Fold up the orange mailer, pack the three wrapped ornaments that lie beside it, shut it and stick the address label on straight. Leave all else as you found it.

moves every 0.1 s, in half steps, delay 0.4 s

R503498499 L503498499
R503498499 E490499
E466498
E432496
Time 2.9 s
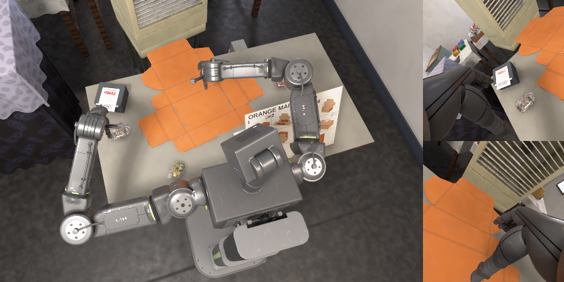C568 R505778436500600500475500597081t513490603i518589604m503590605r489590602l476588586e586719400 L419754371500600500525500403081t513510603i518411604m503410605r489410602l476412586e414741280

E400494
L503498497 E380493
E376493
E390493
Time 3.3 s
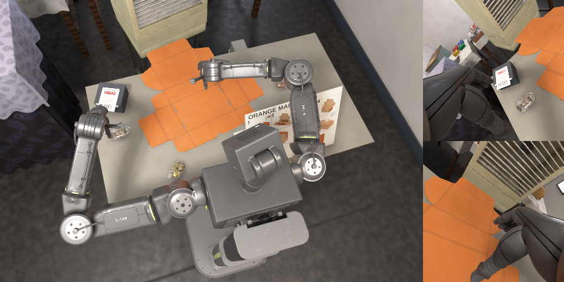C568 R505778436500600500475500597081t513490603i518589604m503590605r489590602l476588586e586719400 L419754371500600500525500403081t513510603i518411604m503410605r489410602l476412586e414741280

E420495
hold
hold
hold
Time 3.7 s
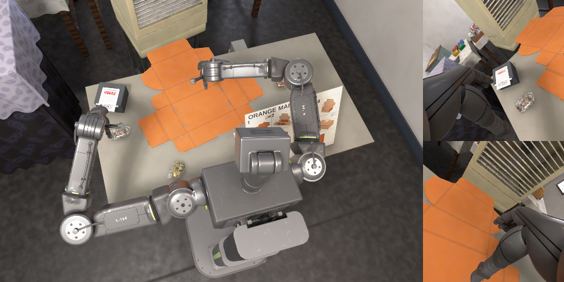C568 R506778436500600500475500597081t513490603i518589604m503590605r489590602l476588586e586719400 L419754371500600500525500403081t513510603i518411604m503410605r489410602l476412586e414741280

hold
hold
hold
hold
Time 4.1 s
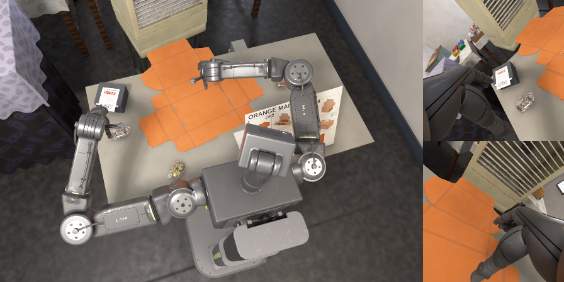C568 R506778436500600500475500597081t513490603i518589604m503590605r489590602l476588586e586719400 L419754371500600500525500403081t513510603i518411604m503410605r489410602l476412586e414741280

R503496497 L502496500
R503488497e498492500 L502488500e500490502
R501476498e498478500 L503476497e500476502
R502462500e498464500 L503462497e500462500
R502450500e498454500 L503448497e500450502
R504438499e500446500 L501438498e499444504
R504432499e500442498 L502430500e498440507
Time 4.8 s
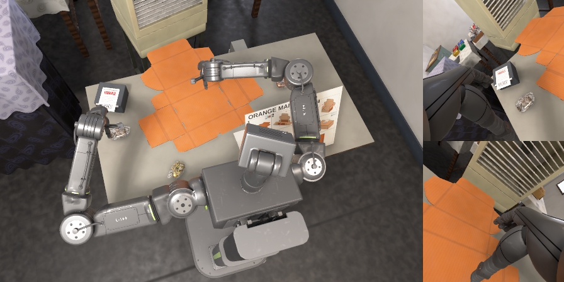C568 R506777436500600500475500597081t513490603i518589604m503590605r489590602l476588586e586718400 L419753371500600500525500403081t513510603i518411604m503410605r489410602l476412586e414740280

R503440497e500446498 L504440499e499446504
R501450498e498454500 L504450499e499450502
R501450498e498452500 L503450497e500450502
R501450498e498452500 L501450498e500448500
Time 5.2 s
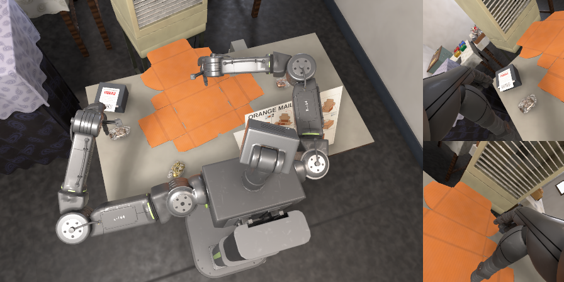C568 R505769436500600500475500597081t513490603i518589604m503590605r489590602l476588586e586711400 L419745371500600500525500403081t513510603i518411604m503410605r489410602l476412586e414733280

R503448497e498450500 L503448497e500448502
R503450497e498452500 L503448497e500448502
R504448499e498452500 L504448499e499448502
R502450500e498452500 L502448500e500450502
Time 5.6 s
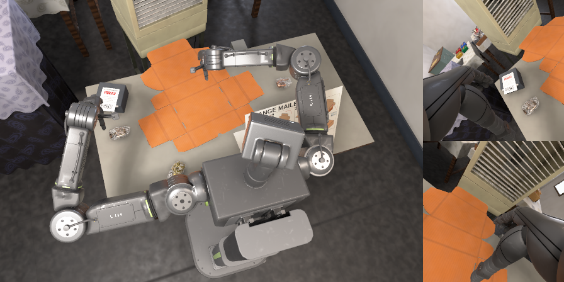C568 R505759436500600500475500597081t513490603i518589604m503590605r489590602l476588586e586701400 L419735371500600500525500403081t513510603i518411604m503410605r489410602l476412586e414723281

R502448500e498450500 L502448500e500448502
R501448498e498448500 L503446497e500446500
R503446497e498448500 L503446497e500444500
R503448497e498448500 L503446497e500446500
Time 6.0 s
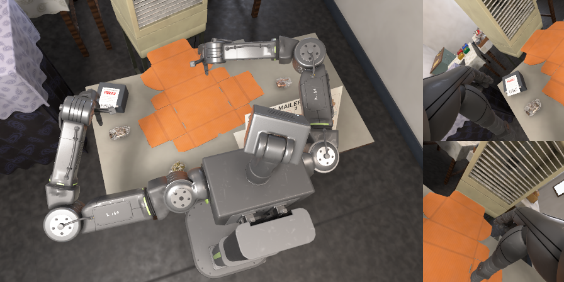C568 R506750436500600500475500597081t513490603i518589604m503590605r489590602l476588586e586692400 L419726370500600500525500403081t513510603i518411604m503410605r489410602l476412586e414714281

R504454499e498450500 L504452499e500448500
R504466499e496460501 L504464499e501456498
R504480499 L504480499
hold
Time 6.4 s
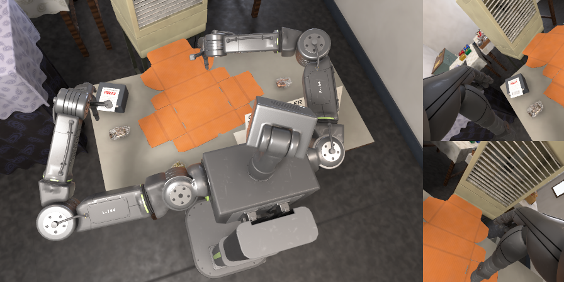C568 R505741436500600500475500597081t513490603i518589604m503590605r489590602l476588586e586683400 L419717371500600500525500403081t513510603i518411604m503410605r489410602l476412586e414705281

hold
R526498487t500501500i500499500m500499500r500499500l500499500
R553502474498500500500t500506501i500494501m500493500r500493500l500495503
R583508463494500501500t500511501i500488501m500488500r500488500l500492504 L503496497
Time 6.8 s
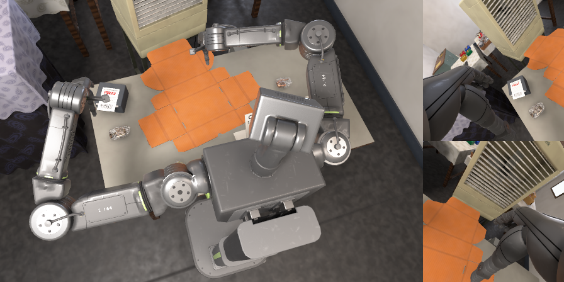C568 R506735436500600500475500597081t513490603i518589604m503590605r489590602l476588586e586675400 L419710371500600500525500403081t513510603i518411604m503410605r489410602l476412586e414697280

R600512456488500503500t500515501i500486501m500488500r500488500
R611514451486500503500t500513500i500488500m500488500r500488500l501493503e608504487
R617516450483500504500t500512500i500489500m500488500r500488500l501492502e616502477
R622518451480500503500t500502500i500495500m500492500r500492500l500492502
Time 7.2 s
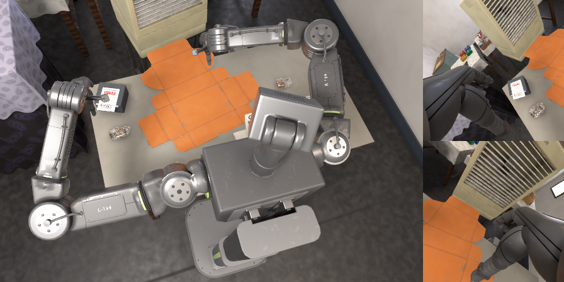C568 R509735435500600500475500597081t513491604i518587605m503588605r489588602l476586587e589675400 L419710371500600500525500403081t513510603i518411604m503410605r489410602l476412586e414697280

R622518453480500503500t500510500i500496500m500498500r500494500l500491501
R623518455478500503500t500502500m500498500r500498500l500498500
R625518456478500503500t500504500i500496500m500496500r500497500l500496500
R628520458476500504500t500506499i500495499m500497499l500497500
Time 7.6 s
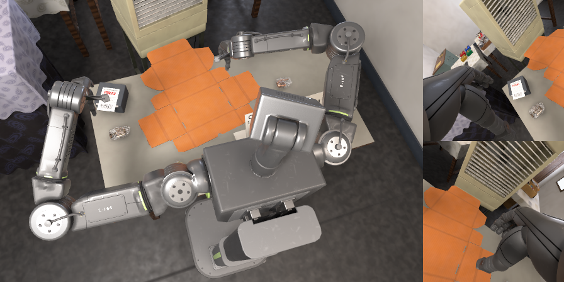C568 R527737427498600493475506597052t513507604i518571605m503572605r490572602l477577591e608675398 L420710371500600500525500403081t513510603i518411604m503410605r489410602l476412586e414697280

R628520460478500503500t501519496i500489498m500494499l500497500e613532418
R627520462478500503500t500503500i500498500m500499500
R625520464478500503500t500495501i500503501
R623522465478500503500
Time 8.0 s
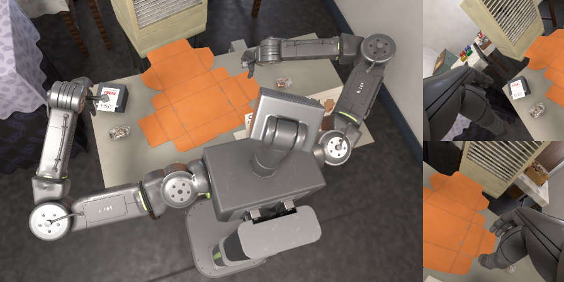C568 R548741419495598481475517595042t513513605i518567606m503567605r490567602l477570592e630679390 L419710371500600500525500403081t513510603i518411604m503410605r489410602l476412586e414697280

R619522466481500505500
R608522469483500504500t500498500
R590522471484500502500
R560526475488500501500
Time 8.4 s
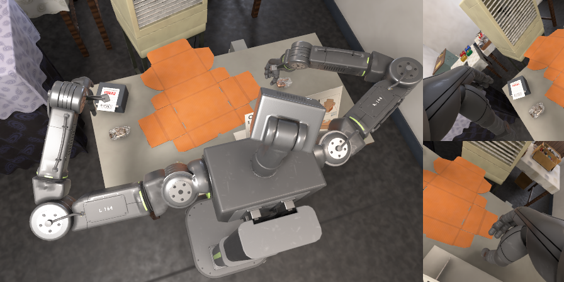C568 R570744412493595469474529592031t513520604i518562605m503564605r490565602l477567592e650686374 L420710371500600500525500403081t513510603i518411604m503410605r489410602l476412586e414697280

R530528480492500500500
R511522487
R502510493
hold
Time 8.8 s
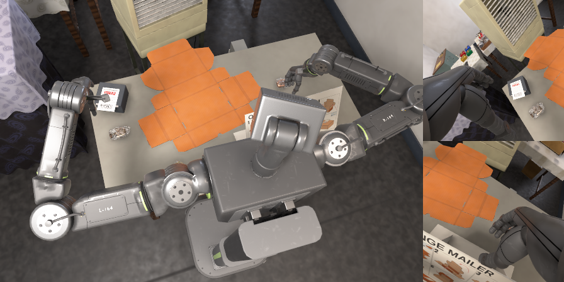C568 R589748406490590459473538589038t513514605i518565606m503565605r490565602l477567592e661694358 L420710371500600500525500403081t513510603i518411604m503410605r489410602l476412586e414697280

hold
hold
hold
hold
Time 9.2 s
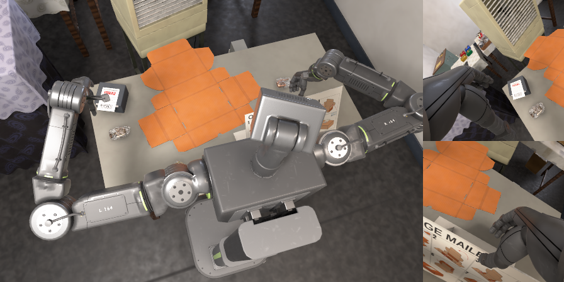C568 R593752403490589455473541587038t513514605i518565606m503565605r490565602l477567592e662696354 L420710371500600500525500403081t513510603i518411604m503410605r489410602l476412586e414697280

R501498498
R501498496
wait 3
R504512491t500503500i500496500m500497500r500497500l500498500
R506526482t500509500i500491500m500492500r500491500l500492500
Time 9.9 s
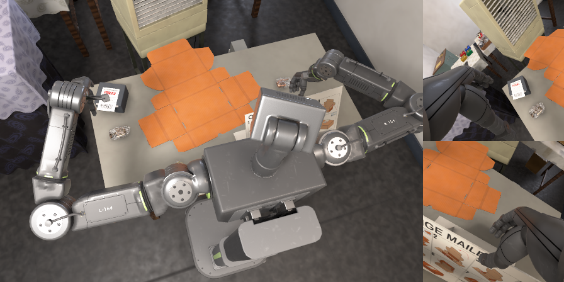C568 R593752403490589455473541587038t513514605i518565606m503565605r490565602l477567592e662696354 L420710371500600500525500403081t513510603i518411604m503410605r489410602l476412586e414697280

R508538475t500504500i500498500m500499500r500494500l500494500
R510540473t501514497i500493498m500497499r500494500l500493500
R508538475t500503500i500495500m500496500l500498500
R507530480t500503500i500495500m500495500r500496500l500496500
R503520487t499499501
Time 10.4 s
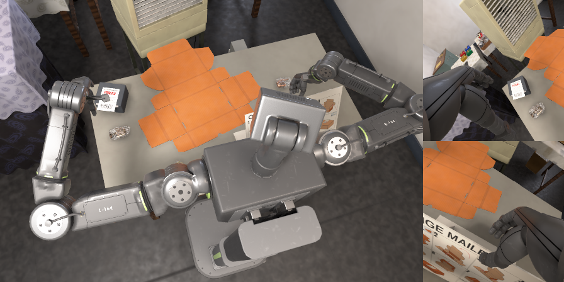C568 R594754402490589455473541587032t513517605i518561606m503562605r490562602l477564592e663697353 L420710371500600500525500403081t513510603i518411604m503410605r489410602l476412586e414697280

R502508493t500503499i500497499m500499500
Rt501516495i500491497m500496499
Rt500501500i500499500m500500501
Rt501508498i500496499m500498499
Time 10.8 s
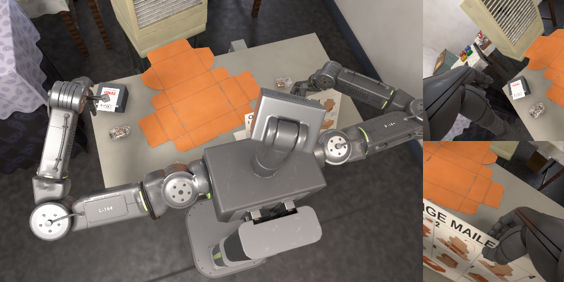C568 R595761398490589455473541587019t513524604i518555605m503557605r490556602l477558592e664698350 L420710371500600500525500403081t513510603i518411604m503410605r489410602l476412586e414697280

Rt499491503i500502502m500499501r500497500l500497500
Ri500498501m500495500r500495500l500495500
Rt499492502i500498501r500495500l500495500
Ri500495500m500495500r500494500l500494500
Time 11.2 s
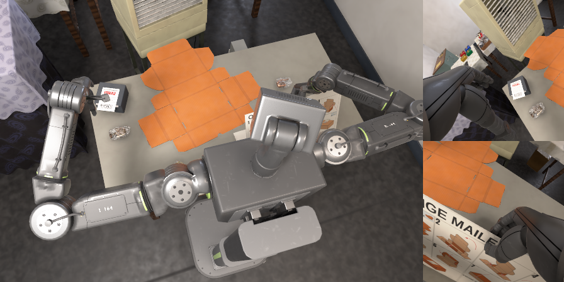C568 R595762397490589455473541587006t513533602i518549604m503554605r490554602l477556592e664698349 L420710371500600500525500403081t513510603i518411604m503410605r489410602l476412586e414697280

Ri500495500m500495500r500494500l500494500
Ri500495500m500495500r500494500l500494500
Ri500499500m500495500r500495500l500495500
Rt501503500i500498500m500499500r500499499l501496500
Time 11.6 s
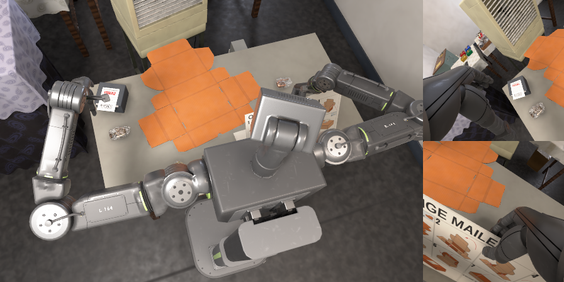C568 R595762397490589455473541587012t512525605i518549605m503551605r490550602l477552592e664698349 L420710371500600500525500403081t513510603i518411604m503410605r489410602l476412586e414697280

Rt501511498i500495498m500498499r500498499l501499500
Rt502521493i499489495m500496497r500497498
Rt503528487i498484492m500493496r501497499l501499499
Rt503526488i498484493m501493497r501496498l500498499
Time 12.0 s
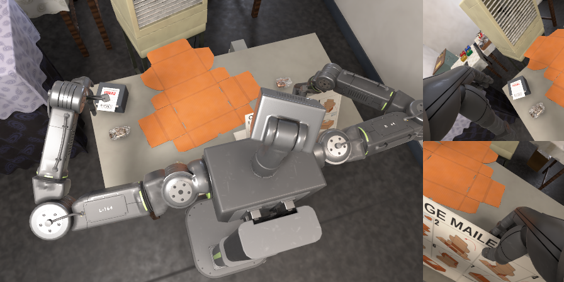C568 R595762397490589455473541587008t512524605i518544606m503545605r489544603l476545592e664698349 L420710371500600500525500403081t513510603i518411604m503410605r489410602l476412586e414697280

Rt503524488
Ri498483492m501494497
hold
Rl501498499
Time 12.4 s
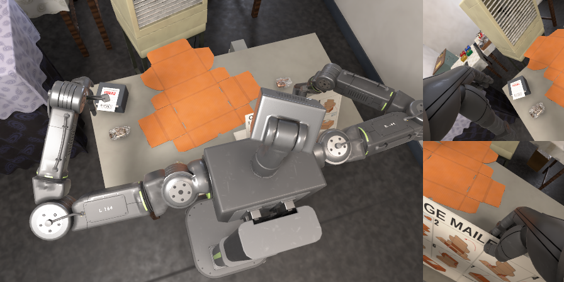C568 R595762397490589455473541587000t513532603i518542605m503543604r489543602l477544592e664698349 L420710371500600500525500403081t513510603i518411604m503410605r489410602l476412586e414697280

hold
R504498499
R509498502
R513498503
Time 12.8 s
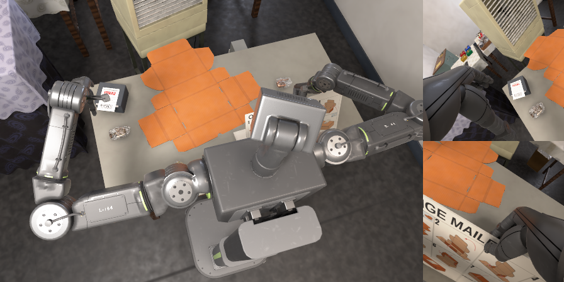C568 R595762397490589455473541587000t513532603i517542605m504542604r490543602l476543592e664698349 L420710371500600500525500403081t513510603i518411604m503410605r489410602l476412586e414697280

R515498502
R515498502
R515498502
R515498502
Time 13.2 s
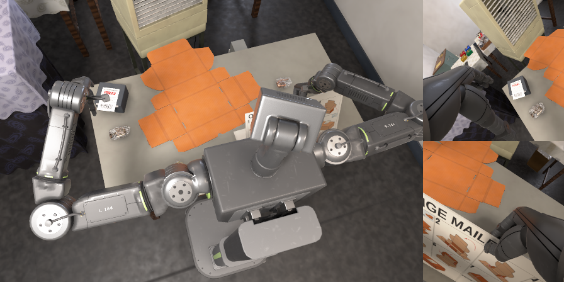C568 R596762397490589455473541587000t513532603i517542605m504542604r490542602l477543591e664698349 L420710371500600500525500403081t513510603i518411604m503410605r489410602l476412586e414697280

R515498502
R515498502
R515500502i499483491l500500501
R515500502
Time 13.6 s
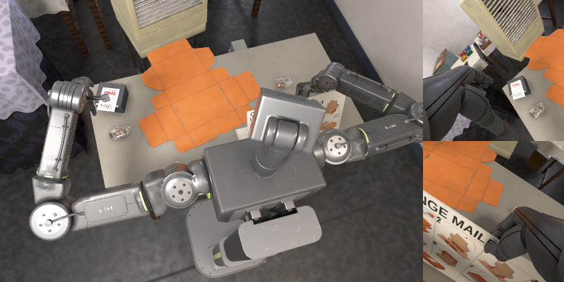C568 R598762398489589455473541587000t513532603i517542605m504542604r490542601l477542591e664699347 L420710371500600500525500403081t513510603i518411604m503410605r489410602l476412586e414697280

R513498501
R510498500r500498499l500499499
hold
hold
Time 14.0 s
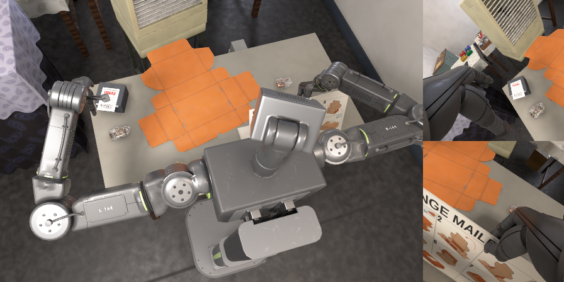C568 R601762399489589455473541587000t513532603i517542605m504542604r490542601l477542591e665699346 L420710371500600500525500403081t513510603i518411604m503410605r489410602l476412586e414697280

hold
R511498501500498500500
R524498506500494500500
R540498511500492500500
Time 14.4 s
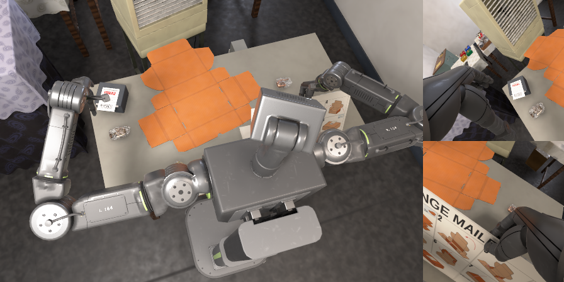C568 R602762399490589455473541587000t513532603i518542605m504542604r490542601l477542591e665699345 L420710371500600500525500403081t513510603i518411604m503410605r489410602l476412586e414697280

R549498513500490500500
R555498513500490500500
R555498515500490500500
R556498517500492500500t501523489i498481491e501508487
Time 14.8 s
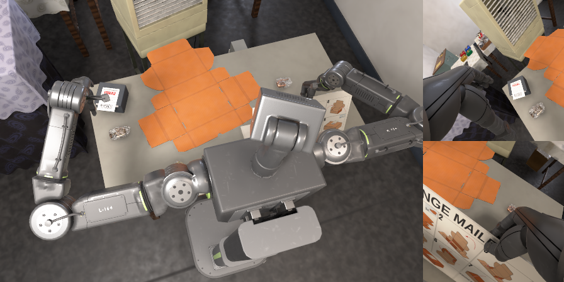C568 R605762400490589455472541587000t514532603i518542605m504542604r489542601l477542591e665699344 L420710371500600500525500403081t513510603i518411604m503410605r489410602l476412586e414697280

R555498515500494500500e501510489
R553498515
R555498515501496498500
R555498515501496498500
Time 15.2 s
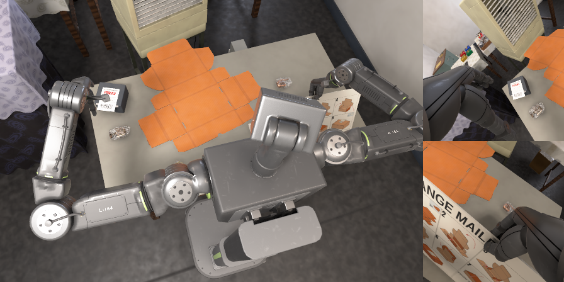C568 R614762403493589454466541585000t514532603i518543605m504542604r490541601l477542591e666700342 L420710371500600500525500403081t513510603i518411604m503410605r489410602l476412586e414697280

R555498515
R549498513500496500500
R542498510
R526498506
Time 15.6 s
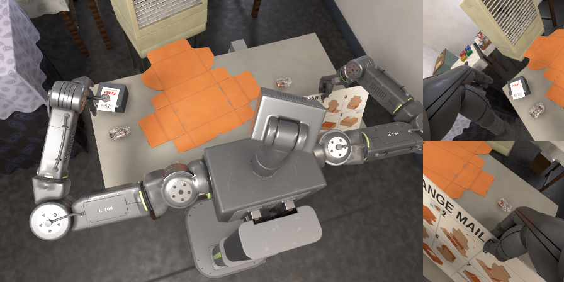C568 R624762406494589454464541584000t514532603i518542606m504541604r490540601l477542591e666701340 L420710371500600500525500403081t513510603i518411604m503410605r489410602l476412586e414697280

hold
hold
R500498498
hold
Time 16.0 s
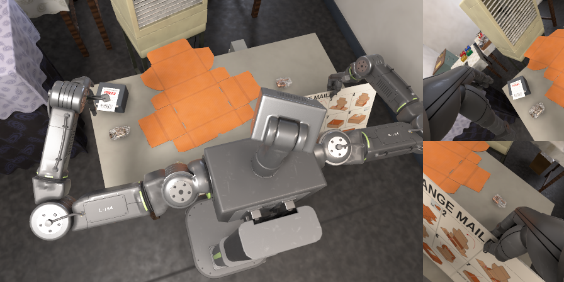C568 R633762409495589454463541583000t514532603i518542606m504541604r490540601l477542591e666701340 L420710371500600500525500403081t513510603i518411604m503410605r489410602l476412586e414697280

R502498500
R515498502
R531498507500498500500
R549498513
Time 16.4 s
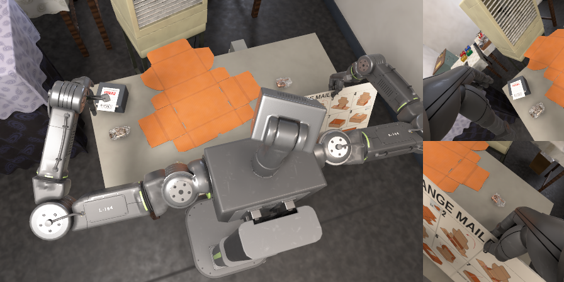C568 R633762409495589454463541583000t514532603i518542606m504541604r490540601l477542591e666701340 L420710371500600500525500403081t513510603i518411604m503410605r489410602l476412586e414697280

R560498516500496500500
R566498518
R566498518
R566498518500496500500
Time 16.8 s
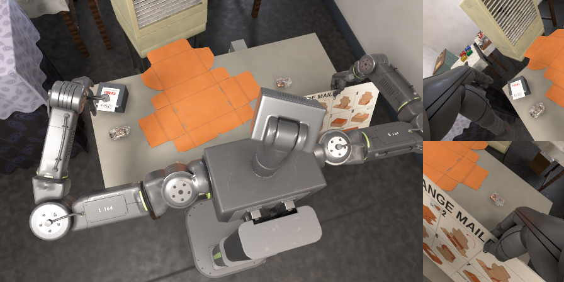C568 R637762410495589454463541583000t514532603i518542606m504541604r490540601l477542591e666701340 L420710371500600500525500403081t513510603i518411604m503410605r489410602l476412586e414697280

R566498518
R569498520501496498500
R569498520t500523489i498481490m500496498
R566498518501496498500
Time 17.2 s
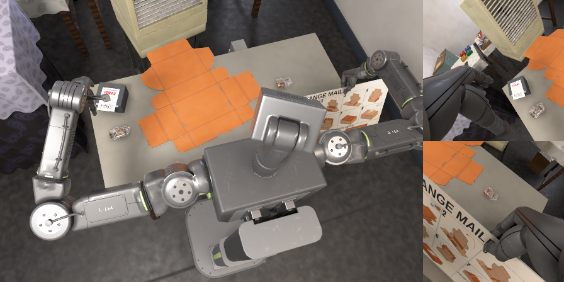C568 R648762414495589454461541583000t514532603i518542606m504541604r490540601l477542591e666700342 L420710371500600500525500403081t513510603i518411604m503410605r489410602l476412586e414697280

R562498517
R555498515
R544498512500498500500
R526498506
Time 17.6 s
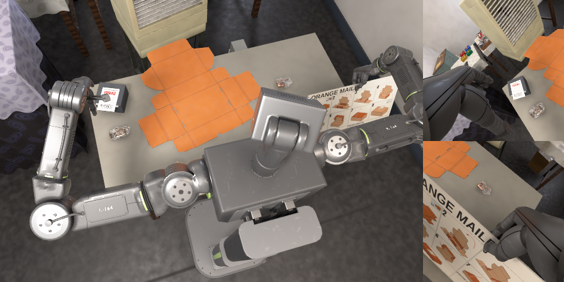C568 R661762418496589454460541582000t514532603i518542606m504541604r490540601l477542591e664699347 L420710371500600500525500403081t513510603i518411604m503410605r489410602l476412586e414697280

hold
hold
hold
hold
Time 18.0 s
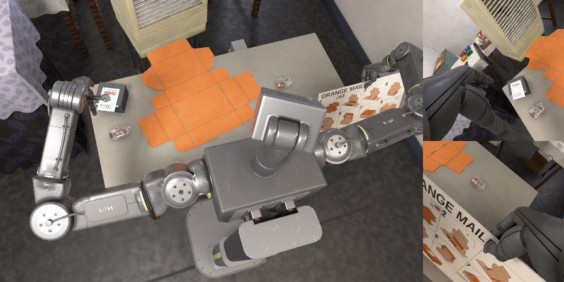C568 R670762421497589454459540582000t513532603i517542605m504541604r490540601l477542591e662697353 L420710371500600500525500403081t513510603i518411604m503410605r489410602l476412586e414697280

R500496498
Rt500512496i499490496m500498499
Rt501500500i500500501m500499500
R500498498t500499500i500501500m500501500r500501500l500501500
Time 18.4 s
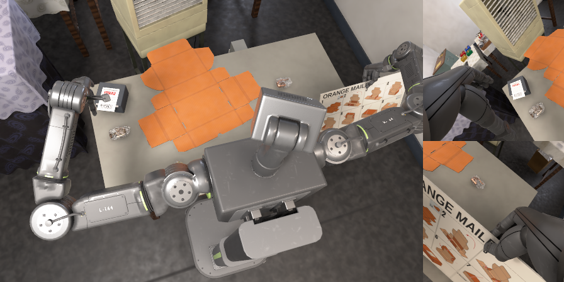C568 R671762421497589454459541581000t513532603i517542605m504541604r490540601l477542591e662697354 L420710371500600500525500403081t513510603i518411604m503410605r489410602l476412586e414697280

Rt500499500i500502500m500502500r500502500l500502500
Rt500499500i500502500m500503500r500503500l500503500
Rt500498500i500502500m500503500r500504500l500504500
Rt499492500i500512500m500510500r500510501l499512501
Rt499486500i500516499m500514500r500514501l498516501
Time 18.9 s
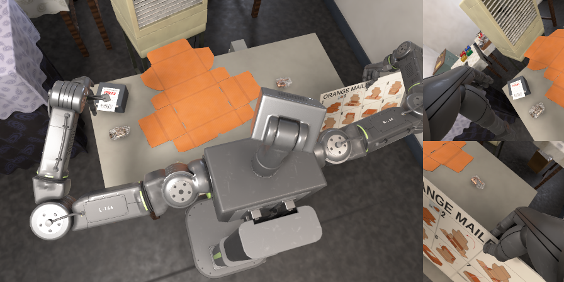C568 R671762421497589454458541581000t514530604i517544606m504542604r490540601l477542591e662697354 L420710371500600500525500403081t513510603i518411604m503410605r489410602l476412586e414697280

Rt499482501i500518500m500517501r500517501l499517501
Rt500483500i500517499m500518501r500517501l500516501
Rt500490500i500511500m500513501r500512501l501511500
Rt500496500r500510500l502507499
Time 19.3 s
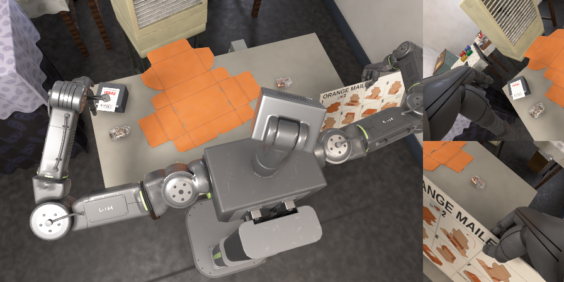C568 R671762421497589454458541581007t513528604i517548606m504547604r490545601l477547591e662697354 L420710371500600500525500403081t513510603i518411604m503410605r489410602l476412586e414697280

Rl501505499
hold
hold
hold
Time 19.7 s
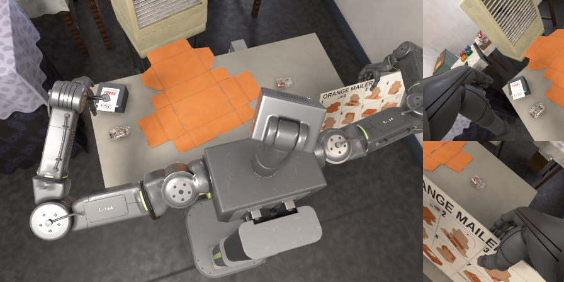C568 R671762421497589454458541581047t513509604i517569605m504567605r490565602l476568593e662697354 L420710371500600500525500403081t513510603i518411604m503410605r489410602l476412586e414697280

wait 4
R500496500
R500490502
R500482506
R500470510
R501458518
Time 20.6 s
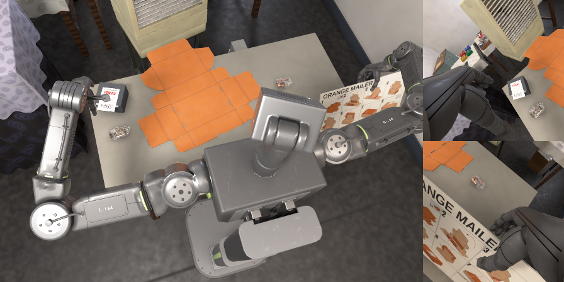C568 R671762421497589454458541581050t513508605i517571605m504570605r490571602l477573592e662697354 L420710371500600500525500403081t513510603i518411604m503410605r489410602l476412586e414697280

R502446524
R492444525502498500500
R480448519506496500500
R455460509510494500500
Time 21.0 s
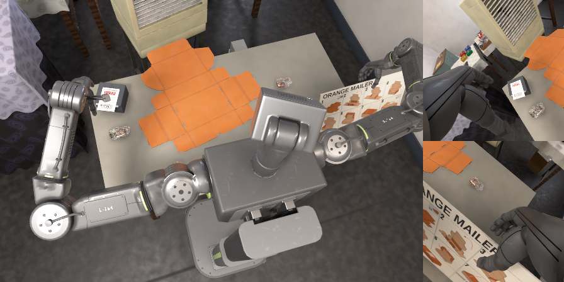C568 R671759422497589454458541581050t513508605i517571605m504570605r490571602l477573592e662697355 L420710371500600500525500403081t513510603i518411604m503410605r489410602l476412586e414697280

R423470499513490503500
R396480489515488502500
R379482487517488504500
R371482487519488503500
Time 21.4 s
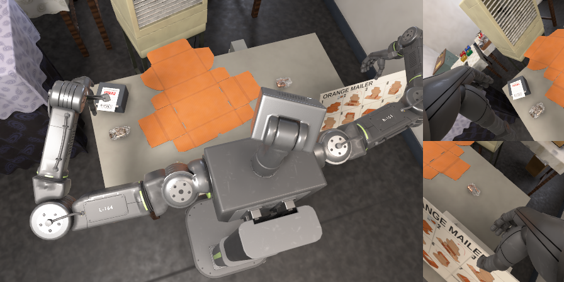C568 R669750427498590456457539582050t513508605i517571605m504570605r490571602l477573592e660695358 L420710371500600500525500403081t513510603i518411604m503410605r489410602l476412586e414697280

R370482490520488505500
R370484490520486505500e504512484 Le500498500
R370484490520486505500
R370484490520486505500
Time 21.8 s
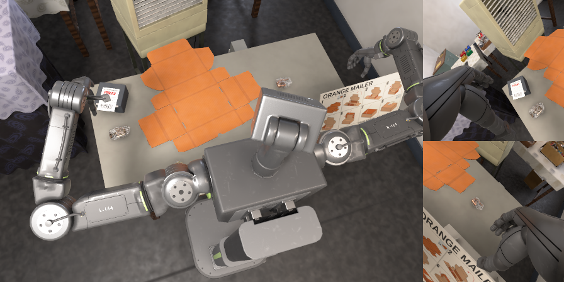C568 R651746426500594465451531582050t513508605i517571605m504570605r490571602l477573592e663696351 L420710371500600500525500403081t513510603i518411604m503410605r489410602l476412586e414697280

R370482490522486507500
R371482487522484507500
R373482487524484506500
R383482484522484505500
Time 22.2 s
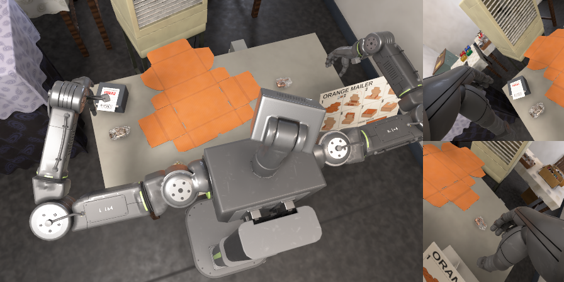C568 R628743425501597477444520581050t513508605i517571605m504570605r490571602l477573592e664698347 L420710371500600500525500403081t513510603i518411604m503410605r489410602l476412586e414697280

R397482483522486505500
R417486482518486506500
R435490481514488505500e495490514
R457492484509492504500e496490509
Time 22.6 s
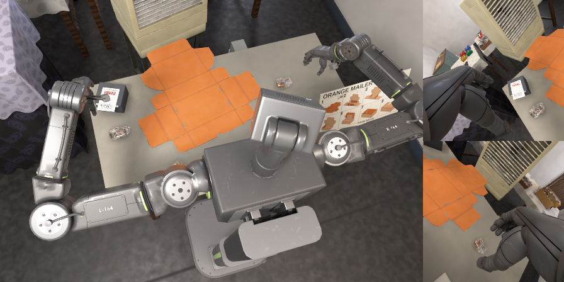C568 R606740424500600491437507577050t513508605i517571605m504570605r490571602l477573592e664697349 L420710371500600500525500403081t513510603i518411604m503410605r489410602l476412586e414697280

Re497492505 Le500502502
hold
hold
hold
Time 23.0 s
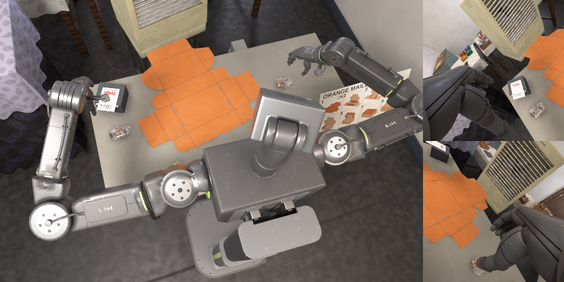C568 R591738422498600501431498572050t513508605i517571605m504570605r490571602l477573592e662696353 L420710371500600500525500403081t513510603i518411604m503410605r489410602l476412586e414697280

hold
E509498
E533491
E564483
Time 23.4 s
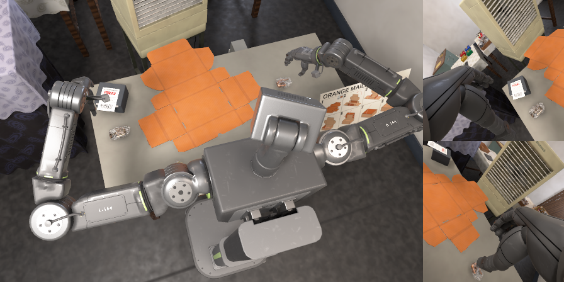C568 R589737421498600502430497571050t513508605i517571605m504570605r490571602l477573592e662695354 L420710371500600500525500403081t513510603i518411604m503410605r489410602l476412586e414697280

E590477
E597475
E582479
hold
hold
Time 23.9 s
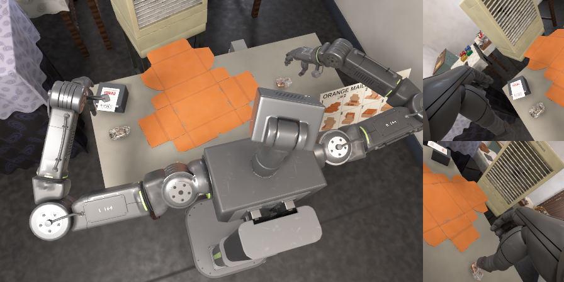C568 R589737421497600502430497571050t513508605i517571605m504570605r490571602l477573592e662695354 L420710371500600500525500403081t513510603i518411604m503410605r489410602l476412586e414697280

hold
hold
hold
hold
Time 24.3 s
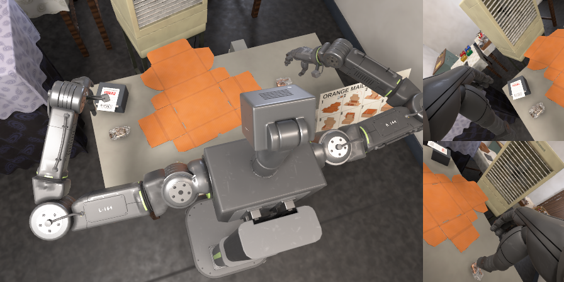C568 R589737421497600502430497571050t513508605i517571605m504570605r490571602l477573592e662695354 L420710371500600500525500403081t513510603i518411604m503410605r489410602l476412586e414697280

hold
B499500500
B491503502
B479506506
B466510510
B455512513
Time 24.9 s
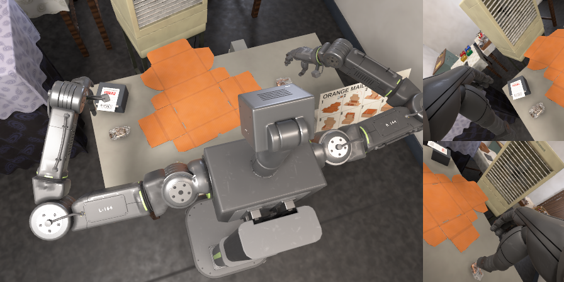C568 R589737421497600502430497571050t513508605i517571605m504570605r490571602l477573592e662695354 L420710371500600500525500403081t513510603i518411604m503410605r489410602l476412586e414697280

B446515515
R498496493 B441516517
B439517518
B440517517
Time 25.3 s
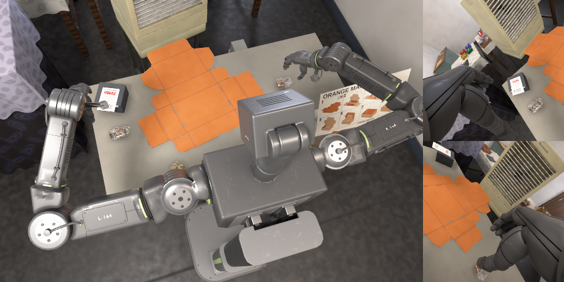C568 R587738415497600502429497570050t513508605i517571605m504570605r490571602l477573592e661695347 L419710362500600499526499404081t513510603i518411604m503410605r489410602l476412586e414697269

B444516516
B451513514
B461510511
B473508508
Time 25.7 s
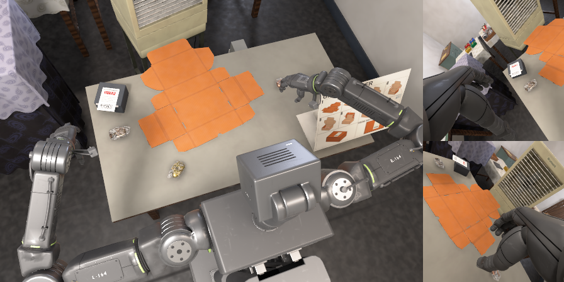C568 R581737390497600502425496567050t513508605i517571605m504570605r490571602l477573592e658695327 L415710328500600500531500405081t513510603i518411604m503410605r489410602l476412586e415697238

B486504504
hold
hold
hold
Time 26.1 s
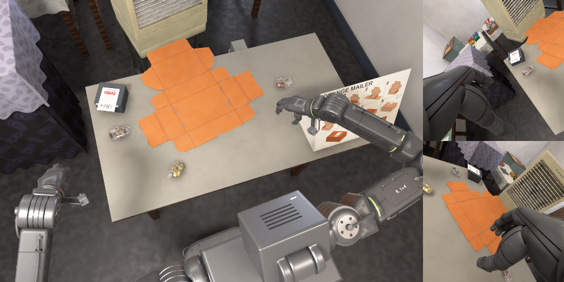C568 R577737369497600502423496563050t513508605i517571605m504570605r490571602l477573592e657695311 L413710300500600500535500406081t513510603i518411604m503410605r489410602l476412586e418697211

hold
hold
hold
hold
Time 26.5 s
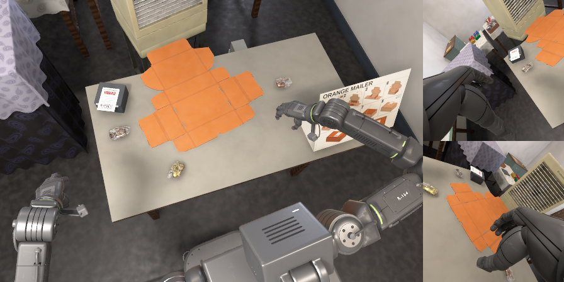C568 R576737366497600502422497563050t513508605i517571605m504570605r490571602l477573592e656695308 L413710297500600500536500407081t513510603i518411604m503410605r489410602l476412586e418697207

hold
hold
R503502499 L503502499
R501508496e500512500 L502508494e500512500
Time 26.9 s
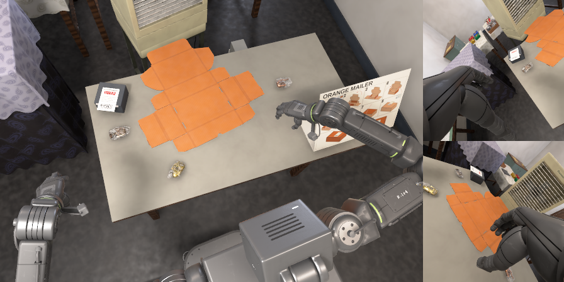C568 R576737366497600502422497563050t513508605i517571605m504570605r490571602l477573592e657695307 L414710296500600500536500407081t513510603i518411604m503410605r489410602l476412586e418697206

R502520494e500524500 L502520494e500524500
R501536496e499538502 L501536496e499538502
R501548498e499546502 L500548500e500546500
R500560500e499552502 L500558500e501552498
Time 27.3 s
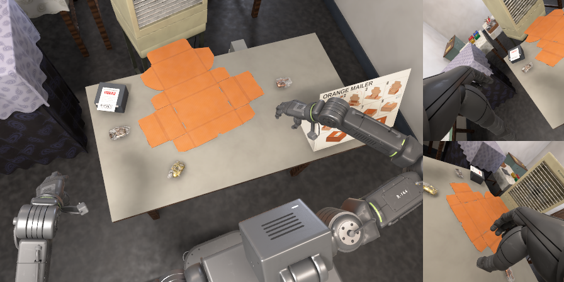C568 R576738367497600502422497563050t513508605i517571605m504570605r490571602l477573592e656695308 L413710297500600500536500407081t513510603i518411604m503410605r489410602l476412586e418697206

R500562500e499554502 L501562498e501554496
R501556498e500554500 L501556496e501554498
R501554496e500552500 L501554496e500554500
R501548496e500550500 L501548498e499552502
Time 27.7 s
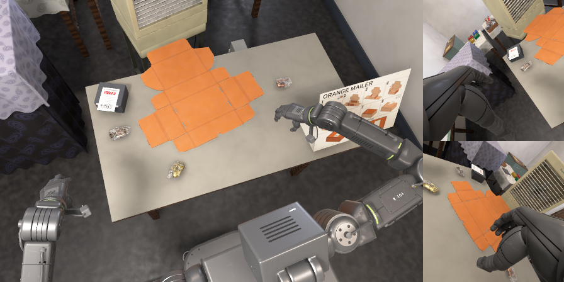C568 R576743366497600502422497563050t513508605i517571605m504570605r490571602l477573592e656700307 L414716297500600500536500407081t513510603i518411604m503410605r489410602l476412586e418703206

R501550498e500550500 L501550498e500550500
R501550498e499550502 L501550498e500550500
R501548498e499550502 L501548498e500550500
R501548498e500550500 L501548498e500550500
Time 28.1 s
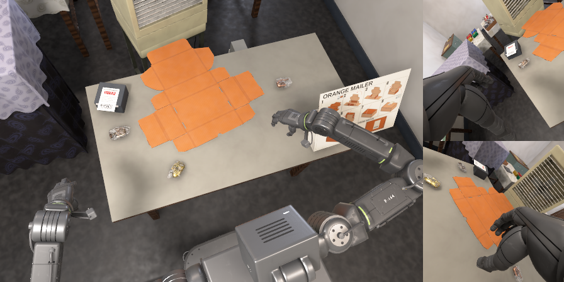C568 R576754366497600502422497563050t513508605i517571605m504570605r490571602l477573592e656710308 L414727297500600500536500407081t513510603i518411604m503410605r489410602l476412586e418712206

R501548498e500550500 L501548498e500550500
R501550498e500550500 L501550498e500550500
R501548498e500550500 L501548498e500550500
R503548499e500550500 L501548498e499550502
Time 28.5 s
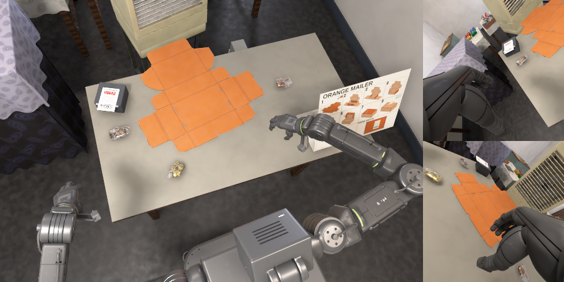C568 R576763366497600502422497563050t513508605i517571605m504570605r490571602l477573592e656719308 L413736297500600500536500407081t513510603i518411604m503410605r489410602l476412586e418721206

R503548499e500550500 L501546496e499550502
R501548498e500550500 L503548497e500550500
R501548498e499550502 L503548499e500550500
R501546498e499550502 L501548498e499548502
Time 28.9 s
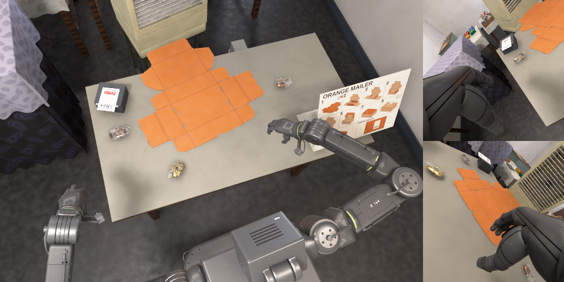C568 R576772366497600502422497563050t513508605i517571605m504570605r490571602l477573592e656728308 L413745297500600500536500407081t513510603i518411604m503410605r489410602l476412586e418730206

R501540498e500550500 L501540498e499546504
R501528498e500540500 L501528498e499538504
R501514498e500524500 L501516498
hold
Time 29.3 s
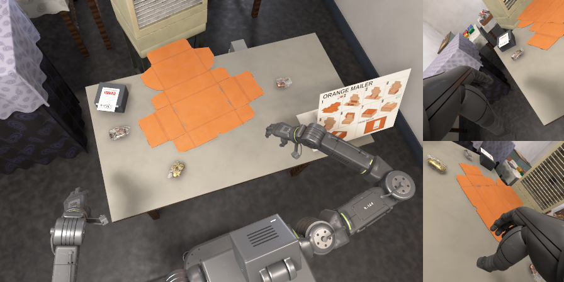C568 R576781366497600502422497563050t513508605i517571605m504570605r490571602l477573592e656737308 L414754297500600500536500407081t513510603i518411604m503410605r489410602l476412586e418739206

hold
hold
hold
L501502498501498498500
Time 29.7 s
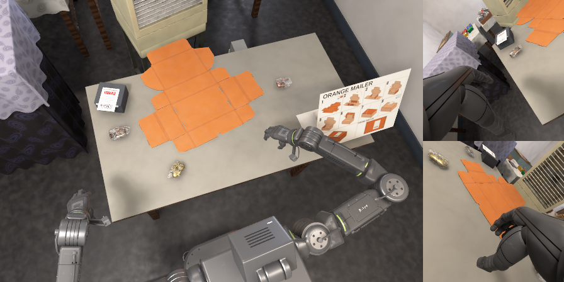C568 R576787366497600502422497563050t513508605i517571605m504570605r490571602l477573592e656744307 L413759297500600500536500407081t513510603i518411604m503410605r489410602l476412586e418746206

L500504496501496496500
L497508492502492494500
R501500498 L495514492502488490500
L493520491503486486500e505520491
L493528491503482482500e505528491
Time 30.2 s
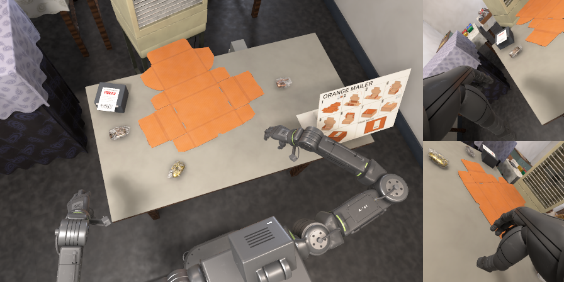C568 R576787366497600502422497563050t513508605i517571605m504570605r490571602l477573592e656744308 L413760297501600500536500407081t513510603i518411604m503410605r489410602l476412586e418747206

L493534491504480478500e506536489
L497540492506476474500e508540490
L501546498505476470500e508548497
L509552505506474466500e508552501
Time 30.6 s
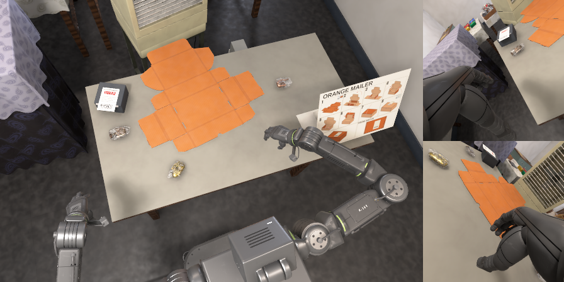C568 R576787366497600502422497563050t513508605i517571605m504570605r490571602l477573592e656744308 L412763296507600502543498410081t513510603i518411604m503410605r489410602l476412586e419748205

L518556515506476462500e508562512
L531560527507476458500e509566516
L543560540507480453500e508570531
L558560554505484453500e507572543
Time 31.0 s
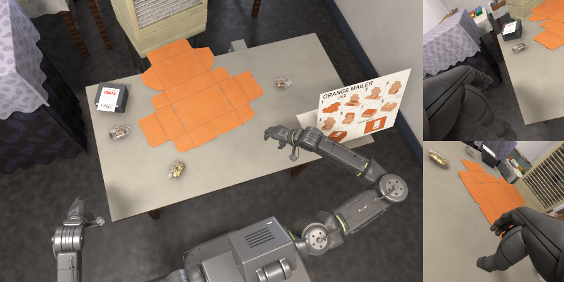C568 R576787366497600502422497563050t513508605i517571605m504570605r490571602l477573592e656745308 L412770295523597507554493416081t513510603i518411604m503410605r489410602l476412586e420755204

L576554570503488452500e507574560
L595546581503492452500e508570576
L614536593501498453500e506564590
L633524600499504457500e507552605
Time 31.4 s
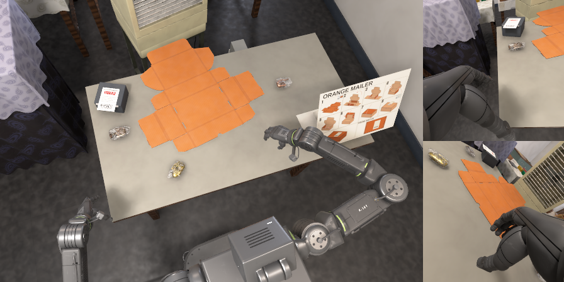C568 R576787366497600502422497563050t513508605i517571605m504570605r490571602l477573592e656744308 L419780301546587515562480424081t513510603i518411604m503410605r489410602l476412586e421766206

L650510602497510463500e506538618
L664498599494514470500e507522627
L673490590490518477500e508504636
L678484577489520485500e511482641
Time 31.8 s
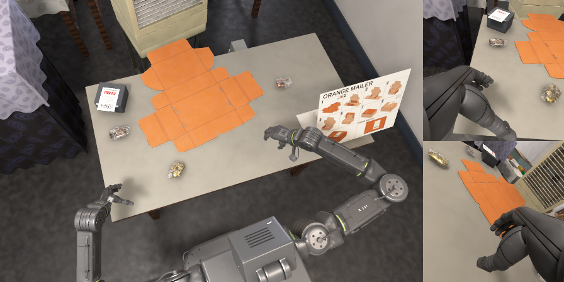C568 R576787366497600502422497563050t513508605i517571605m504570605r490571602l477573592e656744308 L436788316569570518557463427081t513510603i518411604m503410605r489410602l476412586e423779219

L678482561487522495500e513462640
L669484545485520505500e516442637
L656490529485518516500e520422632
L635500515486514525500e522410617
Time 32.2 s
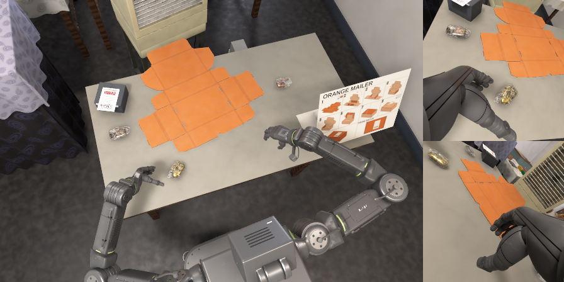C568 R576787366497600502422497563050t513508605i517571605m504570605r490571602l477573592e656744308 L466788333582557508542450424081t513510603i518411604m503410605r489410602l476412586e424783241

L611510506487510534500e528400607
L581520501489506541500e531388593
L549526500493500547500e536380580
L519530501497494548500e536376563
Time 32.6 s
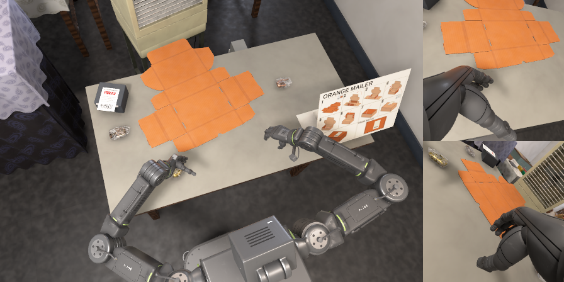C568 R577787367497600502422497563050t513508605i517571605m504570605r490571602l477573592e656744307 L496786341579561492535445425081t513510603i518411604m503410605r489410602l476412586e426775266

L492528503500490549500e536378546
L467522509502486550500e538380534
L448516512505482549500e540388524
L435506514507480548500e541396516
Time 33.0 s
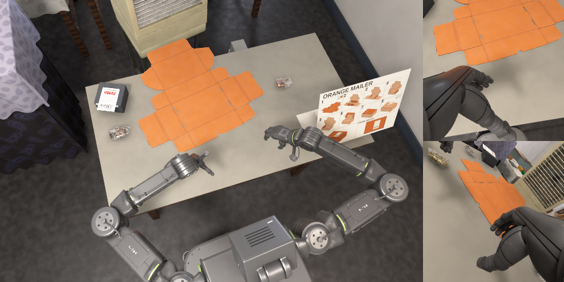C568 R577787367497600502422497563050t513508605i517571605m504570605r490571602l477573592e657744307 L509790342561578486547450427081t513510603i518411604m503410605r489410602l476412586e432756283

L426500515511480545500e538406506
L423490516512480541500e536416501
L424484514512482535500e534426496
L431480512512484530500e530438494
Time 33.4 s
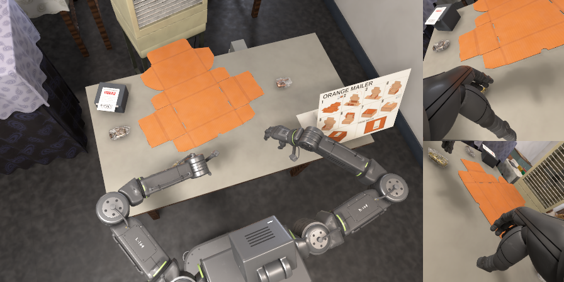C568 R577787367497600502422497563050t513508605i517571605m504570605r490571602l477573592e657744307 L503795344537593492566468432081t513510603i518411604m503410605r489410602l476412586e438734290

L441480510510486525500e526450495
L452482507507488520500e519462494
L466486504506492513500e514476497
L481492499503494508500e509488499
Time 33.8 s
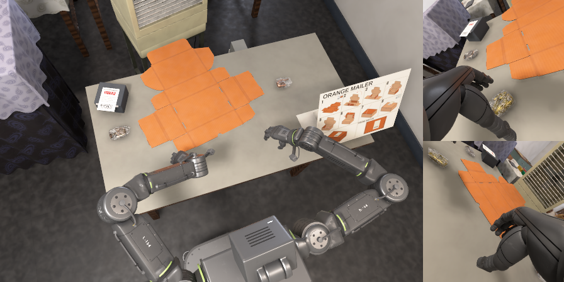C568 R577787366497600502422497563050t513508605i517571605m504570605r490571602l477573592e657744307 L488793347514599502578490439081t513510603i518411604m503410605r489410602l476412586e444719290

Le504494500
L497498497
hold
hold
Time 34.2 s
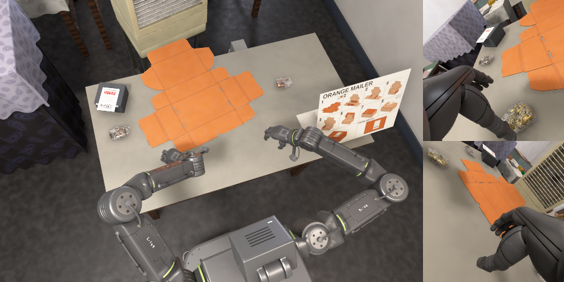C568 R577787366497600502422497563050t513508605i517571605m504570605r490571602l477573592e657744307 L480791349503600507583502444081t513510603i518411604m503410605r489410602l476412586e448711289

hold
hold
L500500496
L498498495
L498498495
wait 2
L499524497500504500500t500499500i500501500m500502500r500502500l500501501e507504509
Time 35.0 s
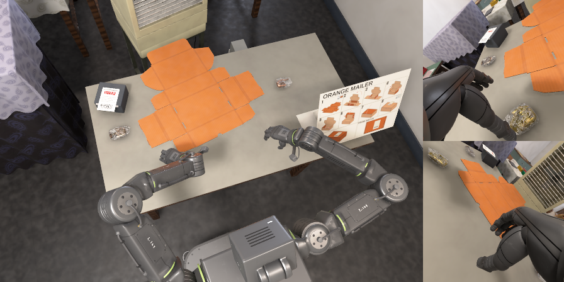C568 R577787366497600502422497563050t513508605i517571605m504570605r490571602l477573592e657744307 L480790349501600507583503445081t513510603i518411604m503410605r489410602l476412586e449710289

L499550497500508500500t500495501i500503501e509516516
L500574496500510500500t500499500i500501500e506532524
L500584496501510498500e503546527
L500584496503508499500t500502500
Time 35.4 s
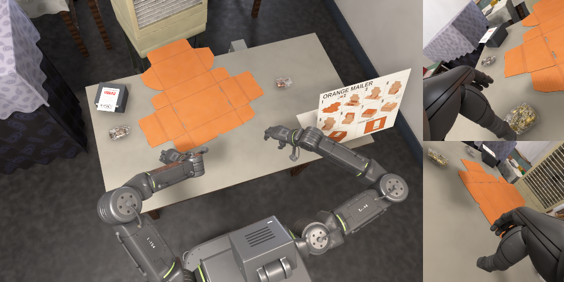C568 R577787366497600502422497563050t513508605i517571605m504570605r490571602l477573592e657744307 L480790349502600507583503445081t513510603i518411604m503410605r489410602l476412586e448710289

L498578495503506499500
L500566496
L500554496500502500500
L499542497
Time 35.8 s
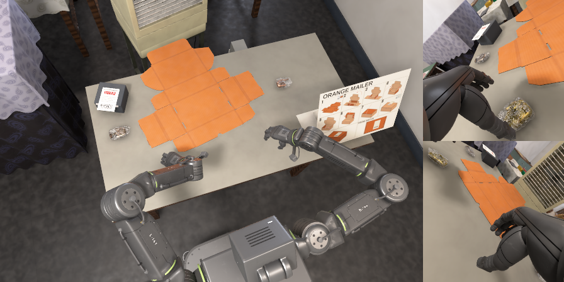C568 R577787367497600502422497563050t513508605i517571605m504570605r490571602l477573592e657744307 L480801349502600507580502440081t513508604i518413605m503412605r490412602l476413586e449715292

L499534497e508522512
L499526497
L499520497
L501512498
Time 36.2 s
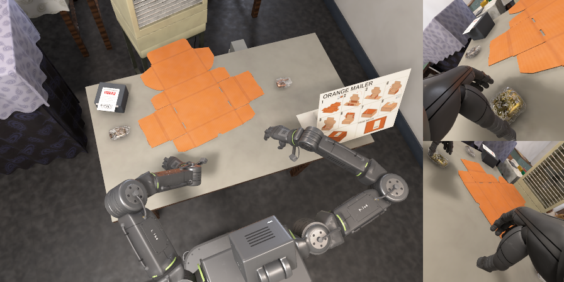C568 R577787366497600502422497563050t513508605i517571605m504570605r490571602l477573592e657744307 L480814348502600507579503438081t513509604i518412604m503412605r490412602l476413586e450723296

hold
hold
hold
Lt500495501i500506501m500503500r500503500l500501501
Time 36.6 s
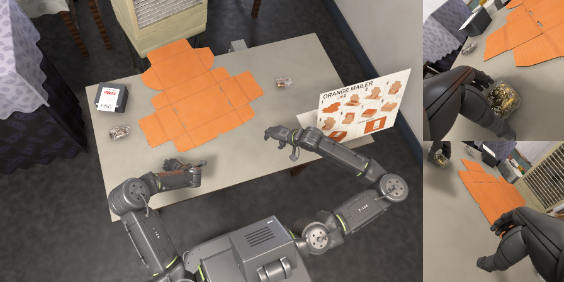C568 R577787366497600502422497563050t513508605i517571605m504570605r490571602l477573592e657744307 L480820348502600507578502438081t513509604i518412604m503412605r490412602l476413586e451726298

Lt500493501i500508501m500505500r500505500l500502501
Lt500493501m500505500r500505500l500503502
Lt500495500i500505500m500505500r500505500l500504502
Lt500496500i500505500m500505500r500505500l500505502
Li500505500m500505500r500505500l500503502
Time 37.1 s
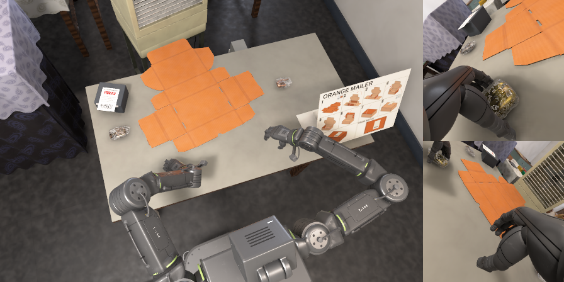C568 R577787366497600502422497563050t513508605i517571605m504570605r490571602l477573592e657744307 L480820348502600507578503438080t513507604i518415605m503414605r490413602l476414587e451727298

Lt500496500i500505500m500505500r500505500
Lt500496500i500505500m500505500r500505500l500505502
Li500505500m500505500r500505500
Lt500496500i500505500m500505500r500505500l500505501
L499498497i500505500m500505500r500505500l500505500
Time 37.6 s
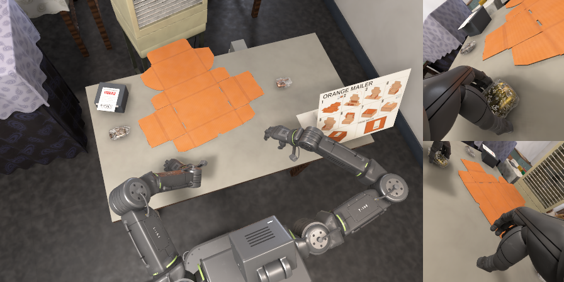C568 R577787366497600502422497563050t513508605i517571605m504570605r490571602l477573592e657744307 L480820348502600507578503438065t513499605i518424605m503421605r490421602l476420590e451727298

Lt500501500i500499500m500505500r500505500l500503500
Li500499500m500505500r500505500l500500499
Lm500505500r500505500l500498498
Lt500496500i500502500m499500500l499501498
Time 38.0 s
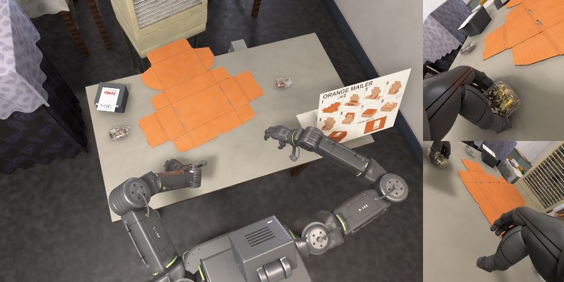C568 R577787366497600502422497563050t513508605i517571605m504570605r490571602l477573592e657744307 L480820348502600507579503438056t513496605i518429605m504427605r490427602l477426592e451727298

Lt500489500i500505500l499502498
Lt500483499i500508499m500501499
Lm501503499
Lt500485499i500509499m501505499l500501500
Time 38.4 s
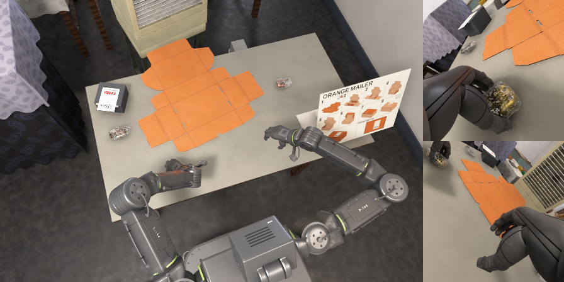C568 R577787366497600502422497563050t513508605i517571605m504570605r490571602l477573592e657744307 L480820348502600507578503438055t513498605i518428605m504432605r490433602l478432593e451727298

hold
hold
L499494497t499485499r500503500
L499490497
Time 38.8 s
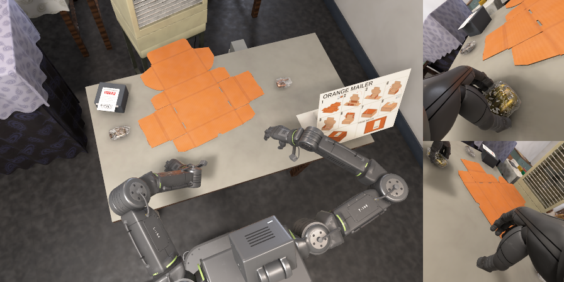C568 R577787366497600502422497563050t513508605i517571605m504570605r490571602l477573592e657744307 L480820348502600507578503438051t513494605i518430605m503431605r489433602l477434591e451727298

L499484497t499487499i500508500m500506500r500502500l500503500
L499478497t500487498r500502500
L499472497t500487498i500509500l501503500
L499464497t501489498i500508499m500506500r500502500l500501500
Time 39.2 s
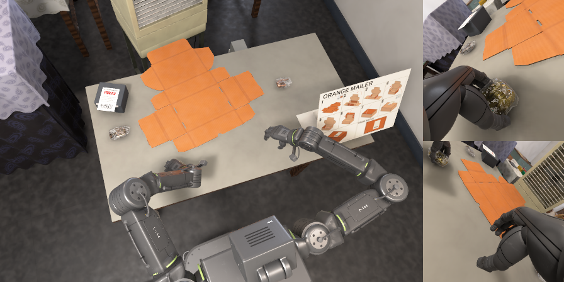C568 R577787366497600502422497563050t513508605i517571605m504570605r490571602l477573592e657744307 L480820348502600507578503438043t513490605i518434605m504434604r490434602l477434592e451727298

L492454499i499508498m500506499r500502500l500501500e493468485
L481448499500502500500t501491498i499508498m500506499e487464478
L451460505500506500500t501490498i499508499m500506499r500502500
L419478510500510500500l500501500e433508451
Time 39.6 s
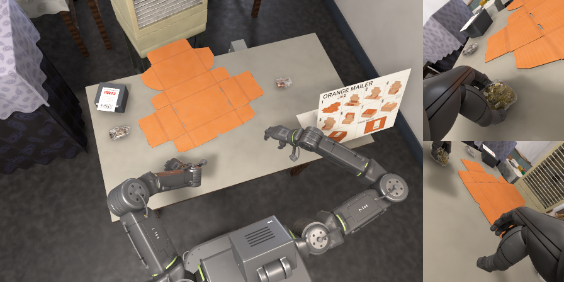C568 R577787366497600502422497563050t513508605i517571605m504570605r490571602l477573592e657744307 L480817348502600507579503438028t513480604i518440605m504439605r490437602l477437592e450725297

L391492516500512500500t500489497r500502500e407540435
L380496518500512500500t500487497i500508498m500505499e402562426
L376496523502512501500e413570426
L377494526502512501500r500502500l500501500e428566430
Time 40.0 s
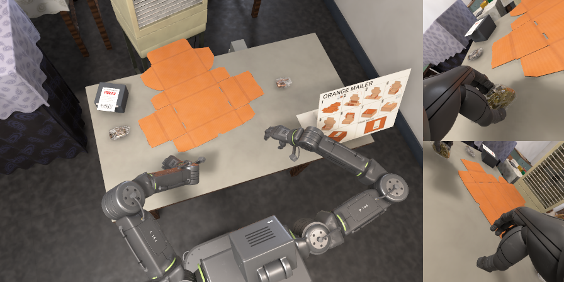C568 R577787367497600502422497563050t513508605i517571605m504570605r490571602l477573592e657744307 L477809349502600507578503437025t513480604i517443605m504442605r490439602l477438592e447719293

L376494528502512501500e449546442
L377494530502514501500
L378496533502514501500m500506498r500502499l500501500
L380496534502514501500
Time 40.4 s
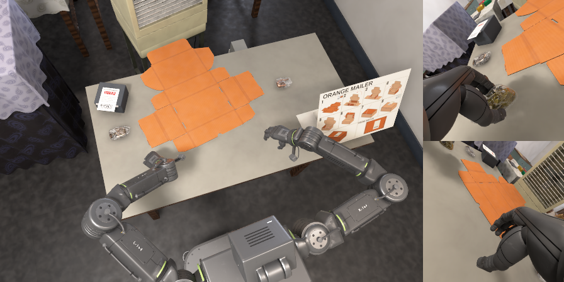C568 R576787366497600502422497563050t513508605i517571605m504570605r490571602l477573592e657744307 L457808353503600507573502431025t512480604i517443605m503442606r490440602l477438592e431728281

L384496531502514501500
L388498526502516501500e492530493
L406508518502514501500
L427518511502510501500r500500501l500501500
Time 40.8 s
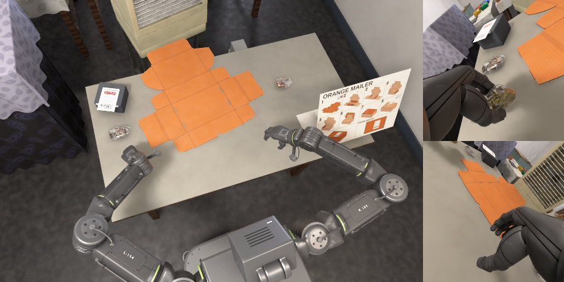C568 R577787366497600502422497563050t513508605i517571605m504570605r490571602l477573592e657744307 L435807358504600506567502426024t512480604i517443605m503443606r490442602l477439592e424734272

L459526506502506501500
L484530502
L499532502r500502499
L502530501
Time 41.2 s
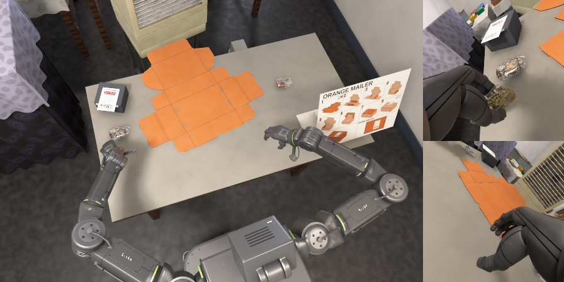C568 R576787366497600502422497563050t513508605i517571605m504570605r490571602l477573592e657744307 L415808363504600506560502420024t512480604i517443605m503443606r490443602l477440592e422739270

L503530499
L501526498
L501526496
L501526498
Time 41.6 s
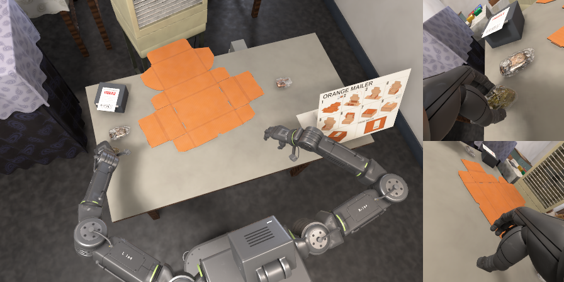C568 R576787366497600502422497563050t513508605i517571605m504570605r490571602l477573592e657744307 L409813364504600506557503418024t512480604i517443605m503443606r490442602l476440592e422743271

Lt500487497r500500501l500501500
L501510498i500508498m500505498
Li500508498m500506498r500501500
hold
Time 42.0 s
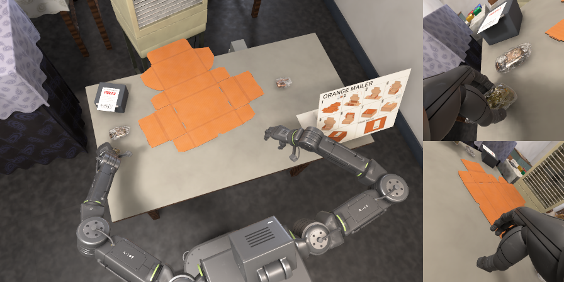C568 R577787366497600502422497563050t513508605i517571605m504570605r490571602l477573592e657744307 L410818364504600507557503418024t513480604i517444605m503444605r490443602l476441592e423745272

Lt500489497r500502499l501501500
Lt500492498i500505499m500504499r500501500l500501500
Lt500497500i500502500m500501500
Lt500501500i500499500m500499500r500499500l500499500
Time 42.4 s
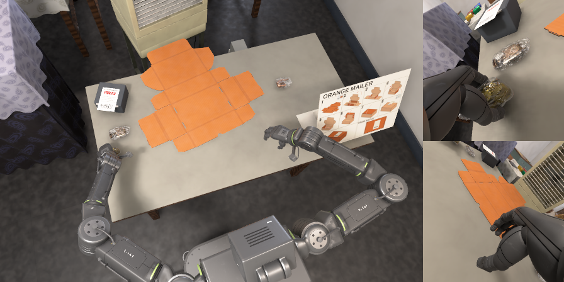C568 R576787367497600502422497563050t513508605i517571605m504570605r490571602l477573592e657744307 L410821364504600507557503418019t512477604i518445605m503445605r490443602l476441592e423747273

Lt500501500i500498500m500498500r500498500l500497500
Lt500501500i500498500m500498500r500497500l500496500
Lt500502500i500497500m500497500r500496500l500496500
Lt500506500i500494500m500493500r500493500l500494500
Lt500511500i500488500m500488500r500489500l500490500
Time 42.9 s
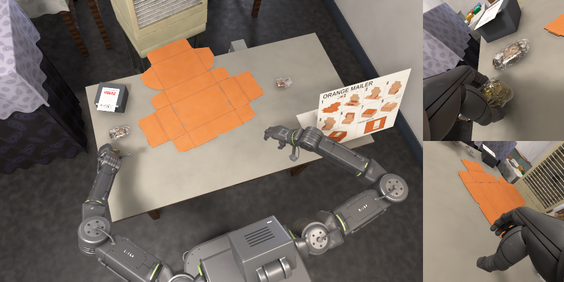C568 R576787366497600502422497563050t513508605i517571605m504570605r490571602l477573592e657744307 L410820364504600507557503418021t512479604i518445605m503445605r490444602l476442592e423747273

Lt501516500i500484500m500485500r500487501l501488500
Lt501519500i500482500m500483500r500485500l501487498
Lt501519500i500484500m500481500r500482500l500488496
Li500487500r500488499l500490495
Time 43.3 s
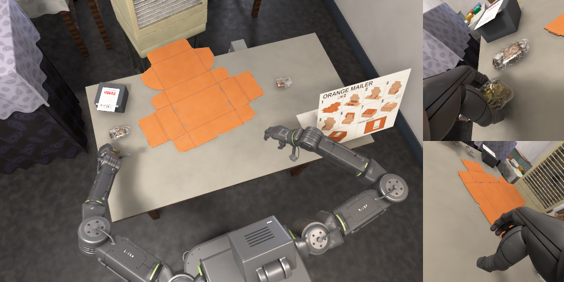C568 R576787366497600502422497563050t513508605i517571605m504570605r490571602l477573592e657744307 L410821364504600506557503418027t512481604i518441605m503441605r489440602l477437592e423747273

Lr500491500
Lm501497500
Lr500498500
hold
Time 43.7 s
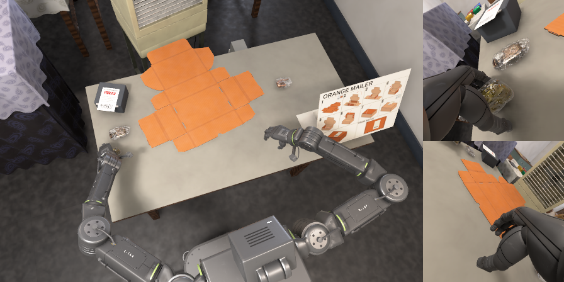C568 R576787366497600502422497563050t513508605i517571605m504570605r490571602l477573592e657744307 L410820364504600506557503418068t513501605i518421605m503421605r489422603l477423591e423747273

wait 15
L499494497
L499490497
L501480498
Re499500502 L501470498e500482500
L501452498e498474495
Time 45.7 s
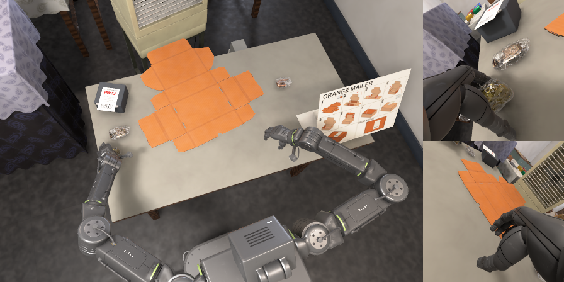C568 R576787366497600502422497563050t513508605i517571605m504570605r490571602l477573592e657744307 L410820364504600506557503418081t513508604i518414605m504413605r489413602l477417588e423747273

L499436497e496468494
L500422496e494464487
L506414496e495462485
L524416494e497460486
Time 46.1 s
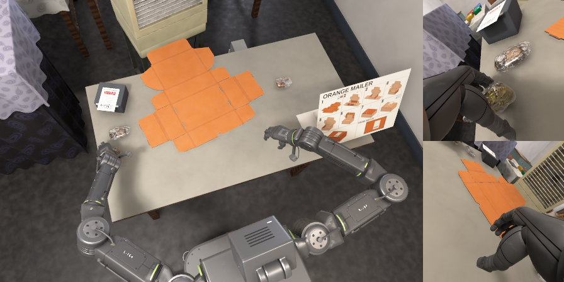C568 R576787366497600502422497563050t513508605i517571605m504570605r490571602l477573592e657744307 L410818364504600506557503418081t513508604i518414605m504413605r489413602l477417588e423745272

L541426492
L539452493
hold
hold
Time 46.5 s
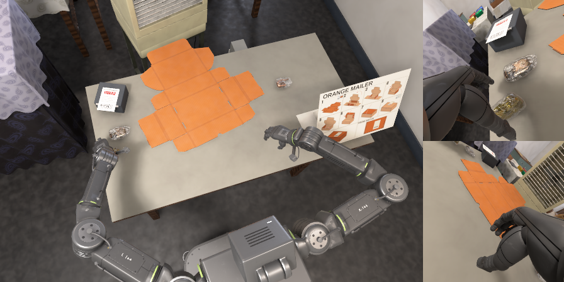C568 R576787366497600502422497563050t513508605i517571605m504570605r490571602l477573592e657744307 L410805364504600507557503418081t513508604i518414605m504413605r489413602l477417588e422739270

L501498498
hold
hold
Lt514491502i500496498m500497500
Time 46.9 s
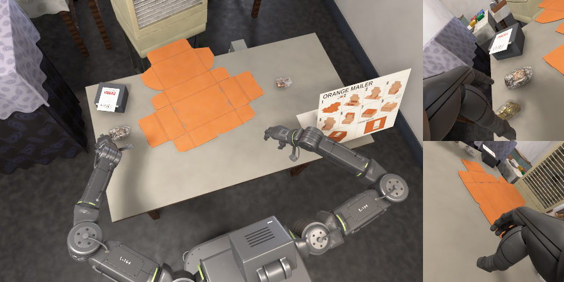C568 R577787366497600502422497563050t513508605i517571605m504570605r490571602l477573592e657744307 L416795363504600507557503418081t513508604i518414605m504413605r489413602l477417588e421734267

Lt538470497i502486494m500486498r500493498l498496498
Lt549445483i504472483m500476493r498481493l495490494
Lt534428466i504471480m500468486r497476489l492485489
Lt501431461i503479482m500476487r497477486l491485488
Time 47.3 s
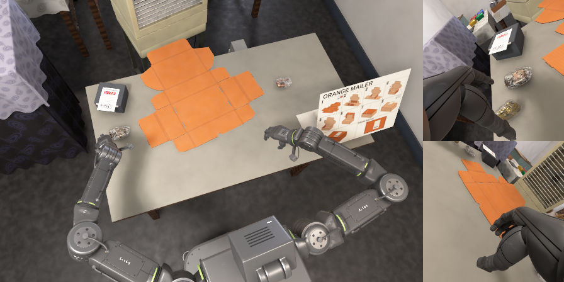C568 R576787366497600502422497563050t513508605i517571605m504570605r490571602l477573592e657744307 L416795363504600507557503418081t513508604i518413605m504413605r489413602l477417588e421733267

Lm500485490r498483487l493488488
Lm500493493r498490491
Lt491493497m500494494r499495494
Lt494497499m500496496r500499498
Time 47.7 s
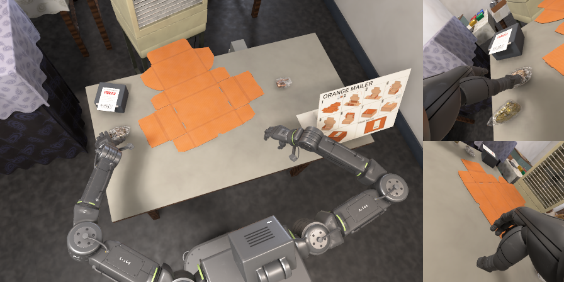C568 R576787366497600502422497563050t513508605i517571605m504570605r490571602l477573592e657744307 L416795363504600507557503418049t567447583i521387590m504384596r487392594l472407582e421733267

Rt513505501i501508499m500504500r500501500 Lr500501500
Rt536525494i502526494m500514501r499510500l499503499 Lt498499499r500498497
Rt546546481i503537486m500535497r498522499l496511496 Lt500499499
Rt533560466i504539479m500547487r497536490l493519491
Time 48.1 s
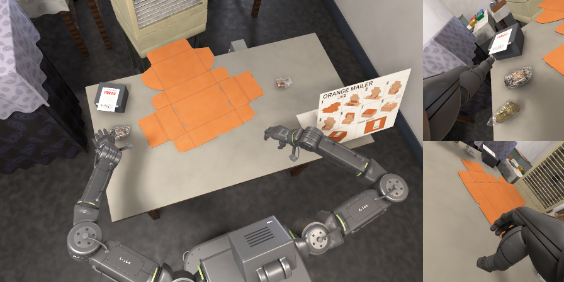C568 R576787366497600502422497563050t513508605i517571605m504570605r490571602l477573592e657744307 L416795363504600507557503418025t550415564i522382585m504372587r485380585l467400575e421733267

Rt503559461i503523485m500539483r497539481l491523485
Rm500521487l493520484
Rt485520486i501506494m500509492r499514489 Ll500498497
Rt491506498m500506494r499506495
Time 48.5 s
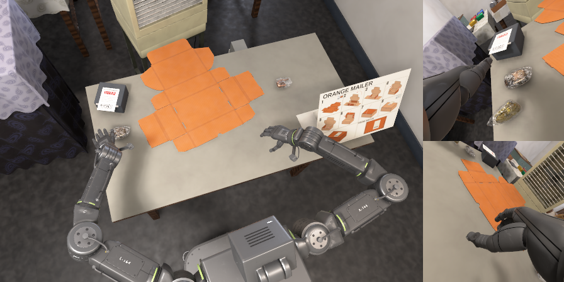C568 R576787366497600502422497563048t555537596i520600597m504594606r488586602l475579590e657744307 L416795363504600506557503418024t547413563i522382585m504371585r486381586l467399575e421733267

R499500502t495502501m500505495 L504500500
R498510521501498503500 L522506504502508501500
R497520546503496503500l500500499 L544514513502516501500
R495532575504496506500t500501499 L567522521504526501500
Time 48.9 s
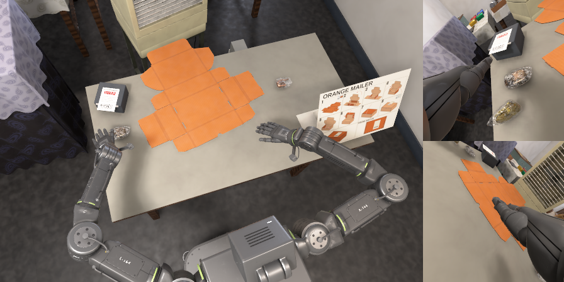C568 R576787366497600502422497563023t550586562i522619584m504625590r486620584l467602573e657744307 L416795363504600506557503418024t547413562i522382585m504371585r486381585l467399575e421733267

R494540594506496507500t501500499 L584526528506534502500
R494546607508496507500t500501499 L594526527506540500500e515510529
R492550610508496507500t499501500 L599524527508542501500e518508532
R487550606508506507500t499500500 L600520525508542501500
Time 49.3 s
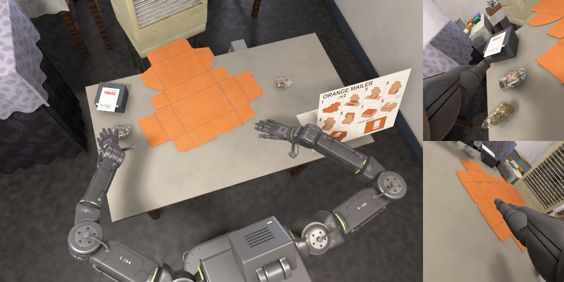C568 R576789372496600503421495562026t547587563i523621581m504629585r485622582l467603572e655744309 L420797365504600507552504415024t547413562i522382585m504371585r486381585l467399575e422734268

R482550602508516507500t501500500e439506565 L600518525508544501500
R477548600510522508500t497501500e438508562 L598516524508544501500
R474550601510524508500t495502500e430512561 L596516524508544501500
R472550601510524508500t498501500 L594516523508544501500
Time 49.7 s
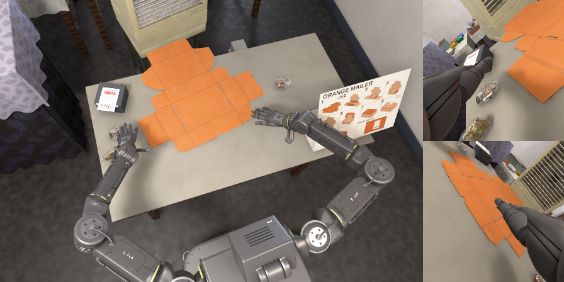C568 R575798391491599505420490559025t547587562i523621581m504629586r485622582l467603571e648743320 L437802370505599510531508405024t547413562i522382585m504371585r486381585l467399575e424736273

R470550602511522506500t501500500 L594516523506542500500
R475548604511514506500t501499500 L593516525506542500500
R480548604509506504500t501499500 L596518524508544501500
R485546595507500503500t501499500 L595522526508544501500
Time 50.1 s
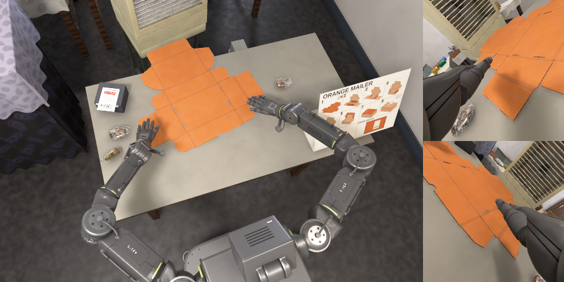C568 R570807409487599510429484568024t544588562i523621581m504629586r485622582l467603571e637745331 L454805375507599513504512401024t547413562i522382585m504371585r486381585l467399575e428738279

R488546577507498503500 L595524526508544501500
R493546547505500504500t501500500 L597528526508542501500
R497546518 L595532526508542501500
R499530502 L593534525508542501500
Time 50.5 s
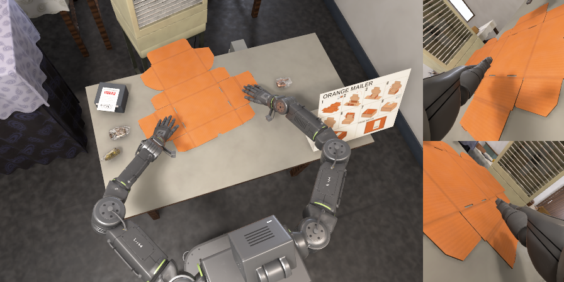C568 R566815428485598516434479572025t545588562i523621581m504629586r485622582l467603571e622753340 L471808380509599514477516404024t547413562i522382585m504371585r486381585l467399575e433741286

L589536525508542501500
L571532521508538501500
L551530513508532501500
L528532506506522502500
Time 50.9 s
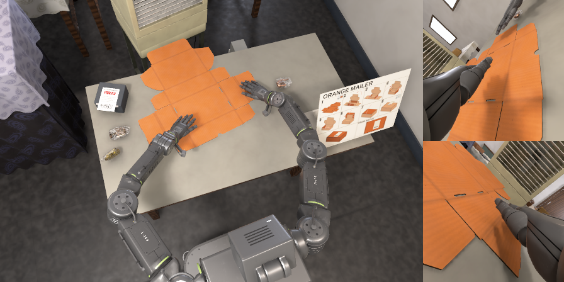C568 R565824437483597517435476572025t547587562i523621581m504629586r485622582l467603571e606765344 L489814386513598515453520414024t547413562i522382585m504371585r486381585l467399575e441750294

L511534500
L501524496
L500512496
hold
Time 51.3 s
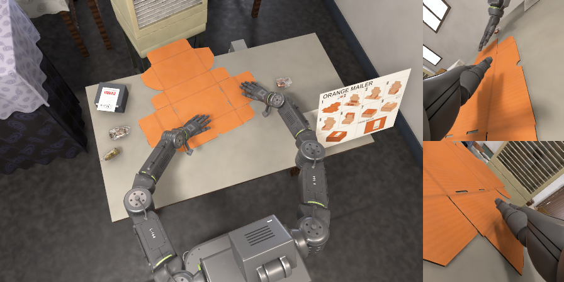C568 R565825437483597518435476572025t547587562i523621581m504629586r485622582l467603571e604766344 L501820390516597516435522427024t547413562i522382585m504371585r486381585l467399575e452763299

hold
hold
hold
hold
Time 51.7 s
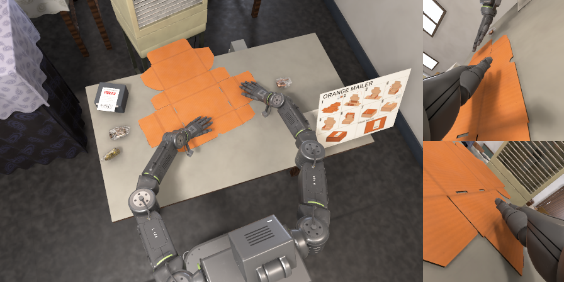C568 R565825437483597518435476572025t547587562i523621581m504629586r485622582l467603571e604766344 L502824390516597516433522430024t547413562i522382585m504371585r486381585l467399575e455767299

R497494492 L500496496
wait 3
R474506477501496498500 L499506497
R455514461500492500500 L501514498e513506505
R457524462 L501524496
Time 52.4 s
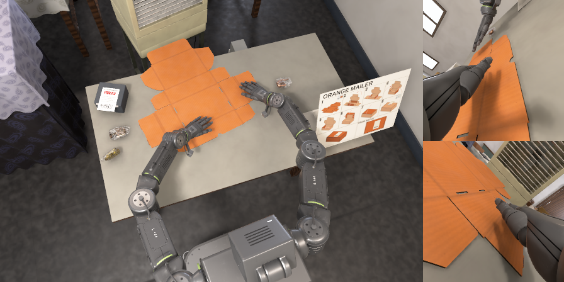C568 R565824436483597518435476572025t547587562i523621581m504629586r485622582l467603571e605766344 L502824390515597516433522430024t547413562i522382585m504371585r486381585l467399575e455767299

R476526478500496500500 L500528496
R491526490 L500528496
R498524495 L501526498
R500522496 L499520497
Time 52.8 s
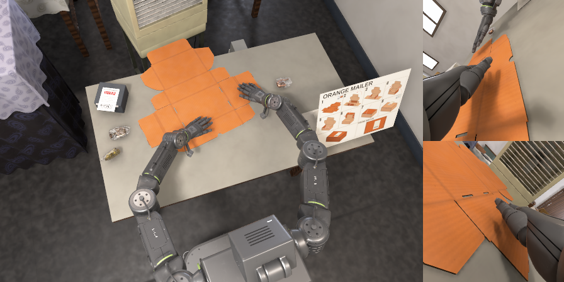C568 R561826434484597518433476570025t547587562i523621581m504629586r485622582l467603571e607766343 L502825390516597516433522430024t547413562i522382585m504371585r486381585l467399575e456768299

R500516494 L500516494
R502510484i500501499r500498502 L500512483i500498497r499498497
R504508467e536488495 L503510469i501498497r500498497
R513506449498492499500i501500500r501498502e558482488 L507508449
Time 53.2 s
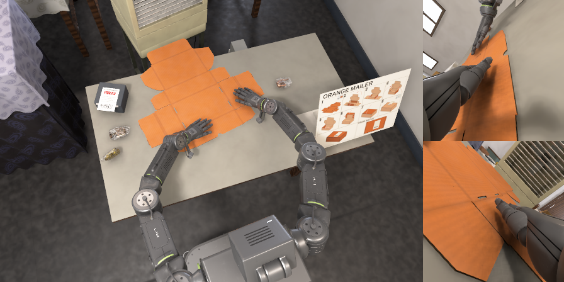C568 R558831432483597517432476569025t547587562i523621581m504629586r485622582l467603571e606769343 L502830390516597516433522430024t547413562i522382585m504371585r486381585l467399575e458771299

R520504435498486499500i500499501m501497504r501498501 L509504431497502501500r501499498
R523504423496480499500m501496505r501498502 L507504419497504501500i502503502m501502502r501500498
R522502419497478497500i500498502 L506504412497506501500i502500498r501500498e442462473
R517504417497478497500m502496505 L500504410497506501500i503500498m501503503r501500498
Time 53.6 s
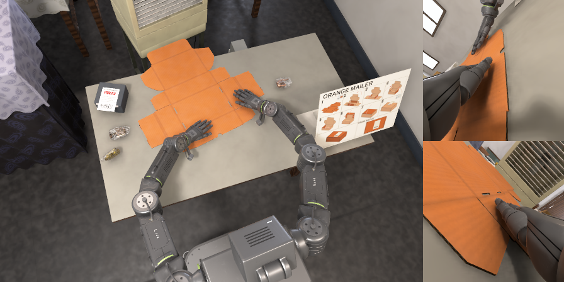C568 R559833430483597518432475569027t547587562i522623579m503632582r484623580l467603571e608770342 L502832388516597517433524430026t547413562i521380582m503369584r484378582l467399575e457772298

R513504415497480497500i501498502m502495506r501498502 L494504410496506500500i503500497m501503504r501500498
R507504413496480499500r501498502 L489504410496506500500i502503501m502503504
R506506412496480499500i502498501m502495506r501498503 L485504411496508500500i501502499r501502499
R502506411497480497500i502498501m503494506r501498503 L483502410497508501500i501500498r501501498e453492454
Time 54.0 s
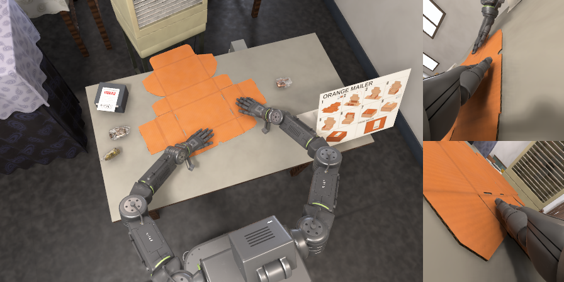C568 R562833418481597517426474562027t547587562i522622580m502632582r485623580l467603571e621767338 L503832376516597518433524430026t547413562i521380582m503370584r485378582l467399574e446767293

R501506413497480497500i502498500 L480502411497508503500m501504505e452502445
R499506412497480497500m503494507 L480502411497508503500i500501501m501505506r500501501e454504442
R499506412497480497500i502500498m503493507 L482502412497508501500i499498499m501506506r499497498e457500443
R499506412497480497500i502500498 L482502412497506501500i498500503m501507507r499497499
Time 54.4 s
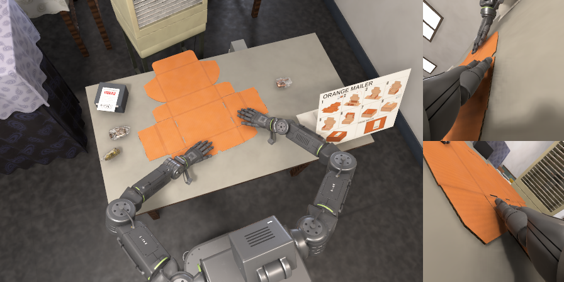C568 R564832404479597515420474554026t547587562i521621581m503631583r485622581l467603571e632765332 L502832361517597517430524433026t547413562i523380580m504369583r485378580l467399574e437760288

R499506412497480497500i501499500m503492508 L482502412497506501500i499498500r500501503
R499506412495480496500i500500501 L482502412497508501500i499501502r500504506
R497506411495480496500i499502500 L481502414497508501500i500501502m501505505r500502503
R499506414497480497500i499501500r502497503e520484482 L481502414497508501500m501505505r500500501l499498498
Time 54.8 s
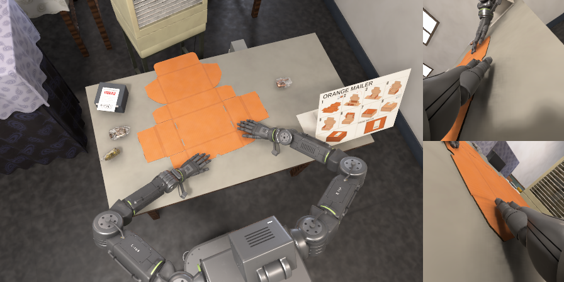C568 R564832389477596513415474545026t547587562i523621580m503630584r485622581l467603571e640762326 L498832347517597516427524436026t547413562i524379579m503369583r486378579l467398574e428761277

R497506413497482497500i499499502 L481502414497506501500l499498497
R499506414497482497500 L481502414497506501500i500501500m501504505
R499506414497480497500m503492509 L481504414497506501500i500499499m501504505
R499506414497480497500 L483502416497508501500i500500499l501500500
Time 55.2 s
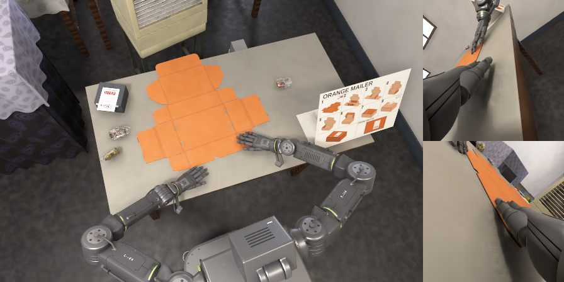C568 R564832375476597510410474536026t547587562i524622579m503630584r485622581l467603571e645760321 L495832332518597516425524439025t547413562i523379580m504371585r485379582l467398574e422761266

R500506416497480497500m503491509r501498503 L485502417i500501500m501506506l500500501
R504508429498478495500i500499501r500498503 L494502421i500501501m501506507
R511506442498474495500m504491509r500498502 L504504427
R516508459498472495500i500499502r500498501 L513504437497500501500
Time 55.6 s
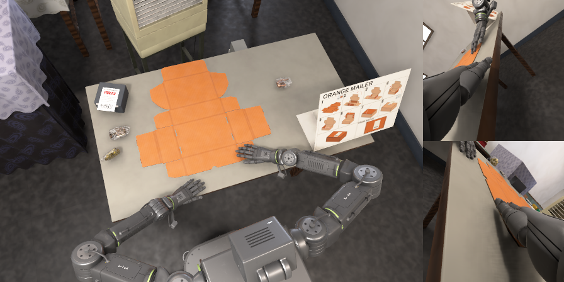C568 R563832360475597508407474526026t547587562i523621580m503630584r486621582l467603571e649758317 L491832317518597515423524441025t547413562i523379581m504371585r485378582l466396571e417759254

R517508472497472497500m504491510r500498502 L517500451498498499500m499498498l500500499
R514508486497478497500 L514498469m499496495l501500500
Ri500499501m504490510 Lm499496495
Ri500499501m505491509 Lm500497497
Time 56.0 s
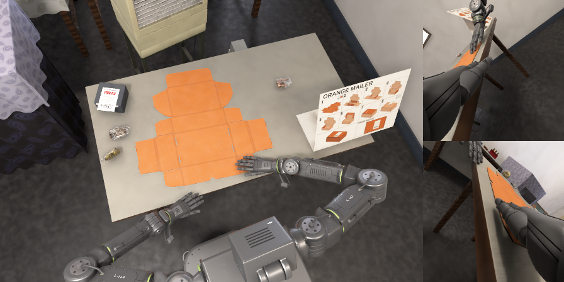C568 R563832348475597505405474515025t547587562i523621581m503630585r485622582l467603571e652757314 L490833304518597514421523443023t547413562i523379581m505375590r485378581l466397571e415758243

Ri500499501r501498502
R504508495m505490509 Ll499500500
Ri500499501m504490510 Lm500500499
Ri500499500m504490510 Lm500499498
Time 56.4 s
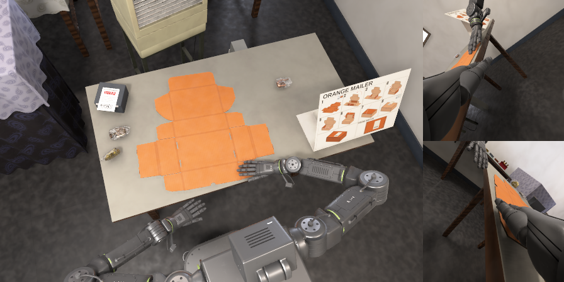C568 R565832345474596502404474503026t547587562i522621581m503630585r485622582l467603571e652757313 L492833297519597514422523442024t547413562i523379581m504373587r485378582l467396571e415761237

Rr502499502 L502500501
Ri500500499 L502502501m500499498
Ri500500499
Ri501500499r501497503
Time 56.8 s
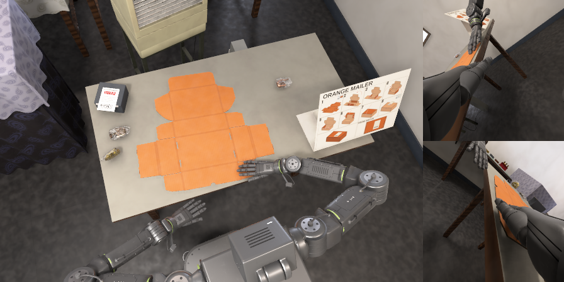C568 R565832345474596501404473503025t547587562i522620582m504629585r485621582l467603571e652757313 L492833297519597514422523442025t547413562i523379581m504371586r485378582l466396571e415761237

Ri501500498r501496504
Ri501500498m504490510r501497503
Ri501501497r500499500
R506496496i501502496 L503488499
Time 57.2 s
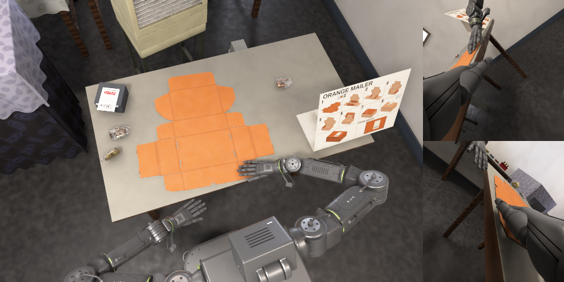C568 R565832345473596501404473503025t547587562i522620582m504629585r486622582l467603571e652757313 L492833297519597514422523442024t547413562i523379581m504373588r485378582l466396571e415761237

R506474496i501502495 L503468499
R510460512500500494500i501503494m504490509 L501454513
R520460542500504496500i500502497m502491507r500501500 L502456539500504500500
R531472572501508498500i500501498m499502498 L504468568500506500500
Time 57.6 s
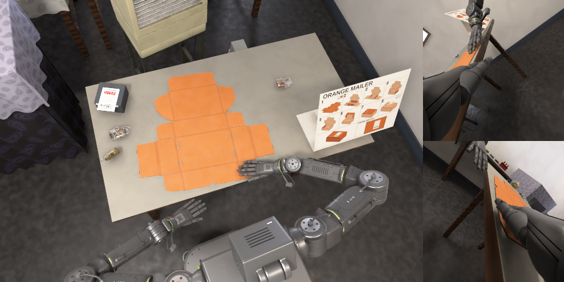C568 R565832345473596501404473503025t547587562i522620582m504629585r486621582l467603571e652757313 L492833297519597514422523442024t547413562i523379581m504373589r485378582l466396571e415761237

R538484591500510500500m497507494r499501499 L504482589500508500500
R541492599500512500500m496508493 L505492598500510500500e515470606
R543494602500512500500i500501499m497506493 L506496603502510501500
R540496597501512498500m499504496e478510530 L504496602502508501500
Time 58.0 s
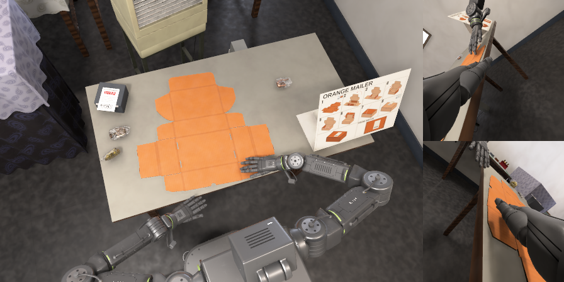C568 R568826348476597501403476504020t547587562i523621581m508618595r486621582l467603571e653754312 L492826301519597513421523443024t547413562i523379581m504373589r485378582l466396571e414758238

R536498591503510499500 L504494602502508501500
R528500568503508499500i500502498m500501499 L506496596500508500500
R517502539 L505502588500508500500
R508508514 L506512564501506498500
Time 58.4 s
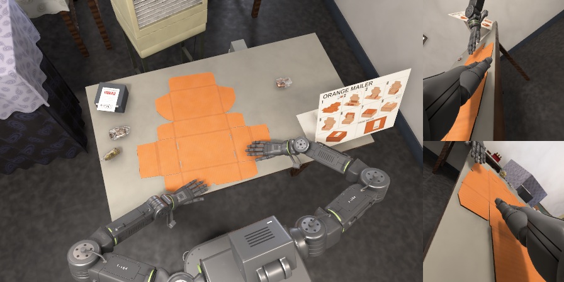C568 R575825366476597502404476511024t547587562i523620582m504627587r485621582l467603571e652755314 L493825319519597512418523448024t547413562i523379581m504373589r485378582l466396571e417754256

R503524503500502500500 L503526537
R500534500 L501534513
R498536499 L499534502502500501500
R501530498 L499530497
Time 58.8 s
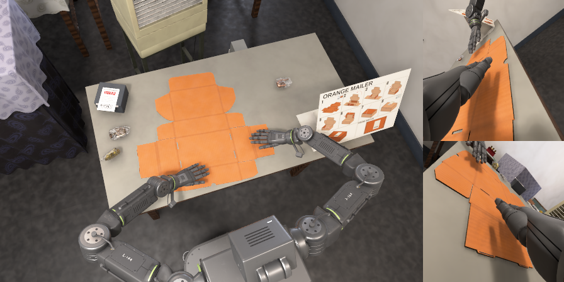C568 R579825378476597504404476515025t547587562i523621581m504629586r485622582l467603571e648757319 L494825336520598510415522452024t547413562i523379581m504373589r485378582l466396571e422757268

R501524498 L499526497
R498518493 L498520489e502506501
R493514485501498498500i500499500 L498516478499498502500m500500499
R488510474r501499502 L495512464497496501500
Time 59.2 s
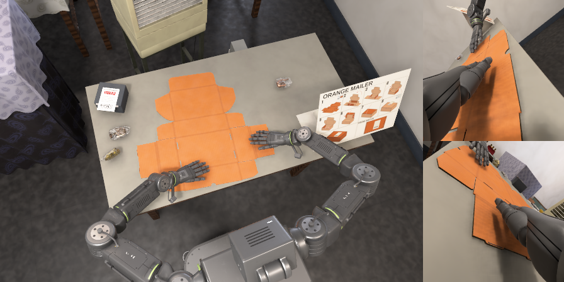C568 R579831378476597503404476515025t547587562i523621581m504629586r485622582l467603571e647759320 L495830340520597511415523453024t547413562i523379581m504373588r485378582l466396571e425763271

R485508462500494496500i501498502r502499502 L491510450497496503500
R482506452m502497504r502498503 L489506440497496503500i501502503
R481506450500492496500i502498502r502497504 L488506436497496503500i501503504m503503503
R480506452500492496500i503498502m503496505r502496504 L488506436497496503500i501503503m504503503r501503503
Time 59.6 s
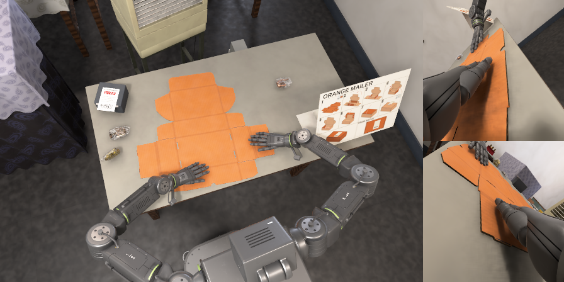C568 R579833377475597504405474515027t547587562i521623579m502632582r484624579l467603571e646761320 L495833338521597512415524453027t547413562i522378579m502369583r485377580l466396571e425764270

R480508452500492496500i503497502m503495506r502496504 L488508436i501502502m504504503
R480508452498492495500i503498501m503495506 L489508434497498503500i501502502m505504503r501504504
R482508451498492495500i503497502m503495506r502497504 L489508434497496503500i501504504m505504503r501503504
R481508450498492495500i503498501m503495507 L489506434i501504505m505504503e485486460
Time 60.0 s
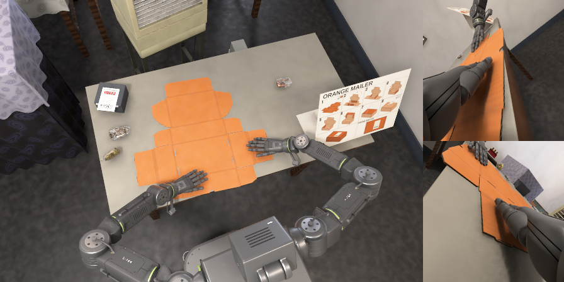C568 R576833370474596504404474513027t547587562i521622579m502632582r484624580l467603571e648760318 L493833329521597513417525449027t547413562i522378579m501368582r485376579l466396571e421762265

R481508450498492493500i503497501m503494507r501496504 L488506436496496505500i501504505m505504502r501503504e485492454
R482508451498492493500i503499500m503494508r501496504 L490506436m504503502r501504505e488502448
R484508451500492494500i503499499m503493508 L492508437496496505500i501505505m504502500
R489508455500492494500i502498499m503492508r501496505 L498508439m502503501
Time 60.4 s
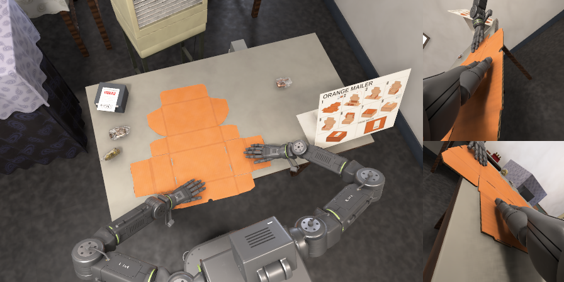C568 R573833363473596503404473510027t547587562i522622580m503631583r485623580l467603571e650759316 L491833318521597514419525447027t547413562i522378579m503368582r485377580l466396571e418758257

R495508457498492495500i501496503m503492509 L502508443495496502500m501503502r502504504
R502508460498492495500i500498502m503492509r502496505 L508506450i501505506m500504503
R507508464498492495500i499499502m504492509 L511506453497496503500i501505506m499503504r503505505
R508508473m504491509r502495505 L512506464m499503505r503506507
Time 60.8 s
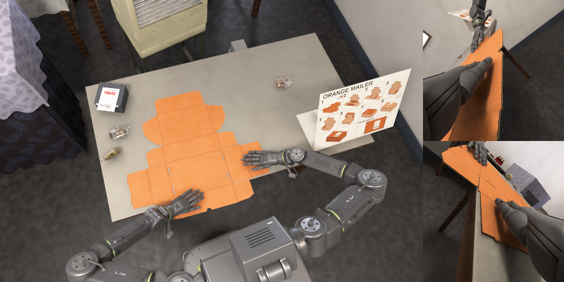C568 R570833355474596503404473507027t547587562i524622579m503631583r485623580l467603571e651758314 L490833308520597515421525445027t547413562i522378580m506369581r485377580l466396571e415758248

R506508483i499499502 Li502505505m498503505r503506506
Ri498499503m504490510r503495506 Lm498504505
Lm498504505r503506507
Lm498504506r503505506
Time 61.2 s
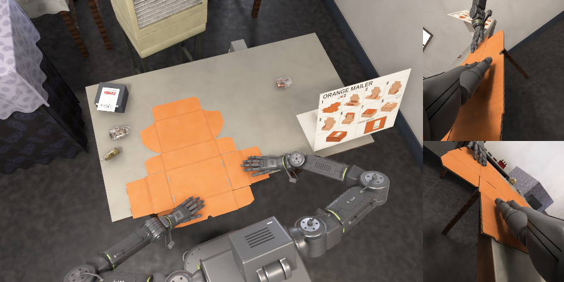C568 R570833349473596502404473504026t547587562i524621579m503631583r484623581l467603571e653757312 L491833300520597515422525442026t547413562i522379581m506370581r484377580l466396571e415761238

Ri499499501m505490510
R504510495500496494500i498498503m505489511 L504508491494500504500r503506507
R503510497500494494500r504494506 L508508486494498504500
R503498497500492494500 L510504485494496504500m499505506r504507507
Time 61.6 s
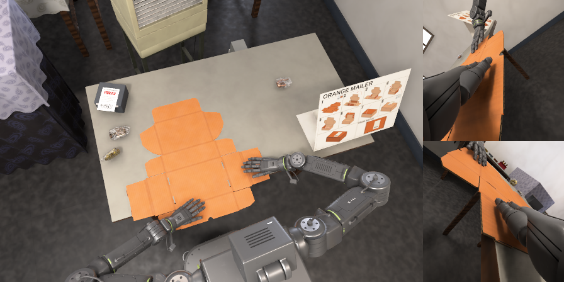C568 R570833348473596501404473504026t547587562i523621580m503630583r484622581l467603571e653756312 L492833298520597516423526442025t547413562i522380582m505370583r484378581l466396571e415762236

R504480495i499497503m505489511r504495505 L507498488i502503503r504506507
R503456497m504489511 L505496493m502506507r504506507
R503436503i501500500 L502498494m502506507r503506506
R498436527500498500500i501502498m501494505r498503497 Lm503505506r502505505
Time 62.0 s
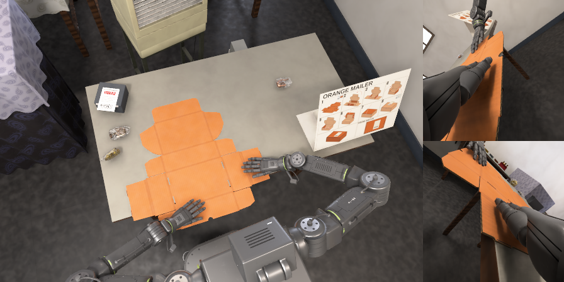C568 R570833348473596501404473502026t547587562i522621581m503630584r485622582l467603571e653757312 L492833297520597516423526441025t547413562i523381582m502370583r484377581l466396571e415762235

R495456562499500504500m498505496r497504496 Li499497498r502503503
R491478591499502508500m497508493e471516542 Li498496497r502504504
R491492608500502511500m496508493e460524553 Li498497497r501504504
R490496612500502511500m498505495 L501504498501500503500i499498498m502504504
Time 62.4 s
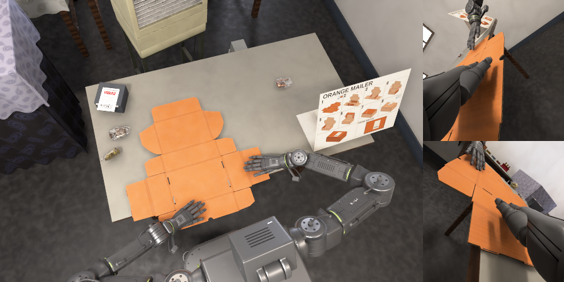C568 R571825349475597501403475500019t547587562i522619583m507619595r488617586l467603571e654754310 L493832297519597515424524440022t547413562i524383585m502373587r486380584l466396571e415763234

R490496612502502511500m499503496 L501506498505500504500r500502502
R490496610502502511500m500502497 L500508500507500505500r499502501
R490496610502502511500m500500499 L498510499509500505500i500499498m501502502r499501500
R488502609503502510500m500499500 L497510501509500505500r499502501
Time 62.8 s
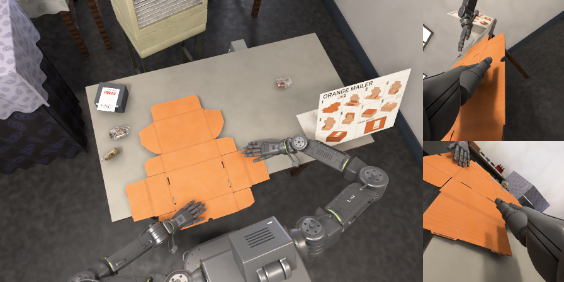C568 R569821365470595500405470501024t547587562i522620582m504627589r485621583l467603571e651755316 L493832297519597515424524440023t547413562i523380583m504373589r487381585l466396571e415763234

R485512606503502510500e411552554 L497510501509500505500m500501501r498500500
R480530580502502507500m500499500e414560540 L499510502509500505500i500499499m500501501r498500500
R475550542500502504500m500504495e429562522 L499510502511500506500m500501500
R474560512 L499510502511500506500m500501500r498500500
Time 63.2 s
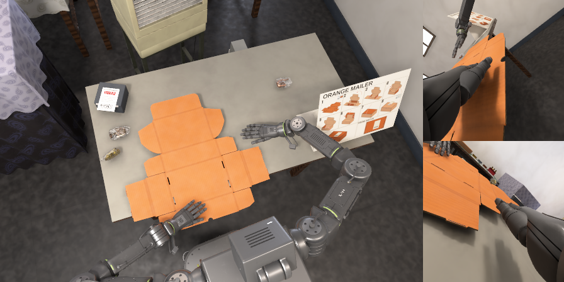C568 R567820385464593500407464501024t547587562i522620582m504627589r485621582l467603571e641762326 L493833297517597520423526442024t547413562i523379582m504374589r487381585l466396571e415765232

R477556498 L499510502511500506500i500498498m500500499r498500500
R485540494 L499510502511498506500m499501501r498500500
R491522495 L499512502511498506500m499500501
L499512502511498506500m499500501
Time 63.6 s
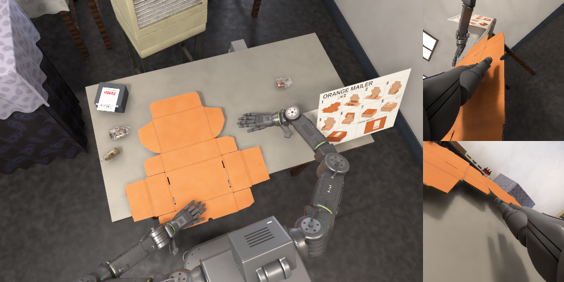C568 R563826398459591500409459502023t547587562i522620582m504624591r485621582l467603571e626771334 L492834298515595526422528444024t547413562i522379582m505372587r486380583l466396571e416767231

L499510504509500505500m499502502
L499510504509500505500m500503503
L499510504509500505500m500503504r499502503
L499510502509498504500
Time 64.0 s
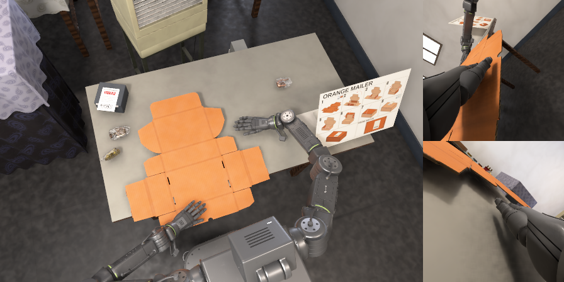C568 R561832397460591501409460502023t547587562i522620582m504626589r485621582l467603571e622776334 L492836299512593533421530446026t547413562i522379581m504370584r485379582l466396571e417769228

L499510502509498504500m499504504r500502503
L499510502509498505500m499504504
L499508502509498505500
L499508502507498505500
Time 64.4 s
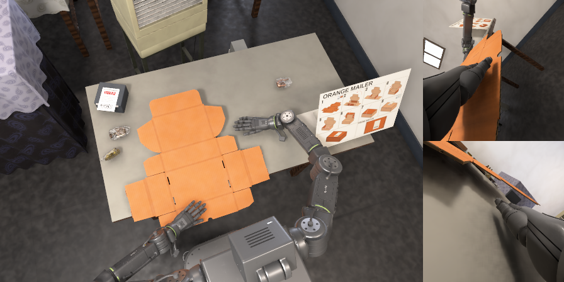C568 R560832397460592501409460502023t547587562i522620582m504626589r485621582l467603571e622776334 L492837300510591539421531448026t547413562i522379581m504369584r485378581l466396571e418772226

L497508501507498505500m500504504
L497508501505500504500r500503502
L497506501503500503500m500504505
Lm500504505r501502502
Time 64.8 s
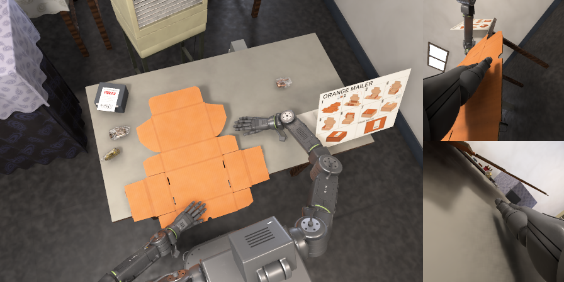C568 R561832397460592501409460502023t547587562i522620582m504626589r485621582l467603571e622776334 L492838300509589545420533450026t547413562i522379581m504370585r485378582l466396571e420775223

hold
Lr501501502
hold
hold
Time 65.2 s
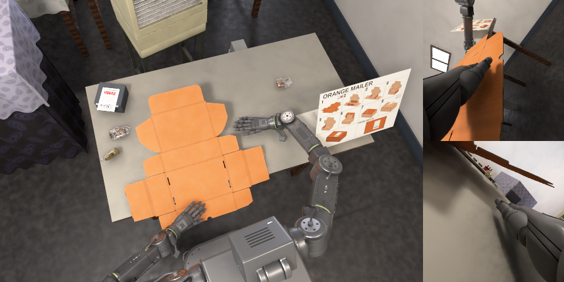C568 R561832397460591501409460502023t547587562i522620582m504626589r485621582l467603571e622776334 L491839301507587548420534451025t547413562i522379581m504371585r484379582l466396571e421777222

hold
R502500501
R501502503 Lr501501501
hold
R500500500
Lm499503503
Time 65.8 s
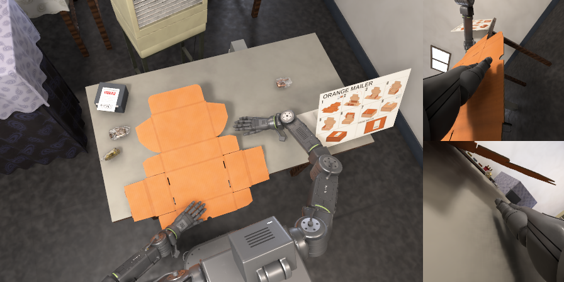C568 R561832397460592501409460502023t547587562i522620582m504626589r485621582l467603571e622776334 L491839301507587548420534451025t547413562i522379581m504371586r485378582l466396571e421777222

hold
R497498497
R479500492
R460502487500498500500
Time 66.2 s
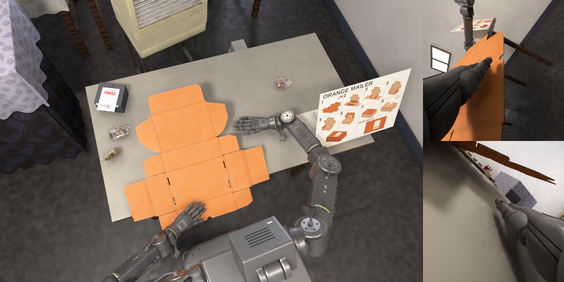C568 R561833398460591501409460502023t547587562i522620582m504626589r485621582l467603571e621776334 L491839301507587548420534451025t547413562i522379581m504371586r485378582l466396571e421777222

R443502482500496500500 Lm499504504
R433502479500492500500
R424502480500488500500
R414500478500484500500e450504519 Lm499504505
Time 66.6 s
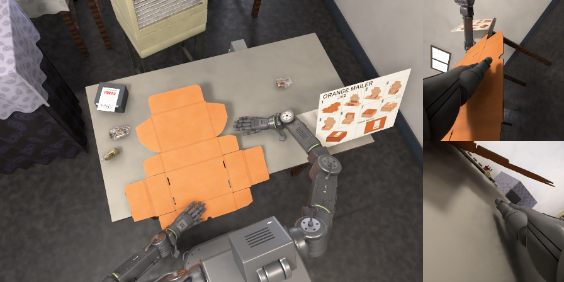C568 R560833397460592501409460502023t547587562i522620582m504626589r485621582l467603571e621776334 L491839301507587548420534451026t547413562i522379581m504371585r485378582l466396571e421777222

R410498477502482501500e445502522
R410498477502482501500e439502520
R418498479500482500500e436504516 Lr500502502
R426498480500484500500e439504513 L501498498m500504504
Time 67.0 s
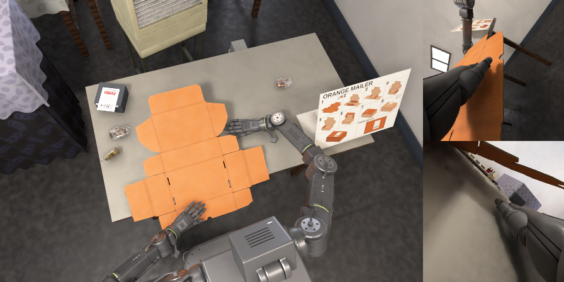C568 R549833394460592499408460498023t547587562i522620582m504626589r485621582l467603571e617778335 L491839301507587548420534451025t547413562i522379581m504371585r485378582l466396571e421777222

R440498484500488500500e448504512 L500488500492500499500m500503503r500502501
R454498487500490500500e459502508 L499474502486502497500m500503503
R473500492e473500505 L497464503482502495500m499503503r500501501
L499460504480502497500
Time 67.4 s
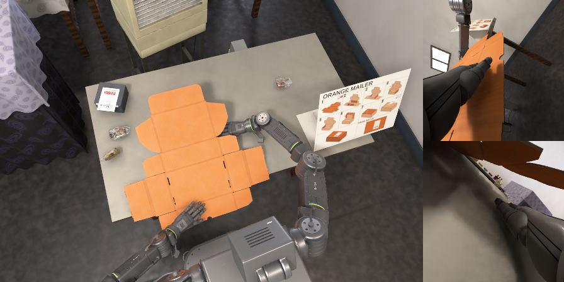C568 R533834390460592495409460488023t547587562i522620582m504626589r485621582l467603571e607779339 L491839301507587548420534451025t547413562i522379581m504371586r485378582l466396571e421777222

L500458504478502496500
L507456509477500493500m499500500r500498499
L522460521480490490500m500497497
L540468536485478488500
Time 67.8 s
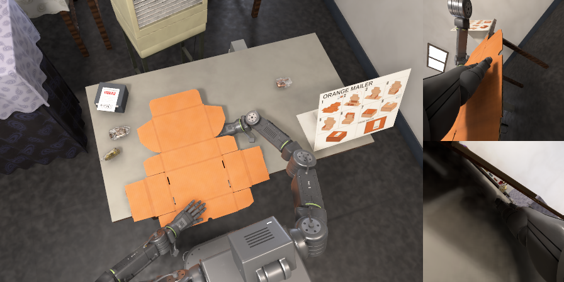C568 R524834388461592492410460482023t547587562i522620582m504626589r485621582l467603571e599779340 L491835301510590543420533450025t547413562i522379581m505371586r485380583l466396571e418772225

L554476550490470486500r500500499
L561478560494464487500
L566480564497460486500e540582562
L566480564497460486500r500501500e550584564
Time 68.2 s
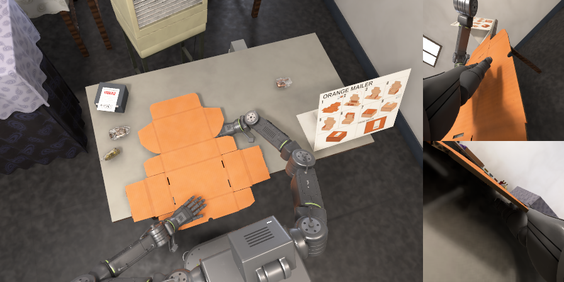C568 R523834388461592492410460482023t547587562i522620582m504626589r485621582l467603571e599779340 L492828303513594531421529445024t547413562i522379581m503373588r485378582l466396571e416766232

L563486560496462488500r500501500e557580563
L555498553497466490500r500501500e559574553
L541518539498474493500r499496495
L525534524500484494500
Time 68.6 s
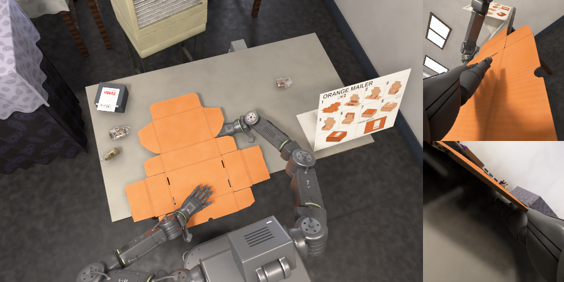C568 R523834388461592492410460482023t547587562i522620582m504626589r485621582l467603571e599779340 L502825312514595528436530429025t547413562i522379581m503372586r486380584l466396571e421778241

L514544509
L506546502r500497496
L503542499
L499540497
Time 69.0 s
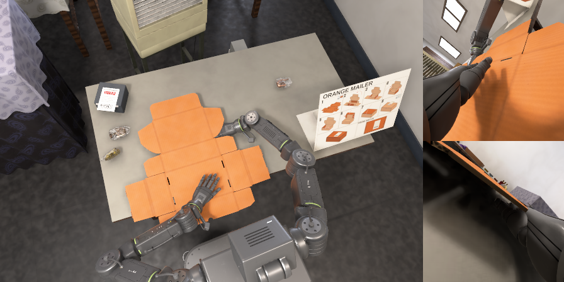C568 R523834388461592492410460482023t547587562i522620582m504626589r485621582l467603571e599779340 L512824322515595528454532417025t547413562i522379581m503372586r486383587l466396571e430791251

L499530497m501501501r501499499
Li500501500r501503503
Lr501503503
Lr501503503
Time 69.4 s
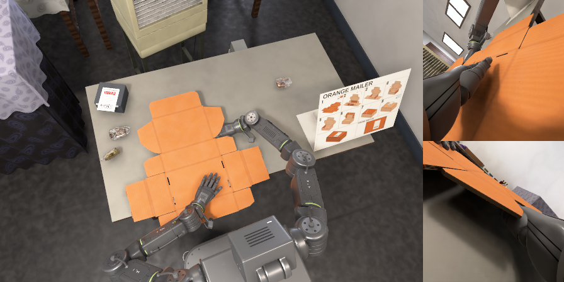C568 R523834388461592492410460482023t547587562i522620582m504626589r485621582l467603571e599779340 L514832324515594530458533416026t547413562i522379581m503371585r485378582l466396571e434795250

Li500502502m501504505r501504504
R501492498 Li500501501m501505506r501503502
R500472496500498500500 Li500502502r502505504l501501501
R498452493500496500500i500501499 Li500502501m501506507
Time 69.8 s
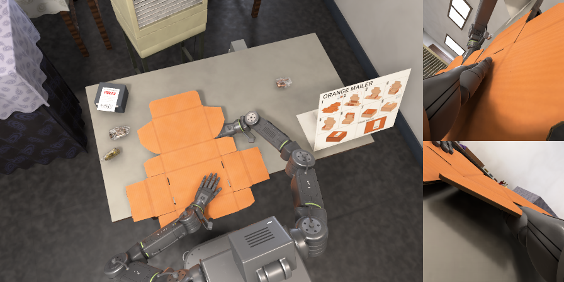C568 R523834388461592492410460482023t547587562i523620582m504626589r485621582l467603571e599779340 L514834324516593532458536417027t547413562i522378580m503368582r485376579l466396571e435797248

R501440481501492496500 Li500503502r501504503
R502440467501490492500 Li500502501m501507508r501505504
R503448452503486486500 Li500503502l500502502
R502458443502486484500i500501499 Li500502501m501508509r501506506l500503503
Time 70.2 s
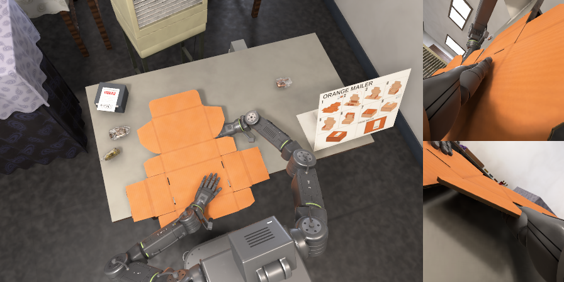C568 R523832388461592492410460481023t547587562i523620582m504626589r485621582l467603571e599778340 L514834324516593532458536417027t547413562i523378580m503368582r485375578l467396570e435797247

R504470439498486482500t504500498i500499500 Li500502501r501506507
R506480440492490482500i500499501e522470504 Li500501499m501508509
R509490443487492482500t507499497 Li500501500m501508509r501505507l500503503
R511498444483494483500 Li500500498m501508509
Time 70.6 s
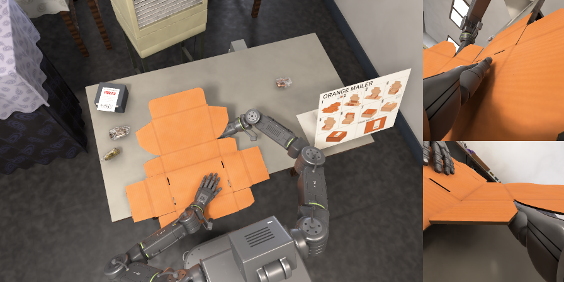C568 R524822382466594491410465475023t543588564i523621581m504626589r485621582l467603571e606773341 L514834324517593533458537417027t547413562i523378580m504368581r485376577l467395570e435797247

R514504446482496487500t508499497m500499500 Li500500498m500508509r500504506l499501501
R514510446479498488500t509498498m500503496 Li500499496m500509509r500502503l500502502
R515518448478498491500t509498499 Li499499496m500509510r500503504
R515522450479498492500t510497499 Li499498495r500505505l500501501
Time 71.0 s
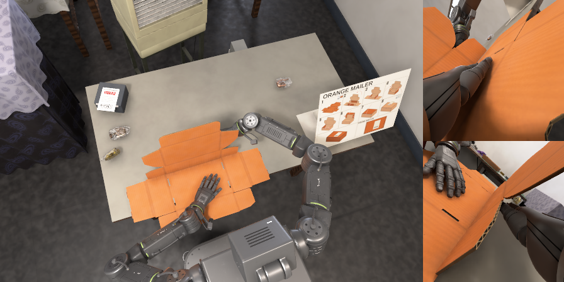C568 R525819372477596485408474471022t542589563i523621581m504626589r485621582l467603571e611768342 L514835324516593532458536417026t547413562i523378580m504370584r486378580l467398572e435797247

R515524456483498494500 Li499501502m499509510
R511520466487500495500t508497500 Li500502504m499509509r499505505
R508512479491500496500t507497500m500499500 Li500503505m499510510r499505506
R504506491t506497501m500502497 Ll500500501
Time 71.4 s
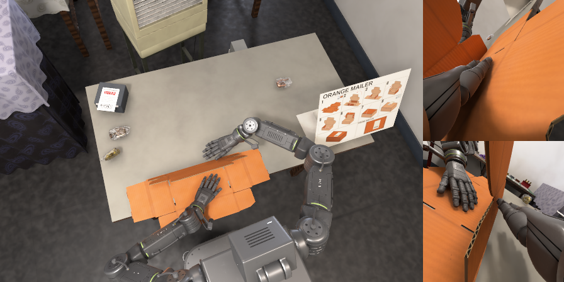C568 R528821363484595472406476473022t544589561i523620581m504626589r485621582l467603571e613768341 L514834324516593532458536417026t547413562i523378578m505370584r486378581l467399573e435797248

Rm500499500 Lm499509509
Rt504497502m500504495 Lr499505505l500499500
Li500501502m498509509l500499499
Rt502497503 Lm498510509l500499498
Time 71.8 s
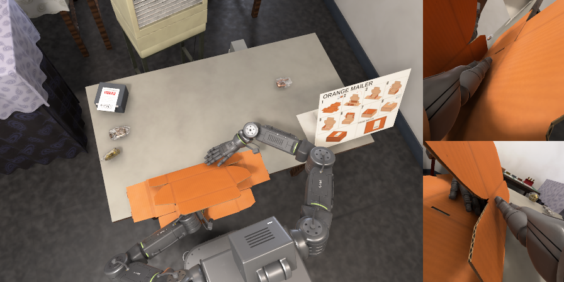C568 R530824357487592464406477476023t549588560i523620581m504625590r485621582l467603571e614770340 L514834324516593532458536417026t547413562i522379580m504371585r486378582l467399573e435797248

Ll500498498
Rt501498503 Li500500501l500498498
Rt503497503 L498510499492498503500r499504504l500499498
Rt500499503 Li500501501m498510510
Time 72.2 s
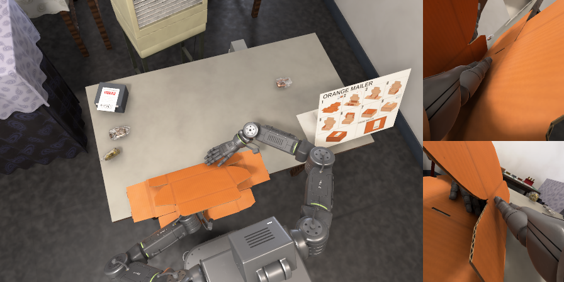C568 R530824357487592464406477476024t550587561i523620581m504626590r485621582l467603571e614770340 L514834324516593532458536417026t547413562i522379581m504371585r486379582l467398573e435797248

Lm498511510
Rt499499503 Li500502502m498511511
Rt499499503 L498510499i501501500r499504504
Rt499499503 Li501501501
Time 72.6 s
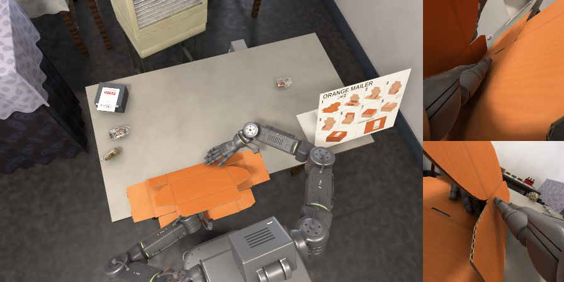C568 R530824357487592464406477476024t550586562i523620581m504626589r485621582l467603571e614770340 L514834324516593532458536417025t547413562i522379581m504371585r486379582l467397572e435797248

Rt500499502 Li501500500m498510510
hold
Rt501498502 Li501500499
Li501501499
Rt500499502 Li501501500
Rt499499502 Li501501500
Rm500499500 Li501500498
Rt498499502m500503496 Li501499497
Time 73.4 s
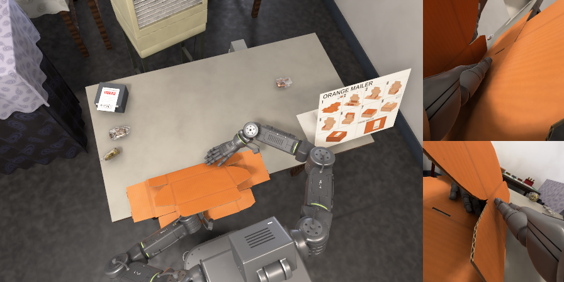C568 R530824357487592464406477476024t548587563i523620581m504626589r485621582l467603571e614770340 L514834324516593532458536417025t547413562i522379582m504371586r485379582l467397571e435797248

Rm500503496 Li501498496
Rt499500501 Li501498495
Rt501499501 Li501498495
Li501498495m498510510
Rt499500501 Li501497495
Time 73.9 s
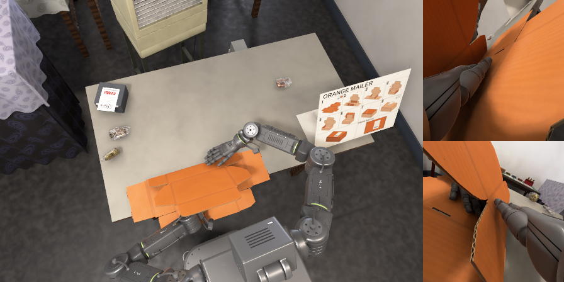C568 R530824357487592464406477476024t546587563i523620581m504626590r485621582l467603571e614770340 L514834324516593532458536417025t547413562i522379581m504371586r485379582l467397571e435797248

Rt501500500 Li500499498r499504505
L498510499i500500499
Lr499503504
Li499501501
Li499500500r499504504
Li499501501r499505505
Li500500499
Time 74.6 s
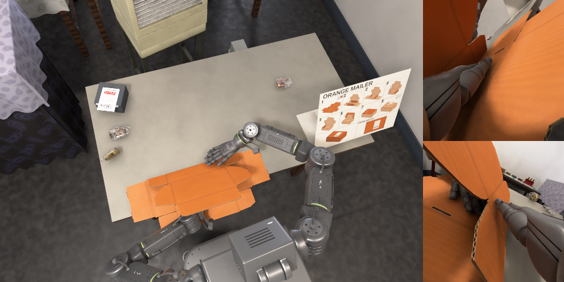C568 R530824357487592464406477476023t546588563i523620581m504626589r485621582l467603571e614770340 L514834324516593532458536417026t547413562i523379581m503371585r485378582l467397571e435797248

Li500501500r500503503
Li500500499
Li500501500m499510509
Li500500499
Rt502499500 Li500500499m499511509
Li500501499
R500500500502500501500 Li500500497m499511510
R496494509506500502500 Li500499497m499509509
R491486522511500504500e493488508 Li500499496
R486478536519500507500 Li500500497
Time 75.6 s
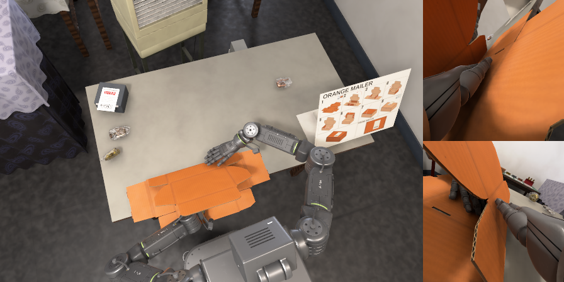C568 R530824357487592464406477476023t546588562i523620581m504626589r485621582l467603571e614770340 L514834324516593532458536417025t547413562i523379581m503371585r485379582l467397571e435797248

R484476547522500509500t501499501 Li500500501m499510510r500503504
R483478556526500510500 Li500499500
R484484558525500512500t500499501 Li500498500
R486492559524502516500 Li500501503m499510511r500503503
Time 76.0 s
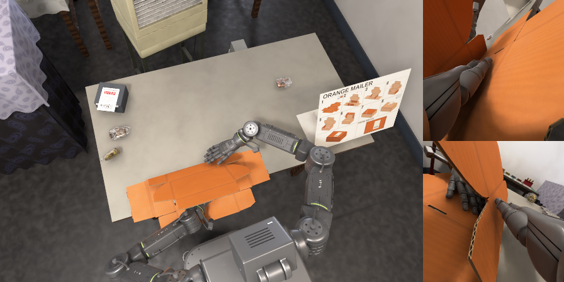C568 R529823360485593467406477475024t547587562i523620581m504626589r485621582l467603571e614770340 L514834324516593532458535417026t547413562i523378578m504371584r485378581l467397571e435797248

R488500560521506519500 L498504499r500504504
R492510561514510520500t501500500m500499500 L498482499m499512512
R497516559506512519500t500501500m500503496 L496460500493502502500i500501501
R522518549501510513500e488514498 L488452504494510504500i500500499
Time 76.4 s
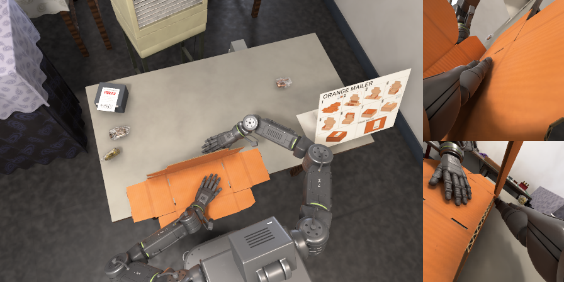C568 R526819370479596482408474471024t547587563i523620581m504626589r485621582l467603571e611768342 L514834324516594532458535417027t547413562i523377577m504370584r485378581l467397571e435797248

R549512536t499501499 L481458506493520506500r500498498
R576508531501504503500 L474470507495528507500i500499498m500495496r500497497
R590508532501502503500t499501500 L472482506495532507500i500499499m501490491
R601510532499504502500m500499500 L469488509495534507500i500498498m501490491
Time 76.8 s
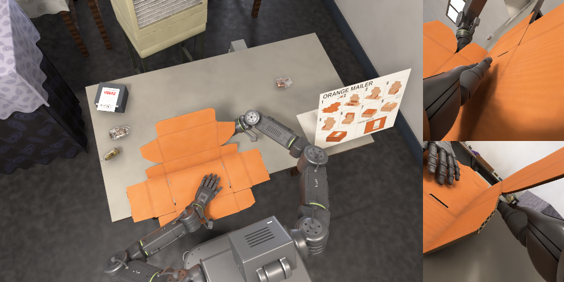C568 R524821381467594490410466474024t548587563i523620581m504625590r485621582l467603571e608772341 L513830324515594530457534416021t547413562i523379582m503379594r485381585l467397571e434796249

R602512524501506498500m500502497 L468492511493534508500m501495495
R594514501502512490500t501500500m500499500e561488480 L468492511493534506500i500498498m500498497e471418536
R578514476502518484500t501500500m500504495e582478471 L469490509495534507500e479418537
R559514456503520480500 L469490509495532507500m500500499e483418539
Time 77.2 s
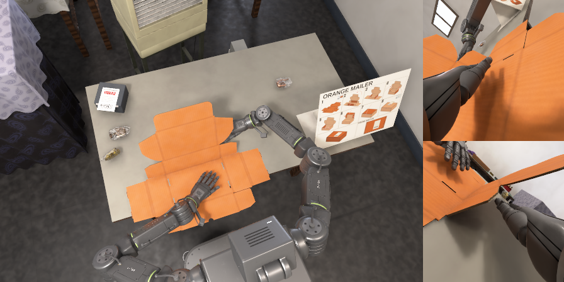C568 R537823388464593491410463476024t547587562i523620581m504626589r485621582l467603571e611772340 L509826325516596525442529424023t547413562i522380583m503375590r485378582l467397571e428786254

R546512451503520480500t501500500 L469490509495532507500i500499499m500501500
R533510457502516484500t499500500 L469492509495532509500m500501500
R524506466501512487500t499500500 L468492511495532509500m500497496
R512504479t498501500 L469492509495532509500
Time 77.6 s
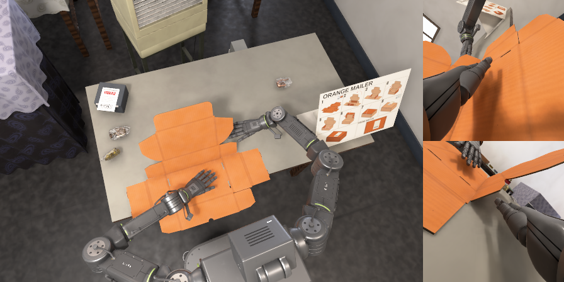C568 R553826388470595494406469483023t547587563i523620581m504625591r485621582l467603571e621771336 L503824327516597518426524437024t547413562i522379581m504373588r485378582l467397571e422772259

Rt499501500 L470490510493534506500
R500498496500502500500t501500500 L471490508493534506500
R499498497t501500500 L471490508495534507500
Rt501499500 L471492508495534507500
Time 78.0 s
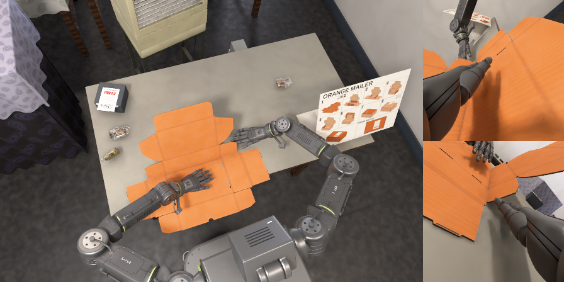C568 R560828381479598498403479492024t547587562i523620581m504626589r485621582l467603571e633767331 L497823329514598512414518452024t547413562i523378580m504375591r485378582l467397571e421759265

Rt501500500 L471494508495534507500m500501500
Rt499500500 L474498507495532507500m500497496
L476502508496528505500m500497496e514502525
L481514506498522506500e513502522
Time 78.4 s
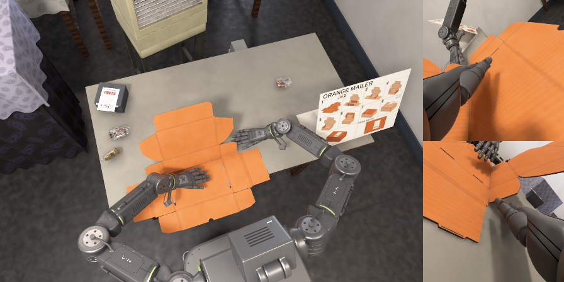C568 R560828380479598498402479493024t547587562i523620581m504626589r485621582l467603571e634766330 L492822331511599506405513471024t547413562i523378580m504374589r485378582l467397571e422758267

L486524503499516504500
L491534501
Rm500499500 L496536500499504502500
Rm500503496 L499536497
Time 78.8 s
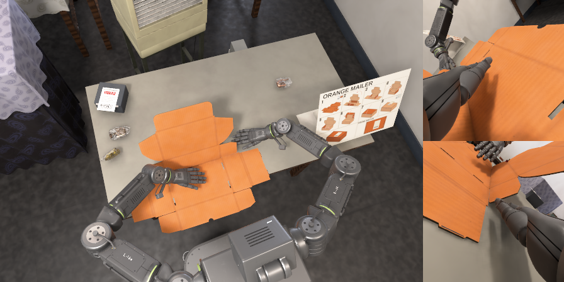C568 R560828380479598498402479493024t546587562i523620581m504626589r485621582l467603571e634766330 L487822333509600502401509489024t547413562i523378580m504374590r485378582l467397571e424759270

L499532497
L501526496
Lm500503504
Li500501501m500504504
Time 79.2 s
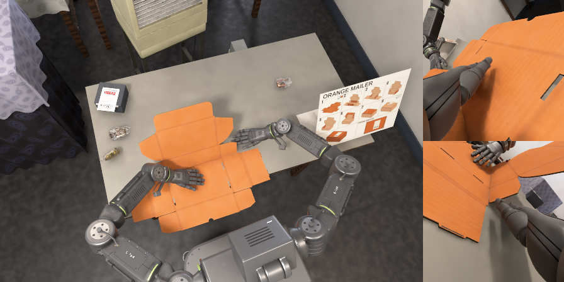C568 R560828380479598498402479493023t546587562i523620581m504625591r485621582l467603571e634766330 L486827333508600500400508495025t547413562i523378580m504372588r485378582l467397571e425762273

Rm500499500 Lm500504504
Lm500504504r500502502
Lm500505505r500503503
Rm500505494 Li500503503m500506505
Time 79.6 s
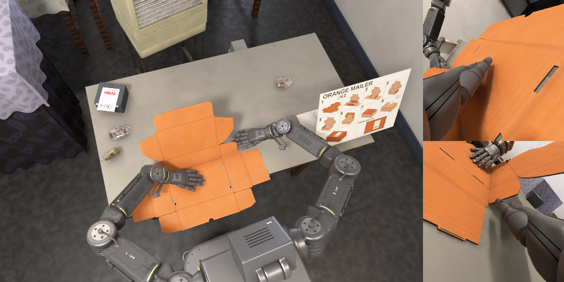C568 R560828380479598498402479493024t546587562i523620581m504626589r485621582l467603571e634766330 L486830333510599501401510495028t547413562i522377579m504368581r485377580l467397571e426764272

R498500489
R491502469 Li500504504
R493498452 Lm500508507
R502488443500496500500 Lm500507508r500503504
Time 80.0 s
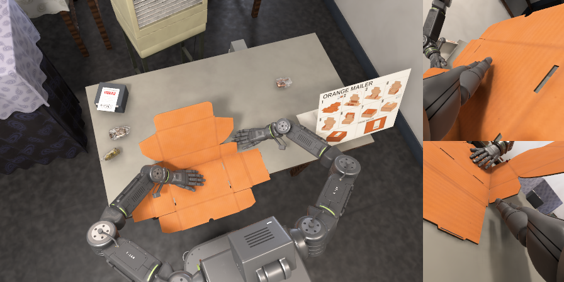C568 R560828380479598498402479493022t546587562i523620581m504623592r485621582l467603571e634766330 L486830333511599501401511495028t547413562i523377579m504368581r485377580l467397571e426764272

R508476441500494500500m500499500
R506470440500492500500m500502497 Lm500507509r500504504
R494470442500492500500m500503496 Lr501504505
R481470443 Lm500508510r501505505
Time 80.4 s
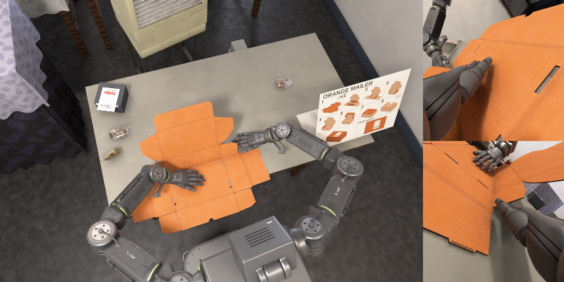C568 R559828375479598499402479493024t546587562i522620582m504626589r485621582l467603571e636766328 L486830333511599501401511495027t547413562i523378579m504369580r485377580l467397571e426764272

R469474446500496500500i502501499
R462476447 Lm500509510r500505505
R461484451500504500500i502501498m500499500e501488503 Li500503504m500510511r500505505
R463490456500512500500i502501498m500503496 Lr500505506
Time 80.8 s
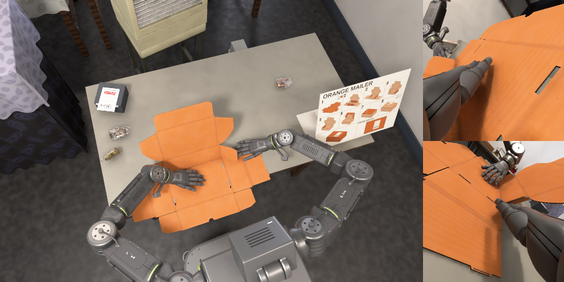C568 R559823365480598498403479489023t546587562i521620582m504626590r485621582l467603571e642762324 L486830333511599501401511495027t547413562i523378579m504369581r485377580l467397571e426764272

R468496460500518500500m500503496 Li500503504m500511512
R471500463497520501500i500501499m500505494 Li500504505
R472502468499522502500i499500501m501505494
R472504472499522502500m501505494 Lm500509510r501505505
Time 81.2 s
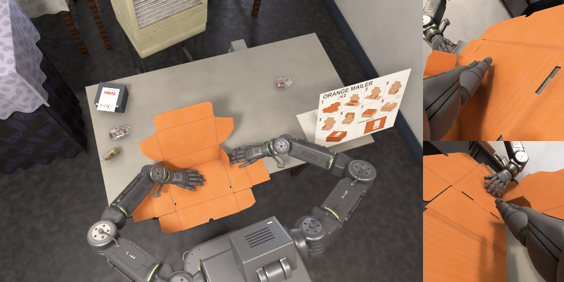C568 R553820356480598499403480490023t546587562i522620582m504625591r485621582l467603571e643760323 L486830333511599501401511495026t547413562i523379580m504369582r485378581l467397571e426764272

R471506474500522500500m501504494 Lm500510510
R472506477500522500500i500499500m501504494 Lm500510511
R472506479500524500500i500501499m501503495 Lm500511511
R471508480500524500500i500500499m501503495
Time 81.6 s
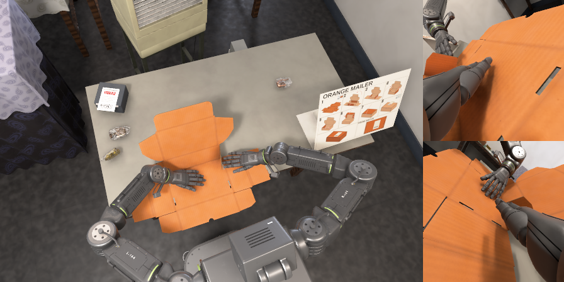C568 R548820350480598501402480503024t546587562i523621580m503626589r485621582l467603571e644759323 L486830333511599502401511495026t547413562i523379581m504369583r485378582l467397571e426764272

R468508482500522500500m501502495 Li500503503m500512512
R469510486500522500500i500499501m501502494
R468510488502522501500m500500497
R469510490502524501500m500502495 Li499503504m500512513
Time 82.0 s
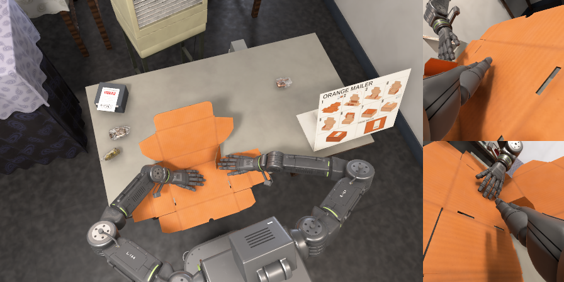C568 R543821346480598503404480517025t546587562i523621581m504628587r485621582l467603571e643760324 L486830333511599501401511495026t547413562i523379581m504369583r485379582l467397571e426765272

R471510491502522501500m500501499
R477510493500520500500 Lm500513514
R482508495500514500500m500500502 Li499506505m500512512
Rm500499502 Li500504503
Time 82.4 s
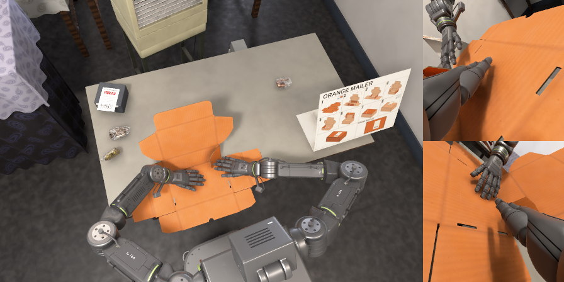C568 R537823343481598506407480530025t546587562i523621581m504629582r485621582l467603571e640766325 L486830333511599502401511495026t547413562i523379581m504370583r485379582l467397571e426765272

Rm500498503 Li500505505m500513513
Li500503503m501512512
Rm500498503 Li500503503m501513513
hold
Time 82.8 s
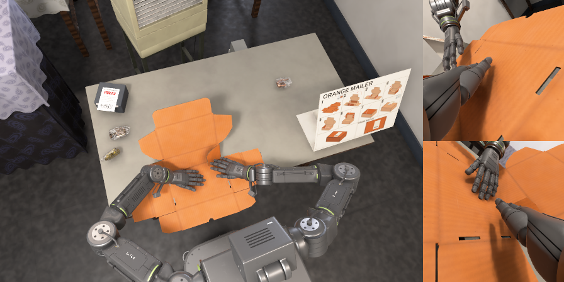C568 R534824343481598509411479540026t546587562i523620581m504631581r485621582l467603571e637773325 L486829333512599502401512495026t547413562i522380582m503370584r485379582l467397571e426765272

Rm500499502 Lr500503504
Rm500499502 Lm500514513
Li500504504
Rm499499501 Lr500503503
Rm499499502 Lm500516514r501504505
Rm499499502
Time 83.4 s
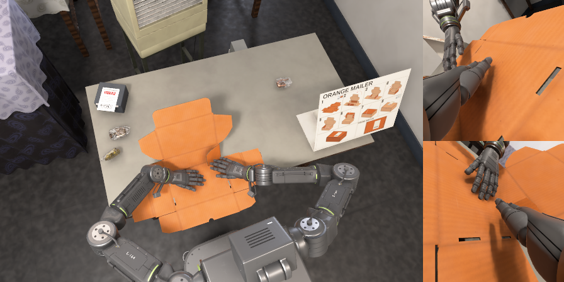C568 R533824343481598509411479540025t546587562i523620581m504629584r485621582l467603571e636773325 L486829333511599502401512495026t547413562i523380581m504370584r485379582l467397571e426765272

Lm500516515r501503503
Li499504504
Rm499498502 Lm500516515
Lm500517515r500502502
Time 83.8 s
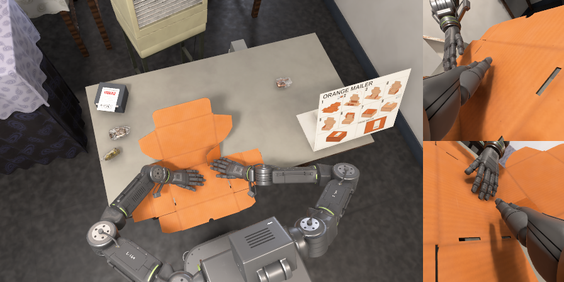C568 R533825343481598509411479540025t546587562i523620581m504629586r485621582l467603571e636773325 L486829333512599502401512495025t547413562i522380582m504370584r485379583l467397571e426765272

Rm500498502
Rm500500499
Rm500500499
Rm500501498 Li500503504m501518516
hold
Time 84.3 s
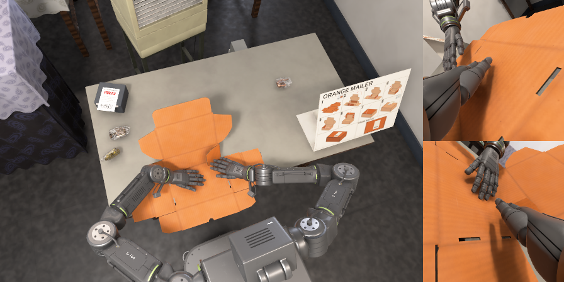C568 R533824343481598509411479540024t546587562i523620581m503627588r485621582l467603571e636773325 L486829333512599502401512495025t547413562i522381582m503370584r485379583l467397571e426765272

Rm500502499
Li500502503
hold
Rm500501499 Li500502502m501519516r501502502
Rm500500499 Li500505505
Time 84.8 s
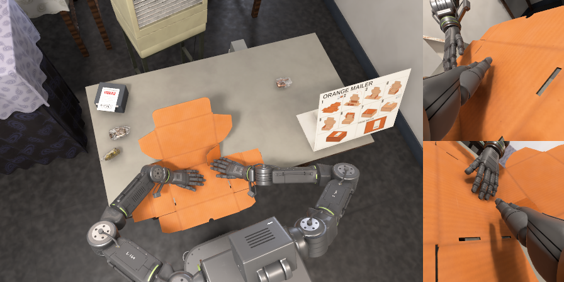C568 R533825343481598509411479540024t546587562i523620581m503627587r485621582l467603571e636773325 L486829333512599502401512495025t547413562i522380582m504370585r485379583l467397571e426765272

R504498501500496500500 Lm500519517r500501501
R511494504500490500500 Li500501501r500501501
R522488510500482500500
R528484515500478500500m500499501
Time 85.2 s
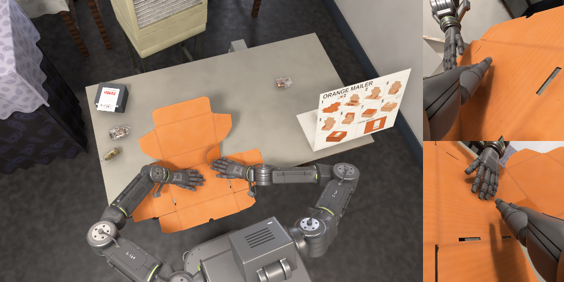C568 R533825343481598509411479540025t546587562i523620581m503629586r485621582l467603571e636773325 L486829333512599502401512495025t547413562i522380582m504370584r485379582l467397571e426765272

R532482518498474499500 Li500501500
R533482521498472499500m500499501 Li500501500
R532482523500472500500 Li500500499r500500501
R533484525500472500500 Li500500499m501519516
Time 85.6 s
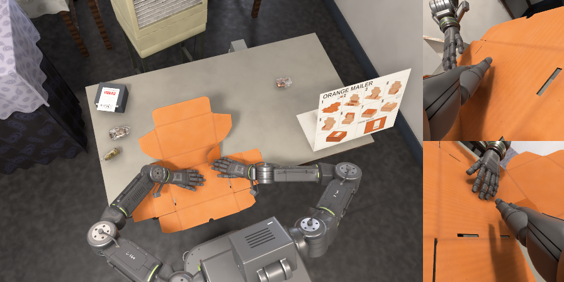C568 R535824343481598508409479535025t546587562i523620581m504629585r485621582l467603571e638770325 L486829333512599501401512495025t547413562i522381583m504371585r485379583l467397571e426765272

R532488527500472500500 Li500500499r500501500
R534490528500472500500 Li500501499r500500499
R535492532500470500500m500501500 Li500501498m501520517
R537494538500470500500 Li500500498r500500499
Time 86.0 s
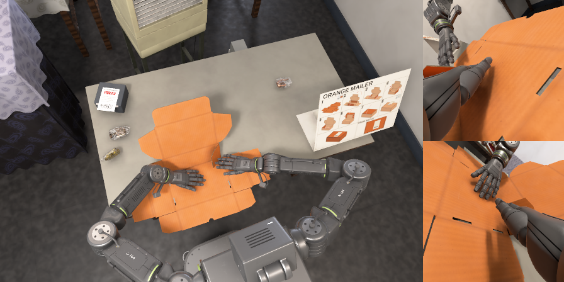C568 R541821347480598504404479520025t546587562i523620581m504628586r485621582l467603571e642762325 L486829333512599501401512495025t547413562i522380583m504370585r485379582l467397571e426765272

R542498529499472502500 Li500500497
R552502509499474504500 Li500501498r500499499
R561510476499480508500m500501499 Li500501501m500521517r500499498
R564514439498484510500 Li500499501r500500498
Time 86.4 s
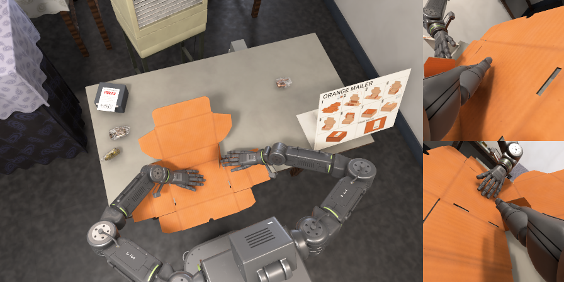C568 R547819352479598501402479503025t546587562i523620581m504628586r485621582l467603571e643758324 L486829333512599502401512495025t547413562i522380582m504371585r485379583l467397571e426765272

R556520408499488515500m500501498 Lr500500498
R541520392498490516500 Li500501502r500500498
R514522383499494519500 Li500500501r500500497
R485522383500496522500m500501498 Lm500522517r500499497
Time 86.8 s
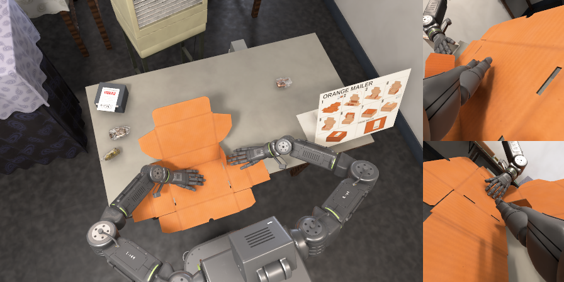C568 R556819354477597497404477487025t546587562i523620581m504629586r485621582l467603571e646758321 L486829333512599502401512495025t547413562i522381580m504370585r485378582l467397571e426765272

R461522383500496522500m500501498 Lr499499496
R450522385502498522500 Lr500499499
R445522385502498522500 Li500500499m501522518r500502503
R445520387502498522500 Li500501500m501523518r500502503
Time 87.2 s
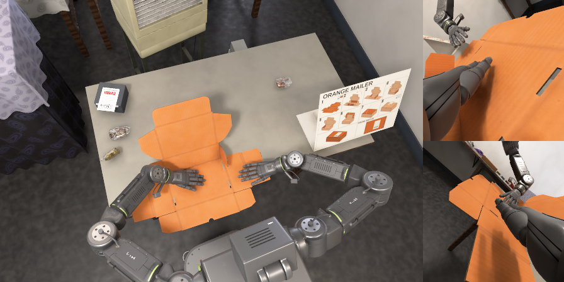C568 R564822337468595495407467481025t546587562i523620581m504628587r485621582l467603571e654755311 L486829333512599502401512495025t547413562i522380581m504371585r485378582l467397571e426765272

R445520387502498522500 Lm501523519r500501502
R444522389502498522500e489586468 Lr500499500
R442532399503498525500e487608444 Li500499500
R440548417504496529500e478628417 Lr500500501
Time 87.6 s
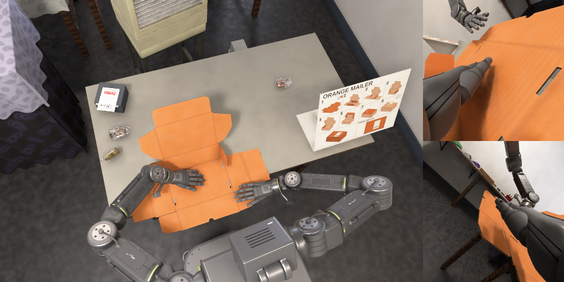C568 R556826316455589496413455480024t546587562i523620581m504627588r485621582l467603571e655758309 L486829333512599501401512495026t547413562i522379581m504370584r485378580l467397571e426765272

R441564437505496532500e466634399 Li500500501m500524520
R441576454506496534500e451630387 Lr500499499
R442574472508496531500e439614396 Li500501501r500501501
R443562493505496526500e433596419 Lm500525520r500499499
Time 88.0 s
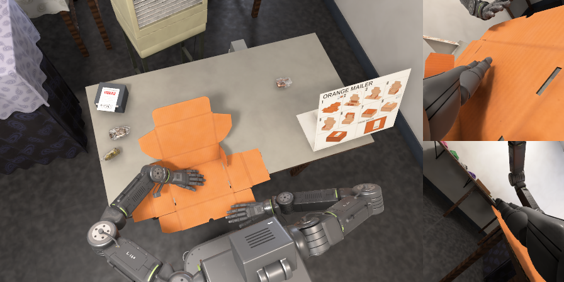C568 R545830297443582497420444478024t546587562i523620581m504627589r485621582l467603571e653772304 L486829333511599501401512495026t547413562i522379580m504370584r485377581l467397571e426765272

R448544512504498517500e438570449 Li500502502
R458524527e451546481 Li500501500m501525520r500501500
R471508525 Li500500499r500500499
R485500516500500500500 Li500501500m501526520r500501501
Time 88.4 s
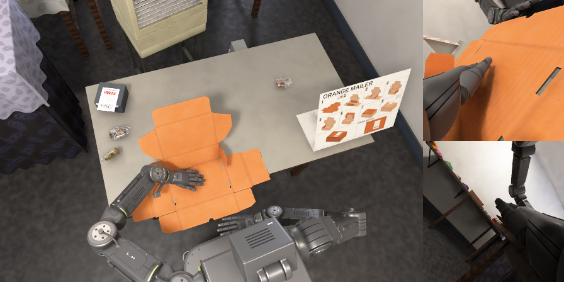C568 R534842288427569498434430473024t546587562i523620581m504627589r485621582l467603571e645795286 L486829333512599502401512495026t547413562i522379581m503370585r485377581l467397571e426765272

Li500500501
R499500502 Li500500501
hold
hold
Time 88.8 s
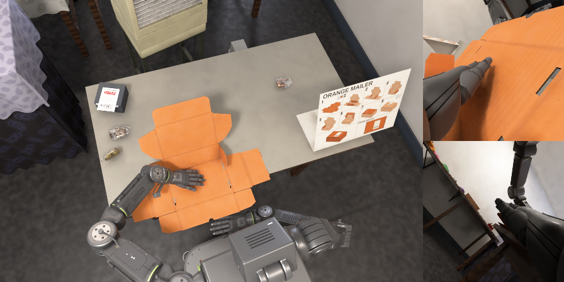C568 R526848291422563498440425471024t546587562i523620581m504627589r485621582l467603571e636805280 L486829333512599502401512495025t547413562i522379581m503370585r485378581l467397571e426765273

Li500500499m501526520
Lm501527520
R500500500 Li500501500
Li500500501
hold
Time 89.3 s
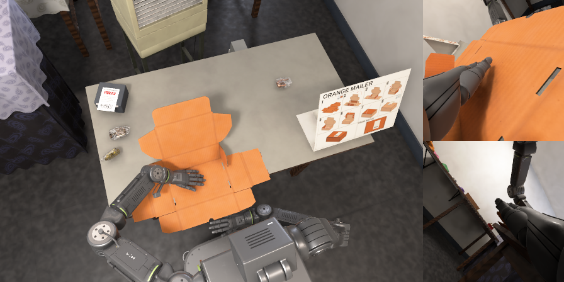C568 R525848292422563498440425471024t546587562i523620581m504627588r485621582l467603571e635805280 L486829333512599502401512495025t547413562i522379581m504370585r485378582l467397571e426765272

hold
R502478501497500497500
R504456501497502492500 Li500499499
R505440504494502487500 Lm501527520
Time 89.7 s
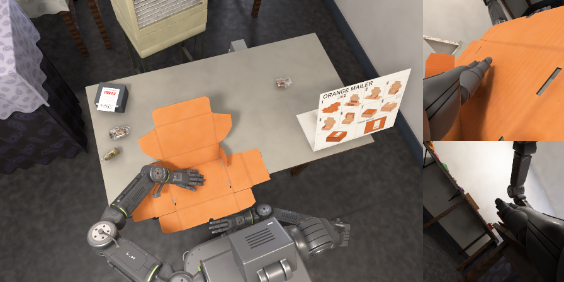C568 R525848292422563498440425471024t546587562i523620581m504627588r485621582l467603571e635805280 L486829333512599502401512495025t547413562i522379581m504371585r485378582l467397571e426765272

R502438505493500485500l500501500
R501438513491500484500
R499440519492500482500
R499446525492502482500l498501498e506436609
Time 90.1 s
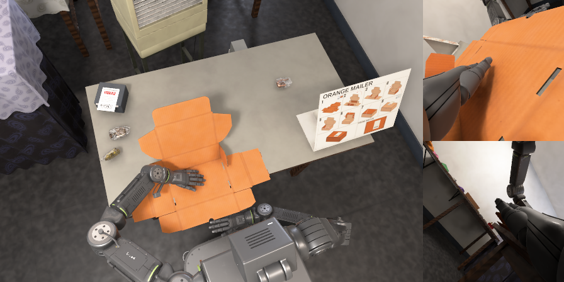C568 R525844292424565498438426473024t546587562i523620581m504627588r485621582l467603571e637804282 L486829333512599502401512495025t547413562i522379581m504371585r485378582l467397571e426765272

R499452530494502483500l496502497
R499460532493502480500l496503496
R499464532493500480500l495502497
R498470533493500480500l495503496
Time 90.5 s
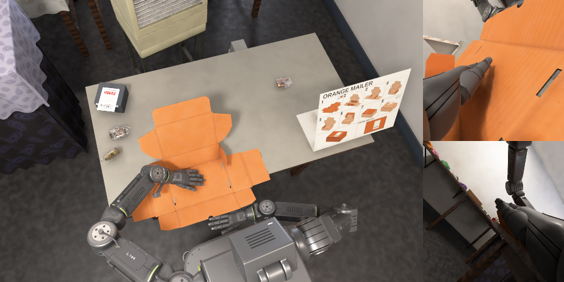C568 R526834294431572495431432476024t546587562i523620581m504627588r485621582l470601575e641796295 L486829333512599502401512495026t547413562i522378580m503371585r485378582l467397571e426765272

R498476538495500479500
R497482542495502479500l495503495
R495488547498504478500l495502496
R489498551500508478500l494502496 Lm503527520
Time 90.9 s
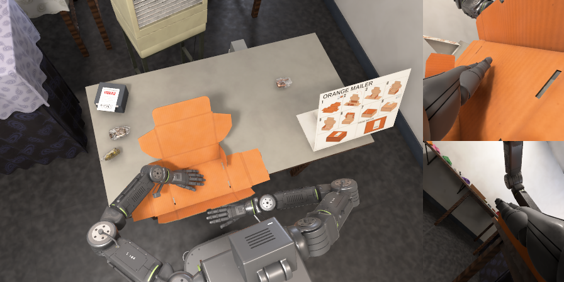C568 R526827298440579492423440479024t546587562i523620581m504627588r485621582l469601574e639782317 L486829333512599502401512495026t547413562i522378580m503371585r485378582l467397571e426765272

R486510553501512481500
R489518547502512484500l494501498
R490522539501510485500l494501498
hold
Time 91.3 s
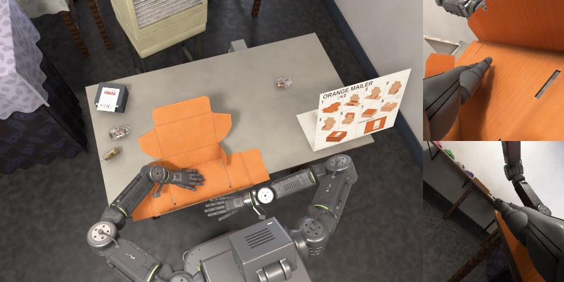C568 R526824305450586490416449482024t546587562i523620581m504627588r485621582l468604571e631765333 L486829333512599502401512495026t547413562i522378580m502371585r485378582l467397571e426765272

R497510514l495499501 Lm504527520
R498504506499502497500l496496504
Rm500502497l497495505
Rl497495505
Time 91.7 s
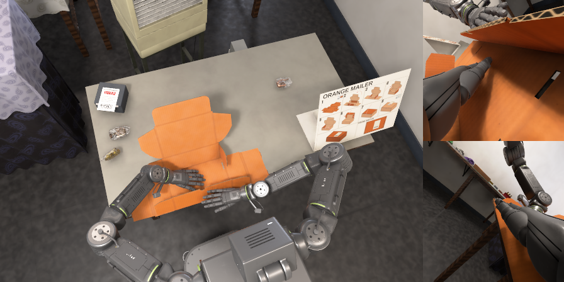C568 R524826313458590494411457486024t546587562i523620581m504627588r485621582l466607566e623757339 L486829333512599502401512494026t547413562i522378580m502371585r485378582l467397571e426765272

Rl497497503 Lm504526520
Rl497497503
Rm500502497l498497504
Lm504527520
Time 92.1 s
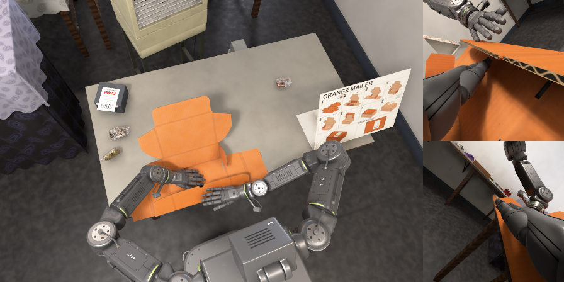C568 R524827314459591495410459487024t546587562i523620581m504628588r485621582l465606568e621756340 L486829333512599502401512494026t547413562i522378580m503371586r485378582l467397571e426765272

Rl498496504
Rl499495506 Lm505527520
Rl499494506
Rl499495506
Rl499494506
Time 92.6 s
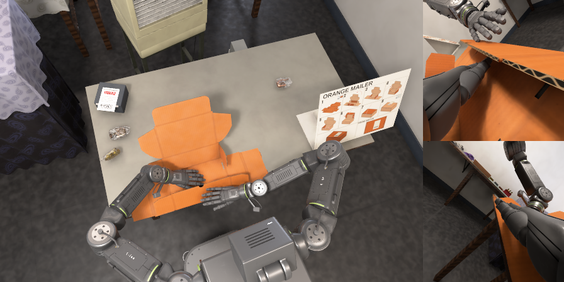C568 R524827314459591495410459487024t546587562i523620581m504627588r485621582l465605569e621756340 L486829333512599502401512494026t547413562i522378580m503371585r485378582l467397571e426765272

Rl499495505
Rl500495505
hold
hold
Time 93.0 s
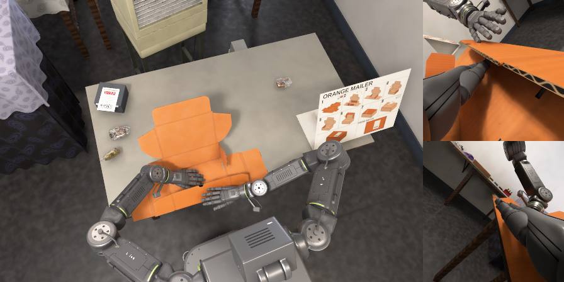C568 R524827314459591495410459488024t546587562i523620581m504627589r485621582l465604571e621756340 L486829333512599502401512494026t547413562i522378580m504371586r485378582l467397571e426765272

hold
hold
Rl499497503
hold
hold
Rl500497503
hold
Lm505526519
Rl499498502
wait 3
Rl499498502 Lm504526519
hold
R501502498
R503494486499496504500
R509488471498492510500
R512486451498488516500l498499502
R515492439498486521500
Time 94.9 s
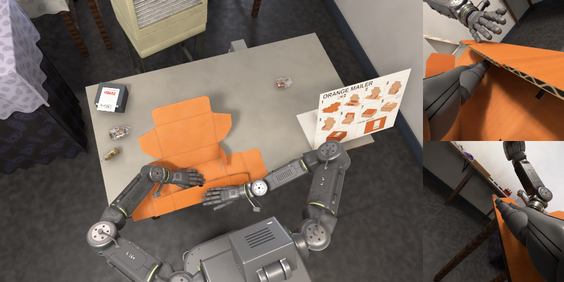C568 R524827314459591495410459488024t546587562i523620581m504627588r485621582l467603572e621756340 L486829333512599502401512494025t547413562i522378580m504371586r485378582l467397571e426765272

R511502442500490523500 Lm504525519
R505512453502494524500l499501499
R504518461503496520500l501501498
R526522478505500510500l501502498
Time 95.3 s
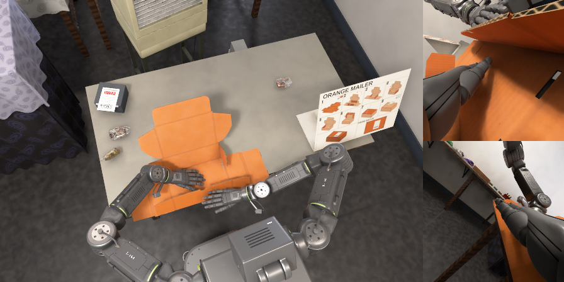C568 R525824310455589493413454485024t546587562i523620581m504627588r485621582l467602573e626759337 L486829333512599502401512494026t547413562i522378580m504371586r485378582l467397571e426765272

R558522499504504500500
R584518515502506488500
R597514526501504481500
R599510533500504477500l500501499
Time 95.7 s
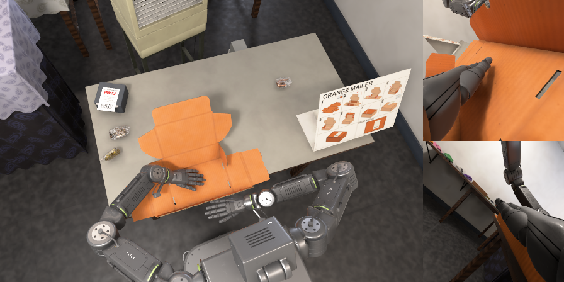C568 R526825301443582491421442480024t546587562i523620581m504627588r485621582l465602573e636775324 L486829333512599502401512494026t547413562i522378580m504371586r485378582l467397571e426765272

R597508537498504476500
R593506536498504476500
R590506534498504476500
R577506527499504480500
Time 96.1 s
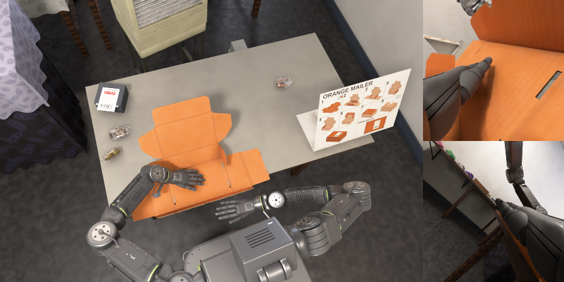C568 R539829302446584494418446481024t546587562i523620581m504627588r485621582l466604571e649776309 L486829333512599502401512494026t547413562i522378580m504371586r485378582l467397571e426765272

R562506522499504485500
R542504514500502489500
hold
R507500503
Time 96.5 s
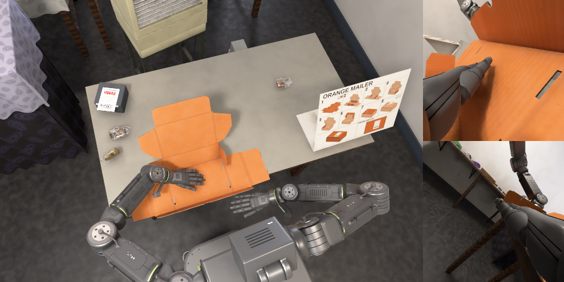C568 R556830309459591494411459483024t546587562i523620581m504627588r485621582l466605570e656761305 L486829333512599502401512494026t547413562i522378580m504371586r485378582l467397571e426765272

hold
Rm500502497
hold
R512502509
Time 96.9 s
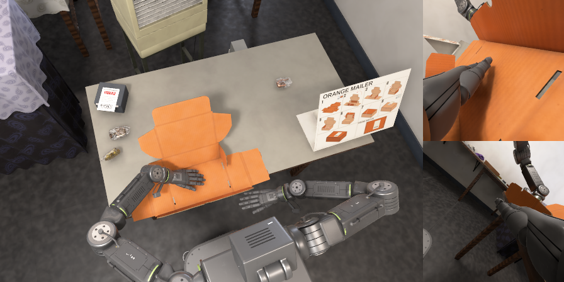C568 R565831312466594494408465484024t546587562i523620581m504627588r485621582l466605570e658754304 L486829333512599502401512494026t547413562i522378580m504371586r485378582l467397571e426765272

R529504524501502498500
R536500541m500502497
R524490554501500496500
R511480562
R501474565500498494500l500499501
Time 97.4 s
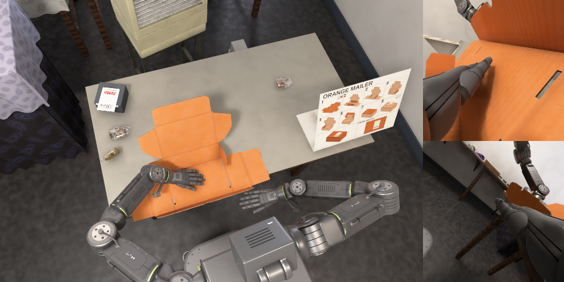C568 R566831312466594494407466484024t546587562i523620581m504627588r485621582l466605570e658754304 L486829333512599502401512494026t547413562i522378580m504371586r485378582l467397571e426765272

R495472562501500492500
R487472561502500490500
R475472555501498492500r498501499l500499500 Lm504524519
R461470547501498492500
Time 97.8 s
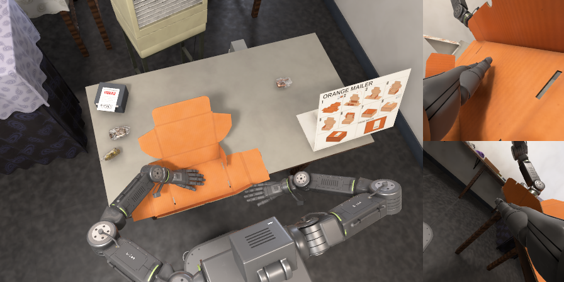C568 R570830321468594495407467484024t546587562i523620581m504627588r485621582l467605570e658751304 L486829333512599502401512494026t547413562i522378580m504371586r485378582l467397571e426765272

R448472536499498491500
R440474522498496489500r498501498l500501500 Lm504525519
R440480511494494489500r498501498l500500501
R447488505488490491500m499502497r499500499l500500501
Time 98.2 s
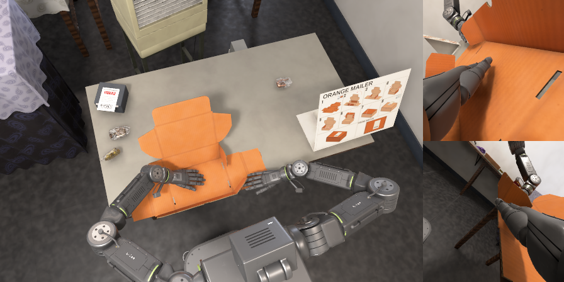C568 R569825332473596495405472483024t546587562i523620581m504627589r487621583l466603571e657754306 L486829333512599502401512494026t547413562i522378580m504371586r485378582l467397571e426765272

R455498500484488492500m499503496r501500500
R461504496483486494500l500500499
R466506494483486494500m499504495e457536533
R469508490482484495500m499504495e458530531
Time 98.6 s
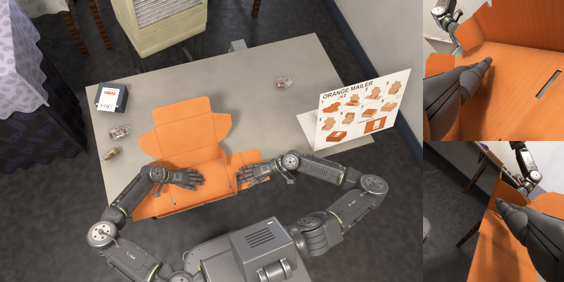C568 R560821337479597493404478481024t546587562i523620581m505626589r485622582l466604571e652763311 L486829333512599502401512494026t547413562i522378580m504371585r485378582l467397571e426765272

R474508490482484495500m499504494l500499500
R476510489483484494500m499504494l500499501
R477510487484484492500m500502497l500502497
R479510488486484492500m501501498
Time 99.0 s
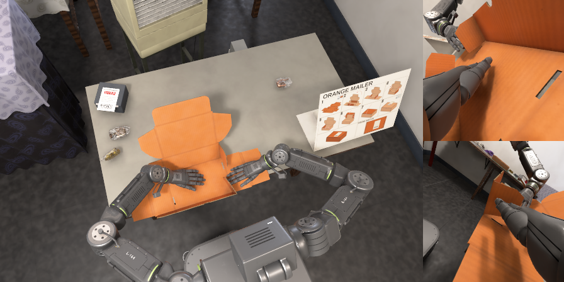C568 R553821337484597481405480475024t546587562i523620581m504626589r485622581l467602573e644772317 L486829333512599502401512494026t547413562i522378580m504371586r485378582l467397571e426765272

R482510487486486492500l499503496
R484510485488488493500
R489506489491492496500
R494502493
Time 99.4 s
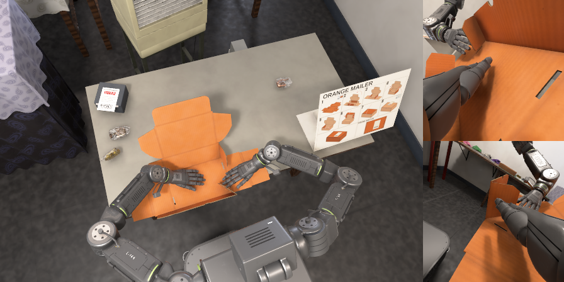C568 R548823335490595469407480468025t546587562i522621581m503628587r486622582l467600576e637777322 L486829333512599502401512494026t547413562i522378580m504371586r485378582l467397571e426764272

R499500497498498499500
hold
hold
Lm504524518
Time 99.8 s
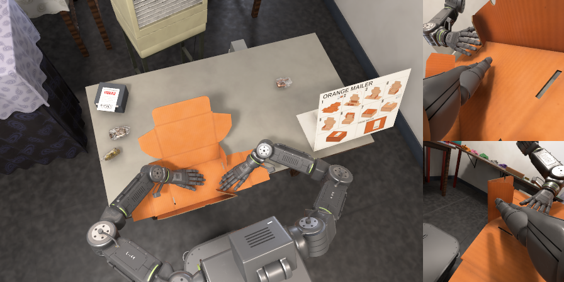C568 R546824332496592461409480462024t546587562i522621581m504627588r486622582l467601574e631780325 L486829333512599502401512494026t547413562i522378580m504371586r485378582l467397571e426764272

hold
hold
hold
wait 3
Rl500499500
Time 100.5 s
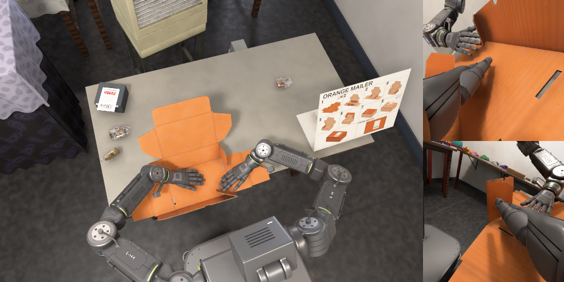C568 R546824332497592460410480462024t546587562i522621581m504627588r486622582l467602574e631780325 L486829333512599502401512494026t547413562i522378580m504371585r485378582l467397571e426764272

hold
R499500497i501499501
Rl500503496
hold
Lm503525519
Rl499503496
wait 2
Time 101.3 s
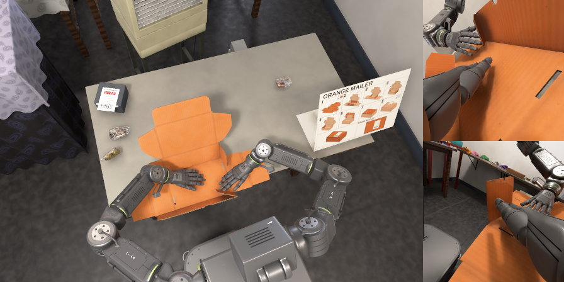C568 R545824332497592460410480462024t546587562i522621581m504627588r486622582l467599576e631780325 L486829333512599502401512494026t547413562i522378580m504371585r485378582l467397571e426764272

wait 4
R500500500502500501500
R505496504506504502500
R512492509511508504500l500499501
R519488512515514506500l500501498
R523488513519518507500
R525488512521520508500
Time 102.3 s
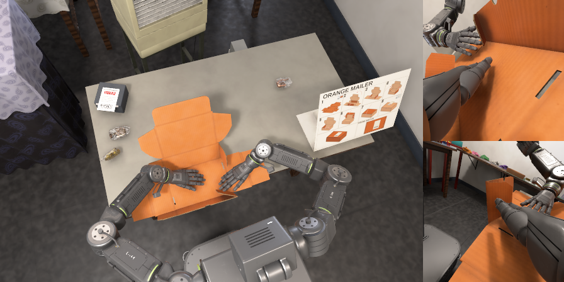C568 R545824332496592461410480462024t546587562i523620581m504627588r486622582l467602574e631780325 L486829333512599502401512494026t547413562i522378580m504371585r485378582l467397571e426764272

R530488511521520508500
R532488510521518508500
R536490507521518508500i500500499
R543494506522516509500 Lm504525519
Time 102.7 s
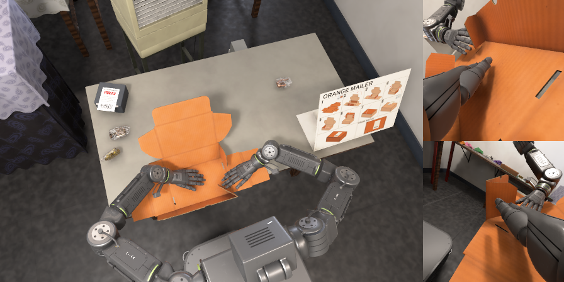C568 R549823335490595470407480468024t546587562i523620582m504627588r486622582l467601575e636777322 L486829333512599502401512494026t547413562i522378580m504371585r485378582l467397571e426764272

R552496503522516509500i499501499 L498512495
R573492504517512506500i499501500 L498496495m504524519
R589482508511506504500 L498478495
R575460518507500492500 L497462497
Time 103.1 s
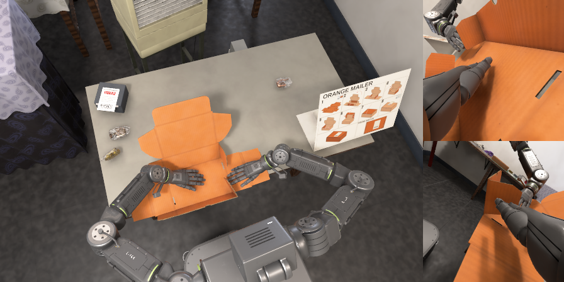C568 R554821337482597484405479477024t546587562i523620582m504627588r486622582l467601574e645770317 L486829333512599502401512494026t547413562i522378580m504371585r485378582l467397571e426764272

R542438525507496477500 L495454496
R500424528507494464500 L484454492500498506500m501513508e488466493
R474418529509496459500 L470458489499494502500e482468480
R461418530510496457500 L444474479500488500500m497483488
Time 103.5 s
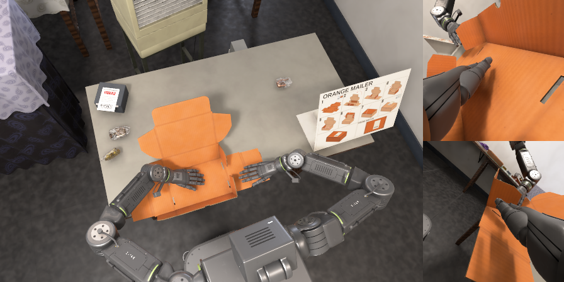C568 R568819339478597496404477481024t546587562i522621581m504627588r486622582l467601574e655758309 L486827333510599501401510494022t547413562i522378580m505378593r485378582l467397571e426763272

R455418528512496457500e429546584 L419490471501484498500m497481486
R452426525511496461500l500499500e423520590 L404500466501480498500m497481485
R450434519509496465500m500501498e425470589 L402504465501480496500m498491491
R442444512508498469500e422434586 L400504464500480496500m499495494
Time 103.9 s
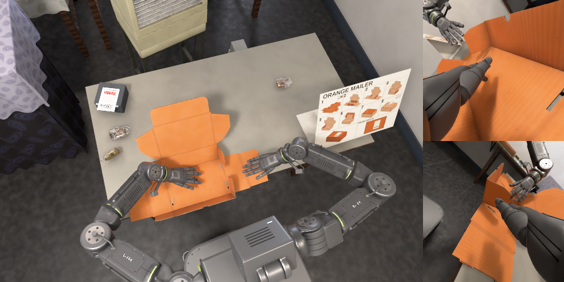C568 R569806344498600500403498477024t546587562i522621582m504628588r486622582l467602574e654755310 L483819332508600501401508492014t547413562i522378580m507394604r485378582l467397571e423758270

R420458502508498473500m500502497l499503496e407424587 L393504461500478496500m500498497
R395476488506498479500m500502497l499504495e396430582 L383504460501476498500
R380500473e389440573 L375506457501476498500
R382520466e391448555 L373506458501476496500
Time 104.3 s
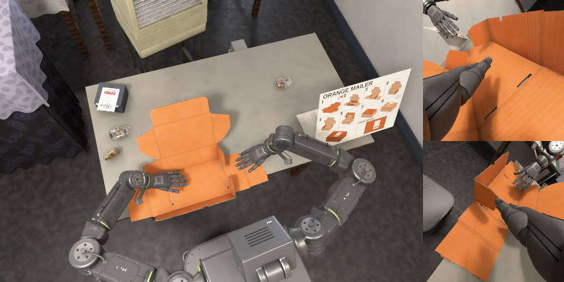C568 R561793349522597505406522475024t546587562i522621582m504627588r486622582l467599576e642759325 L466819327510600503402510481025t547413562i522378580m504373588r485378582l467397571e418756258

R398544465502500501500e403466540 L374506460501474496500
R421566472e423496528 L386506480501474496500
R453586482 L408506523502474494500
R479594492 L435506563503476493500
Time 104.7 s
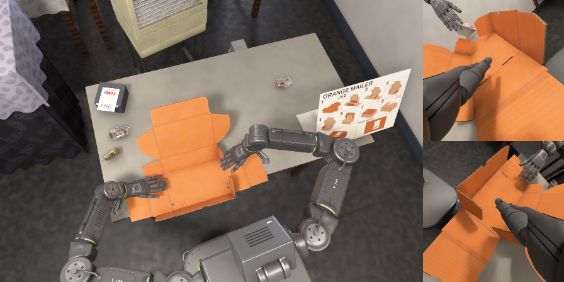C568 R543790347534594508410535475024t546587562i522621582m504626589r486622582l467601574e624747340 L445820320511599505406512467025t547413562i522378580m504372585r485378582l467397571e414755244

R496594499 L458506587503480493500
R501582498 L474504586504484495500
R501564496 L481502572503486497500
R501548496l500499501 L489502551503490499500
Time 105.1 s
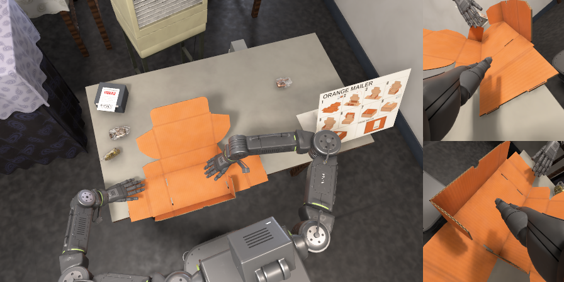C568 R530802342535593509410536476024t546587562i522621582m504626589r486622582l467601574e610744346 L426821319515599508413517453025t547413562i522378580m504372585r485378582l467397571e414755239

R503536497l500502498 L496500528
R503526497 L500500511502498501500
L503498503
Rl500500499
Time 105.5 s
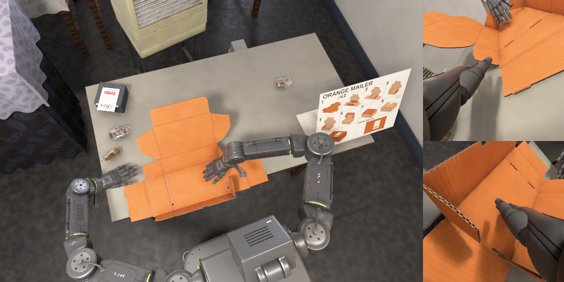C568 R529816343534594509409535476024t546587562i522621582m504626589r486622582l467602574e608752346 L420822333517598511419521445025t547413562i522378580m504372585r485378582l467397571e416760251

Rm500501498l500500499
hold
R501508498m500501498
Rm500501498 L503508503500502500500e504498517
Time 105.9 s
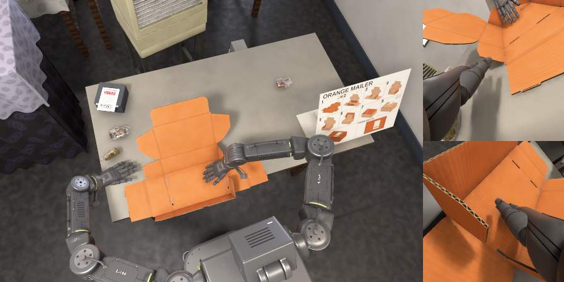C568 R530819342531595509408532476025t546587562i522621582m503629586r486622582l467603572e609754345 L420822335517598512420521444025t547413562i522378580m504372585r485378582l467397571e417761254

Rm500500499 L508528514500510500500
Rm501500498 L521542523500514500500
Rm501499499 L543538521500512500500
Rm501500498 L558520509500508500500
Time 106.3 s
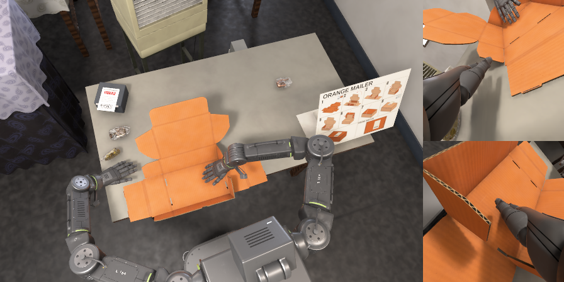C568 R529819342530595509408531476026t546587562i522621582m503630585r486622582l467603571e609755345 L420822336517598512420521444025t547413562i522378580m504372585r485378582l467397571e417761255

Rm500500498 L556496487
Rm500500498 L544480468502504501500
Rm500501497 L532468455500506500500
Rm500501496 L529466451500506500500i500501501
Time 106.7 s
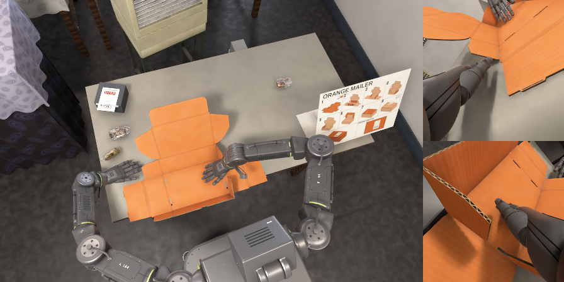C568 R529819343530595509408531476026t546587562i522621582m504631584r486622582l467603571e609755345 L424828339518598511416521449025t547413562i522378580m504372585r485378582l467397571e420764261

Rm501501496 L535466453500508500500
Rm500501496 L545468461501508498500i501500500
Rm500497502 L555470468i502500499e490478470
Ri500501499m499498502 L561474474i502500499
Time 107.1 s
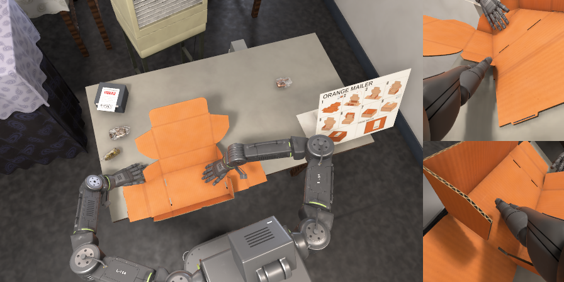C568 R529820342531595509408532476026t546587562i522621582m504632582r486622582l467603571e609755345 L432825334518598510415521452025t547413562i522378581m504372585r485378582l467397571e418762254

Rm499497504r499499501 L562480477500498500500i503498497
Rm499497504 L561486480500490500500i502498498m501500501
Ri500500499m499497505 L553492484500484500500i500499499
Rm498496506 L548498486501480498500m502499499
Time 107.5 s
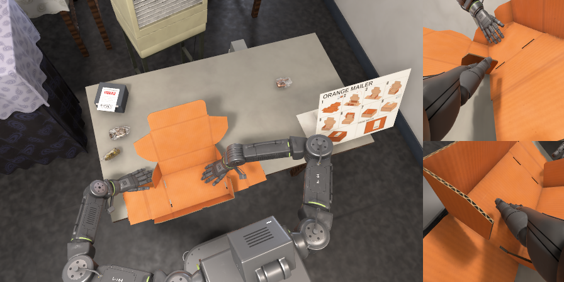C568 R529820342532594509409533475027t546587562i522621581m505633578r486622581l467603571e608755345 L440820327519598510413521455024t547413562i521381583m504372585r485378582l467397571e415758246

Rm498496507 L543502489501478498500m501498498
Ri500499500 L538504491498478499500
Rm499495507 L533504493500480500500m501497497
Ri501501498m498494508 L526502495500486500500m501498497
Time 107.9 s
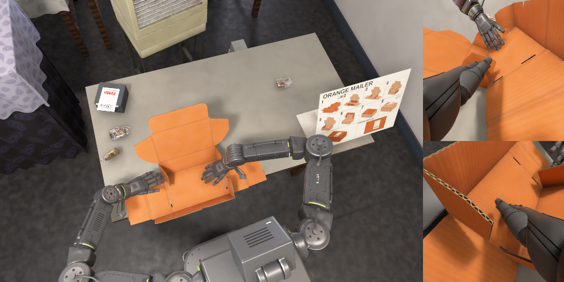C568 R529820342532594509409533475027t546587562i522621581m504633579r485622581l467603571e608755346 L450818324517598511416521449024t547413562i523379581m503373588r485378582l467397571e414755241

L516502498
Rm498493508
Rm498493508
Ri500502496m498493509
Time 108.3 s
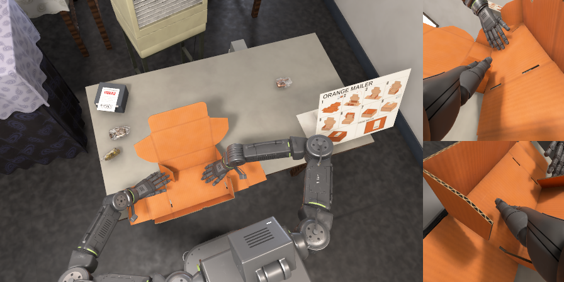C568 R529820342531595509409533475026t546587562i522619584m504632580r485621582l467603571e608755345 L456819323516598513424521438025t547413562i523380581m504370585r485378582l467397571e414755238

Rm498492509
Rm498492510 Lm499498497
Rm498492509
Rm498491510 Lm499498496
Rm498490510 Lm499498496
Lm499498496
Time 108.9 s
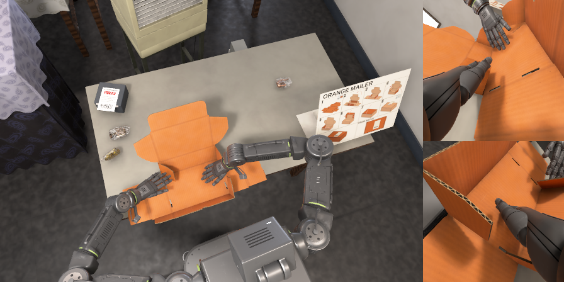C568 R529820342531595509409532475026t546587562i522619583m504632582r485621582l467603571e609755345 L457819323516598514425521437025t547413562i523380581m505372587r485378582l467397571e414754237

Rm498490511 Lm499498495
Rm498491510 Lm500498495
Lm500497494
Rm497489512 Lm500497493
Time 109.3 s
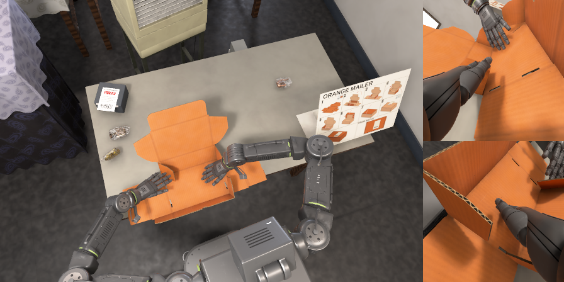C568 R529820342531595509409532475026t546587562i522619583m504631583r485621582l467603571e609755345 L457819322516598514425521437025t547413562i523380581m504371586r485378582l467397571e414754237

Rm497488512 Lm500496492
Lm500497493
Lm501500497
Rm498488512 Lm501500499
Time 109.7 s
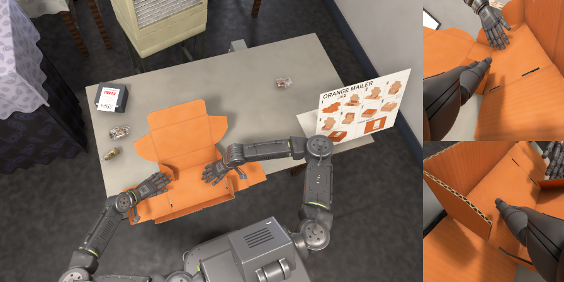C568 R529820342531595509409532475026t546587562i522619583m504631583r485621582l467603571e609755345 L457819322516598514425521437025t547413562i523380581m503371586r485378582l467397571e414754237

Rm498488512
Rm498487512 Lm500500501
Rm498487513 L500498500m500500502
Ri500501498 L490498503500506500500m500501503
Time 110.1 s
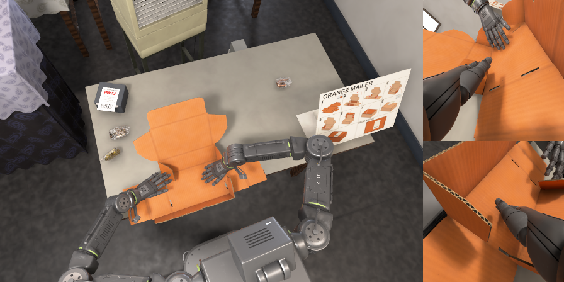C568 R529819342530595509408532475025t546587562i522619583m503630584r485621582l467603571e609755345 L457819322516598514425521437027t547413562i523380581m503368579r485378582l467397571e414754237

Rm498487513 L481496506500514500500m500501503
Ri500502497 L471496508500522500500m500502503
L462496509500526500500m500502503
Rm498486513 L450496513500526500500
L439500515499524502500m500501502
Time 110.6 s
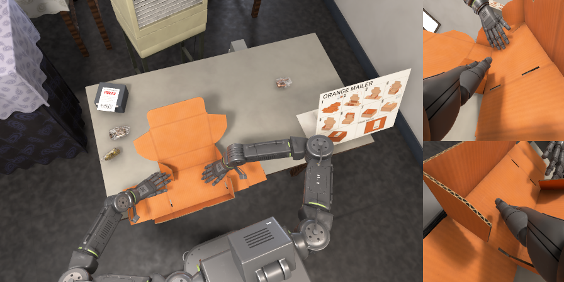C568 R529819342530595509408531475025t546587562i522619583m503630584r485621582l467603571e609755345 L456819323517598513424521439026t547413562i523380581m504368580r485378582l467397571e414755237

L431510512499516502500m500501502e505508532
L431516502500508500500e503502520
L445518464500506500500e499500487
Rm498486512 L460516425501506498500e495496447
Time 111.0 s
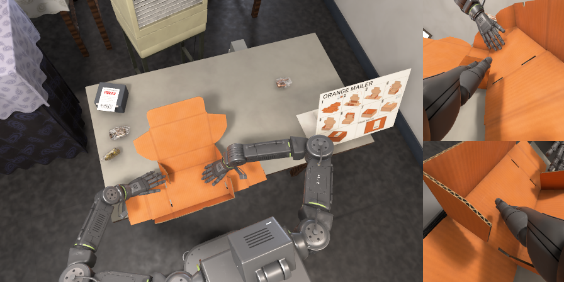C568 R529819342530595509408531475025t546587562i522619583m503630585r485621582l467603571e609755345 L448818324519598511416522451025t547413562i523380581m504370584r485378582l467397571e414756241

L471514397501508498500e494490425
L476514388501508498500
Rm499486513 L483514387501508496500
Rm499486513 L491514388501510496500
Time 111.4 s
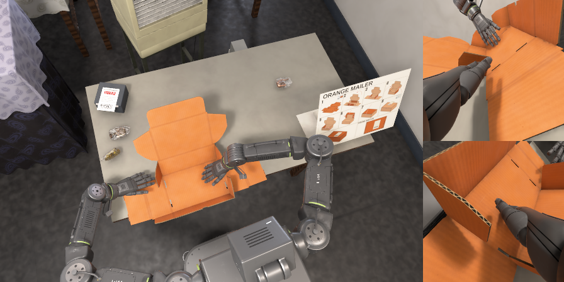C568 R528819342530595509408531475025t546587562i522619583m504629585r485621582l467603571e609755345 L437821322520598510413522457025t547413562i523380581m504371585r485378582l467397571e414757243

L503512390500512494500
Rm499486513 L515510394500514494500
L522508403501512492500
L525506413503512493500
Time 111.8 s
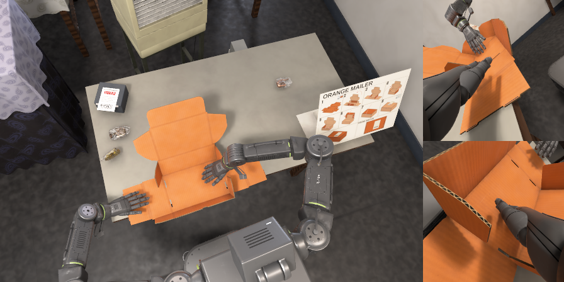C568 R528819342530595509408531475024t546587562i522619583m503629585r485621582l467603571e609755345 L432824303522597510411525461025t547413562i523380581m504371585r485378582l467397571e414755229

L522504431502510494500
L515504448500508496500
L510502469
Ri500501498 L507500488499502497500
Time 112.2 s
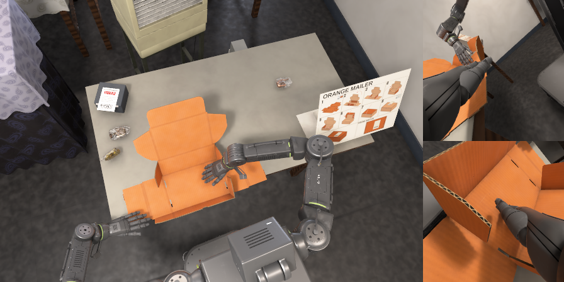C568 R528819342530595509408531475024t546587562i522619583m503629586r485621582l467603571e609755345 L434825284527596510410529468025t547413562i523380581m504371585r485378582l467397571e415751217

Ri500502497
Ri500501498
Ri501502497 L503500499
Rm499487512 L505502498500498500500
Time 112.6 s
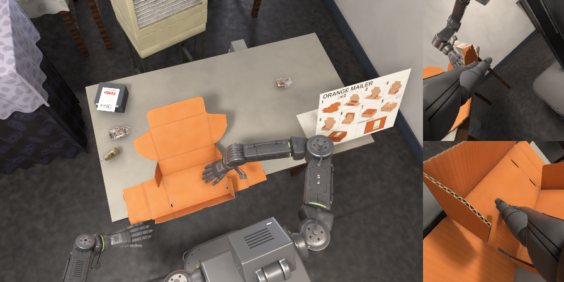C568 R528819342530595509408531475025t546587562i522620583m503629586r485621582l467603571e609755345 L437826276530595509409531472025t547413562i523380581m504371585r485378582l467397571e417748211

L518508492501490498500
L535516488501482498500
L553524486501476496500
L564526490501476496500
Rm500487512 L569520505501482496500
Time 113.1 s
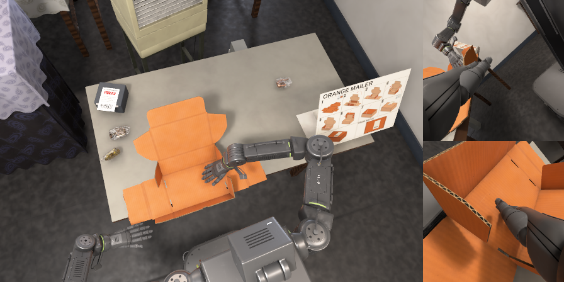C568 R528819342530595509408531475024t546587562i522619584m503629586r485621582l467603571e609755345 L437826276530595509409532472025t547413562i523380581m504371585r485378582l467397571e417748211

L562510523
L538496540500498500500
L507484548499500502500
L483476551499500504500
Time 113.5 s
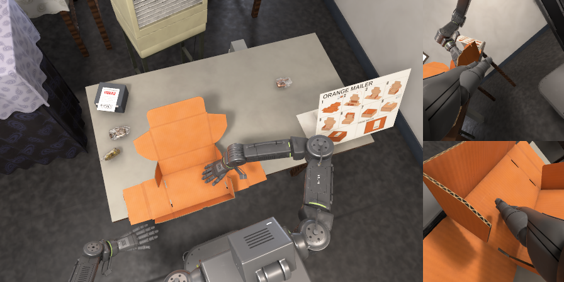C568 R529819342530595509408531475024t546587562i523619584m503629586r485621582l467603571e609755345 L445830274531594513414533461025t547413562i523380581m504371585r485378582l467397571e418747208

Rm499487512 L472472551498502506500l500501501
L474468552497502507500
L480466552497502507500l499499500
L492464555497502507500
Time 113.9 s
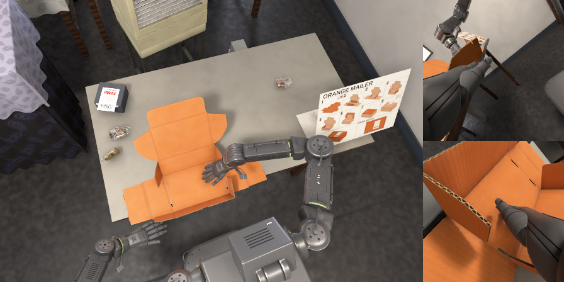C568 R528819342530595509408531475024t546587562i523619584m504629586r485621582l467603571e609755345 L452831279531594514416534458025t547413562i523380581m504371585r485378582l467397571e417749211

L507466554496502509500
L522466553495502509500r498499498l500500499
Rm501488511 L535470550493502508500
L540478541488506504500l500500499
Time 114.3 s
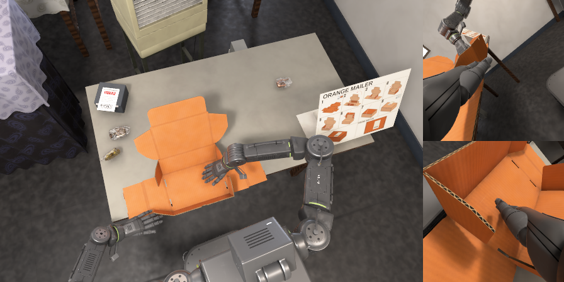C568 R529819342530595509408531475024t546587562i523619583m503628586r485621582l467603571e609755345 L447826288527595512414530459025t547413562i523380581m504371585r487379583l467397572e416750215

L541488533485508501500m498499499l500501500e493510557
L538496525482512495500r500500501l500501501
L533500521482514495500m498498498
L528504515485512494500l499497496
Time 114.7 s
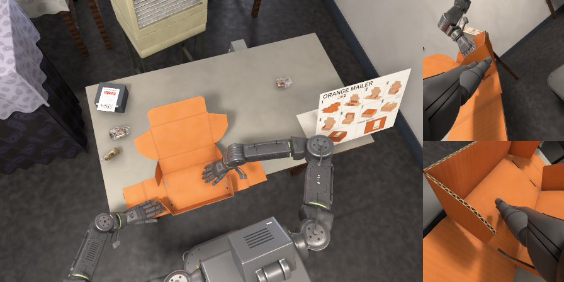C568 R529819342530595509408531475024t546587562i523619583m503628586r485621582l467603571e609755345 L449820298522597509412524459024t547413562i523380581m505372587r485379582l467397573e415752220

L524504511489510496500
L515502506494506498500r500500499
hold
Rm501489510 L504500500r500500499
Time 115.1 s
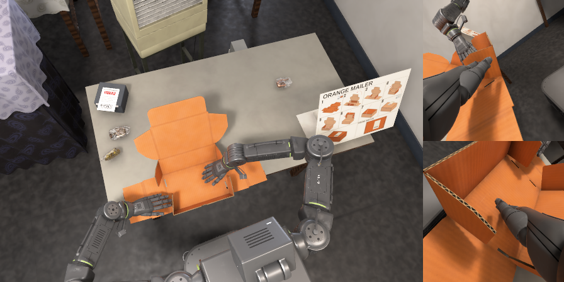C568 R529819342530595509408531476024t546587562i523619583m503628586r485621582l467603571e609755345 L456819302524597497410521463025t547413562i523380581m504372586r485378581l467400576e414754230

Li499500500m501501501
hold
hold
Li500500501l500501501
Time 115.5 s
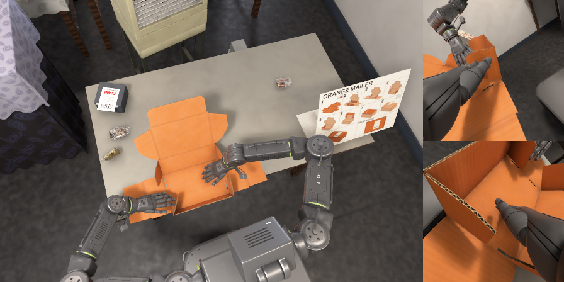C568 R528819342530595509408531476024t546587562i523619583m503628586r485621582l467603571e609755345 L459819304525596491408521466025t547413562i523380581m503370585r485378582l467399574e414756235

Ll500498498
hold
L504500501i500502502
Li500500499l500500499
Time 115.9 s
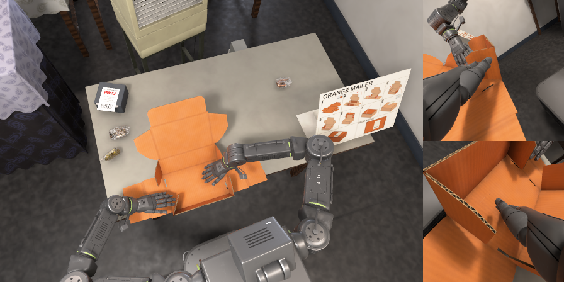C568 R529819342530595509408531476024t546587562i523620583m503629586r485621582l467603571e609755345 L459820304525596492408521466025t547413562i522380581m504371586r485378581l467398574e414756235

Ll500500499
Rm501490510
L503498499
Li501500500m500499499
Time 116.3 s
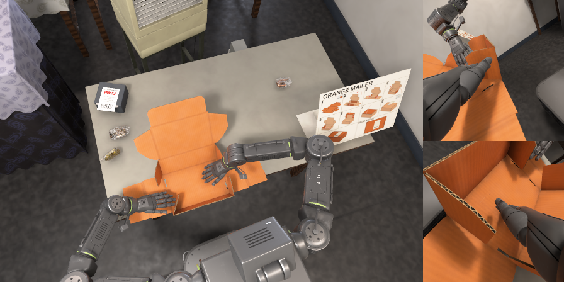C568 R529819342530595509408531476025t546587562i523620583m503629586r485621582l467603571e609755345 L459820304525596492408521466024t547413562i522381583m504371586r485378581l467397572e414756235

Ri500502498 Li501500501
Li501499500
Ri500502497
Ri500501499
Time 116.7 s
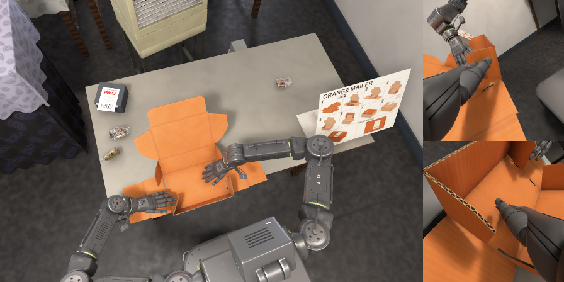C568 R529819342530595509408531476025t546587562i523620582m503629585r485621582l467603571e609755345 L459820304525596492408521466025t547413562i522380581m504371586r485378581l467397571e414756235

Ri500499500 Lm500501500
Ri500498502m502489511 Li500500499
Lm500501501
hold
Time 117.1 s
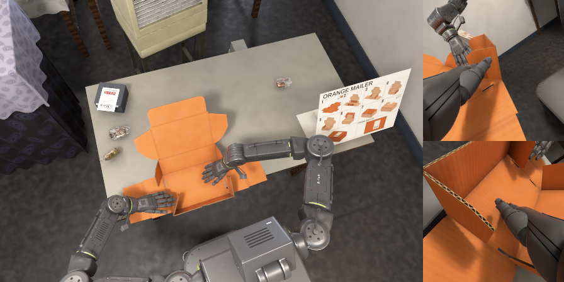C568 R529819342530595509408531476026t546587562i523622580m503629585r485621582l467603571e609755345 L459820304525596492408521466025t547413562i523379582m504371585r485378581l467397571e414756235

Lm500501501
L497498497502498501500m500500501
L488496491507492505500
Rm501490510 L476494484513488505500m500499500
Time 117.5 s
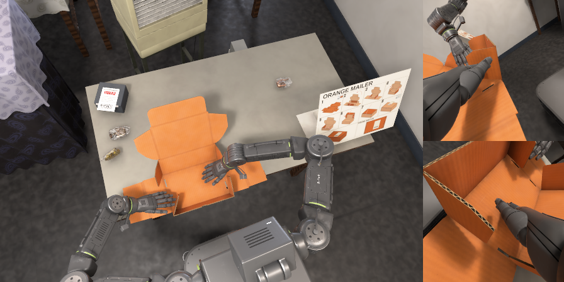C568 R529819342530595509408531476025t546587562i523620581m504629586r485621582l467603571e609755345 L459820304525596492408521466024t547413562i522381583m504372586r485378581l467397571e414756235

L466494476519484507500m500501501
L457502467522484504500m501503502
Rm501490510 L451514456522488500500m501499498
L449522438516492498500m501500500
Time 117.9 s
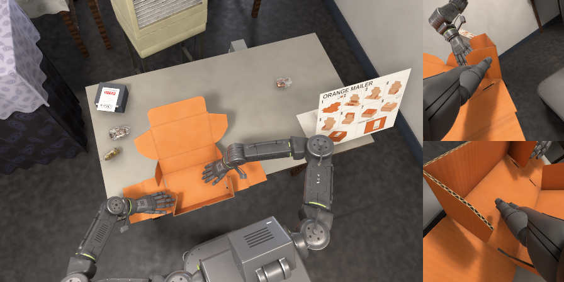C568 R529819342530595509408531476025t546587562i523620582m504629586r485621582l467603571e609755345 L458819303524597494409521464024t547413562i522381584m503371586r485378581l467397571e414755233

L447522420508496497500m500496495
L448518405503500497500
Rm501490509 L447514397
L450526400500502496500
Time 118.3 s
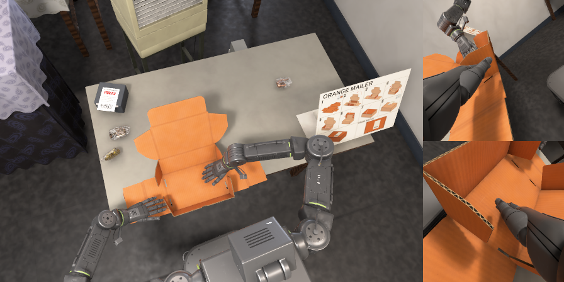C568 R529819342530595509408531476025t546587562i523620582m504629585r485621582l467603571e609755345 L450820297523597509412525459022t547413562i522381584m504375590r485378581l467397571e414752222

L457544411500500494500
Rm501490510 L467566434499500491500m500501500
Rm501489510 L478582462499498491500m500497497
L487580482498498493500
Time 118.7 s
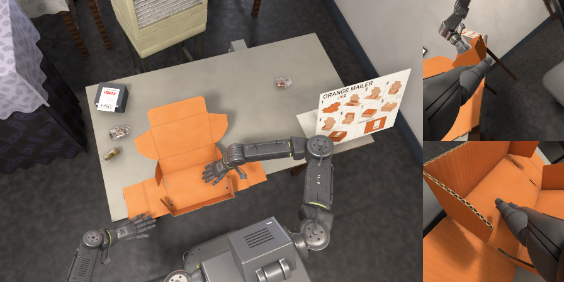C568 R529819342530595509408531476025t546587562i523620582m504629586r485621582l467603571e609755345 L440824281525596512413528460023t547413562i522381584m504374589r485378581l467397571e417748210

Rm502490510 L493570491498498493500
L498546495m500500499
Rm501490510 L501522498m500500499
hold
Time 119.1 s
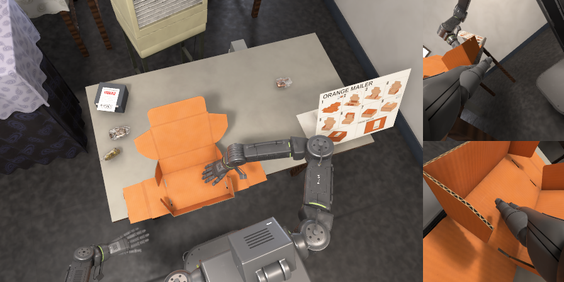C568 R529819342530595509408531476025t546587562i523620582m503629585r485621582l467603571e609755345 L434836270530594513415533459023t547413562i522381584m504374590r485378581l467397571e417748209

Lm500501500
Lm500497496
Rm501489511
hold
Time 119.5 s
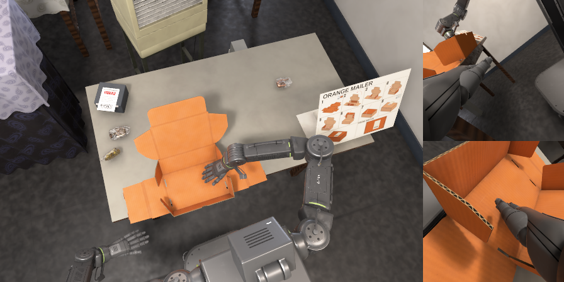C568 R529819342530595509408531476025t546587562i523620582m504629585r485621582l467603571e609755345 L434843269533594512416535458023t547413562i522381584m504374590r485378581l467397571e416753214

R506508500 L500498504
R506514500 L494498521
R506518500 L489496541
R506524500 L485496552
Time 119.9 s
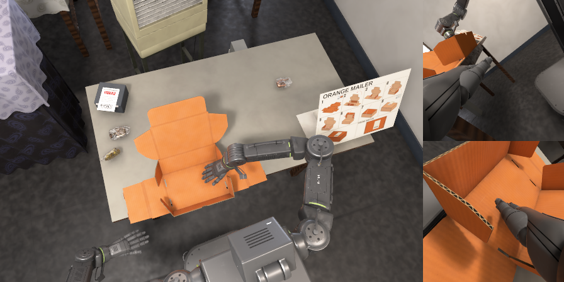C568 R529819342530595509408531476025t546587562i523620582m504629585r485621582l467603571e609755345 L434843269533594512416535458022t547413562i522381584m504374590r485378581l467397571e416753214

R506526500 L484494554
L486484544507500505500
L488472532514500509500
Rm500487513 L489464517518500513500
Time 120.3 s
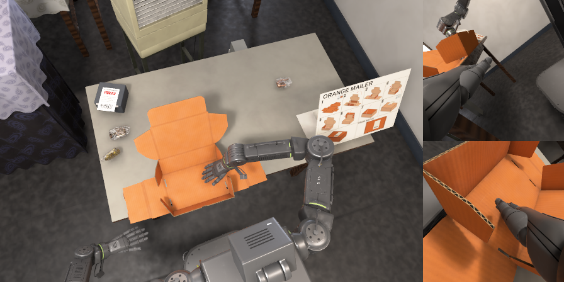C568 R529820342529595509408530476025t546587562i523620582m504630585r485621582l467603571e609755345 L432843274533594512416535458023t547413562i522381584m504374589r485378581l467397571e416755216

Rm500486514 L495462509518500513500
L496462505518500513500
Rm500485514 L496462505518500513500
L498464506520498514500
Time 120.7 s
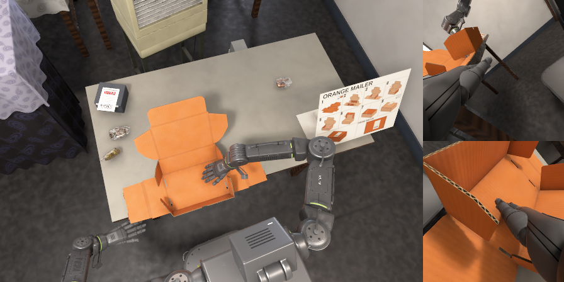C568 R529821343526596509407528476026t546587562i523620582m505631583r485621582l467603571e610756345 L430840281529594517415534460023t547413562i522381584m504374589r485378581l467397571e415756220

Rm500484515 L498468506518498515500r500500501l500501501
L500470506518498515500r500499500
Rm499484515 L500472504518498515500r500500501
L500472504518498515500l500500501
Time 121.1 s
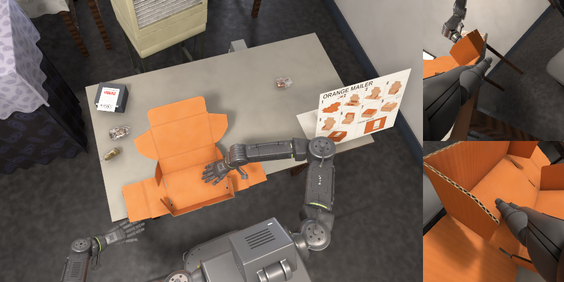C568 R529821342526596509407527476026t546587562i523620582m504630584r485621582l467603571e610756345 L428833282521594527412530464023t547413562i522381584m504374589r485378581l467397571e416751214

Rm499483516 L500472504517498517500r500499499
L500472506517498517500l500499500
L500472511518498515500r500499499l500499499
L496474526513498511500
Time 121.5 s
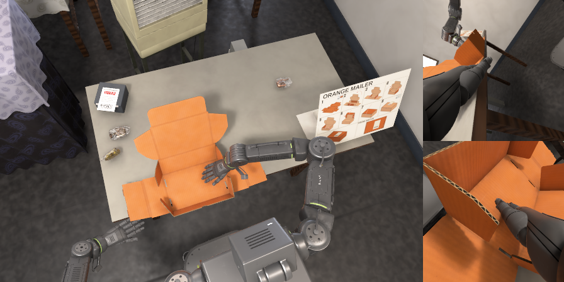C568 R529821342526596509407527476025t546587562i523620582m504630584r485621582l467603571e610756345 L428828284511592538410525465023t547413562i522381584m504374589r485378582l467398573e417747208

Rm499482516 L492478544r500499499
Rm500482516 L489480558r499499498l500501500
L491482558
R504520500m500482516 L495484547496500494500r498499498
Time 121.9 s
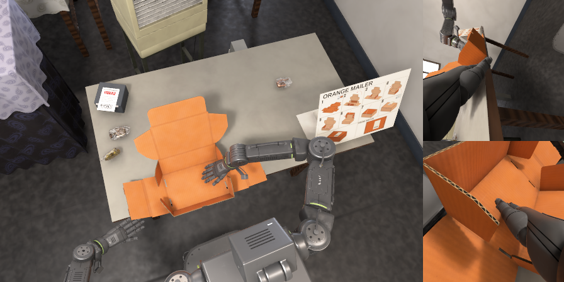C568 R529821342526596509407527475025t546587562i523620582m504630584r485621582l467603571e610756345 L428823285501588547408519467023t547413562i522381583m504374589r486379583l467397572e419744203

L502484533491500490500r498498496l499498497
Rm499481517 L508486518487502484500r498497495
L513486511483502483500r498497494
L515488506482502480500
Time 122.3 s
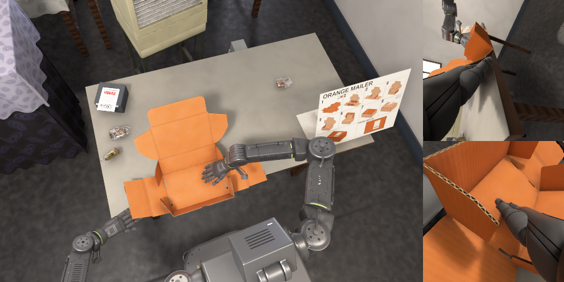C568 R529821342526596509407527475025t546587562i523620582m504630585r485621582l467603571e610756345 L426819295500587549408519467023t547413562i522381583m504374589r486381585l467400575e418745207

L516490504482502480500r498497494
L514490503482502480500r499499496
L516488504481504482500r499498496l500498497
Rm500481517 L520486503481504482500
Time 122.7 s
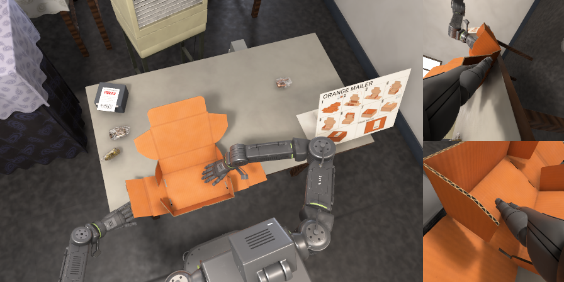C568 R529821342526596509407527475025t546587562i523620582m503629585r485621582l467603571e611756345 L428817298509591541409524466023t547413562i522381583m504374589r485380584l467399575e417747211

L526484506483502483500m499496495r500497499
L539480510484502485500r501499502
Rm500482516 L552474515485500490500m500496494r501501504
L564474518486502492500m500496493
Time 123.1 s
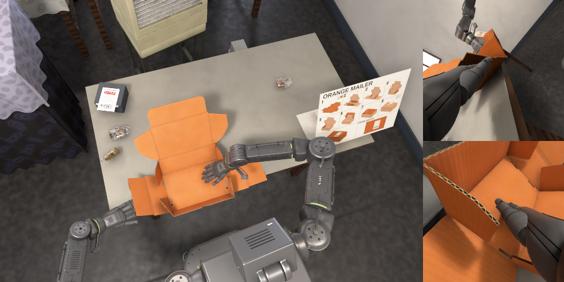C568 R529821342526596509407527475025t546587562i523620582m503629585r485621582l467603571e611756345 L431815298520593530412531464023t547413562i522380583m504374590r484379579l467399574e416749214

Rm500482515 L569480520487502495500m500496493
L572488525488504498500m500496493e493502525
L571496527491506501500m500497494
Rm500481516 L570504529494506504500m500497494
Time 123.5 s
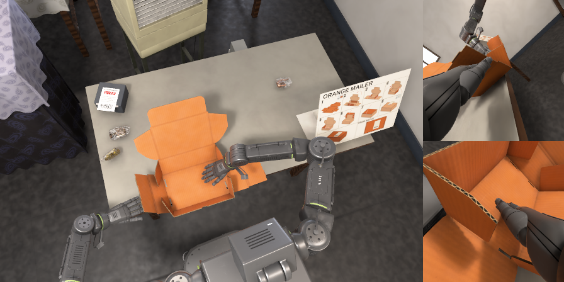C568 R529820342526596509407527475025t546587562i523620582m504629585r485621582l467603571e611756345 L438811299528594521414534462023t547413562i523380583m504374589r485377581l467399574e415750217

L567512526496506505500m500498494
Rm500480516 L558516522498506506500m500501498
L545516517m500499496l500501500
L528512511m500502500l500498498
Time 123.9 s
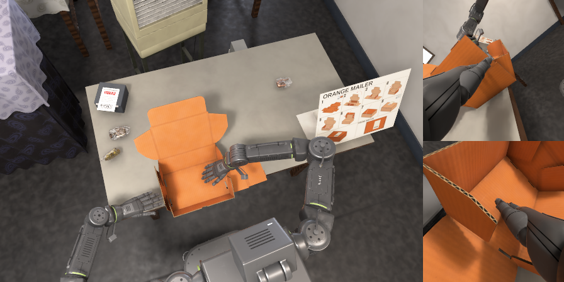C568 R529821342526596509407527475025t546587562i523620582m504629585r485621582l467603571e611756345 L450809303529595514414532462025t547413562i523380583m503371586r485378582l467399574e414751221

Rm500479517 L513508505m501500500
hold
Li500499498m501500502l500500499
Lm501501502l500500499
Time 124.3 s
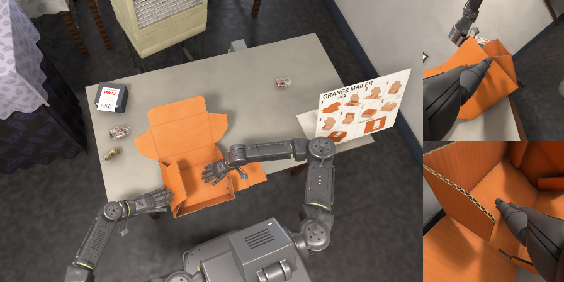C568 R528820342525596509407527475025t546587562i523620582m504629585r485621582l467603571e611756345 L460811307528595512412530464026t547413562i523380582m503369580r485378582l467399575e414753227

Lm501501503
Lm501502503
Rm499479518 Lm501502504
hold
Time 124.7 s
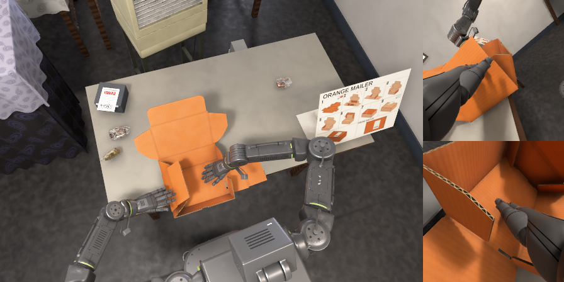C568 R528820342525596509407527475025t546587562i523620582m504629585r485621582l467603571e611756345 L461812307528595512412530464026t547413562i522380583m503368580r485378582l467398573e414753228

Lm502503504
Rm499480517 Lm502503504
Lm502504505
hold
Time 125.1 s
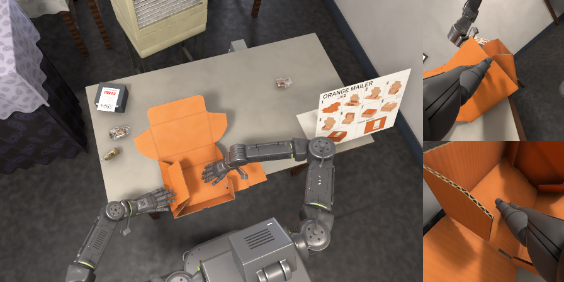C568 R528820342525596509407527475025t546587562i523620582m504629585r485621582l467603571e611756345 L461812307528595512412531464026t547413562i522381583m503368582r485378582l467397571e414753228

Lm502503504
Rm500480517 Lm502504504
Lm502504505
hold
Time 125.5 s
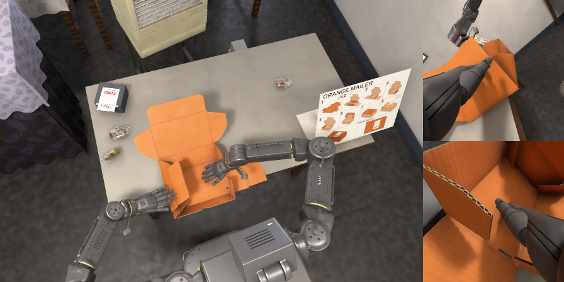C568 R528820342525596509407527475025t546587562i523620582m503629585r485621582l467603571e611756345 L461812307528595512412531464025t547413562i522381583m503369582r485378582l467397571e414753228

hold
Lm502505506
Rm500479517 Lm502506507
Lm502507507
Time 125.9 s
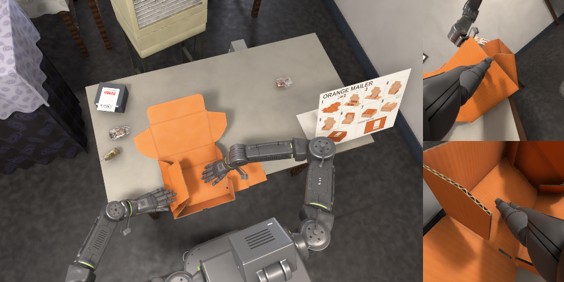C568 R528820342525596509407527475025t546587562i523620582m504629585r485621582l467603571e611756345 L461812307528595512412531464025t547413562i522381583m503369583r485378582l467397571e414753228

Lm502507507
Lm502507507
Lm501506507
Lm501505506
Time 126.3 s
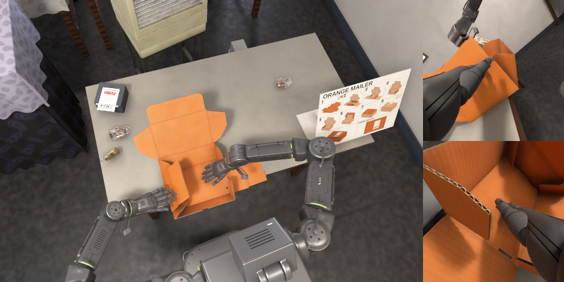C568 R528820342525596509407527475025t546587562i523620582m504629585r485621582l467603571e611756345 L461812307528595512412531464025t547413562i522381583m504369584r485378582l467397571e414753228

Lm501506506
Lm501505506
Lm500505505
hold
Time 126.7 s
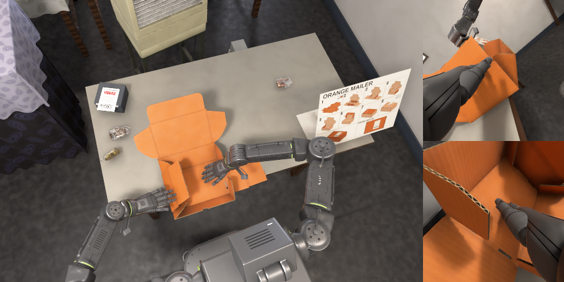C568 R528820342525596509407527475025t546587562i523620582m504629586r485621582l467603571e611756345 L461812307528595512412531464024t547413562i522381583m504371586r485378582l467397571e414753228

Lm500504504
Rm500480517 L488500498
L471494491499498502500m500503503
L450488481500496500500m500503503
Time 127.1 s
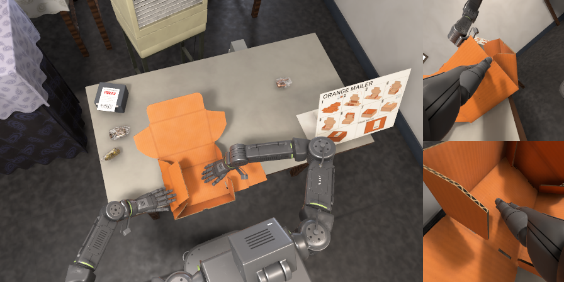C568 R528820342525596509407527475025t546587562i523620582m504629586r485621582l467603571e611756345 L461812307528595512412531464024t547413562i522381583m504372587r485378582l467397571e414753228

L433486473501494496500m500503502
L420490469506492496500m500501501
L411500470510492497500
L409516470513494501500m499496496
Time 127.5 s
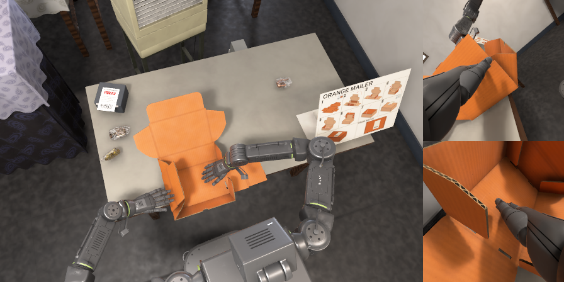C568 R529821342525596509407527475025t546587562i523620582m504629585r485621582l467603571e611756345 L458811306528595512412531464023t547413562i522381583m504374589r485378582l467397571e414753227

L411528468515498506500i500499499m499496495
Rm500479517 L438530451514500508500m500496496
L471524425511500511500i500499498
L501518408509500510500i500498498m500499499
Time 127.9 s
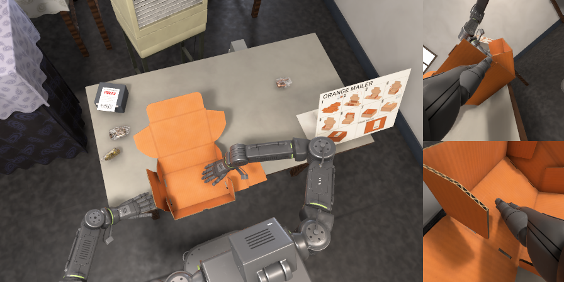C568 R529821342526596509407527475025t546587562i523620582m504629585r485621582l467603571e611756345 L444810301530594517415534461022t547413562i522380583m504376591r485378582l467397571e415750219

Rm499479517 L514512407507500509500
L515508422506500507500i500499498e524472436
L513506439i500499498
L508504462501500503500
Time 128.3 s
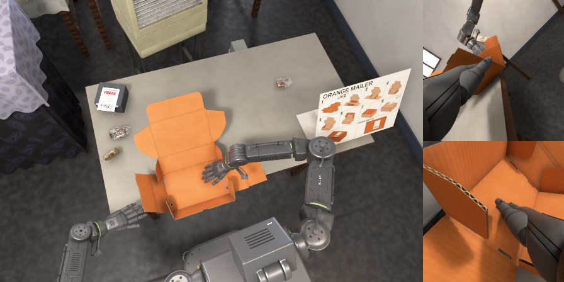C568 R528820342525596509407527475025t546587562i523620582m504629586r485621582l467603571e611756345 L434814291525593526413534463024t547413562i522380583m504371586r485378582l467397571e416748213

L505504482i500498498
L501502496
hold
Li500498498
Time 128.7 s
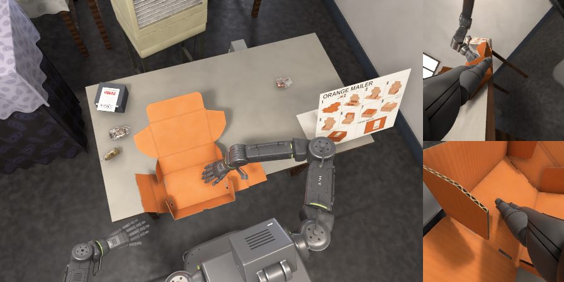C568 R528820342525596509407527475025t546587562i523620582m503629586r485621582l467603571e610756345 L436816277521593529412532464024t547413562i522381583m504371586r485378582l467397571e421742201

hold
Rm500480517
hold
Rm501480517 L499500504
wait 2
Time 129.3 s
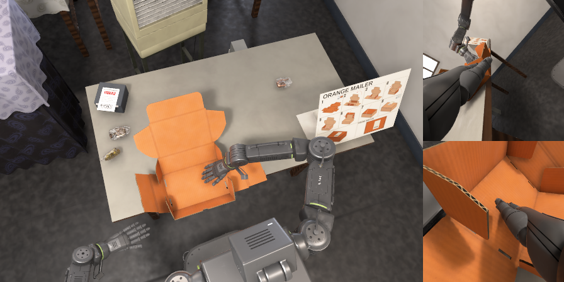C568 R528820342525596509407527475025t546587562i523620582m503629586r485621582l467603571e610756345 L436816276521593529412531464025t547413562i522379581m504371586r485378582l467397571e422742199

hold
R504492501m500479517
R502462501
R499428504500498483500
R500408504499498491500m500486509
R504414506492500505500m500510493
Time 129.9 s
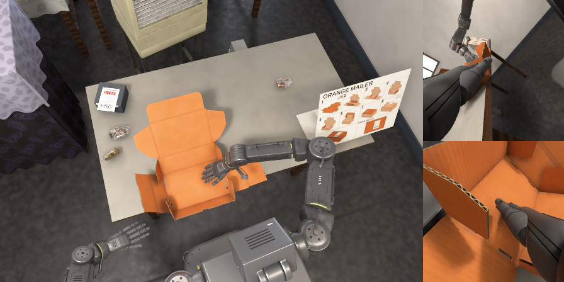C568 R528820342526596509407527476025t546587562i523620582m504629585r485621582l467603571e611756345 L436816276521593529412531464025t547413562i522379581m504371586r485378582l467397571e421742199

R507438509485502518500m500518486
R511466515479504526500m500518485
R513484516476504529500
R515494516475506531500
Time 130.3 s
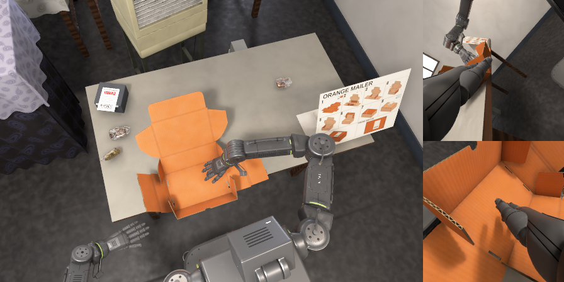C568 R528810343531595509409532475015t546587562i523620582m504609602r485621582l467603571e609751346 L436816277521593529412531464025t547413562i522379581m504371586r485378582l467397571e422742199

R513500516475506533500m500502498
R513504516476506534500m500501499
R513506516476506534500
R515508516476506534500
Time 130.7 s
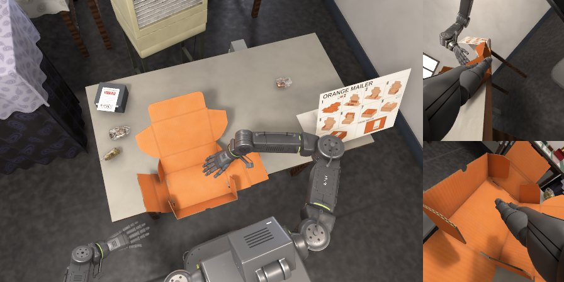C568 R529802345518598497405517473024t546587562i523620582m504627587r485621582l467603571e616751343 L436816276521593529412531464025t547413562i522379581m504371586r485378582l467397571e422742199

R515510516475506533500
R515510516475506533500e520532480
R513512516475506533500e515532482
R511512515475506531500
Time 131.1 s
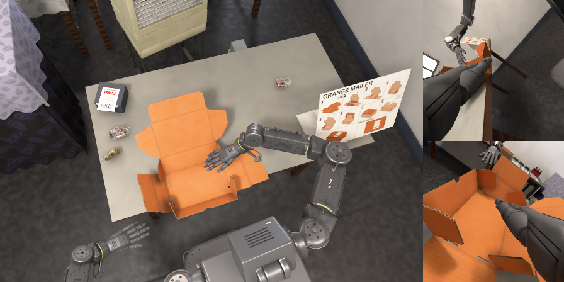C568 R530802347497598482403493476025t546587562i523620582m504629585r485621582l467603571e623757339 L436816276521593529412531464025t547413562i522379581m504371586r485378582l467397571e422742199

R508516514477506528500 L505500498
R504518512476506523500 L519498496494504493500
R500522511477504517500 L537498493487510489500
R495528509477502509500 L559496490480516484500
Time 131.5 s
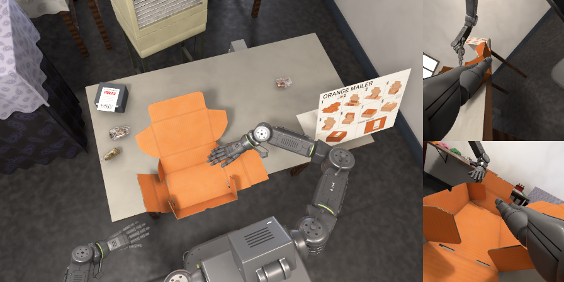C568 R532804350477592467406470482025t546587562i523620582m504629585r485621582l467603571e628763335 L436816276521593529412531464025t547413562i522379581m504371586r485378582l467397571e421741199

R490534505480502503500 L576496491477518483500
R489532494484502498500 L595496493473516486500
R494524483488500498500 L610498499474512490500
R502514471493500497500l500499501 L619498502474508494500
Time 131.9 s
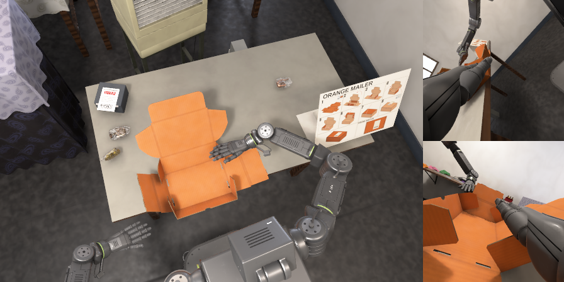C568 R532806352462581455412454491025t546587562i523620582m504629585r485621582l467603571e627769334 L439816276525593526412533465025t547413562i522379581m504371586r485378582l467397571e421742200

R507512464l499499501 L620498505475506499500
R510512461r500500501l499499502 L621498508477506500500
R511512459 L621500510478506500500
R511512459496500499500 L620500511478506500500
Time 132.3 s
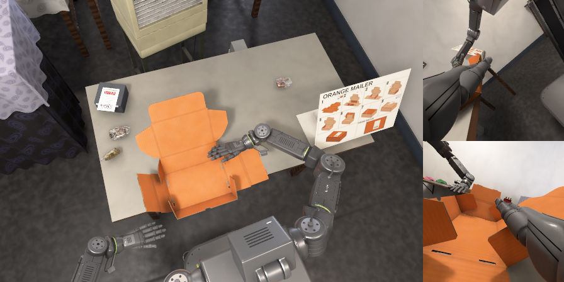C568 R530811352461576447412453497025t546587562i523620582m504629585r485621582l467604570e624773334 L454816274534594508412535469025t547413562i522379581m504371586r485378582l467397571e419744204

R509514460498500499500r500498502l498497504e519494490 L615504514480504501500
R508512462501500498500r500499500l497496505e516494491 L602514518485502499500
R505514464r500500499l497495506 L586524522492502499500e496548584
R501516468499500497500l497495506 L566528523e499538575
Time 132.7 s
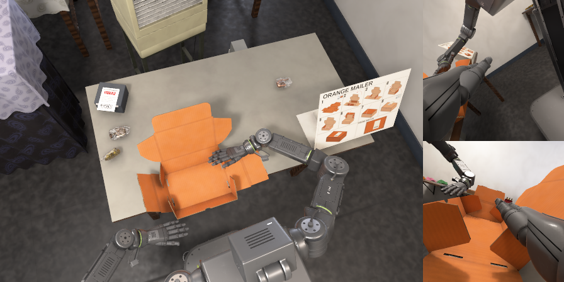C568 R531812346461576448412452497025t546587562i523620582m504629585r486622581l468607567e627774332 L476816275535594493411530467025t547413562i522379581m504371586r485378582l467397571e416749212

R498516476l498495505 L547526522
R498514484 L527516513
R498512489496498499500l498496505
Rl498496505
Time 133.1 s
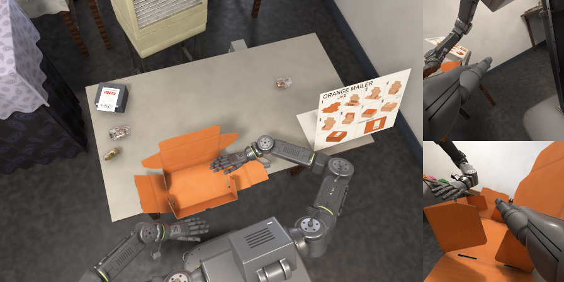C568 R533813340461577449412452496025t546587562i523620582m504629585r486621583l467605570e631773329 L494818277534592482410527467025t547413562i522379581m504371586r485378582l467397571e415758226

hold
Rl498496504 L500500500
Rl498495505 L501498503
R501514496497500497500 L501490513
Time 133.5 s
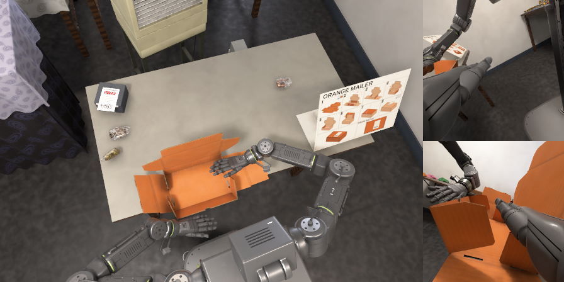C568 R532814337460577451413451496025t546587562i523620582m504629585r485621582l467604571e632773329 L500822280534592482410527467025t547413562i522379581m504371586r485378582l467397571e415762234

R503516497501500498500l498495506 L499482525
R503518499503500499500l498496504 L501476532500498500500
R504518500503498499500 L500476534
R504518501504498500500 L500476534
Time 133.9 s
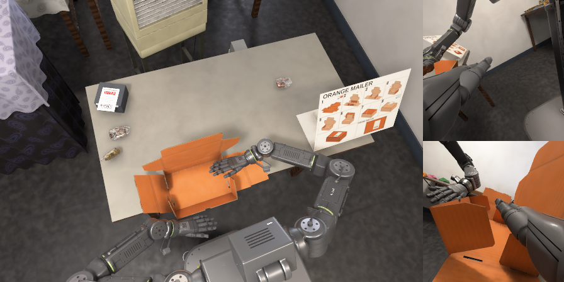C568 R532814337459577451413451495025t546587562i523620582m504629585r485621582l466604571e632773329 L500822280534592482410527467025t547413562i522379581m504371586r485378582l467397571e415762234

R504516501506500500500l498496503 L498478533
R504516501506500500500 L495482535l500501501
R504516501506500502500 L494486534
R503514503506500502500l499496503 L492490531l499501501
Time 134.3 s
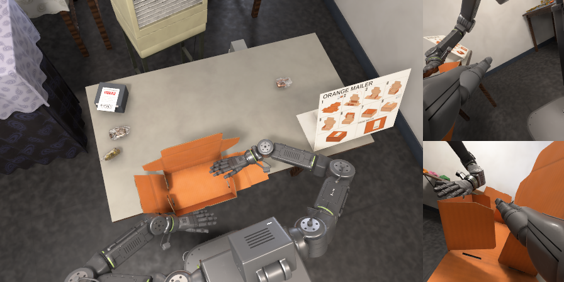C568 R532815338459579455414450492025t546587562i523620582m504629585r485621582l466603572e632773328 L500818285534592482410527466025t547413562i522379581m504371586r485378582l467397571e415762237

R505514504506500502500 L491492529
R505512504506500500500l499497503 L495494519l499500501
R505512504508500501500l498499502
R505512504508502501500 Ll499499499
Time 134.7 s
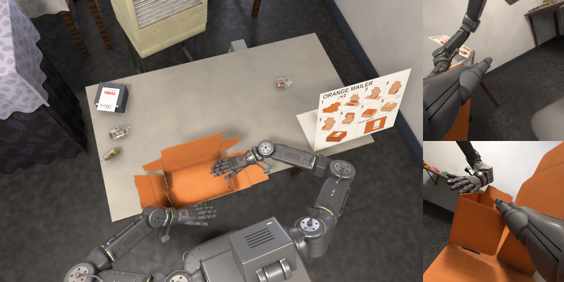C568 R532816339457581460415449488025t546587562i523620582m504629585r485621582l466602572e633774328 L499815291534592482410527466025t547413562i522379581m504371586r485378582l467398572e415762241

R505512504507502503500
R505512504506502502500l499497504 Ll499499498
R503512503506500502500
R503510503506500500500t501500500l500497503
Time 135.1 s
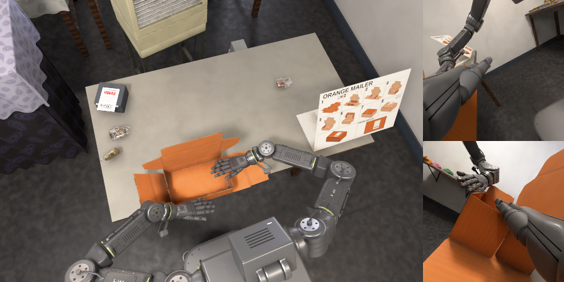C568 R533817340456583465416448484025t546587562i523620582m504629585r485621582l466602572e633774327 L498814295534592482410527466025t547413562i522379581m504371586r485378582l467397573e415762243

R501510503506500500500
R501510503504500501500l500497503
R501508503504500501500
R501506503504502501500
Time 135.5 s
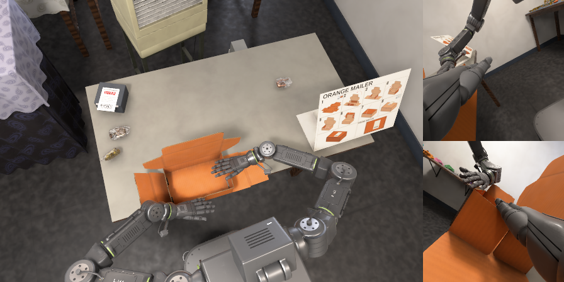C568 R533818341454584471417447481025t546587562i523620582m504629585r485621582l466604571e634774326 L498814295534592482410527466025t547413562i522379581m504371586r485378582l466397572e415762243

R501506503506502500500t500499502l500499502 Ll501500501
R501506503506500502500
R501506503506500502500t499499503
R501508503504500501500t499498503l499500500 Ll500500499
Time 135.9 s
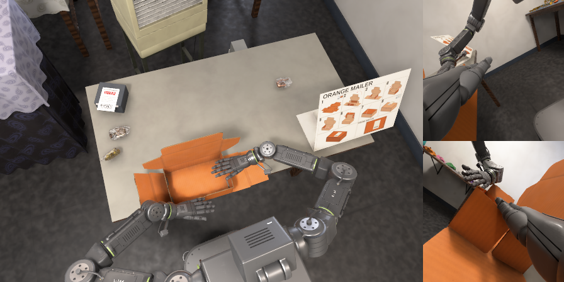C568 R533818342453584475418447478024t547588561i523620582m504629585r485621582l466602573e634775326 L498814295534592482410527466025t547413562i522379581m504371586r485378582l466397571e415762243

R499508502504500500500l500500499 L497500497
R499508502t497499503l500501499 L483498483
R499508502502500501500t493500504l500501499 L463496467l500499499
Rt496499505l500499500 L443496453502500501500
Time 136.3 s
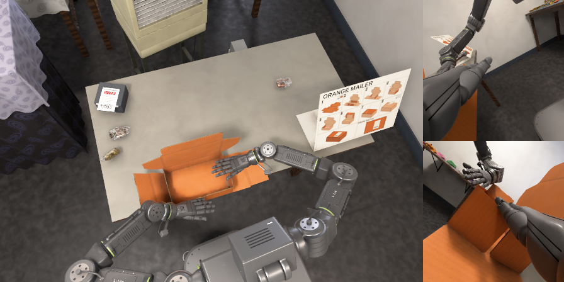C568 R533818342451584478419447477024t548588561i523620582m504629585r485621582l466602573e635775326 L498814295534592482410527466025t547413562i522379581m504371586r485378582l467396572e415762243

Rl500499501 L428498447504498500500
L416504451511496498500l499499498
Rl500500501 L406508455518496498500
Rt502497504l500499501 L397512461522494498500
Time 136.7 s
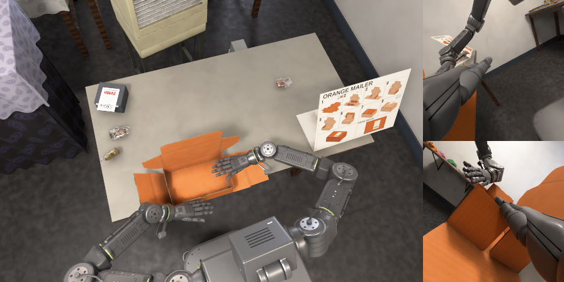C568 R533818343451585479419447476024t547588561i523620582m504629585r485621582l466604571e635775326 L496813293534592482410527466025t547413562i522379581m504371586r485378582l467398573e415761239

Rl501500500 L393512461524494498500l500499499
Rt503496504 L392514463525492497500
R501510498 L393514466525492497500
Rl499500499 L397510473524490494500l500499498
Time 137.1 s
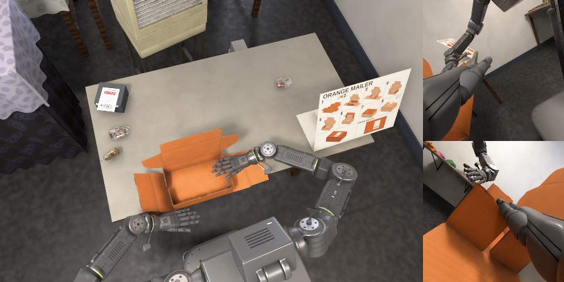C568 R533818343451584479419447476024t544588562i523620582m504629585r485621582l466603572e635775326 L481814284536593489411530466025t547413562i522379581m504371586r485378582l467397572e415754222

Rt503497503 L404502483523486491500
Rt502497503l499500499 L424494497517484489500
Rl499501498 L448488508511482487500l500499499
Rt502498503l498501498 L466486515507484488500
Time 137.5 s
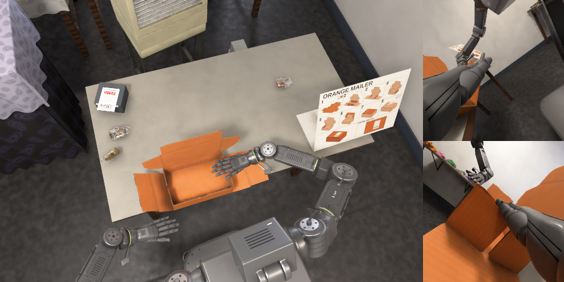C568 R533818343450584480419447476024t545588563i523620582m504629585r485621582l468602573e635775326 L462816278538592505413538467025t547413562i522379581m504371586r485378582l466396571e417746209

Rl498501497 L478486513504488489500
Rl498501497 Ll499499498
Rt504496503l499502496 L497496503
Rl499502495 L501498503500498500500
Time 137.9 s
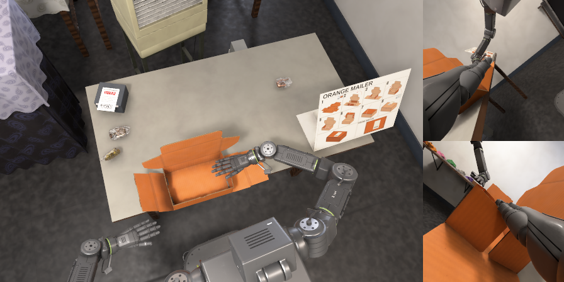C568 R533818343450584480419447476024t544588563i523620582m504629585r485621582l468602574e635775326 L448815277543588519419547464025t547413562i522379581m504371586r485378582l467397573e419744205

Rt505496503l499503494 Ll500499499
Rt504497503l499503494
Rt505496503l499502494 Ll500499499
Rt504497503l499502494 Ll500499498
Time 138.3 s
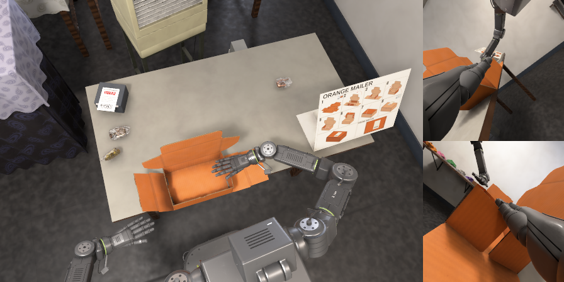C568 R533818343450584480419447476024t545588563i523620582m504629585r485621582l466602573e635775325 L445813279546586523424552461025t547413562i522379581m504371586r485378582l466397572e418744206

Rl499502495
Rl501498504
Rl501498505 Ll500499499
Rl501497506 Lt501501501i501500500l500499499
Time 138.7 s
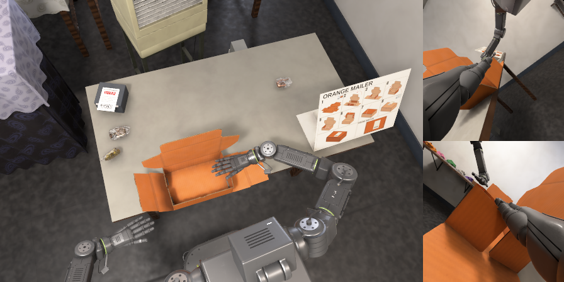C568 R533818343451584479419447476025t547587562i523620582m504629585r485621582l466606568e635775326 L445813279546586524424552461025t547413562i522379581m504371586r485378582l466396571e419744205

Rt502497504 Lt513512507i499506506m500503503r500501501
Rl500498503 Lt519535522i497514513m500513511r501507507l501502502
Rl500496504 Lt506560535i496526520m500524516r503514512l504506506
Rt503497503 Lt472576537i496525516m500529514r504524516l507511511
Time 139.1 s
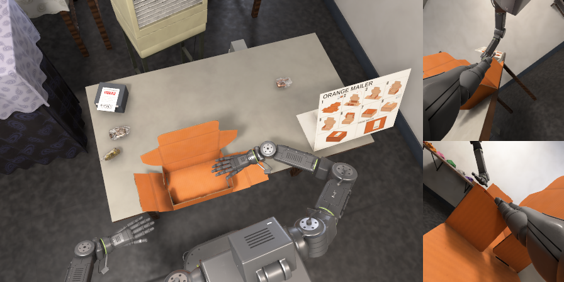C568 R533818343451584479419447476025t548587562i523620582m504629585r485621582l466606568e634775326 L445813279546586524424552461025t547413562i522379581m504371586r485378582l467397572e419744205

Rl500497503 Lt453567523i498517509m500526509r503524514l508513512
Lt459540508m500517504r502517508l506511509
Rl500498502 Lt478523498m500508502r501509504l503505504
Lt490510497l501502501
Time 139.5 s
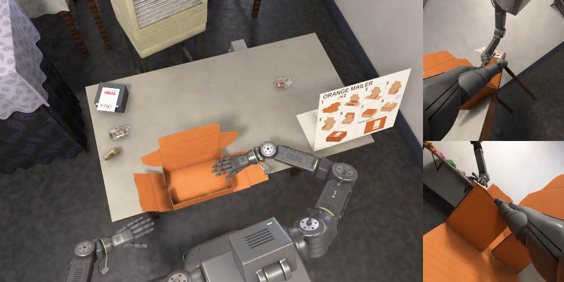C568 R533818343450584480419447476025t547587563i523620582m504629585r485621582l467604570e635775326 L445813279546586524424552461040t564441581i520394595m504384596r486385588l468399574e419744205

Rt503496504l500499502 Lt494505498
Rl500499501 Ll501500500
Rl500500501
Rl499500500
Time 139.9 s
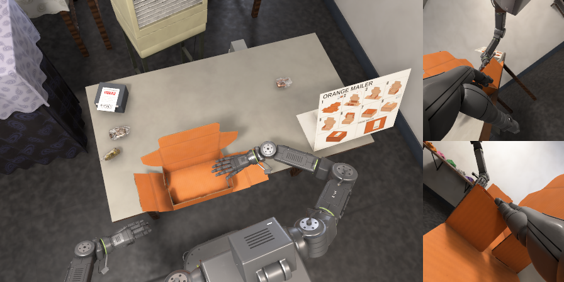C568 R533818343450584479419447476025t547587562i523620582m504629585r485621582l467602572e635775326 L445813279546586524424552461081t519505605i518411604m504410605r489408602l476412585e419744205

Rt503497503
Rt503497502l498500500
Rl498500500
hold
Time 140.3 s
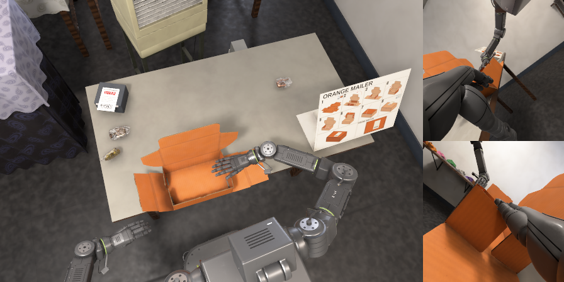C568 R533818343450584480419447476025t547587563i523620582m504629585r485621582l467602573e635775326 L445813279546586524424552461081t513510603i518411604m504410605r490410602l476412585e419744205

hold
Rt506496502l499499500
hold
Rt507496502
Rt507496502
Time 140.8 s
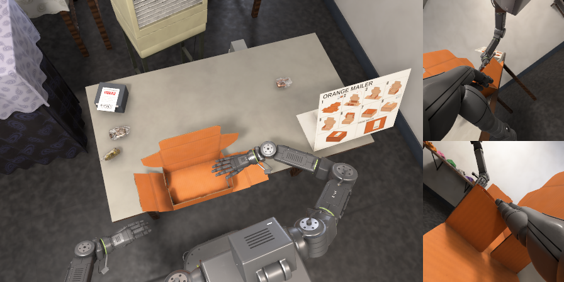C568 R533818343450584480419447476025t546587563i523620582m504629585r485621582l466604571e635775325 L445813279546586524424552461081t513510603i518411604m504410605r490410602l476412586e419744205

Rt507496502
Rl499500499
Rt504497502l499500499
Rt502498502l499500499
Rt501498502l499500498
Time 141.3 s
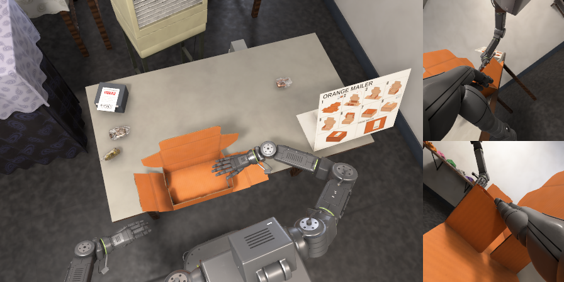C568 R533818343450584480419447476026t549586562i523620582m504629585r485621582l466603572e635775326 L445813279546586524424552461081t513510603i518411604m504410605r490410602l476412586e419744205

Rt501498502l499501497
Rt500498503l499501496
Rt499499503l499502496
Rl499502495
Rt500498503l500499499 L501500498
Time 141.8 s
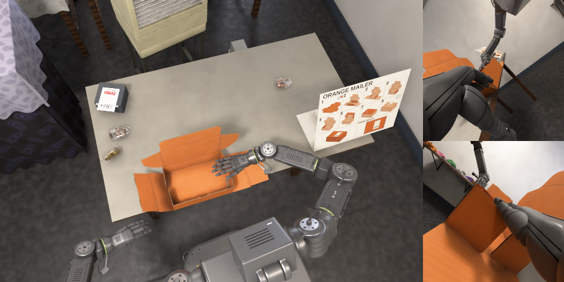C568 R533818343450584480419447476025t548587562i523620582m504629585r485621582l466603572e635775325 L445813279546586524424552461081t513510603i518411604m504410605r490410602l476412586e419744205

Rt501498503l500500499
Rl501499502
Rt500498504l501499503
Rt500497504l501499503
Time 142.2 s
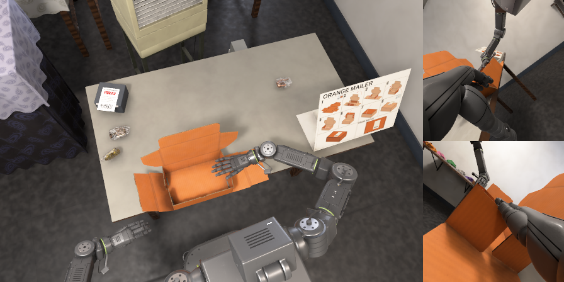C568 R533818343451584479419447476024t547588562i523620582m504629585r485621582l465605567e635775326 L445813279546586524424552461081t513510603i518411604m504410605r490410602l476412586e419744205

hold
Rt500497504l500499502
Rt501497504
Rt502497504l500499502
Rt503497503l500498502
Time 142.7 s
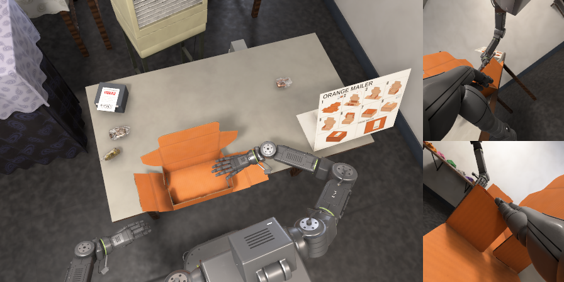C568 R533818343451584479419447476024t547588562i523620582m504629585r485621582l466604570e635775326 L445813279546586524424552461081t513510603i518411604m504410605r490410602l476412586e419744205

Rt502497503l500498502
Rt500498503l500498502
Rl500499502
hold
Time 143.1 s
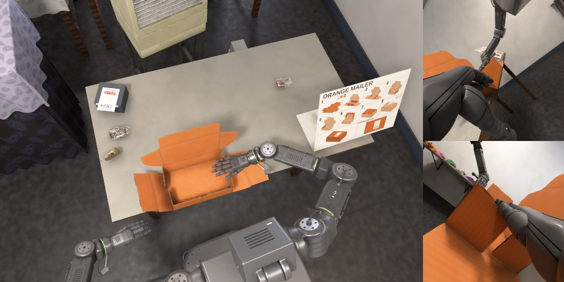C568 R533818343451584479419447476025t546587563i523620582m504629585r485621582l467604571e635775326 L445814279546586524424552461081t513510603i518411604m504410605r490410602l476412586e419744205

Rt499498503l500499501
Rl500497503
Rt499499503
Rl499500500
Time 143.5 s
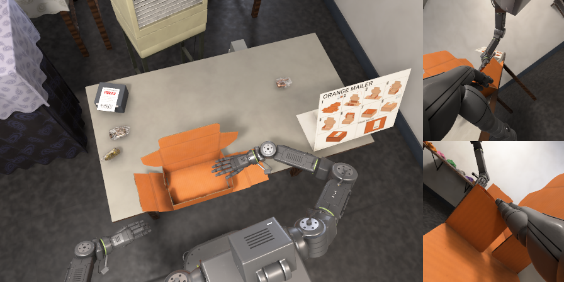C568 R533818343451584479419447476025t545587563i523620582m504629585r485621582l467603572e635775326 L445814279546586524424552461081t513510603i518411604m504410605r490410602l476412586e419744205

Rt499499503
Rt499498503
Rt500498503l499501499
hold
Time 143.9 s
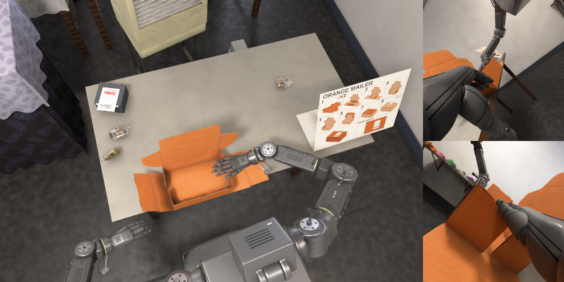C568 R533818343450584480419447476024t544588563i523620582m504629585r485621582l467601574e635775325 L445814279546586524424552461081t513510603i518411604m504410605r490410602l476412586e419744205

Rt501498503l499501499
Rt499498503
Rt500498502l499499501
Rt500498502
Rt499499503
Rl499500500
hold
Rt499498502l500499500
Rt500498502
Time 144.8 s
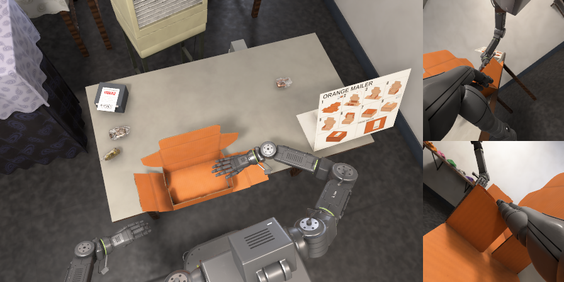C568 R533818343450584480419447476024t543588562i523620582m504629585r485621582l466604571e635775325 L445814279546586524424552461081t513510603i518411604m504410605r490410602l476412586e419744205

Rl501499500
Rt499498503l501499501
Rt499498503l501500500
Rl500501500
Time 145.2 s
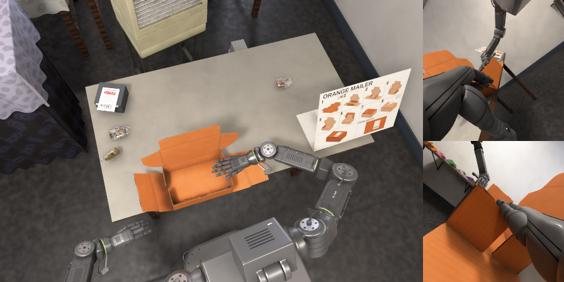C568 R533818343450584480419447476024t543588562i523620582m504629585r485621582l466604571e635775325 L445813279546586524424552461081t513510603i518411604m504410605r490410602l476412586e419744205

Rl500501500
Rt498499504l500499501
Rt500498504l500497503
hold
Rt498499503l500498503
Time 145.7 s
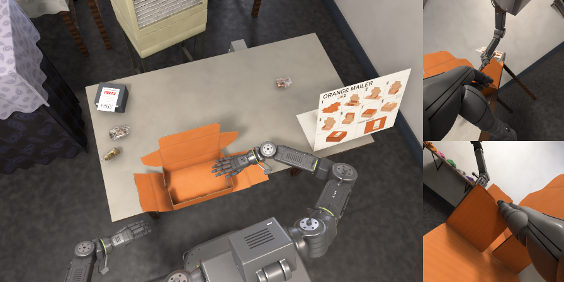C568 R533818343451585479419447476024t542588562i523620582m504629585r485621582l467604570e635775326 L445814279546586524424552461081t513510603i518411604m504410605r490410602l476412586e419744205

Rl500499502
hold
Rl500499501
hold
hold
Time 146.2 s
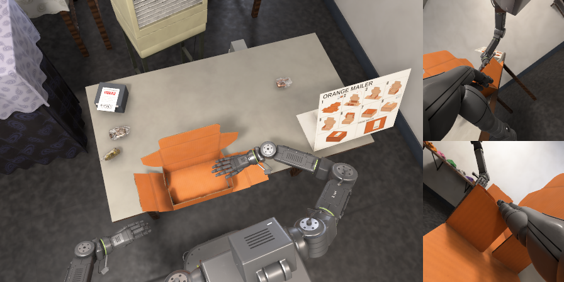C568 R533818343451584479419447476024t542588562i523620582m504629585r485621582l467602572e635775325 L445814279546586524424552461081t513510603i518411604m504410605r490410602l476412586e419744205

hold
Rl499500500
Rl499500499
hold
Rl500500499
Rl500499501
Rl500500501
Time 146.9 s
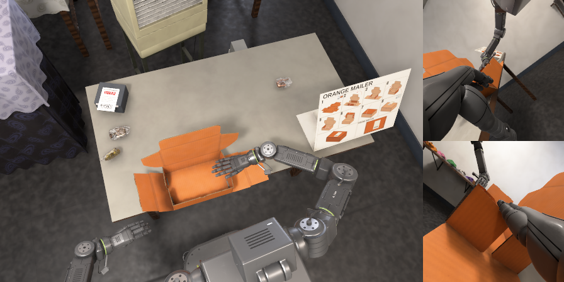C568 R533818343450584480419447476023t541589563i523620582m504629585r485621582l467602573e635775325 L445813279546586524424552461081t513510603i518411604m504410605r490410602l476412586e419744205

Rl501500500
Rl500500501
Rl500501500
hold
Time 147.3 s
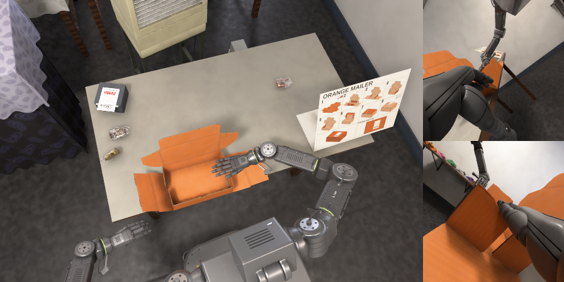C568 R533818343451584479419447476023t541589562i523620582m504629585r485621582l466602572e635775325 L445813279546586524424552461081t513510603i518411604m504410605r490410602l476412586e419744205

Rl500500499
hold
Rl499499501
Rl499500500
Rt499499502l499500499
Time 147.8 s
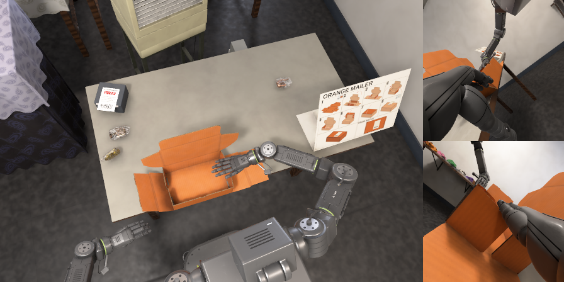C568 R533818343450584480419447476023t541589563i523620582m504629585r485621582l467604571e635775325 L445813279546586524424552461081t513510603i518411604m504410605r490410602l476412586e419744205

hold
Rl499500499
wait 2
Rl499500498
Rl499500498
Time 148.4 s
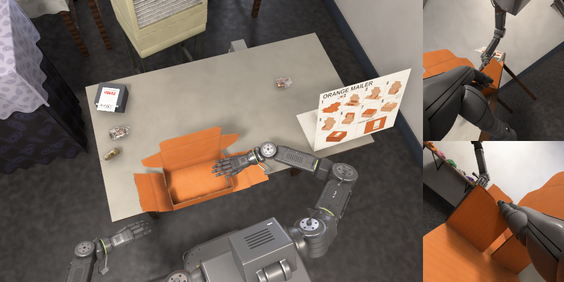C568 R533818343450584480419447476023t541589563i523620582m504629585r485621582l467603572e635775325 L445813279546586524424552461081t513510603i518411604m504410605r490410602l476412586e419744205

Rl499501497
Rl499501496
Rl498502496
Rl498502495
Rl500499498
Rl500500499
Rl501499503
Rl501500503
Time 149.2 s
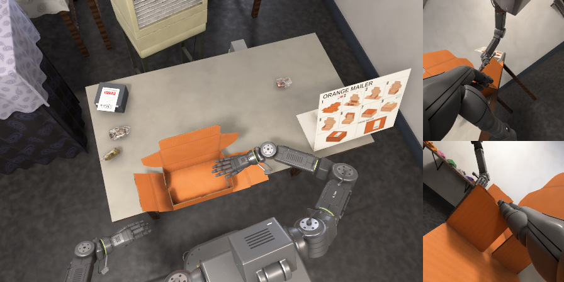C568 R533818343450584480419447476023t541589562i523620582m504629585r485621582l466604570e635775325 L445814279546586524424552461081t513510603i518411604m504410605r490410602l476412586e419744205

Rl501499504
Rl501498503
Rl501498503
hold
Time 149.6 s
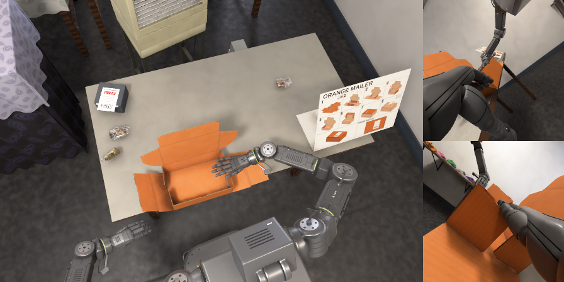C568 R533818343451584479419447476023t541589562i523620582m504629585r485621582l465605568e635775325 L445814279546586524424552461081t513510603i518411604m504410605r490410602l476412586e419744205

hold
Rl499498502
Rt499499503
hold
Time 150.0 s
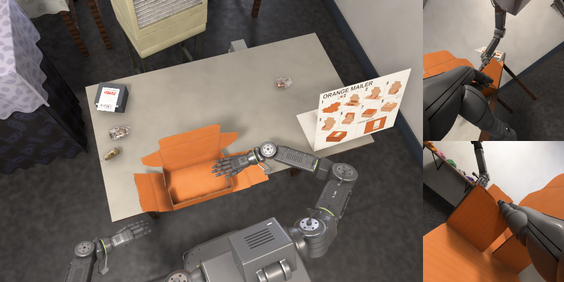C568 R533818343450584480419447476023t541589562i523620582m504629585r485621582l467604571e635775325 L445813279546586524424552461081t513510603i518411604m504410605r490410602l476412586e419744205

hold
Rt500497503
Rl499500500
Rt501497503
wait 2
Rt502498503
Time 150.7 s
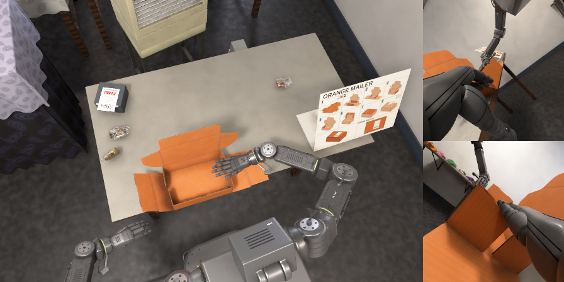C568 R533818343450584480419447476023t541589562i523620582m504629585r485621582l467603572e635775325 L445813279546586524424552461081t513510603i518411604m504410605r490410602l476412586e419744205

Rt501498503l500499500
Rt501498503
Rt500499503
Rl500499501
Rl500500501 L501498509500498500500t500491501i500504501m500504500r500504500l500503502
Rt499498503l499500500 L495492530499492504500t500490501i500509501m500510500r500510500l500507504
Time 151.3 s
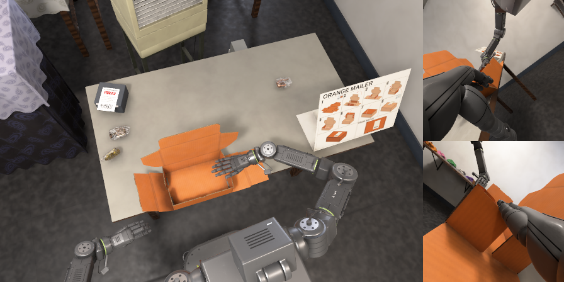C568 R533818343451585480419447476024t542588563i523620582m504629585r485621582l466603572e635775325 L445814279546586524424552461081t513510603i518411604m504410605r490410602l476412586e419744205

Rl500499501 L489488556495488507500t500490501i500512501m500512500r500511500l500508504
Rt500498503l500500501 L482488575495484507500i500505500m500505500r500509499l500505502
Rt499498503l500499501 L479488582498484506500i500504500m500504500r500504500l500503501
Rl500500501 L481488583499486504500t500494501i500501500m500501500r500502500l500502501
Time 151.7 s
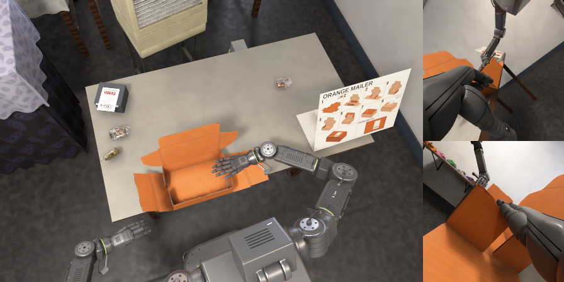C568 R533818343451584480419447476024t543588563i523620582m504629585r485621582l466603572e635775325 L445813279546586524424552460081t513509603i518412605m504411605r490411603l476412586e418744206

Rl500499500 L490480576499490502500t500499500i500500499m500501500
Rt499499502 L509464555i500501500m500502500l501502501
Rl500498502 L527448536502500501500l501501500
Rl499500500 L543442523502508501500
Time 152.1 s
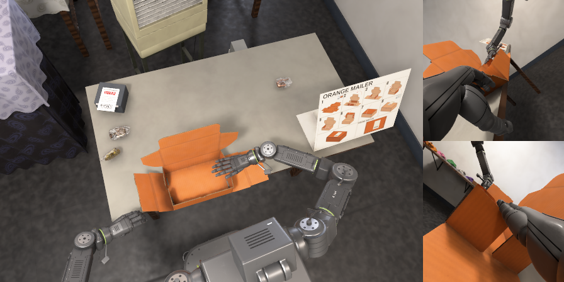C568 R533818343450584480419447476024t542588563i523620582m504629585r485621582l466603571e635775325 L442812291541588525426548453065t513499604i518422605m504421605r490422602l476420590e417747210

L552442520502512501500
Rl499501498 L561450521500512500500l499498499
Rt500499502l499500499 L564458522500512500500
Rl499500499 L568466524
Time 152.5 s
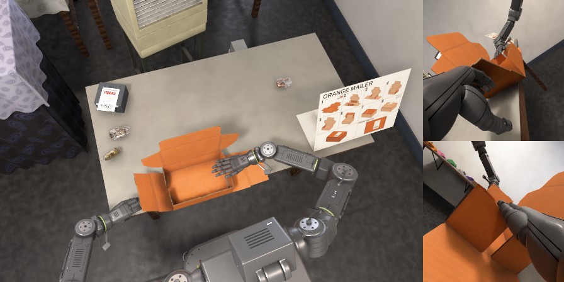C568 R533818343450584480419447476023t541589563i523620582m504629585r485621582l467602573e635775325 L442806301539588526427547450062t513498604i518423605m504423605r490423602l477422591e416749215

Rl499500498 L570470524500506500500
Rl499500498 L570474524500506500500e492504531
Rl499500498 L566478523499508504500m499499500
Rl499500497 L561482521498510506500
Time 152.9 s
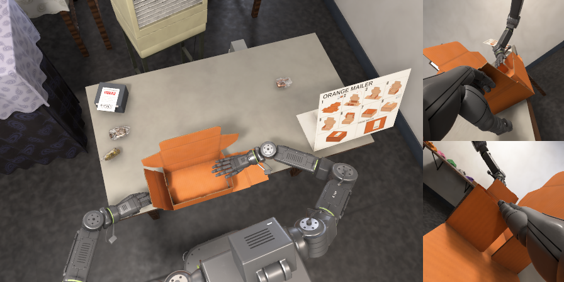C568 R533818343450584480419447476023t540589562i523620582m504629585r485621582l467603572e635775325 L452797305541588524424547455062t513498604i518424605m504424605r490423602l477425592e415749217

L557490519497510507500
Rl499500497 L555504519496508509500i500498500
Rl500501499 L554520516493504512500
Rl500502499 L550534515492502516500i501494499m501500500
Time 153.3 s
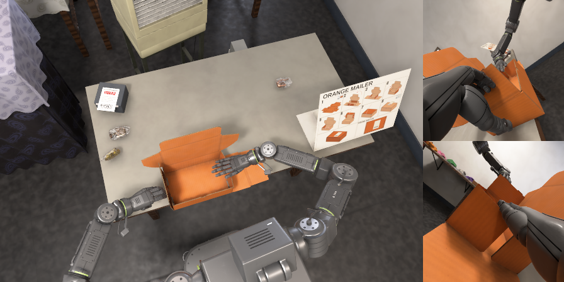C568 R533818343450584480419447476023t541589562i523620582m504629585r485621582l467603572e635775325 L464793309541589522422546458062t513498604i517424605m504424605r490423602l477425592e414750222

L543544512491500518500
L531552510492500521500i501494499
L520554503492500521500i500495500e501502537
L509552499493500519500i500499500
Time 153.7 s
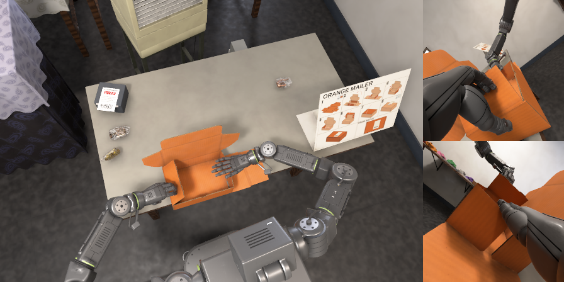C568 R533818343450584479419447476023t541589562i523620582m504629585r485621582l466603569e635775325 L473793313537592517417540461060t513498604i517428606m503424605r490423602l477425592e413752230

Rt502498503l500500501 L501542498494500515500i500502500m500499500
L499528497
Rl501498503
Rt503497503l501497504 Lm500501501
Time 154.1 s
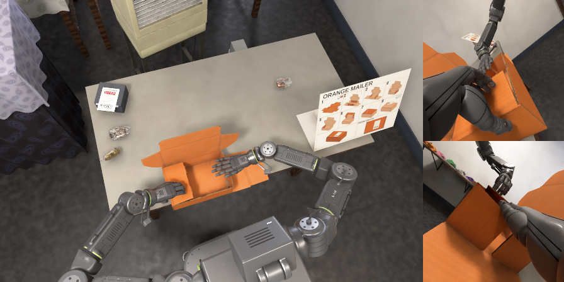C568 R533818343451584479419447476022t539590562i523620582m504629585r485621582l466605569e635775326 L479802315526596512413528460063t513498604i518421605m503424605r490423602l477425592e414754237

Rl501497504
Rt504497503l501497504
Rl500498502
Rt505497502
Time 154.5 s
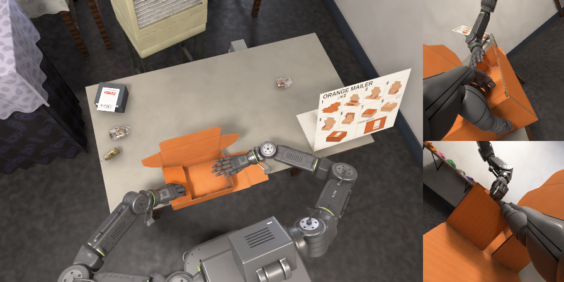C568 R533818343451584479419447476022t539590562i523620582m504629585r485621582l466605569e635775325 L479807314520598510412522459063t513498604i518423605m503422605r490423602l477424591e414754240

Rl499498502 Lm500502500
Rt505497502l499499501 L498502506497502501500t499495500i500506500m500501500r500503500l500504500
Rl499500500 L494504521496506505500t499494500i500507500m499500500r500504500l500505500
Rt506498502l500499500 L492508533496510509500t500494500i499507500m500499500r500504500l500504500
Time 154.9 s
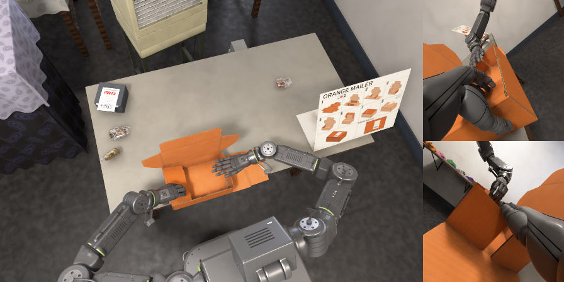C568 R533818343450584479419447476023t538589563i523620582m504629585r485621582l468602573e635775325 L479807314520598510411522459063t513498604i518423605m503422605r490423602l477424591e414754240

Rl499500500 L496514528494508515500t500495500i499501500r500505500l499500499
Rl499501499 L502520516493504519500t500495500i499500501r499500500l499498498
Rt504497502 L505522504493500519500t500495500r500499500
Rt504497502 L504520500493500519500t500500501l499493498
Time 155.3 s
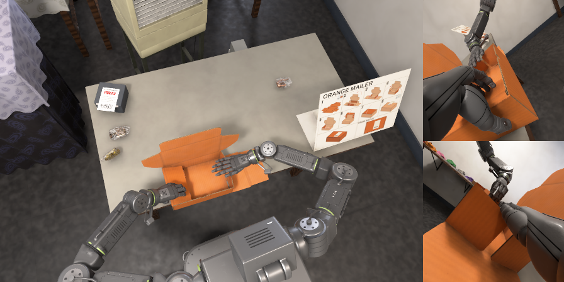C568 R533818343450584479419447476023t538589563i523620582m504629585r485621582l467602574e635775326 L478808315519598508411521460058t512495604i518426605m503422605r490425602l478429593e414754241

Rt505497502l500500499 L503518499494500517500t501493500i500507500m500502500r500502500l500497499
Rt508496502 L501514498494500517500r500502500l500501500
L499510497495500513500l500501500
Rl500499501 L497508497495500513500t500492499i500505500m500503500r500501500l500501500
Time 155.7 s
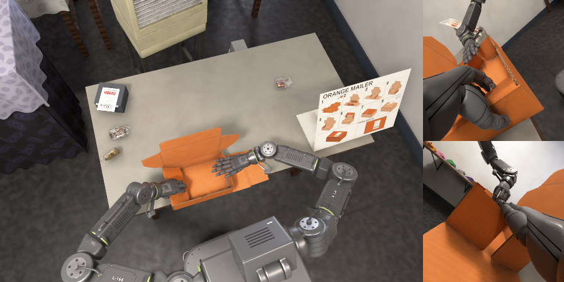C568 R533818343450584479419447476023t540589563i523620582m504629585r485621582l466603572e635775325 L478811319510599504408511463054t512490604i518426605m504421605r489426602l477431592e415754249

Rl500500501 L495508496496500511500t500490499i500505500m500503500r500501500
L495506496496500509500t500490499i500506500m500504500
Rl500499501 L495504496498500506500t501489498i500507499m500504500r500502500l500501500
Rl500499501 L495504496t501489498i500508499m500504500
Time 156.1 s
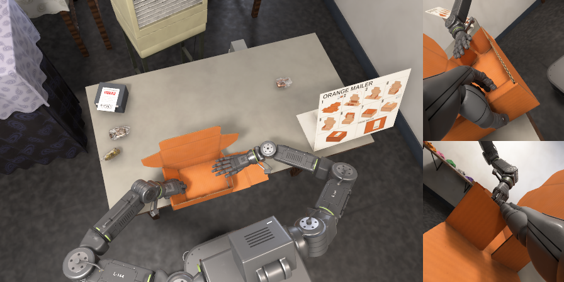C568 R533818343451584479419447477023t540589562i523620582m504629585r485621582l466603571e635775326 L477813319500600500407500462049t513488605i517430605m504423605r490428602l477429592e416754252

Rt506497502 L493504495t501488498i500509499m500505500r500502500
Rl500500501 L493504495t501488498i500509499r500502500l500501500
L495502496t501487497i500509499m500504499r500502500
L495500496t501487496i500509498m500504499r500502500
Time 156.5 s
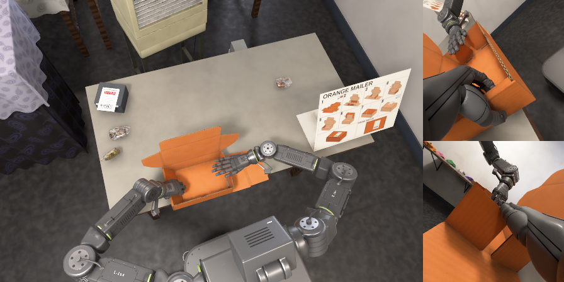C568 R533818344451584479419447477023t540589562i523620582m504629585r485621582l467604571e635775326 L476814318494600498408494462039t512482604i517433605m504427605r490429602l477429592e416753253

Rl499499501 Lt502486496i500509498m500505499r500503500l500501500
Rt506497501 L497498497t502486496i500509498m500504500
Rl499499501 Lt502486496m500504500r500503500l500501500
Lt502485495i500508498m500504500r500503500l500501500
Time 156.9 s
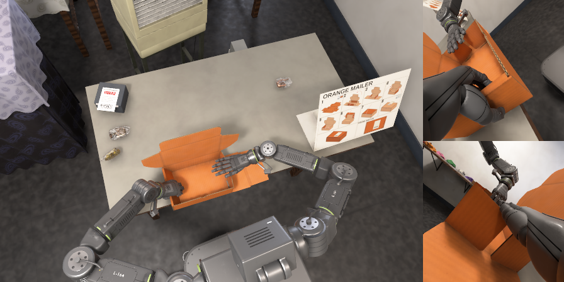C568 R533818343451584479419447477023t540589563i523620582m504629585r485621582l467604571e635775326 L475815318494600498408494462028t513476603i517439605m504432605r490431602l477430592e416753252

Lt502484494i500508498m500504499r500503499
Rt505498501 Lt502484494i499508498m500503499r500504499l500501500
Rt506498501l499500499 Lt502482493i499508498m500503499l500502500
Rt504498501 Li499508498m500503500
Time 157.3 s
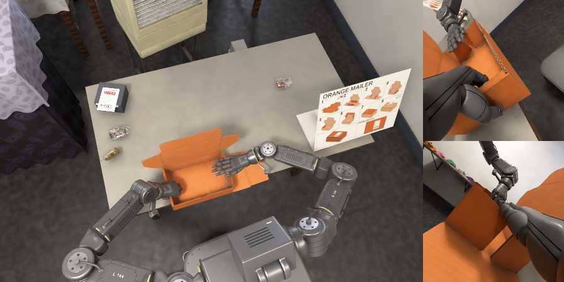C568 R533818343450584480419447476023t539589562i523620582m504629585r485621582l467603572e635775325 L474815317494600498408494462017t513471602i518445604m504437604r490434602l477431592e415753251

Lt502483493i500509498m500503500r500502500
Rt502499501 Lt502481492i500510497m500503500r500503500l500502500
Rt504498502l499500498 Lt503479491i500512496m500504500
Rt503499502l499500498 Lt503478489i500513495m500504499r500503500l500502500
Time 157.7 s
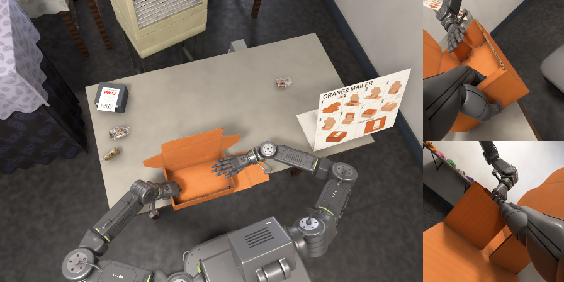C568 R533818343450584480419447476023t540589562i523620582m504629585r485621582l467603572e635775325 L474815317494600498408494462009t513467602i517449603m504441603r490438601l477433592e415753251

Rl499500498 Lt503476488i499514494m500504499r500503500l500502500
Rt502499501l499501497 Lt503475487i499515494m500503499l500502500
Rl499501496 Lr500503500l500502500
Rt502498501l499502495 Li500516494r500503500l500502500
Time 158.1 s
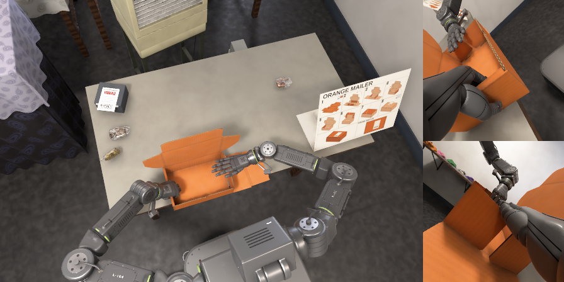C568 R533818343450585480419447476023t540589562i523620582m504629585r485621582l467603573e635775325 L474815317494600498408494462006t513466602i517450604m504445603r490441601l477435592e415753251

Rl499502495 Li499516493l500502500
Rl500500499 Lm500503499r500503500l500502500
Rt503498503l500501500 Ll500502500
L504502500
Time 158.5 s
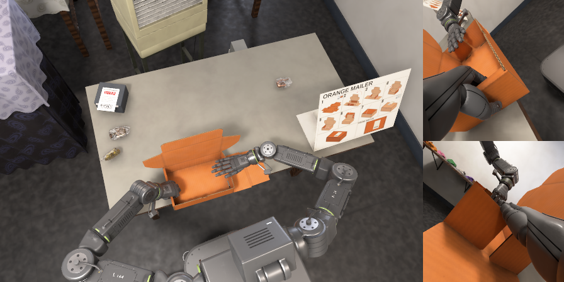C568 R533818343450585480419447476022t539590562i523620582m504629585r485621582l466604571e635775325 L474815317494600498408494462005t513466603i518450604m504447603r490444601l477437592e415753251

Rl501500501 L503506499502502494500r500503499l500502500
Rl501498503 L501512498504502491500
Rt502498503l501497504 L499518497505500487500
L499524497504500489500l501502500
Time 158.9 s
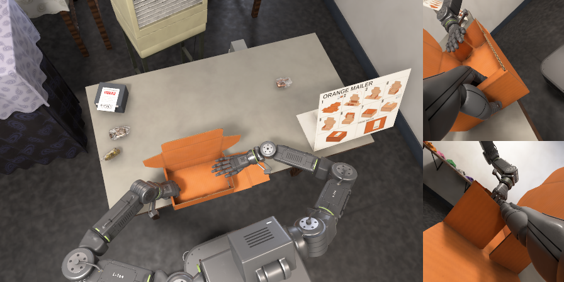C568 R533819343451584479419447476023t539589561i523620582m504629585r485621582l465604568e635775325 L474815317494600498408494462005t513466603i518450604m504447603r490446602l477439592e415753251

L501526498504500491500
Rt502497503l500499501 L501526498t505474485i499514494e500504500
L501520498501500496500e501502503
Rt503497503 L502518501t505475486l500501500
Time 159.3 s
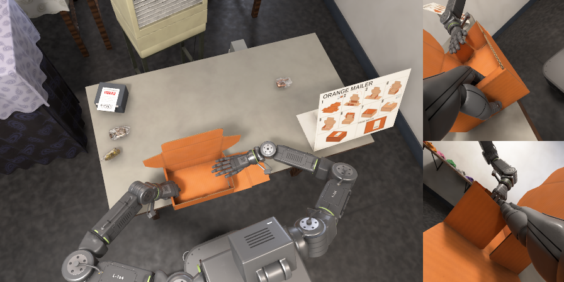C568 R533818343451584479419447476022t540590562i523620582m504629585r485621582l466604570e634775326 L474815317499600500407499463004t512466603i518450604m504448603r489447601l476441592e415754250

Rl501500501
Rt503498503
Rl500501500
L500500500500500500500
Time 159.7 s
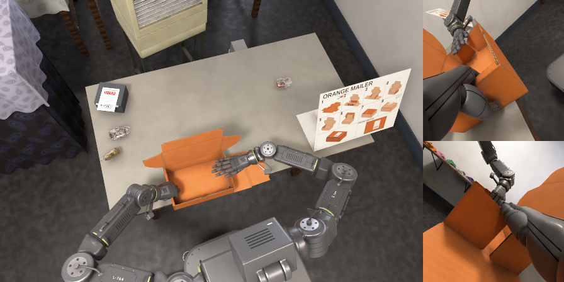C568 R533818343451584479419447476023t539589562i523620582m504629585r485621582l466602572e634775326 L474817317503600502407504463004t511465602i517450604m504447603r489446601l477443592e415755248

hold
Rt503498502l500500499
Rt503497502
Rt504497502 L501500498
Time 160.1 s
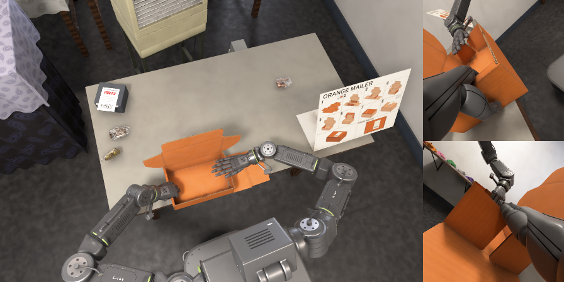C568 R533818343451584479419447476023t540589563i523620582m504629585r485621582l467603572e634775326 L474817317503600502407504463004t511465602i516450604m504447603r489446601l477443592e415755248

hold
Rt505498502l499501499
Rt504498501
L501500498
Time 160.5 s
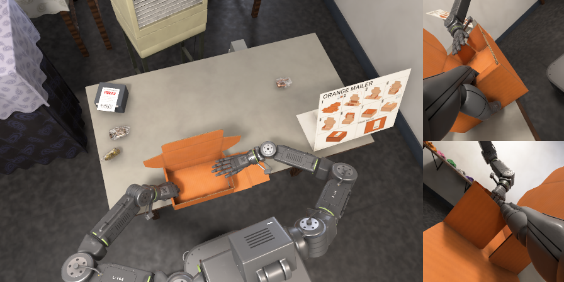C568 R533818343451584480419447476023t539589563i523620582m504629585r485621582l467603572e635775326 L474817317503600502407504463004t511465602i516449604m504447603r489446602l477443592e415755248

Rl499500499
Rt504498501l499500499
hold
Rt503499501l499500499 Lt505476487l500501500
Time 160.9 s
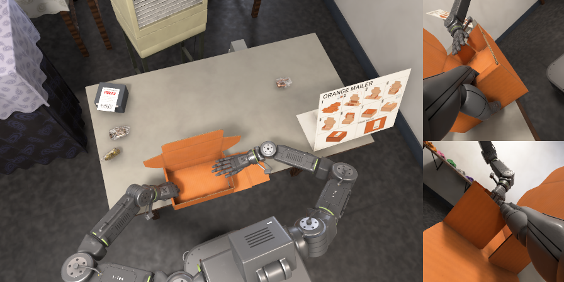C568 R533818343451584480419447476023t540589563i523620582m504629585r485621582l467603572e635775325 L474817317503600502407504463004t511465602i516449604m504447603r489446602l477443592e415755248

Rt504499501l499500498 L502506501500500500500t502488495i500507498m500502499r500502500
Rt503499501l499500498 L502514501t500501500i500499500m500499500r500499500l500499500
Rl499501497 L502518501498500499500
Rl499501497 Lt500501500i500498500m500498500r500498500l500497500
Rl499502496 Lm500498500r500498500
Rl499502495 L501508498m500499500r500499500
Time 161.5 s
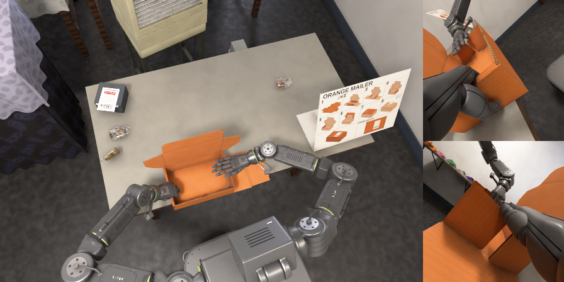C568 R533818343450584480419447476023t539589562i523620582m504629585r485621582l466603572e635775325 L474817317503600502407504463005t511465602i516449604m504447603r489446602l477444592e415755248

Rl499502495 L501508498m500501500r500501500
Rl499503494 L501510498i500501500m500503500
Rl499502495 L501512498m500503500
Rl499502494 L501516498l501499500
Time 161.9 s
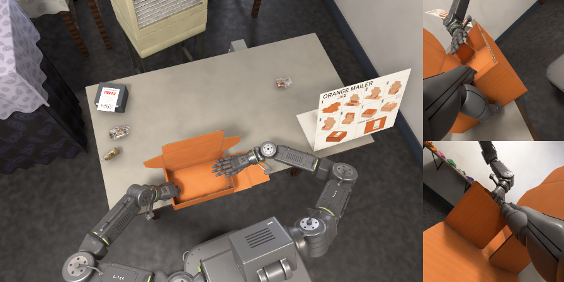C568 R533818343450584480419447476022t538590562i523620582m504629585r485621582l466603572e635775325 L474818317503600502407504463010t511468603i516447604m504445603r489444602l477441592e415755249

Rl500502495 L501518498t501498499
Rt504498502l500502495 L499520497m500501500
Rl501499501 L499524497m500501500
Rl501497506 L499526497
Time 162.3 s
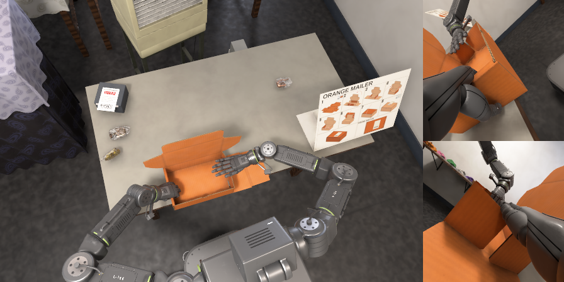C568 R533818343450584480419447476022t538590562i523620582m504629585r485621582l466606569e635775325 L474818317503600502407504463009t511469603i516448604m504447603r489445602l477441592e415755249

Rl501497506 L499528497t501496498
hold
Rt504497503l500498503 L498526495l500502500
L498526495t500495499
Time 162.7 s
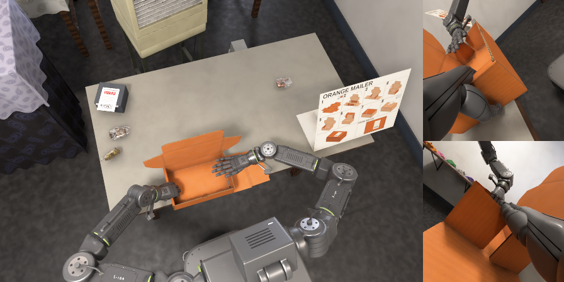C568 R533819343451584479419447476022t538590562i523620582m504629585r485621582l465608564e634775326 L474819318503600504407504463009t511469603i516448604m504448604r489445602l477440592e415756249

Rl500498502 Ll501502500
Rl500499502 Lt500494499
hold
Lt500493498
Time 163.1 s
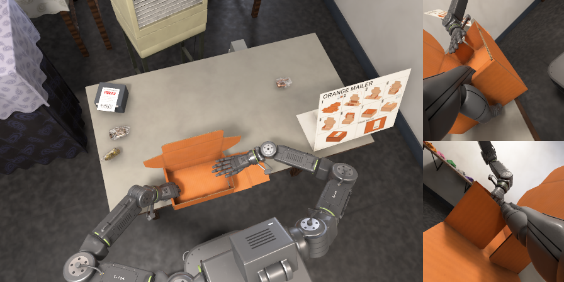C568 R533819343451584479419447476022t538590562i523620582m504629585r485621582l466604570e634775326 L474820318502600505407504464009t512470602i516448604m504448603r489445602l476441592e415756249

Rt504498502l501498502
Rl501497503 Lt501492497
Re501514492
Rl500500499e499534480 Lt501491497
R497506497t504498501l500501498e495554468
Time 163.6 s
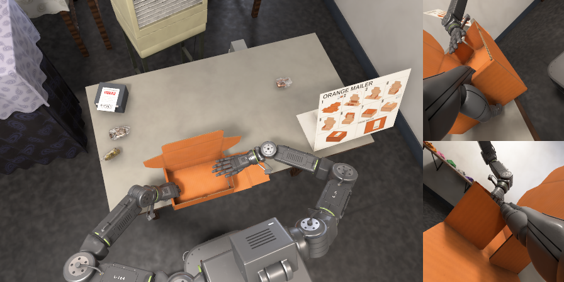C568 R533818343451584479419447476023t538589563i523620582m504629585r485621582l466603572e634775326 L474820318502600505407504464009t511469603i516448604m504448603r489445602l476443592e415756249

Rl500502498e492566460 Lt501491497
Rt505498501l500502498e485572456 Lt501490496
Re477576453
Re468578449 Lt501489496
Rl499500500e459582446
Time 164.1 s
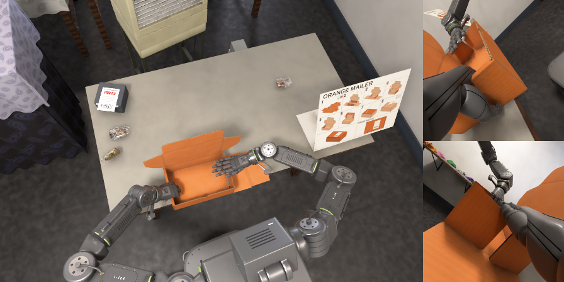C568 R533818343451584479419446476023t538589563i523620582m504629585r485621582l467601573e634780323 L474820318502600505407504464009t511469603i516448604m504448603r489445602l476443592e415756249

Re447582443 Lt501489496
Re437580442 Lt501488495
Re449560455
hold
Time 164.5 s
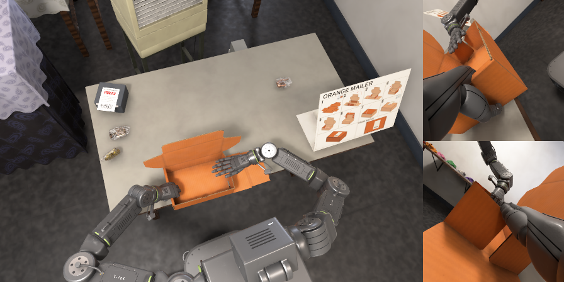C568 R533818343450584479419446476023t539589562i523620582m504629585r485621582l467603571e630792315 L474820318502600505407503464008t511469602i516448604m504448603r489445602l476443592e415756249

Lt502488495
Rl501500500 Lt502487495
hold
hold
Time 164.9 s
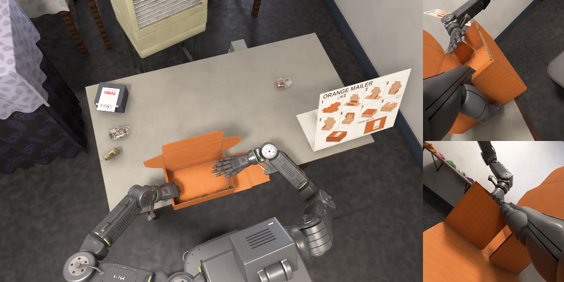C568 R533818343450584479419446476023t539589562i523620582m504629585r485621582l466603571e621805306 L474820318502600505407503464008t511469602i516448604m504448603r489445602l476443592e415756249

R491504496l500500501
R483500494e500496506
R479492492e504490512
R483482494l500498502e511484517 L500524496
R491464496l500499500e519476524 L500514496
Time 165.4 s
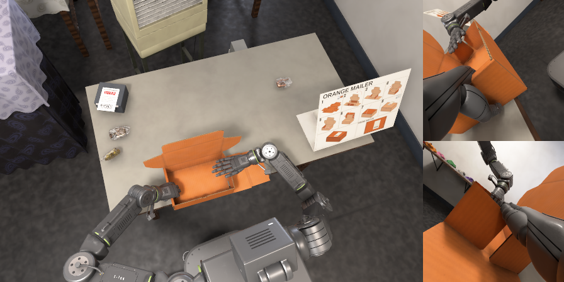C568 R533818343450584479419446477022t539590562i523620582m504629585r485621582l467603571e620807305 L474820318502600505407503464008t511469602i516448604m504448603r489445602l476443592e415756249

R503448499503500499500l500500499e530466528 L500504496t501486495
R529442498503504497500t502500500e548460514 L500492496
R560448493503506497500t503500499 L501478496
R590466487504510495500t503500499 L503458497t502489495m500501499
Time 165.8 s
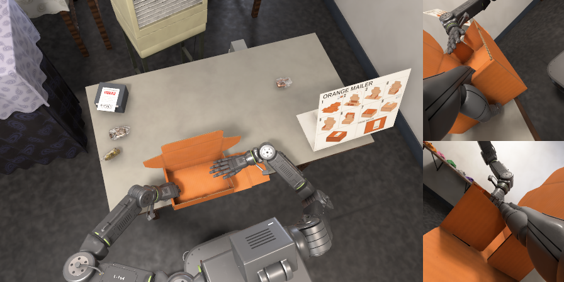C568 R530817342451585479419447476024t542588563i523620582m504629585r485621582l467602573e620805307 L474820318502600505407503464008t511468602i516448604m504448603r489445602l476443592e415756249

R607480483505512493500 L503438497t502491495
R616490482505512491500 L501418498
R618494483504512491500 L503406499t501492496i500503499m500503499
R615494484504512491500t501500500 L511404504498498499500t501492497m500503499e498462506
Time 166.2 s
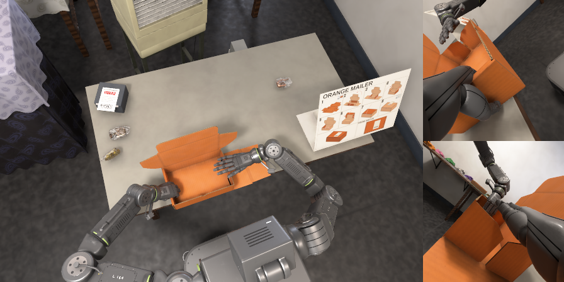C568 R537807342452586482417449477024t545588563i523620582m504629585r485621582l467603571e628799310 L474818318503600502407504464006t511465602i516446605m503446604r489445602l477443592e415755248

R613494483504512491500 L528414511496496499500t500492496
R604496484504512491500 L553444523494492500500t500491496m500503499
R593496486504510491500t498501500e535472432 L576480531491490501500t500492496i500501500
R576498491503508493500t497501500e527472446 L586512537491490501500
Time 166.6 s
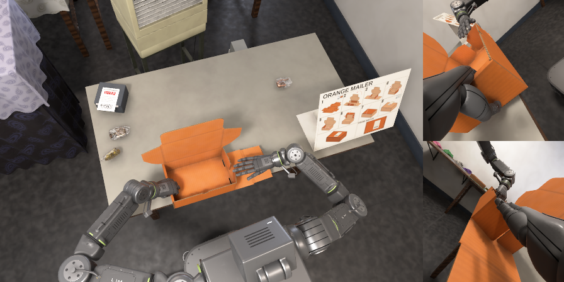C568 R557805339455588489413453483025t547587563i523620581m504629585r485621582l467603571e645790300 L474803317503600501407503463007t512466602i516447604m503447604r489445602l477443592e414751247

R559498492502506494500e519476460 L583534536491490501500t499493497
R536500495t499500500 L557560524t499493497
Rt501499500 L532582510i500502499
L511594500t500494498i500503499
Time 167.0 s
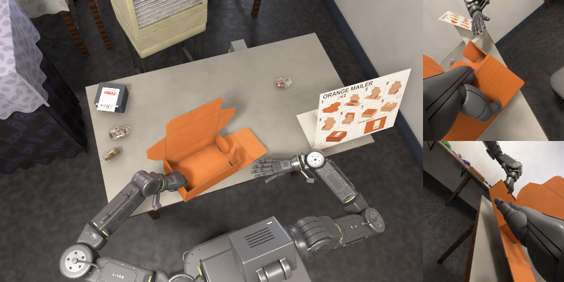C568 R575804337458591494410458488025t547587563i523620582m504629585r485621582l467603571e654782286 L484794322502600496409500459006t512466601i516446605m503448603r489445602l477443592e416746255

L501590498t500495498
Rt501500500 L499576497
L499560497m501502499e505522504
L501544498t500495498i500504499
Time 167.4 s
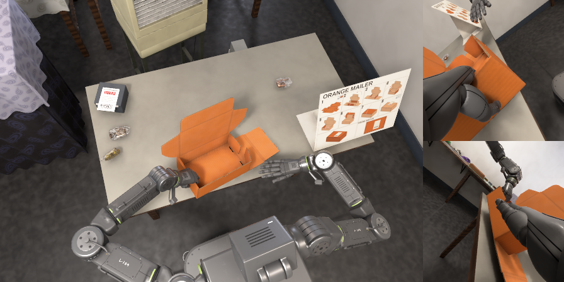C568 R581804336459591495409459490025t545587563i523620582m504629585r485621582l467603571e656780280 L493805326502600493410498456006t511465601i516446605m503447604r489445602l477443592e420749267

L499530497
L499520497t500496499
hold
hold
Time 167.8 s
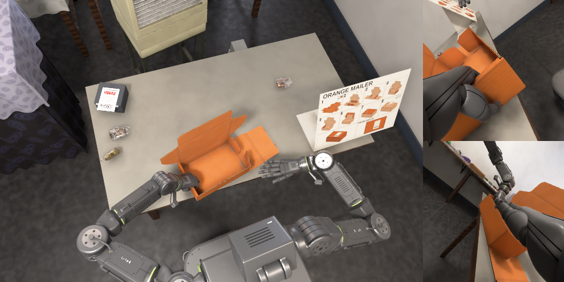C568 R581804336460591495409459490025t547587563i523620582m504629585r485621582l467603571e657780280 L493818326502600493410499456006t512466601i516447604m504448603r489445602l477443592e422756268

hold
hold
Lm499501500
hold
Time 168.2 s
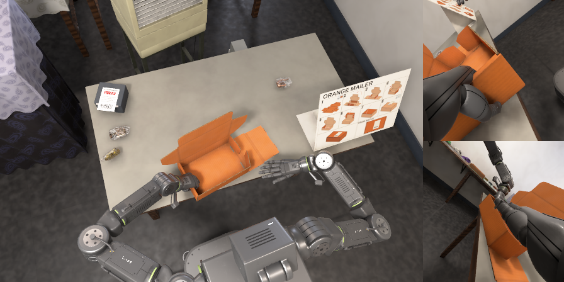C568 R581804336460591495409459490025t547587563i523620582m504629585r485621582l467603571e656779281 L494819326502600495410499456006t512467602i516448604m504448603r489445602l477443592e422756268

R496498500 Lt499495498
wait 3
L498508495t501502501i501499500m500497501r500502500l500502500
L498500495t502498500i501502500m500499501r500505500l500505500
L498494495t502492498i501505499m500501501
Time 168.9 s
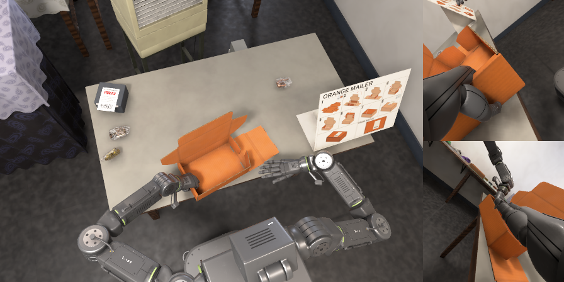C568 R581804336460591495409459490025t547587563i523620582m504629585r485621582l467603571e656779281 L494819326501600496410499456006t511467602i516448604m503448603r489445602l477443592e422756268

L500490496t502489496i500507498m500503500
R500498496 Lt502489496i500508498m500503499r500502500l501502500
Lt501489496m500503499r501503499l501502500
L499496497
L497498497i500508497l500502500
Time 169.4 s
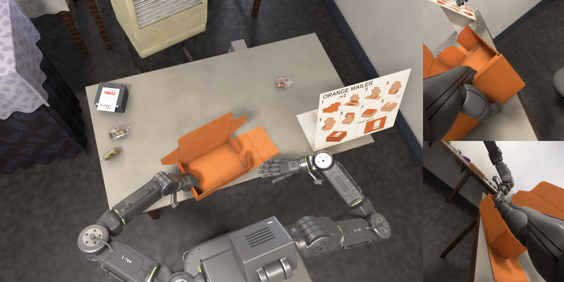C568 R580804337460591495409459490025t547587563i523620582m504629585r485621582l467603571e657779281 L493819326501600494410499456007t512467602i517448605m503447604r489449602l476447592e422756268

L488498493500502500500t501488495i499509497m500503499
L478498490500506500500
L467498485500512500500
L460498482500514500500
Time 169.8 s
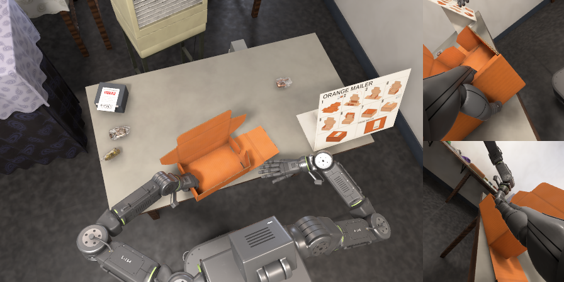C568 R580804336460591495409459490025t547587563i523620582m504629585r485621582l467603571e657779281 L493818326502600493410499456005t513466602i518448605m503448604r490449602l477449592e422756268

L458500482500514500500
L457500479500514500500
L456500481500516500500
L458498482500516500500
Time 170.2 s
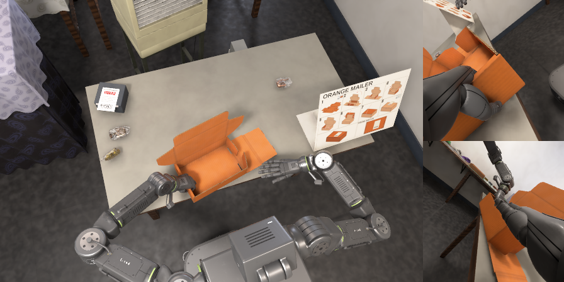C568 R580804336460591495409459490025t547587563i523620582m504629585r485621582l467603571e656779281 L489818324502600493408499460005t513466602i517448605m503449604r490450602l476451592e421756266

L458500482499516502500
L460500482499514502500
L461500483500514500500t500488495r499500500
L469498486500512500500e496496488
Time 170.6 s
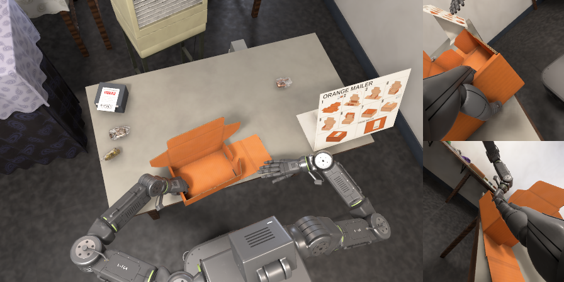C568 R580804336460591495409459490025t547587563i523620582m504629585r485621582l467603571e656779281 L482818321501600493405499468005t513466602i517448605m503449604r490450602l477451592e418756260

L480500490e498494495
Lr500501500
hold
hold
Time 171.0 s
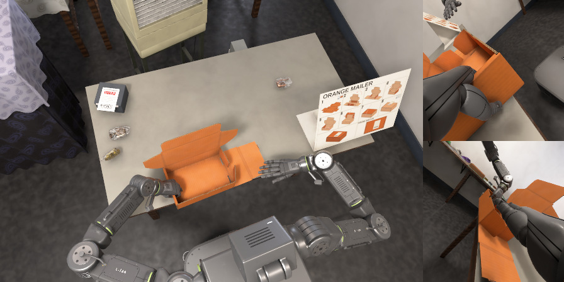C568 R580804336460591495409459490025t547587563i523620582m504629585r485621582l467603571e656779281 L475818318500600493403499477005t513466602i517448605m503449604r490450602l477451592e417756256

L501498498
hold
L500498496
L500498496
hold
Lt499488495i500510497m501502500r501502499
hold
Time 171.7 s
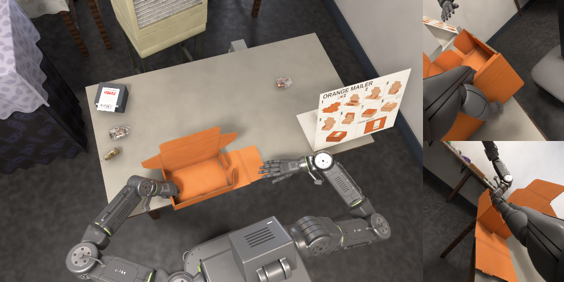C568 R580804336460591495409460490025t547587563i523620582m504629585r485621582l467603571e657779281 L473818318500600493402499479005t513466602i517448605m503449604r489450602l477451592e417755255

hold
L501498498500504500500
L500498500500506500500t499487495m500503499r500501500l500501500
L500498500500508500500
L500498500500510500500
L500498500500510500500
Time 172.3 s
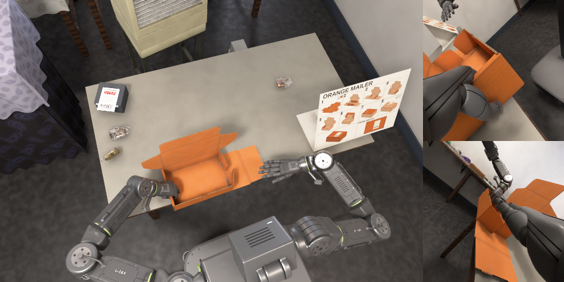C568 R580804336460591495409459490025t547587563i523620582m504629585r485621582l467603571e657779281 L473818317500600493402498479005t512466603i517448605m504449605r490451602l477451592e417755255

L500500500500508500500
L498500499
hold
hold
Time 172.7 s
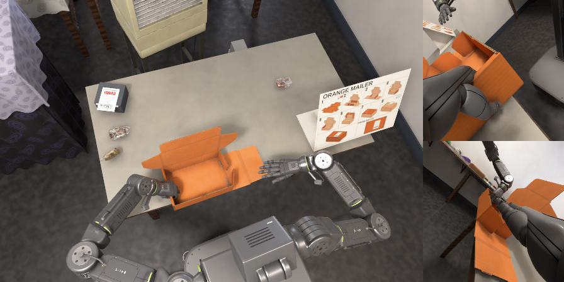C568 R580804336460591495409460490025t547587563i523620582m504629585r485621582l467603571e657779281 L473818318500600493401499484005t512466603i517448605m504449605r490451602l476451592e417755256

L501498498
hold
Lt499490496i500508497m500501499
Lt500497499i500503499m500501500
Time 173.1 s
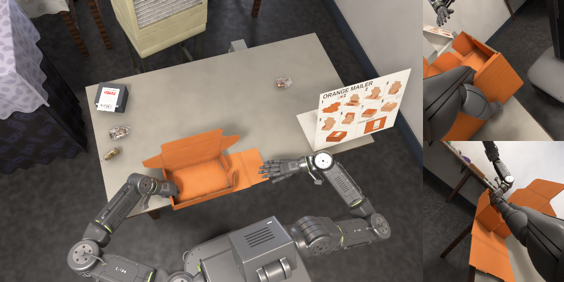C568 R580804336460591495409459490025t547587563i523620582m504629585r485621582l467603571e657779281 L473818318499600493401499487005t512466603i517448605m504449605r490451602l476452592e417756257

Lt500501500i500499500m500499500r500499500l500499500
Lt500501500i500499500m500499500r500498500l500498500
Lt500502500i500498500m500498500r500497500l500497500
Lt500502500i500498500m500497500r500497500l500497500
Lt500507500i500494500m500494500r500493500l500493500
Lt500511501i500493500m500493500r500491500l499489500
Lt500511501i501495500l500490500
Li501498500
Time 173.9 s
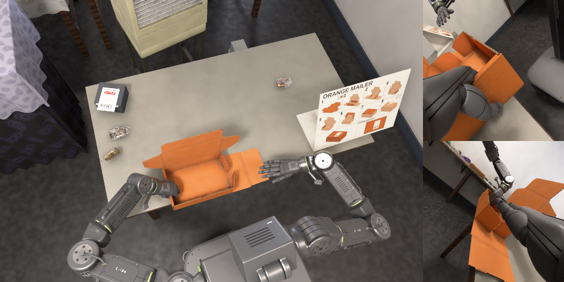C568 R580804336460591495409459490025t547587563i523620582m504629585r485621582l467603571e657779281 L473818318499600493401499487010t512469603i517446605m504447605r490449602l476449592e417756257

Lr500498500
Lt500502500m500499500l501499500
hold
hold
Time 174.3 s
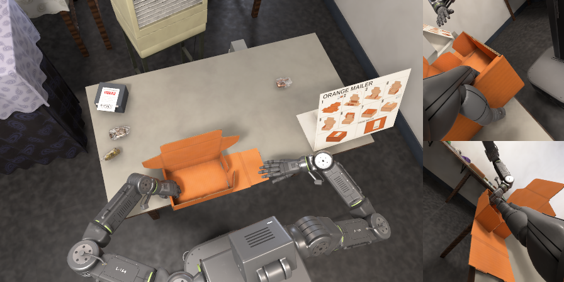C568 R580804336460591495409459490025t547587563i523620582m504629585r485621582l467603571e657779281 L473818318499600493401499487027t512479604i517439605m504440605r490440602l476439592e417756257

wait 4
L501498498
L499488497
L499474497
L499454497
L501440498
L501422498
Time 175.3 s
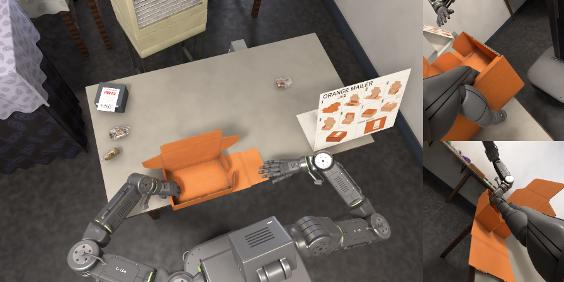C568 R580804336460591495409459490025t547587563i523620582m504629585r485621582l467603571e657779281 L473818318499600493401499487030t512482604i518439605m504439605r490439602l477437592e417756257

L503410499e495460496
L512412502500494500500
L525424507500488500500
L544454515500480500500
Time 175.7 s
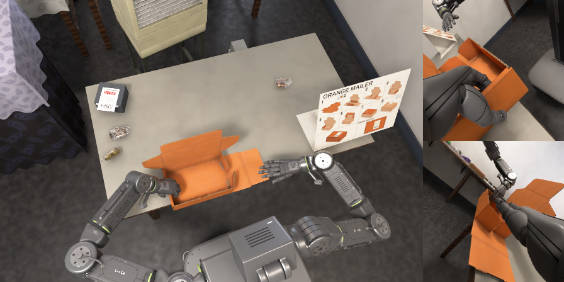C568 R580804336460591495409459490025t547587563i523620582m504629585r485621582l467603571e657779281 L473810318499600493401499487030t512482604i518439605m504439605r490439602l477437592e417753256

L557482519500472500500
L566500523500468500500
L566508523501468498500
L562524522501470498500
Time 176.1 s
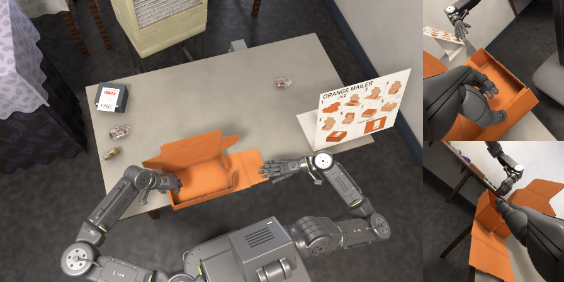C568 R580804336460591495409459490025t547587563i523620582m504629585r485621582l467603571e657780281 L475795319499600493402498482030t512482604i518439605m504439605r490439602l477437592e416747256

L555544519501472498500
L537568510e512520526
L518584503e510526519
L504590500e508536512
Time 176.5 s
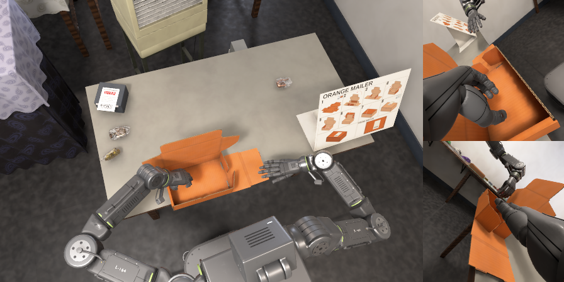C568 R580804336460591495409460490025t547587563i523620582m504629585r485621582l467603571e657780281 L487795323501600493407498464030t512482604i518439605m504439605r490439602l477437592e418746261

L501584498502498501500e506538507
L499566497e505530504
L499550497
L499536497
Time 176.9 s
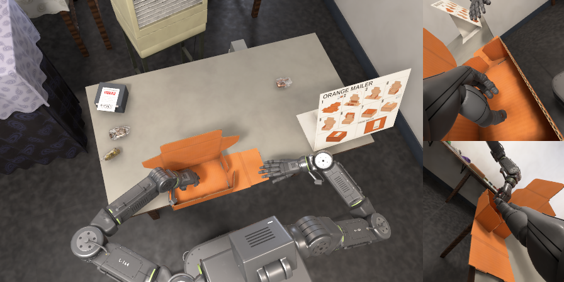C568 R580804336460591495409459490025t547587563i523620582m504629585r485621582l467603571e656779281 L493807326502600493411498455030t512482604i518439605m504439605r490439602l477437592e420749267

L499526497
hold
L501506498
hold
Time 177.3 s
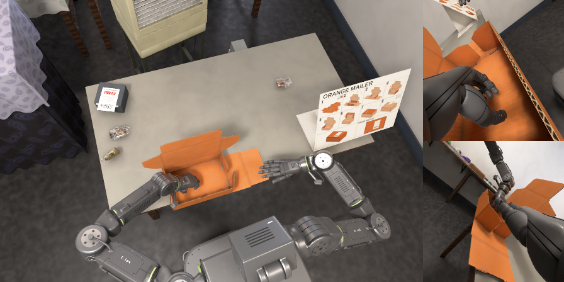C568 R580804336460591495409459490025t547587563i523620582m504629585r485621582l467603571e656779281 L493818326502600493411498454030t512482604i518439605m504439605r490439602l477437592e421754268

hold
Lm499499501
R496502499
R485520501502498494500 L499508497m499499502
R468542505502496488500 L499510497m500498502
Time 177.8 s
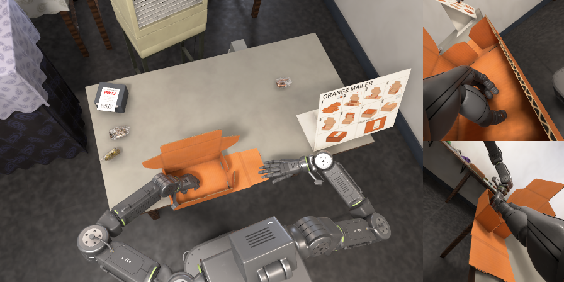C568 R581804336460591495409459490025t547587563i523620582m504629585r485621582l467603571e656779281 L493821326502600494411499454029t512482604i518440605m504440604r490439602l477437592e422756268

R456562509502494484500
R450570509503492482500 L496510499
R446572507505492482500 Li500498501m500497503
R444568506504494484500 Lm500496503
R440554505502496488500 Lm499496503
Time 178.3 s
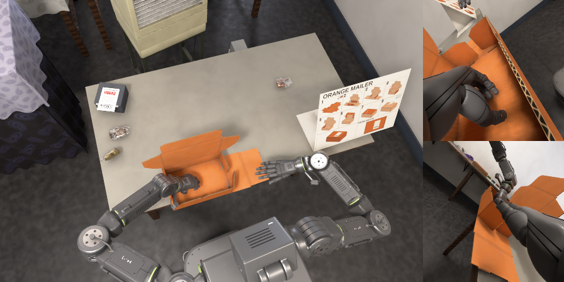C568 R577809337464593495408463488025t547587563i523620582m504629585r485621582l467603571e656779283 L493821326502600494411499454029t512482604i517441605m503441604r490439602l477437592e422756268

R434536505499496491500 L497512497i500497500
R431514506497496492500 L497512497497500501500m499495503
R433500509495494492500
R442496506490492492500 Li500497500m499494503
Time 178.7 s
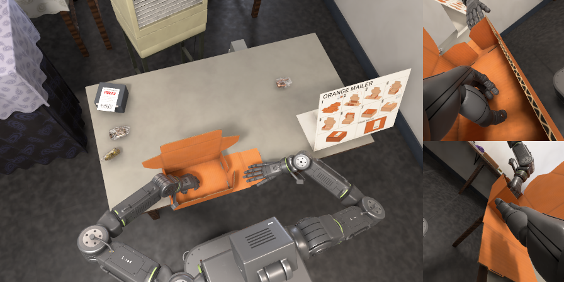C568 R568822338474596495405473483025t547587563i523620582m504629585r485621582l467603571e654778294 L493821326502600494411499454029t513482604i518441605m504441605r490439602l477437592e422756268

R452498501486490492500
R461500496483488494500e459518540 Lm499493503
R467502492484486496500e465504542
R469504490484484496500e471496542 Li501500500
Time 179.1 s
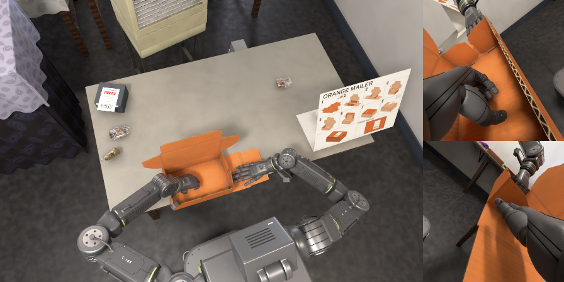C568 R557825339480598492404478481025t547587563i523620582m504629585r485621582l467603571e645787302 L493821326502600494411500455029t513482604i518439605m503441605r490439602l477437592e422756268

R474504490484484496500e472492541 Lm500492504
R478504491483484494500e472492541
R480504490483484494500e472490539 Li500501501
R481504488485484494500i500501499e471490536 Lm499491504
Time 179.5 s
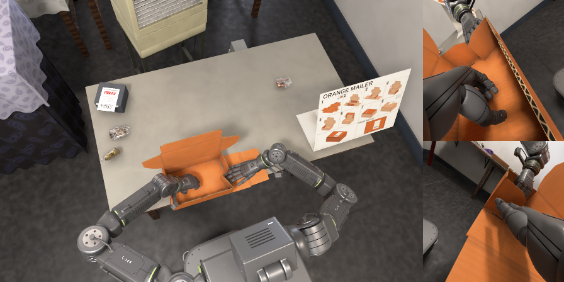C568 R550825338484597481405480475025t547587563i523620582m504629585r485621582l467603571e637791310 L493821326502600494411500455030t512482604i518438605m503441604r490439602l477437592e422756268

R482504487485486494500e473490532 Li499502500
R485504488488488493500i500501499e474492529
R487504489489488494500e478494524 Lm499490503
R492502493493492495500
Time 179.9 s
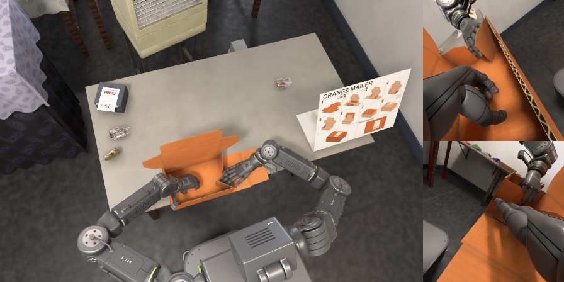C568 R546826337490595470407480468025t547587563i523620582m504629585r485621582l467603571e632789317 L493821326502600495411500455030t512482604i518438606m504441605r490439602l477437592e422756268

Lm499490504
Lm499490504
Lm499489504
hold
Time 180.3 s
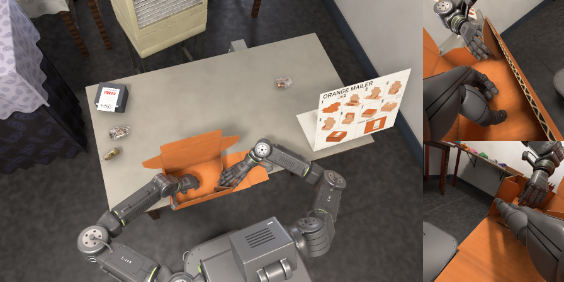C568 R544827334496592462409481462025t547587563i522621581m504629585r485621582l467603571e628788322 L493821326503600495411500455029t512482604i518440605m503441605r490439602l477437592e422756268

hold
Ri501499501
R500500500 Lm499488504
hold
Rl500499501
Ri502500500
Rl499499501 Lm499488504
Rl499501500
Lm499487505
Li501500500
Rl500500499
hold
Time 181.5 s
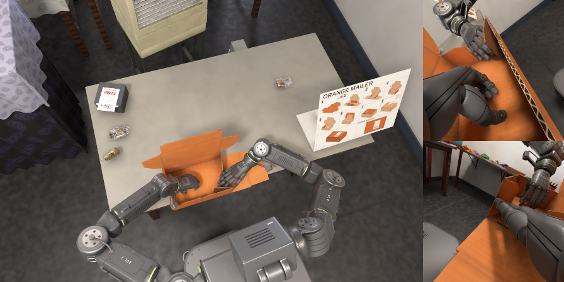C568 R544827334497592461410481462025t547587563i522621581m504629585r485621582l467602572e627787323 L493821326503600495411500454030t512482604i517439605m503440605r490439602l477437592e422756268

Rl500500499 Li499500500m500486504
Ri501499501l500499500 Li499500500
Rl500499501
Rl500502497 Lm499486504
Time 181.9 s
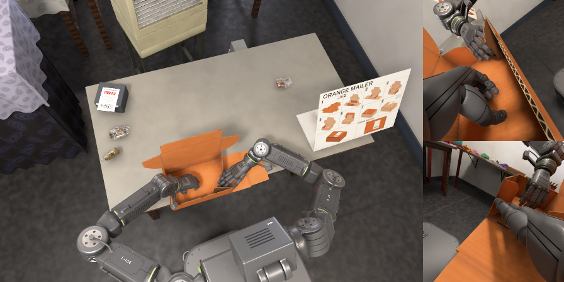C568 R544827334497592461410481462025t547587563i522621581m504629585r485621582l466603572e627787323 L493821326503600495411500454030t512482604i518439605m503440605r490439602l477437592e422756268

hold
Lm499485504
hold
Ri501500500
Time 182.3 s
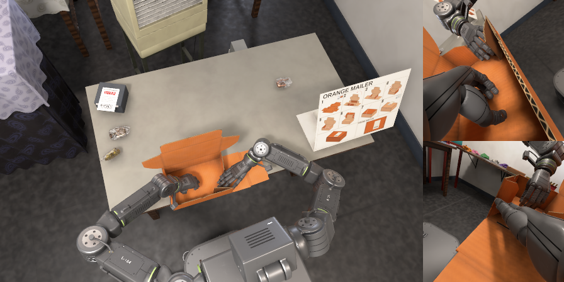C568 R544827334497592461410481462025t547587563i522620582m504629585r485621582l467600576e627787323 L493821326503600495411500454030t512482604i517439605m504440605r490439602l477437592e422756268

Rl499502496
Rl499502496
Rl499502496
Rl499502495
Lm499484503
hold
Rl499501497
Ri501500500
hold
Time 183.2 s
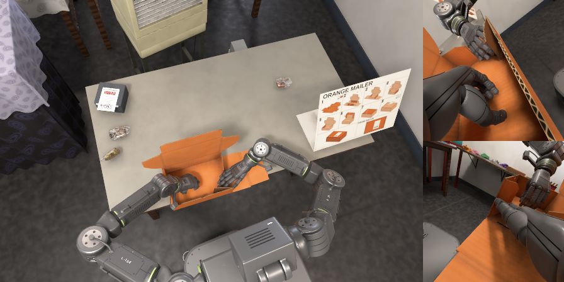C568 R544827334497592461410481462025t547587563i522620581m504629585r485621582l467603572e627787323 L493821326503600495411500454030t512482604i517439605m504440605r490439602l477437592e422756268

Lm498485504
Ri501501500l499501500
hold
Rl499500501
Ri501501499 Lm499484504
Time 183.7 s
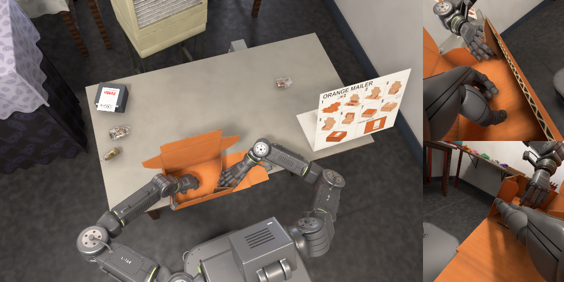C568 R544827334497592461410481462025t547587563i522620582m504629585r485621582l466604569e627787323 L493821325502600495411500454030t512482604i517439605m503439605r490439602l477437592e422756268

R502492501
R502474505l500500501e506478513
R503454510i501500500l500500501e510460523
R504438512e515444529
R508426514l500499501e517436528 Lm499484505
R515418516l500499501e520430525
R532422517503504503500i501500499l500499501e538430508
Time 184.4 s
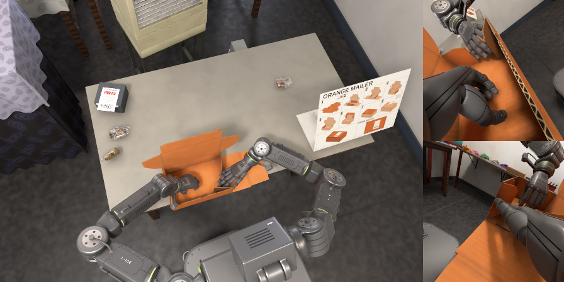C568 R544824335497592461410481462025t547587563i523621581m504629585r485621582l466604570e627786324 L493821325502600495411500454030t512482604i517439605m503439605r490439602l477437592e422756268

R554436514511510506500i501501499
R574456509518516509500i500501498 Lm499484504
R582474503522520510500i499501498l500501500
R585486500524522511500
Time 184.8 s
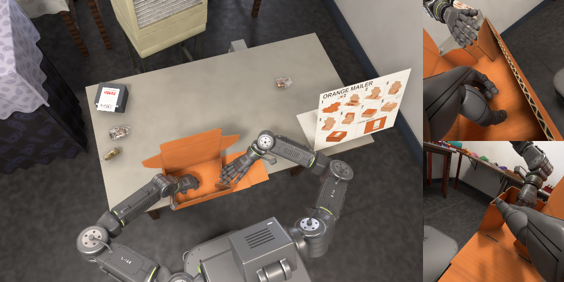C568 R546811337497592462410481462025t547587563i523621581m504629585r485621582l466603572e630775329 L493821326503600495411500454030t512482604i517439605m503439605r490439602l477437592e422756268

R584492498525522512500
R578492498524522511500i500501499
R571494499522520509500i500502498
R558494501517516506500
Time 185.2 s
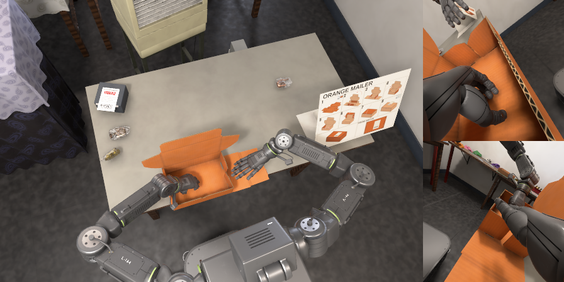C568 R558803339488595473407480469025t547587563i523620582m504629585r485621582l466603571e643764322 L493821326503600495411500454030t512482604i517439605m503440605r490439602l477437592e421756268

R547496501513512505500i500502498
R532498499509508505500
hold
Lm499483504
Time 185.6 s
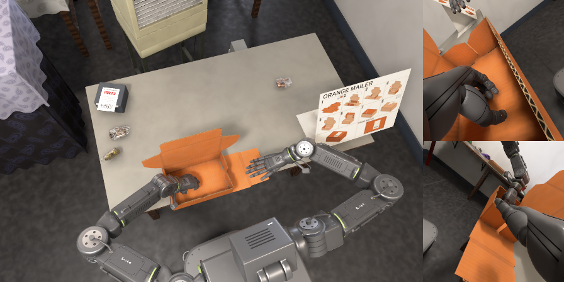C568 R572802339479597489405477478025t547587563i522621582m504629585r485621582l466603572e656749308 L493821326502600495411500454030t512482604i517439605m503440605r490439602l477437592e422756268

hold
hold
R498500499
R492502499500496500500
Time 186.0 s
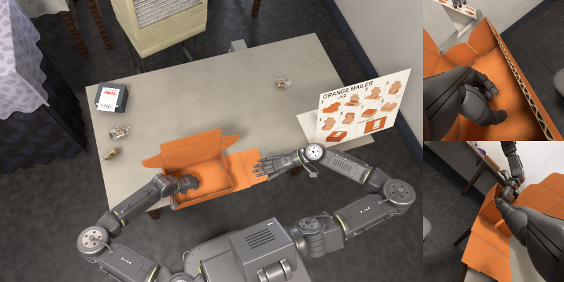C568 R577802339476597495405476481025t547587563i522621581m504629585r485621582l466603572e659741301 L493821326502600495411500454030t512482604i517439605m503439605r490439602l477437592e422756268

R481504495500490504500
R465510491499484508500
R452514486497478514500
R441516480497476518500e480564535 Le503504503
R433516474496474526500e479582528
R430518471496476533500e474604518
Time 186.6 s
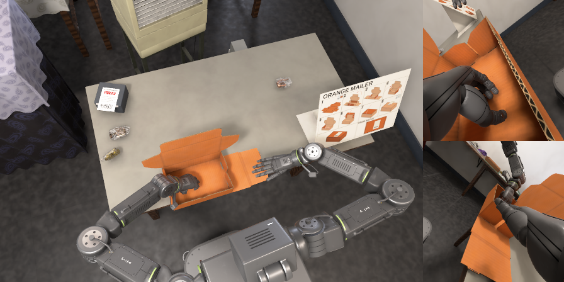C568 R576802339476597495405475479025t547587563i522621581m504629585r485621582l466603572e659742302 L493821326502600495411500454030t512482604i517439605m503439605r490439602l477437592e422756268

R434518471494482538500e474622496 Lm500483503
R446518473492490544500e472632472
R464520478491500546500e473636443
R487526484491512546500e476630412 Lm499483504
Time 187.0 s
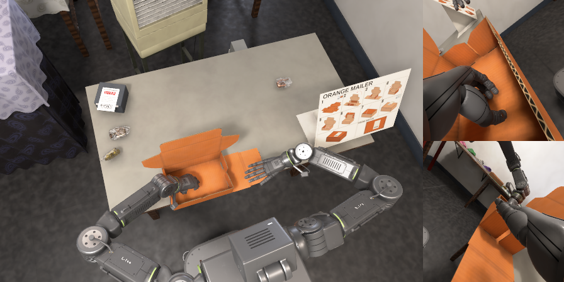C568 R566804336467594489413465466025t547587563i522621581m504629585r485621582l466603572e656753308 L493821326502600495411500454030t512482604i517439605m503439605r490439602l477437592e421756268

R517536489491524540500e477618382
R547546490490534532500e478598357
R576558486489542524500e480574338
R600566478488548515500e481546332
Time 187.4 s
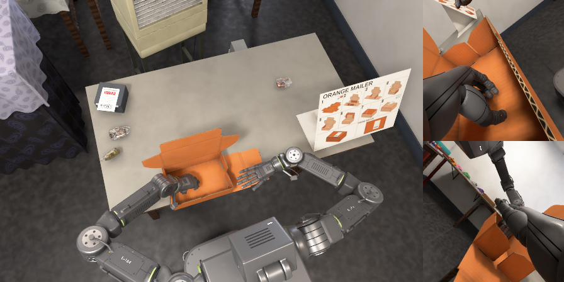C568 R555807331445582482428443462025t547587563i522621581m504629585r485621582l466603572e651775305 L493821326502600495411500454030t512482604i517439605m504439605r490439602l477437592e422756268

R617570468489550506500e481520332
R624566455488548498500e478498344
R623558446488542491500e480482362 Lm499483504
R613546445490536488500e482472384
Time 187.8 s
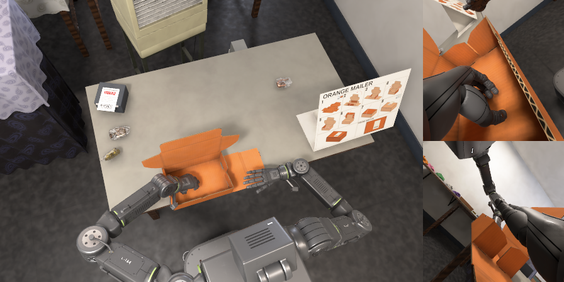C568 R560814329426566489437426478025t547587563i522621581m504629585r485621582l466603572e647794281 L493821326503600495411500454030t512482604i517439605m504439605r490439602l477437592e422756268

R594534450492528486500e485470411
R568524462494520489500
R539514476497512492500
R517506489 Lm499484504
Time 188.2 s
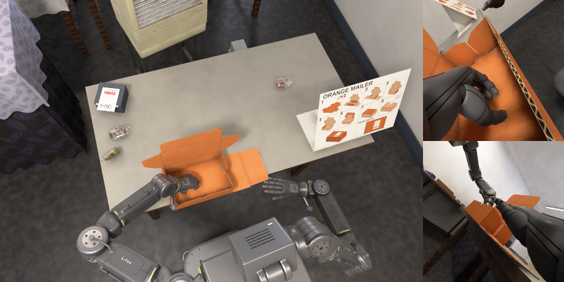C568 R582825322424565508435424502025t547587563i522621581m504629585r485621582l466603572e643795252 L493821325502600495411500454030t512482604i517439605m503439605r490439602l477437592e422756268

hold
hold
hold
hold
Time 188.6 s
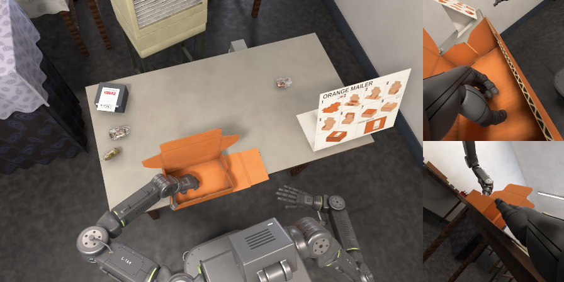C568 R596831315430570516432429515025t547587563i522621581m504629585r485621582l466603572e641791239 L493821325502600495411500454030t512482604i517439605m503439605r490439602l477437592e422756268

hold
R499500504 Lm500485504
hold
R499500504
Lm500485505
hold
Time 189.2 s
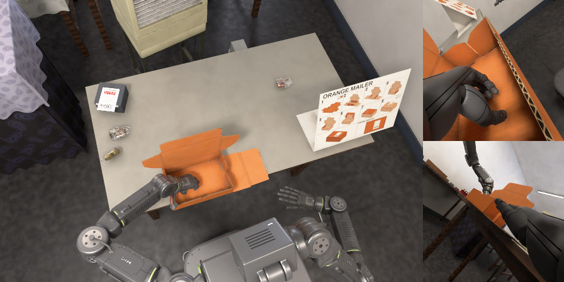C568 R597831314431571516431429516025t547587563i522621581m504629585r485621582l466603572e641790239 L493821325502600495411500454030t512482604i517439605m503439605r490439602l477437592e422756268

hold
R486512503500506504500
R474524507503512510500
R462534511503518514500
R457538511504520517500
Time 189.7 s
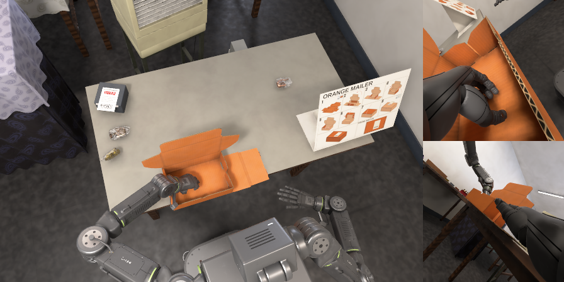C568 R596831315431571516431429516025t547587563i522621581m504629585r485621582l466603572e641791239 L493820326502600495411500454030t512482604i517439605m503440606r490439602l477437592e422756268

R457538511504520517500 Lm499484503
R460536510505518515500
R466530511504516512500
R474524507503512508500
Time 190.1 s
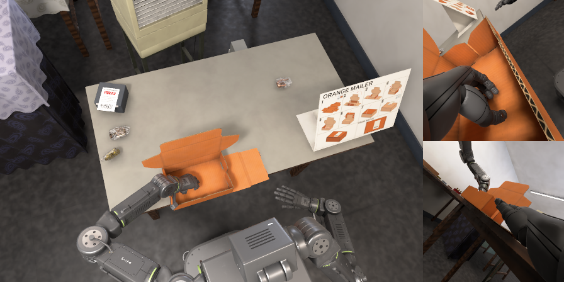C568 R592835316428566522437425520025t547587563i522621581m504629585r485621582l466603572e636794238 L493820326502600495411500454030t512482604i517439605m504440606r490439602l477437592e422756268

R483514504
hold
R499502502500502500500
hold
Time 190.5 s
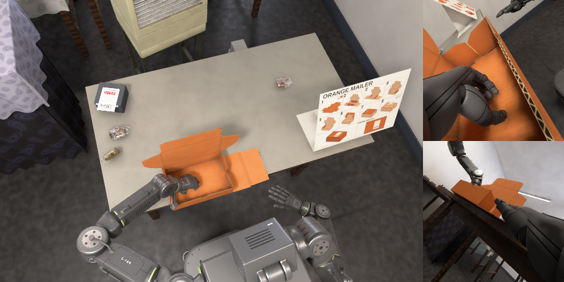C568 R585840318426559532446419524025t547587563i522621581m504629585r485621582l466603572e627801236 L493821325502600495411500454030t512482604i517439605m503439605r490439602l477437592e422756268

hold
hold
hold
R502500501
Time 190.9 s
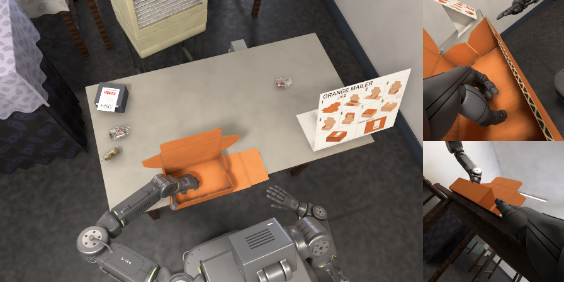C568 R583842319426558534448418524025t547587563i522621581m504629585r485621582l466603572e624803236 L493821325502600495411500454030t512482604i517439605m503439605r490439602l477437592e422756268

hold
hold
R502500501 Lm500485504
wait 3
Rt503499501i500499501
Rt516484509i499493508m500495505r500499502
Rt518460525i497484515m500485512r501492508l502498503
Rt500436537i496477517m500472517r503480516l505492508
Rt464423534i496477514m500472514r504474517l507491510
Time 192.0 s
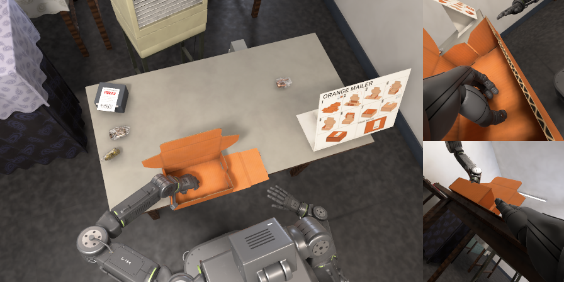C568 R584842319426558534448418524025t547587563i522621581m504629585r485621582l466603572e624803236 L493821326502600495411500454030t512482604i517439605m504439605r490439602l477437592e422756268

Rt453437520i498483509m500475508r503483510l507490509
Rr501486506l505493506
Rt482481497l503496503
Rt491492498l502496503
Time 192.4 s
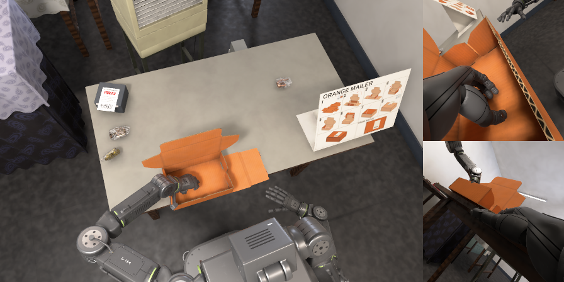C568 R584842319426558534448418524051t562542592i519602598m504609600r487609593l469599577e624803236 L493821326502600495411500454030t512482604i517439605m504439605r490439602l477437592e422756268

Rt494497498
Lm499486503
Rt498500500
hold
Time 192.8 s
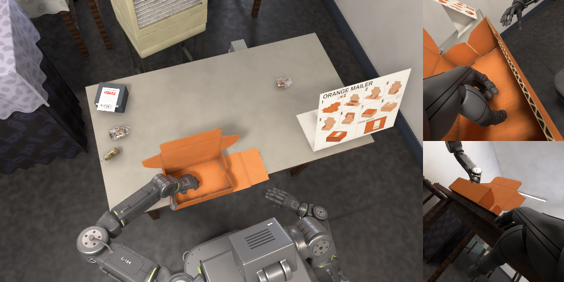C568 R584842319426558534448418524081t518491604i518590604m504590605r489591602l475590584e624803236 L493821326502600495411500454030t512482604i517439605m504439605r490439602l477437592e422756268

Lm499486504
hold
hold
hold
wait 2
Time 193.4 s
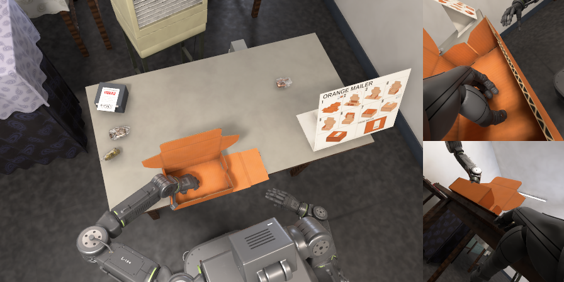C568 R584842319426558534448418524081t513490603i518589604m504590605r489590602l477588586e624803236 L493821325502600495411500454030t512482604i517439605m503439605r490439602l477437592e422756268

hold
hold
hold
hold
hold
Lm500486505
hold
hold
hold
hold
hold
Lm500485504
hold
hold
hold
Lm499485503
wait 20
Lm500486504
hold
hold
hold
hold
hold
hold
hold
hold
hold
hold
R492500527t500508501i500493501m500496500r500496500l500497502
R485498550t500509501i500492501m500490500r500490500l500493504e508518540
R480494565i500492501m500488500r500488500l500491504 Lm499486504
R481492566t500506500i500494500m500495500r500496500l500496502
R486486554498498499500t500502500i500497500r500496500l500497501
R490478543499498497500t500510501i500495501m500498500
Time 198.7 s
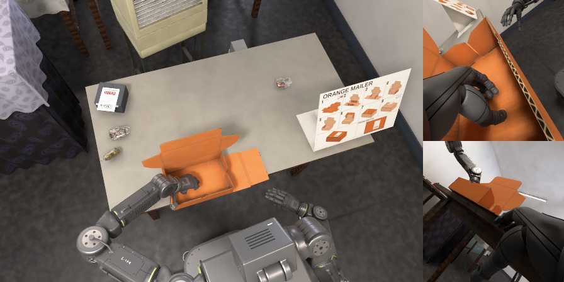C568 R583842319426558534448418524081t513491604i518588605m504589605r489589602l477588586e624803236 L493821325502600495411500454030t512482604i517439605m503439605r490439602l477437592e422756268

R494470526498494493500t500502500i500498500r500499500l500498501
R499464513497494490500t500507500i500496500m500498500r500499500
R504458506495490490500t500514499i500492500m500496500
R504456506494490487500t500497500i500501500m499499500
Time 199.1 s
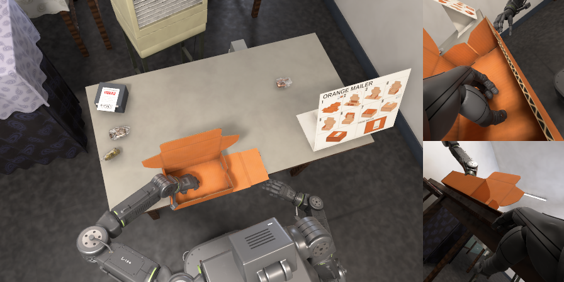C568 R580840331426558534448418524066t513500604i518578605m504580605r489580602l476580590e625807245 L493821325502600495411500454030t512482604i517439605m503439605r490439602l477437592e422756268

R502452507493488485500e552468520 Lm500485504
R500452506494488483500e555464523
R498452506493486485500m499502500e554464527
R496452505495486485500e547464529
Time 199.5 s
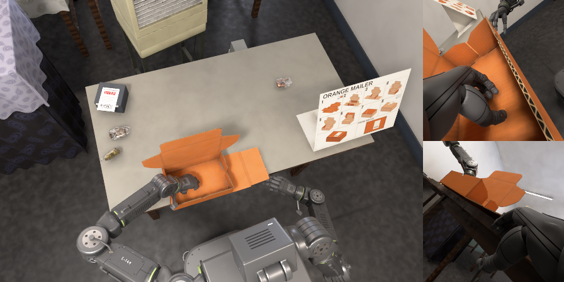C568 R580834333427562530443421523054t513508605i518573606m504577605r489578602l478577591e630805248 L493821325502600495411500454030t512482604i517439605m503439605r490439602l477437592e422756268

R494452504495486485500
R492452503496488483500m499502500
R490454503496488483500m499503500 Lm500487503
R489454502496488483500
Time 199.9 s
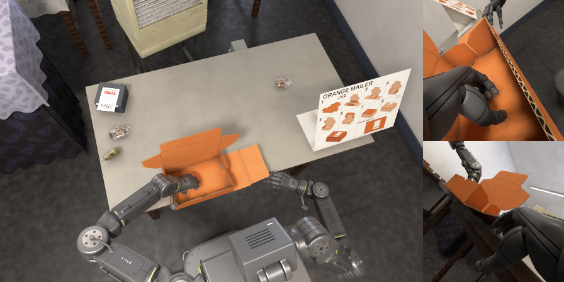C568 R580826334432570522434428522061t513502605i518576606m504575605r489578602l477578591e639799252 L493821326502600495411500454030t512482604i517439605m503439605r490439602l477437592e422756268

R486454503496486483500
R481456504496486483500
R476458508498484484500 Lm501489504
R467460513498482484500e530460578
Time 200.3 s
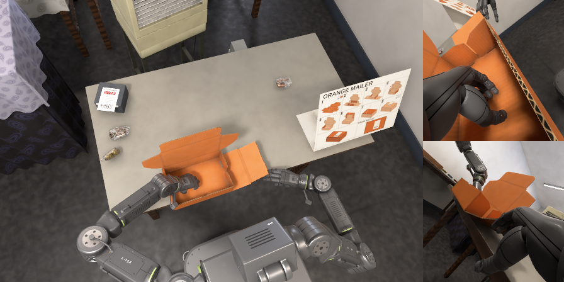C568 R579818335438577515425436518062t513502605i518576606m504576605r489578602l477578591e647793257 L493821326502600495411500454031t512482604i517439605m503438605r490439602l477437592e422756268

R455460522499478487500e524460599
R448462525498476489500e517456612 Lm502490504
R443460521499476491500
R441456510500478494500 Lm502491503
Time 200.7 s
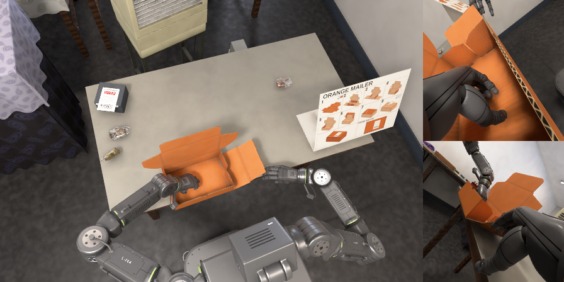C568 R577810335445583508417445512062t513502605i518576606m504577605r489578602l477578591e653786266 L493821326502600495411500454031t512482604i517439605m503437605r490439602l477437592e422756268

R438456495501482496500
R435458486501488498500m500500499
R432462481
R429468479500496500500 Lm501492504
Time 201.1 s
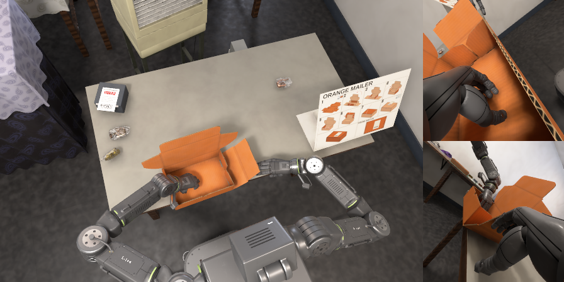C568 R568804339451587500413451500063t513502605i518576606m503578605r489578602l477578591e656779284 L493820326502600495411500454031t512482604i517439605m503438606r490439602l477437592e422756268

R429472479500496500500m500501501
R431476480501494498500
R434480481501490496500
R440486484500488494500m501499500 Lm501493503
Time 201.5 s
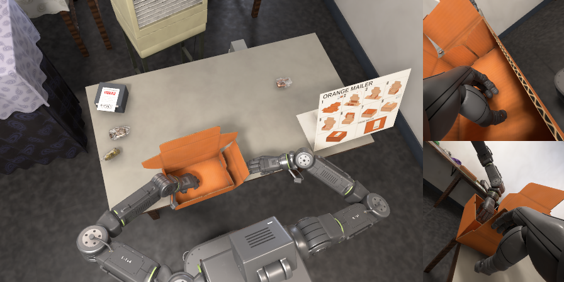C568 R557797337454589496412454493062t513502605i518576606m503576605r489578602l477578591e655772298 L493821326502600495411500454031t512482604i517439605m503438605r490439602l477437592e422756268

R442498484502492490500i500502500
R444514483503496486500
R449530483504500484500i500505499 Lm501493503
R457540484503500482500i500506499
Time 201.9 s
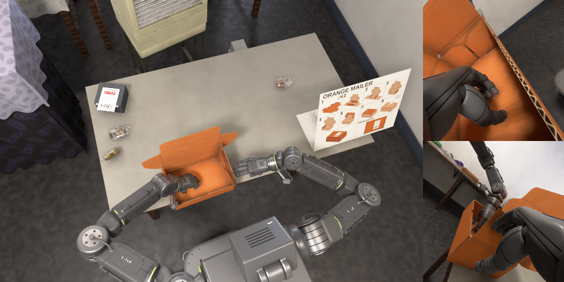C568 R545792334456589494411455489062t513502605i518575606m503577606r489578602l477578591e649775308 L493820326503600495411500454031t512482604i517439605m503438606r490439602l477437592e422756268

R468550488503500480500i501506499
R479554492504500478500i501505499 Lm501494503
R491554496503500480500i500502500
R498546499505500482500i500498500 Lm501495503
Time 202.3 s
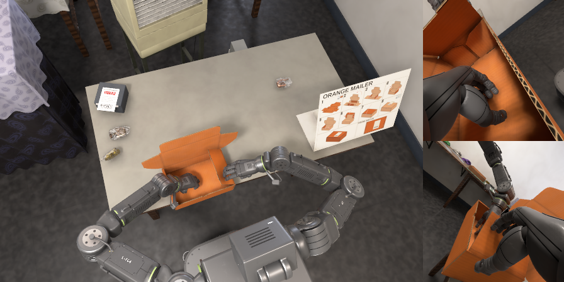C568 R536794331463593494409462485061t513502605i517573606m504577605r489578602l477578591e639782316 L493820326502600495411500454031t512482604i517439605m503438606r490439602l477437592e422756268

R503530499502500488500
R503514499m499501500
hold
Lm501496503
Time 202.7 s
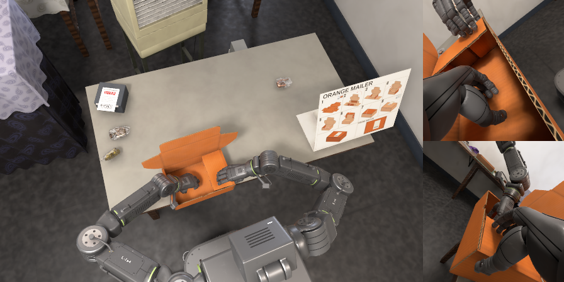C568 R531803330474597495405474485063t513502605i518579605m504576605r489578602l477578591e633787319 L493820326503600495411500454031t512482604i517439605m503438606r490439602l477437592e422756268

hold
R499502504500498500500t500501500i500495501r500498500l500498501
R492506527501490496500t500504500i500493501r500495500l500495501
R486510548501480492500 Lm501497502
R485514544503482486500i499500500r500495500l500494500
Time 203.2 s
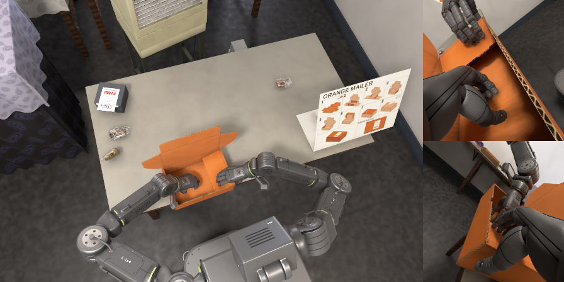C568 R532807330479598496403479484063t513502605i518577605m503578605r489578602l477578591e632787319 L493820326503600495411500454031t512482604i517439605m503438606r490439602l477437592e422756268

R489518524505490481500t500503500r500501500l500495500
R492520503505498481500t500503500r500501500l500495500e474494524
R496520499505500481500t500503500l500495500e481490521 Lm501498503
R499518497505500482500t500504500l500495500e486486520
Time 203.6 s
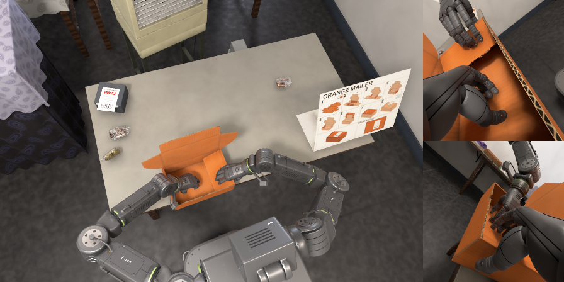C568 R531808334481598496404481479059t513505605i519574606m503578605r489574602l477574592e629788321 L493820326503600495411500454031t512482604i517439605m503438606r490439602l477437592e422756268

R501514498505500482500m501500500l500495500e488484519
R503512499506500485500t500504500l500495500e491484518
R504510500505500487500t500504500l500500501e494484515 Lm501498503
R506508500502500488500l500501500e497484514
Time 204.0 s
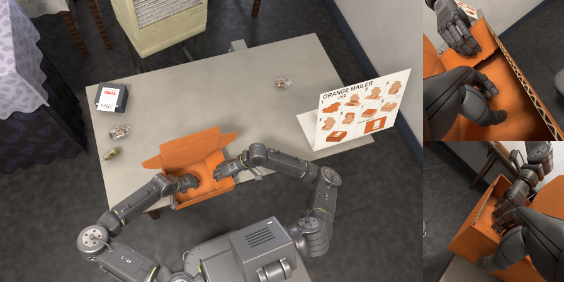C568 R530811337492600497404492474056t513508605i517575605m503577605r489575602l477567592e624787326 L493821326503600495411500454031t512482604i517439605m503438605r490439602l477437592e422756268

R508508501502500490500t500503500e498482512 Lm501499502
R508506501501500492500t500504500l500501500e500482511
R508504501e505482508
R508504501t499503500e509484505
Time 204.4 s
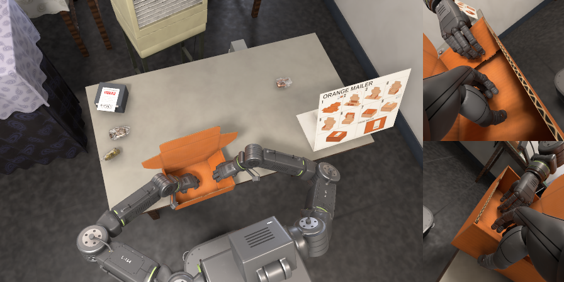C568 R530813337502600501403502474052t513512605i517575605m504577605r489574602l477564592e622784329 L493821326503600495411500454031t512482604i517439605m503438605r490439602l477437592e422756268

R508504501t499503500e509484504
R506502500t500503500l500500499
R506502500t500504500l500500499 Lm501500502
R506500500l500499500
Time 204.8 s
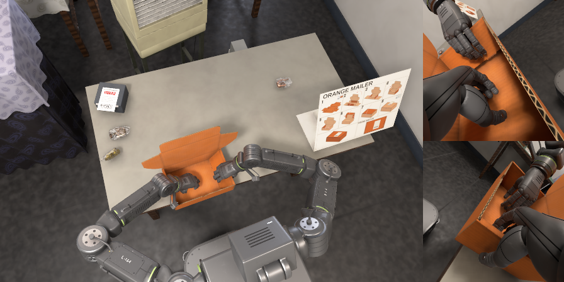C568 R532814337507600502404507474048t513516605i517575605m504577605r489575602l477567592e622781331 L493821326503600495411500454031t512482604i517439605m503438605r490439602l477437592e422756268

R506498500t500504500r500499500l500499501
R504498500t500503500r500499500
Rt500504500r500499500
Rt500504500r500499500l500499500 Lm501501502
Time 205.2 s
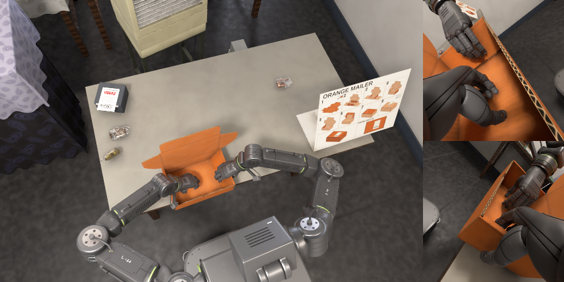C568 R533815338507600501404507474045t513519605i517575605m504577605r489575602l477569591e624779331 L493821326503600495411500454031t512482604i517439605m503438605r490439602l477437592e422756268

hold
Rt500503500r500499500
Rt500504500r500499500
hold
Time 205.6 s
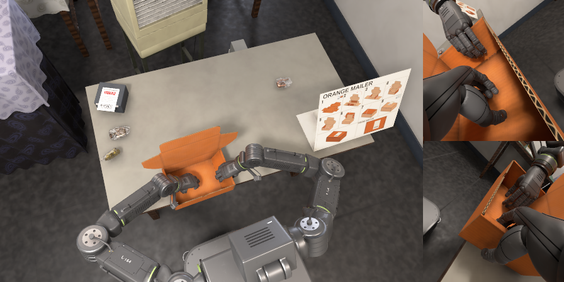C568 R534815338507600501404507474041t513523605i517575605m504577605r489576602l477570592e624778331 L493821326503600495411500454031t512482604i517439605m503438605r490439602l477437592e422756268

Rt500504500r500499500
Rt500504500
Rt500504499 Lm501502502
R498500499t500506497i500496500m500498500l500502500
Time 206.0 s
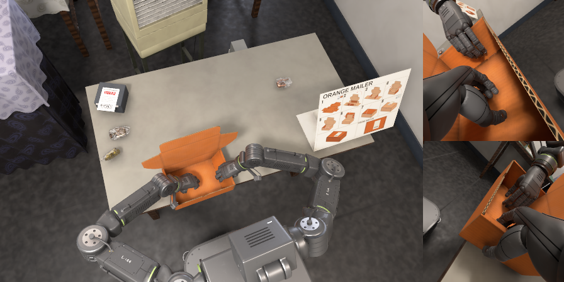C568 R534815338507600501404507474036t513528605i517575605m504577605r489576602l476570591e624778331 L493821326503600495411500454031t512482604i517439605m503439605r490439602l477437592e422756268

R496500499t502518492i500489500m500494500r500497500
Rt503528485i500482499m500490499r500495500
Rt504529484i500482499m500491499
Rt503526485i500484498m500493499r500495500l500497501 Lm501497503
Ri499483498
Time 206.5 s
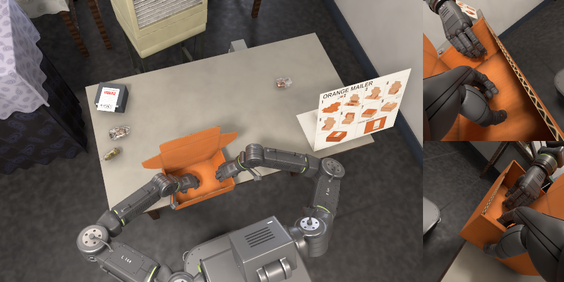C568 R534815338507600501404507474033t513530605i517575605m504577605r489576602l477571591e624778331 L493821326503600495411500454030t512482604i517439605m503439605r490439602l477437592e422756268

Lm501495503
Rt503526486m500494500r501496500 Lm500494503
Rm500494499
Rr500496500l500501500 Lm500493503
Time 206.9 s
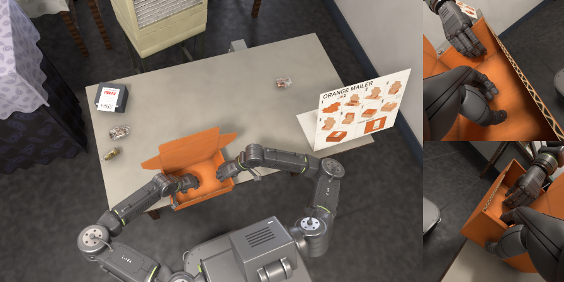C568 R534815338507600501404507474023t514536603i518570606m504572605r489572602l477572592e624779331 L493821326502600495411500454028t512482604i517440605m504443605r490439602l477437592e422756268

Li501499500m500492503
hold
Lm500491503
Lm500491504
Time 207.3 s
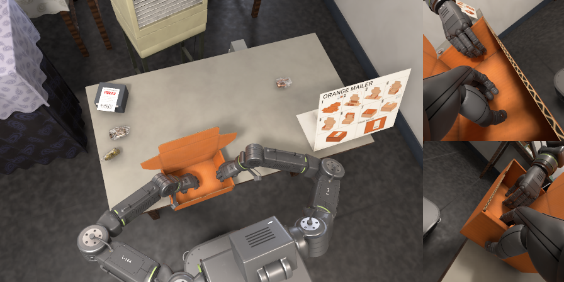C568 R534815338507600501404507474021t514536603i517569606m504570605r490571602l477569592e624779331 L493821326502600495411500454028t512482604i517440605m504443605r490439602l477437592e422756268

Lm500490504
hold
Lm500489504
hold
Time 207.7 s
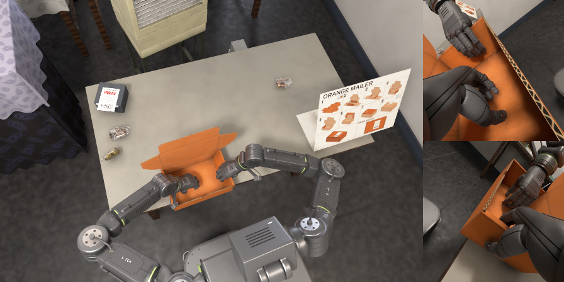C568 R534815338507600501404507474021t514536603i517568606m504570605r489570602l477570592e624779331 L493821326502600495411500454029t512482604i518439605m504442604r490439602l477437592e422756268

Lm500488504
hold
Rt502526486r501496499 Li499501500m500487504
hold
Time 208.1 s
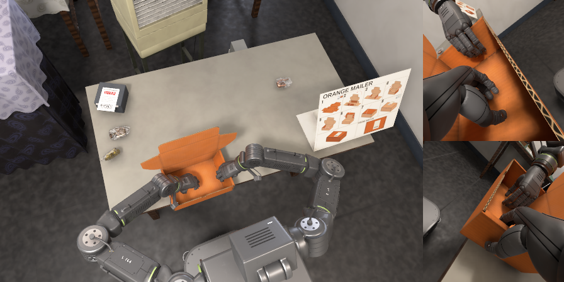C568 R534815338507600501404507474021t514536603i517568606m504570605r489570602l477570592e624779331 L493821326502600495411500454029t512482604i518439605m503442605r490439602l477437592e422756268

Lm500486504
Rm500496500
Lm500485504
hold
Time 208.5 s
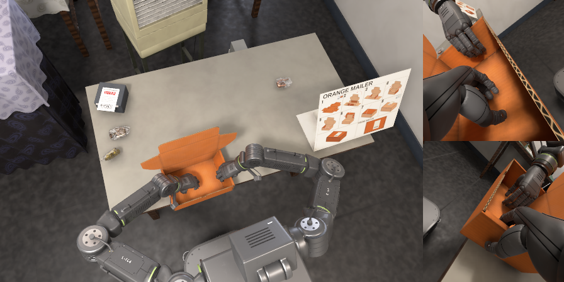C568 R534815338507600501404507474021t514536603i517568606m504570605r489570602l477570592e624779331 L493821326502600495411500454029t512482604i518439605m503442605r490439602l477437592e422756268

Li500501500m501484504
hold
Rm500496499 Lm501483504
hold
Rt501525486r500497500
Lm500482504
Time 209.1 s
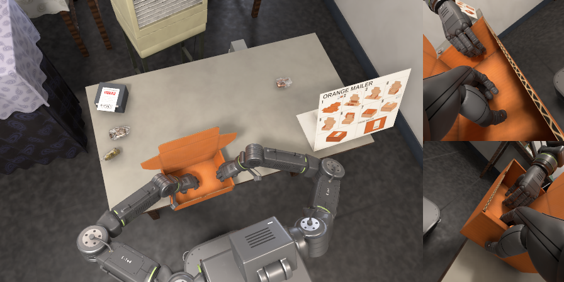C568 R534815338507600501404507474020t514536603i517567606m504569605r490569602l477570592e624779331 L493821326502600495411500454029t512482604i517439605m503441605r490439602l477437592e422756268

Li500502500
Rr500497500
Rt502525486 Lm500481504
hold
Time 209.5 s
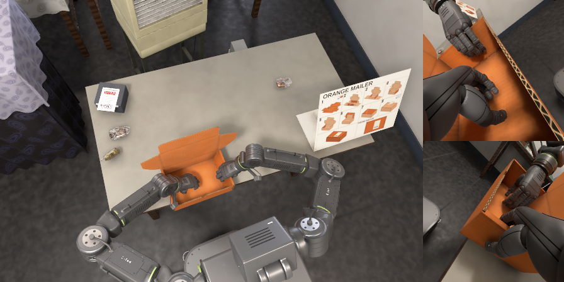C568 R534815338507600501404507474020t513536603i517567606m504569605r490569602l477570592e624779331 L493821326502600495411500454030t512482604i517439605m504441605r490439602l477437592e422756268

hold
Lm500480504
hold
Rr500497500 Li500499500m501482504
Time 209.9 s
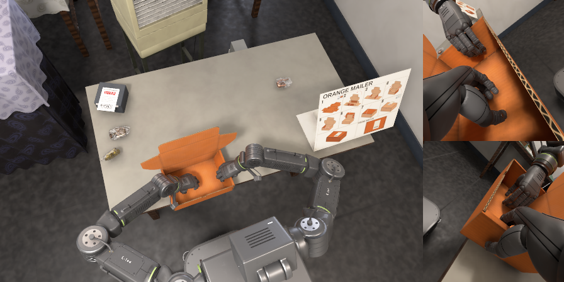C568 R534815338507600501404507474019t513536603i517567606m504569605r490569602l477570592e624779331 L493821326502600495411500454030t512482604i517439606m503441605r490439602l477437592e422756268

Lm501484504
Lm501486504
Lm501487504
hold
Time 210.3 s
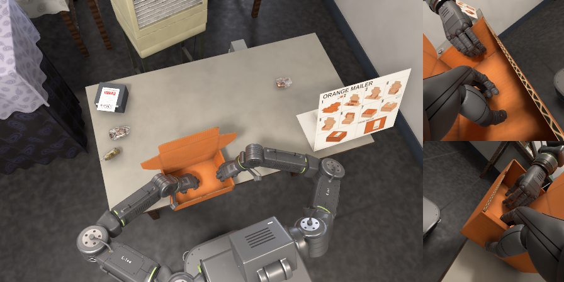C568 R534815338507600501404507474019t513536603i517567606m504569605r490569602l477570592e624779331 L493821326502600495411500454031t512482604i517441605m503436605r490439602l477437592e422756268

Rt501524487 Lm501488504
Lm501489504
hold
Rr500497500 Lm501490503
Rt502527486i500485496m500495499
Lm501491503
Rr500497499
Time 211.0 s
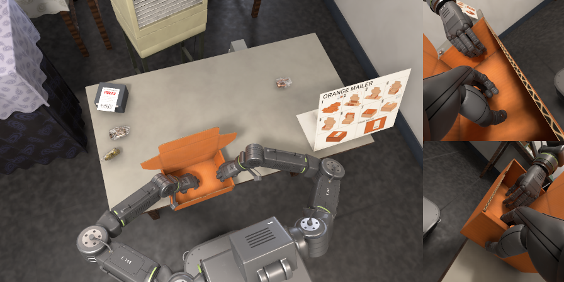C568 R534815338507600501404507474019t513536603i517566606m504568604r490568602l477570592e624779331 L493820326503600495411500454032t512482604i517440605m503437606r490439602l477437592e421756268

Rr500496499 Lm501491503
Ri500487498 Lm501492503
hold
Lm501493503
hold
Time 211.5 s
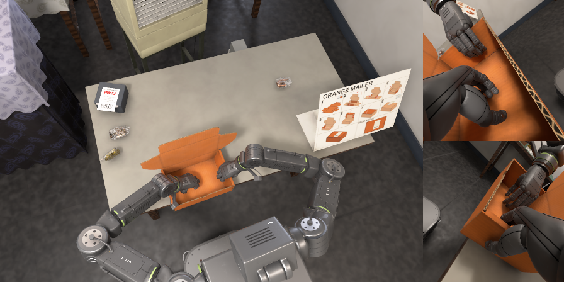C568 R534815338507600501404507474016t513537603i517564605m504567604r490567602l477570592e624779331 L493820326503600495411500454031t512482604i517440605m503437606r490439602l477437592e422756268

hold
R498498499 Lm501494503
R500498500t501525487
R504498501t501524487r500497500
R504498501t501525487i500485496m500495499 Lm501495503
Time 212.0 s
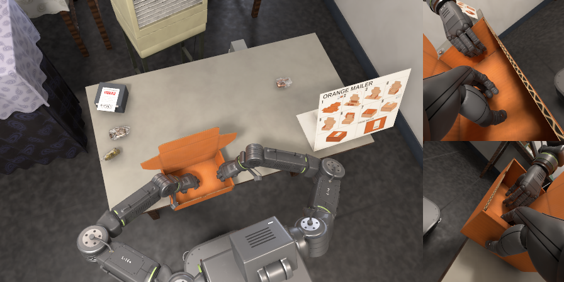C568 R534815338507600501404507474015t513537603i517564605m504566604r489566601l477570592e624779331 L493820326503600495411500454031t512482604i517440605m503437606r490439602l477437592e422756268

Rr500496500
Rt500522488m500494499 Lm501496503
Ri500485496m500494499r500496499
R496496499t500521489i500485496r500496499 Lm501497502
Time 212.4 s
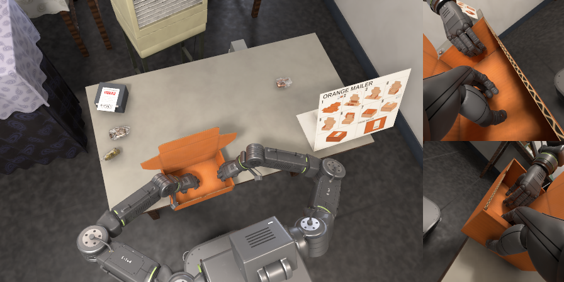C568 R535815338507600501404507474013t513539603i517564605m504566604r489566602l477570592e625778331 L493820326503600495411500454031t512482604i517440605m503437606r490439602l477437592e422756268

Rt500521490r500496499
hold
Rt500523489m500496500 Lm501497502
Rt500524488 Lm501498502
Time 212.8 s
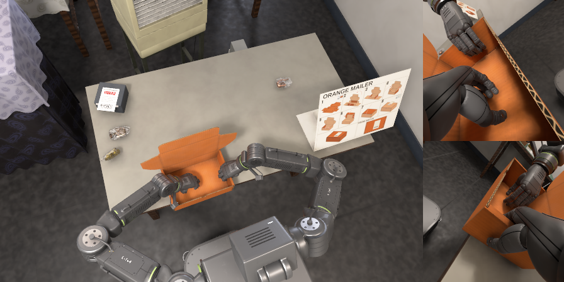C568 R535815338507600501404507474006t514543602i518561604m504563604r489564602l477570592e625778330 L493820326503600495411500454031t512482604i517440605m503438606r490439602l477437592e422756268

Rt501525486i499485496m500494499
Ri499484496
Rt501525486 Lm500499503
R496500499
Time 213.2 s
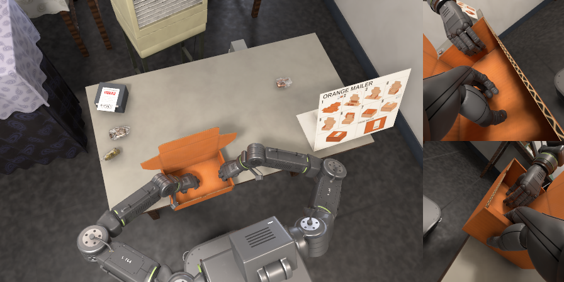C568 R535815338507600501404507474005t513543603i518559604m504562604r489563601l477570592e625778331 L493821326503600495411500454031t512482604i517439605m503437605r490439602l477437592e422756268

R496504499500500506500
R497512497498500510500 Lm501500503
R497516497497500514500 Lm501500502
R497522497497502514500
R497524497496502511500
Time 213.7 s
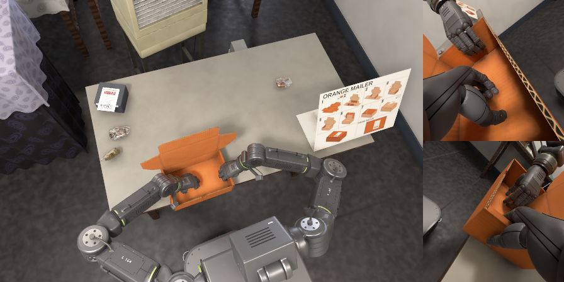C568 R535815338507600501404507474004t513543604i518559605m504561604r489562601l477570592e625778331 L493821326503600495411500454031t512482604i517439605m503438605r490439602l477437592e422756268

R499524497t506532480i499487496m500495499r501498501 Lm501500502
R499524497497500503500
Rr500497500 Lm501501502
hold
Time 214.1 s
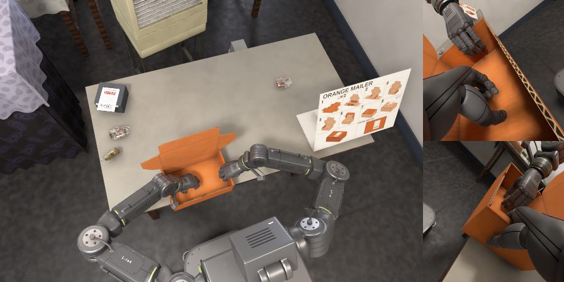C568 R535816338499600500403499474004t512542604i518557604m504559604r489561601l476571592e628779329 L493820326503600495411500454031t512482604i517439605m503438606r490439602l477437592e422756268

Lm501502501
hold
R497500501500500500500
hold
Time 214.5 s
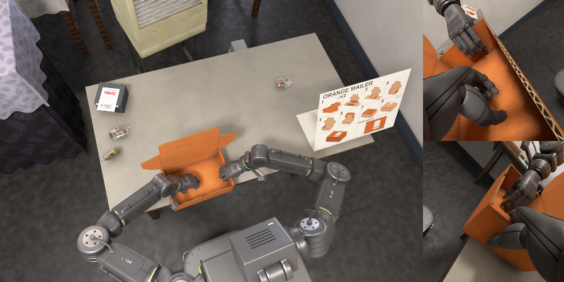C568 R535816338497600500404497473004t512541604i517557604m503559604r489560601l476572592e629779328 L493820326503600495411500454031t512482604i517440605m503438606r490439602l477437592e422756268

R498502499 Lm502503502
hold
R498500499500500500500
hold
hold
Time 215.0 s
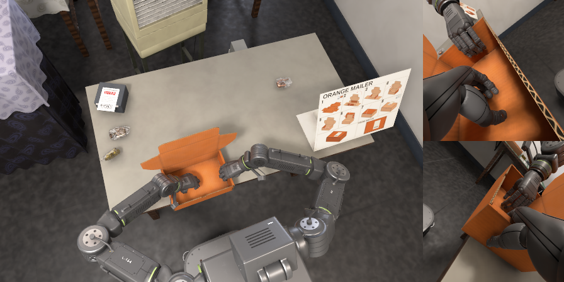C568 R535816338497600501404498472004t512542604i517557604m503559604r489560602l476572592e628779328 L493821326503600495411500454031t512482604i517440605m503438605r490439602l477437592e422756268

Lm500503501
R499500497500500500500
hold
Rt505531481i500486496m500495498r500496499
Lm500500502
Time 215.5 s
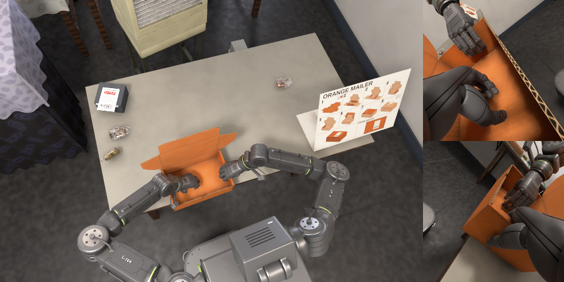C568 R535816338498600501404498471004t512542604i517558604m503559604r489560602l476572592e628779328 L493820326503600495411500454030t512482604i517440605m504439606r490439602l477437592e422756268

Lm500499502
R498506499499502502500t502518491i499492498m500497499r500498500 Lm500498502
R499518497497506503500t500502499i500499500m500499500r500499500l501500500
R499524497494508504500t500499500i500501500m500501500r500501500l500501500 Lm499497502
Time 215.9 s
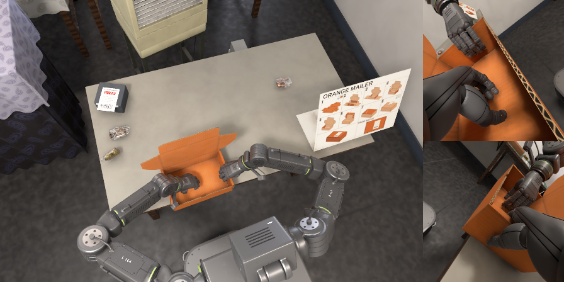C568 R535816338498600501404499470004t512542604i518558604m503560604r489560602l476571592e628779328 L493821326503600495411500454029t512482604i517440605m504442605r490439602l477437592e422756268

Rt500499500i500502500m500502500r500502500l500500501
R503518499t501500499i500503500m500503500r500503500l499503500
Rt501501498i500504500m500504500r500504500l500501500 Lm500498503
Rt501500498l501502499
Rt501501498i499500500m500500501r500501500l501502499 Lm500498503
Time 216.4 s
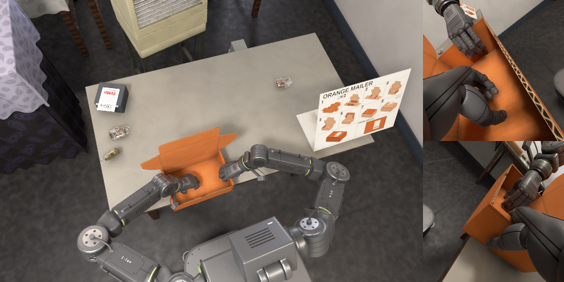C568 R534817338497600500404497472007t512539605i518558604m503559604r489560602l477573592e629779328 L493821326503600495411500454029t512482604i517439605m504441605r490439602l477437592e422756268

Ri500498500m500498500r500498500l501501500
R504512501t501501499i500496500m500496500r500496500 Lm500497503
R504514501t501502499i500496500m500496500r500495500
R506518502i500495500m500495500r500495500
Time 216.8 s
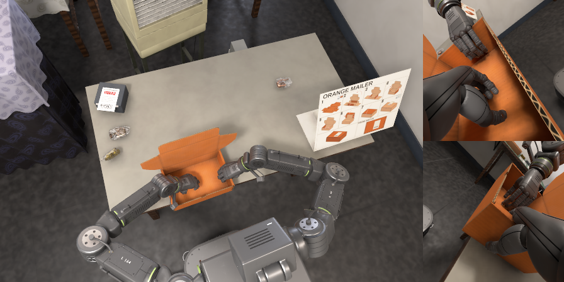C568 R534818338497600501404497473014t512536604i518562604m503564604r489564602l476576592e628780327 L493821326503600495411500454030t512482604i517439605m503440605r490439602l477437592e422756268

R506522500i500495500m500495500r500495500
R506524500i500495500m500495500r500495500 Lm500496503
R506526500t501503500m500496500
R506528500t502504499i500497500l500499500
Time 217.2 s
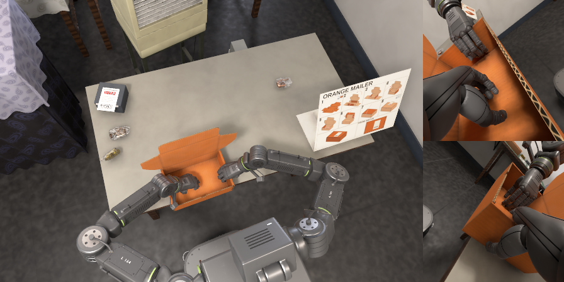C568 R534818338497600500404497473012t512535603i518559604m503560604r489561602l476577591e628780327 L493821326503600495411500455030t512482604i517439605m503440605r490439602l477437592e422756268

R508530501t502506498
R508532501i500497499m500498499l500499500
Rt502507498m500498499r500498499l501499501
Rt502508497m500497499
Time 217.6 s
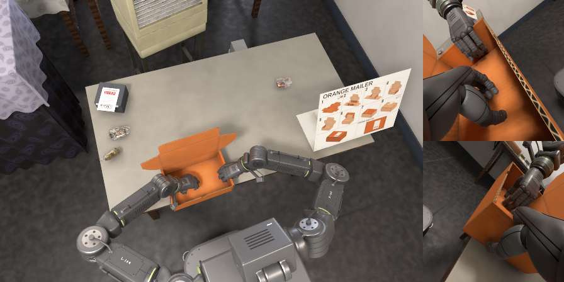C568 R534819338496600501404497473007t512535603i518554605m503555605r489556602l476577591e628780327 L493821326503600495411500454030t512482604i517439605m503440605r490439602l477437592e422756268

Rt502509497
Rt501510496l501499500
Rt501511496
Rt501512496i500497499l500501499
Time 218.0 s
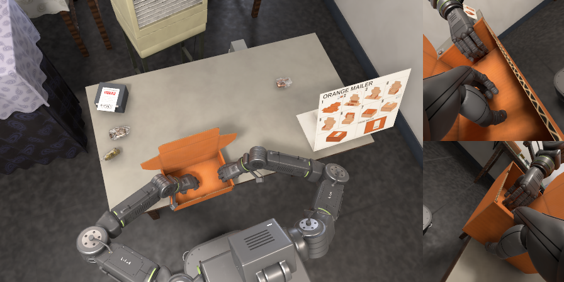C568 R533819338496600501404497474006t513535604i518553604m503554604r489555602l476576591e628780327 L493821325503600495411500454030t512482604i517439605m503439605r490439602l477437592e422756268

Rr501498500
Rt502513495m500497499
Rl501499500
Rt502514495l501502500
Rt502514494l502497501
Rt502515494l501499501
Rr500497499l502495501
Rt502516493i499496499m500496499l502496501
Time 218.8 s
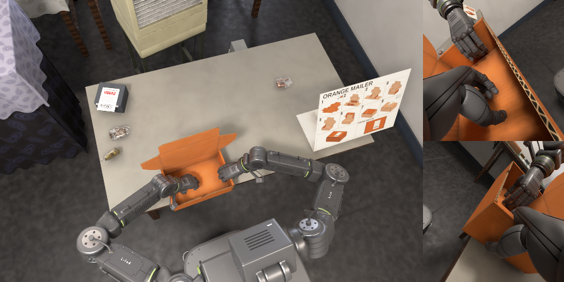C568 R534819338497600502404497474006t513535604i518553604m503554604r490555602l476575591e628780327 L493821325503600495411500454030t512482604i517439605m503439605r490439602l477437592e422756268

Rr499497499
Rt502517493
Rt502517492m501496498
Rt502518492
Rl501500500
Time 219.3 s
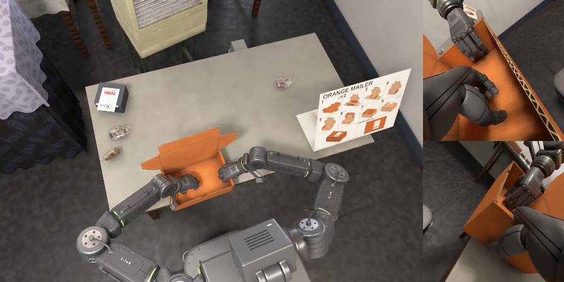C568 R534819338497600502404497473005t513536604i518553604m503554604r490555602l478571592e628780327 L493821325503600495411500454030t512482604i517439605m503439605r490439602l477437592e422756268

Rm500496498
hold
Rt502519491i500495498r501497499l501500500
Lm500496502
Rm500495498l500501500
hold
Rt501520491i500495499
Rl500500499
Rl501501499 Lm500497503
Rt502520490l500502499
Ri500494498
hold
Rm499494498r500496499l501500500 Lm501497503
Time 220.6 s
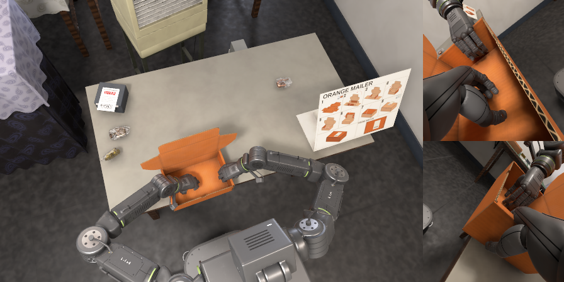C568 R534819338497600502404498473005t512536604i518553604m504554604r490555602l477572593e628780327 L493821325503600495411500454031t512482604i517439605m503439605r490439602l477437592e422756268

Rt502521490
Rl502499500
Rl502498501
Rl502498501
Rm501494498r500496498l502496501
Rt503522489
Ri500494498l501498500
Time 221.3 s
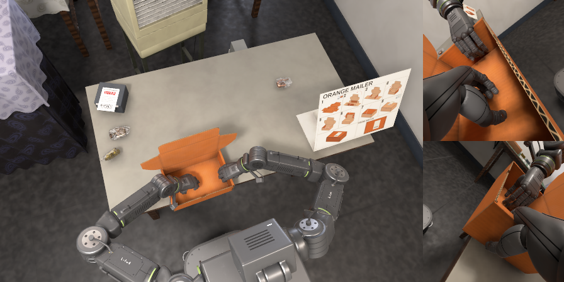C568 R534819338497600502404497473005t512536604i518553604m502554604r489555602l477573592e628780327 L493821326503600495411500454030t512482604i517439605m504439605r490439602l477437592e422756268

Rm501494498l501499500
Lm500497502
Rr500496499l501500500
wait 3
Ri499494498l501501500
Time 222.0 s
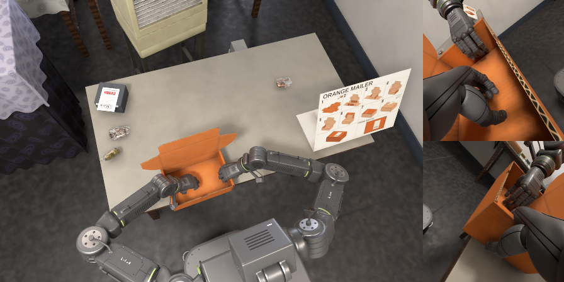C568 R534819338497600502404498473005t512536604i518552604m504554604r489555601l478571593e628780327 L493821325503600495411500454030t512482604i517439605m503439605r490439602l477437592e422756268

hold
Rm500494497
Ri499493498l500501500
Rr501496499l500502499
Rl500503499 Lm500498503
Ri500493498l500501499
Rl499504499
hold
Rm500493498l499505499
Rl500503499
Rl500502499
hold
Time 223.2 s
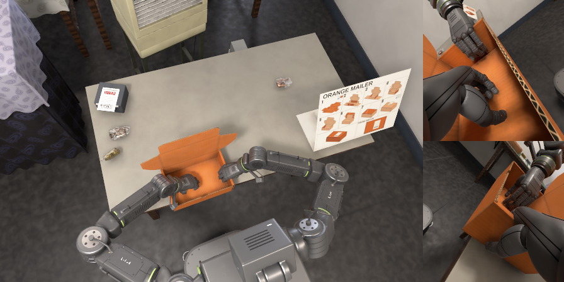C568 R534819338497600502404498473005t512536604i517552604m503554604r490555601l476573592e628780327 L493821325503600495411500454030t512482604i517439605m503439605r490439602l477437592e422756268

Ri500493497l501502499
Rm501493497r500496499l501503499
Lm501497502
Rl500504499
hold
R508526501t502509496i500499500m500498499r500499500l501501500 L501502498
R506514500t502511496i500498500l501499500 L501478498
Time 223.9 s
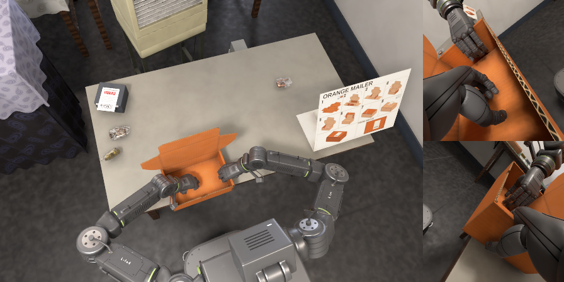C568 R534819338497600502404497473005t512536604i518552604m504553604r490555602l476576591e628780327 L493821325503600495411500454030t512482604i517439605m503439605r490439602l477437592e422756268

R506504500t502516493i500495499m500496499 L503448499m500498502
R504496500t502516493m500496499l501496501 L504416501
R503494499t502515493 L503398499m499502498
R501494498r500497499l500497501 L500392496e494450493
Ri499494498m500495498l500499500 L490396486m500502498e489452483
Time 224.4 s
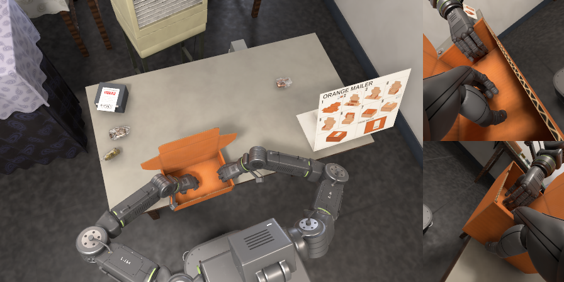C568 R534819338497600502404498473006t513535604i518553604m504554604r489555602l476578591e628780327 L492820325502600494411499454031t512482604i517439605m504438607r490439602l477437592e421756268

L475408469e484460462
R499500502 L457428449e474474432
R496500511500502500500l500499500 L440452432e473486413
R493500525500504500500 L431472422e473494396
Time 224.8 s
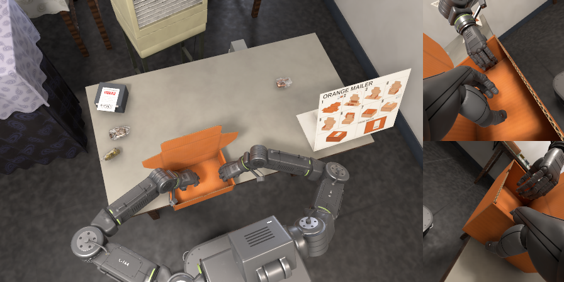C568 R534818338497600500404497474005t513536604i518553605m504554605r489556602l477574592e629780327 L493804326502600493411499454031t512482604i517439605m503438606r490439602l477437592e420748266

R489500539500506500500 L429480417
R489500547499506502500l500499500 L432484421
R490500550499506502500 L440486428
R489500551499506502500 L448490440
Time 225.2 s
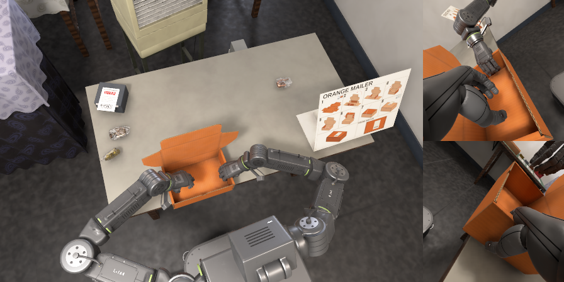C568 R534818339497600499403497474005t513536604i517553605m504554605r489555602l476573592e628780328 L486789318502600494411499454030t512482604i517439605m503439605r490439602l477437592e416743256

R490500550500508500500l501499500 L458492452
R491502546 L470496467
R492500538500506500500 L486498482
R494500526
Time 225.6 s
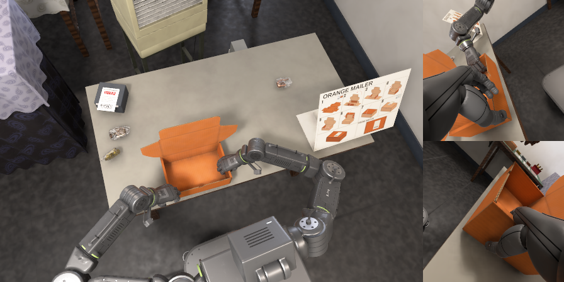C568 R532818346497600499403497477005t513536604i517553605m504554605r489555602l476572592e625780330 L474786305502600494411499454030t512482604i517439605m504439605r490439602l477437592e413743236

R497500514
hold
hold
hold
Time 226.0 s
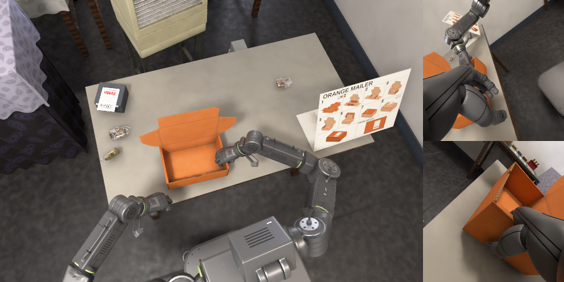C568 R530818355497600499402497481005t513536604i517553605m504554605r489555602l477571592e621781332 L468785298502600494411499454030t512482604i517439605m504439605r490439602l477437592e413744226

hold
hold
R501500496
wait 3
Rt500508497i500497499m500497499r500499500
Rt500501500i500499500m500499500r500499500
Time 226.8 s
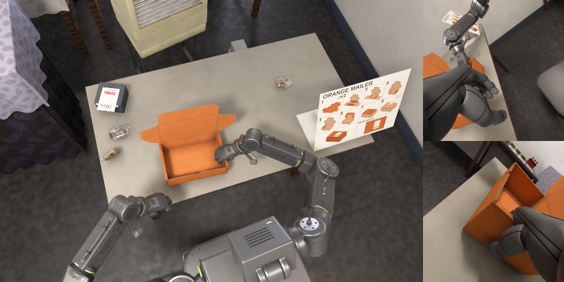C568 R529818356497600499402497482005t513536604i517553605m504554605r489555602l477571592e620781332 L468785298502600493411498454030t512482604i517439605m504439605r490439602l477437592e413744226

Rt500499500i500501500m500501500r500501500l500501500
Rt500499500i500502500m500502500r500502500l500502500
Rt501499499i500503500m500503500r500503500
Rt500498499i500503500m500503500r500504500l500503500
Rt500488500i500509500m500508500r500508500l501504499
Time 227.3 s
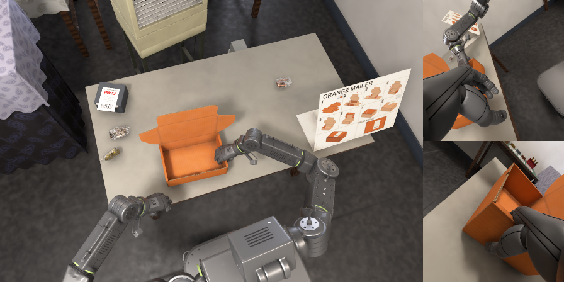C568 R529818356497600499402497482007t512534604i517553605m504554605r489555602l477571592e620781332 L468785298502600493411498454030t512482604i517439605m504439605r490439602l477437592e413744226

Rt500484500i500511500m500510500r500510500l501506498
Rt500485501i500508501m500507501r500506500l500506498
Ri500502500m500502500r500501500l500503499
Ri500498500m500499500
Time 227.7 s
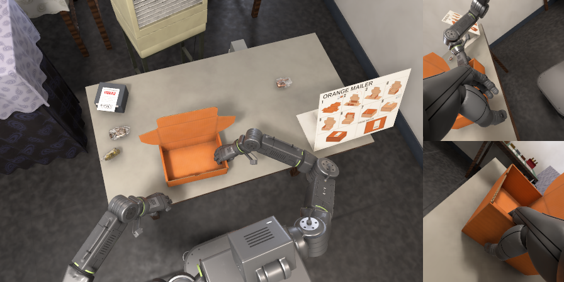C568 R529818356497600499402497482012t513532604i517556605m504557605r489559602l477574592e620781332 L468785298502600493411498454030t512482604i517439605m504439605r490439602l477437592e413744226

Rl500499501
Rl500498501
Rl500497501
Rl500497501
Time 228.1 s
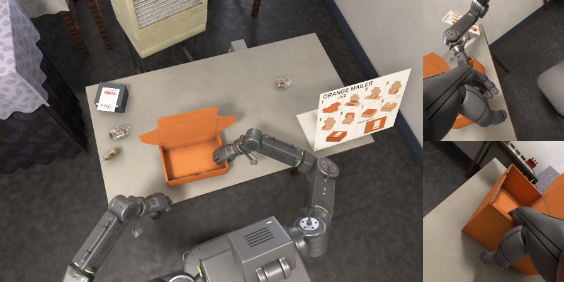C568 R529818356497600499402497482036t512516605i517564605m504565605r489565602l477580590e620781332 L468785298502600493411498454030t512482604i517439605m504439605r490439602l477437592e413744226

hold
hold
R503478499
R503456499
R501430498l500499500
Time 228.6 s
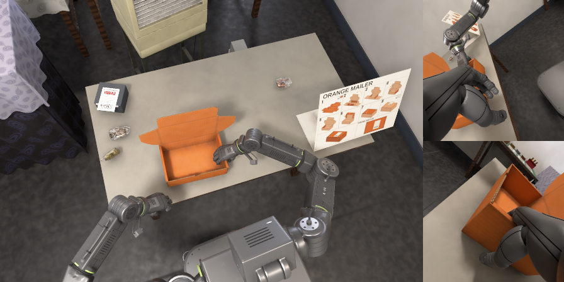C568 R529818356497600499402497482036t512515605i517563605m504564605r489564602l477576591e620781332 L468785298502600493411498454030t512482604i517439605m504439605r490439602l477437592e413744226

R501414498l500498501
R508402495l500497501e509448521
R520400486l500498500e521436517
R544412468l500496500
R565428452l500498500
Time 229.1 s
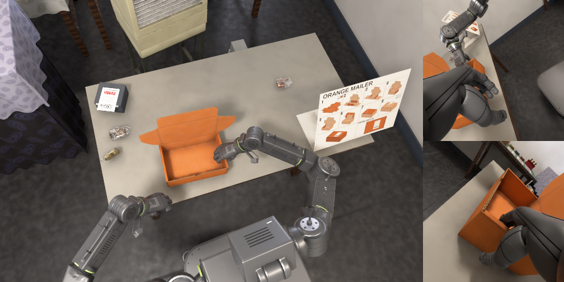C568 R530812356497600499402497482036t512515605i517563605m504564605r489564602l477576591e620778333 L468785298502600493411498454030t512482604i517439605m504439605r490439602l477437592e413744226

R576444446l500496500
R573456449l500494500
R559466456l500495500
R544474468
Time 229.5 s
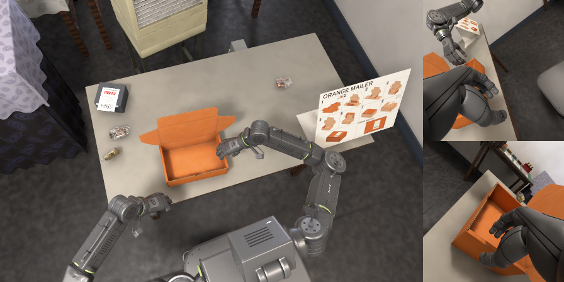C568 R532795354497600499402497482036t512515605i517563605m504564605r489564602l477572592e624769336 L468785298502600493411499454030t512482604i517439605m504439605r490439602l477437592e413743226

R527486480
hold
R504498495500500500500
hold
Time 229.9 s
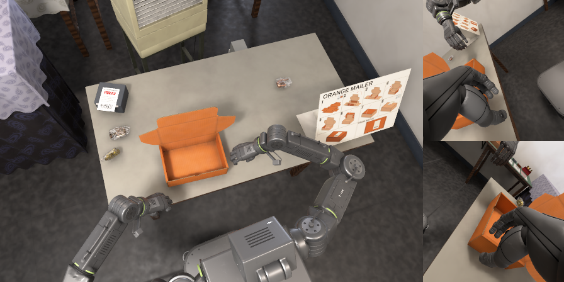C568 R545786345497600499402497482036t512515605i517563605m504564605r489564602l477566592e636763329 L468785298502600493411499454030t512482604i517439605m504439605r490439602l477437592e413743226

hold
R515484484
R528468470
R540454462
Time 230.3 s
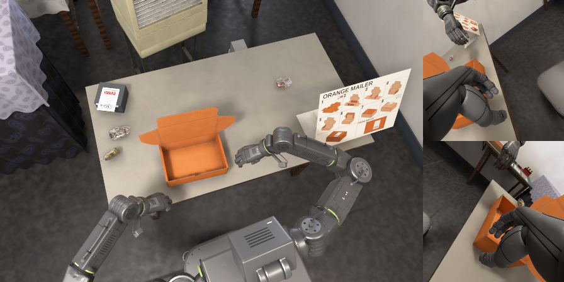C568 R548784343497600499402497482036t512515605i517563605m504564605r489564602l477566592e639761327 L468785298502600493411498454030t512482604i517439605m504439605r490439602l477437592e413743226

R545452461
R541456466
R533466476
R520480486
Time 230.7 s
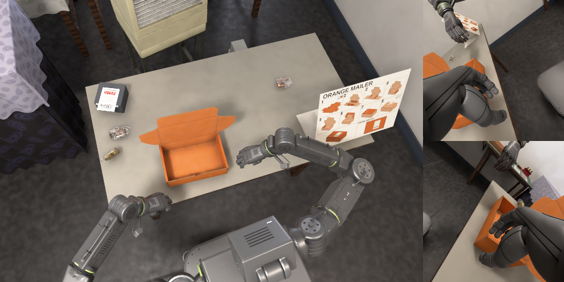C568 R550782341497600499402497482036t512515605i517563605m504564605r489564602l477566592e642759325 L468785298502600493411498454030t512482604i517439605m504439605r490439602l477437592e413743226

hold
hold
hold
B501500501
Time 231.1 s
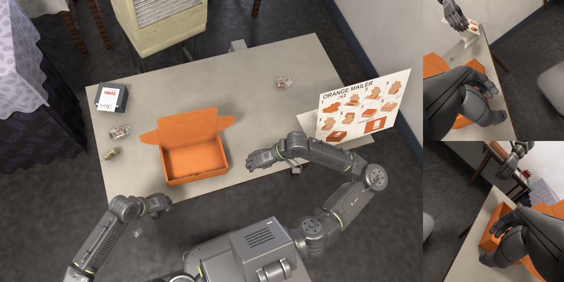C568 R557774335496600499402496482036t512515605i517563605m504564605r489564602l477566592e648753320 L468785298502600493411498454030t512482604i517439605m504439605r490439602l477437592e413743226

B507503510
B518509526
R496500500 B530516544
B538521557
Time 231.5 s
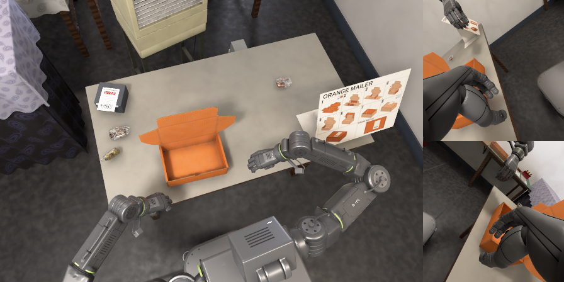C568 R558773335497600499402497482036t512515605i517563605m504564605r489564602l477566592e649752319 L468785298502600493411498454030t512482604i517439605m504439605r490439602l477437592e413743226

B542523562
B541522560
B535518552
B525513538
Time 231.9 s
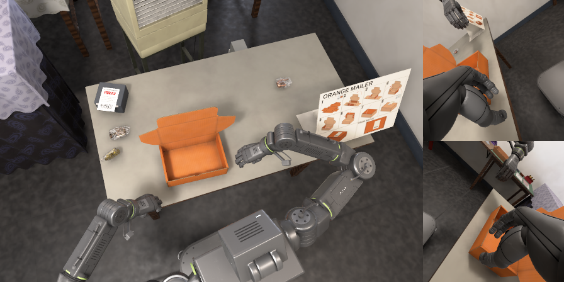C568 R543773342496600499404496473036t512515605i517563605m504564605r489564602l477566592e637752331 L456784297502600494416498446030t512482604i517439605m504439605r490439602l477437592e409743222

B512507520
hold
hold
hold
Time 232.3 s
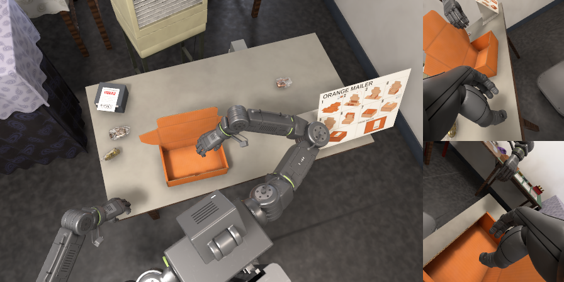C568 R509773352498600498410497457036t512515605i517563605m504564605r489564602l477566592e604752357 L431785293504600494426499433030t512482604i517439605m504439605r490439602l477437592e398743210

hold
hold
hold
hold
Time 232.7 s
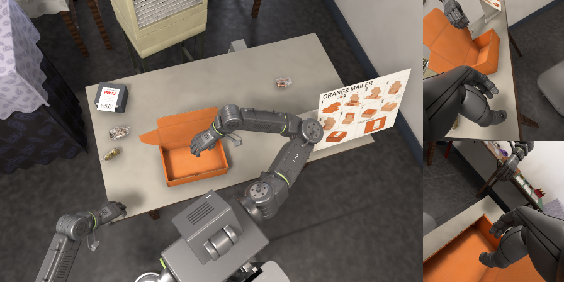C568 R507773351497600498410497456036t512515605i517563605m504564605r489564602l477566592e598752361 L430784291503600494427498432030t512482604i517439605m504439605r490439602l477437592e397743207

hold
hold
hold
hold
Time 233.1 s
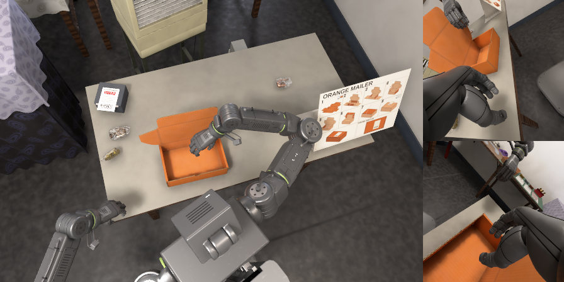C568 R506773352497600498410497456036t512515605i517563605m504564605r489564602l477566592e598752362 L429785292504600494427498432030t512482604i517439605m504439605r490439602l477437592e397743208

R527498508500508500500 L497500508500492500500t500502500i500498500m500499500r500498500l500499500
R554498518500516500500 L491504518500482500500t500507500i500493500m500493500r500493500l500494500
R580500530500526500500 L483508540502472501500t500513500i500488500m500488500r500488500l500488500
R595504536500534500500 L475512556502464501500t500517500i500484500m500484500r500485501l500486499
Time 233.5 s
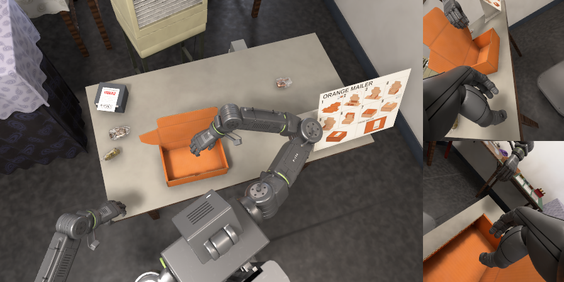C568 R506773352497600498410497456036t512515605i517563605m504564605r489564602l477566592e598752362 L429785292504600494427498432030t512482604i517439605m504439605r490439602l477437592e397743208

R600506540500542500500 L470516573503460500500t500515500i500485500m500485500r500486500l500489497
R599508542500544500500 L467520580503458500500r500490500l500492497
R593508540501546498500 L469518584503456500500
R587508540501546498500 L471516586502456501500
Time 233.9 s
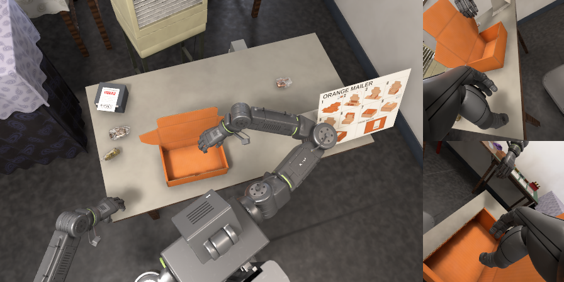C568 R516773356497600498406496466036t512515605i517563605m504564605r489564602l477566592e607745354 L427786297504600494435498424047t512490604i517431606m503431605r490430602l477428592e396743209

R581508538501546498500 L475514584502456501500e488494563
R574510538500546500500e518476429 L479512582503456502500
R567510538501544498500e512482444 L481510578504456501500
R561508538501544498500e505482456 L484508575504456501500
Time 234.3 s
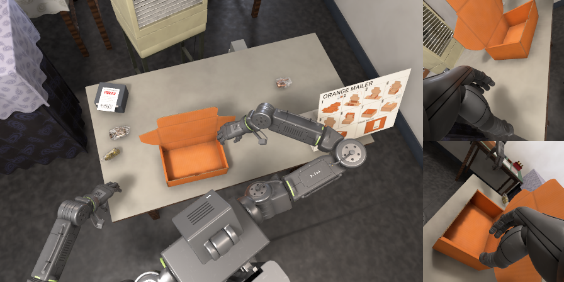C568 R533775363496600499400496492036t512515605i517563605m504564605r489564602l477566592e620728333 L421789311506600496457499410072t512503604i518418606m503419605r490418602l477418589e393744218

R556508542501544498500e501476466 L485506574503456500500
R556510545501544498500e496474475 L488504573502456501500
R556510549500544500500e492472484 L488502573503456502500
R555512554500542500500e492476494 L489502572503456502500
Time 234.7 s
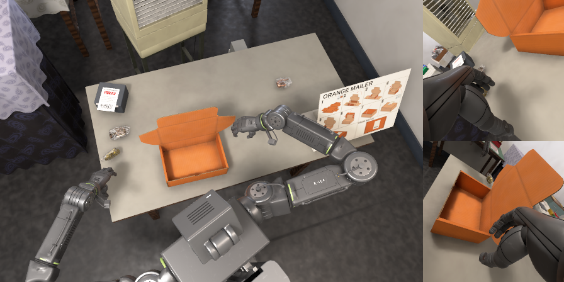C568 R545777371496600500402496520036t512515605i517563605m504564605r489564602l477566592e623722319 L418791325507600499483500402072t512503604i518418606m503418605r490418602l476417589e391743230

R551512556501538498500e492482504 L487500570504456501500
R545514554501532498500 L487500568503456500500
R537514548501522498500 L487500568502456501500
R530512540 L485500566502456501500
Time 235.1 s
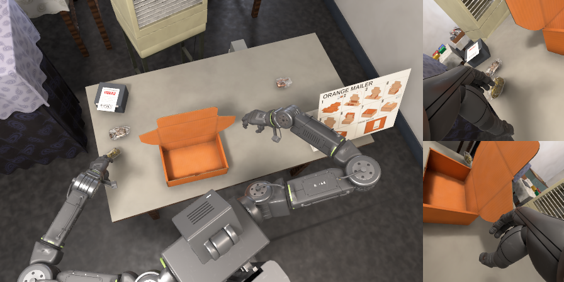C568 R555779379496600501411497546036t512515605i517563605m504564605r489564602l477566592e623718314 L415792339506600501509500400072t512503604i518418606m503418605r490418602l476417589e391743242

R519508524 L484498565503456502500
R510502510 L482498561503458502500
L483498550502462501500
L484502538503468500500
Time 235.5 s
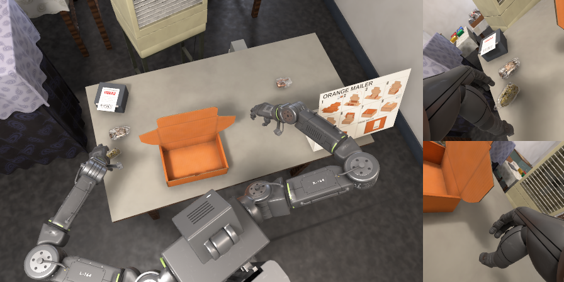C568 R563781389497600501421497561036t512515605i517563605m504564605r489564602l477566592e622716315 L413793351506600503535501406072t512503604i518418606m503418605r490418602l476417589e393743254

L490510523503478500500
L494518511502488501500e510502520
L498514503e504500508
hold
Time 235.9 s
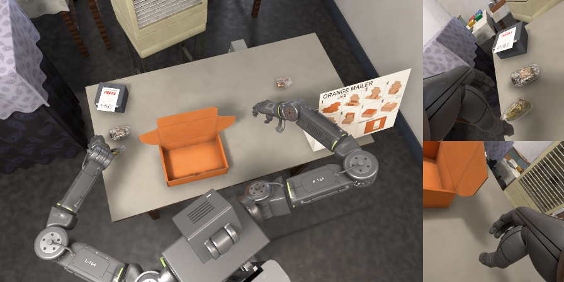C568 R565782391498600502421497562036t512515605i517563605m504564605r489564602l477566592e622718317 L410793362505600505557502418072t512503604i518418606m503418605r490418602l476417589e397743267

hold
hold
hold
hold
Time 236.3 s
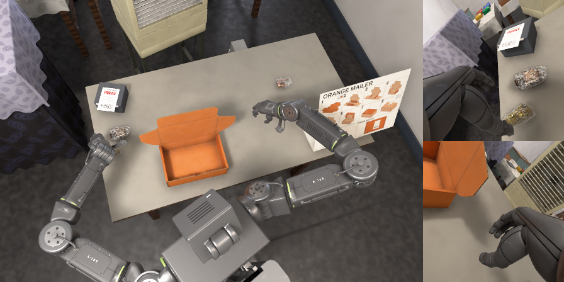C568 R565782391498600502421497562036t512515605i517563605m504564605r489564602l477566592e622718317 L408795365504600506563502422072t512503604i518418606m503418605r490418602l476417589e399744271

hold
R498496496
L498498496
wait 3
L502522497500502500500t500496500i500502500m500503500r500502500l500502501
L505544496500504500500t500495500i500504500m500505500r500504500l500504502
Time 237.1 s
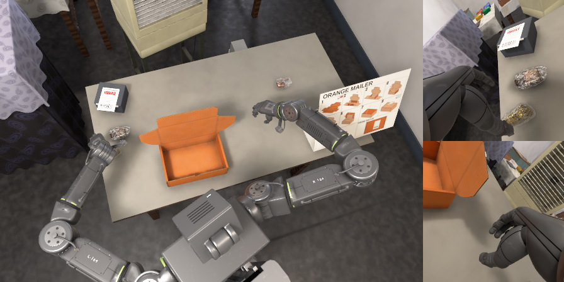C568 R565782391498600502421497562036t512515605i517563605m504564605r489564602l477566592e622717317 L408795365504600506563503422072t512503604i518418606m503418605r490418602l476417589e399744271

L505564496500506500500r500504500
L502570497i500499500m500501500r500503500
L501568496t500492500i500503500m500502500
L502562497t500500501i500502500m500501500
L502554497t500501500e505524504
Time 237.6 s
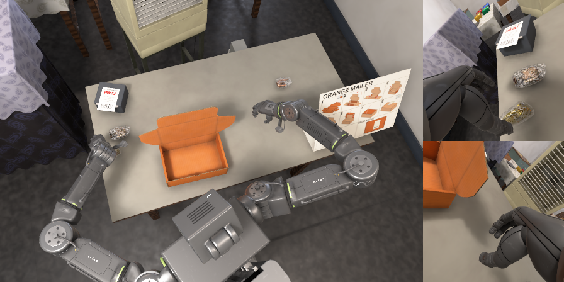C568 R565782391498600502421497561036t512515605i517563605m504564605r489564602l477566592e622717317 L409799364504600506562503422067t512500604i517420606m503421605r490420602l476419589e399746271

L500546497e505516506
L500536497e505514506
L500526497
hold
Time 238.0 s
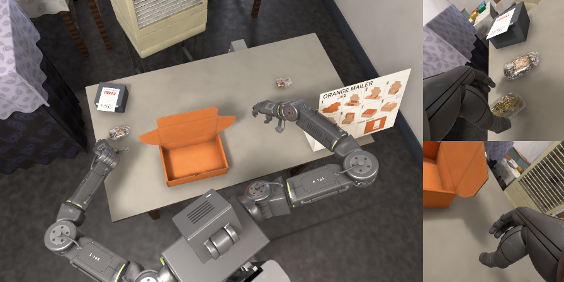C568 R565782391498600502421497561036t512515605i517563605m504564605r489564602l477566592e622717317 L409811364504600506561502421059t512494605i517423606m503423605r490422602l476421590e400752271

hold
hold
hold
Lt500495500i500504500m500505500r500504500l500505501
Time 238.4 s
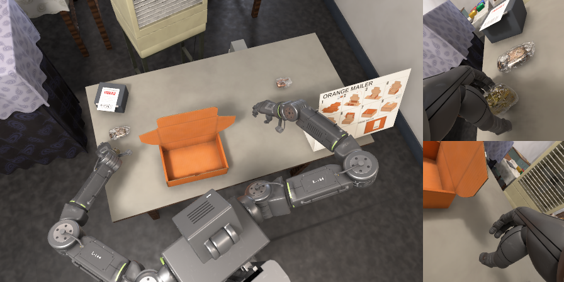C568 R565782391498600502421497562036t512515605i517563605m504564605r489564602l477566592e622717317 L409818364504600506561502421062t512498604i517424606m503424605r490422602l476421590e401755272

hold
Lt500495500m500505500r500504500
Lt500495500i500504500m500505500r500505500l500506500
Lt500495500m500505500l500506500
Lt500495500i500504500m500505500r500505500l500506500
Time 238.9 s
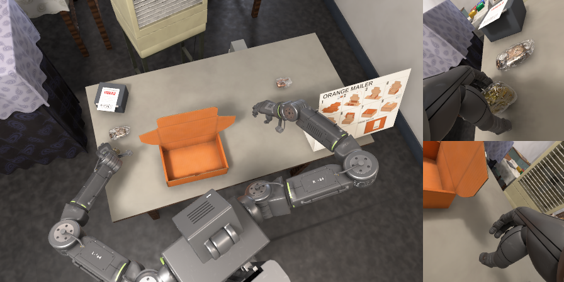C568 R565782391498600502421497561036t512515605i517563605m504564605r489564602l477566592e622717317 L409819364504600506561502421058t512496604i517425606m504426605r490424602l477424591e401756272

Lt500496500i500504500m500505500r500505500l500506500
Lt500496500i500504500m500505500r500505500l500506500
Lt500496500i500505500m500505500r500505500l500506500
Lt500496500i500505500m500505500r500505500l500506500
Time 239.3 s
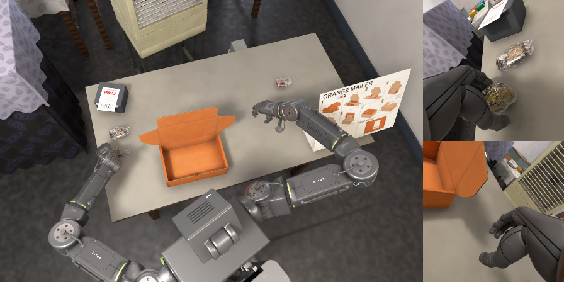C568 R565782391498600502421497561036t512515605i517563605m504564605r489564602l477566592e622717317 L409819364504600506561502421047t512490604i517430606m504432605r490430602l477432592e401756272

Lt500496500i500506500m500505500r500505500l500505500
Lt500496500i500506500m500505500r500505500l501505500
Lt500496500i500506500m500505500r500505500l501505500
Lt500496500i500506500m500505500r500505500l500505500
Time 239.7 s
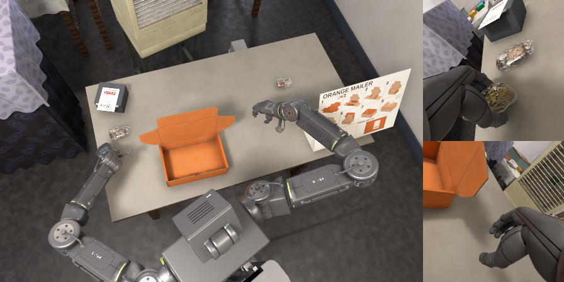C568 R565782391498600502421497561036t512515605i517563605m504564605r489564602l477566592e622717317 L409819364504600506561502421036t512485604i517435606m504438605r490435602l476439592e401756272

Lt500496500i500506500m500505500r500505500l500505500
Lt500501500i500506500m500500499r500506500l500505500
Lt500497499i500502499m500501499r500507500l500502500
Lt501490498i500504498m500502499
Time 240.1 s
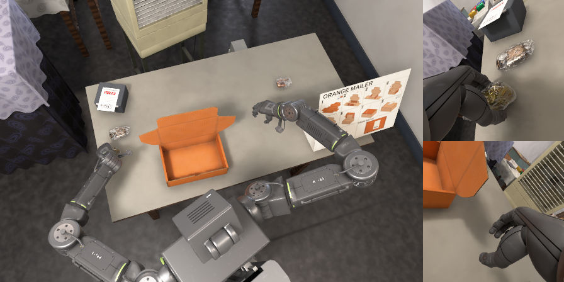C568 R565782391498600502421497561036t512515605i517563605m504564605r489564602l477566592e622717317 L409819364504600506561502421026t512481605i517442606m504444605r490442602l477445592e401756272

Lt501483496i500505498m500504499r500502499
Lt501482496i500507498r500503499
Lt500484496
Li500508498m500504499r500503499l500501500
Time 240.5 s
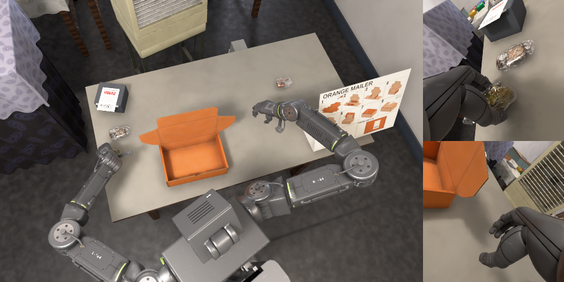C568 R565782391498600502421497561036t512515605i517563605m504564605r489564602l477566592e622717317 L409819364504600506561502421025t513483605i517446606m504445605r490448603l477449592e401756272

Lt499485496
hold
hold
L500496497
L500490497
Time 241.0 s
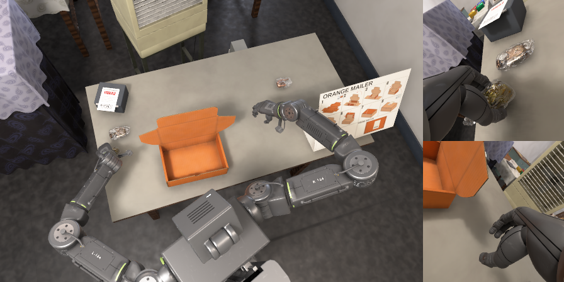C568 R565782391498600502421497561036t512515605i517563605m504564605r489564602l477566592e622717317 L409819364504600506561502421022t514480604i518445605m503446605r489448603l476450592e401756272

L500484497
L501478498
L501470498
L501462498
L501448498500502500500
L505438496500506500500t498485496
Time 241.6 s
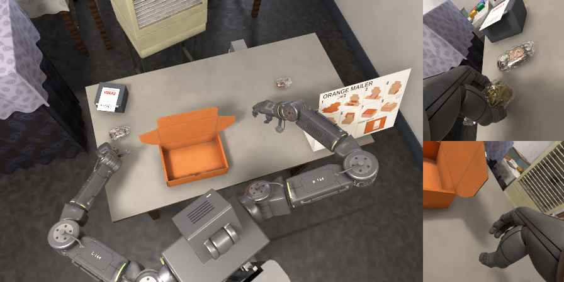C568 R565782391498600502421497561036t512515605i517563605m504564605r489564602l477566592e622717317 L409817364504600506561503421022t514480604i518445605m503446605r489448603l476450592e401755272

L520444490500516500500
L539458482500528500500e488474479
L559470472501538498500e488476479
L574474465501544498500e488482473
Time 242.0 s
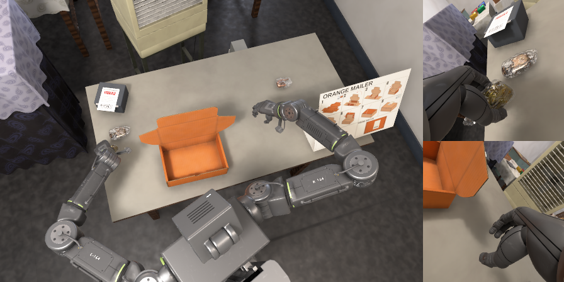C568 R565782391498600502421497561036t512515605i517563605m504564605r489564602l477566592e622717317 L409810364504600506560503420022t514480604i518445605m503446605r489448603l476450592e400752271

L585472456500546500500e490486477
L593470452500546500500e492484481
L600470450498544499500
L604468451498544499500
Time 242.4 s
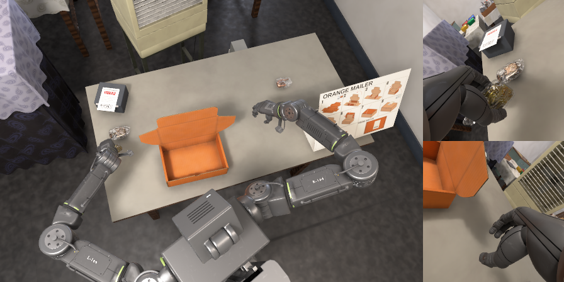C568 R565782391498600502421497561036t512515605i517563605m504564605r489564602l477566592e622718317 L417803361505600506546503411022t513480604i518445605m503446605r489448603l476450592e398748268

L606468452498544499500
L606468455498544499500
L610468460500544497500e508480519
L614470465500544497500e514476531
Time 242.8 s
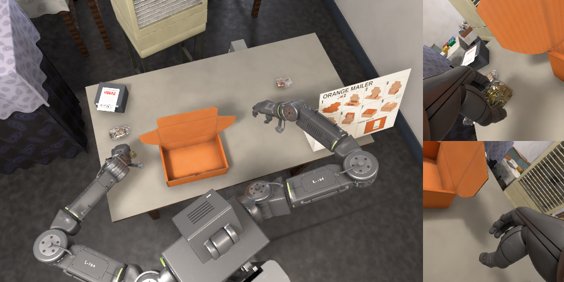C568 R565782391498600502421497561036t512515605i517563605m504564605r489564602l477566592e622717317 L434798353506600504520503402022t513480604i518445605m503446605r489448603l476450592e396745264

L616472472500544500500t497485496m500504498r501504499
L616476479500544500500
L613482490500544500500
L604490498500544497500
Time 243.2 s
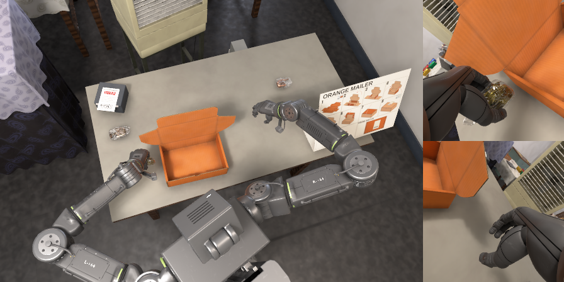C568 R565782391498600502421497561036t512515605i517563605m504564605r489564602l477566592e622717317 L453792346507600502493503400022t513480604i518445605m503446605r489448603l476450592e397742265

L585498506500540497500
L566508509501532498500
L541518508500522500500
L522526504500514500500
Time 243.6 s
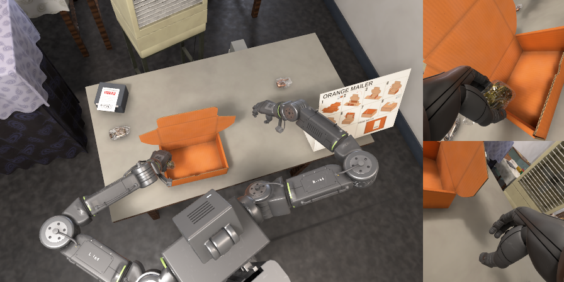C568 R565782391498600502421497561036t512515605i517563605m504564605r489564602l477566592e622718317 L473789343507600500467502406022t512480604i518446605m503446605r490448603l476450592e401739274

L507520500
hold
hold
hold
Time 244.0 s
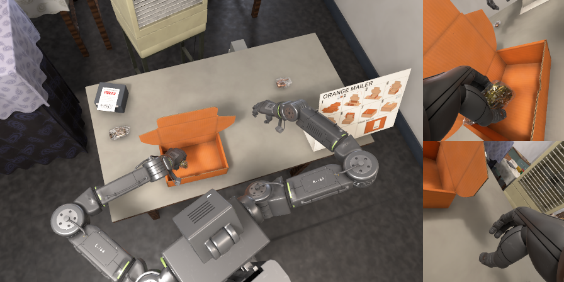C568 R565782391498600502421497561036t512515605i517563605m504564605r489564602l477566592e622717317 L484791345507600498450502414022t512480604i518446605m503446605r490448603l476450592e407740283

L501524496
L501552496e500526503
L501572496
L500574497
L500572497
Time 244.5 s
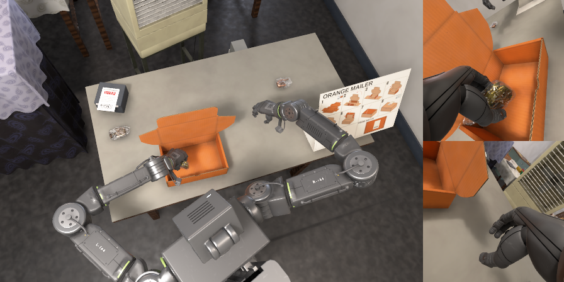C568 R565782391498600502421497561036t512515605i517563605m504564605r489564602l477566592e622717317 L484793345507600498448502415022t512480604i518446605m503446605r490448603l476450592e407742284

L500568497
L501558496
L501546496
L500534497t499485496i500507498r500504498
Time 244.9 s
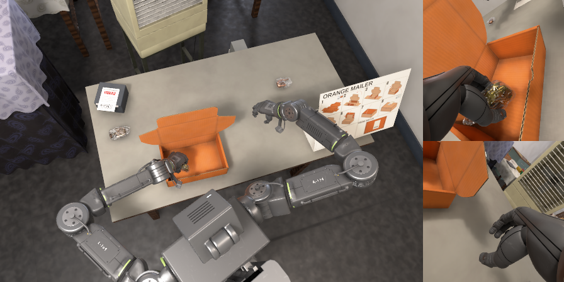C568 R565782391498600502421497561036t512515605i517563605m504564605r489564602l477566592e622718317 L485804345507600498448502415022t512480604i518446605m503446605r490448603l476450592e408748284

L500524497
L500514497
hold
hold
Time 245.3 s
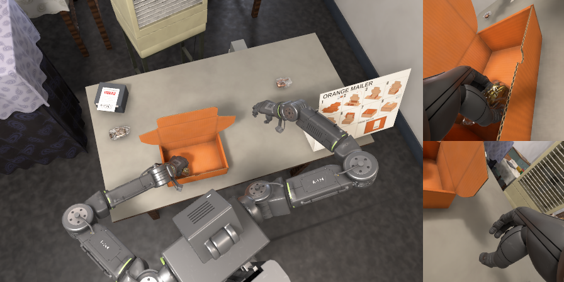C568 R565782391498600502421497561036t512515605i517563605m504564605r489564602l477566592e622718317 L485815345507600498448502415022t512480604i518446605m503446605r490448603l476450592e408756284

hold
Rt500497500i500503500m500502500r500503500l500503500 Lt499489498i500505499m500503499r500502499
Rt500491500i500509500m500508500r500508500l500508500 Lt500496500i500502500m500501500r500501500
Rt500486500i500514500m500513500r500513500l501510499 Lt500501500i500499500m500499500r500499500l500499500
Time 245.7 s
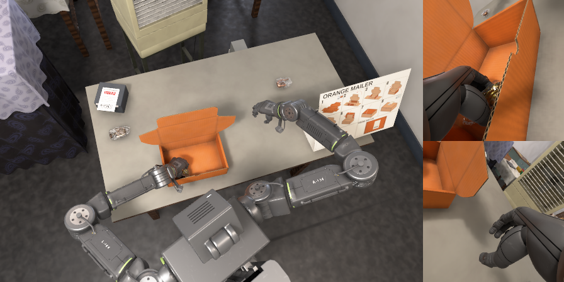C568 R565782391498600502421497561036t512515605i517563605m504564605r489564602l477566592e622718317 L485818345507600498448502414022t512480604i518446605m503446605r490448602l476450592e409758284

Rt500483500i500516500m500517500r500516500l501512497 Lt500501500m500498500l500498500
Rt500482499i500517500m500518500r500516500l501511496 Lt500501500i500498500m500498500r500498500l500497500
Rt500487498i500512499m500513500l500510495 Lt500502500i500497500m500497500r500497500l500497500
Rr500506500l499508496 Lt500505499i500493500m500494500r500493500l500493500
Rr500504500 Lt500509499i500488499m500488500r500488500l501486501
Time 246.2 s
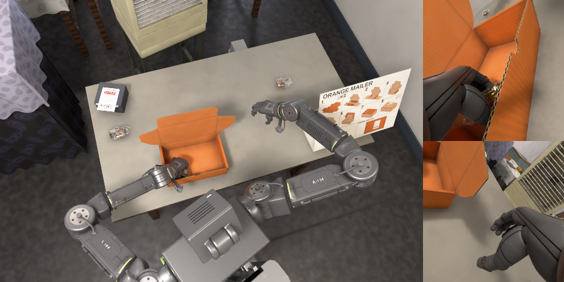C568 R565782391498600502421497561056t512505605i517574605m504574605r489574602l477575592e622718317 L485818345507600498448502414025t512482605i518445606m503446605r489447602l476449592e409758284

Ri500501500 Lt500511500i500486500m500485501r500484500l500482500
Lt500508500r500487500l500485500
Lt500504500m500494500l500491499
hold
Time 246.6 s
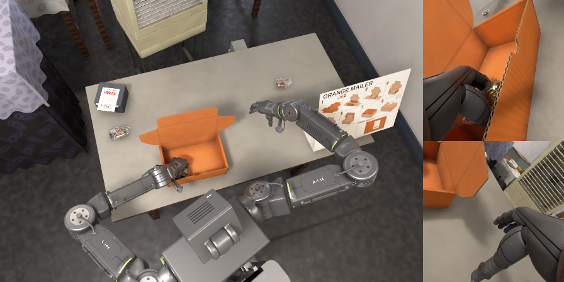C568 R565782391498600502421497561081t512490603i517588604m504589605r489588602l477586587e622718317 L485818345507600498448502414033t512485604i518440606m503441605r489442602l476444592e409758284

hold
Ll500498499
hold
Ll500498499
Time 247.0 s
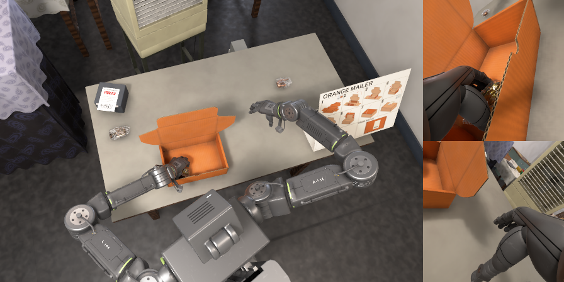C568 R565782391498600502421497561081t512490603i517589604m504589605r489590602l476588586e622718317 L485818345507600498448502414054t512494604i518428606m503428605r489427602l476426592e409758284

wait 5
Ll499498499
hold
L500498497
L500494497
L500486497l500497499
L500476497
L500458497e498466503
L500442497
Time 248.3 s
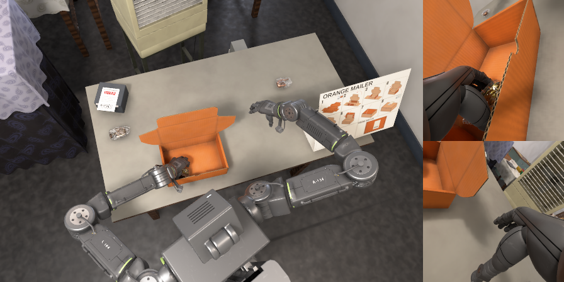C568 R565782391498600502421497561081t512490603i517589604m504589605r489590602l476588586e622718317 L485818345507600498448502414054t512494604i518428606m503428605r489427602l477429593e409758284

L500426497
L500414497
L501404498
R502498501 L496402499
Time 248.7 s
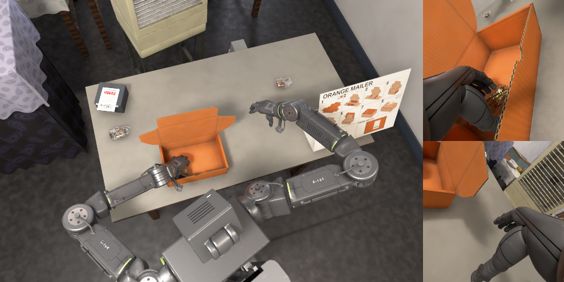C568 R565782391498600502421497561081t512490603i517589604m504589605r489590602l476588586e622718317 L485813345507600498448502414054t512494604i518428606m503428605r489427602l478429593e408755284

R511504516501508498500 L478418496
R524508535504514495500 L454436495
R536516559505520494500 L425454494e468472449
R544520578506524492500 L402462494e460478433
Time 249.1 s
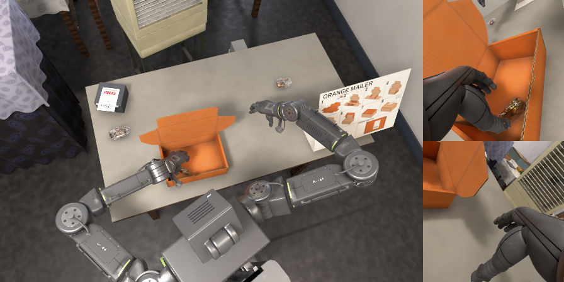C568 R565782391498600502421497561081t512490603i517589604m504589605r489590602l476588586e622717317 L485798345507600499448503414054t512495604i518428606m503428605r489427602l478429593e407746284

R550524593506526492500 L386466495500494500500
R554526601507526490500 L380470497500488500500
R556524605507526490500 L377476500500480500500
R555522606507528490500 L376484505500476500500
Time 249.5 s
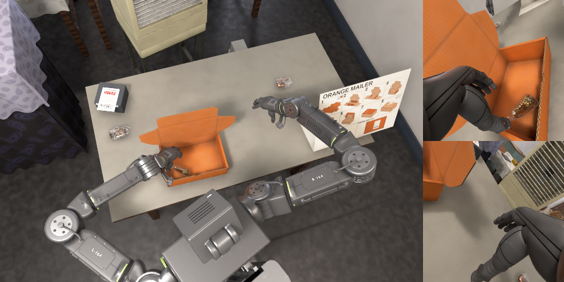C568 R569784399500600503427498568081t512490603i517589604m504589605r489590602l476588586e621717320 L476787345507600499448502414054t512494604i518428606m503428605r489427602l478429593e404739278

R554520608507528490500 L379496514500470500500
R553518610508530489500 L385504526500464500500e490500470
R556514609508530489500 L399514542500460500500
R558512609508530489500 L411522556499458502500
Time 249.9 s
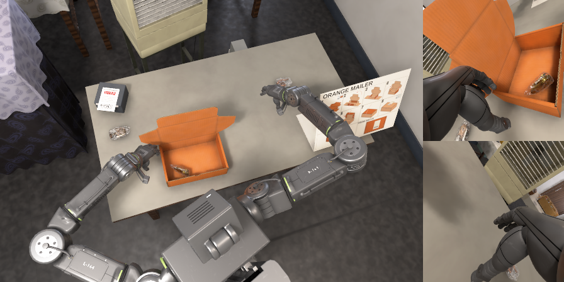C568 R579789417506600506438499579081t512490603i517589604m504589605r489590602l476588586e619721330 L454782345508600499455503411054t512494604i518428606m503428605r489427602l478429593e397737265

R561510606508528489500 L429530572500456503500
R560510600508528489500 L441534586500456503500
R558510586507528490500 L451538598502456501500
R548510569506524492500 L455536606502456501500e543512590
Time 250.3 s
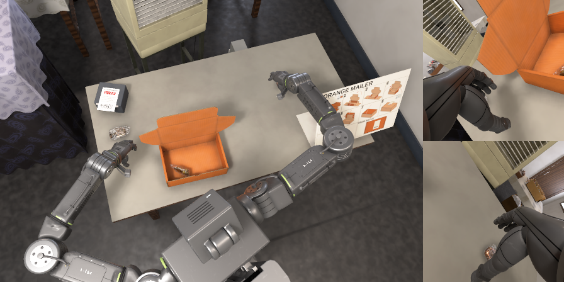C568 R589792437513599507453500588081t512490603i517589604m504589605r489590602l476588586e615730342 L435783350508600501476503403054t512494604i518428606m503428605r489427602l478429593e395738259

R530516543505518494500 L458532609502458501500e552512594
R514518521504510495500 L461528608502460501500e562514597
R506514505504506495500 L465522596503464502500
L470516580503470502500
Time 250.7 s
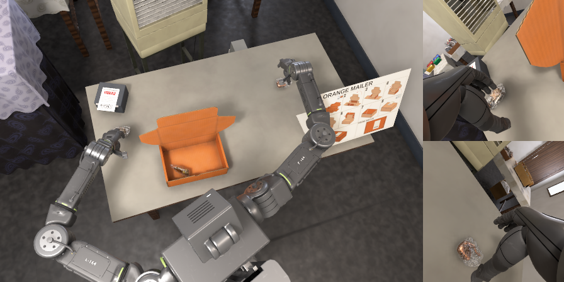C568 R599794454519598508468499595081t512490603i517589604m504589605r489590602l476588586e607749354 L424789366508600502502502400054t512494604i518428606m503428605r489427602l478429593e398740268

L482516551503478502500
L492520527502486501500
L498516509
hold
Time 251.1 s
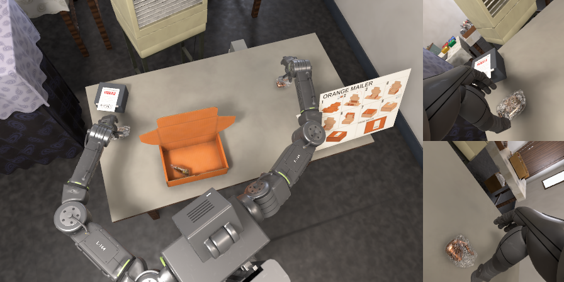C568 R602797459522597508474498597081t512490603i517589604m504589605r489590602l476588586e601754359 L416794385507600503526502403054t512494604i518428606m503428605r489427602l478429593e408743284

hold
L502500497
hold
hold
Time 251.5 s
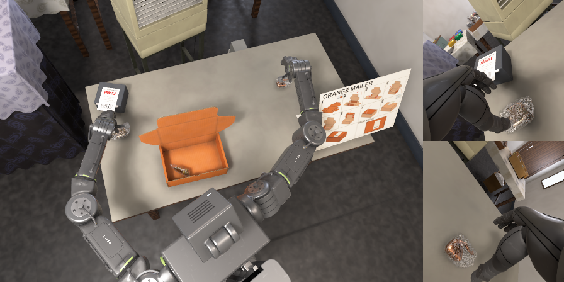C568 R602797459523597509474497597081t512490603i517589604m504589605r489590602l476588586e601754358 L414797390506600504533502406054t512494604i518428606m503428605r489427602l478429593e414745291

hold
hold
hold
hold
hold
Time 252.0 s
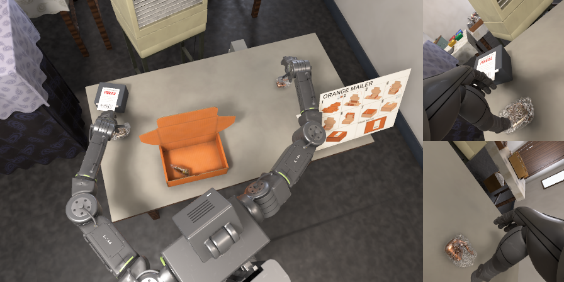C568 R602797459523597509474497597081t512490603i517589604m504589605r489590602l476588586e601755358 L414798390506600505533502406054t512494604i518428606m503428605r489427602l478429593e414746291

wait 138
R501526496500502500500t500504502i500498501m500498500r500497500l500498501
R504554495t500507502i500499500m500499500r500495500l500496502
R505576496500504500500t500514503i500495501m500498500l500497502
R504582498t500501501i500497501m500497500 L500498497
R502576497
R499566494
R499548494m500499500
R499534494
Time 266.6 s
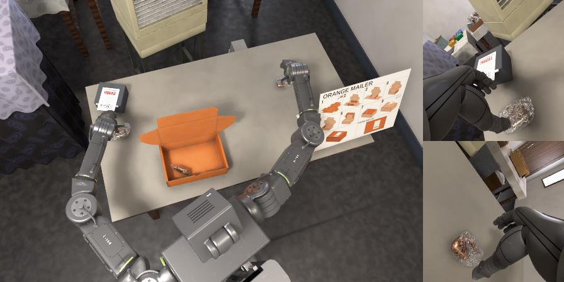C568 R603805459523597508476498597079t512496605i517587605m504588605r489586602l476585587e600757359 L414798390506600505533502406054t512494604i518428606m503428605r489427602l478429593e414746291

R500518497
hold
hold
hold
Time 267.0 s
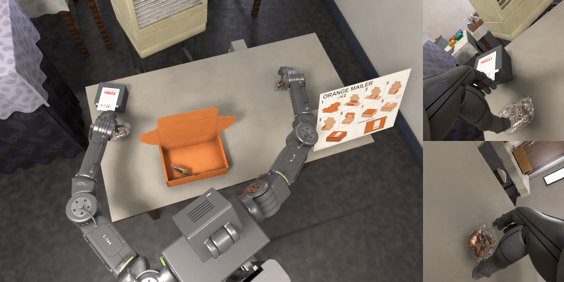C568 R603818459523597508476498597078t512494605i517585606m504585605r489585602l476585588e597763360 L414798390506600505533502406054t512494604i518428606m503428605r489427602l478429593e414745291

hold
hold
R499496494
R499494494
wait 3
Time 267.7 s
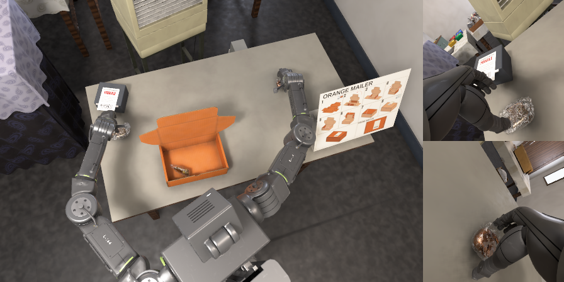C568 R603820459523597508476498597078t512494604i517585606m504585605r489585602l476585588e596764360 L414797390506600505533502406054t512494604i518428606m503428605r489427602l478429593e414745291

Rt500503500m500497500r500498500l500498501
Rt500505500i500498500m500495500r500496500l500496502
Rr500496500
Rt500504500i500498500m500495500r500496500l500497501
Rt500504500i500497500m500495500r500496500l501496502
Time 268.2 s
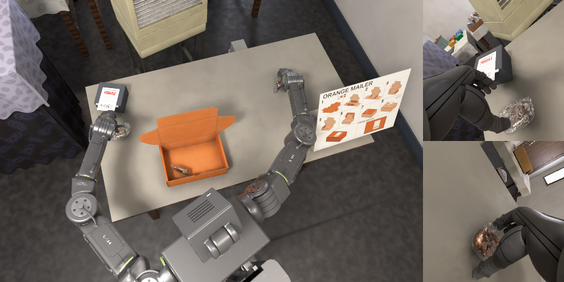C568 R603820459523597508476498597078t512494604i517585606m504585605r489585602l476585588e596764360 L414797390506600505533502406054t512494604i518428606m503428605r489427602l478429593e414745291

Rt500504500m500495500r500495500
Rt500504500i500497500m500495500r500495500l500494502
Rt500504500i500498499m500495500r500495500l500492501
Rt500504500i500498499m500495500r500495500
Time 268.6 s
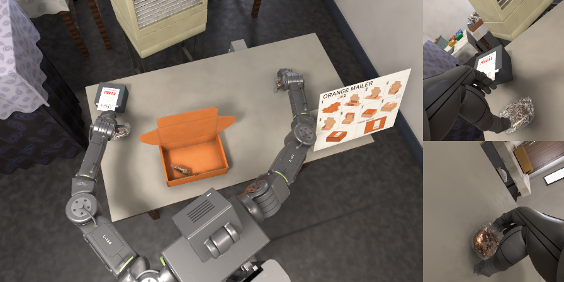C568 R603820459523597508476498597068t513500605i517582606m504579605r489580602l476580590e596764360 L414797390506600505533502406054t512494604i518428606m503428605r489427602l478429593e414745291

Rt500504500i500497500m500495500r500495500l500495500
Rt500504500i500495500m500495500r500495500l500495500
Rt500501500i500494500m499500500r500495500l500495500
Rt500499500r500495500l500495500
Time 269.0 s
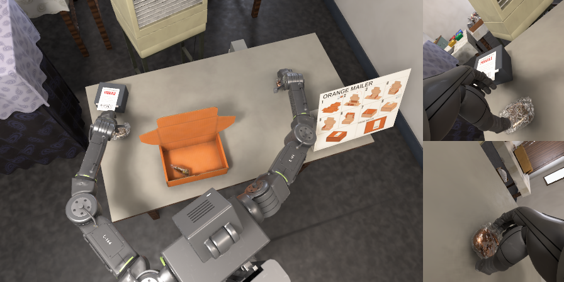C568 R603820459523597508476498597059t513504605i517578605m504573605r489574602l477572592e596764360 L414797390506600505533502406054t512494604i518428606m503428605r489427602l478429593e414745291

Ri500495500r500495500l500495500
Ri500495500r500495500l500495500
Ri500495500r500495500l500495500
Rt500505500i501500500m501499500r501500500l500505500
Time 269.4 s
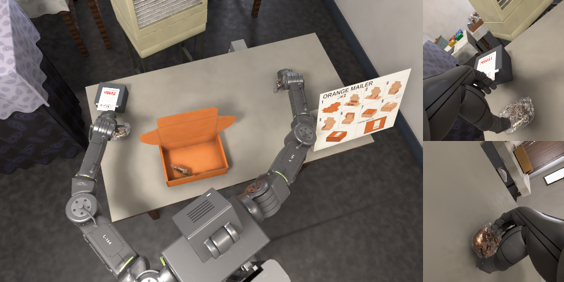C568 R603820459523597508476498597053t513506605i517572605m503571606r489568602l477566592e596764360 L414797390506600505533502406054t512494604i518428606m503428605r489427602l478429593e414745291

Rt500512500i500498500m501497500r500502500
Rt501518499i500496500m500496499
Ri500493500r500498499
Ri500490499m500495499l500499500
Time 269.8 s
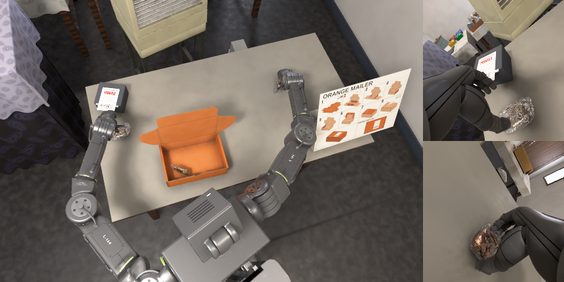C568 R603820459523597508476498597054t513503604i517569605m503571605r489564602l477560592e596764360 L414797390506600505533502406054t512494604i518428606m503428605r489427602l478429593e414745291

Rm500494499
hold
Rt499515498
hold
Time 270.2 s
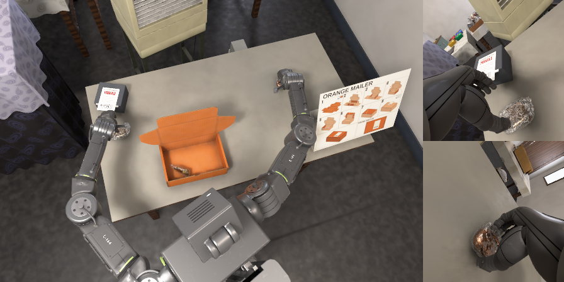C568 R603820459523597508476498597050t513508605i518570605m503570605r489566602l477567592e596764360 L414797390506600505533502406054t512494604i518428606m503428605r489427602l478429593e414745291

hold
R498494496
R498488496
R499482494
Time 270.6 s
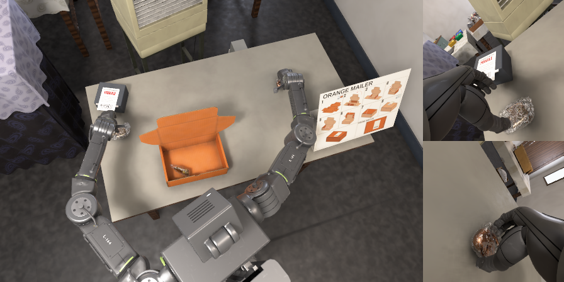C568 R603820459523597508476498597049t513507604i518569605m503569605r489566602l477565592e596764360 L414797390506600505533502406054t512494604i518428606m503428605r489427602l478429593e414745291

R499476494
R498470496
R500460497
R498444496
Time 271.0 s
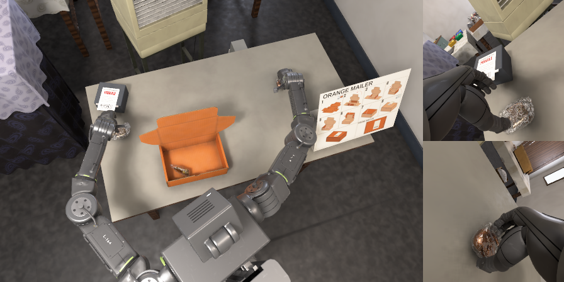C568 R603819459523597508476498597049t513507604i518569605m503569605r489566602l477565592e596764360 L414798390506600505533502406054t512494604i518428606m503428605r489427602l478429593e414745291

R495426496500498500500
R481408496500492500500
R464394491500484500500
R450386480500474500500
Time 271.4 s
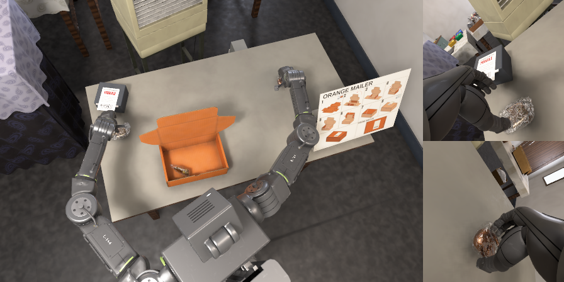C568 R603814459523597508476498597049t513507604i518569605m503569605r489566602l477565592e598762359 L414797390506600505533502406054t512494604i518428606m503428605r489427602l478429593e414745291

R441384468500466500500
R439386454500460503500
R437392440500458503500t500515499m501496500
R438400426499456502500e540438460
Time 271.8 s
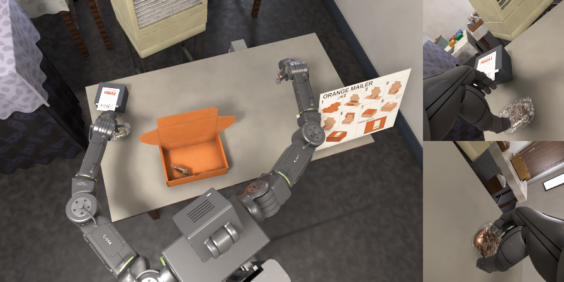C568 R599798459523597509470498596049t513507604i518569605m503569605r489566602l477565592e601756358 L414797390506600505533502406054t512494604i518428606m503428605r489427602l478429593e414745291

R440410413500454500500e540430453
R443418402500454500500e538426446
R445426394499454502500e534428441
R447436388498456503500
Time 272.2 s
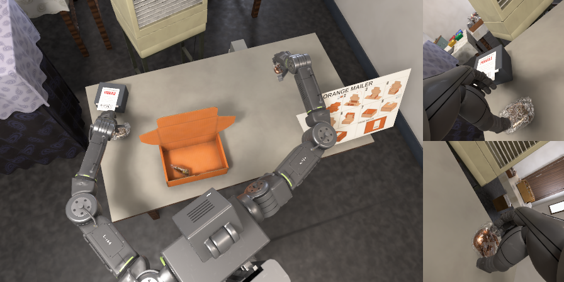C568 R588779451520597515449497586049t513507604i518569605m504569605r489566602l477565592e607747354 L414798390506600505533502406054t512494604i518428606m503428605r489427602l478429593e414745291

R446444385498456503500
R449452382499456502500
R447458380499456502500
R447464378499456502500
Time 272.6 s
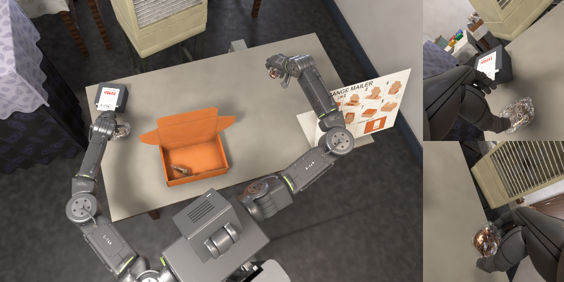C568 R578764435516597520427498569049t513507604i518569605m504569605r489566602l477565592e614733344 L414797390506600505533502406054t512494604i518428606m503428605r489427602l478429593e414746291

R442470377496456502500
R440476377497458500500
R437482378497458500500
R432488381499458502500
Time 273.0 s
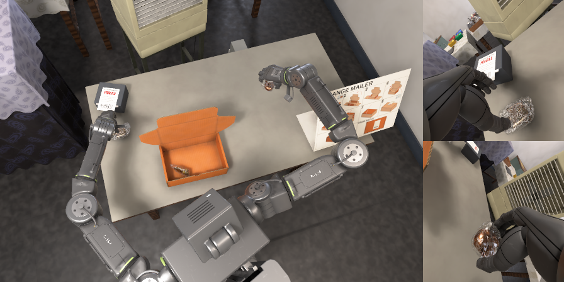C568 R569756414510597524412497547049t513507604i518569605m504569605r489566602l477565592e619725331 L414797390506600505533502406054t512494604i518428606m503428605r489427602l478429593e414746291

R428494383499458502500e507502478
R421502388499460502500
R415508394497462500500
R405514404496462502500t501515499i499492499r500498500
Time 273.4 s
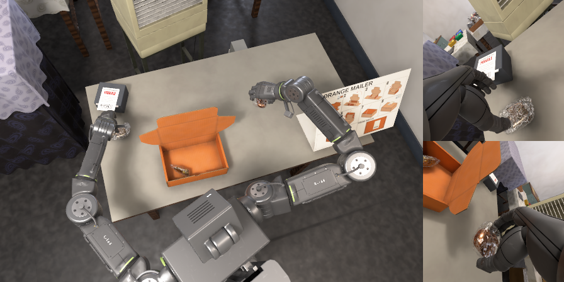C568 R558752393504597525403498523049t513507604i518569605m504569605r489566602l477565592e623723322 L414797390506600505533502406054t512494604i518428606m503428605r489427602l478429593e414746291

R398520413498464503500
R391528426499466502500
R385536436499470502500
R382546451499478502500
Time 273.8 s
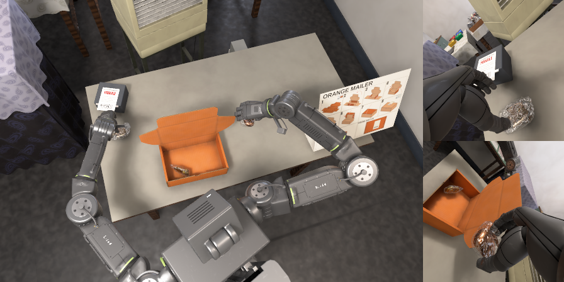C568 R544753374498597525400498500049t513507604i518569605m504569605r489566602l477565592e624724319 L414797390506600505533502406054t512494604i518428606m503428605r489427602l478429593e414746291

R381554466499486502500
R383560482
R386566495499500504500e372648621
R396570502e391596578
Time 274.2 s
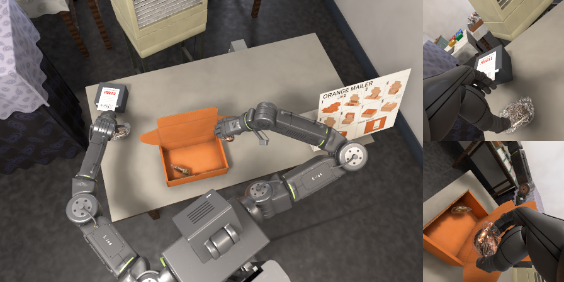C568 R525758362494597524402499480049t513507604i517569605m504569605r489566602l477565592e620728332 L414797390506600505533502406054t512494604i518428606m503428605r489427602l478429593e414746291

R412572504e420558547
R435570504e445546526
R452570507e463542512
R468568506
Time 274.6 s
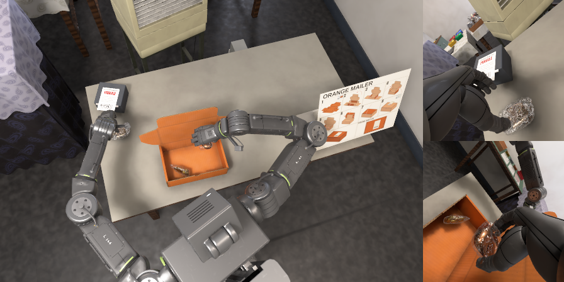C568 R505770360493597522403498476049t513507604i517569605m504569605r489566602l477565592e601752359 L414798391506600504533502406054t512494604i518428606m503428605r489427602l478429593e414746291

R478564503
R487558500
R494550498
R497532498
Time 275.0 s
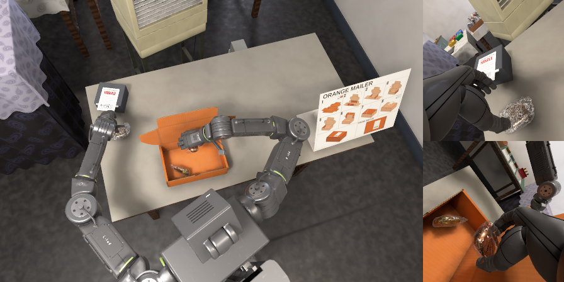C568 R494782361492597523403498476049t513507604i517569605m504569605r489566602l477565592e590761365 L414797390506600505533502406054t512494604i518428606m503428605r489427602l478429593e414746291

R500514497
hold
hold
hold
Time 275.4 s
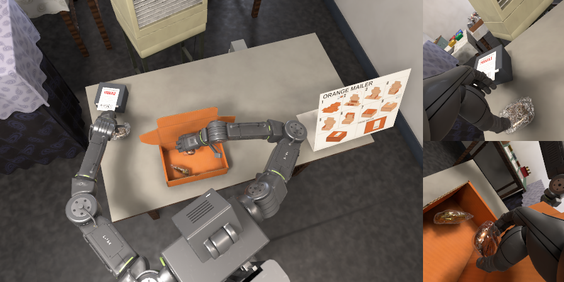C568 R491793362492597523403498476049t513507604i517569605m504569605r489566602l477565592e589766364 L414797390506600505533502406054t512494604i518428606m503428605r489427602l478429593e414746291

hold
Rt499515499i500492500
R501500498
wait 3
R498524499
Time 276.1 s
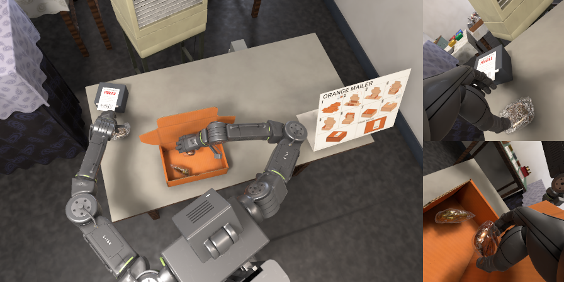C568 R491794362492597523403497476049t513507604i517569605m504569605r489566602l477565592e589766364 L414797390506600505533502406054t512494604i518428606m503428605r489427602l478429593e414746291

R496550499
R496570499500498500500
R498574499
R500574497
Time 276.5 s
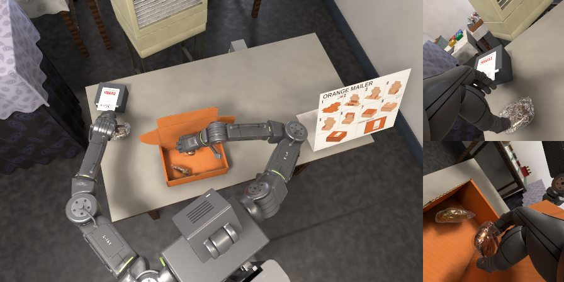C568 R491794362492597523403497476049t513507605i517569605m504569606r489566602l477565592e590766364 L414797390506600505533502406054t512494604i518428606m503428605r489427602l478429593e414746291

R502570497
R501558496
R500546497
R500532497
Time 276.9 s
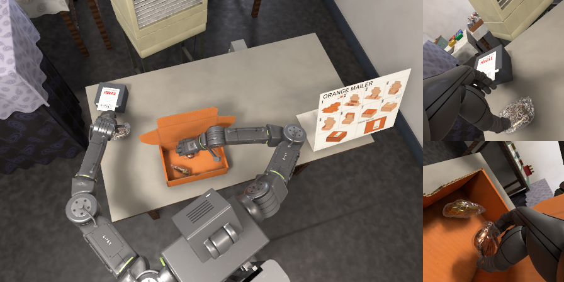C568 R491806362492597522403497476049t513507605i517569605m504569606r489566602l477565592e590770362 L414798390506600505533502406054t512494604i518428606m503428605r489427602l478429593e414746291

R500524497
R500514497
hold
hold
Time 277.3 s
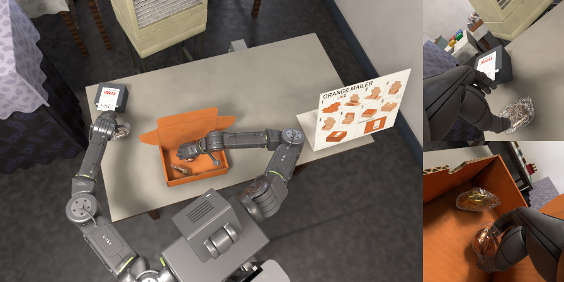C568 R491817362492597522403497476049t513507605i517569605m504569606r489566602l477565592e591773360 L414797390506600505533502406054t512494604i518428606m503428605r489427602l478429593e414746291

hold
Rt500508500i500496500m500498500r500499500 Lt500505500i500494500m500494500r500495500l499492497
Rt501500500i500500501m500499500r500499500 Lt500511500i500489500m500489500r500489500l499487495
Rt500499500i500501500m500501500r500501500l500501500 Lt500513500i500489500m500487500r500487500
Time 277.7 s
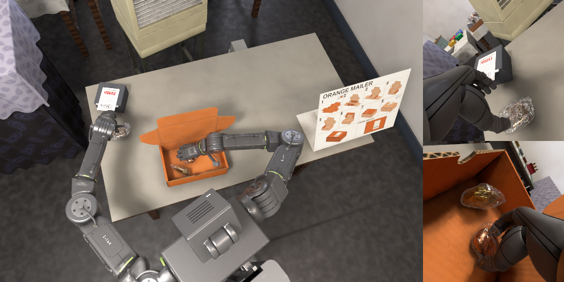C568 R491819362492597523403497476049t512507605i517569605m504569606r489566602l477565592e591775359 L414797390506600505533502406054t512494604i518428606m503428605r489427602l478429593e414746291

Rt500498500i500502500m500502500r500502500l500502500
Ri500502500m500503500r500503500l500503500 Li500496500l499494497
Rt500498500i500503500m500503500r500503500l500504500
Rt500495500i500506500m500507500r500510500l500510499
Rt500496500l500510498
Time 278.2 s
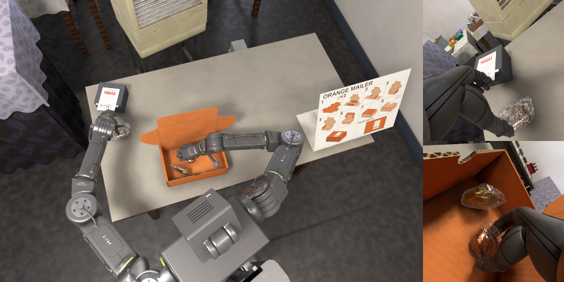C568 R491819362492597523403497476052t513505605i517570606m504570606r489566602l477566592e591775359 L414798390506600505533502406078t512506604i518416606m503416605r489415603l477419589e414746291

hold
Rl500503499
hold
hold
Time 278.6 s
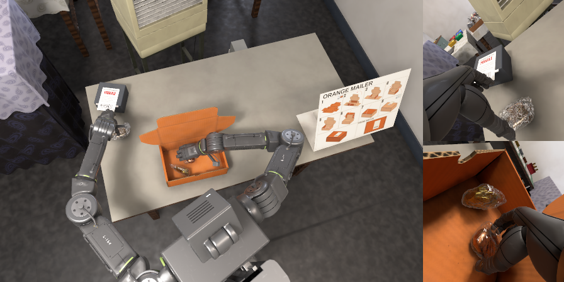C568 R491819362492597523403497476060t513502605i517575606m504575606r489573602l476574592e591775359 L414797390506600505533502406081t512508604i518415606m503414605r489413603l477416588e414746291

R501494498
R501484498t500501500
R500468497
R500450497m499500500
R500432497
R500418497
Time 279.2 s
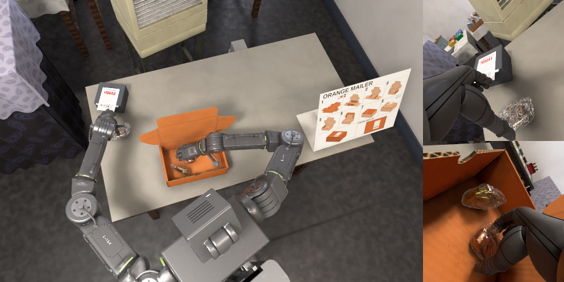C568 R491819362492597523403497476064t513500605i517577606m504578606r489577602l476579590e591775359 L414797390506600505533502406081t512508604i518415606m503414605r489413603l477416588e414746291

R500408497
R500402497
R507410500500502500500
R522430504497504500500
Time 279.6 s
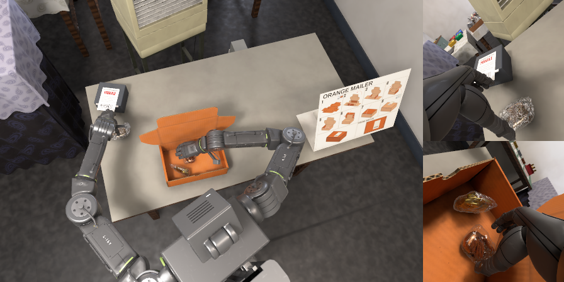C568 R491812362492597523403497476064t513501605i517577606m503578606r489577602l476579590e591772361 L414797390506600505533502406081t512508604i518415606m503414605r489413603l477416588e414746291

R547452508496506499500
R574466511493508500500
R596474509491510498500
R606474505490512500500
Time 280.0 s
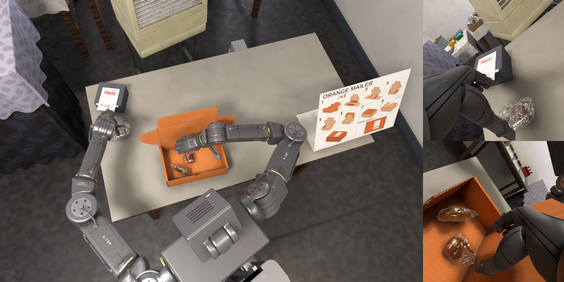C568 R491795362492597523403497476064t513501605i517577606m503578606r489577602l476579590e590767363 L414798390506600505533502406081t512508604i518415606m503414605r489413603l477416588e414746291

R614474501490512500500e597348398
R620472497490514497500e580348380
R622472497488514499500e561368368
R624470495488516499500e550406363
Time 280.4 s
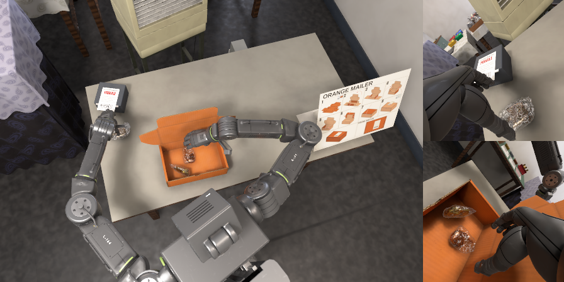C568 R503788364493598520402497480064t513501605i517577606m503578606r489577602l476579590e602755358 L414798390506600505533502406081t512508604i518415606m503414605r489413603l477416588e414746291

R625468496490516500500
R625466497488516499500
R620466497488514499500
R610468500486514499500
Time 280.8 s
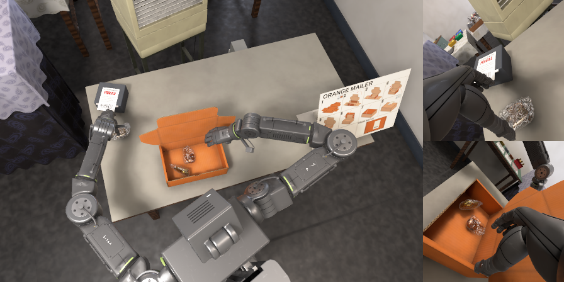C568 R523784364495599514401496488064t513501605i517577606m503578606r489577602l476579590e617728338 L414797390506600505533502406081t512508604i518415606m503414605r489413603l477416588e414746291

R594470505487512498500
R574476508487512498500
R550482507491510498500
R526490505
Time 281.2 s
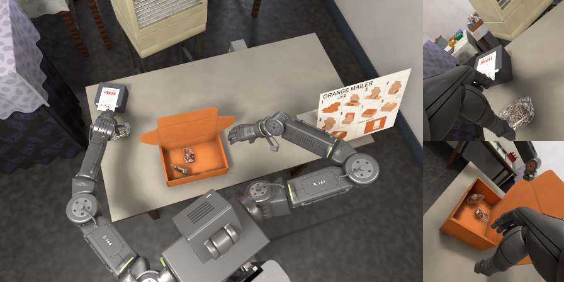C568 R545778364495600508400496498064t513501605i517577606m503578606r489577602l476579590e624720314 L414797390506600505533502406081t512508604i518415606m503414605r489413603l477416588e414746291

R510496500
hold
hold
L501526498
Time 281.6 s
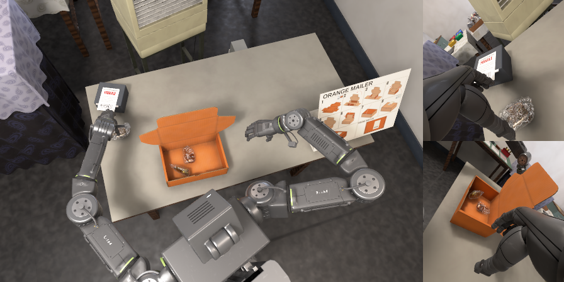C568 R559773365496600501400496506064t513501605i517577606m503578606r489577602l476579590e625721304 L414797390506600505533502406081t512508604i518415606m503414605r489413603l477416588e414746291

L503554500500498500500
L503576500e514534511
L503578500t500499500
L501568498502498501500
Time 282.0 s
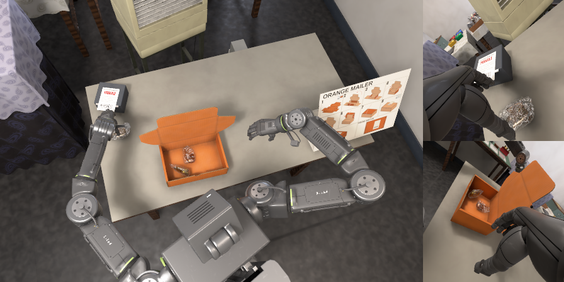C568 R561773365496600500400496507064t513501605i517577606m503578606r489577602l476579590e625721304 L414798390506600505533502406081t512508604i518415606m503414605r489413603l477416588e414746291

L500556497
L500542497
L500534497
L500526497
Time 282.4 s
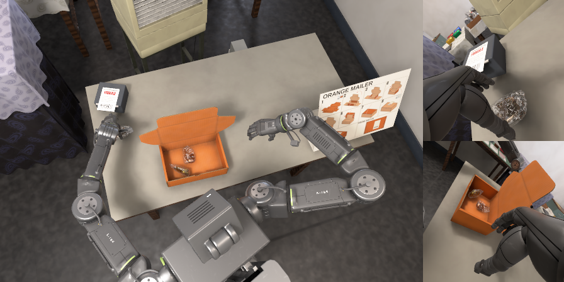C568 R561773365496600500400496507064t513501605i517577606m503578606r489577602l476579590e625720304 L415810391506600504534502406080t512507604i518415606m503414605r489413603l477416588e416751293

L500520497
hold
hold
hold
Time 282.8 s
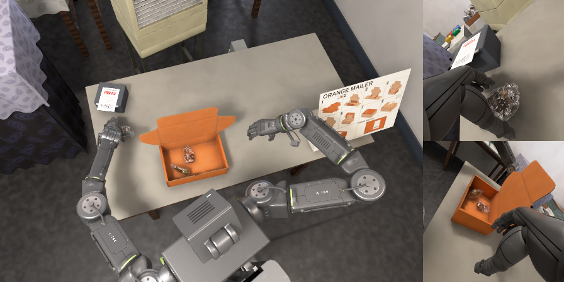C568 R561773365496600500400496507064t513501605i517577606m503578606r489577602l476579590e625720304 L415818391506600505535503406080t512507604i518415606m503414605r489413603l477415588e418756293

hold
Lt500493500i500502499m500505500r500504500l500504502
hold
Lm500505500r500504500l500504502
Lt500494500i500499499m500505500r500504500l500504502
Lt500493500i500497498m500505500r500504500l500504502
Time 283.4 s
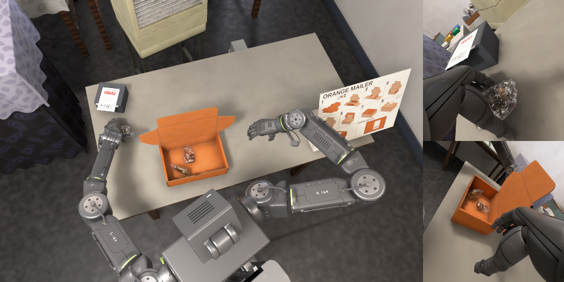C568 R561773365496600500400496507064t513501605i517577606m503578606r489577602l476579590e625720304 L415820391506600505535503406080t512507604i518415606m503414605r489413603l477415587e418758294

Lt500493500m500505500r500504500l500504502
Lt500494500i500492498m500505500r500504500l500504501
Lt500495500m500505500r500504500l500505501
Lt500498500m501500500r500502500l500501500
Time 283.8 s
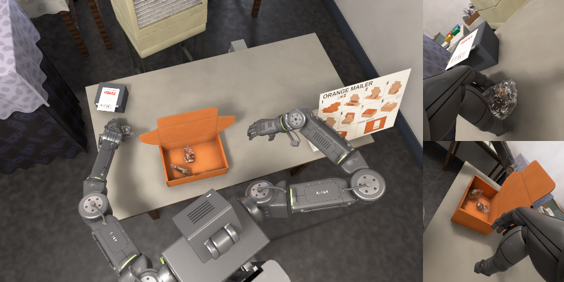C568 R561773365496600500400496507064t513501605i517577606m503578606r489577602l476579590e625720304 L415820391506600505535503406067t512499604i518421607m503420605r489418602l477420590e418758294

Lt500493500i500501500m500501500l500495498
Lt500487500i500505502m500503500
Lt500485499i500507502m500504500
Lm500506500r500502500
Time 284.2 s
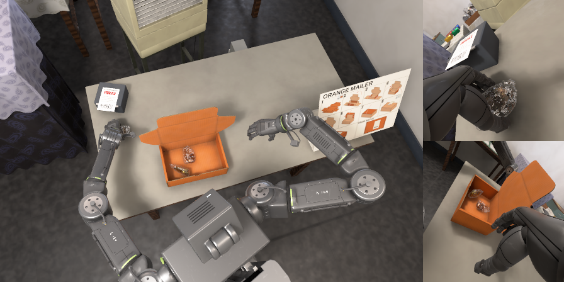C568 R561773365496600500400496507064t513501605i517577606m503578606r489577602l476579590e625720304 L415820391506600505535503406061t512493604i518416606m503424605r489423602l477428592e418758294

Li500504501m501508500l499498499
Lm501509499r501504500
hold
hold
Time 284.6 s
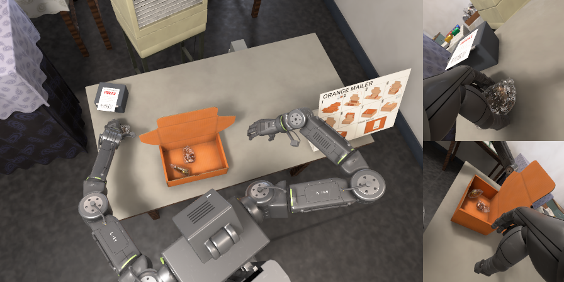C568 R561773365496600500400496507064t513501605i517577606m503578606r489577602l476579590e625720304 L415820391506600505535503406057t513490605i518418607m503423605r489422602l478426592e418758294

Li500501500
hold
hold
Lt498487499
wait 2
L500494497
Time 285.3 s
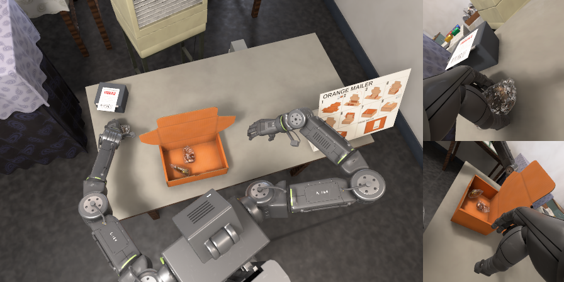C568 R561773365496600500400496507064t513501605i517577606m503578606r489577602l476579590e625720304 L415820391506600505535503406055t513490605i518421607m503424605r490423602l477427592e418758294

L500488497
L500482497
L501474496
L501468496
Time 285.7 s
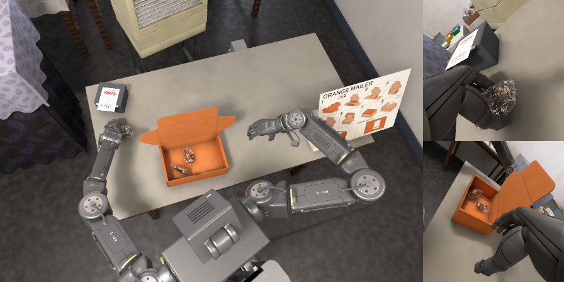C568 R561773365496600500400496507064t513501605i517577606m503578606r489577602l476579590e625720304 L415820391506600505535503406055t512490605i518422607m503424605r490423602l477426592e418758294

L501454496
L501438496
L506430482500506500500e476456485
L512430457500518500500
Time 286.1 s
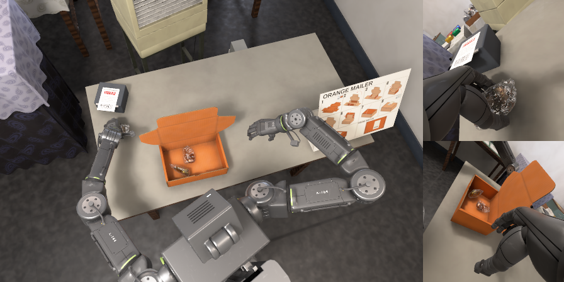C568 R561773365496600500400496507064t513501605i517577606m503578606r489577602l476579590e625720304 L415817391506600505535503406055t512490605i518422607m503424605r490423602l477426592e417757293

L520436430500530500500
L530444410498538499500t500486498i500499499r500503500
L537452400498544499500
Re499500502 L543460400498546499500e448476419
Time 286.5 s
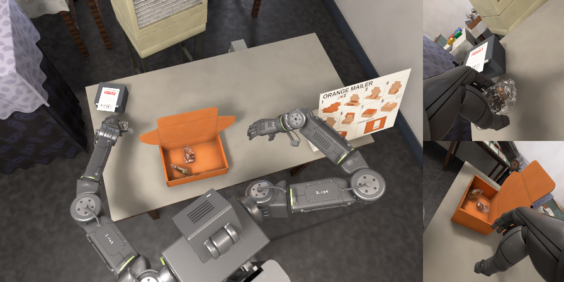C568 R561773365496600500400496507064t513501605i517577606m503578606r489577602l476579590e625720304 L415807389505600505533503406055t512490605i518422607m503424605r490423602l477426592e415751292

L547468400498546499500e458480423
L551472406498546499500e466488432
L553476412498546499500e472494437
L556480419498546499500e480494450
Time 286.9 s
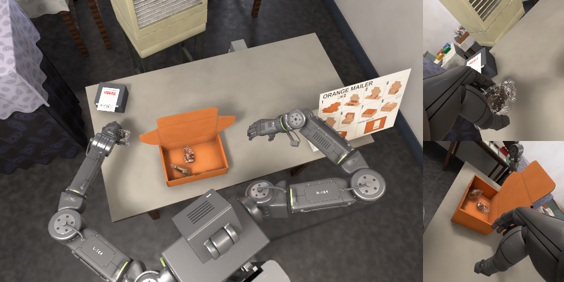C568 R561773365496600500400496507064t513501605i517577606m503578606r489577602l476579590e625720304 L421798374506600504511503401055t512490605i518421607m503424605r490423602l477425592e404745279

L555484426498546499500
L556486435498546499500
L557490440500544497500
L560494447500544497500
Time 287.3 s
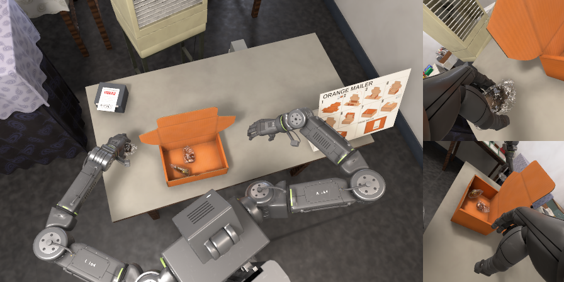C568 R561773365496600500400496507064t513501605i517577606m503578606r489577602l476579590e625720304 L430793358507600502483503401055t513490604i518421607m503424605r490423602l477425592e397742266

L562494454498544499500
L566496459500546500500
L568498466500546500500
L570500473500546500500e508508526
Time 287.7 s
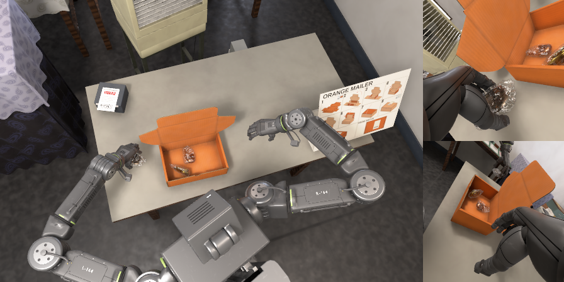C568 R561773365496600500400496507064t513501605i517577606m503578606r489577602l476579590e625721304 L440791347507600500457503410055t513490604i518421607m503424605r490423602l477425592e395742260

L571502478498546499500e513508540
L575502486498546499500e518506549
L578504493498544499500e524512555
L580504500501544498500e529510562
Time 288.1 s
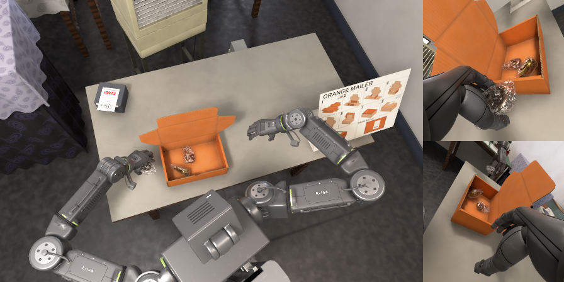C568 R561773365496600500400496507064t513501605i517577606m503578606r489577602l476579590e625721304 L451790341506600498434503425055t513490604i518421607m503424605r490423602l477425592e395744260

L584504508501544498500e539514572
L591504516501544498500e550512583
L601504526500538500500
L611504536500532500500
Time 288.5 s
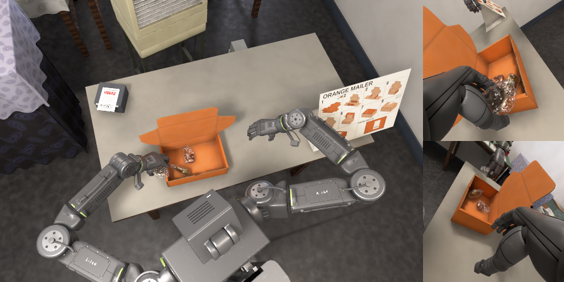C568 R561773365496600500400496507064t513501605i517577606m503578606r489577602l476579590e625720304 L465791339506600495416502446055t513490604i518421607m503424605r490423602l477425592e398745268

L618500543500522500500
L617498548
L611494546e588492573
Re500496503 L598492539
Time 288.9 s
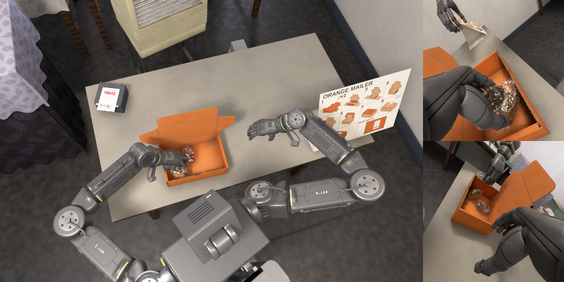C568 R561773365496600500400496507064t513501605i517577606m503578606r489577602l476579590e625721304 L481792342505600494405502469055t513490604i518421607m503424605r490423602l477425592e406747282

L578496529
L551510516
L526518505
L508514499
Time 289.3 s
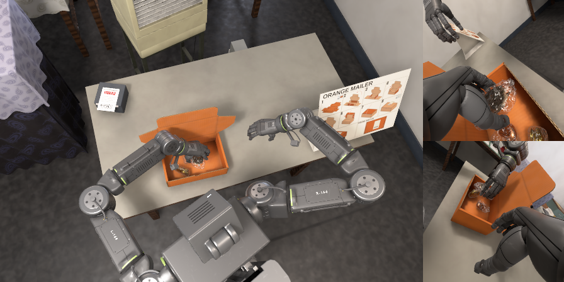C568 R561773365496600500400496507064t513501605i517577606m503578606r489577602l476579590e625721304 L502792351504600492403502477055t513490604i518421607m503424605r490423602l477425592e422748298

hold
hold
L500498497503500500500
hold
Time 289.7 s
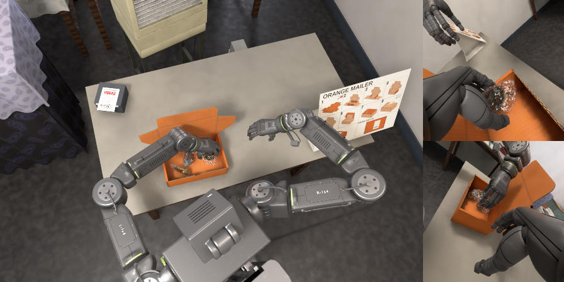C568 R561773365496600500400496507064t513501605i517577606m503578606r489577602l476579590e625720304 L511794354504600493403502476055t513490604i518421607m503424605r490423602l477425592e431747304

hold
L498524499
L497550500
L498570499e508560499
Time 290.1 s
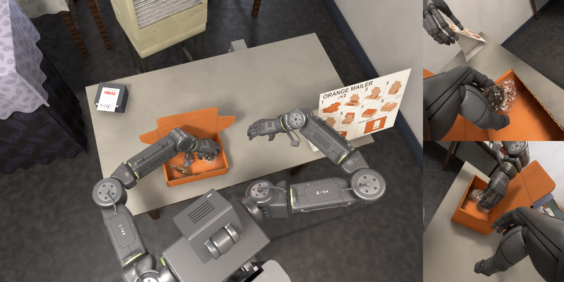C568 R561773365496600500400496507064t513501605i517577606m503578606r489577602l476579590e625720304 L511794354504600494403503476055t513490604i518421607m503424605r490423602l477425592e431748304

L498574499e509570494
L500574497e512570494
L500570497e513566492
L501558496500500500500e513556492
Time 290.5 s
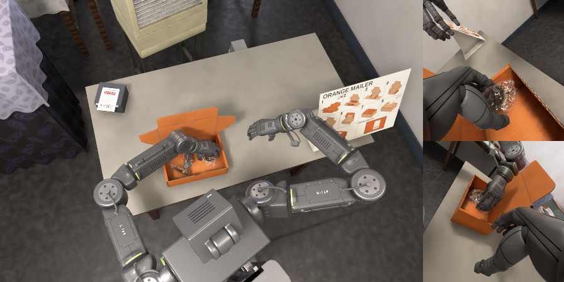C568 R561773365496600500400496507064t513501605i517577606m503578606r489577602l476579590e625720304 L511800354504600494403503476055t513490604i518421607m503424605r490423602l477425592e431750304

L500546497e511536496
L500532497e508522496
L500524497
L500512497
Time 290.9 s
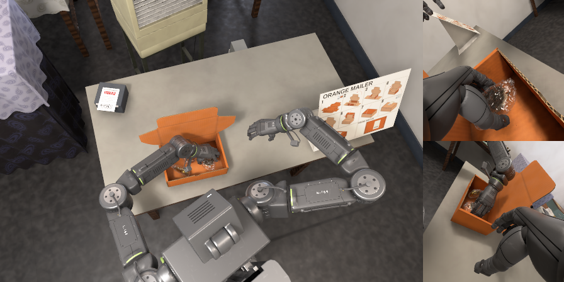C568 R561773365496600500400496507064t513501605i517577606m503578606r489577602l476579590e625720304 L511813354504600494403503477055t513490604i518421607m503424605r490423602l477425592e433762303

hold
L501500498
hold
hold
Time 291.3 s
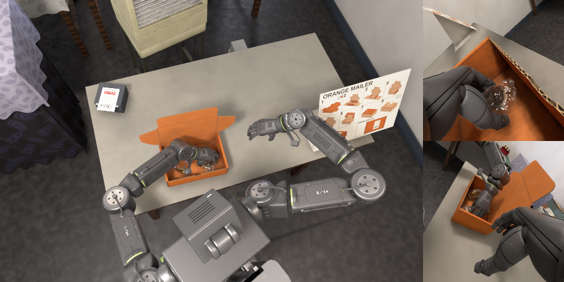C568 R561773365496600500400496507064t513501605i517577606m503578606r489577602l476579590e625720304 L511819354504600494403503476055t513490604i518421607m503424605r490423602l477425592e434768302

Lt500490499m500505500
Lt500497500m500502500r500501500l500499500
Lt500501500m500499500r500499500
Lt500501500i500498500m500499500r500498500
Lt500501500m500498500r500498500l500498499
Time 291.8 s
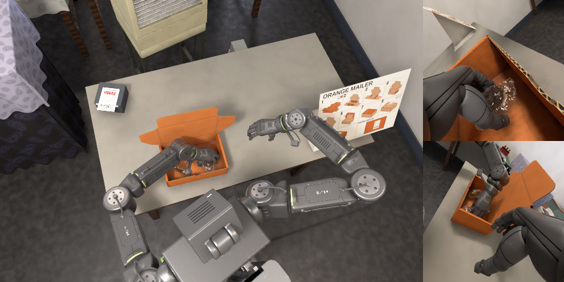C568 R561773365496600500400496507064t513501605i517577606m503578606r489577602l476579590e625720304 L511820354504600494403503476055t513490604i518421607m503424605r490423602l477425592e434769301

Lt500502500m500497500r500497500l500497499
Lt500507500i500498500m500494500r500494500l500493497
Lt500512500i500495499m500496500r500496500
Li500494498
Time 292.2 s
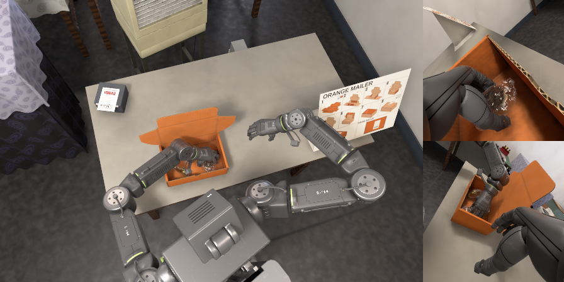C568 R561773365496600500400496507064t513501605i517577606m503578606r489577602l476579590e625720304 L511820354504600494403503476058t513492605i518420607m503422605r489422602l477424591e434768302

Li500494498
L500498497i500495498
L500490497i500496499
L500478497i500498499
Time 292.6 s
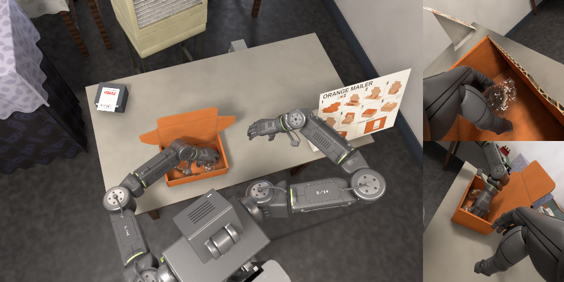C568 R561773365496600500400496507064t513501605i517577606m503578606r489577602l476579590e625720304 L511820354504600494403503476071t513501605i518417606m503417605r489417602l477419589e434768302

L500458497i500500499
L500442497i500502500
L500426497i500503500
L500414497
L500404497e493446510
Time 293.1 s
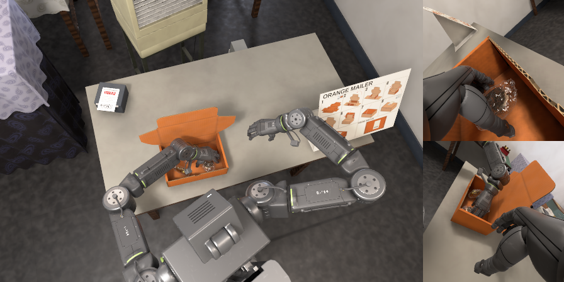C568 R561773365496600500400496507064t513501605i517577606m503578606r489577602l476579590e625720304 L511818354504600494403503476077t513505605i518414605m503417605r489417602l477418589e434768302

L496404495e493442510
L484420488500496500500
L468442479500492500500
L441468466500482500500
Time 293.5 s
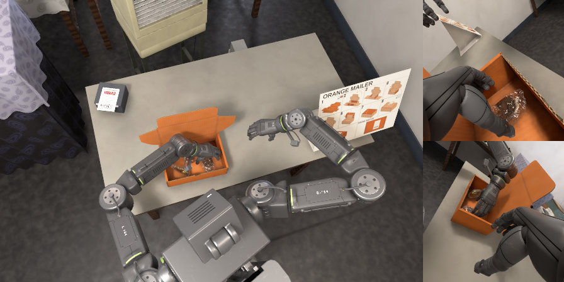C568 R561773365496600500400496507064t513501605i517577606m503578606r489577602l476579590e625720304 L511806354504600494403503476075t513505605i518417605m503417605r489417602l477418589e432762303

L417488450500474500500
L400498440502470501500
L392502434500468503500
L390504433499466502500e410488400
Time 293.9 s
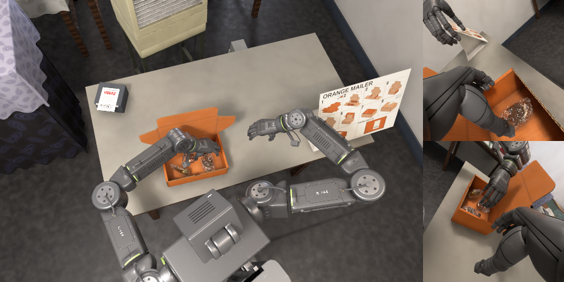C568 R561773365496600500400496507064t513501605i517577606m503578606r489577602l476579590e625721304 L509792353504600494403503474075t513505605i518417605m503417605r489417602l477418589e429753302

L389506434499464502500e416490389
L388508433499464502500e423492380
L388508433499462502500e434496375
L388508433500462503500e444496371
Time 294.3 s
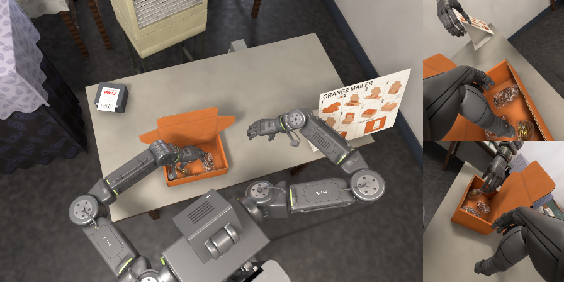C568 R561773365496600500400496507064t513501605i517577606m503578606r489577602l476579590e625721304 L493790344505600496409503458075t513505605i518417605m503417605r489417602l477418589e412752289

L386506435500460503500e455494366
L386506435500460503500e466494362
L385506436499460502500e477496360
L385506436500460503500e490496363
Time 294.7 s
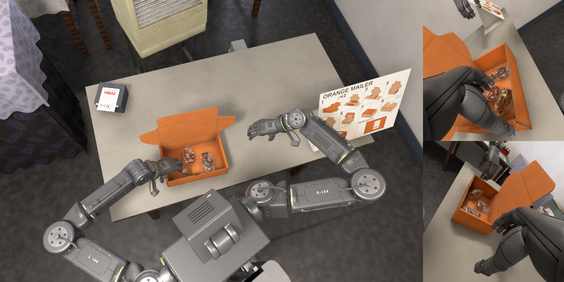C568 R561773365496600500400496507064t513501605i517577606m503578606r489577602l476579590e625720304 L473792333505600497421502439075t513505605i518417605m503417605r489417602l477418589e398750269

L384506438500458503500e501494366
L384504441500458503500e508488369
L384504441500458503500
L383504442500458503500
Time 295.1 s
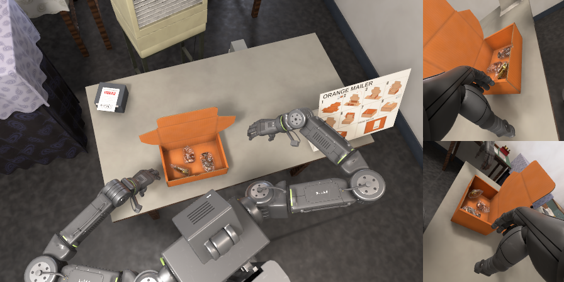C568 R561773365496600500400496507064t513501605i517577606m503578606r489577602l476579590e625720304 L453792322504600499438502422075t513505605i518417605m503417605r489417602l477418589e392749244

L383504442500458503500
L382504444500458503500
L384504445500458503500
L384504448500458503500
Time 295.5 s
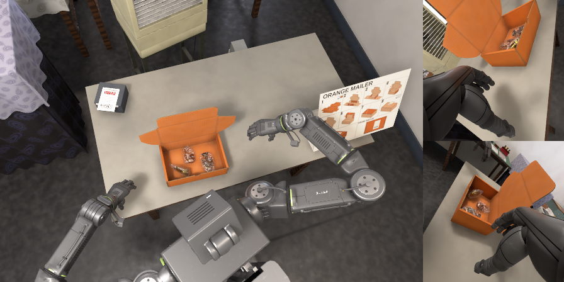C568 R561773365496600500400496507064t513501605i517577606m503578606r489577602l476579590e625720304 L432793311503600501460502408075t513505605i518417605m503417605r489417602l477418589e393748221

L386506449500458503500
L394508455500460503500
L409508462500464503500
L433508472500470503500
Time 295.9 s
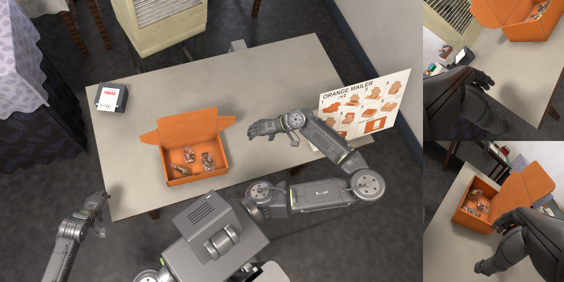C568 R561773365496600500400496507064t513501605i517577606m503578606r489577602l476579590e625720304 L411794301502600503485503401075t513505605i518417605m503417605r489417602l477418589e398747204

L459508482500476503500
L480506490500484500500
hold
hold
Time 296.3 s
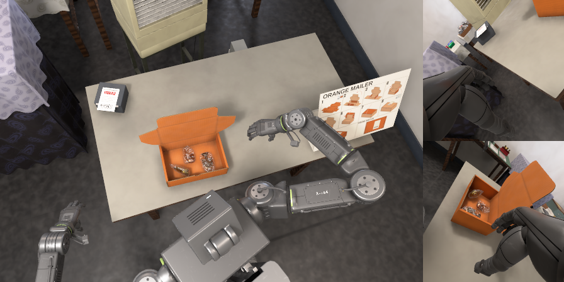C568 R561773365496600501400496507064t513501605i517577606m503578606r489577602l476579590e625720304 L392795293500600503510503401075t513505605i518417605m503417605r489417602l477418589e403745195

hold
hold
hold
L502498501
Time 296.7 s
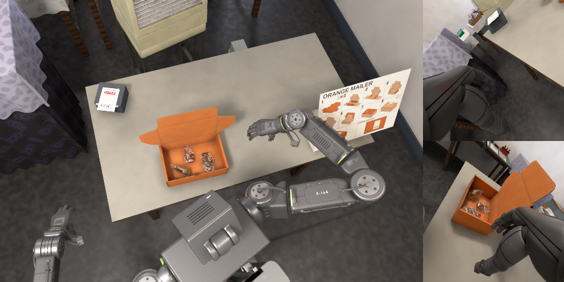C568 R561773365496600501400496507064t513501605i517577606m503578606r489577602l476579590e625720304 L387797291500600503521503402075t513505605i518417605m503417605r489417602l477418589e404745194

L503498502
hold
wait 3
R501492498e499492502 L501494498e500494500
R501482498e499480502 L501482498e500484500
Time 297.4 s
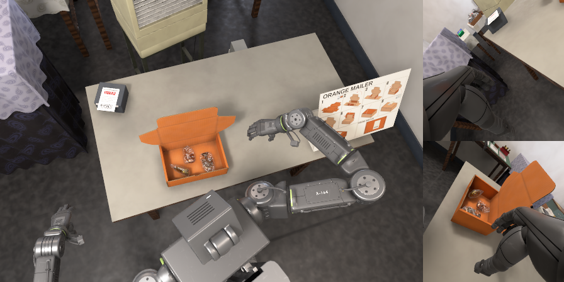C568 R561773365496600501400496507064t513501605i517577606m503578606r489577602l476579590e625720304 L387797291500600503521503402075t513505605i518417605m503417605r489417602l477418589e404745194

R501468498e499466502 L501468498e500468500
R501454498e500454500 L500454500e500456500
R501442498e500448500 L500442500e500448500
R501434498e500446500 L501434498e500446500
R500436500e500446500 L501434498e501444498
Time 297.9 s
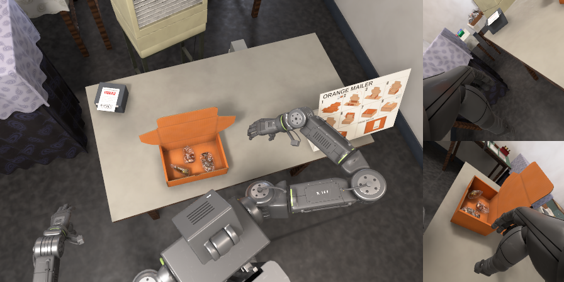C568 R561771365496600500400496507064t513501605i517577606m503578606r489577602l476579590e625719304 L387795291500600503521503402075t513505605i518417605m503417605r489417602l477418589e404744194

R500442500e500446500 L501440498e500444500
R501446498e499446502 L501446498e500446500
R501448498e500446500 L500450500e500448500
R501446498e500446500 L500446500e500448500
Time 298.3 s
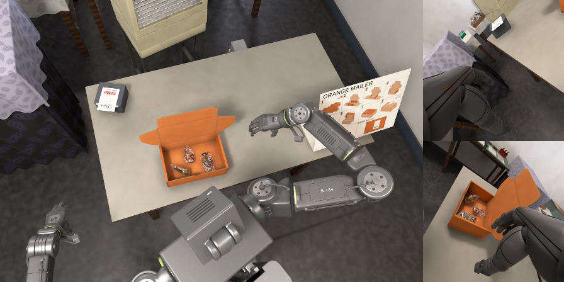C568 R561761365496600500400496507064t513501605i517577606m503578606r489577602l476579590e625710304 L387784292500600503521503402075t513505605i518417605m503417605r489417602l477418589e404736194

R501446498e499446502 L500446500e500446500
R501446498e499446502 L501446498e500444500
R501446498e500446500 L501446498e500444500
R501446498e499446502 L501444498e500446500
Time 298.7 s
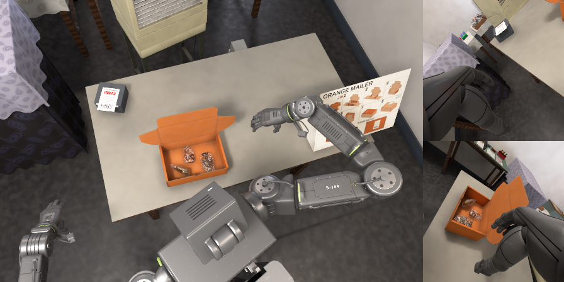C568 R561751365496600500400496507064t513501605i517577606m503578606r489577602l476579590e625701304 L387775292500600503521503402075t513505605i518417605m503417605r489417602l477418589e404726194

R500446500e499448502 L501446498e500448500
R500450500e499450502 L501450498e500450500
R501460498e500452503 L501460498e500452500
R501472498e500460503 L501472498e499460502
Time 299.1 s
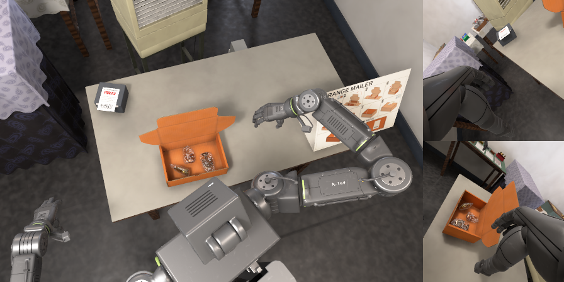C568 R561741365496600500400496507064t513501605i517577606m503578606r489577602l476579590e625691304 L387765292500600503521503402075t513505605i518417605m503417605r489417602l477418589e404716194

hold
hold
hold
hold
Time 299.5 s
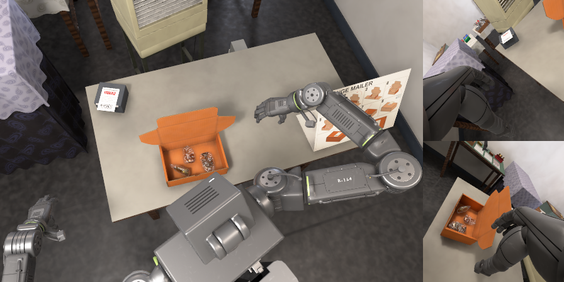C568 R561733365496600500400496507064t513501605i517577606m503578606r489577602l476579590e625682304 L387757291500600503521503402075t513505605i518417605m503417605r489417602l477418589e404707194

hold
B500500498
B498500489
B494501474
B490502457
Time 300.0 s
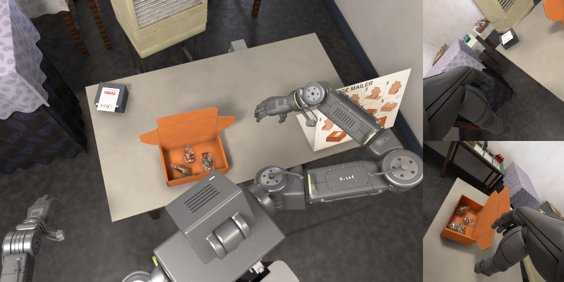C568 R560732365496600501400496507064t513501605i517577606m503578606r489577602l476579590e625679305 L387756291500600503521503402075t513505605i518417605m503417605r489417602l477418589e404704194

B487502444
L503496495 B486503435
B485503431
B485503430
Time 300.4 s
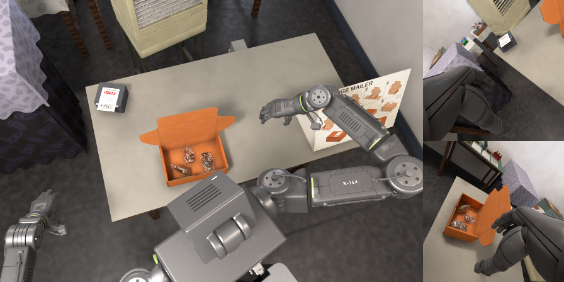C568 R566732362496600500401496512064t513501605i517577606m503578606r489577602l476579590e627679300 L389756297500600503516503401075t513505605i518417605m503417605r489417602l477418589e402704197

B485503434
B487503441
B490502453
B493501468
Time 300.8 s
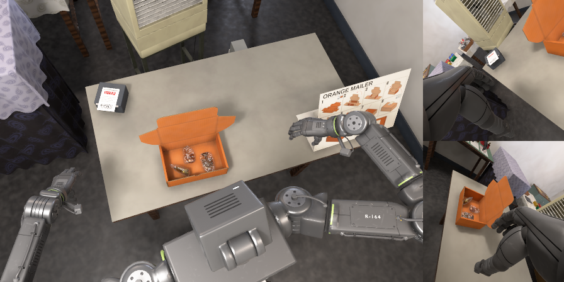C568 R589732345496600501405496531064t513501605i517577606m503578606r489577602l476579590e636679274 L403756315501600503496503400075t513505605i518417605m503417605r489417602l477418589e396704215

B497500485
hold
hold
L500500502
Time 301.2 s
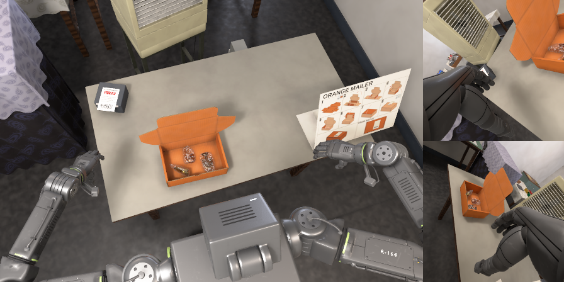C568 R605732327497600502411496546064t513501605i517577606m503578606r489577602l476579590e640679248 L417756329501600503480503402075t513505605i518417605m503417605r489417602l477418589e394704232

hold
hold
hold
hold
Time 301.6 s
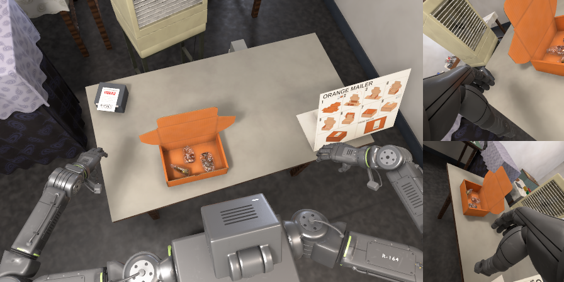C568 R606732327497600502412496548064t513501605i517577606m503578606r489577602l476579590e640679245 L418756330501600503479503402075t513505605i518417605m503417605r489417602l477418589e394704235

hold
R481496518502498500500t500501500i500502500 L502502502503508503500t500495500i500505500m500504500r500504500l500503502
R459492538506498499500t500506501i500499500m500499500 L503504507507516506500i500506500m500505500r500505500
R433494559515492497500t500501500i500500499 L504506511510526510500t499495500m500505500r500505500
R419496570526488496500t500504500i500499500 L503510515513530513500m500501500r500503500
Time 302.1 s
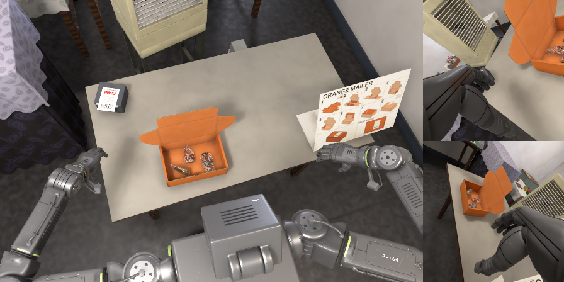C568 R606732326497600502412496547064t513501605i517577606m503578606r489577602l476579590e640679245 L418756330501600503479503402075t513505605i518417605m503417605r489417602l477418589e393704235

R405500575534484495500t500509499i500497500m500497499 L502512519515534516500t500488501i500507501m500503500
R397500575540482495500t500498500i500499500m500500499l501498501 L501516521515536516500t500497500i500502500m500501500
R391502572542480495500 L501516521515538516500t500501500i500499500
R388502571542480495500i500501500l501499501 L501518521517538516500t500505499
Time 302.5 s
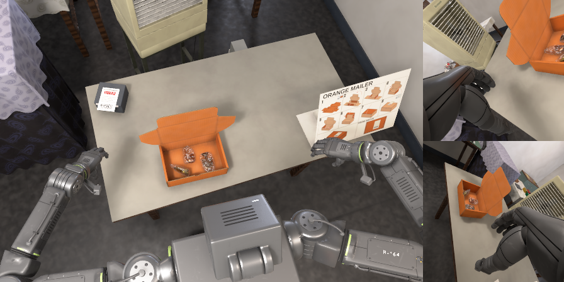C568 R601731332497600505411495546060t513504605i517577606m503577606r489577602l476579590e643679251 L418756331499600506471506404065t513500605i518423605m503422605r489421602l477421590e393705235

R387504567542480495500i500501500l500501500 L503520523517538514500
R387506565544480496500 L503522523517538514500
R388506561544480496500 L503522525517538516500
R390504559544480498500 L503522525517538516500
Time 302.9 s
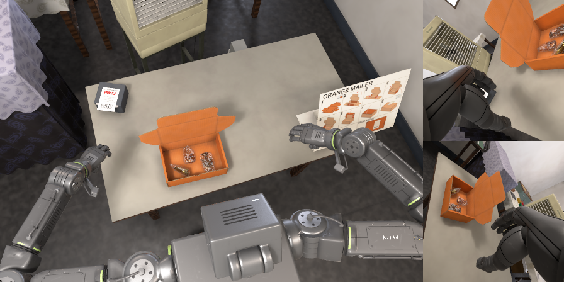C568 R583731346500597526407491535058t513505605i517575605m503576605r489577602l477578591e646682268 L418759336492598516450510414058t513495605i518426605m503424605r490423602l477422590e393705238

R391502557544480498500 L503524525517538516500
R391504557544480496500 L503524525515538516500
R392506553544480494500 L501526525517538516500
R392508551544482494500 L501526525517538516500
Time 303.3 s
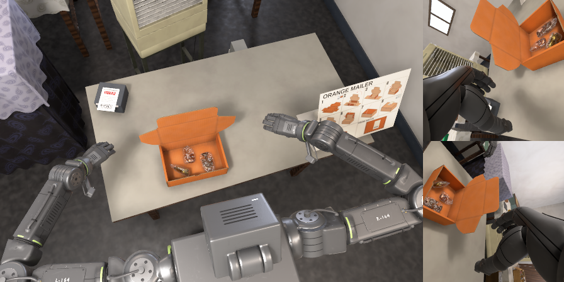C568 R563733359499587549403488520062t513502605i517576605m503577605r489577602l477578590e646698290 L418763341488595529430513429062t513498604i518424605m503423605r490423602l477422590e393706242

R395510548544480494500 L501524525517538516500
R397510548544480494500 L501522523515536516500
R404512546543480493500 L502520519513534513500
R412512544542480495500 L503518515512528511500
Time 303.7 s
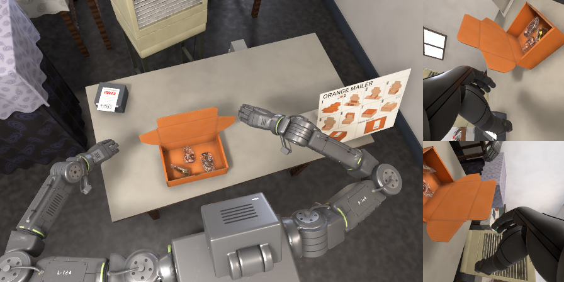C568 R544733370494573569401487504062t513502605i517576605m503577605r489577602l477579590e635723311 L419767346487590541415511449062t513498604i518424605m503423605r490423602l477422590e393709248

R427512535538482494500 L502514511510522510500
R443510526534484495500 L502510509508516508500
R463508516528488496500
R481506510519490498500
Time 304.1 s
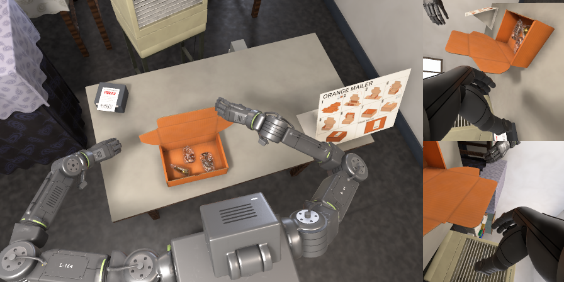C568 R525734380487553584401492490062t513502605i517576605m503577605r489577602l477579590e619736322 L419772351490585551405507470062t513498604i518424605m503423605r490423602l477422590e393712253

R493504503513494499500
hold
hold
R502498498500500500500
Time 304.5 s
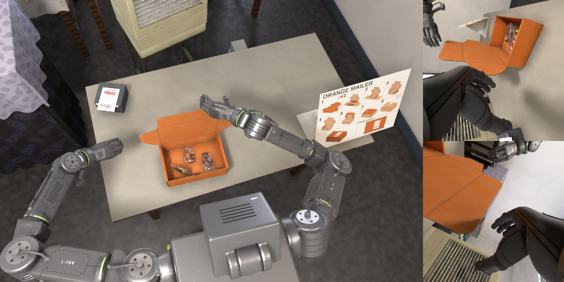C568 R514736386480536591402498479062t513502605i517576605m503577605r489577602l477579590e611741325 L419774353492582557402503481062t513498604i518424605m503423605r490423602l477422590e394714256

hold
hold
hold
hold
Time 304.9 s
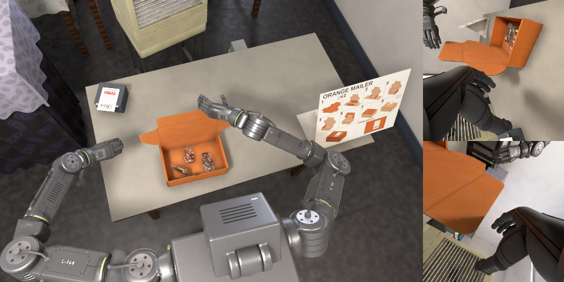C568 R513736386478531592403500476062t513502605i517576605m503577605r489577602l477579590e611741325 L419774353492582557402503481062t513498604i518424605m503423605r490423602l477422590e394714256

hold
R504500499 L503498497
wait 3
R502512498
R502526498
R503530495
R505524489
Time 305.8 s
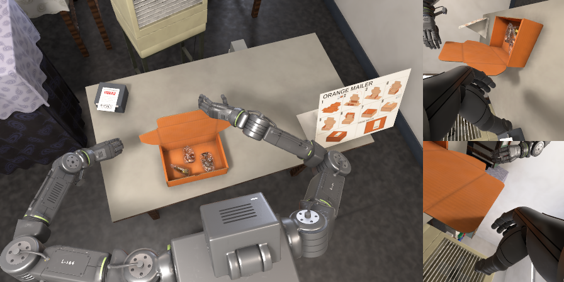C568 R513736387478531592403500476062t513502605i517576605m503577605r489577602l477579590e611741325 L419774353492582557402503481062t513498604i518424605m503423605r490423602l477422590e394714256

R505516485
R506510483
R506508483
R506508481
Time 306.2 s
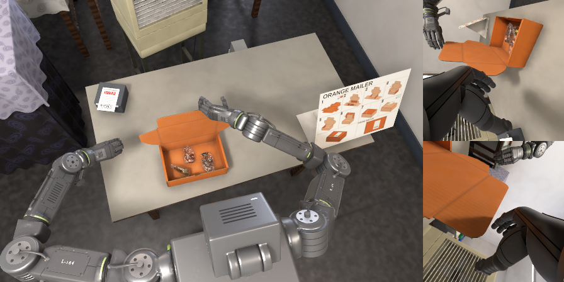C568 R513740386478531592403500476062t513502605i517576605m503577605r489577602l477579590e611743324 L419774353492582557402503481062t513498604i518424605m503423605r490423602l477422590e394714256

R506510481i501500500
R506510481
R506514481
R507516479
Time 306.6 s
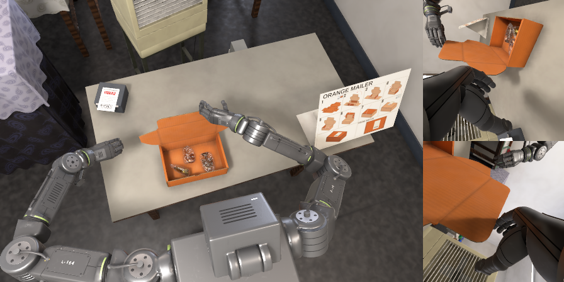C568 R514742384477531592403500476062t513502605i516576605m503577605r489577602l477579590e612744322 L419774353492582557402503481062t513498604i518424605m503423605r490423602l477422590e394714256

R507518477
R508522475i505500500
R508526475
R508530473i507500501
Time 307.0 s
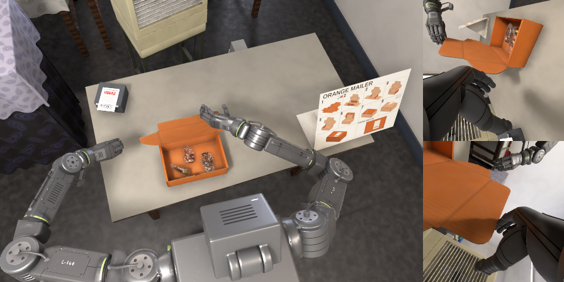C568 R515743380477531592403499476062t513502605i514576605m503577605r489577602l477579590e614745320 L419774353492582557402503481062t513498604i518424605m503423605r490423602l477422590e394714256

R508536475i509500501m501500501
R508542475i510499501
R507546479i511498501
R506544481i509498501
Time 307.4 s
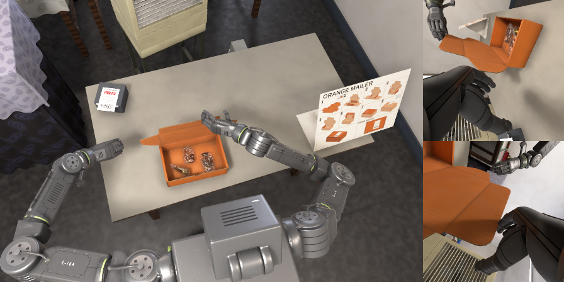C568 R516745375476530592403498476062t513502605i511577604m502577605r489577602l477579590e616747317 L419774352492582557402503481062t513498604i518424605m503423605r490423602l477422590e394714256

R506540481i507498501
R506542483
R505542487i504499500 L503496497
R504546493i502499500
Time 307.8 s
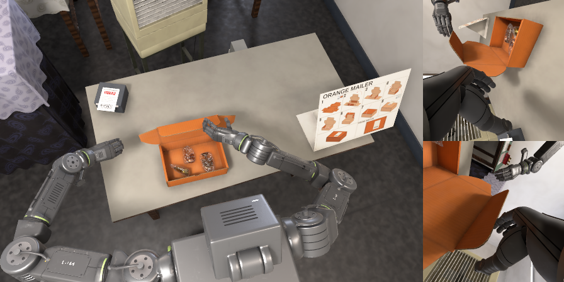C568 R517751371477531592403498476062t513502605i518577605m503577606r489577602l477579590e618750312 L419774353492582557402503481062t513498604i518424605m503423605r490423602l477422590e394714256

R502546498i501500500
R502548502i500500499
R500544508
R500540510i500500499
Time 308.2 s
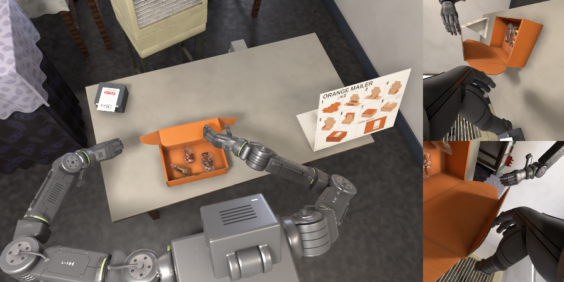C568 R517758368477531592403499476062t513502605i522576606m503577606r489577602l477579590e618753308 L419774353492582557402503481062t513498604i518424605m503423605r490423602l477422590e394714256

R500526508i501500501
Ri500501501
R502506500
hold
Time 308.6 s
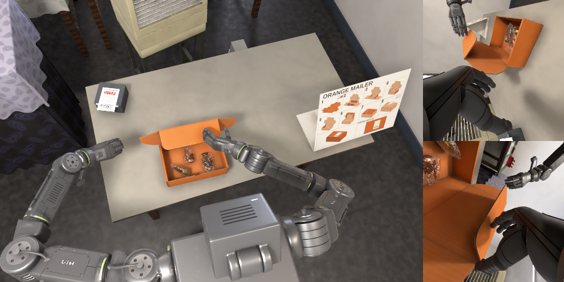C568 R517766368477531592403499476062t513502605i520576605m503577606r489577602l477579590e618756305 L419774353492582557402503481062t513498604i518424605m503423605r490423602l477422590e394714256

Ri500501500
hold
hold
hold
hold
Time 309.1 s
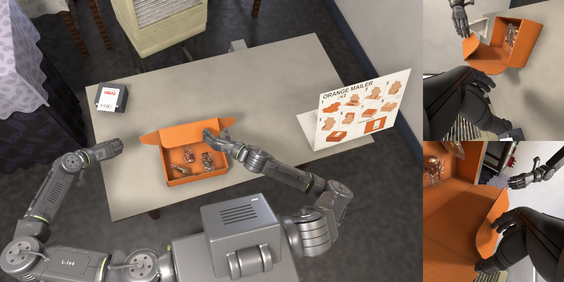C568 R517768369477531592403499476062t513502605i518576606m503577606r489577602l477579590e617757304 L419774353492582557402503481062t513498604i518424605m503423605r490423602l477422590e394714256

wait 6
R504484493
R507466485
R515446479
R525434479
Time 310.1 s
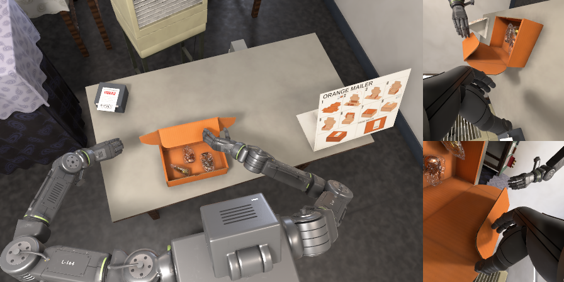C568 R517768369477531592403500476062t513502605i517576606m503577606r489577602l477579590e617757304 L419774353492582557402503481062t513498604i518424605m503423605r490423602l477422590e394714256

R539426480498500500500
R552430487494500499500
R570454506484498496500
R586484528473496494500i499499500
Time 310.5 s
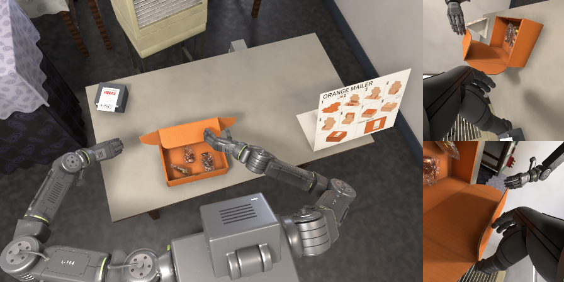C568 R518762367477531592403500476063t513502605i518578605m503577606r489577602l477579590e619755305 L419774353492582557402503481062t513498604i518424605m503423605r490423602l477422590e394714256

R595508544465496492500
R599518553461498491500
R598522555459498491500
R598522557459498491500
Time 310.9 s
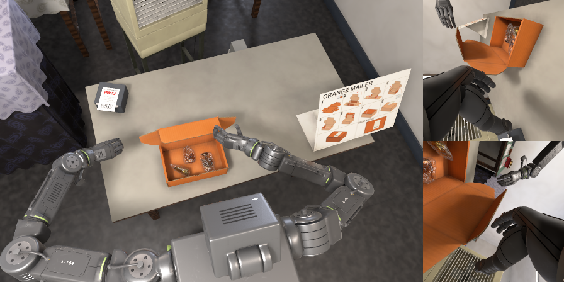C568 R528752366477537590403500476062t513502605i519577606m503577606r489577602l477579590e628743306 L419774353492582557402503481062t513498604i518424605m503423605r490423602l477422590e394714256

R596522555457498492500
R592524554459496493500
R578532553461496493500
R558542550464496494500 L502500500
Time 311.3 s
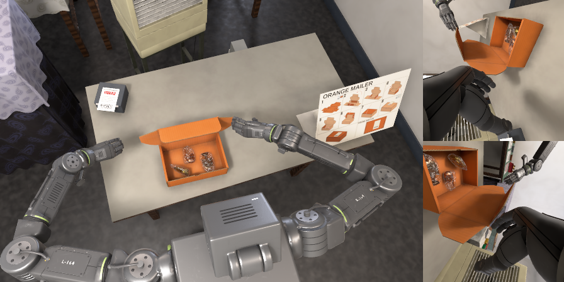C568 R545756375479558579404500474062t513502605i518577606m503577606r489577602l477579590e637722307 L419774353492582557402503481062t513498604i518424605m503423605r490423602l477422590e394714256

R521552542475498494500 L513506513e503500523
R487558532486498497500 L529514527
R462560524 L539518536
R456558521 L541520538
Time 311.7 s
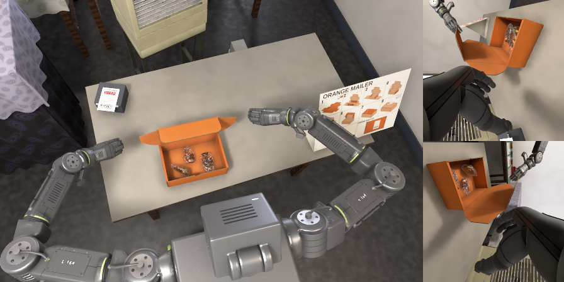C568 R561762385480577561404498472062t513502605i518577606m503577606r489577602l477579590e638719308 L419774353492582557402503481062t513498604i518424605m503423605r490423602l477422590e394714256

R460550515 L536516533
R467540511 L531514525
R478522505 L519508515
R490508500
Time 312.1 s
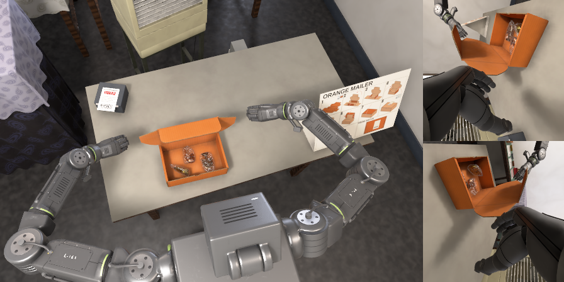C568 R559772391481582554404497471062t513502605i518577606m503577606r489577602l477579590e631725315 L424776358492582557402503481062t513498604i518424605m503423605r490423602l477422590e395714261

hold
hold
hold
hold
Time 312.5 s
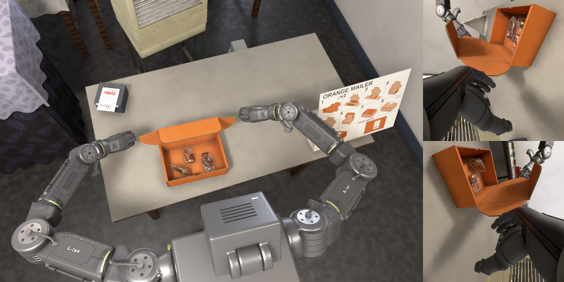C568 R554779393481582554404497471062t513502605i518577606m503577606r489577602l477579590e626731318 L429779363492582557402503481062t513498604i518424605m503423605r490423602l477422590e396716267

hold
hold
R498500498
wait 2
R500498498
hold
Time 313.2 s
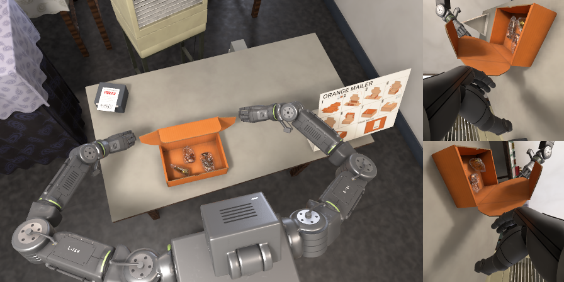C568 R554779393481582554404497471062t513502605i518577606m503577606r489577602l477579590e626731318 L429779363492582557402503481062t513498604i518424605m503423605r490423602l477422590e396717267

L500500498
R497498495 L505500497
R488498489 L515498495
R483498486 L524498495
R481498485 L524498495
R486500489 L519498496
R491500488 L514498493
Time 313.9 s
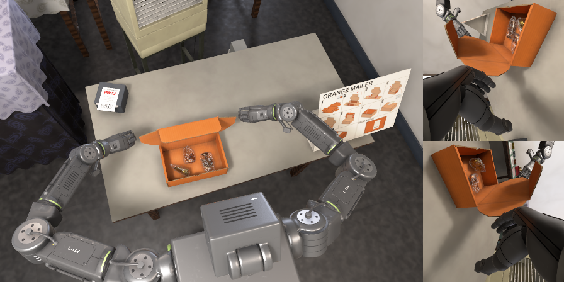C568 R553779393481582554404497471062t513502605i518577606m503577606r489577602l477579590e626731319 L429779363492582557402503481062t513498604i518424605m503423605r490423602l477422590e396717267

R496500483 L513500489
R499500479 L512500484m500496500
R501502480m500505499 L510500482m501494500
R501502480m501506499 L511500480m501492499
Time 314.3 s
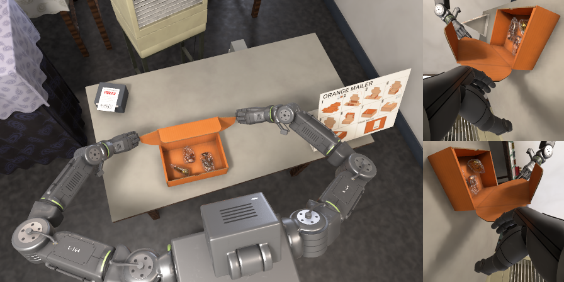C568 R550779391481582554404497471061t513502605i518577606m503575606r489577602l477579590e626731319 L432779362492582557402503481061t513498604i518424605m503426605r490423602l477422590e396716268

R499502477m501507499 L513500480m501491499
R497500475m501508499 L515502481m501490499
R496502474m501509499 L517500481m501489499
R494502474m500510499 L519500480m500488499e498492498
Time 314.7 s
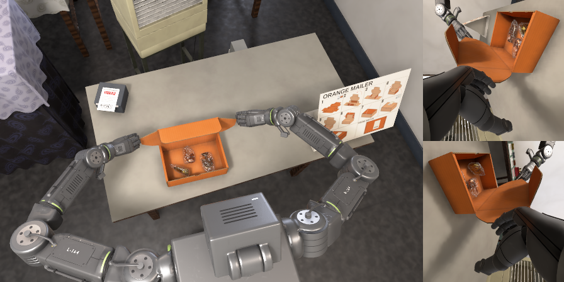C568 R550779388481582554404497471060t513502605i518577606m503572606r489577602l477579590e627731317 L434779360492582557402503481060t513498604i518424605m503429606r490423602l477422590e396716266

R492502472 L521500480e497488495
R491500469m500510500 L521502478m500489499
R491502469 L524502477
R487502466 L528502476m500493500
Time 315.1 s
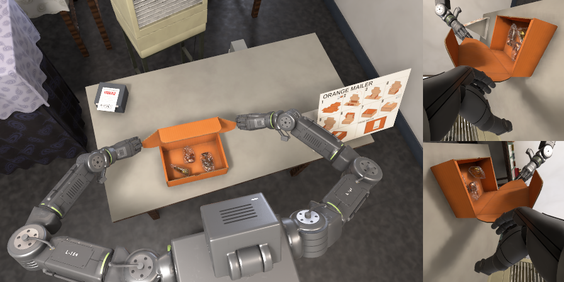C568 R550779384481582554404497471060t513502605i518577606m504573605r489577602l477579590e629730315 L435779356492582557402504481061t513498604i518424605m504427605r490423602l477422590e395715264

R483502465 L532502476m500496500
R479500465 L535500479m500498500
R475500466m500502500 L539500482m500500501
R470500469 L540500485m500501500
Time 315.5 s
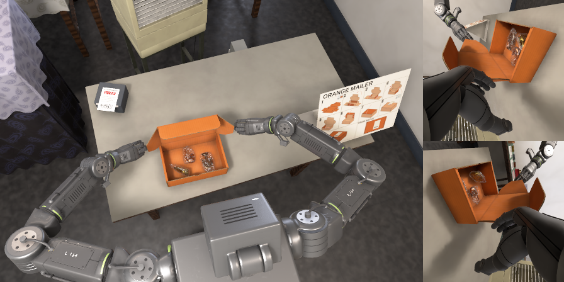C568 R549779379481582554404497471063t513502605i518577606m503579605r489577602l477579590e631729314 L439779353492582557402503481065t513498604i518424605m504419604r490423602l477422590e395714262

R467500472m500501500 L541500489m500502500
R466500476m500500499 L541500493m500502500
R468500480m500499500 L539498499m500502500
R467500484m500499500 L535498500
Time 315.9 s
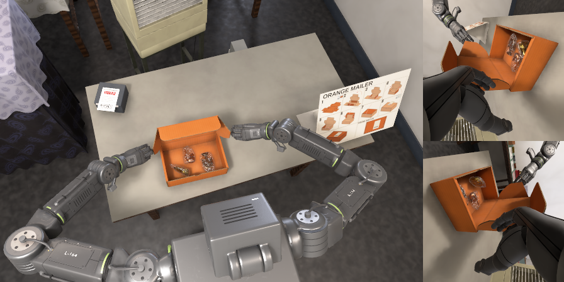C568 R545779374481582554404497471064t513502605i518577606m504581605r489577602l477579590e631729313 L445779349492582557402503481065t513498604i518424605m503418605r490423602l477422590e394713262

R474500488 L528498502e505498522
Rm499500500 L516500500
R495498497
hold
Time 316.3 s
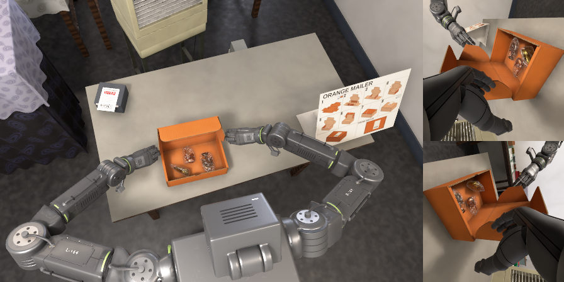C568 R539780370481582554404497471063t513502605i518577606m504578605r489577602l477579590e630730314 L452779348492582557402503481063t513498604i518424605m503423605r490423602l477422590e395713264

hold
Rm500501500 L502498498
Rm501500500 Lm501499500
hold
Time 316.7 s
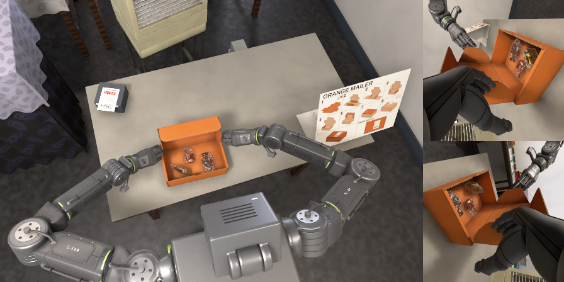C568 R537780369481582554404497471062t513502605i518577606m503577605r489577602l477579590e628732315 L455779349492582557402503481062t513498604i518424605m503424605r490423602l477422590e396712267

hold
Rm500501500
L500500498
Rm499501500 Lm500498500
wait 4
Lm499498500
R510498502t500496500i500504500m500506500r500504500l500503499 L490498498t500504500i500496500m499494500r500496500l500497499
R529498509m500507500 L472498496m499493500
R547498519m500507500 L452498495m500493499
R557500527 L437498498
R558498536498502502500m500503499 L433496505498498498500
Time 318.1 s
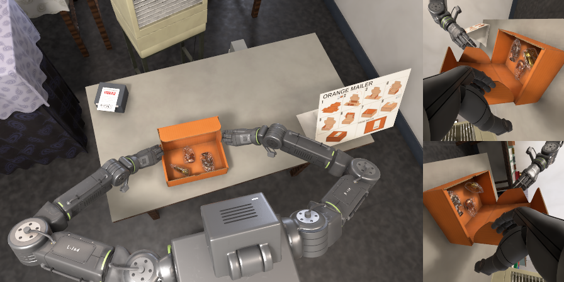C568 R537780369481582554404497471062t513502605i518577606m503576605r489577602l477579590e628732315 L455779349492582557402503481062t513498604i518424605m504423605r490423602l477422590e396712267

R548494540494504507500 L436494512498496491500m500499500
R534488539489508512500m500499500 L453490518498492483500m500501500
R516486530485512519500m500497501 L471486520495488476500m500503500
R503482523483514523500 L487482520494486472500
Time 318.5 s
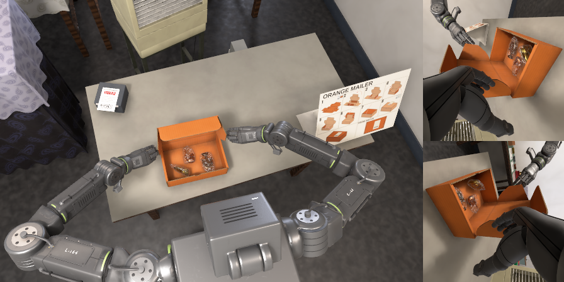C568 R543779372481582554404497471071t513498605i518580606m503583606r489581602l477581589e631729313 L448779349492582557402503482071t513502604i518420605m503417605r489419602l477419589e395712263

R496482518480516524500m500498500 L496480518493486468500
R494482517478516526500 L500482516493484468500m500501501
R490482516478516526500 L500482518493484468500
R490482516480516526500 L502482519493484468500
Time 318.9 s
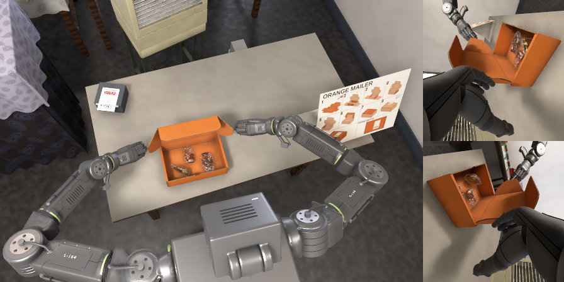C568 R550778379478584550404489475071t513498605i518580606m503583605r489581602l477581589e632729312 L439778351497583555403511477071t513502604i518420605m503417605r489419602l477419589e394714260

R491482514480516526500 L502482519495484468500
R489484514480516526500 L504482517495484468500
R487484513480516524500 L506484518495486468500e507528506
R485486511480514524500 L508486518493486470500e507530504
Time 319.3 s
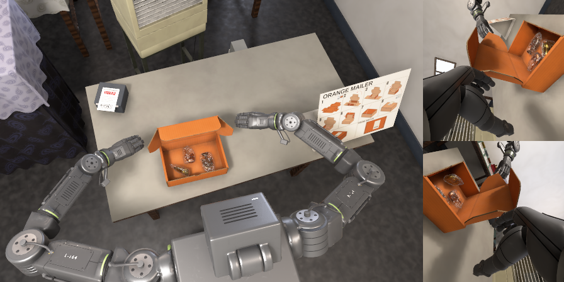C568 R548775382469586541405472487070t513498605i518580606m503581605r489581602l477581589e630731313 L438775355508586551410528468071t513502604i518420605m503419605r489419602l477419589e395716260

R483486511480514524500 L511486517493486470500e509534504
R481486510480514524500 L513486517493484470500e509534504
R479486510480516524500 L514488518494484470500e511536505
R476488507480514524500 L519490517494486470500e511536505
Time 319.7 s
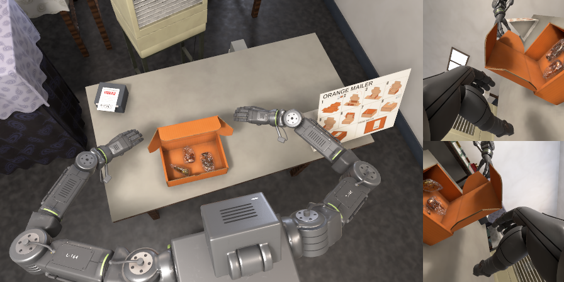C568 R546772385459585534410456501070t513498605i518580606m503581605r489581602l477581589e629734313 L439772358521585549421544458070t513502604i518420605m503419606r489419602l477419589e396719261

R474490504481514522500 L521488517494486470500e513536505
R474490504483514523500 L521490517494486470500e515538505
R472490504483514523500 L521490517494486470500e515536505
R472490504482514525500 L521490517494486470500e518540504
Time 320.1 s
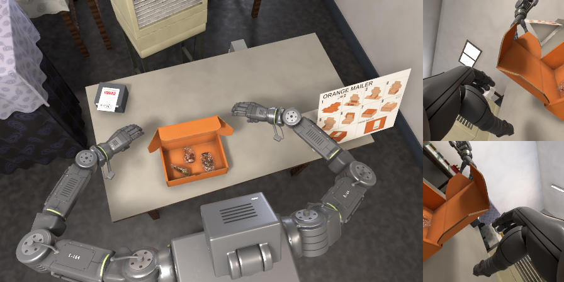C568 R542770387449582527418444515070t513498605i518580606m503581605r489581602l477581589e627737314 L442770362532582547434555449070t513502604i518420605m503419606r489419602l477419589e397725261

R472490504480514524500 L523490515494486470500e518540504
R474492504481514522500 L523492515494486472500e520540504
R474492504483514521500 L523492515494486472500e520538504
R472492498486512517500 L526492510495488476500e520536502
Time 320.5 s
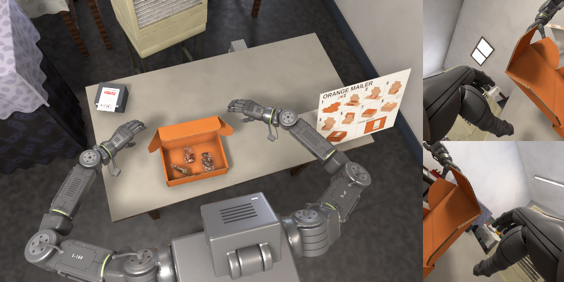C568 R537768388440577523429436529070t513498605i518580606m503581605r489581602l477581589e624740314 L446768365543577548450564442070t513502604i518420605m503419606r489419602l477419589e399731262

R471494485489508514500 L533494501497492485500e517530498
R476494480 L530496494500496492500e511522496
L520496492501498496500e506512499
R495498493 Le504506501
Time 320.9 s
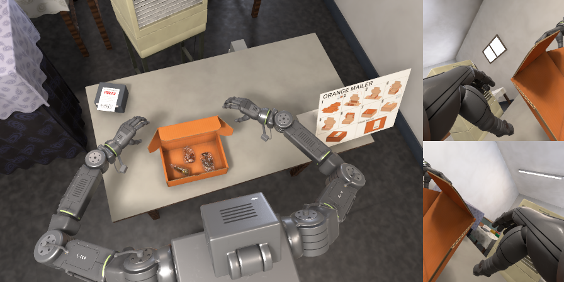C568 R532767389432570519441431542070t513498605i518580606m503581605r489581602l477581589e621743314 L450766369552570549467569435070t513502604i518420605m503419606r489419602l477419589e402738263

hold
hold
hold
R496498489 L510500492
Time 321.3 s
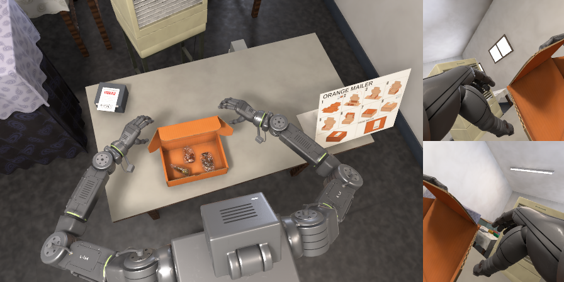C568 R528766387428567518447430548070t513498605i518580606m503581605r489581602l477581589e621745314 L455766369555567550475570433070t513502604i518420605m503419606r489419602l477419589e404742262

R490498479502502500500 L519498488
R486498472 L526498483502500500500
R484498472504500501500 L526498483e506512493
R483500474 L528500484e508514494
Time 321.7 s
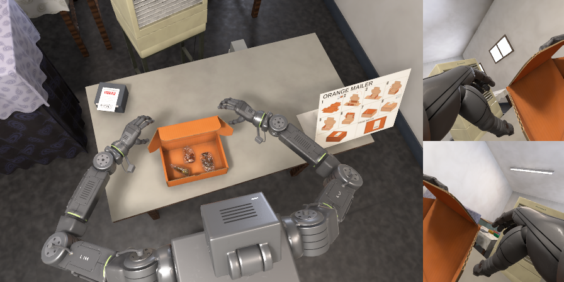C568 R527766387428567518447430548070t513498605i518580606m503581605r489581602l477581589e621745314 L455766369555567550475570433070t513502604i518420605m503419606r489419602l477419589e405742262

R481502475 L528502486e507514497
R479502477 L529502490e506510501
R476502478 L530502493
R477506483 L530506496
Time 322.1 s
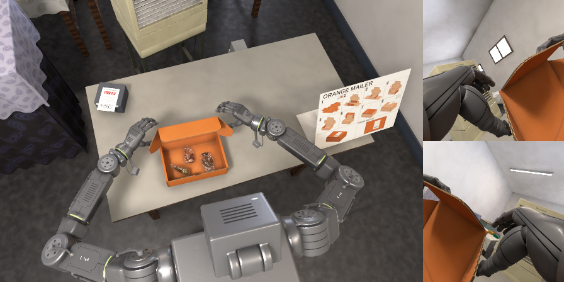C568 R525766383428567520447429547070t512498605i518580606m503581605r489581602l477581589e621745313 L459765366555567551475571434071t512502604i518420605m503419606r489419602l477419589e405743261

R481510485t502500500 L526510496502500500500t502499501
R489512487503500503500 L518512494504500501500
R497512485505500503500 L511512488508500502500t502498501
R502510482510500502500 L508510483510500502500t503498501
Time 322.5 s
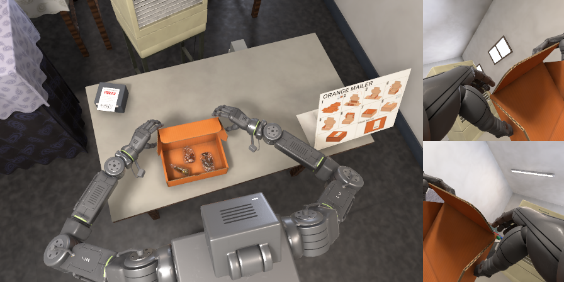C568 R521766379428567520447429547070t511498605i518580606m503581605r489581602l477581589e621745313 L464766365555567550475571434071t512503604i518420605m503419606r489419602l477419589e406745260

R503508478512500503500t503501500 L507508479512500503500
R503506476514500503500 L509508479512500503500t503498500
R503508476513500505500t503501500 L507508477514500503500
R504508474513500505500t503501500 L510508476516500504500
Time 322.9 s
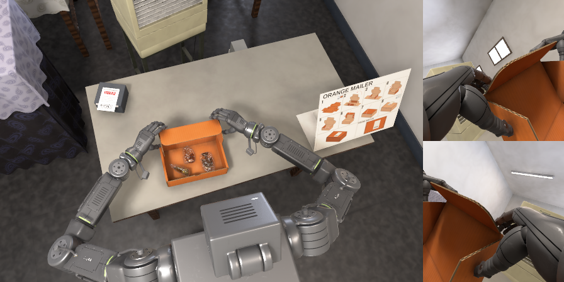C568 R519768377427566521448428545071t511497604i518580606m503581605r489581602l477581589e620748311 L467768364554566552474572436071t511503605i518420605m503419606r489419602l477419589e407747260

R504510472515500505500e491534457 L508508473516500502500t503499500
R506510473516502504500t504501500e489534457 L508510473516500502500
R506508473516502504500e486536454 L506510473516500504500
R506510473516500504500e482538453 L508510473516500504500t504499500
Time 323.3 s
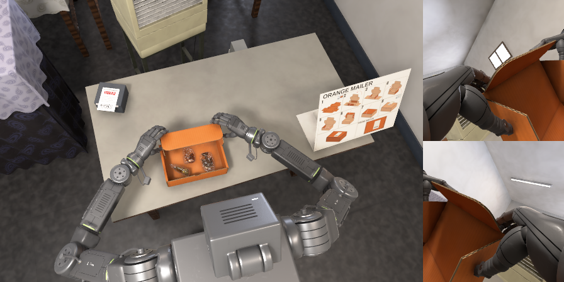C568 R520770373426562526449423539070t512498604i518580606m503581605r489581602l477581589e619753305 L468769360553563557472576441070t512502605i518420605m503419606r489419602l477419589e411753255

R506512473515500505500e480536452 L508510473516500504500
R506512473515500505500 L508512473518500504500t503500500
R506512475515500505500 L506514475518500504500
R506514475518500504500t503500501i500498500 L506514475516498504500
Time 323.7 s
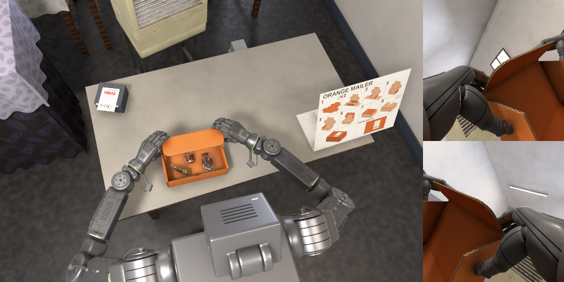C568 R521771369425558532451419532070t512498604i518581605m503581605r489581602l477581589e618759298 L469771356552558562471581449070t512501604i518419605m503419606r489419602l477419589e416760248

R506514475518500504500 L506514475516498504500
R506516475516500504500 L506514475516500504500
R505516477516500504500i500498500 L505516477516500504500
R507516479516500504500 L505516477516500504500t503500501
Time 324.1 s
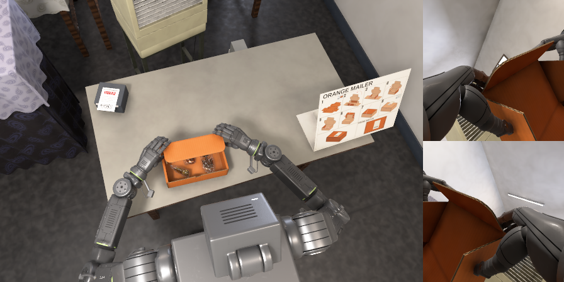C568 R522773365424553537453415524070t513498604i518582605m503581605r489581602l477581589e615765289 L470773352551553568469585457070t513501604i518419605m503419606r489419602l477419589e423765242

R507518479516500504500 L505518479516500504500i500502501
R507518479515500505500i500497501 L505518479516500504500
R505518479515500505500 L505518479516500504500
R505518479515500505500 L505518479516500504500t500496501m500501500r500504500l500503502
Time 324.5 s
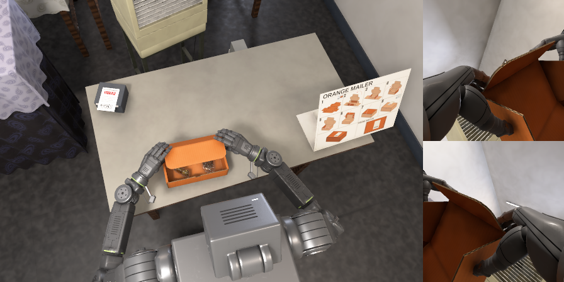C568 R523776361423547542455412515071t513498605i518582605m503581605r489581602l477581589e610770281 L471775348549547573467588465071t513502604i518418605m503419606r489419602l477419589e431770237

R504518480516502504500 L504518480516500504500t500488501i500506501m500503500r500505500l500504502
R504520480516500504500 L504520480516500504500t500480501i500510501m500505500
R504520480516500504500t502501500 L504520482516500504500t501477500i500513501m500505500
R504520482516500504500 L504522482516500504500t501484500i500510501
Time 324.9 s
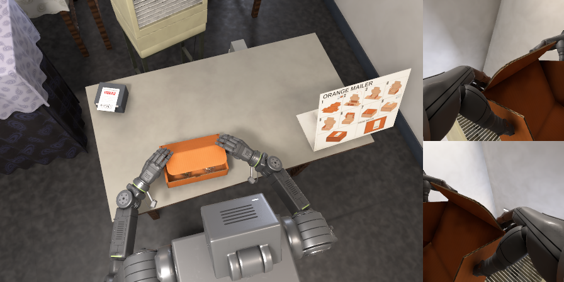C568 R524779358421541546457410506071t513498605i518581605m503581605r489581602l477581589e606773275 L471778345548541577465590474071t513503605i518419606m503419606r489419602l477419589e438773234

R506520483516500504500 L504522484516500504500t502494499i500508500r500502500l500502501e523506497
R504522484516500504500t502502500i500501500 L504522484516500504500t501502499i500505499r500504500l500503501e521506499
R504522484516500504500 L504522484516500504500t501505499r500504500l500504501e520506501
R503520486513500505500t501502500 L504522484516500504500t501502499i500506499m500504499r500506500l500506500e520506502
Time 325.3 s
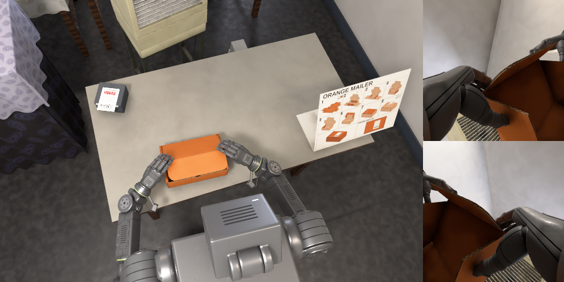C568 R525782355421534550459409498071t513497605i518580606m503581605r489581602l477581589e601775270 L472782342547534581463591483052t512488606i518423606m503424606r490424602l477423591e445775232

R503518486511500505500 L503518486514500503500i500505500r500506500l500506500
R502512490508500502500 L504512491t502501500i500503500m500503500
L503506495504500501500t502501500
Lt502502500
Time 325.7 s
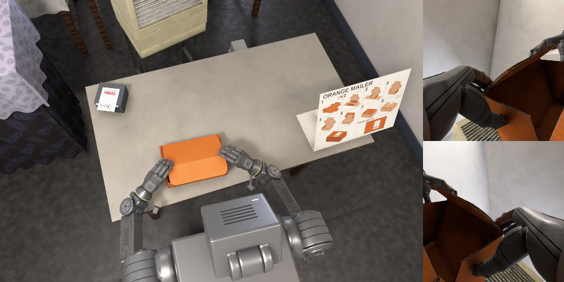C568 R526786352420527554461408489071t514497604i518580606m503581605r489581602l477581589e597777268 L472785339547528584461592492052t511489605i518425605m503425606r490427602l477427592e449776231

Rt501502501 L500500498
Lt502502500
Li500501500
Rt500502500
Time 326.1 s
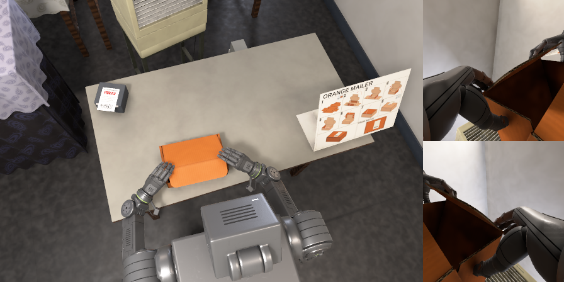C568 R526788351420524555462409485070t513498604i518580606m503581605r489581602l477581589e595777267 L473787338546524585460591496051t511491604i517427605m503429605r490433602l477432592e451777232

Lm500499500
hold
Re483504494
Re460510487
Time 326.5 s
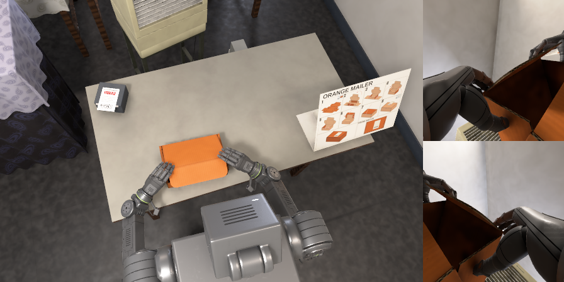C568 R526788351420524555462409485070t513498605i518580606m503581605r489581602l477581589e595777267 L473788338546524585460591496053t511493604i517427605m503429605r490433602l477432592e451777232

Re440514482
R500494500498500500500e447510482 L498496500498500500500t502502500i500500501m500499500r500498500l500498500
R506486501492500498500t501500500e468506487 L492488500492502498500t502508501i500494501m500492501r500491501l500493499
R509478504486500497500 L487480501488502497500t502514500i500490500m500485500r500484501l500484496
R513472505484502496500t500499500 L484474500484502496500t502514499i500489499m500484499r500482500l500483494
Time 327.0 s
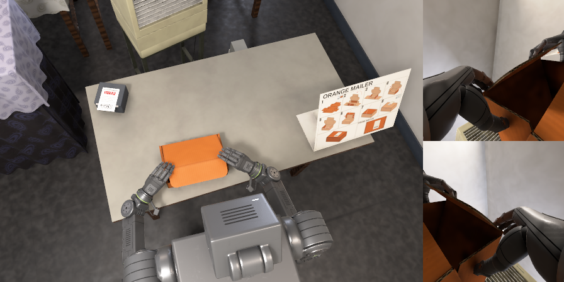C568 R526788351420524555462409485069t513499604i518580606m503581605r489581602l477581589e592778266 L473787338546524585460591496054t511493604i517427605m503428605r490433602l477432592e451777232

R515466507483502494500 L481472504484502498500t501511498i500492499m500490499r500488499
R513458505482504490500 L474472508483504502500t500505499i500493499r500492499l500495497
R511448507479506483500 L465474517480506508500i500497499
R509438506476508478500 L459478526478510516500
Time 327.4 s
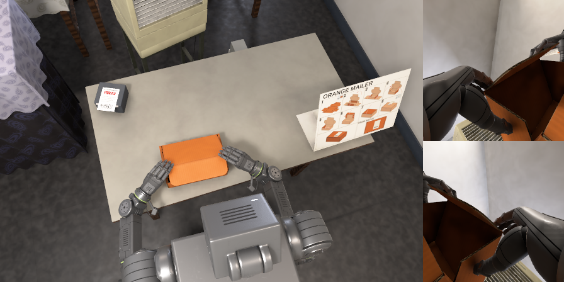C568 R527785352420528553461408490069t513499605i518580606m503581605r489581602l477581589e586779263 L471786338547528584460591492073t512503605i517419606m503417606r490421603l477420590e449776231

R509430506473510473500 L456482533477514519500
R509428506474510471500 L459486536475514521500
R507426506474510471500 L468490540474514523500e412448556
R505426505473510473500e617420588 L482494543474514523500e420448564
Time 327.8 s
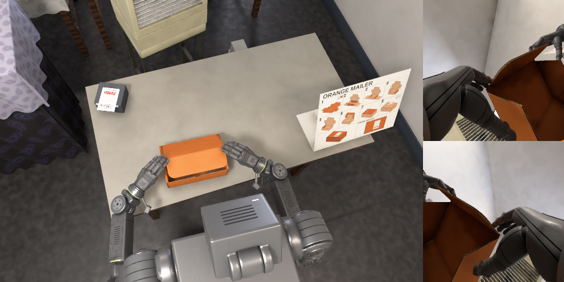C568 R529778353424541551454411502070t513498604i518581606m503581605r489581602l477581589e593778262 L466781340549539578458589482081t512510603i517412604m503411605r489410602l477414587e441773231

R500430502475510474500e564446578 L496500546474516523500
R491442502473510473500e503490560 L510506547474516523500
R479458501472512471500e459520556 L518510549472516524500
R467474501472514471500e438532566 L523512550472516524500
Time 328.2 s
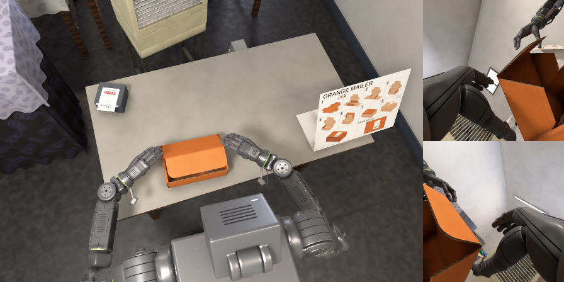C568 R531767354437562546439423519070t513498604i518581606m503581605r489581602l477581589e613769270 L460780347549556567445579474081t512510603i517413605m503411605r489410602l477414587e425766239

R457484499472514469500e429528576 L525512553472516524500
R452492495472512469500e429516588 L529514554474516525500
R450494495470512469500e436498600 L529512554474516525500
R448496494470510471500e441482608 L531514554474516525500
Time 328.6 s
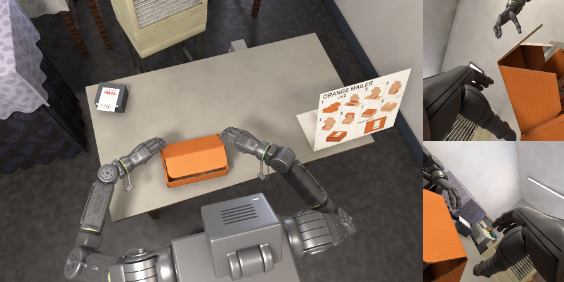C568 R529758355452579538428439534070t513498604i518580606m503581605r489581602l477581589e618764282 L461782355546573551432566468081t512510603i517413605m503411605r489410602l477414587e415758253

R446494492472510471500e454456621 L531512554473516527500
R444494492472508469500e480412641 L531514554471516526500
R446496492472510469500e498366653 L529514554472516524500
R450500495472510469500e494340646 L531516554474514525500
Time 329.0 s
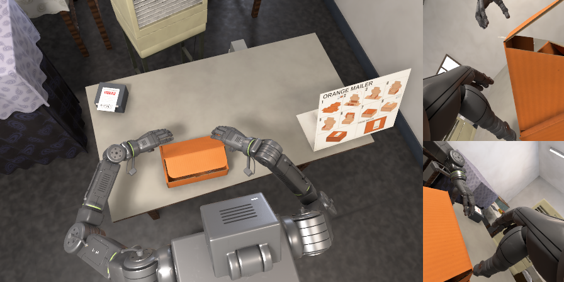C568 R521757354471592526422461549070t513498604i518580606m503581605r489581602l477581589e606767297 L466785365538586533420549466081t512510603i517413605m503411605r489410602l477415587e415753270

R453506498472512471500e475344621 L534522549476514523500
R451510497473510473500e452366594 L536536541479514522500
R448512494475510476500e437394570 L535550526484510517500
R446514494477508476500e427420551 L531562509491506510500
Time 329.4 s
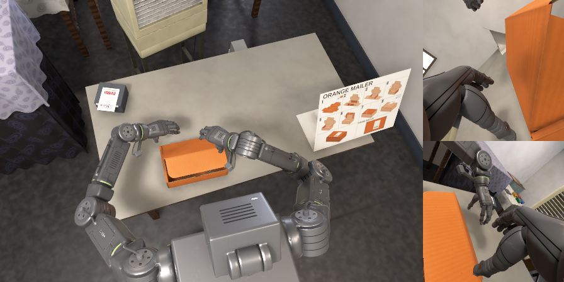C568 R511757352490599511420486558070t513498604i518580606m503581605r489581602l477581589e601754321 L470789374527595514410530468081t512510603i517413605m503411605r489410602l477415587e422747289

R450514493480506479500e428436537 L526562496
R456514494485506484500e437454525 L521556490500500502500
R470510495490504490500e456470515 L514540491
R484504496
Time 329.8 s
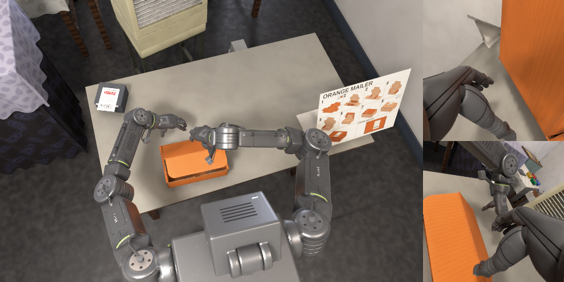C568 R503759352507600495424509564070t513498604i518580606m503581605r489581602l477581589e593730340 L476796381516599500405515472081t512510603i517413605m503411605r489410602l477415587e436742304

L505506495
hold
hold
hold
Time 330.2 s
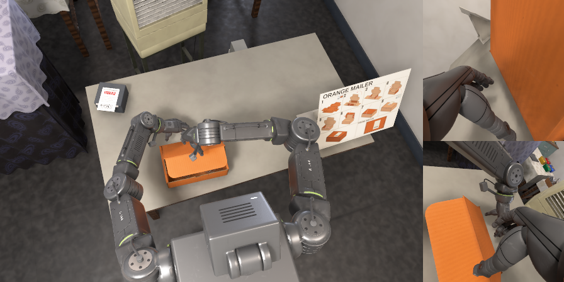C568 R496761351517598485427522565070t513498604i518580606m503581605r489581602l477581589e582721345 L479806380515599498405514472081t512510603i517413605m503411605r489410602l477415587e443745306

hold
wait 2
L501496496
hold
hold
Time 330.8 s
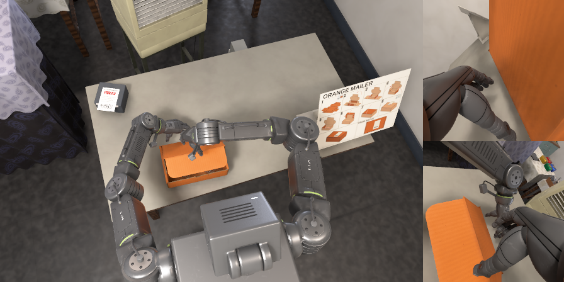C568 R496761351517597485427522565070t513498604i518580606m503581605r489581602l477581589e581720345 L480806380515599499405514472081t512510603i517413605m503411605r489410602l477415587e443745306

hold
R502516490505500505500e511500498 L503502486
R506534481509500512500e521498497 L505504477
R508546475515500516500e532502495 L507504471
R508548473514500518500e530504494 L506502475
R508544475515500516500e524512493 L504500482
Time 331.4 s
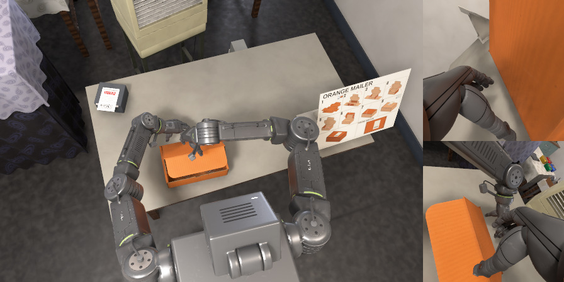C568 R496761351517597485427522565070t513498604i518580606m503581605r489581602l477581589e581720345 L480806380515599499405514472081t512510603i517413605m503411605r489410602l477415587e443745306

R507538477513500515500
R506532481511500513500
R506528483509500512500
R505526485510500510500
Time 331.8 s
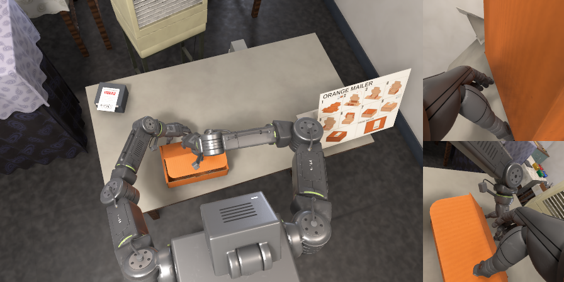C568 R496768348509599492426512566070t513498604i518580606m503581605r489581602l477581589e585720344 L481807376514599499405514472081t512510603i517413605m503411605r489410602l477415587e439747303

R503524486510500510500
R505522489510500510500
R504518493510500510500
R503516495508500510500
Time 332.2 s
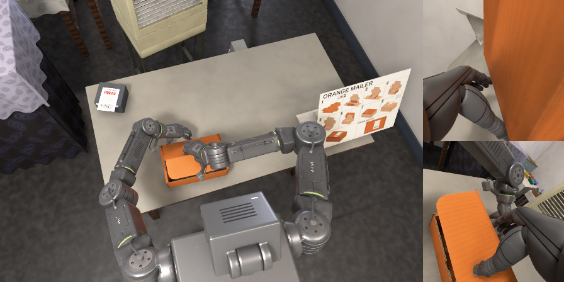C568 R497775345500600500426500567070t513498604i517581605m503581605r489581602l477581589e589724343 L481807375515599499405514472081t512510603i517413605m503411605r489410602l477415587e438748302

R503514495508500510500i501498499e516530483
R503512497510500510500
R503512497510500510500t499502500
R502512500510500510500i500499500
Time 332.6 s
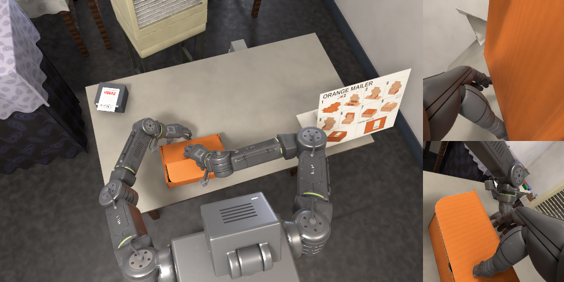C568 R497779343493600506426491567071t513497604i517581605m503581605r489581602l477581589e592729340 L481807375515599499405514472081t512510603i517413605m503411605r489410602l477415587e438748302

R502512500510500510500
R502514502510500510500i499499501
R501514506510500510500
R499520512510500510500
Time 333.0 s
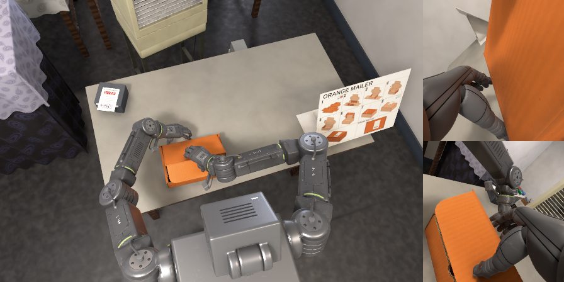C568 R498781343487598511427483566071t513497604i518580604m503581605r489581602l477581589e595734337 L481807375515599499405514472081t512510603i517413605m503411605r489410602l477415587e438748302

R498524516510500510500
R499530512508500510500t500502501i500501500
R501532506508500508500t500502501
R502532498510500510500 Lt501500500
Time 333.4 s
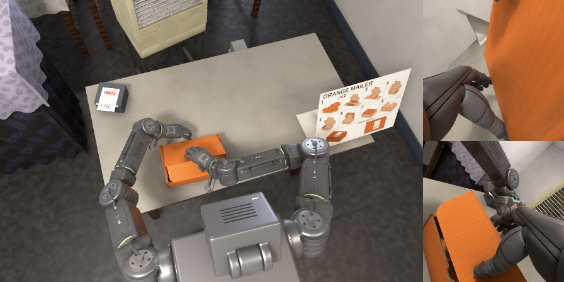C568 R498783344481597517428474564070t512498604i518580605m503581605r489581602l477581589e597737335 L481807375515599499405514472081t512510603i517413605m503411605r489410602l477415587e438748302

R505532495510500510500
R506530491510500510500
R506530491508500508500t499504500i501498500
R504522493507500506500 Lt500501500
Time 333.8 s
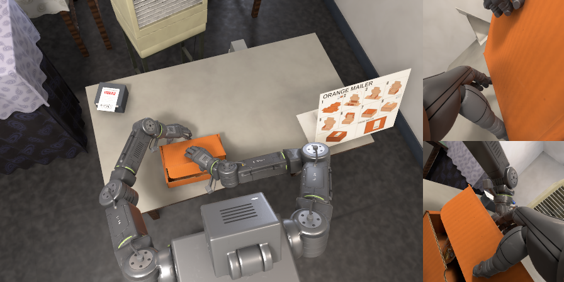C568 R497787346475594522430467563072t513497604i517581605m503581605r489581602l477581589e599741332 L481807375515599499405514472081t512510603i517413605m503411605r489410602l477415587e438748302

Rt498503500
Ri500496501
Ri500495502
Ri500494502
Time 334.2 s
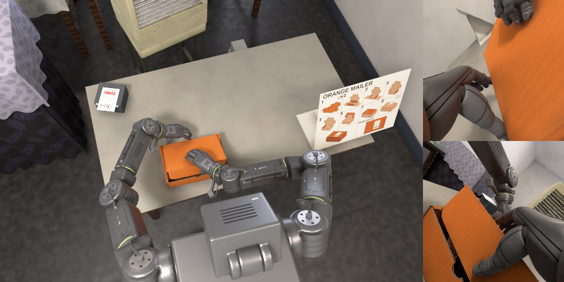C568 R498792344469591527432459561072t514497605i518583605m503581605r489581602l477581589e601747327 L481807375515599499405514472081t513510603i517413605m503411605r489410602l477414587e438748302

Rt497504501
Ri500493501 Lt501499500
hold
Rt498503501i500496501r500498500l500499501 L500500500
Rt499507501m500498500r500495500l500496502
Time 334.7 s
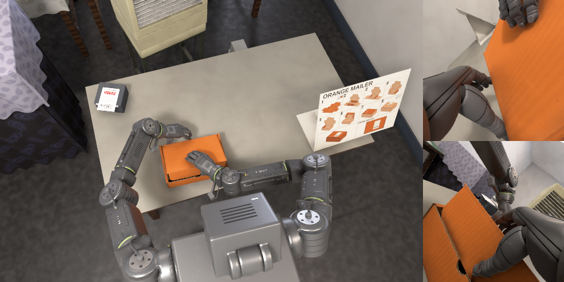C568 R498794344468590528433457560072t514497604i518583605m503581605r489581602l477581589e602748326 L481807375515599499405514472081t512511603i517413605m503411605r489410602l477414587e438748302

Rt500509501 Lt501499501
Rm500498500
Rt499507500i500495501 L500498498t500501500
Rt499505500i500494501 Lt500501500
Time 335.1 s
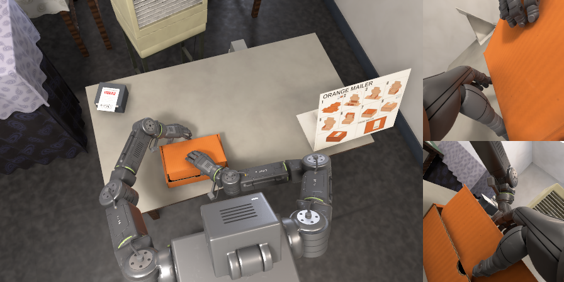C568 R498794344468590528433457560072t513497605i518583605m503581605r489580602l477581590e602748326 L481807376515599499405514472081t513511603i517413605m503411605r489410602l477414587e439748302

Rm500498500
R500500502498500498500t499502500i500497500m500499500
R500500500494500492500t500500501i500501500m500501500e490486516
R500498500490502490500t500499500i500502500r500501500l500501500
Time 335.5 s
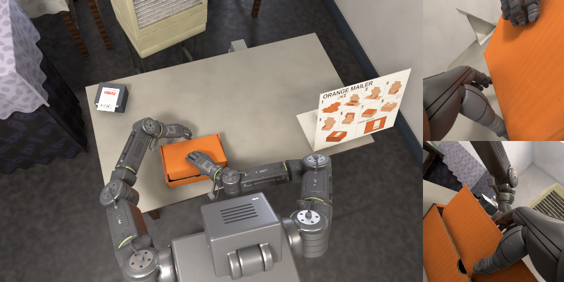C568 R498794344468590528432457560069t514500605i518583605m503580605r489577602l477577591e602748326 L481807376515599499405514472081t513510603i517413605m503411605r489410602l477414587e439748302

R500498498489500487500t499499500i500502500m500502500r500502500l500502499
R500498498489500485500t499499500i500502500m500503500r500503500l500503499
R501496496489500485500t498499500m500503500r500504500l500504499
R501496496487500485500t498494499i500503499m500509500r500508500l500508496
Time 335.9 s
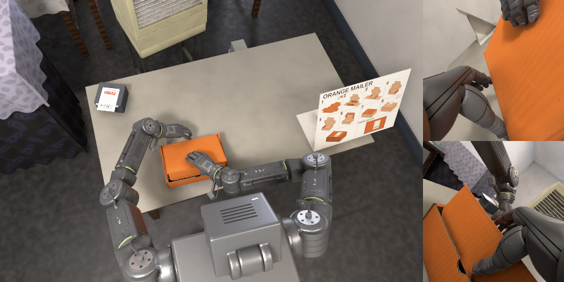C568 R498794344469591527432460561071t515498605i518584605m503580605r489577602l477577591e601748326 L481807376515599499405514472081t513510603i517413605m503411605r489410602l477413586e439748302

R501496496487500485500t499494498m500509500r500511500
R501498496487500485500t499495499m500508500
R501498494489500487500t499497499m500501500l499505497
R501500494487500487500m500498500l499505497
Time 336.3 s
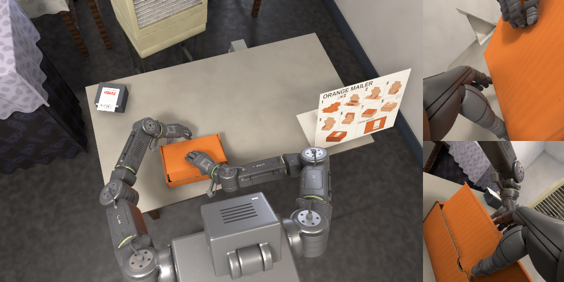C568 R498793343477595520429469564078t514496605i518588604m503584605r489580602l477579590e599745330 L481807376515599499405514472081t513510603i517413605m503411605r489410602l477413586e439748302

R501500494487500485500i501497501l499505497
R501502494487498485500i501496502
R502502492487498485500i501495502m501497501l499504498e481478518
R504504493487500487500i501494502e482478516
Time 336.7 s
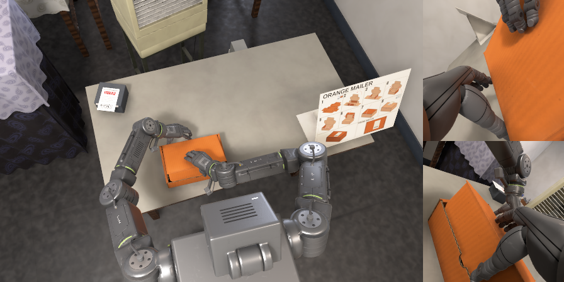C568 R499793343485598513427480566081t513490603i517593603m503592605r489590602l477583588e597741333 L481807376515599499405514472081t513510603i517413605m503411605r489410602l477413586e439748302

R504508491489500485500e480484514
R504512491489500485500i500494501
R502514490487500485500i500494502m500497501
R502518492489500487500i500493502m500496500
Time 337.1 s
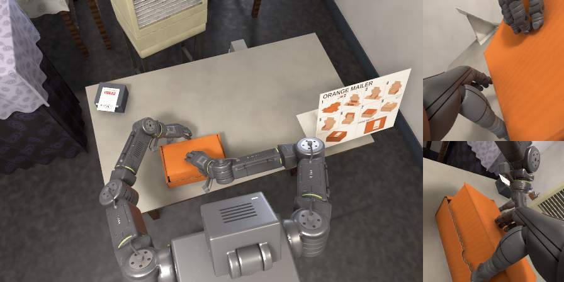C568 R499793342494600505426492566081t512490603i518592603m503591605r489590602l477586587e594739336 L481807376515599499405514472081t513510603i517413605m503411605r489410602l477413586e439748302

R501528494490500490500i500492502
R501530494494500492500
R501528496i499494502m500496501
R501518496i499499501
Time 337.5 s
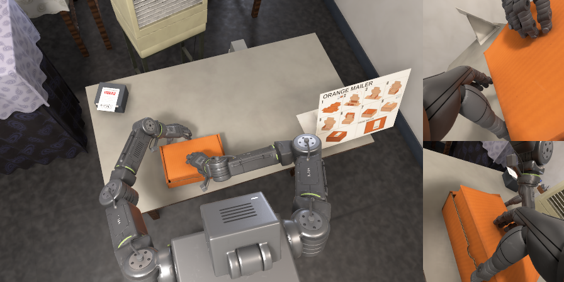C568 R500795340502600498426503567081t512489603i518587604m504592605r489590602l476588586e591736338 L481807376515599499405514472081t513510603i517413605m503411605r489410602l477413586e439748302

Ri500507499
Ri500509497
hold
R502506498i500504499
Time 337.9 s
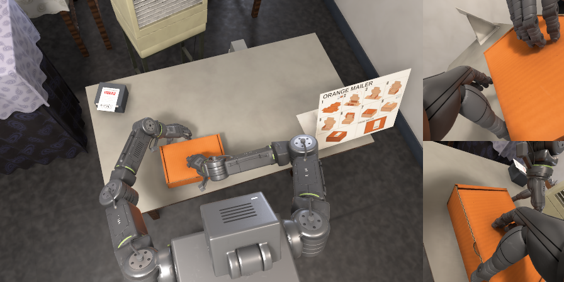C568 R500800340506600495426508567081t512490603i518580607m503590605r489590602l476588586e589738338 L481807376515599499405514472081t513510603i517413605m503411605r489410602l477413586e439748302

hold
hold
Rm500496502
hold
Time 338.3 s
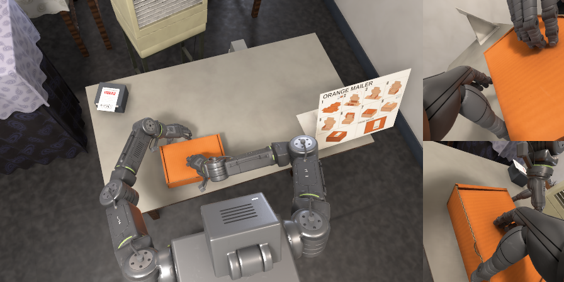C568 R500800340506600495426507567081t512490603i517588604m503590605r489590602l476588586e589738337 L481807376515599499405514472081t513510603i517413605m503411605r489410602l477413586e439748302

R502498498t500510501i500495501m500492501r500494500l500496502 L500492500t500495501i500505500m500506500r500505500l500505503
R502486498t500516501i500489501m500487500r500489500l500492504 L499478504t500489501i500511500m500511500r500511500l500509505
R500472498t500515501i500487501r500488500l500492504 L498464510t500487501i500511500m500512500r500511500l500510505
R500458498t500512500i500488500m500489500r500488500l500494503 L497456512t499487500m500512500r500511500l500510503
R503454503t500506500i500489500m500488500r500488500l501493503 L492452506500498502500t499489500i500507499m500512500r500511500l500509501
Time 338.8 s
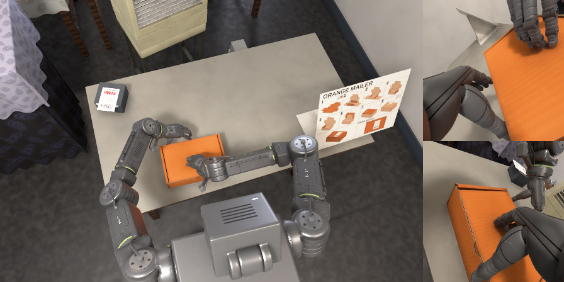C568 R500800340505600495426507567081t512490603i518589604m503590605r489590602l476588586e589738337 L481807376515599499405514472081t513510603i517413605m503411605r489410602l477414587e439748302

R509454512504504501500t500506500i500490500m500489500r500489500l501491502e510472510 L482450500499496504500t500497500i500502500m500501500r500508500l500503500
R519458527511508505500t500505500i500496500m500495500r500495500l500490501 L463446492500494508500t501485499i500510500m500504500r500506500l500502499
R528466539521516509500r500496500l500494500 L442442485499494512500t500497500i500504500m500503500r500502500
R536474549528520511500t501514498i500495499m500498499l500497500 L425436479496492516500t500491500i500505500r500502500
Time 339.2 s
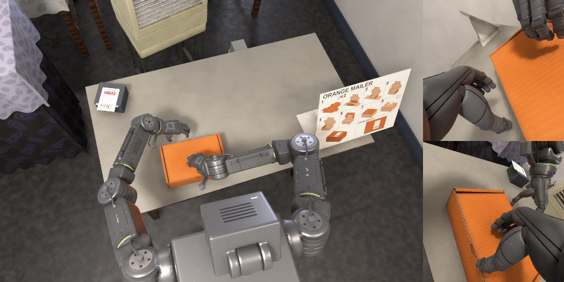C568 R500795340506600494426508567055t513507605i517574606m503575605r489575602l476579590e589736338 L480801378515599499405514472058t513496605i517425605m503425605r490424603l477427592e438746303

R543480555532524511500t500501500i500498500m500499500l500499500 L415430475496490518500t500503500i501500500
R545484555534526512500t501510498i500493499m500496499 L412428474496488518500t500503500
R547486556534526514500t500494501i500501501m500499501 L412432472498490518500i500499500e441452472
R546488551534526514500i500502500 L417438475496490516500e446442477
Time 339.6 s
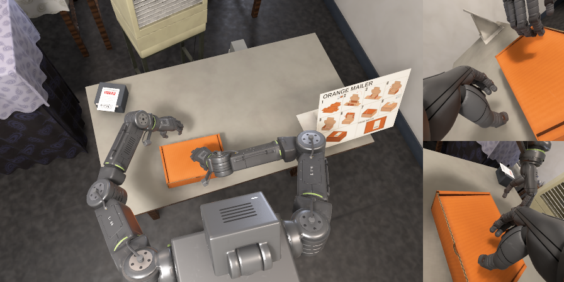C568 R504788345503600502430501571043t513513604i517567606m503568605r489567602l477569592e593732339 L473792376509600499405508469042t513486604i517433605m503431605r490431603l477430592e431742301

R546490549534526514500 L427448477497492514500e453442481
R547492547534526512500 L438458482497494512500e464448486
R547494547534526512500 L450470487498494510500e476462490
R547494546536526512500 L467482491e487476495
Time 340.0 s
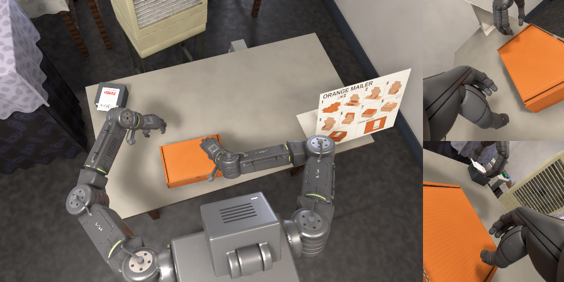C568 R511785356497597522443480579034t513518604i517563605m504565605r489566602l477568592e600734335 L457780372498600498407497463044t513488604i518433605m503432605r490432603l477430592e419735296

R549496546536526514500 L483492494499498504500
R550496544536526514500e517530471
R551496546534526514500e517542463
R555496547534526512500e514550454
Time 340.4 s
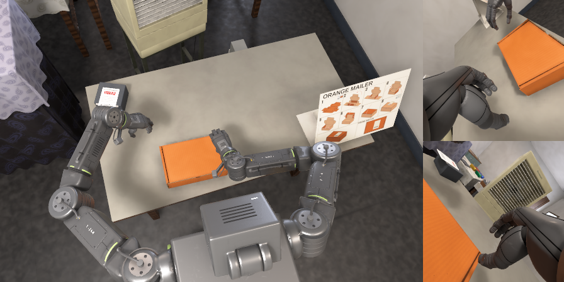C568 R519784366495591542458460581040t513513605i517566605m504565606r489566602l477568592e606736331 L445773369491600496409491459044t513489604i517432605m503432605r490432603l477430592e411726292

R558498550534526512500e511552453
R559498554536526512500e506550454
R562498559536526514500e501546457
R567494564534526514500e495544458
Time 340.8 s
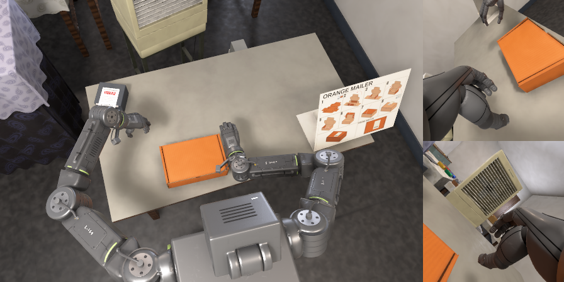C568 R528782375496579561475440576040t513513605i517566605m504565606r489566602l477568592e609741326 L444772369490599496410489458044t513489604i517432605m503432605r490432603l477430592e410725291

R572494572534526512500e488546460
R574494572528524511500e486542464
R568494569521518507500e487530475
R558494560513510505500e494512490
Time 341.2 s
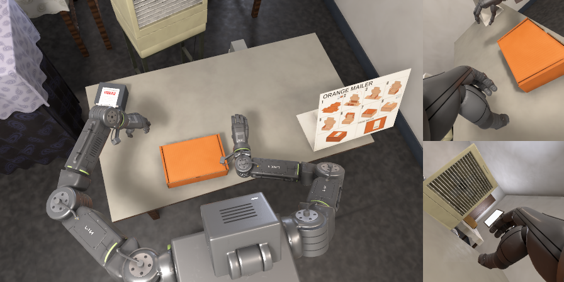C568 R539782386501564577492424564040t513513605i517566605m504565606r489566602l477568592e611750318 L444772369490599496410489458044t513489604i517432605m503432605r490432603l477430592e410725291

R544494549
R529494533
R517494516
hold
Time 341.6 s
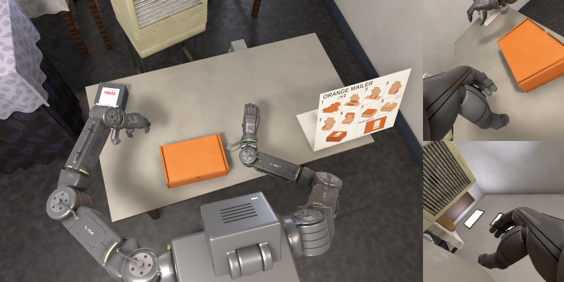C568 R552780399508552585504415552040t513513605i517566605m504565606r489566602l477568592e610757312 L444772369490599496410489458044t513489604i517432605m503432605r490432603l477430592e410725291

hold
hold
B500500501
B502504507
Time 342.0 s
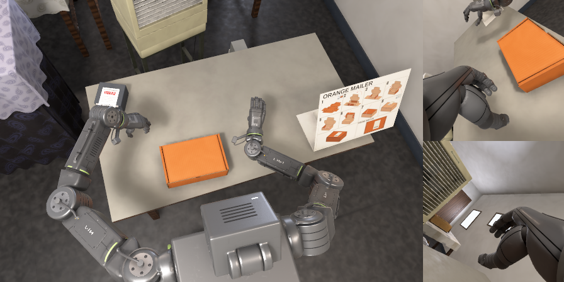C568 R557780405508550586505414550040t513513605i517566605m504565606r489566602l477568592e610756312 L444772369490599496410489458044t513489604i517432605m503432605r490432603l477430592e410725291

B505510519
B509517533
B512523546
B514529557
B516534566
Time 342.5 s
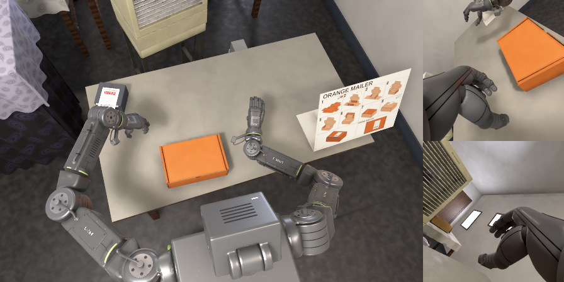C568 R554780406507550586505414550040t513513605i517566605m504565606r489566602l477568592e610756313 L442772368490599495410489457044t513489604i517432605m503432605r490432603l477430592e409725291

B517537572
B518538575
B518539575
B517538574
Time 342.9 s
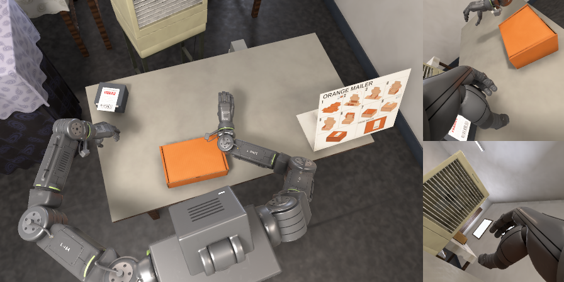C568 R518780411495550586497414550040t513513605i517566605m504565606r489566602l477568592e589756325 L412772358491599494417489445044t513489604i517432605m503432605r490432603l477430592e394725278

B516536569
B515531562
B513526552
B510520541
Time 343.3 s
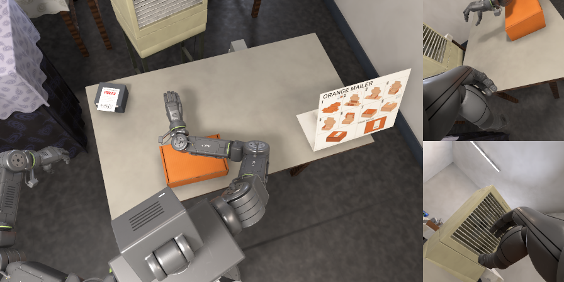C568 R463780408476550583486414548040t513513605i517566605m504565606r489566602l477568592e552756340 L372772333493599492432489428044t513489604i517432605m503432605r490432603l477430592e372725251

B507514527
B503507514
hold
hold
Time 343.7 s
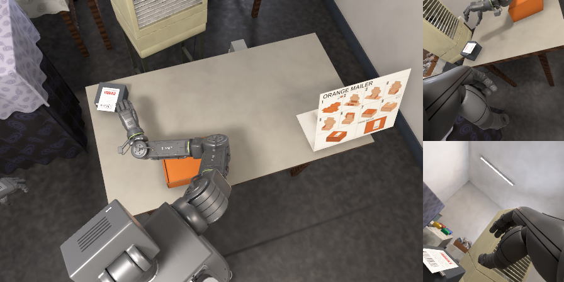C568 R420779397462550578478414545040t513513605i517566605m504565606r489566602l477568592e519756346 L344772307495599491445490417044t513489604i517432605m503432605r490432603l477430592e358725225

hold
hold
hold
hold
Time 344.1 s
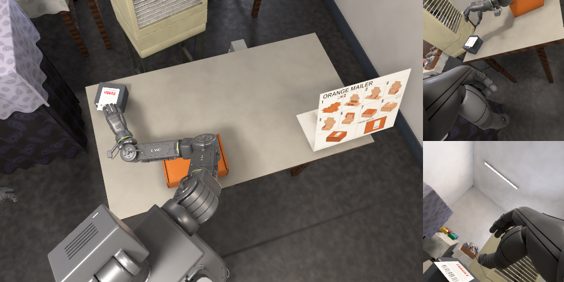C568 R412779393459550576476414544040t513513605i517566605m504565606r489566602l477568592e509756347 L339772301495599491448490415044t513489604i517432605m503432605r490432603l477430592e355725217

R501498499
hold
hold
hold
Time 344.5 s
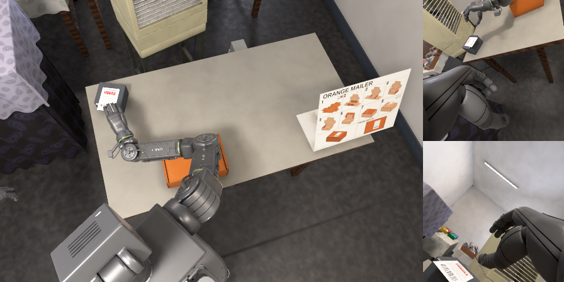C568 R412780394459550576476414544040t513513605i517566605m504565606r489566602l477568592e509756347 L339772301495599491448489415044t513489604i517432605m503432605r490432603l477430592e355725218

hold
R494524508
R488548517
R479572525
R476580528
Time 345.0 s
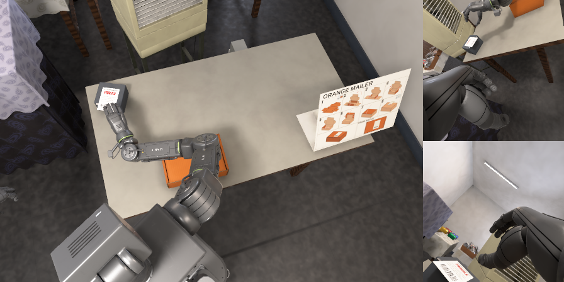C568 R412780394459550576476414544040t513513605i517566605m504565606r489566602l477568592e509756347 L339772301494599491448489415044t513489604i517432605m503432605r490432603l477430592e355725218

R475582529
R478580529
R476562533
R478544538
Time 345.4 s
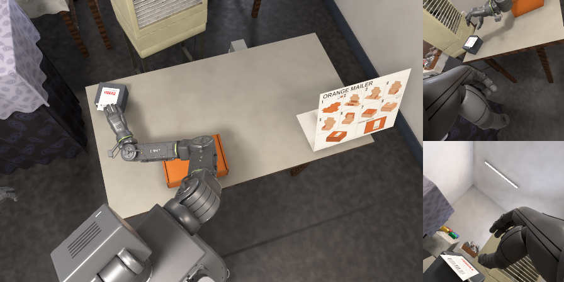C568 R410787397459550576476413544040t513513605i517566605m504565606r489566602l477568592e505758345 L339772301494599491448489415044t513489604i517432605m503432605r490432603l477430592e355725218

R478522540500500500500
R480510538
R482502533
R485500528
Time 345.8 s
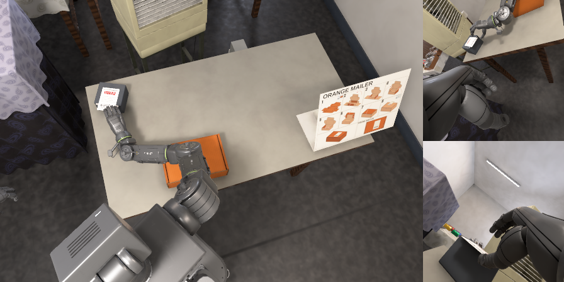C568 R406801402459550576476413544040t513513605i517566605m504565606r489566602l477568592e493762341 L339772301494599491448489415044t513489604i517432605m503432605r490432603l477430592e355725218

R492498518
hold
R501496501
hold
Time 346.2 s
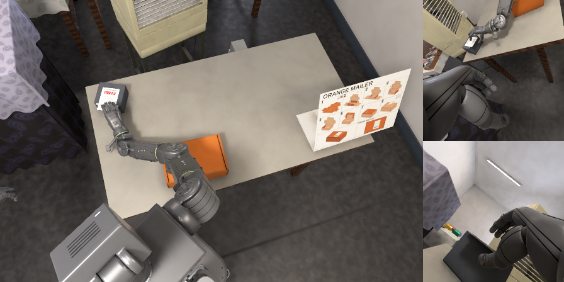C568 R401804409458550576476413544040t513513605i517566605m504565606r489566602l477568592e482760340 L339772301494599491448489415044t513489604i517432605m503432605r490432603l477430592e355725218

hold
hold
hold
hold
R503496497
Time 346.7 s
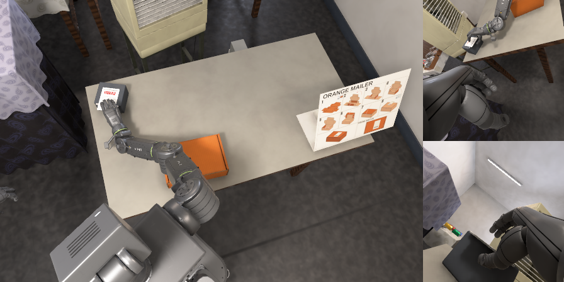C568 R400804412459550576476413544040t513513605i517566605m504565606r489566602l477568592e478759339 L339772301494599491448489415044t513489604i517432605m503432605r490432603l477430592e355725218

hold
hold
R503498497
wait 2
Rt500506500i500495500m500494500r500495500l500496500
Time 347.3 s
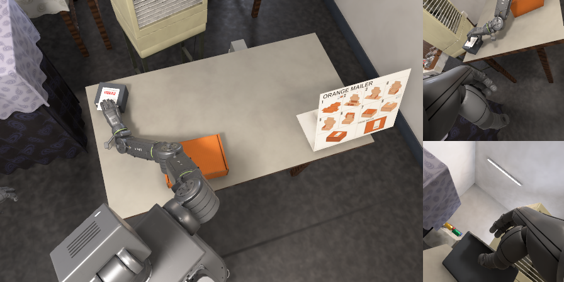C568 R400804412459550576476413544040t513513605i517566605m504565606r489566602l477568592e478759339 L339772301494599491448489415044t513489604i517432605m503432605r490432603l477430592e355725218

hold
Ri500495500m500494500r500495500l500496500
Rt500505500i500495500m500494500r500495500l500496500
Rt500505500i500495500m500494500r500495500l500495500
Ri500495500m500494500r500495500l500495500
Rt500505500i500495500m500494500r500495500l500495500
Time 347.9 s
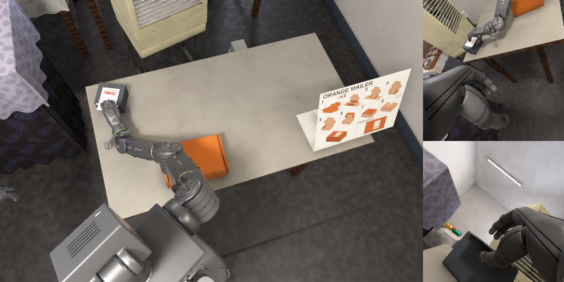C568 R400804412459550576476413544031t513517605i517562605m504560606r489562602l477564592e478759339 L339772301495599491448489415044t513489604i517432605m503432605r490432603l477430592e355725218

Rt500505500i500495500m500494500r500495500l500495500
Rt499505500i500495500m500494500r500495500l500495500
Rt499506500i500495500m500494500r500494500l500495500
Rt500506500i500495500m500494500r500494500l500494500
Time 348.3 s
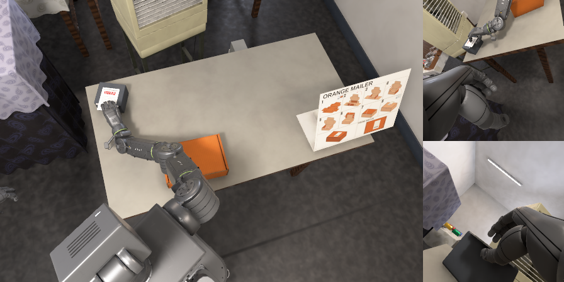C568 R400804412459550576476413544020t513522605i517556605m504554606r489556602l477559592e478759339 L339772301495599491448489415044t513489604i517432605m503432605r490432603l477430592e355725218

Rt500506500i500495500m500494500r500494500l500494500
Rt500506499i500495500m500496499r500494500l500494500
Rt500503500i500494500m500499499l500494500
Rt500504499i500498500m500497499r500495500l501493500
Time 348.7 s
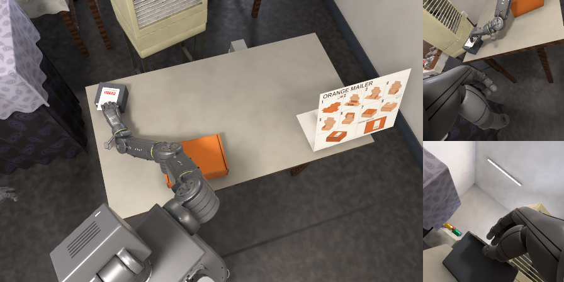C568 R400804412459550576476413544007t512528605i517550605m504546606r489550602l477553592e478759339 L339772301495599491448489415044t513489604i517432605m503432605r490432603l477430592e355725218

Rt501508497i500497498m500495498r500495500l501494500
Rt502515494i500495497m500493497
Rt502516493i500493496r501496498
R501496499t501513495m501492496r502495498
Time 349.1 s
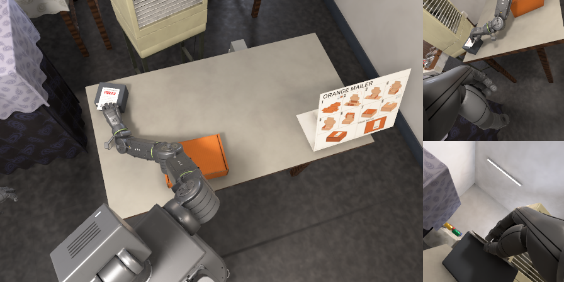C568 R400804412459550576476413544000t512532605i517545606m503544606r489543603l476545592e478759339 L339772301494599491448489415044t513489604i517432605m503432605r490432603l477430592e355725218

R503490497l500499500
R503484497
R503478497
R503474494
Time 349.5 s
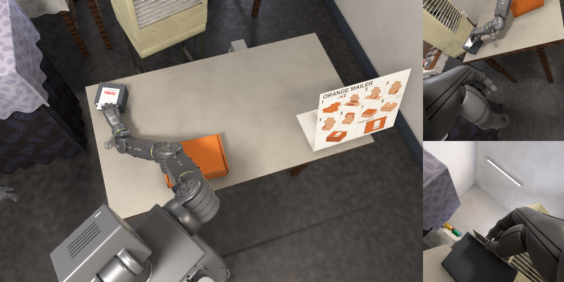C568 R400804412459550576476413544000t513536604i518545605m503544606r489541603l477540592e478759339 L339772301494599491448489415044t513489604i517432605m503432605r490432603l477430592e355725218

R503472492
R500470489
R502466490
R500460489e524490516
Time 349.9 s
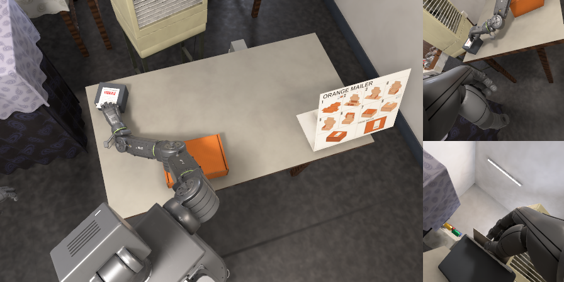C568 R400801412459550576476413544000t513535604i518545605m503542606r490538602l477540592e481759341 L339772301495599491448489415044t513489604i517432605m503432605r490432603l477430592e355725218

R501452483
R499442482
R501432483
R501424483
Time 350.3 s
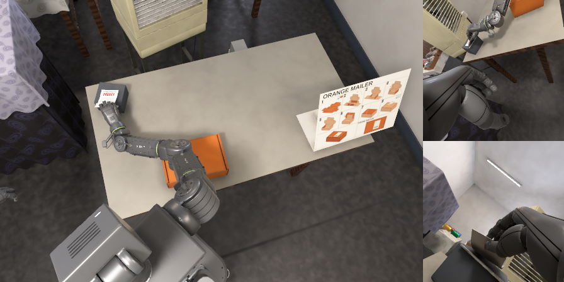C568 R400796410459550576476413544000t513535604i518545605m503542606r490537602l477540592e485759342 L339772301495599491448489415044t513489604i517432605m503432605r490432603l477430592e355725218

R501418483
R498426469500494503500
R495446442500482506500
R490466413498472507500
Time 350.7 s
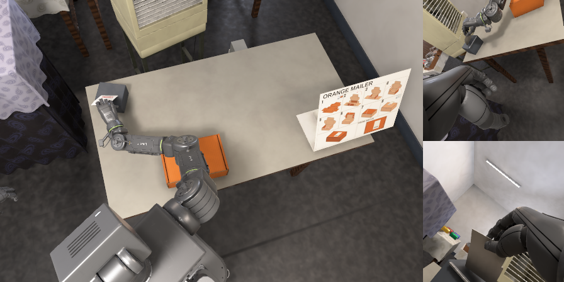C568 R400786408459550576476413544000t513535604i518545605m503542606r490537602l477540592e491757346 L339772301495599491448489415044t513489604i517432605m503432605r490432603l477430592e355725218

R486474395498466510500e535498503
R485476385497464511500e531498501
R482478382495462513500e527498499
R483482379495460513500e521502496
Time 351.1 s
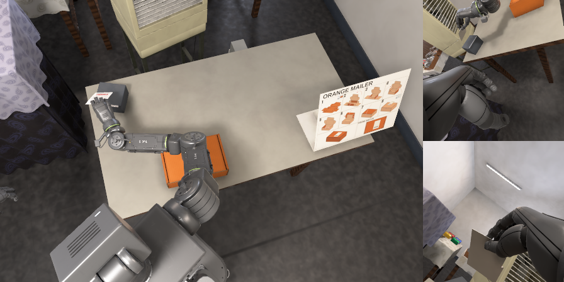C568 R399774400454550573475413543000t513535604i518545605m503542606r490537602l477540592e498755348 L339772301495599491448489415044t513489604i517432605m503432605r490432603l477430592e355725218

R483486379495460513500
R483490379495460513500
R483494379495460513500
R483500379495458513500
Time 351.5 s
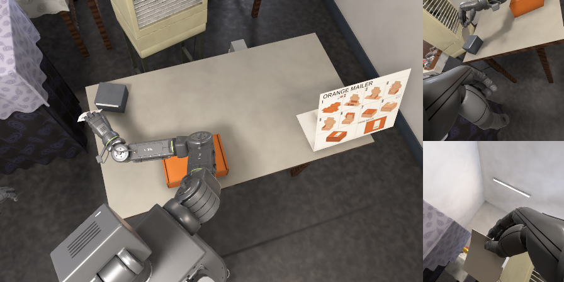C568 R395770380436548560472413539000t513535604i518545605m503542606r490537602l477540592e504755348 L339772301495599491448489415044t513489604i517432605m503432605r490432603l477430592e355725218

R481504381495460513500e493512490
R482506388497462511500
R483506398497466511500
R486506415497470508500
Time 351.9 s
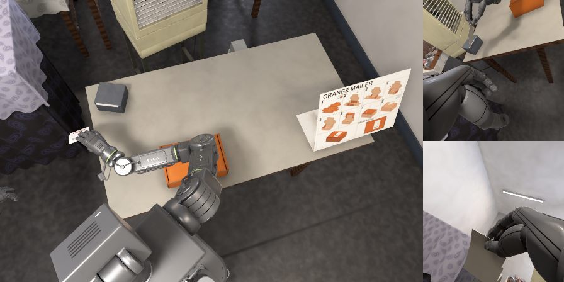C568 R391768358421544542469411535000t513535604i518545605m503542606r490537602l477540592e507757347 L339772301495599491448489415044t513489604i517432605m503432605r490432603l477430592e355725218

R489506433498476507500
R493502455498484504500
R499500476
R502498490499496501500
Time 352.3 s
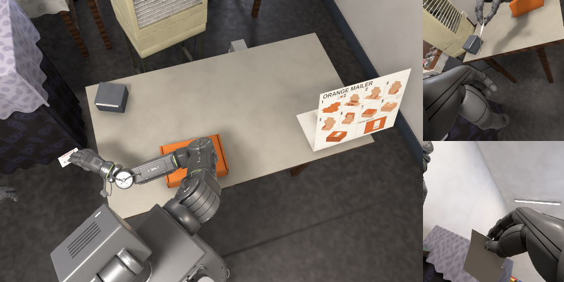C568 R388769339411539522468410530000t513535604i518545605m503542606r490537602l477540592e506759344 L339772301495599491448489415044t513489604i517432605m503432605r490432603l477430592e355725218

hold
hold
hold
hold
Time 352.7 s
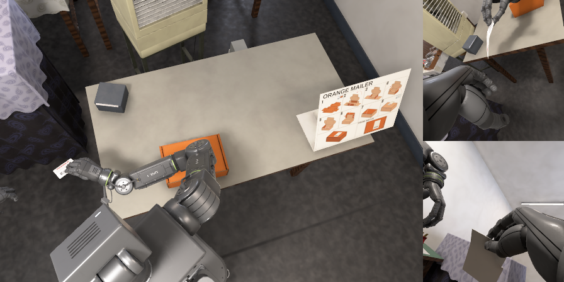C568 R386770331408537514468409528000t513535604i518545605m503542606r490537602l477540592e504761343 L339772301495599491448489415044t513489604i517432605m503432605r490432603l477430592e355725218

R503500500
R501500501
hold
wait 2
B500500499
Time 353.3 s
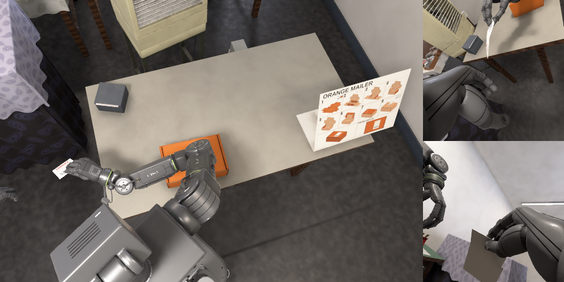C568 R386770331408537513468409528000t513535604i518545605m503542606r490537602l477540592e504761343 L339772301495599491448489415044t513489604i517432605m503432605r490432603l477430592e355725218

B497497493
B491493481
B485488468
B479484455
B473480444
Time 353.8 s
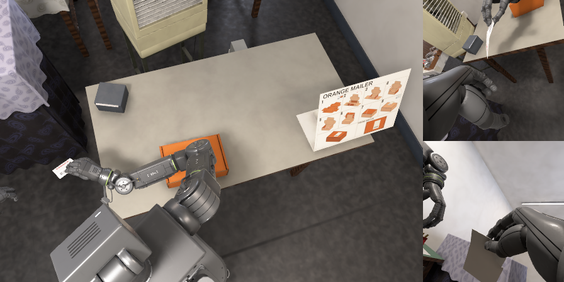C568 R387770331408537513468409528000t513535604i518545605m503542606r490537602l477540592e504760343 L339772301495599491448489415044t513489604i517432605m503432605r490432603l477430592e355725218

B469477435
R504498498 B466475429
Rt499513495 B464474425
B463474423
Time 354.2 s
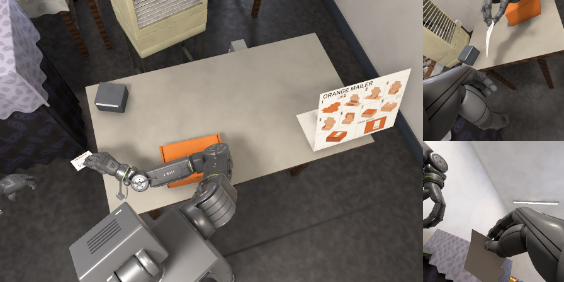C568 R405770339410537523471409531000t513535604i518545605m503542606r490537602l477540592e520760340 L355772315494599492439490421044t513489604i517432605m503432605r490432603l477430592e360725228

B464474424
B466475429
B470477435
B474481444
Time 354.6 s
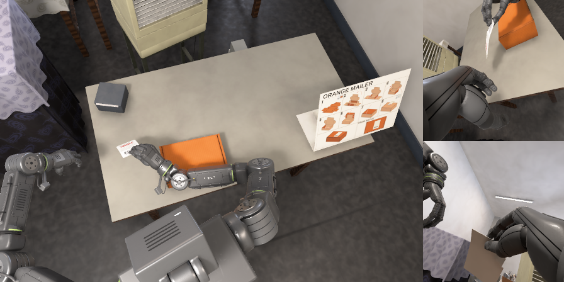C568 R447770349417537542478409537000t513535604i518545605m503542606r490537602l477540592e557760326 L392772336492599493424489436044t513489604i517432605m503432605r490432603l477430592e378725249

B478484454
B484488466
B491493480
hold
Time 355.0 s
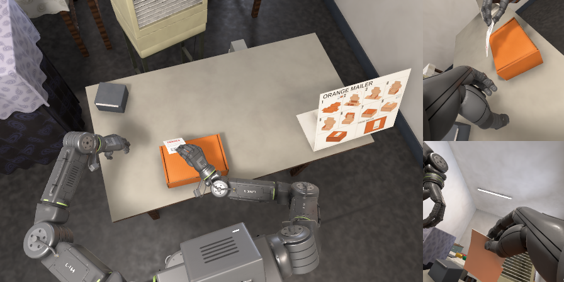C568 R487769351427536558487409540000t513535604i518545605m503542606r490537602l477540592e591760304 L431772349490599495413489453044t513489604i517432605m503432605r490432603l477430592e400725267

hold
hold
hold
hold
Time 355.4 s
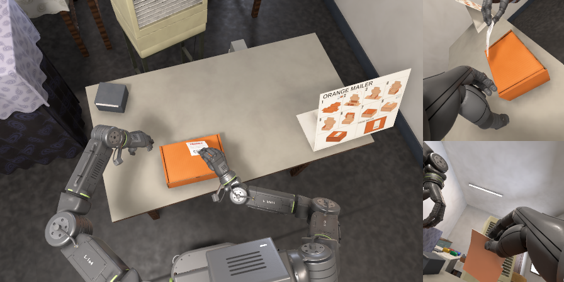C568 R504769348432536564490409541000t513535604i518545605m503542606r490537602l477540592e606760291 L448772351490599496409489461044t513489604i517432605m503432605r490432603l477430592e412725275

hold
hold
hold
hold
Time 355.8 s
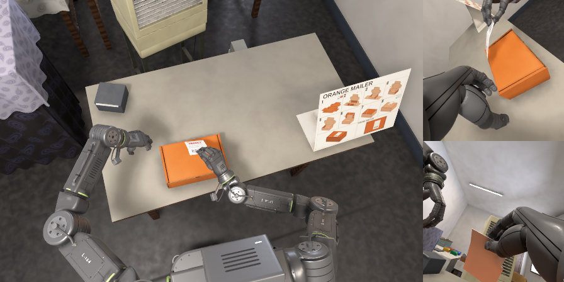C568 R503770349432537564490409541000t513535604i518545605m503542606r490537602l477540592e606760291 L447772352490599496409490460044t513489604i517432605m503432605r490432603l477430592e412725275

hold
hold
R503522495502496492500 L524512503
R504546493503494484500 L547528508
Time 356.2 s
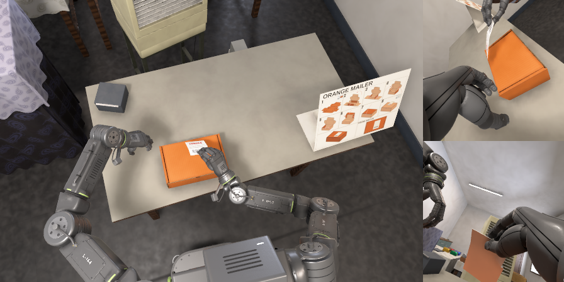C568 R503770349432537564490409541000t513535604i518545605m503542606r490537602l477540592e606760291 L447772351490599496409489460044t513489604i517432605m503432605r490432603l477430592e412725275

R504564491504492480500 L571546514
R504568491504492482500 L580554516
R504562493502494488500 L583554515
R504554493 L575550511
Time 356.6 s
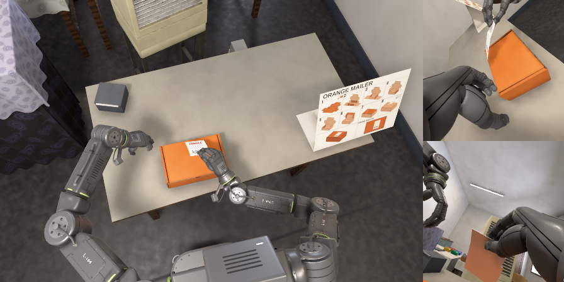C568 R503772348432538563487410541000t513535604i518545605m503542606r490537602l477540592e606760290 L449773352490599496409489460044t513489604i517432605m503432605r490432603l477430592e412725275

R502544492 L562540507
R502540492 L547528501
R502536492 L529516498
R502536492
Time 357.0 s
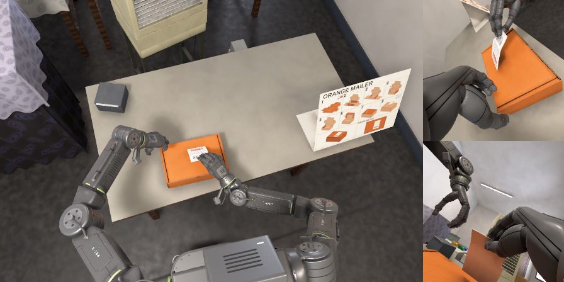C568 R504784347434543561477410538000t513535604i518545605m503542606r490537602l477540592e606761290 L463783355490599495409489460044t513489604i517432605m503432605r490432603l477430592e419730280

R501532494
R501528494
hold
hold
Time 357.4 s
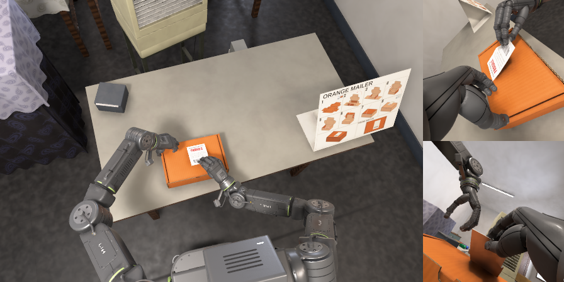C568 R504791346434543561477410538000t513535604i518545605m503542606r490537602l477540592e604763289 L470788356490599496409489460044t513489604i517432605m503432605r490432603l477430592e424733283

hold
R500500498
hold
L504500499
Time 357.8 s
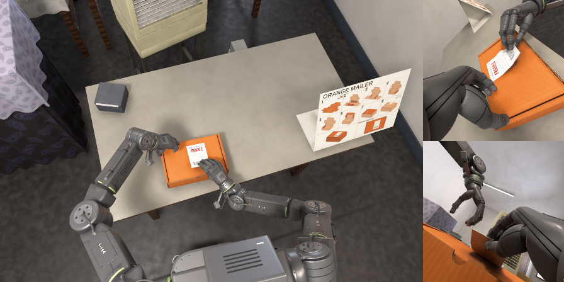C568 R504795345434543561477410538000t513535604i518545605m503542606r490537602l477540592e602764289 L471788356490599496409489460044t513489604i517432605m503432605r490432603l477430592e424734283

L526508503
L549516510
L569522514e547506532
L576522516
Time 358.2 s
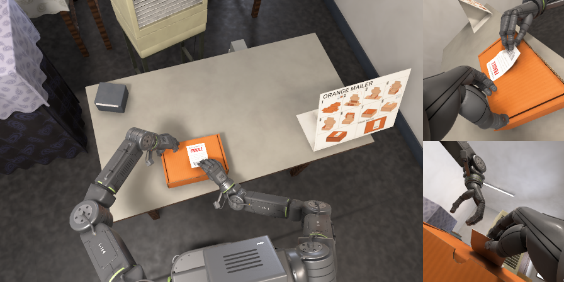C568 R504796345434543561477411538000t513535604i518545605m503542606r490537602l477540592e602764289 L471788356490599496409489460044t513489604i517432605m503432605r490432603l477430592e424734283

R502498498 L578522518
L574524515
L563526513
L547528508
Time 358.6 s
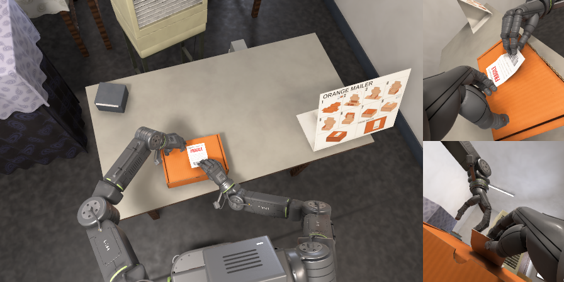C568 R504796345434543561477411538000t513535604i518545605m503542606r490537602l477540592e602764289 L479791358490599495409489460044t513489604i517432605m503432605r490432603l477430592e429735286

L526526503
L512524500
L502520498
L501516496
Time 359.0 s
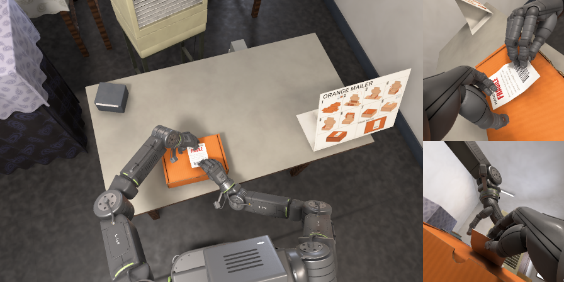C568 R504796345434543561477410538000t513535604i518545605m503542606r490537602l477540592e602764289 L492796361490599495409489460044t513489604i517432605m503432605r490432603l477430592e438737291

hold
L497512495
hold
Li501498501
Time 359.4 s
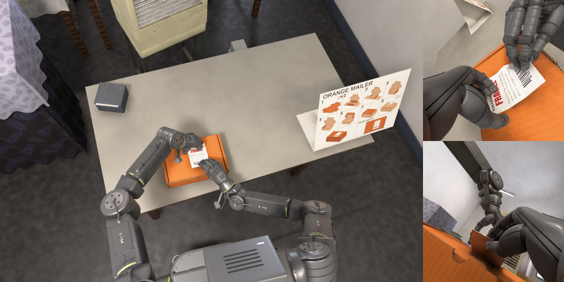C568 R504795345434543561477410538000t513535604i518545605m503542606r490537602l477540592e602764289 L494799362491599496409490460043t513489604i517433605m503433605r490432603l477430592e443738292

Li501497501
Rt500510496i499495498m500495497 Lm500498501
Rt500503499i500498499m500498499
Rt500499500i500501500m500501500r500501500 Lm500498501
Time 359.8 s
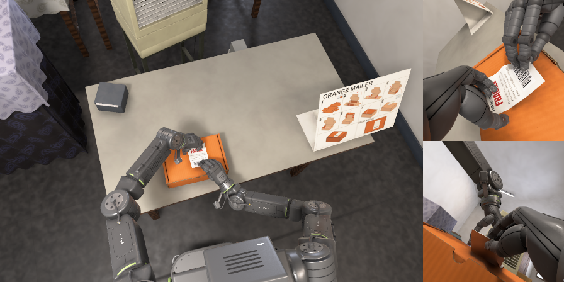C568 R504796345434543561477410538000t513535604i518545605m503542606r490537602l477540592e602764289 L494800362491600497409491460043t513489604i517434605m503433605r490432603l477430592e443739292

Rt500499500i500501500m500501500r500502500l500502500 Li501496500
Rt500498500i500502500m500502500r500503500l500503500 Lm500497501
Rt500498500i500503500m500503500r500503500l499503500
Rt500494500i500506500m501507500r500507500l500506500
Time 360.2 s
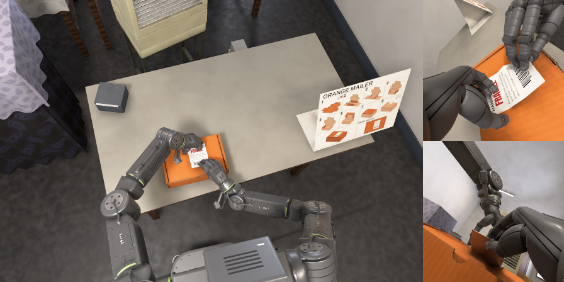C568 R504796345434543561477410538000t513535604i518545605m503542606r490537602l477540592e602764289 L494800362492600497409491460043t513489604i517434605m503433605r490432603l477430592e443739292

Rt500491500i500507501m500510500r500510500l500512500 Li501496501m500497502
Rt500490500i500505501r499513501l500512500
Rt500492499l500507500
Rm500501500l500504500 Li501495500
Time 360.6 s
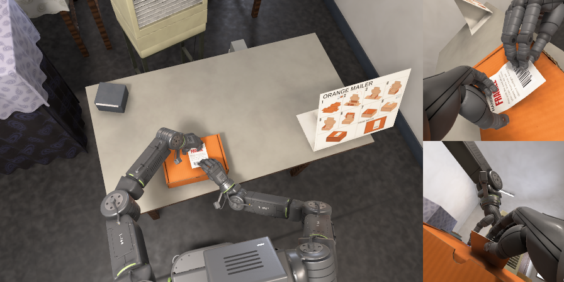C568 R504795345434543561477410538002t513532604i518548605m503545606r490540601l477542592e602764289 L494800362492600497409491460043t513489604i518433605m503433605r490432603l477430592e443739292

Rt499497500
Rt499499500r500501500
Rt499501500 Li500496500
Rt499502500
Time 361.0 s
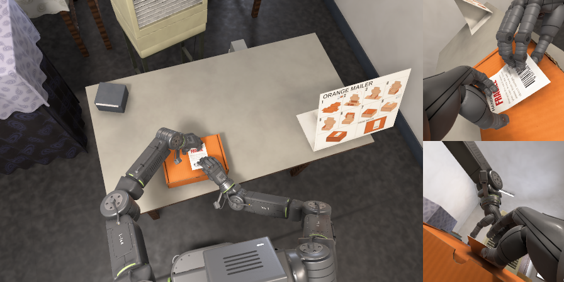C568 R504795345434543561477410538019t513522604i518553606m503554606r490553602l477554592e602764289 L494800362492600497409491460044t513489604i518433606m504433605r490432603l477430592e443739292

Rt499503500
hold
Rt500503501 Lm500496501
Lm500496502
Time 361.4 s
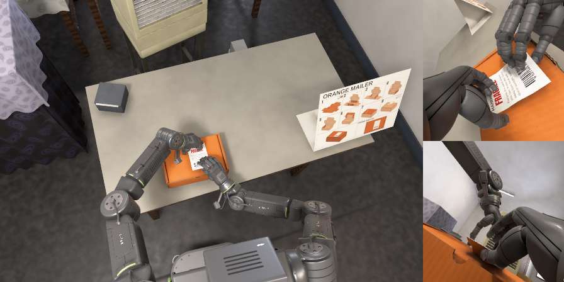C568 R504795345434543561477410538021t512521604i518553606m503554606r489554602l477555592e602764289 L494800362491600497409491460044t513489604i518432605m503433605r490432603l477430592e443739292

hold
Rt501502500
Li499497500
R498500502 Li499498500
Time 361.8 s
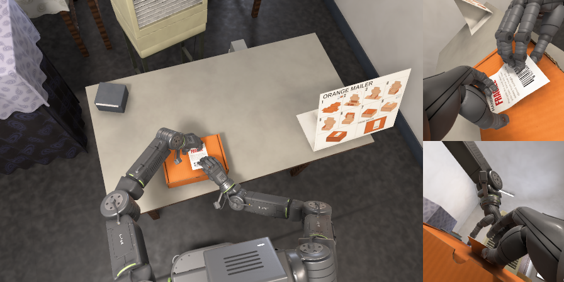C568 R504795345434543561477410538018t512523605i518553606m503554606r489554602l477555592e602764289 L494800361491600497409491460044t513489604i518432605m503433605r490432603l477430592e443739292

R498502502
Lm500495502
hold
hold
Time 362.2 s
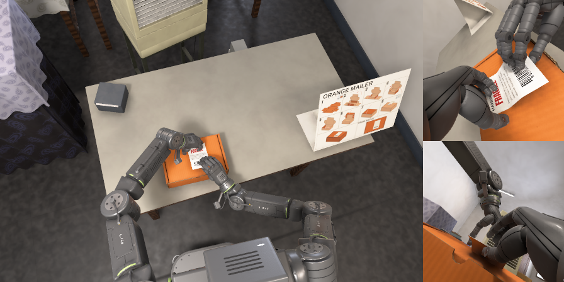C568 R504795345434543561477410538016t512525605i518553606m503554606r489554602l477555592e602764289 L494800361491600497409491460044t513489604i518432605m503433605r490432603l477430592e443739292

Rt500499500
hold
R501498494 Li500499501m501494502
R506496483
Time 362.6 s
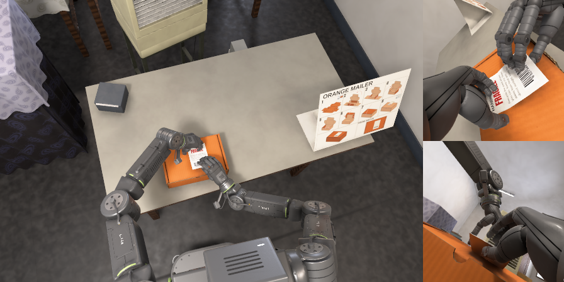C568 R504796346434543561477410538016t513526605i518553606m503554606r489554602l477555592e601764289 L494800361491600497409491460044t513489604i518432605m503433605r490432603l477430592e443739292

R512494470
R518492461
R527486457
R540478455 Li499500500
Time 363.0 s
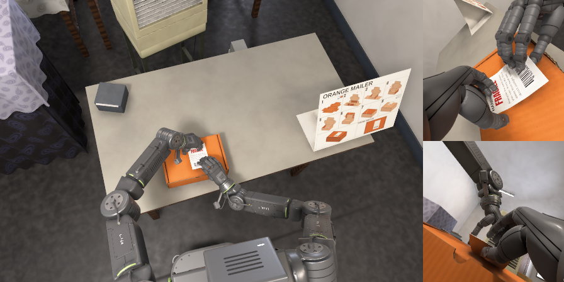C568 R504796345434543561477410538016t512525605i518553606m503554606r489554602l477555592e601764289 L494800361491600497409491460044t513489604i518432606m503433605r490432603l477430592e443739292

R554470454 L498506498m500494501
R571464453 L498494498
R583460452 L499484494i500501499
R595460452e586436479 L501476486
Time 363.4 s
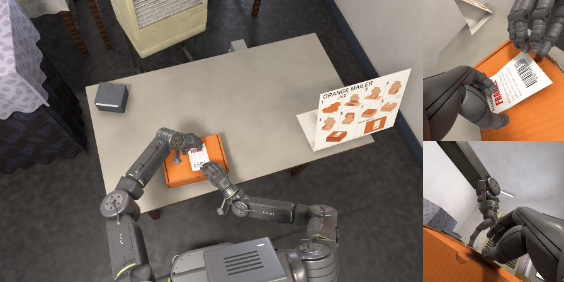C568 R508794338434543561477411538016t512525605i518553606m503554606r489554602l477555592e606764286 L494799361492600497409491460045t513489604i518431606m503433605r490432603l477430592e443739292

R602462451 L504476472m500502500
R604464452502500500500 L507484455m500505499
R597468454 L510496453
R588472461 L508508461e480502486
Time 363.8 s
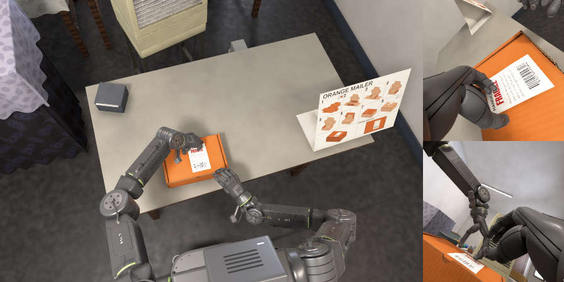C568 R521788330434544561476411538016t512525605i518553606m503554606r489554602l477555592e619758281 L494798361491599496409490460047t513489604i517432605m503427606r490432603l477430592e442739292

R572476468 L505516476
R558482475 L500520488
R538488483 L499520494
R520494490 L498518498
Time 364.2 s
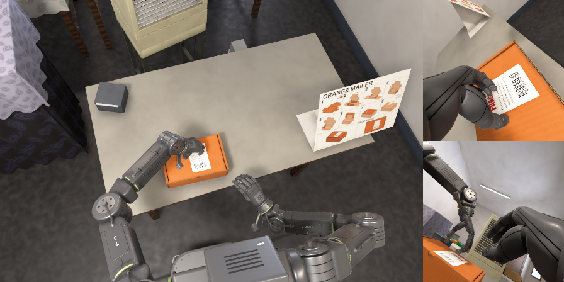C568 R539781322434544561476411538016t512525605i518553606m503554606r489554602l477555592e633744276 L496796355490599496409489460045t513489604i518432605m503432606r490432603l477430592e437738289

L498514498
L498510498
hold
Li500500501
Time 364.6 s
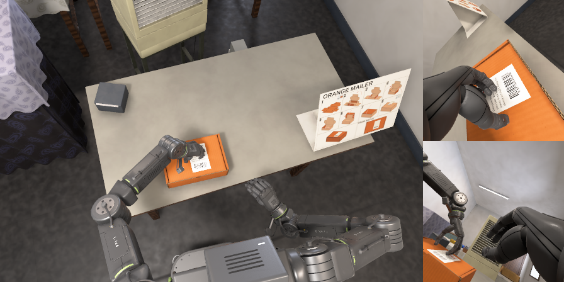C568 R549778318434543561476411538016t512525605i518553606m503554606r489554602l477555592e640734273 L496799353490599496409489460044t513489604i518432605m503432605r490432603l477430592e436739288

L496502497i500499501
L496490497m500498501
L497482493
L501474486
L504476470
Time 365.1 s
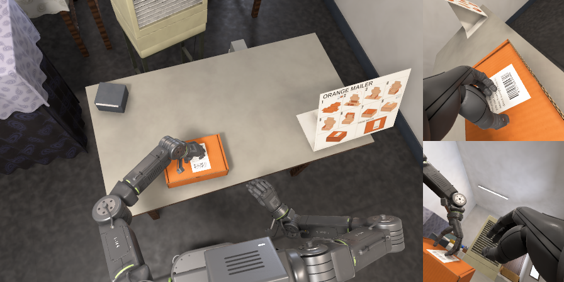C568 R549778318434543561477410538016t512525605i518553606m503554606r489554602l477555592e640733273 L496800353491600496409490460043t513489604i518433605m503434605r490432603l477430592e436740288

L507484456m500501500
L507498455
L508508463
L505516476
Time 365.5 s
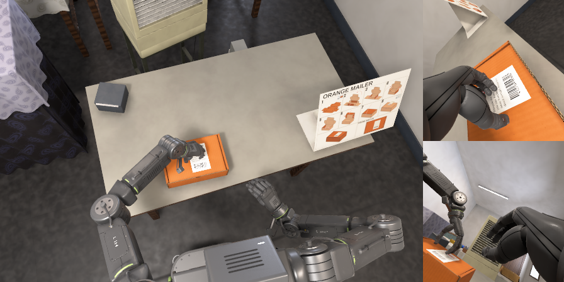C568 R549778318434543561476410538016t512525605i518553606m503554606r489554602l477555592e640733273 L496798352490599496409489460045t513489604i517432606m503432605r490432603l477430592e435739288

L502520488
L499520494
L499520496
L498514498
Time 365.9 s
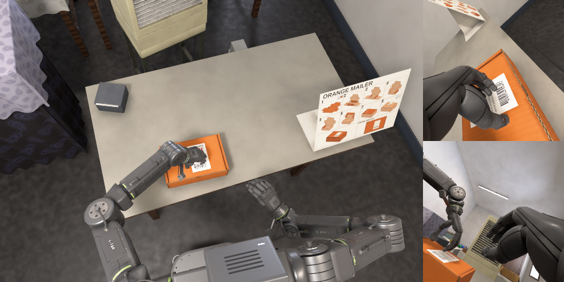C568 R549778318434543561476410538016t512525605i518553606m503554606r489554602l477555592e640733273 L498796345490599496409489460044t513489604i517432606m503433605r490432603l477430592e431739285

L498510498
Lm500499500
hold
Lm500498500
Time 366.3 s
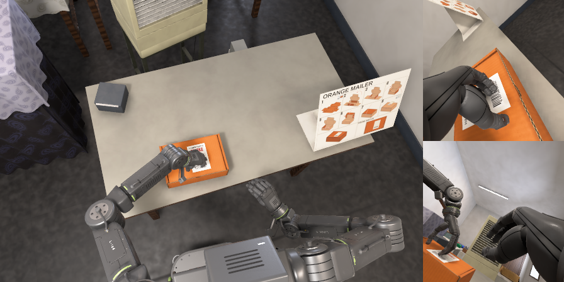C568 R549778318434543561476410538016t512525605i518553606m503554606r489554602l477555592e640733273 L498800344490599496409489460044t513489604i517432606m503433605r490432603l477430592e431741284

hold
hold
Lm500498501
R498498500498500500500t500499500i499502500m500502500r500502500l500502500 L496504497m500498501
R501492504493500494500t500493500i499508500m500507500r500507500l500508500 L496488497
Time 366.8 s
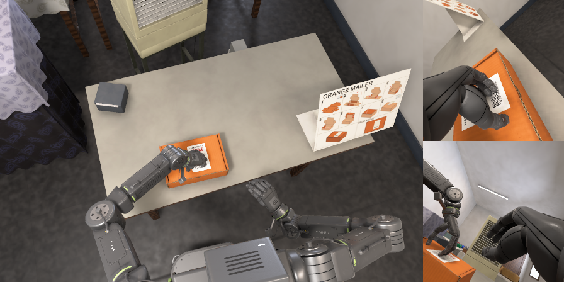C568 R549778318434543562476410538016t512525605i518553606m503554606r489554602l477555592e640734273 L498800344491600496409491460044t513489604i517433605m503433605r490432603l477430592e432741284

R504484511484502491500t500489500i500511500m500511500r500509500l500510500 L496468497i501498500m500498501
R508476522475502485500r500509500l500509500 L498444498i500499500
R512472529469502483500 L497430495i500500499m500501500e482466509
R519470539465502481500 L488432489500496500500i500501500
R523470546464502478500 L475442481500490498500
R524468552462502478500 L450452465502484498500
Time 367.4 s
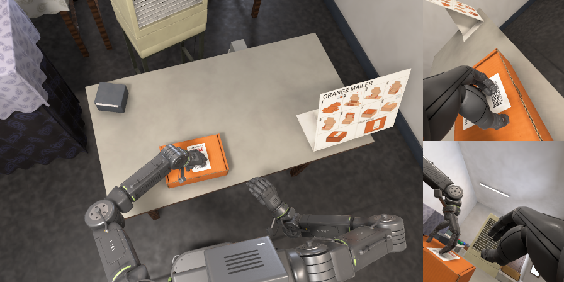C568 R549777319435548560474413542028t512519605i517560606m503560606r489560602l477562592e641731273 L498798344491599496409490460045t513489604i518432606m503431606r490432603l477430592e431741284

R526468552462502478500 L428454451503480496500
R526468552464504478500 L410456441503480496500
R526468550464504478500 L405458436501480496500
R525468546467502483500 L408462440500480498500
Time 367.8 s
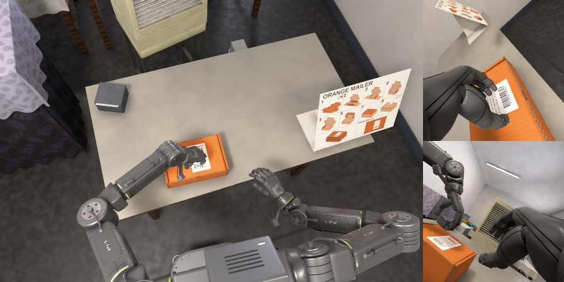C568 R553774326443566549466427559038t512514605i518565606m503565606r489565602l477566592e645720272 L496787343491599496410490458045t513489604i518432605m503432606r490432603l477430592e426735284

R522470541470502486500 L417468446500482498500
R524474542472502486500 L424472452500482498500
R524476544471504484500 L421472449500482498500
R525474546469502481500 L415470446502480498500
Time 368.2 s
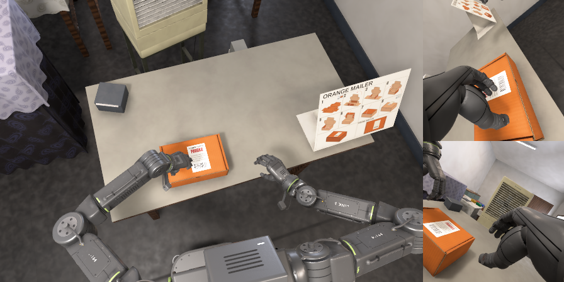C568 R558769335454583532458448574039t512514605i518565606m503565606r489565602l477567592e647711272 L482779334493600497415493447044t513489604i518432605m503432606r490432603l477430592e412731272

R527470548465502481500 L406468442502478498500
R528468553461500480500 L398466438503476496500
R529466557459500479500 L393468435501474496500
R531466559459500479500 L391468435503474496500
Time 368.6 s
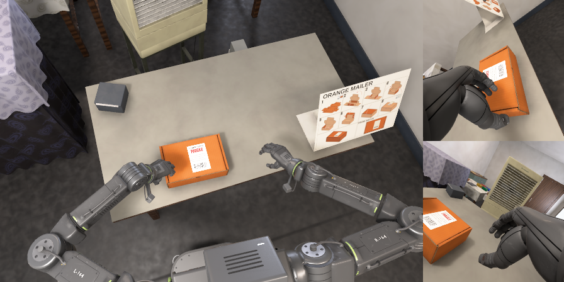C568 R563764343463591517455466583039t512514605i518565606m503565606r489565602l477567592e646709273 L468774325495600497422494438044t513489604i518432605m503432606r490432603l477430592e402726257

R532464562462502478500 L393472435502474498500
R536464564462502478500 L393472433502472498500
R535466566462502478500e442504586 L393472433503472496500
R535466568464502478500e435486589 L394472431503472496500e522432392
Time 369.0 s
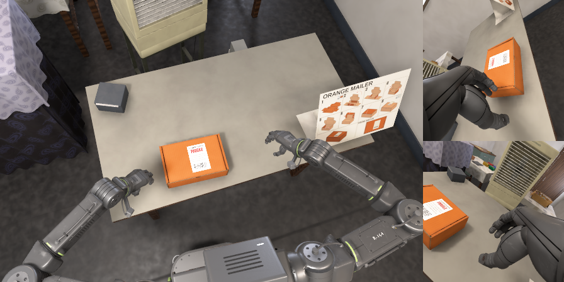C568 R569759352474597496454491588039t512514605i518565606m503565606r489565602l477567592e643712280 L451768314497600499432497427044t513489604i518432605m503432606r490432603l477430592e394716237

R532468566468502479500e434464583 L396474432503472496500e530440404
R528472561471502482500e436440575 L397474432503472496500e534452413
R528476553480502486500e447434559 L407476436502474498500
R525478546 L418478442502476498500
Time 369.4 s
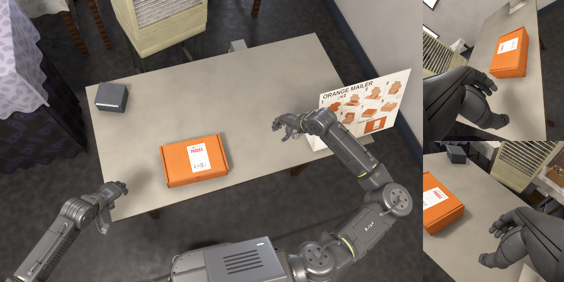C568 R575753363486595473455518587039t512514605i518565606m503565606r489565602l477567592e635715294 L432763303499600501445500416044t513489604i518432605m503432606r490432603l477430592e394702216

R520486531 L436482452500482498500
R511494515500502498500 L453486462500488498500
Re495488505 L472492476e509498486
L486496487e504504491
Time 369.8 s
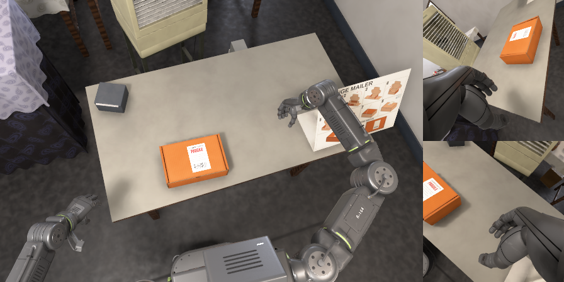C568 R580748374495589455458539582039t512514605i518565606m503565606r489565602l477567592e624707308 L413758291501600503460503408044t513489604i518432605m503432606r490432603l477430592e400692199

Le500502498
hold
hold
hold
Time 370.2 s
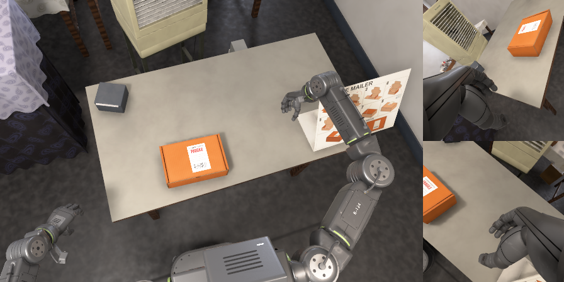C568 R583746378497589454459541582039t512514605i518565606m503565606r489565602l477567592e621704310 L404756284502600504468504405044t513489604i518432605m503432606r490432603l477430592e404689192

hold
hold
R503500496
hold
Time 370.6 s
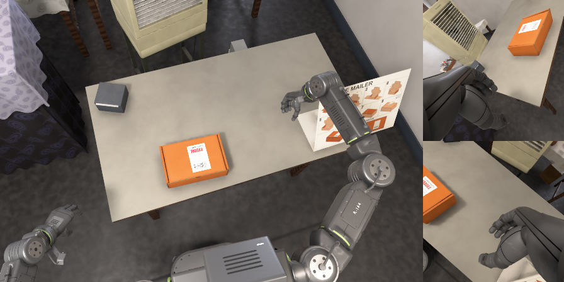C568 R583746378497589454459541582039t512514605i518565606m503565606r489565602l477567592e621703310 L403756284501600503468504405044t513489604i518432605m503432606r490432603l477430592e404690192

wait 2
R501498496 B501499500
B505495498
B511487495
B518478491
B525469488
B531462485
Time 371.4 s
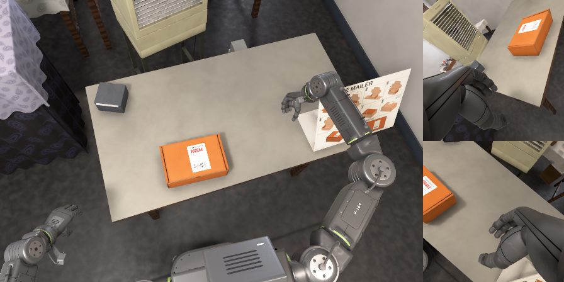C568 R583746378497589454460541582039t512514605i518565606m503565606r489565602l477567592e622703310 L403756284501600503468504405044t513489604i518432605m503432606r490432603l477430592e404690192

B535457483
B539453481
B541449480
B543447479
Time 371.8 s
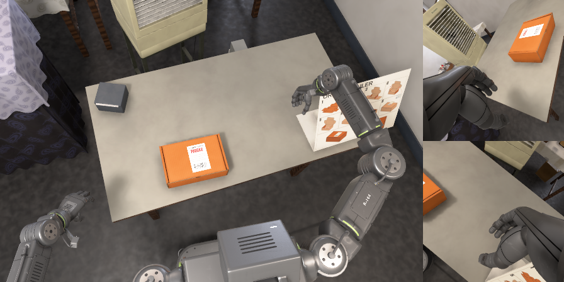C568 R596746386496589454462541583039t512514605i518565606m503565606r489565602l477567592e630703316 L413756298502600504465504406044t513489604i518432605m503432606r490432603l477430592e410690203

B543447479
R504500498500500500500 B542449480
B539451481
B536455482
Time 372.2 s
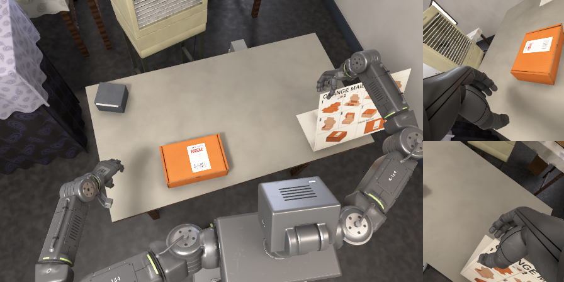C568 R622746403493589454467541585039t512514605i518565606m503565606r489565602l477567592e652703330 L435756325502600503460504408044t513489604i518432605m503432606r490432603l477430592e426690229

B532461484
B527468487
B521475490
B514483493
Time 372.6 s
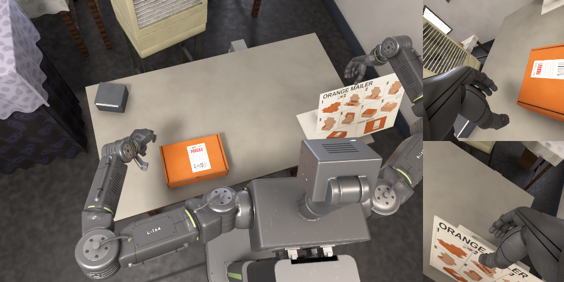C568 R651747419490589455472541587039t512514605i518565606m503565606r489565602l477567592e676703344 L460756352502600503455503411044t513489604i518432605m503432606r490432603l477430592e445690257

B507492497
hold
hold
hold
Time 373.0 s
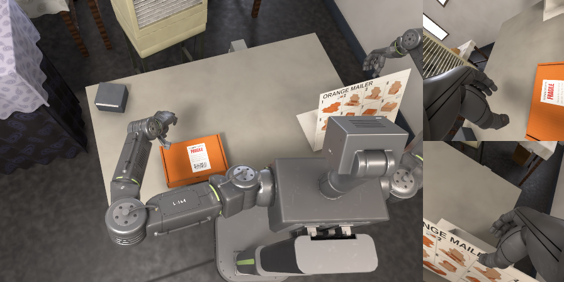C568 R669747427488589455475541588039t512514605i518565606m503565606r489565602l477567592e693703352 L476755367502600503452503413044t513489604i518432605m503432606r490432603l477430592e458690274

R502500500
hold
hold
hold
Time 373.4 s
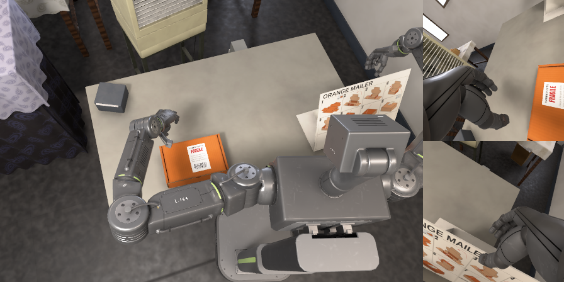C568 R670746427489589455475541588039t512514605i518565606m503565606r489565602l477567592e696703353 L476756368502600503451504413044t513489604i518432605m503432606r490432603l477430592e460690277

hold
hold
hold
hold
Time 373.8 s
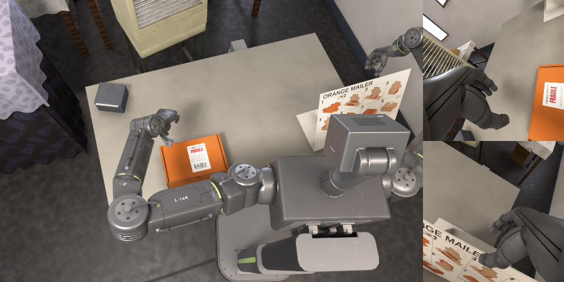C568 R670746428488589455475541588039t512514605i518565606m503565606r489565602l477567592e695703354 L476756368502600503451503413044t513489604i518432605m503432606r490432603l477430592e460690277

R498518496t500504500i500498500m500498500r500498500
R496534490500498500500t500507500i500494500m500494500r500495500l500497500e504500496 Le500498502
R496546484t500507500r500495500e508500488
R500544480t500505500i500494500m500494500r500494500e508496488
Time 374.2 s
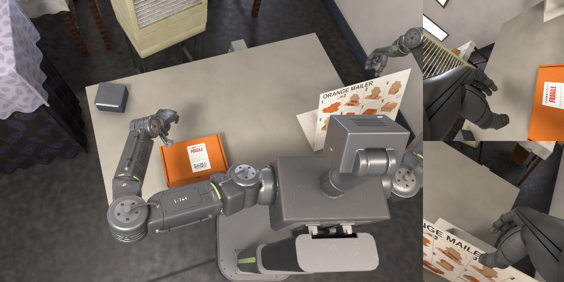C568 R670746427489589455475541588039t512514605i518565606m503565606r489565602l477567592e695703354 L476756368502600503451504413044t513489604i518432605m503432606r490432603l477430592e460690277

R504542478t500505499i500497499m500498499l500494500e512502484
R504538478t501509498i500495499m500497499e512506486
R506534480t500501500i500499500m500499500
R506530480m500499500
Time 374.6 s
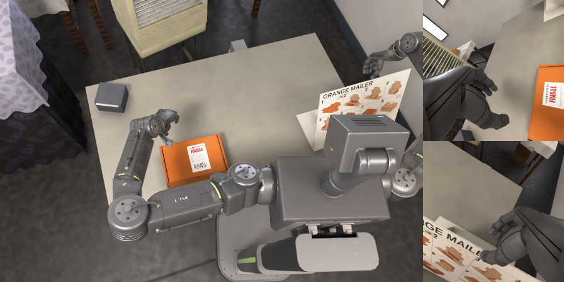C568 R669752426489589455475541588027t512520605i518559606m503560606r489561602l477564592e696703353 L476756368502600503451504413044t513489604i518432605m503432606r490432603l477430592e460689277

R506526482
R504522484t500498500
hold
Rt500499500
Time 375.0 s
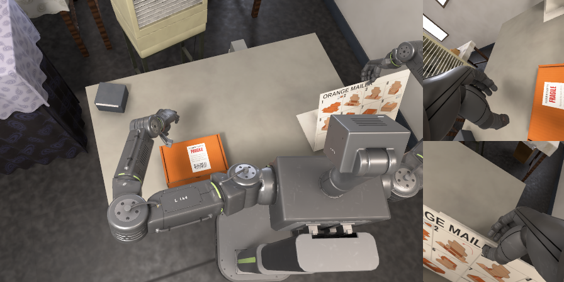C568 R670759423489589455475541588019t513525604i518556605m503557605r489557602l476559592e698704350 L476756368502600503451504413044t513489604i518432605m503432606r490432603l477430592e460689277

hold
hold
hold
Rt500503500i500497500m500497500r500497500l500497500
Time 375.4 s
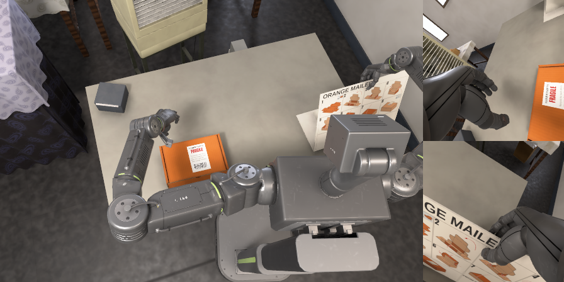C568 R671763420489589455475541588022t513523604i518556605m503557605r489557602l476559592e700705348 L476756368502600503451504413044t513489604i518432605m503432606r490432603l477430592e460689277

Rt500505500i500495500m500495500r500494500l500494500
Rt500505500i500494500
Rt500505500i500494500m500495500r500494500l501494499
Rt500505500i500494500m500495500r500494500l501494500
Rt500505500i500494500m500495500r500494500l500494500
Rt500505500i500494500m500495500r500494500l500495500
Rt500505500i500494500m500495500r500495500l500495500
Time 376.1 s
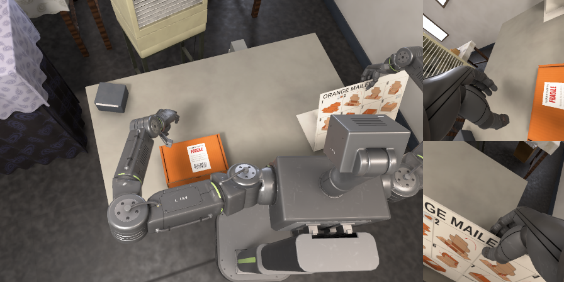C568 R671763421489589455475541588014t513526605i518552606m503553605r489553602l476554592e700705348 L476756368502600503451504413044t513489604i518432605m503432606r490432603l477430592e460689277

Rt500500499m500495500
Rt501507497i499495498m500499499r500498499l500495500
Rt502519492i499491496m500497497r501496498l501498499
Rt504529486i498488494m501496496r501495498l501498499
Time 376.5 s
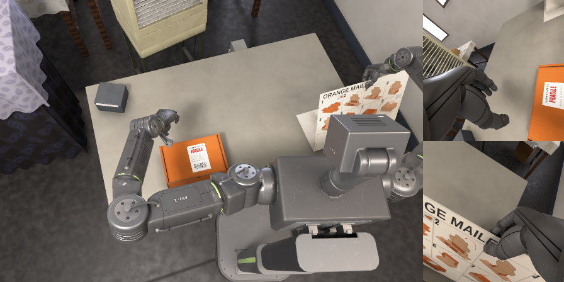C568 R671762421489589455475541588003t513531605i518546606m503547605r489546603l477547592e700705348 L476756368502600503451504413044t513489604i518432605m503432606r490432603l477430592e460689277

Rt504531484i498487493m501495497r501496498l501498499
Rt504531484i498486493m500495498l500499500
R498500496t504530485m500495498
R488498494l501498499
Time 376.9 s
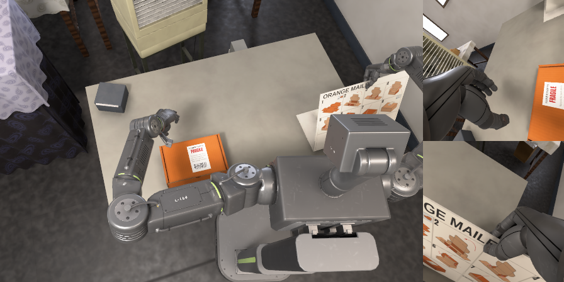C568 R671763421489589455474541587000t513531604i518542605m503543604r490543602l477543592e700705348 L476756368502600503451504413044t513489604i518432605m503432606r490432603l477430592e460689277

R476498492l502497499
R462500487
R454500485
R450500481
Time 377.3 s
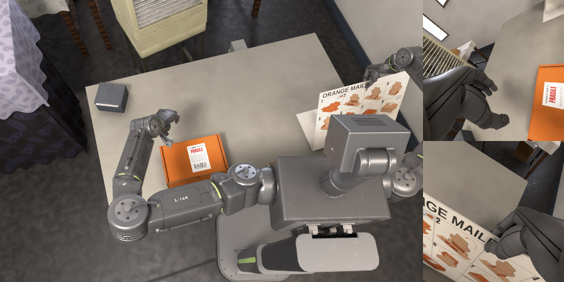C568 R671763420489589455474541587000t513533604i517543605m503543604r490543602l476544592e700705348 L476756368502600503451504413044t513489604i518432605m503432606r490432603l477430592e460689277

R448498481
R448500481
R448500483
R448500481e496492508
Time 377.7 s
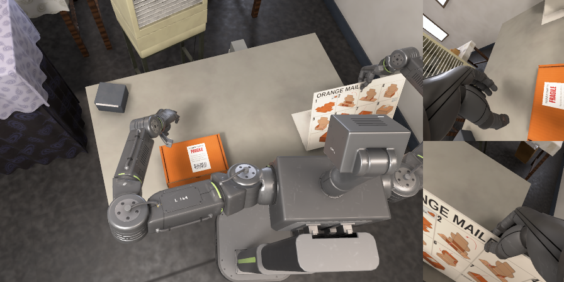C568 R664763419489589455474541587000t513533604i517543606m504543604r490543602l476543592e700705348 L476756368502600503451504413044t513489604i518432605m503432606r490432603l477430592e460689277

R446500481
R446500481
R448500481
R448500481
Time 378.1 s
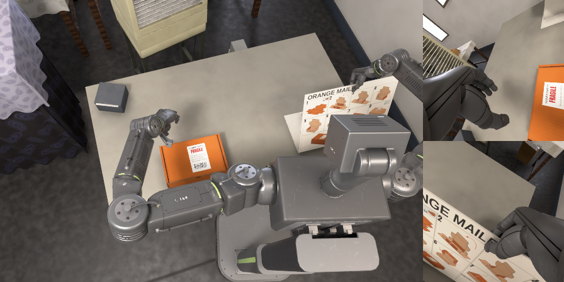C568 R655763416489589455474541588000t513533604i517543606m504543604r490543602l477543592e700705348 L476756368502600503451504413044t513489604i518432605m503432606r490432603l477430592e460689277

R448500483t504528486i499483492m500493497l501498499
R454500485
R462500485
R476500490
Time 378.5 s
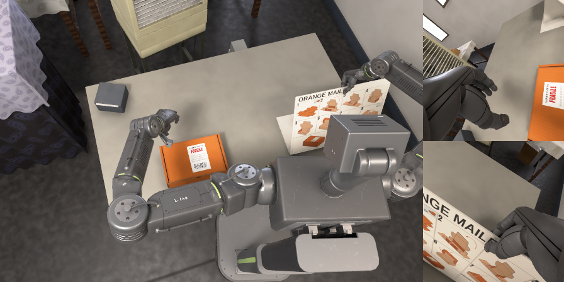C568 R646763413489589455474541588000t513533604i517543606m504543604r490543602l477543592e699704350 L476756368502600503451504413044t513489604i518432605m503432606r490432603l477430592e460689277

R488500494
hold
hold
Ri498484492r500498499
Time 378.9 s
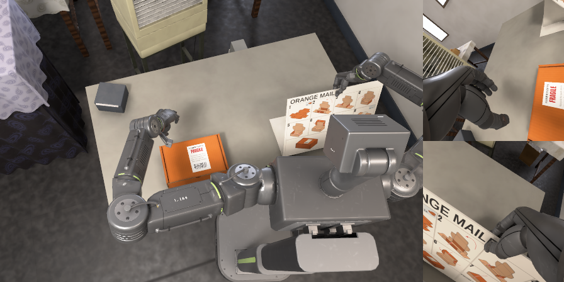C568 R638763410489589455474541587000t513533604i518543606m503543604r490543602l477542592e697704352 L476756368502600503451504413044t513489604i518432605m503432606r490432603l477430592e460689277

R498500498500498500500
R488500494
R474500490500496500500
R458500485502496498500
R448498481502494498500
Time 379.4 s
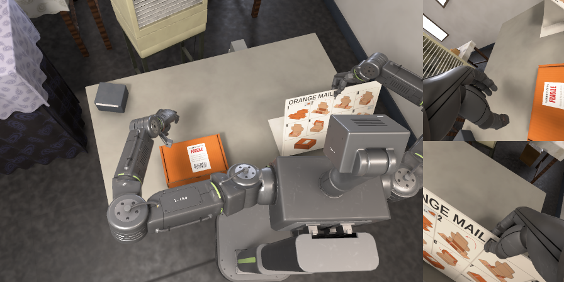C568 R637763410489589455474541587000t513533604i518543606m503543604r490543602l477542592e696704352 L476756368502600503451504413044t513489604i518432605m503432606r490432603l477430592e460689277

R442498479500494500500e482496524
R442500479500492500500e478494524
R444500481500492500500e476496526
R444500481500494500500e474496526
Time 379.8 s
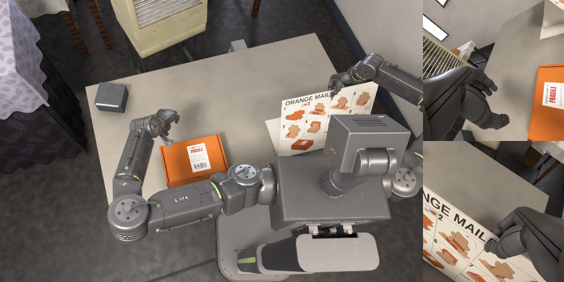C568 R632763409490589455472541587000t513533604i517543606m503543604r489543602l477542592e695704354 L476756368502600503451504413044t513489604i518432605m503432606r490432603l477430592e460689277

R444500481500496500500
R444500479500496500500
R444500479m501493495
R442500479
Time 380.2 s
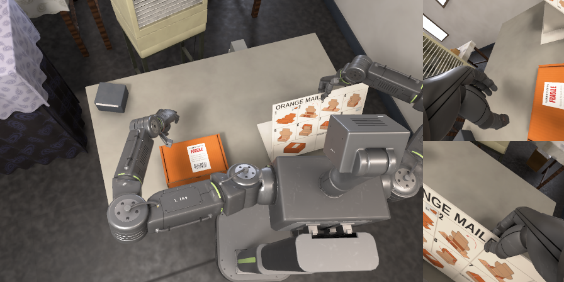C568 R622763405493589455468541585000t513533604i517543606m503543604r490543602l477542592e692704358 L476756368502600503451504413044t513489604i518432605m503432606r490432603l477430592e460689277

R444500481
R444500481
R444500481
R446500481
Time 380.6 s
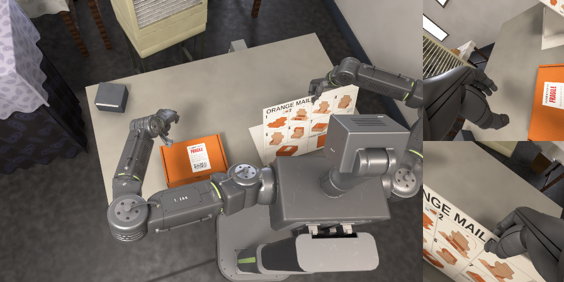C568 R612763402494589454466541585000t513533604i517543606m504543604r490543602l477542592e687703362 L476756368502600503451504413044t513489604i518432605m503432606r490432603l477430592e460689277

R452500483
R462500485e474494516
R476500490
hold
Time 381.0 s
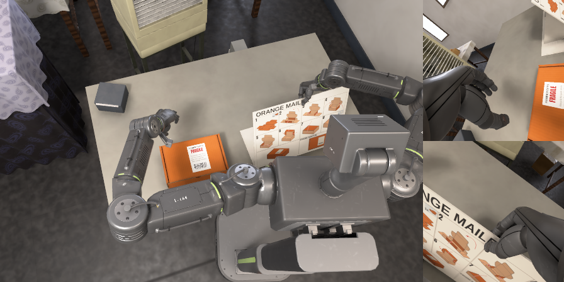C568 R601763399494589454466541585000t513533604i517543606m504543604r490543602l477542592e681704367 L476756368502600503451504413044t513489604i518432605m503432606r490432603l477430592e460689277

hold
hold
Rt502522490i499488495m500494497l500499500
Rt500508497i500496498m500498499r500499500l500499500
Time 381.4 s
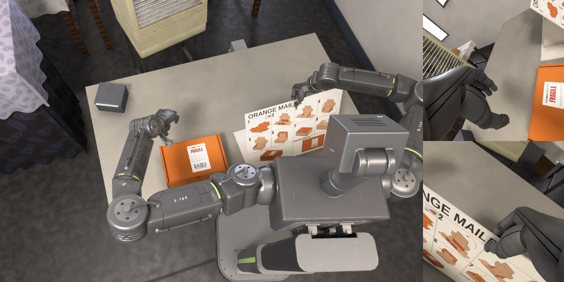C568 R595763397494589454466541585000t513533604i517543606m504543604r490543602l477542592e676703370 L476756368502600503451504413044t513489604i518432605m503432606r490432603l477430592e460689277

Rt500499500i500501500m500501500r500501500l500501500
Rt500499500i500501500m500501500r500502500l499502500
Rt500499500i500502500m500502500r500503500l500502500
Rt500498500i500502500m500503500r500503500l500503500
Rt500495499i500507499m500506500r500507500l500506500
Rt500489500i500512500m500512501r500511500l500512500
R502498498t500485500i500516500m500515501r500514500l500518500
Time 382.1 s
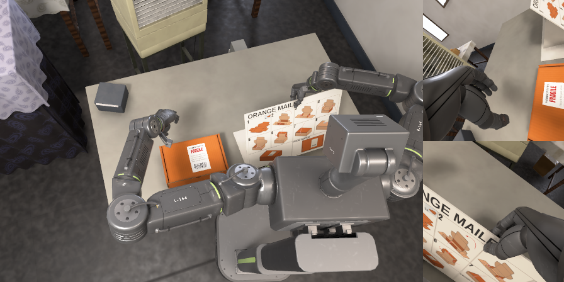C568 R595763397494589454466541585001t513531605i518545606m504544604r489544602l476543592e676703370 L476756368502600503451504413044t513489604i518432605m503432606r490432603l477430592e460689277

Rt500483500i500518500m499517501r500517500l499518501
Rt500487500i500515500m499514501l500516500
Ri500509500m499510500r500511500l501510500
Rl501506499
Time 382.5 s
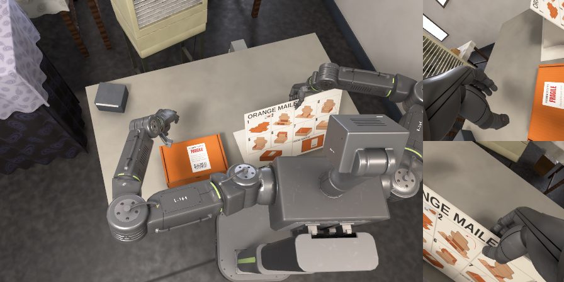C568 R595763397494589454466541585017t513524604i518553605m504553605r489553602l477552592e676703370 L476756368502600503451504413044t513489604i518432605m503432606r490432603l477430592e460689277

hold
Rt500499500
hold
hold
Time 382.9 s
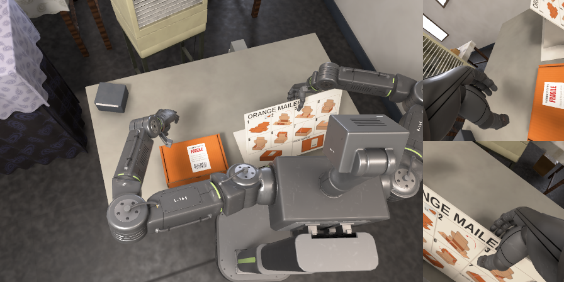C568 R595763397494589454466541585048t513509605i518570606m503569605r489569602l477571592e676703370 L476756368502600503451504413044t513489604i518432605m503432606r490432603l477430592e460689277

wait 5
R502498498
R504486504
R504474510
R506460518
R506454522
R506448522
R506446522504500500500
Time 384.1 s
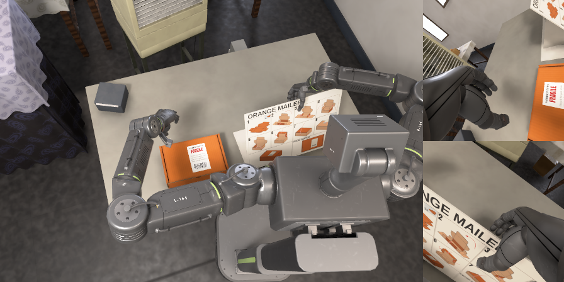C568 R595762398494589454466541585050t513508605i518570606m503571605r489571602l477573592e676703370 L476756368502600503451504413044t513489604i518432605m503432606r490432603l477430592e460689277

R504444514512496500500
R504440506520494500500
R506442498526492500500
R512442496530490500500e524466480
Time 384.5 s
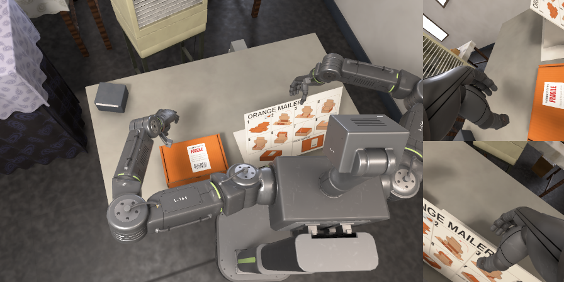C568 R595755402494589454467541585050t513508605i518570606m503571605r489571602l477573592e676700370 L476756368502600503451504413044t513489604i518432605m503432606r490432603l477430592e460689277

R526444496532490501500
R540444499532490501500
R552446501532490501500
R558448503534490501500
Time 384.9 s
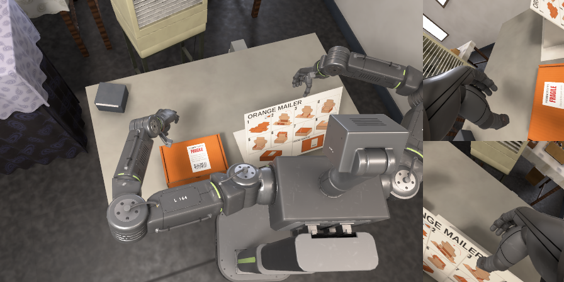C568 R596745404495593463464532587050t513508605i518570606m503571605r489571602l477573592e677695369 L476756368502600503451504413044t513489604i518432605m503432606r490432603l477430592e460689277

R560452503532490501500
R556454503530490500500
R546462501524492498500
R536470501520494498500
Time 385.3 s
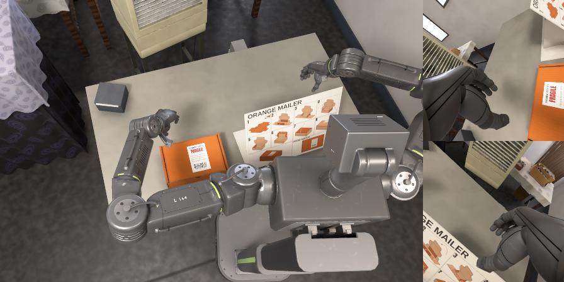C568 R602735405496598482458514590050t513508605i518570606m503571605r489571602l477573592e684691363 L476756368502600503451504413044t513489604i518432605m503432606r490432603l477430592e460689277

R522482500
R512490500506498500500
hold
hold
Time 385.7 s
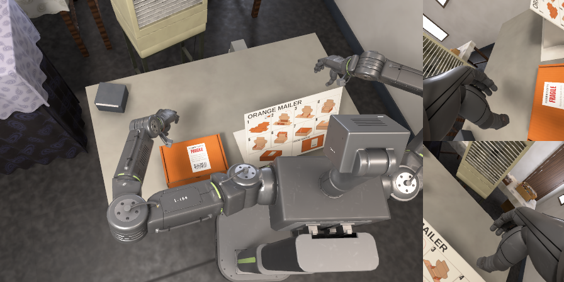C568 R611727406497600501453498588050t513508605i518570606m503571605r489571602l477573592e693690354 L476756368502600503451504413044t513489604i518432605m503432606r490432603l477430592e460689277

hold
hold
hold
hold
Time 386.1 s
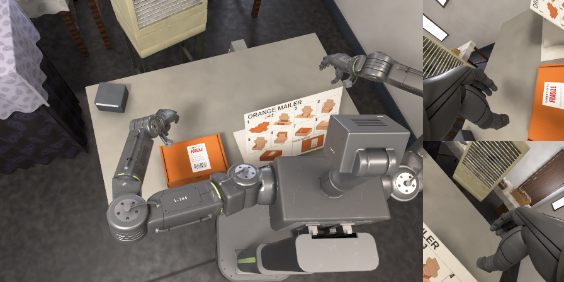C568 R614725407497600506452493587050t513508605i518570606m503571605r489571602l477573592e695691352 L476756368502600503451504413044t513489604i518432605m503432606r490432603l477430592e460689277

hold
hold
hold
hold
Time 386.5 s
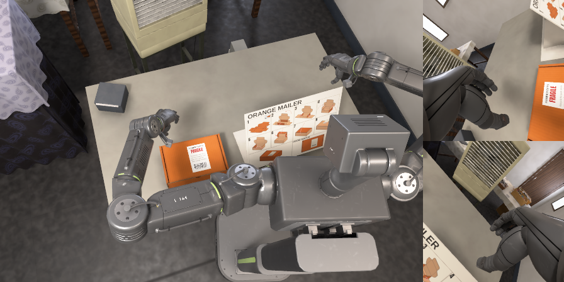C568 R614725407497600506452493587050t513508605i518570606m503571605r489571602l477573592e695691352 L476756368502600503451504413044t513489604i518432605m503432606r490432603l477430592e460689277

hold
hold
hold
hold
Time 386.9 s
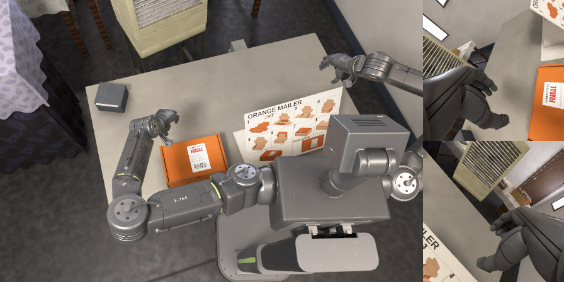C568 R614725407497600506452493587050t513508605i518570606m503571605r489571602l477573592e695691352 L476756368502600503451504413044t513489604i518432605m503432606r490432603l477430592e460689277

done
